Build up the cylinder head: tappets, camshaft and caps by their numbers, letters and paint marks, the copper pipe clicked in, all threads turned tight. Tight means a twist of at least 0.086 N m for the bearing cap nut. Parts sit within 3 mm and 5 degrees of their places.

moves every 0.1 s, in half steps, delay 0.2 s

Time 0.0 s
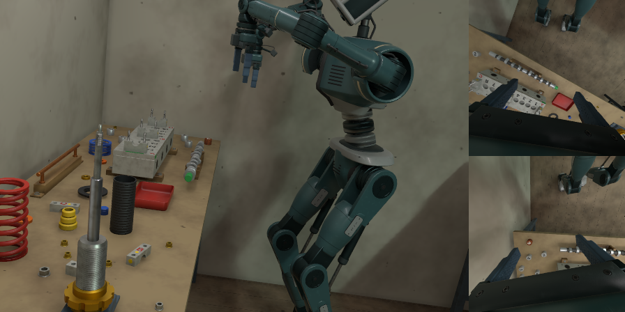C515 R523562757501600500527500404110e579476795 L510540657501600500527500404110e553498597

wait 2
L501502504504498499500
L506504511510494497500
L509506518515488493500e503504490
L511508527523482490500e503502490
L514506535527476486500e505508484
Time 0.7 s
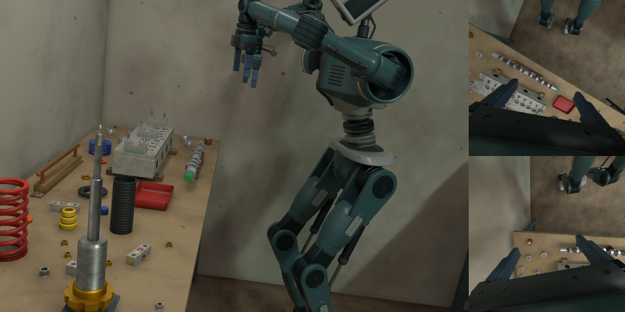C515 R523562757501600500527500404110e579476795 L511541659502600505530504405110e553499597

L519504541534472481500e506516478
L522498548540466476500e506516475
L521492552544458471500e509520470
L517480555549452465500e509520470
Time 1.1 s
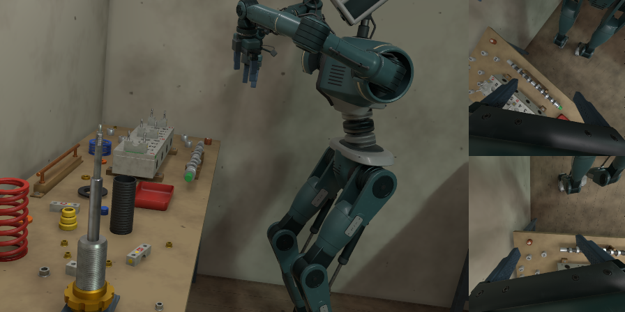C515 R523562757501600500527500404110e579476795 L514542667510596528548519415110e553501594

L515468555551448455500e511522469
L506454551552442447500e515526463
L496444544555436437500e516528462
L482436532558432427500e519528460
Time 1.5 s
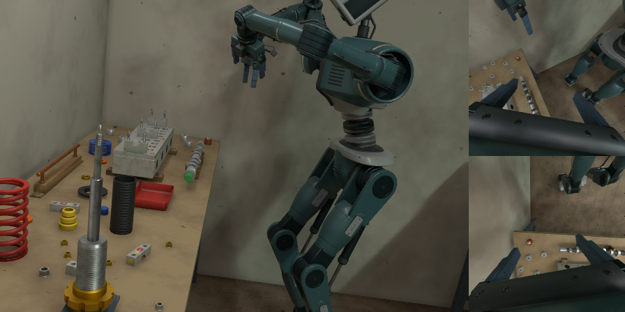C515 R523562757501600500527500404110e579476795 L518537679518575564581525448110e555505587

L462430517559430419500e521530461
L443430499558430409500e522530463
L426436476561430399500e528534458
L412450452562428391500e529532459
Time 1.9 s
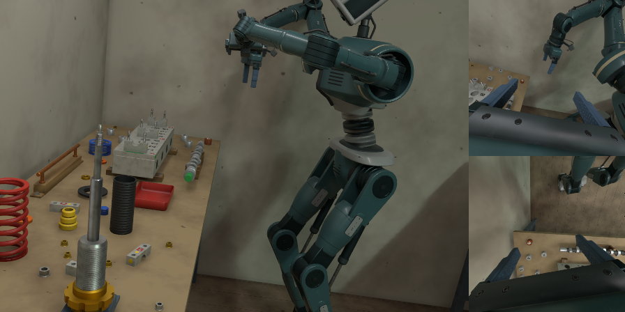C515 R523562757501600500527500404110e579475795 L512523684506533594599484499110e559511579

L401474428564430384500e535534457
L394504405568432382500e533530464
L394536387568432379500e536534462
Re500498500 L409570373569432378500e540532464
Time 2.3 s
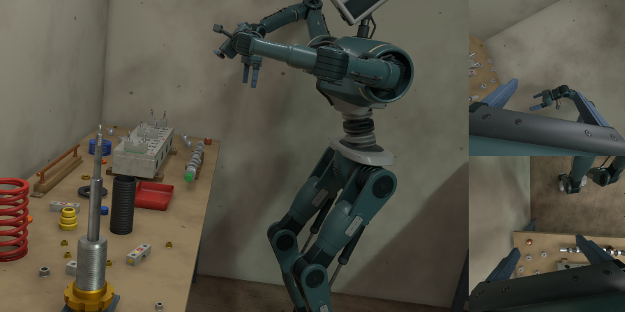C515 R523562757501600500527500404110e579475795 L493515672466498594547413515110e565517571

L430602364572430378500
L457638364571430376500
L491652371569428380500
L523664383558430389500
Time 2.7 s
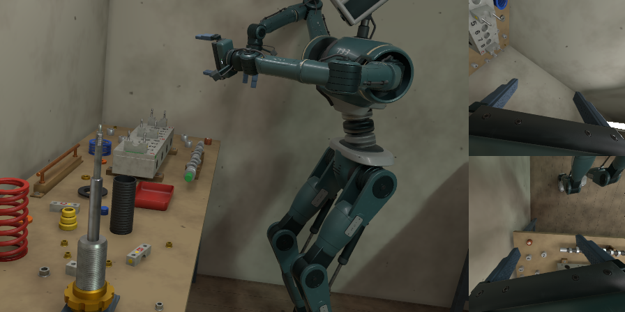C515 R523562757501600500527500404110e579476795 L475532645424508564463413467110e574524563

L549662401538438399500
L570654418523446409500
L584630422508454423500e527512486
L589602418495462435500e529508485
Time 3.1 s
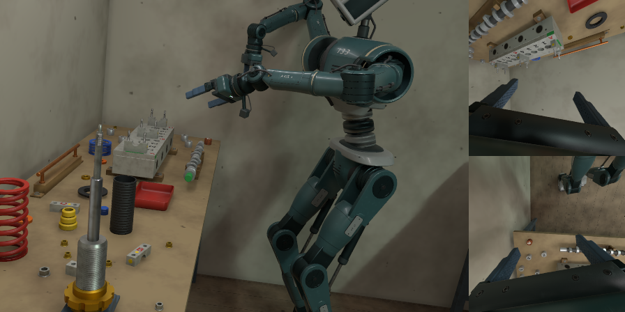C515 R523562757501600500527500404110e580476795 L482566621423553535446476419110e582528557

L592578416489470443500e533504484
L593562425487474447500e532504485
L594550435488478451500
L593540443490482455500
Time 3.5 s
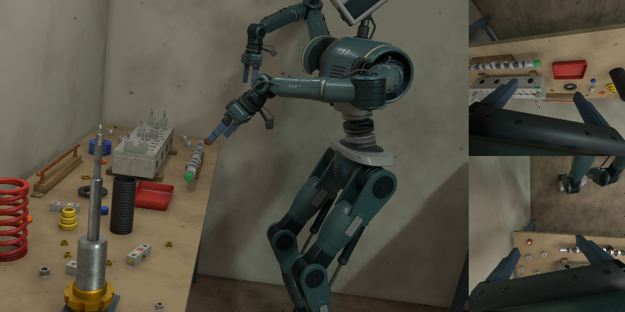C515 R523562757501600500527500404110e580476795 L501587604449585516465496406110e589530554

L587528452491486459500
L578520460492488463500
L568514467493490468500e516506495
L560508473495492474500
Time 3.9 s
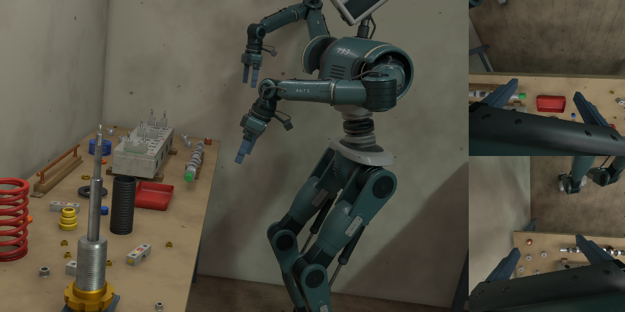C515 R523562757501600500527500404110e579476795 L521596593478597505477500403110e595529552

L548506480496494478500
L537504486498496484500
L524502492497496490500
L512500496498498494500
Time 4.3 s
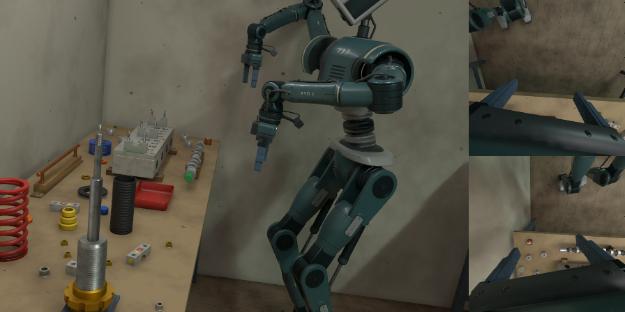C515 R523562757501600500527500404110e579475795 L533598588496600501483500401110e599530551

hold
L500500500
hold
hold
hold
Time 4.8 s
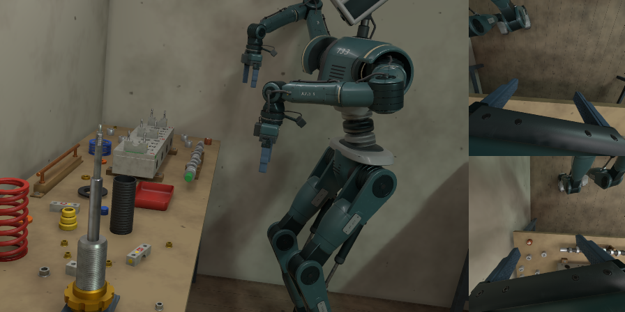C515 R523562757501600500527500404110e579475795 L536598587500600500484500401110e599530550

B501504497
B501509494
B502514490
B503518487
B504522484
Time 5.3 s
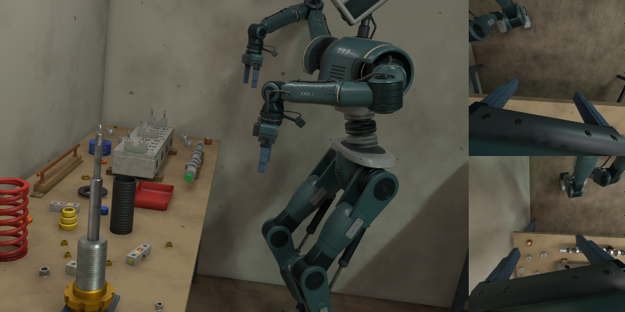C515 R524562755501600500526500403110e581475794 L535598586500600500483500401110e598530549

B504526481
B505530478
B505533476
B506535475
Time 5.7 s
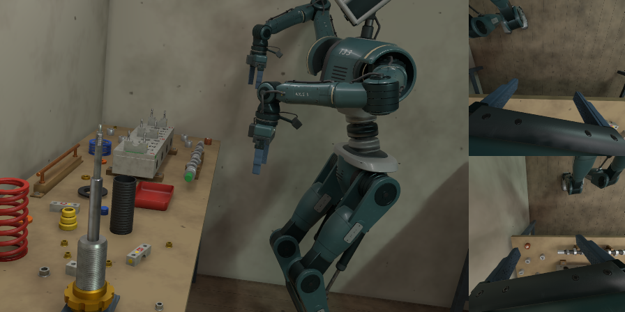C515 R529562750501600500521500402110e587476786 L531598580500600500478500403110e593530541

B506536474
B507537473
B507537473
B506537473
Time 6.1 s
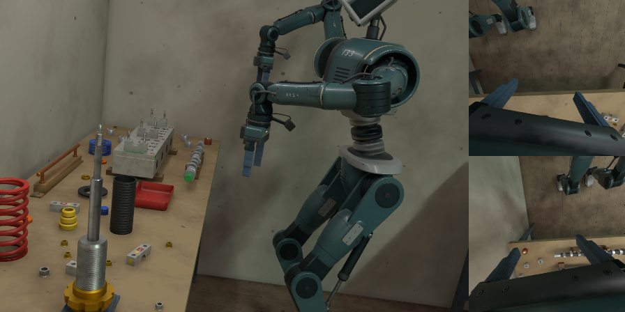C515 R536562741501600500513500401110e596476774 L525598572500600500470500404110e584530528

B506536474
B506534475
B506532477
B505529479
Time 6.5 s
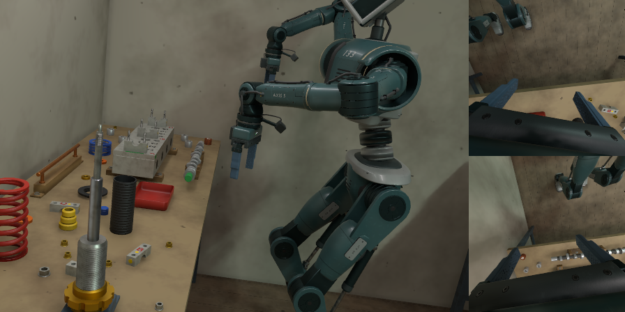C515 R542562731500600500506500400110e605476759 L518598564500600500463500407110e573530515

B504526481
B503522484
B503517487
B502512491
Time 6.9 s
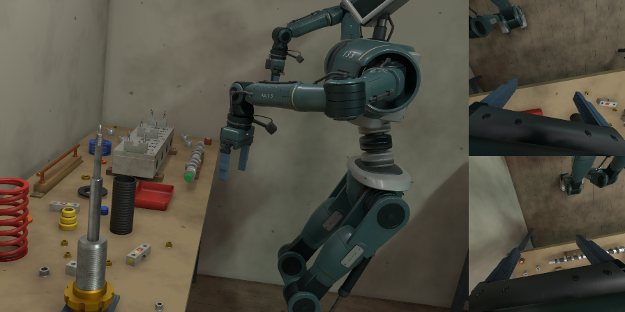C515 R547562724500600500499500400110e611475747 L512598558500600500457500410110e563530506

B501507495
hold
hold
hold
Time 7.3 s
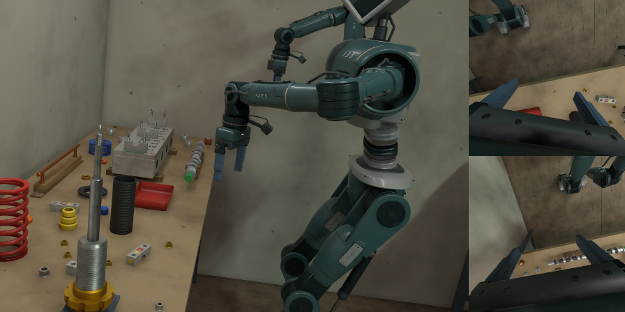C515 R548562721500600500497500400110e613475741 L509598556500600500455500411110e559530501

hold
hold
hold
hold
R498502504498502501500
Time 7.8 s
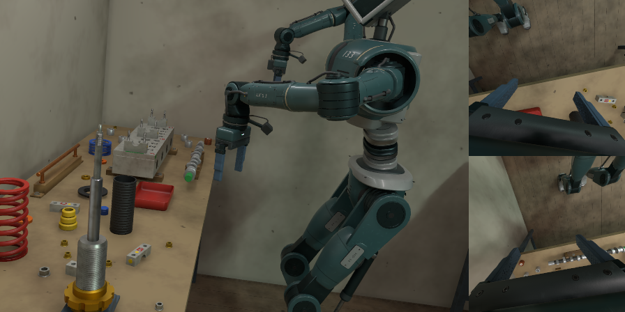C515 R548562721500600500497500400110e613475741 L509598556500600500455500411110e559530501

R497504510495506504500e511516511
R497506512494508505500e518526516
R495510514491508505500e518534519
R492514516489510506500e520540522
R491518517488510507500e520548525
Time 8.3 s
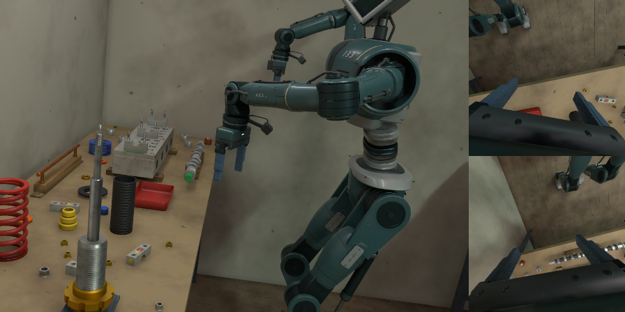C515 R548563723498600497494497400110e615478743 L509598556500600500455500411110e559530501

R491524515485510507500e519556528
R489530511482510506500e512564529
R483536508481510505500e506570528
R480540500482506504500e498574527
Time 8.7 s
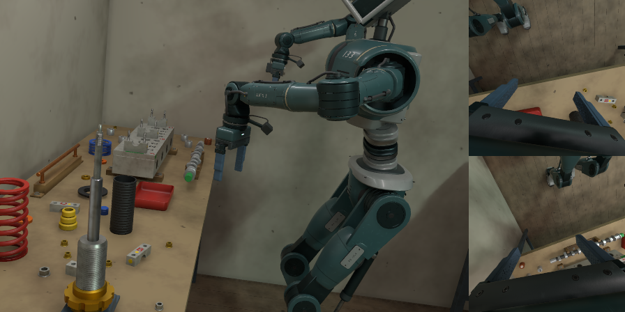C515 R546566726493599487487487402110e619489748 L509598556500600500455500411110e559530501

R475544491482504504500e490580526
R469548483484500502500e477576523
R463550475486496501500e465574520
R460548468487494500500e454570516
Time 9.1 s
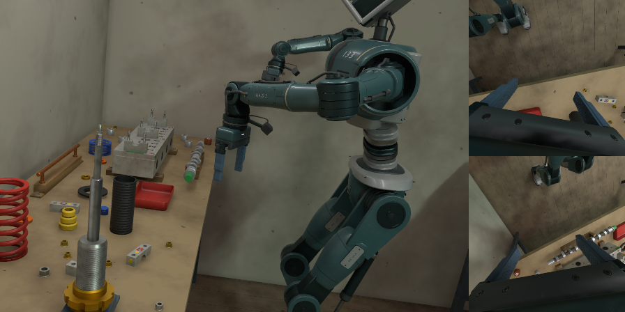C515 R542575726489596474482473405110e619504754 L509598556500600500455500411110e559530501

R458546462489490499500e444562513
R457544458493486498500e434552506
R454538457499484498500e430544501
R452532458503482498500e425530495 Le499500498
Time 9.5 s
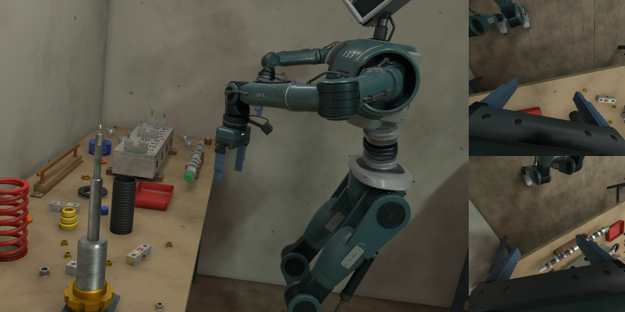C515 R534584720490593465486464408110e610519758 L509598556500600500455500411110e559530501

R453526463506480498500e421516493
R453518468512480499500e423502489
R456514476516480501500e428494485
R458506485518482501500e432482484
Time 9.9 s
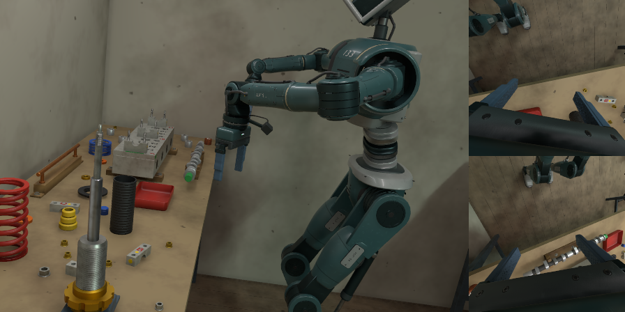C515 R523592710498593464499464407110e593526757 L509598556500600500455500411110e559530501

R461502492521484501500e438478482
R462496499521486501500e446472479 Le498500501
R465492507521488501500e454470480
R469490512520490502500e462466481
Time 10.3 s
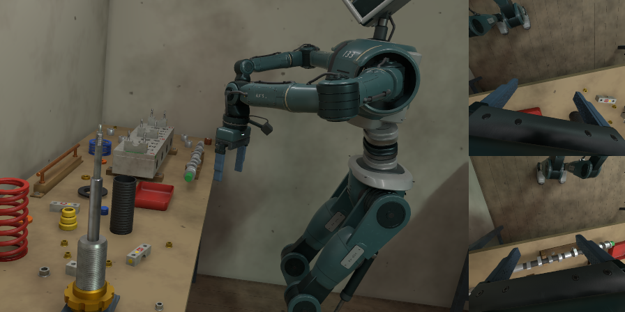C515 R515594707501597475511475404110e578523753 L509598556500600500455500411110e559530501

R471488512518492504500e468468482
R474488512518492504500e476476486
R481488512514494502500e479478486
R487492510508496501500
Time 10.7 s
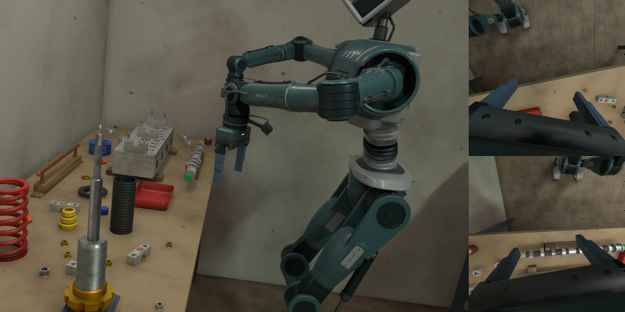C515 R507592709501600492520492402110e570517749 L509598556500600500455500411110e559530501

R492494506506498501500
R497498502503500500500
hold
hold
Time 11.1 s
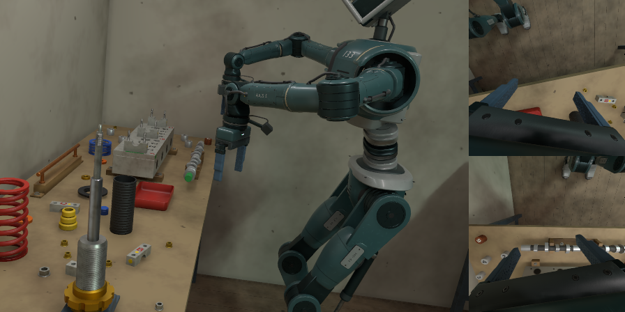C515 R504590711500600499523499403110e567513747 L509598556500600500455500411110e559530501

B502499500
B510497500
B522494500
B534491500
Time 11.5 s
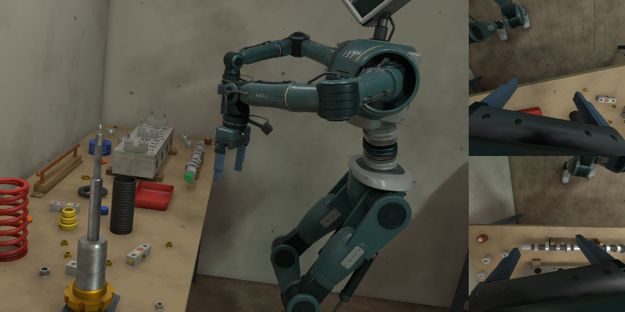C515 R503590711500600500523500403110e566513747 L509598556500600500455500411110e559530502

B544488500
B552486500
B558484500
B562483500
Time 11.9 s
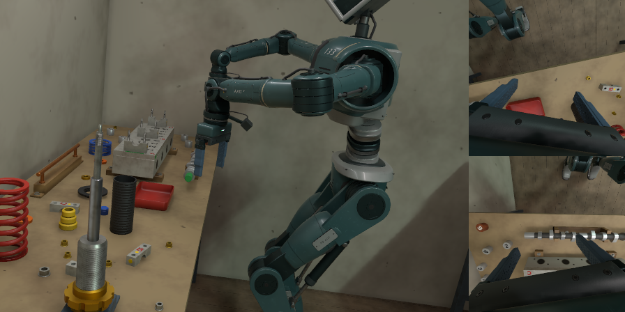C515 R488590716500600500523500403110e553513751 L493598561500600500455500411110e546530505

B563482500
B562483500
B558484500
B552486500
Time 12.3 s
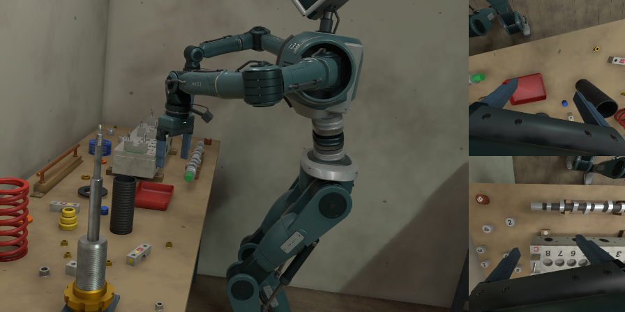C515 R461590724500600500523500403110e528513759 L467598569500600500455500411110e520530513

B543488500
B533491500
B522494500
B510497500
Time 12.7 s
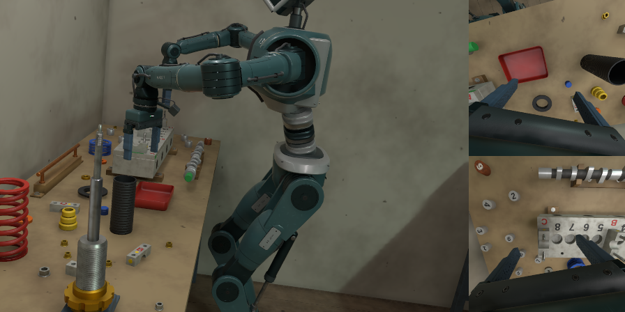C515 R440591731501600500523500403110e505513766 L446598575500600500455500411110e498530520

hold
hold
hold
hold
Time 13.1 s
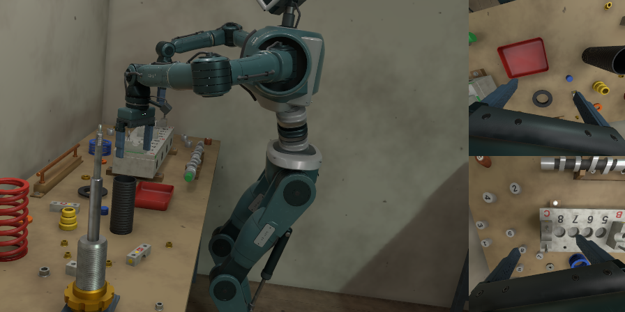C515 R437590732500600500523500403110e499513767 L442598576500600500455500411110e492530522

hold
hold
R514510512
R530524525500500500460
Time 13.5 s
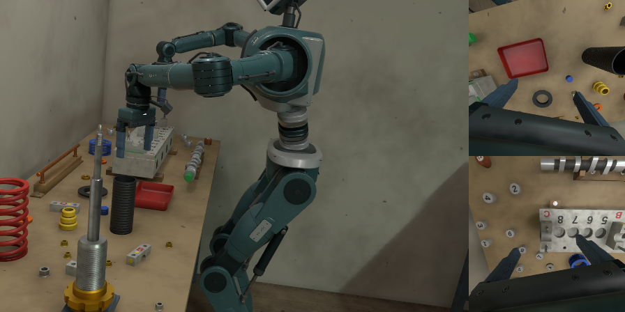C515 R437590732500600500523500403110e499513767 L442598576500600500455500411110e492530522

R549540543500500500460
R563550555500500500460
R569556560500500500460
R569560560500500500460
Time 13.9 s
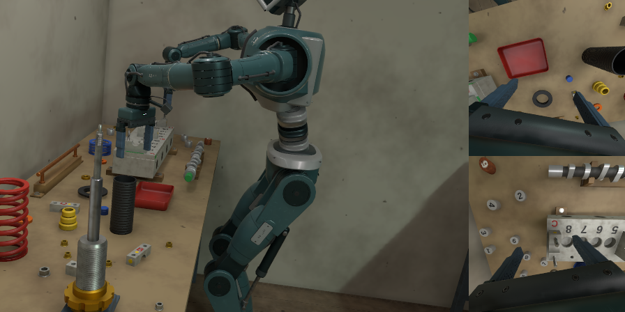C515 R444596739500600500523500403093e505516771 L442598576500600500455500411110e492530522

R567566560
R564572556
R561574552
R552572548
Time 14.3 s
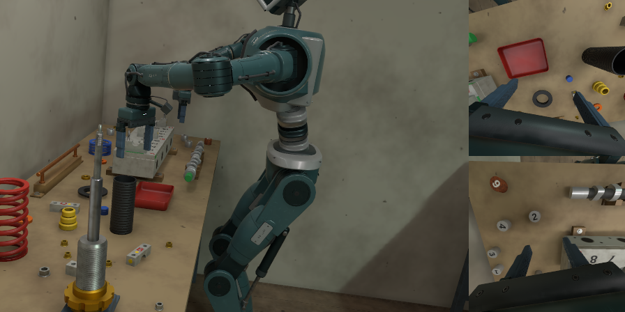C515 R459610751500600500523500403057e520522776 L442598576500600500455500411110e492530522

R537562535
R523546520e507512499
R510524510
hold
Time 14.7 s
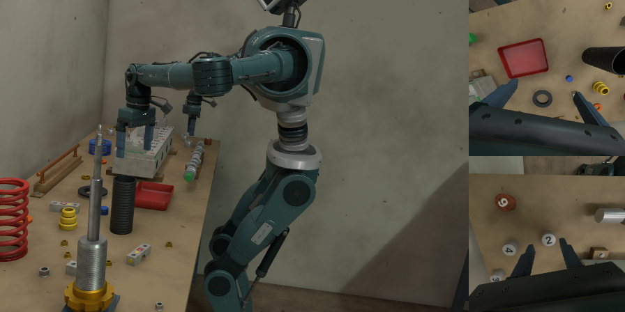C515 R469624760500600500523500403049e527525778 L442598576500600500455500411110e492530522

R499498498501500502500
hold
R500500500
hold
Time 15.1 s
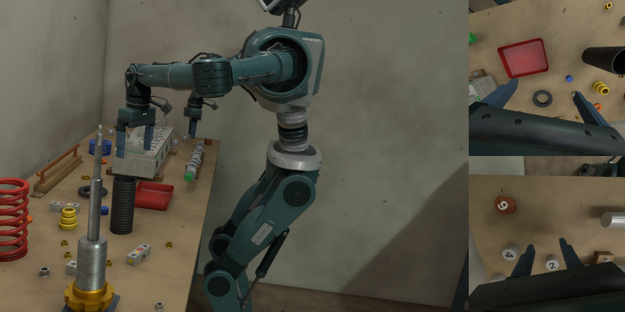C515 R469626760500600500523500403049e528526778 L442598576500600500455500411110e492530522

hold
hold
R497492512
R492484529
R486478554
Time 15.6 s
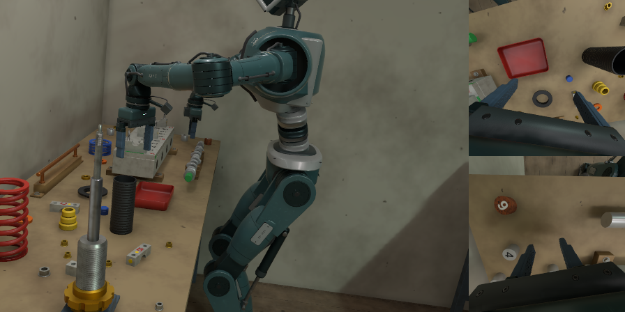C515 R469626761500600500523500403049e528526778 L442598576500600500455500411110e492530522

R482482572
R479496580
R479514577
R484520558
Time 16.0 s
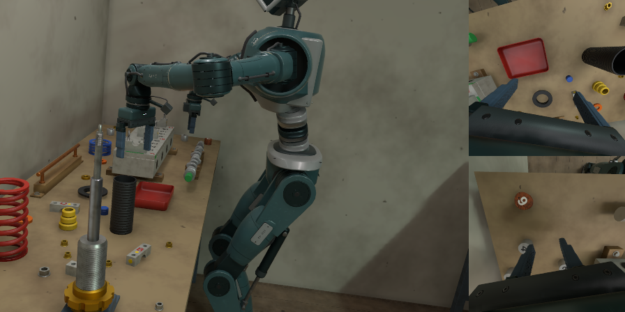C515 R467622771500600500523500403049e530526778 L442598576500600500455500411110e492530522

R491518537
R496510518
R498504507
hold
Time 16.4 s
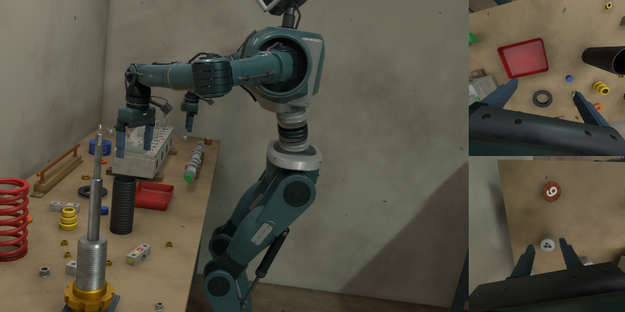C515 R464625783500600500523500403049e525527777 L442598577500600500455500411110e492530522

hold
hold
hold
R492512493
R483526488
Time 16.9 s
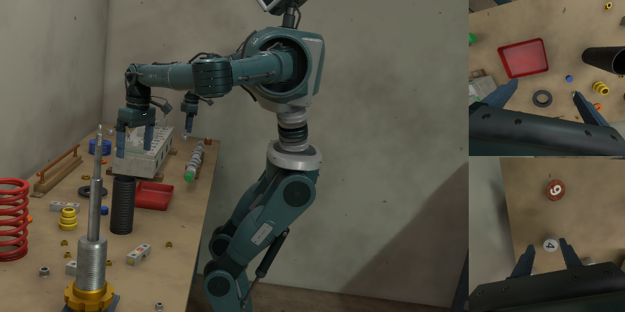C515 R463626784500600500523500403049e524527777 L442598576500600500455500411110e492530522

R484534489
R491532495
R498520497
hold
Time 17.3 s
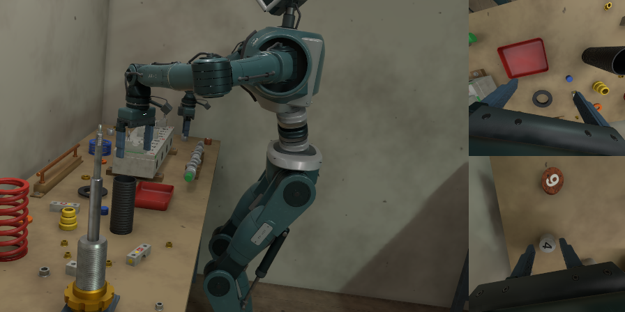C515 R460632782500600500523500403049e519528776 L442598576500600500455500411110e492530522

R500500500
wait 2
R500500500499500498460
R500500500499500498460
R500500500500500500460
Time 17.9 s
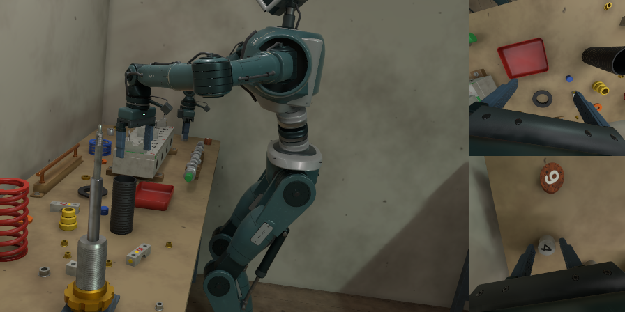C515 R460633782500600500523500403049e518529776 L442598576500600500455500411110e492530522

R500500500500500500461
hold
hold
R500490497
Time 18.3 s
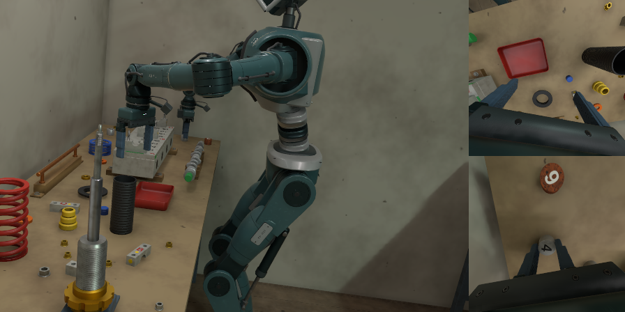C515 R460633782500600500523500403032e517529775 L442598576500600500455500411110e492530522

R498470491500498500500
R494444479500492500500
R492424463500486500500
R488416446500480500500
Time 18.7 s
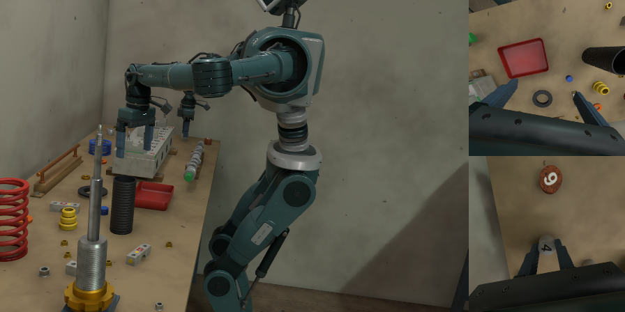C515 R460632782500600500523500403032e519529776 L442598576500600500455500411110e492530522

R482420431500476500500
R480426422500474500500
R481432416500472500500
R479434415499470498500
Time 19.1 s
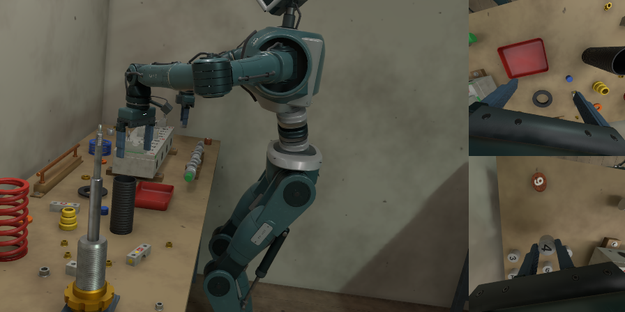C515 R458614771500600500537500407032e525525777 L442598576500600500455500411110e492530522

R479434415499470498500e472482494
R479434415500470500500e464480490
R479434415500470500500e461478489
R478444410499468498500e451482485
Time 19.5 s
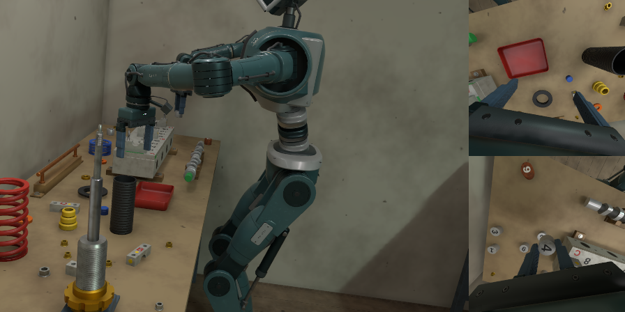C515 R453599753500600500556500417032e521523777 L442598576500600500455500411110e492530522

R478456403497466500500e440482478
R477474399500464500500e434478473
R475488396500464500500
R475496393500464500500
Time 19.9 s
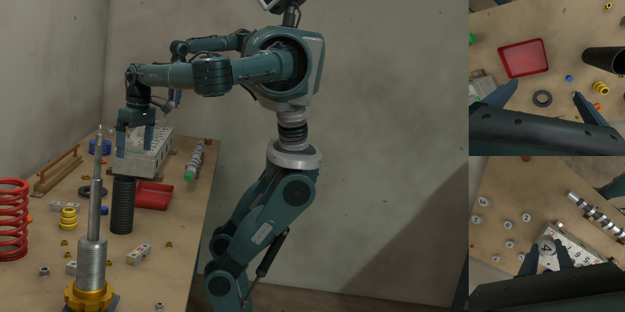C515 R449587733501600500574500433032e511518774 L442598576500600500455500411110e492530522

R475500393498464501500
R475500393498462501500
R475500393497462500500e424488435
R473500394500462500500e428490430
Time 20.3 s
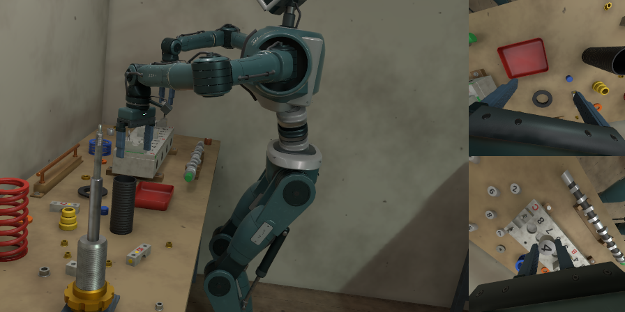C515 R444585711500600500589500455032e494516764 L442598576500600500455500411110e492530522

R475504396500464500500e431498424
R478522406500468500500
R481548424498474501500
R488556449498482501500
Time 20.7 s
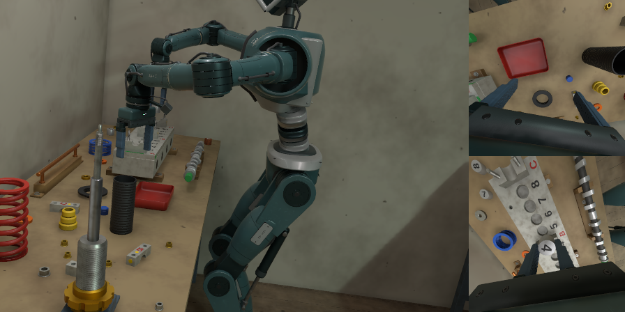C515 R438586688501600500598499482032e478514749 L442598576500600500455500411110e492530522

R493546475498490501500
R497530490
R499518496
R500510500
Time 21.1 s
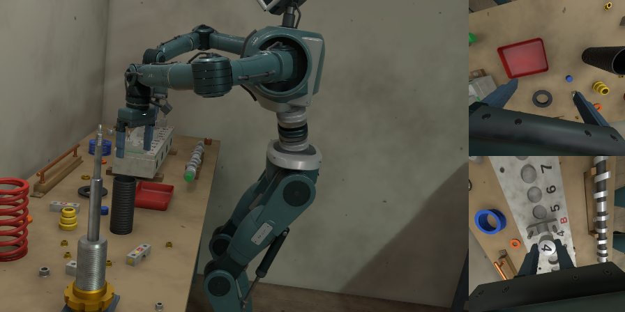C515 R435596676501600500600499496032e471520739 L442598576500600500455500411110e492530522

R500504500500498500500
R500502500
hold
hold
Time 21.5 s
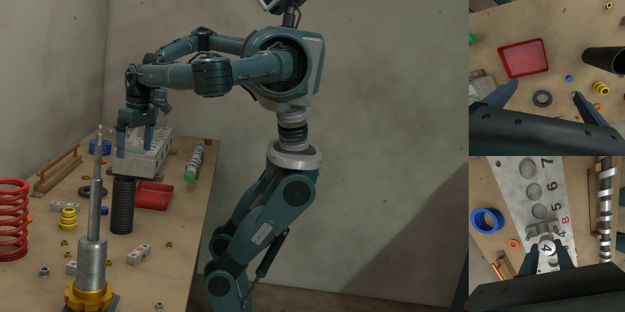C515 R435599675500600500600500497032e470522739 L442598576500600500455500411110e492530522

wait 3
R499510498
R499520496
R499526496
R499524496
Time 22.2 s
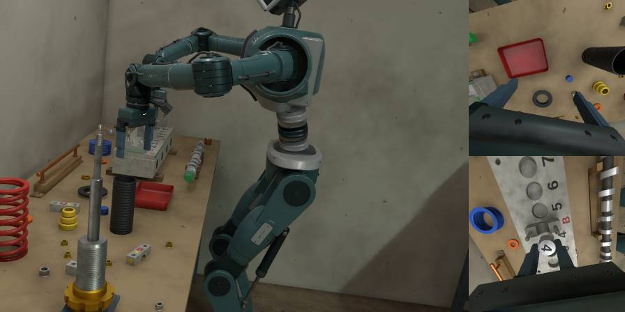C515 R435600675500600500600500497032e470522738 L442598576500600500455500411110e492530522

R499524496
R498526494
R498528497e495506491
R499526498e497506492
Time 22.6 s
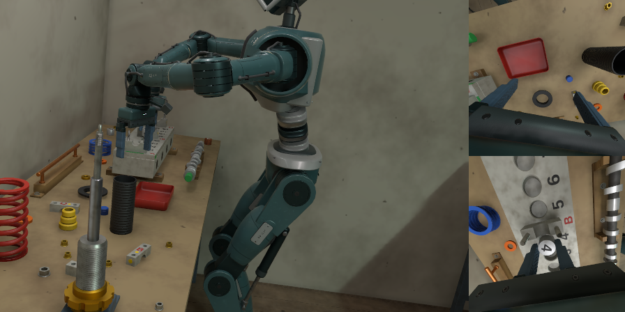C515 R435606674500600500600500497032e469525737 L442598576500600500455500411110e492530522

R500524500
R500524503
R500514503
hold
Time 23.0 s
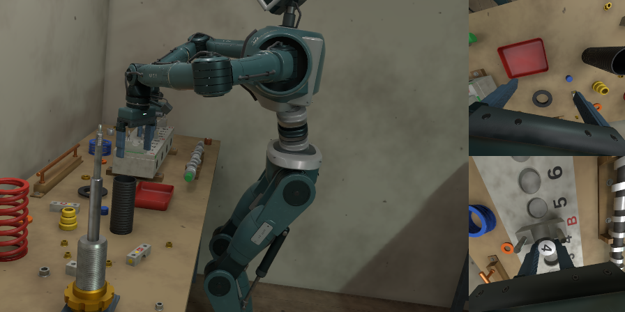C515 R435611673500600499600500497032e469527735 L442598576500600500455500411110e492530522

hold
R500502503503500500512
hold
hold
R502500499
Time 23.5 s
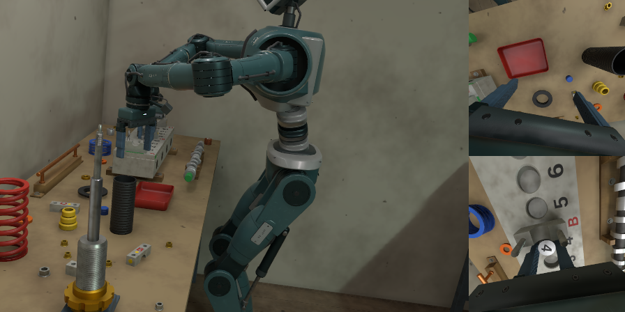C515 R435612674500600500600500497035e469528735 L442598576500600500455500411110e492530522

R502488499
R502470499
R501442504
R501416512
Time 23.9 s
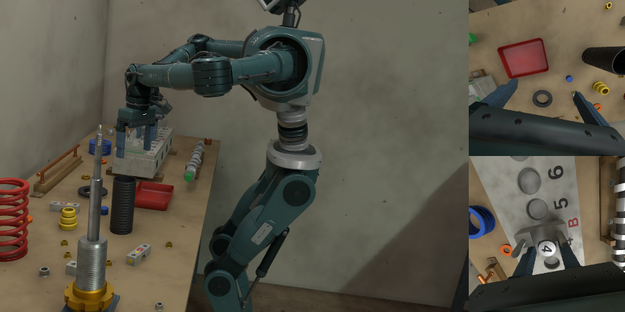C515 R435612674500600500600500498044e468528735 L442598576500600500455500411110e492530522

R504412525500500500504e520450535
R509426544
R514452567
R516478589
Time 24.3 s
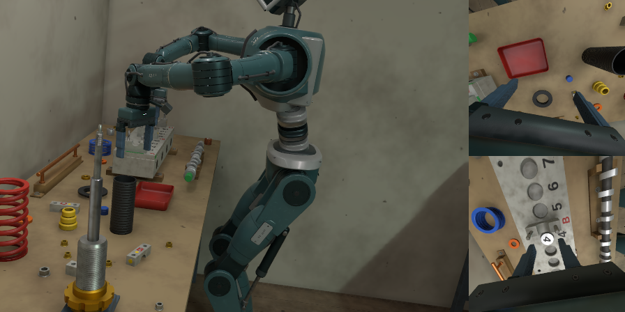C515 R435596676500600500600500497048e471520739 L442598576500600500455500411110e492530522

R519494602
R522502607e568496571
R522502607
R521502605
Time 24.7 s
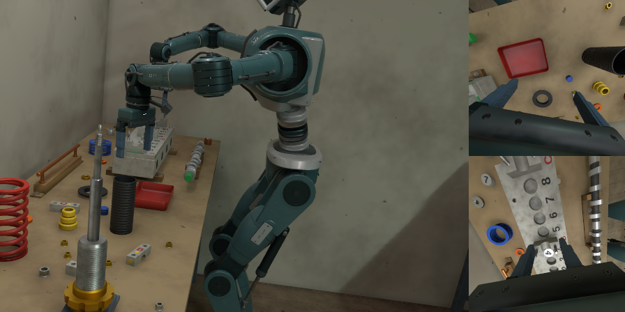C515 R438590694500600500600500497048e481517754 L442598576500600500455500411110e492530522

R521502608
R521504608
R520510604e567508537
R519522596e562508531
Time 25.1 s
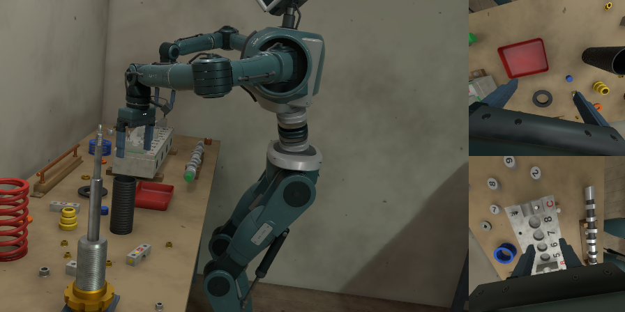C515 R443590717500600500600500497048e497518767 L442598576500600500455500411110e492530522

R517544583e546512520
R513570569
R510586558
R511594553
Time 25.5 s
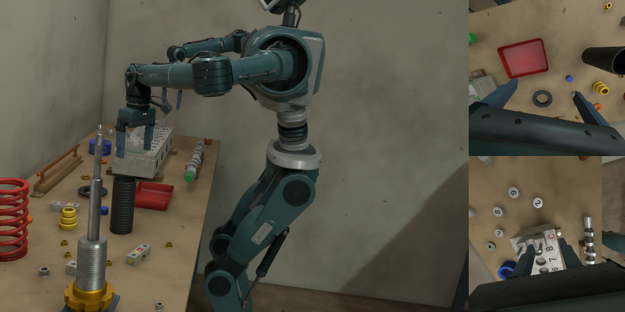C515 R447595737500600500600500497048e510520773 L442598576500600500455500411110e492530522

R509594551
R510592548
R508580539
R505560526
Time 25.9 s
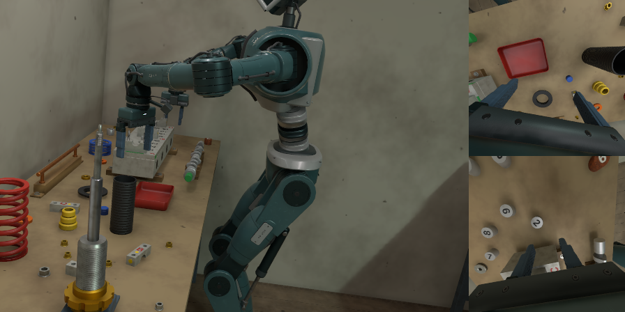C515 R449615749500600500600500497048e512526774 L442598576500600500455500411110e492530522

R502536516e485506494
hold
hold
hold
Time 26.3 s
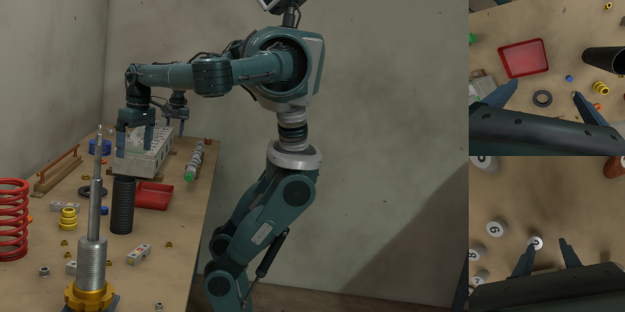C515 R451628755500600500600500497048e509529773 L442598576500600500455500411110e492530522

hold
R500500500
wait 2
R488502501
R474506502
R468510502
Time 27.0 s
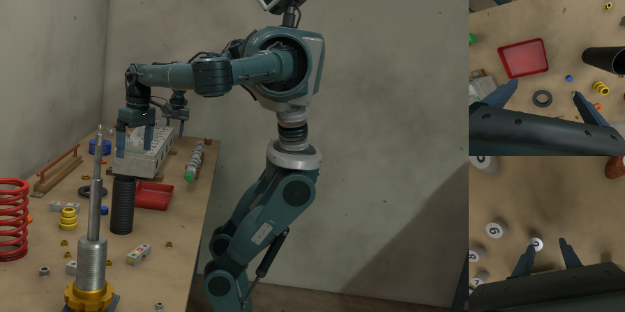C515 R451628756500600500600500497048e509529773 L442598576500600500455500411110e492530522

R474512502
R486516501
R496520501
R500516500
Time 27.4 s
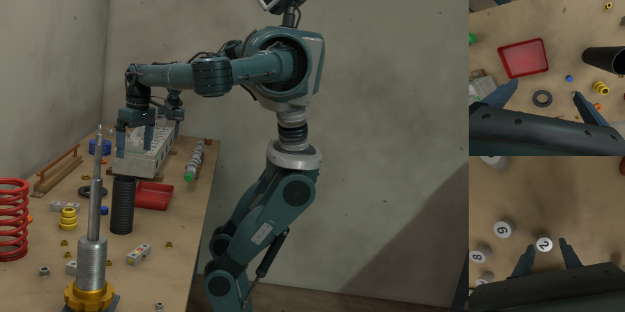C515 R445630756500600500600500497048e504531770 L442598576500600500455500411110e492530522

hold
hold
hold
hold
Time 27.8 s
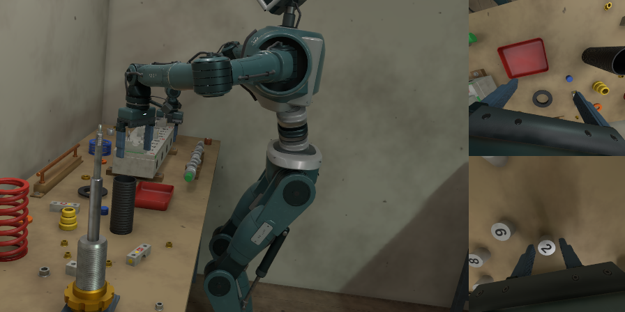C515 R444633756500600500600500497048e503532769 L442598576500600500455500411110e492530522

R500500500500498500460
R500500500500498500460
R500500500500500500460
R500500500500500500466
hold
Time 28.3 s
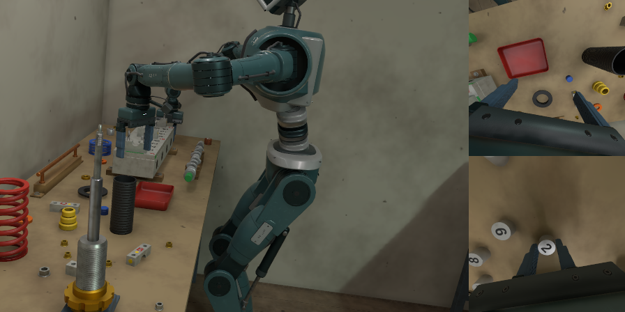C515 R444633756500600500600500498033e503532769 L442598576500600500455500411110e492530522

hold
R499488498
R501468494
R498440484
R498414471
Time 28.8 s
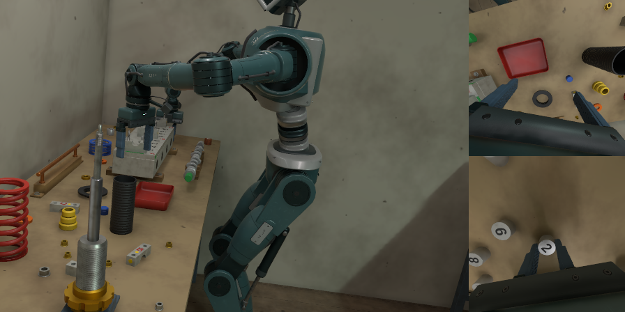C515 R444632756500600500600500498032e503532769 L442598576500600500455500411110e492530522

R496398462
R495394458e515466509
R495396458e511468504
R497396457e506470501
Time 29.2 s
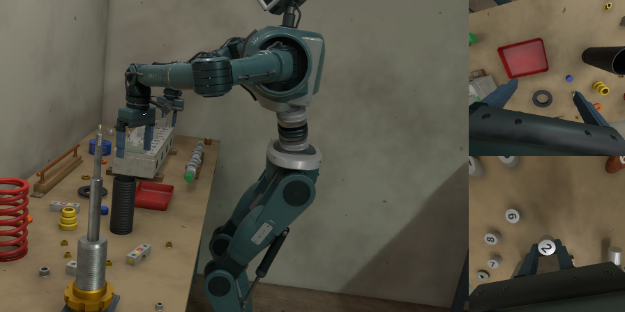C515 R444616751500600500600500498032e508526772 L442598576500600500455500411110e492530522

R496404452e499470498
R494416444
R494440427
R490468406
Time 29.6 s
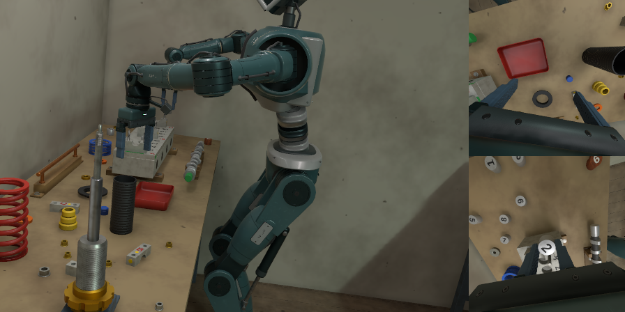C515 R443594741500600500600500498032e509519773 L442598576500600500455500411110e492530522

R489490392
R488498387
R488500387e428488450
R489500385e427488442
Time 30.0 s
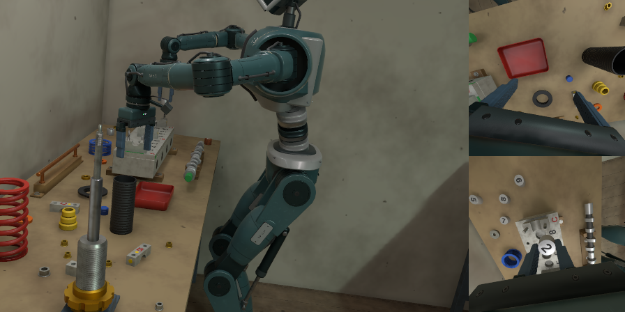C515 R441585723500600501600500498032e500516768 L442598576500600500455500411110e492530522

R490500386e431488437
R488500387e433492430
R488504390
R488516390
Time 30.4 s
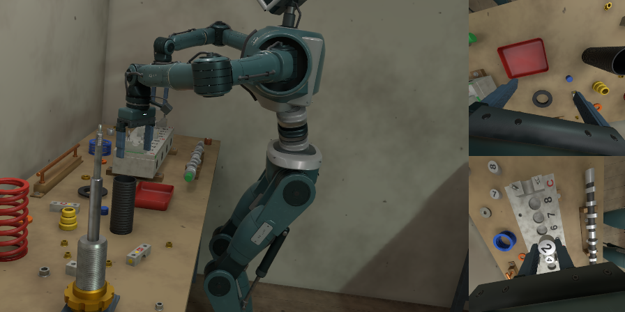C515 R439585698500600501600500498032e484514756 L442598576500600500455500411110e492530522

R491532393
R490546399e451526417
R489556405e459528418
R490560409e466532417
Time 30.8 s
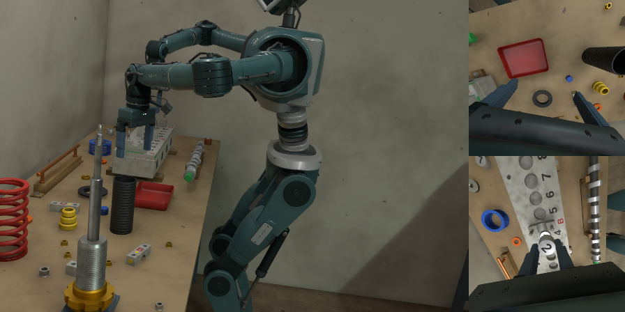C515 R437589675500600501600500498032e471516739 L442598576500600500455500411110e492530522

R494554427
R497542457
R497528480
R498516491
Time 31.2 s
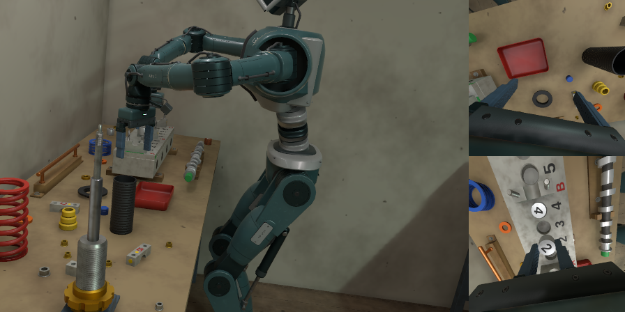C515 R435601656500600501600500498032e463523721 L442598576500600500455500411110e492530522

R499508496
hold
R500500500
R500500500
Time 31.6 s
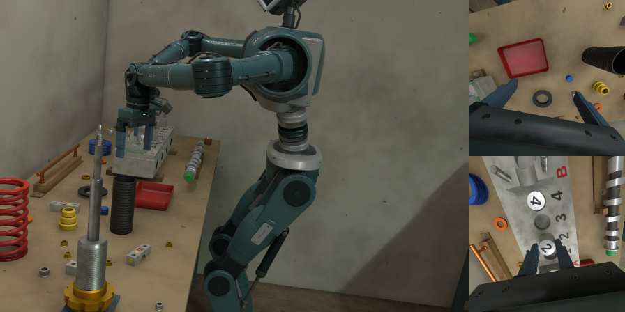C515 R435605653500600500600500498032e463525718 L442598576500600500455500411110e492530522

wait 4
R499508498
R499518498
R500524500
R500524500
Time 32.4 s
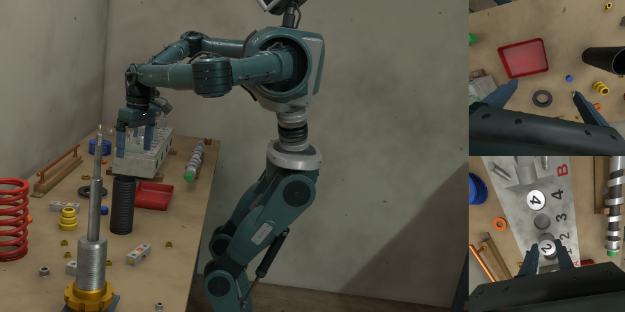C515 R434606652500600500600500498032e463526718 L442598576500600500455500411110e492530522

R500522500
R500520500
R500512500
hold
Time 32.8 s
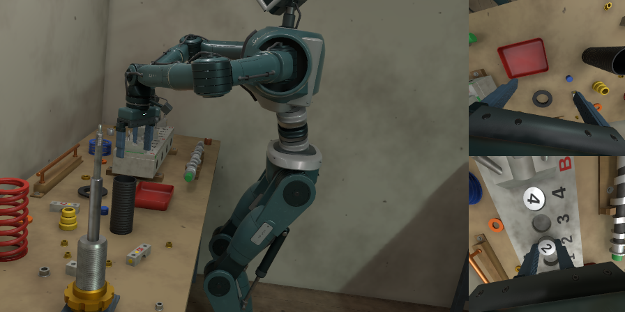C515 R434611652500600500600500498032e463529717 L442598576500600500455500411110e492530522

hold
R498502501500500500512
hold
hold
hold
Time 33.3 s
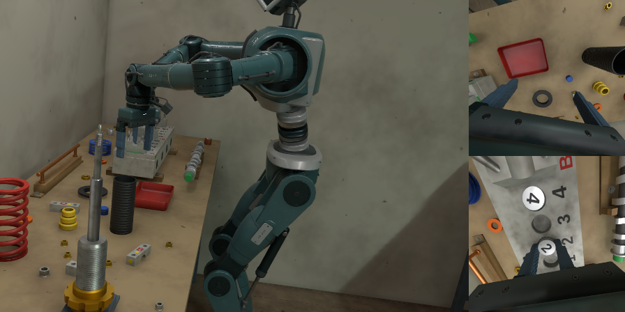C515 R434612652500600500600500498032e463530717 L442598576500600500455500411110e492530522

R501488502
R501468507
R498450524500500500504e505464529
R498438550e512456551
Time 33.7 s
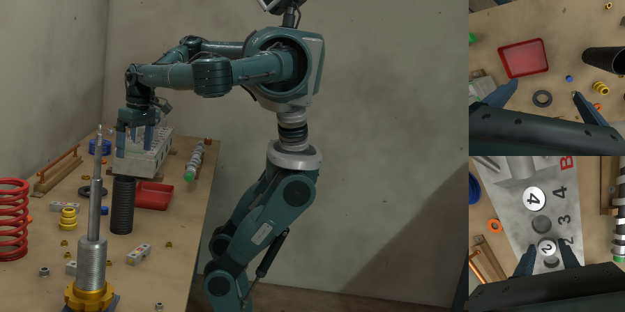C515 R434612652500600500600500498044e463530717 L442598576500600500455500411110e492530522

R498436575e522456571
R496440589e531464582
R495450598e537468580
R494458603
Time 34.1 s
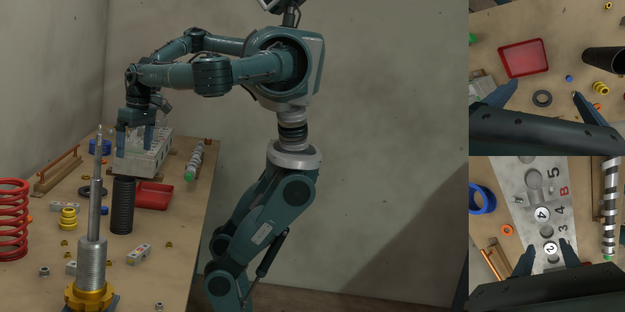C515 R434599662500600500600500498048e465521727 L442598576500600500455500411110e492530522

R497472606
R494486609
R496500612
R494506613e551502559
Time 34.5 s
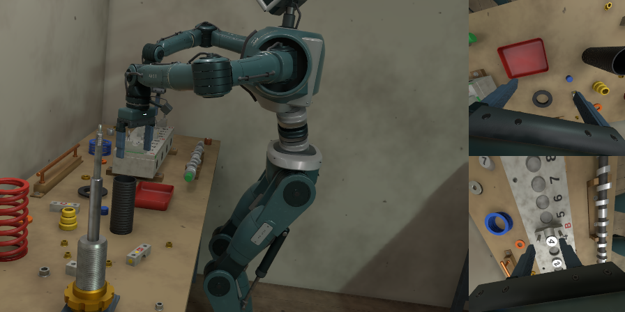C515 R433590684500600500600500498048e474516744 L442598576500600500455500411110e492530522

R495506611e551498552
R493504612e552500548
R496506612e552504544
R495506611
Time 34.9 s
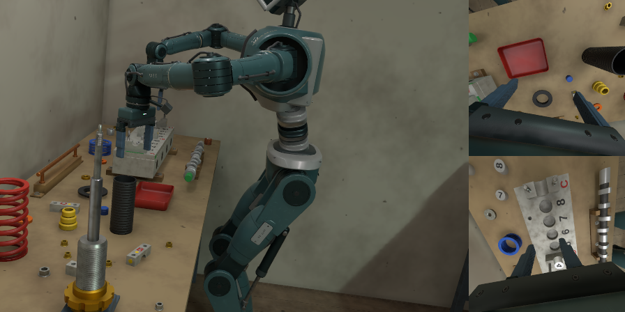C515 R432591708500600500600500498048e485517757 L442598576500600500455500411110e492530522

R495520608
R495542601
R496562592
R495574585
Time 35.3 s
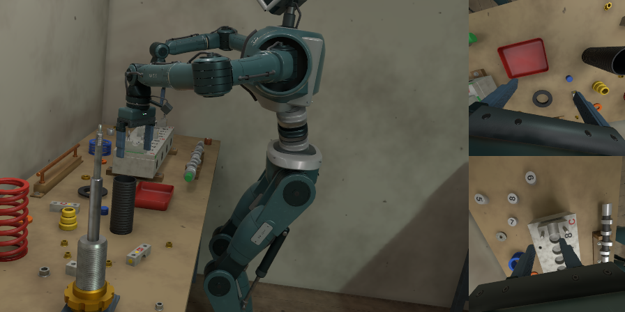C515 R430593732500600500600500498048e495519765 L442598576500600500455500411110e492530522

R496578579e500526500
R496578579e494524495
R496578576
R495578575
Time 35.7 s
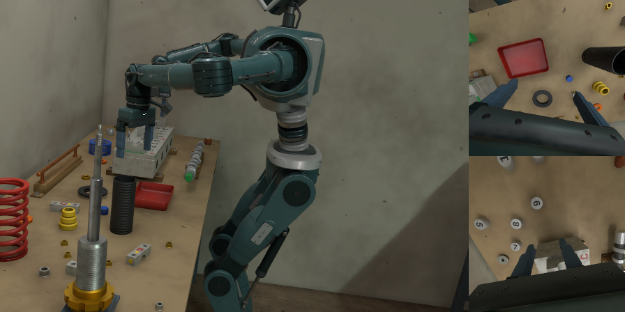C515 R430608750501600500600499498048e497525767 L442598576500600500455500411110e492530522

R496570564
R499554544
R498532524
R499512508
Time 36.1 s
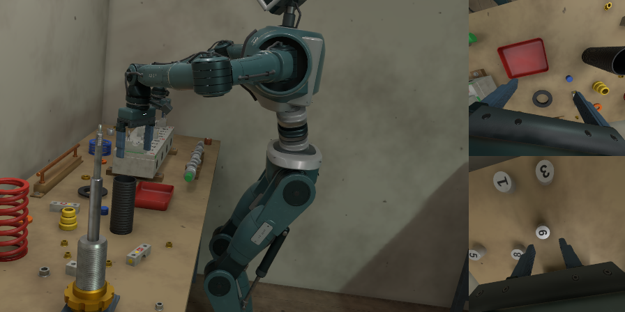C515 R429624766501600500600499498048e494533764 L442598576500600500455500411110e492530522

hold
hold
hold
hold
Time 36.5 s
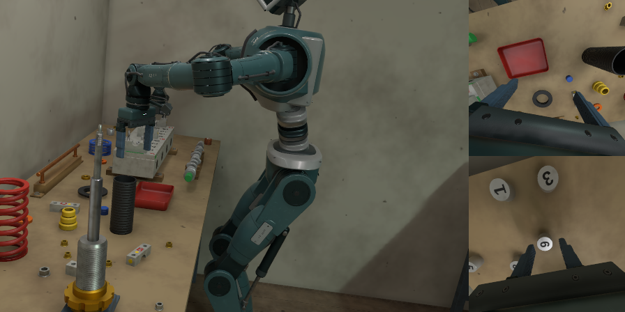C515 R429628769500600500600500498048e493536763 L442598576500600500455500411110e492530522

R494510499
R492518499
R493522498
R499520498
R500512500
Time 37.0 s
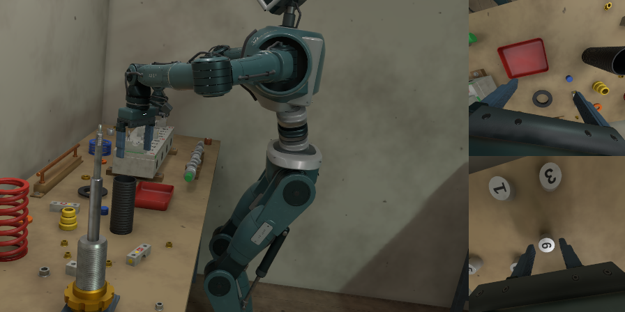C515 R428631769500600500600500498048e492537762 L442598576500600500455500411110e492530522

R500506500
hold
hold
hold
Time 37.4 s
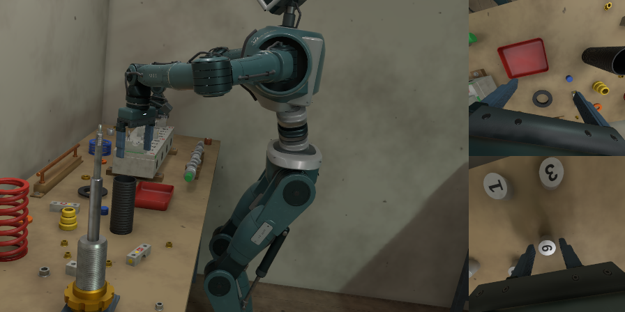C515 R427633769500600500600500498048e491539761 L442598576500600500455500411110e492530522

R500500500500500500460
R500500500500500500460
R500500500500500500460
R500500500500500500465
hold
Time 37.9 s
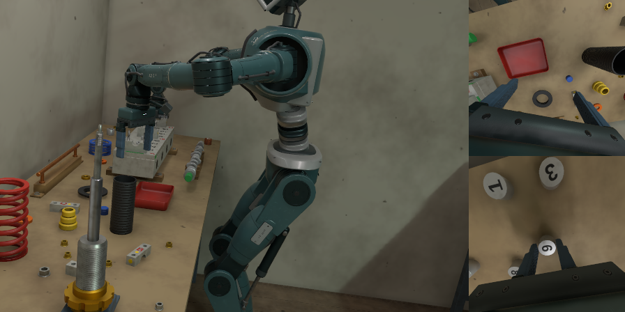C515 R427633769500600500600500498033e491539761 L442598576500600500455500411110e492530522

hold
R500488497
R501470492
R502446480
R504424466e521450524
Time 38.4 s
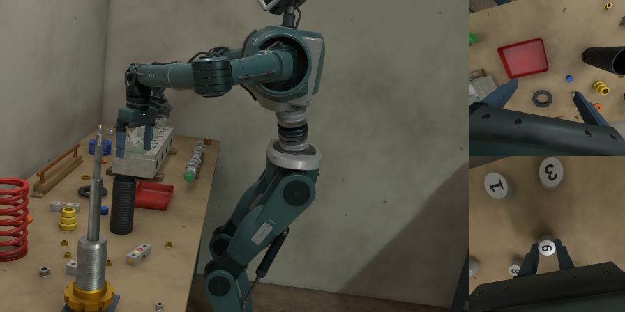C515 R427632768500600500600500498032e492538761 L442598576500600500455500411110e492530522

R504414454e526446523
R507412444e522452518
R508412438
R508414435
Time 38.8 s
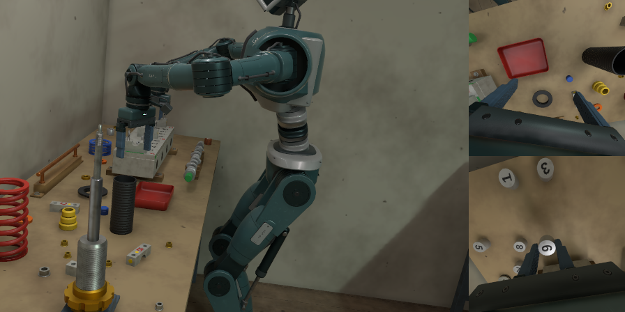C515 R428616760500600500600500498032e496529766 L442598576500600500455500411110e492530522

R507416434
R505416435
R507424431
R508438423e488474491
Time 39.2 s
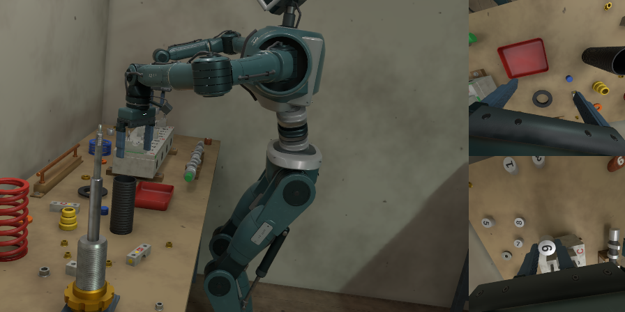C515 R430597747500600500600500498032e499522768 L442598576500600500455500411110e492530522

R510466411e478478484
R509502404e468492479
R511532403e463506475
R510548406e459510471
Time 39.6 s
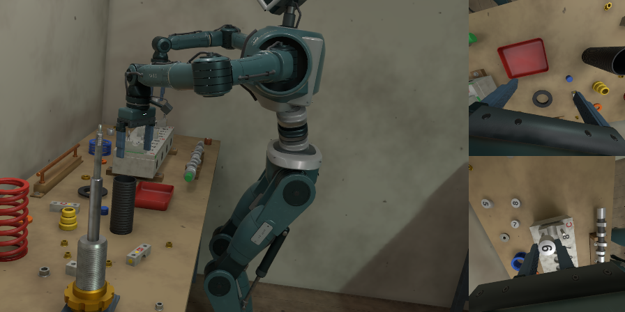C515 R432586729500600501600500498032e497516766 L442598576500600500455500411110e492530522

R510554411e456514466
R509558417e456518463
R508552433
R504540459
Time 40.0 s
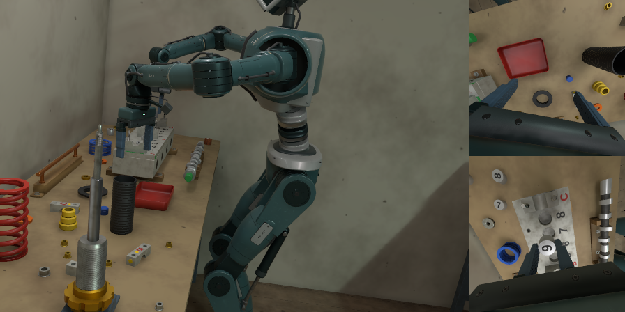C515 R434597710500600500600500498032e488518760 L442598576500600500455500411110e492530522

R500524480
R501514492
R502508496
hold
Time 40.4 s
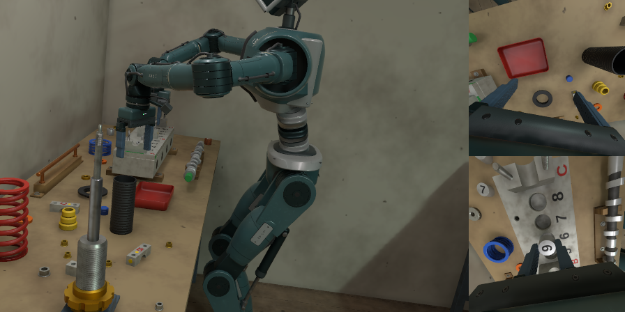C515 R435605702500600500600500498032e482522754 L442598577500600500455500411110e492531522

hold
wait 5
R500508500
R498518501
R498524501
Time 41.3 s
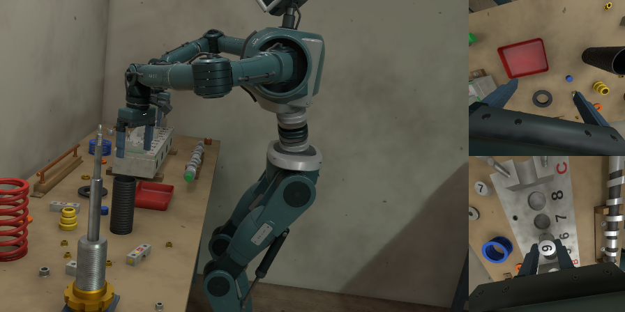C515 R435605701500600500600500498032e482523754 L442598576500600500455500411110e492531522

R500524500
R502522499
R500520500
R500512500
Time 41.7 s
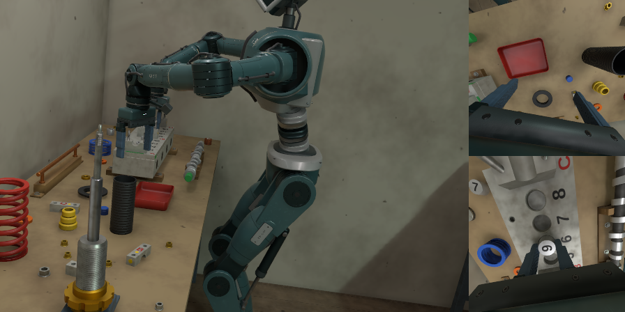C515 R435610701500600500600500498032e481525753 L442598576500600500455500411110e492531522

hold
R500502500
hold
R500502500500500500512
hold
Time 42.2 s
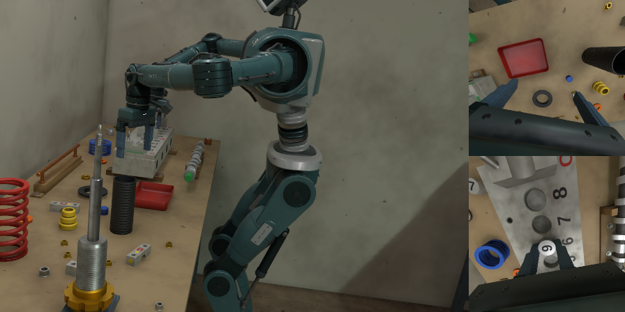C515 R435612701500600500600500498032e481526753 L442598576500600500455500411110e492531522

hold
hold
R500496500
R500480503498502501500
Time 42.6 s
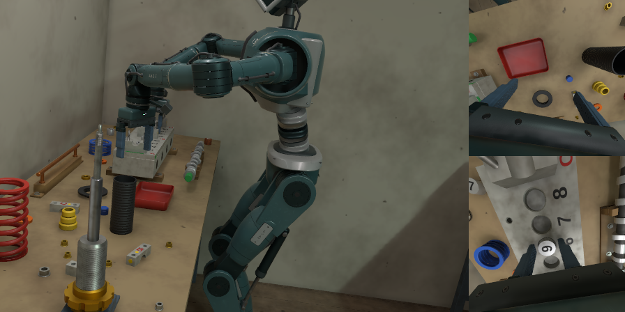C515 R435612701500600500600500498044e481526753 L442598576500600500455500411110e492531522

R499460508498506501504
R501450524498514501500
R501446540497522500500e532474531
R502450554497530500500e541474536
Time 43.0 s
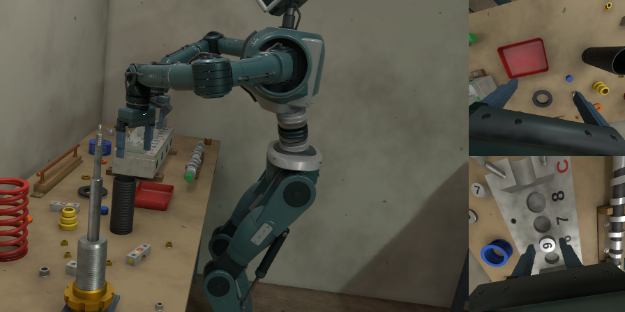C515 R435607703499600499600501495048e482525754 L442598576500600500455500411110e492531522

R501456563496536501500e544480537
R503460566496538501500
R500458566496536501500
R503468566497536500500
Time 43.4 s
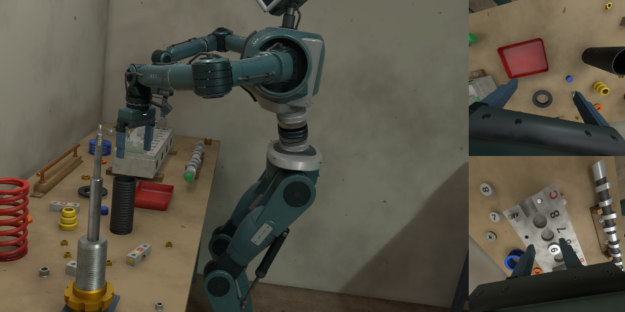C515 R435596715498600497596501472048e490520762 L442598576500600500455500411110e492531522

R500474566496538501500
R499486567497538502500
R502498567497536502500
R502510567497536502500
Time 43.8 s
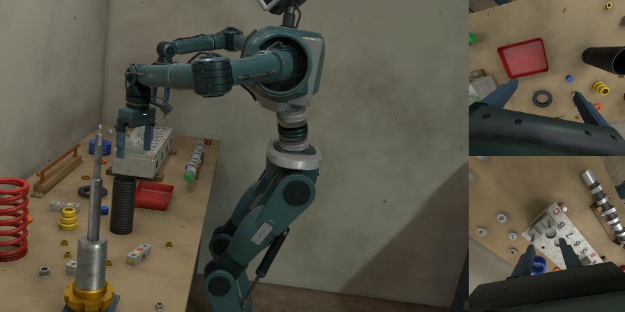C515 R435590729496600494585500447048e500519768 L442598576500600500455500411110e492530522

R499520567497538502500
R499532567497538502500e526504510
R500540566498536504500
R502542567498536504500
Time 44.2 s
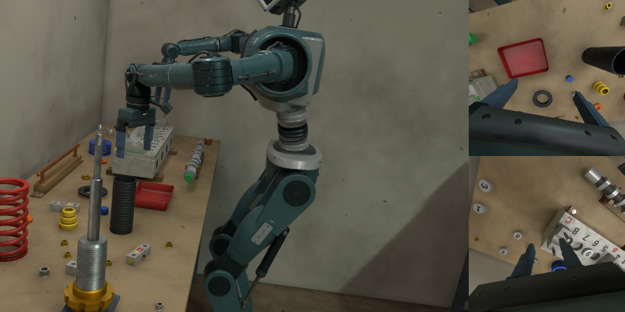C515 R435593743493600493567500426048e508520772 L442598576500600500455500411110e492530522

R502542567498536504500
R500542568498538504500
R500542568498538504500
R500542568498538504500
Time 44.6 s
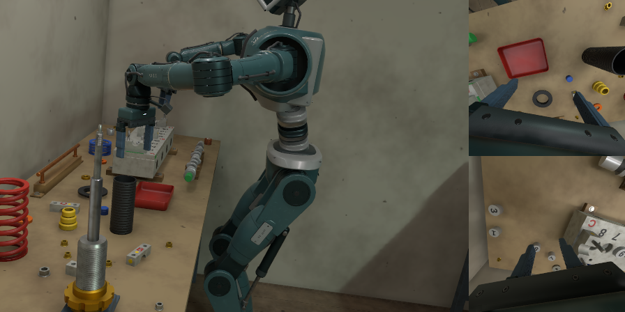C515 R436602758488599494544500410048e512522774 L442598576500600500455500411110e492530522

R499542567501536504500
R500542568501536504500
R500542568501536504500
R500542568499538506500
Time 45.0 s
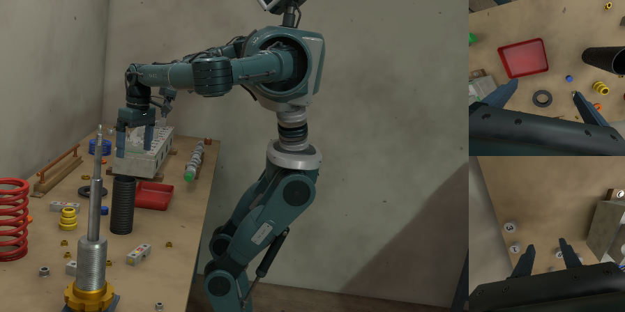C515 R435611772484599497518500402048e513525774 L442598576500600500455500411110e492530522

R500542568499538506500e485512494
R502542567501536504500
R501540563502534503500
R500538548502526503500
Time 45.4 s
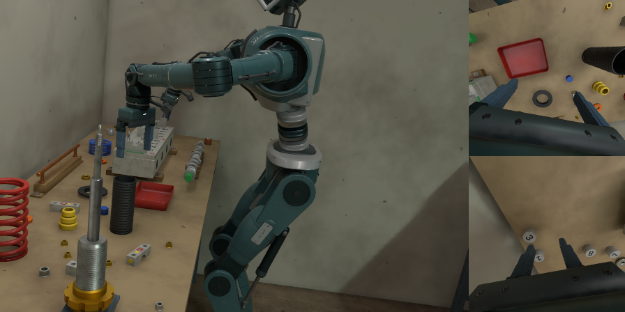C515 R436620787481598501490499401048e511529773 L442598576500600500455500411110e492530522

R499532534500518503500
R501518517
hold
R500500500503500500500
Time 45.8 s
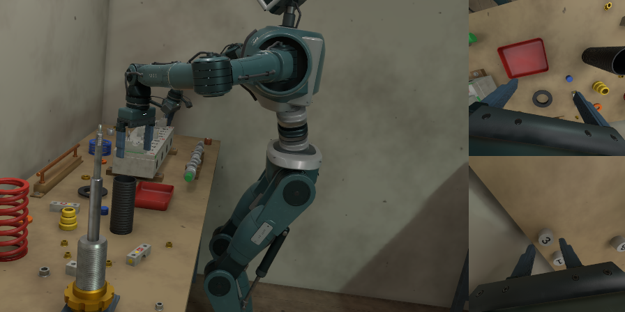C515 R436627796480598505473500404048e507533771 L442598576500600500455500411110e492530522

R500500500
R500500500500500500500
hold
hold
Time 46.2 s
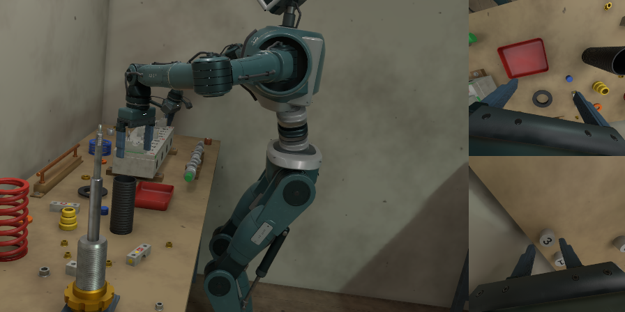C515 R436628796480598506472500404048e507534771 L442598576500600500455500411110e492530522

hold
R494508499
R490518497
R493522498
R497522500
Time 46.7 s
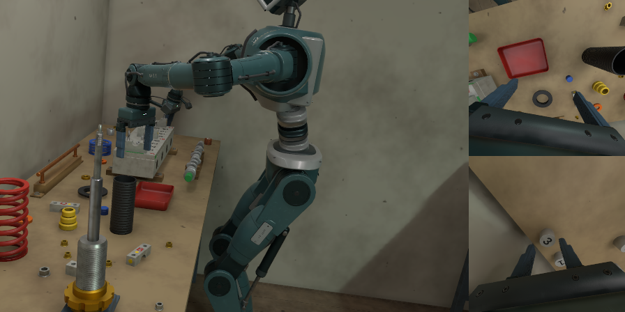C515 R435629796480598506472500404048e506534771 L442598576500600500455500411110e492530522

hold
R500504500
R500500500
hold
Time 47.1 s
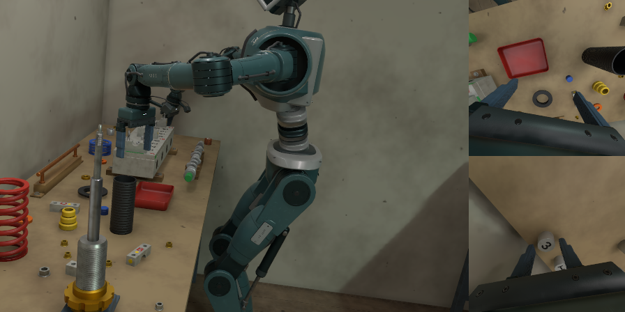C515 R434633796480598506472500404048e504537769 L442598576500600500455500411110e492530522

hold
R500500500500500500460
R500500500500500500460
R500500500500500500460
R500500500500500500462
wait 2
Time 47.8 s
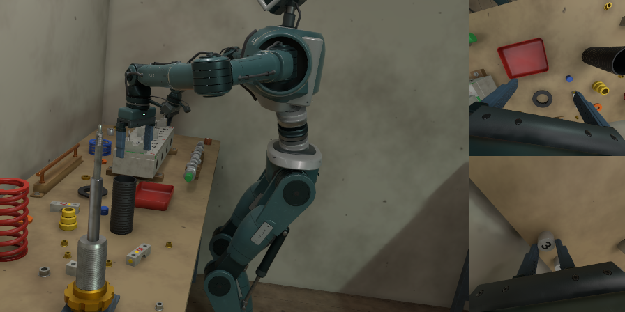C515 R434633796480598506472500404034e504537769 L442598576500600500455500411110e492530522

R500490497
R501470492500498500500
R500446480500496500500
R499424463500492500500e534450521
R500418442499488498500e536452520
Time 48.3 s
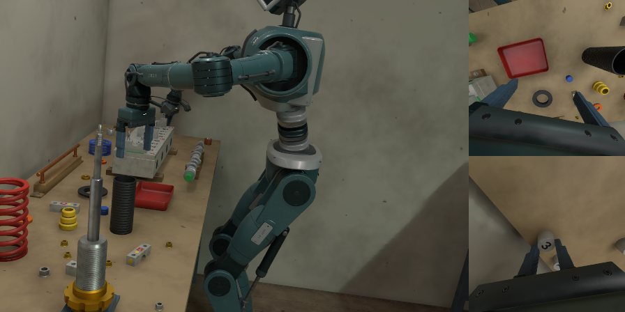C515 R434630795480598506473500404032e505535770 L442598576500600500455500411110e492530522

R501426423499482498500e534464517
R500438412500480500500e527474512
R498446406500480500500
R499446404499478498500
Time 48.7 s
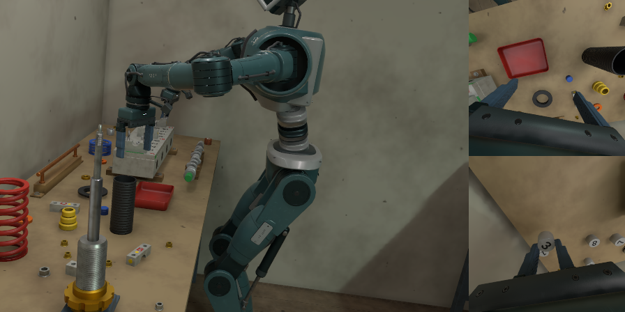C515 R434614784479598504482500402032e513526774 L442598576500600500455500411110e492530522

R501448403499478498500
R499448404498478501500
R498448403498478501500
R498448403499478498500
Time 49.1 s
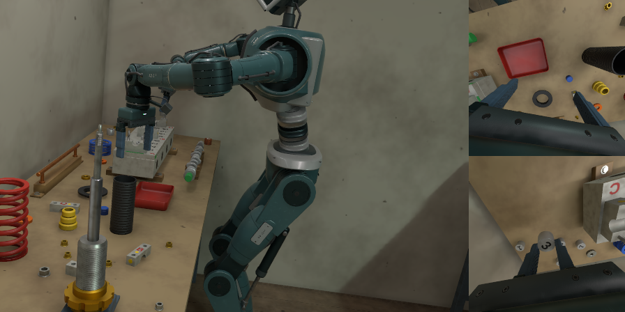C515 R434602764479598501497500400032e516523775 L442598576500600500455500411110e492530522

R498448403499478498500e474478490
R499454402500478500500
R500462399500478500500
R501476393500476500500
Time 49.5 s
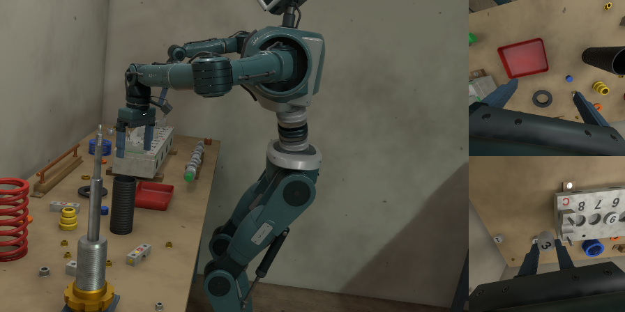C515 R434591743479598497514500401032e513520774 L442598576500600500455500411110e492530522

R499488392497476500500
R499496392499476498500
R500498389500476500500e438484462
R500498389498474501500
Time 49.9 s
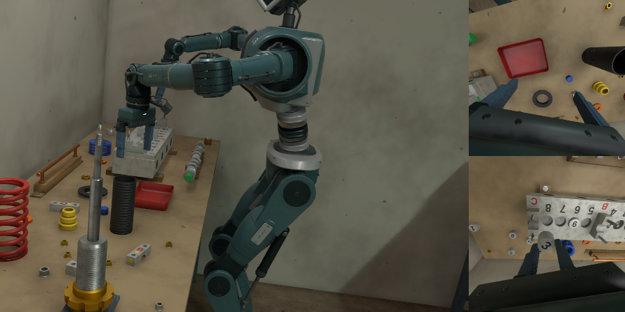C515 R434585721480598494530500405032e503517770 L442598576500600500455500411110e492530522

R501496390498474501500
R499498392500476500500
R499498394500476500500
R500498409500480500500e448494446
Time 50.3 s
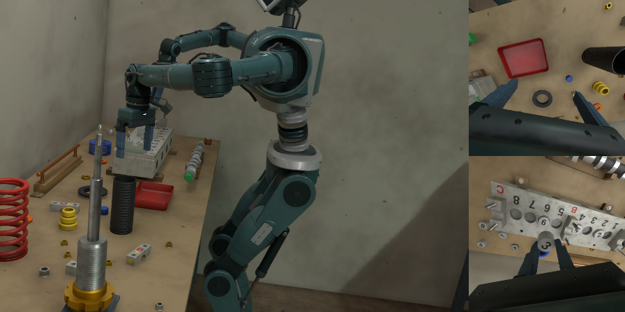C515 R434585697482598490548500412032e490515761 L442598576500600500455500411110e492530522

R501498433498484501500e463492455
R499498460498490501500
R501500484
hold
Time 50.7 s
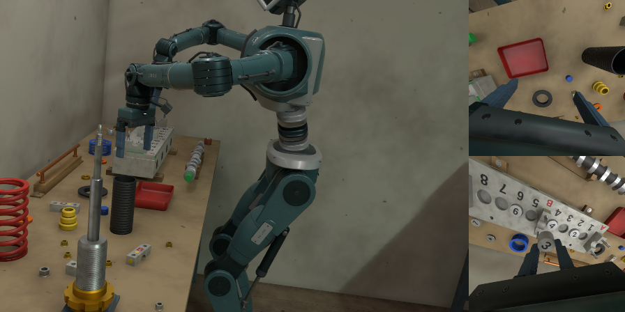C515 R434585678483598488560500420032e478513749 L442598576500600500455500411110e492530522

hold
hold
B500499500
B500494500
B500487500
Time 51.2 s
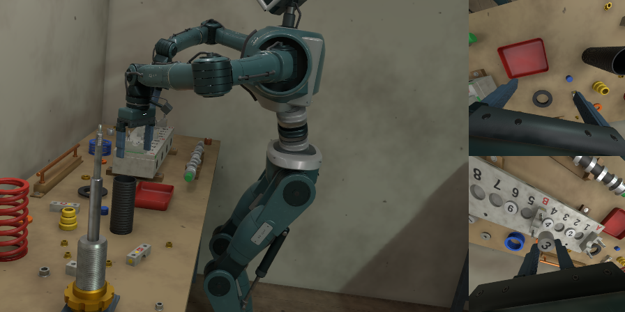C515 R434585676483598487562500421032e477513748 L442598576500600500455500411110e492530522

B501481500
B501475500
B501471500
B501467500
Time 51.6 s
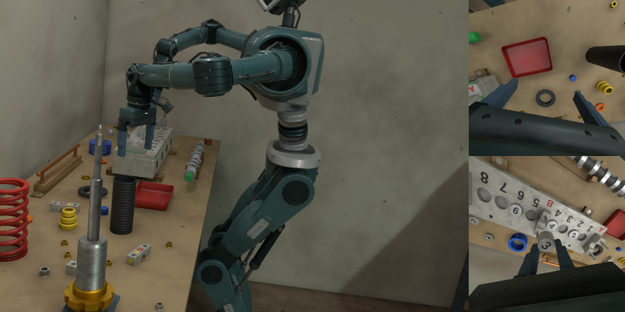C515 R435585680483598487562500421032e477513753 L442598581500600500455500411110e492530527

B502466499
B502465499
B502466500
B502468500
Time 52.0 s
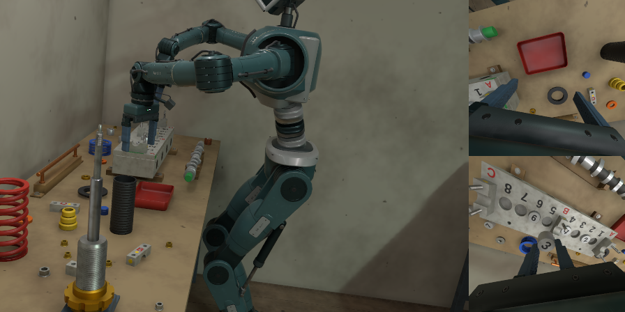C515 R434585694483598487562500421032e477513767 L442598595500600500455500411110e492530540

B501471500
B501476500
B501482500
B501488500
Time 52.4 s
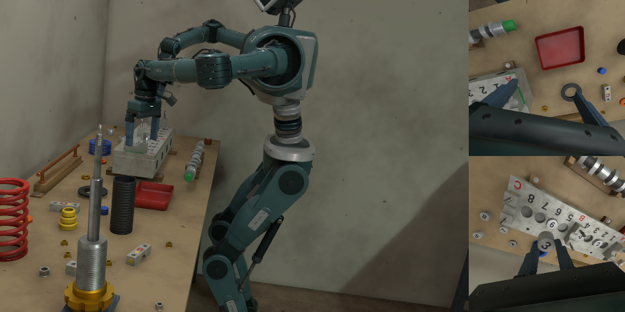C515 R434585708483598487561500421032e477513781 L441598609500600500455500411110e491530554

R499500498
hold
hold
hold
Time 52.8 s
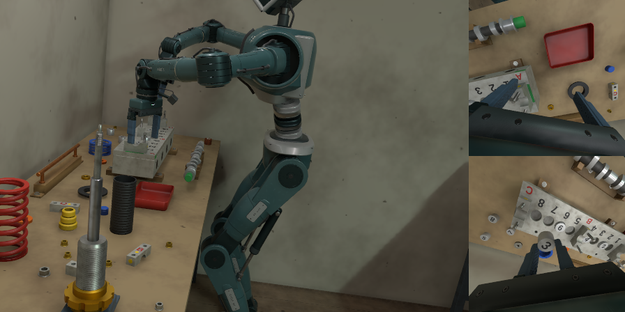C515 R434585714483598487561500421032e477513786 L441598615500600500455500411110e491530560

hold
R499500483500494500500
R501500462500486500500
R500502434500478500500
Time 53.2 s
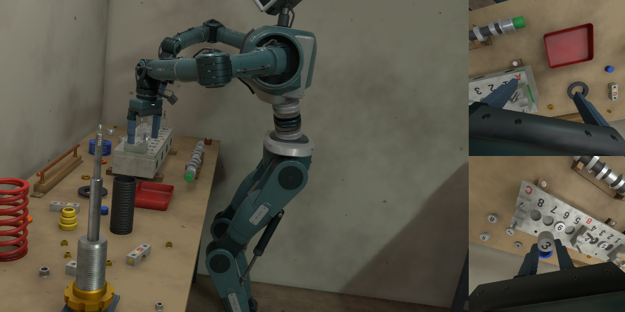C515 R434585714483598487561500421032e477513786 L441598614500600500455500411110e491530560

R501502416500472500500
R500502406500468500500e460500429
R499502402500466500500
R499506402500466500500
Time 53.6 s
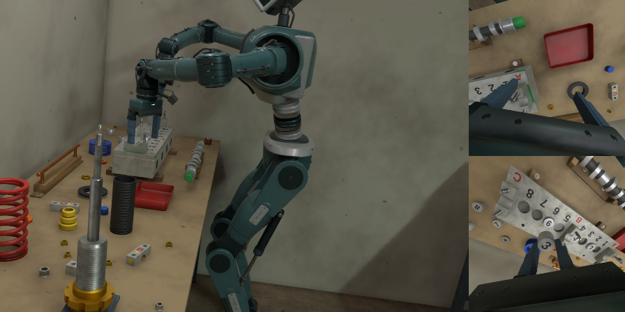C515 R434585701486598485573500431032e471514777 L441598614500600500455500411110e491530560

R501516403500468500500
R500534412498470501500
R500552419498472501500e482532425
R500562429498476501500
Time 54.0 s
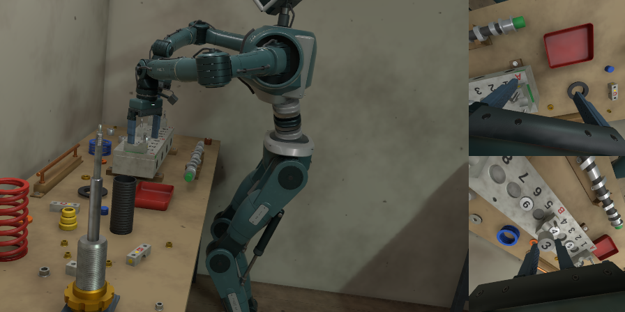C515 R434587680490598482587500451032e463517760 L441598614500600500455500411110e491530560

R501562439500478500500
R499548460500486500500
R500532480501494502500
R499518493498498501500
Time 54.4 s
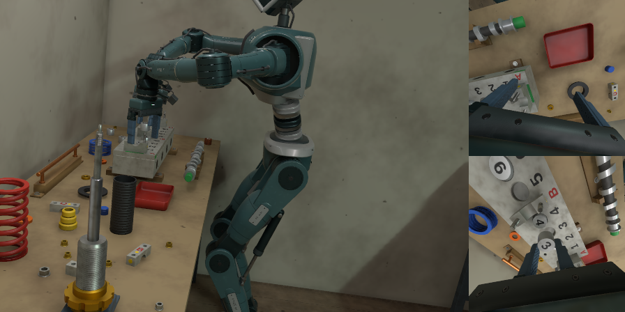C515 R434599664494598480595499469032e460525744 L441598614500600500455500411110e491530560

R500510497498498501500
R499504498
hold
hold
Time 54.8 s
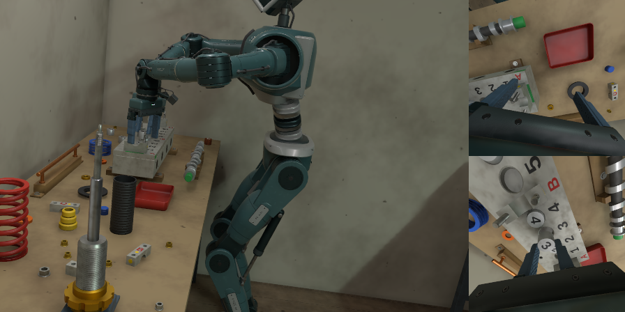C515 R434604661494598479596500472032e460529741 L441598614500600500455500411110e491530560

R501500502
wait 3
R501510502
R504518502
R504524502
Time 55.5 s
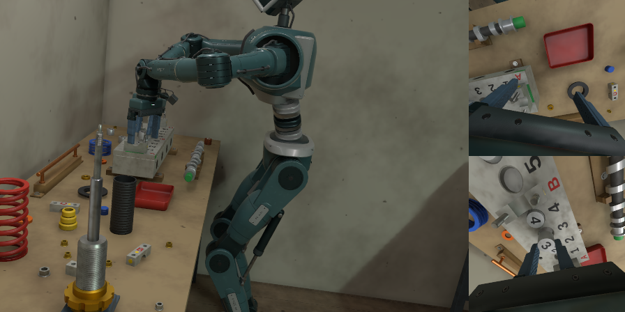C515 R434604661494598480596500472032e460529741 L441598614500600500455500411110e491530560

R503524500
R500524500
R501524502502500499500
R501514502
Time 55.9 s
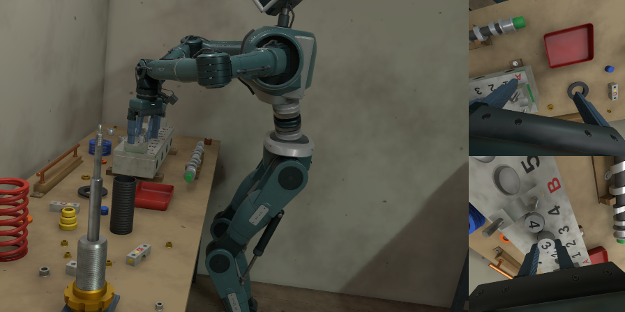C515 R434609661494598479596500472032e461531741 L441598614500600500455500411110e491530560

hold
hold
R501504502502500499512
hold
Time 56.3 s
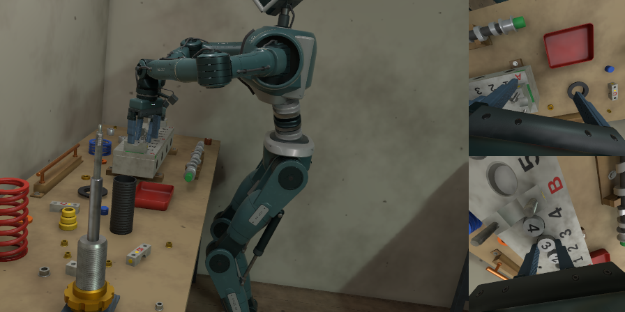C515 R434611661494598479596500472032e461533740 L441598614500600500455500411110e491530560

hold
hold
R500496500
R498478504
R494456512500502500504e498468517
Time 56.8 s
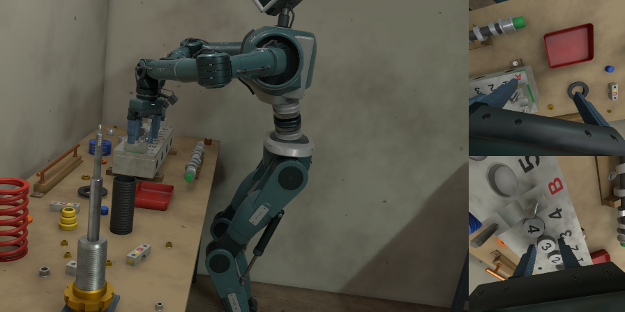C515 R434612662494598480596500472044e461533740 L441598614500600500455500411110e491530560

R484442535502504499500e498456530
R474436561504506499500
R466436580506506498500
R462442588508508497500
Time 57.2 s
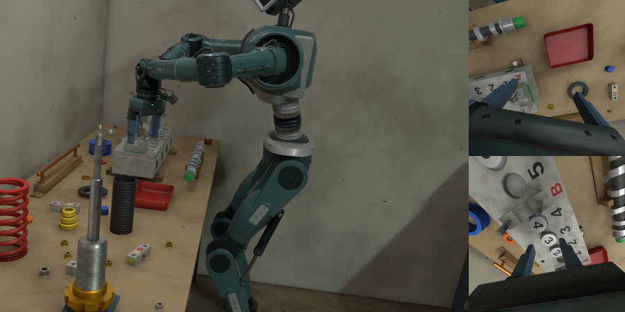C515 R433604665494598481596500471048e460528744 L441598614500600500455500411110e491530560

R460462592508508497500
R458486596508510497500
R458516599508510497500e513502546
R458538596508508497500e511514537
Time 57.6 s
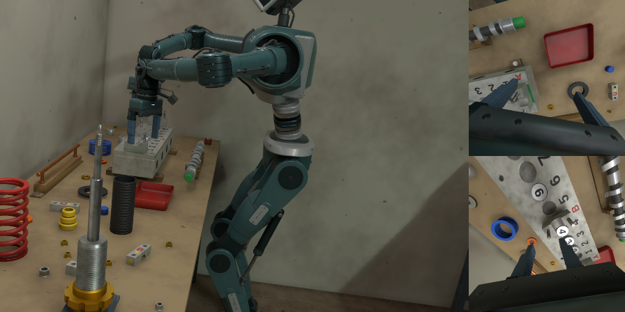C515 R425592683495599486594500466048e462521756 L441598614500600500455500411110e491530560

R460550595508508497500e509518528
R460552595508510497500
R460552595506510498500
R460556592506508498500
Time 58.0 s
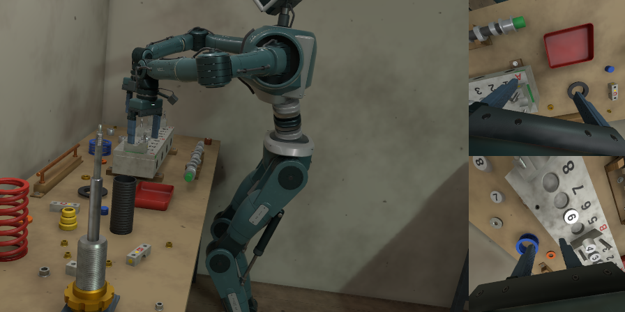C515 R416599704497600491591499459048e465523764 L441598614500600500455500411110e491530560

R462560588506508498500
R464568581506508498500
R466574577506508498500
R470572569506506498500
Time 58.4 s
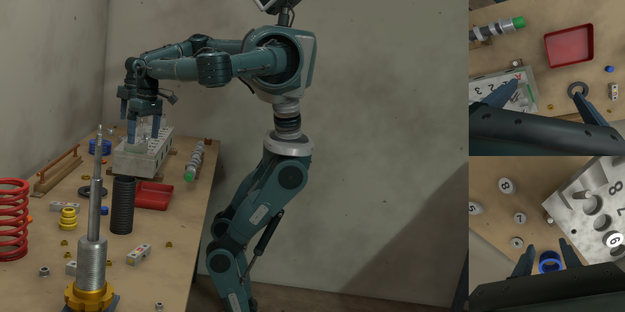C515 R408611724498600495588499453048e466531768 L441598614500600500455500411110e491530560

R478560553504504499500
R486544531503504500500
R494524515503502500500
hold
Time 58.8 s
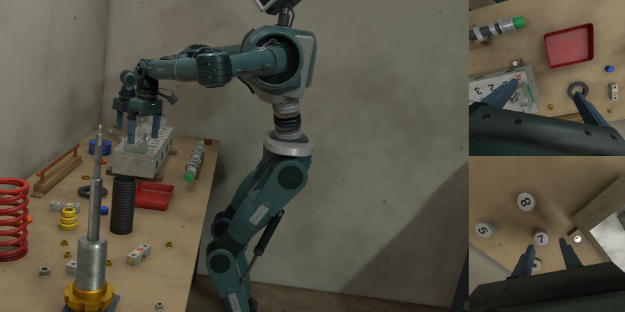C515 R401625738501600499586499449048e466541763 L441598614500600500455500411110e491530560

hold
hold
hold
hold
hold
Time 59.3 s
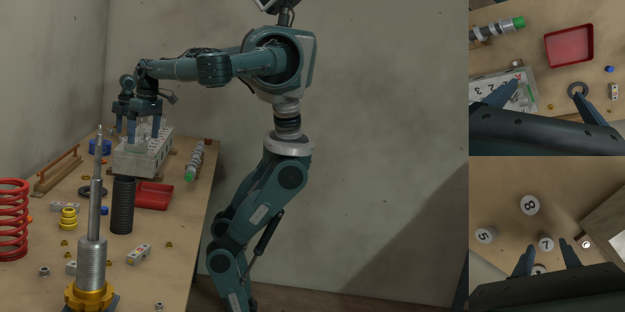C515 R401629740500600500586500449048e466543761 L441598614500600500455500411110e491530560

R496508498
R492518496
R494522495
R499520498
R500512500
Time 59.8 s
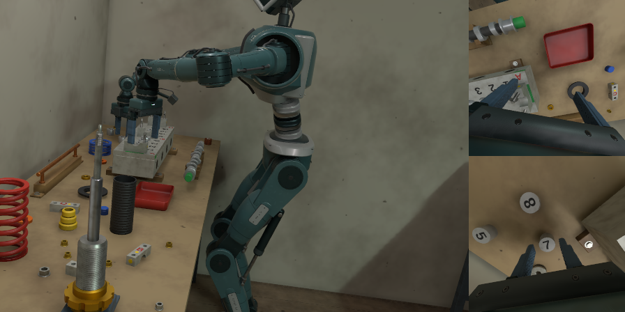C515 R400631740500600500586500449048e466545758 L441598614500600500455500411110e491530560

hold
R500502500
hold
hold
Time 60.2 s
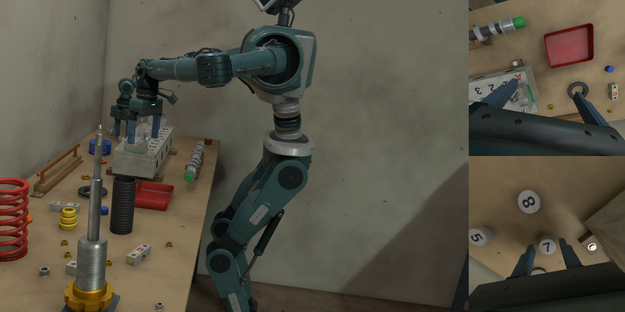C515 R399633740500600500586500449048e466547756 L441598614500600500455500411110e491530560

hold
R500500500500500500460
R500500500500500500460
R500500500500500500460
R500500500500500500463
hold
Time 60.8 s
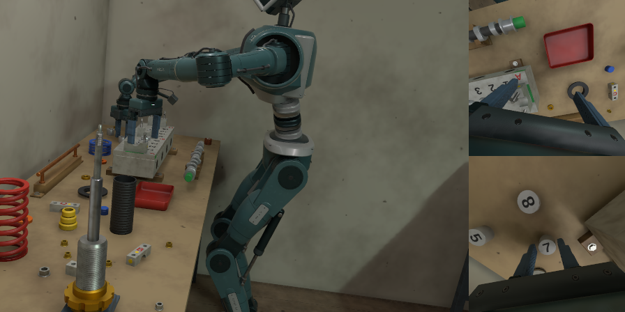C515 R400633739500600500586500449042e466547756 L441598614500600500455500411110e491530560

hold
R502490499
R505472496e498470527
R513448490500498500500
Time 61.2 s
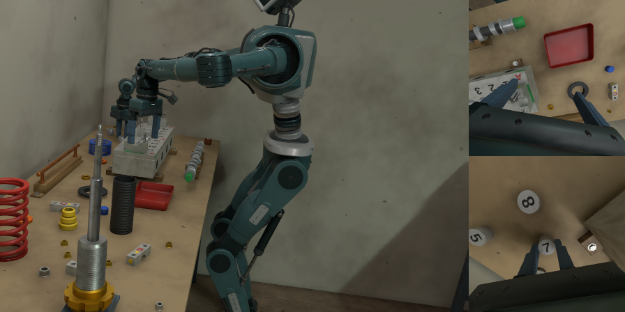C515 R400633739500600500586500449032e466547756 L441598614500600500455500411110e491530560

R525426480500494500500
R536414472500492500500
R543410467500492500500
R551418461499490498500e511440540
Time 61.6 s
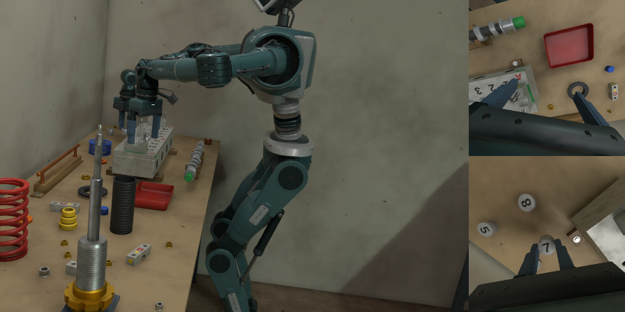C515 R403621737500600501587501451032e466538764 L441598614500600500455500411110e491530560

R557428456499488498500
R566446448499486498500
R575470439499484498500
R578490437500482500500
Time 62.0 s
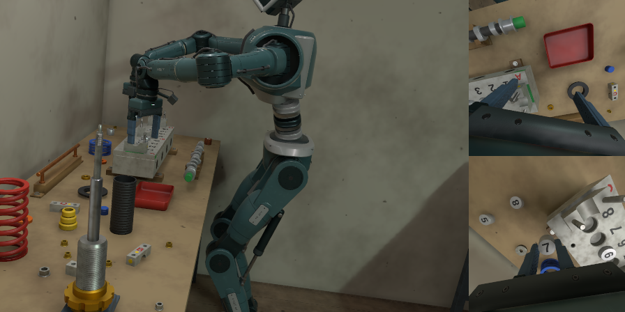C515 R415604728499600500591501458032e469526774 L441598614500600500455500411110e491530560

R579500439500484500500e498490497
R565506450499486498500e495492491 Le498496501
R541514468
R521516484500496497500
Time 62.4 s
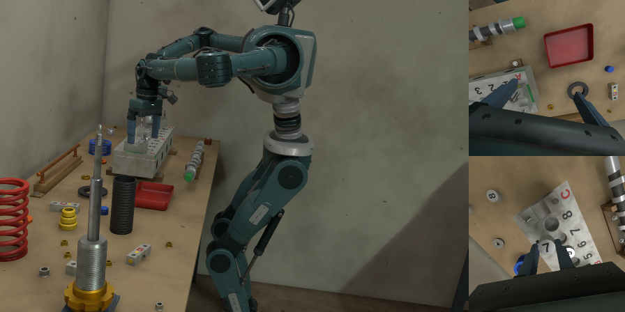C515 R431602715499600500595501469032e470522776 L441598614500600500455500411110e491530560

R509510493
R505506496500498500500
R503502498
hold
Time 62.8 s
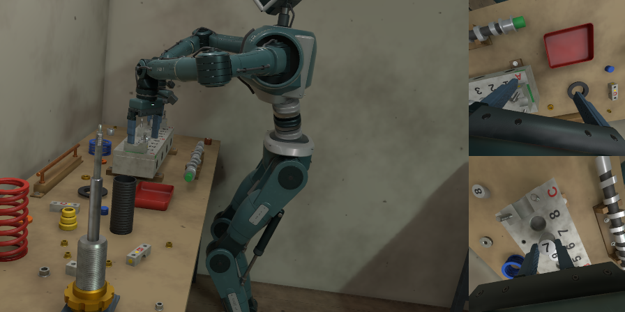C515 R435605712500600500596500472032e469523774 L441598614500600500455500411110e491530560

hold
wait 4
R497510500
R497520500
R499524498
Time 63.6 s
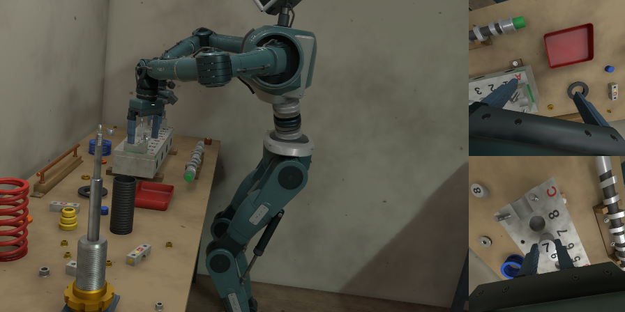C515 R436605712500600500596500473032e469523774 L441598614500600500455500411110e491530560

R500524500
R500524500
R500520500
R500512500
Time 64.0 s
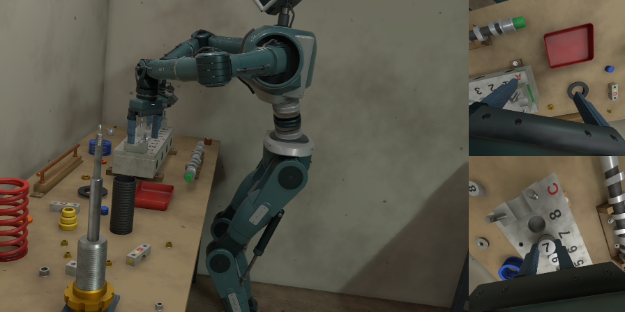C515 R435610712500600500596500473032e468526773 L441598614500600500455500411110e491530560

hold
hold
R500502500500500500512
hold
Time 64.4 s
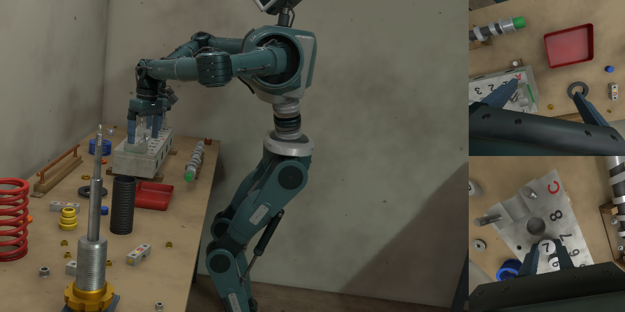C515 R435612712500600500596500473032e468527773 L441598614500600500455500411110e491530560

R500502500
hold
R498490501
R497472502500502500500
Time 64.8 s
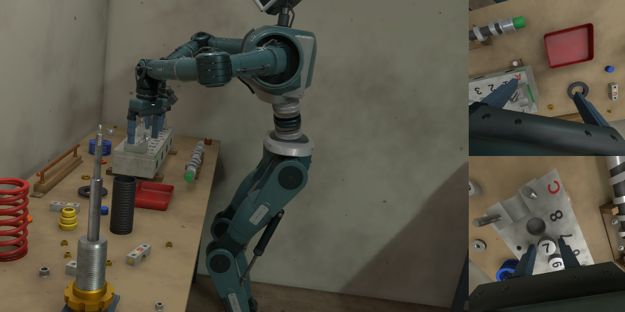C515 R435612712500600500596500473044e468527773 L441598614500600500455500411110e491530560

R490460510498508501504
R480462520497514502500
R466474531494522502500
R456490542491530502500e512492526
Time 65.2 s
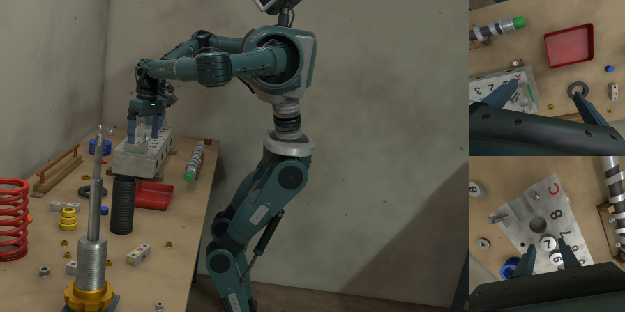C515 R435609712500600500596500471044e469525774 L441598614500600500455500411110e491530560

R453502547491534505500
R450504549492536506500
R448506548492536506500
R448508548491534507500
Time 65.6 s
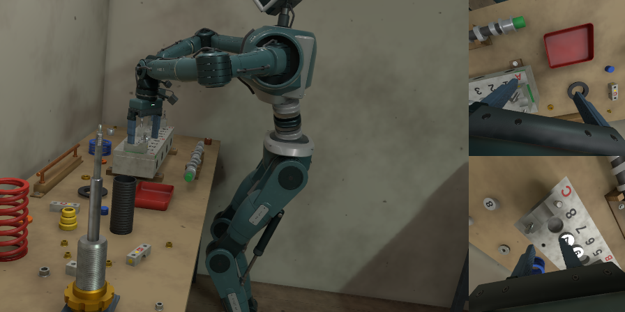C515 R426605721497600494588500452048e472523779 L441598614500600500455500411110e491530560

R450510549491534507500
R447512549493536508500
R447516549493536508500
R448522551495534509500
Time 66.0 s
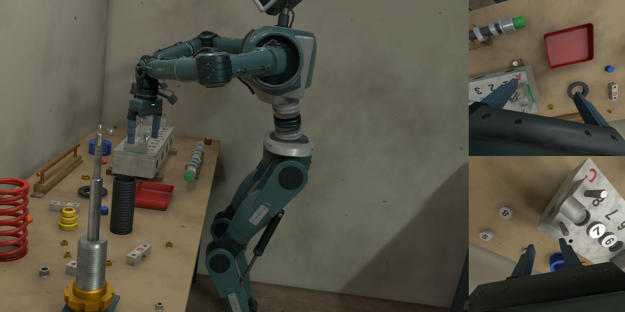C515 R415606731490599489572500431048e474526783 L441598614500600500455500411110e491530560

R448526551495534509500
R448528551495534509500e497516492
R448528551496534511500
R448526551497536510500
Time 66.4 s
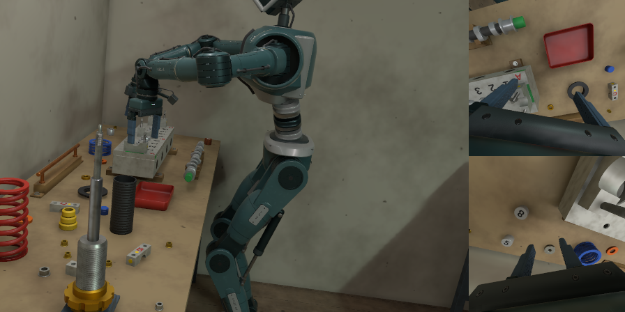C515 R403611742481598489551500414048e475531783 L441598614500600500455500411110e491530560

R448528551497536510500
R448528551499534511500
R449530552499534511500
R451534551499534511500
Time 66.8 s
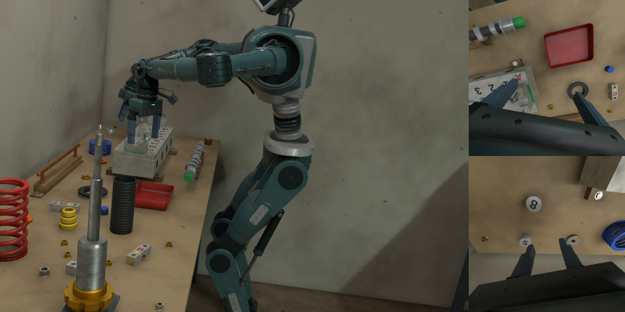C515 R392617753472596492527500404048e473535780 L441598614500600500455500411110e491530560

R458538543499528508500
R468536530501520507500
R481526518501512504500
hold
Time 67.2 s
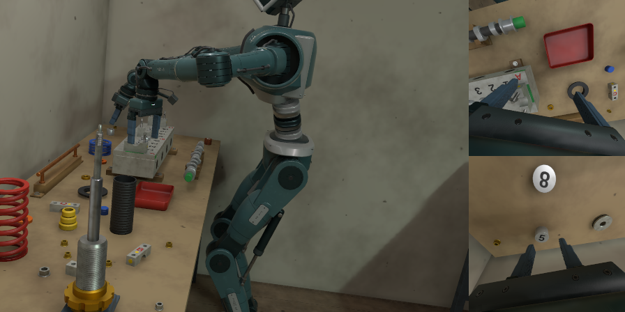C515 R382624763464593498504500400048e470543772 L441598614500600500455500411110e491530560

hold
R500500500
hold
hold
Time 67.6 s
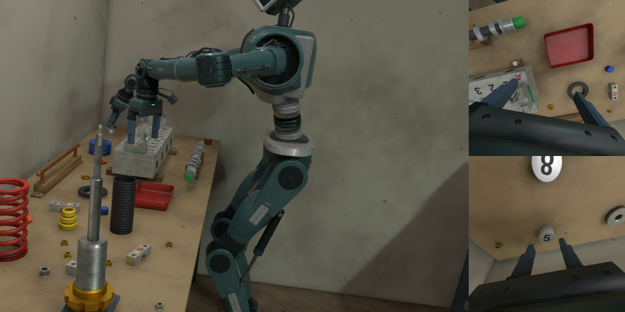C515 R380627765463593501498500400048e469547767 L441598614500600500455500411110e491530560

hold
hold
R500510497
R501520494
R501526494
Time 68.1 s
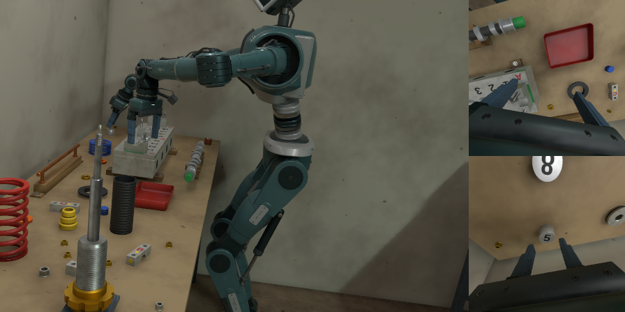C515 R379627765463593501499500400048e469547766 L441598614500600500455500411110e491530560

R499522498
R500514500
hold
hold
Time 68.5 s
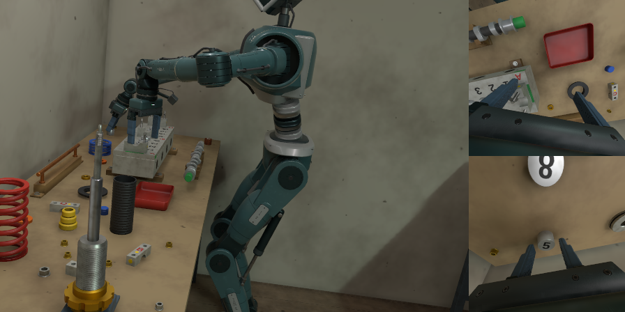C515 R380632764463593501499500400048e469550762 L441598614500600500455500411110e491530560

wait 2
R500500500500500500460
R500500500500500500460
R500500500500500500460
R500500500500500500466
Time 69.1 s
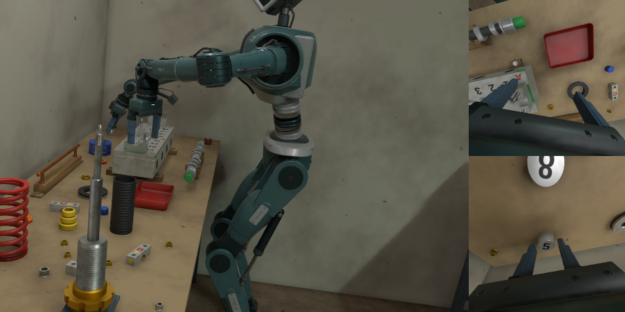C515 R380632764463593501499500400038e469551761 L441598614500600500455500411110e491530560

hold
hold
R500488497
R504470492500496500500
R511446481498490501500e507444568
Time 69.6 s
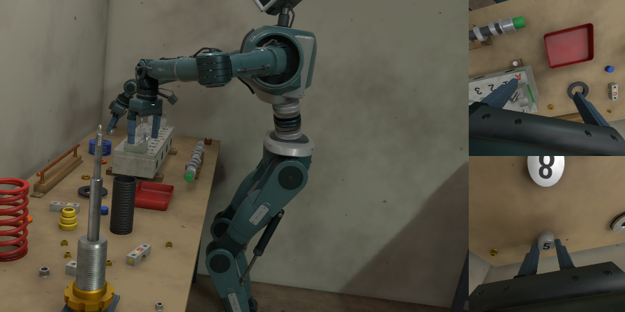C515 R380632764463593501499500400032e469551761 L441598614500600500455500411110e491530560

R524428466498484501500e513432579
R537426453500478500500e521434572
R545440437500470500500e519446554
R552454427499464498500
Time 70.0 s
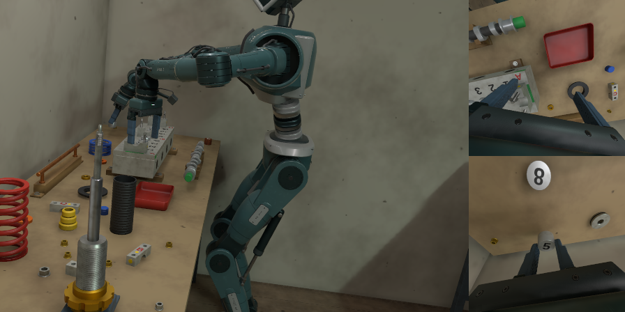C515 R383620759462592497507500400032e471541774 L441598614500600500455500411110e491530560

R555466421500460497500
R555470421500460500500
R554472420500460500500
R555472421500460500500
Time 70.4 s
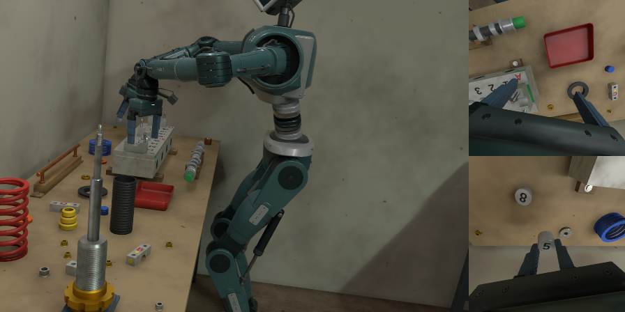C515 R393612746464593489529500404032e475531783 L441598614500600500455500411110e491530560

R555472421499462498500e500482503
R555472421499462498500e496480498
R557474420500462500500
R557474423500460500500
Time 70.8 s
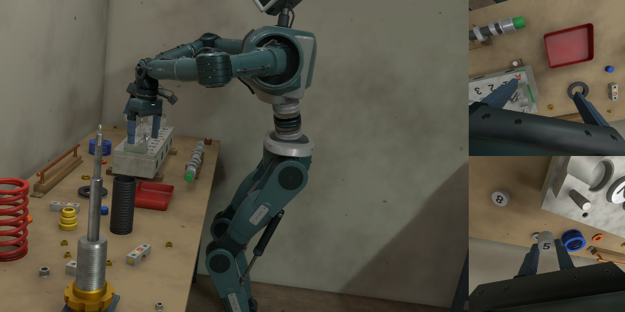C515 R405606730468593479556500417032e476528786 L441598614500600500455500411110e491530560

R557476423500460500500
R558480425500462500500
R557480423500462500500e484486479
R555480424499462498500
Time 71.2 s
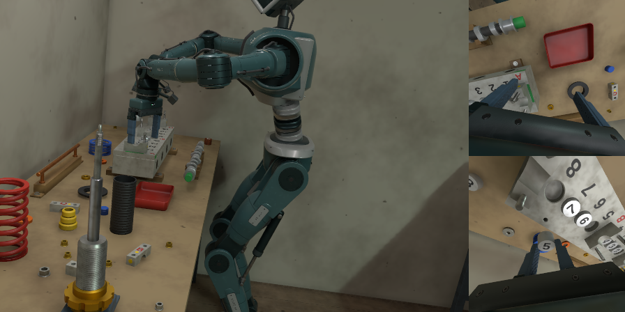C515 R417600713476593471577501436032e475525784 L441598614500600500455500411110e491531560

R556484426499462498500
R549492436502468499500
R532500457500478500500
R519508475500488500500
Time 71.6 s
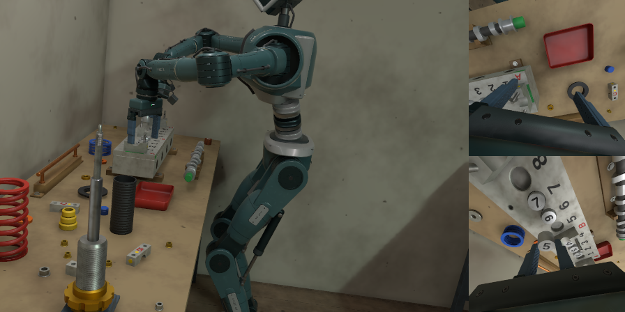C515 R431596695486593465593500464032e472523779 L441598614500600500455500411110e491530560

R510510487500494500500
R505506494500496500500
R503502498
hold
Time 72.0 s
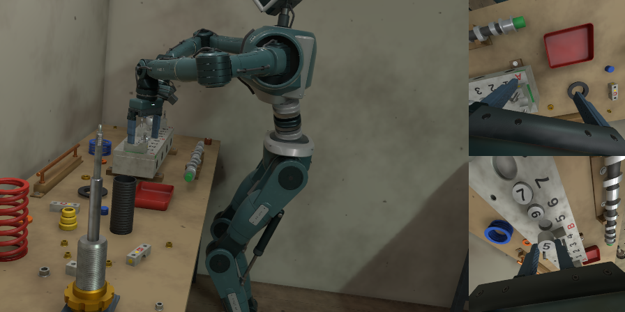C515 R434598690489593464596501472032e469524776 L441598614500600500455500411110e491530560

R500500500
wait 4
R500510500
R500520500
R500526500
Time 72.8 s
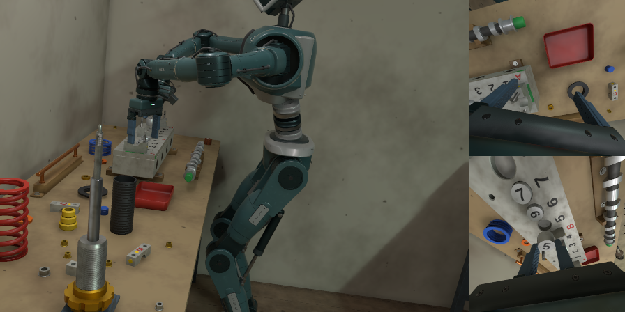C515 R435598690489593464596500472032e469524775 L441598614500600500455500411110e491530560

R500526500
R501528502
R501528502e497506492
R500526500e498508494
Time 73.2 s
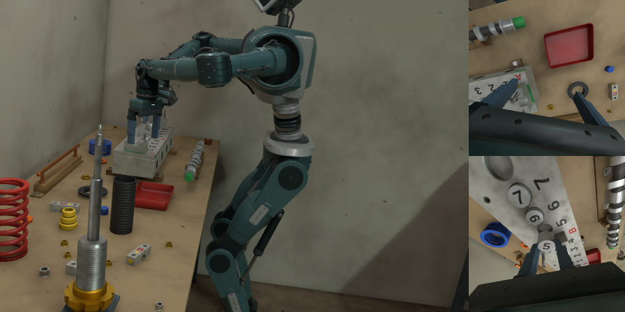C515 R435603690489593464596500472032e469527775 L441598614500600500455500411110e491530560

R499526498e499514496
R500526500e499516496
R501524502e499512496
hold
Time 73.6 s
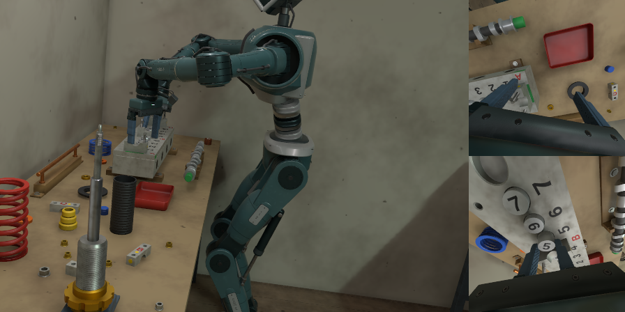C515 R435609690489593464596500472032e469530774 L441598614500600500455500411110e491530560

R500504500
hold
hold
R500504500500500500512
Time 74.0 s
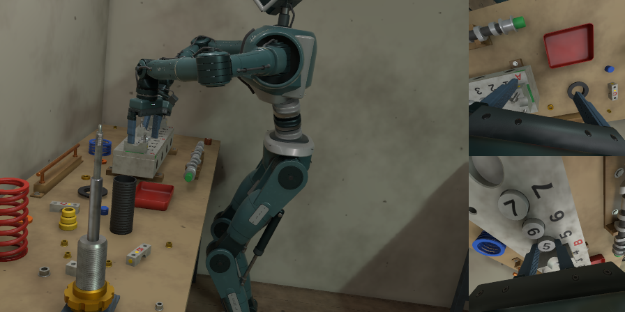C515 R435611690489593464596500472032e469531773 L441598614500600500455500411110e491530560

hold
hold
hold
R504492499
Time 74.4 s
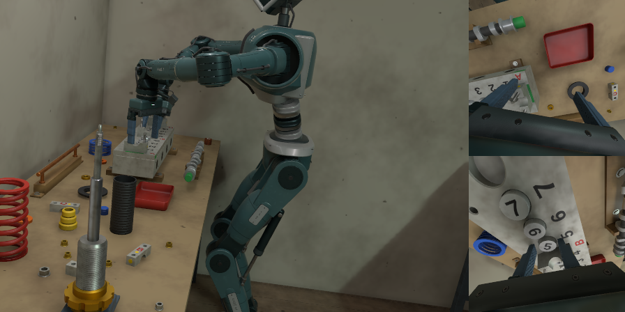C515 R434611690489593464596501472044e469531773 L441598614500600500455500411110e491530560

R503470500
R495448509502502499500
R490438523504502499500
R481444548506504498504
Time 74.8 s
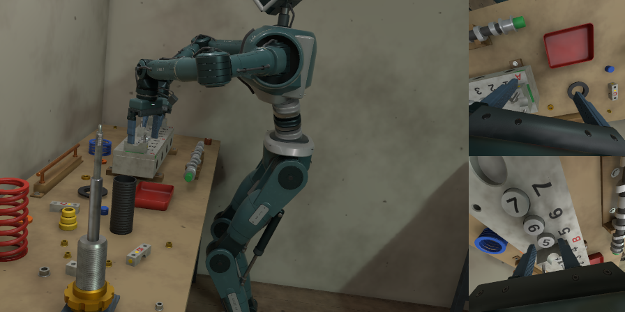C515 R435607690489593464596500472044e469530774 L441598614500600500455500411110e491530560

R470460579512508496500e519466534 Le500500500
R462472598515512493500e521470534
R460476605515512493500e521474530
R460480605515512493500
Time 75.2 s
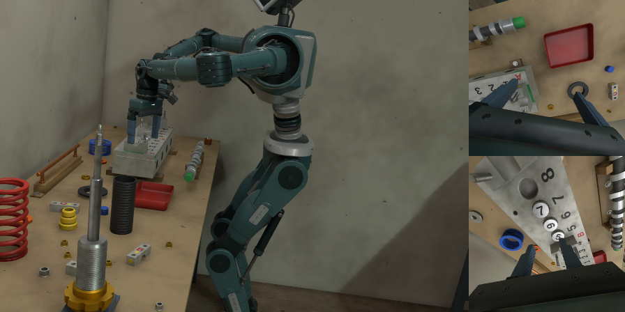C515 R430597703490595471595500468048e472523780 L441598614500600500455500411110e491530560

R460480605516512495500
R462490601516510495500
R466512593515510493500
R468540583512510493500
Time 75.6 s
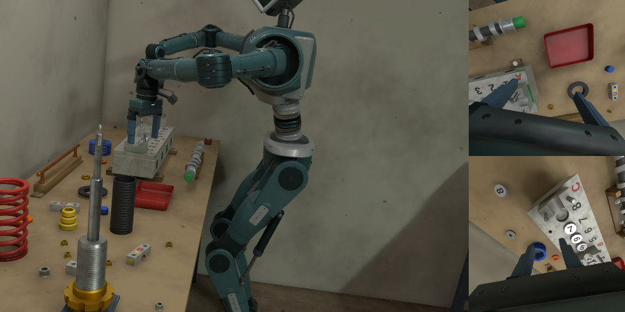C515 R421593725492598483591500459048e476519786 L441598614500600500455500411110e491530560

R472568575511508494500e491526492
R476586567510506497500e490532487
R476592564510506497500
R477592561509508495500
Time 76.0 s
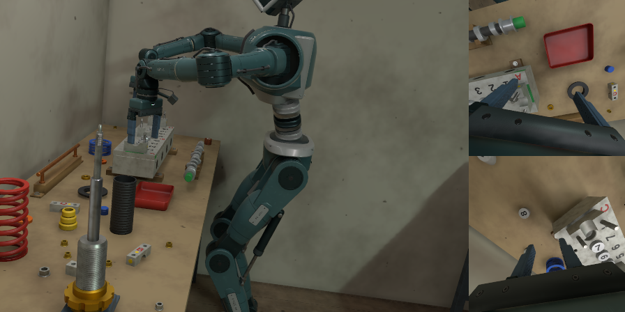C515 R415603742496600491589499454048e477522786 L441598614500600500455500411110e491530560

R477588558509508495500
R482576549508506497500
R487558533
R492536519503502500500
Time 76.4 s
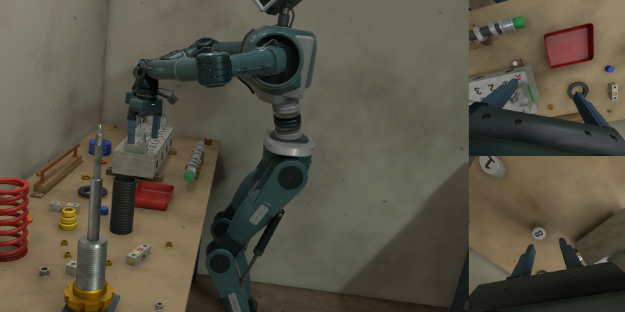C515 R410622755500600498586499449048e474533782 L441598614500600500455500411110e491530560

R496516508
hold
hold
hold
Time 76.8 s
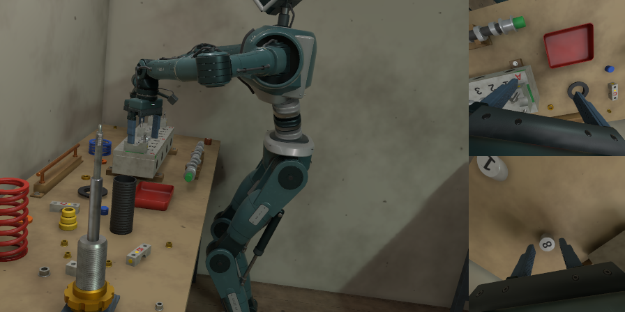C515 R409629759500600500586500448048e473539778 L441598614500600500455500411110e491530560

hold
R498508497
R496518495
R499522496
R500520500
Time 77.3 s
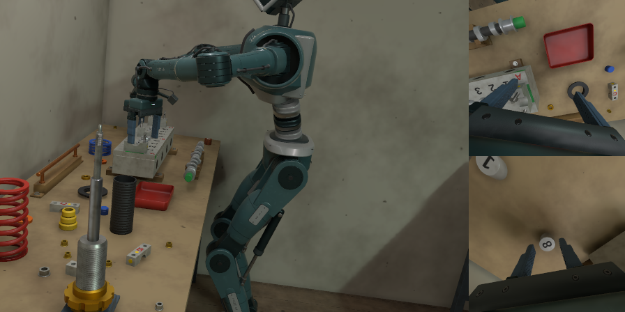C515 R408630758500600500586500448048e473539778 L441598614500600500455500411110e491530560

R500512500
hold
hold
hold
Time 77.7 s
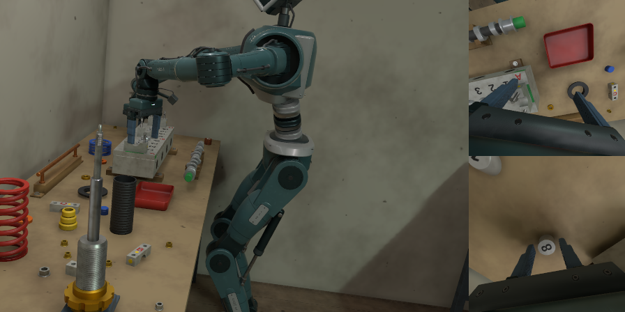C515 R408633758500600500586500448048e472542775 L441598614500600500455500411110e491530560

hold
R500500500502500499460
R500500500502500499460
R500500500500500500460
R498500501500500500465
hold
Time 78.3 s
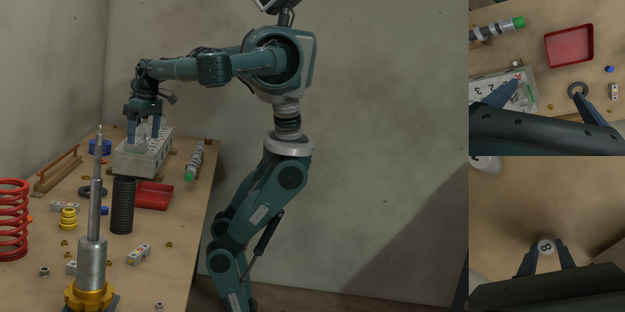C515 R408633758500600500586500448033e472542775 L441598614500600500455500411110e491530560

R500500500
R502490499e498486504
R505472494500498500500
R511446484500494500500
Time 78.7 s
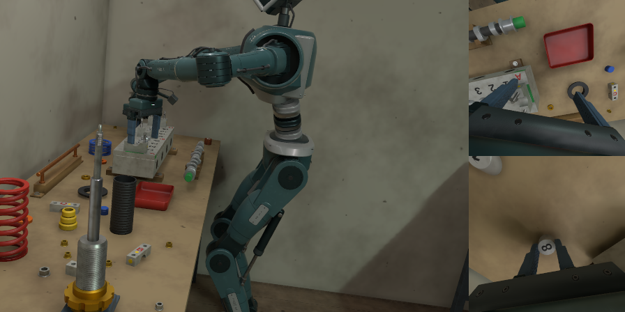C515 R408633758500600500586500448032e472542775 L441598614500600500455500411110e491530560

R520424474500488500500
R526412465498484501500
R531410458499482498500e512442529
R534410456499482498500e509440521
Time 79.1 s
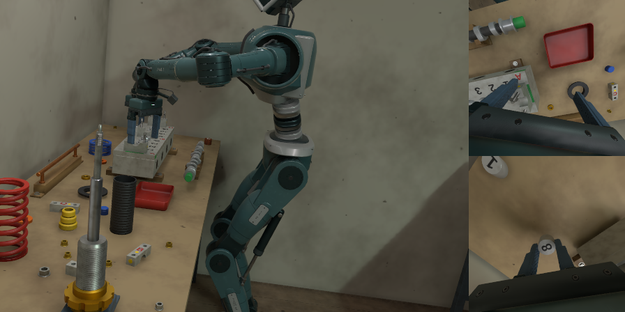C515 R410623755500600501588500452032e473534780 L441598614500600500455500411110e491530560

R536410452499482498500
R536412452500480500500
R536412452502480499500
R539424447500478497500
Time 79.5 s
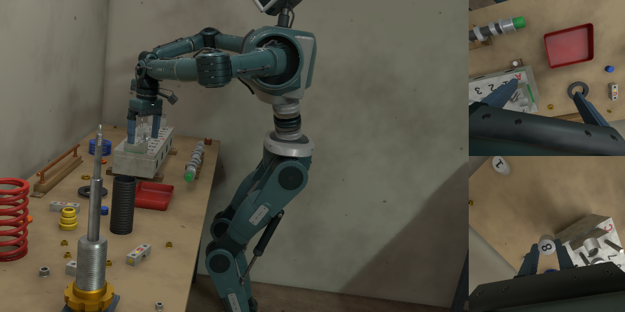C515 R418601744500600500594500466032e476522786 L441598614500600500455500411110e491530560

R545442440499476498500
R548474438500474500500e495478491
R548512438500474500500e488496484
R539550447499478498500e484516482
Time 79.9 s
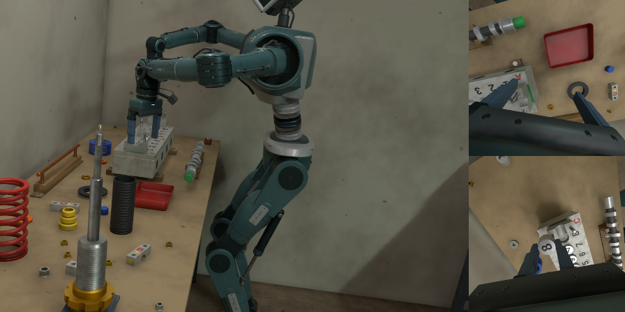C515 R427587733500600500598500483032e477514787 L441598614500600500455500411110e491530560

R529578462499484498500e482532481
R517576479500490500500
R508554491
R500530497
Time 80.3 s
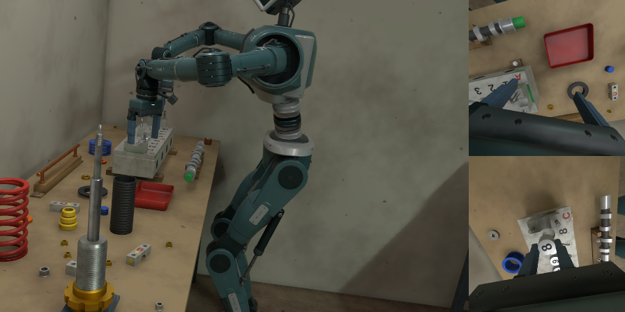C515 R434596723500600500600500496032e474516783 L441598614500600500455500411110e491530560

R500518500
R500510500
hold
R500500500
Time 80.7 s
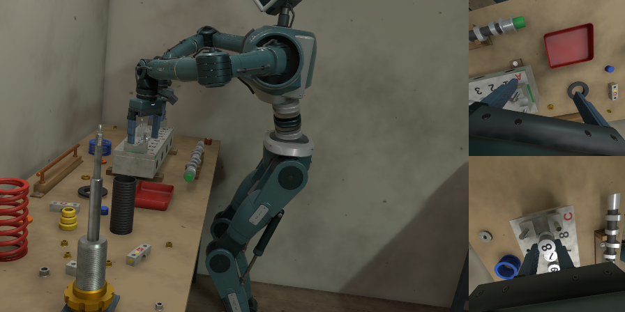C515 R436605722500600500600500498032e473521781 L441598614500600500455500411110e491530560

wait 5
R500508500
R500518500
R500524500
R499524498
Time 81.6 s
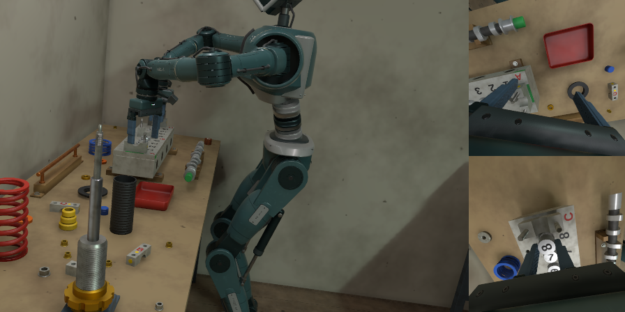C515 R436606722500600500600500498032e473521781 L441598614500600500455500411110e491530560

R500524500
R500522500
R500512500
hold
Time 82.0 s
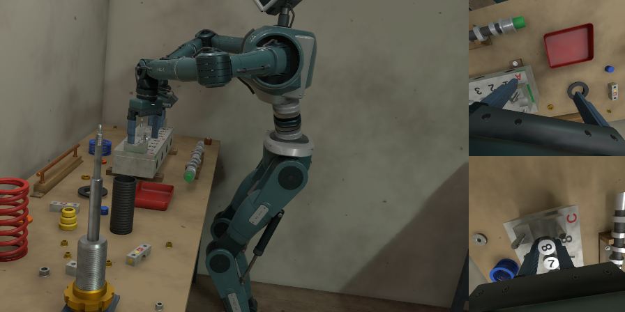C515 R435611722500600500600500498032e472524780 L441598614500600500455500411110e491530560

hold
R501502502500498500512
hold
R500502500
hold
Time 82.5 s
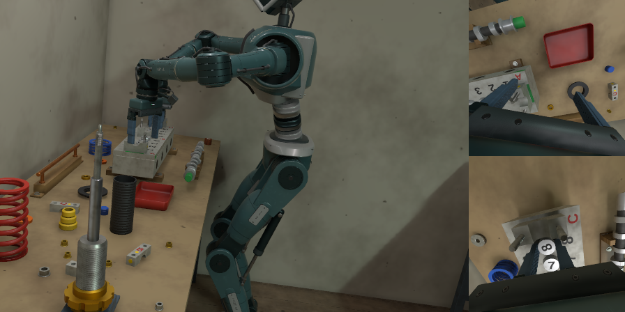C515 R436612722500600500600500499035e472525780 L441598614500600500455500411110e491530560

R497488500500502500500
R497468500e502480506
R491450505498508501504e506470508 Le500498500
R481440512498518501500e507466509
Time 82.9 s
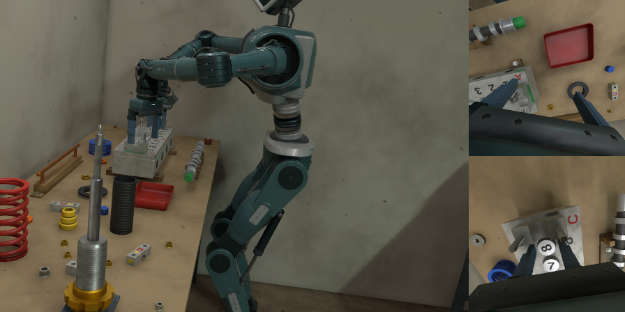C515 R435612722500600500600500498044e472525780 L441598614500600500455500411110e491530560

R472442516497528500500
R466452521497534500500
R464460525497536500500
R466464524497538500500
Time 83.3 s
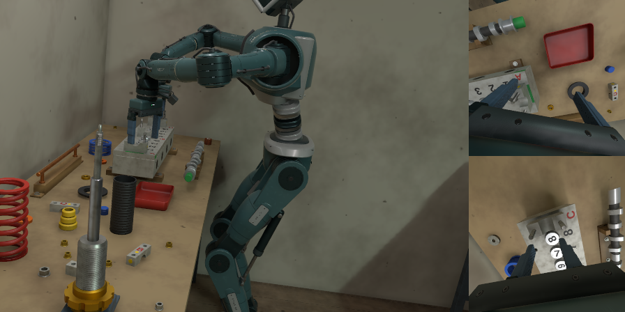C515 R432600724500600499599500486048e474519782 L441598614500600500455500411110e491530560

R466470524498538501500
R467476526498538501500
R468486527498538501500
R470500526498538501500
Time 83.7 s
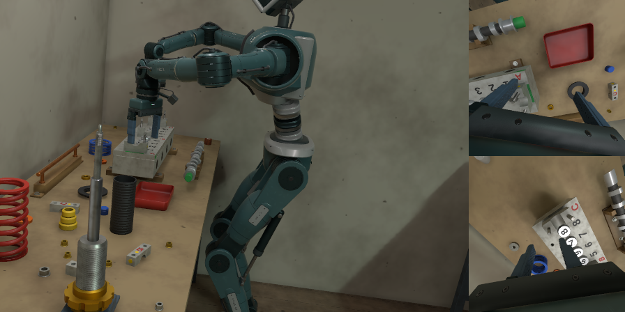C515 R424592729499600497591500460048e475516783 L441598614500600500455500411110e491530560

R472510526498538501500e501500502
R472514526497538502500
R474518528497538502500
R475520530500538503500
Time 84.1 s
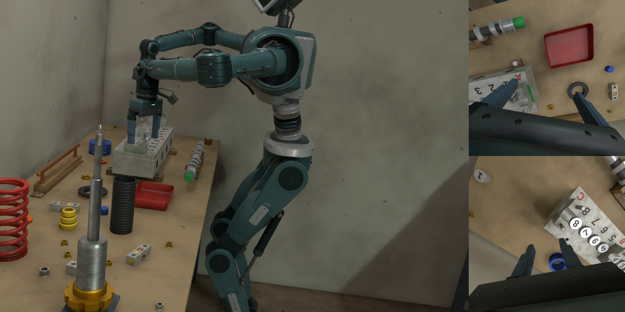C515 R418591735497600497576500435048e475516784 L441598614500600500455500411110e491530560

R478518530500536503500
R479516529500536503500
R481518530498538501500
R481518530498538501500
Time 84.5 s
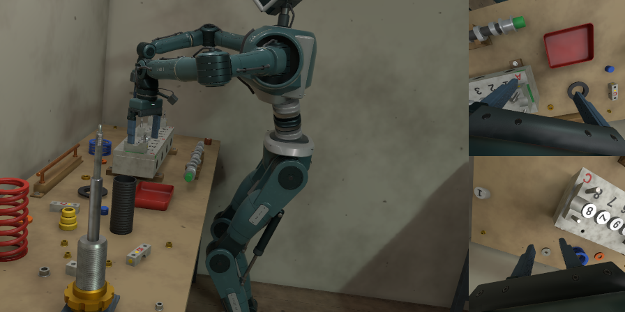C515 R413595740495600497558500419048e475519784 L441598614500600500455500411110e491530560

R483516531500538503500e501504502
R486516531500538503500e501502502
R486516531500538503500e501504502
R489518531500536503500e502506503
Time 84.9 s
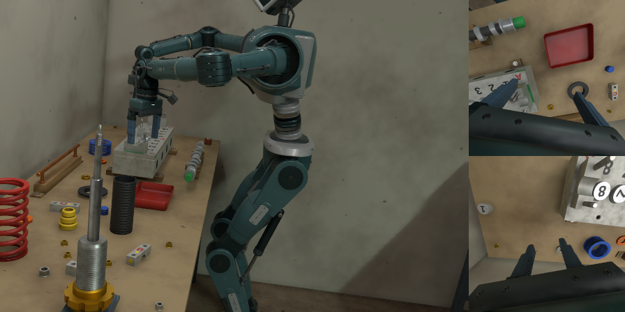C515 R408599748492600498530500405048e475521784 L441598614500600500455500411110e491529560

R489518534500536503500
R490518533500538503500
R493516533500538503500
R494516535501538504500
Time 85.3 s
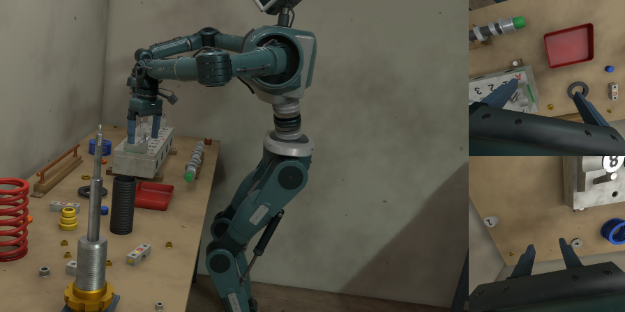C515 R406603755490600500502500400048e475522785 L441598614500600500455500411110e491529560

R494518535502538503500
R496518534501538502500
R499516534500538503500
R501516537500538503500e505504506
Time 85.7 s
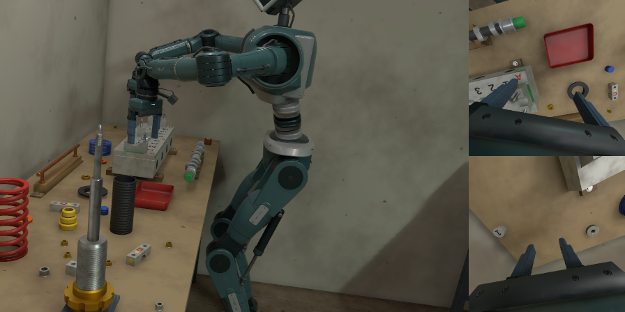C515 R404606762488599503474500404048e476524786 L441598614500600500455500411110e491529560

R501518537501536502500e504500502
R503518536502536503500
R504516535502538503500
R507516538501538502500
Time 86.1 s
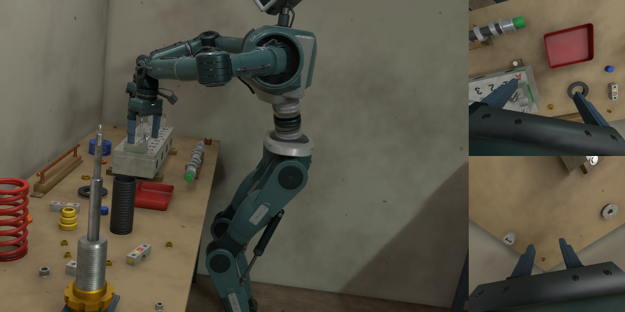C515 R404610770488599507448500415048e477525786 L441598614500600500455500411110e491529560

R508516539501538502500
R509518538501538502500
R512518539503538500500
R514518540503538500500
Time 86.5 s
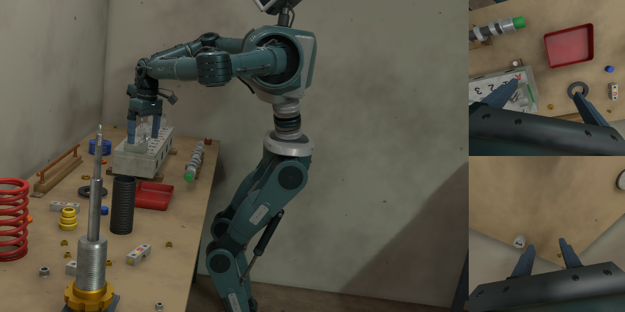C515 R405614778489599512426500433048e478527788 L441598614500600500455500411110e491529560

R515518539503536500500
R515518539501536502500e502502503
R518516539502538503500
R518516539504538502500
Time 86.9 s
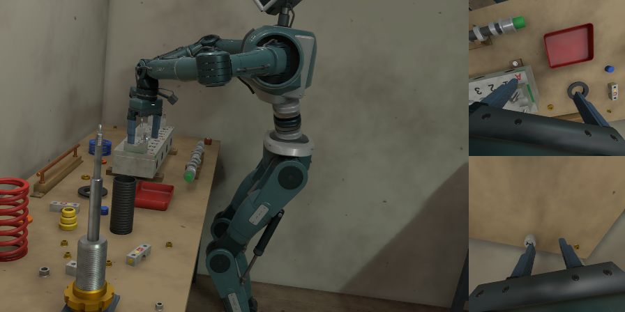C515 R408618786493598516410500456048e479529789 L441598614500600500455500411110e491529560

R521522540503536500500
R524528540503536500500
R520530535503532500500
R515530526502524499500
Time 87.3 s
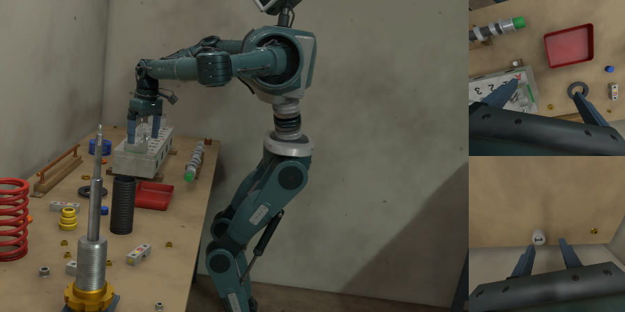C515 R412622794496598519402500482048e480531789 L441598614500600500455500411110e491530560

R508520514500514500500
R504510505
hold
R500500500
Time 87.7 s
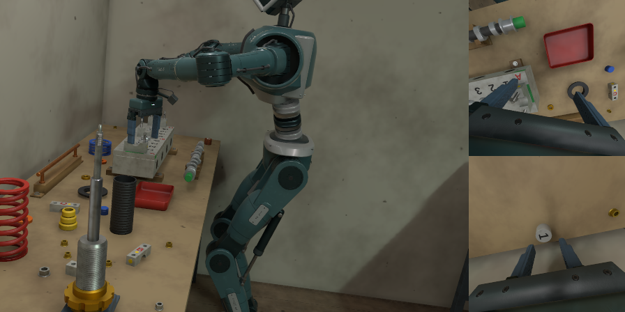C515 R416627800500598521400500501048e480535789 L441598614500600500455500411110e491530560

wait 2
R502508493
R503516485
R505524486
R501524494
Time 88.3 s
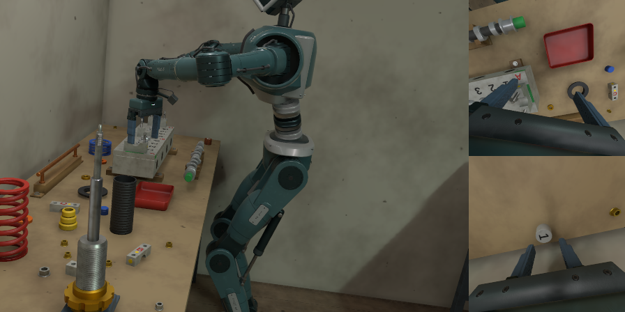C515 R416628800500598521400500501048e480535789 L441598614500600500455500411110e491530560

R499514498
hold
R500500500
hold
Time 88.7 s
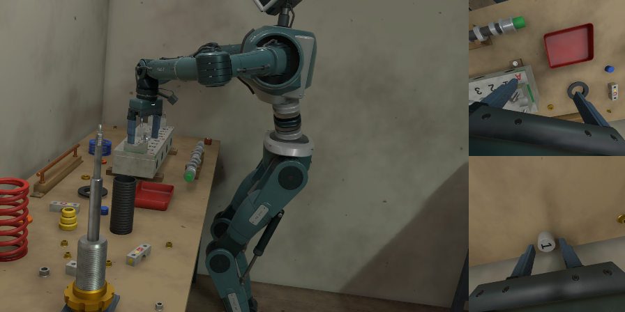C515 R416633798500598521400500501048e479538788 L441598614500600500455500411110e491530560

hold
R500500500500500500460
R500500500500500500460
R500500500500500500460
R500500500500500500462
hold
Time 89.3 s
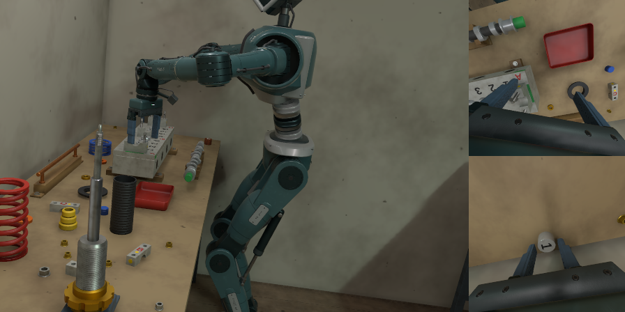C515 R416633798500598521400500501038e479538788 L441598614500600500455500411110e491530560

hold
R500488497 L500498490
R499468493500496500500 L499494473
R495442481500490500500e505458516 L498490448
R493422462500482500500e505440516 L498486423
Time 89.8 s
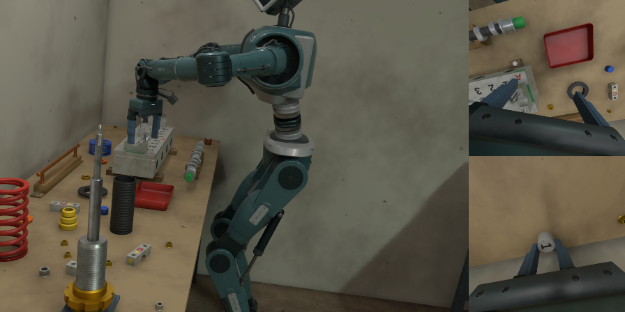C515 R416633798500598521400500501032e479537788 L441598614500600500455500411110e491529560

R494424446500474500500 L497484408
R492446435500466500500 L497482401
R490466429499462498500 L497480401
R489476425499462498500 L498482406
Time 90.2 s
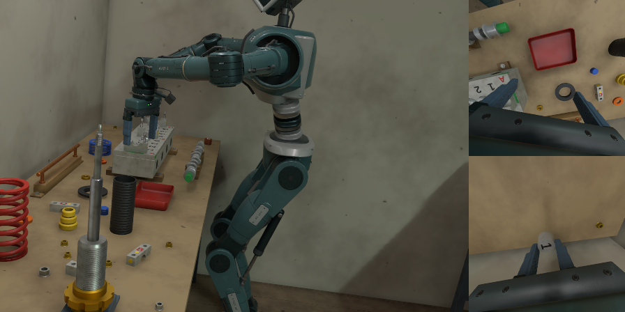C515 R415618791497598521401499488032e481526792 L441595599500600500455500411110e500528555

R491478423500462500500 L497486418
R494480424500460500500 L497490441
R494480424500460500500e486480483 L499492466
R495480425500462500500
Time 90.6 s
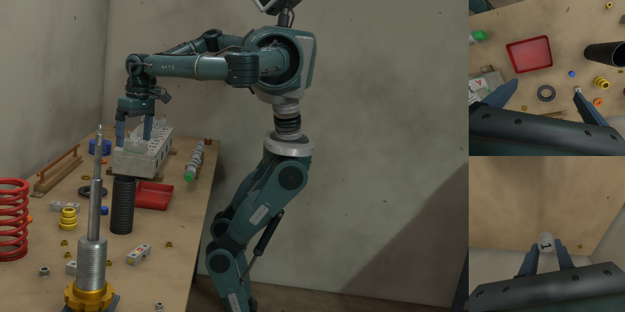C515 R413612777493598519407500464032e480523790 L440591581500600500455500411110e509526551

R497480424500462500500 L500500497
R497480424500462500500
R498478423500460500500
R499478424500460500500e483486475
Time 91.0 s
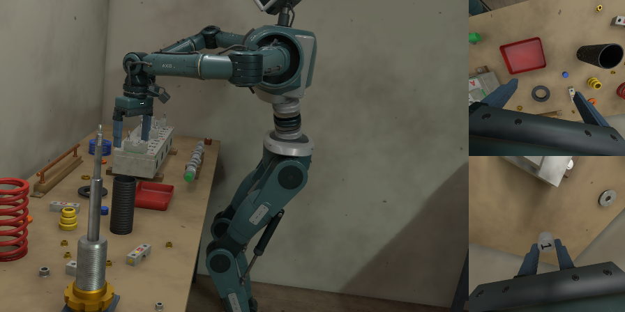C515 R412607759487598516423500436032e477520786 L440590574500600500455500411110e510525550

R501480423500462500500e485482474
R502480425500462500500
R504480426500460500500
R504478426500460500500
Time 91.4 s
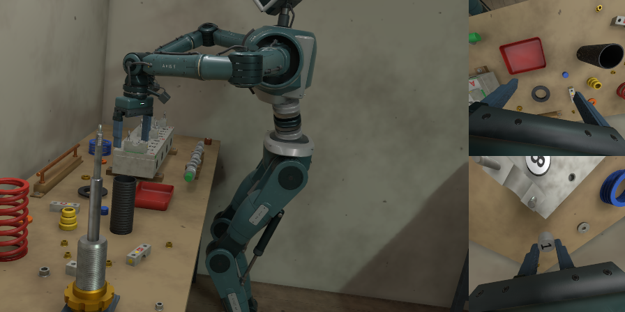C515 R412603744483598512442500418032e473517781 L440590574500600500455500411110e510526550

R504478424500462500500
R507478424500462500500e483486465
R507478424499462498500
R508480425499462498500
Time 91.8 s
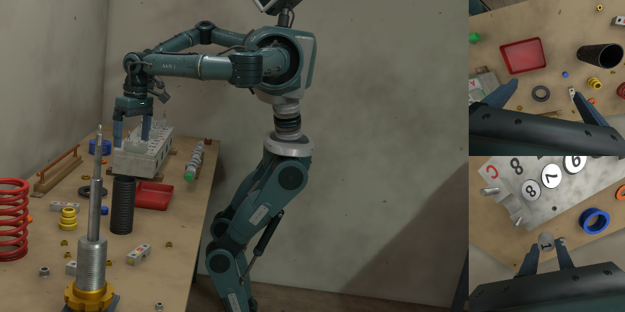C515 R413598726480598506472500404032e470515775 L440590574500600500455500411110e511526550

R509480424500460500500
R512480425500460500500
R512480425500462500500
R512480425500462500500e488492461
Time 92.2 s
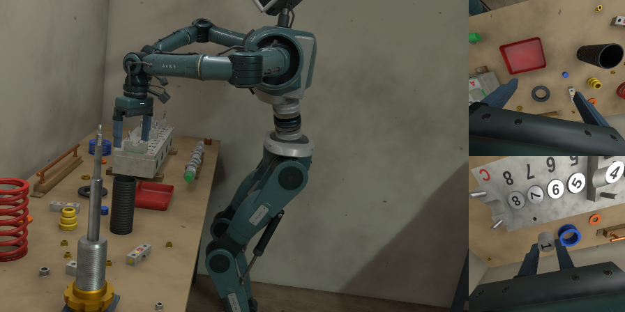C515 R415594710479598500501500400032e467514768 L440590574500600500455500411110e511526550

R514478426500460500500e488490459
R514478426498460501500e489494460
R516482427498462501500e490496457
R518486425500462500500
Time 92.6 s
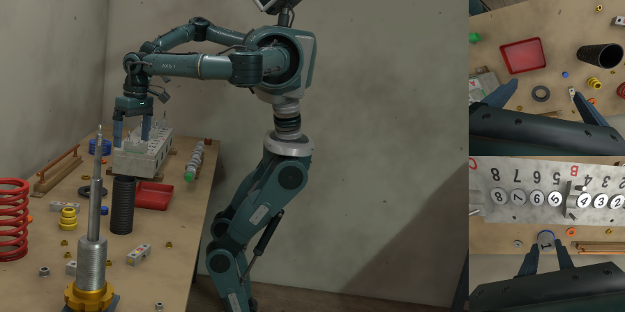C515 R418589694480598494530500404032e464512760 L440590574500600500455500411110e510526550

R518494425500462500500
R519506427500460500500
R520516428500460500500
R522520427500462500500
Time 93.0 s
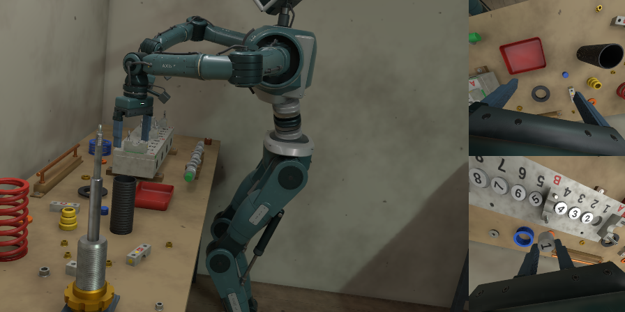C515 R421587678483598489556500417032e462513750 L440590574500600500455500411110e510526550

R524520426500462500500
R523520429498462501500e497520441
R523522429498462501500e501520443
R526522429500460500500e505522441
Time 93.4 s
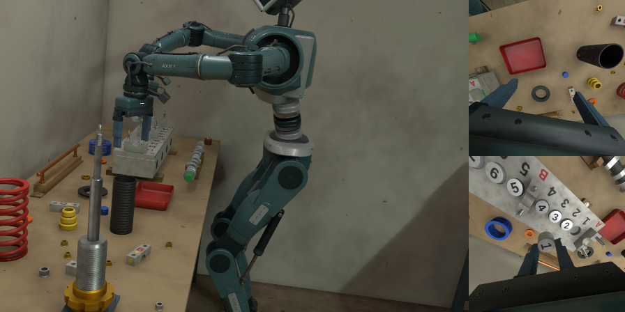C515 R426591662487598484577500436032e460518739 L440590574500600500455500411110e510526550

R526522432500462500500
R522528440500468500500
R517532456498478501500
R510532477498488501500
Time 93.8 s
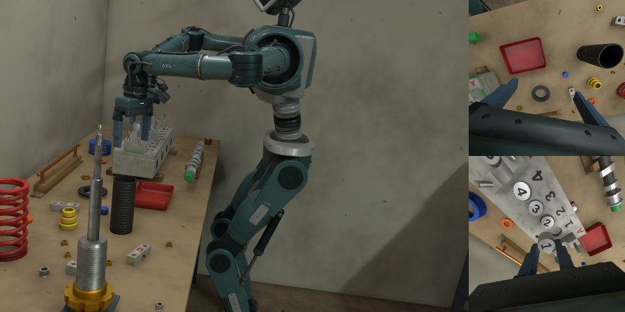C515 R431595647492598481592500461032e461523726 L440590574500600500455500411110e510526550

R504528492500494500500
R500520497
R500510497
R500504500
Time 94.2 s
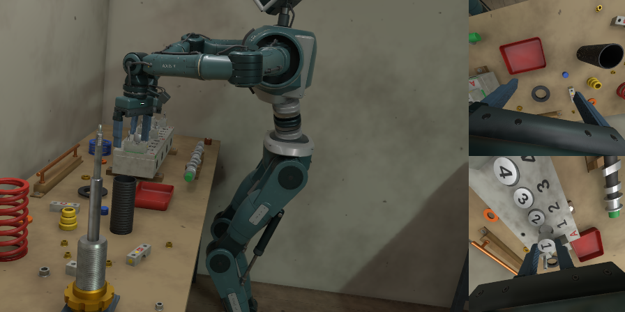C515 R434602641494598480596500472032e463529720 L440590574500600500455500411110e510526550

hold
hold
hold
hold
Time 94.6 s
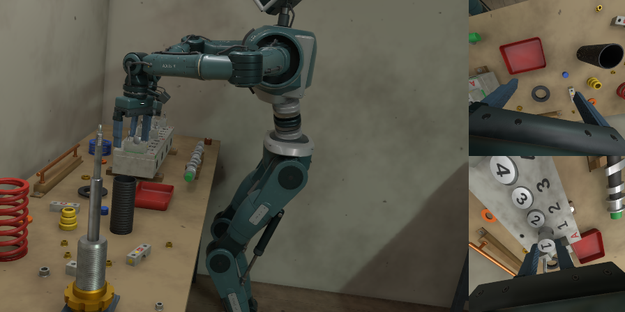C515 R434604641494598480596500472032e463530719 L440590574500600500455500411110e510526550

R500500500
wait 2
R502510499
R503520500
R503528500
R501528502
R500526500
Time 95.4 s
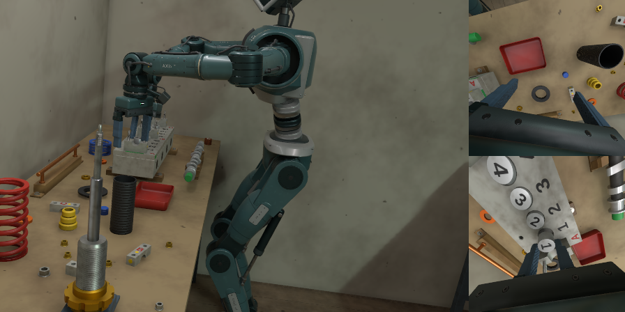C515 R434606641494598480596500472032e463531719 L440590574500600500455500411110e510526550

R500524500
R500514500
R500504500
hold
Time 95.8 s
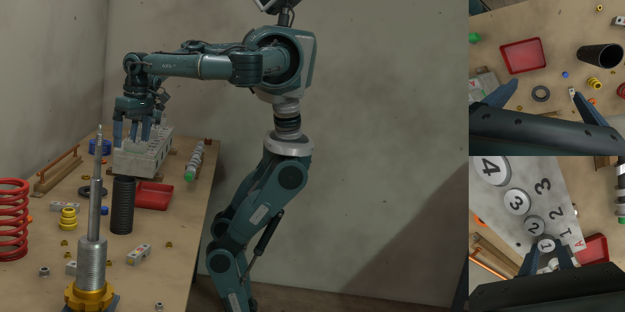C515 R434611641494598480596500472032e464535718 L440590574500600500455500411110e510526550

hold
R500504500500500500512
hold
hold
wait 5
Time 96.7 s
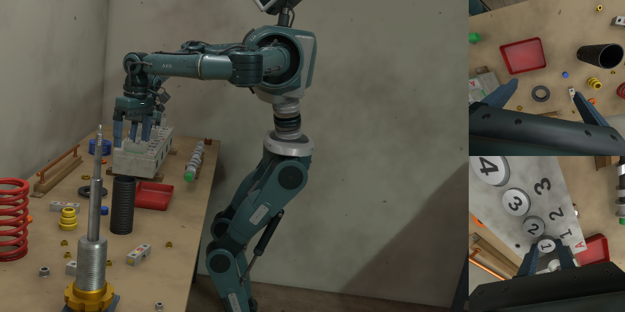C515 R434612641495598480596500473038e464535718 L440590574500600500455500411110e510526550

R500490500 L503502508502504499460
R501470502e495472506 L512508521502510499460
R503452508 L522514541503518498460
R512446519503498500500 L534518560503526498460
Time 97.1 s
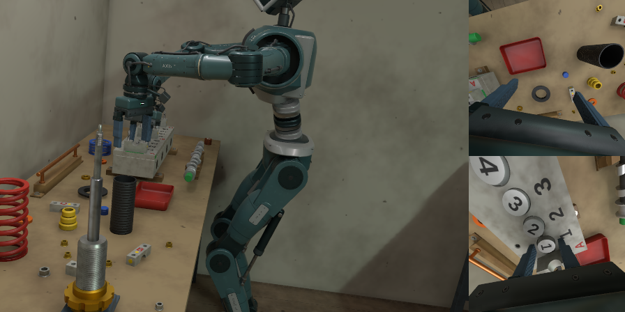C515 R434611641495598480596500473044e464535718 L440590575500600500454500411105e510526550

R525460539504496499495 L542522574503532498460
R540486565504492499500 L546524578505534496461
R552506583506490498500 L544526580505536496500
R558514591508490497500e493480579 L543526581505536496500
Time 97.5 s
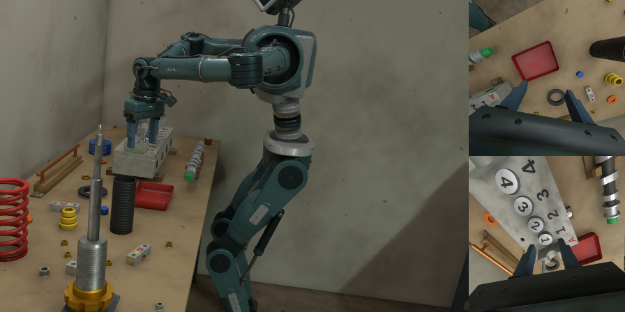C515 R437602645494598481596500474043e462526724 L447594587502600502439502421069e511527550

R560516593508492497500e499476574 L543524578505534496500
R560518593509492498500 L545524577504534495500e467508513
R561518595509490498500 L546524578504536495500
R561518595508490497500 L544524580504536495500
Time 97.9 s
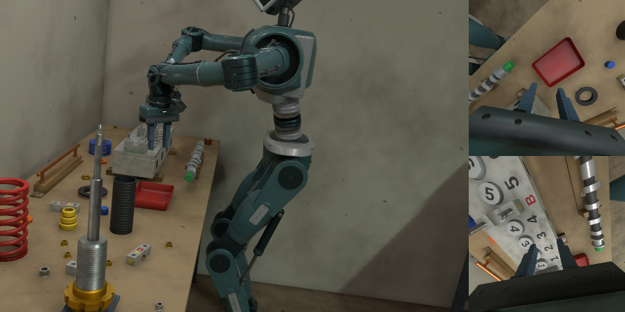C515 R449604664497599486598500480039e460522741 L456600604505600504421507440039e507529552

R559520596508490497500 L545526577504534495500
R558520594509490498500 L543524578504534495500
R560520593509490498500 L543524578501536494500
R560520593509490498500e521490560 L545524577501536494500
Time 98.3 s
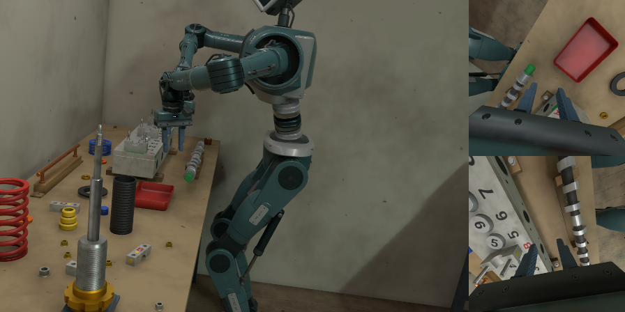C515 R462607684499600491599500487039e462520757 L466605621510599504408511463039e498532556

R557522593507492499500 L543526575501534494500
R556524591507492499500 L542528574502532496500
R549526576507492499500e529526561 L535530561502528496500e452526555
R533528553507494499500e527544548 L523528543500520497500e466520541
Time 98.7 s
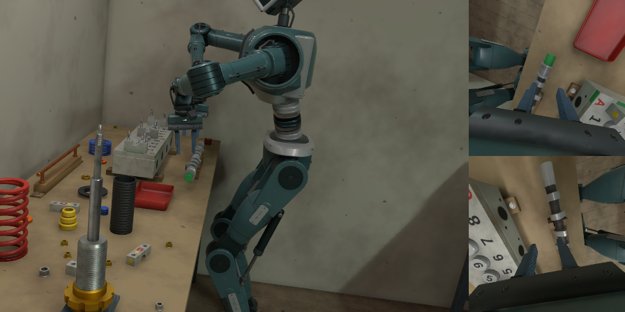C515 R474612704499600496600500494039e467518771 L475610638515599501402515488039e485539566

R516524528e516536528 L512522521500510497500
R506512511e507518509 L505512506
hold
L500500500
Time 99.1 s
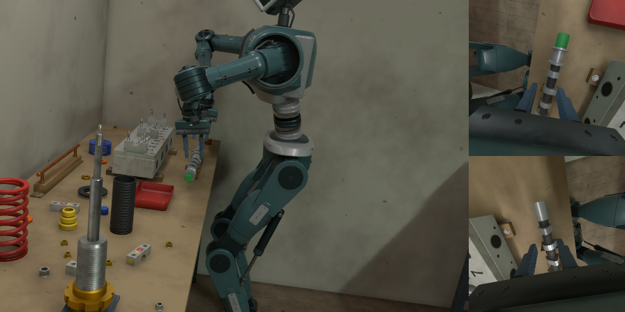C515 R482617716500600500600500498039e473525781 L481616647517598499402517503039e478544575

hold
hold
hold
R500508500499500506500 L496508495499502506500
R500518500500502510500e505532504 L494520492500502510500
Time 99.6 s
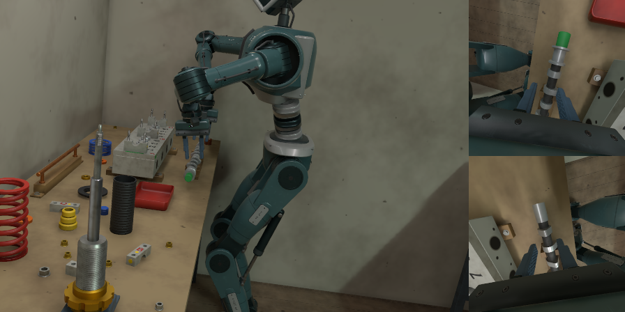C515 R482617716500600500600500498039e473526781 L481617648518598500402518503039e478544575

R500532500e509546508 L495534494502502509500
R500542500500500503500e507544502 L498544497501500504500
R498546501 L500546500
R500540500 L500540500
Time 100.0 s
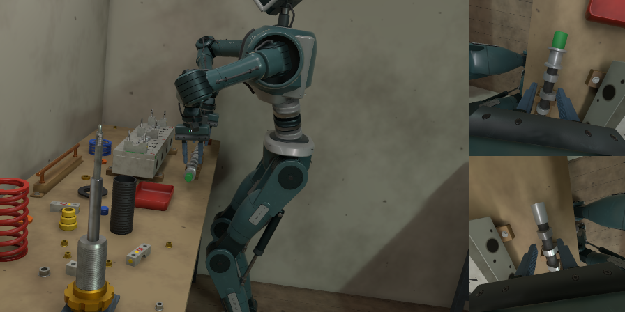C515 R482622716495600500600505498039e474531782 L480622646513599500401513504039e479546575

R500522500 L500524500
hold
R500500500
hold
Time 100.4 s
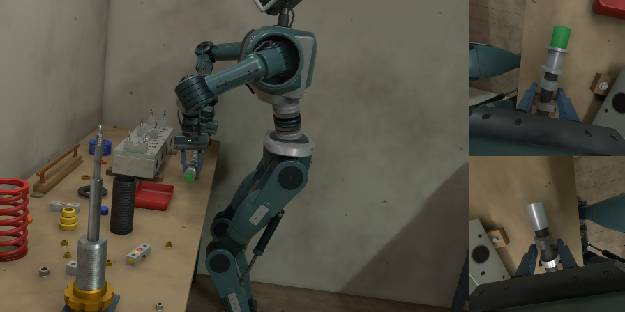C515 R482629716495600500600505498039e474537781 L480629646512599499401512504039e479550576

hold
R500500500500500500461 L500500500500500500461
hold
hold
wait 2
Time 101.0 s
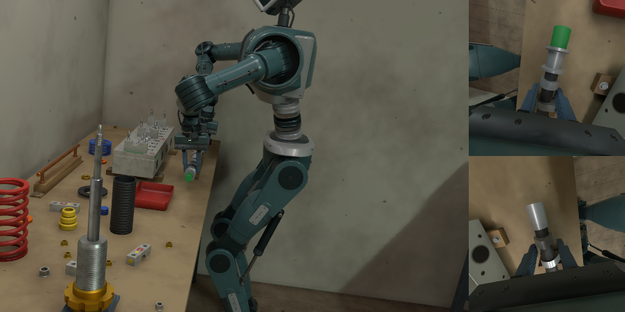C515 R482629716495600500600505498039e474537781 L480629646512599500401512504027e479550576

hold
hold
hold
R500492500 L500492500
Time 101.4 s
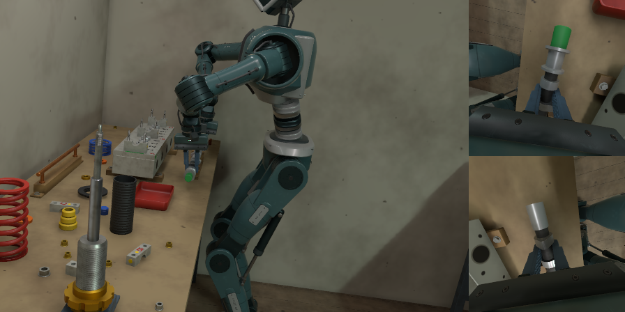C515 R482629716495600500600505498022e474537781 L480629646512599500401512503022e479550576

R500478500 L500478500
R500454500 L499454498
R497430500 L497430500
R484416499 L486416501
R467420500 L468418502499502498500
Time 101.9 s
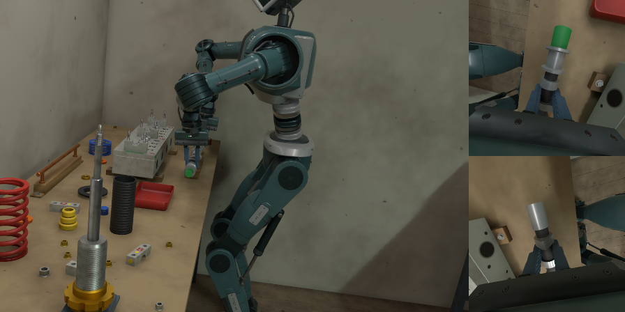C515 R482623716495600500600505498022e474535782 L480623646512599500401512503022e479548575

R450430501499500498500e506442511 L451428502e491478502
R436436502500500497500e505448506 L438438502499502496500e482462509
R427438501500500497500e504456502 L431440503e477454513
R423440502e504462502 L427440504499502496500e477460516
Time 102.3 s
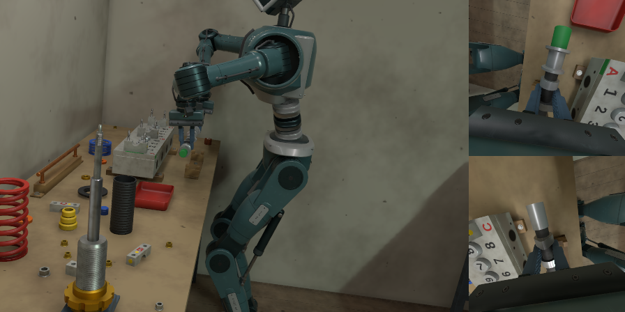C515 R474608717497600500600503498022e476523785 L472608647513599499401513503022e478541574

R426440502499500498500e502466499 L428440505e478470517
R426438502e501470494 L430440504500502497500e479470522
R424444501499500498500e497476490 L428444505500502497500e480472523
R422450500e492482486 L425450505499502496500e475480530
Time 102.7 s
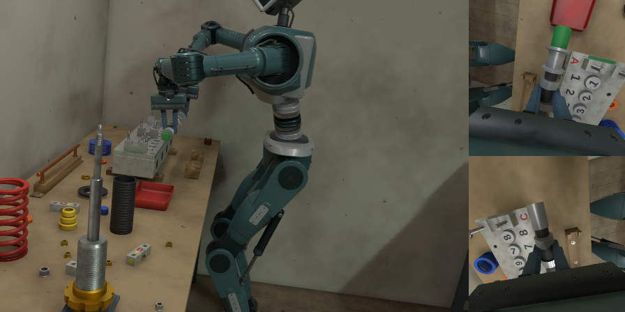C515 R458596717500600501600500499022e476515785 L456596647516599499401516503022e473533577

R424468501499502498500e488492481 L428466505499502496500e476486534
R432490500e484504477 L437490506e479496534
R449506499500502500500e484510479 L454508506500502497500e482504529
R469514499500502500500e488510484 L472514504500502497500e487510523
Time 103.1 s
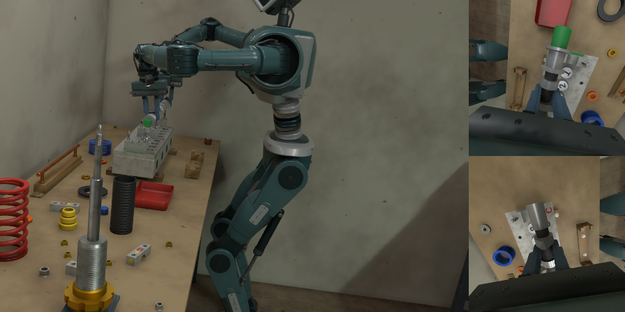C515 R442589718503600500600497499022e475512782 L441588648519598499402519502022e469529583

R485512497e493508491 L488512504500502497500e493506513
R493506498498502501500e496506495 L495506504e495502509
R496500498e498502497 Le496500505
Re499500498 L501496504
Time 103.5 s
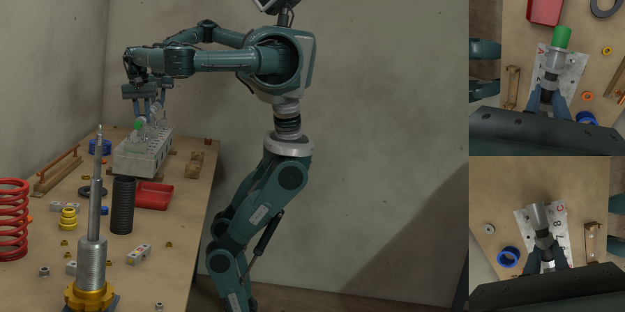C515 R436592718504600501600496499022e472514779 L435592648520598499402520502022e467531587

L502496503
hold
hold
hold
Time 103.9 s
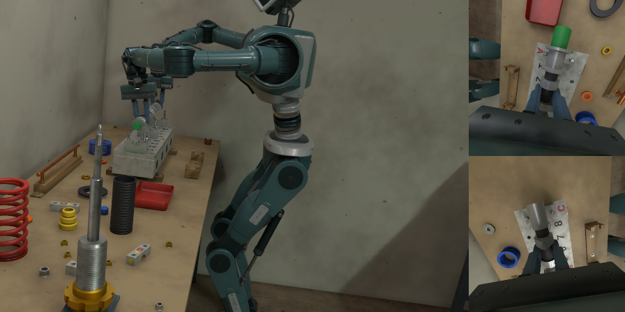C515 R436592718504600500600496499022e472514779 L434592648520598499402520502022e466530587

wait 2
R502510496 L504510502
R501524494 L503524500
R501534494 L503534500
R499534496 L501534502
R502534496 L501534502
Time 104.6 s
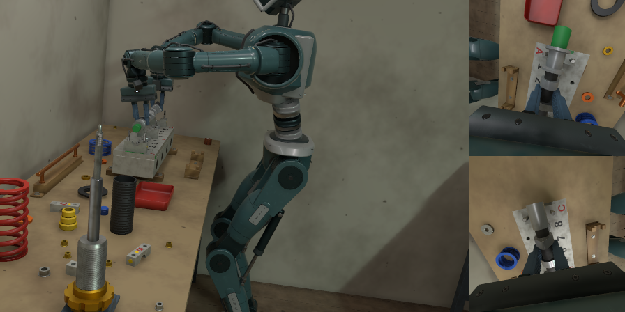C515 R436595718504600500600496499022e471516778 L434595648520598499402520502022e466532588

R501534494e493514488 L501534502
R501532494 L502532503e499514506
R500526497 L505528504e497510510
R502512499 L504514505e499504506
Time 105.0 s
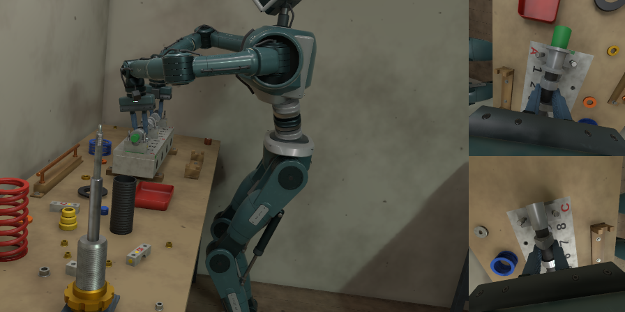C515 R435604717504600500600496499022e470520777 L434603647520598499402520502022e467536588

Le500504503
hold
hold
hold
R500506497500500500511 L505508504502502499511
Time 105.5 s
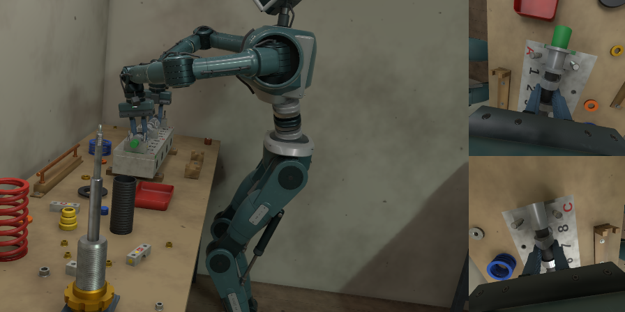C515 R436607717504600500600496499022e470521776 L434607647520598499402520502022e467537589

hold
R503506500
hold
hold
hold
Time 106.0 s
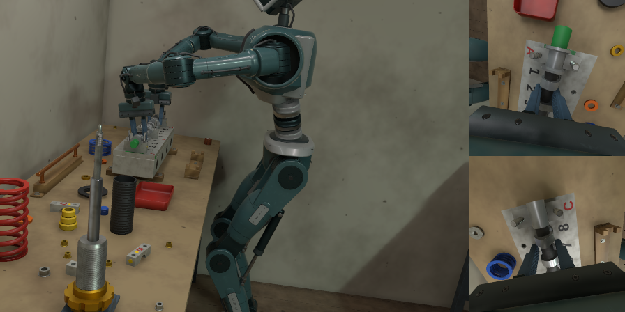C515 R435608717504600500600496499033e469521775 L434607647520598499402520502023e467538589

R500492500 L502492499
R500474500 L500472500
R499452498 L502448499
R496436495 L508432494498500501500
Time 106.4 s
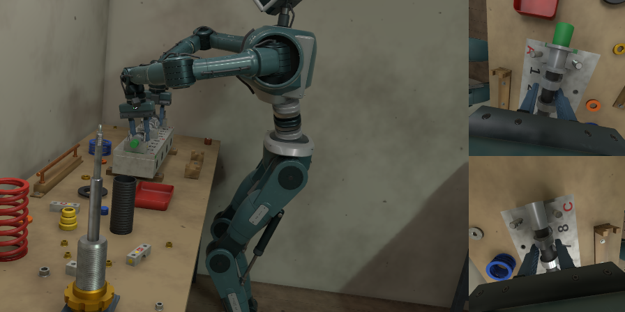C515 R436608717504600500600496499033e469521775 L434607648521598500402521503033e467538589

R485440484500500503500 L522436486500500503500e511466471
R470458468 L542458472499500506500e524472453
R454480450 L561484458500500510500e542484434
R439498438501500502500 L574506448501500512500
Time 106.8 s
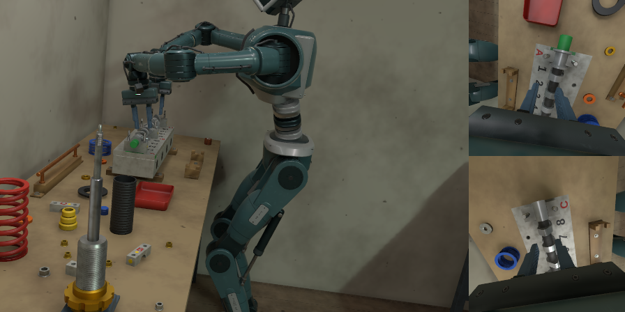C515 R434596716503600500600497499033e470516776 L437595647519598499402519503033e468532585

R434516435501500504500 L582518446501500512500
R438530437 L583524448500500513500
R449534448500500503500 L581524447500500513500
R465526464 L579524449500500510500
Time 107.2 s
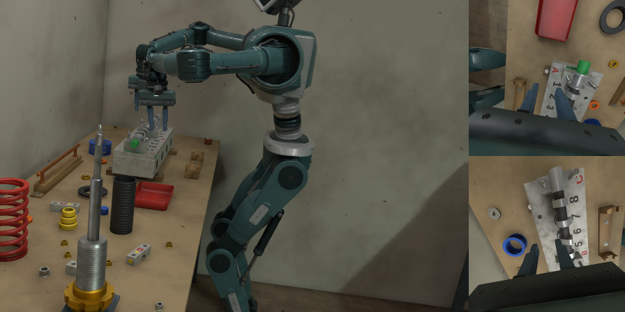C515 R422595703501600500600499499033e464518762 L452594636511599500401511503033e479531570

R477516480500500503500 L568520457500500510500
L552514469501500507500
L531508481
L511504491
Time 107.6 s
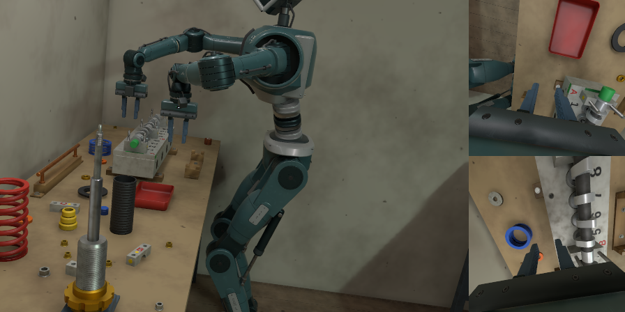C515 R414600695500600500600500499033e461524750 L468599626502600500400502503033e495531558

L502502499500500500500
hold
R500500500
B500501500
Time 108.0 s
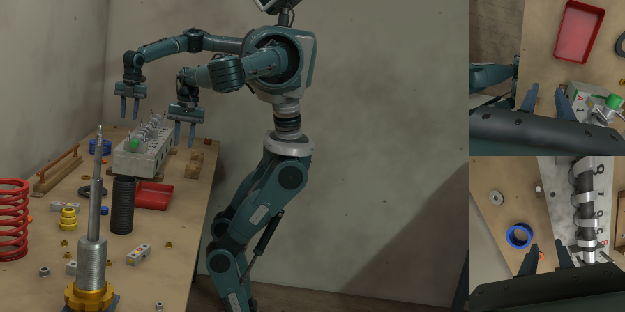C515 R414601695500600500600500499033e461524750 L472600624500600500400500503033e500531555

B500503500
B500505500
B500507500
B500509500
B500512500
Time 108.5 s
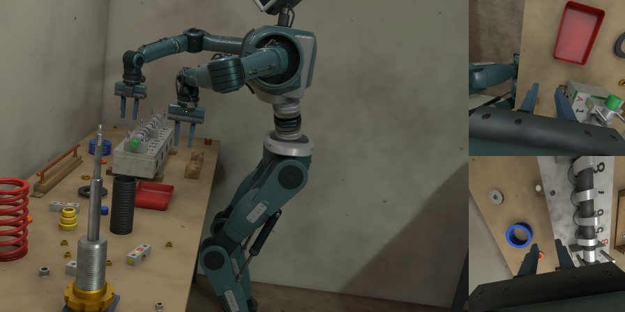C515 R414601694500600500600500499033e461524749 L472600622500600500400500503033e499531554

B500514500
B500517500
B500519500
B500521500
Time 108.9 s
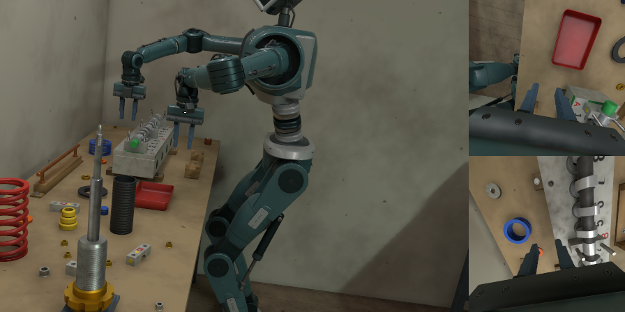C515 R414601689500600500600500499033e461524744 L472600618500600500400500503033e499531549

B500523500
B500525500
B500527499
B501529499
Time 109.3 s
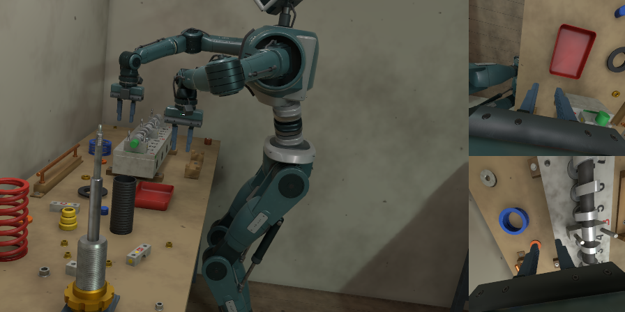C515 R413601680500600500600500499033e460524735 L471600609500600500400500503033e499531541

B501531500
B500532500
B500533500
B500535500
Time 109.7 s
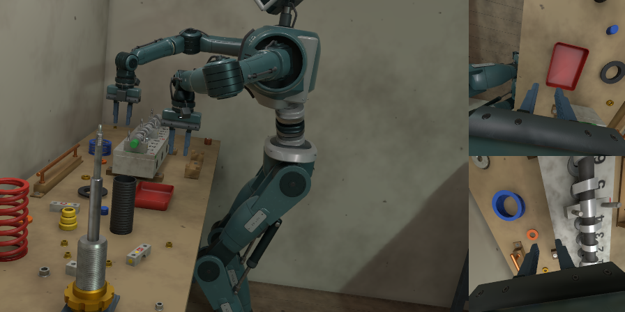C515 R413601668500600500600500498033e460524723 L471600597500600500400500503033e498531528

B500536500
B500537500
B500538500
B500539499
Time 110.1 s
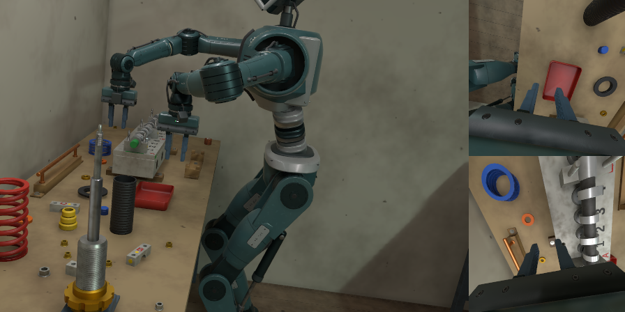C515 R412601653500600500600500498033e459524708 L470600582500600500400500503033e498531513

B500540499
B501541500
B501541500
B500540500
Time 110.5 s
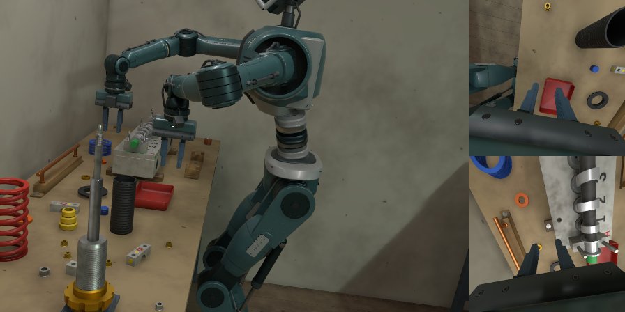C515 R412601637500600500600500498033e459524692 L470600565500600500400500504033e497531497

B500540500
B500541500
B500541499
B500540499
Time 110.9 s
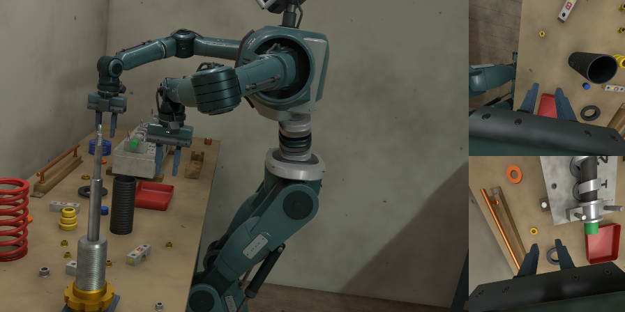C515 R411600619500600500600500498033e458524674 L469600548500600500400500503033e496531479

B500539500
B500539500
B501538500
B501537500
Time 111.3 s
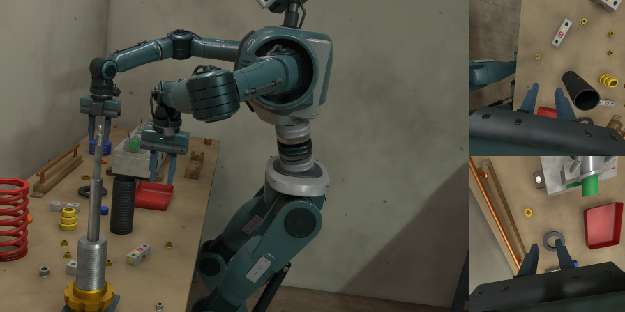C515 R410600602500600500600500498033e458524657 L468600531500600500400500504033e495531462

B500536500
B500535500
B500534500
B500532500
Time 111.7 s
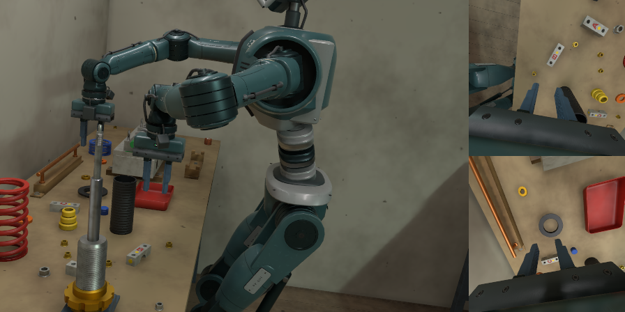C515 R409601586500600500600500498033e457524641 L467600514500600500400500504033e495531446

B500530499
B500529499
B500527500
B500525500
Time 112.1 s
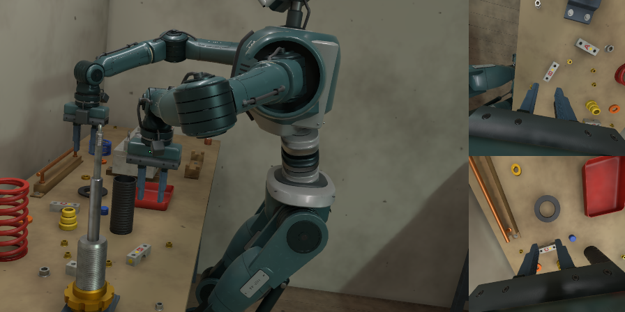C515 R409601572500600500600500498033e456524627 L467600501500600500400500504033e494531432

B500523500
B500521500
B500518500
B501516500
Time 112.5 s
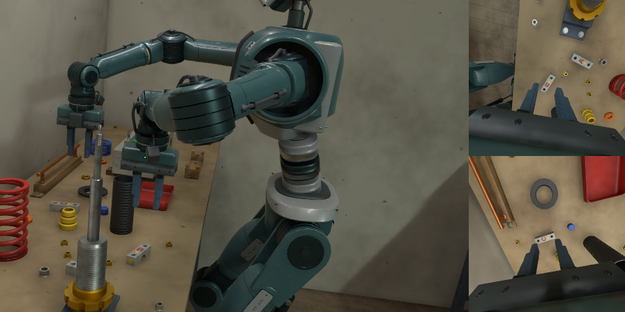C515 R409601561500600500600500498033e456524616 L466600490500600500400500504033e493531421

B501514500
B500512500
B500510500
B500507500
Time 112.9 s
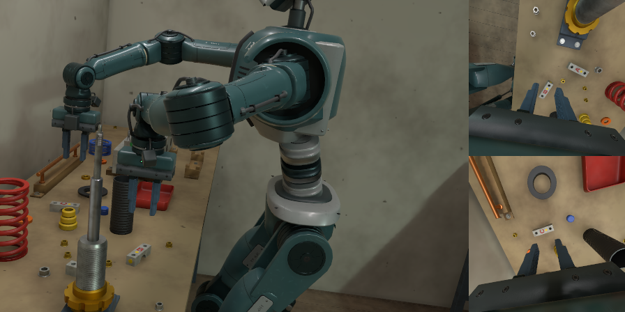C515 R408601554500600500600500498033e456524609 L466600482500600500400500504033e493531414

B500504500
hold
hold
R497518502500498500500 L500502503500508500540
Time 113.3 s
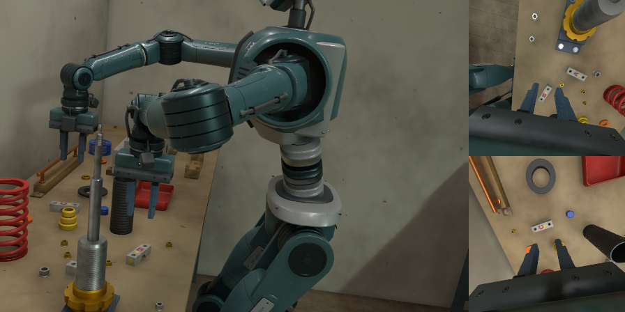C515 R408601551500600500600500498033e456524606 L466601479500600500400500504033e493531411

R492542503500494500540 L498506507500516500540
R489570506500490500540 L499510511500526500540
R488588507500488500540 L498512514500534500540
R486598508500488500540 L498512517500538500538
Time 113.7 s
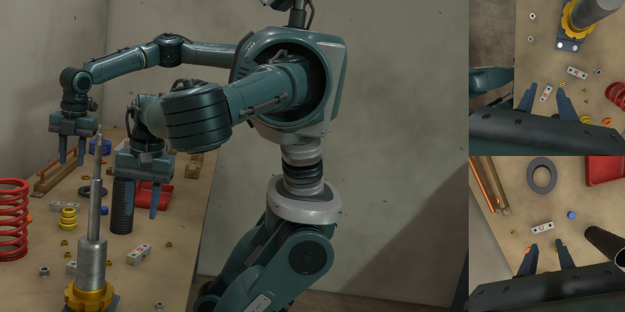C515 R407605552500600500600500500039e456527605 L466601480500600500400500510043e492532411

R486596508500490500533e507558464 L497512515500540500500
R491574505500492500500 L498512517500540500500
R494550502 L495512516500538500500
R497524500500498503500 L496512518500538500500
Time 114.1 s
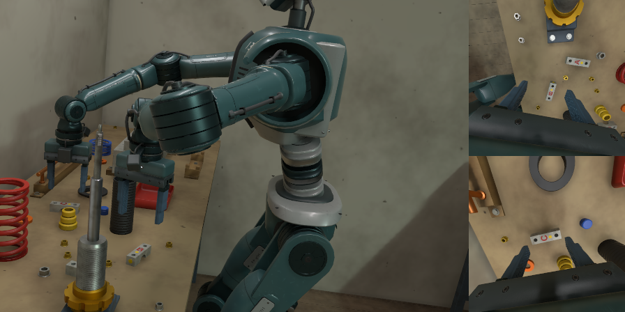C515 R405624553501600500600499508075e457540598 L465604483500600500407500536079e488533414

R500508500 L497514515500538500500
L498514517500540500500
L498512517500538500500e479500516
L498512517500538500500
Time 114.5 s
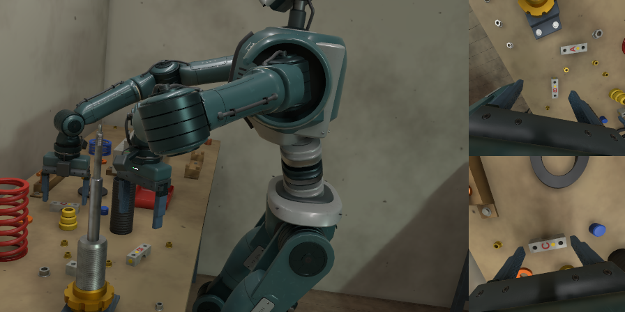C515 R404631553500600500599500511090e458544596 L464606487500600500421500561090e484535416

R500500500 L497512515500538500500
L497514515500540500500
L497512515500540500500
L498512517500538500500
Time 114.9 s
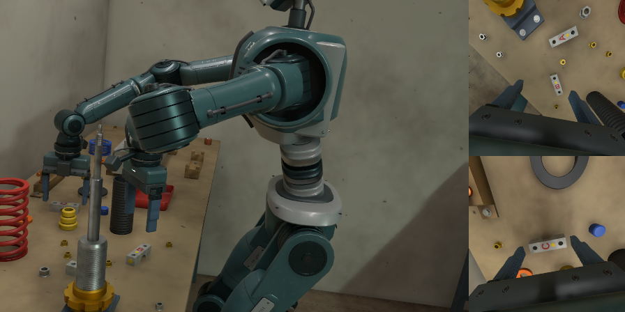C515 R404631553500600500599500511090e458544596 L464609490500600500442500581090e480536420

L496512518500538500500
L496514518500538500500
L497514515500538500500
L497512515500538500500
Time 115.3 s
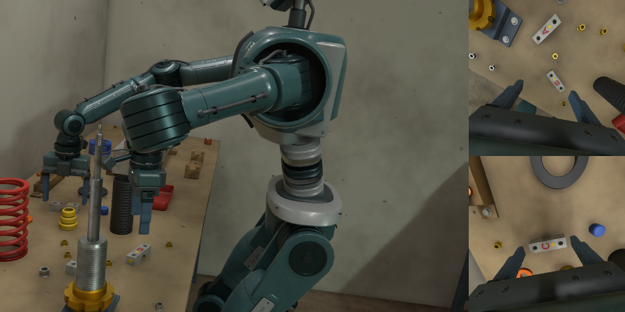C515 R404631553500600500599500511090e458544596 L463612494500600500468500595090e477537423

L498512517500540500500
L498512517500540500500
L498512517502538499500
L497514515502534499500e485498517
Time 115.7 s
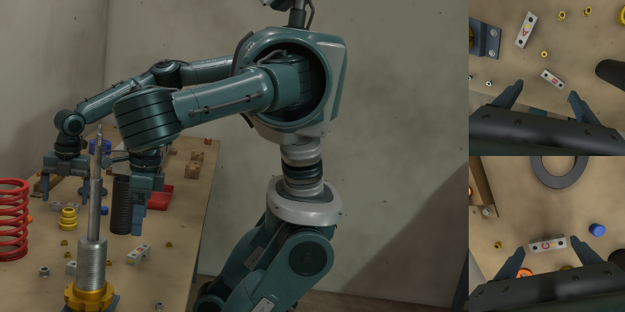C515 R404631553500600500599500511090e458544596 L463615497500600499496501600090e473538427

L497520512500532500500e485500517
L497540510501524502500
L499556506500514500500
L500558503
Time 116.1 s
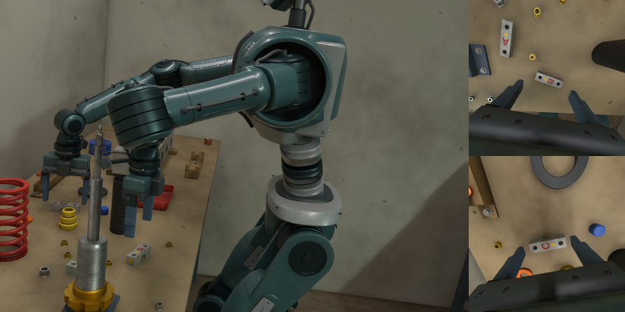C515 R404631553500600500599500511090e458544596 L462618501500600500523500597090e470538430

L501548502
L500530500
L500510500
hold
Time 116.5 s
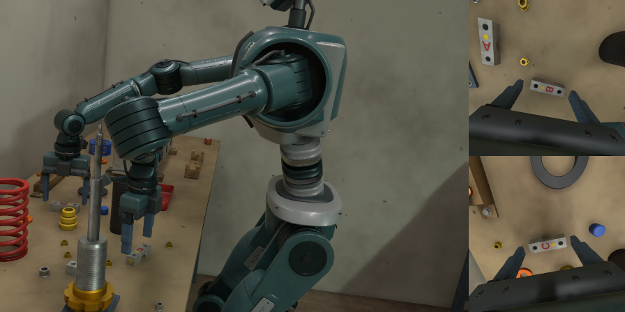C515 R404631553500600500599500511090e458544596 L462630501500600500529500596090e469544434

hold
hold
R502506499502502499500
R502514496502506499500
R502524496
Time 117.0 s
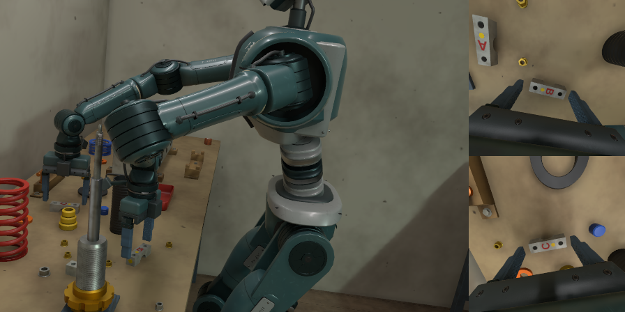C515 R404631553500600500599500510090e458544596 L462631501500600500529500596090e469545434

R500526497
R500518500
hold
hold
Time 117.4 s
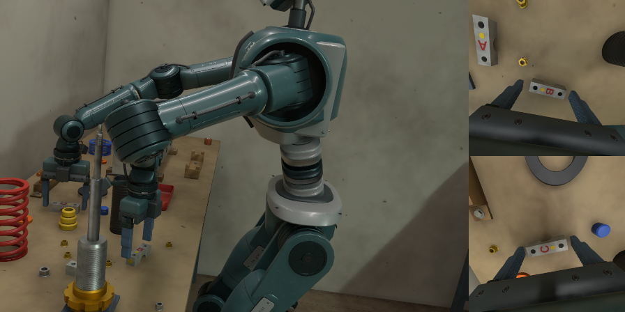C515 R404635553500600501600500508090e459547592 L462631501500600500529500596090e469545434

R500500500
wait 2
R500500500500500500460
R500500500500500500460
R500500500500500500460
R500500500500500500460
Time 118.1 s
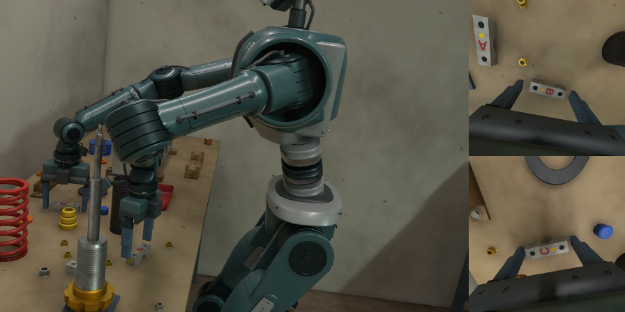C515 R404636553500600500600500508089e459548592 L462631501500600500529500596090e469545434

R500500500500500500490
R500500500500500500490
R500490500500500500490 L499490498500498500500
R500470500 L499472496500494500500
R500444500 L497458492501486502500
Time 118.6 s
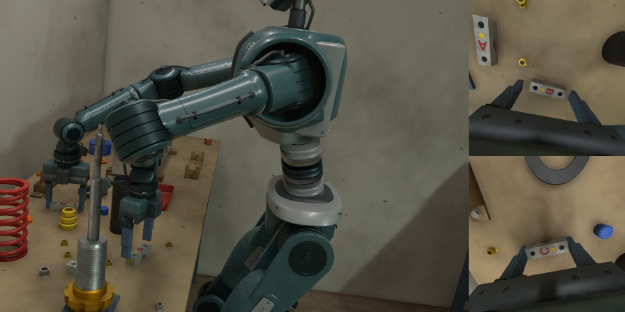C515 R404636553500600500600500508074e459548592 L462631501500600500529500596090e469545434

R500422500 L496452488500476500500
R500420500e489448531 L495450484500468500500
R500436500499500498500e493456521 L494450482500464500500
R500462500e497472510 L492452481500464500500
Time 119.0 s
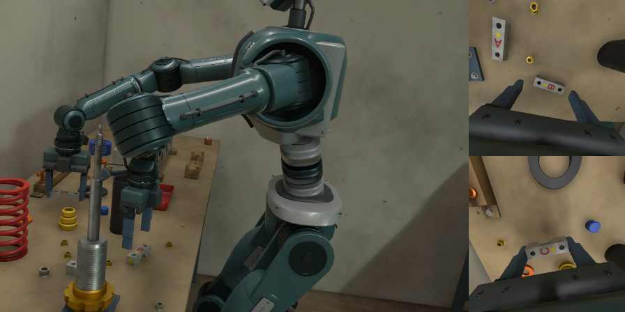C515 R404626553500600501600500508074e457541598 L461623500500600500519500598090e471541431

R500484500 L492452481500462500500
L492452481500462500500
L494450482500464500500
L494450482500464500500
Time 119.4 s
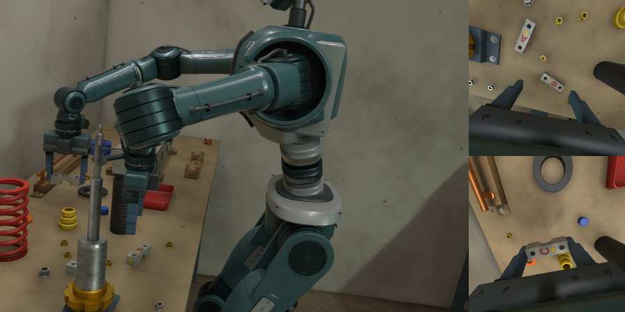C515 R404616553500600500600500508074e456534600 L460612496500600500492500600090e474536425

L492452481500462500500
L492450481499462498500
L494450482499464498500
L494452482500464500500
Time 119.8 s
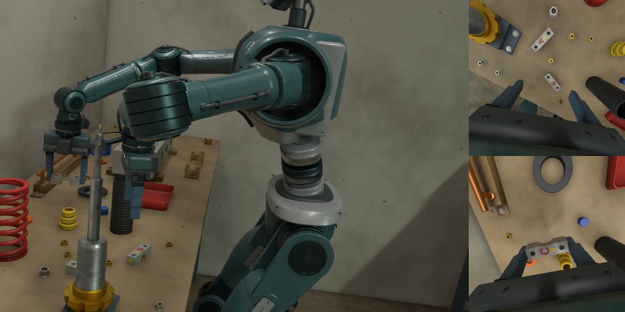C515 R404616553500600500600500508074e456534600 L458602492499600500464499593090e478532421

L492452481500464500500
L491450482500462500500
L492450481500462500500e514474489
L492452481500464500500
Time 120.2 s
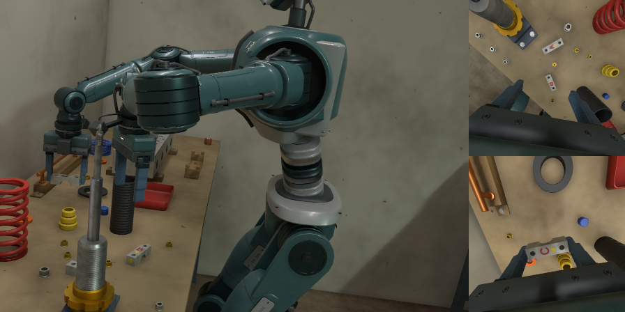C515 R404616553500600500600500508074e456534600 L457591488500600500440500580090e482527417

L492452481500464500500
L492450481500462500500
L494450482500462500500
L494452482499464498500
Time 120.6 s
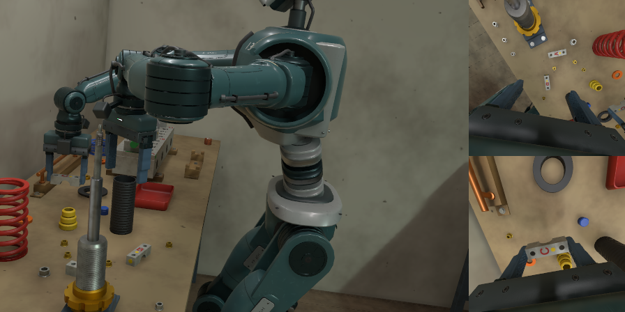C515 R404616553500600500600500508074e456534601 L455580484500600501421499561090e485523415

L494452482499464498500
L492452481500462500500
L492452481500462500500
L494454482498464501500
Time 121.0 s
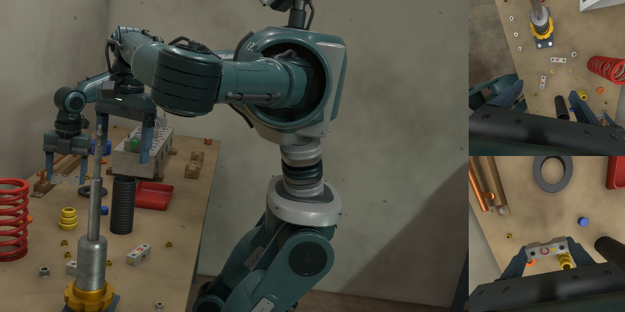C515 R404616553500600500600500508074e456534601 L454569480500600500407500537090e488519413

L492458483498464501500
L493466485500470500500
L496476488500478500500
L497486492500486500500
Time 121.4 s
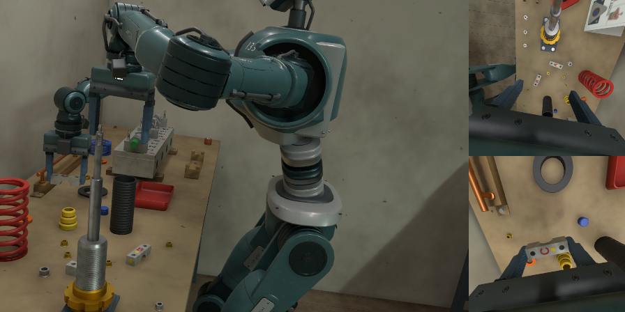C515 R404616553500600500600500508074e456534601 L452559476500600500400500509090e490517412

hold
hold
L500500500
hold
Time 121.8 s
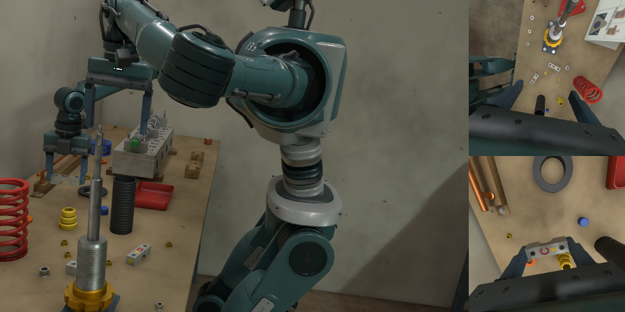C515 R404616553500600500600500508074e456534601 L451556474500600500400500498090e491516412

B500499500
B500495500
B500489500
B500482500
B500476500
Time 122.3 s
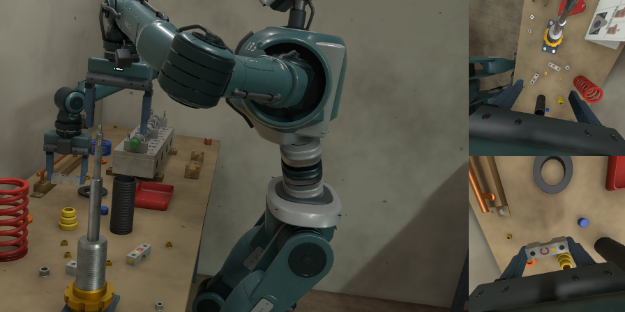C515 R404616554500600500600500508074e456534601 L451556475500600501400500498090e491516413

B499472501
B499469501
B499466501
B500464500
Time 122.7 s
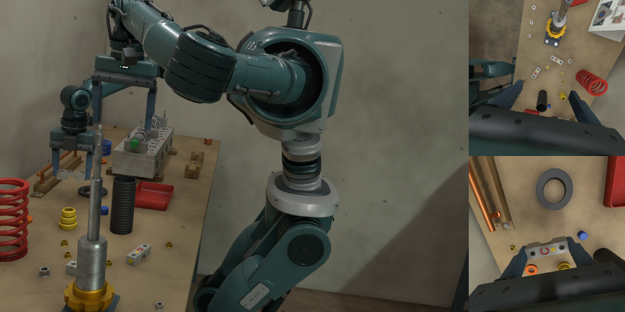C515 R405616564500600500600500508074e456534611 L452556486500600500400500498090e491516422

B500464500
B500465500
B499467501
B499470501
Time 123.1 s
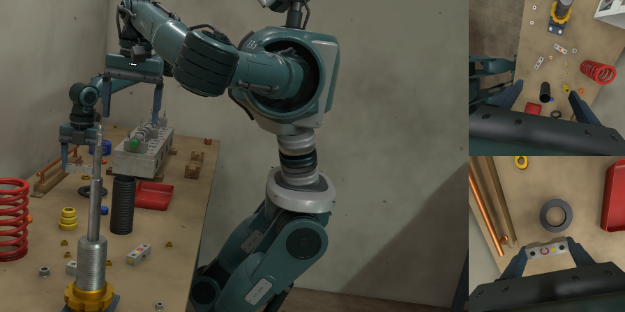C515 R405616580500600500600500508074e457534626 L453556501500600500400500498090e492516437

B499474500
B500479500
B500484500
B500490500
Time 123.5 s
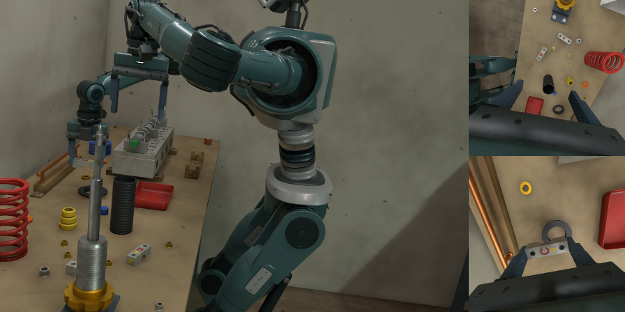C515 R406616592500600500600500508074e458534639 L454556514500600500400500498090e493516450

hold
hold
hold
R504488515 L499506496500492500500
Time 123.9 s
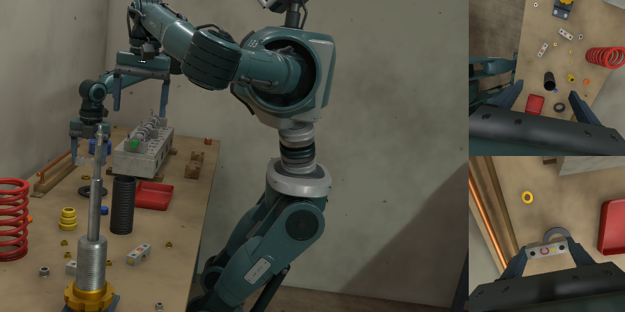C515 R406616596500600500600500508074e458534643 L454556517500600500400500498090e493516455

R508472537 L497514492500484500500
R513454559500502500500 L496524488500474500500
R516444573 L493530485500466500500
R519438584500502500500e520454588 L494532482500462500500
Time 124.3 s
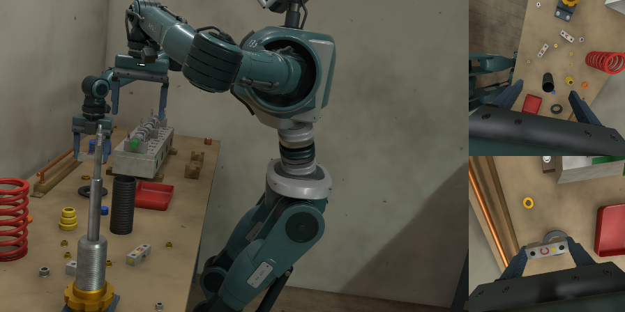C515 R407613600500600500600500508074e458532648 L453558516500600500400500490090e494516454

R521436585e527450583 L492532481500462500500
R521434585499502498500 L492534481500462500500
R520438588500502497500 L492534481498462501500
R522454594502502499500 L492534481498462501500
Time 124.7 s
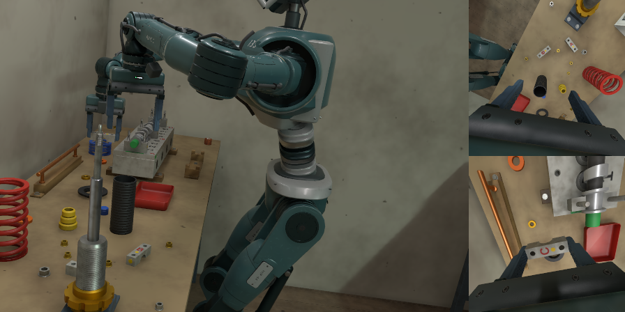C515 R411599618500600500600500507074e462523666 L452565512500600500407500463090e496519453

R523468598500502500500e549480573 L491532482500462500500
R524482603500504500500e550488568 L492534481500462500500
R524490606e555492564 L492534481500462500500
R524496606502502499500e555498558 L492534481501462502500
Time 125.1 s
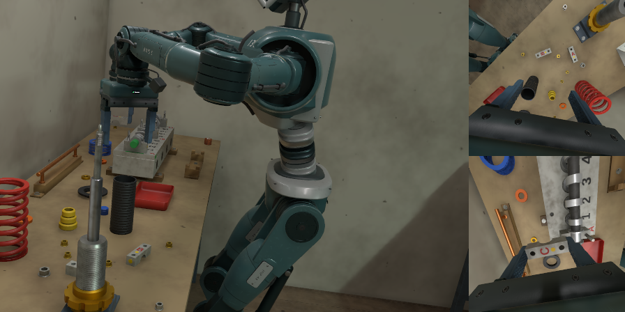C515 R416590638500600500600500505074e472517683 L450572508500600500421500438090e499521452

R524496606e557502554 L491534482501462502500
R524496606500502500500e555504548 L492532481500462500500
R524496606500504500500e557504544 L492532481500462500500
R524496606e555502538 L492534481500462500500
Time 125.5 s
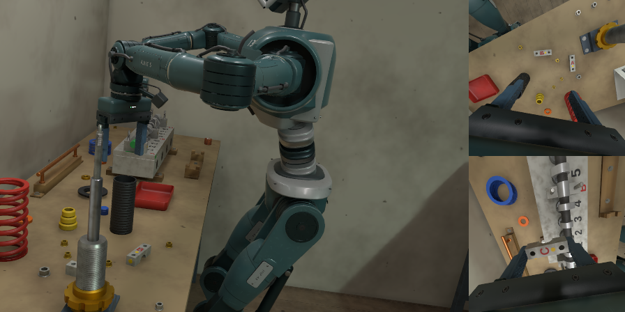C515 R421589658500600500600500504074e484516695 L449579504500600500439500421090e501523450

R524496606502502499500 L494534482500462500500
R525498607502502499500 L491534482498462501500
R525500607500504500500 L491534482500462500500
R524500606 L492534481500462500500
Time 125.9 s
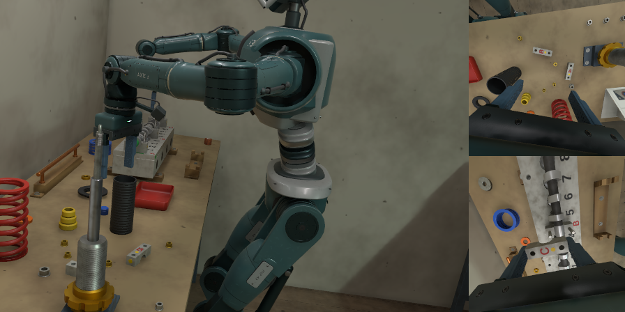C515 R426588684500600500600500501074e496517704 L447587499500600500468500405090e503524450

R525498604 L492532481500462500500
R525498604503502500500e530500512 L492532481500462500500
R524500606503504500500 L492534481500462500500
R523502604 L492534483498464501500
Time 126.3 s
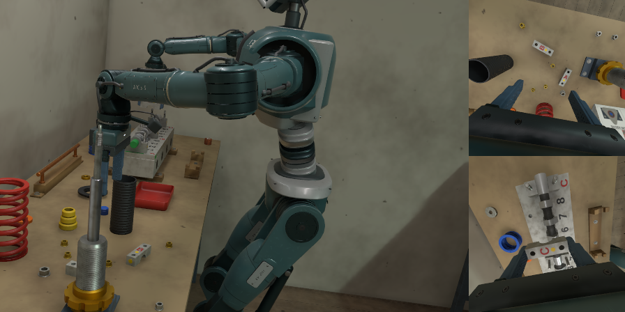C515 R432588707500600500600500500074e505519709 L445594495500600500496500400090e503526450

R524506596500502500500 L492534483500464500500
R516510569 L492532481500462500500
R508514539 L492534481500462500500
R502512519 L492534481500462500500
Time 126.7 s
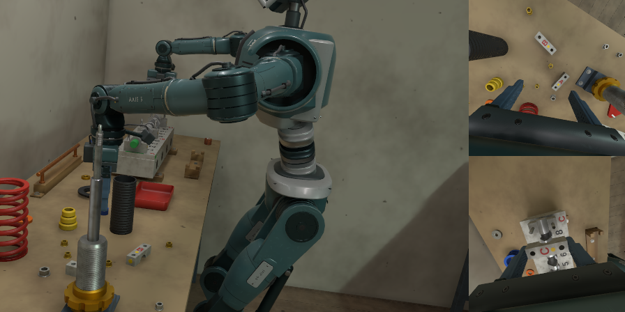C515 R437589728500600500600500498074e509520710 L443601491501600500524500403090e503528450

R502508509 L492534481501462502500
R501504504 L492534481500462503500e492502503
L494534482498462501500
L491532482500462500500
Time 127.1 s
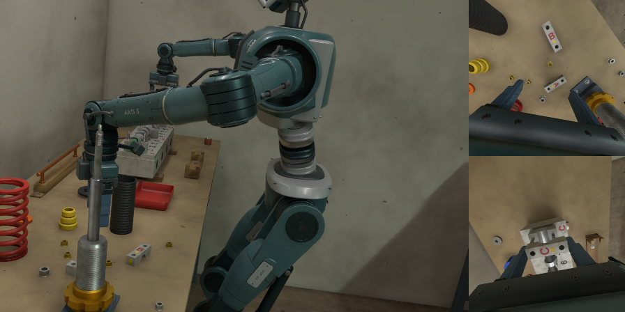C515 R437591732500600500600500498074e508521710 L442609487500600501550500414090e503530450

L492534481500462500500
L491534482500462500500
L492534483500462500500
L491532482500462500500
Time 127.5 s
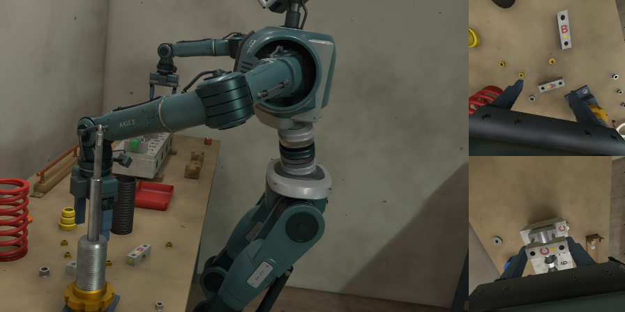C515 R438592732500600500600500498074e508522710 L440616483500600500573500431090e501531451

L492532481500462500500
L492534481500464500500
L494536482500466500500
L496536488500474500500
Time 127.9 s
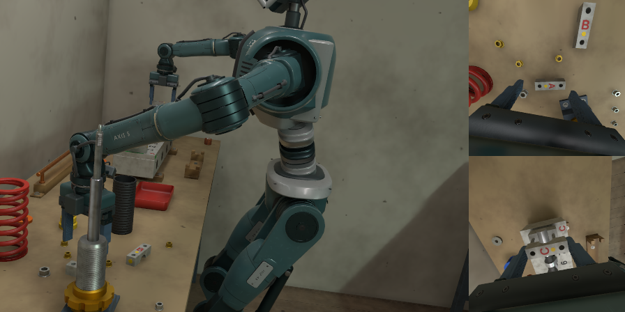C515 R437592732500600500600500498074e508521710 L438623479500600500589500455090e499533452

L497534492498484501500
L498522497
L499508498500498500500
hold
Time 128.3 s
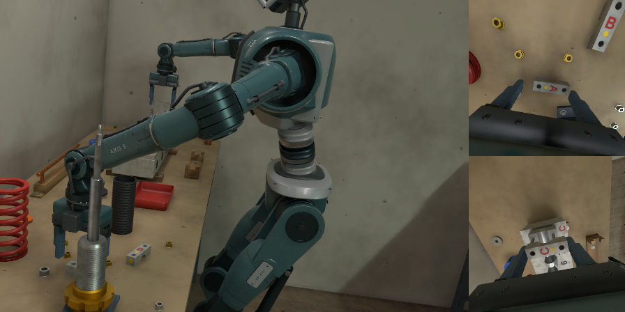C515 R437592732500600500600500498074e508521710 L437631476500600500595500470090e497537454

hold
hold
R491506502 L507500499500496500500
R484516502 L513502497500492500500
R487524503 L513510497500492500500
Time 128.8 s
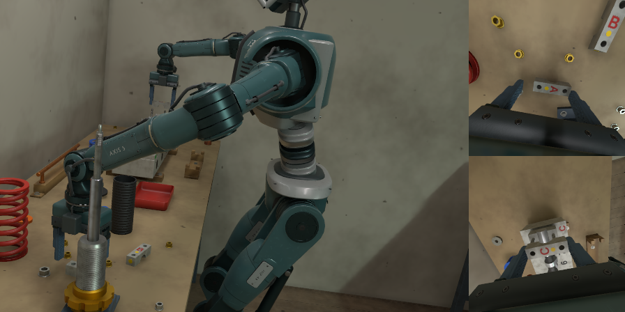C515 R437592732500600500600500498074e508521710 L437631476500600500596500470090e497537454

R496530501 L510516500
R500532500 L506522501500498500500
R500532500e493504498 L500524500
R500528500e488502497 L498516501
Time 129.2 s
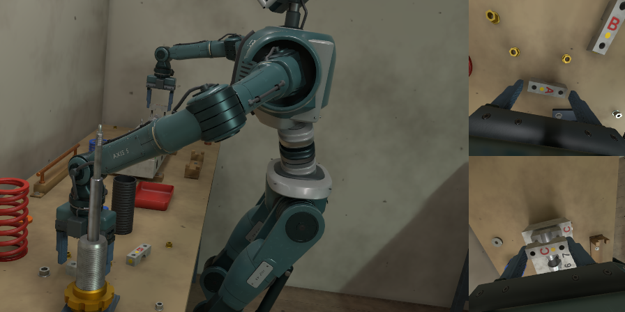C515 R435596732500600500600500498074e504523708 L440633476500600500597500475090e498537453

R500524500 L500506500
R501516502
hold
hold
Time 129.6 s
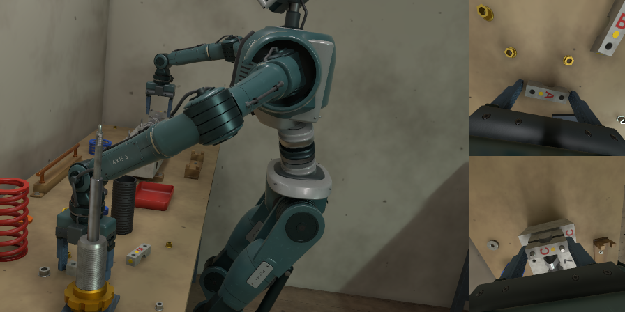C515 R435603732500600500600500498074e503524708 L440636476500600500597500476090e497539454

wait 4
L498498501
hold
hold
hold
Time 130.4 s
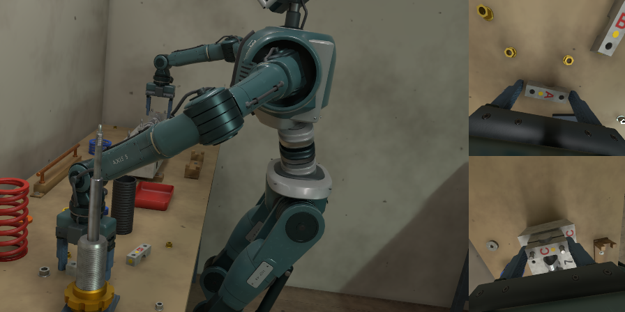C515 R435603732500600500600500498074e502524708 L440636476500600500597500476090e497539454

R500504500500500500512 L500500500500500500460
L500500500500500500460
L500500500500500500460
L500500500500500500460
R500498500 L500500500500500500490
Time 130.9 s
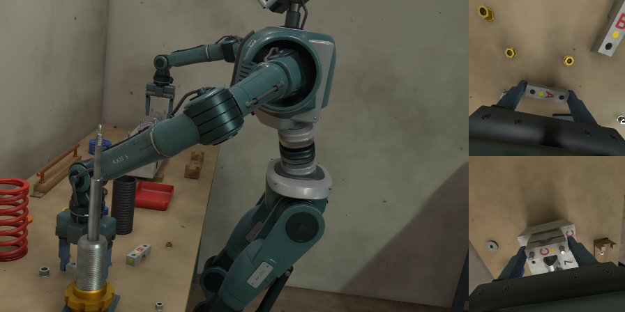C515 R435603732500600500600500498084e502525708 L440636476500600500597500476075e497539454

L500500500500500500490
R500492500 L500488503500500500490
R500480500 L499468508e504484495
R500462500 L499444521e508474491
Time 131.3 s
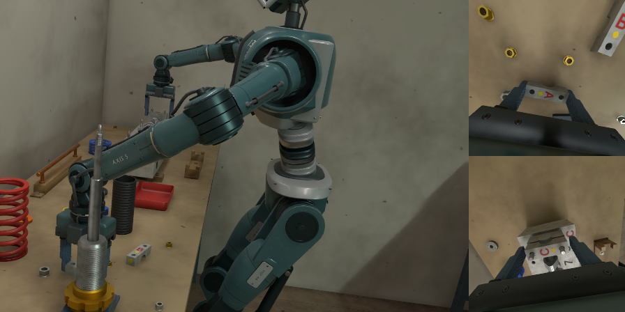C515 R435603732500600500600500498086e502525708 L440636476500600500597500476074e497539454

R501448502 L501424540e508472491
R500448500 L498418560
R500460500 L496424576
R500476500 L495434588500500500500
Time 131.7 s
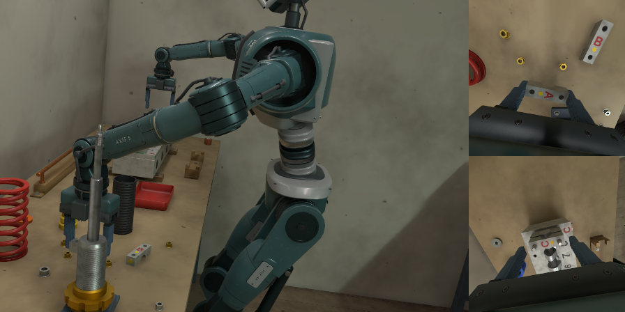C515 R435594732500600500600500498086e504522708 L440623483500600500597500476074e499534452

L494440593
R500498500 L495442595
L495442595500500500500e449490529
L495442595e444488536
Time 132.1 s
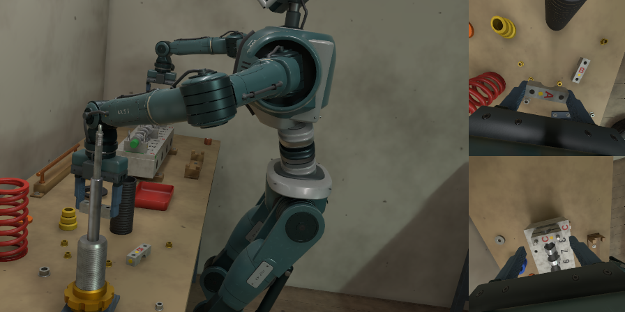C515 R435590732500600500600500498086e505520709 L438609501500600500597500476074e494532454

L496444596e442486540
L496452599
L496466602500500500500
L494482606
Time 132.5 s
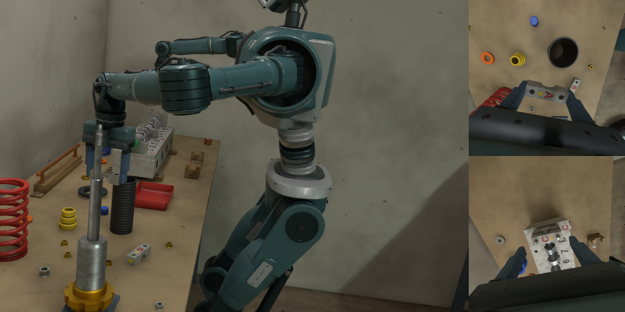C515 R435590732500600500600500498086e505520709 L438597522500600500597500476074e483530461

L495494611
L495508611e440510582
L494520609e446514587
L494530606e453518592
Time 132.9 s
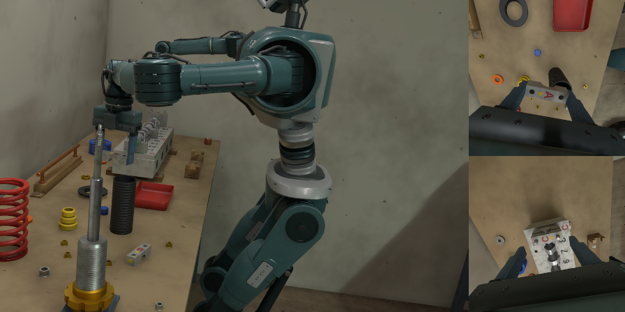C515 R435590732500600500600500498086e505521709 L436593545500600500597500476074e469530476

L495534605e461524593
L495536605e468522596
L495536605
L494536606
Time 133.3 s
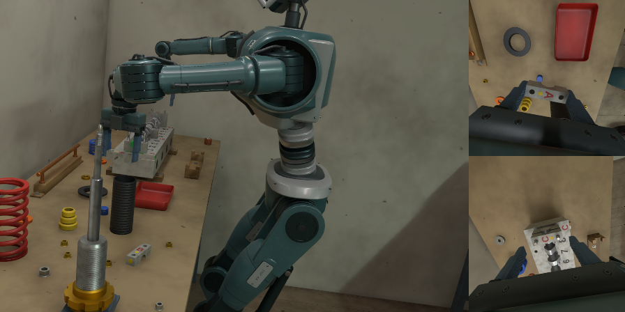C515 R435590732500600500600500498086e505520709 L435600568501600500597499476074e459534495

L495536605
L494536603
L495536601
L495532588e513514591
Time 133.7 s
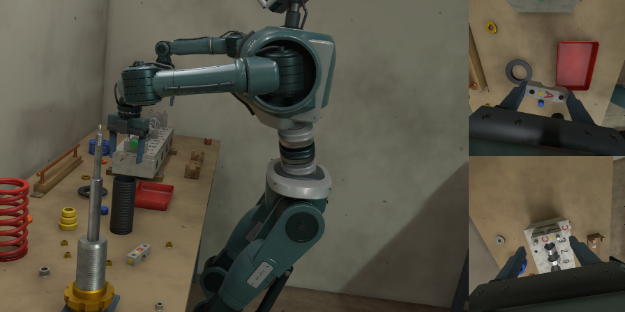C515 R435590732500600500600500498086e505520709 L434608591501600500597499476074e455540518

L498522565
L497512538
hold
hold
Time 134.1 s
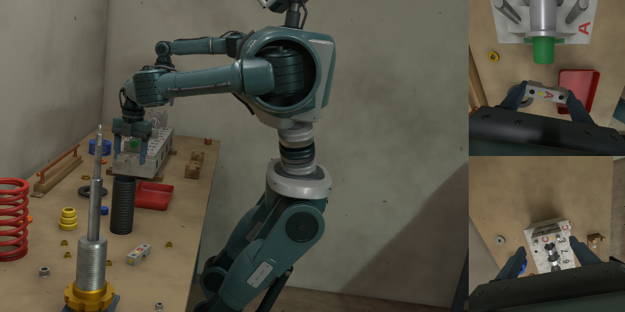C515 R435590732500600500600500498086e505520709 L433614608500600500597500476074e457543537

L500500500
hold
hold
hold
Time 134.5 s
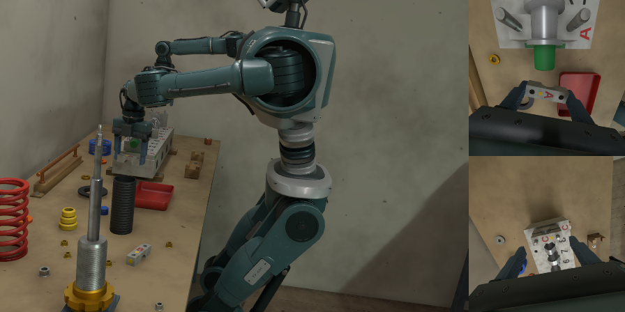C515 R435590732500600500600500498086e505520709 L433614609500600500597500476074e458544539

hold
B500502500
B500507500
B500514500
B500520500
B500524500
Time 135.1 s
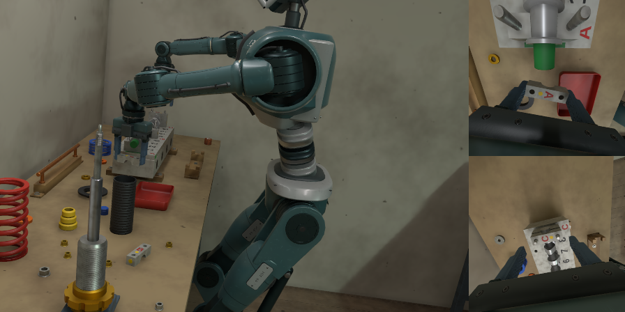C515 R435590731500600500600500498086e505520708 L433615608500600500597500476074e458544538

B500528500
B500532500
B500534500
B500536500
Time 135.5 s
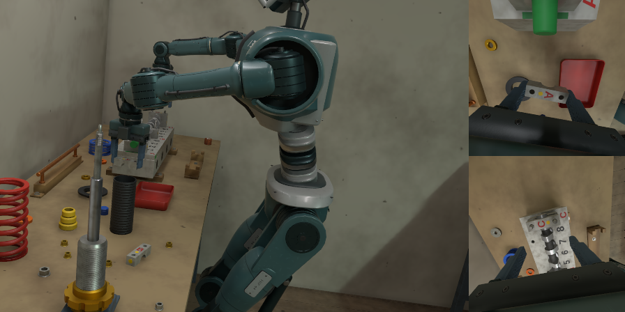C515 R435590721500600500600500498086e505520698 L433615598500600500597500476074e457544529

B500536501
B500536501
B500535500
B500533500
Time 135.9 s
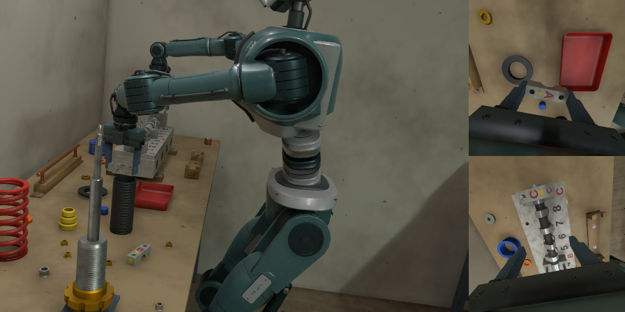C515 R434590706500600500600500498086e504520683 L432614582500600500597500476074e457544513

B500530500
B500527500
B500522500
B500517500
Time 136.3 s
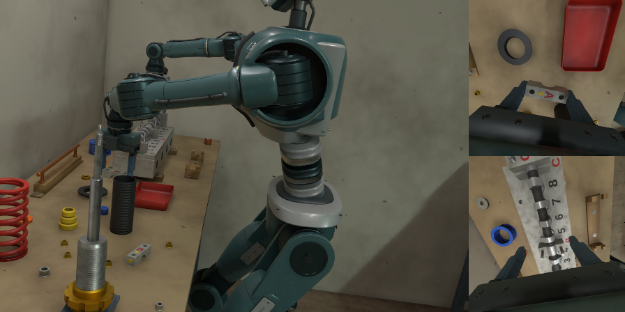C515 R434590691500600500600500498086e504520668 L432614568500600500597500476074e456544499

B500512500
hold
hold
hold
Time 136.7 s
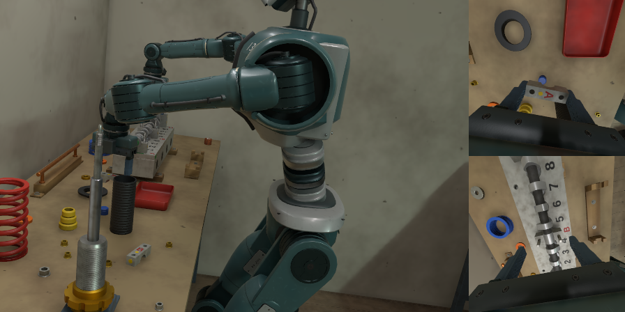C515 R433590684500600500600500498086e504520660 L432614560500600500597500476074e456544491

hold
hold
hold
hold
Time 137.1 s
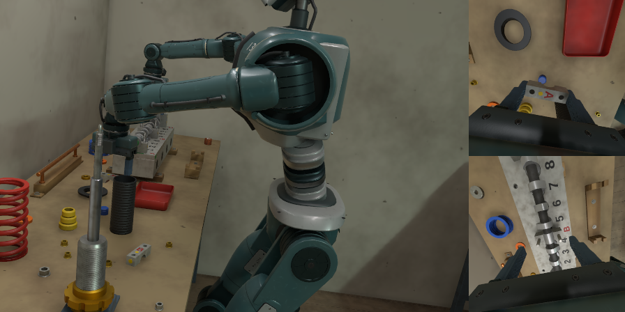C515 R433590684500600500600500498086e504520660 L432615560500600500597500476074e456544491

R508500481500506500504 L493482491
R516500459500512500500 L484462477
R526498432500520500500 L475440464
R532500411500528500500 L468430456
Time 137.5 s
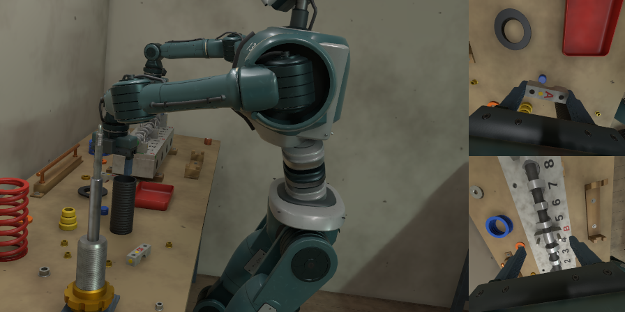C515 R434590682500600500600500496090e505520661 L431613559500600500597500476074e456543490

R535500402500530500500 L471438462
R535500399497530500500 L479456473
R534500397497532500500 L489478486
R533502396499532498500
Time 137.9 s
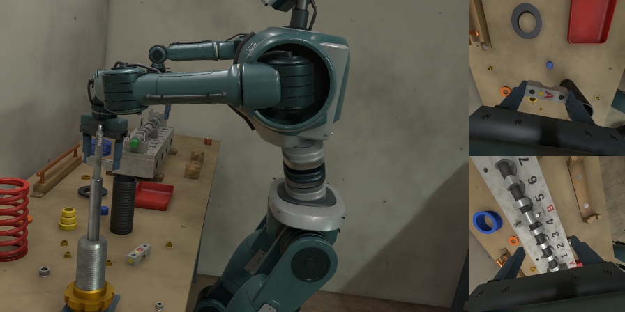C515 R440590665500600501598500478090e514521664 L425600551500600500597500476074e453537482

R531500397499532498500
R530500395499532498500e498494497
R529504397500532500500e485492497
R526508396498532501500e474492492
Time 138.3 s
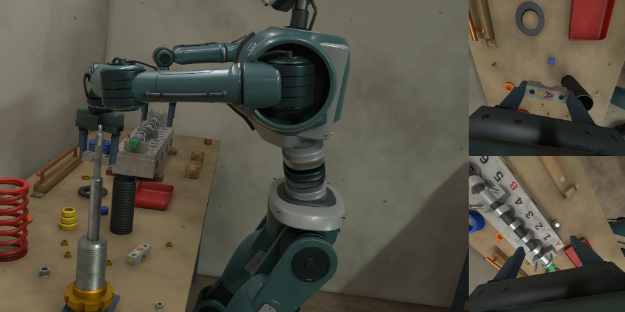C515 R447590643500600500590500456090e518522665 L424597549500600500597500476074e453536481

R526516396497532500500
R523520396499532498500
R521526397499532498500 L500498500
R520528398497532500500
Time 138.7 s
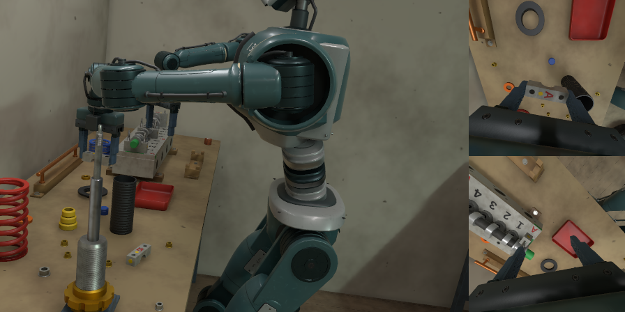C515 R453592621500600501577501437090e513520663 L424598549500600500597500476074e453536481

R520528398497532500500
R519528397500530500500e416504457
R516528397500530500500e411506448 Le498492501
R514528398500532500500e413512441 Le498488501
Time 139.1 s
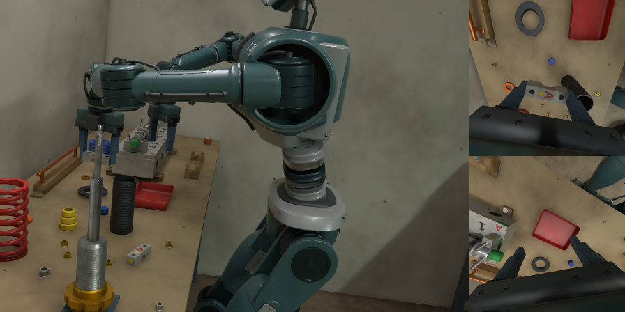C515 R458597599500600500561500421090e499520658 L424597549500600500597500476074e453536481

R514528398498532501500e414518432
R513528396498532501500
R510526396497532500500
R509528397499530498500
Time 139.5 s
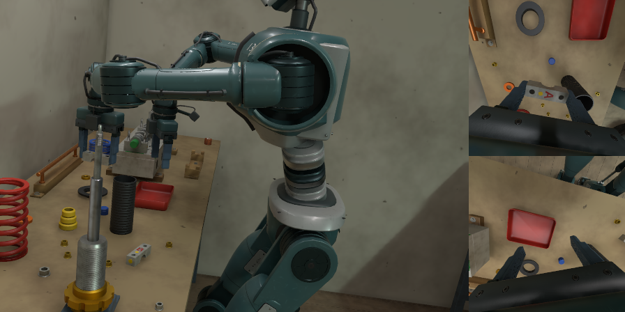C515 R461604577500600501542501409090e480523645 L424597549500600500597500476074e452535481

R509528397500530500500
R509528397498532501500e452536403
R506528397498532501500e461534401
R504528398500530500500
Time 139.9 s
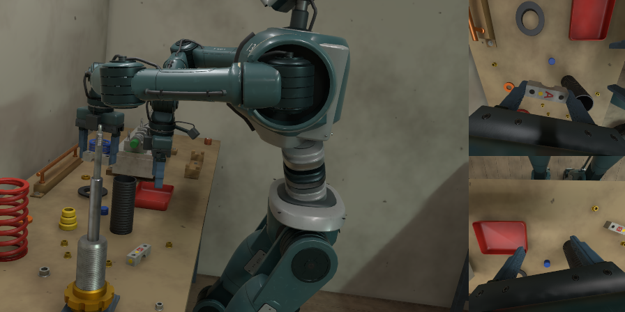C515 R464610554500600501520500402090e465531626 L424597549500600500597500476074e452535481

R503528396500530500500
R502528395498530501500
R501528398498530501500
R498530400498530501500e504532404
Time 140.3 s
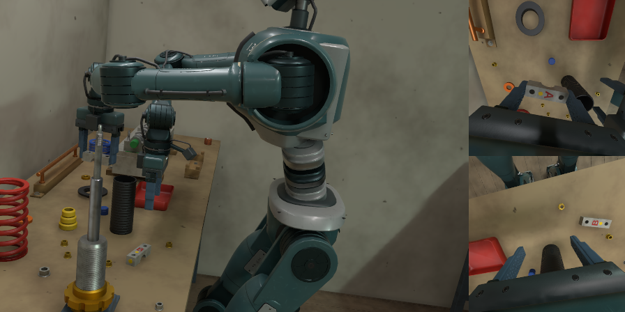C515 R465616532500600501497501400090e458539604 L424597549500600500597500476074e452534481

R498540406498528501500e512532407
R497552418500524500500e520538418
R498550446500516500500e520534444
R498542471498508501500e514524469
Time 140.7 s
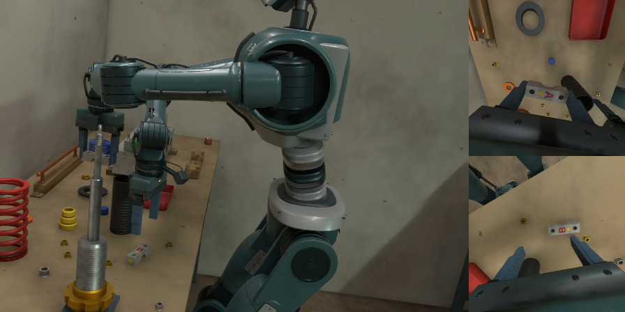C515 R465623510500600500475500403090e459547583 L424597549500600500597500476074e452534481

R497524490
hold
hold
hold
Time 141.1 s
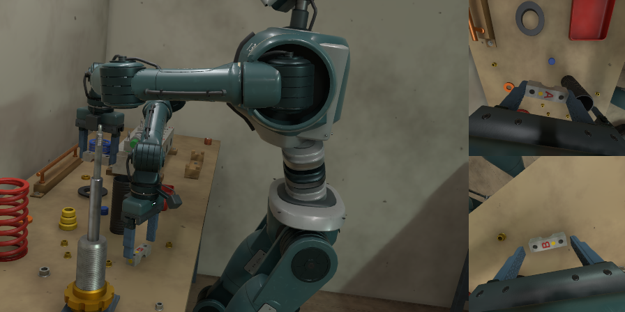C515 R464631502500600500467500406090e462552574 L424597549500600500597500476074e452535481

hold
hold
hold
L502500499
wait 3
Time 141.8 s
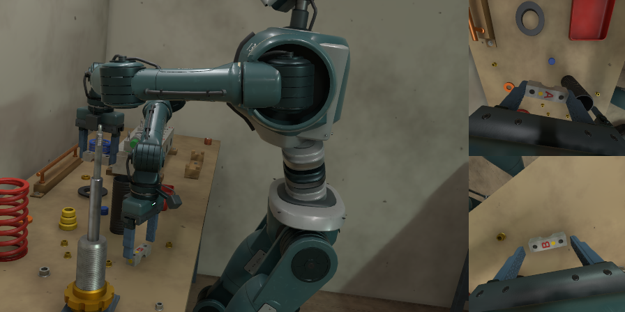C515 R464631502500600500468500405090e462552574 L424597549500600500597500476074e452535481

R500510497
R502520496
R502524496
R499520498 L500500500
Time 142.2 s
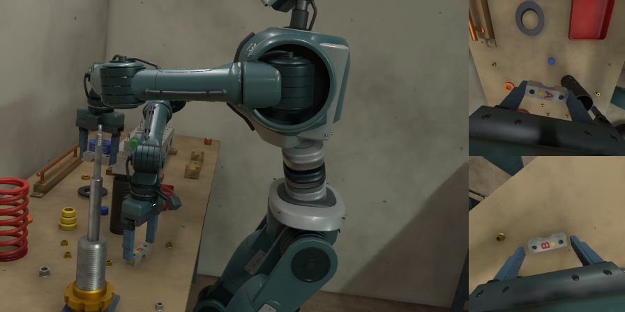C515 R464633502500600500467500405090e462553574 L424597549500600500597500476074e452535480

R500512500
hold
hold
hold
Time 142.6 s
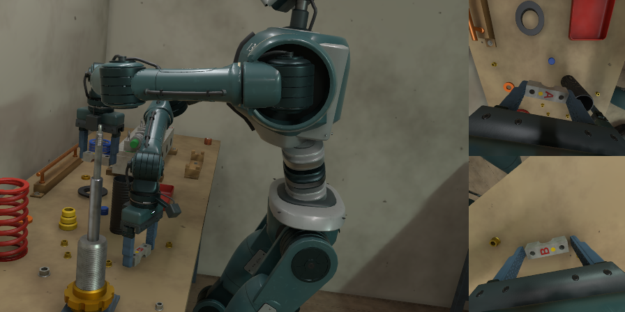C515 R465636502500600500468500405090e464555573 L424597549500600500597500476074e452535480

hold
R500500500500500500460
R500500500500500500460
R500500500500500500460
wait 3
R500500500500500500460
R500500500500500500460
R500500500500500500490
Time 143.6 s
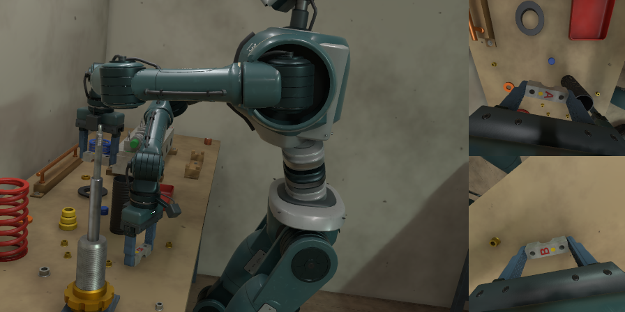C515 R465636502500600500468500405077e464555573 L424597549500600500597500476074e452535480

R500500500500500500490
R500490500500498500490 L496498495500504500500
R500472500500494500500 L490496487500510500500
R500456500500486500500 L483492475500518500500
R500448500500476500500 L476488463500528500500
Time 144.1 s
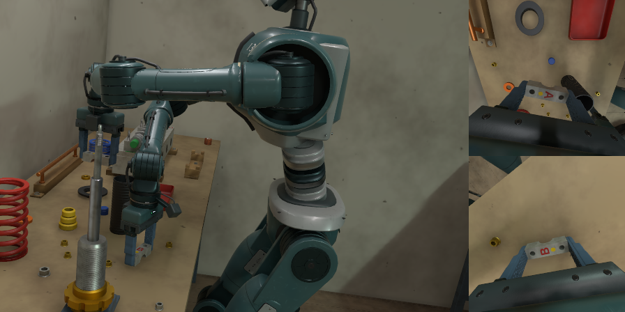C515 R465636502500600500468500405074e463555573 L424597549500600500597500476074e452535480

R500444500502468499500 L472486454500534500500
R500444500502466499500e486458501 L469486451500536500500
R500444500500466500500 L469486453499536498500
R502446499500466500500 L469484453499536498500
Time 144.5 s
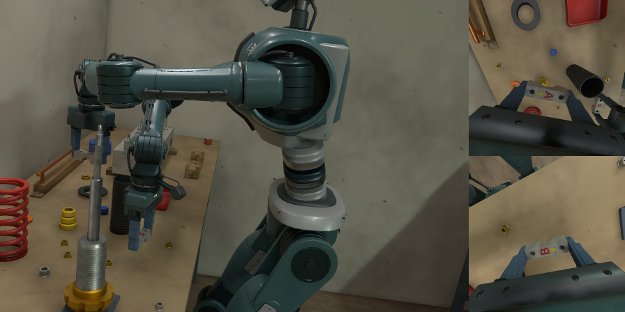C515 R465625502500600500484500401074e461549574 L419595542500600500590500457074e452533475

R502454499500470500500 L469486453500536500500
R499466498500478500500 L470486452500536500500
R499480498500488500500 L475488461500530500500
R500492500 L481490472500522500500
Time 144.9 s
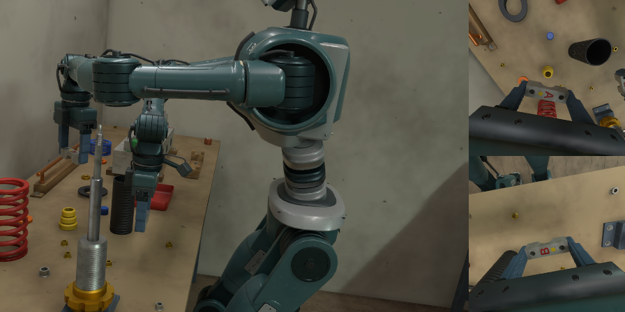C515 R465614502500600500508500400074e458541575 L412592531500600500576500435074e452531468

L489494483500514500500
R500500500500500500500
hold
hold
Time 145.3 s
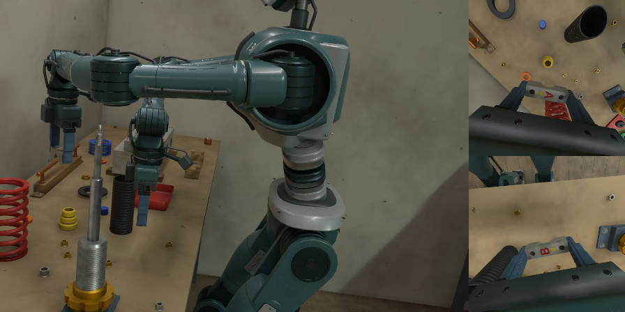C515 R465611502500600500514500401074e458540575 L408590525500600500563500422074e452530465

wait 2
B500498500
B500494500
B500490500
R500500503 B500487500
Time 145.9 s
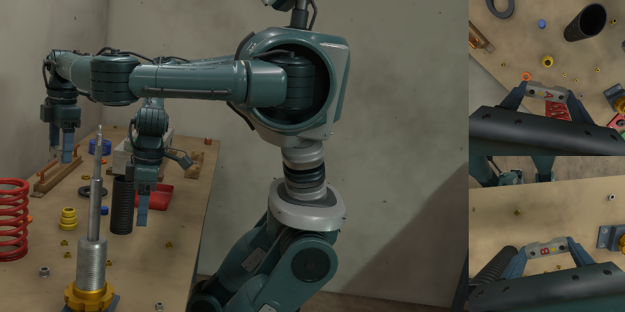C515 R465611502500600500514500401074e458540575 L408590525500600500563500422074e452530465

B500484500
B500480500
B500476500
B500473500
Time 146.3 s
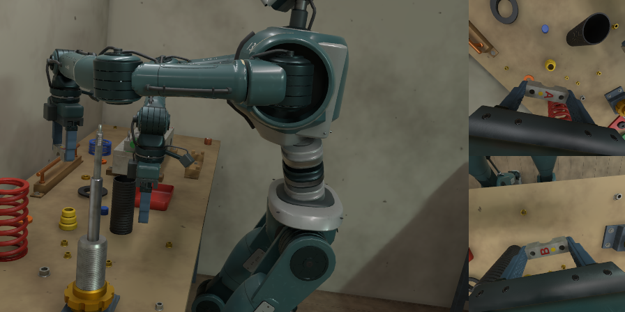C515 R465611507500600500514500401074e458540581 L408590530500600500563500422074e452530470

B500471500
B499468500
B499466500
B500464500
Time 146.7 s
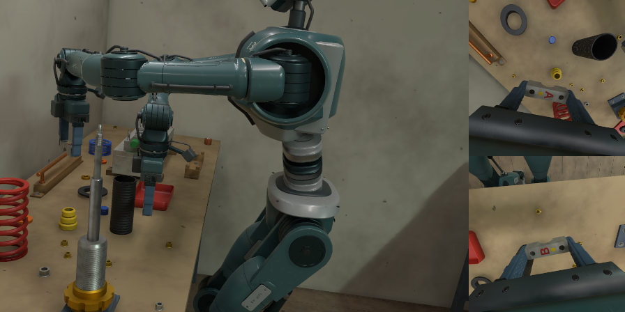C515 R465611518500600500514500401074e459540592 L409590541500600500563500422074e453530481

B500463500
B500462500
B500461500
B500461501
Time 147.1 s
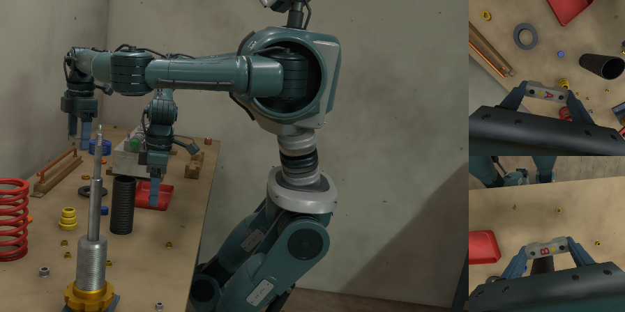C515 R466611534500600500514500401074e459540607 L409590557500600500563500422074e453530496

B500461501
B499462500
B499462500
B500463500
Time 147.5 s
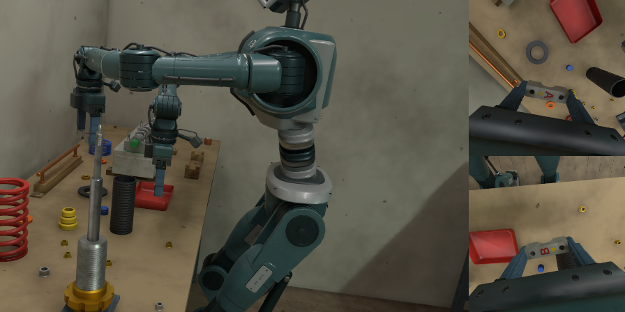C515 R466611550500600500514500401074e460540624 L410590573500600500563500422074e454530513

B500465500
B500468500
B500470500
B500472500
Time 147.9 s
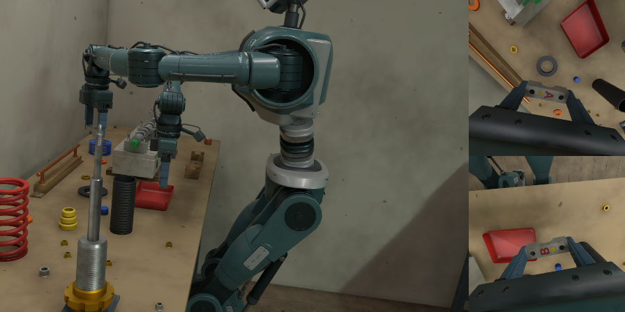C515 R467611566500600500514500401074e460540640 L411590589500600500563500422074e455530529

B500475500
B500478500
B500481500
B500485500
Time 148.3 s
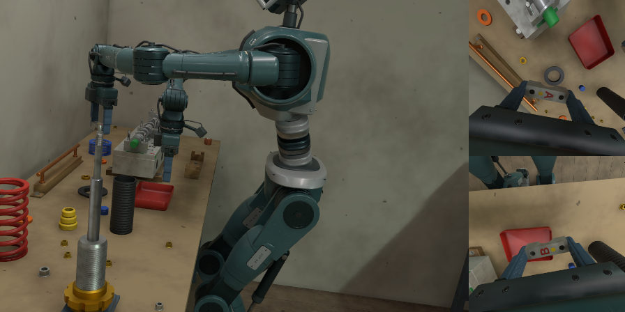C515 R467611578500600500514500401074e461540652 L411590601500600500563500422074e455530541

B500489500
B500493500
B499496500
hold
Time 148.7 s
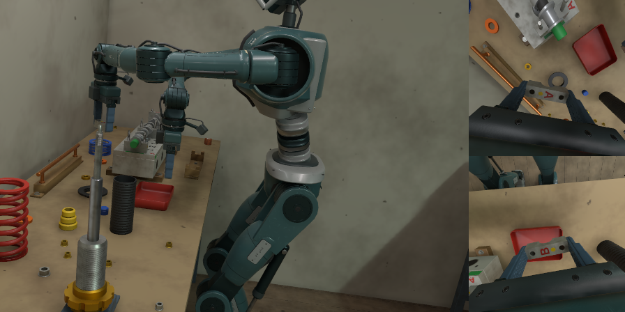C515 R468611585500600500514500401074e461540658 L411590608500600500563500422074e455530548

hold
hold
hold
hold
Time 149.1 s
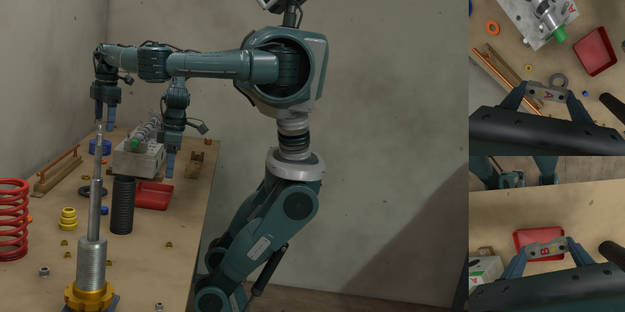C515 R468611586500600500514500401074e461540659 L412590609500600500563500422074e456530549

R494494518500492500500
R487486538500484500500
R478478563500474500500 L499500506500508500500
R473472582500466500500 L500498513500516500500
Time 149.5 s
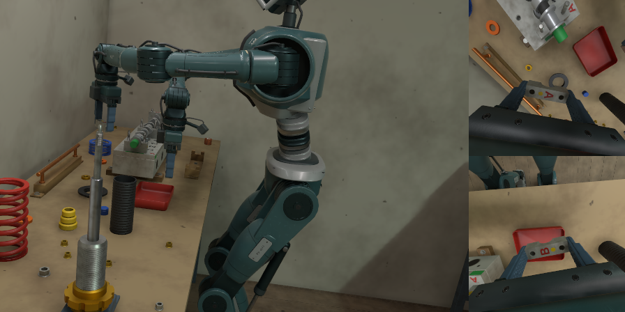C515 R467611587500600500516500401074e461540661 L411590609500600500563500422074e456530549

R470468592500462500500 L499498521500526500500
R468468593500462500500e500460588 L497498525500534500500
R467468591502462499500e507462591 L499498528500538500500
R467468591502462499500e514468590 L500498526500538500500
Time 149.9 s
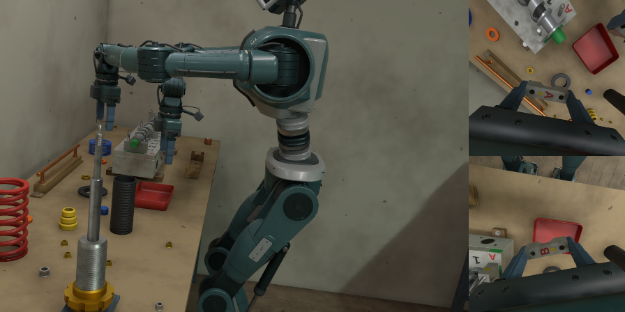C515 R462605603500600499538499408074e459535678 L411590611500600500554500416074e455530551

R468470593503462500500e521474585 L502498526500538500500
R468470593501462502500e527472583 L503498523500538500500
R470470592500460500500e531472579 L506498524500540500500
R468472593500460500500 L504500522500538500500
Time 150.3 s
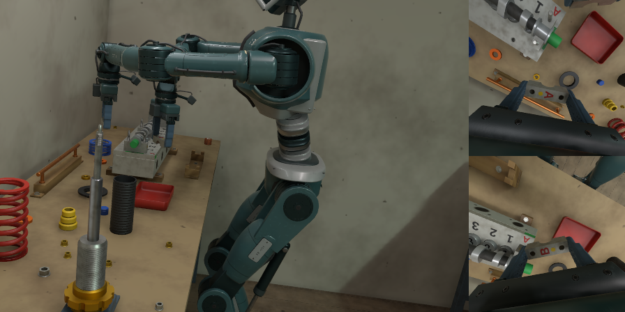C515 R455599623500600500563500422074e462528697 L411590617500600500528500404074e455530557

R467474591500462500500 L504498522500538500500
R467478591503462500500 L506496521500538500500
R468484593503460500500 L508498519500540500500
R468488593500460500500 L509498518500538500500
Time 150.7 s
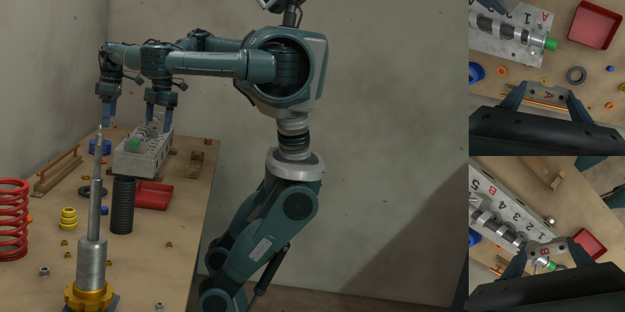C515 R448593643500600499582499443074e470523714 L412590622500600500499500400074e455530561

R467490591500462500500e545492551 L511498517500538500500
R467492591501462502500e542492544 L512498516500538500500
R469494590501462502500e541494536 L511498514500538500500
R471498583500464500500e535498531 L514498515500538500500e499496506
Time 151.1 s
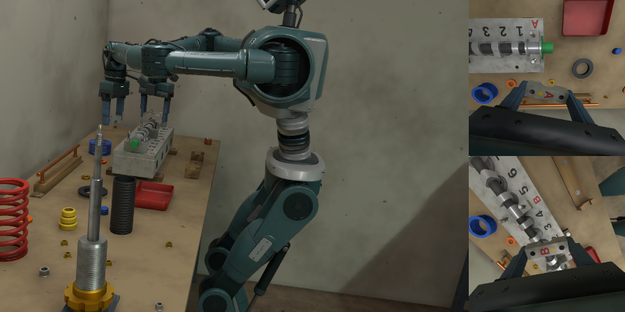C515 R441590663500600499595500469074e480521726 L414589626500600500471500404074e455530564

R479504562502474499500 L515498513499538498500
R487510535501484502500 L514494512500540500500
R495514516501490502500 L517500509502540499500
R497508510 L517498509502538499500
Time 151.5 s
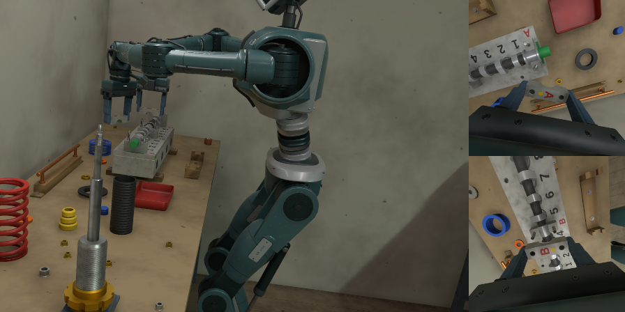C515 R435589680500600499600500493074e487521733 L417589629500600500445500417074e455529565

R498504504 L519498511500538500500
R500502503 L520498510500538500500
L521498507500538500500
L521500504500538500500
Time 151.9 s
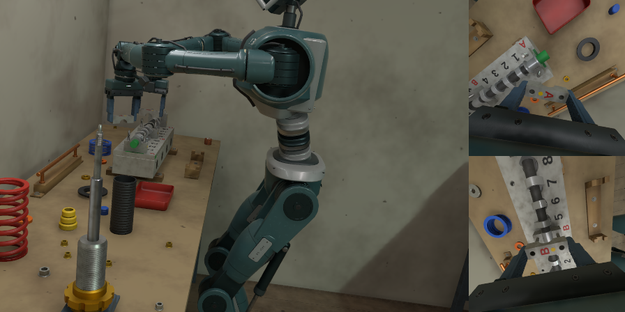C515 R434592682500600500600500497074e488522734 L420588631500600500423500436074e455529565

L524500504500538500500
L524500504499538498500e501496494
L525500503499538498500e499492498
L527500502500538500500
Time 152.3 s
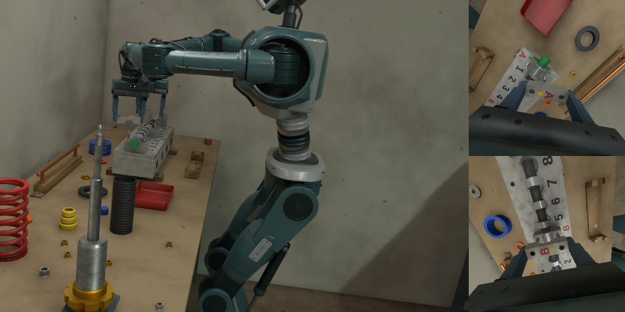C515 R434592683500600500600500497074e488522734 L425588633500600500408500461074e455530564

L527500499500538500500
L524502499500536500500
L518510501500526500500
L513516500500516500500
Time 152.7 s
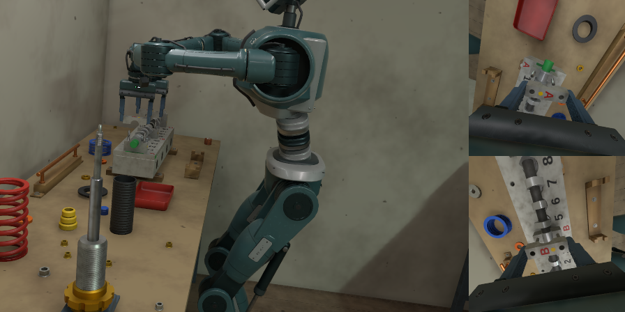C515 R434592683500600500600500497074e488522734 L430589633500600500401500485074e455529562

L507514499500508500500
L503508500500504500500
L502504499
L502502499500502500500
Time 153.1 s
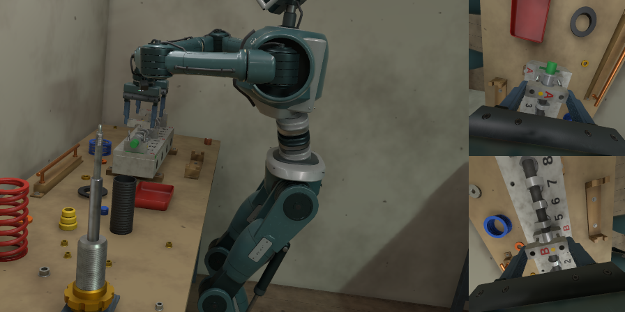C515 R434592683500600500600500497074e488522734 L434591633500600500400500503074e455530562

hold
hold
hold
hold
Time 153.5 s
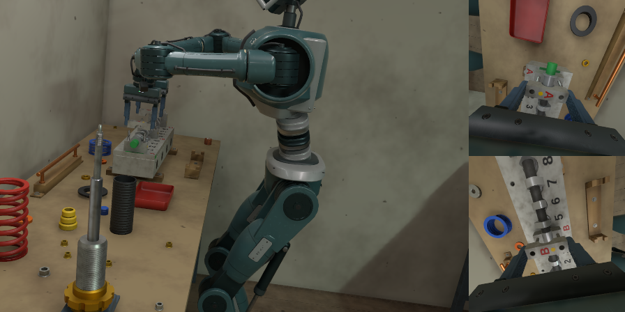C515 R434592683500600500600500497074e488522734 L434592633500600500400500504074e455531561

hold
R502514499500498500500 L496512498500498500500
R502528499500496500500 L492526496
R502538499 L492538496500498500500
R502540499 L496540498
R500538500 L501542502
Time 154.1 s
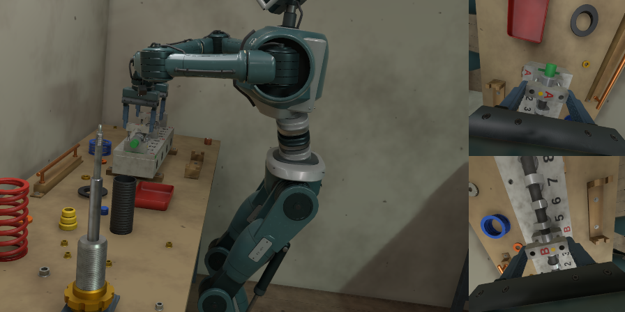C515 R435595682500600500600500499074e488523734 L433595632499600500400499503074e455532561

R500532500 L500532500
R500518500 L501518502
L500506500
hold
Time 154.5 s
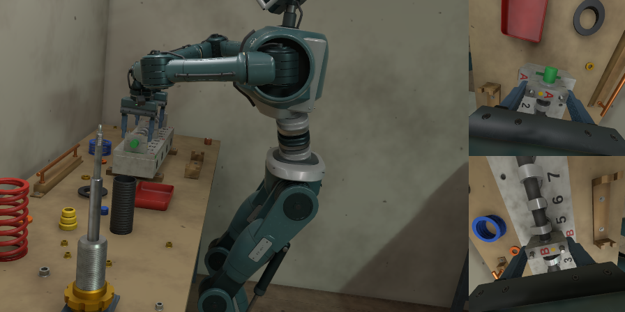C515 R435603682500600500600500499074e487526733 L433603632500600500400500503074e456536562

hold
R500504500500500500512 L500502500500500500512
hold
hold
L500500500
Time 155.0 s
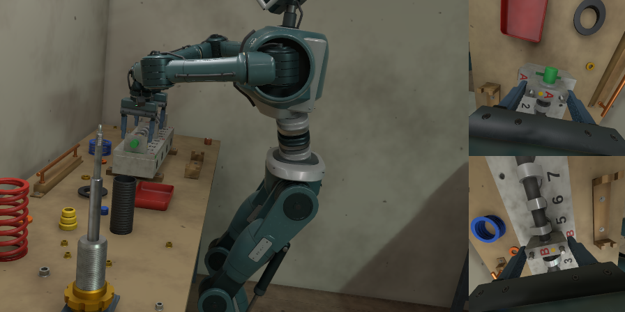C515 R435603682500600500600500499084e487526733 L433603632500600500400500503081e456537562

R500492500 L500490500
R500480500 L500470500e496478498
R500464500 L492452493
R500450500e504476505 L482442484500500503500
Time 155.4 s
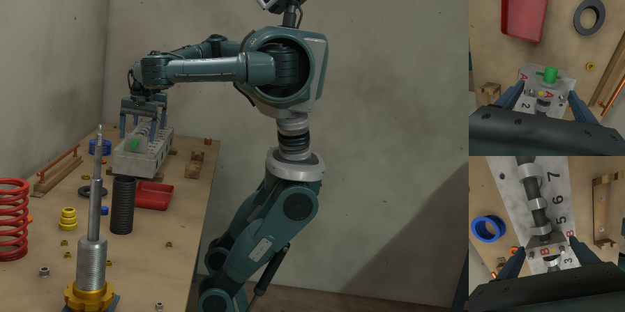C515 R435602682500600500600500499086e487526733 L433602632500600500400500503086e456537562

R500450500e504476502 L465454469501500504500
R500462500e505482504 L445480452501500507500
R500478500 L431504440499500508500
L425518436500500510500
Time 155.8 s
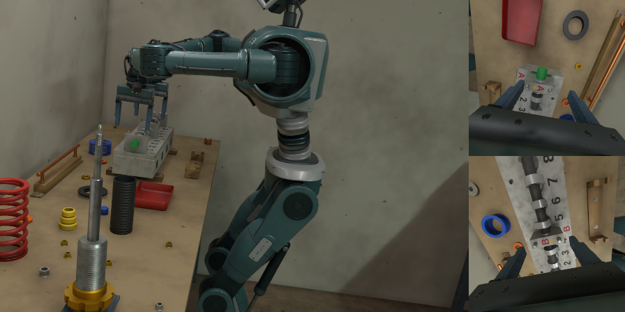C515 R435593682500600500600500499086e488522734 L428592627497600500400497503086e455530558

R500496500 L436520444502500509500
L454518457501500507500
L473510475
L488504491
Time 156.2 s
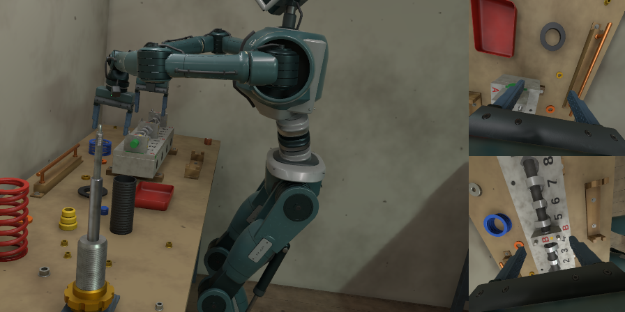C515 R435591682500600500600500499086e488521734 L413595615491600501400491503086e455531551

L496500498
hold
hold
B500498500
B501492500
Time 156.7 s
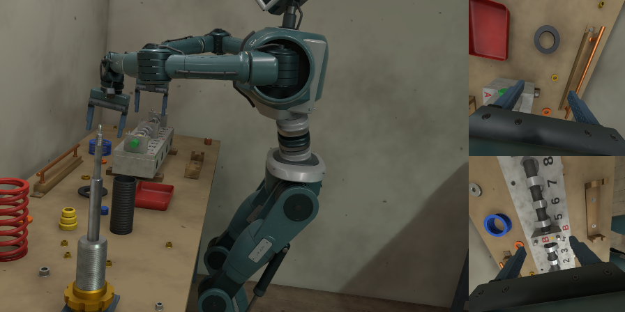C515 R435591682500600500600500499086e488521734 L411596613490599500401490503086e456532549

B502484500
R500502503 B503480500
B503483499
B501491499
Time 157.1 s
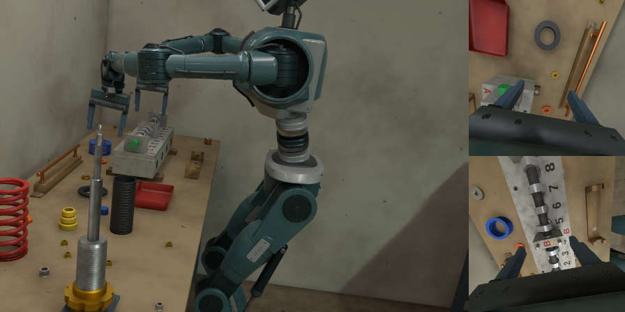C515 R434591687500600500600500499086e488521737 L410596617490599500401490503086e455532553

hold
hold
hold
hold
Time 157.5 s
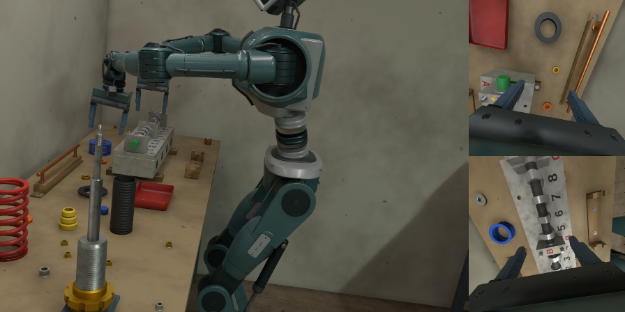C515 R434591690500600500600500498086e487521742 L410596621490599500401490503086e455532558

hold
hold
R485496487500500503460 L489506489
R467494470501500507460 L474514477500500503460
R445498449501500512460 L455524462501500507460
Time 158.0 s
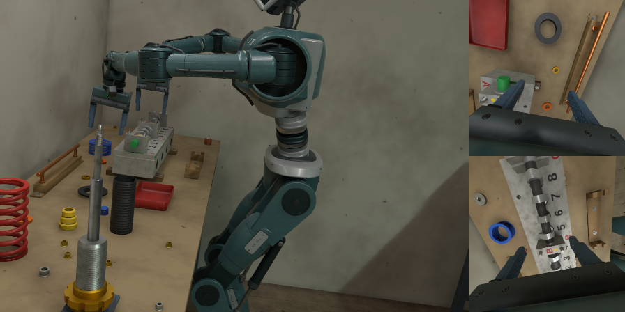C515 R434591690500600500600500498086e487521742 L410596621490599500401490503086e455532557

R428504434501500514460 L441532450502500509460
R421514427499500516500 L435536442502500509460
R421524427499500516500 L431536440500500510468
R422532429499500516500e446514428 L431536440500500510500
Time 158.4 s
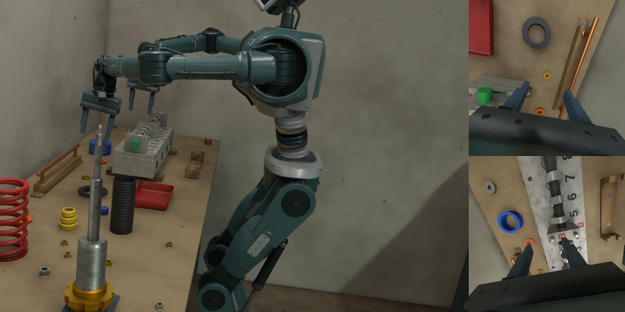C515 R423590680492600500600508499053e479522734 L401600613486599501401486503062e455534555

R422538429501500517500 L432536442500500510500
R422542432501500517500 L436538444500498510500
R424544432501500517500 L442540451499498508500
R424542432501500517500 L457536465499500506500
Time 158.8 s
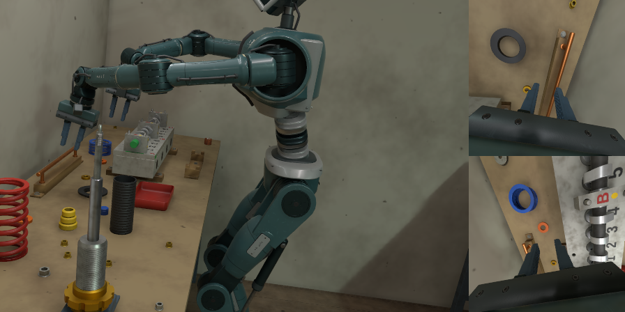C515 R407597665482598501598518499031e467525718 L387608600479598501402479503030e456539555

R424542432499500516500 L475530481501500504500
R426544434499500516500 L488516491
R431546440499500516500 L498506497
R450542455500500513500
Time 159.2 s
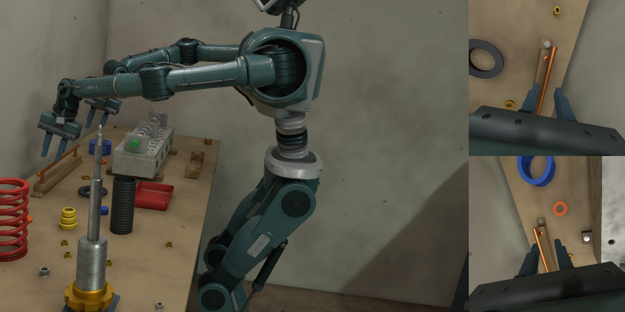C515 R390606650471596501596529499031e460533699 L377616592475597501403475502030e457544560

R470534475
R485520491501500504500
hold
hold
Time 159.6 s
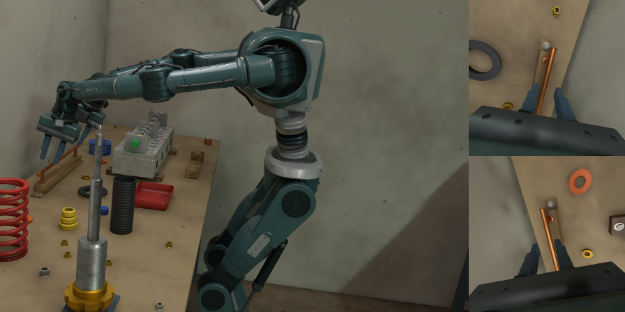C515 R380614641464593501593536498031e460542680 L377617591474597501403474502030e457544560

hold
hold
R496516498500498500500 L498512497
R493530498 L497524492
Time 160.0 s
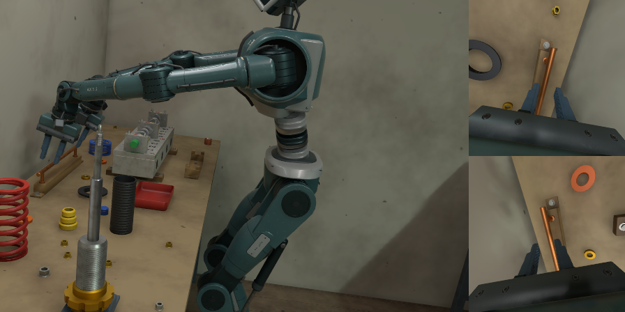C515 R379616640463593501593537498031e460542679 L377617592474597501403474502030e457544560

R496538498 L498532494
R498532501 L499530498
R500520500 L500518503
L501506502
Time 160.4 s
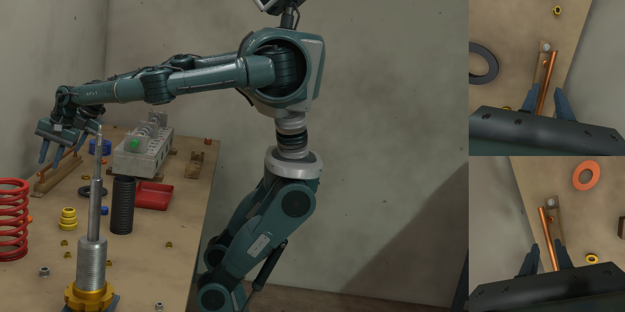C515 R378621640463593500593537499031e461546674 L377621590474597501403474502030e457546562

hold
hold
hold
hold
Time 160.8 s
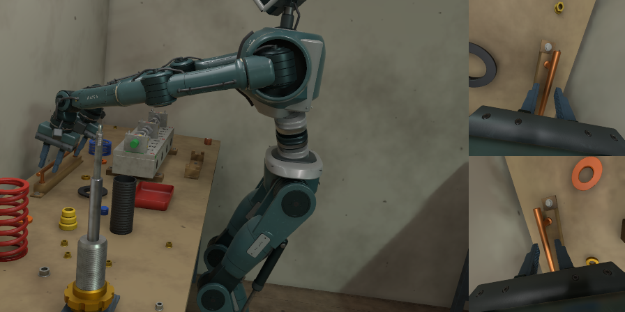C515 R378623640463593500593537499031e462547672 L377623590474597501403474502030e458548564

R500500500500500500470 L500500500500500500470
hold
hold
R500500500
hold
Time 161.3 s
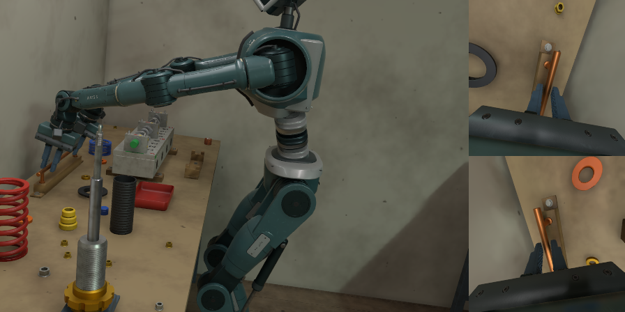C515 R378623640463593500593537499013e462547672 L377623590474597501403474502014e458548564

hold
R500490500 L500492500
R500474500 L500476500e496480488
R501454502 L500454500
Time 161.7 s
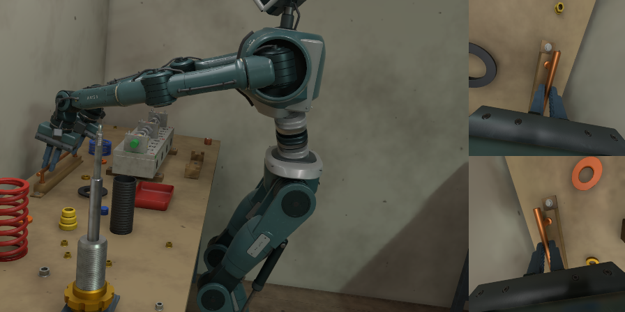C515 R378623640463593501593537499011e462547672 L377623590474597501403474502011e458548564

R502436503e489454544 L502438503
R509436515e488452560 L509438515
R522448531e493458576 L521450530
R534466550e505466595 L534466550
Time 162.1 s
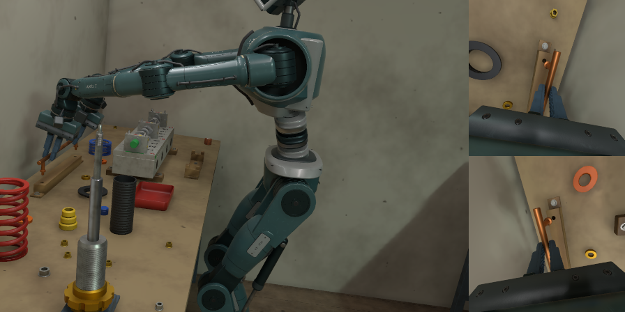C515 R379613640462593501593538499011e460541678 L377613591474597501404474502011e457542559

R543476568e514470606 L543476565
R549482579e523472608 L549482576
R551484582e529478602 L553484581500502500500
R552484583e534480595 L553484581
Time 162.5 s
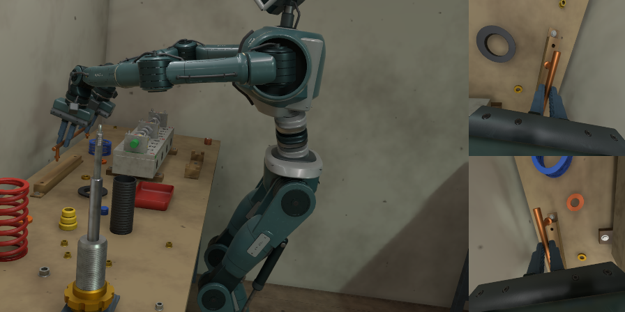C515 R386606652462593501593538499011e460533697 L385606603474597500403474502011e456537556

R552486583e542480589 L553484581
R552484583e545478584 L551482579
R552486583500502500500e551482579 L551484579e498492537
R552488583e556488575 L553488578e499492538
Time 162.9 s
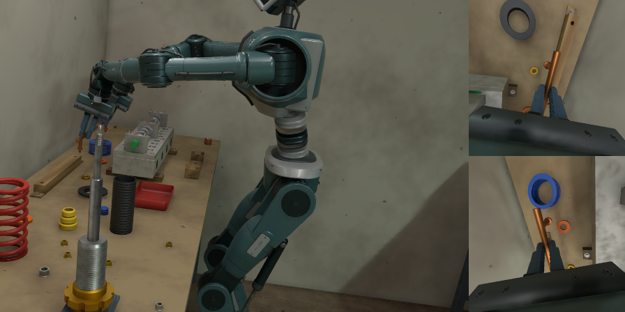C515 R397602670462593500593538499011e468529718 L396602621474597500403474502011e455535561

R548482584e558482569 L551480579
R552486586 L554484579
R549486586 L553484581500502500500
R548488584 L550486578
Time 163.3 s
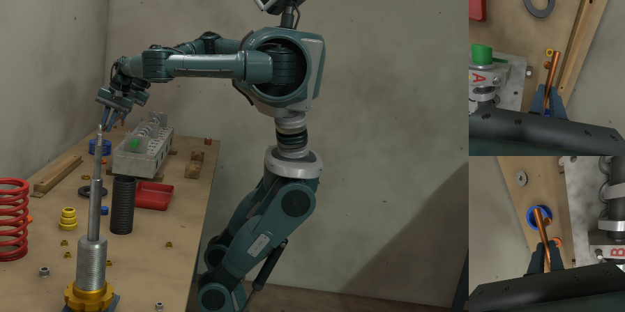C515 R409599687462593500593538499011e480525735 L407599638474597500403474502011e455534570

R546492578 L546490573
R536500563 L537498557
R522508541 L524506534
R508512524 L511510517
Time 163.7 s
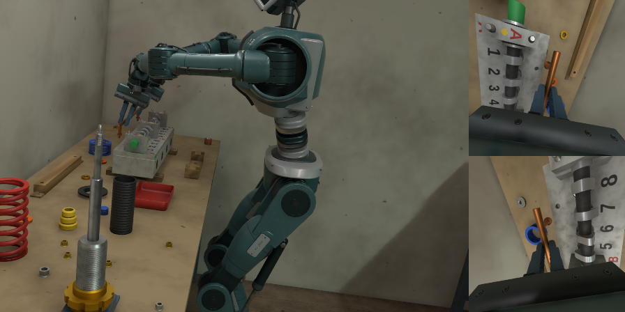C515 R419596703462593500593538499011e495524747 L417596654474597500403474503011e456533583

R501510514 L503510508
R500508510 L502506503
hold
hold
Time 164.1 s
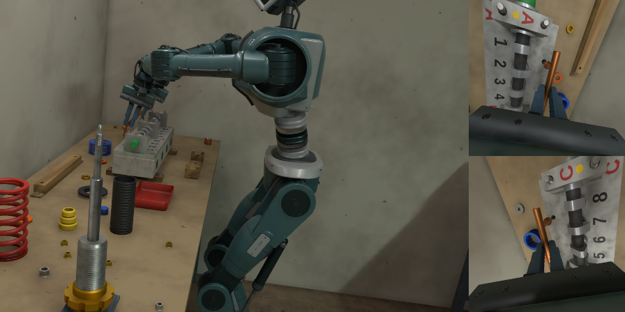C515 R421598707462593500593538499011e500524750 L420598658474597500403474502011e458534587

R498502507
L499500498
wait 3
R496510505 L498506497
R495518504 L498514497
R497522502 L498518497
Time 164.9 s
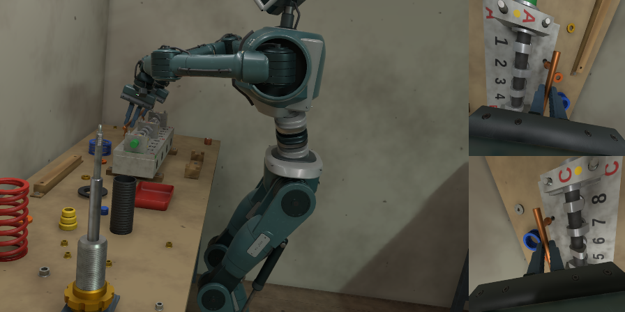C515 R422598707462593500593538499011e500524750 L420598658474597500403474503011e458534588

R498520504 L498518497
R498520504 L499518498
R496522505 L499518498
R496522505 L498518497
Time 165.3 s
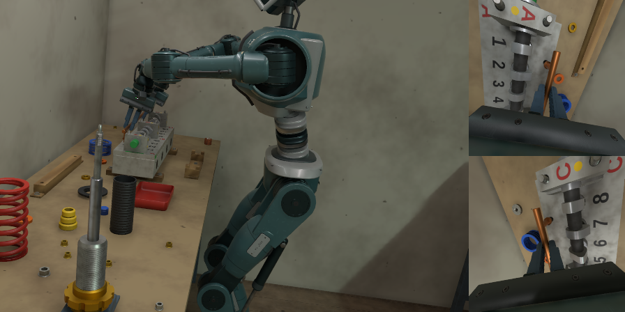C515 R422602707462593500593538498011e500526750 L420602658474597500403474503011e458536588

R498520504 L499518498
R499516506 L499514498
hold
hold
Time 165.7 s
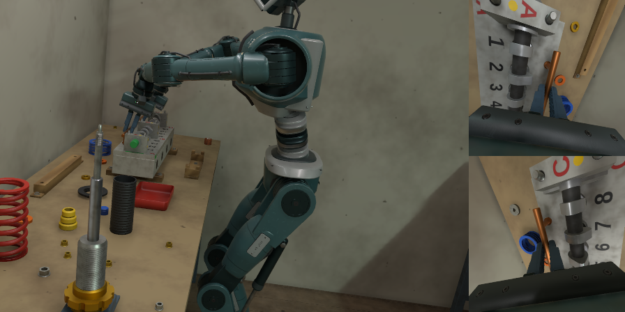C515 R421605707462592500592538499011e499527749 L420605658474597501403474503011e459538588

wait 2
R499508506 L500508500
R499512506 L500512500
L500522500e503504500
L500530500
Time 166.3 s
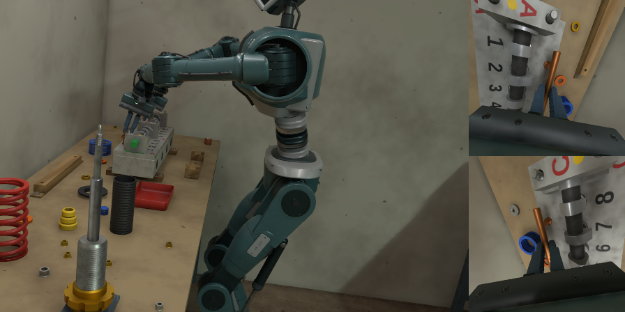C515 R421606707462592500592538499011e499527749 L420605658474597501404474503011e459539588

L500530500
R499512506 L500526500
R501520507 L502516499
R501528507 L502506499
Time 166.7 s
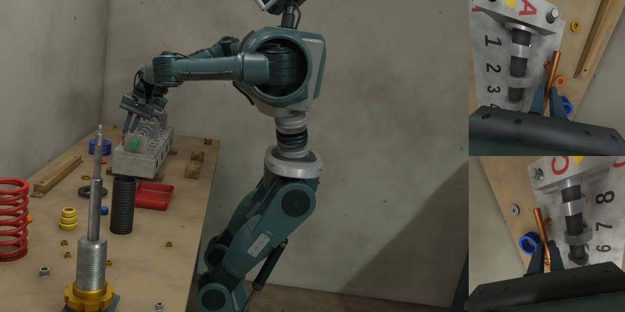C515 R421606707461592500592539499011e498527749 L419606658473596501404473503011e459538589

R501530507
R501528507 L503504500
R501518507 L503502500
R501508507e492492496 L503500500
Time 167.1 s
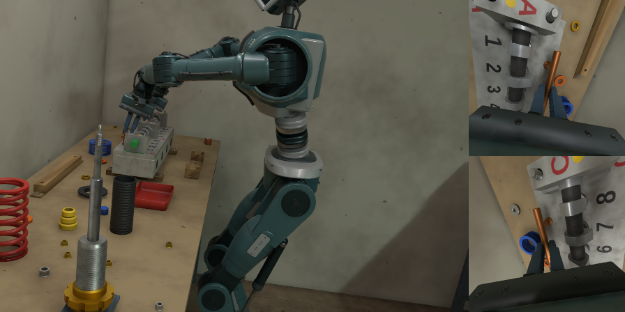C515 R421606707460592500592540499011e499528749 L419606658473596501404473503011e459538589

R501506507e496494498
Re496498498 L502500499
hold
hold
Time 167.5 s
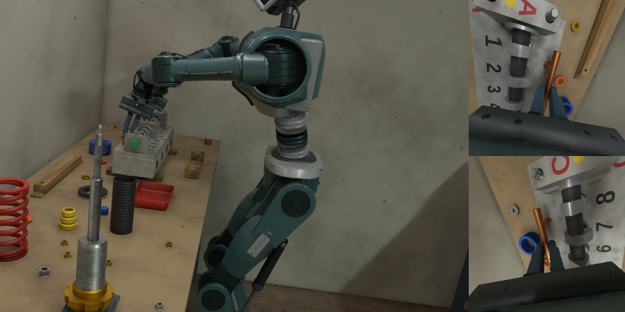C515 R421606707462592500592538499011e498527749 L419606658473596501404473503011e459538588

R501500507 L502498499
R501496507 L502496499
L502494499
hold
hold
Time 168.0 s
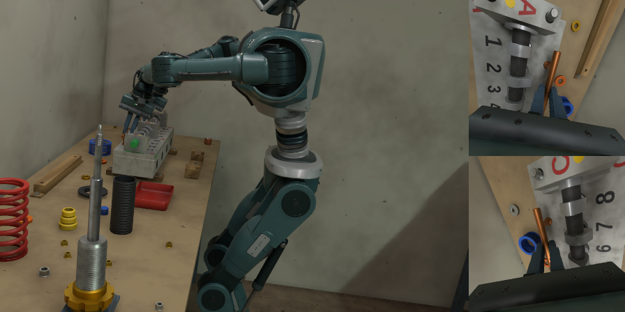C515 R421606707462593500593538499011e498526749 L419606658474597501404474503011e459538588

R501496507502502499513 L502494499500500500513
hold
hold
hold
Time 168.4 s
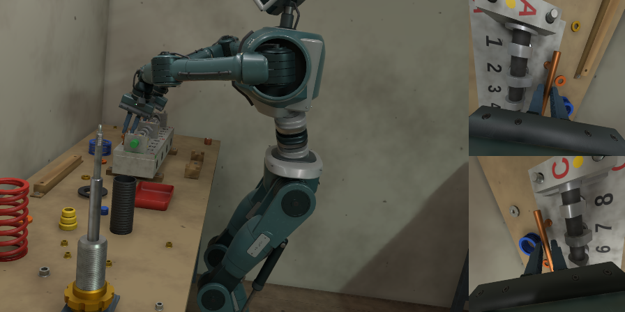C515 R421605708463593500593537498022e498526749 L420606658474597501404474503019e459538588

R497492500 L499490498
R500472497 L499470498
R506450488 L496454485499496498500
R512438473500500497500 L493452465500488497500
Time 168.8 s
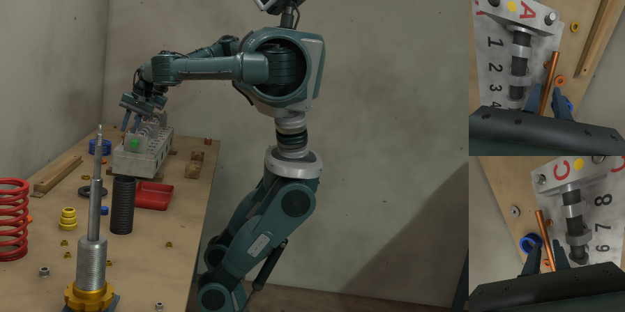C515 R421604708463593501593537498024e498526749 L420604658474597501403474503024e458538588

R522442450501500492500 L488462436501480494500e484474444
R534462423500500487500 L483476409499472493500e484480431
R543480406499500486500 L478488393501468492500e487488419
R547488400501500484500 L478496390501466492500
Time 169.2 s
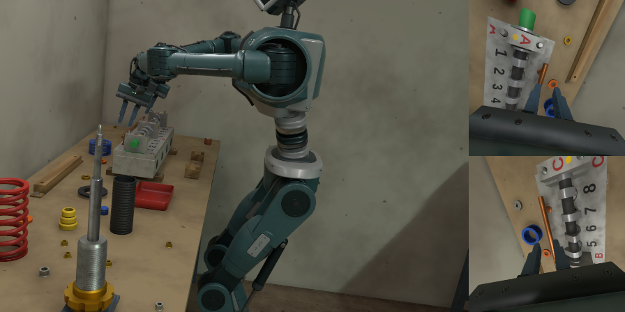C515 R425592700466594501594534498024e498522749 L418595648477597498403477492024e456533581

R547496400499500483500e442490459 L478504390501466492500
R547506400498500484500e440490453 L479508392503466490500
R548516402498500484500 L478510393504466492500
R548520402501500484500 L479512395502466493500
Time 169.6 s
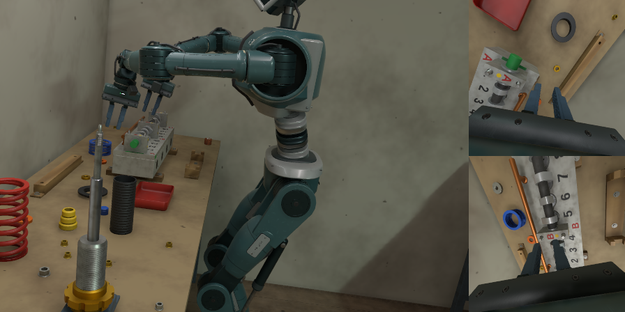C515 R435590679477597501597523498024e488520742 L413594624484598495407483468024e454531563

R547520400501500484500 L483512409502472493500
R545522402499500486500 L487508434502480493500
R545522404498498484500e448512424 L492504461500488497500
R546520406498500484500 L496500485500494500500
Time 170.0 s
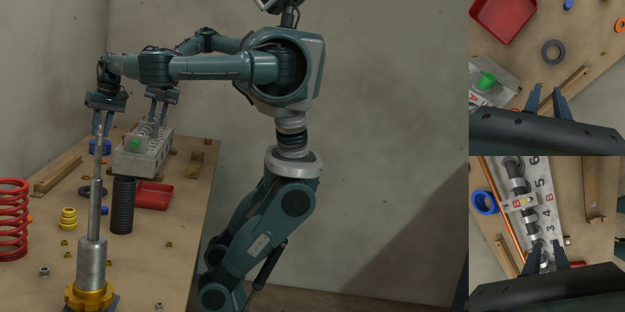C515 R445594657488599501599512498024e475521729 L409597604490599494416489448024e457533547

R540518418500500487500 L499500498
R529514439500500490500
R516508465 L500500500
R507502487
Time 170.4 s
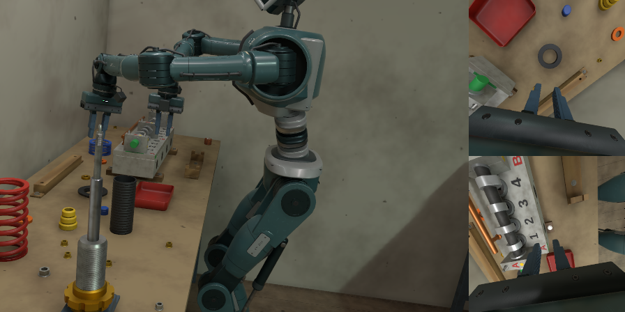C515 R453598641497600501600503498024e465524713 L408597600491599494418490444024e458533544

hold
hold
hold
B500501500
B499504500
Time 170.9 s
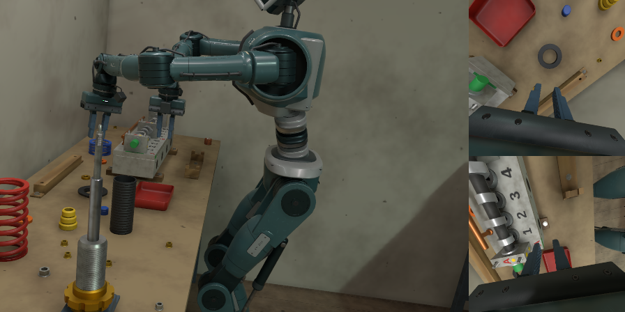C515 R456599636500600500600500498024e463526709 L408597600491599494418489444024e458533544

B498507500
B497511500
B496515500
B495519500
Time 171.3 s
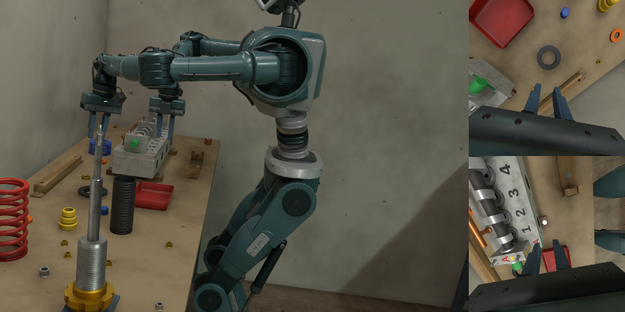C515 R456599634500600500600500498024e463526707 L409597598491599494418489444024e458533543

B494522500
B493525500
B492528500
B492531500
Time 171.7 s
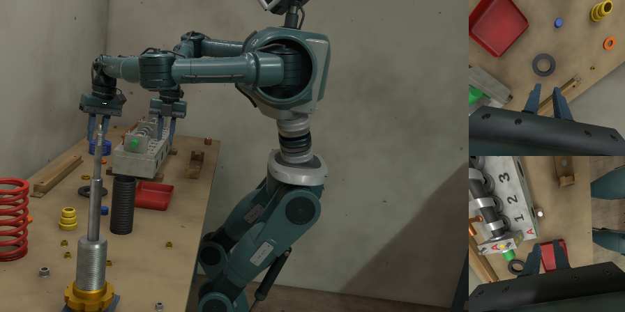C515 R458599626500600500600500498024e465526700 L411597590491599494418489444024e460533535

B491533500
B491535500
B490536501
B490537501
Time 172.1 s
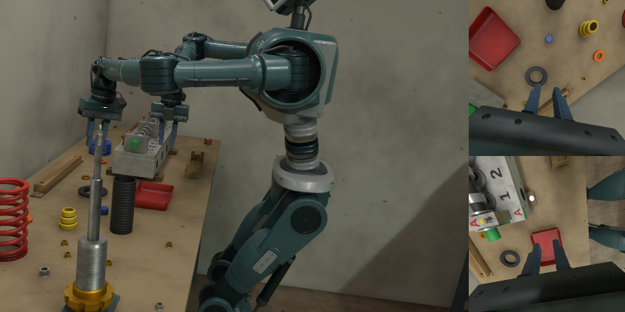C515 R461599612500600500600500498024e468526687 L414597576491599494418489444024e463533522

B489538500
B489539500
B489539500
B490539500
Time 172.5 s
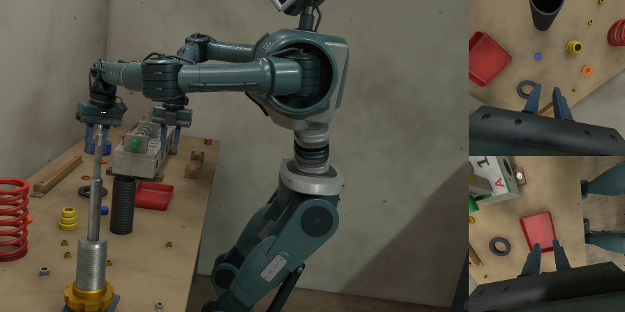C515 R465599596500600500600500498024e472526670 L418597560491599494418489444024e467533506

B490538500
B490537500
B490536500
B491534500
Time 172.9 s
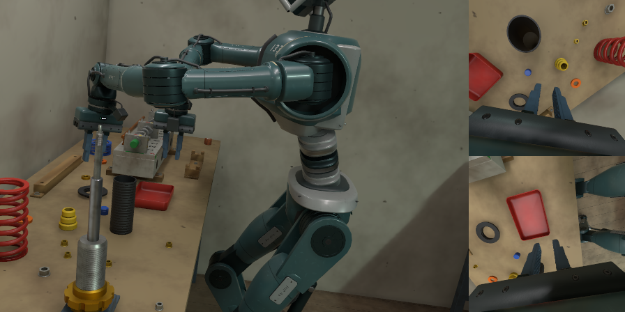C515 R469599579500600500600500498024e476526654 L422597543491599494418489444024e471533489

B492531500
B492529500
B493526500
R500500500 B494523501
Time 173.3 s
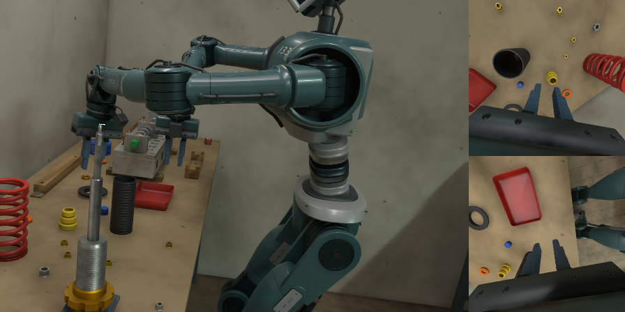C515 R472599564500600500600500498024e479526639 L425597529491599494418489444024e474533474

B495520501
B495517500
B496513500
B497509500
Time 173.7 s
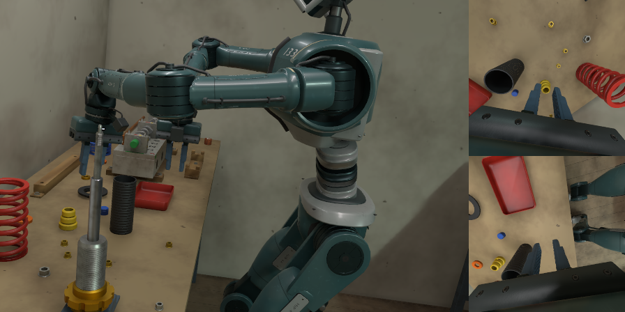C515 R474599555500600500600500498024e482526628 L427597520491599494418489444024e477533464

B499505500
hold
hold
hold
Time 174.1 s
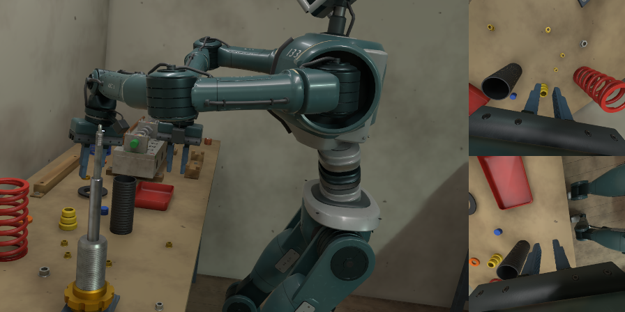C515 R476599551500600500600500498024e483526624 L429597515491599494418489444024e478533459

hold
hold
R502514486500496500500 L497516490502498499500
R501532469500492500506 L494534479503496498506
R502554448500488500500 L490558465502492496500
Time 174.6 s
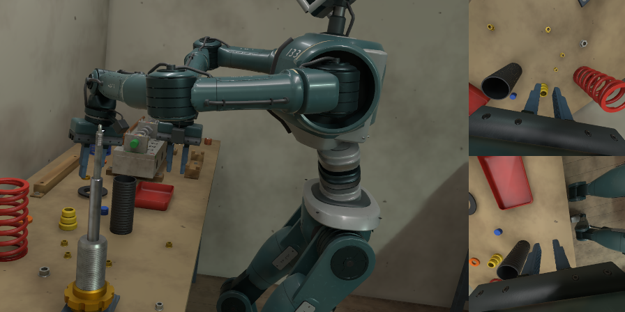C515 R476599551500600500600500498024e483526624 L428597515491599494418489444024e478533459

R504568434500484500500 L487574454504490495500
R505576425500482500500 L485584448505488494500
R504578426500480500500 L485586448505488494500
R503580429498482501500 L488584451505490494500
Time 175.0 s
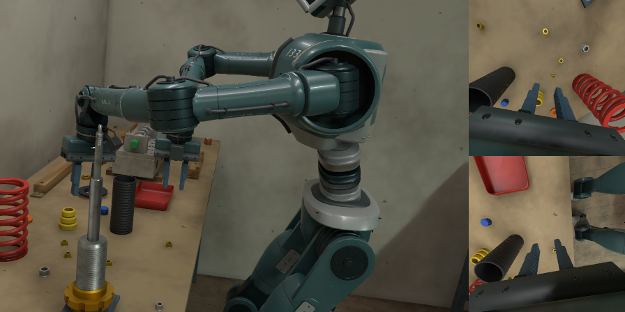C515 R476609541500600500600500507030e480533613 L427608509494600496421493440030e480539457

R504578436498484501500e508546428 L488578456505490496500
R503562455498488501500e508534445 L490562467503492498500
R502544473 L494544479502496499500
R500524487500498500500 L497522492502498499500
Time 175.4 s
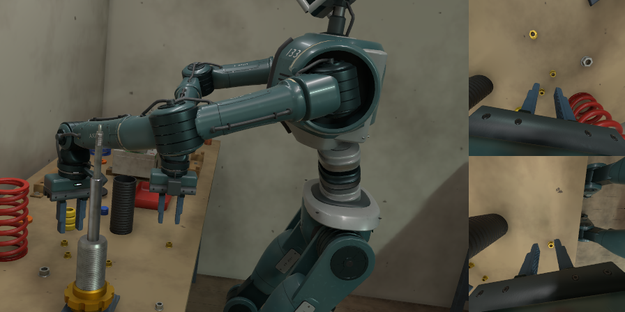C515 R477626526500600500598500520030e480544596 L424626498499600499426499433030e482548457

R500508497500498500500
hold
L500498500
hold
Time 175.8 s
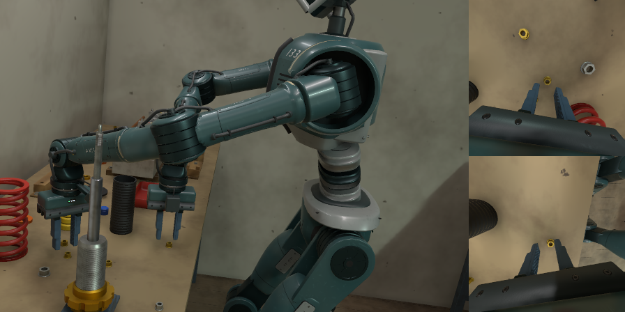C515 R477632522500600500597500523030e481547591 L423632495500600500427501431030e483551459

hold
hold
R502502499500494500500 L500500500500506500500
R503502498500488500500 L502500499500514500500
R506504495500480500500 L503502498500522500500e499492496
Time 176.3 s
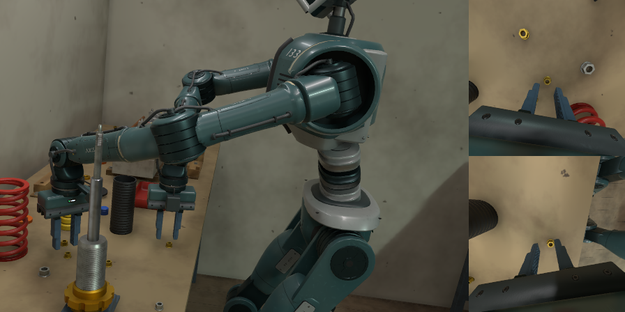C515 R477632522500600500597500523030e481547592 L423632495500600500427500431030e483551458

R508506497500474500500 L504504495500528500500
R508506497500476500500 L504504495500532500500
R506506498500482500500 L506504495500534500500
R503514498500488500500 L506502495500534500500
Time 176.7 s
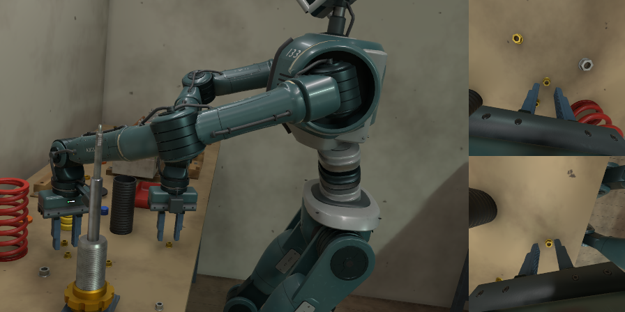C515 R478633522500600500593500536030e481547591 L423632494500600500418500443030e483550458

R502522499 L506502495500532500500
R500518500 L506504498500528500500
L503506498500520500500
L502516499500510500500
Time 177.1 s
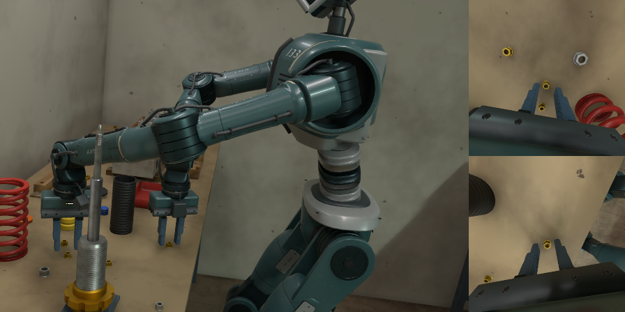C515 R479636521500600500589500545030e482549590 L425633493500600500406500465030e483550456

L500524500
L500518500
hold
hold
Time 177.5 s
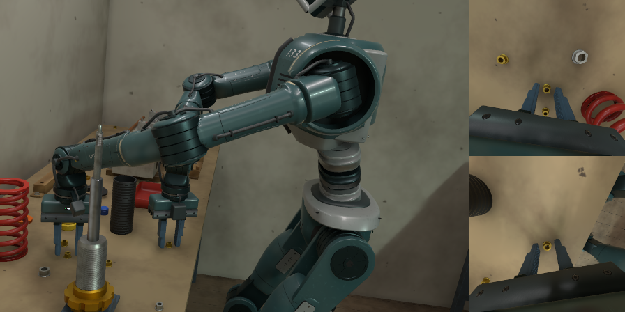C515 R479637521500600500589500545030e482550590 L425636493500600500403500474030e484552457

hold
hold
R500500500500500500470 L500500500500500500470
hold
hold
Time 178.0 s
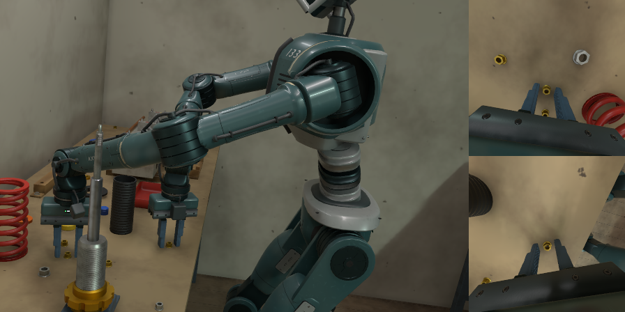C515 R479637521500600500589500545029e482550590 L425637493500600500403500474030e484552457

hold
hold
hold
R500490500 L500488500
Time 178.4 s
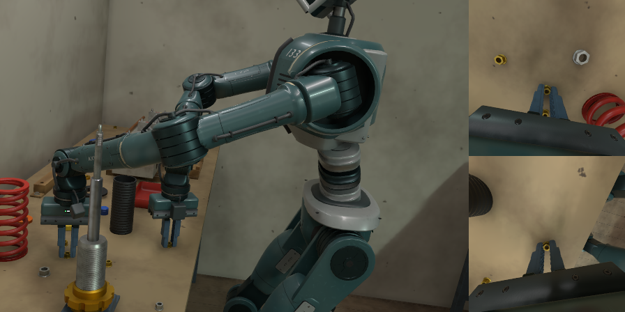C515 R479637521500600500589500545012e482550590 L425637493500600500403500474012e484552457

R500470500 L500470500
R500446500 L500444500
R502424499e484452512 L500420500e496456472
R502420499e486450511 L500418500e496454475
R500436500e491460507 L500436500
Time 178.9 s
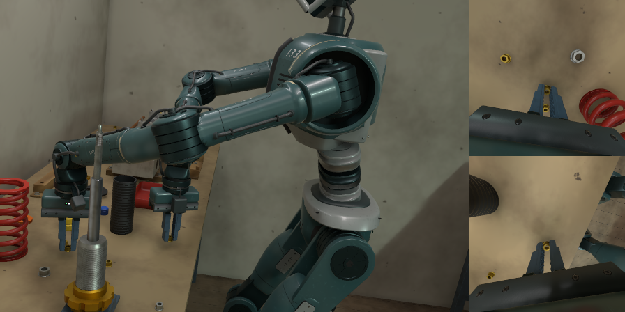C515 R479631521500600500589500545012e481546591 L425630493500600500403500474012e484549454

R500464500 L500464500
R500486500 L499484498
hold
R500500500 L500500500
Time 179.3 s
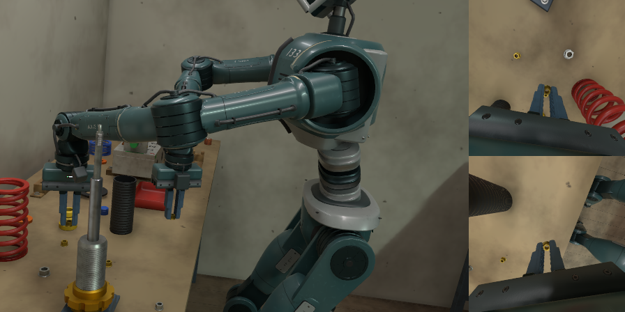C515 R479617521500600500589500545012e479538593 L425617493500600500403500474012e483542450

hold
B501499500
B502495500
B505489500
B508484500
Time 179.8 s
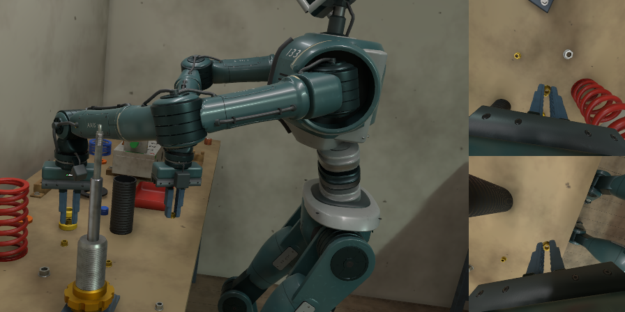C515 R479617522500600500589500545012e479538593 L425616493500600500403500474012e483542450

B510479500
B512474500
B514470500
B516467500
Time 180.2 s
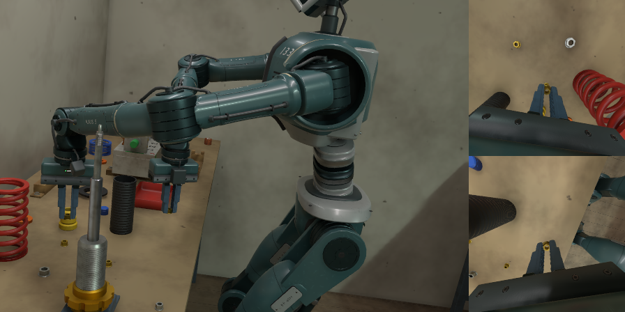C515 R476617529500600500589500545012e476538599 L422616501500600500403500474012e480542456

B517465500
B517464500
B517464499
B517464499
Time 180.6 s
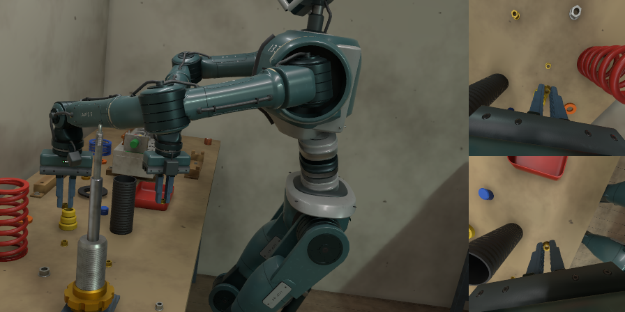C515 R469617544500600500589500545012e470538613 L415616515500600500403500474012e474542471

B517465500
B516466500
B515469500
B513473500
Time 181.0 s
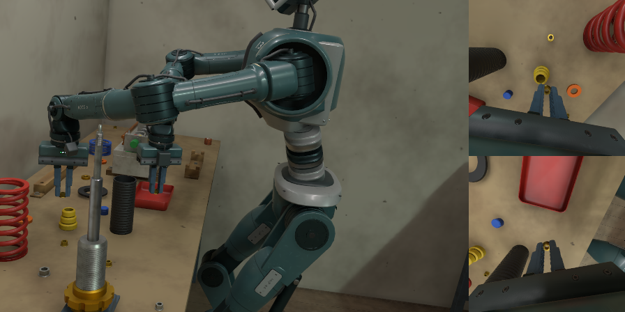C515 R462617560500600500589500545012e463538629 L408616531500600500403500474012e467542486

L500500500 B511477500
B508482500
B506487500
B504493500
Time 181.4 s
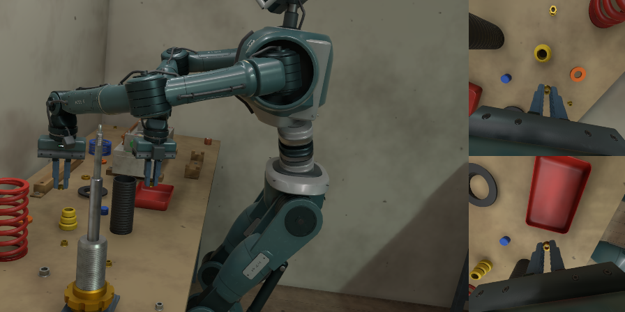C515 R457617571500600500589500545012e458538641 L403616543500600500403500474012e462542499

hold
hold
hold
hold
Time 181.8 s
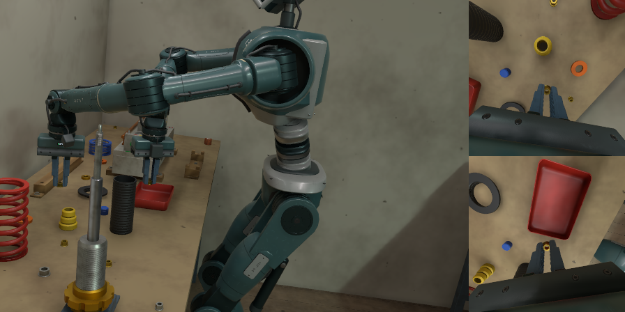C515 R456617574500600500589500545012e456538645 L402616546500600500403500474012e460542503

hold
R498494520 L508494517500494500500
R496488544500498500500 L515488536500488500500
R494482573500496500500 L526478563500480500500
R492478595500494500500 L534474580500474500500
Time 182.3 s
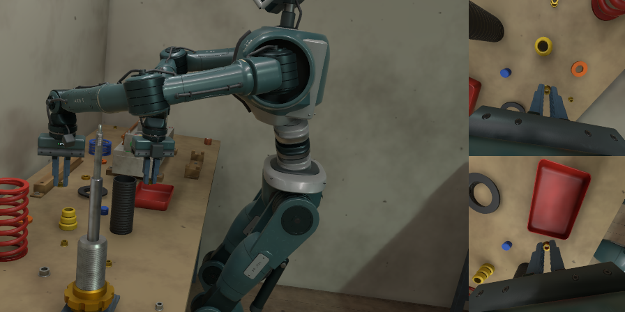C515 R456617575500600500589500545012e456537646 L403616546500600500404500473012e460542502

R491476606500494500500 L537470590500470500500
R491474606502494499500e520466601 L538470592500468500500e484490538
R491474606502494499500e528464598 L540470593500468500500e481490548
R491474606502494499500e536466599 L541470592499468498500e484490551
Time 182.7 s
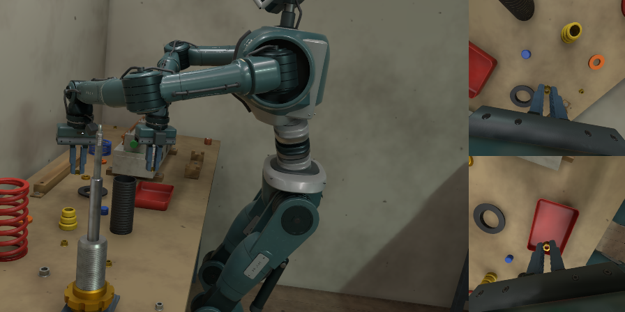C515 R454612594499600500588501548012e457533665 L409611562500600500410500456012e458541507

R491476609500496500500e545472594 L540470593500468500500
R489474607500496500500 L538470592500468500500
R489474607502494499500 L538470592500468500500
R492476607502494499500 L538470592500470500500
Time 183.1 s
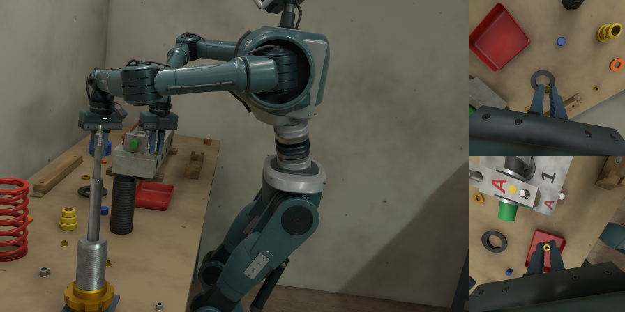C515 R452607617500600500586500552012e465526686 L418604583500600500423500436012e454539518

R491474606500494500500 L540470593500470500500
R491474606500494500500 L540470593500468500500
R489474607502494499500e578486561 L540470593501468502500
R489474607502494499500e576486552 L538470592501468502500e506486579
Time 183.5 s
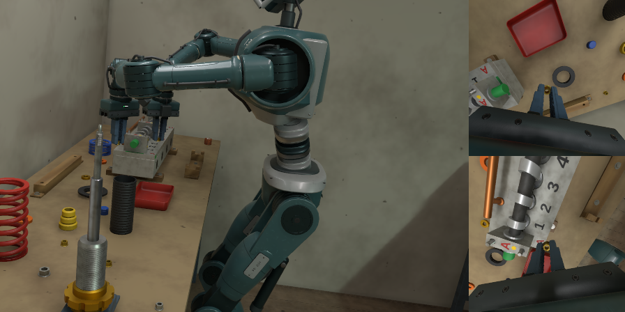C515 R450601639500600499583500555012e479522705 L426598602500600500440500420012e452538533

R489474607501494502500e576492545 L539474589500470500500e511480583
R491474609501494502500 L535478584500472500500
R492478607 L527496560500480500500
R489476607502494499500 L514506535503488500500
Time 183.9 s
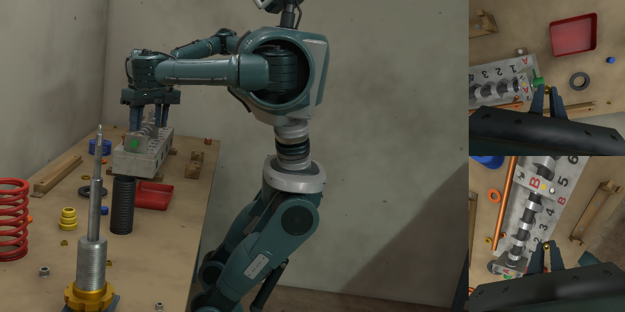C515 R448595662500600500581500559012e496519717 L434591622500600500460500408012e454535550

R489482607502494499500 L505510516503494500500
R491490609500494500500 L503506510500496500500
R492494610501494502500
R492498610503494500500
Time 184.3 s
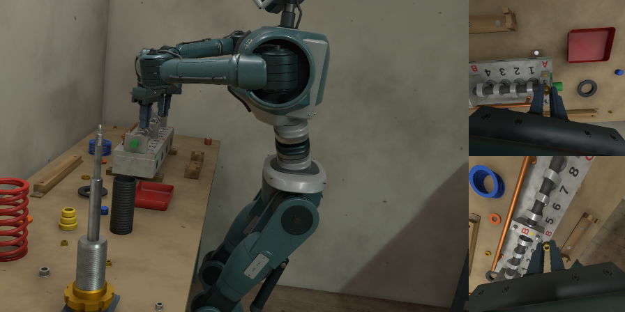C515 R446591685500600500578500562012e510520722 L438592632500600500470500405012e456536559

R489498610502494499500
R489498610500494500500 L500500500
R491500609501494502500e504496499
R492502600501494502500e495494496
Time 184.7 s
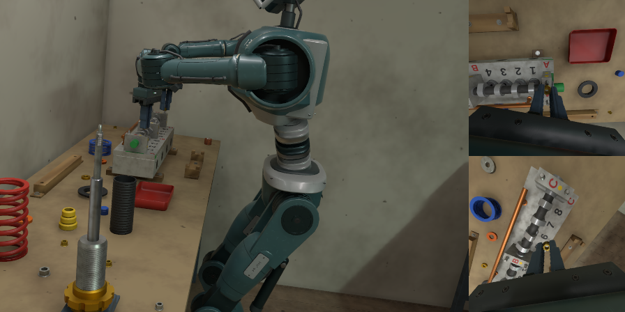C515 R444590706500600500576500565012e517522724 L438592632500600500471500404012e457536560

R492508572
R495514542
R498512520502498499500
R499506508
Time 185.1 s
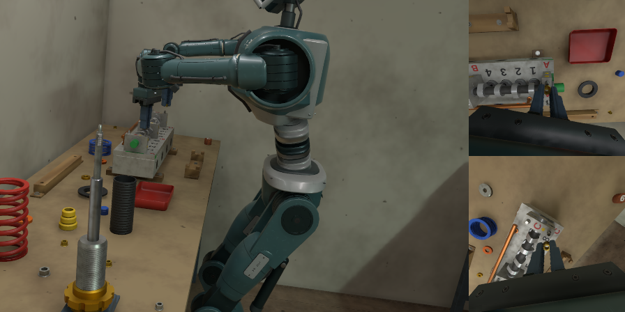C515 R442590729500600499573501568012e516521724 L438592632500600500471500404012e457536560

R498504504
R500504503
hold
hold
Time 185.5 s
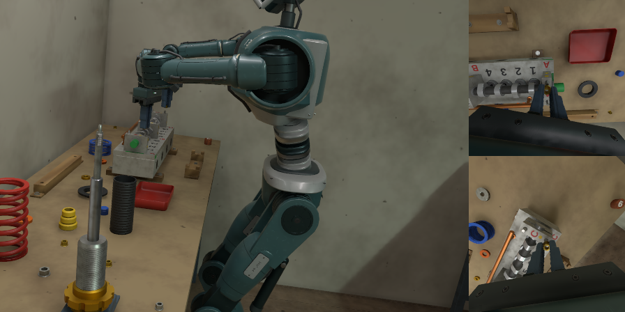C515 R442592732500600500573500569012e515522724 L438592632500600500471500404012e457536560

hold
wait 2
R499508498 L504506499
R498516494 L507512499
R499522496 L504516499
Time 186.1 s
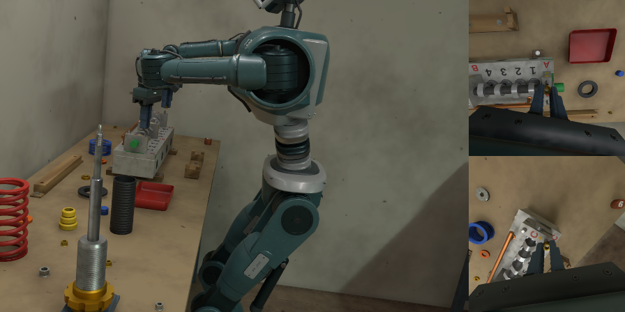C515 R442593733500600500573500569012e515522724 L438592632500600500471500404012e457536560

R499520498 L503516500
R500512500 L502516499
R500504500 L500514500
L500510500
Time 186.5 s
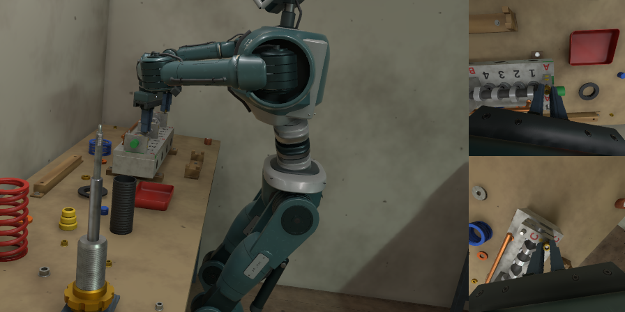C515 R442597732501600500573500569013e514522723 L439595632500600500471500404012e457537560

hold
hold
R500502500500546500500 L501502502500530500500
R500502500500592500500 L501502502500560500500
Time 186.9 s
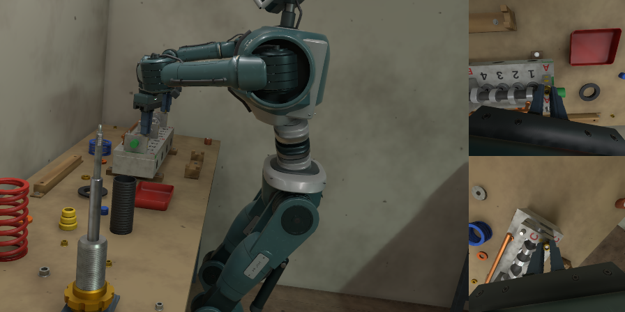C515 R442597732500600500573500569012e514522723 L439597632500600500471500404012e457538559

R500502500500612500500 L501502502500574500500
R500502500500614500500e500496500 L501502502500576500500e498492501
R500502500500614500500 L501502502499576498500
R500502500500612500500 L501502502499576498500
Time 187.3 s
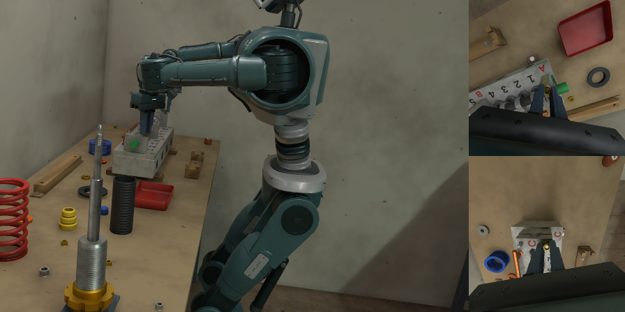C515 R442597732500600500599500512012e514523723 L439597632500600500435500424012e457538559

R500502500500612500500 L501502502500576500500
R500502500500614500500 L501502502502576499500
R500502500498614501500e499496498 L501502502500576497500e498492501
R500502500498614501500 L502502503499576498500
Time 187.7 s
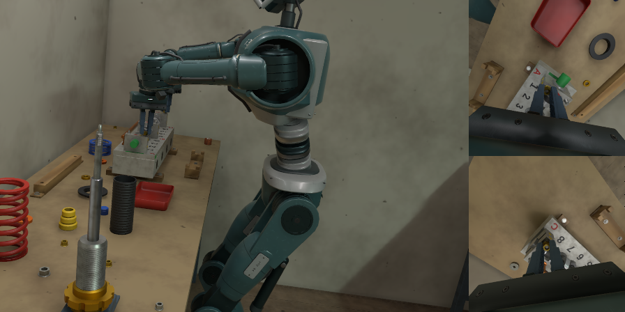C515 R442597732500600500576500434012e514522723 L439597632500600500405500470012e457537559

R500502500500612500500 L502502503500574500500
R500502500500612500500 L502502503500574500500
R500502500498614501500 L504502502500574497500
R500502500498614501500e499498498 L504502502500576497500
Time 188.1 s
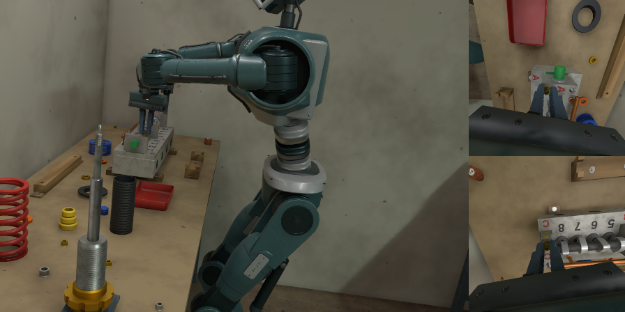C515 R442597732500600500502500400012e514522723 L439597632500600500403500524012e456535560

R500502500498614501500 L504502502500576497500
R500502500498614501500 L504502502500576500500
R500502500498614501500 L504502502499574498500e500490500
R500502500498612501500 L504502502500574497500
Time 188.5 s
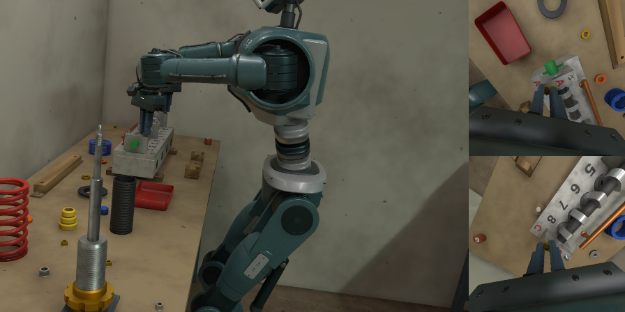C515 R442597732500600500427500431012e514522723 L439597632500600500430500571012e456535560

R500502500498612501500e498496497 L504502502500576497500
R500502500497614500500 L504502502499576498500
R500502500498614501500 L506502501499576498500
R500502500500614500500 L506502501499576498500
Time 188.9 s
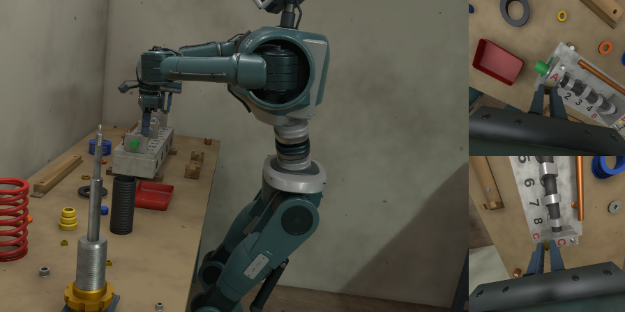C515 R442597732500600500400500507012e514522723 L439597632500600500477500597012e456534560

R500502500500614500500 L506502501500576497500
R500502500500610500500e498494497 L504502499500572497500
R500502500498594501500 L504502499499562498500
R500502500498574501500 L504502499499550498500
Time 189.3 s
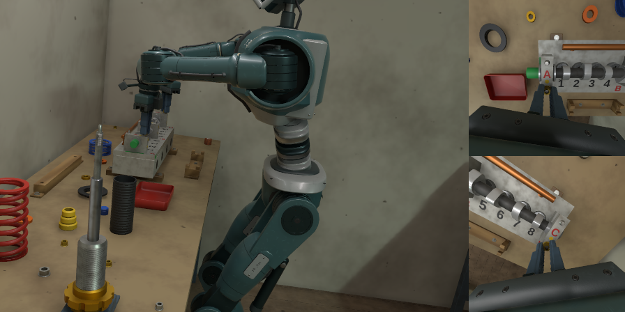C515 R442597732500600500439500579012e514522723 L439597632499600500531500595012e456534560

R500502500500542500500 L504502499499528498500
L504502499499510498500
R500502500500502500500
hold
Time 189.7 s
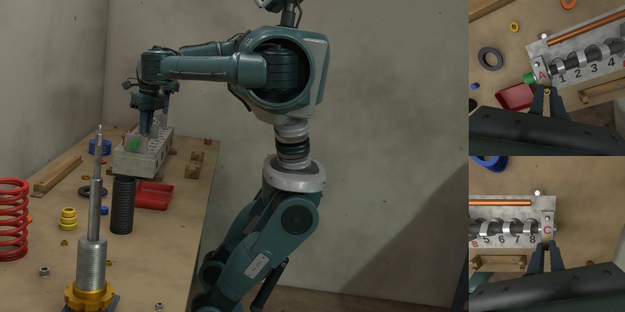C515 R442597732500600500479500598012e514521723 L439597632499600500557500582012e456533560

R500502500500498500510 L504502499499500498510
R500498500 L504500499499498498500
R500496500500488500500 L500496500499488498500
R498494501500450500500 L498494501500450500500e500496503
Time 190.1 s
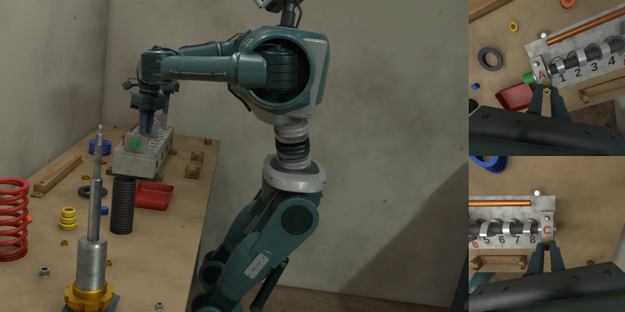C515 R442597732500600500479500598018e514521723 L440597632500600500558500582020e456534560

R498496501500410500500 L500498500500412500500
R500498500500392500500 L500500500500392500500
R500500500500390500500e500496500 L499500498500388500500e499498498
R500502500500388500500 L500500500500388503500
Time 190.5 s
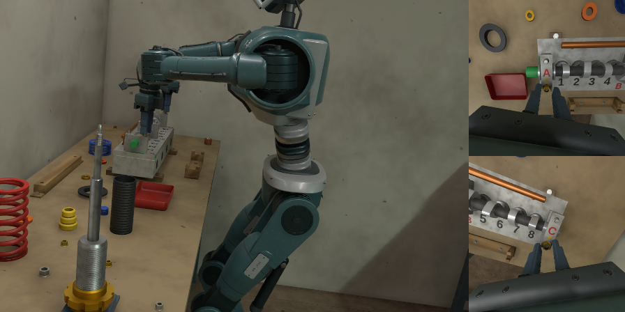C515 R441596732500600500439500579022e514522723 L440596632500600500517500599022e456534560

R500500500501388502500 L500500500500388503500
R500500500502388499500 L501500502500388500500
R500500500502388499500 L500500500500388500500
R500500500500388500500e497496500 L500500500500388500500e501504502
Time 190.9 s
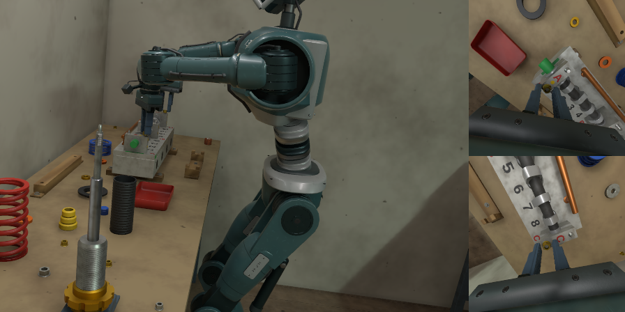C515 R442596732499600500400499509022e514522724 L439596632500600500439500579022e456534560

R503500500500388500500 L500500500501388502500
R500500500500388500500 L500500500501388502500e499500498
R500502500500388500500 L500502500500388500500
R498500501500388500500 L499500498500388500500
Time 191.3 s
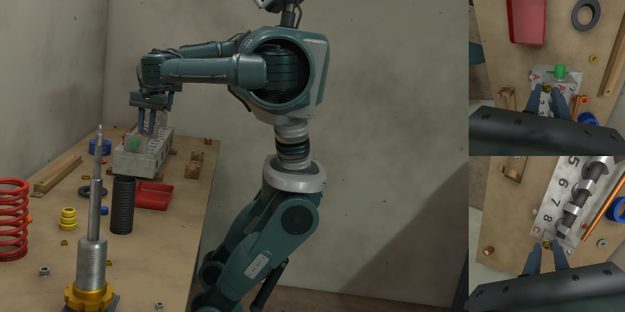C515 R442596732500600500426500433022e514522723 L440596632500600500400500509022e457535560

R500500500500388500500e498496497 L500500500500388500500
R500500500500388500500 L500500500500388500500
R500500500501388502500 L500500500500388500500e501504502
R500500500503388500500 L500500500500388500500
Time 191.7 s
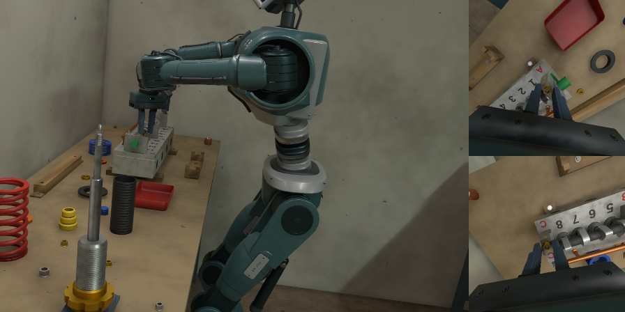C515 R442596732500600499499499400022e514522723 L439596632500600500426500433022e457537559

R500500500502388499500 L500500500500388503500
R500500500500388500500 L500500500500388503500e501508502
R500500500500388500500 L500500500500388500500
R500500500500388500500e502498499 L500500500500388500500
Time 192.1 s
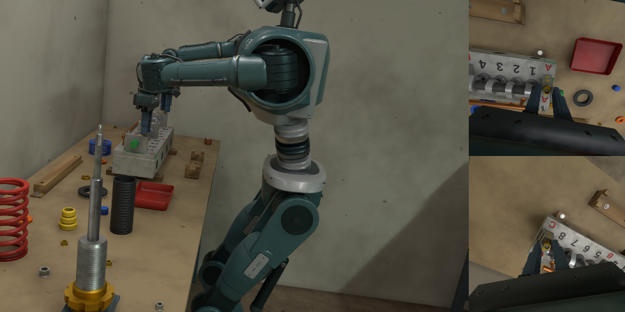C515 R441596732500600500573500432022e514522723 L439596632500600500499500400022e457538560

R500500500500388500500 L500500500501388502500
R500500500500388500500 L500500500501388502500e500506497
R500500500501390502500 L500500500500392500500
R500500500501406502500e500496500 L500500500500406500500e501506502
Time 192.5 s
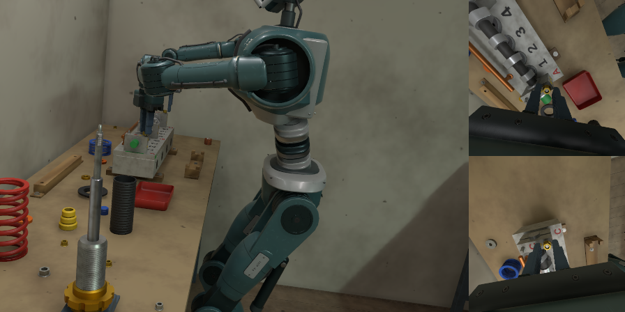C515 R441596732500600500600500507022e514522723 L439596632500600500573500432022e458540560

R500500500500428500478 L500500500500426500478
R500500500500458500500 L500500500501456502500
R500502500500490500500 L500500500500490500500
R500502500500540500500 L501500502500542500500
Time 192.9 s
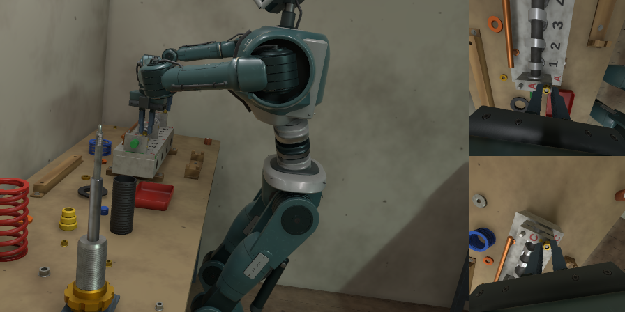C515 R441596732500600500577500564014e514522723 L439596632500600500599500488014e458541560

R500502500500586500500 L501500502500588500500
R500502500500610500500 L501500502500610500500
R500502500500614500500 L501500502499614498500e497484500
R500502500500612500500 L501500502499614498500
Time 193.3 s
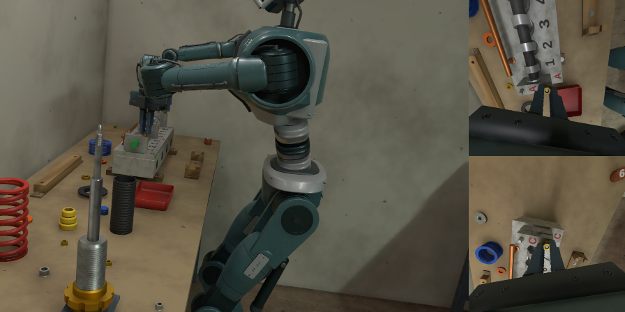C515 R442596732500600500595500531012e514522723 L439596632500600500587500451012e458541560

R500502500500612500500e499496498 L501500502499614498500
R499502498498614501500 L501500502499614498500
R499502498498614501500 L501500502499612498500
R499502498498612501500 L501500502500612497500
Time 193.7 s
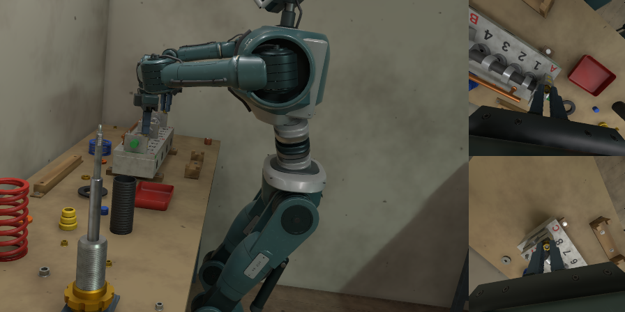C515 R442596732500600500587500450012e514522723 L439596632500600500522500402012e457539560

R499502498498612501500e497496500 L501502502500614497500e499500498
R497502500498612501500 L501502502500614500500e496486498
R497502500497612500500 L501502502500614500500
R497502500498612501500 L501502502499612498500
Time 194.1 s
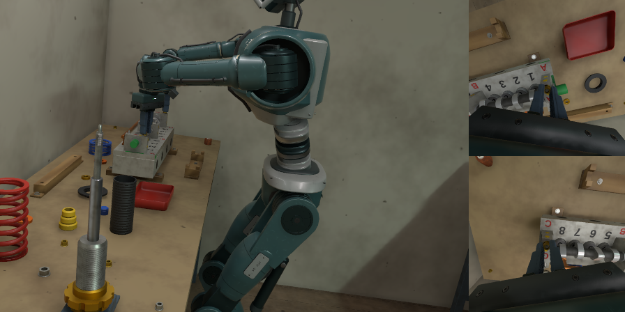C515 R442596732500600500522500402012e514522724 L439596632500600500442500418012e457538560

R498502501500614500500 L501502502499612498500
R498502501500614500500 L501502502499614498500
R498502501498612501500 L501502502499614498500e500492503
R498502501498612501500 L501502502499614498500
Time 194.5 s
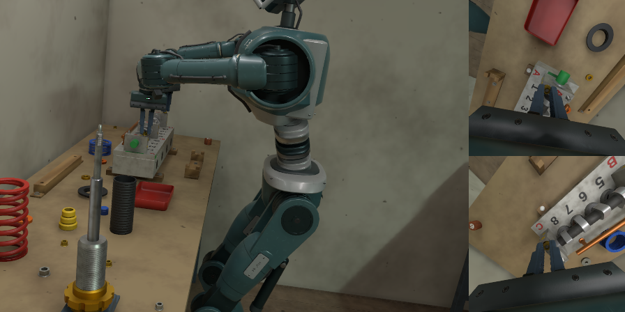C515 R442596732500600500442500418012e514522723 L439596632499600500401499487012e457536560

R498502501500614500500 L503502500500614497500
R498502501500614500500e499496498 L503502500500612497500
R498502501500612500500 L503502500499612498500
R498502501500612500500 L503502500499614498500
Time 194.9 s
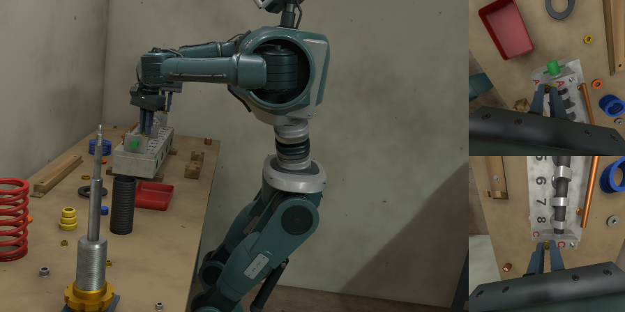C515 R442596732500600500401500487012e514522723 L439596632500600500424500565012e456535559

R500502503500612500500 L503502500499614498500
R500502503500612500500e500496500 L503502500499614498500e498492501
R501502502500610500500 L503502500499610498500
R501502502500596500500 L503502500499594498500
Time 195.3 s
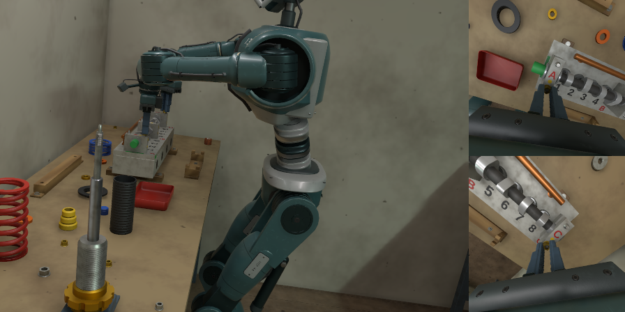C515 R441596732500600500423500564012e514522723 L439596632499600500497500600012e456534559

R500502500500574500500 L503502500499574498500
R500502500500542500500 L503502500499542498500
hold
L503502500499502498500
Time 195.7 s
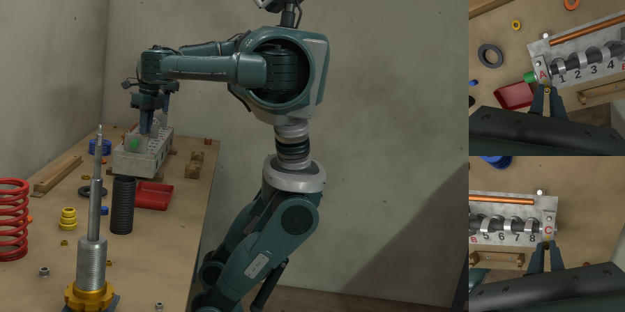C515 R441596732500600500476500597012e514522723 L439596632499600500556500583012e456533559

hold
hold
R500500500500498500510 L503502500500498500510
R500500500500488500500 L503502500500488500500
R500500500500450500500 L503502500500450500500
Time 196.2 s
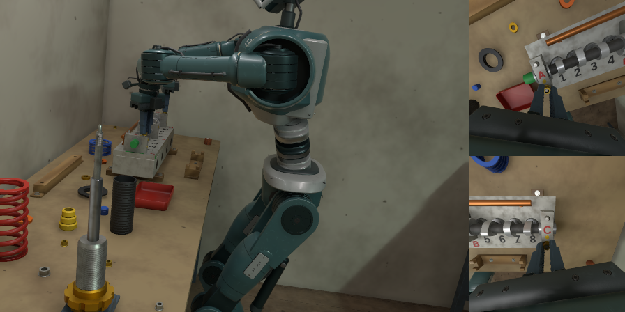C515 R441596732500600500478500598012e514522723 L439596632500600500559500581012e456533560

R500500500500412500500 L499498498500410500500e500500503
R500500500500392500500 L499498498500392500500
R500500500500390500500e500496500 L498500501500388500500e500500500
R501500502500388500500 L500502500500388500500
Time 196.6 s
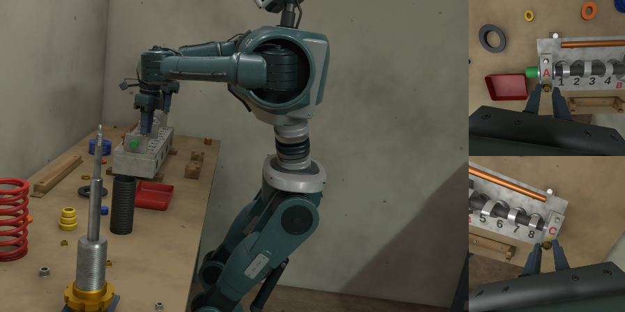C515 R442597732500600500438500579022e514522723 L439596632500600500518500598022e456534560

R498500501501388502500 L500500500500388500500
R500500500500388500500 L500498500500388500500
R500500500500388500500 L500500500498388501500e501498502
R500500500500388500500 L500500500498388501500
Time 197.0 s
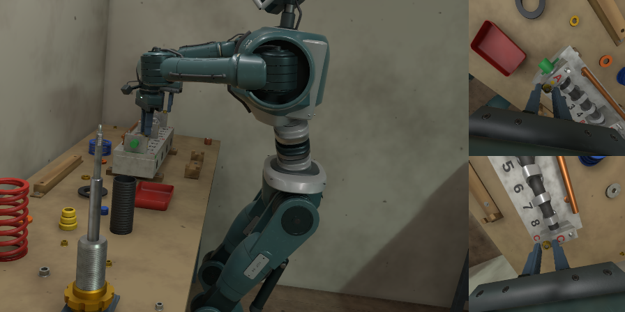C515 R441597732500600500400500508022e514522723 L439596632500600500440500580022e456534560

R500500500500388500500e502498499 L500500500501388502500
R500500500500388500500 L500502500501388502500
R500500500500388500500 L500500500500388500500
R500502500502388499500e499496496 L500500500500388500500
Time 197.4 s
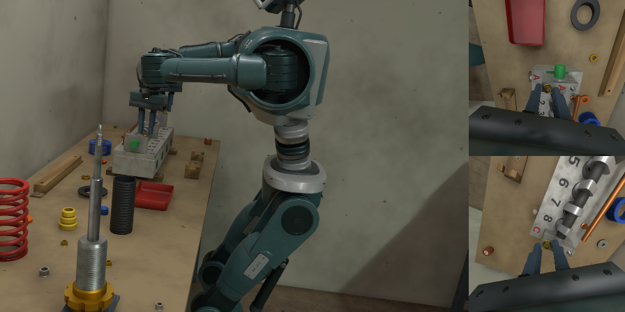C515 R442596732500600500426500433022e514522723 L439596632500600500401500510022e456535560

R500500500501388502500 L500500500500388500500
R499498498500388500500 L500500500500388500500e500500500
R500500500500388500500 L500500500500388500500
R500502500500388500500 L500500500501388502500
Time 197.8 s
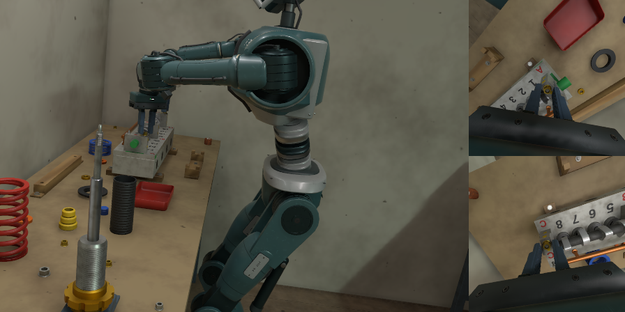C515 R441596732500600500500500400022e514522723 L439597632500600500425500434022e457537560

R501500502500388500500e499498498 L500500500501388502500
R500500500503388500500 L500500500500388500500
R500500500501388502500 L500500500500388500500
R500500500500388500500 L500502500500388500500e501506502
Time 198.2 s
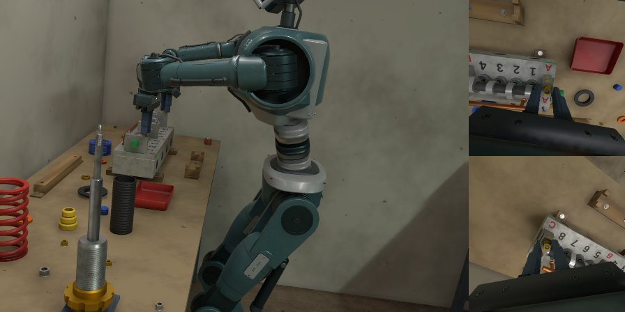C515 R442596732500600500573499432022e514522723 L439596632500600500498500400022e457538559

R501500502500388500500 L500500500498388501500
R500500500500388500500 L500498500500388503500
R500500500502392499500e500496500 L500500500501392502500e500508497
R500500500501406502500 L499500498500406500500
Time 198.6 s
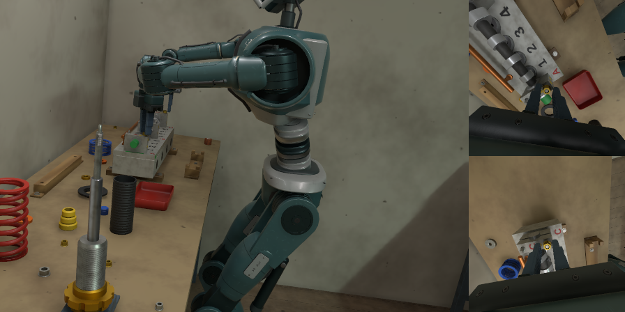C515 R441597732500600500600500498022e514523723 L439597632500600500565500424022e457539560

R499500498501426502478 L500500500500426500478
R500500500500456500500 L501500502500456500500
R500500500500490500500 L501500502500490500500
R500500500500542500500 L500500500500542500500
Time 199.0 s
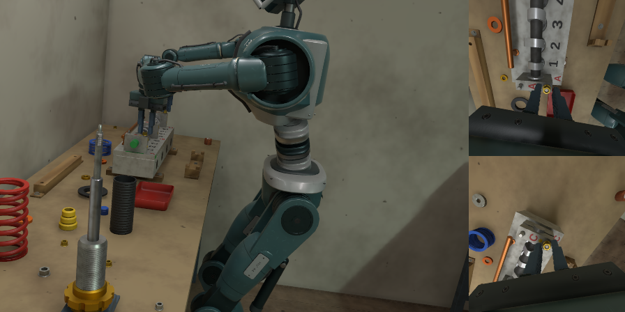C515 R442597732500600500576500565015e514522724 L440596632500600500599500486022e458541560

R500500500500588500500 L500500500500588500500
R500500500500610500500e497494500 L499500498500608500500e496488498
R500500500500612500500 L500500500500612497500
R500500500500612500500 L502500499499612498500
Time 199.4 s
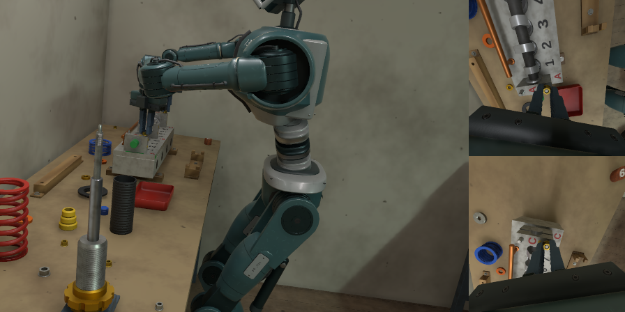C515 R442597732500600500595500531012e514523724 L439596632500600500586500449014e458541560

R500500500498612501500 L500500500500612500500e497490500
R500500500498614501500 L500500500500614500500
R500500500498614501500 L500500500499614498500
R500500500499612498500 L500500500499612498500e498488501
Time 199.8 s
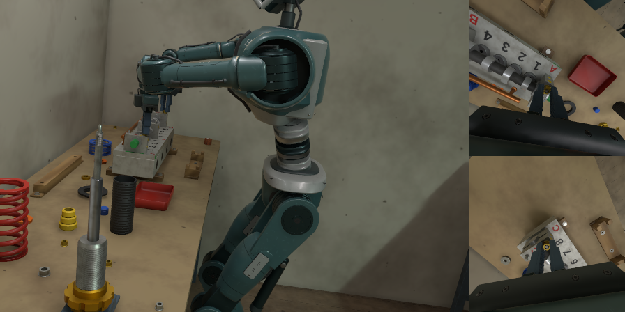C515 R442597732500600500587500451012e514522723 L439597632500600500521500402014e457539559

R500500500499612498500 L500500500499612498500
R500500500500614500500e497494500 L501500502500612500500e500498503
R500500500498614501500 L501502502500614500500e498492501
R500500500498612501500 L501502502500614500500
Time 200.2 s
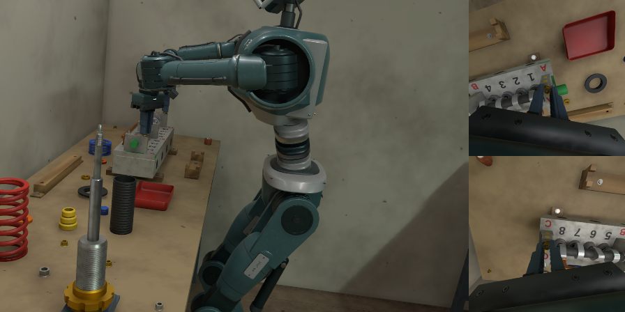C515 R442597732500600500522500402012e514523723 L439597632500600500442500419013e457537559

R500500500500612500500 L501502502500612500500
R500500500500614500500 L501502502499612498500
R500500500498614501500e499498498 L501502502499614498500
R500500500498612501500 L502502503500614497500
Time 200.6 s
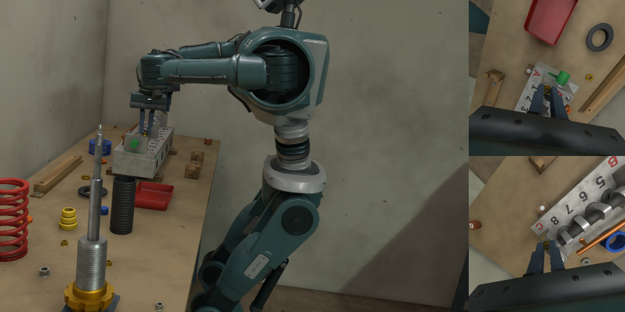C515 R442597732500600500443500418012e514522723 L439597632500600500401500488013e456536559

R498500501500612500500 L502502503500612497500e500492503
R498500501500614500500 L502502503502612499500
R500500500498614501500 L504502502502614499500
R500500500498612501500e500494497 L504502502499614498500
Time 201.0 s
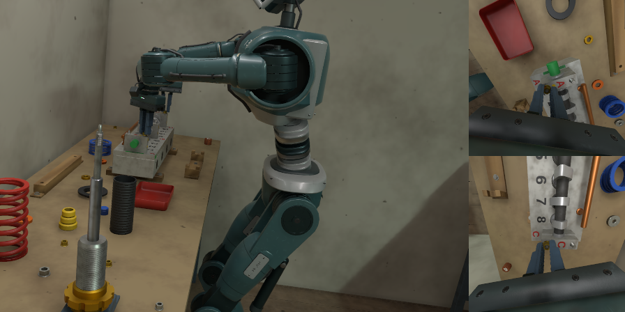C515 R442597732500600500401500487012e514522723 L439597632500600500424500565013e456535560

R500500500500612500500 L504502502499612498500
R500500500500612500500 L504502502499612498500
R500500500500610500500 L503502500500610497500e498494501
R500500500500594500500 L503502500500596497500
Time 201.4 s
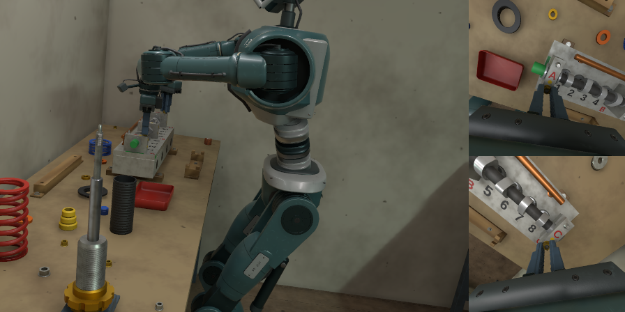C515 R442597732500600500424500565012e514521723 L439597632499600500497500600013e456534560

R500500500500574500500 L503502500499574498500
R500500500500542500500 L503502500500542500500
hold
hold
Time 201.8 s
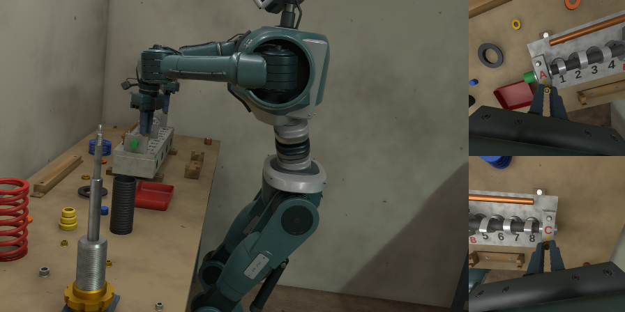C515 R442597732500600500476500597012e514522723 L439597632500600500556500583012e456533560

hold
R500500500500498500510 L503500500499498498510
R500500500500490500500 L503500500499488498500
R500500500500452500500 L501500502500450500500
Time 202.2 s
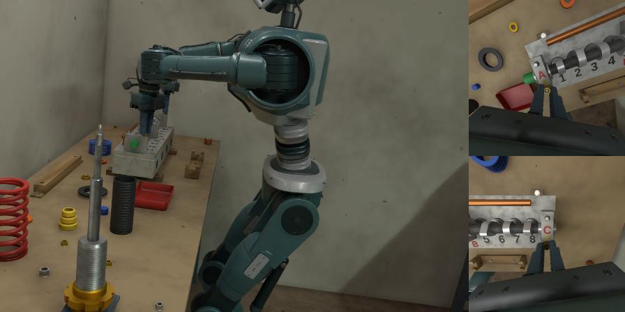C515 R442597732500600500478500598013e514522723 L439597632500600500558500581012e456533560

R500500500500412500500e499494496 L497500500501412502500
R500500500500392500500 L499500498501392502500e499502498
R498498501500388500500 L500500500500388500500
R501500502500388500500 L500500500500388500500
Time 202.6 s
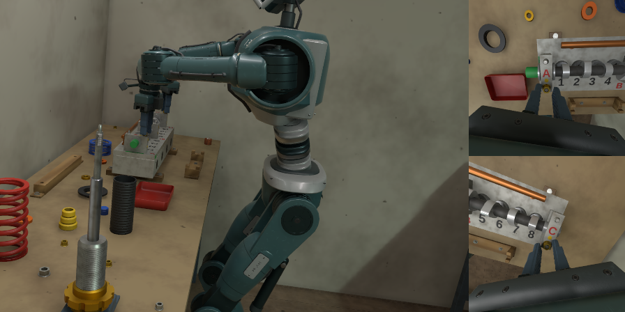C515 R442597732500600500439500579022e514522723 L439597632500600500518500598022e456534560

R500502500500388500500 L500500500498388501500e501502502
R500500500500388500500 L499500498498388501500
R500500500500388500500 L500500500501388502500e499500498
R500500500501388502500 L500502500501388502500
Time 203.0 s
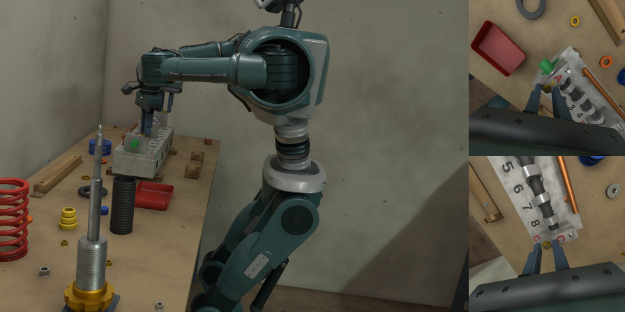C515 R441597732500600500400500509022e514522723 L439597632500600500440500580022e456534560

R500500500501388502500 L500500500500388500500
R500500500502388499500e497496500 L500500500500388500500e501504502
R500500500502388499500 L500500500500388500500
R499500498500386500500 L500500500500388500500
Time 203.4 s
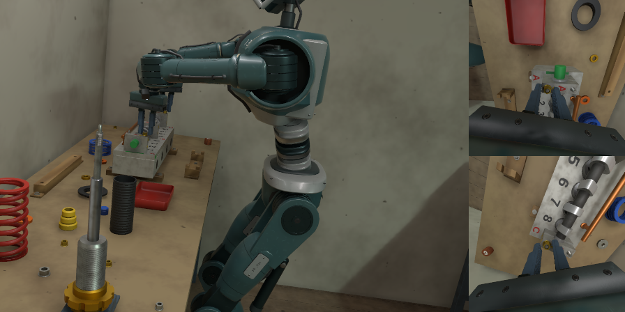C515 R442597732500600500426500433022e514522724 L439597632500600500400500510022e456535560

R502502499500388500500 L500500500500388500500e500504500
R501500502500388500500 L500500500500388503500
R500498500500388500500e498498497 L500500500500388503500
R500500500500388500500 L500500500500388500500
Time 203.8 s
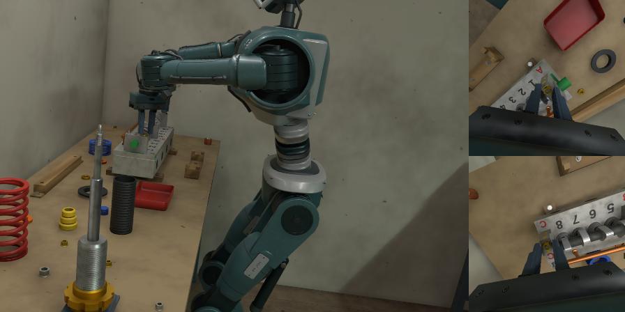C515 R442597732500600500499500400022e514522723 L439597632500600500425500434022e457536560

R500500500501388502500 L500500500502388499500
R500500500501388502500 L500500500501388502500e500506500
R500500500502388499500 L500500500501388502500
R500500500502388499500e496494498 L501500502500388500500e502506496
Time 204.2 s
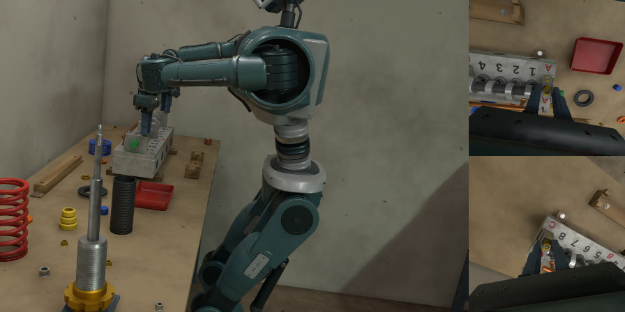C515 R442597732500600500566500425022e514522723 L439597632500600500488500401022e457538560

R500500500500388500500 L500500500500388500500
R500498500500388500500 L500498500500388500500
R501502502500392500500 L500500500500390500500
R500500500500406500500 L500500500500406500500e502504499
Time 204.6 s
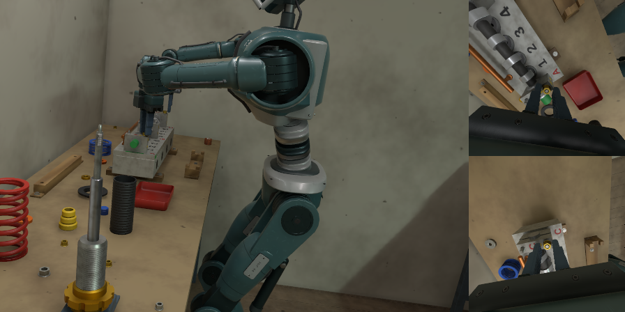C515 R441597732500600500600500508022e514522723 L439597632500600500572500431022e457540560

R500500500500426500478 L500500500498428501478
R500500500501456502500 L500500500500456503500
R500500500500490500500 L500502500500488500500
R500500500500542500500 L502502499502542499500
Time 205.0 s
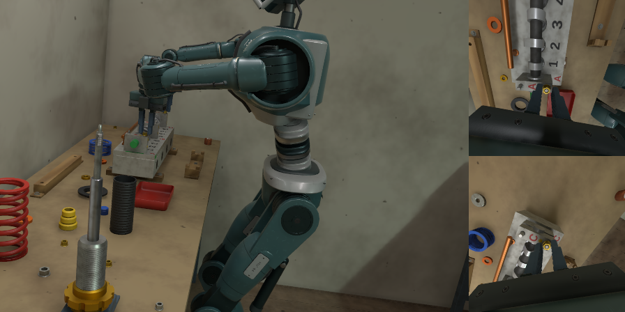C515 R442597732500600500576500565014e514522723 L439597632500600500599500486015e458541560

R500500500500588500500 L502502499500588500500
R500500500500608500500e499496496 L502502499499610498500
R500500500500612500500 L502502499499614498500
R500500500500614500500 L500502500499614498500e498488501
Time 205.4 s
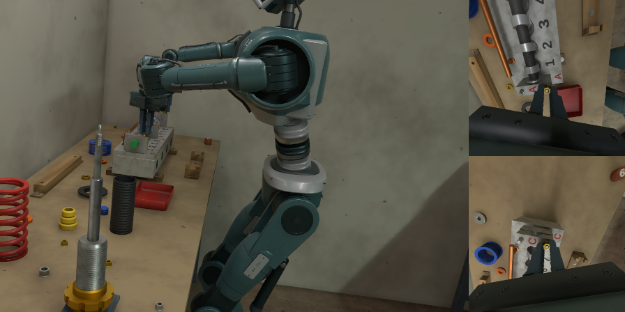C515 R442597732500600500595500531012e514523723 L439597632500600500587501450012e458541559

R500500500500614500500 L500502500499612498500
R500500500498612501500 L500502500499612498500
R500500500498612501500 L500502500500612500500e497490500
R500500500500612500500 L500502500500614500500
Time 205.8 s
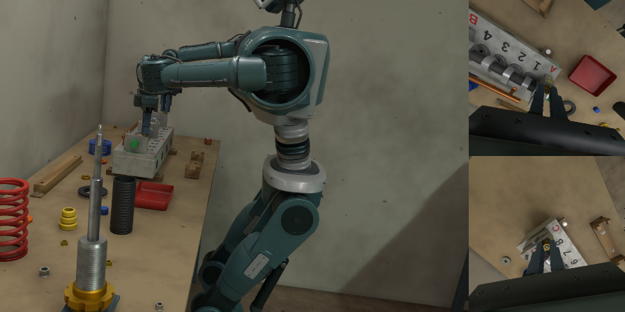C515 R442597732500600500587500450012e514522723 L439597632500600500521500402012e457539559

R500500500500614500500e499496498 L501502502499614498500
R500500500498614501500 L501502502499614498500
R498500501498612501500 L501502502500612500500
R498500501497612500500 L501502502500612500500
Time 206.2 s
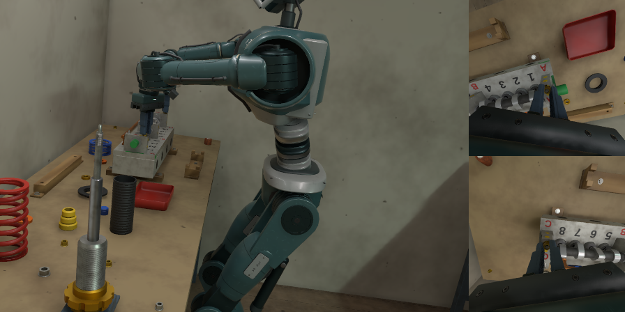C515 R442597732500600500522500402012e514522723 L439597632500600500442500419012e457537559

R498500501499614498500 L501502502499614498500e500494503
R498500501500614500500e497494500 L501502502499614498500e500496503
R498500501500612500500 L501502502499614498500e500494503
R498500501500612500500 L501502502500614497500
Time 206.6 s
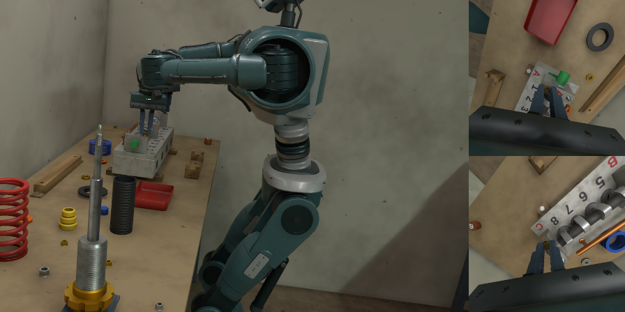C515 R442597732500600500442500418012e514523723 L439597632500600500401500488012e457536560

R498500501500614500500 L501502502500612497500
R498500501500614500500 L503502500500612497500e498492501
R498500501500612500500 L503502500500614500500
R498500501500612500500 L503502500499614498500
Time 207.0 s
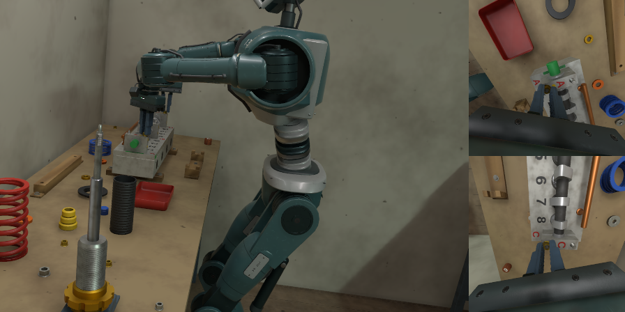C515 R442597732500600500401500487012e514522723 L439597632500600500424500565012e456535560

R498500501501612502500e502496499 L503502500499612498500
R498500501501614502500 L503502500499612498500
R500500500500610500500 L503502500499610498500
R500500500500594500500 L503502500499596498500
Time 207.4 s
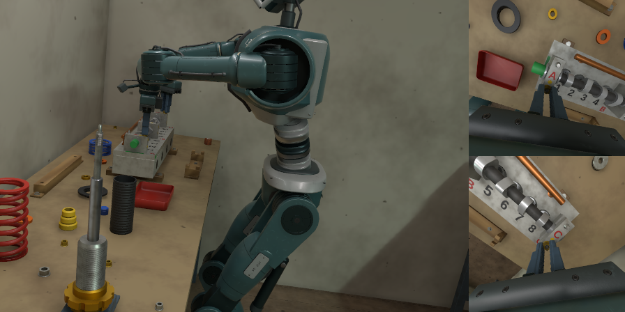C515 R442597732500600500424500564012e514522723 L439597632499600500497500600012e456534560

R500500500500572500500 L503502500499574498500
R500500500500542500500 L503502500499542498500e500494500
Re499494498 Le500494503
hold
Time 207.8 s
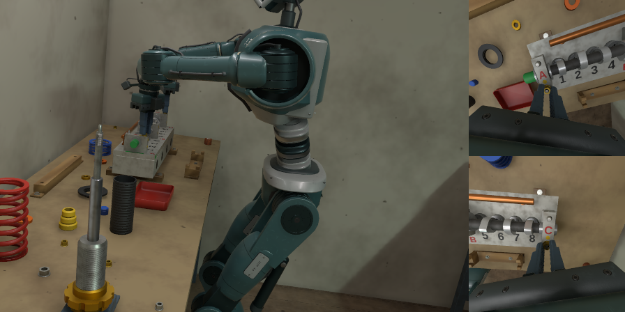C515 R442597732500600500476500597012e514522723 L439597632499600500556500583012e456533560

R500500500500500500500
hold
R500500500500500500510 L503502500499500498510
hold
hold
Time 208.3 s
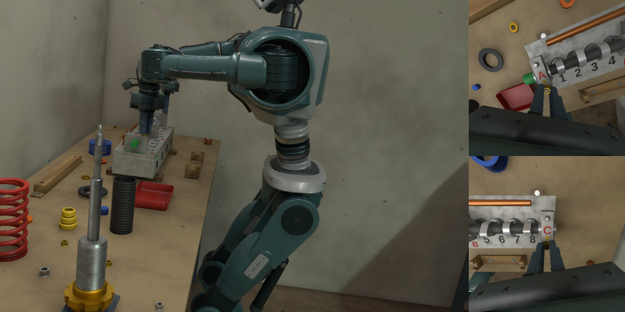C515 R442597732500600500479500598012e514521723 L439597632499600500559500581012e456532560

hold
R500500500500492500500 L500500500500492500500
R500500500500454500500 L500500500501454502500
R500500500500412500500 L500500500501412502500
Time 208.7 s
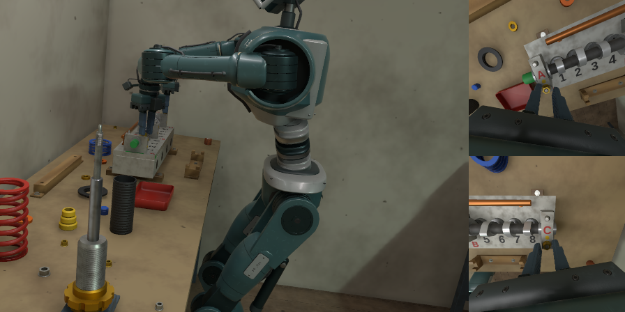C515 R442597732500600500479500598022e514521723 L439597632500600499559500581022e456533560

R500500500500392500500 L499500498500390500500
R501502502500388500500 L500500500500388500500e500498500
R501500502500388500500e499498498 L500498500501388502500
R500500500500388500500 L500498500501388502500
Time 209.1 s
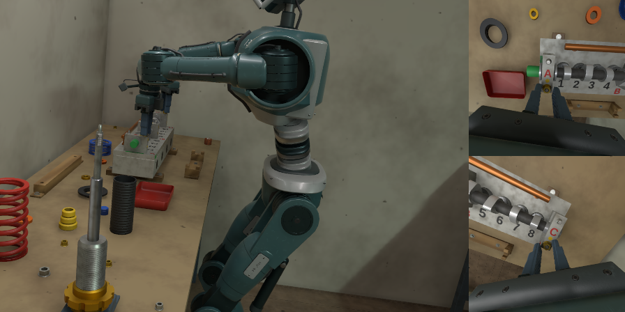C515 R441597732500600500432500573022e514522723 L439597632500600500509500600022e456534560

R499500498501386502500 L500500500500386500500
R500502500500386500500 L500502500500386500500
R500500500500388500500 L501500502500388500500
R500500500500388500500e497494500 L500500500500388500500e500500500
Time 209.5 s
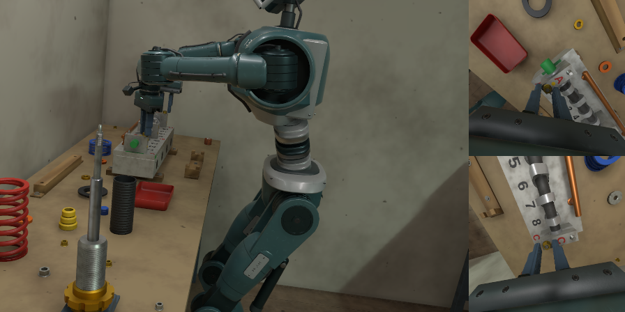C515 R442597732500600500400500499022e514522723 L439597632500600500433500574022e456534559

R500500500500386500500 L500500500498388501500
R498498501500386500500 L500500500498388501500
R500500500502388499500 L500500500500386500500
R500500500501388502500 L498500501501386502500e500504497
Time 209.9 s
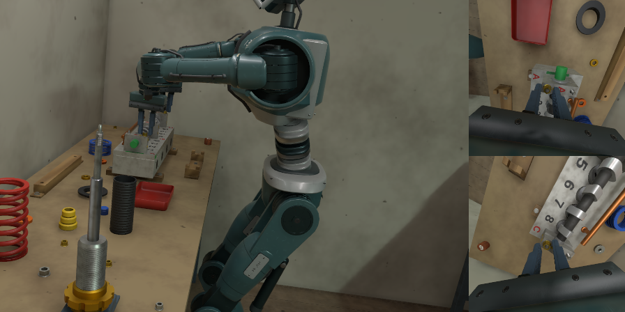C515 R441597732500600500434500425022e514522723 L439597632500600500400500500022e457535560

R500500500500388500500 L499500498501388502500
R500500500500388500500 L500500500500388500500
R500500500500388500500e499496498 L500500500500388500500e501506502
R502500499500386500500 L500500500500386500500
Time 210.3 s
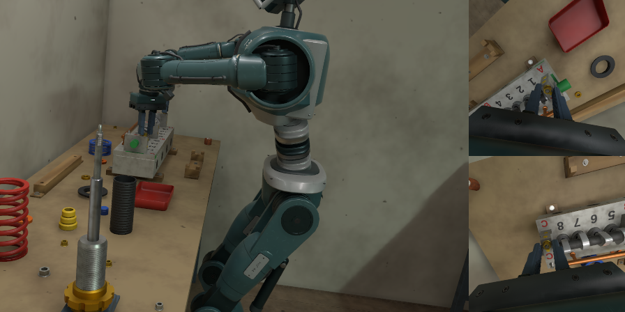C515 R442597732500600500510500401022e514522723 L439597632500600500432500426022e457537559

R500500500501386502500 L500500500501386502500
R500500500501388502500 L500500500501388502500e500504497
R500500500502388499500 L500500500500388500500
R500500500502388499500 L500500500500388500500
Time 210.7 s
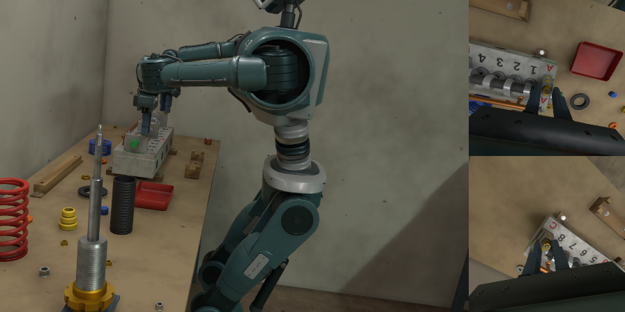C515 R442597732500600500581500441022e514522723 L439597632500600500509500400022e457539559

R500500500500388500500 L501500502500388500500
R500500500500390500500e500496500 L500500500500390500500e502506499
R500500500500404500500 L500500500500404500500
R500500500500426500500 L499500498498426501500
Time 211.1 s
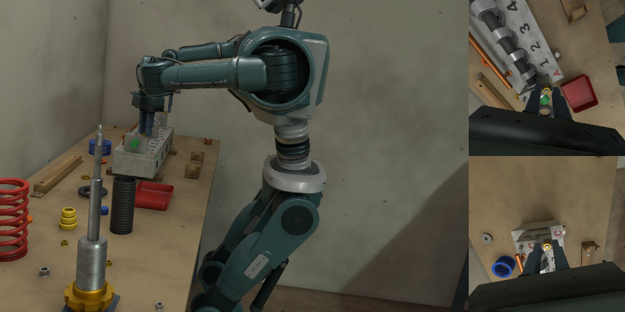C515 R442597732500600500598500519022e514523723 L439597632500600500579500439022e458540560

R500502500500460500500 L500500500498460501500
R500500500500486500500 L501500502500486500500
hold
R500500500500500500478 L500500500501500502478
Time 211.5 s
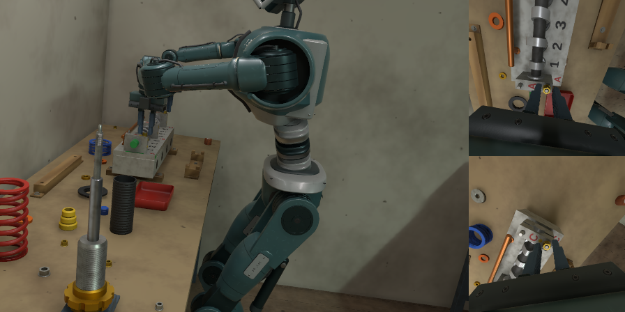C515 R442597732500600500574500567022e514522723 L439597632500600499599500489022e458541560

hold
hold
hold
hold
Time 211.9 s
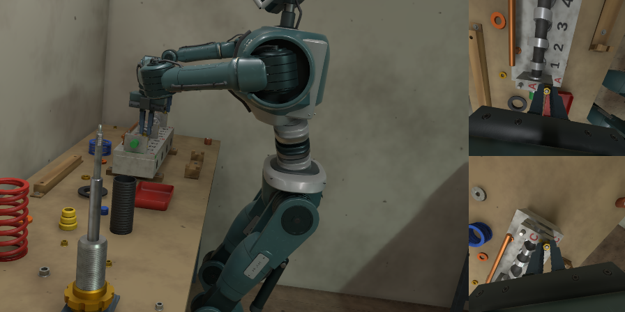C515 R442597732500600500574500568013e514522723 L439597632500600500600501490013e458542560

hold
R500500500500542500500 L502500499499546498500
R500500500500584500500 L502500499499594498500
R500500500500602500500 L502500499499612498500e497488500
R500500500500602500500 L502500499499612498500
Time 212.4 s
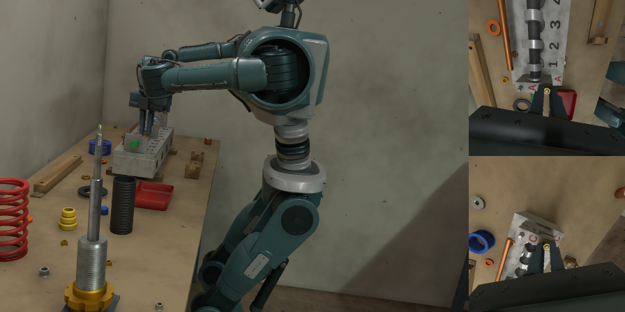C515 R442597732500600500581500559012e514522723 L439597632500600500598500478012e458541560

R500500500500604500500 L500500500499612498500
R500500500500604500500e500494500 L500500500499612498500e498488501
R500500500500602500500 L500500500499612498500
R500500500500602500500 L500500500499614498500
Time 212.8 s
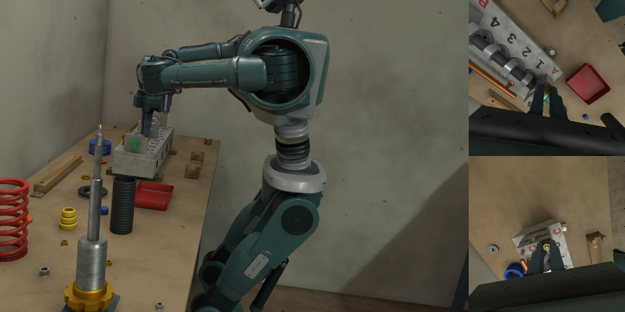C515 R442597732500600500599500487012e514523723 L439597632500600500550500413012e457539559

R500500500500604500500 L500500500500614500500
R500500500500604500500 L500500500500614500500e497490500
R500500500500602500500 L501500502499612498500
R500500500498602501500e499496498 L501500502499612498500
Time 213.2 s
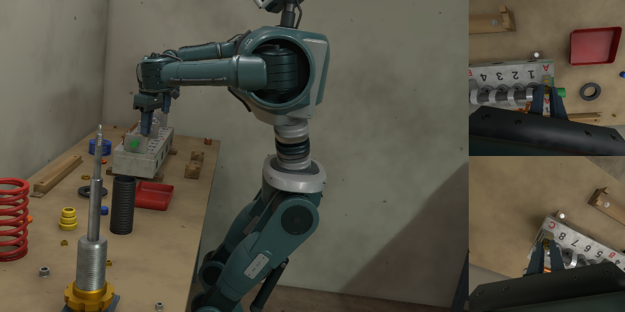C515 R442597732500600500556500417012e514522723 L439597632500600500460500409012e457538559

R498500501498604501500 L501500502500614500500
R498500501500604500500 L501500502502614499500
R498500501500602500500 L501500502500614497500
R498500501500602500500 L502502503499612498500e500492503
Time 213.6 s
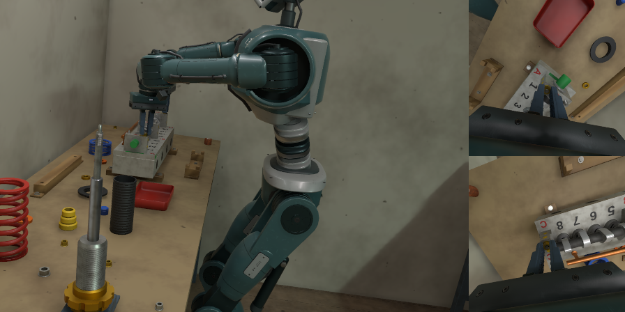C515 R442597732500600500483500401012e514522723 L439597632500600500405500468012e457536559

R498500501500604500500e500494500 L502502503500612500500e498492504
R498500501500604500500 L502502503499614498500
R498500501500602500500 L502502503500614497500
R498500501500602500500 L504502502500614497500e499494498
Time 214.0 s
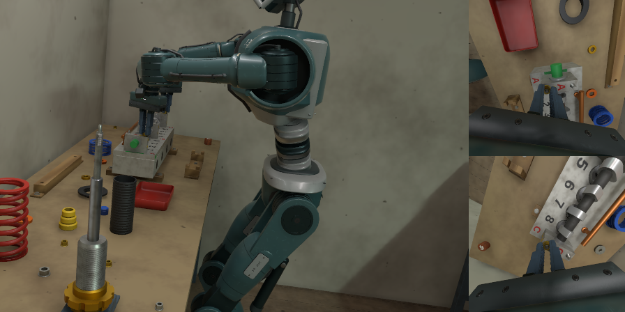C515 R442597732500600500420500440012e514522723 L439597632500600500412500548012e456535560

R498500501500604500500 L504502502500614497500
R498500501500604500500e500496497 L504502502500612497500
R498500501501604502500 L504502502500612497500
R498500501501600502500 L504502502499610498500
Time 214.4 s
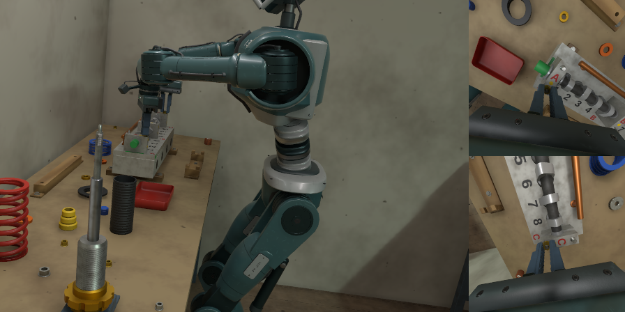C515 R442597732500600500401500512012e514522723 L439597632500600500477500597012e456534560

R500500500498588501500 L503502500499596498500
R500500500498568501500 L504502499499574498500e500496500
R500500500500540500500 L504500499499542498500
hold
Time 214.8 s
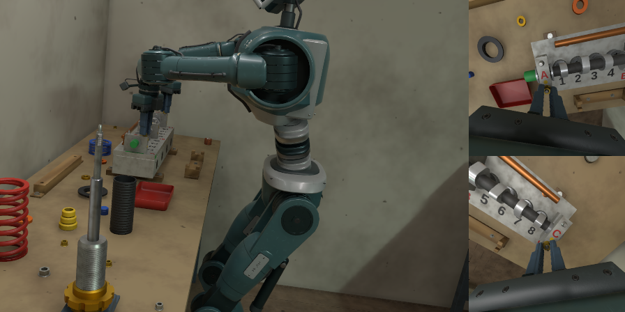C515 R442597732500600500429500571014e514522723 L439597632499600500549500587012e456534560

hold
hold
L504500499499500498510
hold
hold
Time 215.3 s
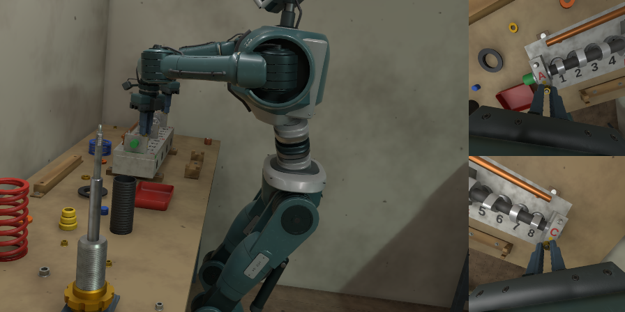C515 R442597732500600500438500578014e514522723 L439597632499600500559500581012e456533560

hold
R500500500 L500502500500476500500
L500502500500432500500
L499500498501402502500e499502498
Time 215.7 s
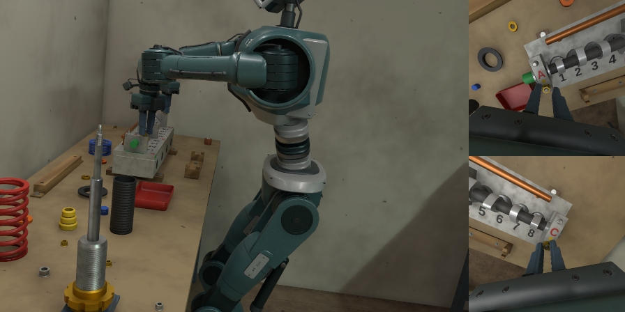C515 R442597732500600500438500578014e514522723 L440597632500600500559500581022e456533560

L497498500501392502500
L498500501500400500500
L500500500500416500500e500502500
L500500500500444500500
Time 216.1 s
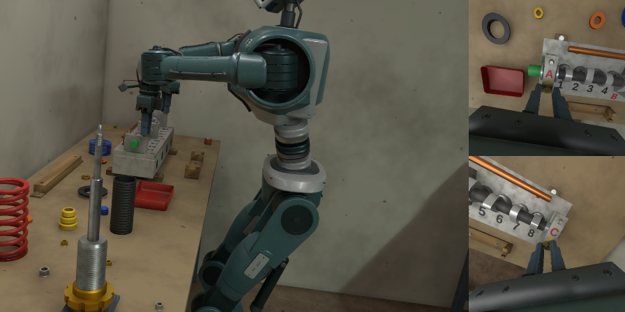C515 R442597732500600500438500578014e514522723 L439597632500600500501500600022e456534560

L500500500500476500500
L501500502500494500500
hold
L500500500500500500478
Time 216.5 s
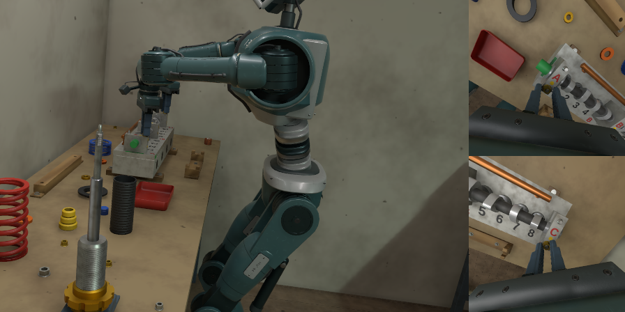C515 R442597732500600500438500578014e514522723 L439597632500600500459500591022e456534560

hold
hold
hold
hold
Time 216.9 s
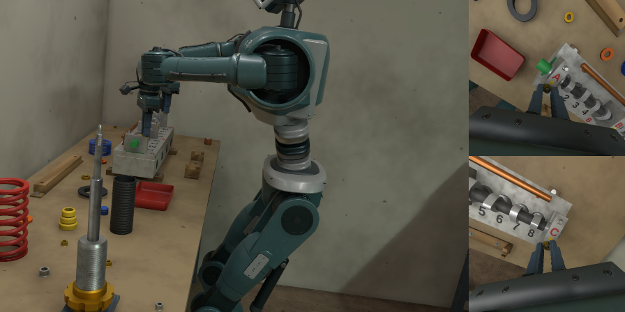C515 R442597732500600500438500578014e514522723 L439597632500600500459500591013e456534560

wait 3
L500500500500542500500
L500500500500582500500
L500500500500598500500e498490501
L500500500500600500500
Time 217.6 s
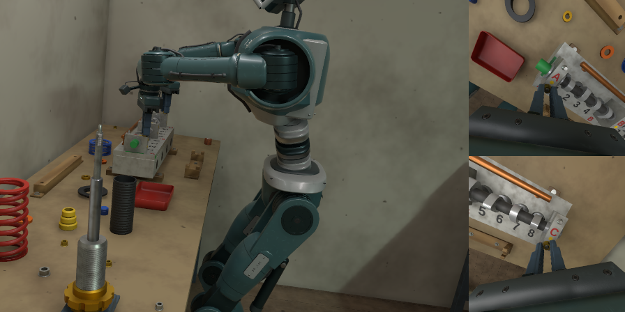C515 R442597732500600500438500578014e514522723 L440597632500600500470500595012e456534560

L500500500500600500500
L500500500500598500500
L501500502499586498500
L501500502499568498500
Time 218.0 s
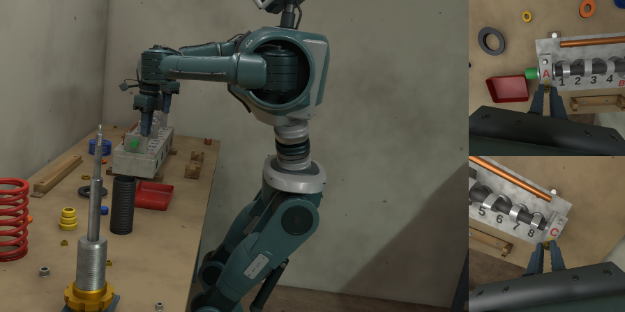C515 R442597732500600500438500578014e514522723 L439597632500600500532500595012e456533560

L501500502500538500500
L501500502502514499500
hold
hold
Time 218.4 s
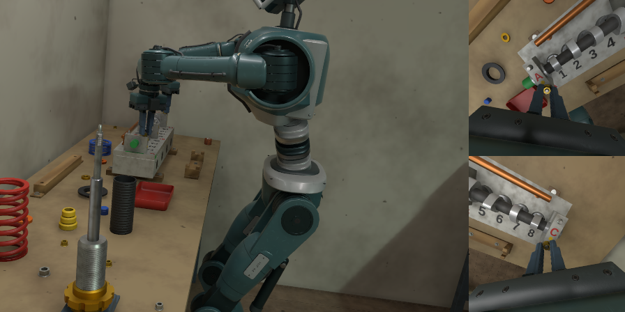C515 R442597732500600500438500578014e514522723 L439597632500600499578501563014e456533560

R500500500500500500510 L501500502500500500510
R500500500500500500508 L501500502500500500508
hold
hold
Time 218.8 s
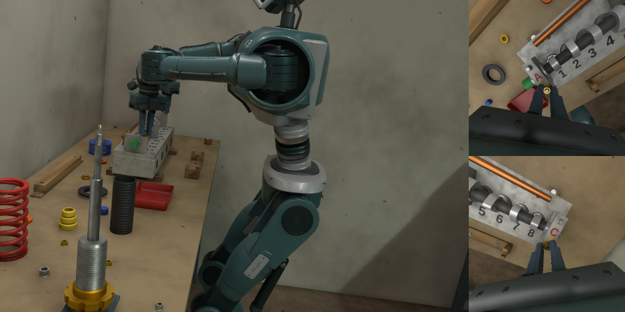C515 R442597732500600500438500578018e514522723 L439597632500600500579500562014e456533560

hold
hold
R500498500 L499498498
R500484500 L499480498500498500500
R500468500 L496464495500494500508e495476494
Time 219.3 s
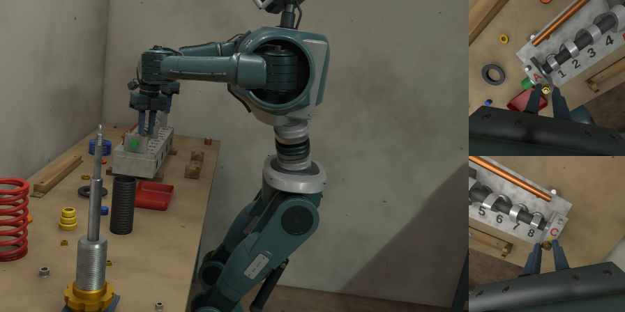C515 R442597732500600500438500578022e514522723 L440597632500600500579500561022e456533560

R500462500 L493462491500486500500e494474489
R501468502 L488472484499478498500e494482489
R500480500 L483488478498470497500
L479496473498464497500
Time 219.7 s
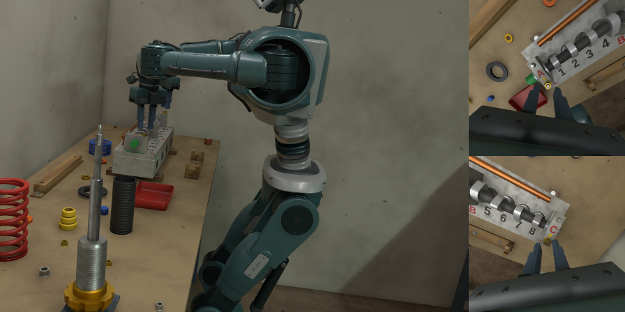C515 R442592732500600500438500578022e515521724 L439591631500600500576500565030e455530559

L479504470498462497500
L479508470498462497500
L479512473498460497500
L479512473498460497500
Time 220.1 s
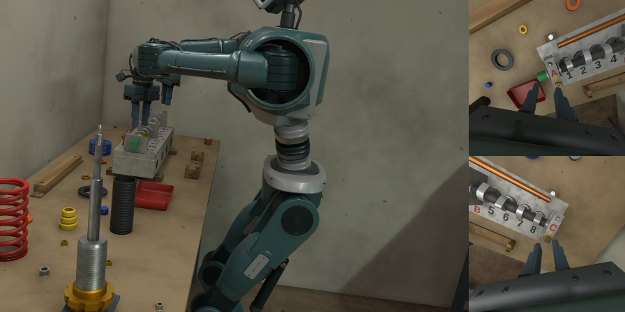C515 R442589732500600500438500578022e515521724 L435590626503600499557500582030e454529555

L479514473498462497500
L479514473499462496500
L479512473499462496500e497502480
L479512473500462497500
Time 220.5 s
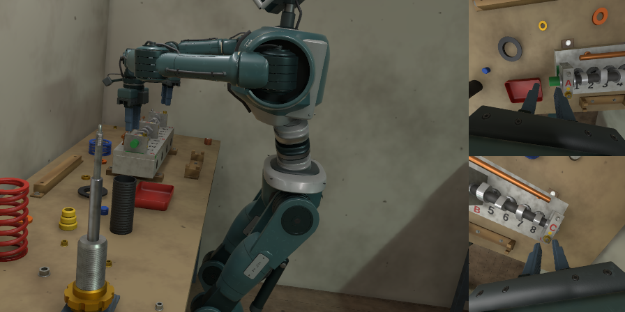C515 R442589732500600500438500578022e515521724 L430593620506600498531500595030e453531551

L479512473499462498500
L479514473499462496500
L478514474499462496500
L479514473500462497500
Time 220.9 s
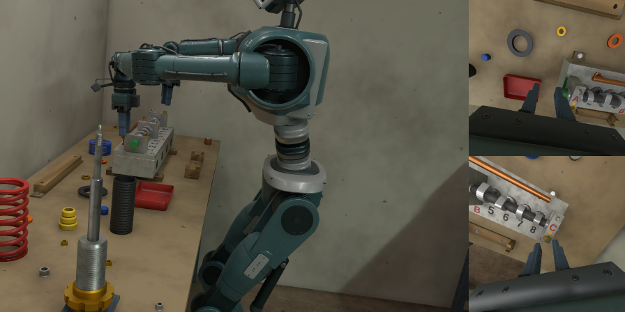C515 R442589732500600500438500578022e515521724 L426595615508600500506500600030e453532547

L480512475500462497500
L478512474502462496500
L479514476502462496500
L479514473502462496500
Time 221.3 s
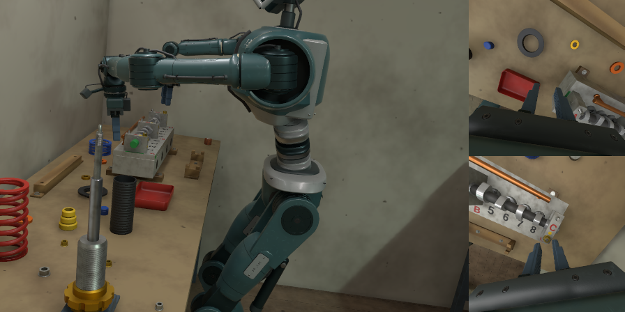C515 R442589732500600500438500578022e515521724 L421598608511599503474500597030e452535543

L478512474500462497500e500502480
L478512474502462499500e498500478
L479512476503462498500
L480514475503462498500
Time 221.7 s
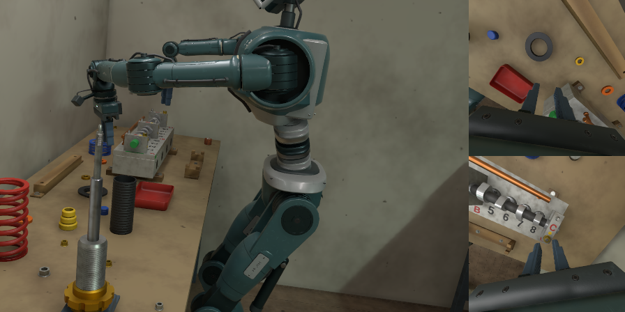C515 R442589732500600500438500578022e515521724 L417601603513599507448500585030e452537538

L478514474503462498500
L476512476503462498500
L476512476503462498500
L478514474503462498500
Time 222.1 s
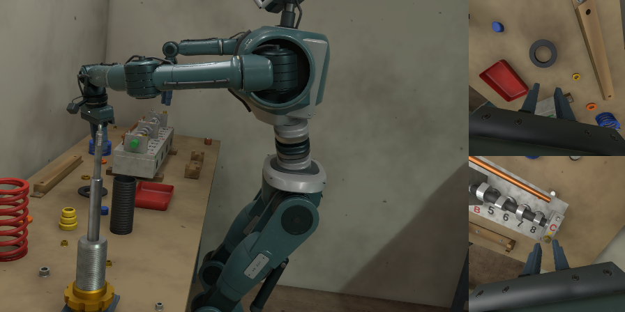C515 R442589732500600500438500578022e515521724 L412604597512598513426500567030e453539533

L478514474503462498500
L476512473502462499500
L476512476503462500500e503502478
L476514476504462499500e503502478
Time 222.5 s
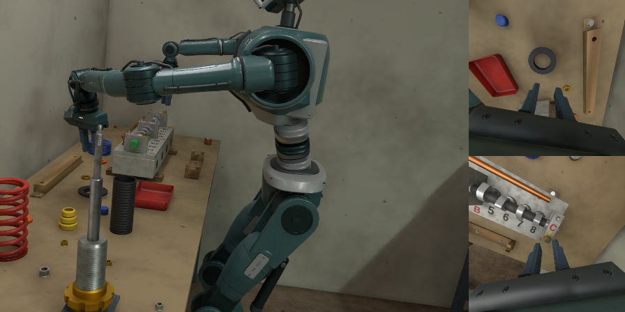C515 R442589732500600500438500578022e515521724 L407607592509598519410500543030e453541529

L475512474504462499500
L476512473504462499500
L478514474503462500500
L478514474503462500500
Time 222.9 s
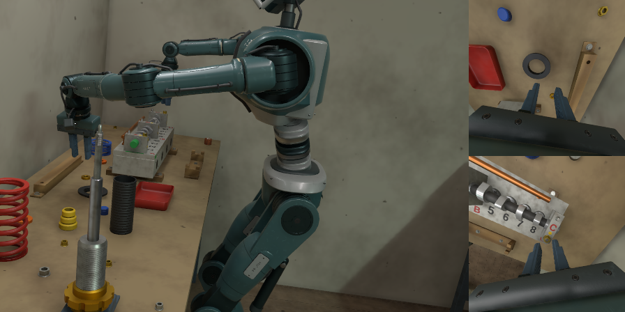C515 R442589732500600500438500578022e515521724 L402609586504597523401500516030e454542524

L475512474504462502500
L475512474504462502500
L475514474504462502500
L475514474504462499500
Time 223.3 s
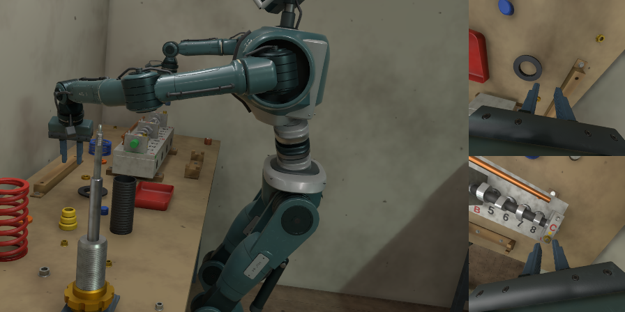C515 R442589732500600500438500578022e515521724 L397612581497597526401500488030e455544520

L475512471503462500500
L475512471504460502500e503498485
L476514473504462502500
L474512472502462503500
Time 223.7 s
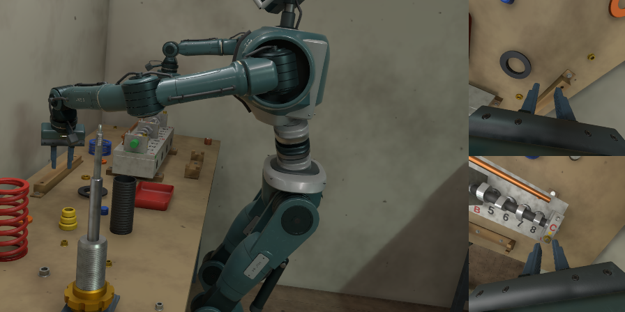C515 R442589732500600500438500578022e515521724 L391615575489596526408500460030e456545517

L475514471502462503500
L475514471502462503500
L475514471502462503500
L475512471502462503500
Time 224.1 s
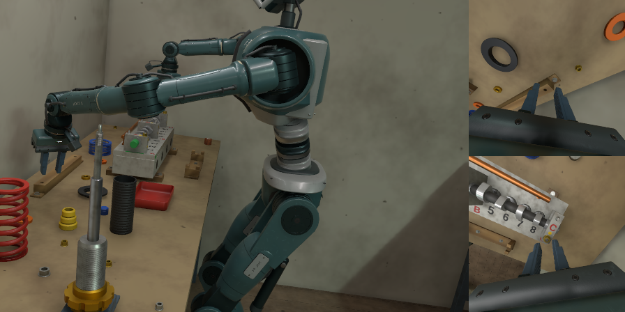C515 R442589732500600500438500578022e515521724 L386618569480595524424500436030e457546515

L475518471502462503500
L475526471501462504500
L476534473501462504500
L478540472502464503500
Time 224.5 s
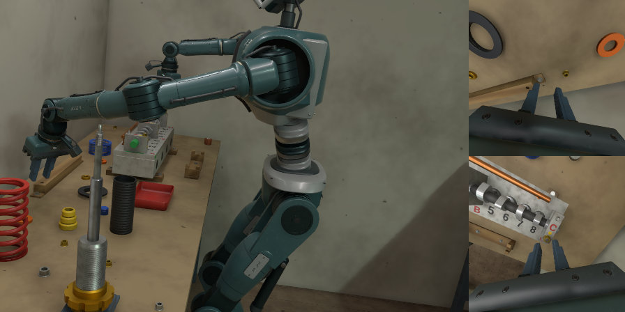C515 R442589732500600500438500578022e515521724 L380621562471594519445500417030e457547514

L482538476502472503500
L488532484500480503500
L494518492
hold
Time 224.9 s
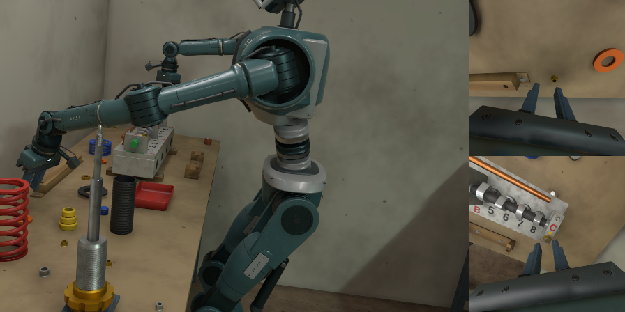C515 R442589732500600500438500578022e515521724 L376629556465593512468500405030e458552518

L500500500500500500500
hold
hold
L499502498500492500500
L498502497500484500500
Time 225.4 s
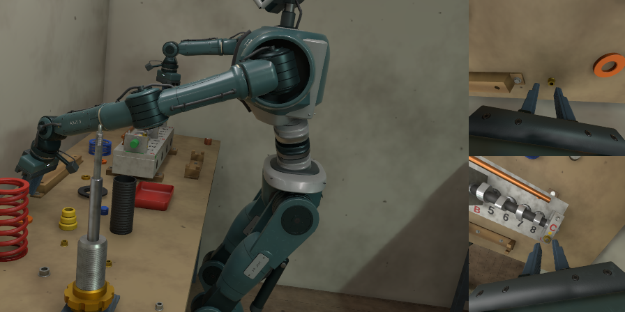C515 R442589732500600500438500578022e515521724 L375631556464593510472500404030e458553520

L498504497500476500500e496496511
L498504494500468500500
L497502492500464500500
L497502492500462500500
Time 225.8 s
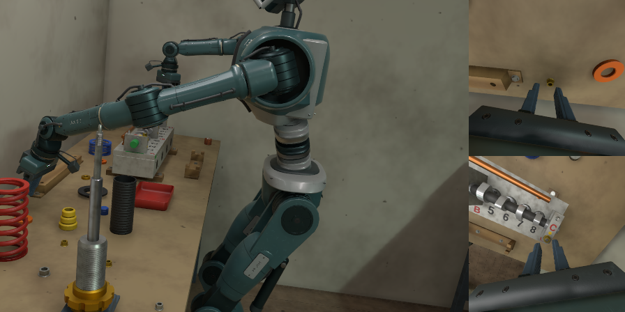C515 R442589732500600500438500578022e515521724 L375632555463593506485500401030e458552521

L498504494500468500500
L499506496500476500500
L500516497500486500500
L500522500500494500500
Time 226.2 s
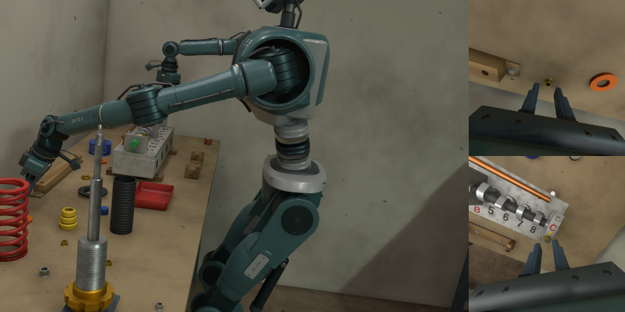C515 R442589732500600500438500578022e515521724 L374632553463593497510500401030e457552525

L500518500
hold
hold
hold
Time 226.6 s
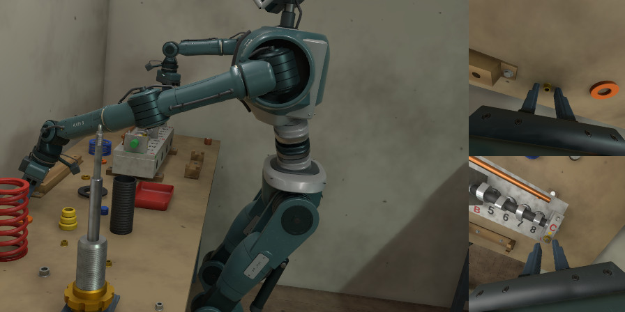C515 R442589732500600500438500578022e515521724 L374636553463593495515500401030e458554529

hold
hold
L500500500498500501470
hold
L500500500500500500500
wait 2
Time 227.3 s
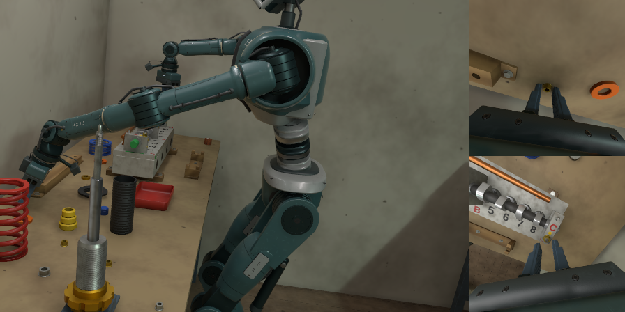C515 R442589732500600500438500578022e515521724 L374636553463593494515500401018e458555529

hold
L501496502
L501482504
L505462509
L513440523e489460463
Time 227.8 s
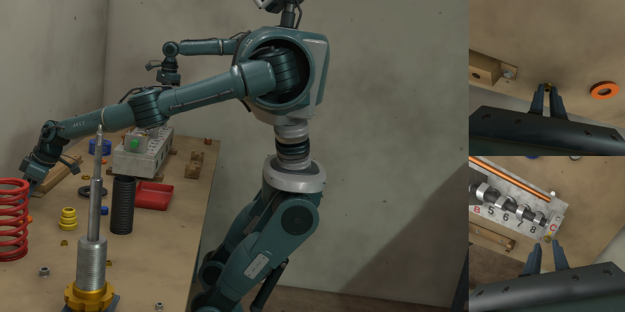C515 R442589732500600500438500578022e515521724 L374636553463593495515500401012e458554529

L521426537
L533438555
L542460571
L547476583
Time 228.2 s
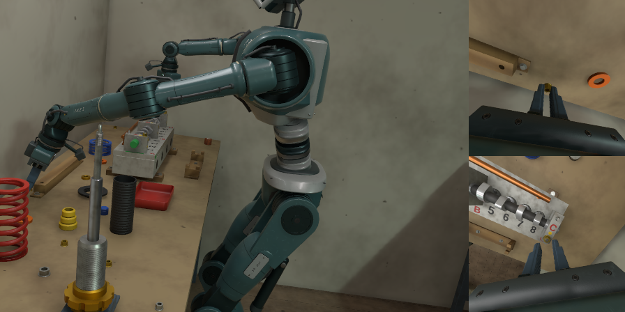C515 R441589732500600500438500578022e515521724 L376626557462593495515500401012e456547522

L549484589
L550490590e494494541
L550492590e494492545
L552490589
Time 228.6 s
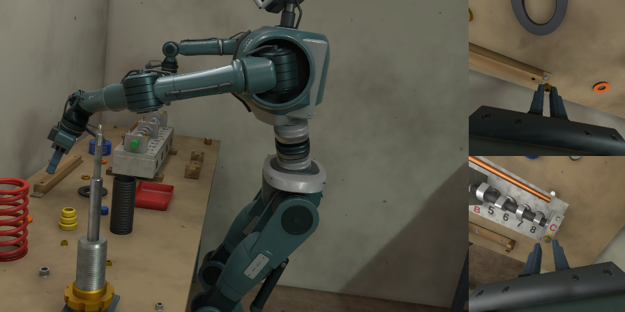C515 R442589732500600500438500578022e515521724 L386618575463593495515500401012e455545525

L552488589
L550490588
L545492581
L535494564
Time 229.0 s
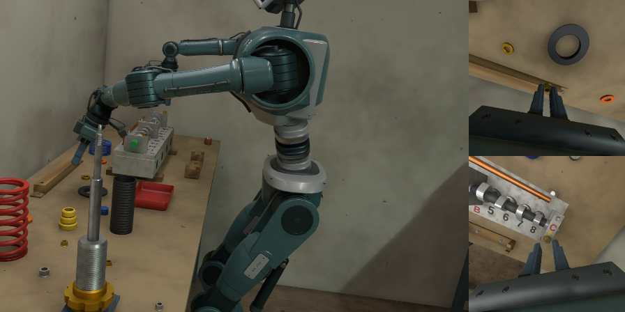C515 R442589732500600500438500578022e515521724 L397615594463593495515500401012e454544535

L523494543
L513498520e501494517
L505500506
hold
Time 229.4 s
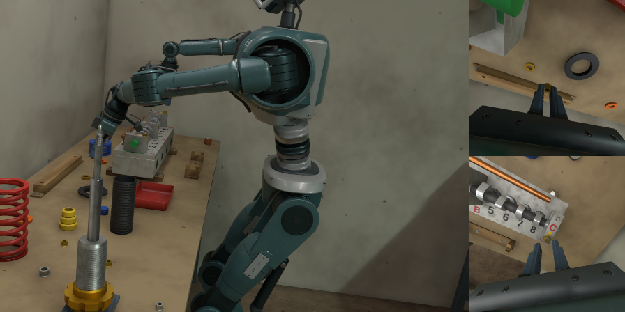C515 R442589732500600500438500578022e515521724 L405614608463593495515500401012e455545545

hold
hold
B500502500
B500506500
B499511500
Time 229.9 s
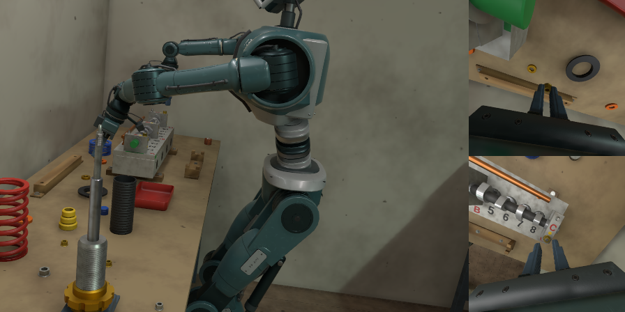C515 R442589732500600500438500578022e515521724 L406614609463593495515500401012e455544546

B499515500
B499519499
R500500500 B500522499
B499526499
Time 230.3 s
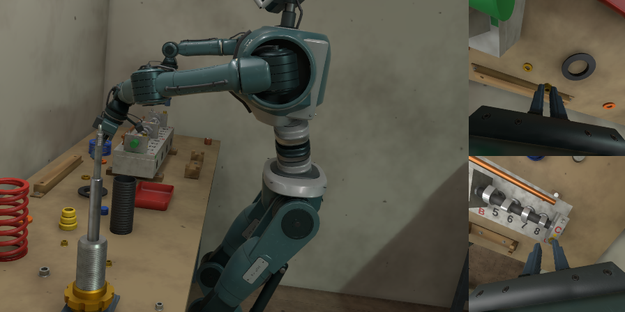C515 R442589728500600500438500578022e515521720 L406614605463593495515500401012e455544542

B499529500
B499531499
B499534499
B499536499
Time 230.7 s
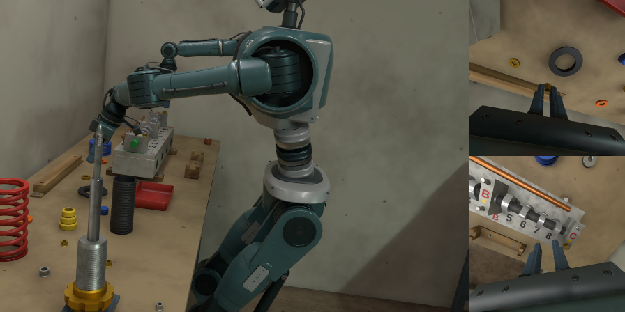C515 R442590717500600500438500578022e516521709 L406614595463593495514500401012e455544531

B498537499
B498538499
L500500500498500501500 B499538499
L500500500 B499538499
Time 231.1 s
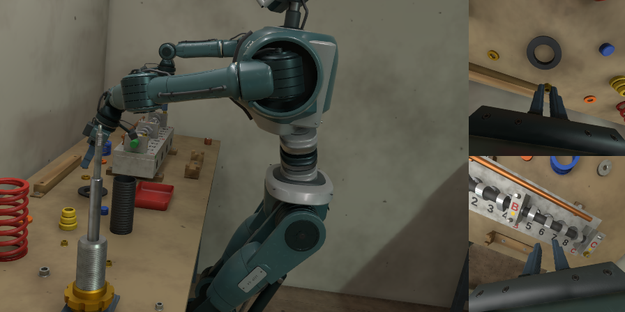C515 R442589702500600500438500579022e516521694 L406614580463593495514500401012e455544516

B499538499
B498537499
B498535499
B499533499
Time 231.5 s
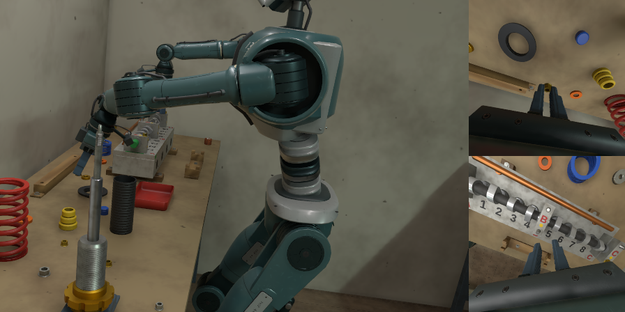C515 R443590688500600500438500579022e517521677 L406614566463593495514500401012e455544500

B499531499
B499528500
B499525500
B499522500
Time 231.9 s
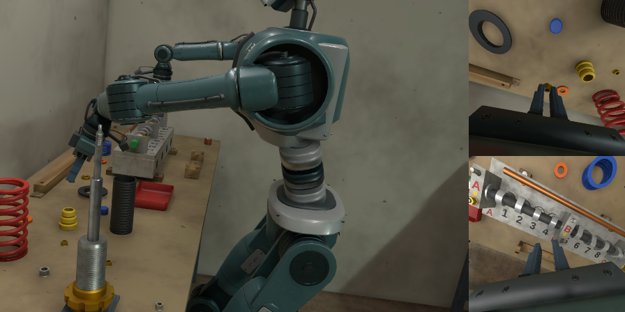C515 R443589672500600500439500579022e517521663 L406614550463593495514500401012e454544486

B499518499
B500514499
B500509500
B500505500
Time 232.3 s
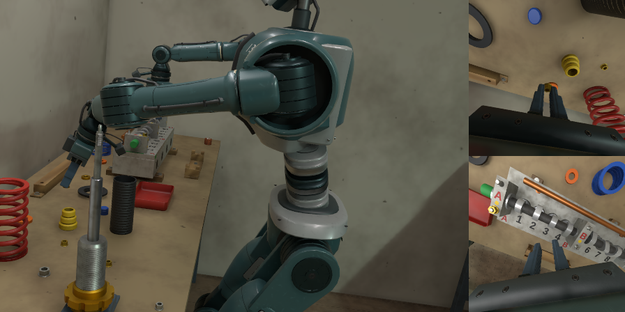C515 R443589662500600500439500579022e517521653 L406614540463593495513500401012e455544476

hold
hold
hold
hold
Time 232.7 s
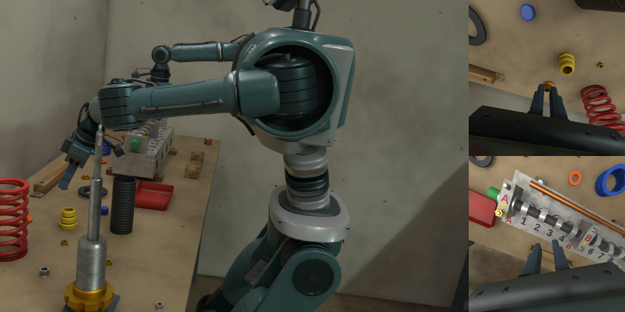C515 R443589660500600500439500579022e517521651 L406614538463593495513500401012e454544474

hold
R497500480500494500508 L513490507
R493502455500486500500 L531478517
R488502426500476500500 L552464525
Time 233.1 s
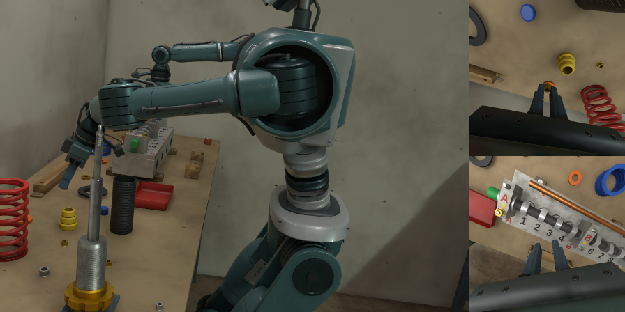C515 R443589660500600500438500579022e517521651 L406614538463593495513500401012e454544474

R485502405500470500500 L568454528
R483504394500466500500 L578446528
R482506392500466500500 L581444523e495472506
R482512392500466500500 L587446514e495474504
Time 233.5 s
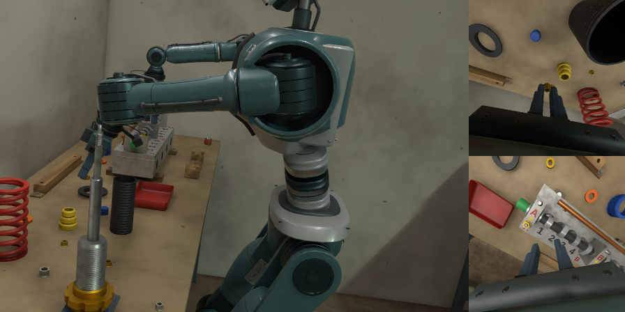C515 R441590643500600500425500566030e515521650 L418605543463593495513500401012e454541474

R482520392500466500500 L591452506e497480502
R482524392500466500500 L593466496e498490501
R482526395497468500500e438494472 L596484486e499500496
R482528395497468500500e434496468 L594506475500500500500e500512490
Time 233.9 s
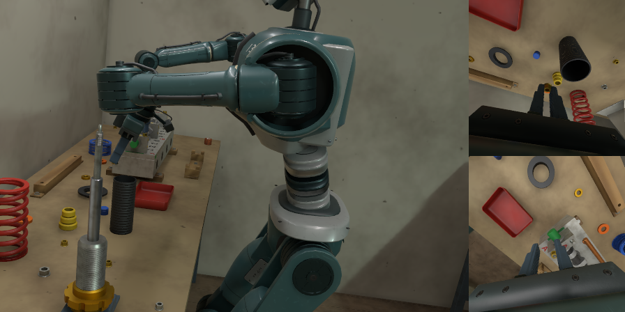C515 R437593619500600501411500545030e506520648 L437594546463593495513500401012e453536475

R482526395500468500500e433500463 L590526466e503524490
R483528394500466500500e431506457 L577546463e505532491
R482526395498466501500e431506450 L564558465
R482528395498466501500 L545550473
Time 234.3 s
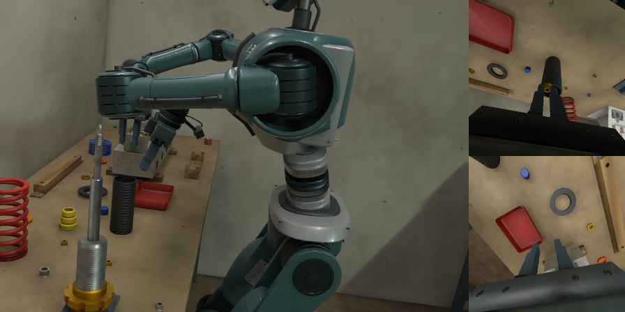C515 R433599597500600500402500522030e492519641 L457597541462593495513500401012e453538473

R483528397500468500500 L528534481
R485528395500468500500 L514518489
R482526395500466500500
R482526395498466501500e443514423
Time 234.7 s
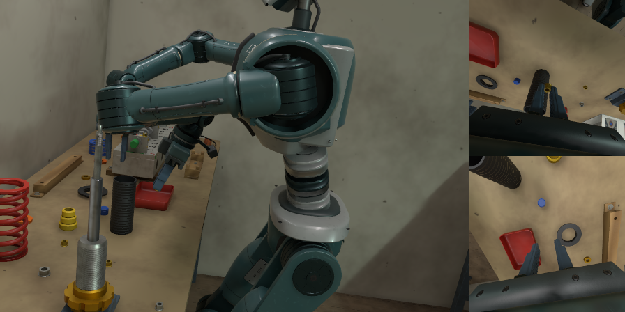C515 R430605574500600500400500497030e477522629 L466606535463593495513500401012e454545471

R482528395498468501500
R483526397500468500500
R485526395500466500500
R485528395498466501500
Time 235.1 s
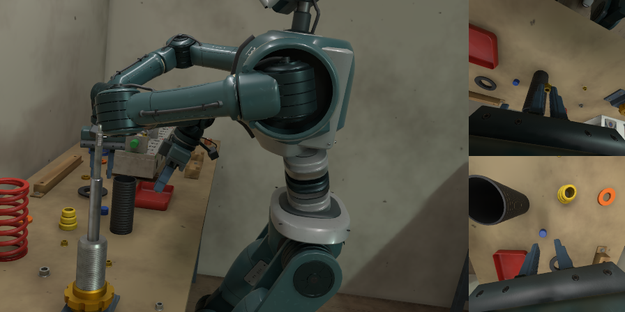C515 R426611552500600500404500473030e465526612 L466606535463593495513500401012e454546471

R482530395498468501500e476528404
R480530396501468502500e483528397
R483534399501468502500e491534393
R486550407500470500500e503544399
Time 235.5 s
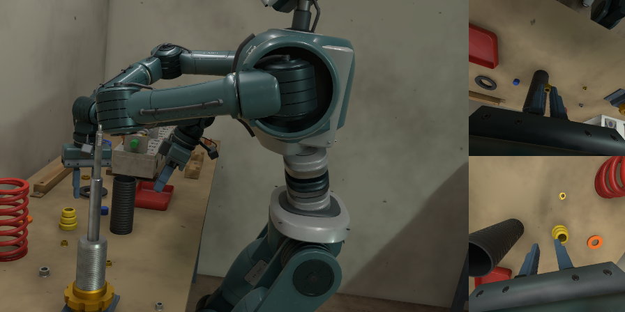C515 R423616532501600500412501452030e458532592 L466606535463593495513500401012e454546471

R487558421498476501500e510548406
R491556446498482501500
R494542469500490503500
R496524488
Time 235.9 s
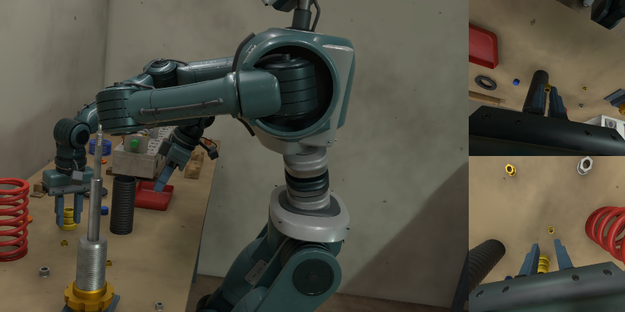C515 R420628510501600500426501433030e458541570 L466606535463593495513500401012e454545471

R498508497500498500500
hold
hold
hold
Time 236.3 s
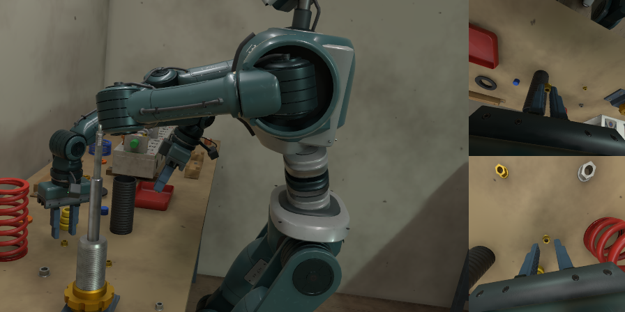C515 R419632508500600500428500431030e460546563 L466606535463593495513500401012e454545471

R500496500500496500500
R502492499500492500500
R503492498500488500500
R502498496500484500500
R502506496500484500500
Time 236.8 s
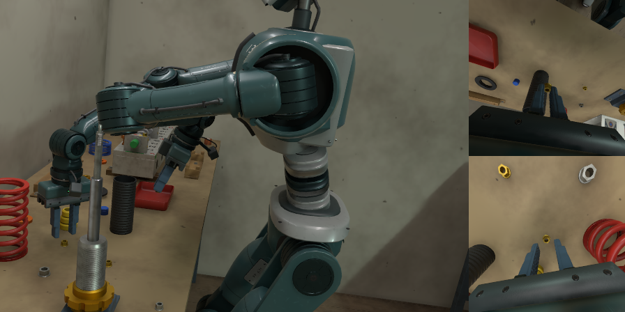C515 R419631507500600500430500429030e459545563 L466606535463593495513500401012e454545471

R502510496500490500500
hold
R500502500500498500500
hold
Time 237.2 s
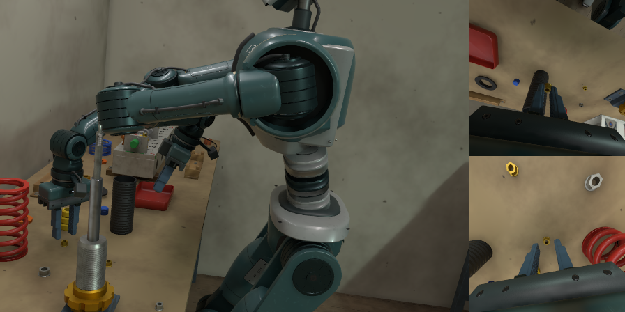C515 R420632507500600500438500422030e460546563 L466606535463593495513500401012e454545471

hold
hold
R500494503504500505500
R500490503509498511500
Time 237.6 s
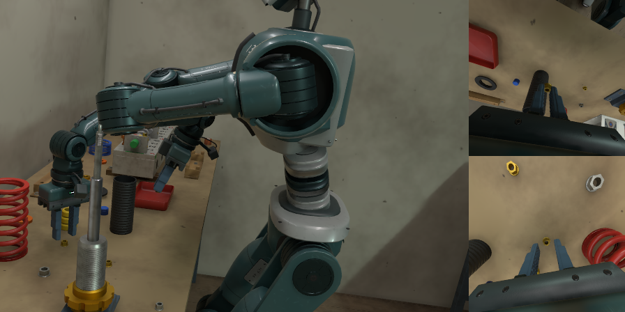C515 R420632507500600500438500421030e460546562 L466606535463593495513500401012e454545471

R497490502512496519500
R496496501514496522500
R498504501514498517500
R498508501509498511500
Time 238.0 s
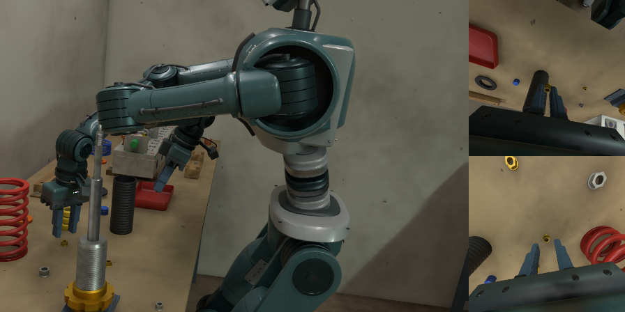C515 R419630507490599506440499420030e459544563 L466606535463593495513500401012e454545471

R498506501505498506500
hold
hold
hold
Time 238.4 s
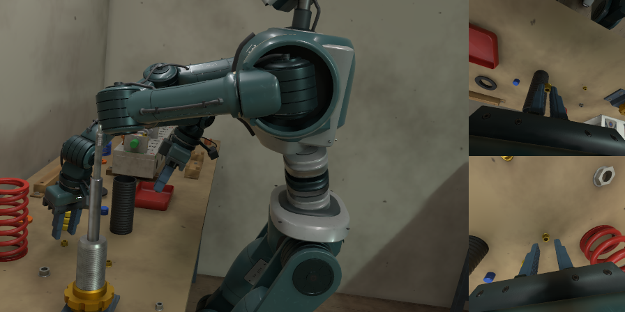C515 R419632507483598512441499419030e459543560 L466606535463593495513500401012e454545471

hold
R502494499498506497500
R503490500495514494500e498492504
R503492500493524491500e498494501
R503496500490530487500
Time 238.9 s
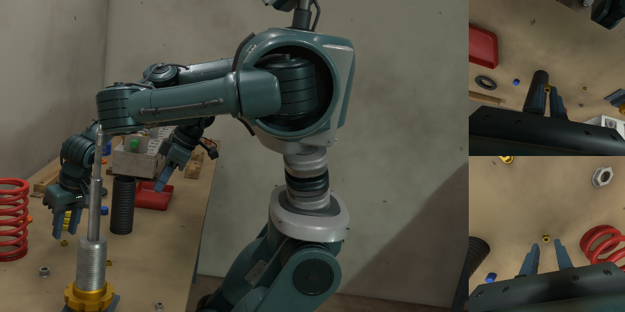C515 R419631507485598511438500421030e459543560 L466606535463593495513500401012e454545471

R504498499487532487500
R503500500486532488500
R503500498484534489500
R503500498485534491500
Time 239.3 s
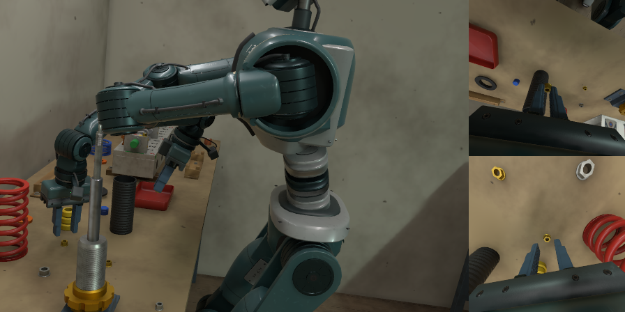C515 R420630507494600507425500434030e459543562 L466606535463593495513500401012e454545471

R503500498485532491500
R502500499484532492500
R502500499482534494500
R500500497482534494500
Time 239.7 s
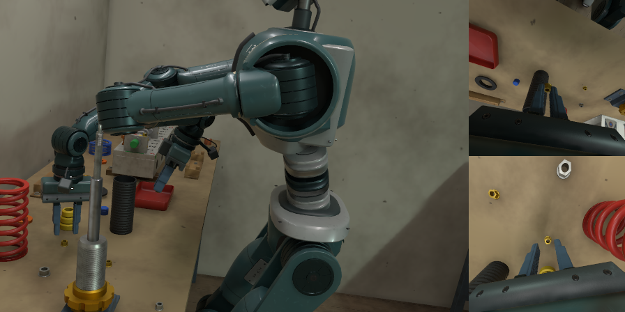C515 R420630507502600495410500457030e459545566 L466606535463593495513500401012e454545471

R500500497482532494500e499502528
R499500498482532496500
R498498497482532499500
R500500497482534499500
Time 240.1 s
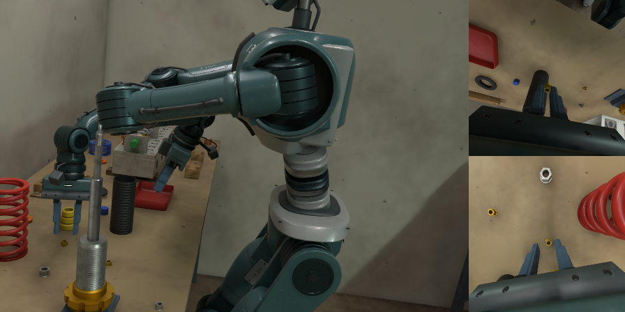C515 R421630506504598481402500481030e459547572 L466606535463593495513500401012e454545471

R498500497482532499500
R498502497483530501500
R499508498487524500500
R500510500490516500500
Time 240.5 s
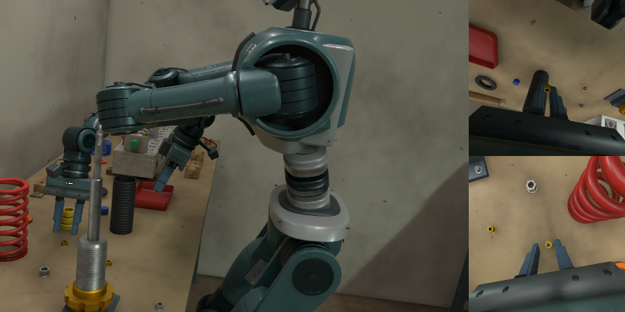C515 R420630506498595468400500505030e460548580 L466606535463593495513500401012e454545471

R497508500496508501500
hold
hold
R503500500500500500500
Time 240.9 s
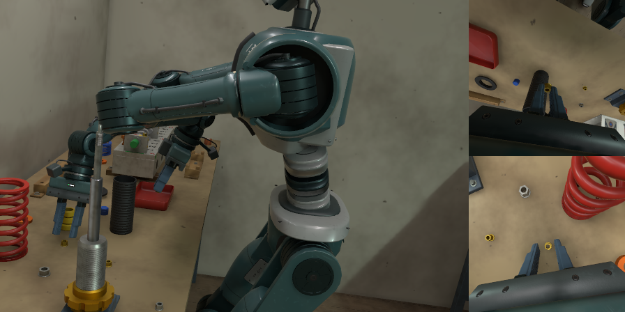C515 R420631506494593463401500516030e461550584 L466606535463593495513500401012e454545471

hold
hold
hold
R500506500500496500500
R500512500500492500500
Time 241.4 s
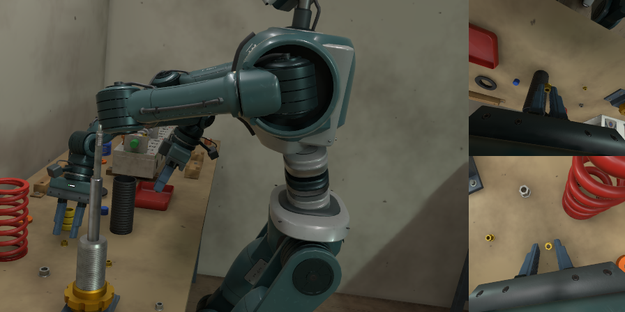C515 R420631506494593463401500516030e461550584 L466606535463593495513500401012e454545471

R500522500500492500500
R499526498
R499518498
hold
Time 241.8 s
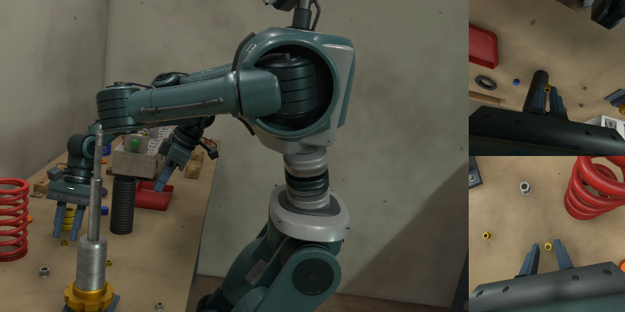C515 R420634506496593463401500512030e461552583 L466606535463593495513500401012e454545471

hold
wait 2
R501500502500500500470
hold
R500500500
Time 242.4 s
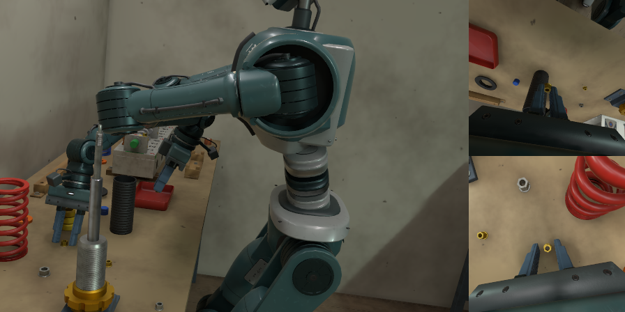C515 R420636505496593463401500511030e462553582 L466606535463593495513500401012e454545471

hold
hold
hold
R500492500500498500500
R498474504500496500500
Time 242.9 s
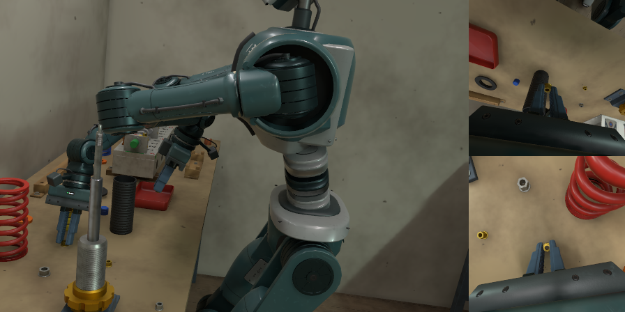C515 R420636506496593463401500511013e462553582 L466606535463593495513500401012e454545471

R493452513500490500500e490470520
R490434526500480500500e490458533
R487426535500474500500
R485426539499468498500
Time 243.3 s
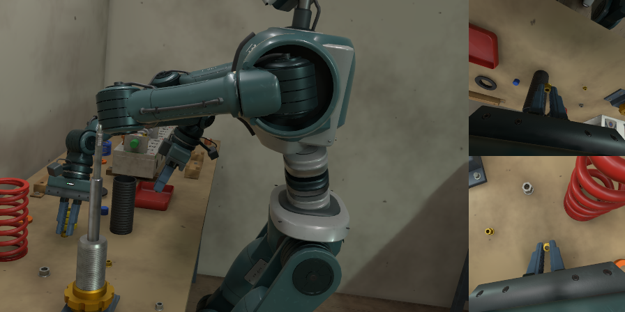C515 R419629507498593463400500506012e461550584 L466606535463593495513500401012e454545471

R483434544499466498500
R482442545502466499500
R483446544502466499500
R483448544500466500500
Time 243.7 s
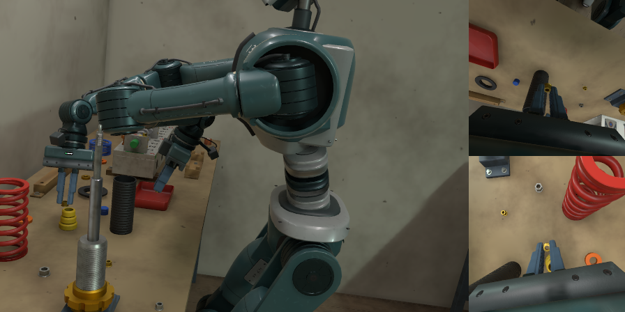C515 R416614516507593463402500482012e460543591 L466606535463593495513500401012e454545471

R482448545500468500500
R483450544500468500500
R484456535500474500500
R490470526500480500500
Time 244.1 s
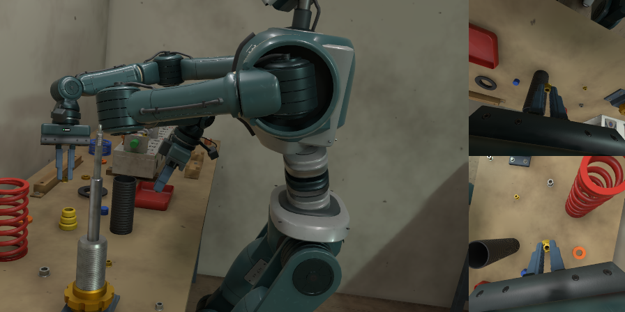C515 R412603526515593466409500459012e459538594 L466606535463593495513500401012e454545471

R494482515500488500500
Re500490500
hold
hold
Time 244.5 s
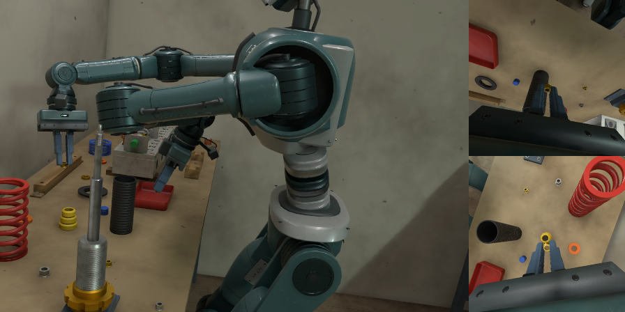C515 R410597531520593468415500448012e459535594 L466606535463593495513500401012e454545471

hold
B500499500
B500498500
B500495500
B500492500
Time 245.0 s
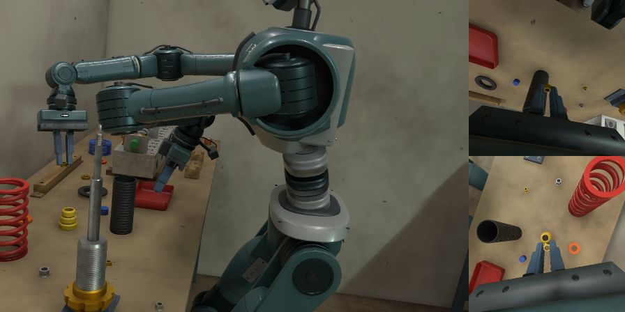C515 R410597531520593468415500448012e458534594 L466606535463593495513500401012e454545471

B500490500
B500488500
B500485500
B501483500
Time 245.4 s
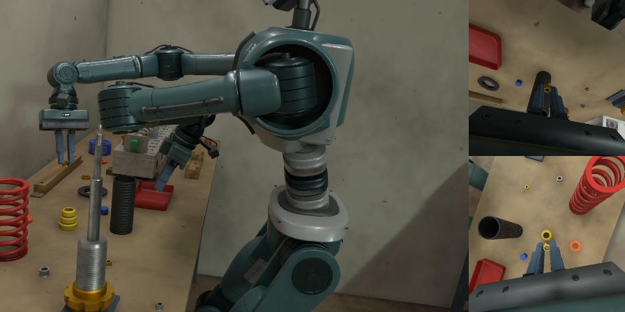C515 R410597534520593468415500448012e459534597 L466606538463593495513500401012e454545474

B501481499
B500478499
B500476500
B500474500
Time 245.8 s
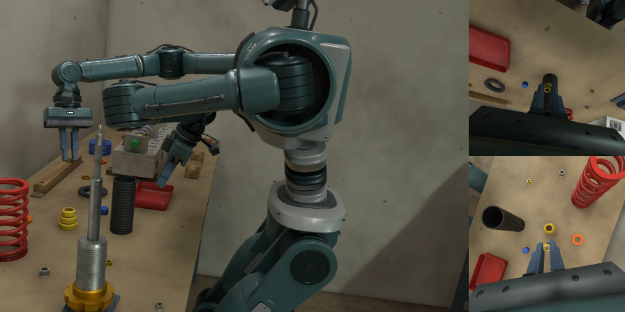C515 R410597541520593468415500448012e459534604 L466606545463593495513500401012e454545481

B501472500
B501470500
B501469500
B500467499
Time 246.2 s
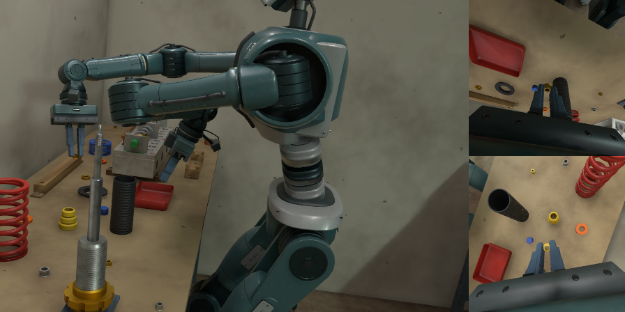C515 R411597552520593468415500448012e459534615 L466606556463593495513500401012e455545492

B500466499
B501464500
B501463500
B501462500
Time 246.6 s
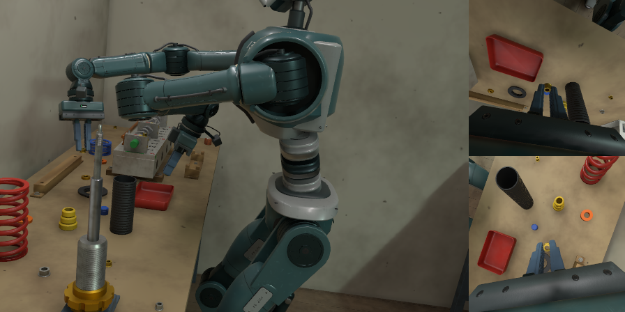C515 R411597566520593468415500448012e460534629 L467606570463593495513500401012e455545506

B500462499
B500461499
B501460500
B501459500
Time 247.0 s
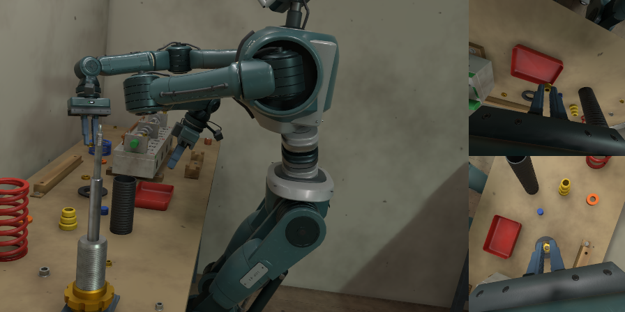C515 R411597583520593468415500448012e460534645 L467606587463593495513500401012e456545523

B501459500
B501459499
B501460499
B500460499
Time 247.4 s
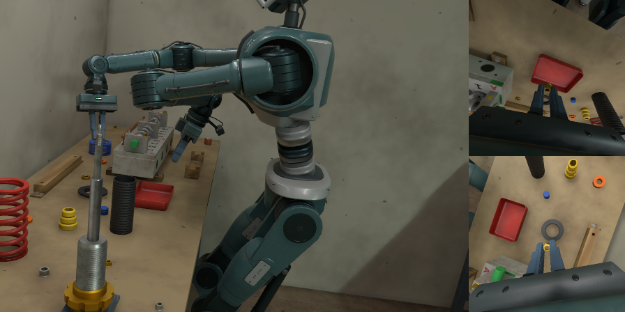C515 R412597600520593468415500448012e461534663 L468606604463593495513500401012e456545540

B500460500
B501460500
B501461500
B501462499
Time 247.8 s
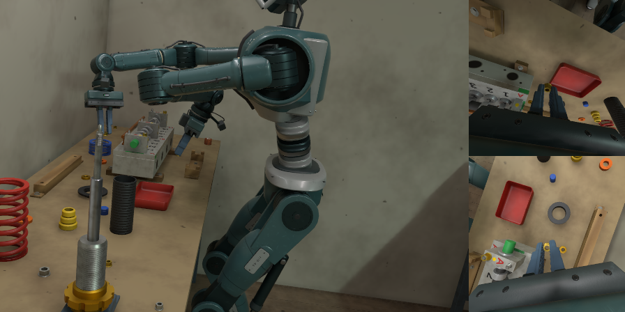C515 R413597618519593468414500448012e462534680 L469606622463593495513500401012e457545558

B501464499
B501465500
B500466500
B500467500
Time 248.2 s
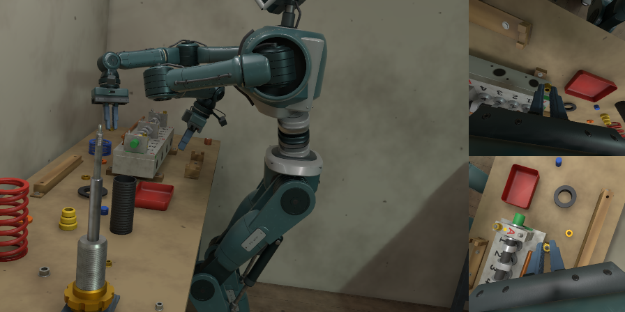C515 R413597634519593467414500448012e462534697 L469606638463593495512500401012e457545574

B500468500
B501470500
B501472499
B501474499
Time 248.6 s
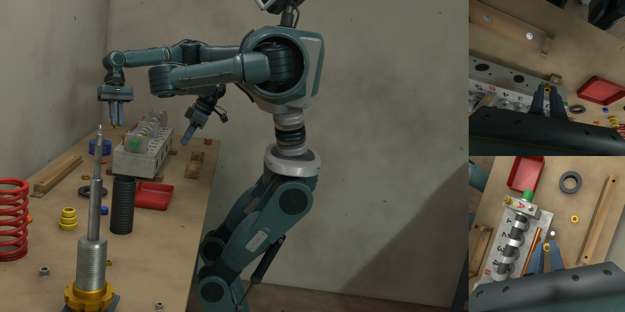C515 R414597649519593467414500448012e463534711 L470606652463593495512500401012e458545589

B500476500
B500478500
B500481500
B500483500
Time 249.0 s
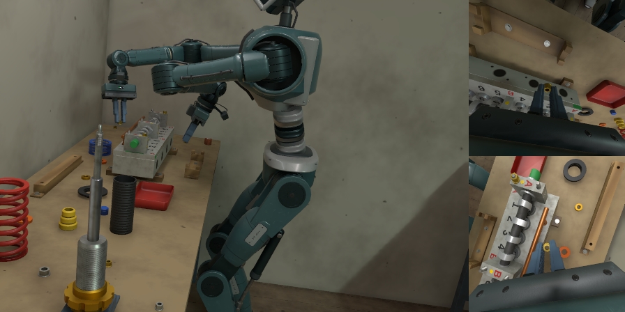C515 R414597660519593467414500449012e463534723 L470606664463593495512500401012e458545600

B500485500
B501488500
B501490500
B500493500
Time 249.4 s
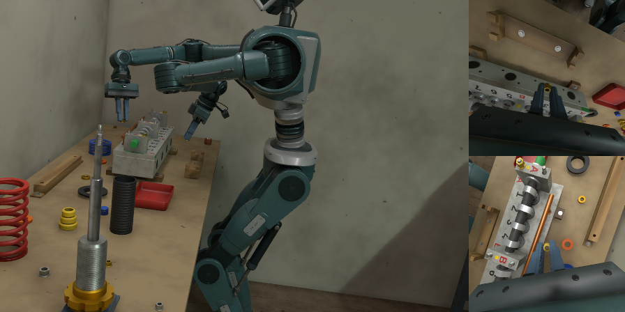C515 R414597668519593467414500449012e464534730 L470606672463593495512500401012e458545608

B500495500
hold
hold
hold
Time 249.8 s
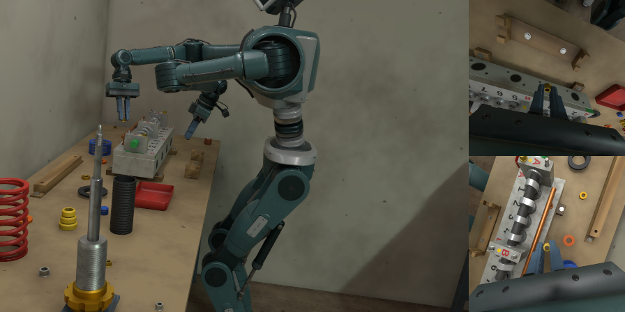C515 R414597671519593467414500449012e464534734 L470606675463593495512500401012e458545611

hold
hold
R505498519500494500500 L487492503500502500500
R511494540500486500500 L471480508500504500500
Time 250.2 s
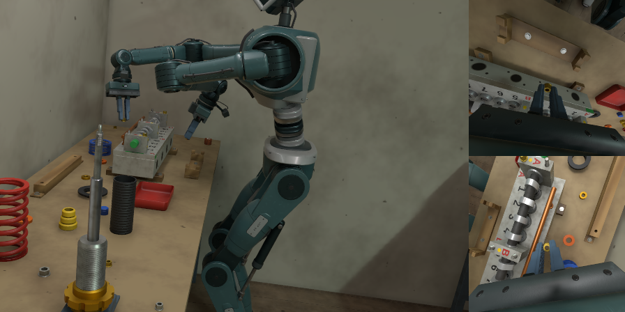C515 R414597671519593468414500449012e463534734 L470606675463593495512500401012e458545611

R518490565500478500500 L450466514500508500500
R522488584500470500500 L434458516500510500500
R525486597500466500500 L424452516500510500500
R526484599502464499500e523484556 L421450519500510500500e491458489
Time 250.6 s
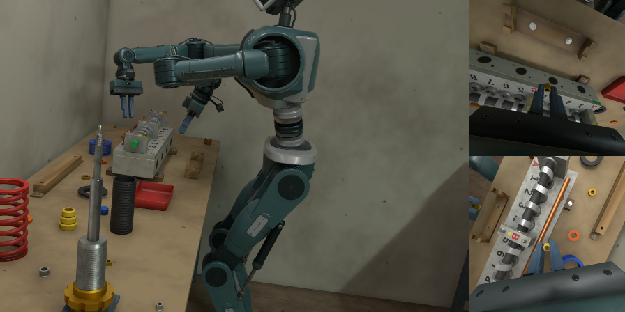C515 R417596681523593470421500439012e465534739 L463601677463593497508500400012e457542610

R527484600502464499500e522482551 L424456519500510500500e494462495
R527486600502466499500e526484550 L432466517500510500500e496474498
R526486602500466500500e527488548 L451484512500508500500e497484500
R526486599500464500500e527488545 L469500506e500498500
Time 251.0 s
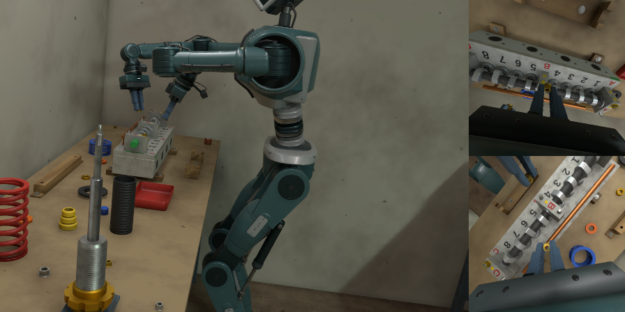C515 R423592703530593477440500420012e470531751 L446592681463593500501500400012e455534608

R525488597502466499500e528488539 L485506504501502502500e500504500
R524494590502468499500 L491506502
R518502565502476499500
R508510537500486500500
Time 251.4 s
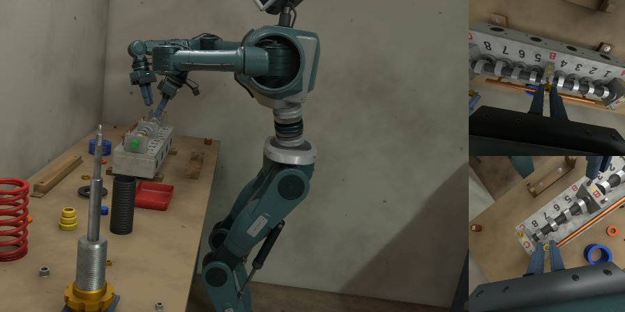C515 R428590724535593485462500408012e476528762 L440591682463593501497500400012e455533607

R504510518500494500500 L500500500
R502506509500498500500
R501504504
R500502503
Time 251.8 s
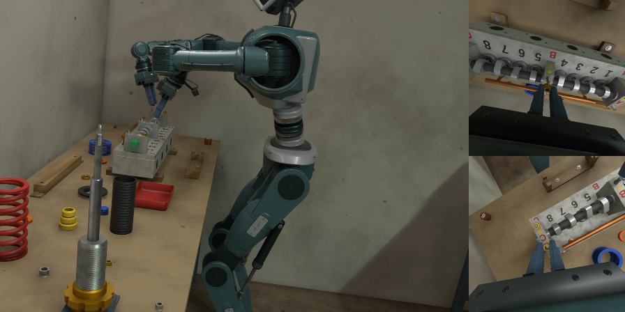C515 R430591731536593489471500404012e479528765 L440591682463593501497500400012e455533607

R500502500500498500500
R500500500
R500500500500500500500
hold
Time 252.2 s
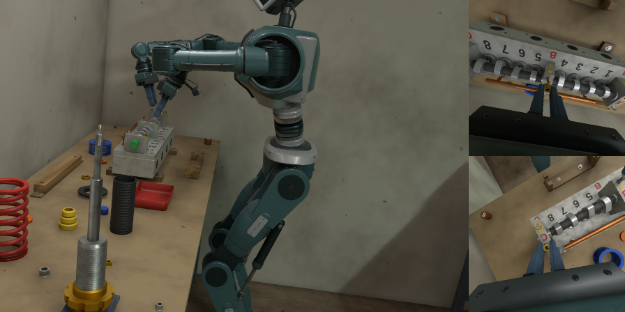C515 R430592732536593489472500404012e480529765 L440591682463593501497500400012e455533607

hold
R500506500 L500506500
R502512499 L499514498
R500516497 L499518498
R499516498 L499516498
R500516500 L500514500
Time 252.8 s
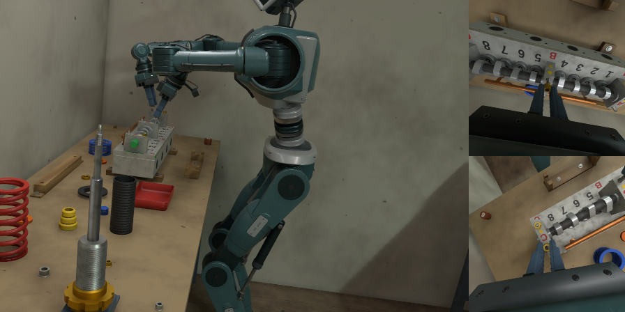C515 R430593732536593489471500404012e480529765 L440593682463593501497500400012e455534607

R500514500 L500514500
L503512500499502498500
hold
L503502500
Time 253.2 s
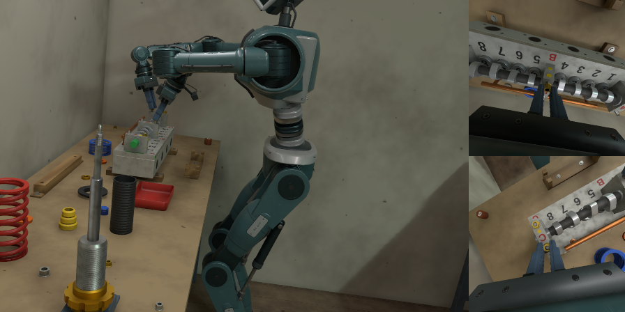C515 R430596732536593489471500404013e479531765 L439596682462593501498500400012e455535607

hold
R503502500500500500512 L503502500500500500512
hold
hold
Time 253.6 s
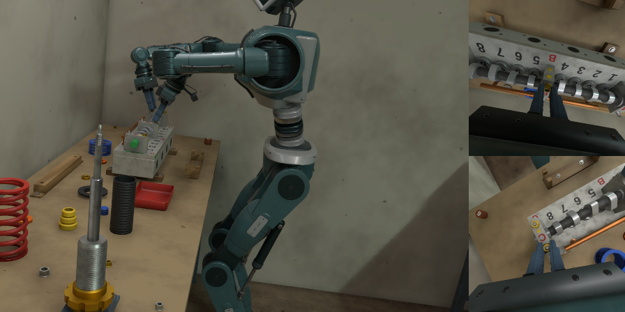C515 R430596732536593489471500404013e479531765 L439596682462593501497500400013e455536607

hold
L500500500500500497500
R498500501502500506500 L500500500499500493500
R498500501505500514500 L500500500499500486500
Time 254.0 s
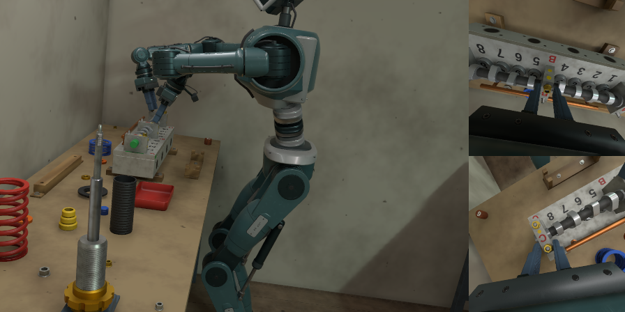C515 R430596732536593489471500404024e480531765 L440596682463593501497500400024e455536607

R498500501508500524500 L502500499499500476500
R498500501509500531500 L503500500498500468500
R498500501510500533500e534482534 L503500500499500466500
R496498501510500533500 L503500500499500466500
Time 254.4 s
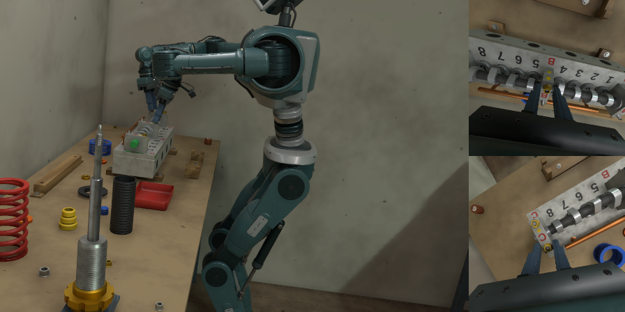C515 R430597732524597493471500404024e482530768 L440596682476597501497500400024e456536607

R497498500508500527500 L503500500499500473500
R498498501504500518500 L503500500500500480500
R498500501502500509500
hold
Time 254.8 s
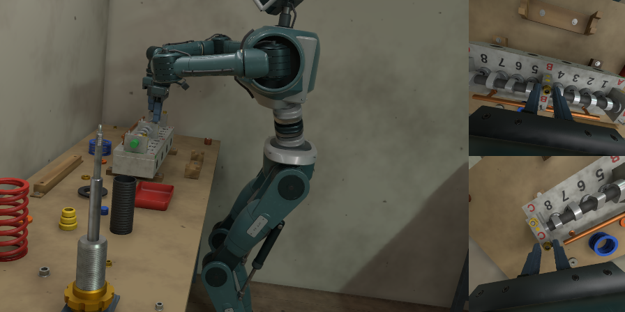C515 R429596732502600500471500404024e489527774 L440596682498600500497500400024e456538609

hold
R502500499500500500476 L500500500500500500476
hold
hold
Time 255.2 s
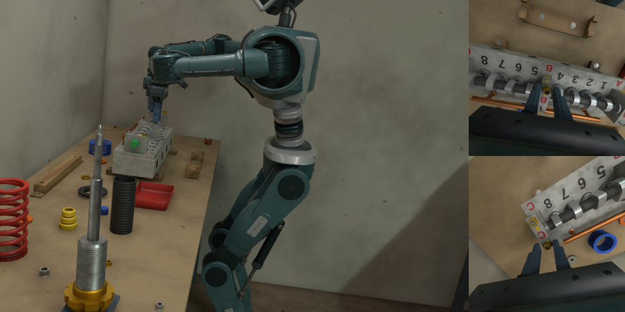C515 R429596732500600500471500404024e490527775 L441596682500600500497500400024e456539609

hold
hold
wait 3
R501500502500522500500 L500500500500542500500e497486500
R501500502500544500500 L500500500500586500500
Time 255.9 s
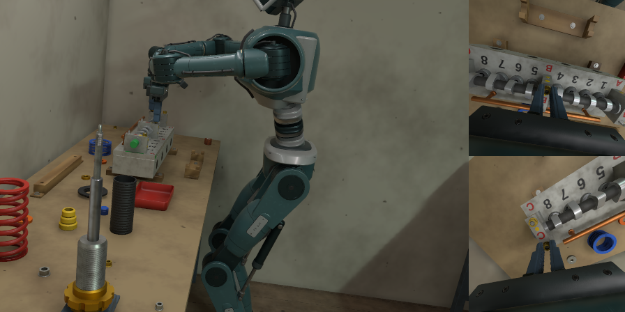C515 R429596732500600500471500404012e490527775 L441596682500600500497500400012e456539609

R501500502500552500500 L500500500500604500500
R501500502499554498500 L498502501500606500500
R501500502499554498500 L498500501499606498500
R501500502500556500500 L500500503499606498500e500490503
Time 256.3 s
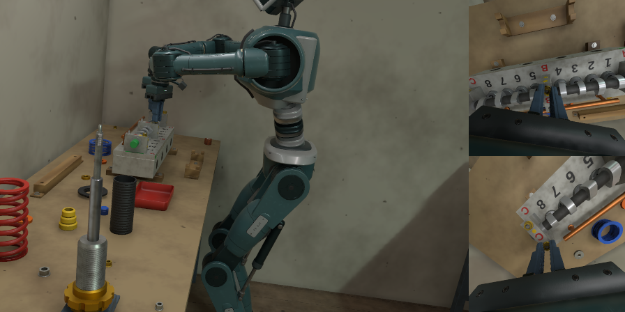C515 R429596732500600500449500414012e490528775 L441596682500600500450500414012e456537609

R501500502500556500500 L500502503500606500500
R501500502500554500500 L501502502502606499500
R501500502500554500500 L502502503502606499500
R502500503500554500500e500496500 L502502503500606500500e498490501
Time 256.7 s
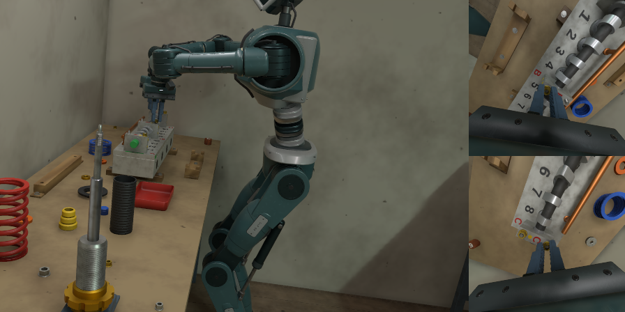C515 R429596732500600500419500441012e490528775 L440596682500600499403500474012e456535609

R502500503500554500500 L502502503499608498500
R502500503499554498500 L502502503499608498500
R502500503499556498500 L504502502500606497500
R502500503502556499500 L504502502500606497500e498490501
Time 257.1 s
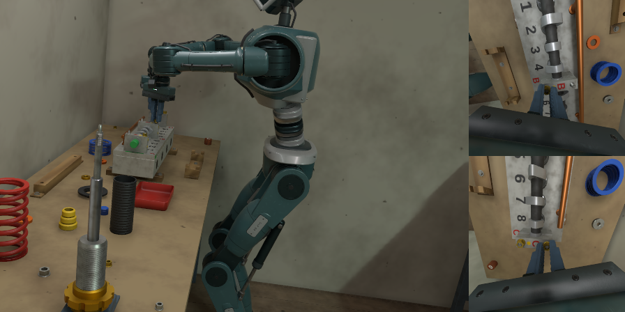C515 R429596732499600500403499476012e490528775 L440596682500600500413500550012e455534609

R502500503502554499500 L504502502500606497500
R502500503500554500500 L506502501499606498500
R504500505500554500500e501494502 L506502501499606498500
R504500505502554499500 L506502501499604498500
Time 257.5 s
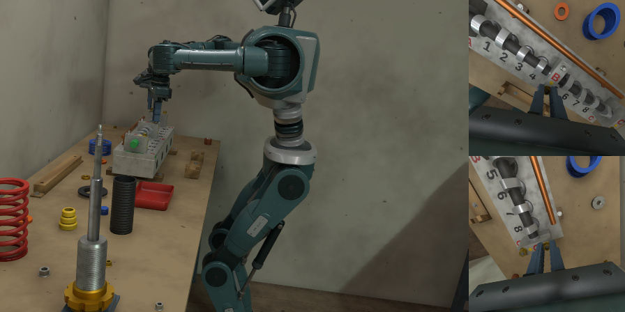C515 R429596732500600500401500516012e490529775 L440596682500600500474500596012e455532609

R504500505502546499500 L506502501499590498500
R505500504502536499500 L506502498498570497500
R505500504502520499500 L506502498499538498500
L506502498499514498500
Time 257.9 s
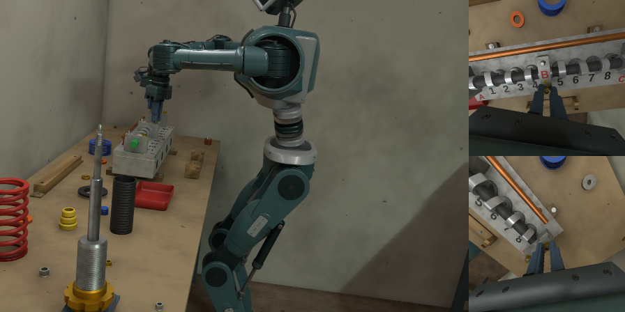C515 R429596732499600500414500550012e490528775 L440596682499600500545500589012e455532609

hold
hold
R505500504502500499510 L506500498499496498510
R505498504502490499500 L506500498499488498500
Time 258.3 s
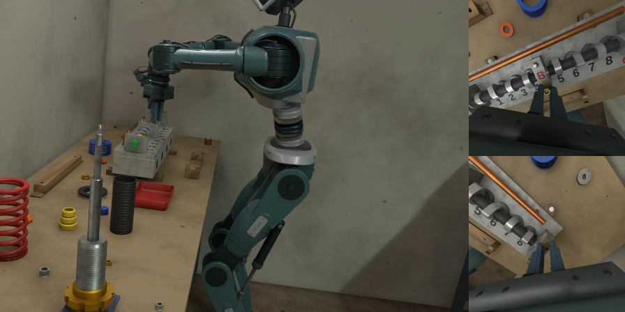C515 R429596732499600500418500558012e490528775 L440596682499600501560500580012e455532609

R504498502502452499500 L503498498499450498500e500496503
R500498500500412500500 L500498500500410500500
R499502498500392500500 L498500501500392500500
R500502500500388500500 L500502500500388500500e500502500
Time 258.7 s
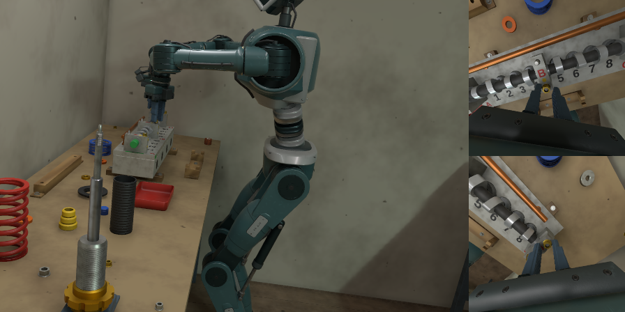C515 R430596732500600500411500545022e490528775 L441596682500600500547500588022e455532609

R500500500502388499500e495496496 L500500500500388500500
R500498500502388499500 L500500500498388501500
R499498498500388500500 L499500498498388501500
R500500500500388500500e500498500 L500500500501388502500
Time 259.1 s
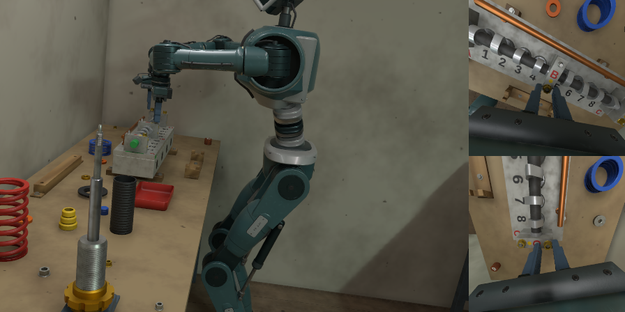C515 R429596732500600500406500467022e490528775 L441596682500600500468500595022e455532609

R501502502500388500500 L500500500501388502500
R500500500500388500500e501492502 L500500500500388500500
R500500500500388500500 L500500500500388500500
R499500498500388500500 L500500500500388500500e500502500
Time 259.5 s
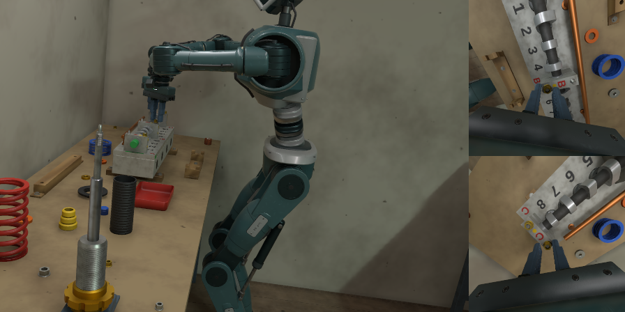C515 R429596732500600500461500408022e490528775 L440596682500600500409500541022e455534609

R500500500500388500500 L500500500500388500500
R500500500500388500500 L500500500500388503500
R500500500501388502500e500498500 L500500500500388503500
R500500500501388502500 L500500500500388500500
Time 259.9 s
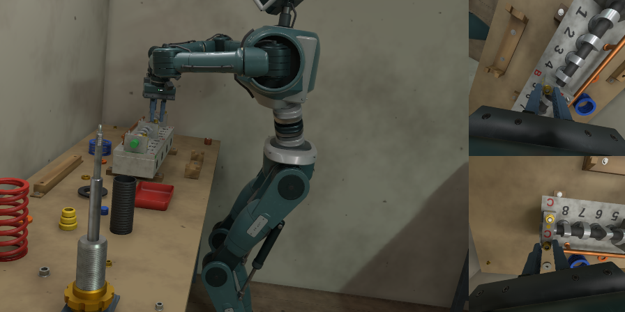C515 R429596732500600500541500409022e490527775 L440596682501600500408500461022e455535609

R500500500500388500500 L500500500500388500500
R500500500502388499500e497496500 L501500502500388500500e501508502
R500500500500388500500 L500500500501388502500
R500500500500388500500 L499500498501388502500
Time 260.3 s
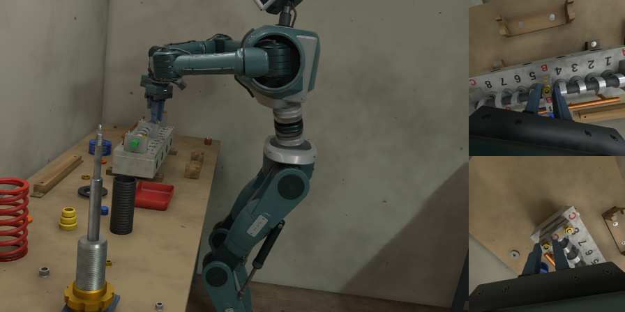C515 R429596732500600500595500468022e490527775 L440596682500600500466500406022e456537609

R500500500500388500500e500496500 L500500500500388500500e501506502
R500500500501388502500 L501500502500388500500
R500500500501388502500 L500500500501388502500
R500500500500392500500 L500500500500392500500
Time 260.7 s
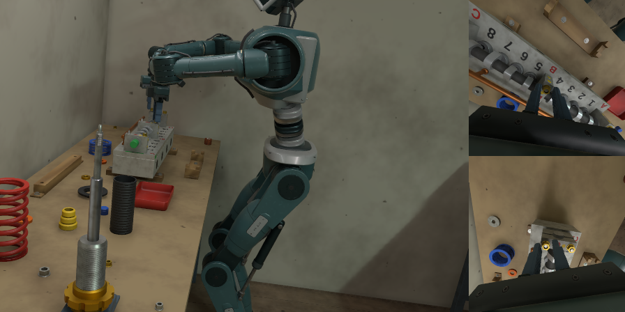C515 R429596732500600500588500548022e490527775 L440596682500600500546500411022e456539609

R500500500500406500500e500494500 L500500500500406500500
R500500500500426500478 L500500500498426501478
R500500500500456500500 L500500500498456501500
R500502500500490500500 L500500500500490500500
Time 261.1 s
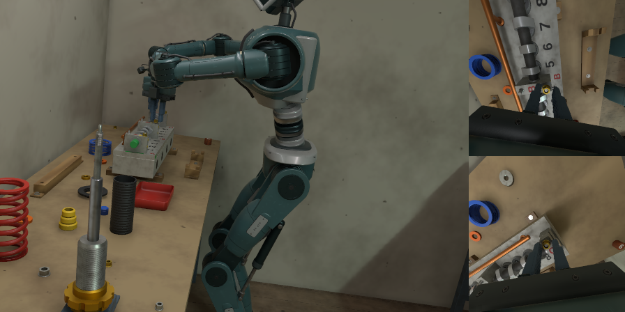C515 R429596732500600500530500596022e490526775 L441596682501600500595499469022e457542609

R500500500500542500500 L503502500500542500500
R500500500500588500500 L502502499500588500500
R498500501500610500500e500500500 L502502499499610498500e495484496
R500500503500612500500 L502502499499616498500
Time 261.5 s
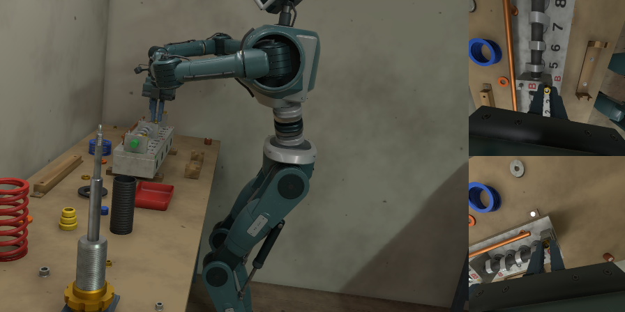C515 R429596732500600500523500597013e490526775 L440596682500600500597500476012e457542609

R500500503500612500500 L502502499499616498500
R500500503500614500500e500500500 L502502499499614498500
R501500504500614500500 L502502499499614498500
R502500503500614500500 L502502499499614498500e497486502
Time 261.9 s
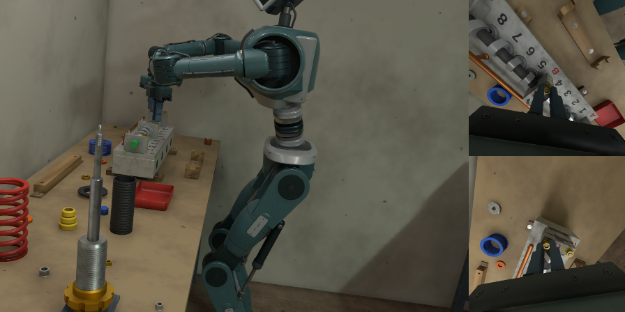C515 R429596732500600500581500559012e490527775 L440596682499600500558500418012e456540609

R502500503499614498500 L502502499499612498500
R502500503500614497500e500498500 L503502500499612498500
R504500505500612497500 L503502500499614498500
R505500504500612497500 L503502500499614498500
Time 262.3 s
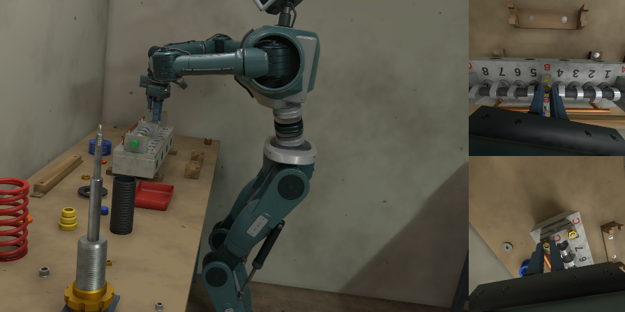C515 R429596732499600500595501470012e490527775 L440596682500600501468500405012e456537609

R505500504499614498500e501498502 L503502500499614498500e498488504
R505500504499614498500 L503502500499614498500
R506500501500614497500 L503502500499612498500
R506500501500612497500 L503502500499612498500
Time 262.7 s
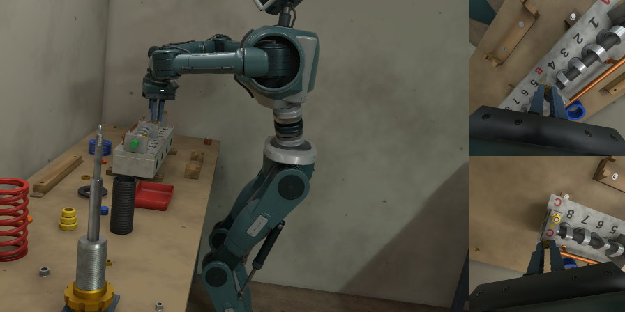C515 R429596732499600500542500409012e490527775 L440596682500600500408500460012e455535609

R506500501499612498500e500500500 L503502500500614500500e498490504
R506500501499614498500 L503502500500614500500
R506500501499614498500 L503502500499614498500
R504500499499612498500e500498500 L503502500499612498500
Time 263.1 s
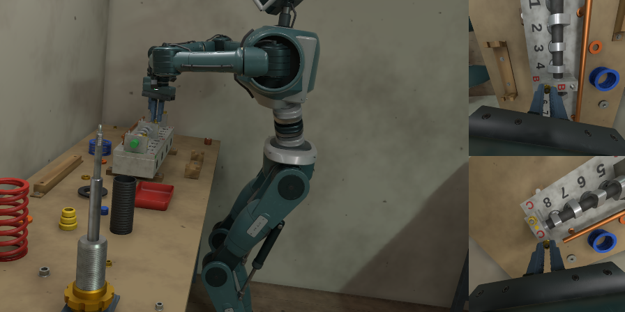C515 R429596732499600500461500408012e490528775 L440596682500600500409500541012e455533609

R504500499499612498500 L503502500499612498500
R504500499497614500500 L503502500499614498500
R504500499497614500500 L503502500499614498500e500496503
R503500498499610498500 L503502500499610498500
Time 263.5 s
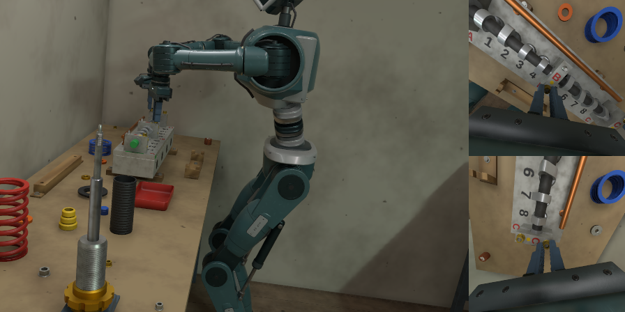C515 R429596732500600501406500467012e490528775 L440596682500600500468500595012e455532609

R503500498499594498500e500500500 L503502500499594498500
R502500499500572500500 L503502500499574498500
R502500499500542500500 L503502500499542498500
L503502500499516498500
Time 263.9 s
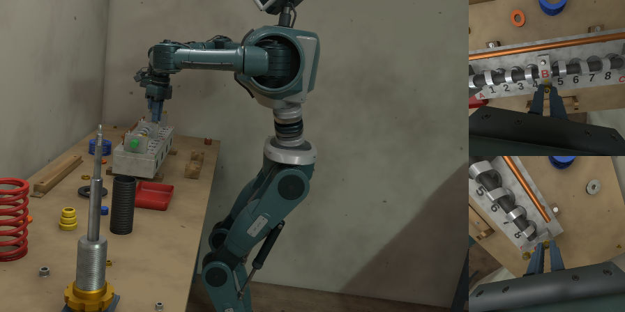C515 R429596732500600500410500543012e490529775 L440596682499600500544500590012e455532609

hold
hold
R502500499500498500510 L503502500502496499510
R502500499500488500500 L503502500502488499500
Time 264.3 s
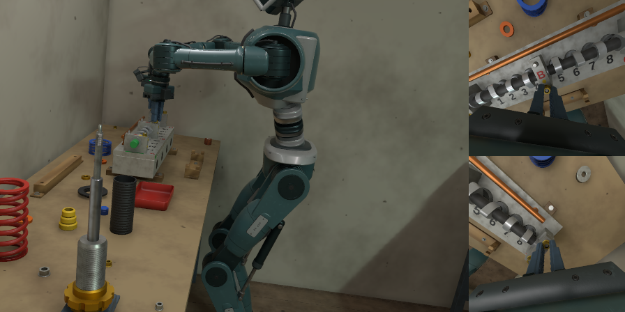C515 R429596732500600500419500559012e490529775 L440596682500600500561501579012e455532610

R500500500500450500500 L503502500500450500500e500498500
R498500501500412500500 L500498500498410501500
R500500500500392500500e500496500 L500498500500392500500
R500500500500388500500 L500500500500390500500
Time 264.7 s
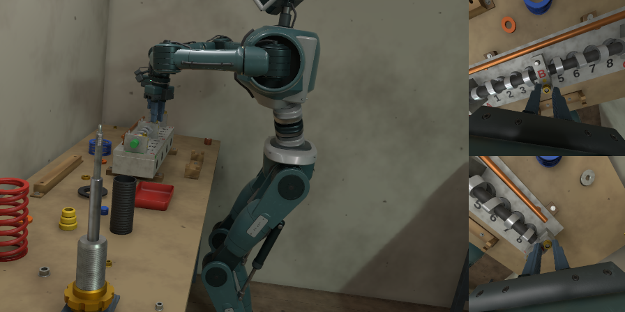C515 R429596732500600500411500545022e490529775 L441597682500600500548500588022e455532609

R500500500500388500500 L499500498500388500500
R500500500500388500500e497494500 L500502500501388502500e500506500
R500500500500388500500 L498500501500388503500
R500500500500388500500 L500498500498388501500
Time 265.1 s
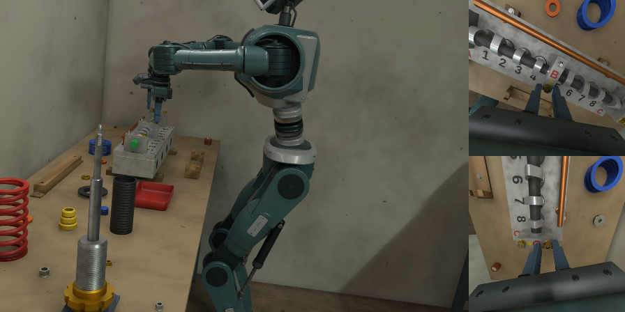C515 R429596732500600500406500467022e490528775 L441597682501600500470500595022e455533609

R500500500500388500500 L500500500500388500500e500502500
R500500500500388500500 L500500500501388502500
R500500500502388499500e500494500 L500500500501388502500
R500500500503388500500 L500500500500388500500
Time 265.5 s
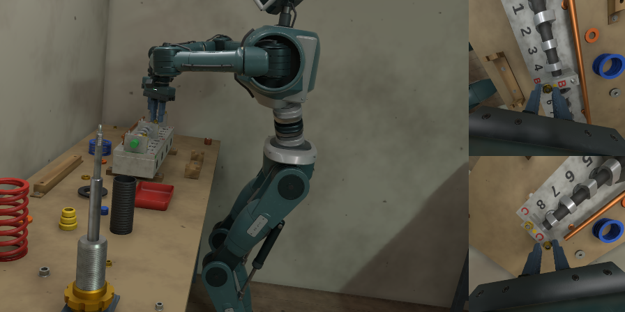C515 R429596732500600500460500408022e490528775 L441597682500600500409500542022e455534609

R499500498500388500500 L500500500500388500500
R500502500500388500500e501494502 L500500500500388500500
R500500500500388500500 L500500500500388500500e500504500
R500498500500388500500 L500500500500388500500
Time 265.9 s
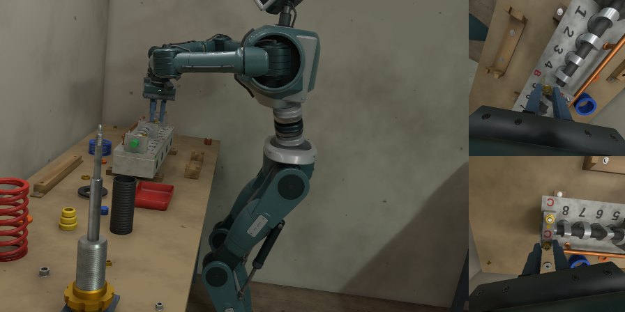C515 R429596732500600500540500409022e490528775 L440597682500600500407500462022e456535609

R500500500500388500500 L500500500500388503500
R500502500500388500500 L500500500500388503500
R500500500501388502500 L500500500500388500500e502506499
R500500500501388502500 L500500500500388500500
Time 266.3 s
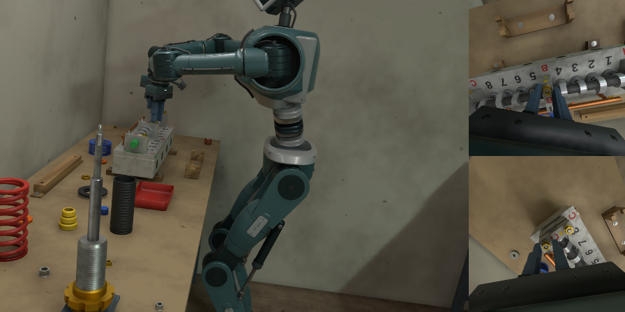C515 R429596732500600500595500468022e490527775 L440597682500600500465500406022e456537609

R500500500500388500500e500496500 L500500500501388502500
R500500500502388499500 L501500502501388502500
R500500500500388500500 L500500500500388500500
R500500500500392500500e500496500 L500500500500390500500e501510502
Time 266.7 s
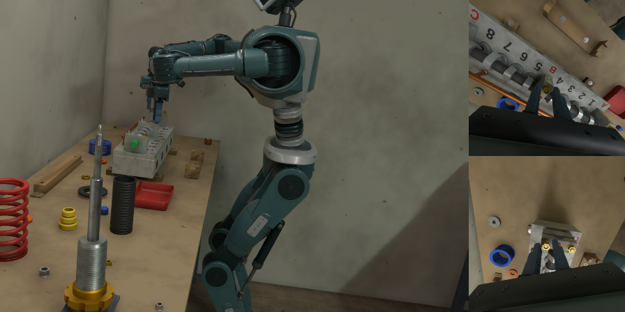C515 R429597732500600500588500548022e490527775 L440597682500600500545500411022e456539609

R500500500500408500500 L500500500500406500500
R500498500500426500478 L500500500500428500478
R500500500500456500500 L500500500500458500500
R500500500500490500500 L500500500500490503500
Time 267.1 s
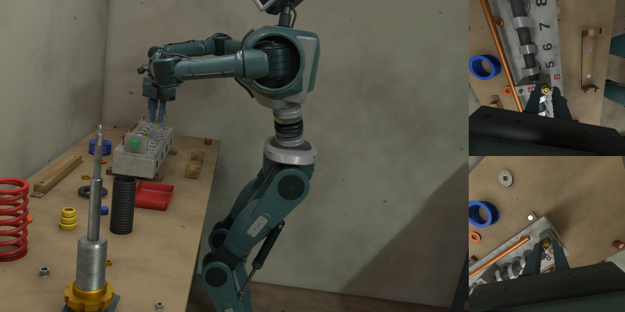C515 R429596732500600500530500595022e489526775 L441596682500600500595500468022e457541609

R500500500500542500500 L502500499500542500500
R500500500500588500500e500498500 L502500499499588498500
R500502503500608500500 L502500499499610498500
R500502503500612500500 L502500499499614498500e496482501
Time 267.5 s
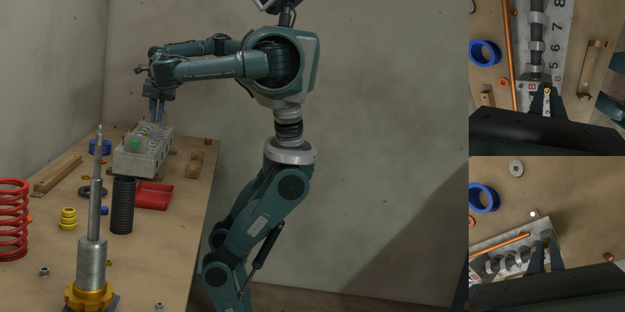C515 R429596732500600500516500599013e489527775 L440597682500600500598500482012e457542609

R500500503500614500500 L502500499499614498500
R500500503500614500500e500500500 L502500499499614498500
R502500503500614500500 L502502499499614498500
R502500503500612500500 L502502499499612498500
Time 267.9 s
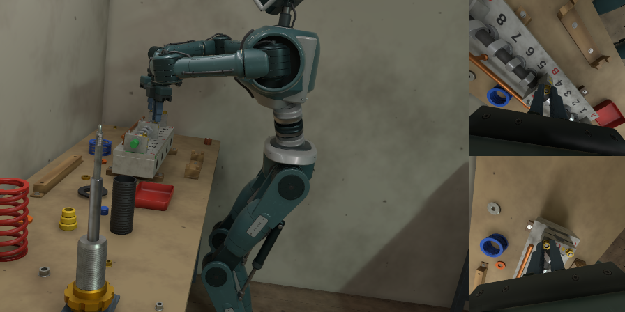C515 R429596732500600500587500550012e490527775 L440597682500600500548500412012e456539609

R502500503502612499500e500500500 L502502499499612498500
R502500503502614499500 L502502499499614498500
R502500503499614498500e500496500 L503502500499614498500e497484502
R505500504499612498500 L503502500499612498500
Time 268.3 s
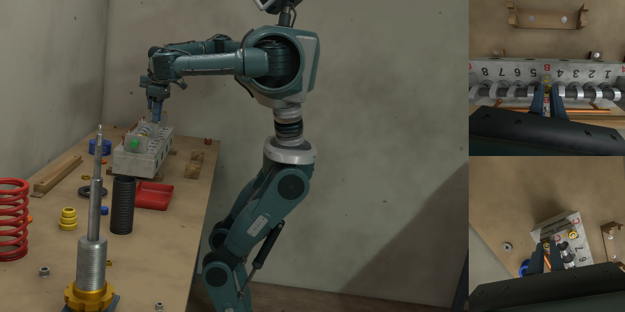C515 R429596732499600500595500470012e490527775 L440597682500600500467500405012e456537609

R505502504500612497500 L503502500499612498500
R505502504500612497500 L503502500499612498500
R506502501499614498500e500498500 L503502500499614498500
R506502501499614498500 L503502500499614498500
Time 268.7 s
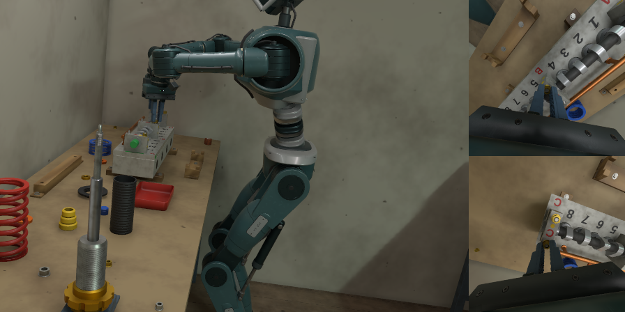C515 R429596732499600500542500409012e490527775 L440597682500600500408500460012e455535609

R506502501499612498500 L503502500499614498500
R506500501499612498500 L503502500499612498500e500494500
R506500501499612498500 L503502500499612498500
R504500499499612498500 L503502500499614498500
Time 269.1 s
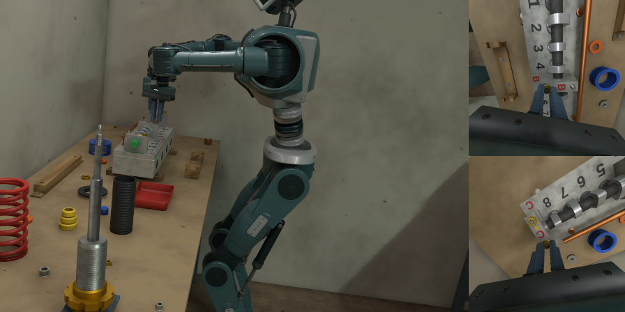C515 R429597732499600500461500408012e490528775 L440597682500600500409500541012e455534609

R504500499499612498500e499498498 L503502500499614498500e498490501
R504500499499614498500 L503502500500612497500
R504502499497614500500 L503502500499612498500
R503502498497610500500 L503502500499610498500
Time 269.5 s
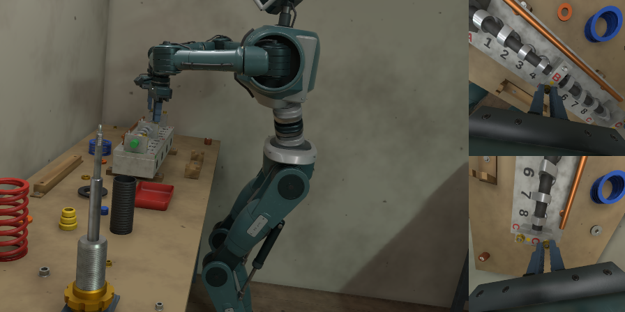C515 R429597732500600501406500466012e490528775 L440597682500600500469500595012e455532609

R503500498499594498500e500498500 L503502500499596498500
R502500499500572500500 L503502500499574498500
R502500499500540500500 L503502500499542498500
R502500499500514500500
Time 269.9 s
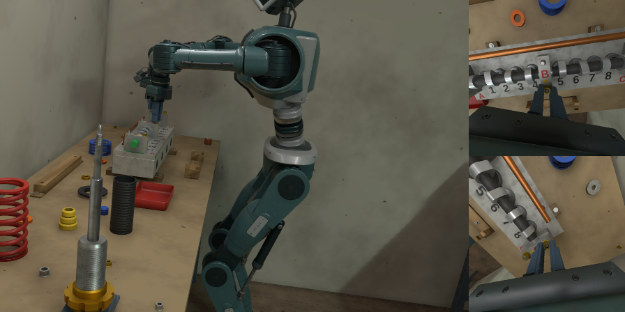C515 R429597732500600500409500542012e490529775 L440597682499600500545500589012e455532609

hold
hold
R502500499499498498510 L503502500500498500510
R502500499499490498500 L503502500500488500500
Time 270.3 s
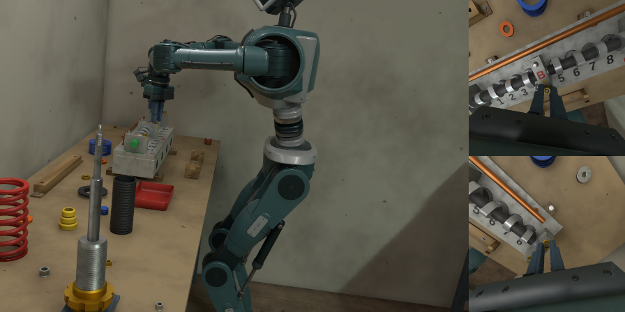C515 R429597732500600500419500558012e490528775 L440597682500600500561501580012e455532610

R502500499500452500500 L500500500500450500500e500496500
R500500500501412502500 L500498500500410500500
R498500501500392500500 L500498500500392500500
R500500500500388500500e500498500 L500500500501388502500
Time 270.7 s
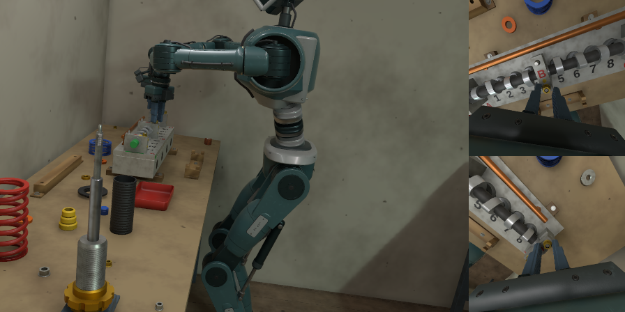C515 R429597732500600500411500545022e490529775 L441597682500600500548500588022e455532610

R500500500500388500500 L499500498501388502500
R500500500500388500500 L500500500500388500500e500502500
R500500500500388500500e496492498 L500500500500388500500
R500500500500388500500 L498500501498388501500
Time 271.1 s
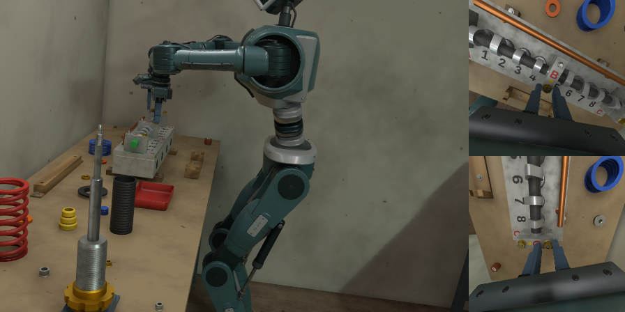C515 R429597732500600500406500467022e490528775 L440597682500600500469500595022e455533609

R499500498500388500500 L500500500500388500500
R500500500500388500500 L501500502501388502500
R500500500501388502500 L500500500500388503500e500500500
R500500500501388502500 L500500500500388500500
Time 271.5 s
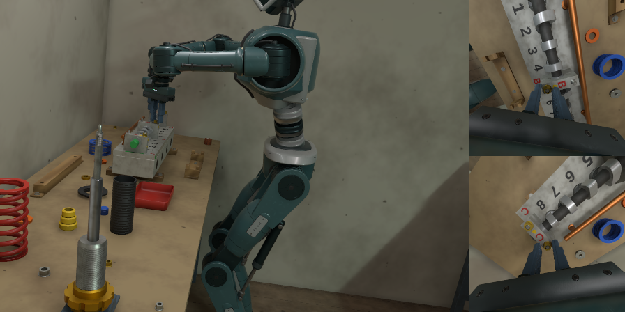C515 R429597732500600500460500408022e490528775 L440597682500600500409500542022e455534609

R500500500500388500500e500496500 L500500500500388500500
R500500500502388499500 L499502498500388500500
R500500500502388499500 L500500500501388502500
R500500500500388500500e499494498 L500500500501388502500e500508497
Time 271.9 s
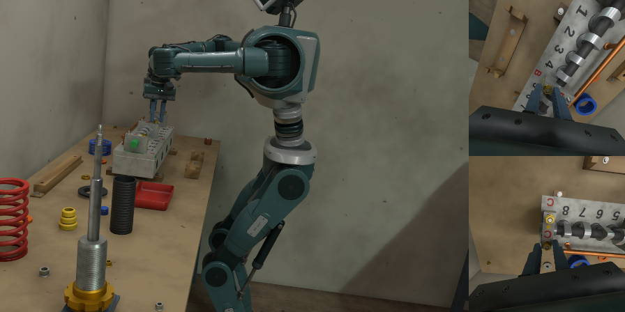C515 R429597732500600500531500405022e490528775 L441597682500600500404500471022e456535609

R500500500500388500500 L500500500500388500500
R500500500500388500500 L500500500500388500500
R500500500500388500500 L500500500500388500500e501506502
R500500500500388500500 L500500500500388500500
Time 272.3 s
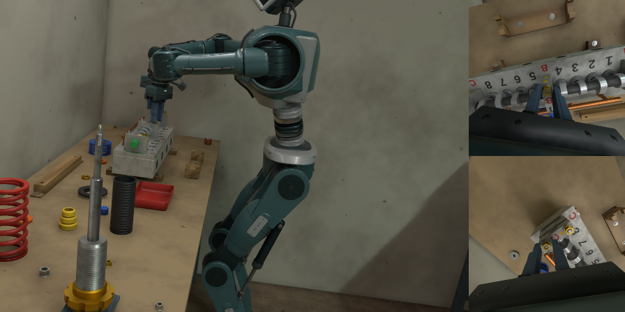C515 R429597732500600500595500468022e490527775 L440597682500600500466500406022e456537609

R500500500501388502500e501492502 L500498500500388503500
R500500500501388502500 L501500502500388503500
R500500500500388500500 L501500502500388500500
R500500500500390500500 L500500500500392500500e503508500
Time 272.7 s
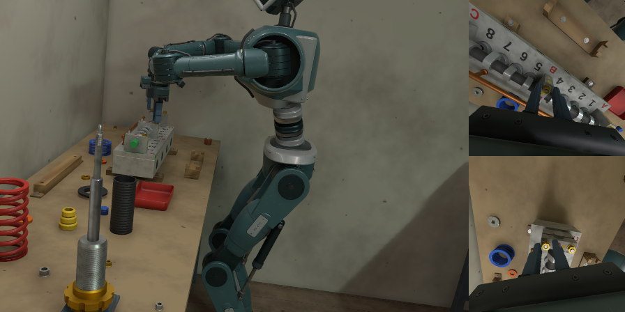C515 R429597732500600500588500548022e490526775 L440597682500600500546500411022e456539609

R500500500500406500500 L499500498500406500500
R500500500500426500478 L500500500501426502478
R500502500500456500500 L500502500501456502500
R500500500500490500500 L500500500500490500500
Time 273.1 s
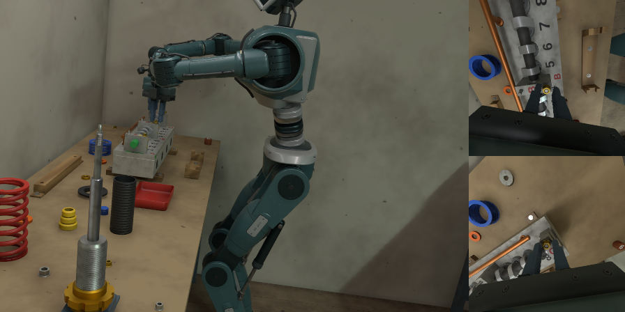C515 R429597732500600500529500596022e490526775 L440597682500600500595500468022e457541609

R501500502500542500500 L502500499499542498500
R501500502500588500500e500496500 L502500499499588498500e496486501
R501500502500610500500 L502500499499610498500
R501500502500614500500 L502500499499614498500
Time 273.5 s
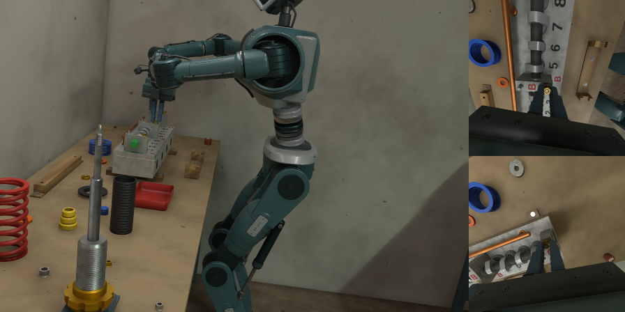C515 R429597732500600500515500599013e490527775 L440597682500600500598500482012e457542609

R501500502500614500500 L502500499499614498500e497486500
R501500502500614500500 L502500499499614498500
R502500503499614498500e500500500 L502500499499614498500
R502500503499614498500 L502500499499612498500
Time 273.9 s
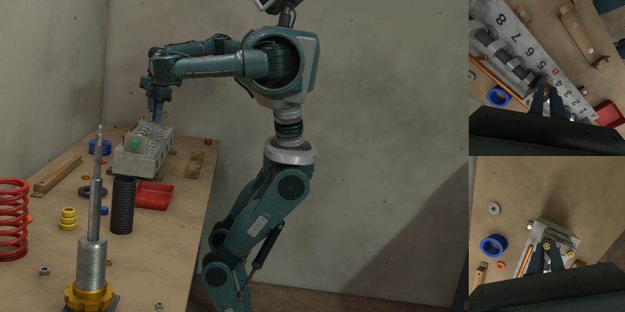C515 R429597732500600500586501550012e490527775 L440597682500600500548500412012e456539609

R502500503500614497500 L502500499499612498500
R502500503500614497500e499498498 L500500500499614498500e498488501
R502500503502614499500 L501500502499614498500
R504500502502614499500 L501500502499612498500
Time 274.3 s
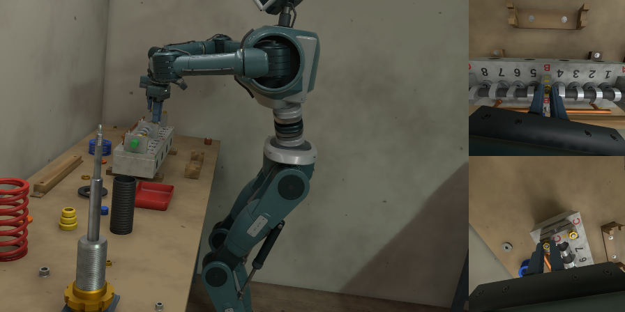C515 R429597732500600500595500470012e490528775 L440597682500600500467500405012e456537609

R504500502499614498500e501500502 L501500502500612500500
R504500502499614498500 L503502500500614500500e497486500
R504500502499612498500 L503502500500614500500
R506500501499612498500 L503502500499612498500
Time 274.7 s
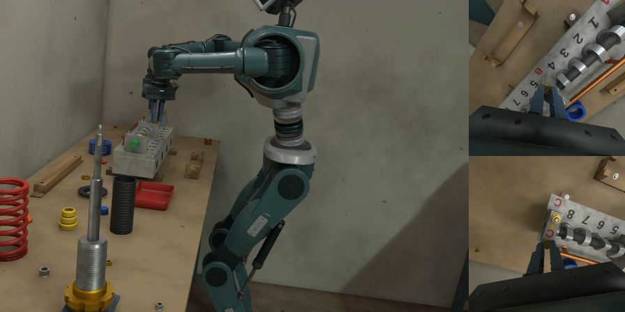C515 R429597732499600500542500409012e489527775 L440597682500600500408500460012e456536609

R506500501499614498500 L503502500499612498500
R506500501499614498500e500500500 L503502500500614497500
R506500501499614498500 L503502500500614497500
R504500499499614498500 L503502500499614498500
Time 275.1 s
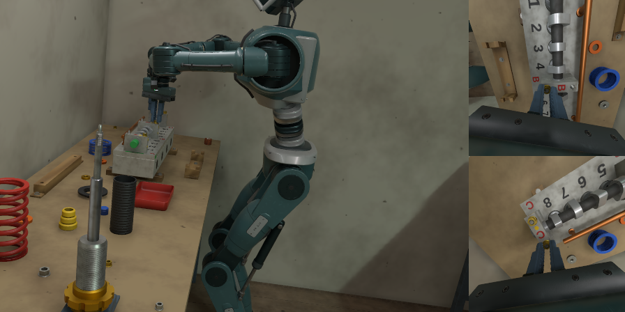C515 R429597732499600500462500408012e490528775 L440597682500600500409500541012e455534609

R504500499499614498500e501500502 L503502500499612498500e500492503
R504500499499614498500 L503502500499612498500
R504500499497614500500 L503502500499614498500
R503500498497610500500 L503502500499612498500
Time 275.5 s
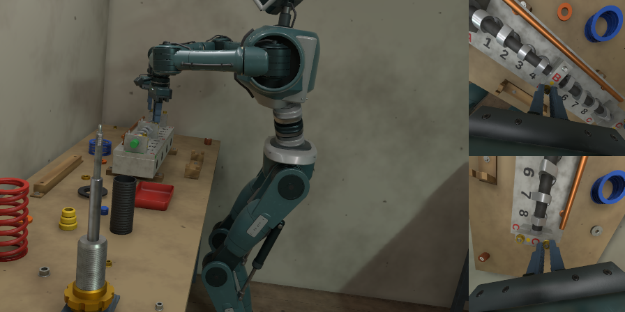C515 R429597732500600501406500466012e490528775 L440597682500600500469500595012e455532609

R503500498500594500500e499498498 L504502499500594497500e498492501
R502500499500574500500 L504502499500572497500
R502500499499542498500 L504502499499542498500
hold
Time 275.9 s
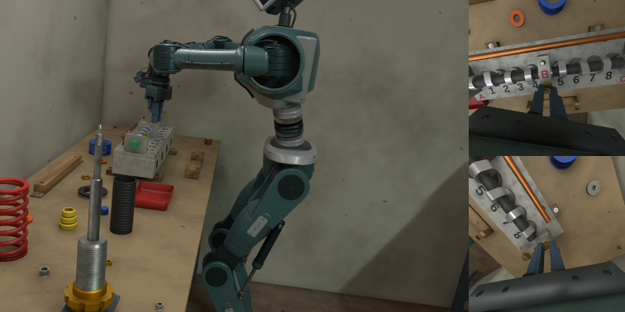C515 R429597732500600500406500535012e490529775 L440597682500600500538500592012e455531610

R502500499500502500500
hold
hold
R502500499500498500510 L504500499500498500510
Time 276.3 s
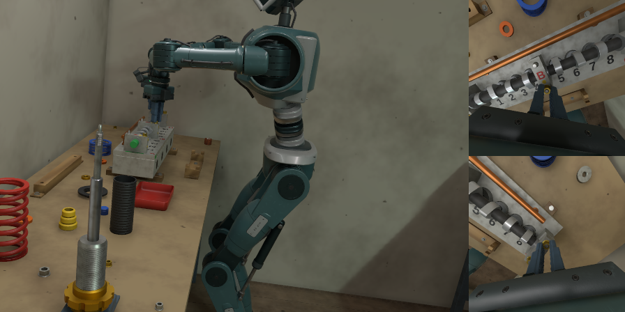C515 R429597732500600500419500558012e490529775 L440597682500600500561500579012e455531610

R502500499500488500500 L504500499500488500500
R502500499500450500500 L503500500500450500500
R500500500500412500500 L499500498500412500500
R498500501500392500500e500496500 L499500498500392500500
R498500501500388500500 L500500500500388500500
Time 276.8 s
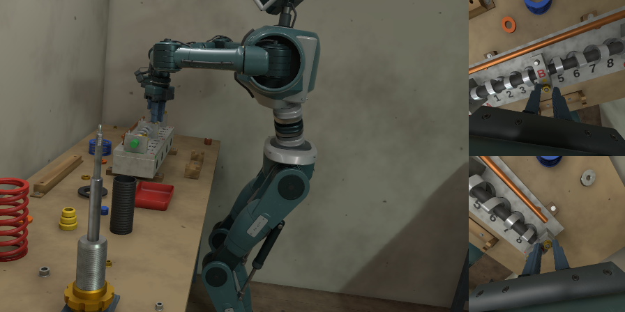C515 R429597732500600500411500545022e490529775 L441597682500600500548500588022e455531610

R500498500500388500500 L500500500500388500500
R500500500500388500500e497494500 L500502500500388500500e500502500
R500500500500388500500 L497500500500388503500
R500500500501388502500 L498498501500388503500
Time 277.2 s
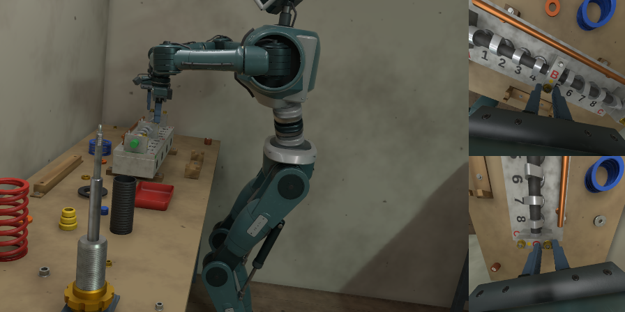C515 R429597732500600500406500467022e490529775 L441597682501600500470500595022e455533609

R500500500500388500500 L501500502500388500500
R500500500500388500500e499494498 L500500500500388500500e500502500
R500500500500388500500 L500500500500388500500
R500500500500388500500 L500500500501388502500
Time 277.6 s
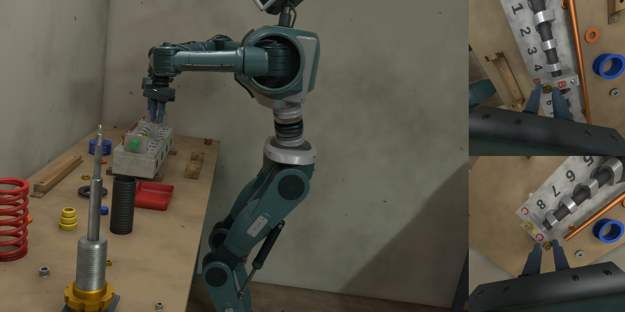C515 R429597732500600500451500413022e490528775 L440597682500600500414500552022e455534609

R500500500502388499500 L500500500501388502500
R500500500501388502500e499496498 L500500500498388501500e501506502
R500500500501388502500 L500500500500388500500
R500500500500388500500 L500500500500388500500
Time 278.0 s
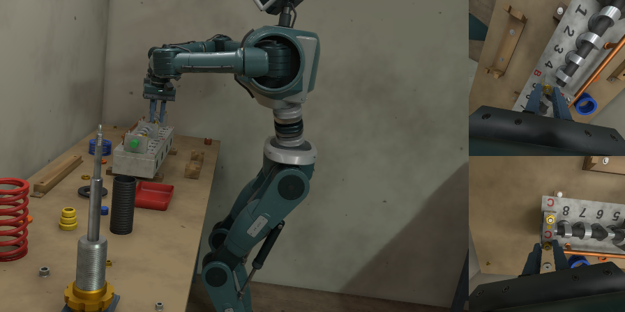C515 R429597732500600500541500409022e490528775 L440597682500600500407500462022e456535609

R500500500500388500500 L500500500500388500500e502506499
R500500500500388500500 L500500500501388502500
R500500500500388500500e500496500 L500500500500388503500
R500500500502388499500 L502502499500388500500
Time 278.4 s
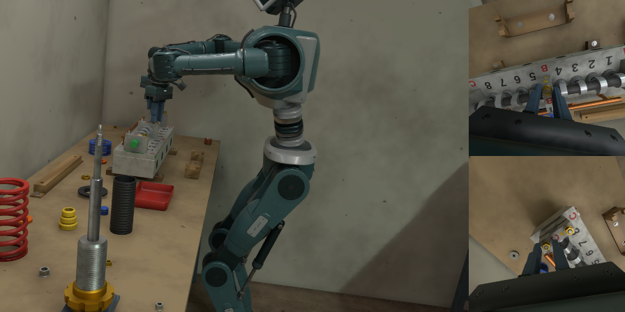C515 R429597732500600500595500468022e490527775 L440597682501600500465500406022e456537609

R500500500501388502500 L500500500500388500500e501508502
R500500500501388502500e501494502 L500500500500388500500
R500500500500388500500 L500498500501388502500
R499500498500392500500 L500500500501390502500
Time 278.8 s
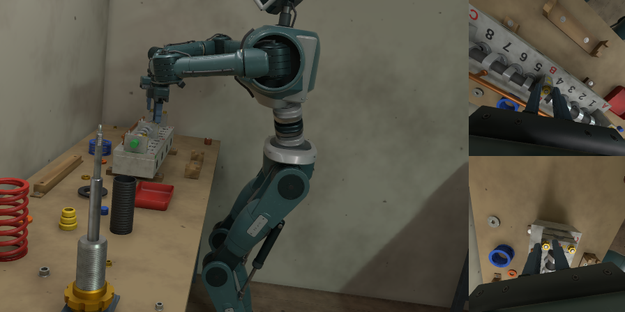C515 R429597732500600500588500548022e490527775 L440597682500600500545500411022e456539609

R500502500500408500500 L500502500500406500500
R501500502500428500478 L501500502500428500478e501504504
R501500502500456500500 L500500500498458501500
R500500500500488500500 L498498501500490500500
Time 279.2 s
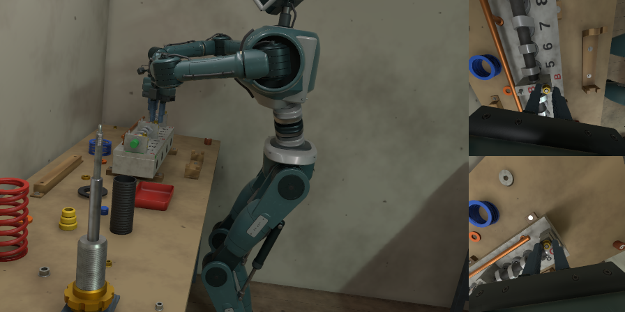C515 R429597732500600500530500595022e489527775 L441597682500600500595500468022e457542609

R501500502500542500500e500496500 L502500499500542500500
R500500500500588500500 L502500499500588500500
R501500502500610500500 L502500499499610498500
R501500502500614500500e501496502 L502500499499612498500
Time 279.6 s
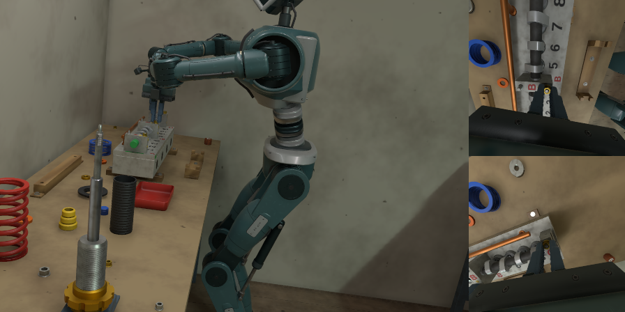C515 R429597732500600500523500597013e490527775 L440597682500600500597500474012e457541609

R501500502500612500500 L502500499499612498500
R501500502502612499500 L502500499499614498500e496482501
R502500503499614498500 L502500499499614498500
R502500503499614498500 L502500499499612498500
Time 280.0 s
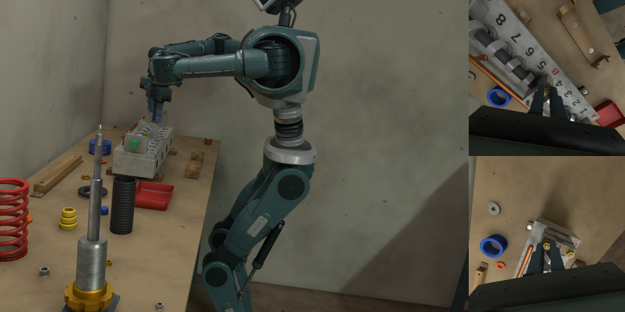C515 R429597732500600500587501550012e489526775 L440597682500600500548500412012e456540609

R502500503500614497500 L502500499499612498500
R502500503502612499500e500498500 L502500499499612498500
R502500503502612499500 L503500500499612498500
R504500502500614497500 L503500500499614498500e498488504
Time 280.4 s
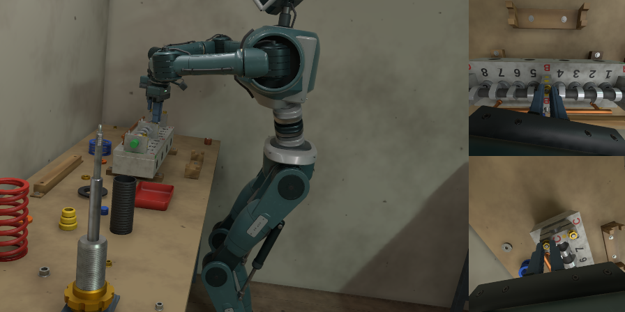C515 R429597732500600499595500470012e490528775 L440597682500600500467500406012e456537609

R505500504499614498500 L503502500499614498500
R504500502499612498500e500498500 L503502500500614500500
R504500502499612498500 L503502500500614500500
R506500501499614498500 L503502500499612498500
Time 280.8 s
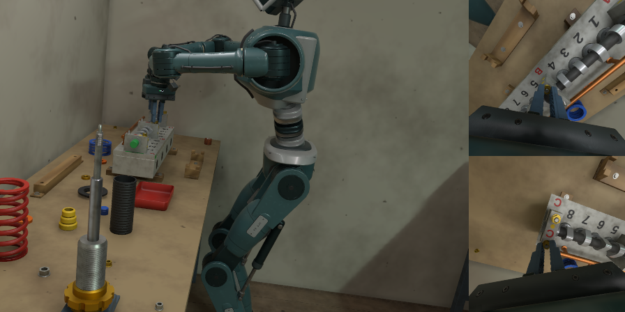C515 R429597732499600500542500409012e490528775 L440597682500600500408500461012e455535609

R506500501499614498500e501498502 L503502500499612498500
R506500501499612498500 L503502500500614500500e498492501
R506500501499612498500 L503502500500614500500
R504500499499614498500 L503502500499612498500
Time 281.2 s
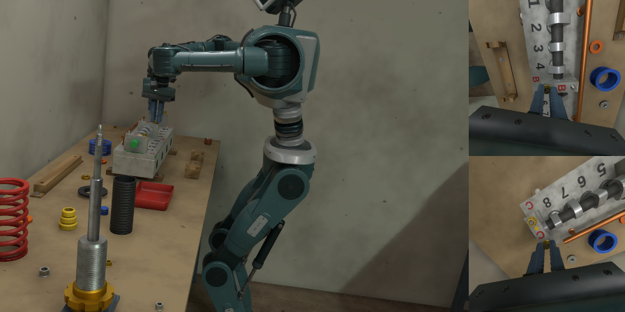C515 R429597732499600500461500408012e490528775 L440597682500600500409500541012e455534609

R504500499499614498500 L503502500499612498500
R504500499499612498500 L503502500499614498500e500494503
R504500499499612498500 L503502500499614498500
R503500498499610498500e500498500 L503502500499610498500
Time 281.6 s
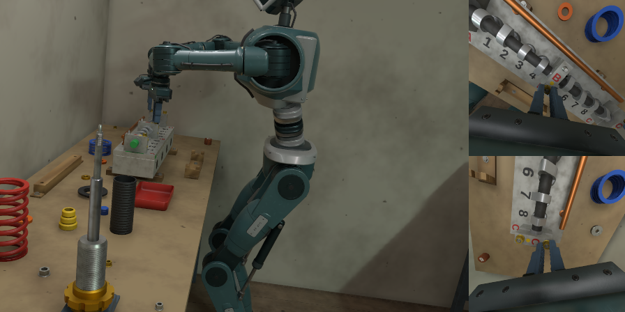C515 R429597732499600500410500457012e490528775 L440597682500600500459500591012e455533609

R503500498499594498500 L503502500500594497500
R502500499500574500500 L503502500500574497500
R502500499500542500500 L504502499499542498500
hold
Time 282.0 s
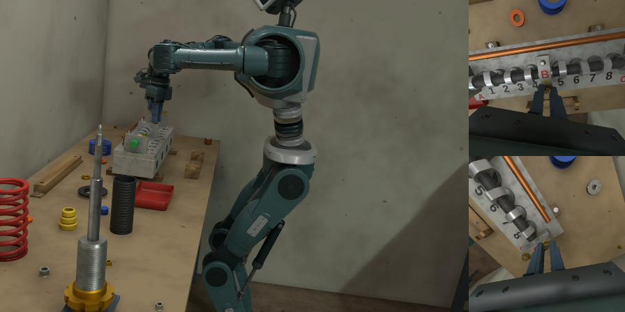C515 R429597732500600500409500542012e490529775 L440597682500600500545500589012e455532610

L504500499500502500500
hold
hold
R502500499500500500510 L503500500499500498510
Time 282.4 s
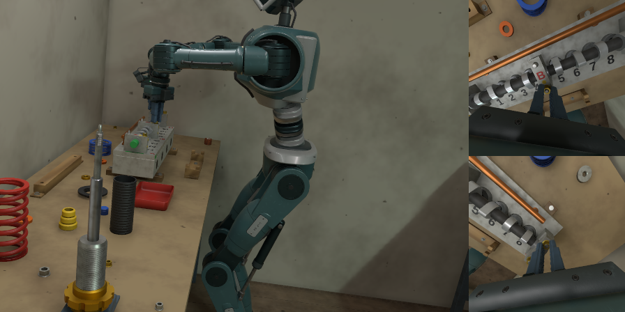C515 R429597732500600501419500558012e490529775 L440597682499600500561500579012e455532610

hold
L500500500
hold
R500500500500492500500 L500500500502496499500
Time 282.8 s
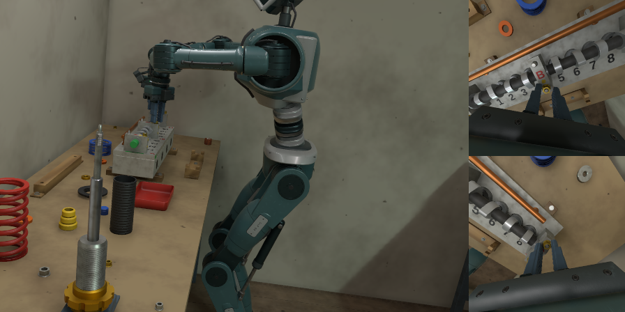C515 R429597732500600501419500558022e490529775 L441597682500600499561501579022e455532610

R500500500500454500500 L500500500500484500500
R500500500500412500500e499494498 L500500500500470500500e498492501
R500500500500392500500 L500500500500464500500
R500498500500388500500 L500500500501462502500
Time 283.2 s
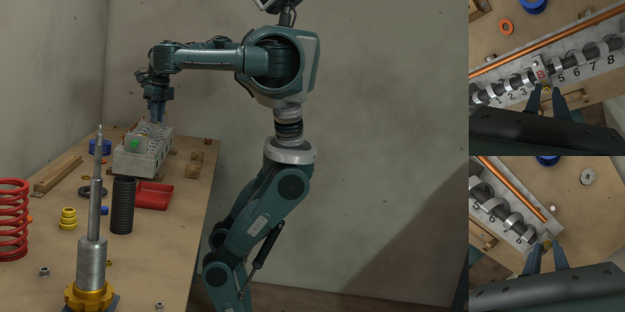C515 R429597732500600500412500547022e490529775 L441597682500600500557500582022e455532610

R500500500500388500500 L500500500501462502500
R498500501500388500500e500498500 L500500500500464500500
R498500501500388500500 L499500498500464500500
R500500500500388500500 L500500500500464500500
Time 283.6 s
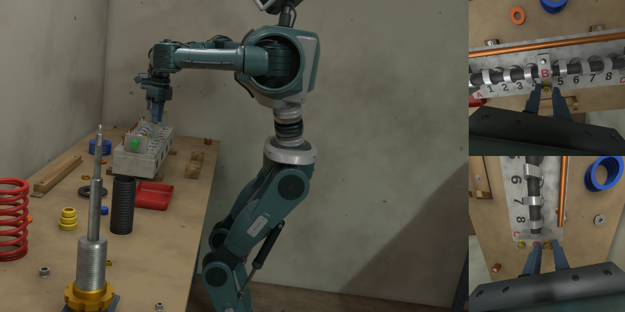C515 R429597732500600500405500468022e490529775 L441597682500600500533500594022e455531609

R500500500502388499500e496494498 L500500500500462500500
R500500500500388500500 L500500500500462500500
R499500498500388500500 L500500500500464500500
R500500500500388500500 L500500500500464500500
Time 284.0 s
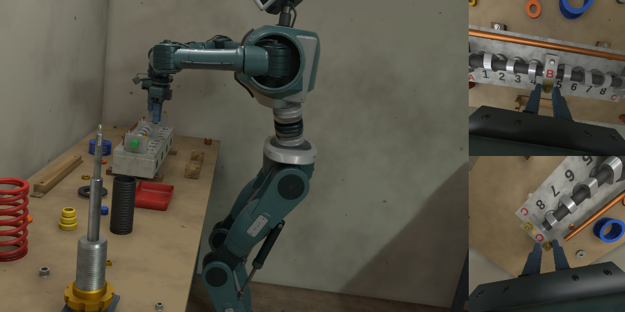C515 R429597732500600500459500409022e490528775 L440597682500600500506500600022e455532609

R500500500500388500500e500496500 L501500502500464500500
R500500500500392500500 L500500500500464500500
R500500500501406502500 L500500500498470501500
R500500500501426502500 L500502500498476501500
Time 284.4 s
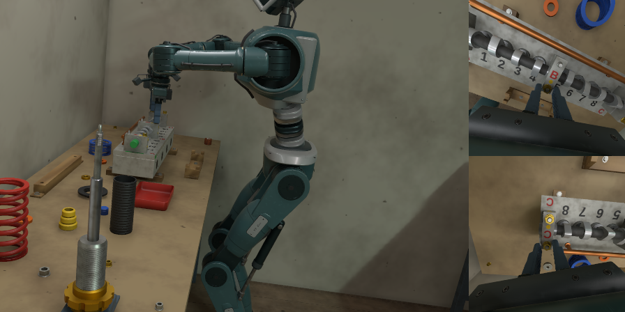C515 R429597732500600500539500408022e490528775 L440597682500600500479500598022e455533609

R500500500500458500500 L500500500
L500500500500496500500
hold
R500500500500500500478 L500500500500500500478
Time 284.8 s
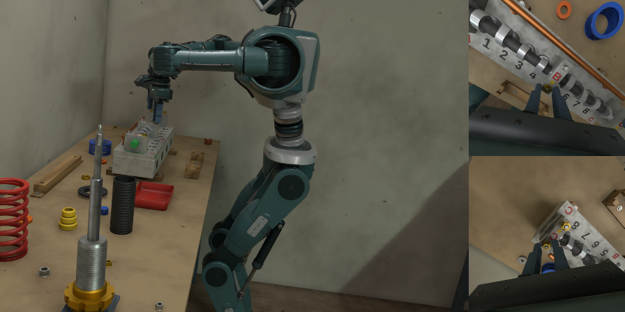C515 R429597732500600500581500441022e490528775 L441597682500600500462500592022e455533610

hold
hold
hold
hold
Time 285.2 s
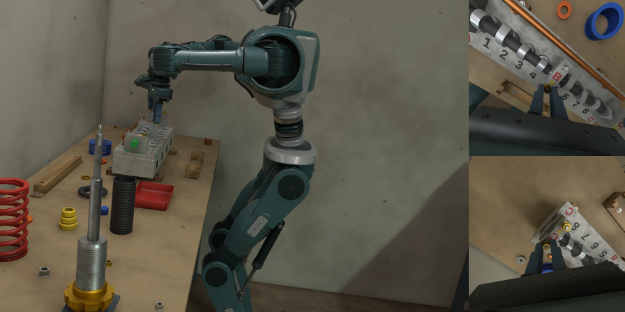C515 R429597732500600500581500442013e490528775 L441597682500600500462500592013e455533610

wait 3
L500500497
hold
hold
R502500499500542500500e500494500 L500500497500516500500
R502500499500586500500 L500500497500530500500
R502500499500602500500 L500500497500536500500
R502500499499604498500e501498502 L500500497499536498500
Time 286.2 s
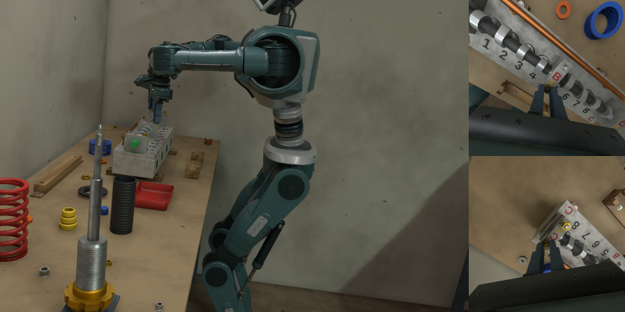C515 R429597732500600500574500433012e490528775 L441597682500600500466500594012e455533609

R500500500499604498500 L500500497499538498500e498492501
R500500500500604500500 L500500497500538500500
R501500502500602500500 L500500497500538500500
R501500502500602500500 L499500498499538498500
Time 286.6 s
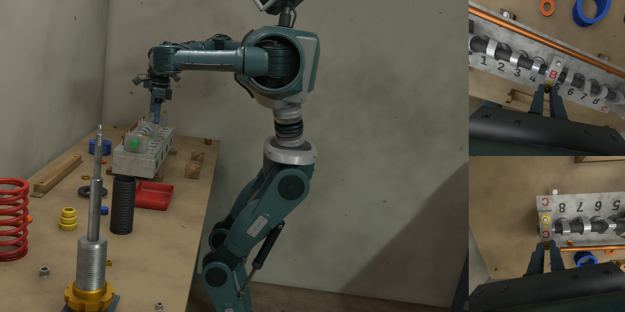C515 R429597732500600500517500401012e489527775 L441597682500600500488500599012e455532609

R501500502500604500500 L499500498499538498500
R501500502500604500500e500500500 L499500498500538500500
R501500502500604500500 L499500498500538500500
R501500502500604500500 L499500498500540500500
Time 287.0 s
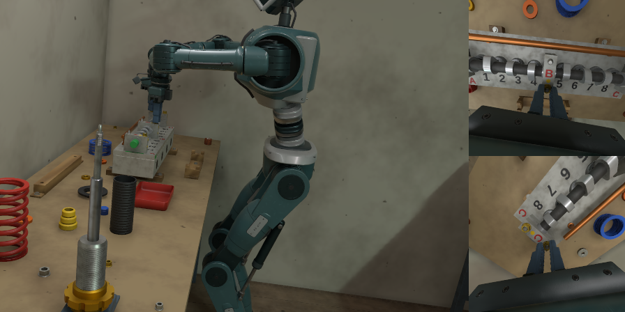C515 R429597732500600500437500422012e490528775 L441597682501600500518500598012e455532610

R501500502500604500500e500502500 L500500497498540501500
R502500503500602500500 L502500499498538501500
R502500503500588500500 L502500499500534500500
R502500503500568500500 L500500500500526500500
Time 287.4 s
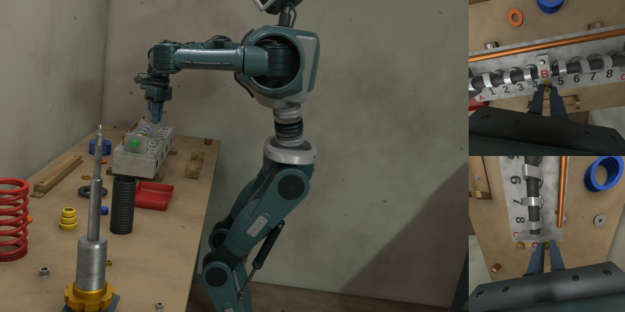C515 R429597732500600500401500487012e489529775 L440597682500600500544500590013e455532609

R503500500499540498500 L500500500500516500500
hold
R503500500
hold
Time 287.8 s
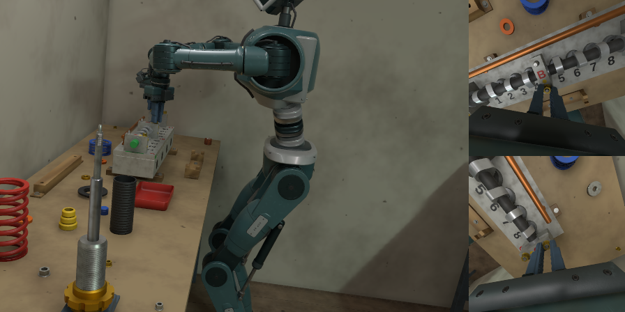C515 R429597732500600500406500535014e490529775 L440597682500600500559500581014e455532609

R503500500500502500510 L500500500500500500510
R503500500500502500508 L500500500500500500508
hold
hold
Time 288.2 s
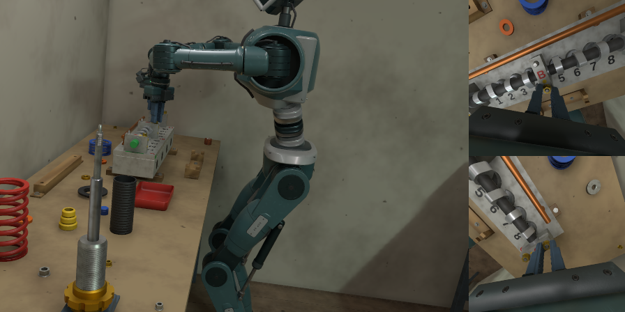C515 R429597732500600500407500537014e490529775 L440597682500600500559500580022e455532609

hold
hold
hold
hold
R498498501500498500500 L500498500
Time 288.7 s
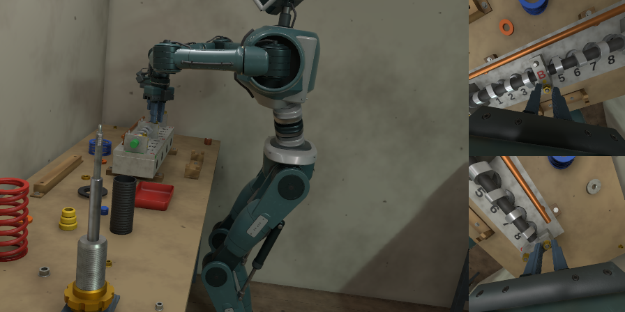C515 R429597732500600500407500537022e490529775 L440597682500600500560500580022e455532609

R497480502e497482500 L500484500
R496462505502496499500e497478500 L500468500
R488462514504488499500 L500462500
R478474524506478498500 L502468499
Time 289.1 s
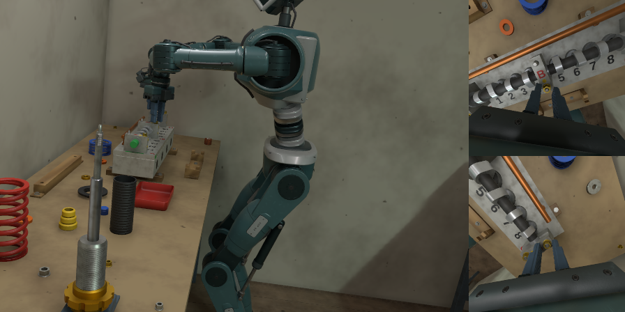C515 R429596732500600500407500537022e490528775 L440596682500600500560500580022e455531609

R470486536508470497500 L500482500
R465494543509466498500
R462500545510464500500
R463500544510462500500 L500500500
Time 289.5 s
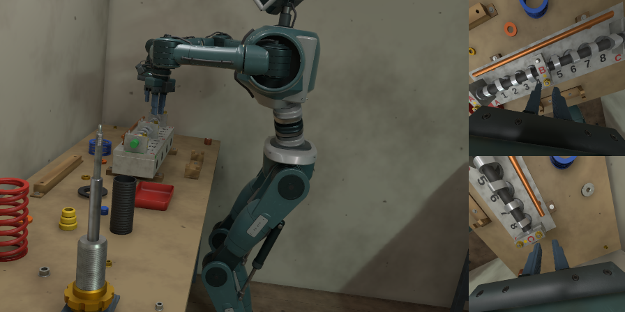C515 R425590737501600504403501523022e488526774 L441590682500600500560500580022e455528609

R462500545510462500500
R462500545511464501500
R462502545511464501500
R462500545511462501500
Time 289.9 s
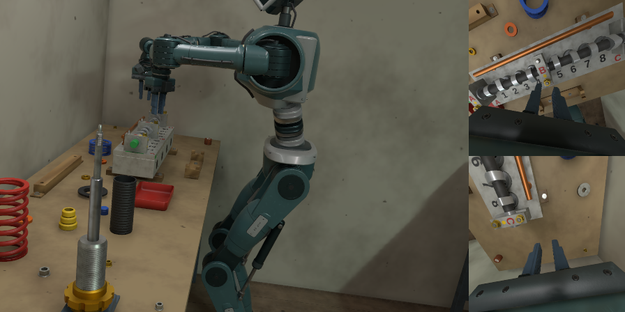C515 R417590747500599511400500496022e485525771 L440590682500600500560500580022e455528609

R462500542510462503500
R464500541509466505500e489494493
R470500533508474504500 Le500496500
R479498522505482504500
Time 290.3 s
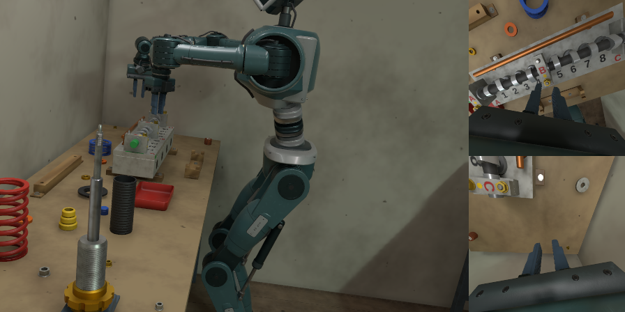C515 R409590756495598518405501469022e483526769 L440590682500600500560500580022e455528609

R490500510501490502500
hold
hold
hold
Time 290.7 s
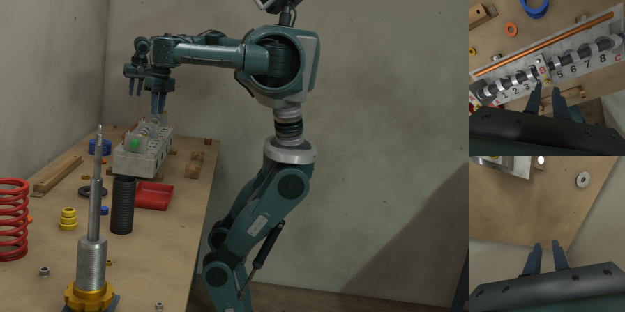C515 R404590761490597520411500455022e482524768 L440590682500600500560500580022e455527609

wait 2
B501498500
B502497501
B503495501
L500500500 B503494501
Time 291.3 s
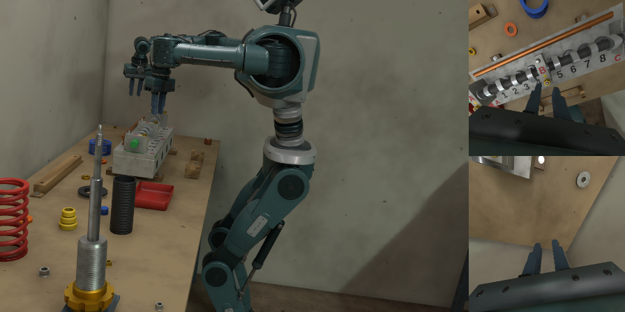C515 R404590762490597520411500455022e482524768 L440590682500600500560500580022e455527609

B504493501
R500500500 B505493501
B505492501
B505491501
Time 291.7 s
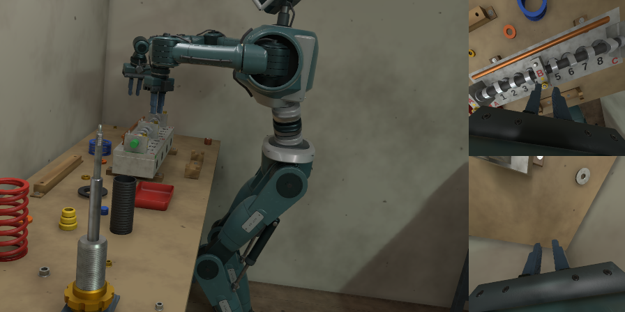C515 R402590764490597520411500455022e480524771 L439590684500600500559500581022e453527611

B505491502
B505491502
B505491501
B505492501
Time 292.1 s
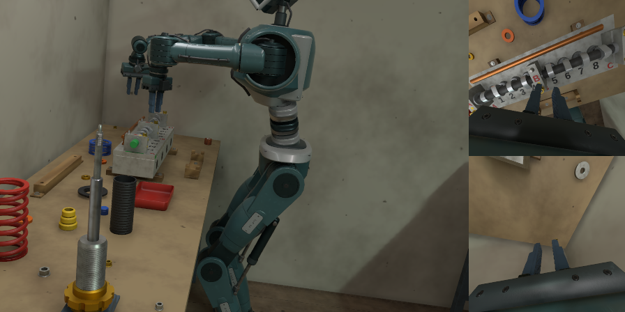C515 R400590767490597520411500454022e478524774 L437589688500600500559500581022e452527615

B505492501
B504493501
B504494501
B503495501
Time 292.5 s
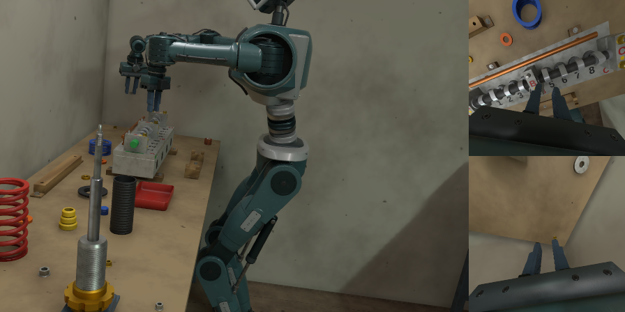C515 R397590770490597520411500454022e475524778 L435590691500600500559500581022e450527618

B502496501
B501497501
hold
hold
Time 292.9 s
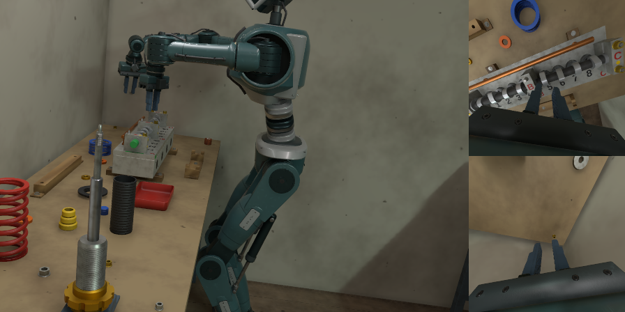C515 R396590772490597520411500454022e474524780 L433590693500600500558500581022e449527620

hold
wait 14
R498500501 L500500497500498500508
R486500505 L500500487500492500500
R473500511 L500500474500486500500
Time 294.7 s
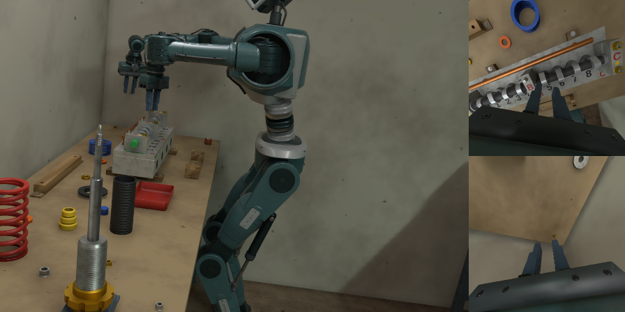C515 R396590772490597520411500454022e474524780 L433590693500600500558500581022e449527620

R455500517 L502500458499476498500
R445500520 L505500445499466498500
R451500518 L505500438499462498500
R465500514 L504500436499462498500
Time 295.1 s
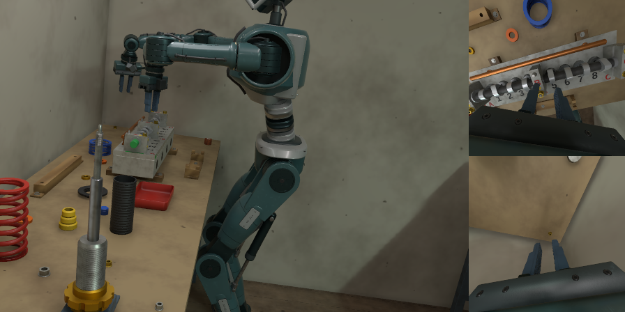C515 R389590775490598520411500454022e470525775 L434589686501600500547500589030e448527615

R483500508 L506500437500462497500
R494500502 L506500437500462497500e509496437
L505500438499462498500e512492437
L504500436499462498500
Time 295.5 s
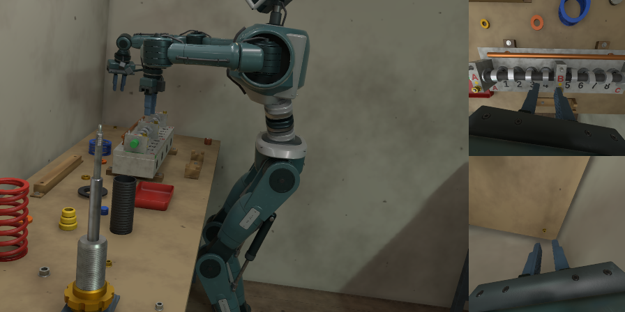C515 R383590777490598520411500454022e463527765 L435590673502600500520499598030e449528602

L505502438499462498500
L505500438500462497500
L505500438500462497500
L505500438500462497500
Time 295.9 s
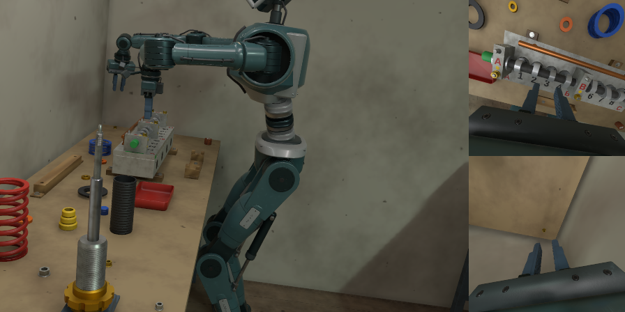C515 R382590777490597520411500454022e463527765 L436590659503600500491500600030e452527589

L505500438499462498500
L505500438499462498500
L505500438500462497500e533492444
L505502438500462497500
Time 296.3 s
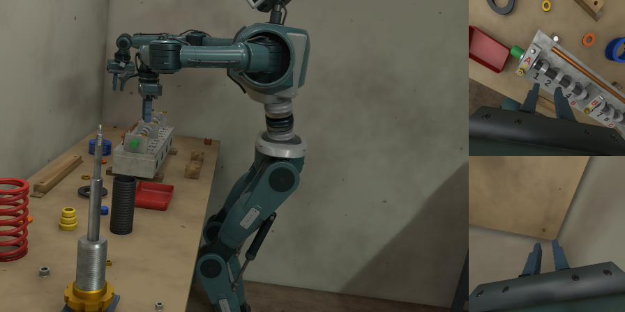C515 R382590777490597520411500454022e463527765 L437589646504600502463500593030e458528576

L503502439502462499500
L503500439502462499500
L505502438500462497500
L504502436500462497500
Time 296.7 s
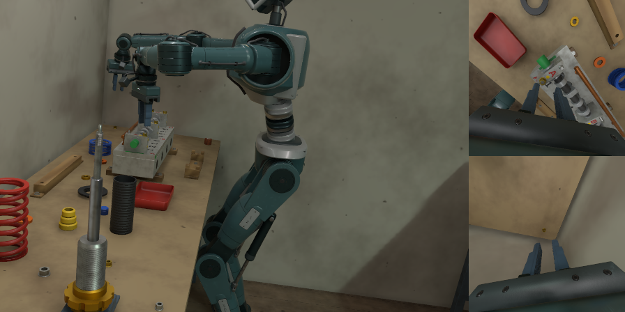C515 R382590777490597520411500454022e463527765 L438590633505600504438500579030e465527564

L503504439502462499500
L503504439500462500500
L505504438500462500500
L505502438502462499500
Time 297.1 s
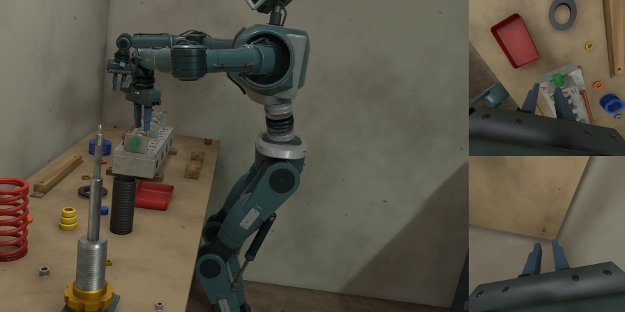C515 R382590777490597520411500454022e463527765 L439590619504600507418500558030e475527554

L504502436502462499500
L502502438502462499500
L503502439502462499500
L503504439502462499500
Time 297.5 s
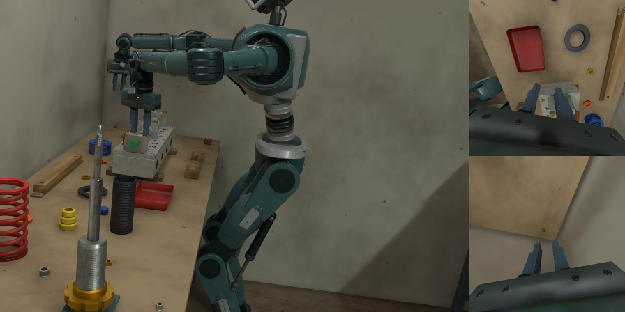C515 R382590777490597520411500454022e463527765 L440591606503600509405500532030e486527546

L503504439502462499500
L504502436501462502500
L502502438501462502500
L502504438500462500500
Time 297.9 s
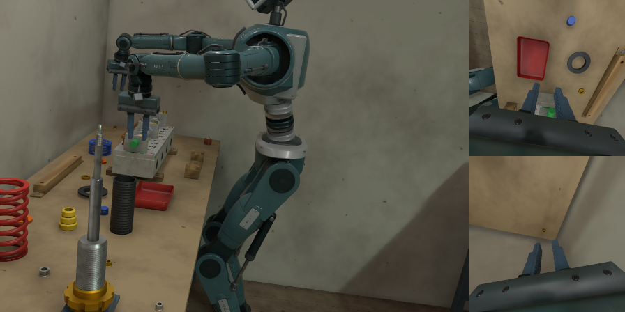C515 R382590777490597520411500454022e463527765 L441591592501599511400500504030e497526541

L502504438502462499500
L502502438503462500500
L504502436501462502500
L505502438501462502500
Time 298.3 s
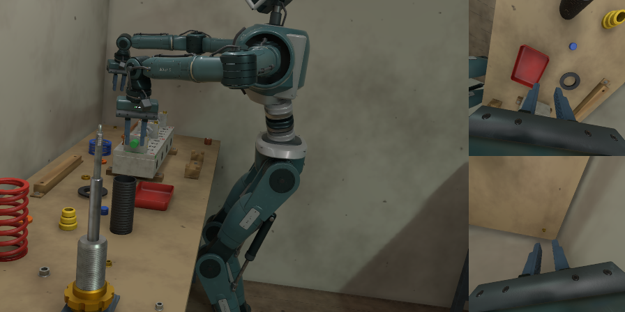C515 R382590777490597520411500454022e463527765 L441592579497599512403500476030e506525537

L503504439501462502500
L502504438500462500500
L502502438500462500500
L502502438501462502500
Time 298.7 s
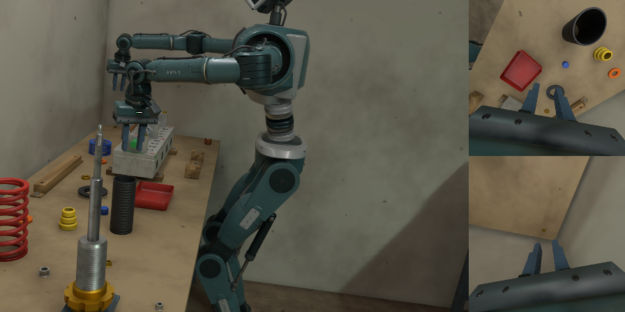C515 R382590777490597520411500454022e463527765 L442593565493599512414500450030e515524536

L504504436501462502500
L504504436501462502500
L502502438501462502500
L501502436501462502500
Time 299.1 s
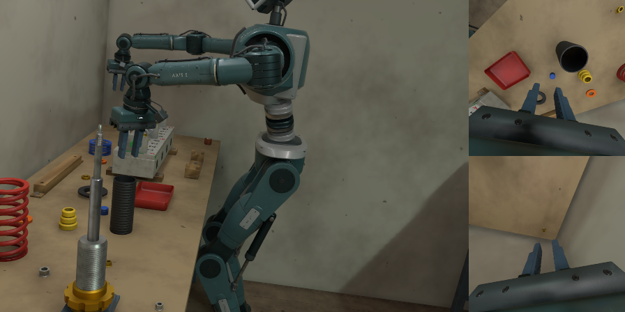C515 R382590777490597520411500454022e463527765 L443593551489599510431500427030e520523535

L502502435501462502500
L504502436501462502500
L504502436500462503500
L504504436498462501500
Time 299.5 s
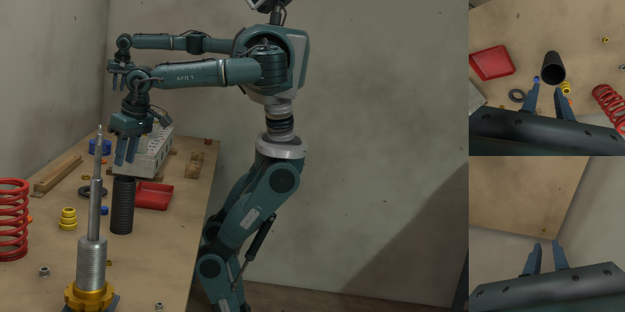C515 R382590777490597520411500454022e463527765 L443594538486599508455500411030e524522535

L502510435500462500500
L501518436501462502500
L502538438500462503500
L504556436500462503500
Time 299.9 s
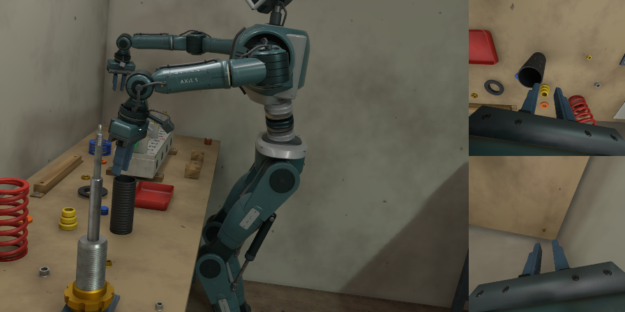C515 R382590777490597520411500454022e463527765 L444595524483599504482500402030e525522535

L504568436498462501500
L504572436498462501500
L504574436498462501500
L505576435500462503500e448522505
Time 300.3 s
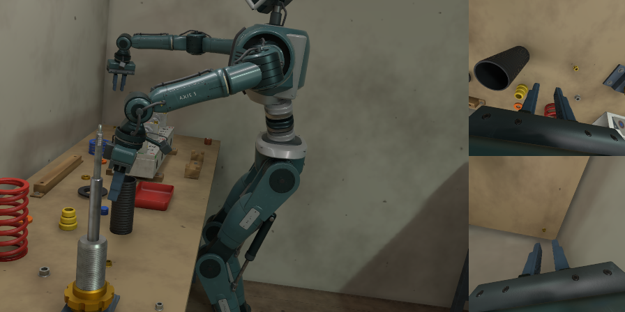C515 R382590777490597520411500454022e463527765 L445607510482598498510500401030e520524535

L505576438500462503500e437530511
L502570440498464501500
L504564456498474501500
L504548472498484501500
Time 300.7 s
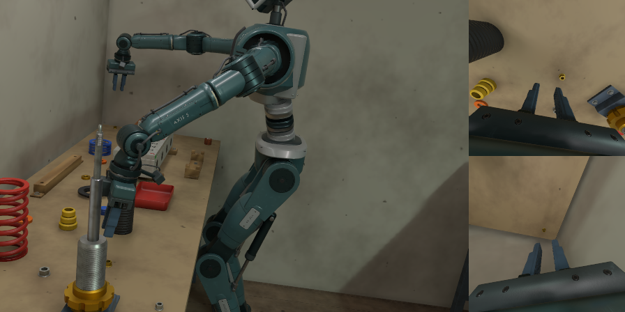C515 R382590777490597520411500454022e463527765 L446623496481598493538500407030e509529537

L502524486498492501500
L499508496
hold
hold
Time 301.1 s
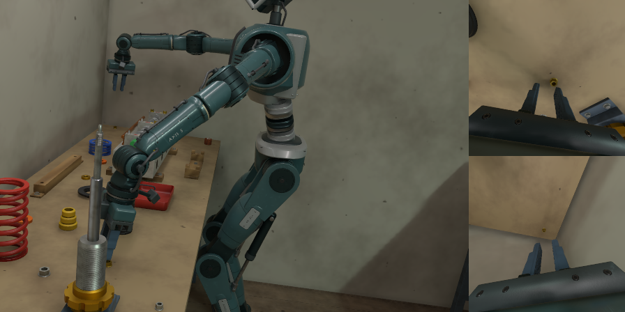C515 R382590777490597520411500454022e463527765 L446631491481598490548500412030e501537540

hold
L502500499500508500500
L503500498500516500500
L503502498502526499500
L505504496502534499500
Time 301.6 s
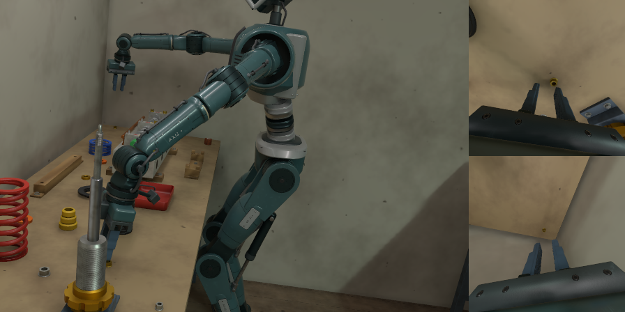C515 R382590777490597520411500454022e463527765 L446632490481598490545500411030e501537540

L506504495500538500500
L506504495501536502500
L505504496501532502500
L505506496500526500500
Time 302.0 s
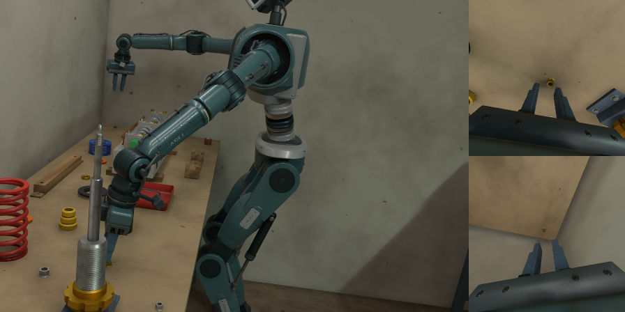C515 R382590777490597520411500454022e463527765 L447632489480598495524500403030e500540541

L502514499500516500500
L500522500500508500500
L500518500
hold
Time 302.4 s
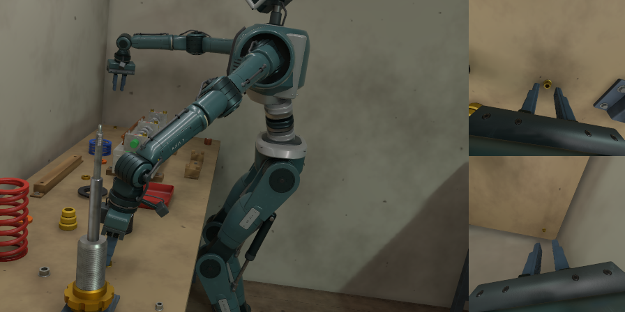C515 R382590777490597520411500454022e463527765 L448634489479598499505500400030e498545544

hold
hold
L500500500
hold
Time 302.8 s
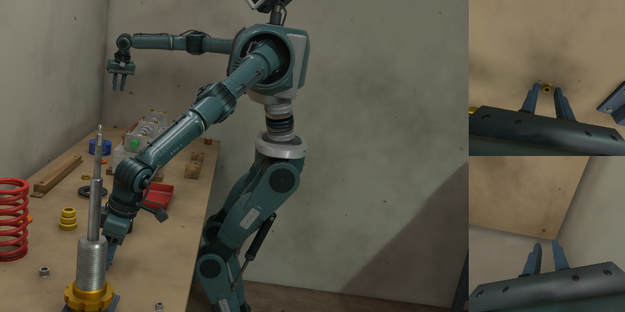C515 R382590777490597520411500454022e463527765 L448636489479598499504500400030e495549546

hold
L500500500500500500470
hold
hold
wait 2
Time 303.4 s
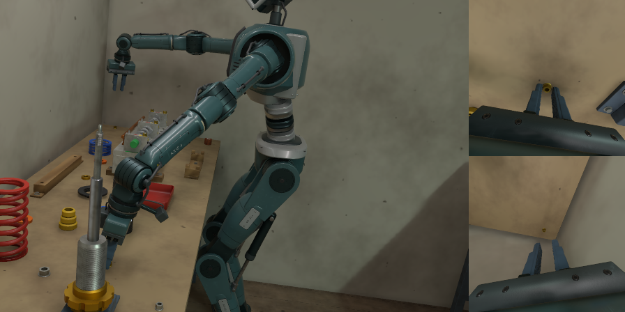C515 R382590777490597520411500454022e463527765 L448636489479598499504500400016e495549546

hold
L500498500
L500482500
L499460498
L502432499
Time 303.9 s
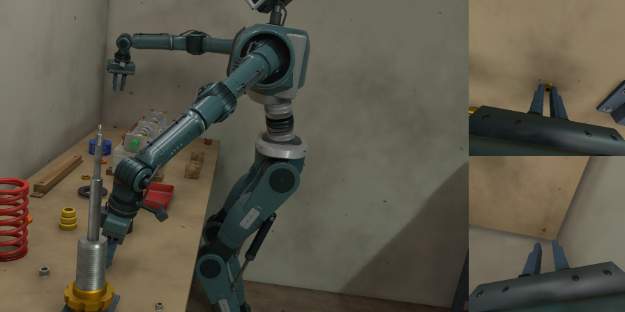C515 R382590777490597520411500454022e463527765 L448636489479598499504500400012e496548546

L500418500
L502428499
L500450500500500500500
L500474500
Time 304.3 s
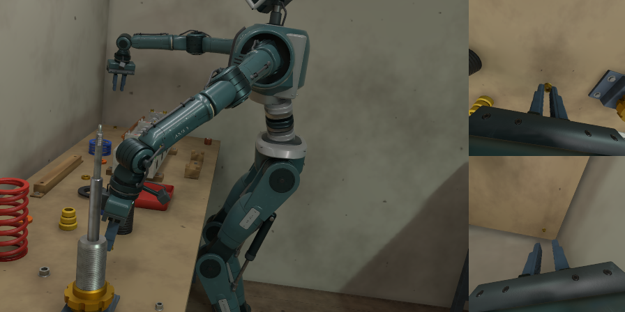C515 R382590777490597520411500454022e463527765 L448623489479598499504500400012e504536539

hold
hold
hold
hold
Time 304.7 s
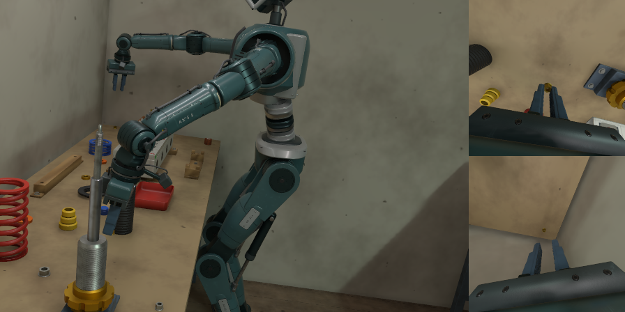C515 R382590777490597520411500454022e463527765 L448616489479598499504500400012e508531538

hold
L498502501
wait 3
B500498500
B499491500
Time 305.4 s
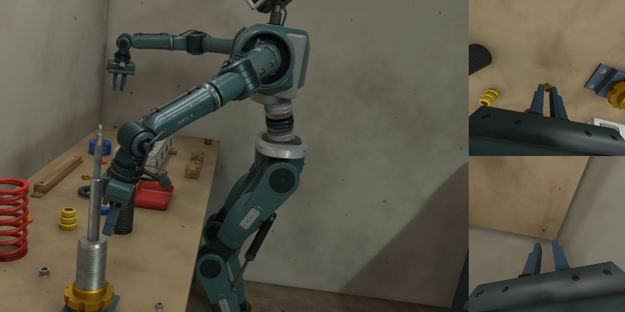C515 R382590777490597520411500454022e463527765 L448617489479598499504500400012e508532538

B499483500
B499476500
L500496503 B499473500
B498474500
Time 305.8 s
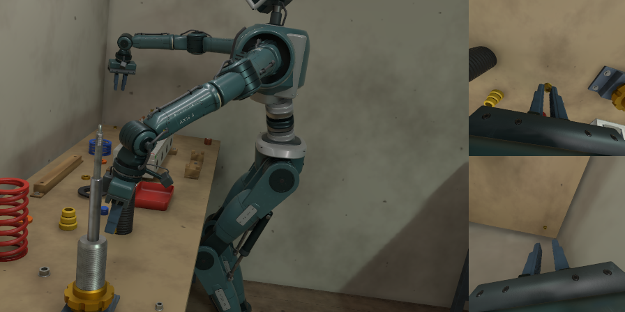C515 R383590782490597520411500454022e463527769 L449617494479598499504500400012e508532541

B498479500
B499487500
hold
hold
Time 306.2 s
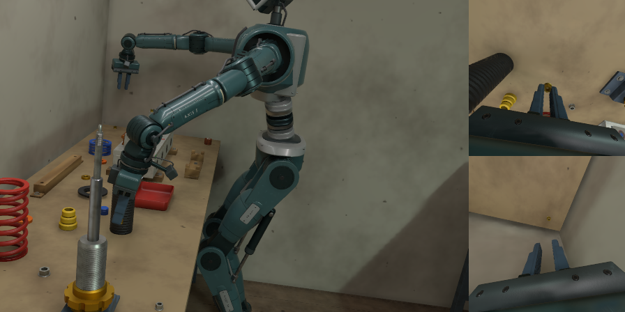C515 R384590793490597520411500454022e464527780 L450616504479598499504500400012e509531552

hold
hold
hold
hold
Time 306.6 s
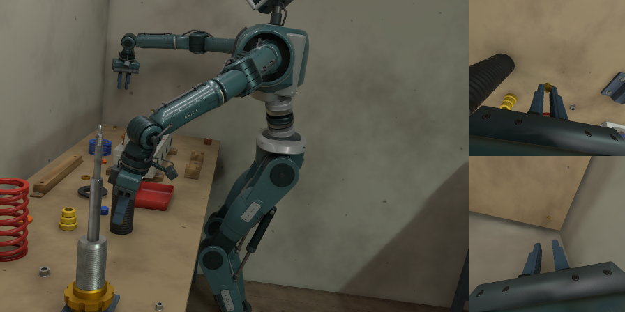C515 R384590792490597520411500454022e464527781 L450617504479598499504500400012e509531553

hold
R498514501503494500500
R495532504505488504508
R494554505509480505500
R492566509512474509500
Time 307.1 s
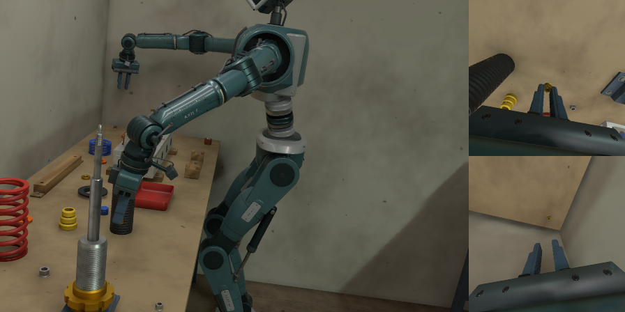C515 R384591793489597520412500452022e464528781 L450616504479598499504500400012e509531553

R492576509513470510500
R491578507514468512500
R489578506514468512500
R489576509513468513500
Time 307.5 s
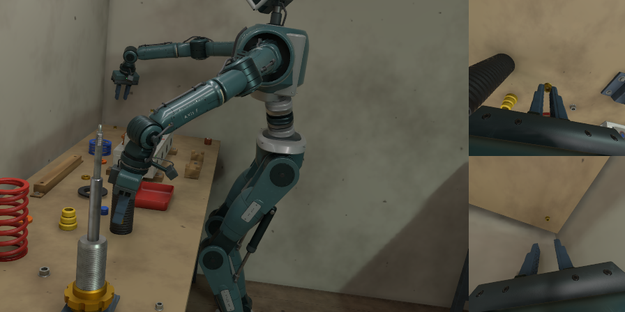C515 R382604794480595525422500437030e467534783 L450616504479598499504500400012e509531553

R489576506510470513500e506536495
R491572507510472513500
R492560503507478509500
R496544501505486506500
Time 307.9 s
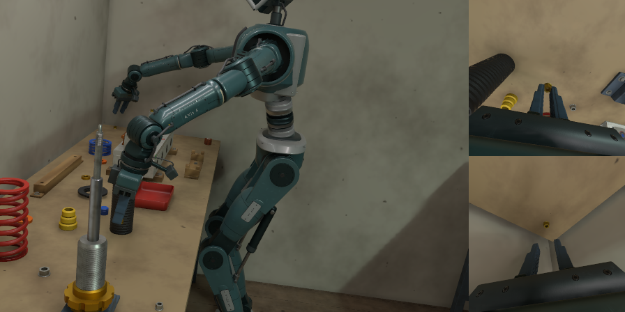C515 R380621796465590527439500421030e469543783 L450616504479598499504500400012e509531553

R497522500501492504500
hold
R501500502500500500500
R500500500
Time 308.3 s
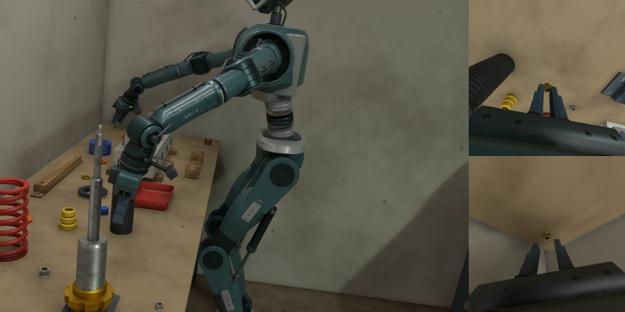C515 R379631796457587526449500414030e469549780 L450616504479598499504500400012e509531553

hold
hold
hold
R500502500500494500500
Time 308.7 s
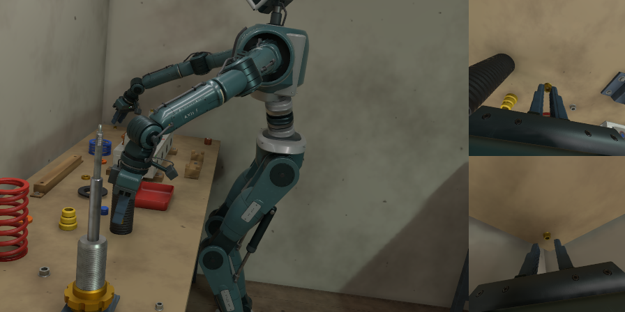C515 R379631796457587526449500414030e469549780 L450616504479598499504500400012e509531553

R497502500500484500500
R497504500500474500500
R496504501500468500500
R497504500500464500500
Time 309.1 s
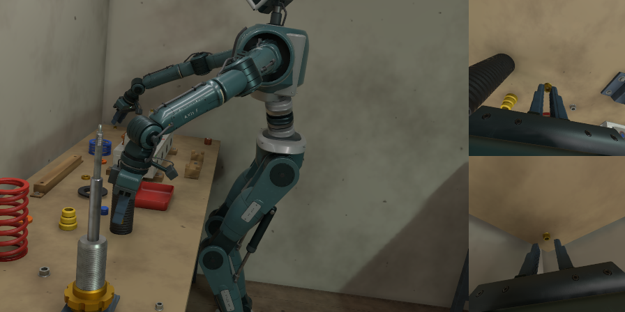C515 R378631796455587522456500410030e470549781 L450616504479598499504500400012e509531553

R496504498500464500500
R497504500500468500500
R498506497501474502500
R499516498501484502500
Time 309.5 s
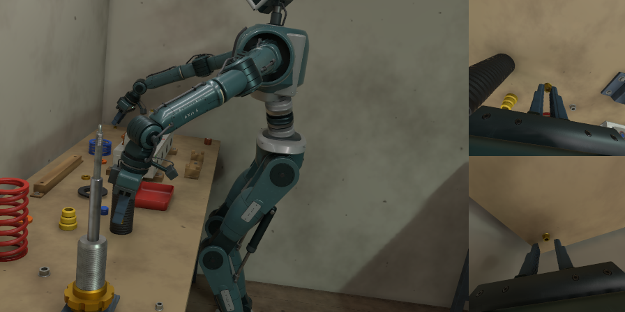C515 R378632796451587510480500402030e472551782 L450616504479598499504500400012e509531553

R499522498500494500500
R500518500
hold
hold
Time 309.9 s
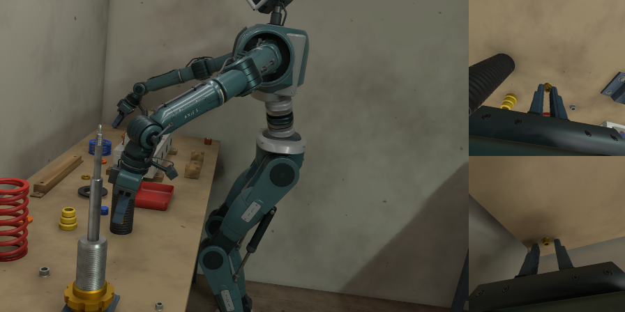C515 R378635795450587505489500401030e471554779 L450616504479598499504500400012e509531553

hold
hold
R500500500500500500470
hold
hold
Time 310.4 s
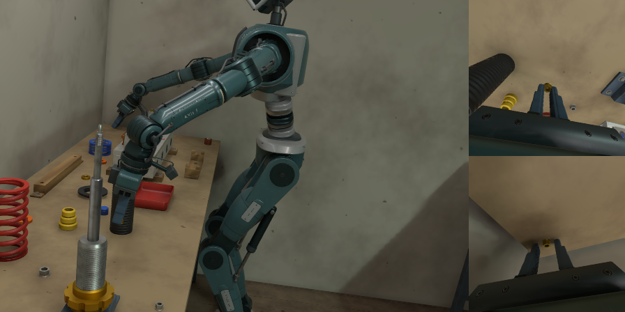C515 R378636796450587505489500401030e471555778 L450616504479598499504500400012e509531553

hold
hold
hold
R499488496500498500500 L498490507500498500500
R497468490500496500500 L496476521500492500500
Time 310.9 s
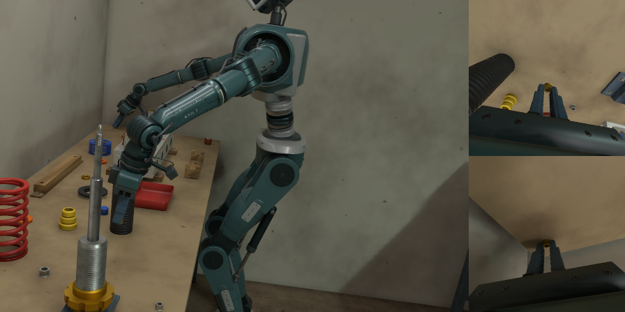C515 R378636796450587505489500401012e471555778 L450616504479598499504500400012e509531553

R496444475500494500500 L494454538500486500500
R494426454500488500500e511444550 L491434553500482500500
R493426429500480500500e503446536 L486424567500478500500
R492442408499474498500 L485422575500474500500
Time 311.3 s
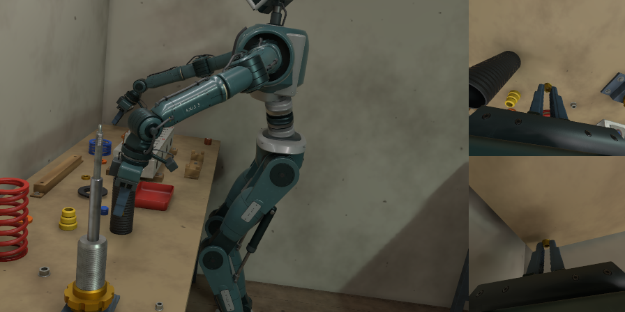C515 R377629793450586504492500400012e473551784 L449611509479598498510500400012e515527551

R493460394499470498500 L484436583500470500500
R497466388500466500500 L482458595500466500500
R504470385500466500500 L480478604500464500500
R509472384500466500500e486482488 L479488607502464499500
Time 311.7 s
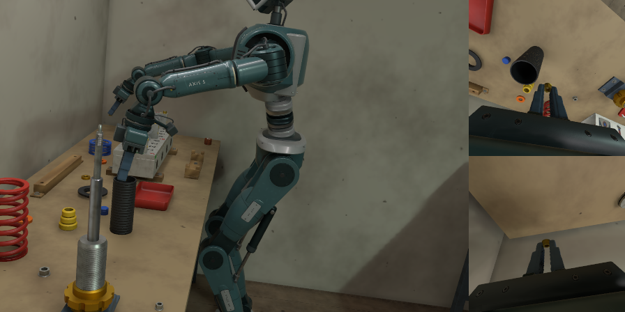C515 R375616775450587495509500400012e472542788 L446596524480598494528500404012e525522550

R516472387500464500500 L479494607502464499500
R521472390500464500500 L479494607500462500500
R529470391500464500500 L479496607500462500500
R536470393499464498500 L479496607500462500500
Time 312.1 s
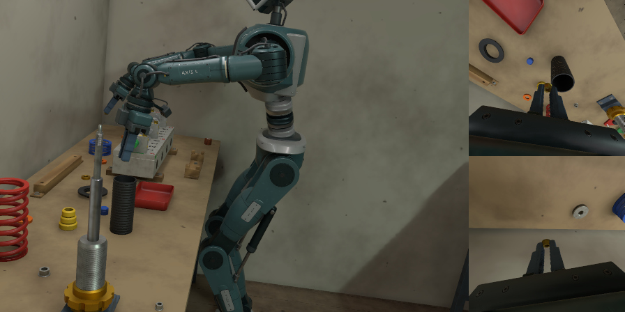C515 R377610751453587483535500406012e470539786 L441592547482598489552500414012e524522550

R543470396499464498500e490484490 L481496606500462500500
R548470399500464500500 L481494606501462502500
R555470401500464500500 L479494607501462502500e424512519
R562470404499464498500 L481494609500464500500e417514527
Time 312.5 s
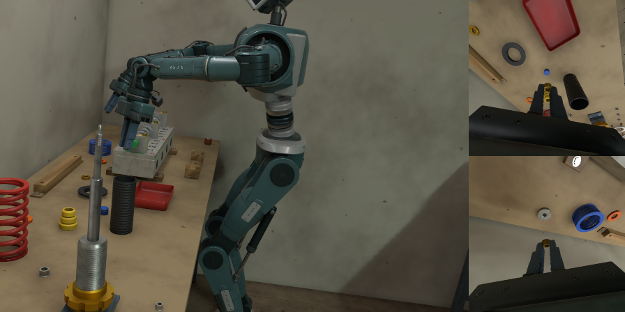C515 R385604728459587471558500419012e468537784 L437592570486598484573499432012e513525552

R567472410499466498500 L479494607500464500500
R572472414500466500500 L482496608502462499500
R577472417500466500500 L479494607501462502500
R581472422499466498500 L481494609501464502500
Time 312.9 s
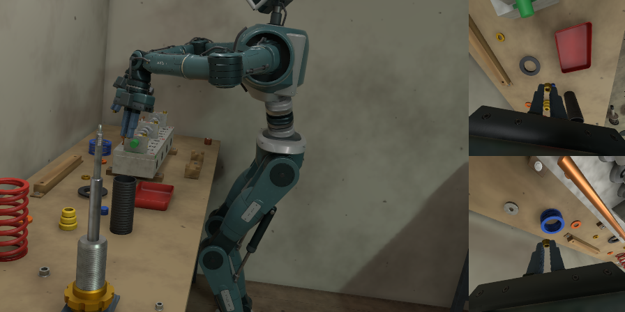C515 R398597707468587462577500437012e466534782 L433590593491598481589500454012e496529557

R585474427499466498500e490486487 L481496606500464500500e416512565
R587476430500468500500e489484486 L481498606500464500500e420510573
R574486445500474500500e492492486 L484502586501470502500
R550502466500482500500 L490510556501480502500
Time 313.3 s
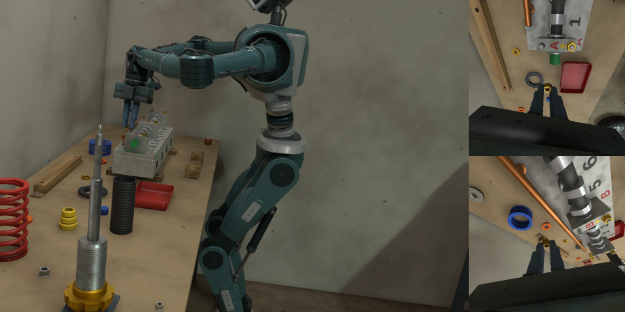C515 R415591690479587455591500458012e464532780 L429589617496598480598500479012e477533569

R528508481499490498500 L495514529500490500500
R516508488499494498500 L497512515500494500500
R508504494 L499506508
R503502498
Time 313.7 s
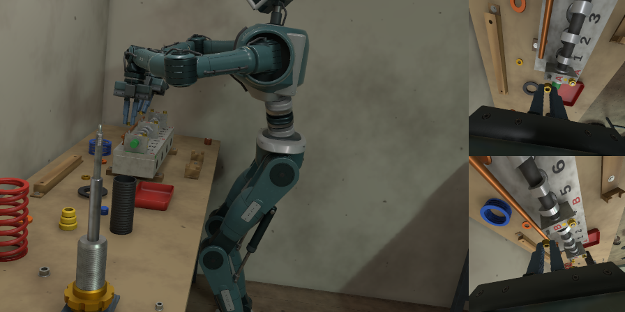C515 R427590682486587452596500471012e463531777 L426591630499598479600500495012e468535579

R502502499
L500500500
hold
hold
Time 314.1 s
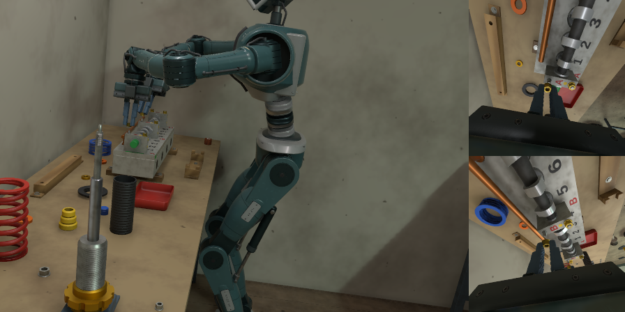C515 R428591681487587452596500473012e463532777 L426592631499598480600500497012e468536580

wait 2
R500506503 L500508500
R500512503 L503514500
R500516503 L504516499
R498516501 L502516499
R500516500 L502516499
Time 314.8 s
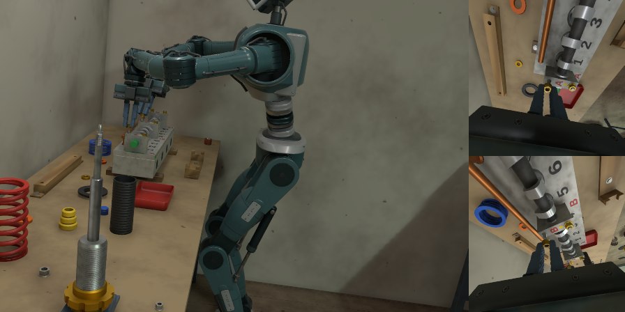C515 R428592681487587452596500473012e463533777 L426593631499598479600500497012e468536580

R500516500 L500514500
L501514502
hold
hold
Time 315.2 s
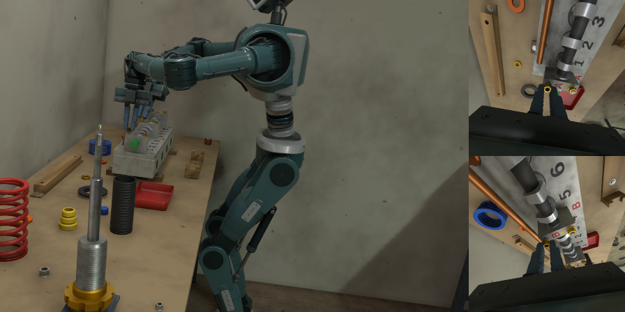C515 R428595681486586452596500473012e463534777 L426595631499598479600500497012e468537580

L500508500
L500506500
L500504500
hold
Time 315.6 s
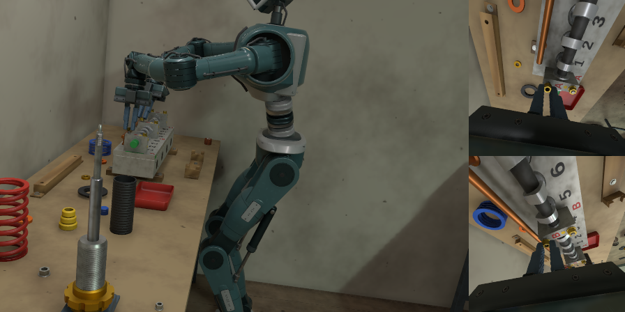C515 R428595681486586451596500473012e463535777 L427595631499598479600500497012e468537580

L499498498
hold
L500500500
L500500503
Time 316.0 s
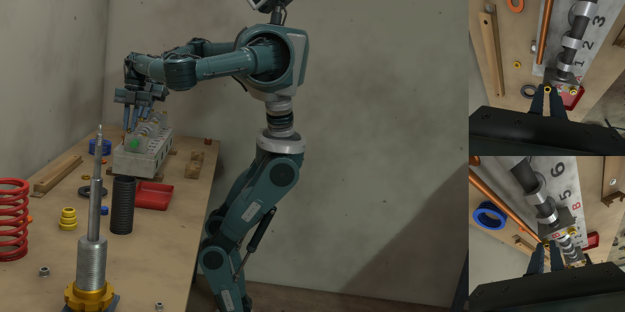C515 R428595681486586451596500473012e463535777 L427596631499598480600500497012e468538580

L501500504
L499500506
L500500503
hold
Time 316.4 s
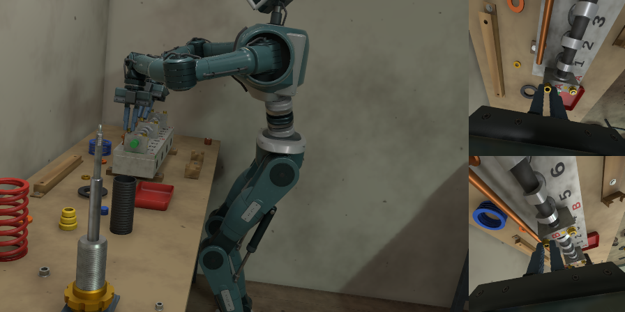C515 R428595681486586452596500473012e463535777 L427596631499598479600500497012e468538580

hold
L500502503
L500506503
L500508503
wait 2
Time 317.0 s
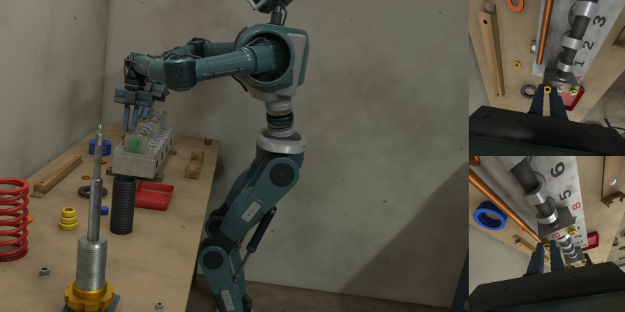C515 R428595681486586452596500473012e463535777 L427596631499598479600500497013e468538580

R500506500502500499512 L500502503500500500512
hold
hold
hold
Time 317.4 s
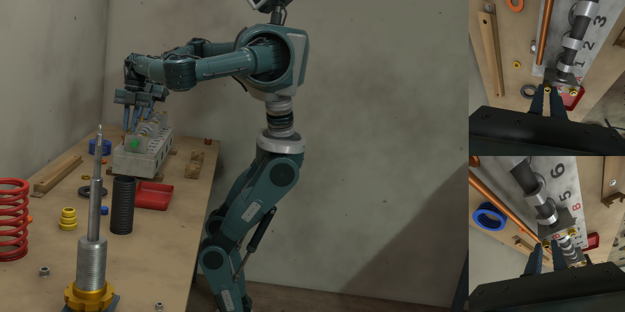C515 R428596681487587452596500473023e463535777 L427597631499598479600500497017e468538580

R500498500
R500500500507500499500 L500500500507500499500
R501500502515500496500 L500500503513500500500
R500502500524500494500 L500500503520500500500
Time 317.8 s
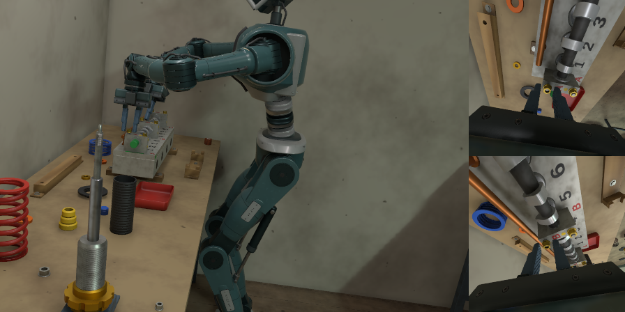C515 R428596681487587453596500473024e463535777 L427597631499598480600500497024e468538580

R500504500531500491500 L501498504524500499500
R500502500535500490500 L501498504522500498500
R501500502535500490500 L501500504516500498476
R500500503535500490500e480472432
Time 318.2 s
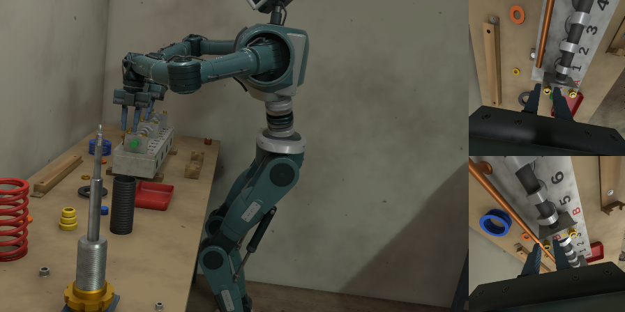C515 R428597682492595470596500473024e460531769 L427596632500600495600500497024e472539576

R500502503533500490500 L500500500503500500500
R501500502527500492500 L500500500
R501500502519500495500
hold
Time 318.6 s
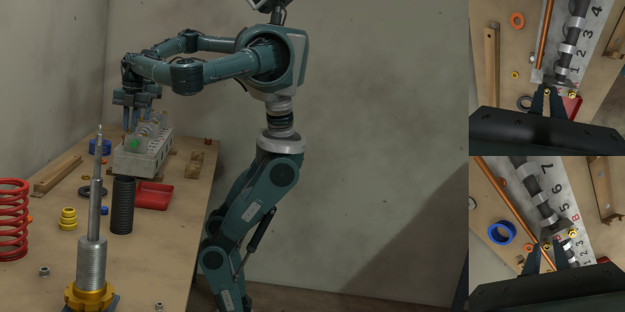C515 R428597682499600494596500473024e455526756 L427596632500600500600500497012e473539574

hold
hold
R500500500500500500476
hold
hold
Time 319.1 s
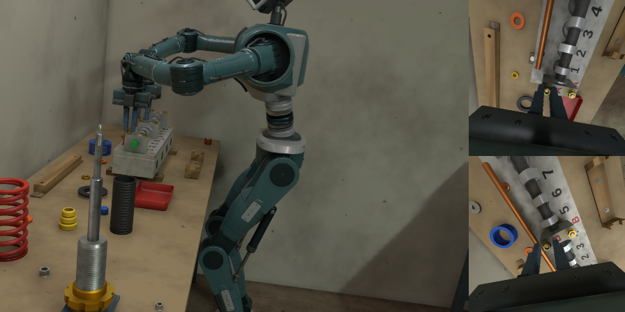C515 R428597682500600500596500473024e455525751 L427596632500600500600500497012e474539574

hold
hold
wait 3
R500500500500528500500 L500500500500546500500
R500500500500556500500 L500500500500592500500e497490500
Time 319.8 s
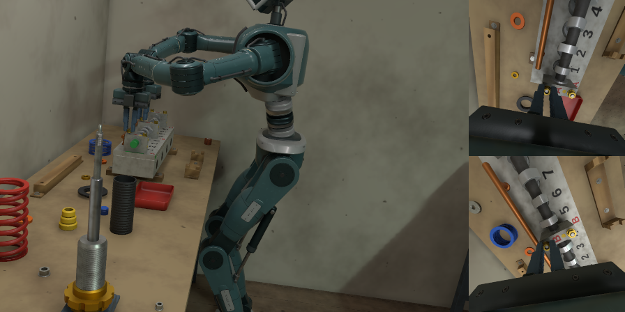C515 R428597682500600500596500473012e455525751 L427596632500600500600500497012e474539574

R500500500500568500500 L500500500500612500500
R500500500500568500500e500496500 L500500500500612500500
R500500500498566501500 L498500501502612499500
R500500500498566501500 L498500501502614499500e499488498
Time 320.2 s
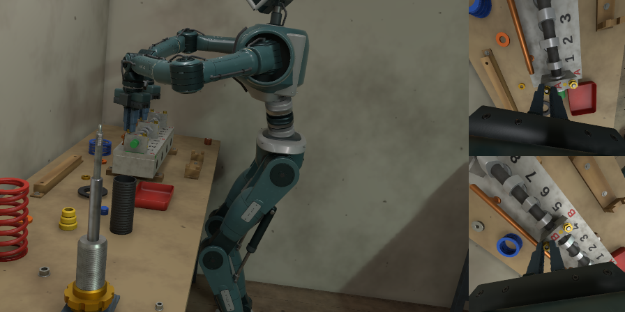C515 R428597682500600501582500443012e455525751 L427596632500600500584500446012e473538574

R500500500500568500500 L498500501500614500500
R500500500500568500500 L498500501500614500500
R500500500499568498500e500498500 L497500502500614500500
R500500500499568498500 L497500502500612500500
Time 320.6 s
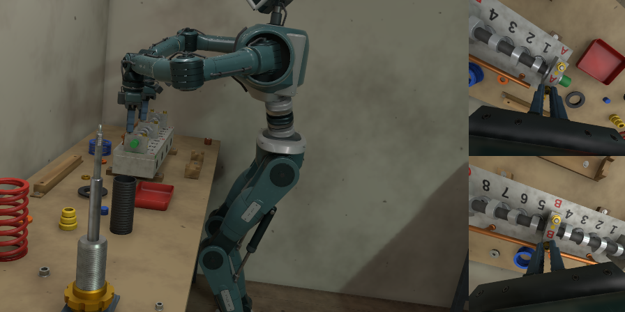C515 R428597682500600501545501411012e455525751 L427596632500600500517500401012e473536574

R500500500500568500500 L498500504500612500500
R500500500500566500500 L498500504502614499500
R500500500498566501500e499494498 L498500504502614499500
R500500500498568501500 L499500506502614499500e496490501
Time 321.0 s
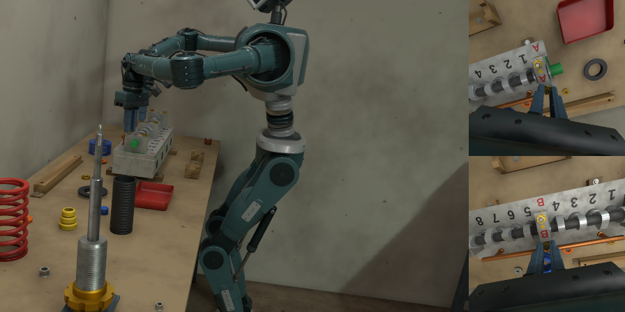C515 R428597682500600501497501400012e455525751 L427596632500600500439500421012e473535574

R500500500500568500500 L499500506502614499500
R500500500500568500500 L499500506502614499500
R500500500500566500500 L499500506502614499500
R500500500500568500500 L501500507502614499500e497494502
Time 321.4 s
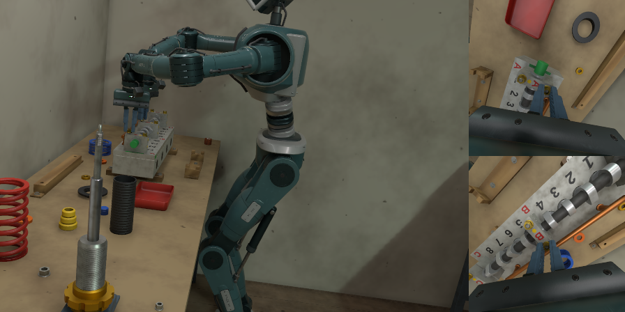C515 R428597682500600500449500414012e455524751 L427597632500600499400500492012e473533574

R500500500500568500500 L502500506502614499500
R500500500498568501500 L502500506502614499500
R500500500498566501500e499496498 L502500506502614499500
R501500502500566500500 L504500505500610497500e499490498
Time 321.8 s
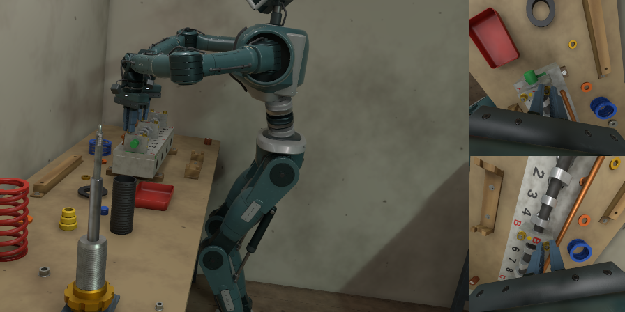C515 R428597682500600501414500449012e455525751 L426597632500600499427500569012e472533574

R501500502500556500500 L504500505500596497500
R501500502500544500500 L502500503500576497500
R501500502500524500500 L502500503502544499500
R501500502500508500500 L502500503502516499500
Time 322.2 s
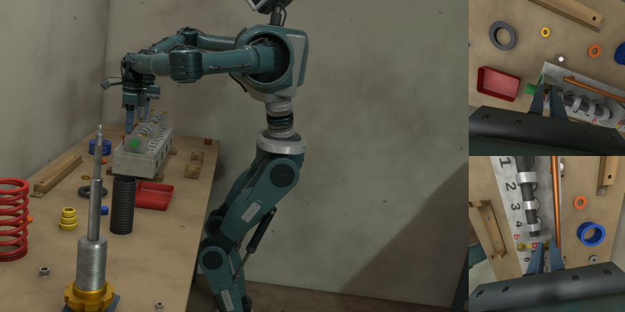C515 R428597682500600500400500493012e455524751 L426597632499600500497500600012e472531574

hold
hold
R501498502500498500510 L504500502500498500510
R501498502500488500500 L504498502500488500500
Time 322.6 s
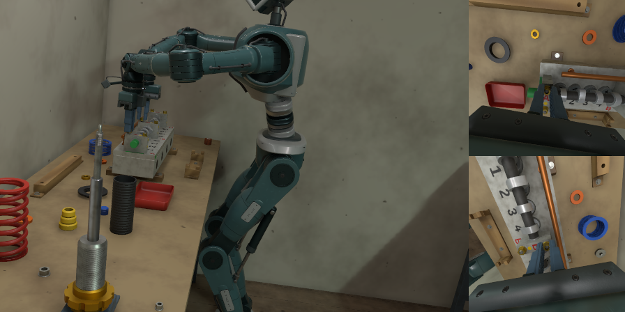C515 R428597682500600500400500504012e455524751 L426597632500600500517500599012e472531574

R500498500500452500500 L501498502502450499500
R499500498500412500500 L500500500502412499500
R500500500500392500500e502496499 L499502498500392500500e500500500
R500500500500388500500 L500500500498388501500
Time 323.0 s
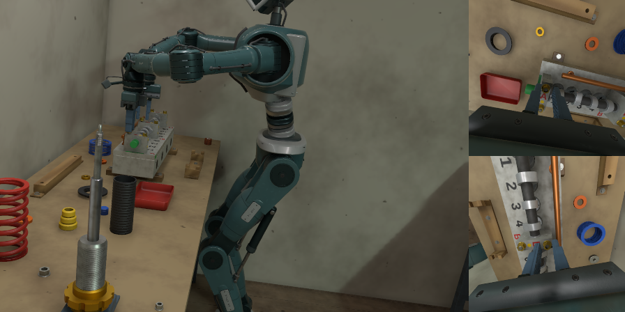C515 R429596682500600500401500489022e455524751 L427596633500600500502500600022e472532574

R500500500500388500500 L500500500500388500500
R500502500500388500500 L500500500500388500500
R498500501500388500500e500498500 L500500500500388500500
R500500500500388500500 L501500502500388500500
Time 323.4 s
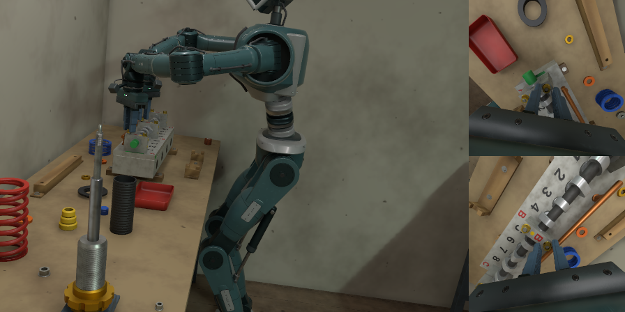C515 R429597682500600500448500415022e455525751 L427596632500600500422500563022e472532574

R500500500500388500500 L500500500500388500500
R500500500500388500500 L500502500500388500500
R500498500500388500500e500496497 L500500500498388501500e500500497
R500500500501388502500 L500500500498388501500
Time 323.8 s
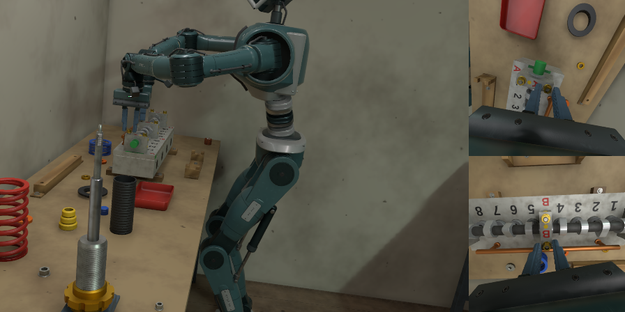C515 R429597682500600500518500402022e455525751 L427597632500600500400500495022e473534574

R500500500501388502500 L500498500500388500500
R500500500500388500500e500496500 L500500500500388500500
R500500500502388499500 L500500500500388500500
R500500500500388500500 L500500500501388502500
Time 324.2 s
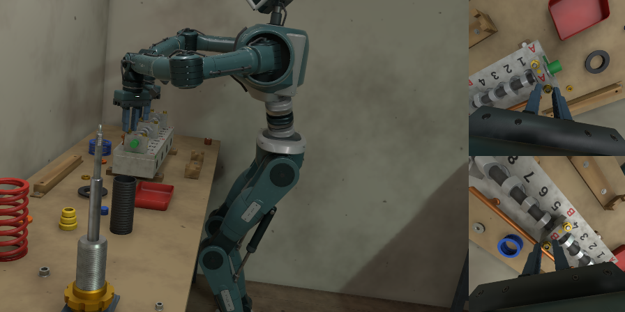C515 R428597682500600500589500455022e455525751 L427596633500600500444500417022e473535574

R500500500500388500500 L500500500500388500500e502504499
R500500500500388500500 L500500500500388500500
R500500500500388500500e500496500 L500500500498388501500
R500500500500388500500 L500500500498388501500
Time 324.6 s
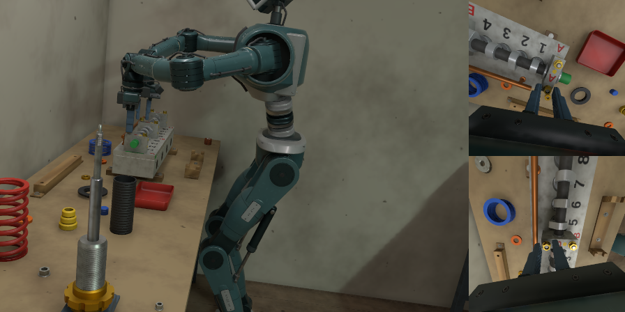C515 R428597682500600500597500525022e455525751 L427596632500600500513500401022e473536574

R500500500501388502500 L500500500500388500500
R500500500501388502500 L500500500501388502500e502504499
R500500500500388500500e500496500 L500502500501388502500
R500500500500392500500 L500500500500392500500
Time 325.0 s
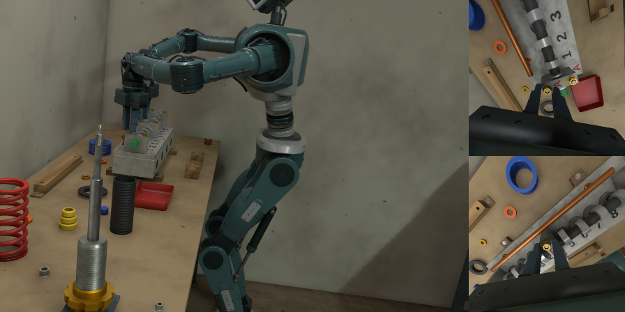C515 R429597682500600500537500593022e455525751 L427596632500600500587500451022e473538574

R500500500500406500500 L500500500500406500500
R500502500500426500478 L500500500500426500478
R500500500500456500500 L500500500500458500500
R500500500500490500500 L500500500500490500500
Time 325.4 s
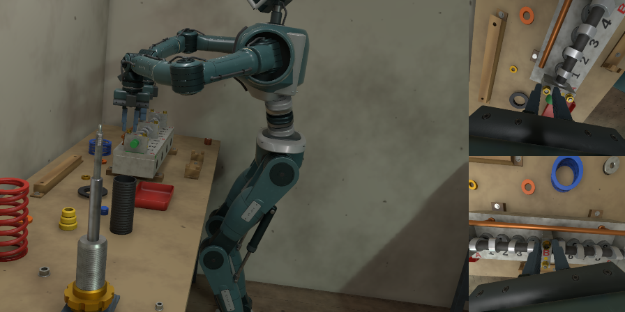C515 R429597682500600500466500594022e455525751 L427596632500600500598500522022e474539574

R500500500500542500500e500494500 L501500502500542500500
R500500500500588500500 L501500502500588500500
R500500500500608500500 L501500502500610500500
R500500500500612500500e499498498 L500500500500612500500e497490500
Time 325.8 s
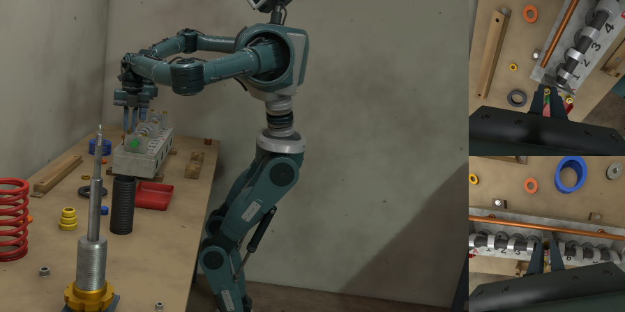C515 R429597682500600500474500597013e455525751 L427596632500600500599500513012e474539574

R500500500500614500500 L500500500500612500500
R500500500500614500500 L500500500500614500500
R500500500500612500500e500498500 L498500501499614498500
R500500500500612500500 L498500501499612498500e496488501
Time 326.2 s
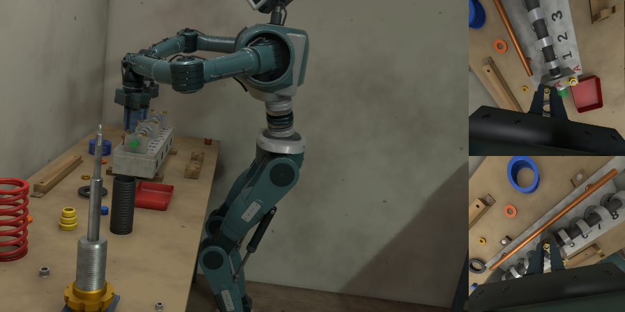C515 R429597682500600500554500584012e455525751 L427597632500600500577500436012e474538574

R500500500500612500500 L498500501502612499500
R501500502500612500500 L498500501502614499500
R501500502500614500500e500500500 L500500503500614500500
R501500502500614500500 L498500504500614500500
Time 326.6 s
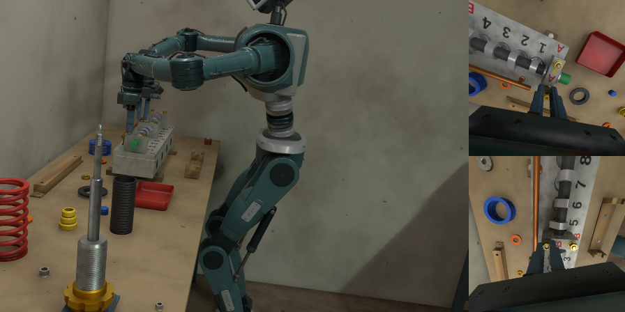C515 R428597682500600501598500518012e455525751 L427597632500600500504500400012e473536574

R501500502498612501500 L498500504502614499500
R501500502498612501500e500496503 L498500504502614499500
R501500502499614498500 L498500504502614499500e497490500
R501500502499614498500 L498500504503614500500
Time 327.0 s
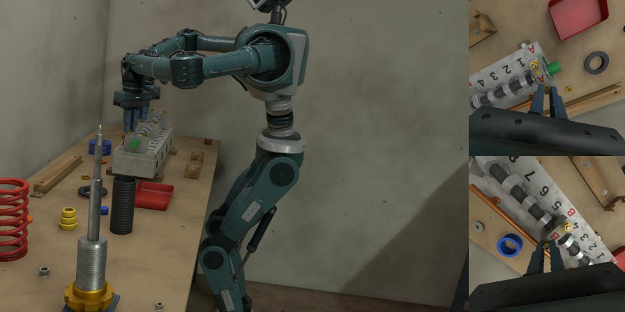C515 R428597682499600500579501439012e455526751 L427597632501600500428500430012e473535574

R501500502500612500500 L499500506502614499500
R503500500500612500500 L499500506500612500500
R503500500499612498500 L501500504502612499500
R503500500499614498500e500496500 L501500504502614499500e499490498
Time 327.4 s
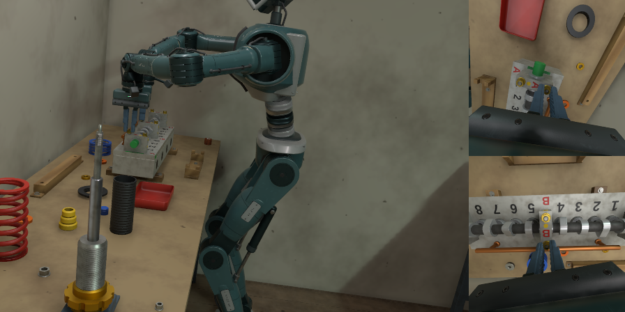C515 R428597682500600501509501400012e455525751 L427597632500600499400500506012e473534574

R503500500500614500500 L501500504502614499500
R502500499500612500500 L501500504502614499500
R502500499498612501500 L501500504502614499500
R502500499498610501500e500496500 L501500504502610499500
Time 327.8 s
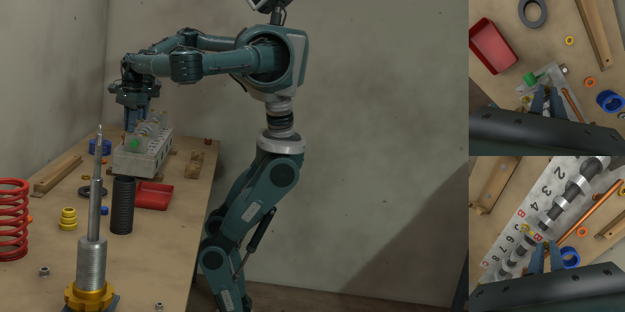C515 R428597682500600501432500427012e455525751 L426597632500600499437500578012e472532574

R502500499497594500500 L502500503502596499500
R502498499499572498500 L502500503502574499500
R502498499500542500500 L502500503502542499500
L502500503502516499500
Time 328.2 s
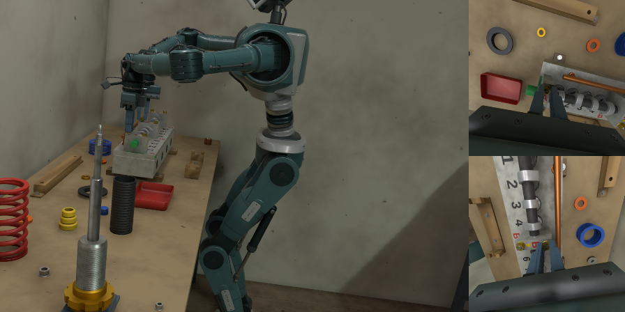C515 R428597682500600500400500491012e455524751 L426597632499600500507500600012e472531574

hold
hold
R502498499500498500510 L502500503502498499510
R502498499500488500500 L502500503502488499500
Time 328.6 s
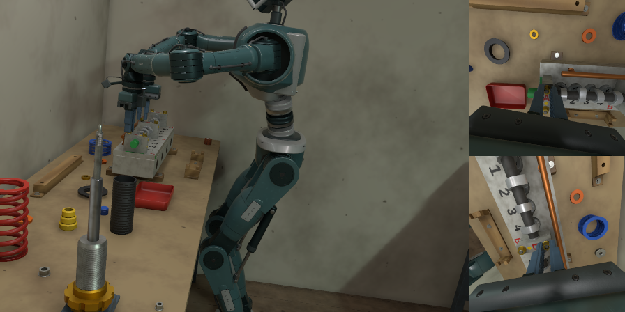C515 R428597682500600501400500504012e455525751 L426597632499600500519500598012e472531574

R500500500500450500500 L501500502500450500500
R498502501500412500500e501498502 L500500500500410500500e497500502
R498502501500392500500 L500500500500392500500
R500498500500388500500 L500500500500388500500
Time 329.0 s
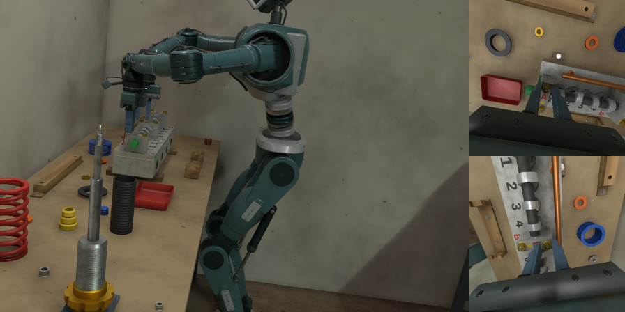C515 R429597682500600501402500479022e455525751 L427597633500600500495500600022e472532574

R500498500500388500500e500498500 L499500498500388500500
R500500500500388500500 L499500498500388500500
R500502500500388500500 L500500500500388500500
R501502502502388499500e500500500 L501500502498388501500
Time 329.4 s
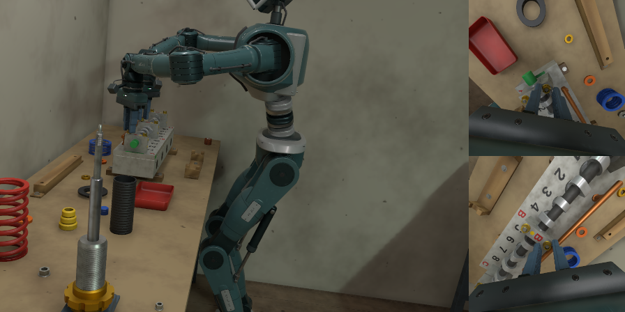C515 R428596682500600500448500414022e455525751 L426597632500600500423500564022e472532574

R498500501502388499500 L500500500498388501500e498504501
R499498498500388500500 L500500500500388500500
R500498500500388500500 L499500498500388500500
R501500502500388500500e500498500 L502500499500388500500e502504499
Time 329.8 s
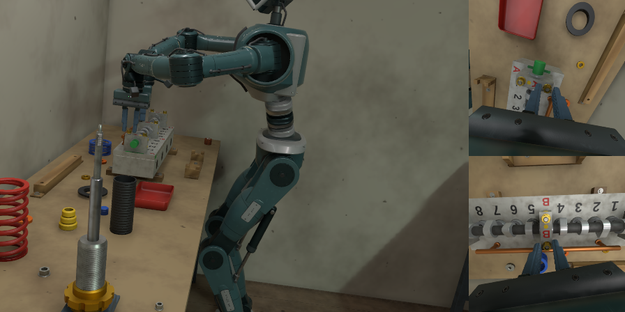C515 R429597682500600500518500402022e455525751 L427597633500600500400500498022e472534574

R500500500500388500500 L500500500500388500500
R499500498500388500500 L500500500500388500500
R500500500500388500500e500502500 L500500500500388500500
R500500500500388500500 L500500500498388501500
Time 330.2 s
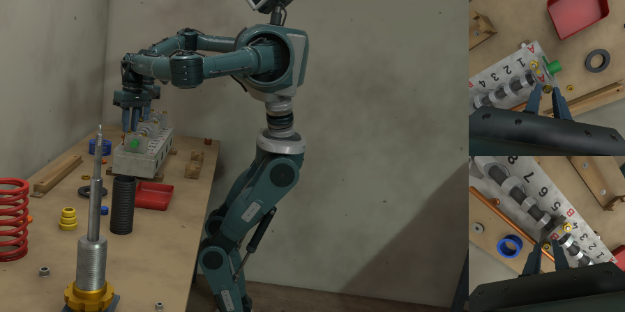C515 R429597682500600500590500456022e455525751 L427597632500600500442500418022e473535574

R500500500501388502500e500496500 L500500500498388501500e502502499
R500502500500388500500 L501500502501388502500
R500500500500388500500 L500500500501388502500
R500500500500388500500e500496500 L500500500500388500500
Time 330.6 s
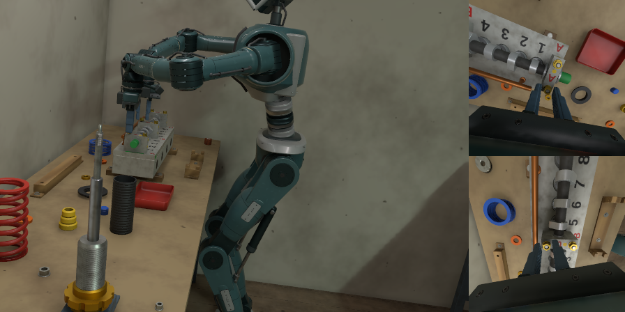C515 R429597682500600500593500536022e455525751 L427597632500600500521500402022e473536574

R500500500500388500500 L500500500500388500500
R500500500500388500500 L500500500500388500500e500502500
R500500500500388500500 L500502500500388500500
R500500500500392500500e500498500 L498500501498390501500
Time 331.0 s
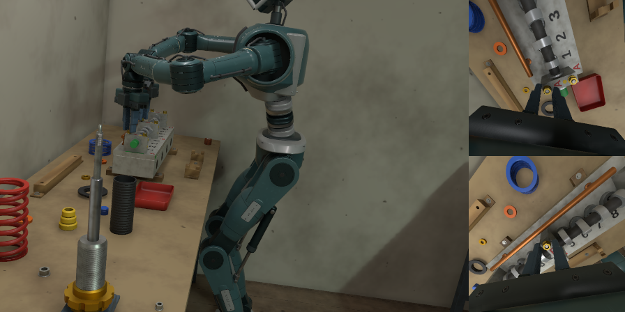C515 R429597682500600500537500593022e455525751 L427597633500600500586500449022e473538574

R500500500500406500500 L500500500500406500500
R500500500500428500478 L500500500500428500478
R500500500500456500500 L500500500500456500500
R500500500500490500500 L500500500500490500500
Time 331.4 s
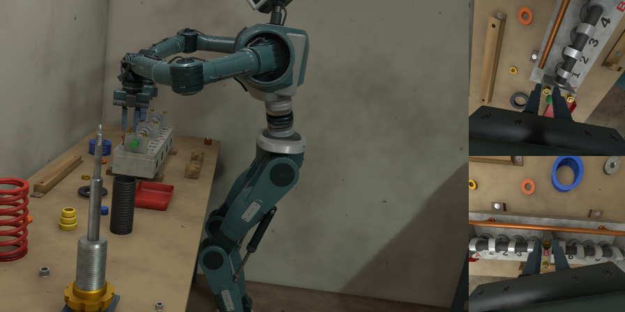C515 R429597682500600500465500594022e455525751 L426597632500600500598500520022e473539574

R500500500500542500500 L501500502500542500500
R500500500500588500500e500496500 L500500500500588500500
R500500500500608500500 L500500500500608500500
R500500500500612500500 L500500500500612500500e499486496
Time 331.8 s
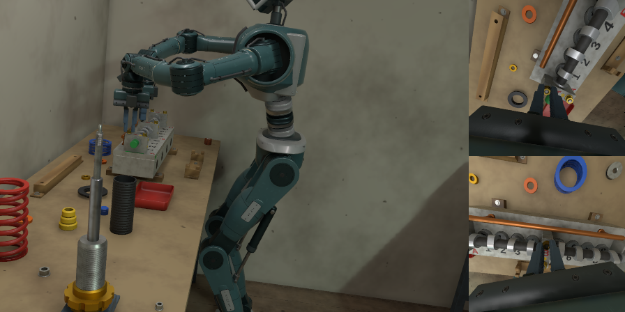C515 R429597682500600500474500597012e455526751 L427597632500600500599500511012e474540575

R500500500500612500500 L500500500500612500500
R500500500500612500500e500496500 L500500500502612499500
R500500500500614500500 L498500501502614499500
R500500500500614500500 L498500501500614500500
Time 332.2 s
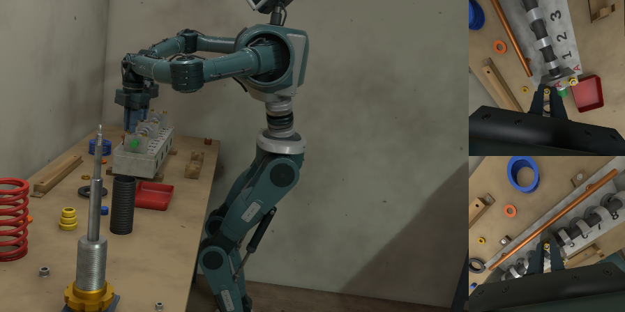C515 R429597682500600500553500585012e455526751 L427597632500600500576500435012e473537574

R500500500500612500500e500496500 L498500501500612500500
R501500502500612500500 L497500502500612500500e497488500
R501500502500612500500 L497500502500614500500
R501500502500612500500 L497500502500614500500
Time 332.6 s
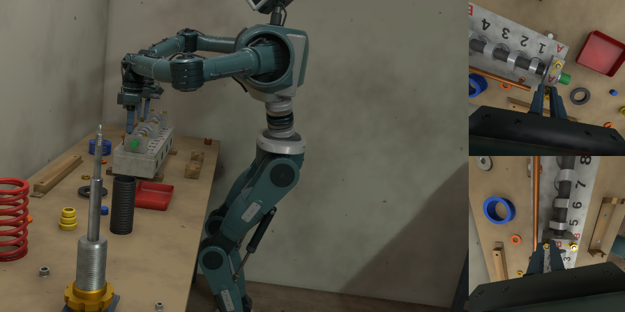C515 R428597682500600500598500518012e455525751 L427597632500600500503500400012e473537574

R501500502500614500500 L498500504500612500500
R501500502500614500500e500500500 L498500504502612499500
R501500502500612500500 L498500504502614499500
R501500502500612500500e500496500 L499500506503614500500
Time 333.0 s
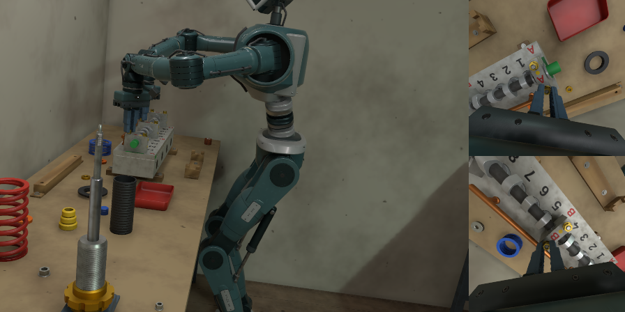C515 R428597682500600500579500439012e455526751 L427597632500600499428500431012e473535574

R501500502500612500500 L499500506503612500500
R503500500500612500500 L499500506502612499500e497490500
R503500500498614501500e499496498 L499500506502614499500
R503500500500614500500 L501500507502614499500
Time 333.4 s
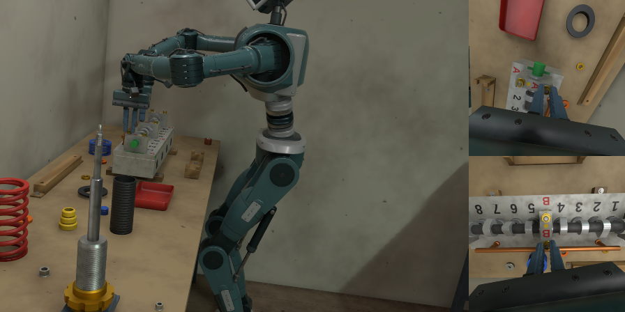C515 R428597682500600501509501400012e455525751 L427597632500600500400500506012e473534574

R503500500499612498500 L502500506502614499500
R502500499497612500500e500496500 L502500506502614499500
R502500499500612500500 L502500506502612499500
R502500499500610500500 L504500505502610499500
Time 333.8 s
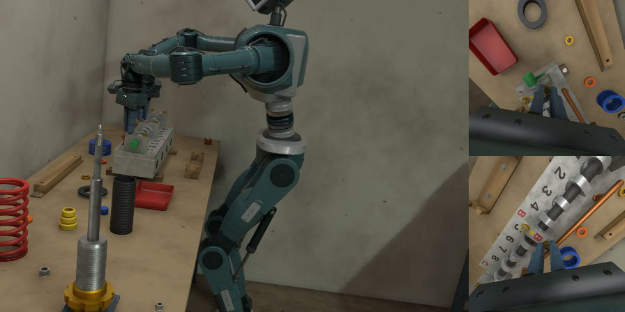C515 R428597682500600500432500426012e455525751 L426597632500600499438500578012e472533574

R502500499498594501500 L504500505502596499500
R502500499498574501500 L504500505500574497500
R502500499500542500500 L502500503500542497500
hold
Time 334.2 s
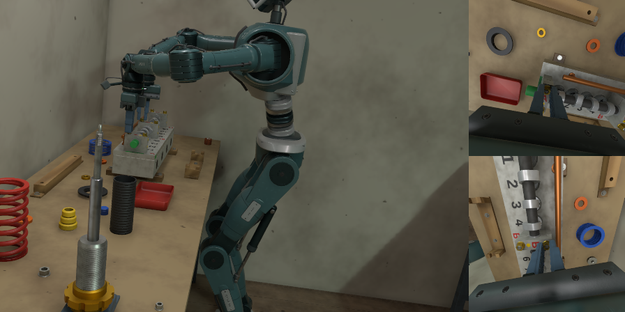C515 R428597682500600501400500491012e455525751 L426597632499600500506500600012e472531574

hold
hold
R502500499498498501510 L504500502502498499510
R502500499498488501500e499494498 L504500502502488499500
R500500500500450500500 L504500502500450500500
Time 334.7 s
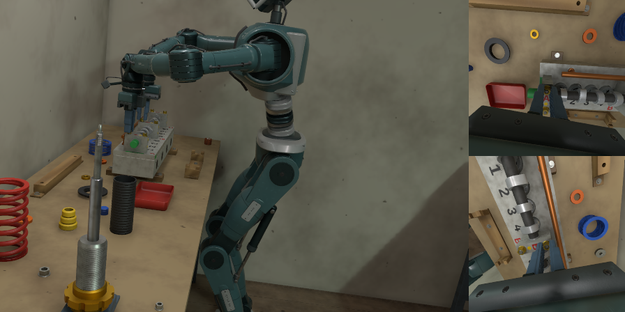C515 R428597682500600501400500503012e455525751 L426597632500600499519501598012e472531574

R498500501502412499500 L500500500500412500500e498502501
R500500500502392499500 L500500500500392500500
R500500500500388500500e499498498 L500500500500388500500
R500500500500388500500 L500500500500388500500e502504499
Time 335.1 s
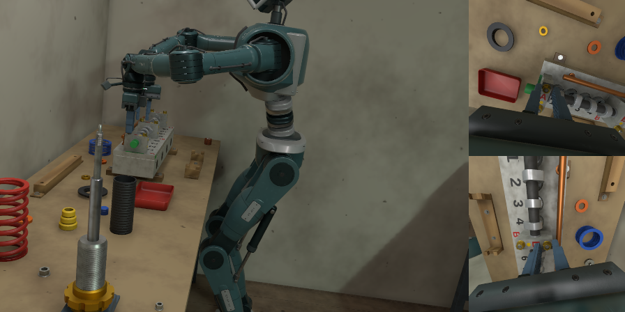C515 R429597682500600500405500469022e455525751 L427597632500600500484500599022e472532574

R500498500500388500500 L500500500500388500500
R500498500500388500500 L500498500498388501500
R498502501500388500500 L500502500498388501500
R498500501500388500500e500500500 L498500501501388502500e500500500
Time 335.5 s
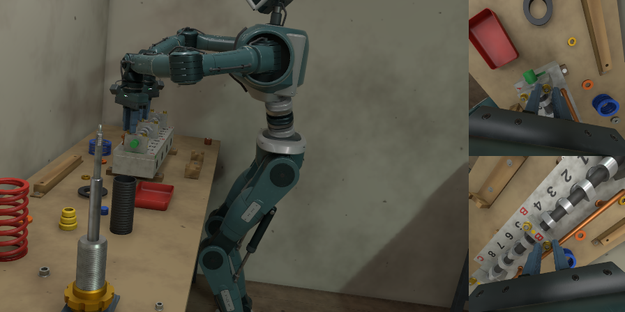C515 R429597682500600500458500409022e455524751 L426597632500600500417500556022e472533574

R500500500502388499500 L500500500500388500500
R502500499502388499500 L500498500500388500500
R500500500500388500500e500496500 L500500500500388500500
R500500500500388500500 L500502500498388501500
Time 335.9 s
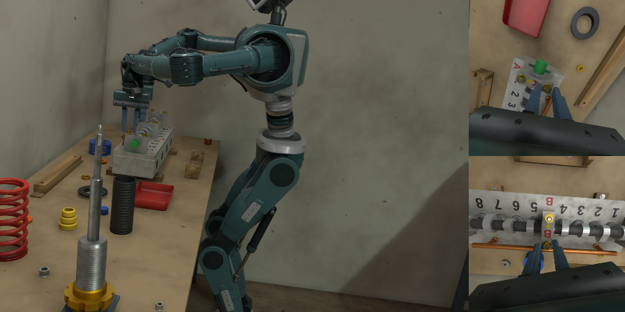C515 R428597682500600500538500407022e455525751 L427597632500600500403500477022e472533574

R500500500500388500500 L500500500498388501500
R500502500500388500500 L500500500500388500500
R500500500500388500500e500498500 L500500500501388502500e502502499
R500500500500388500500 L500500500500388500500
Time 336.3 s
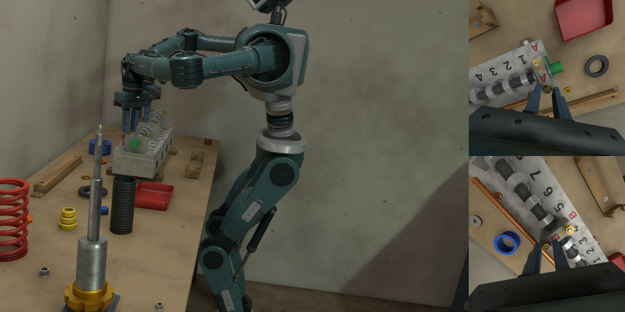C515 R429597682500600500594500465022e455525751 L427597633500600500451500413022e473535574

R500498500500388500500 L500500500500388500500
R500500500500388500500e500498500 L500500500500388500500
R500500500500388500500 L500500500498388501500
R500500500500388500500 L500500500498388501500e502502499
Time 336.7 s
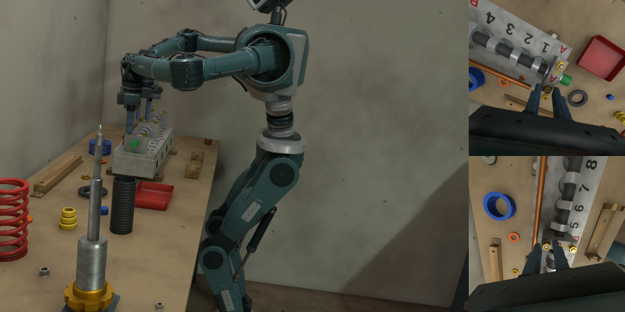C515 R429597682500600500589500545022e455526751 L427597633500600500531500405022e473537574

R500500500500388500500 L500500500501388502500
R500500500500388500500e500498500 L500500500501388502500
R500500500500392500500 L500500500500392500500
R500500500500406500500 L500500500500406500500
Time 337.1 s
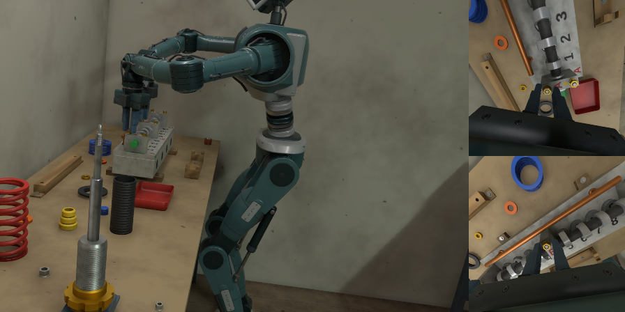C515 R428597682500600500527500596022e455526751 L426597632500600500591500459022e473538574

R500500500500428500478 L500500500500426500478
R500500500500456500500 L500500500500456500500
R500500500500490500500e500494500 L500500500500490500500
R500500500498542501500e500492500 L501500502500542500500e497490500
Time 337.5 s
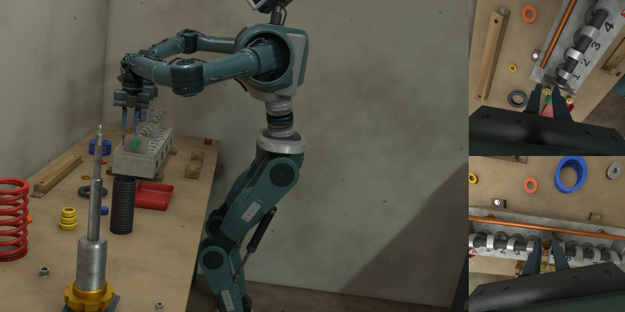C515 R429597682500600500465500594022e455526751 L427597632500600500598500520022e474540574

R500500500500586500500 L501500502500588500500
R500500500500608500500 L501500502500610500500
R500500500500614500500e500500500 L500500500500612500500
R500500500500614500500 L500500500500612500500
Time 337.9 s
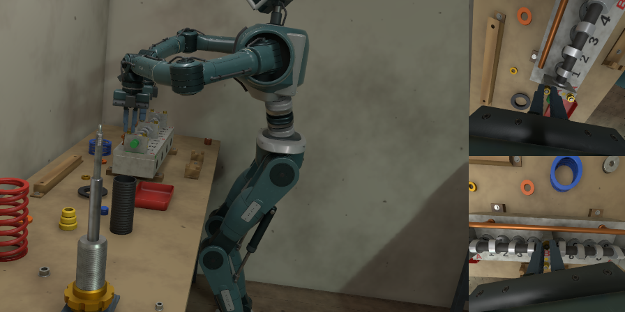C515 R429597682500600500483500599013e455525751 L427597632500600500600500501012e474539574

R500500500500612500500 L500500500500614500500e497488500
R500500500500612500500 L498500501500614500500
R500500500500614500500e500496500 L498500501499612498500
R500500500500614500500 L498500501499612498500
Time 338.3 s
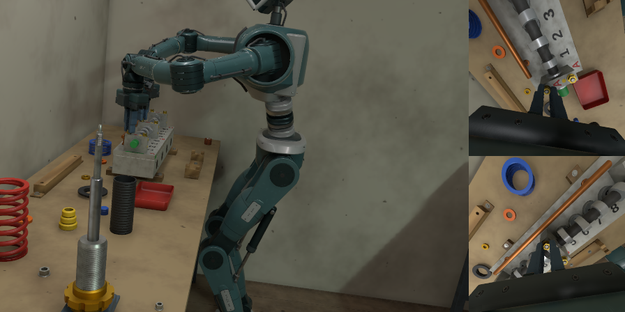C515 R428597682500600500562500579012e455526751 L427597632500600500568500427012e473537574

R500500500500612500500 L498500501502614499500e499488498
R501500502500612500500 L497500502502614499500
R501500502498612501500e501496504 L498500504500612500500
R501500502500612500500 L498500504500612500500
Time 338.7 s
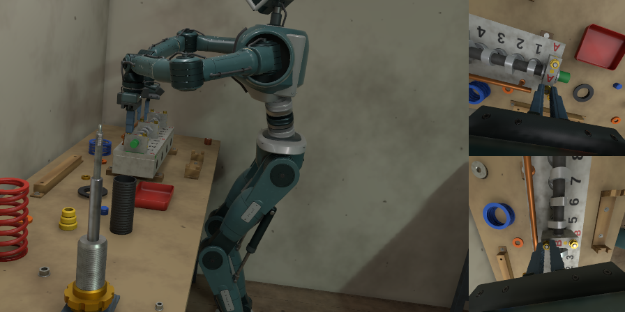C515 R428597682500600500600500507012e455525751 L427597632500600500492500400012e473536574

R501500502500614500500 L498500504502612499500
R501500502500614500500e500498500 L498500504502614499500
R501500502499612498500 L499500506503614500500
R501500502499612498500 L499500506503614500500
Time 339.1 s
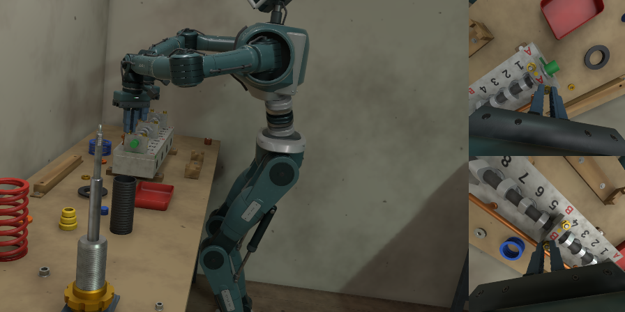C515 R428597682500600500573500431012e455526751 L427597632501600499421500438012e473534574

R501500502500614500500e500498500 L499500506502614499500
R503500500500614500500 L499500506502614499500
R503500500500612500500e500496500 L501500504502612499500
R503500500498612501500 L501500504502612499500
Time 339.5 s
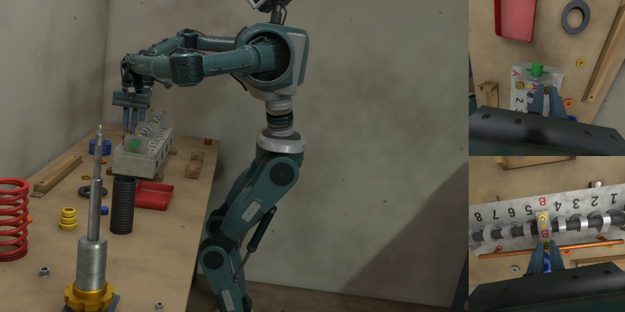C515 R428597682500600500498500400012e455525751 L426597632500600499401500517012e473533574

R502500499498614501500 L501500504502614499500e499490498
R502500499499614498500e500500500 L501500504502614499500
R502500499499610498500 L501500504502610499500
R502500499500594500500 L502500503502594499500
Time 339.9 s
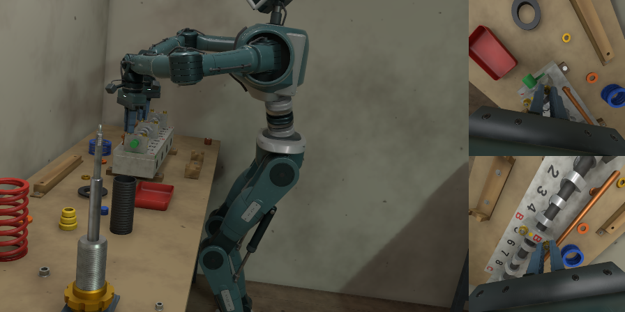C515 R428597682499600501432500426012e455525751 L426597632500600499437500578012e472532574

R502500499498572501500e500494500 L502500503502574499500
R500500500498540501500 L502500503502542499500
R500500500500514500500
hold
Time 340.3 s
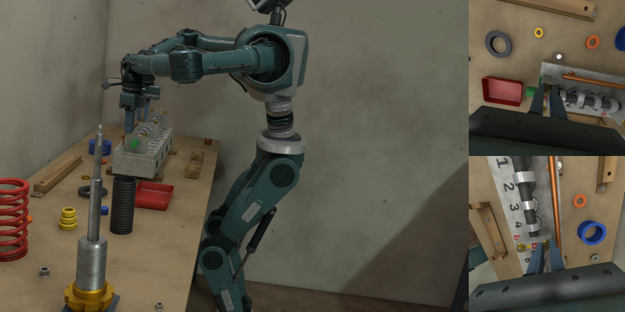C515 R428597682500600501400500497012e455525751 L426597632500600500512500599012e472531574

L502500503500500500500
hold
hold
R502500499500500500510 L502500503502500499510
hold
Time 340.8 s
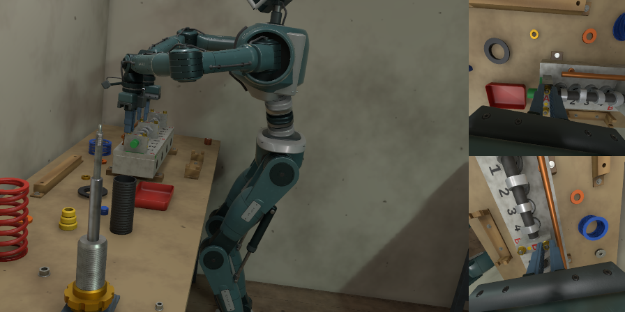C515 R428597682500600501400500503012e455525751 L426597632499600500519500598012e472531574

R500500500
hold
R498500501500492500500 L500500500500492500500
R500500500500454500500 L500500500500454500500
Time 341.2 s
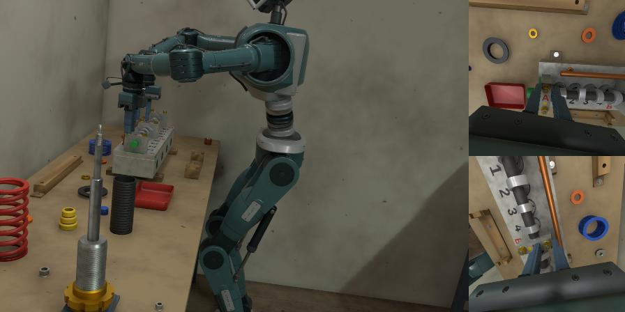C515 R429597682500600501400500503022e455525750 L427597633500600500519500598022e472531574

R500500500500412500500 L500500500500412500500
R500500500500392500500 L500500497500390500500
R500500500500388500500e500498500 L499500498500386500500e498502501
R500500500500388500500 L500500500498388501500
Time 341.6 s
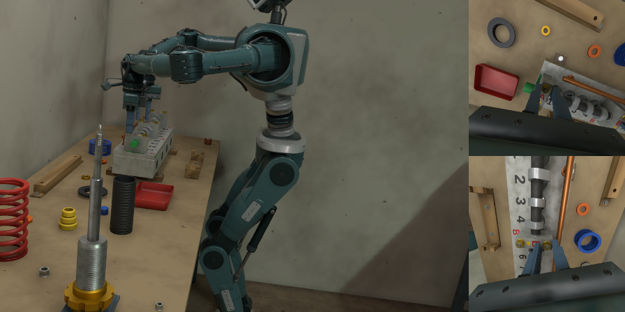C515 R428597682500600500408500461022e455525751 L427597633500600500476500597022e472532574

R500500500500388500500 L501500502498388501500
R501500502500388500500e499498498 L501500502500386500500
R500500500500388500500 L500500500500388500500e500502500
R500500500500386500500 L499500498500388500500
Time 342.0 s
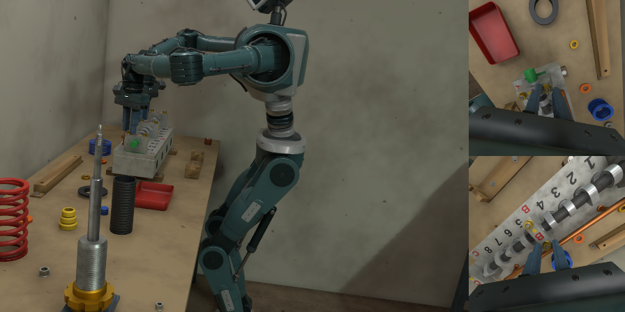C515 R429597682500600500466500406022e455526751 L427597633500600500412500548022e472533574

R500500500500386500500 L500500500500388500500
R498502501503388500500 L500500500500386500500
R500500500501388502500e500496497 L500500500500386500500e500500500
R502500499500386500500 L500500500498388501500
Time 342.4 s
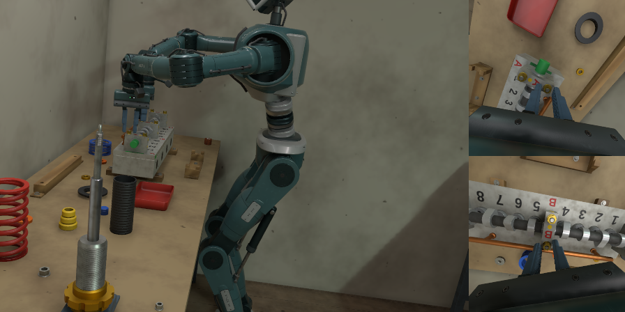C515 R429597682500600500547500412022e455526751 L427597633500600500405500467022e473534574

R500500500500386500500 L500500500498388501500
R498500501502388499500e501500502 L500500500501388502500
R500500500500388500500 L500500500501386502500
R500500500500388500500 L500500500500386500500
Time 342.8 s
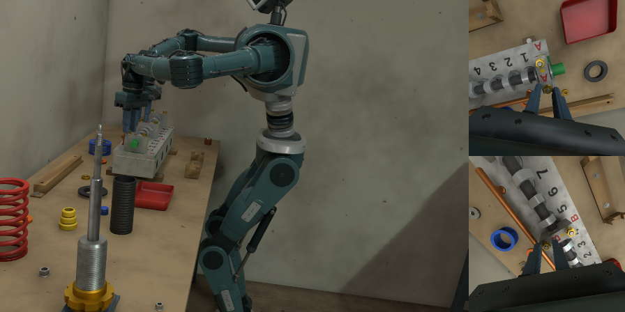C515 R429597682500600500597500475022e455526751 L427597633500600500460500408022e473535574

R500500500500388500500e500498500 L500500500500388500500
R497500500501386502500 L500500500500388500500
R500500500501386502500 L500500500500388500500e500502500
R502500499500388500500 L500500500500386500500
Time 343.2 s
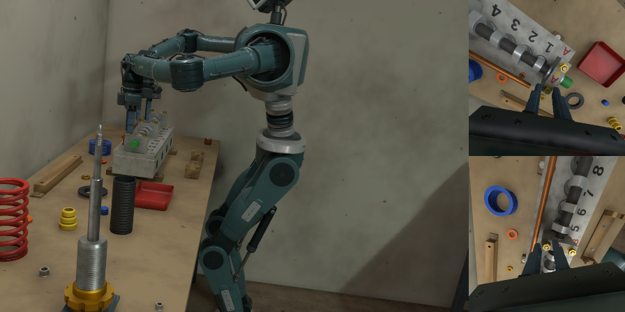C515 R428597682500600500584500554022e455526751 L427597633500600500541500409022e473537574

R500498500500388500500e499496498 L500500500498386501500
R500500500500386500500 L500500500498388501500e502504499
R500500500500390500500 L500500500501392502500
R500500500500406500500 L500500500501406502500
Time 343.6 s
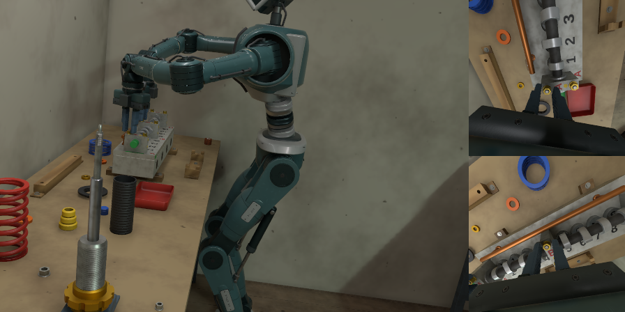C515 R428597682500600500526500596022e455526751 L427597632500600500592500460022e473538574

R501502502500428500500 L501502502500426500500
R500500500500458500500 L498500501500458500500
hold
L500500500500498500500
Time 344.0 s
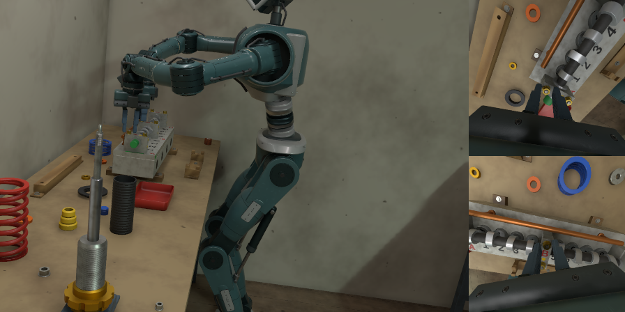C515 R429597682500600500455500589022e455526751 L427597633500600500595500531022e474539574

R500500500500500500478 L500500500500500500478
hold
hold
hold
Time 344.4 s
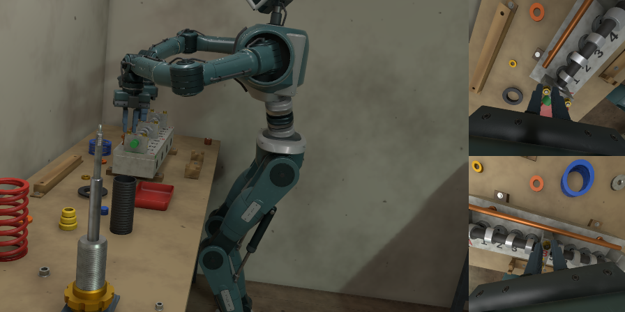C515 R428597682500600500452500588014e455526751 L426597633500600500594500533014e474540574

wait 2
R500500500500546500500 L502500499500546500500
R500500500500594500500e500496500 L502500499500592500500
R500500500500612500500 L502500499500610500500e497488500
R500500500500612500500 L500500500499610498500
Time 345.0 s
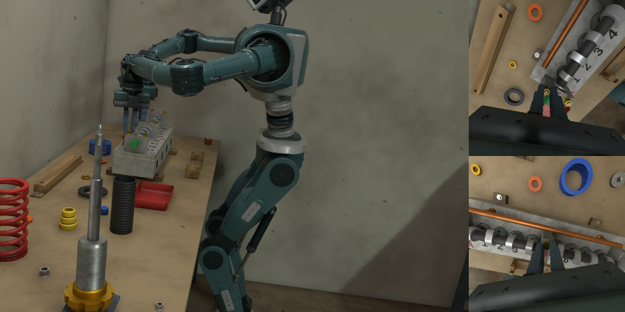C515 R428597682500600500464500593012e455526751 L426597633500600500598500521012e474540574

R500500500500612500500 L500500500499610498500
R500500500500614500500e500498500 L500500500500610500500
R500500500500614500500 L497500500502612499500e499490498
R500500500500612500500 L497500500502612499500
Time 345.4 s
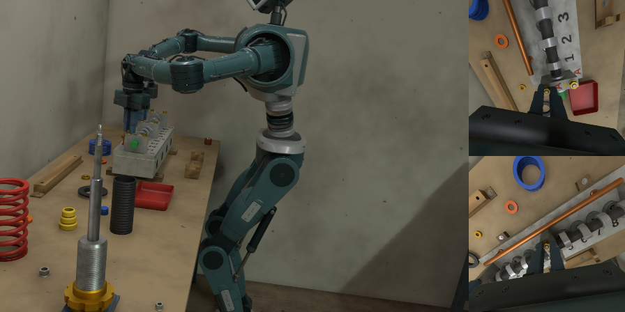C515 R428597682500600500544500590012e455526751 L427597632500600500583500444012e473538574

R500500500500612500500 L498500501500612500500
R500500500500614500500 L497500502500612500500
R501500502498614501500e500498503 L497500502500612500500
R501500502498612501500 L497500502501610502500e499490498
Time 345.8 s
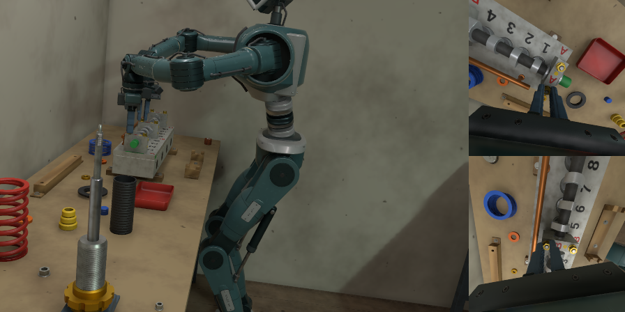C515 R428597682500600501596500528012e455525750 L427597632501600500515500401012e473536574

R501500502499612498500 L497500502503610500500
R501500502499612498500 L496500505503612500500
R501500502499614498500 L496500505500612500500
R501500502500614500500e499498498 L498500507500612500500e495492504
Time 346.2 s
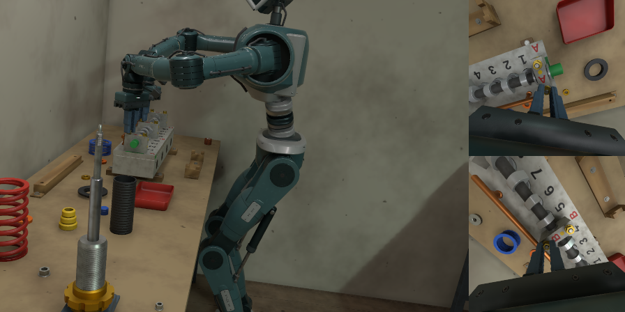C515 R428597682500600500585500448012e455525751 L427597632501600500438500421012e473535574

R501500502500612500500 L499500506503612500500
R503500500499612498500e500496500 L499500506503612500500
R503500500499614498500 L501500507502612499500
R503500500500614500500 L501500507502612499500
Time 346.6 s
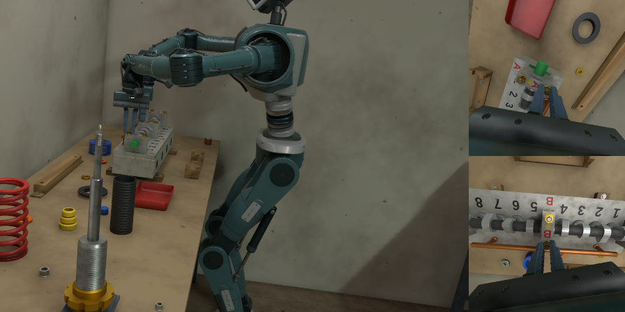C515 R428597682500600501519501402012e455525751 L427597632500600499400500491012e473534574

R503500500500612500500e500498500 L501500507502612499500
R502500499498612501500 L502500506502612499500e495492504
R502500499498612501500 L502500506502612499500
R502500499498610501500 L504500505500608497500
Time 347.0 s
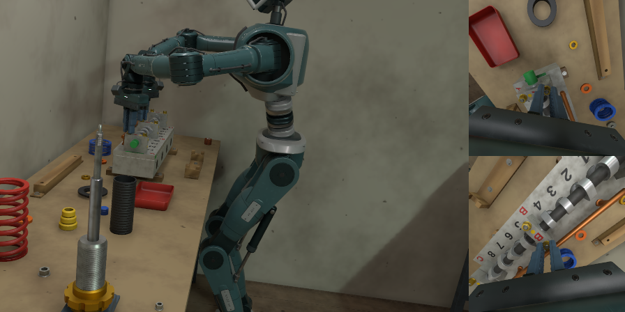C515 R428597682500600501440500420012e455525751 L426597632500600499426500567012e472533574

R502500499499594498500 L504500505500594497500
R500500500499574498500e500498500 L504500505502574499500
R500500500498542501500 L502500503502544499500
L500500503502518499500
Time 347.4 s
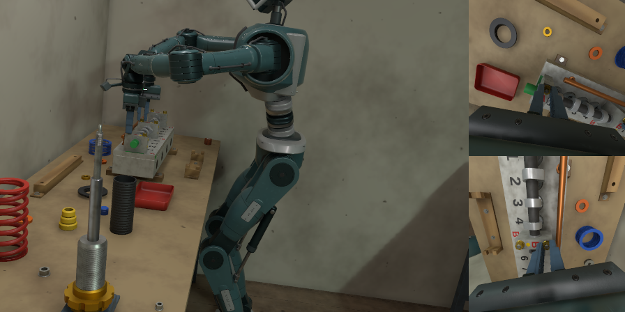C515 R428597682500600501401500485012e455526751 L426597632500600499492501600013e472532574

R502500499500502500500
hold
R502500499500500500510
hold
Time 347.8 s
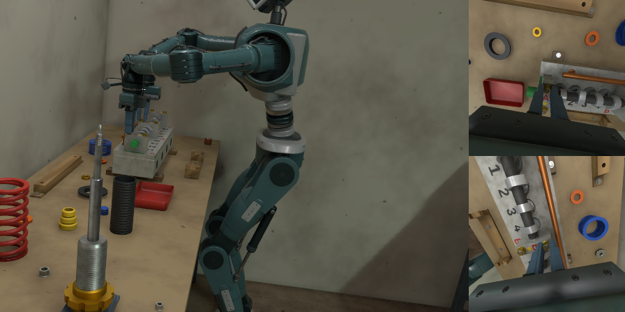C515 R428598682500600500400500504012e455525751 L427597632501600500511500599014e472532574

R500500500
hold
R498500501500492500500 L500500503
R500500500500454500500
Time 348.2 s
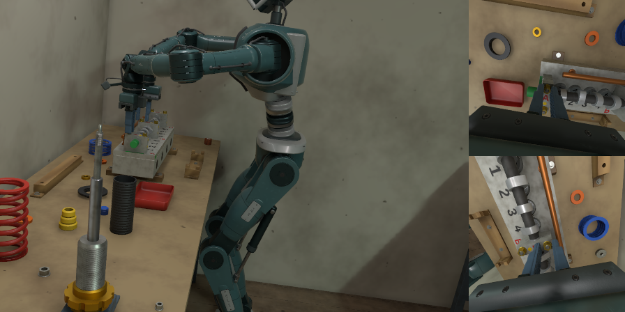C515 R429597682500600500400500504022e455525751 L427597632501600500512500599014e472532574

R500500500500412500500
R501500502500392500500e499498498
R498500501500388500500
R498500501500388500500
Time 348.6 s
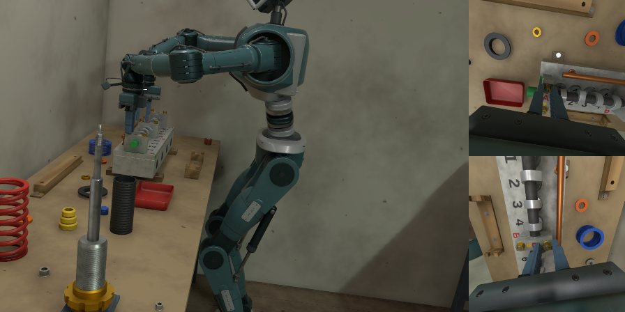C515 R429597682500600500404500471022e455526751 L427597632500600500512500599014e472532574

R500500500502388499500e499500496
R501500502502388499500 Le497494502
R500500500500388500500
R498500501500388500500
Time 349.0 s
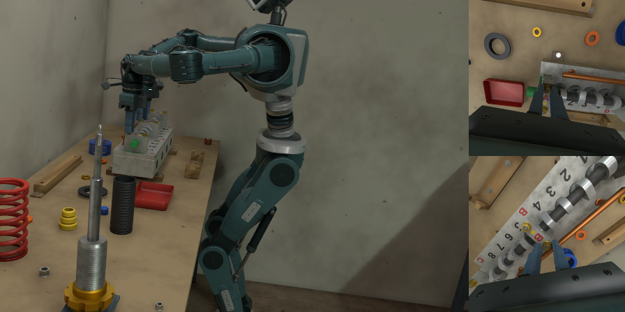C515 R429598682500600500456500410022e455525751 L427597632500600500512500599014e472532574

R500502500500388500500e500500500
R500500500500388500500
R500500500500388500500
R498500501500388500500e500498500
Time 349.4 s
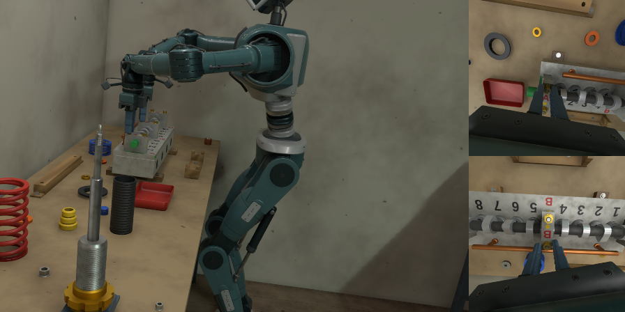C515 R428598682500600500536500407022e455525751 L427597632500600500512500599014e472531574

R500500500500390500500
R500500500501406502500
R500500500500428500500
R500500500500460500500
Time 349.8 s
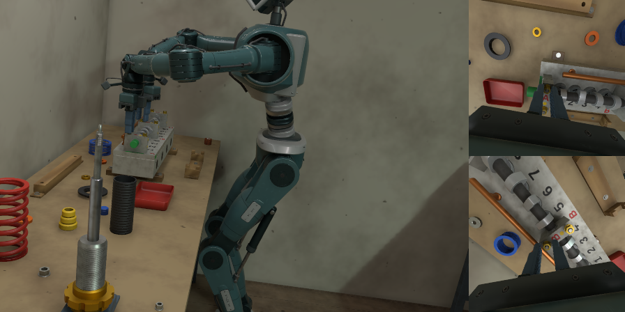C515 R428597682500600500593500463022e455525751 L427597632500600500512500599014e472531574

R500500500500486500500
hold
R500500500500500500478
hold
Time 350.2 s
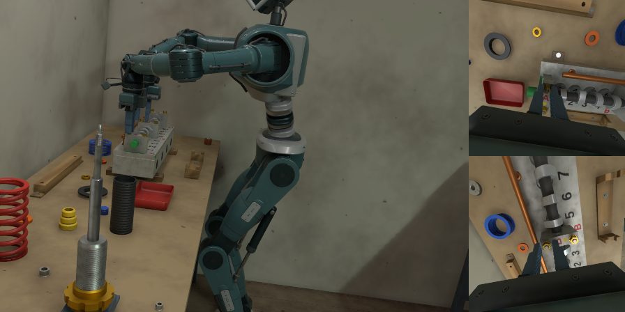C515 R428598682500600500600500496022e455526751 L427597632500600500512500599014e472531574

hold
hold
hold
hold
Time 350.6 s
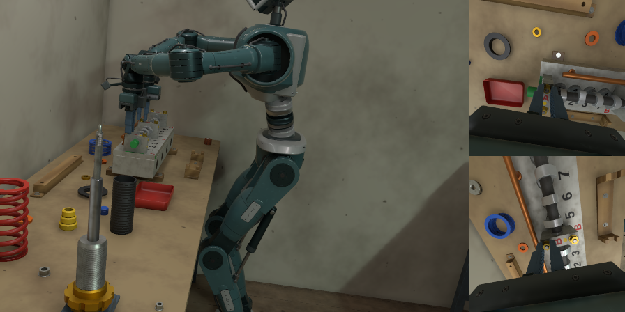C515 R428598682500600500600500497012e455526751 L427597632500600500512500599014e472531574

R501500502500546500500e500494500
R501500502500592500500
R501500502500610500500
R501500502500612500500e500498500
R501500502500612500500
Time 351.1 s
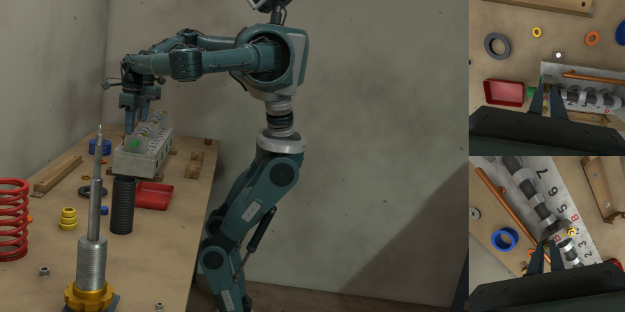C515 R428598682500600500590500455012e455525751 L427597632500600500512500599014e472531574

R500500500500612500500
R501500502500612500500e500498500
R501500502498610501500
R500500500498594501500
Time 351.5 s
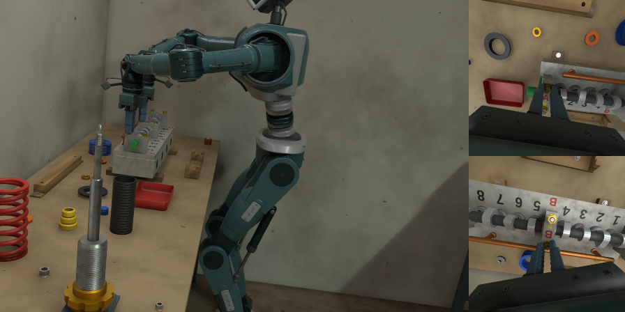C515 R428598682500600501528501404012e455526751 L427597632500600500512500599014e472531574

R500500500499574498500e500498500
R500500500499544498500
R500500500500518500500
hold
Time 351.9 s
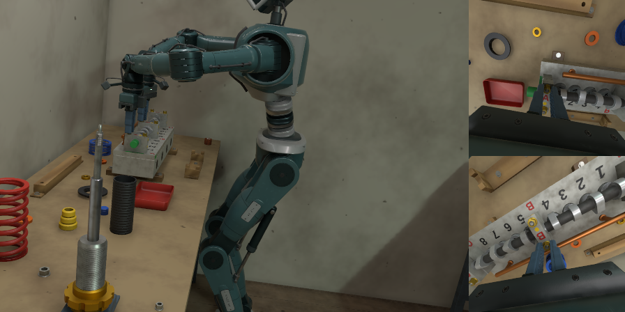C515 R428598682500600500468500405014e455526751 L427597632500600500512500599014e472531574

hold
R500500500500500500510 L500500503501500502510
R500500500500500500508 L500500503501500502508
hold
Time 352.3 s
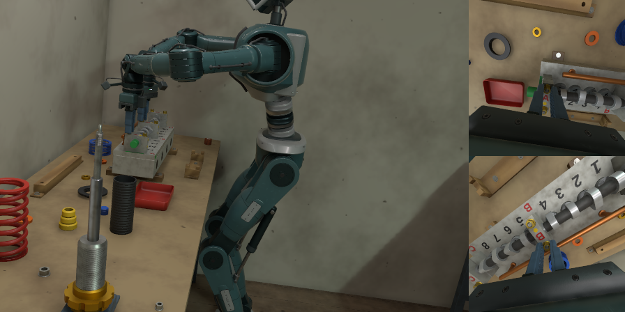C515 R429598682500600500464500407014e455525751 L427597632500600500512500599014e472531574

hold
hold
hold
R501498502 L500498500
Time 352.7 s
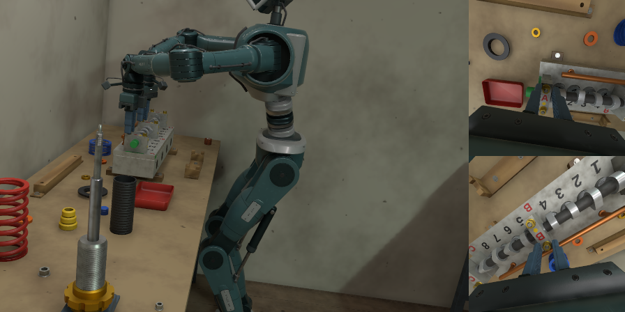C515 R429598682500600500464500407022e455525751 L427597633500600500512500599022e472531574

R502484503 L502484499
R508466504500500500540 L508466494500500500540
R525454513500500500540 L525454483500500500540
R544448524500500500540 L543450474499500498540
R561452536500500500540 L559452462499500498540
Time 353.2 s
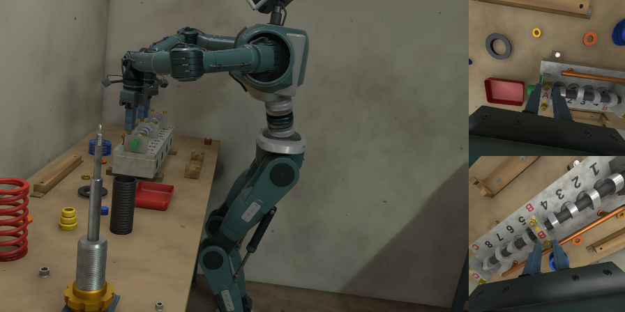C515 R429594683500600500464500407023e455523752 L427594632500600500512500599027e473530573

R572458540500500500540e515466559 L570456456500500500540
R575462541500500500540 L573462454500500500540
R571466539502500499540 L568466457500500500540
R555474531500500497540 L553474467499500498538
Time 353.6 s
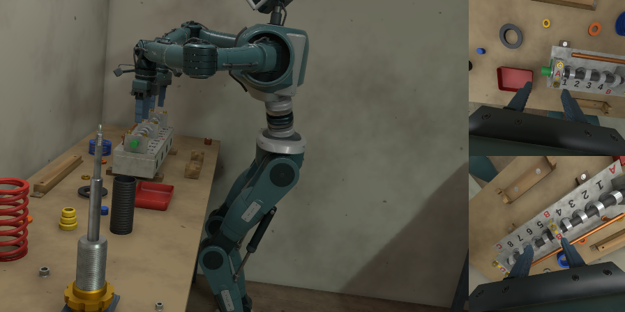C515 R441584690499600500464500407060e457517762 L439584625500600500512500599063e483526564

R537482522500500497533 L536484477
R519492511 L516492488
hold
R500500500500500500500 L500500500
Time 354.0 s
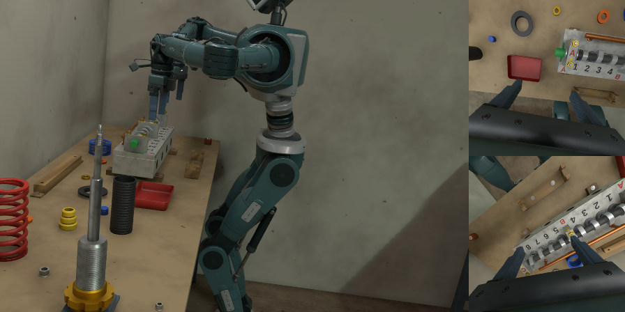C515 R453578696500600500464500407096e460513771 L451578617500600500512500599099e495524557

hold
hold
hold
hold
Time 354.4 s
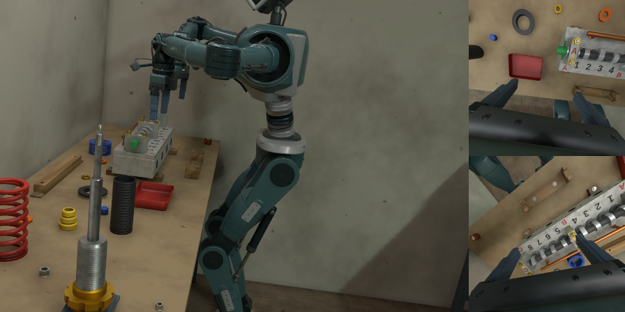C515 R454578697500600500464500407110e460513771 L451578617500600500512500599110e496524557

hold
hold
hold
hold
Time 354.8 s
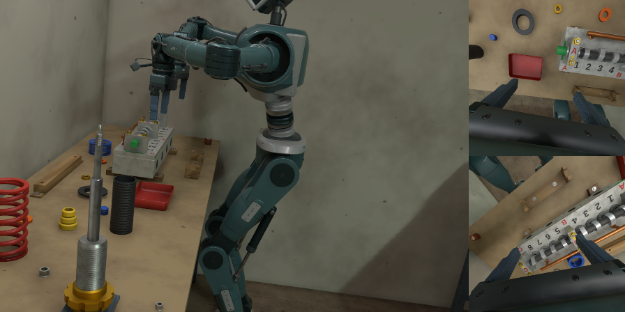C515 R454578697500600500464500407110e460513771 L451578617500600500512500599110e496524557

hold
hold
hold
hold
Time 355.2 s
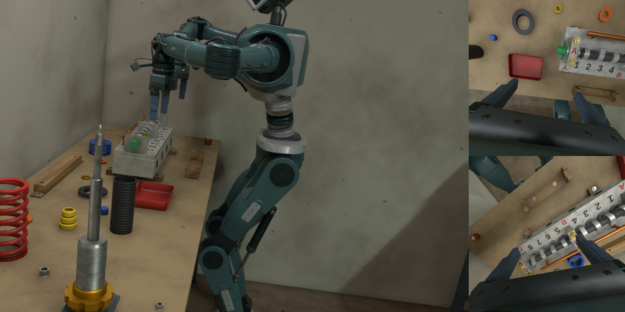C515 R454578697500600500464500407110e460513771 L451578617500600500512500599110e496524557

done
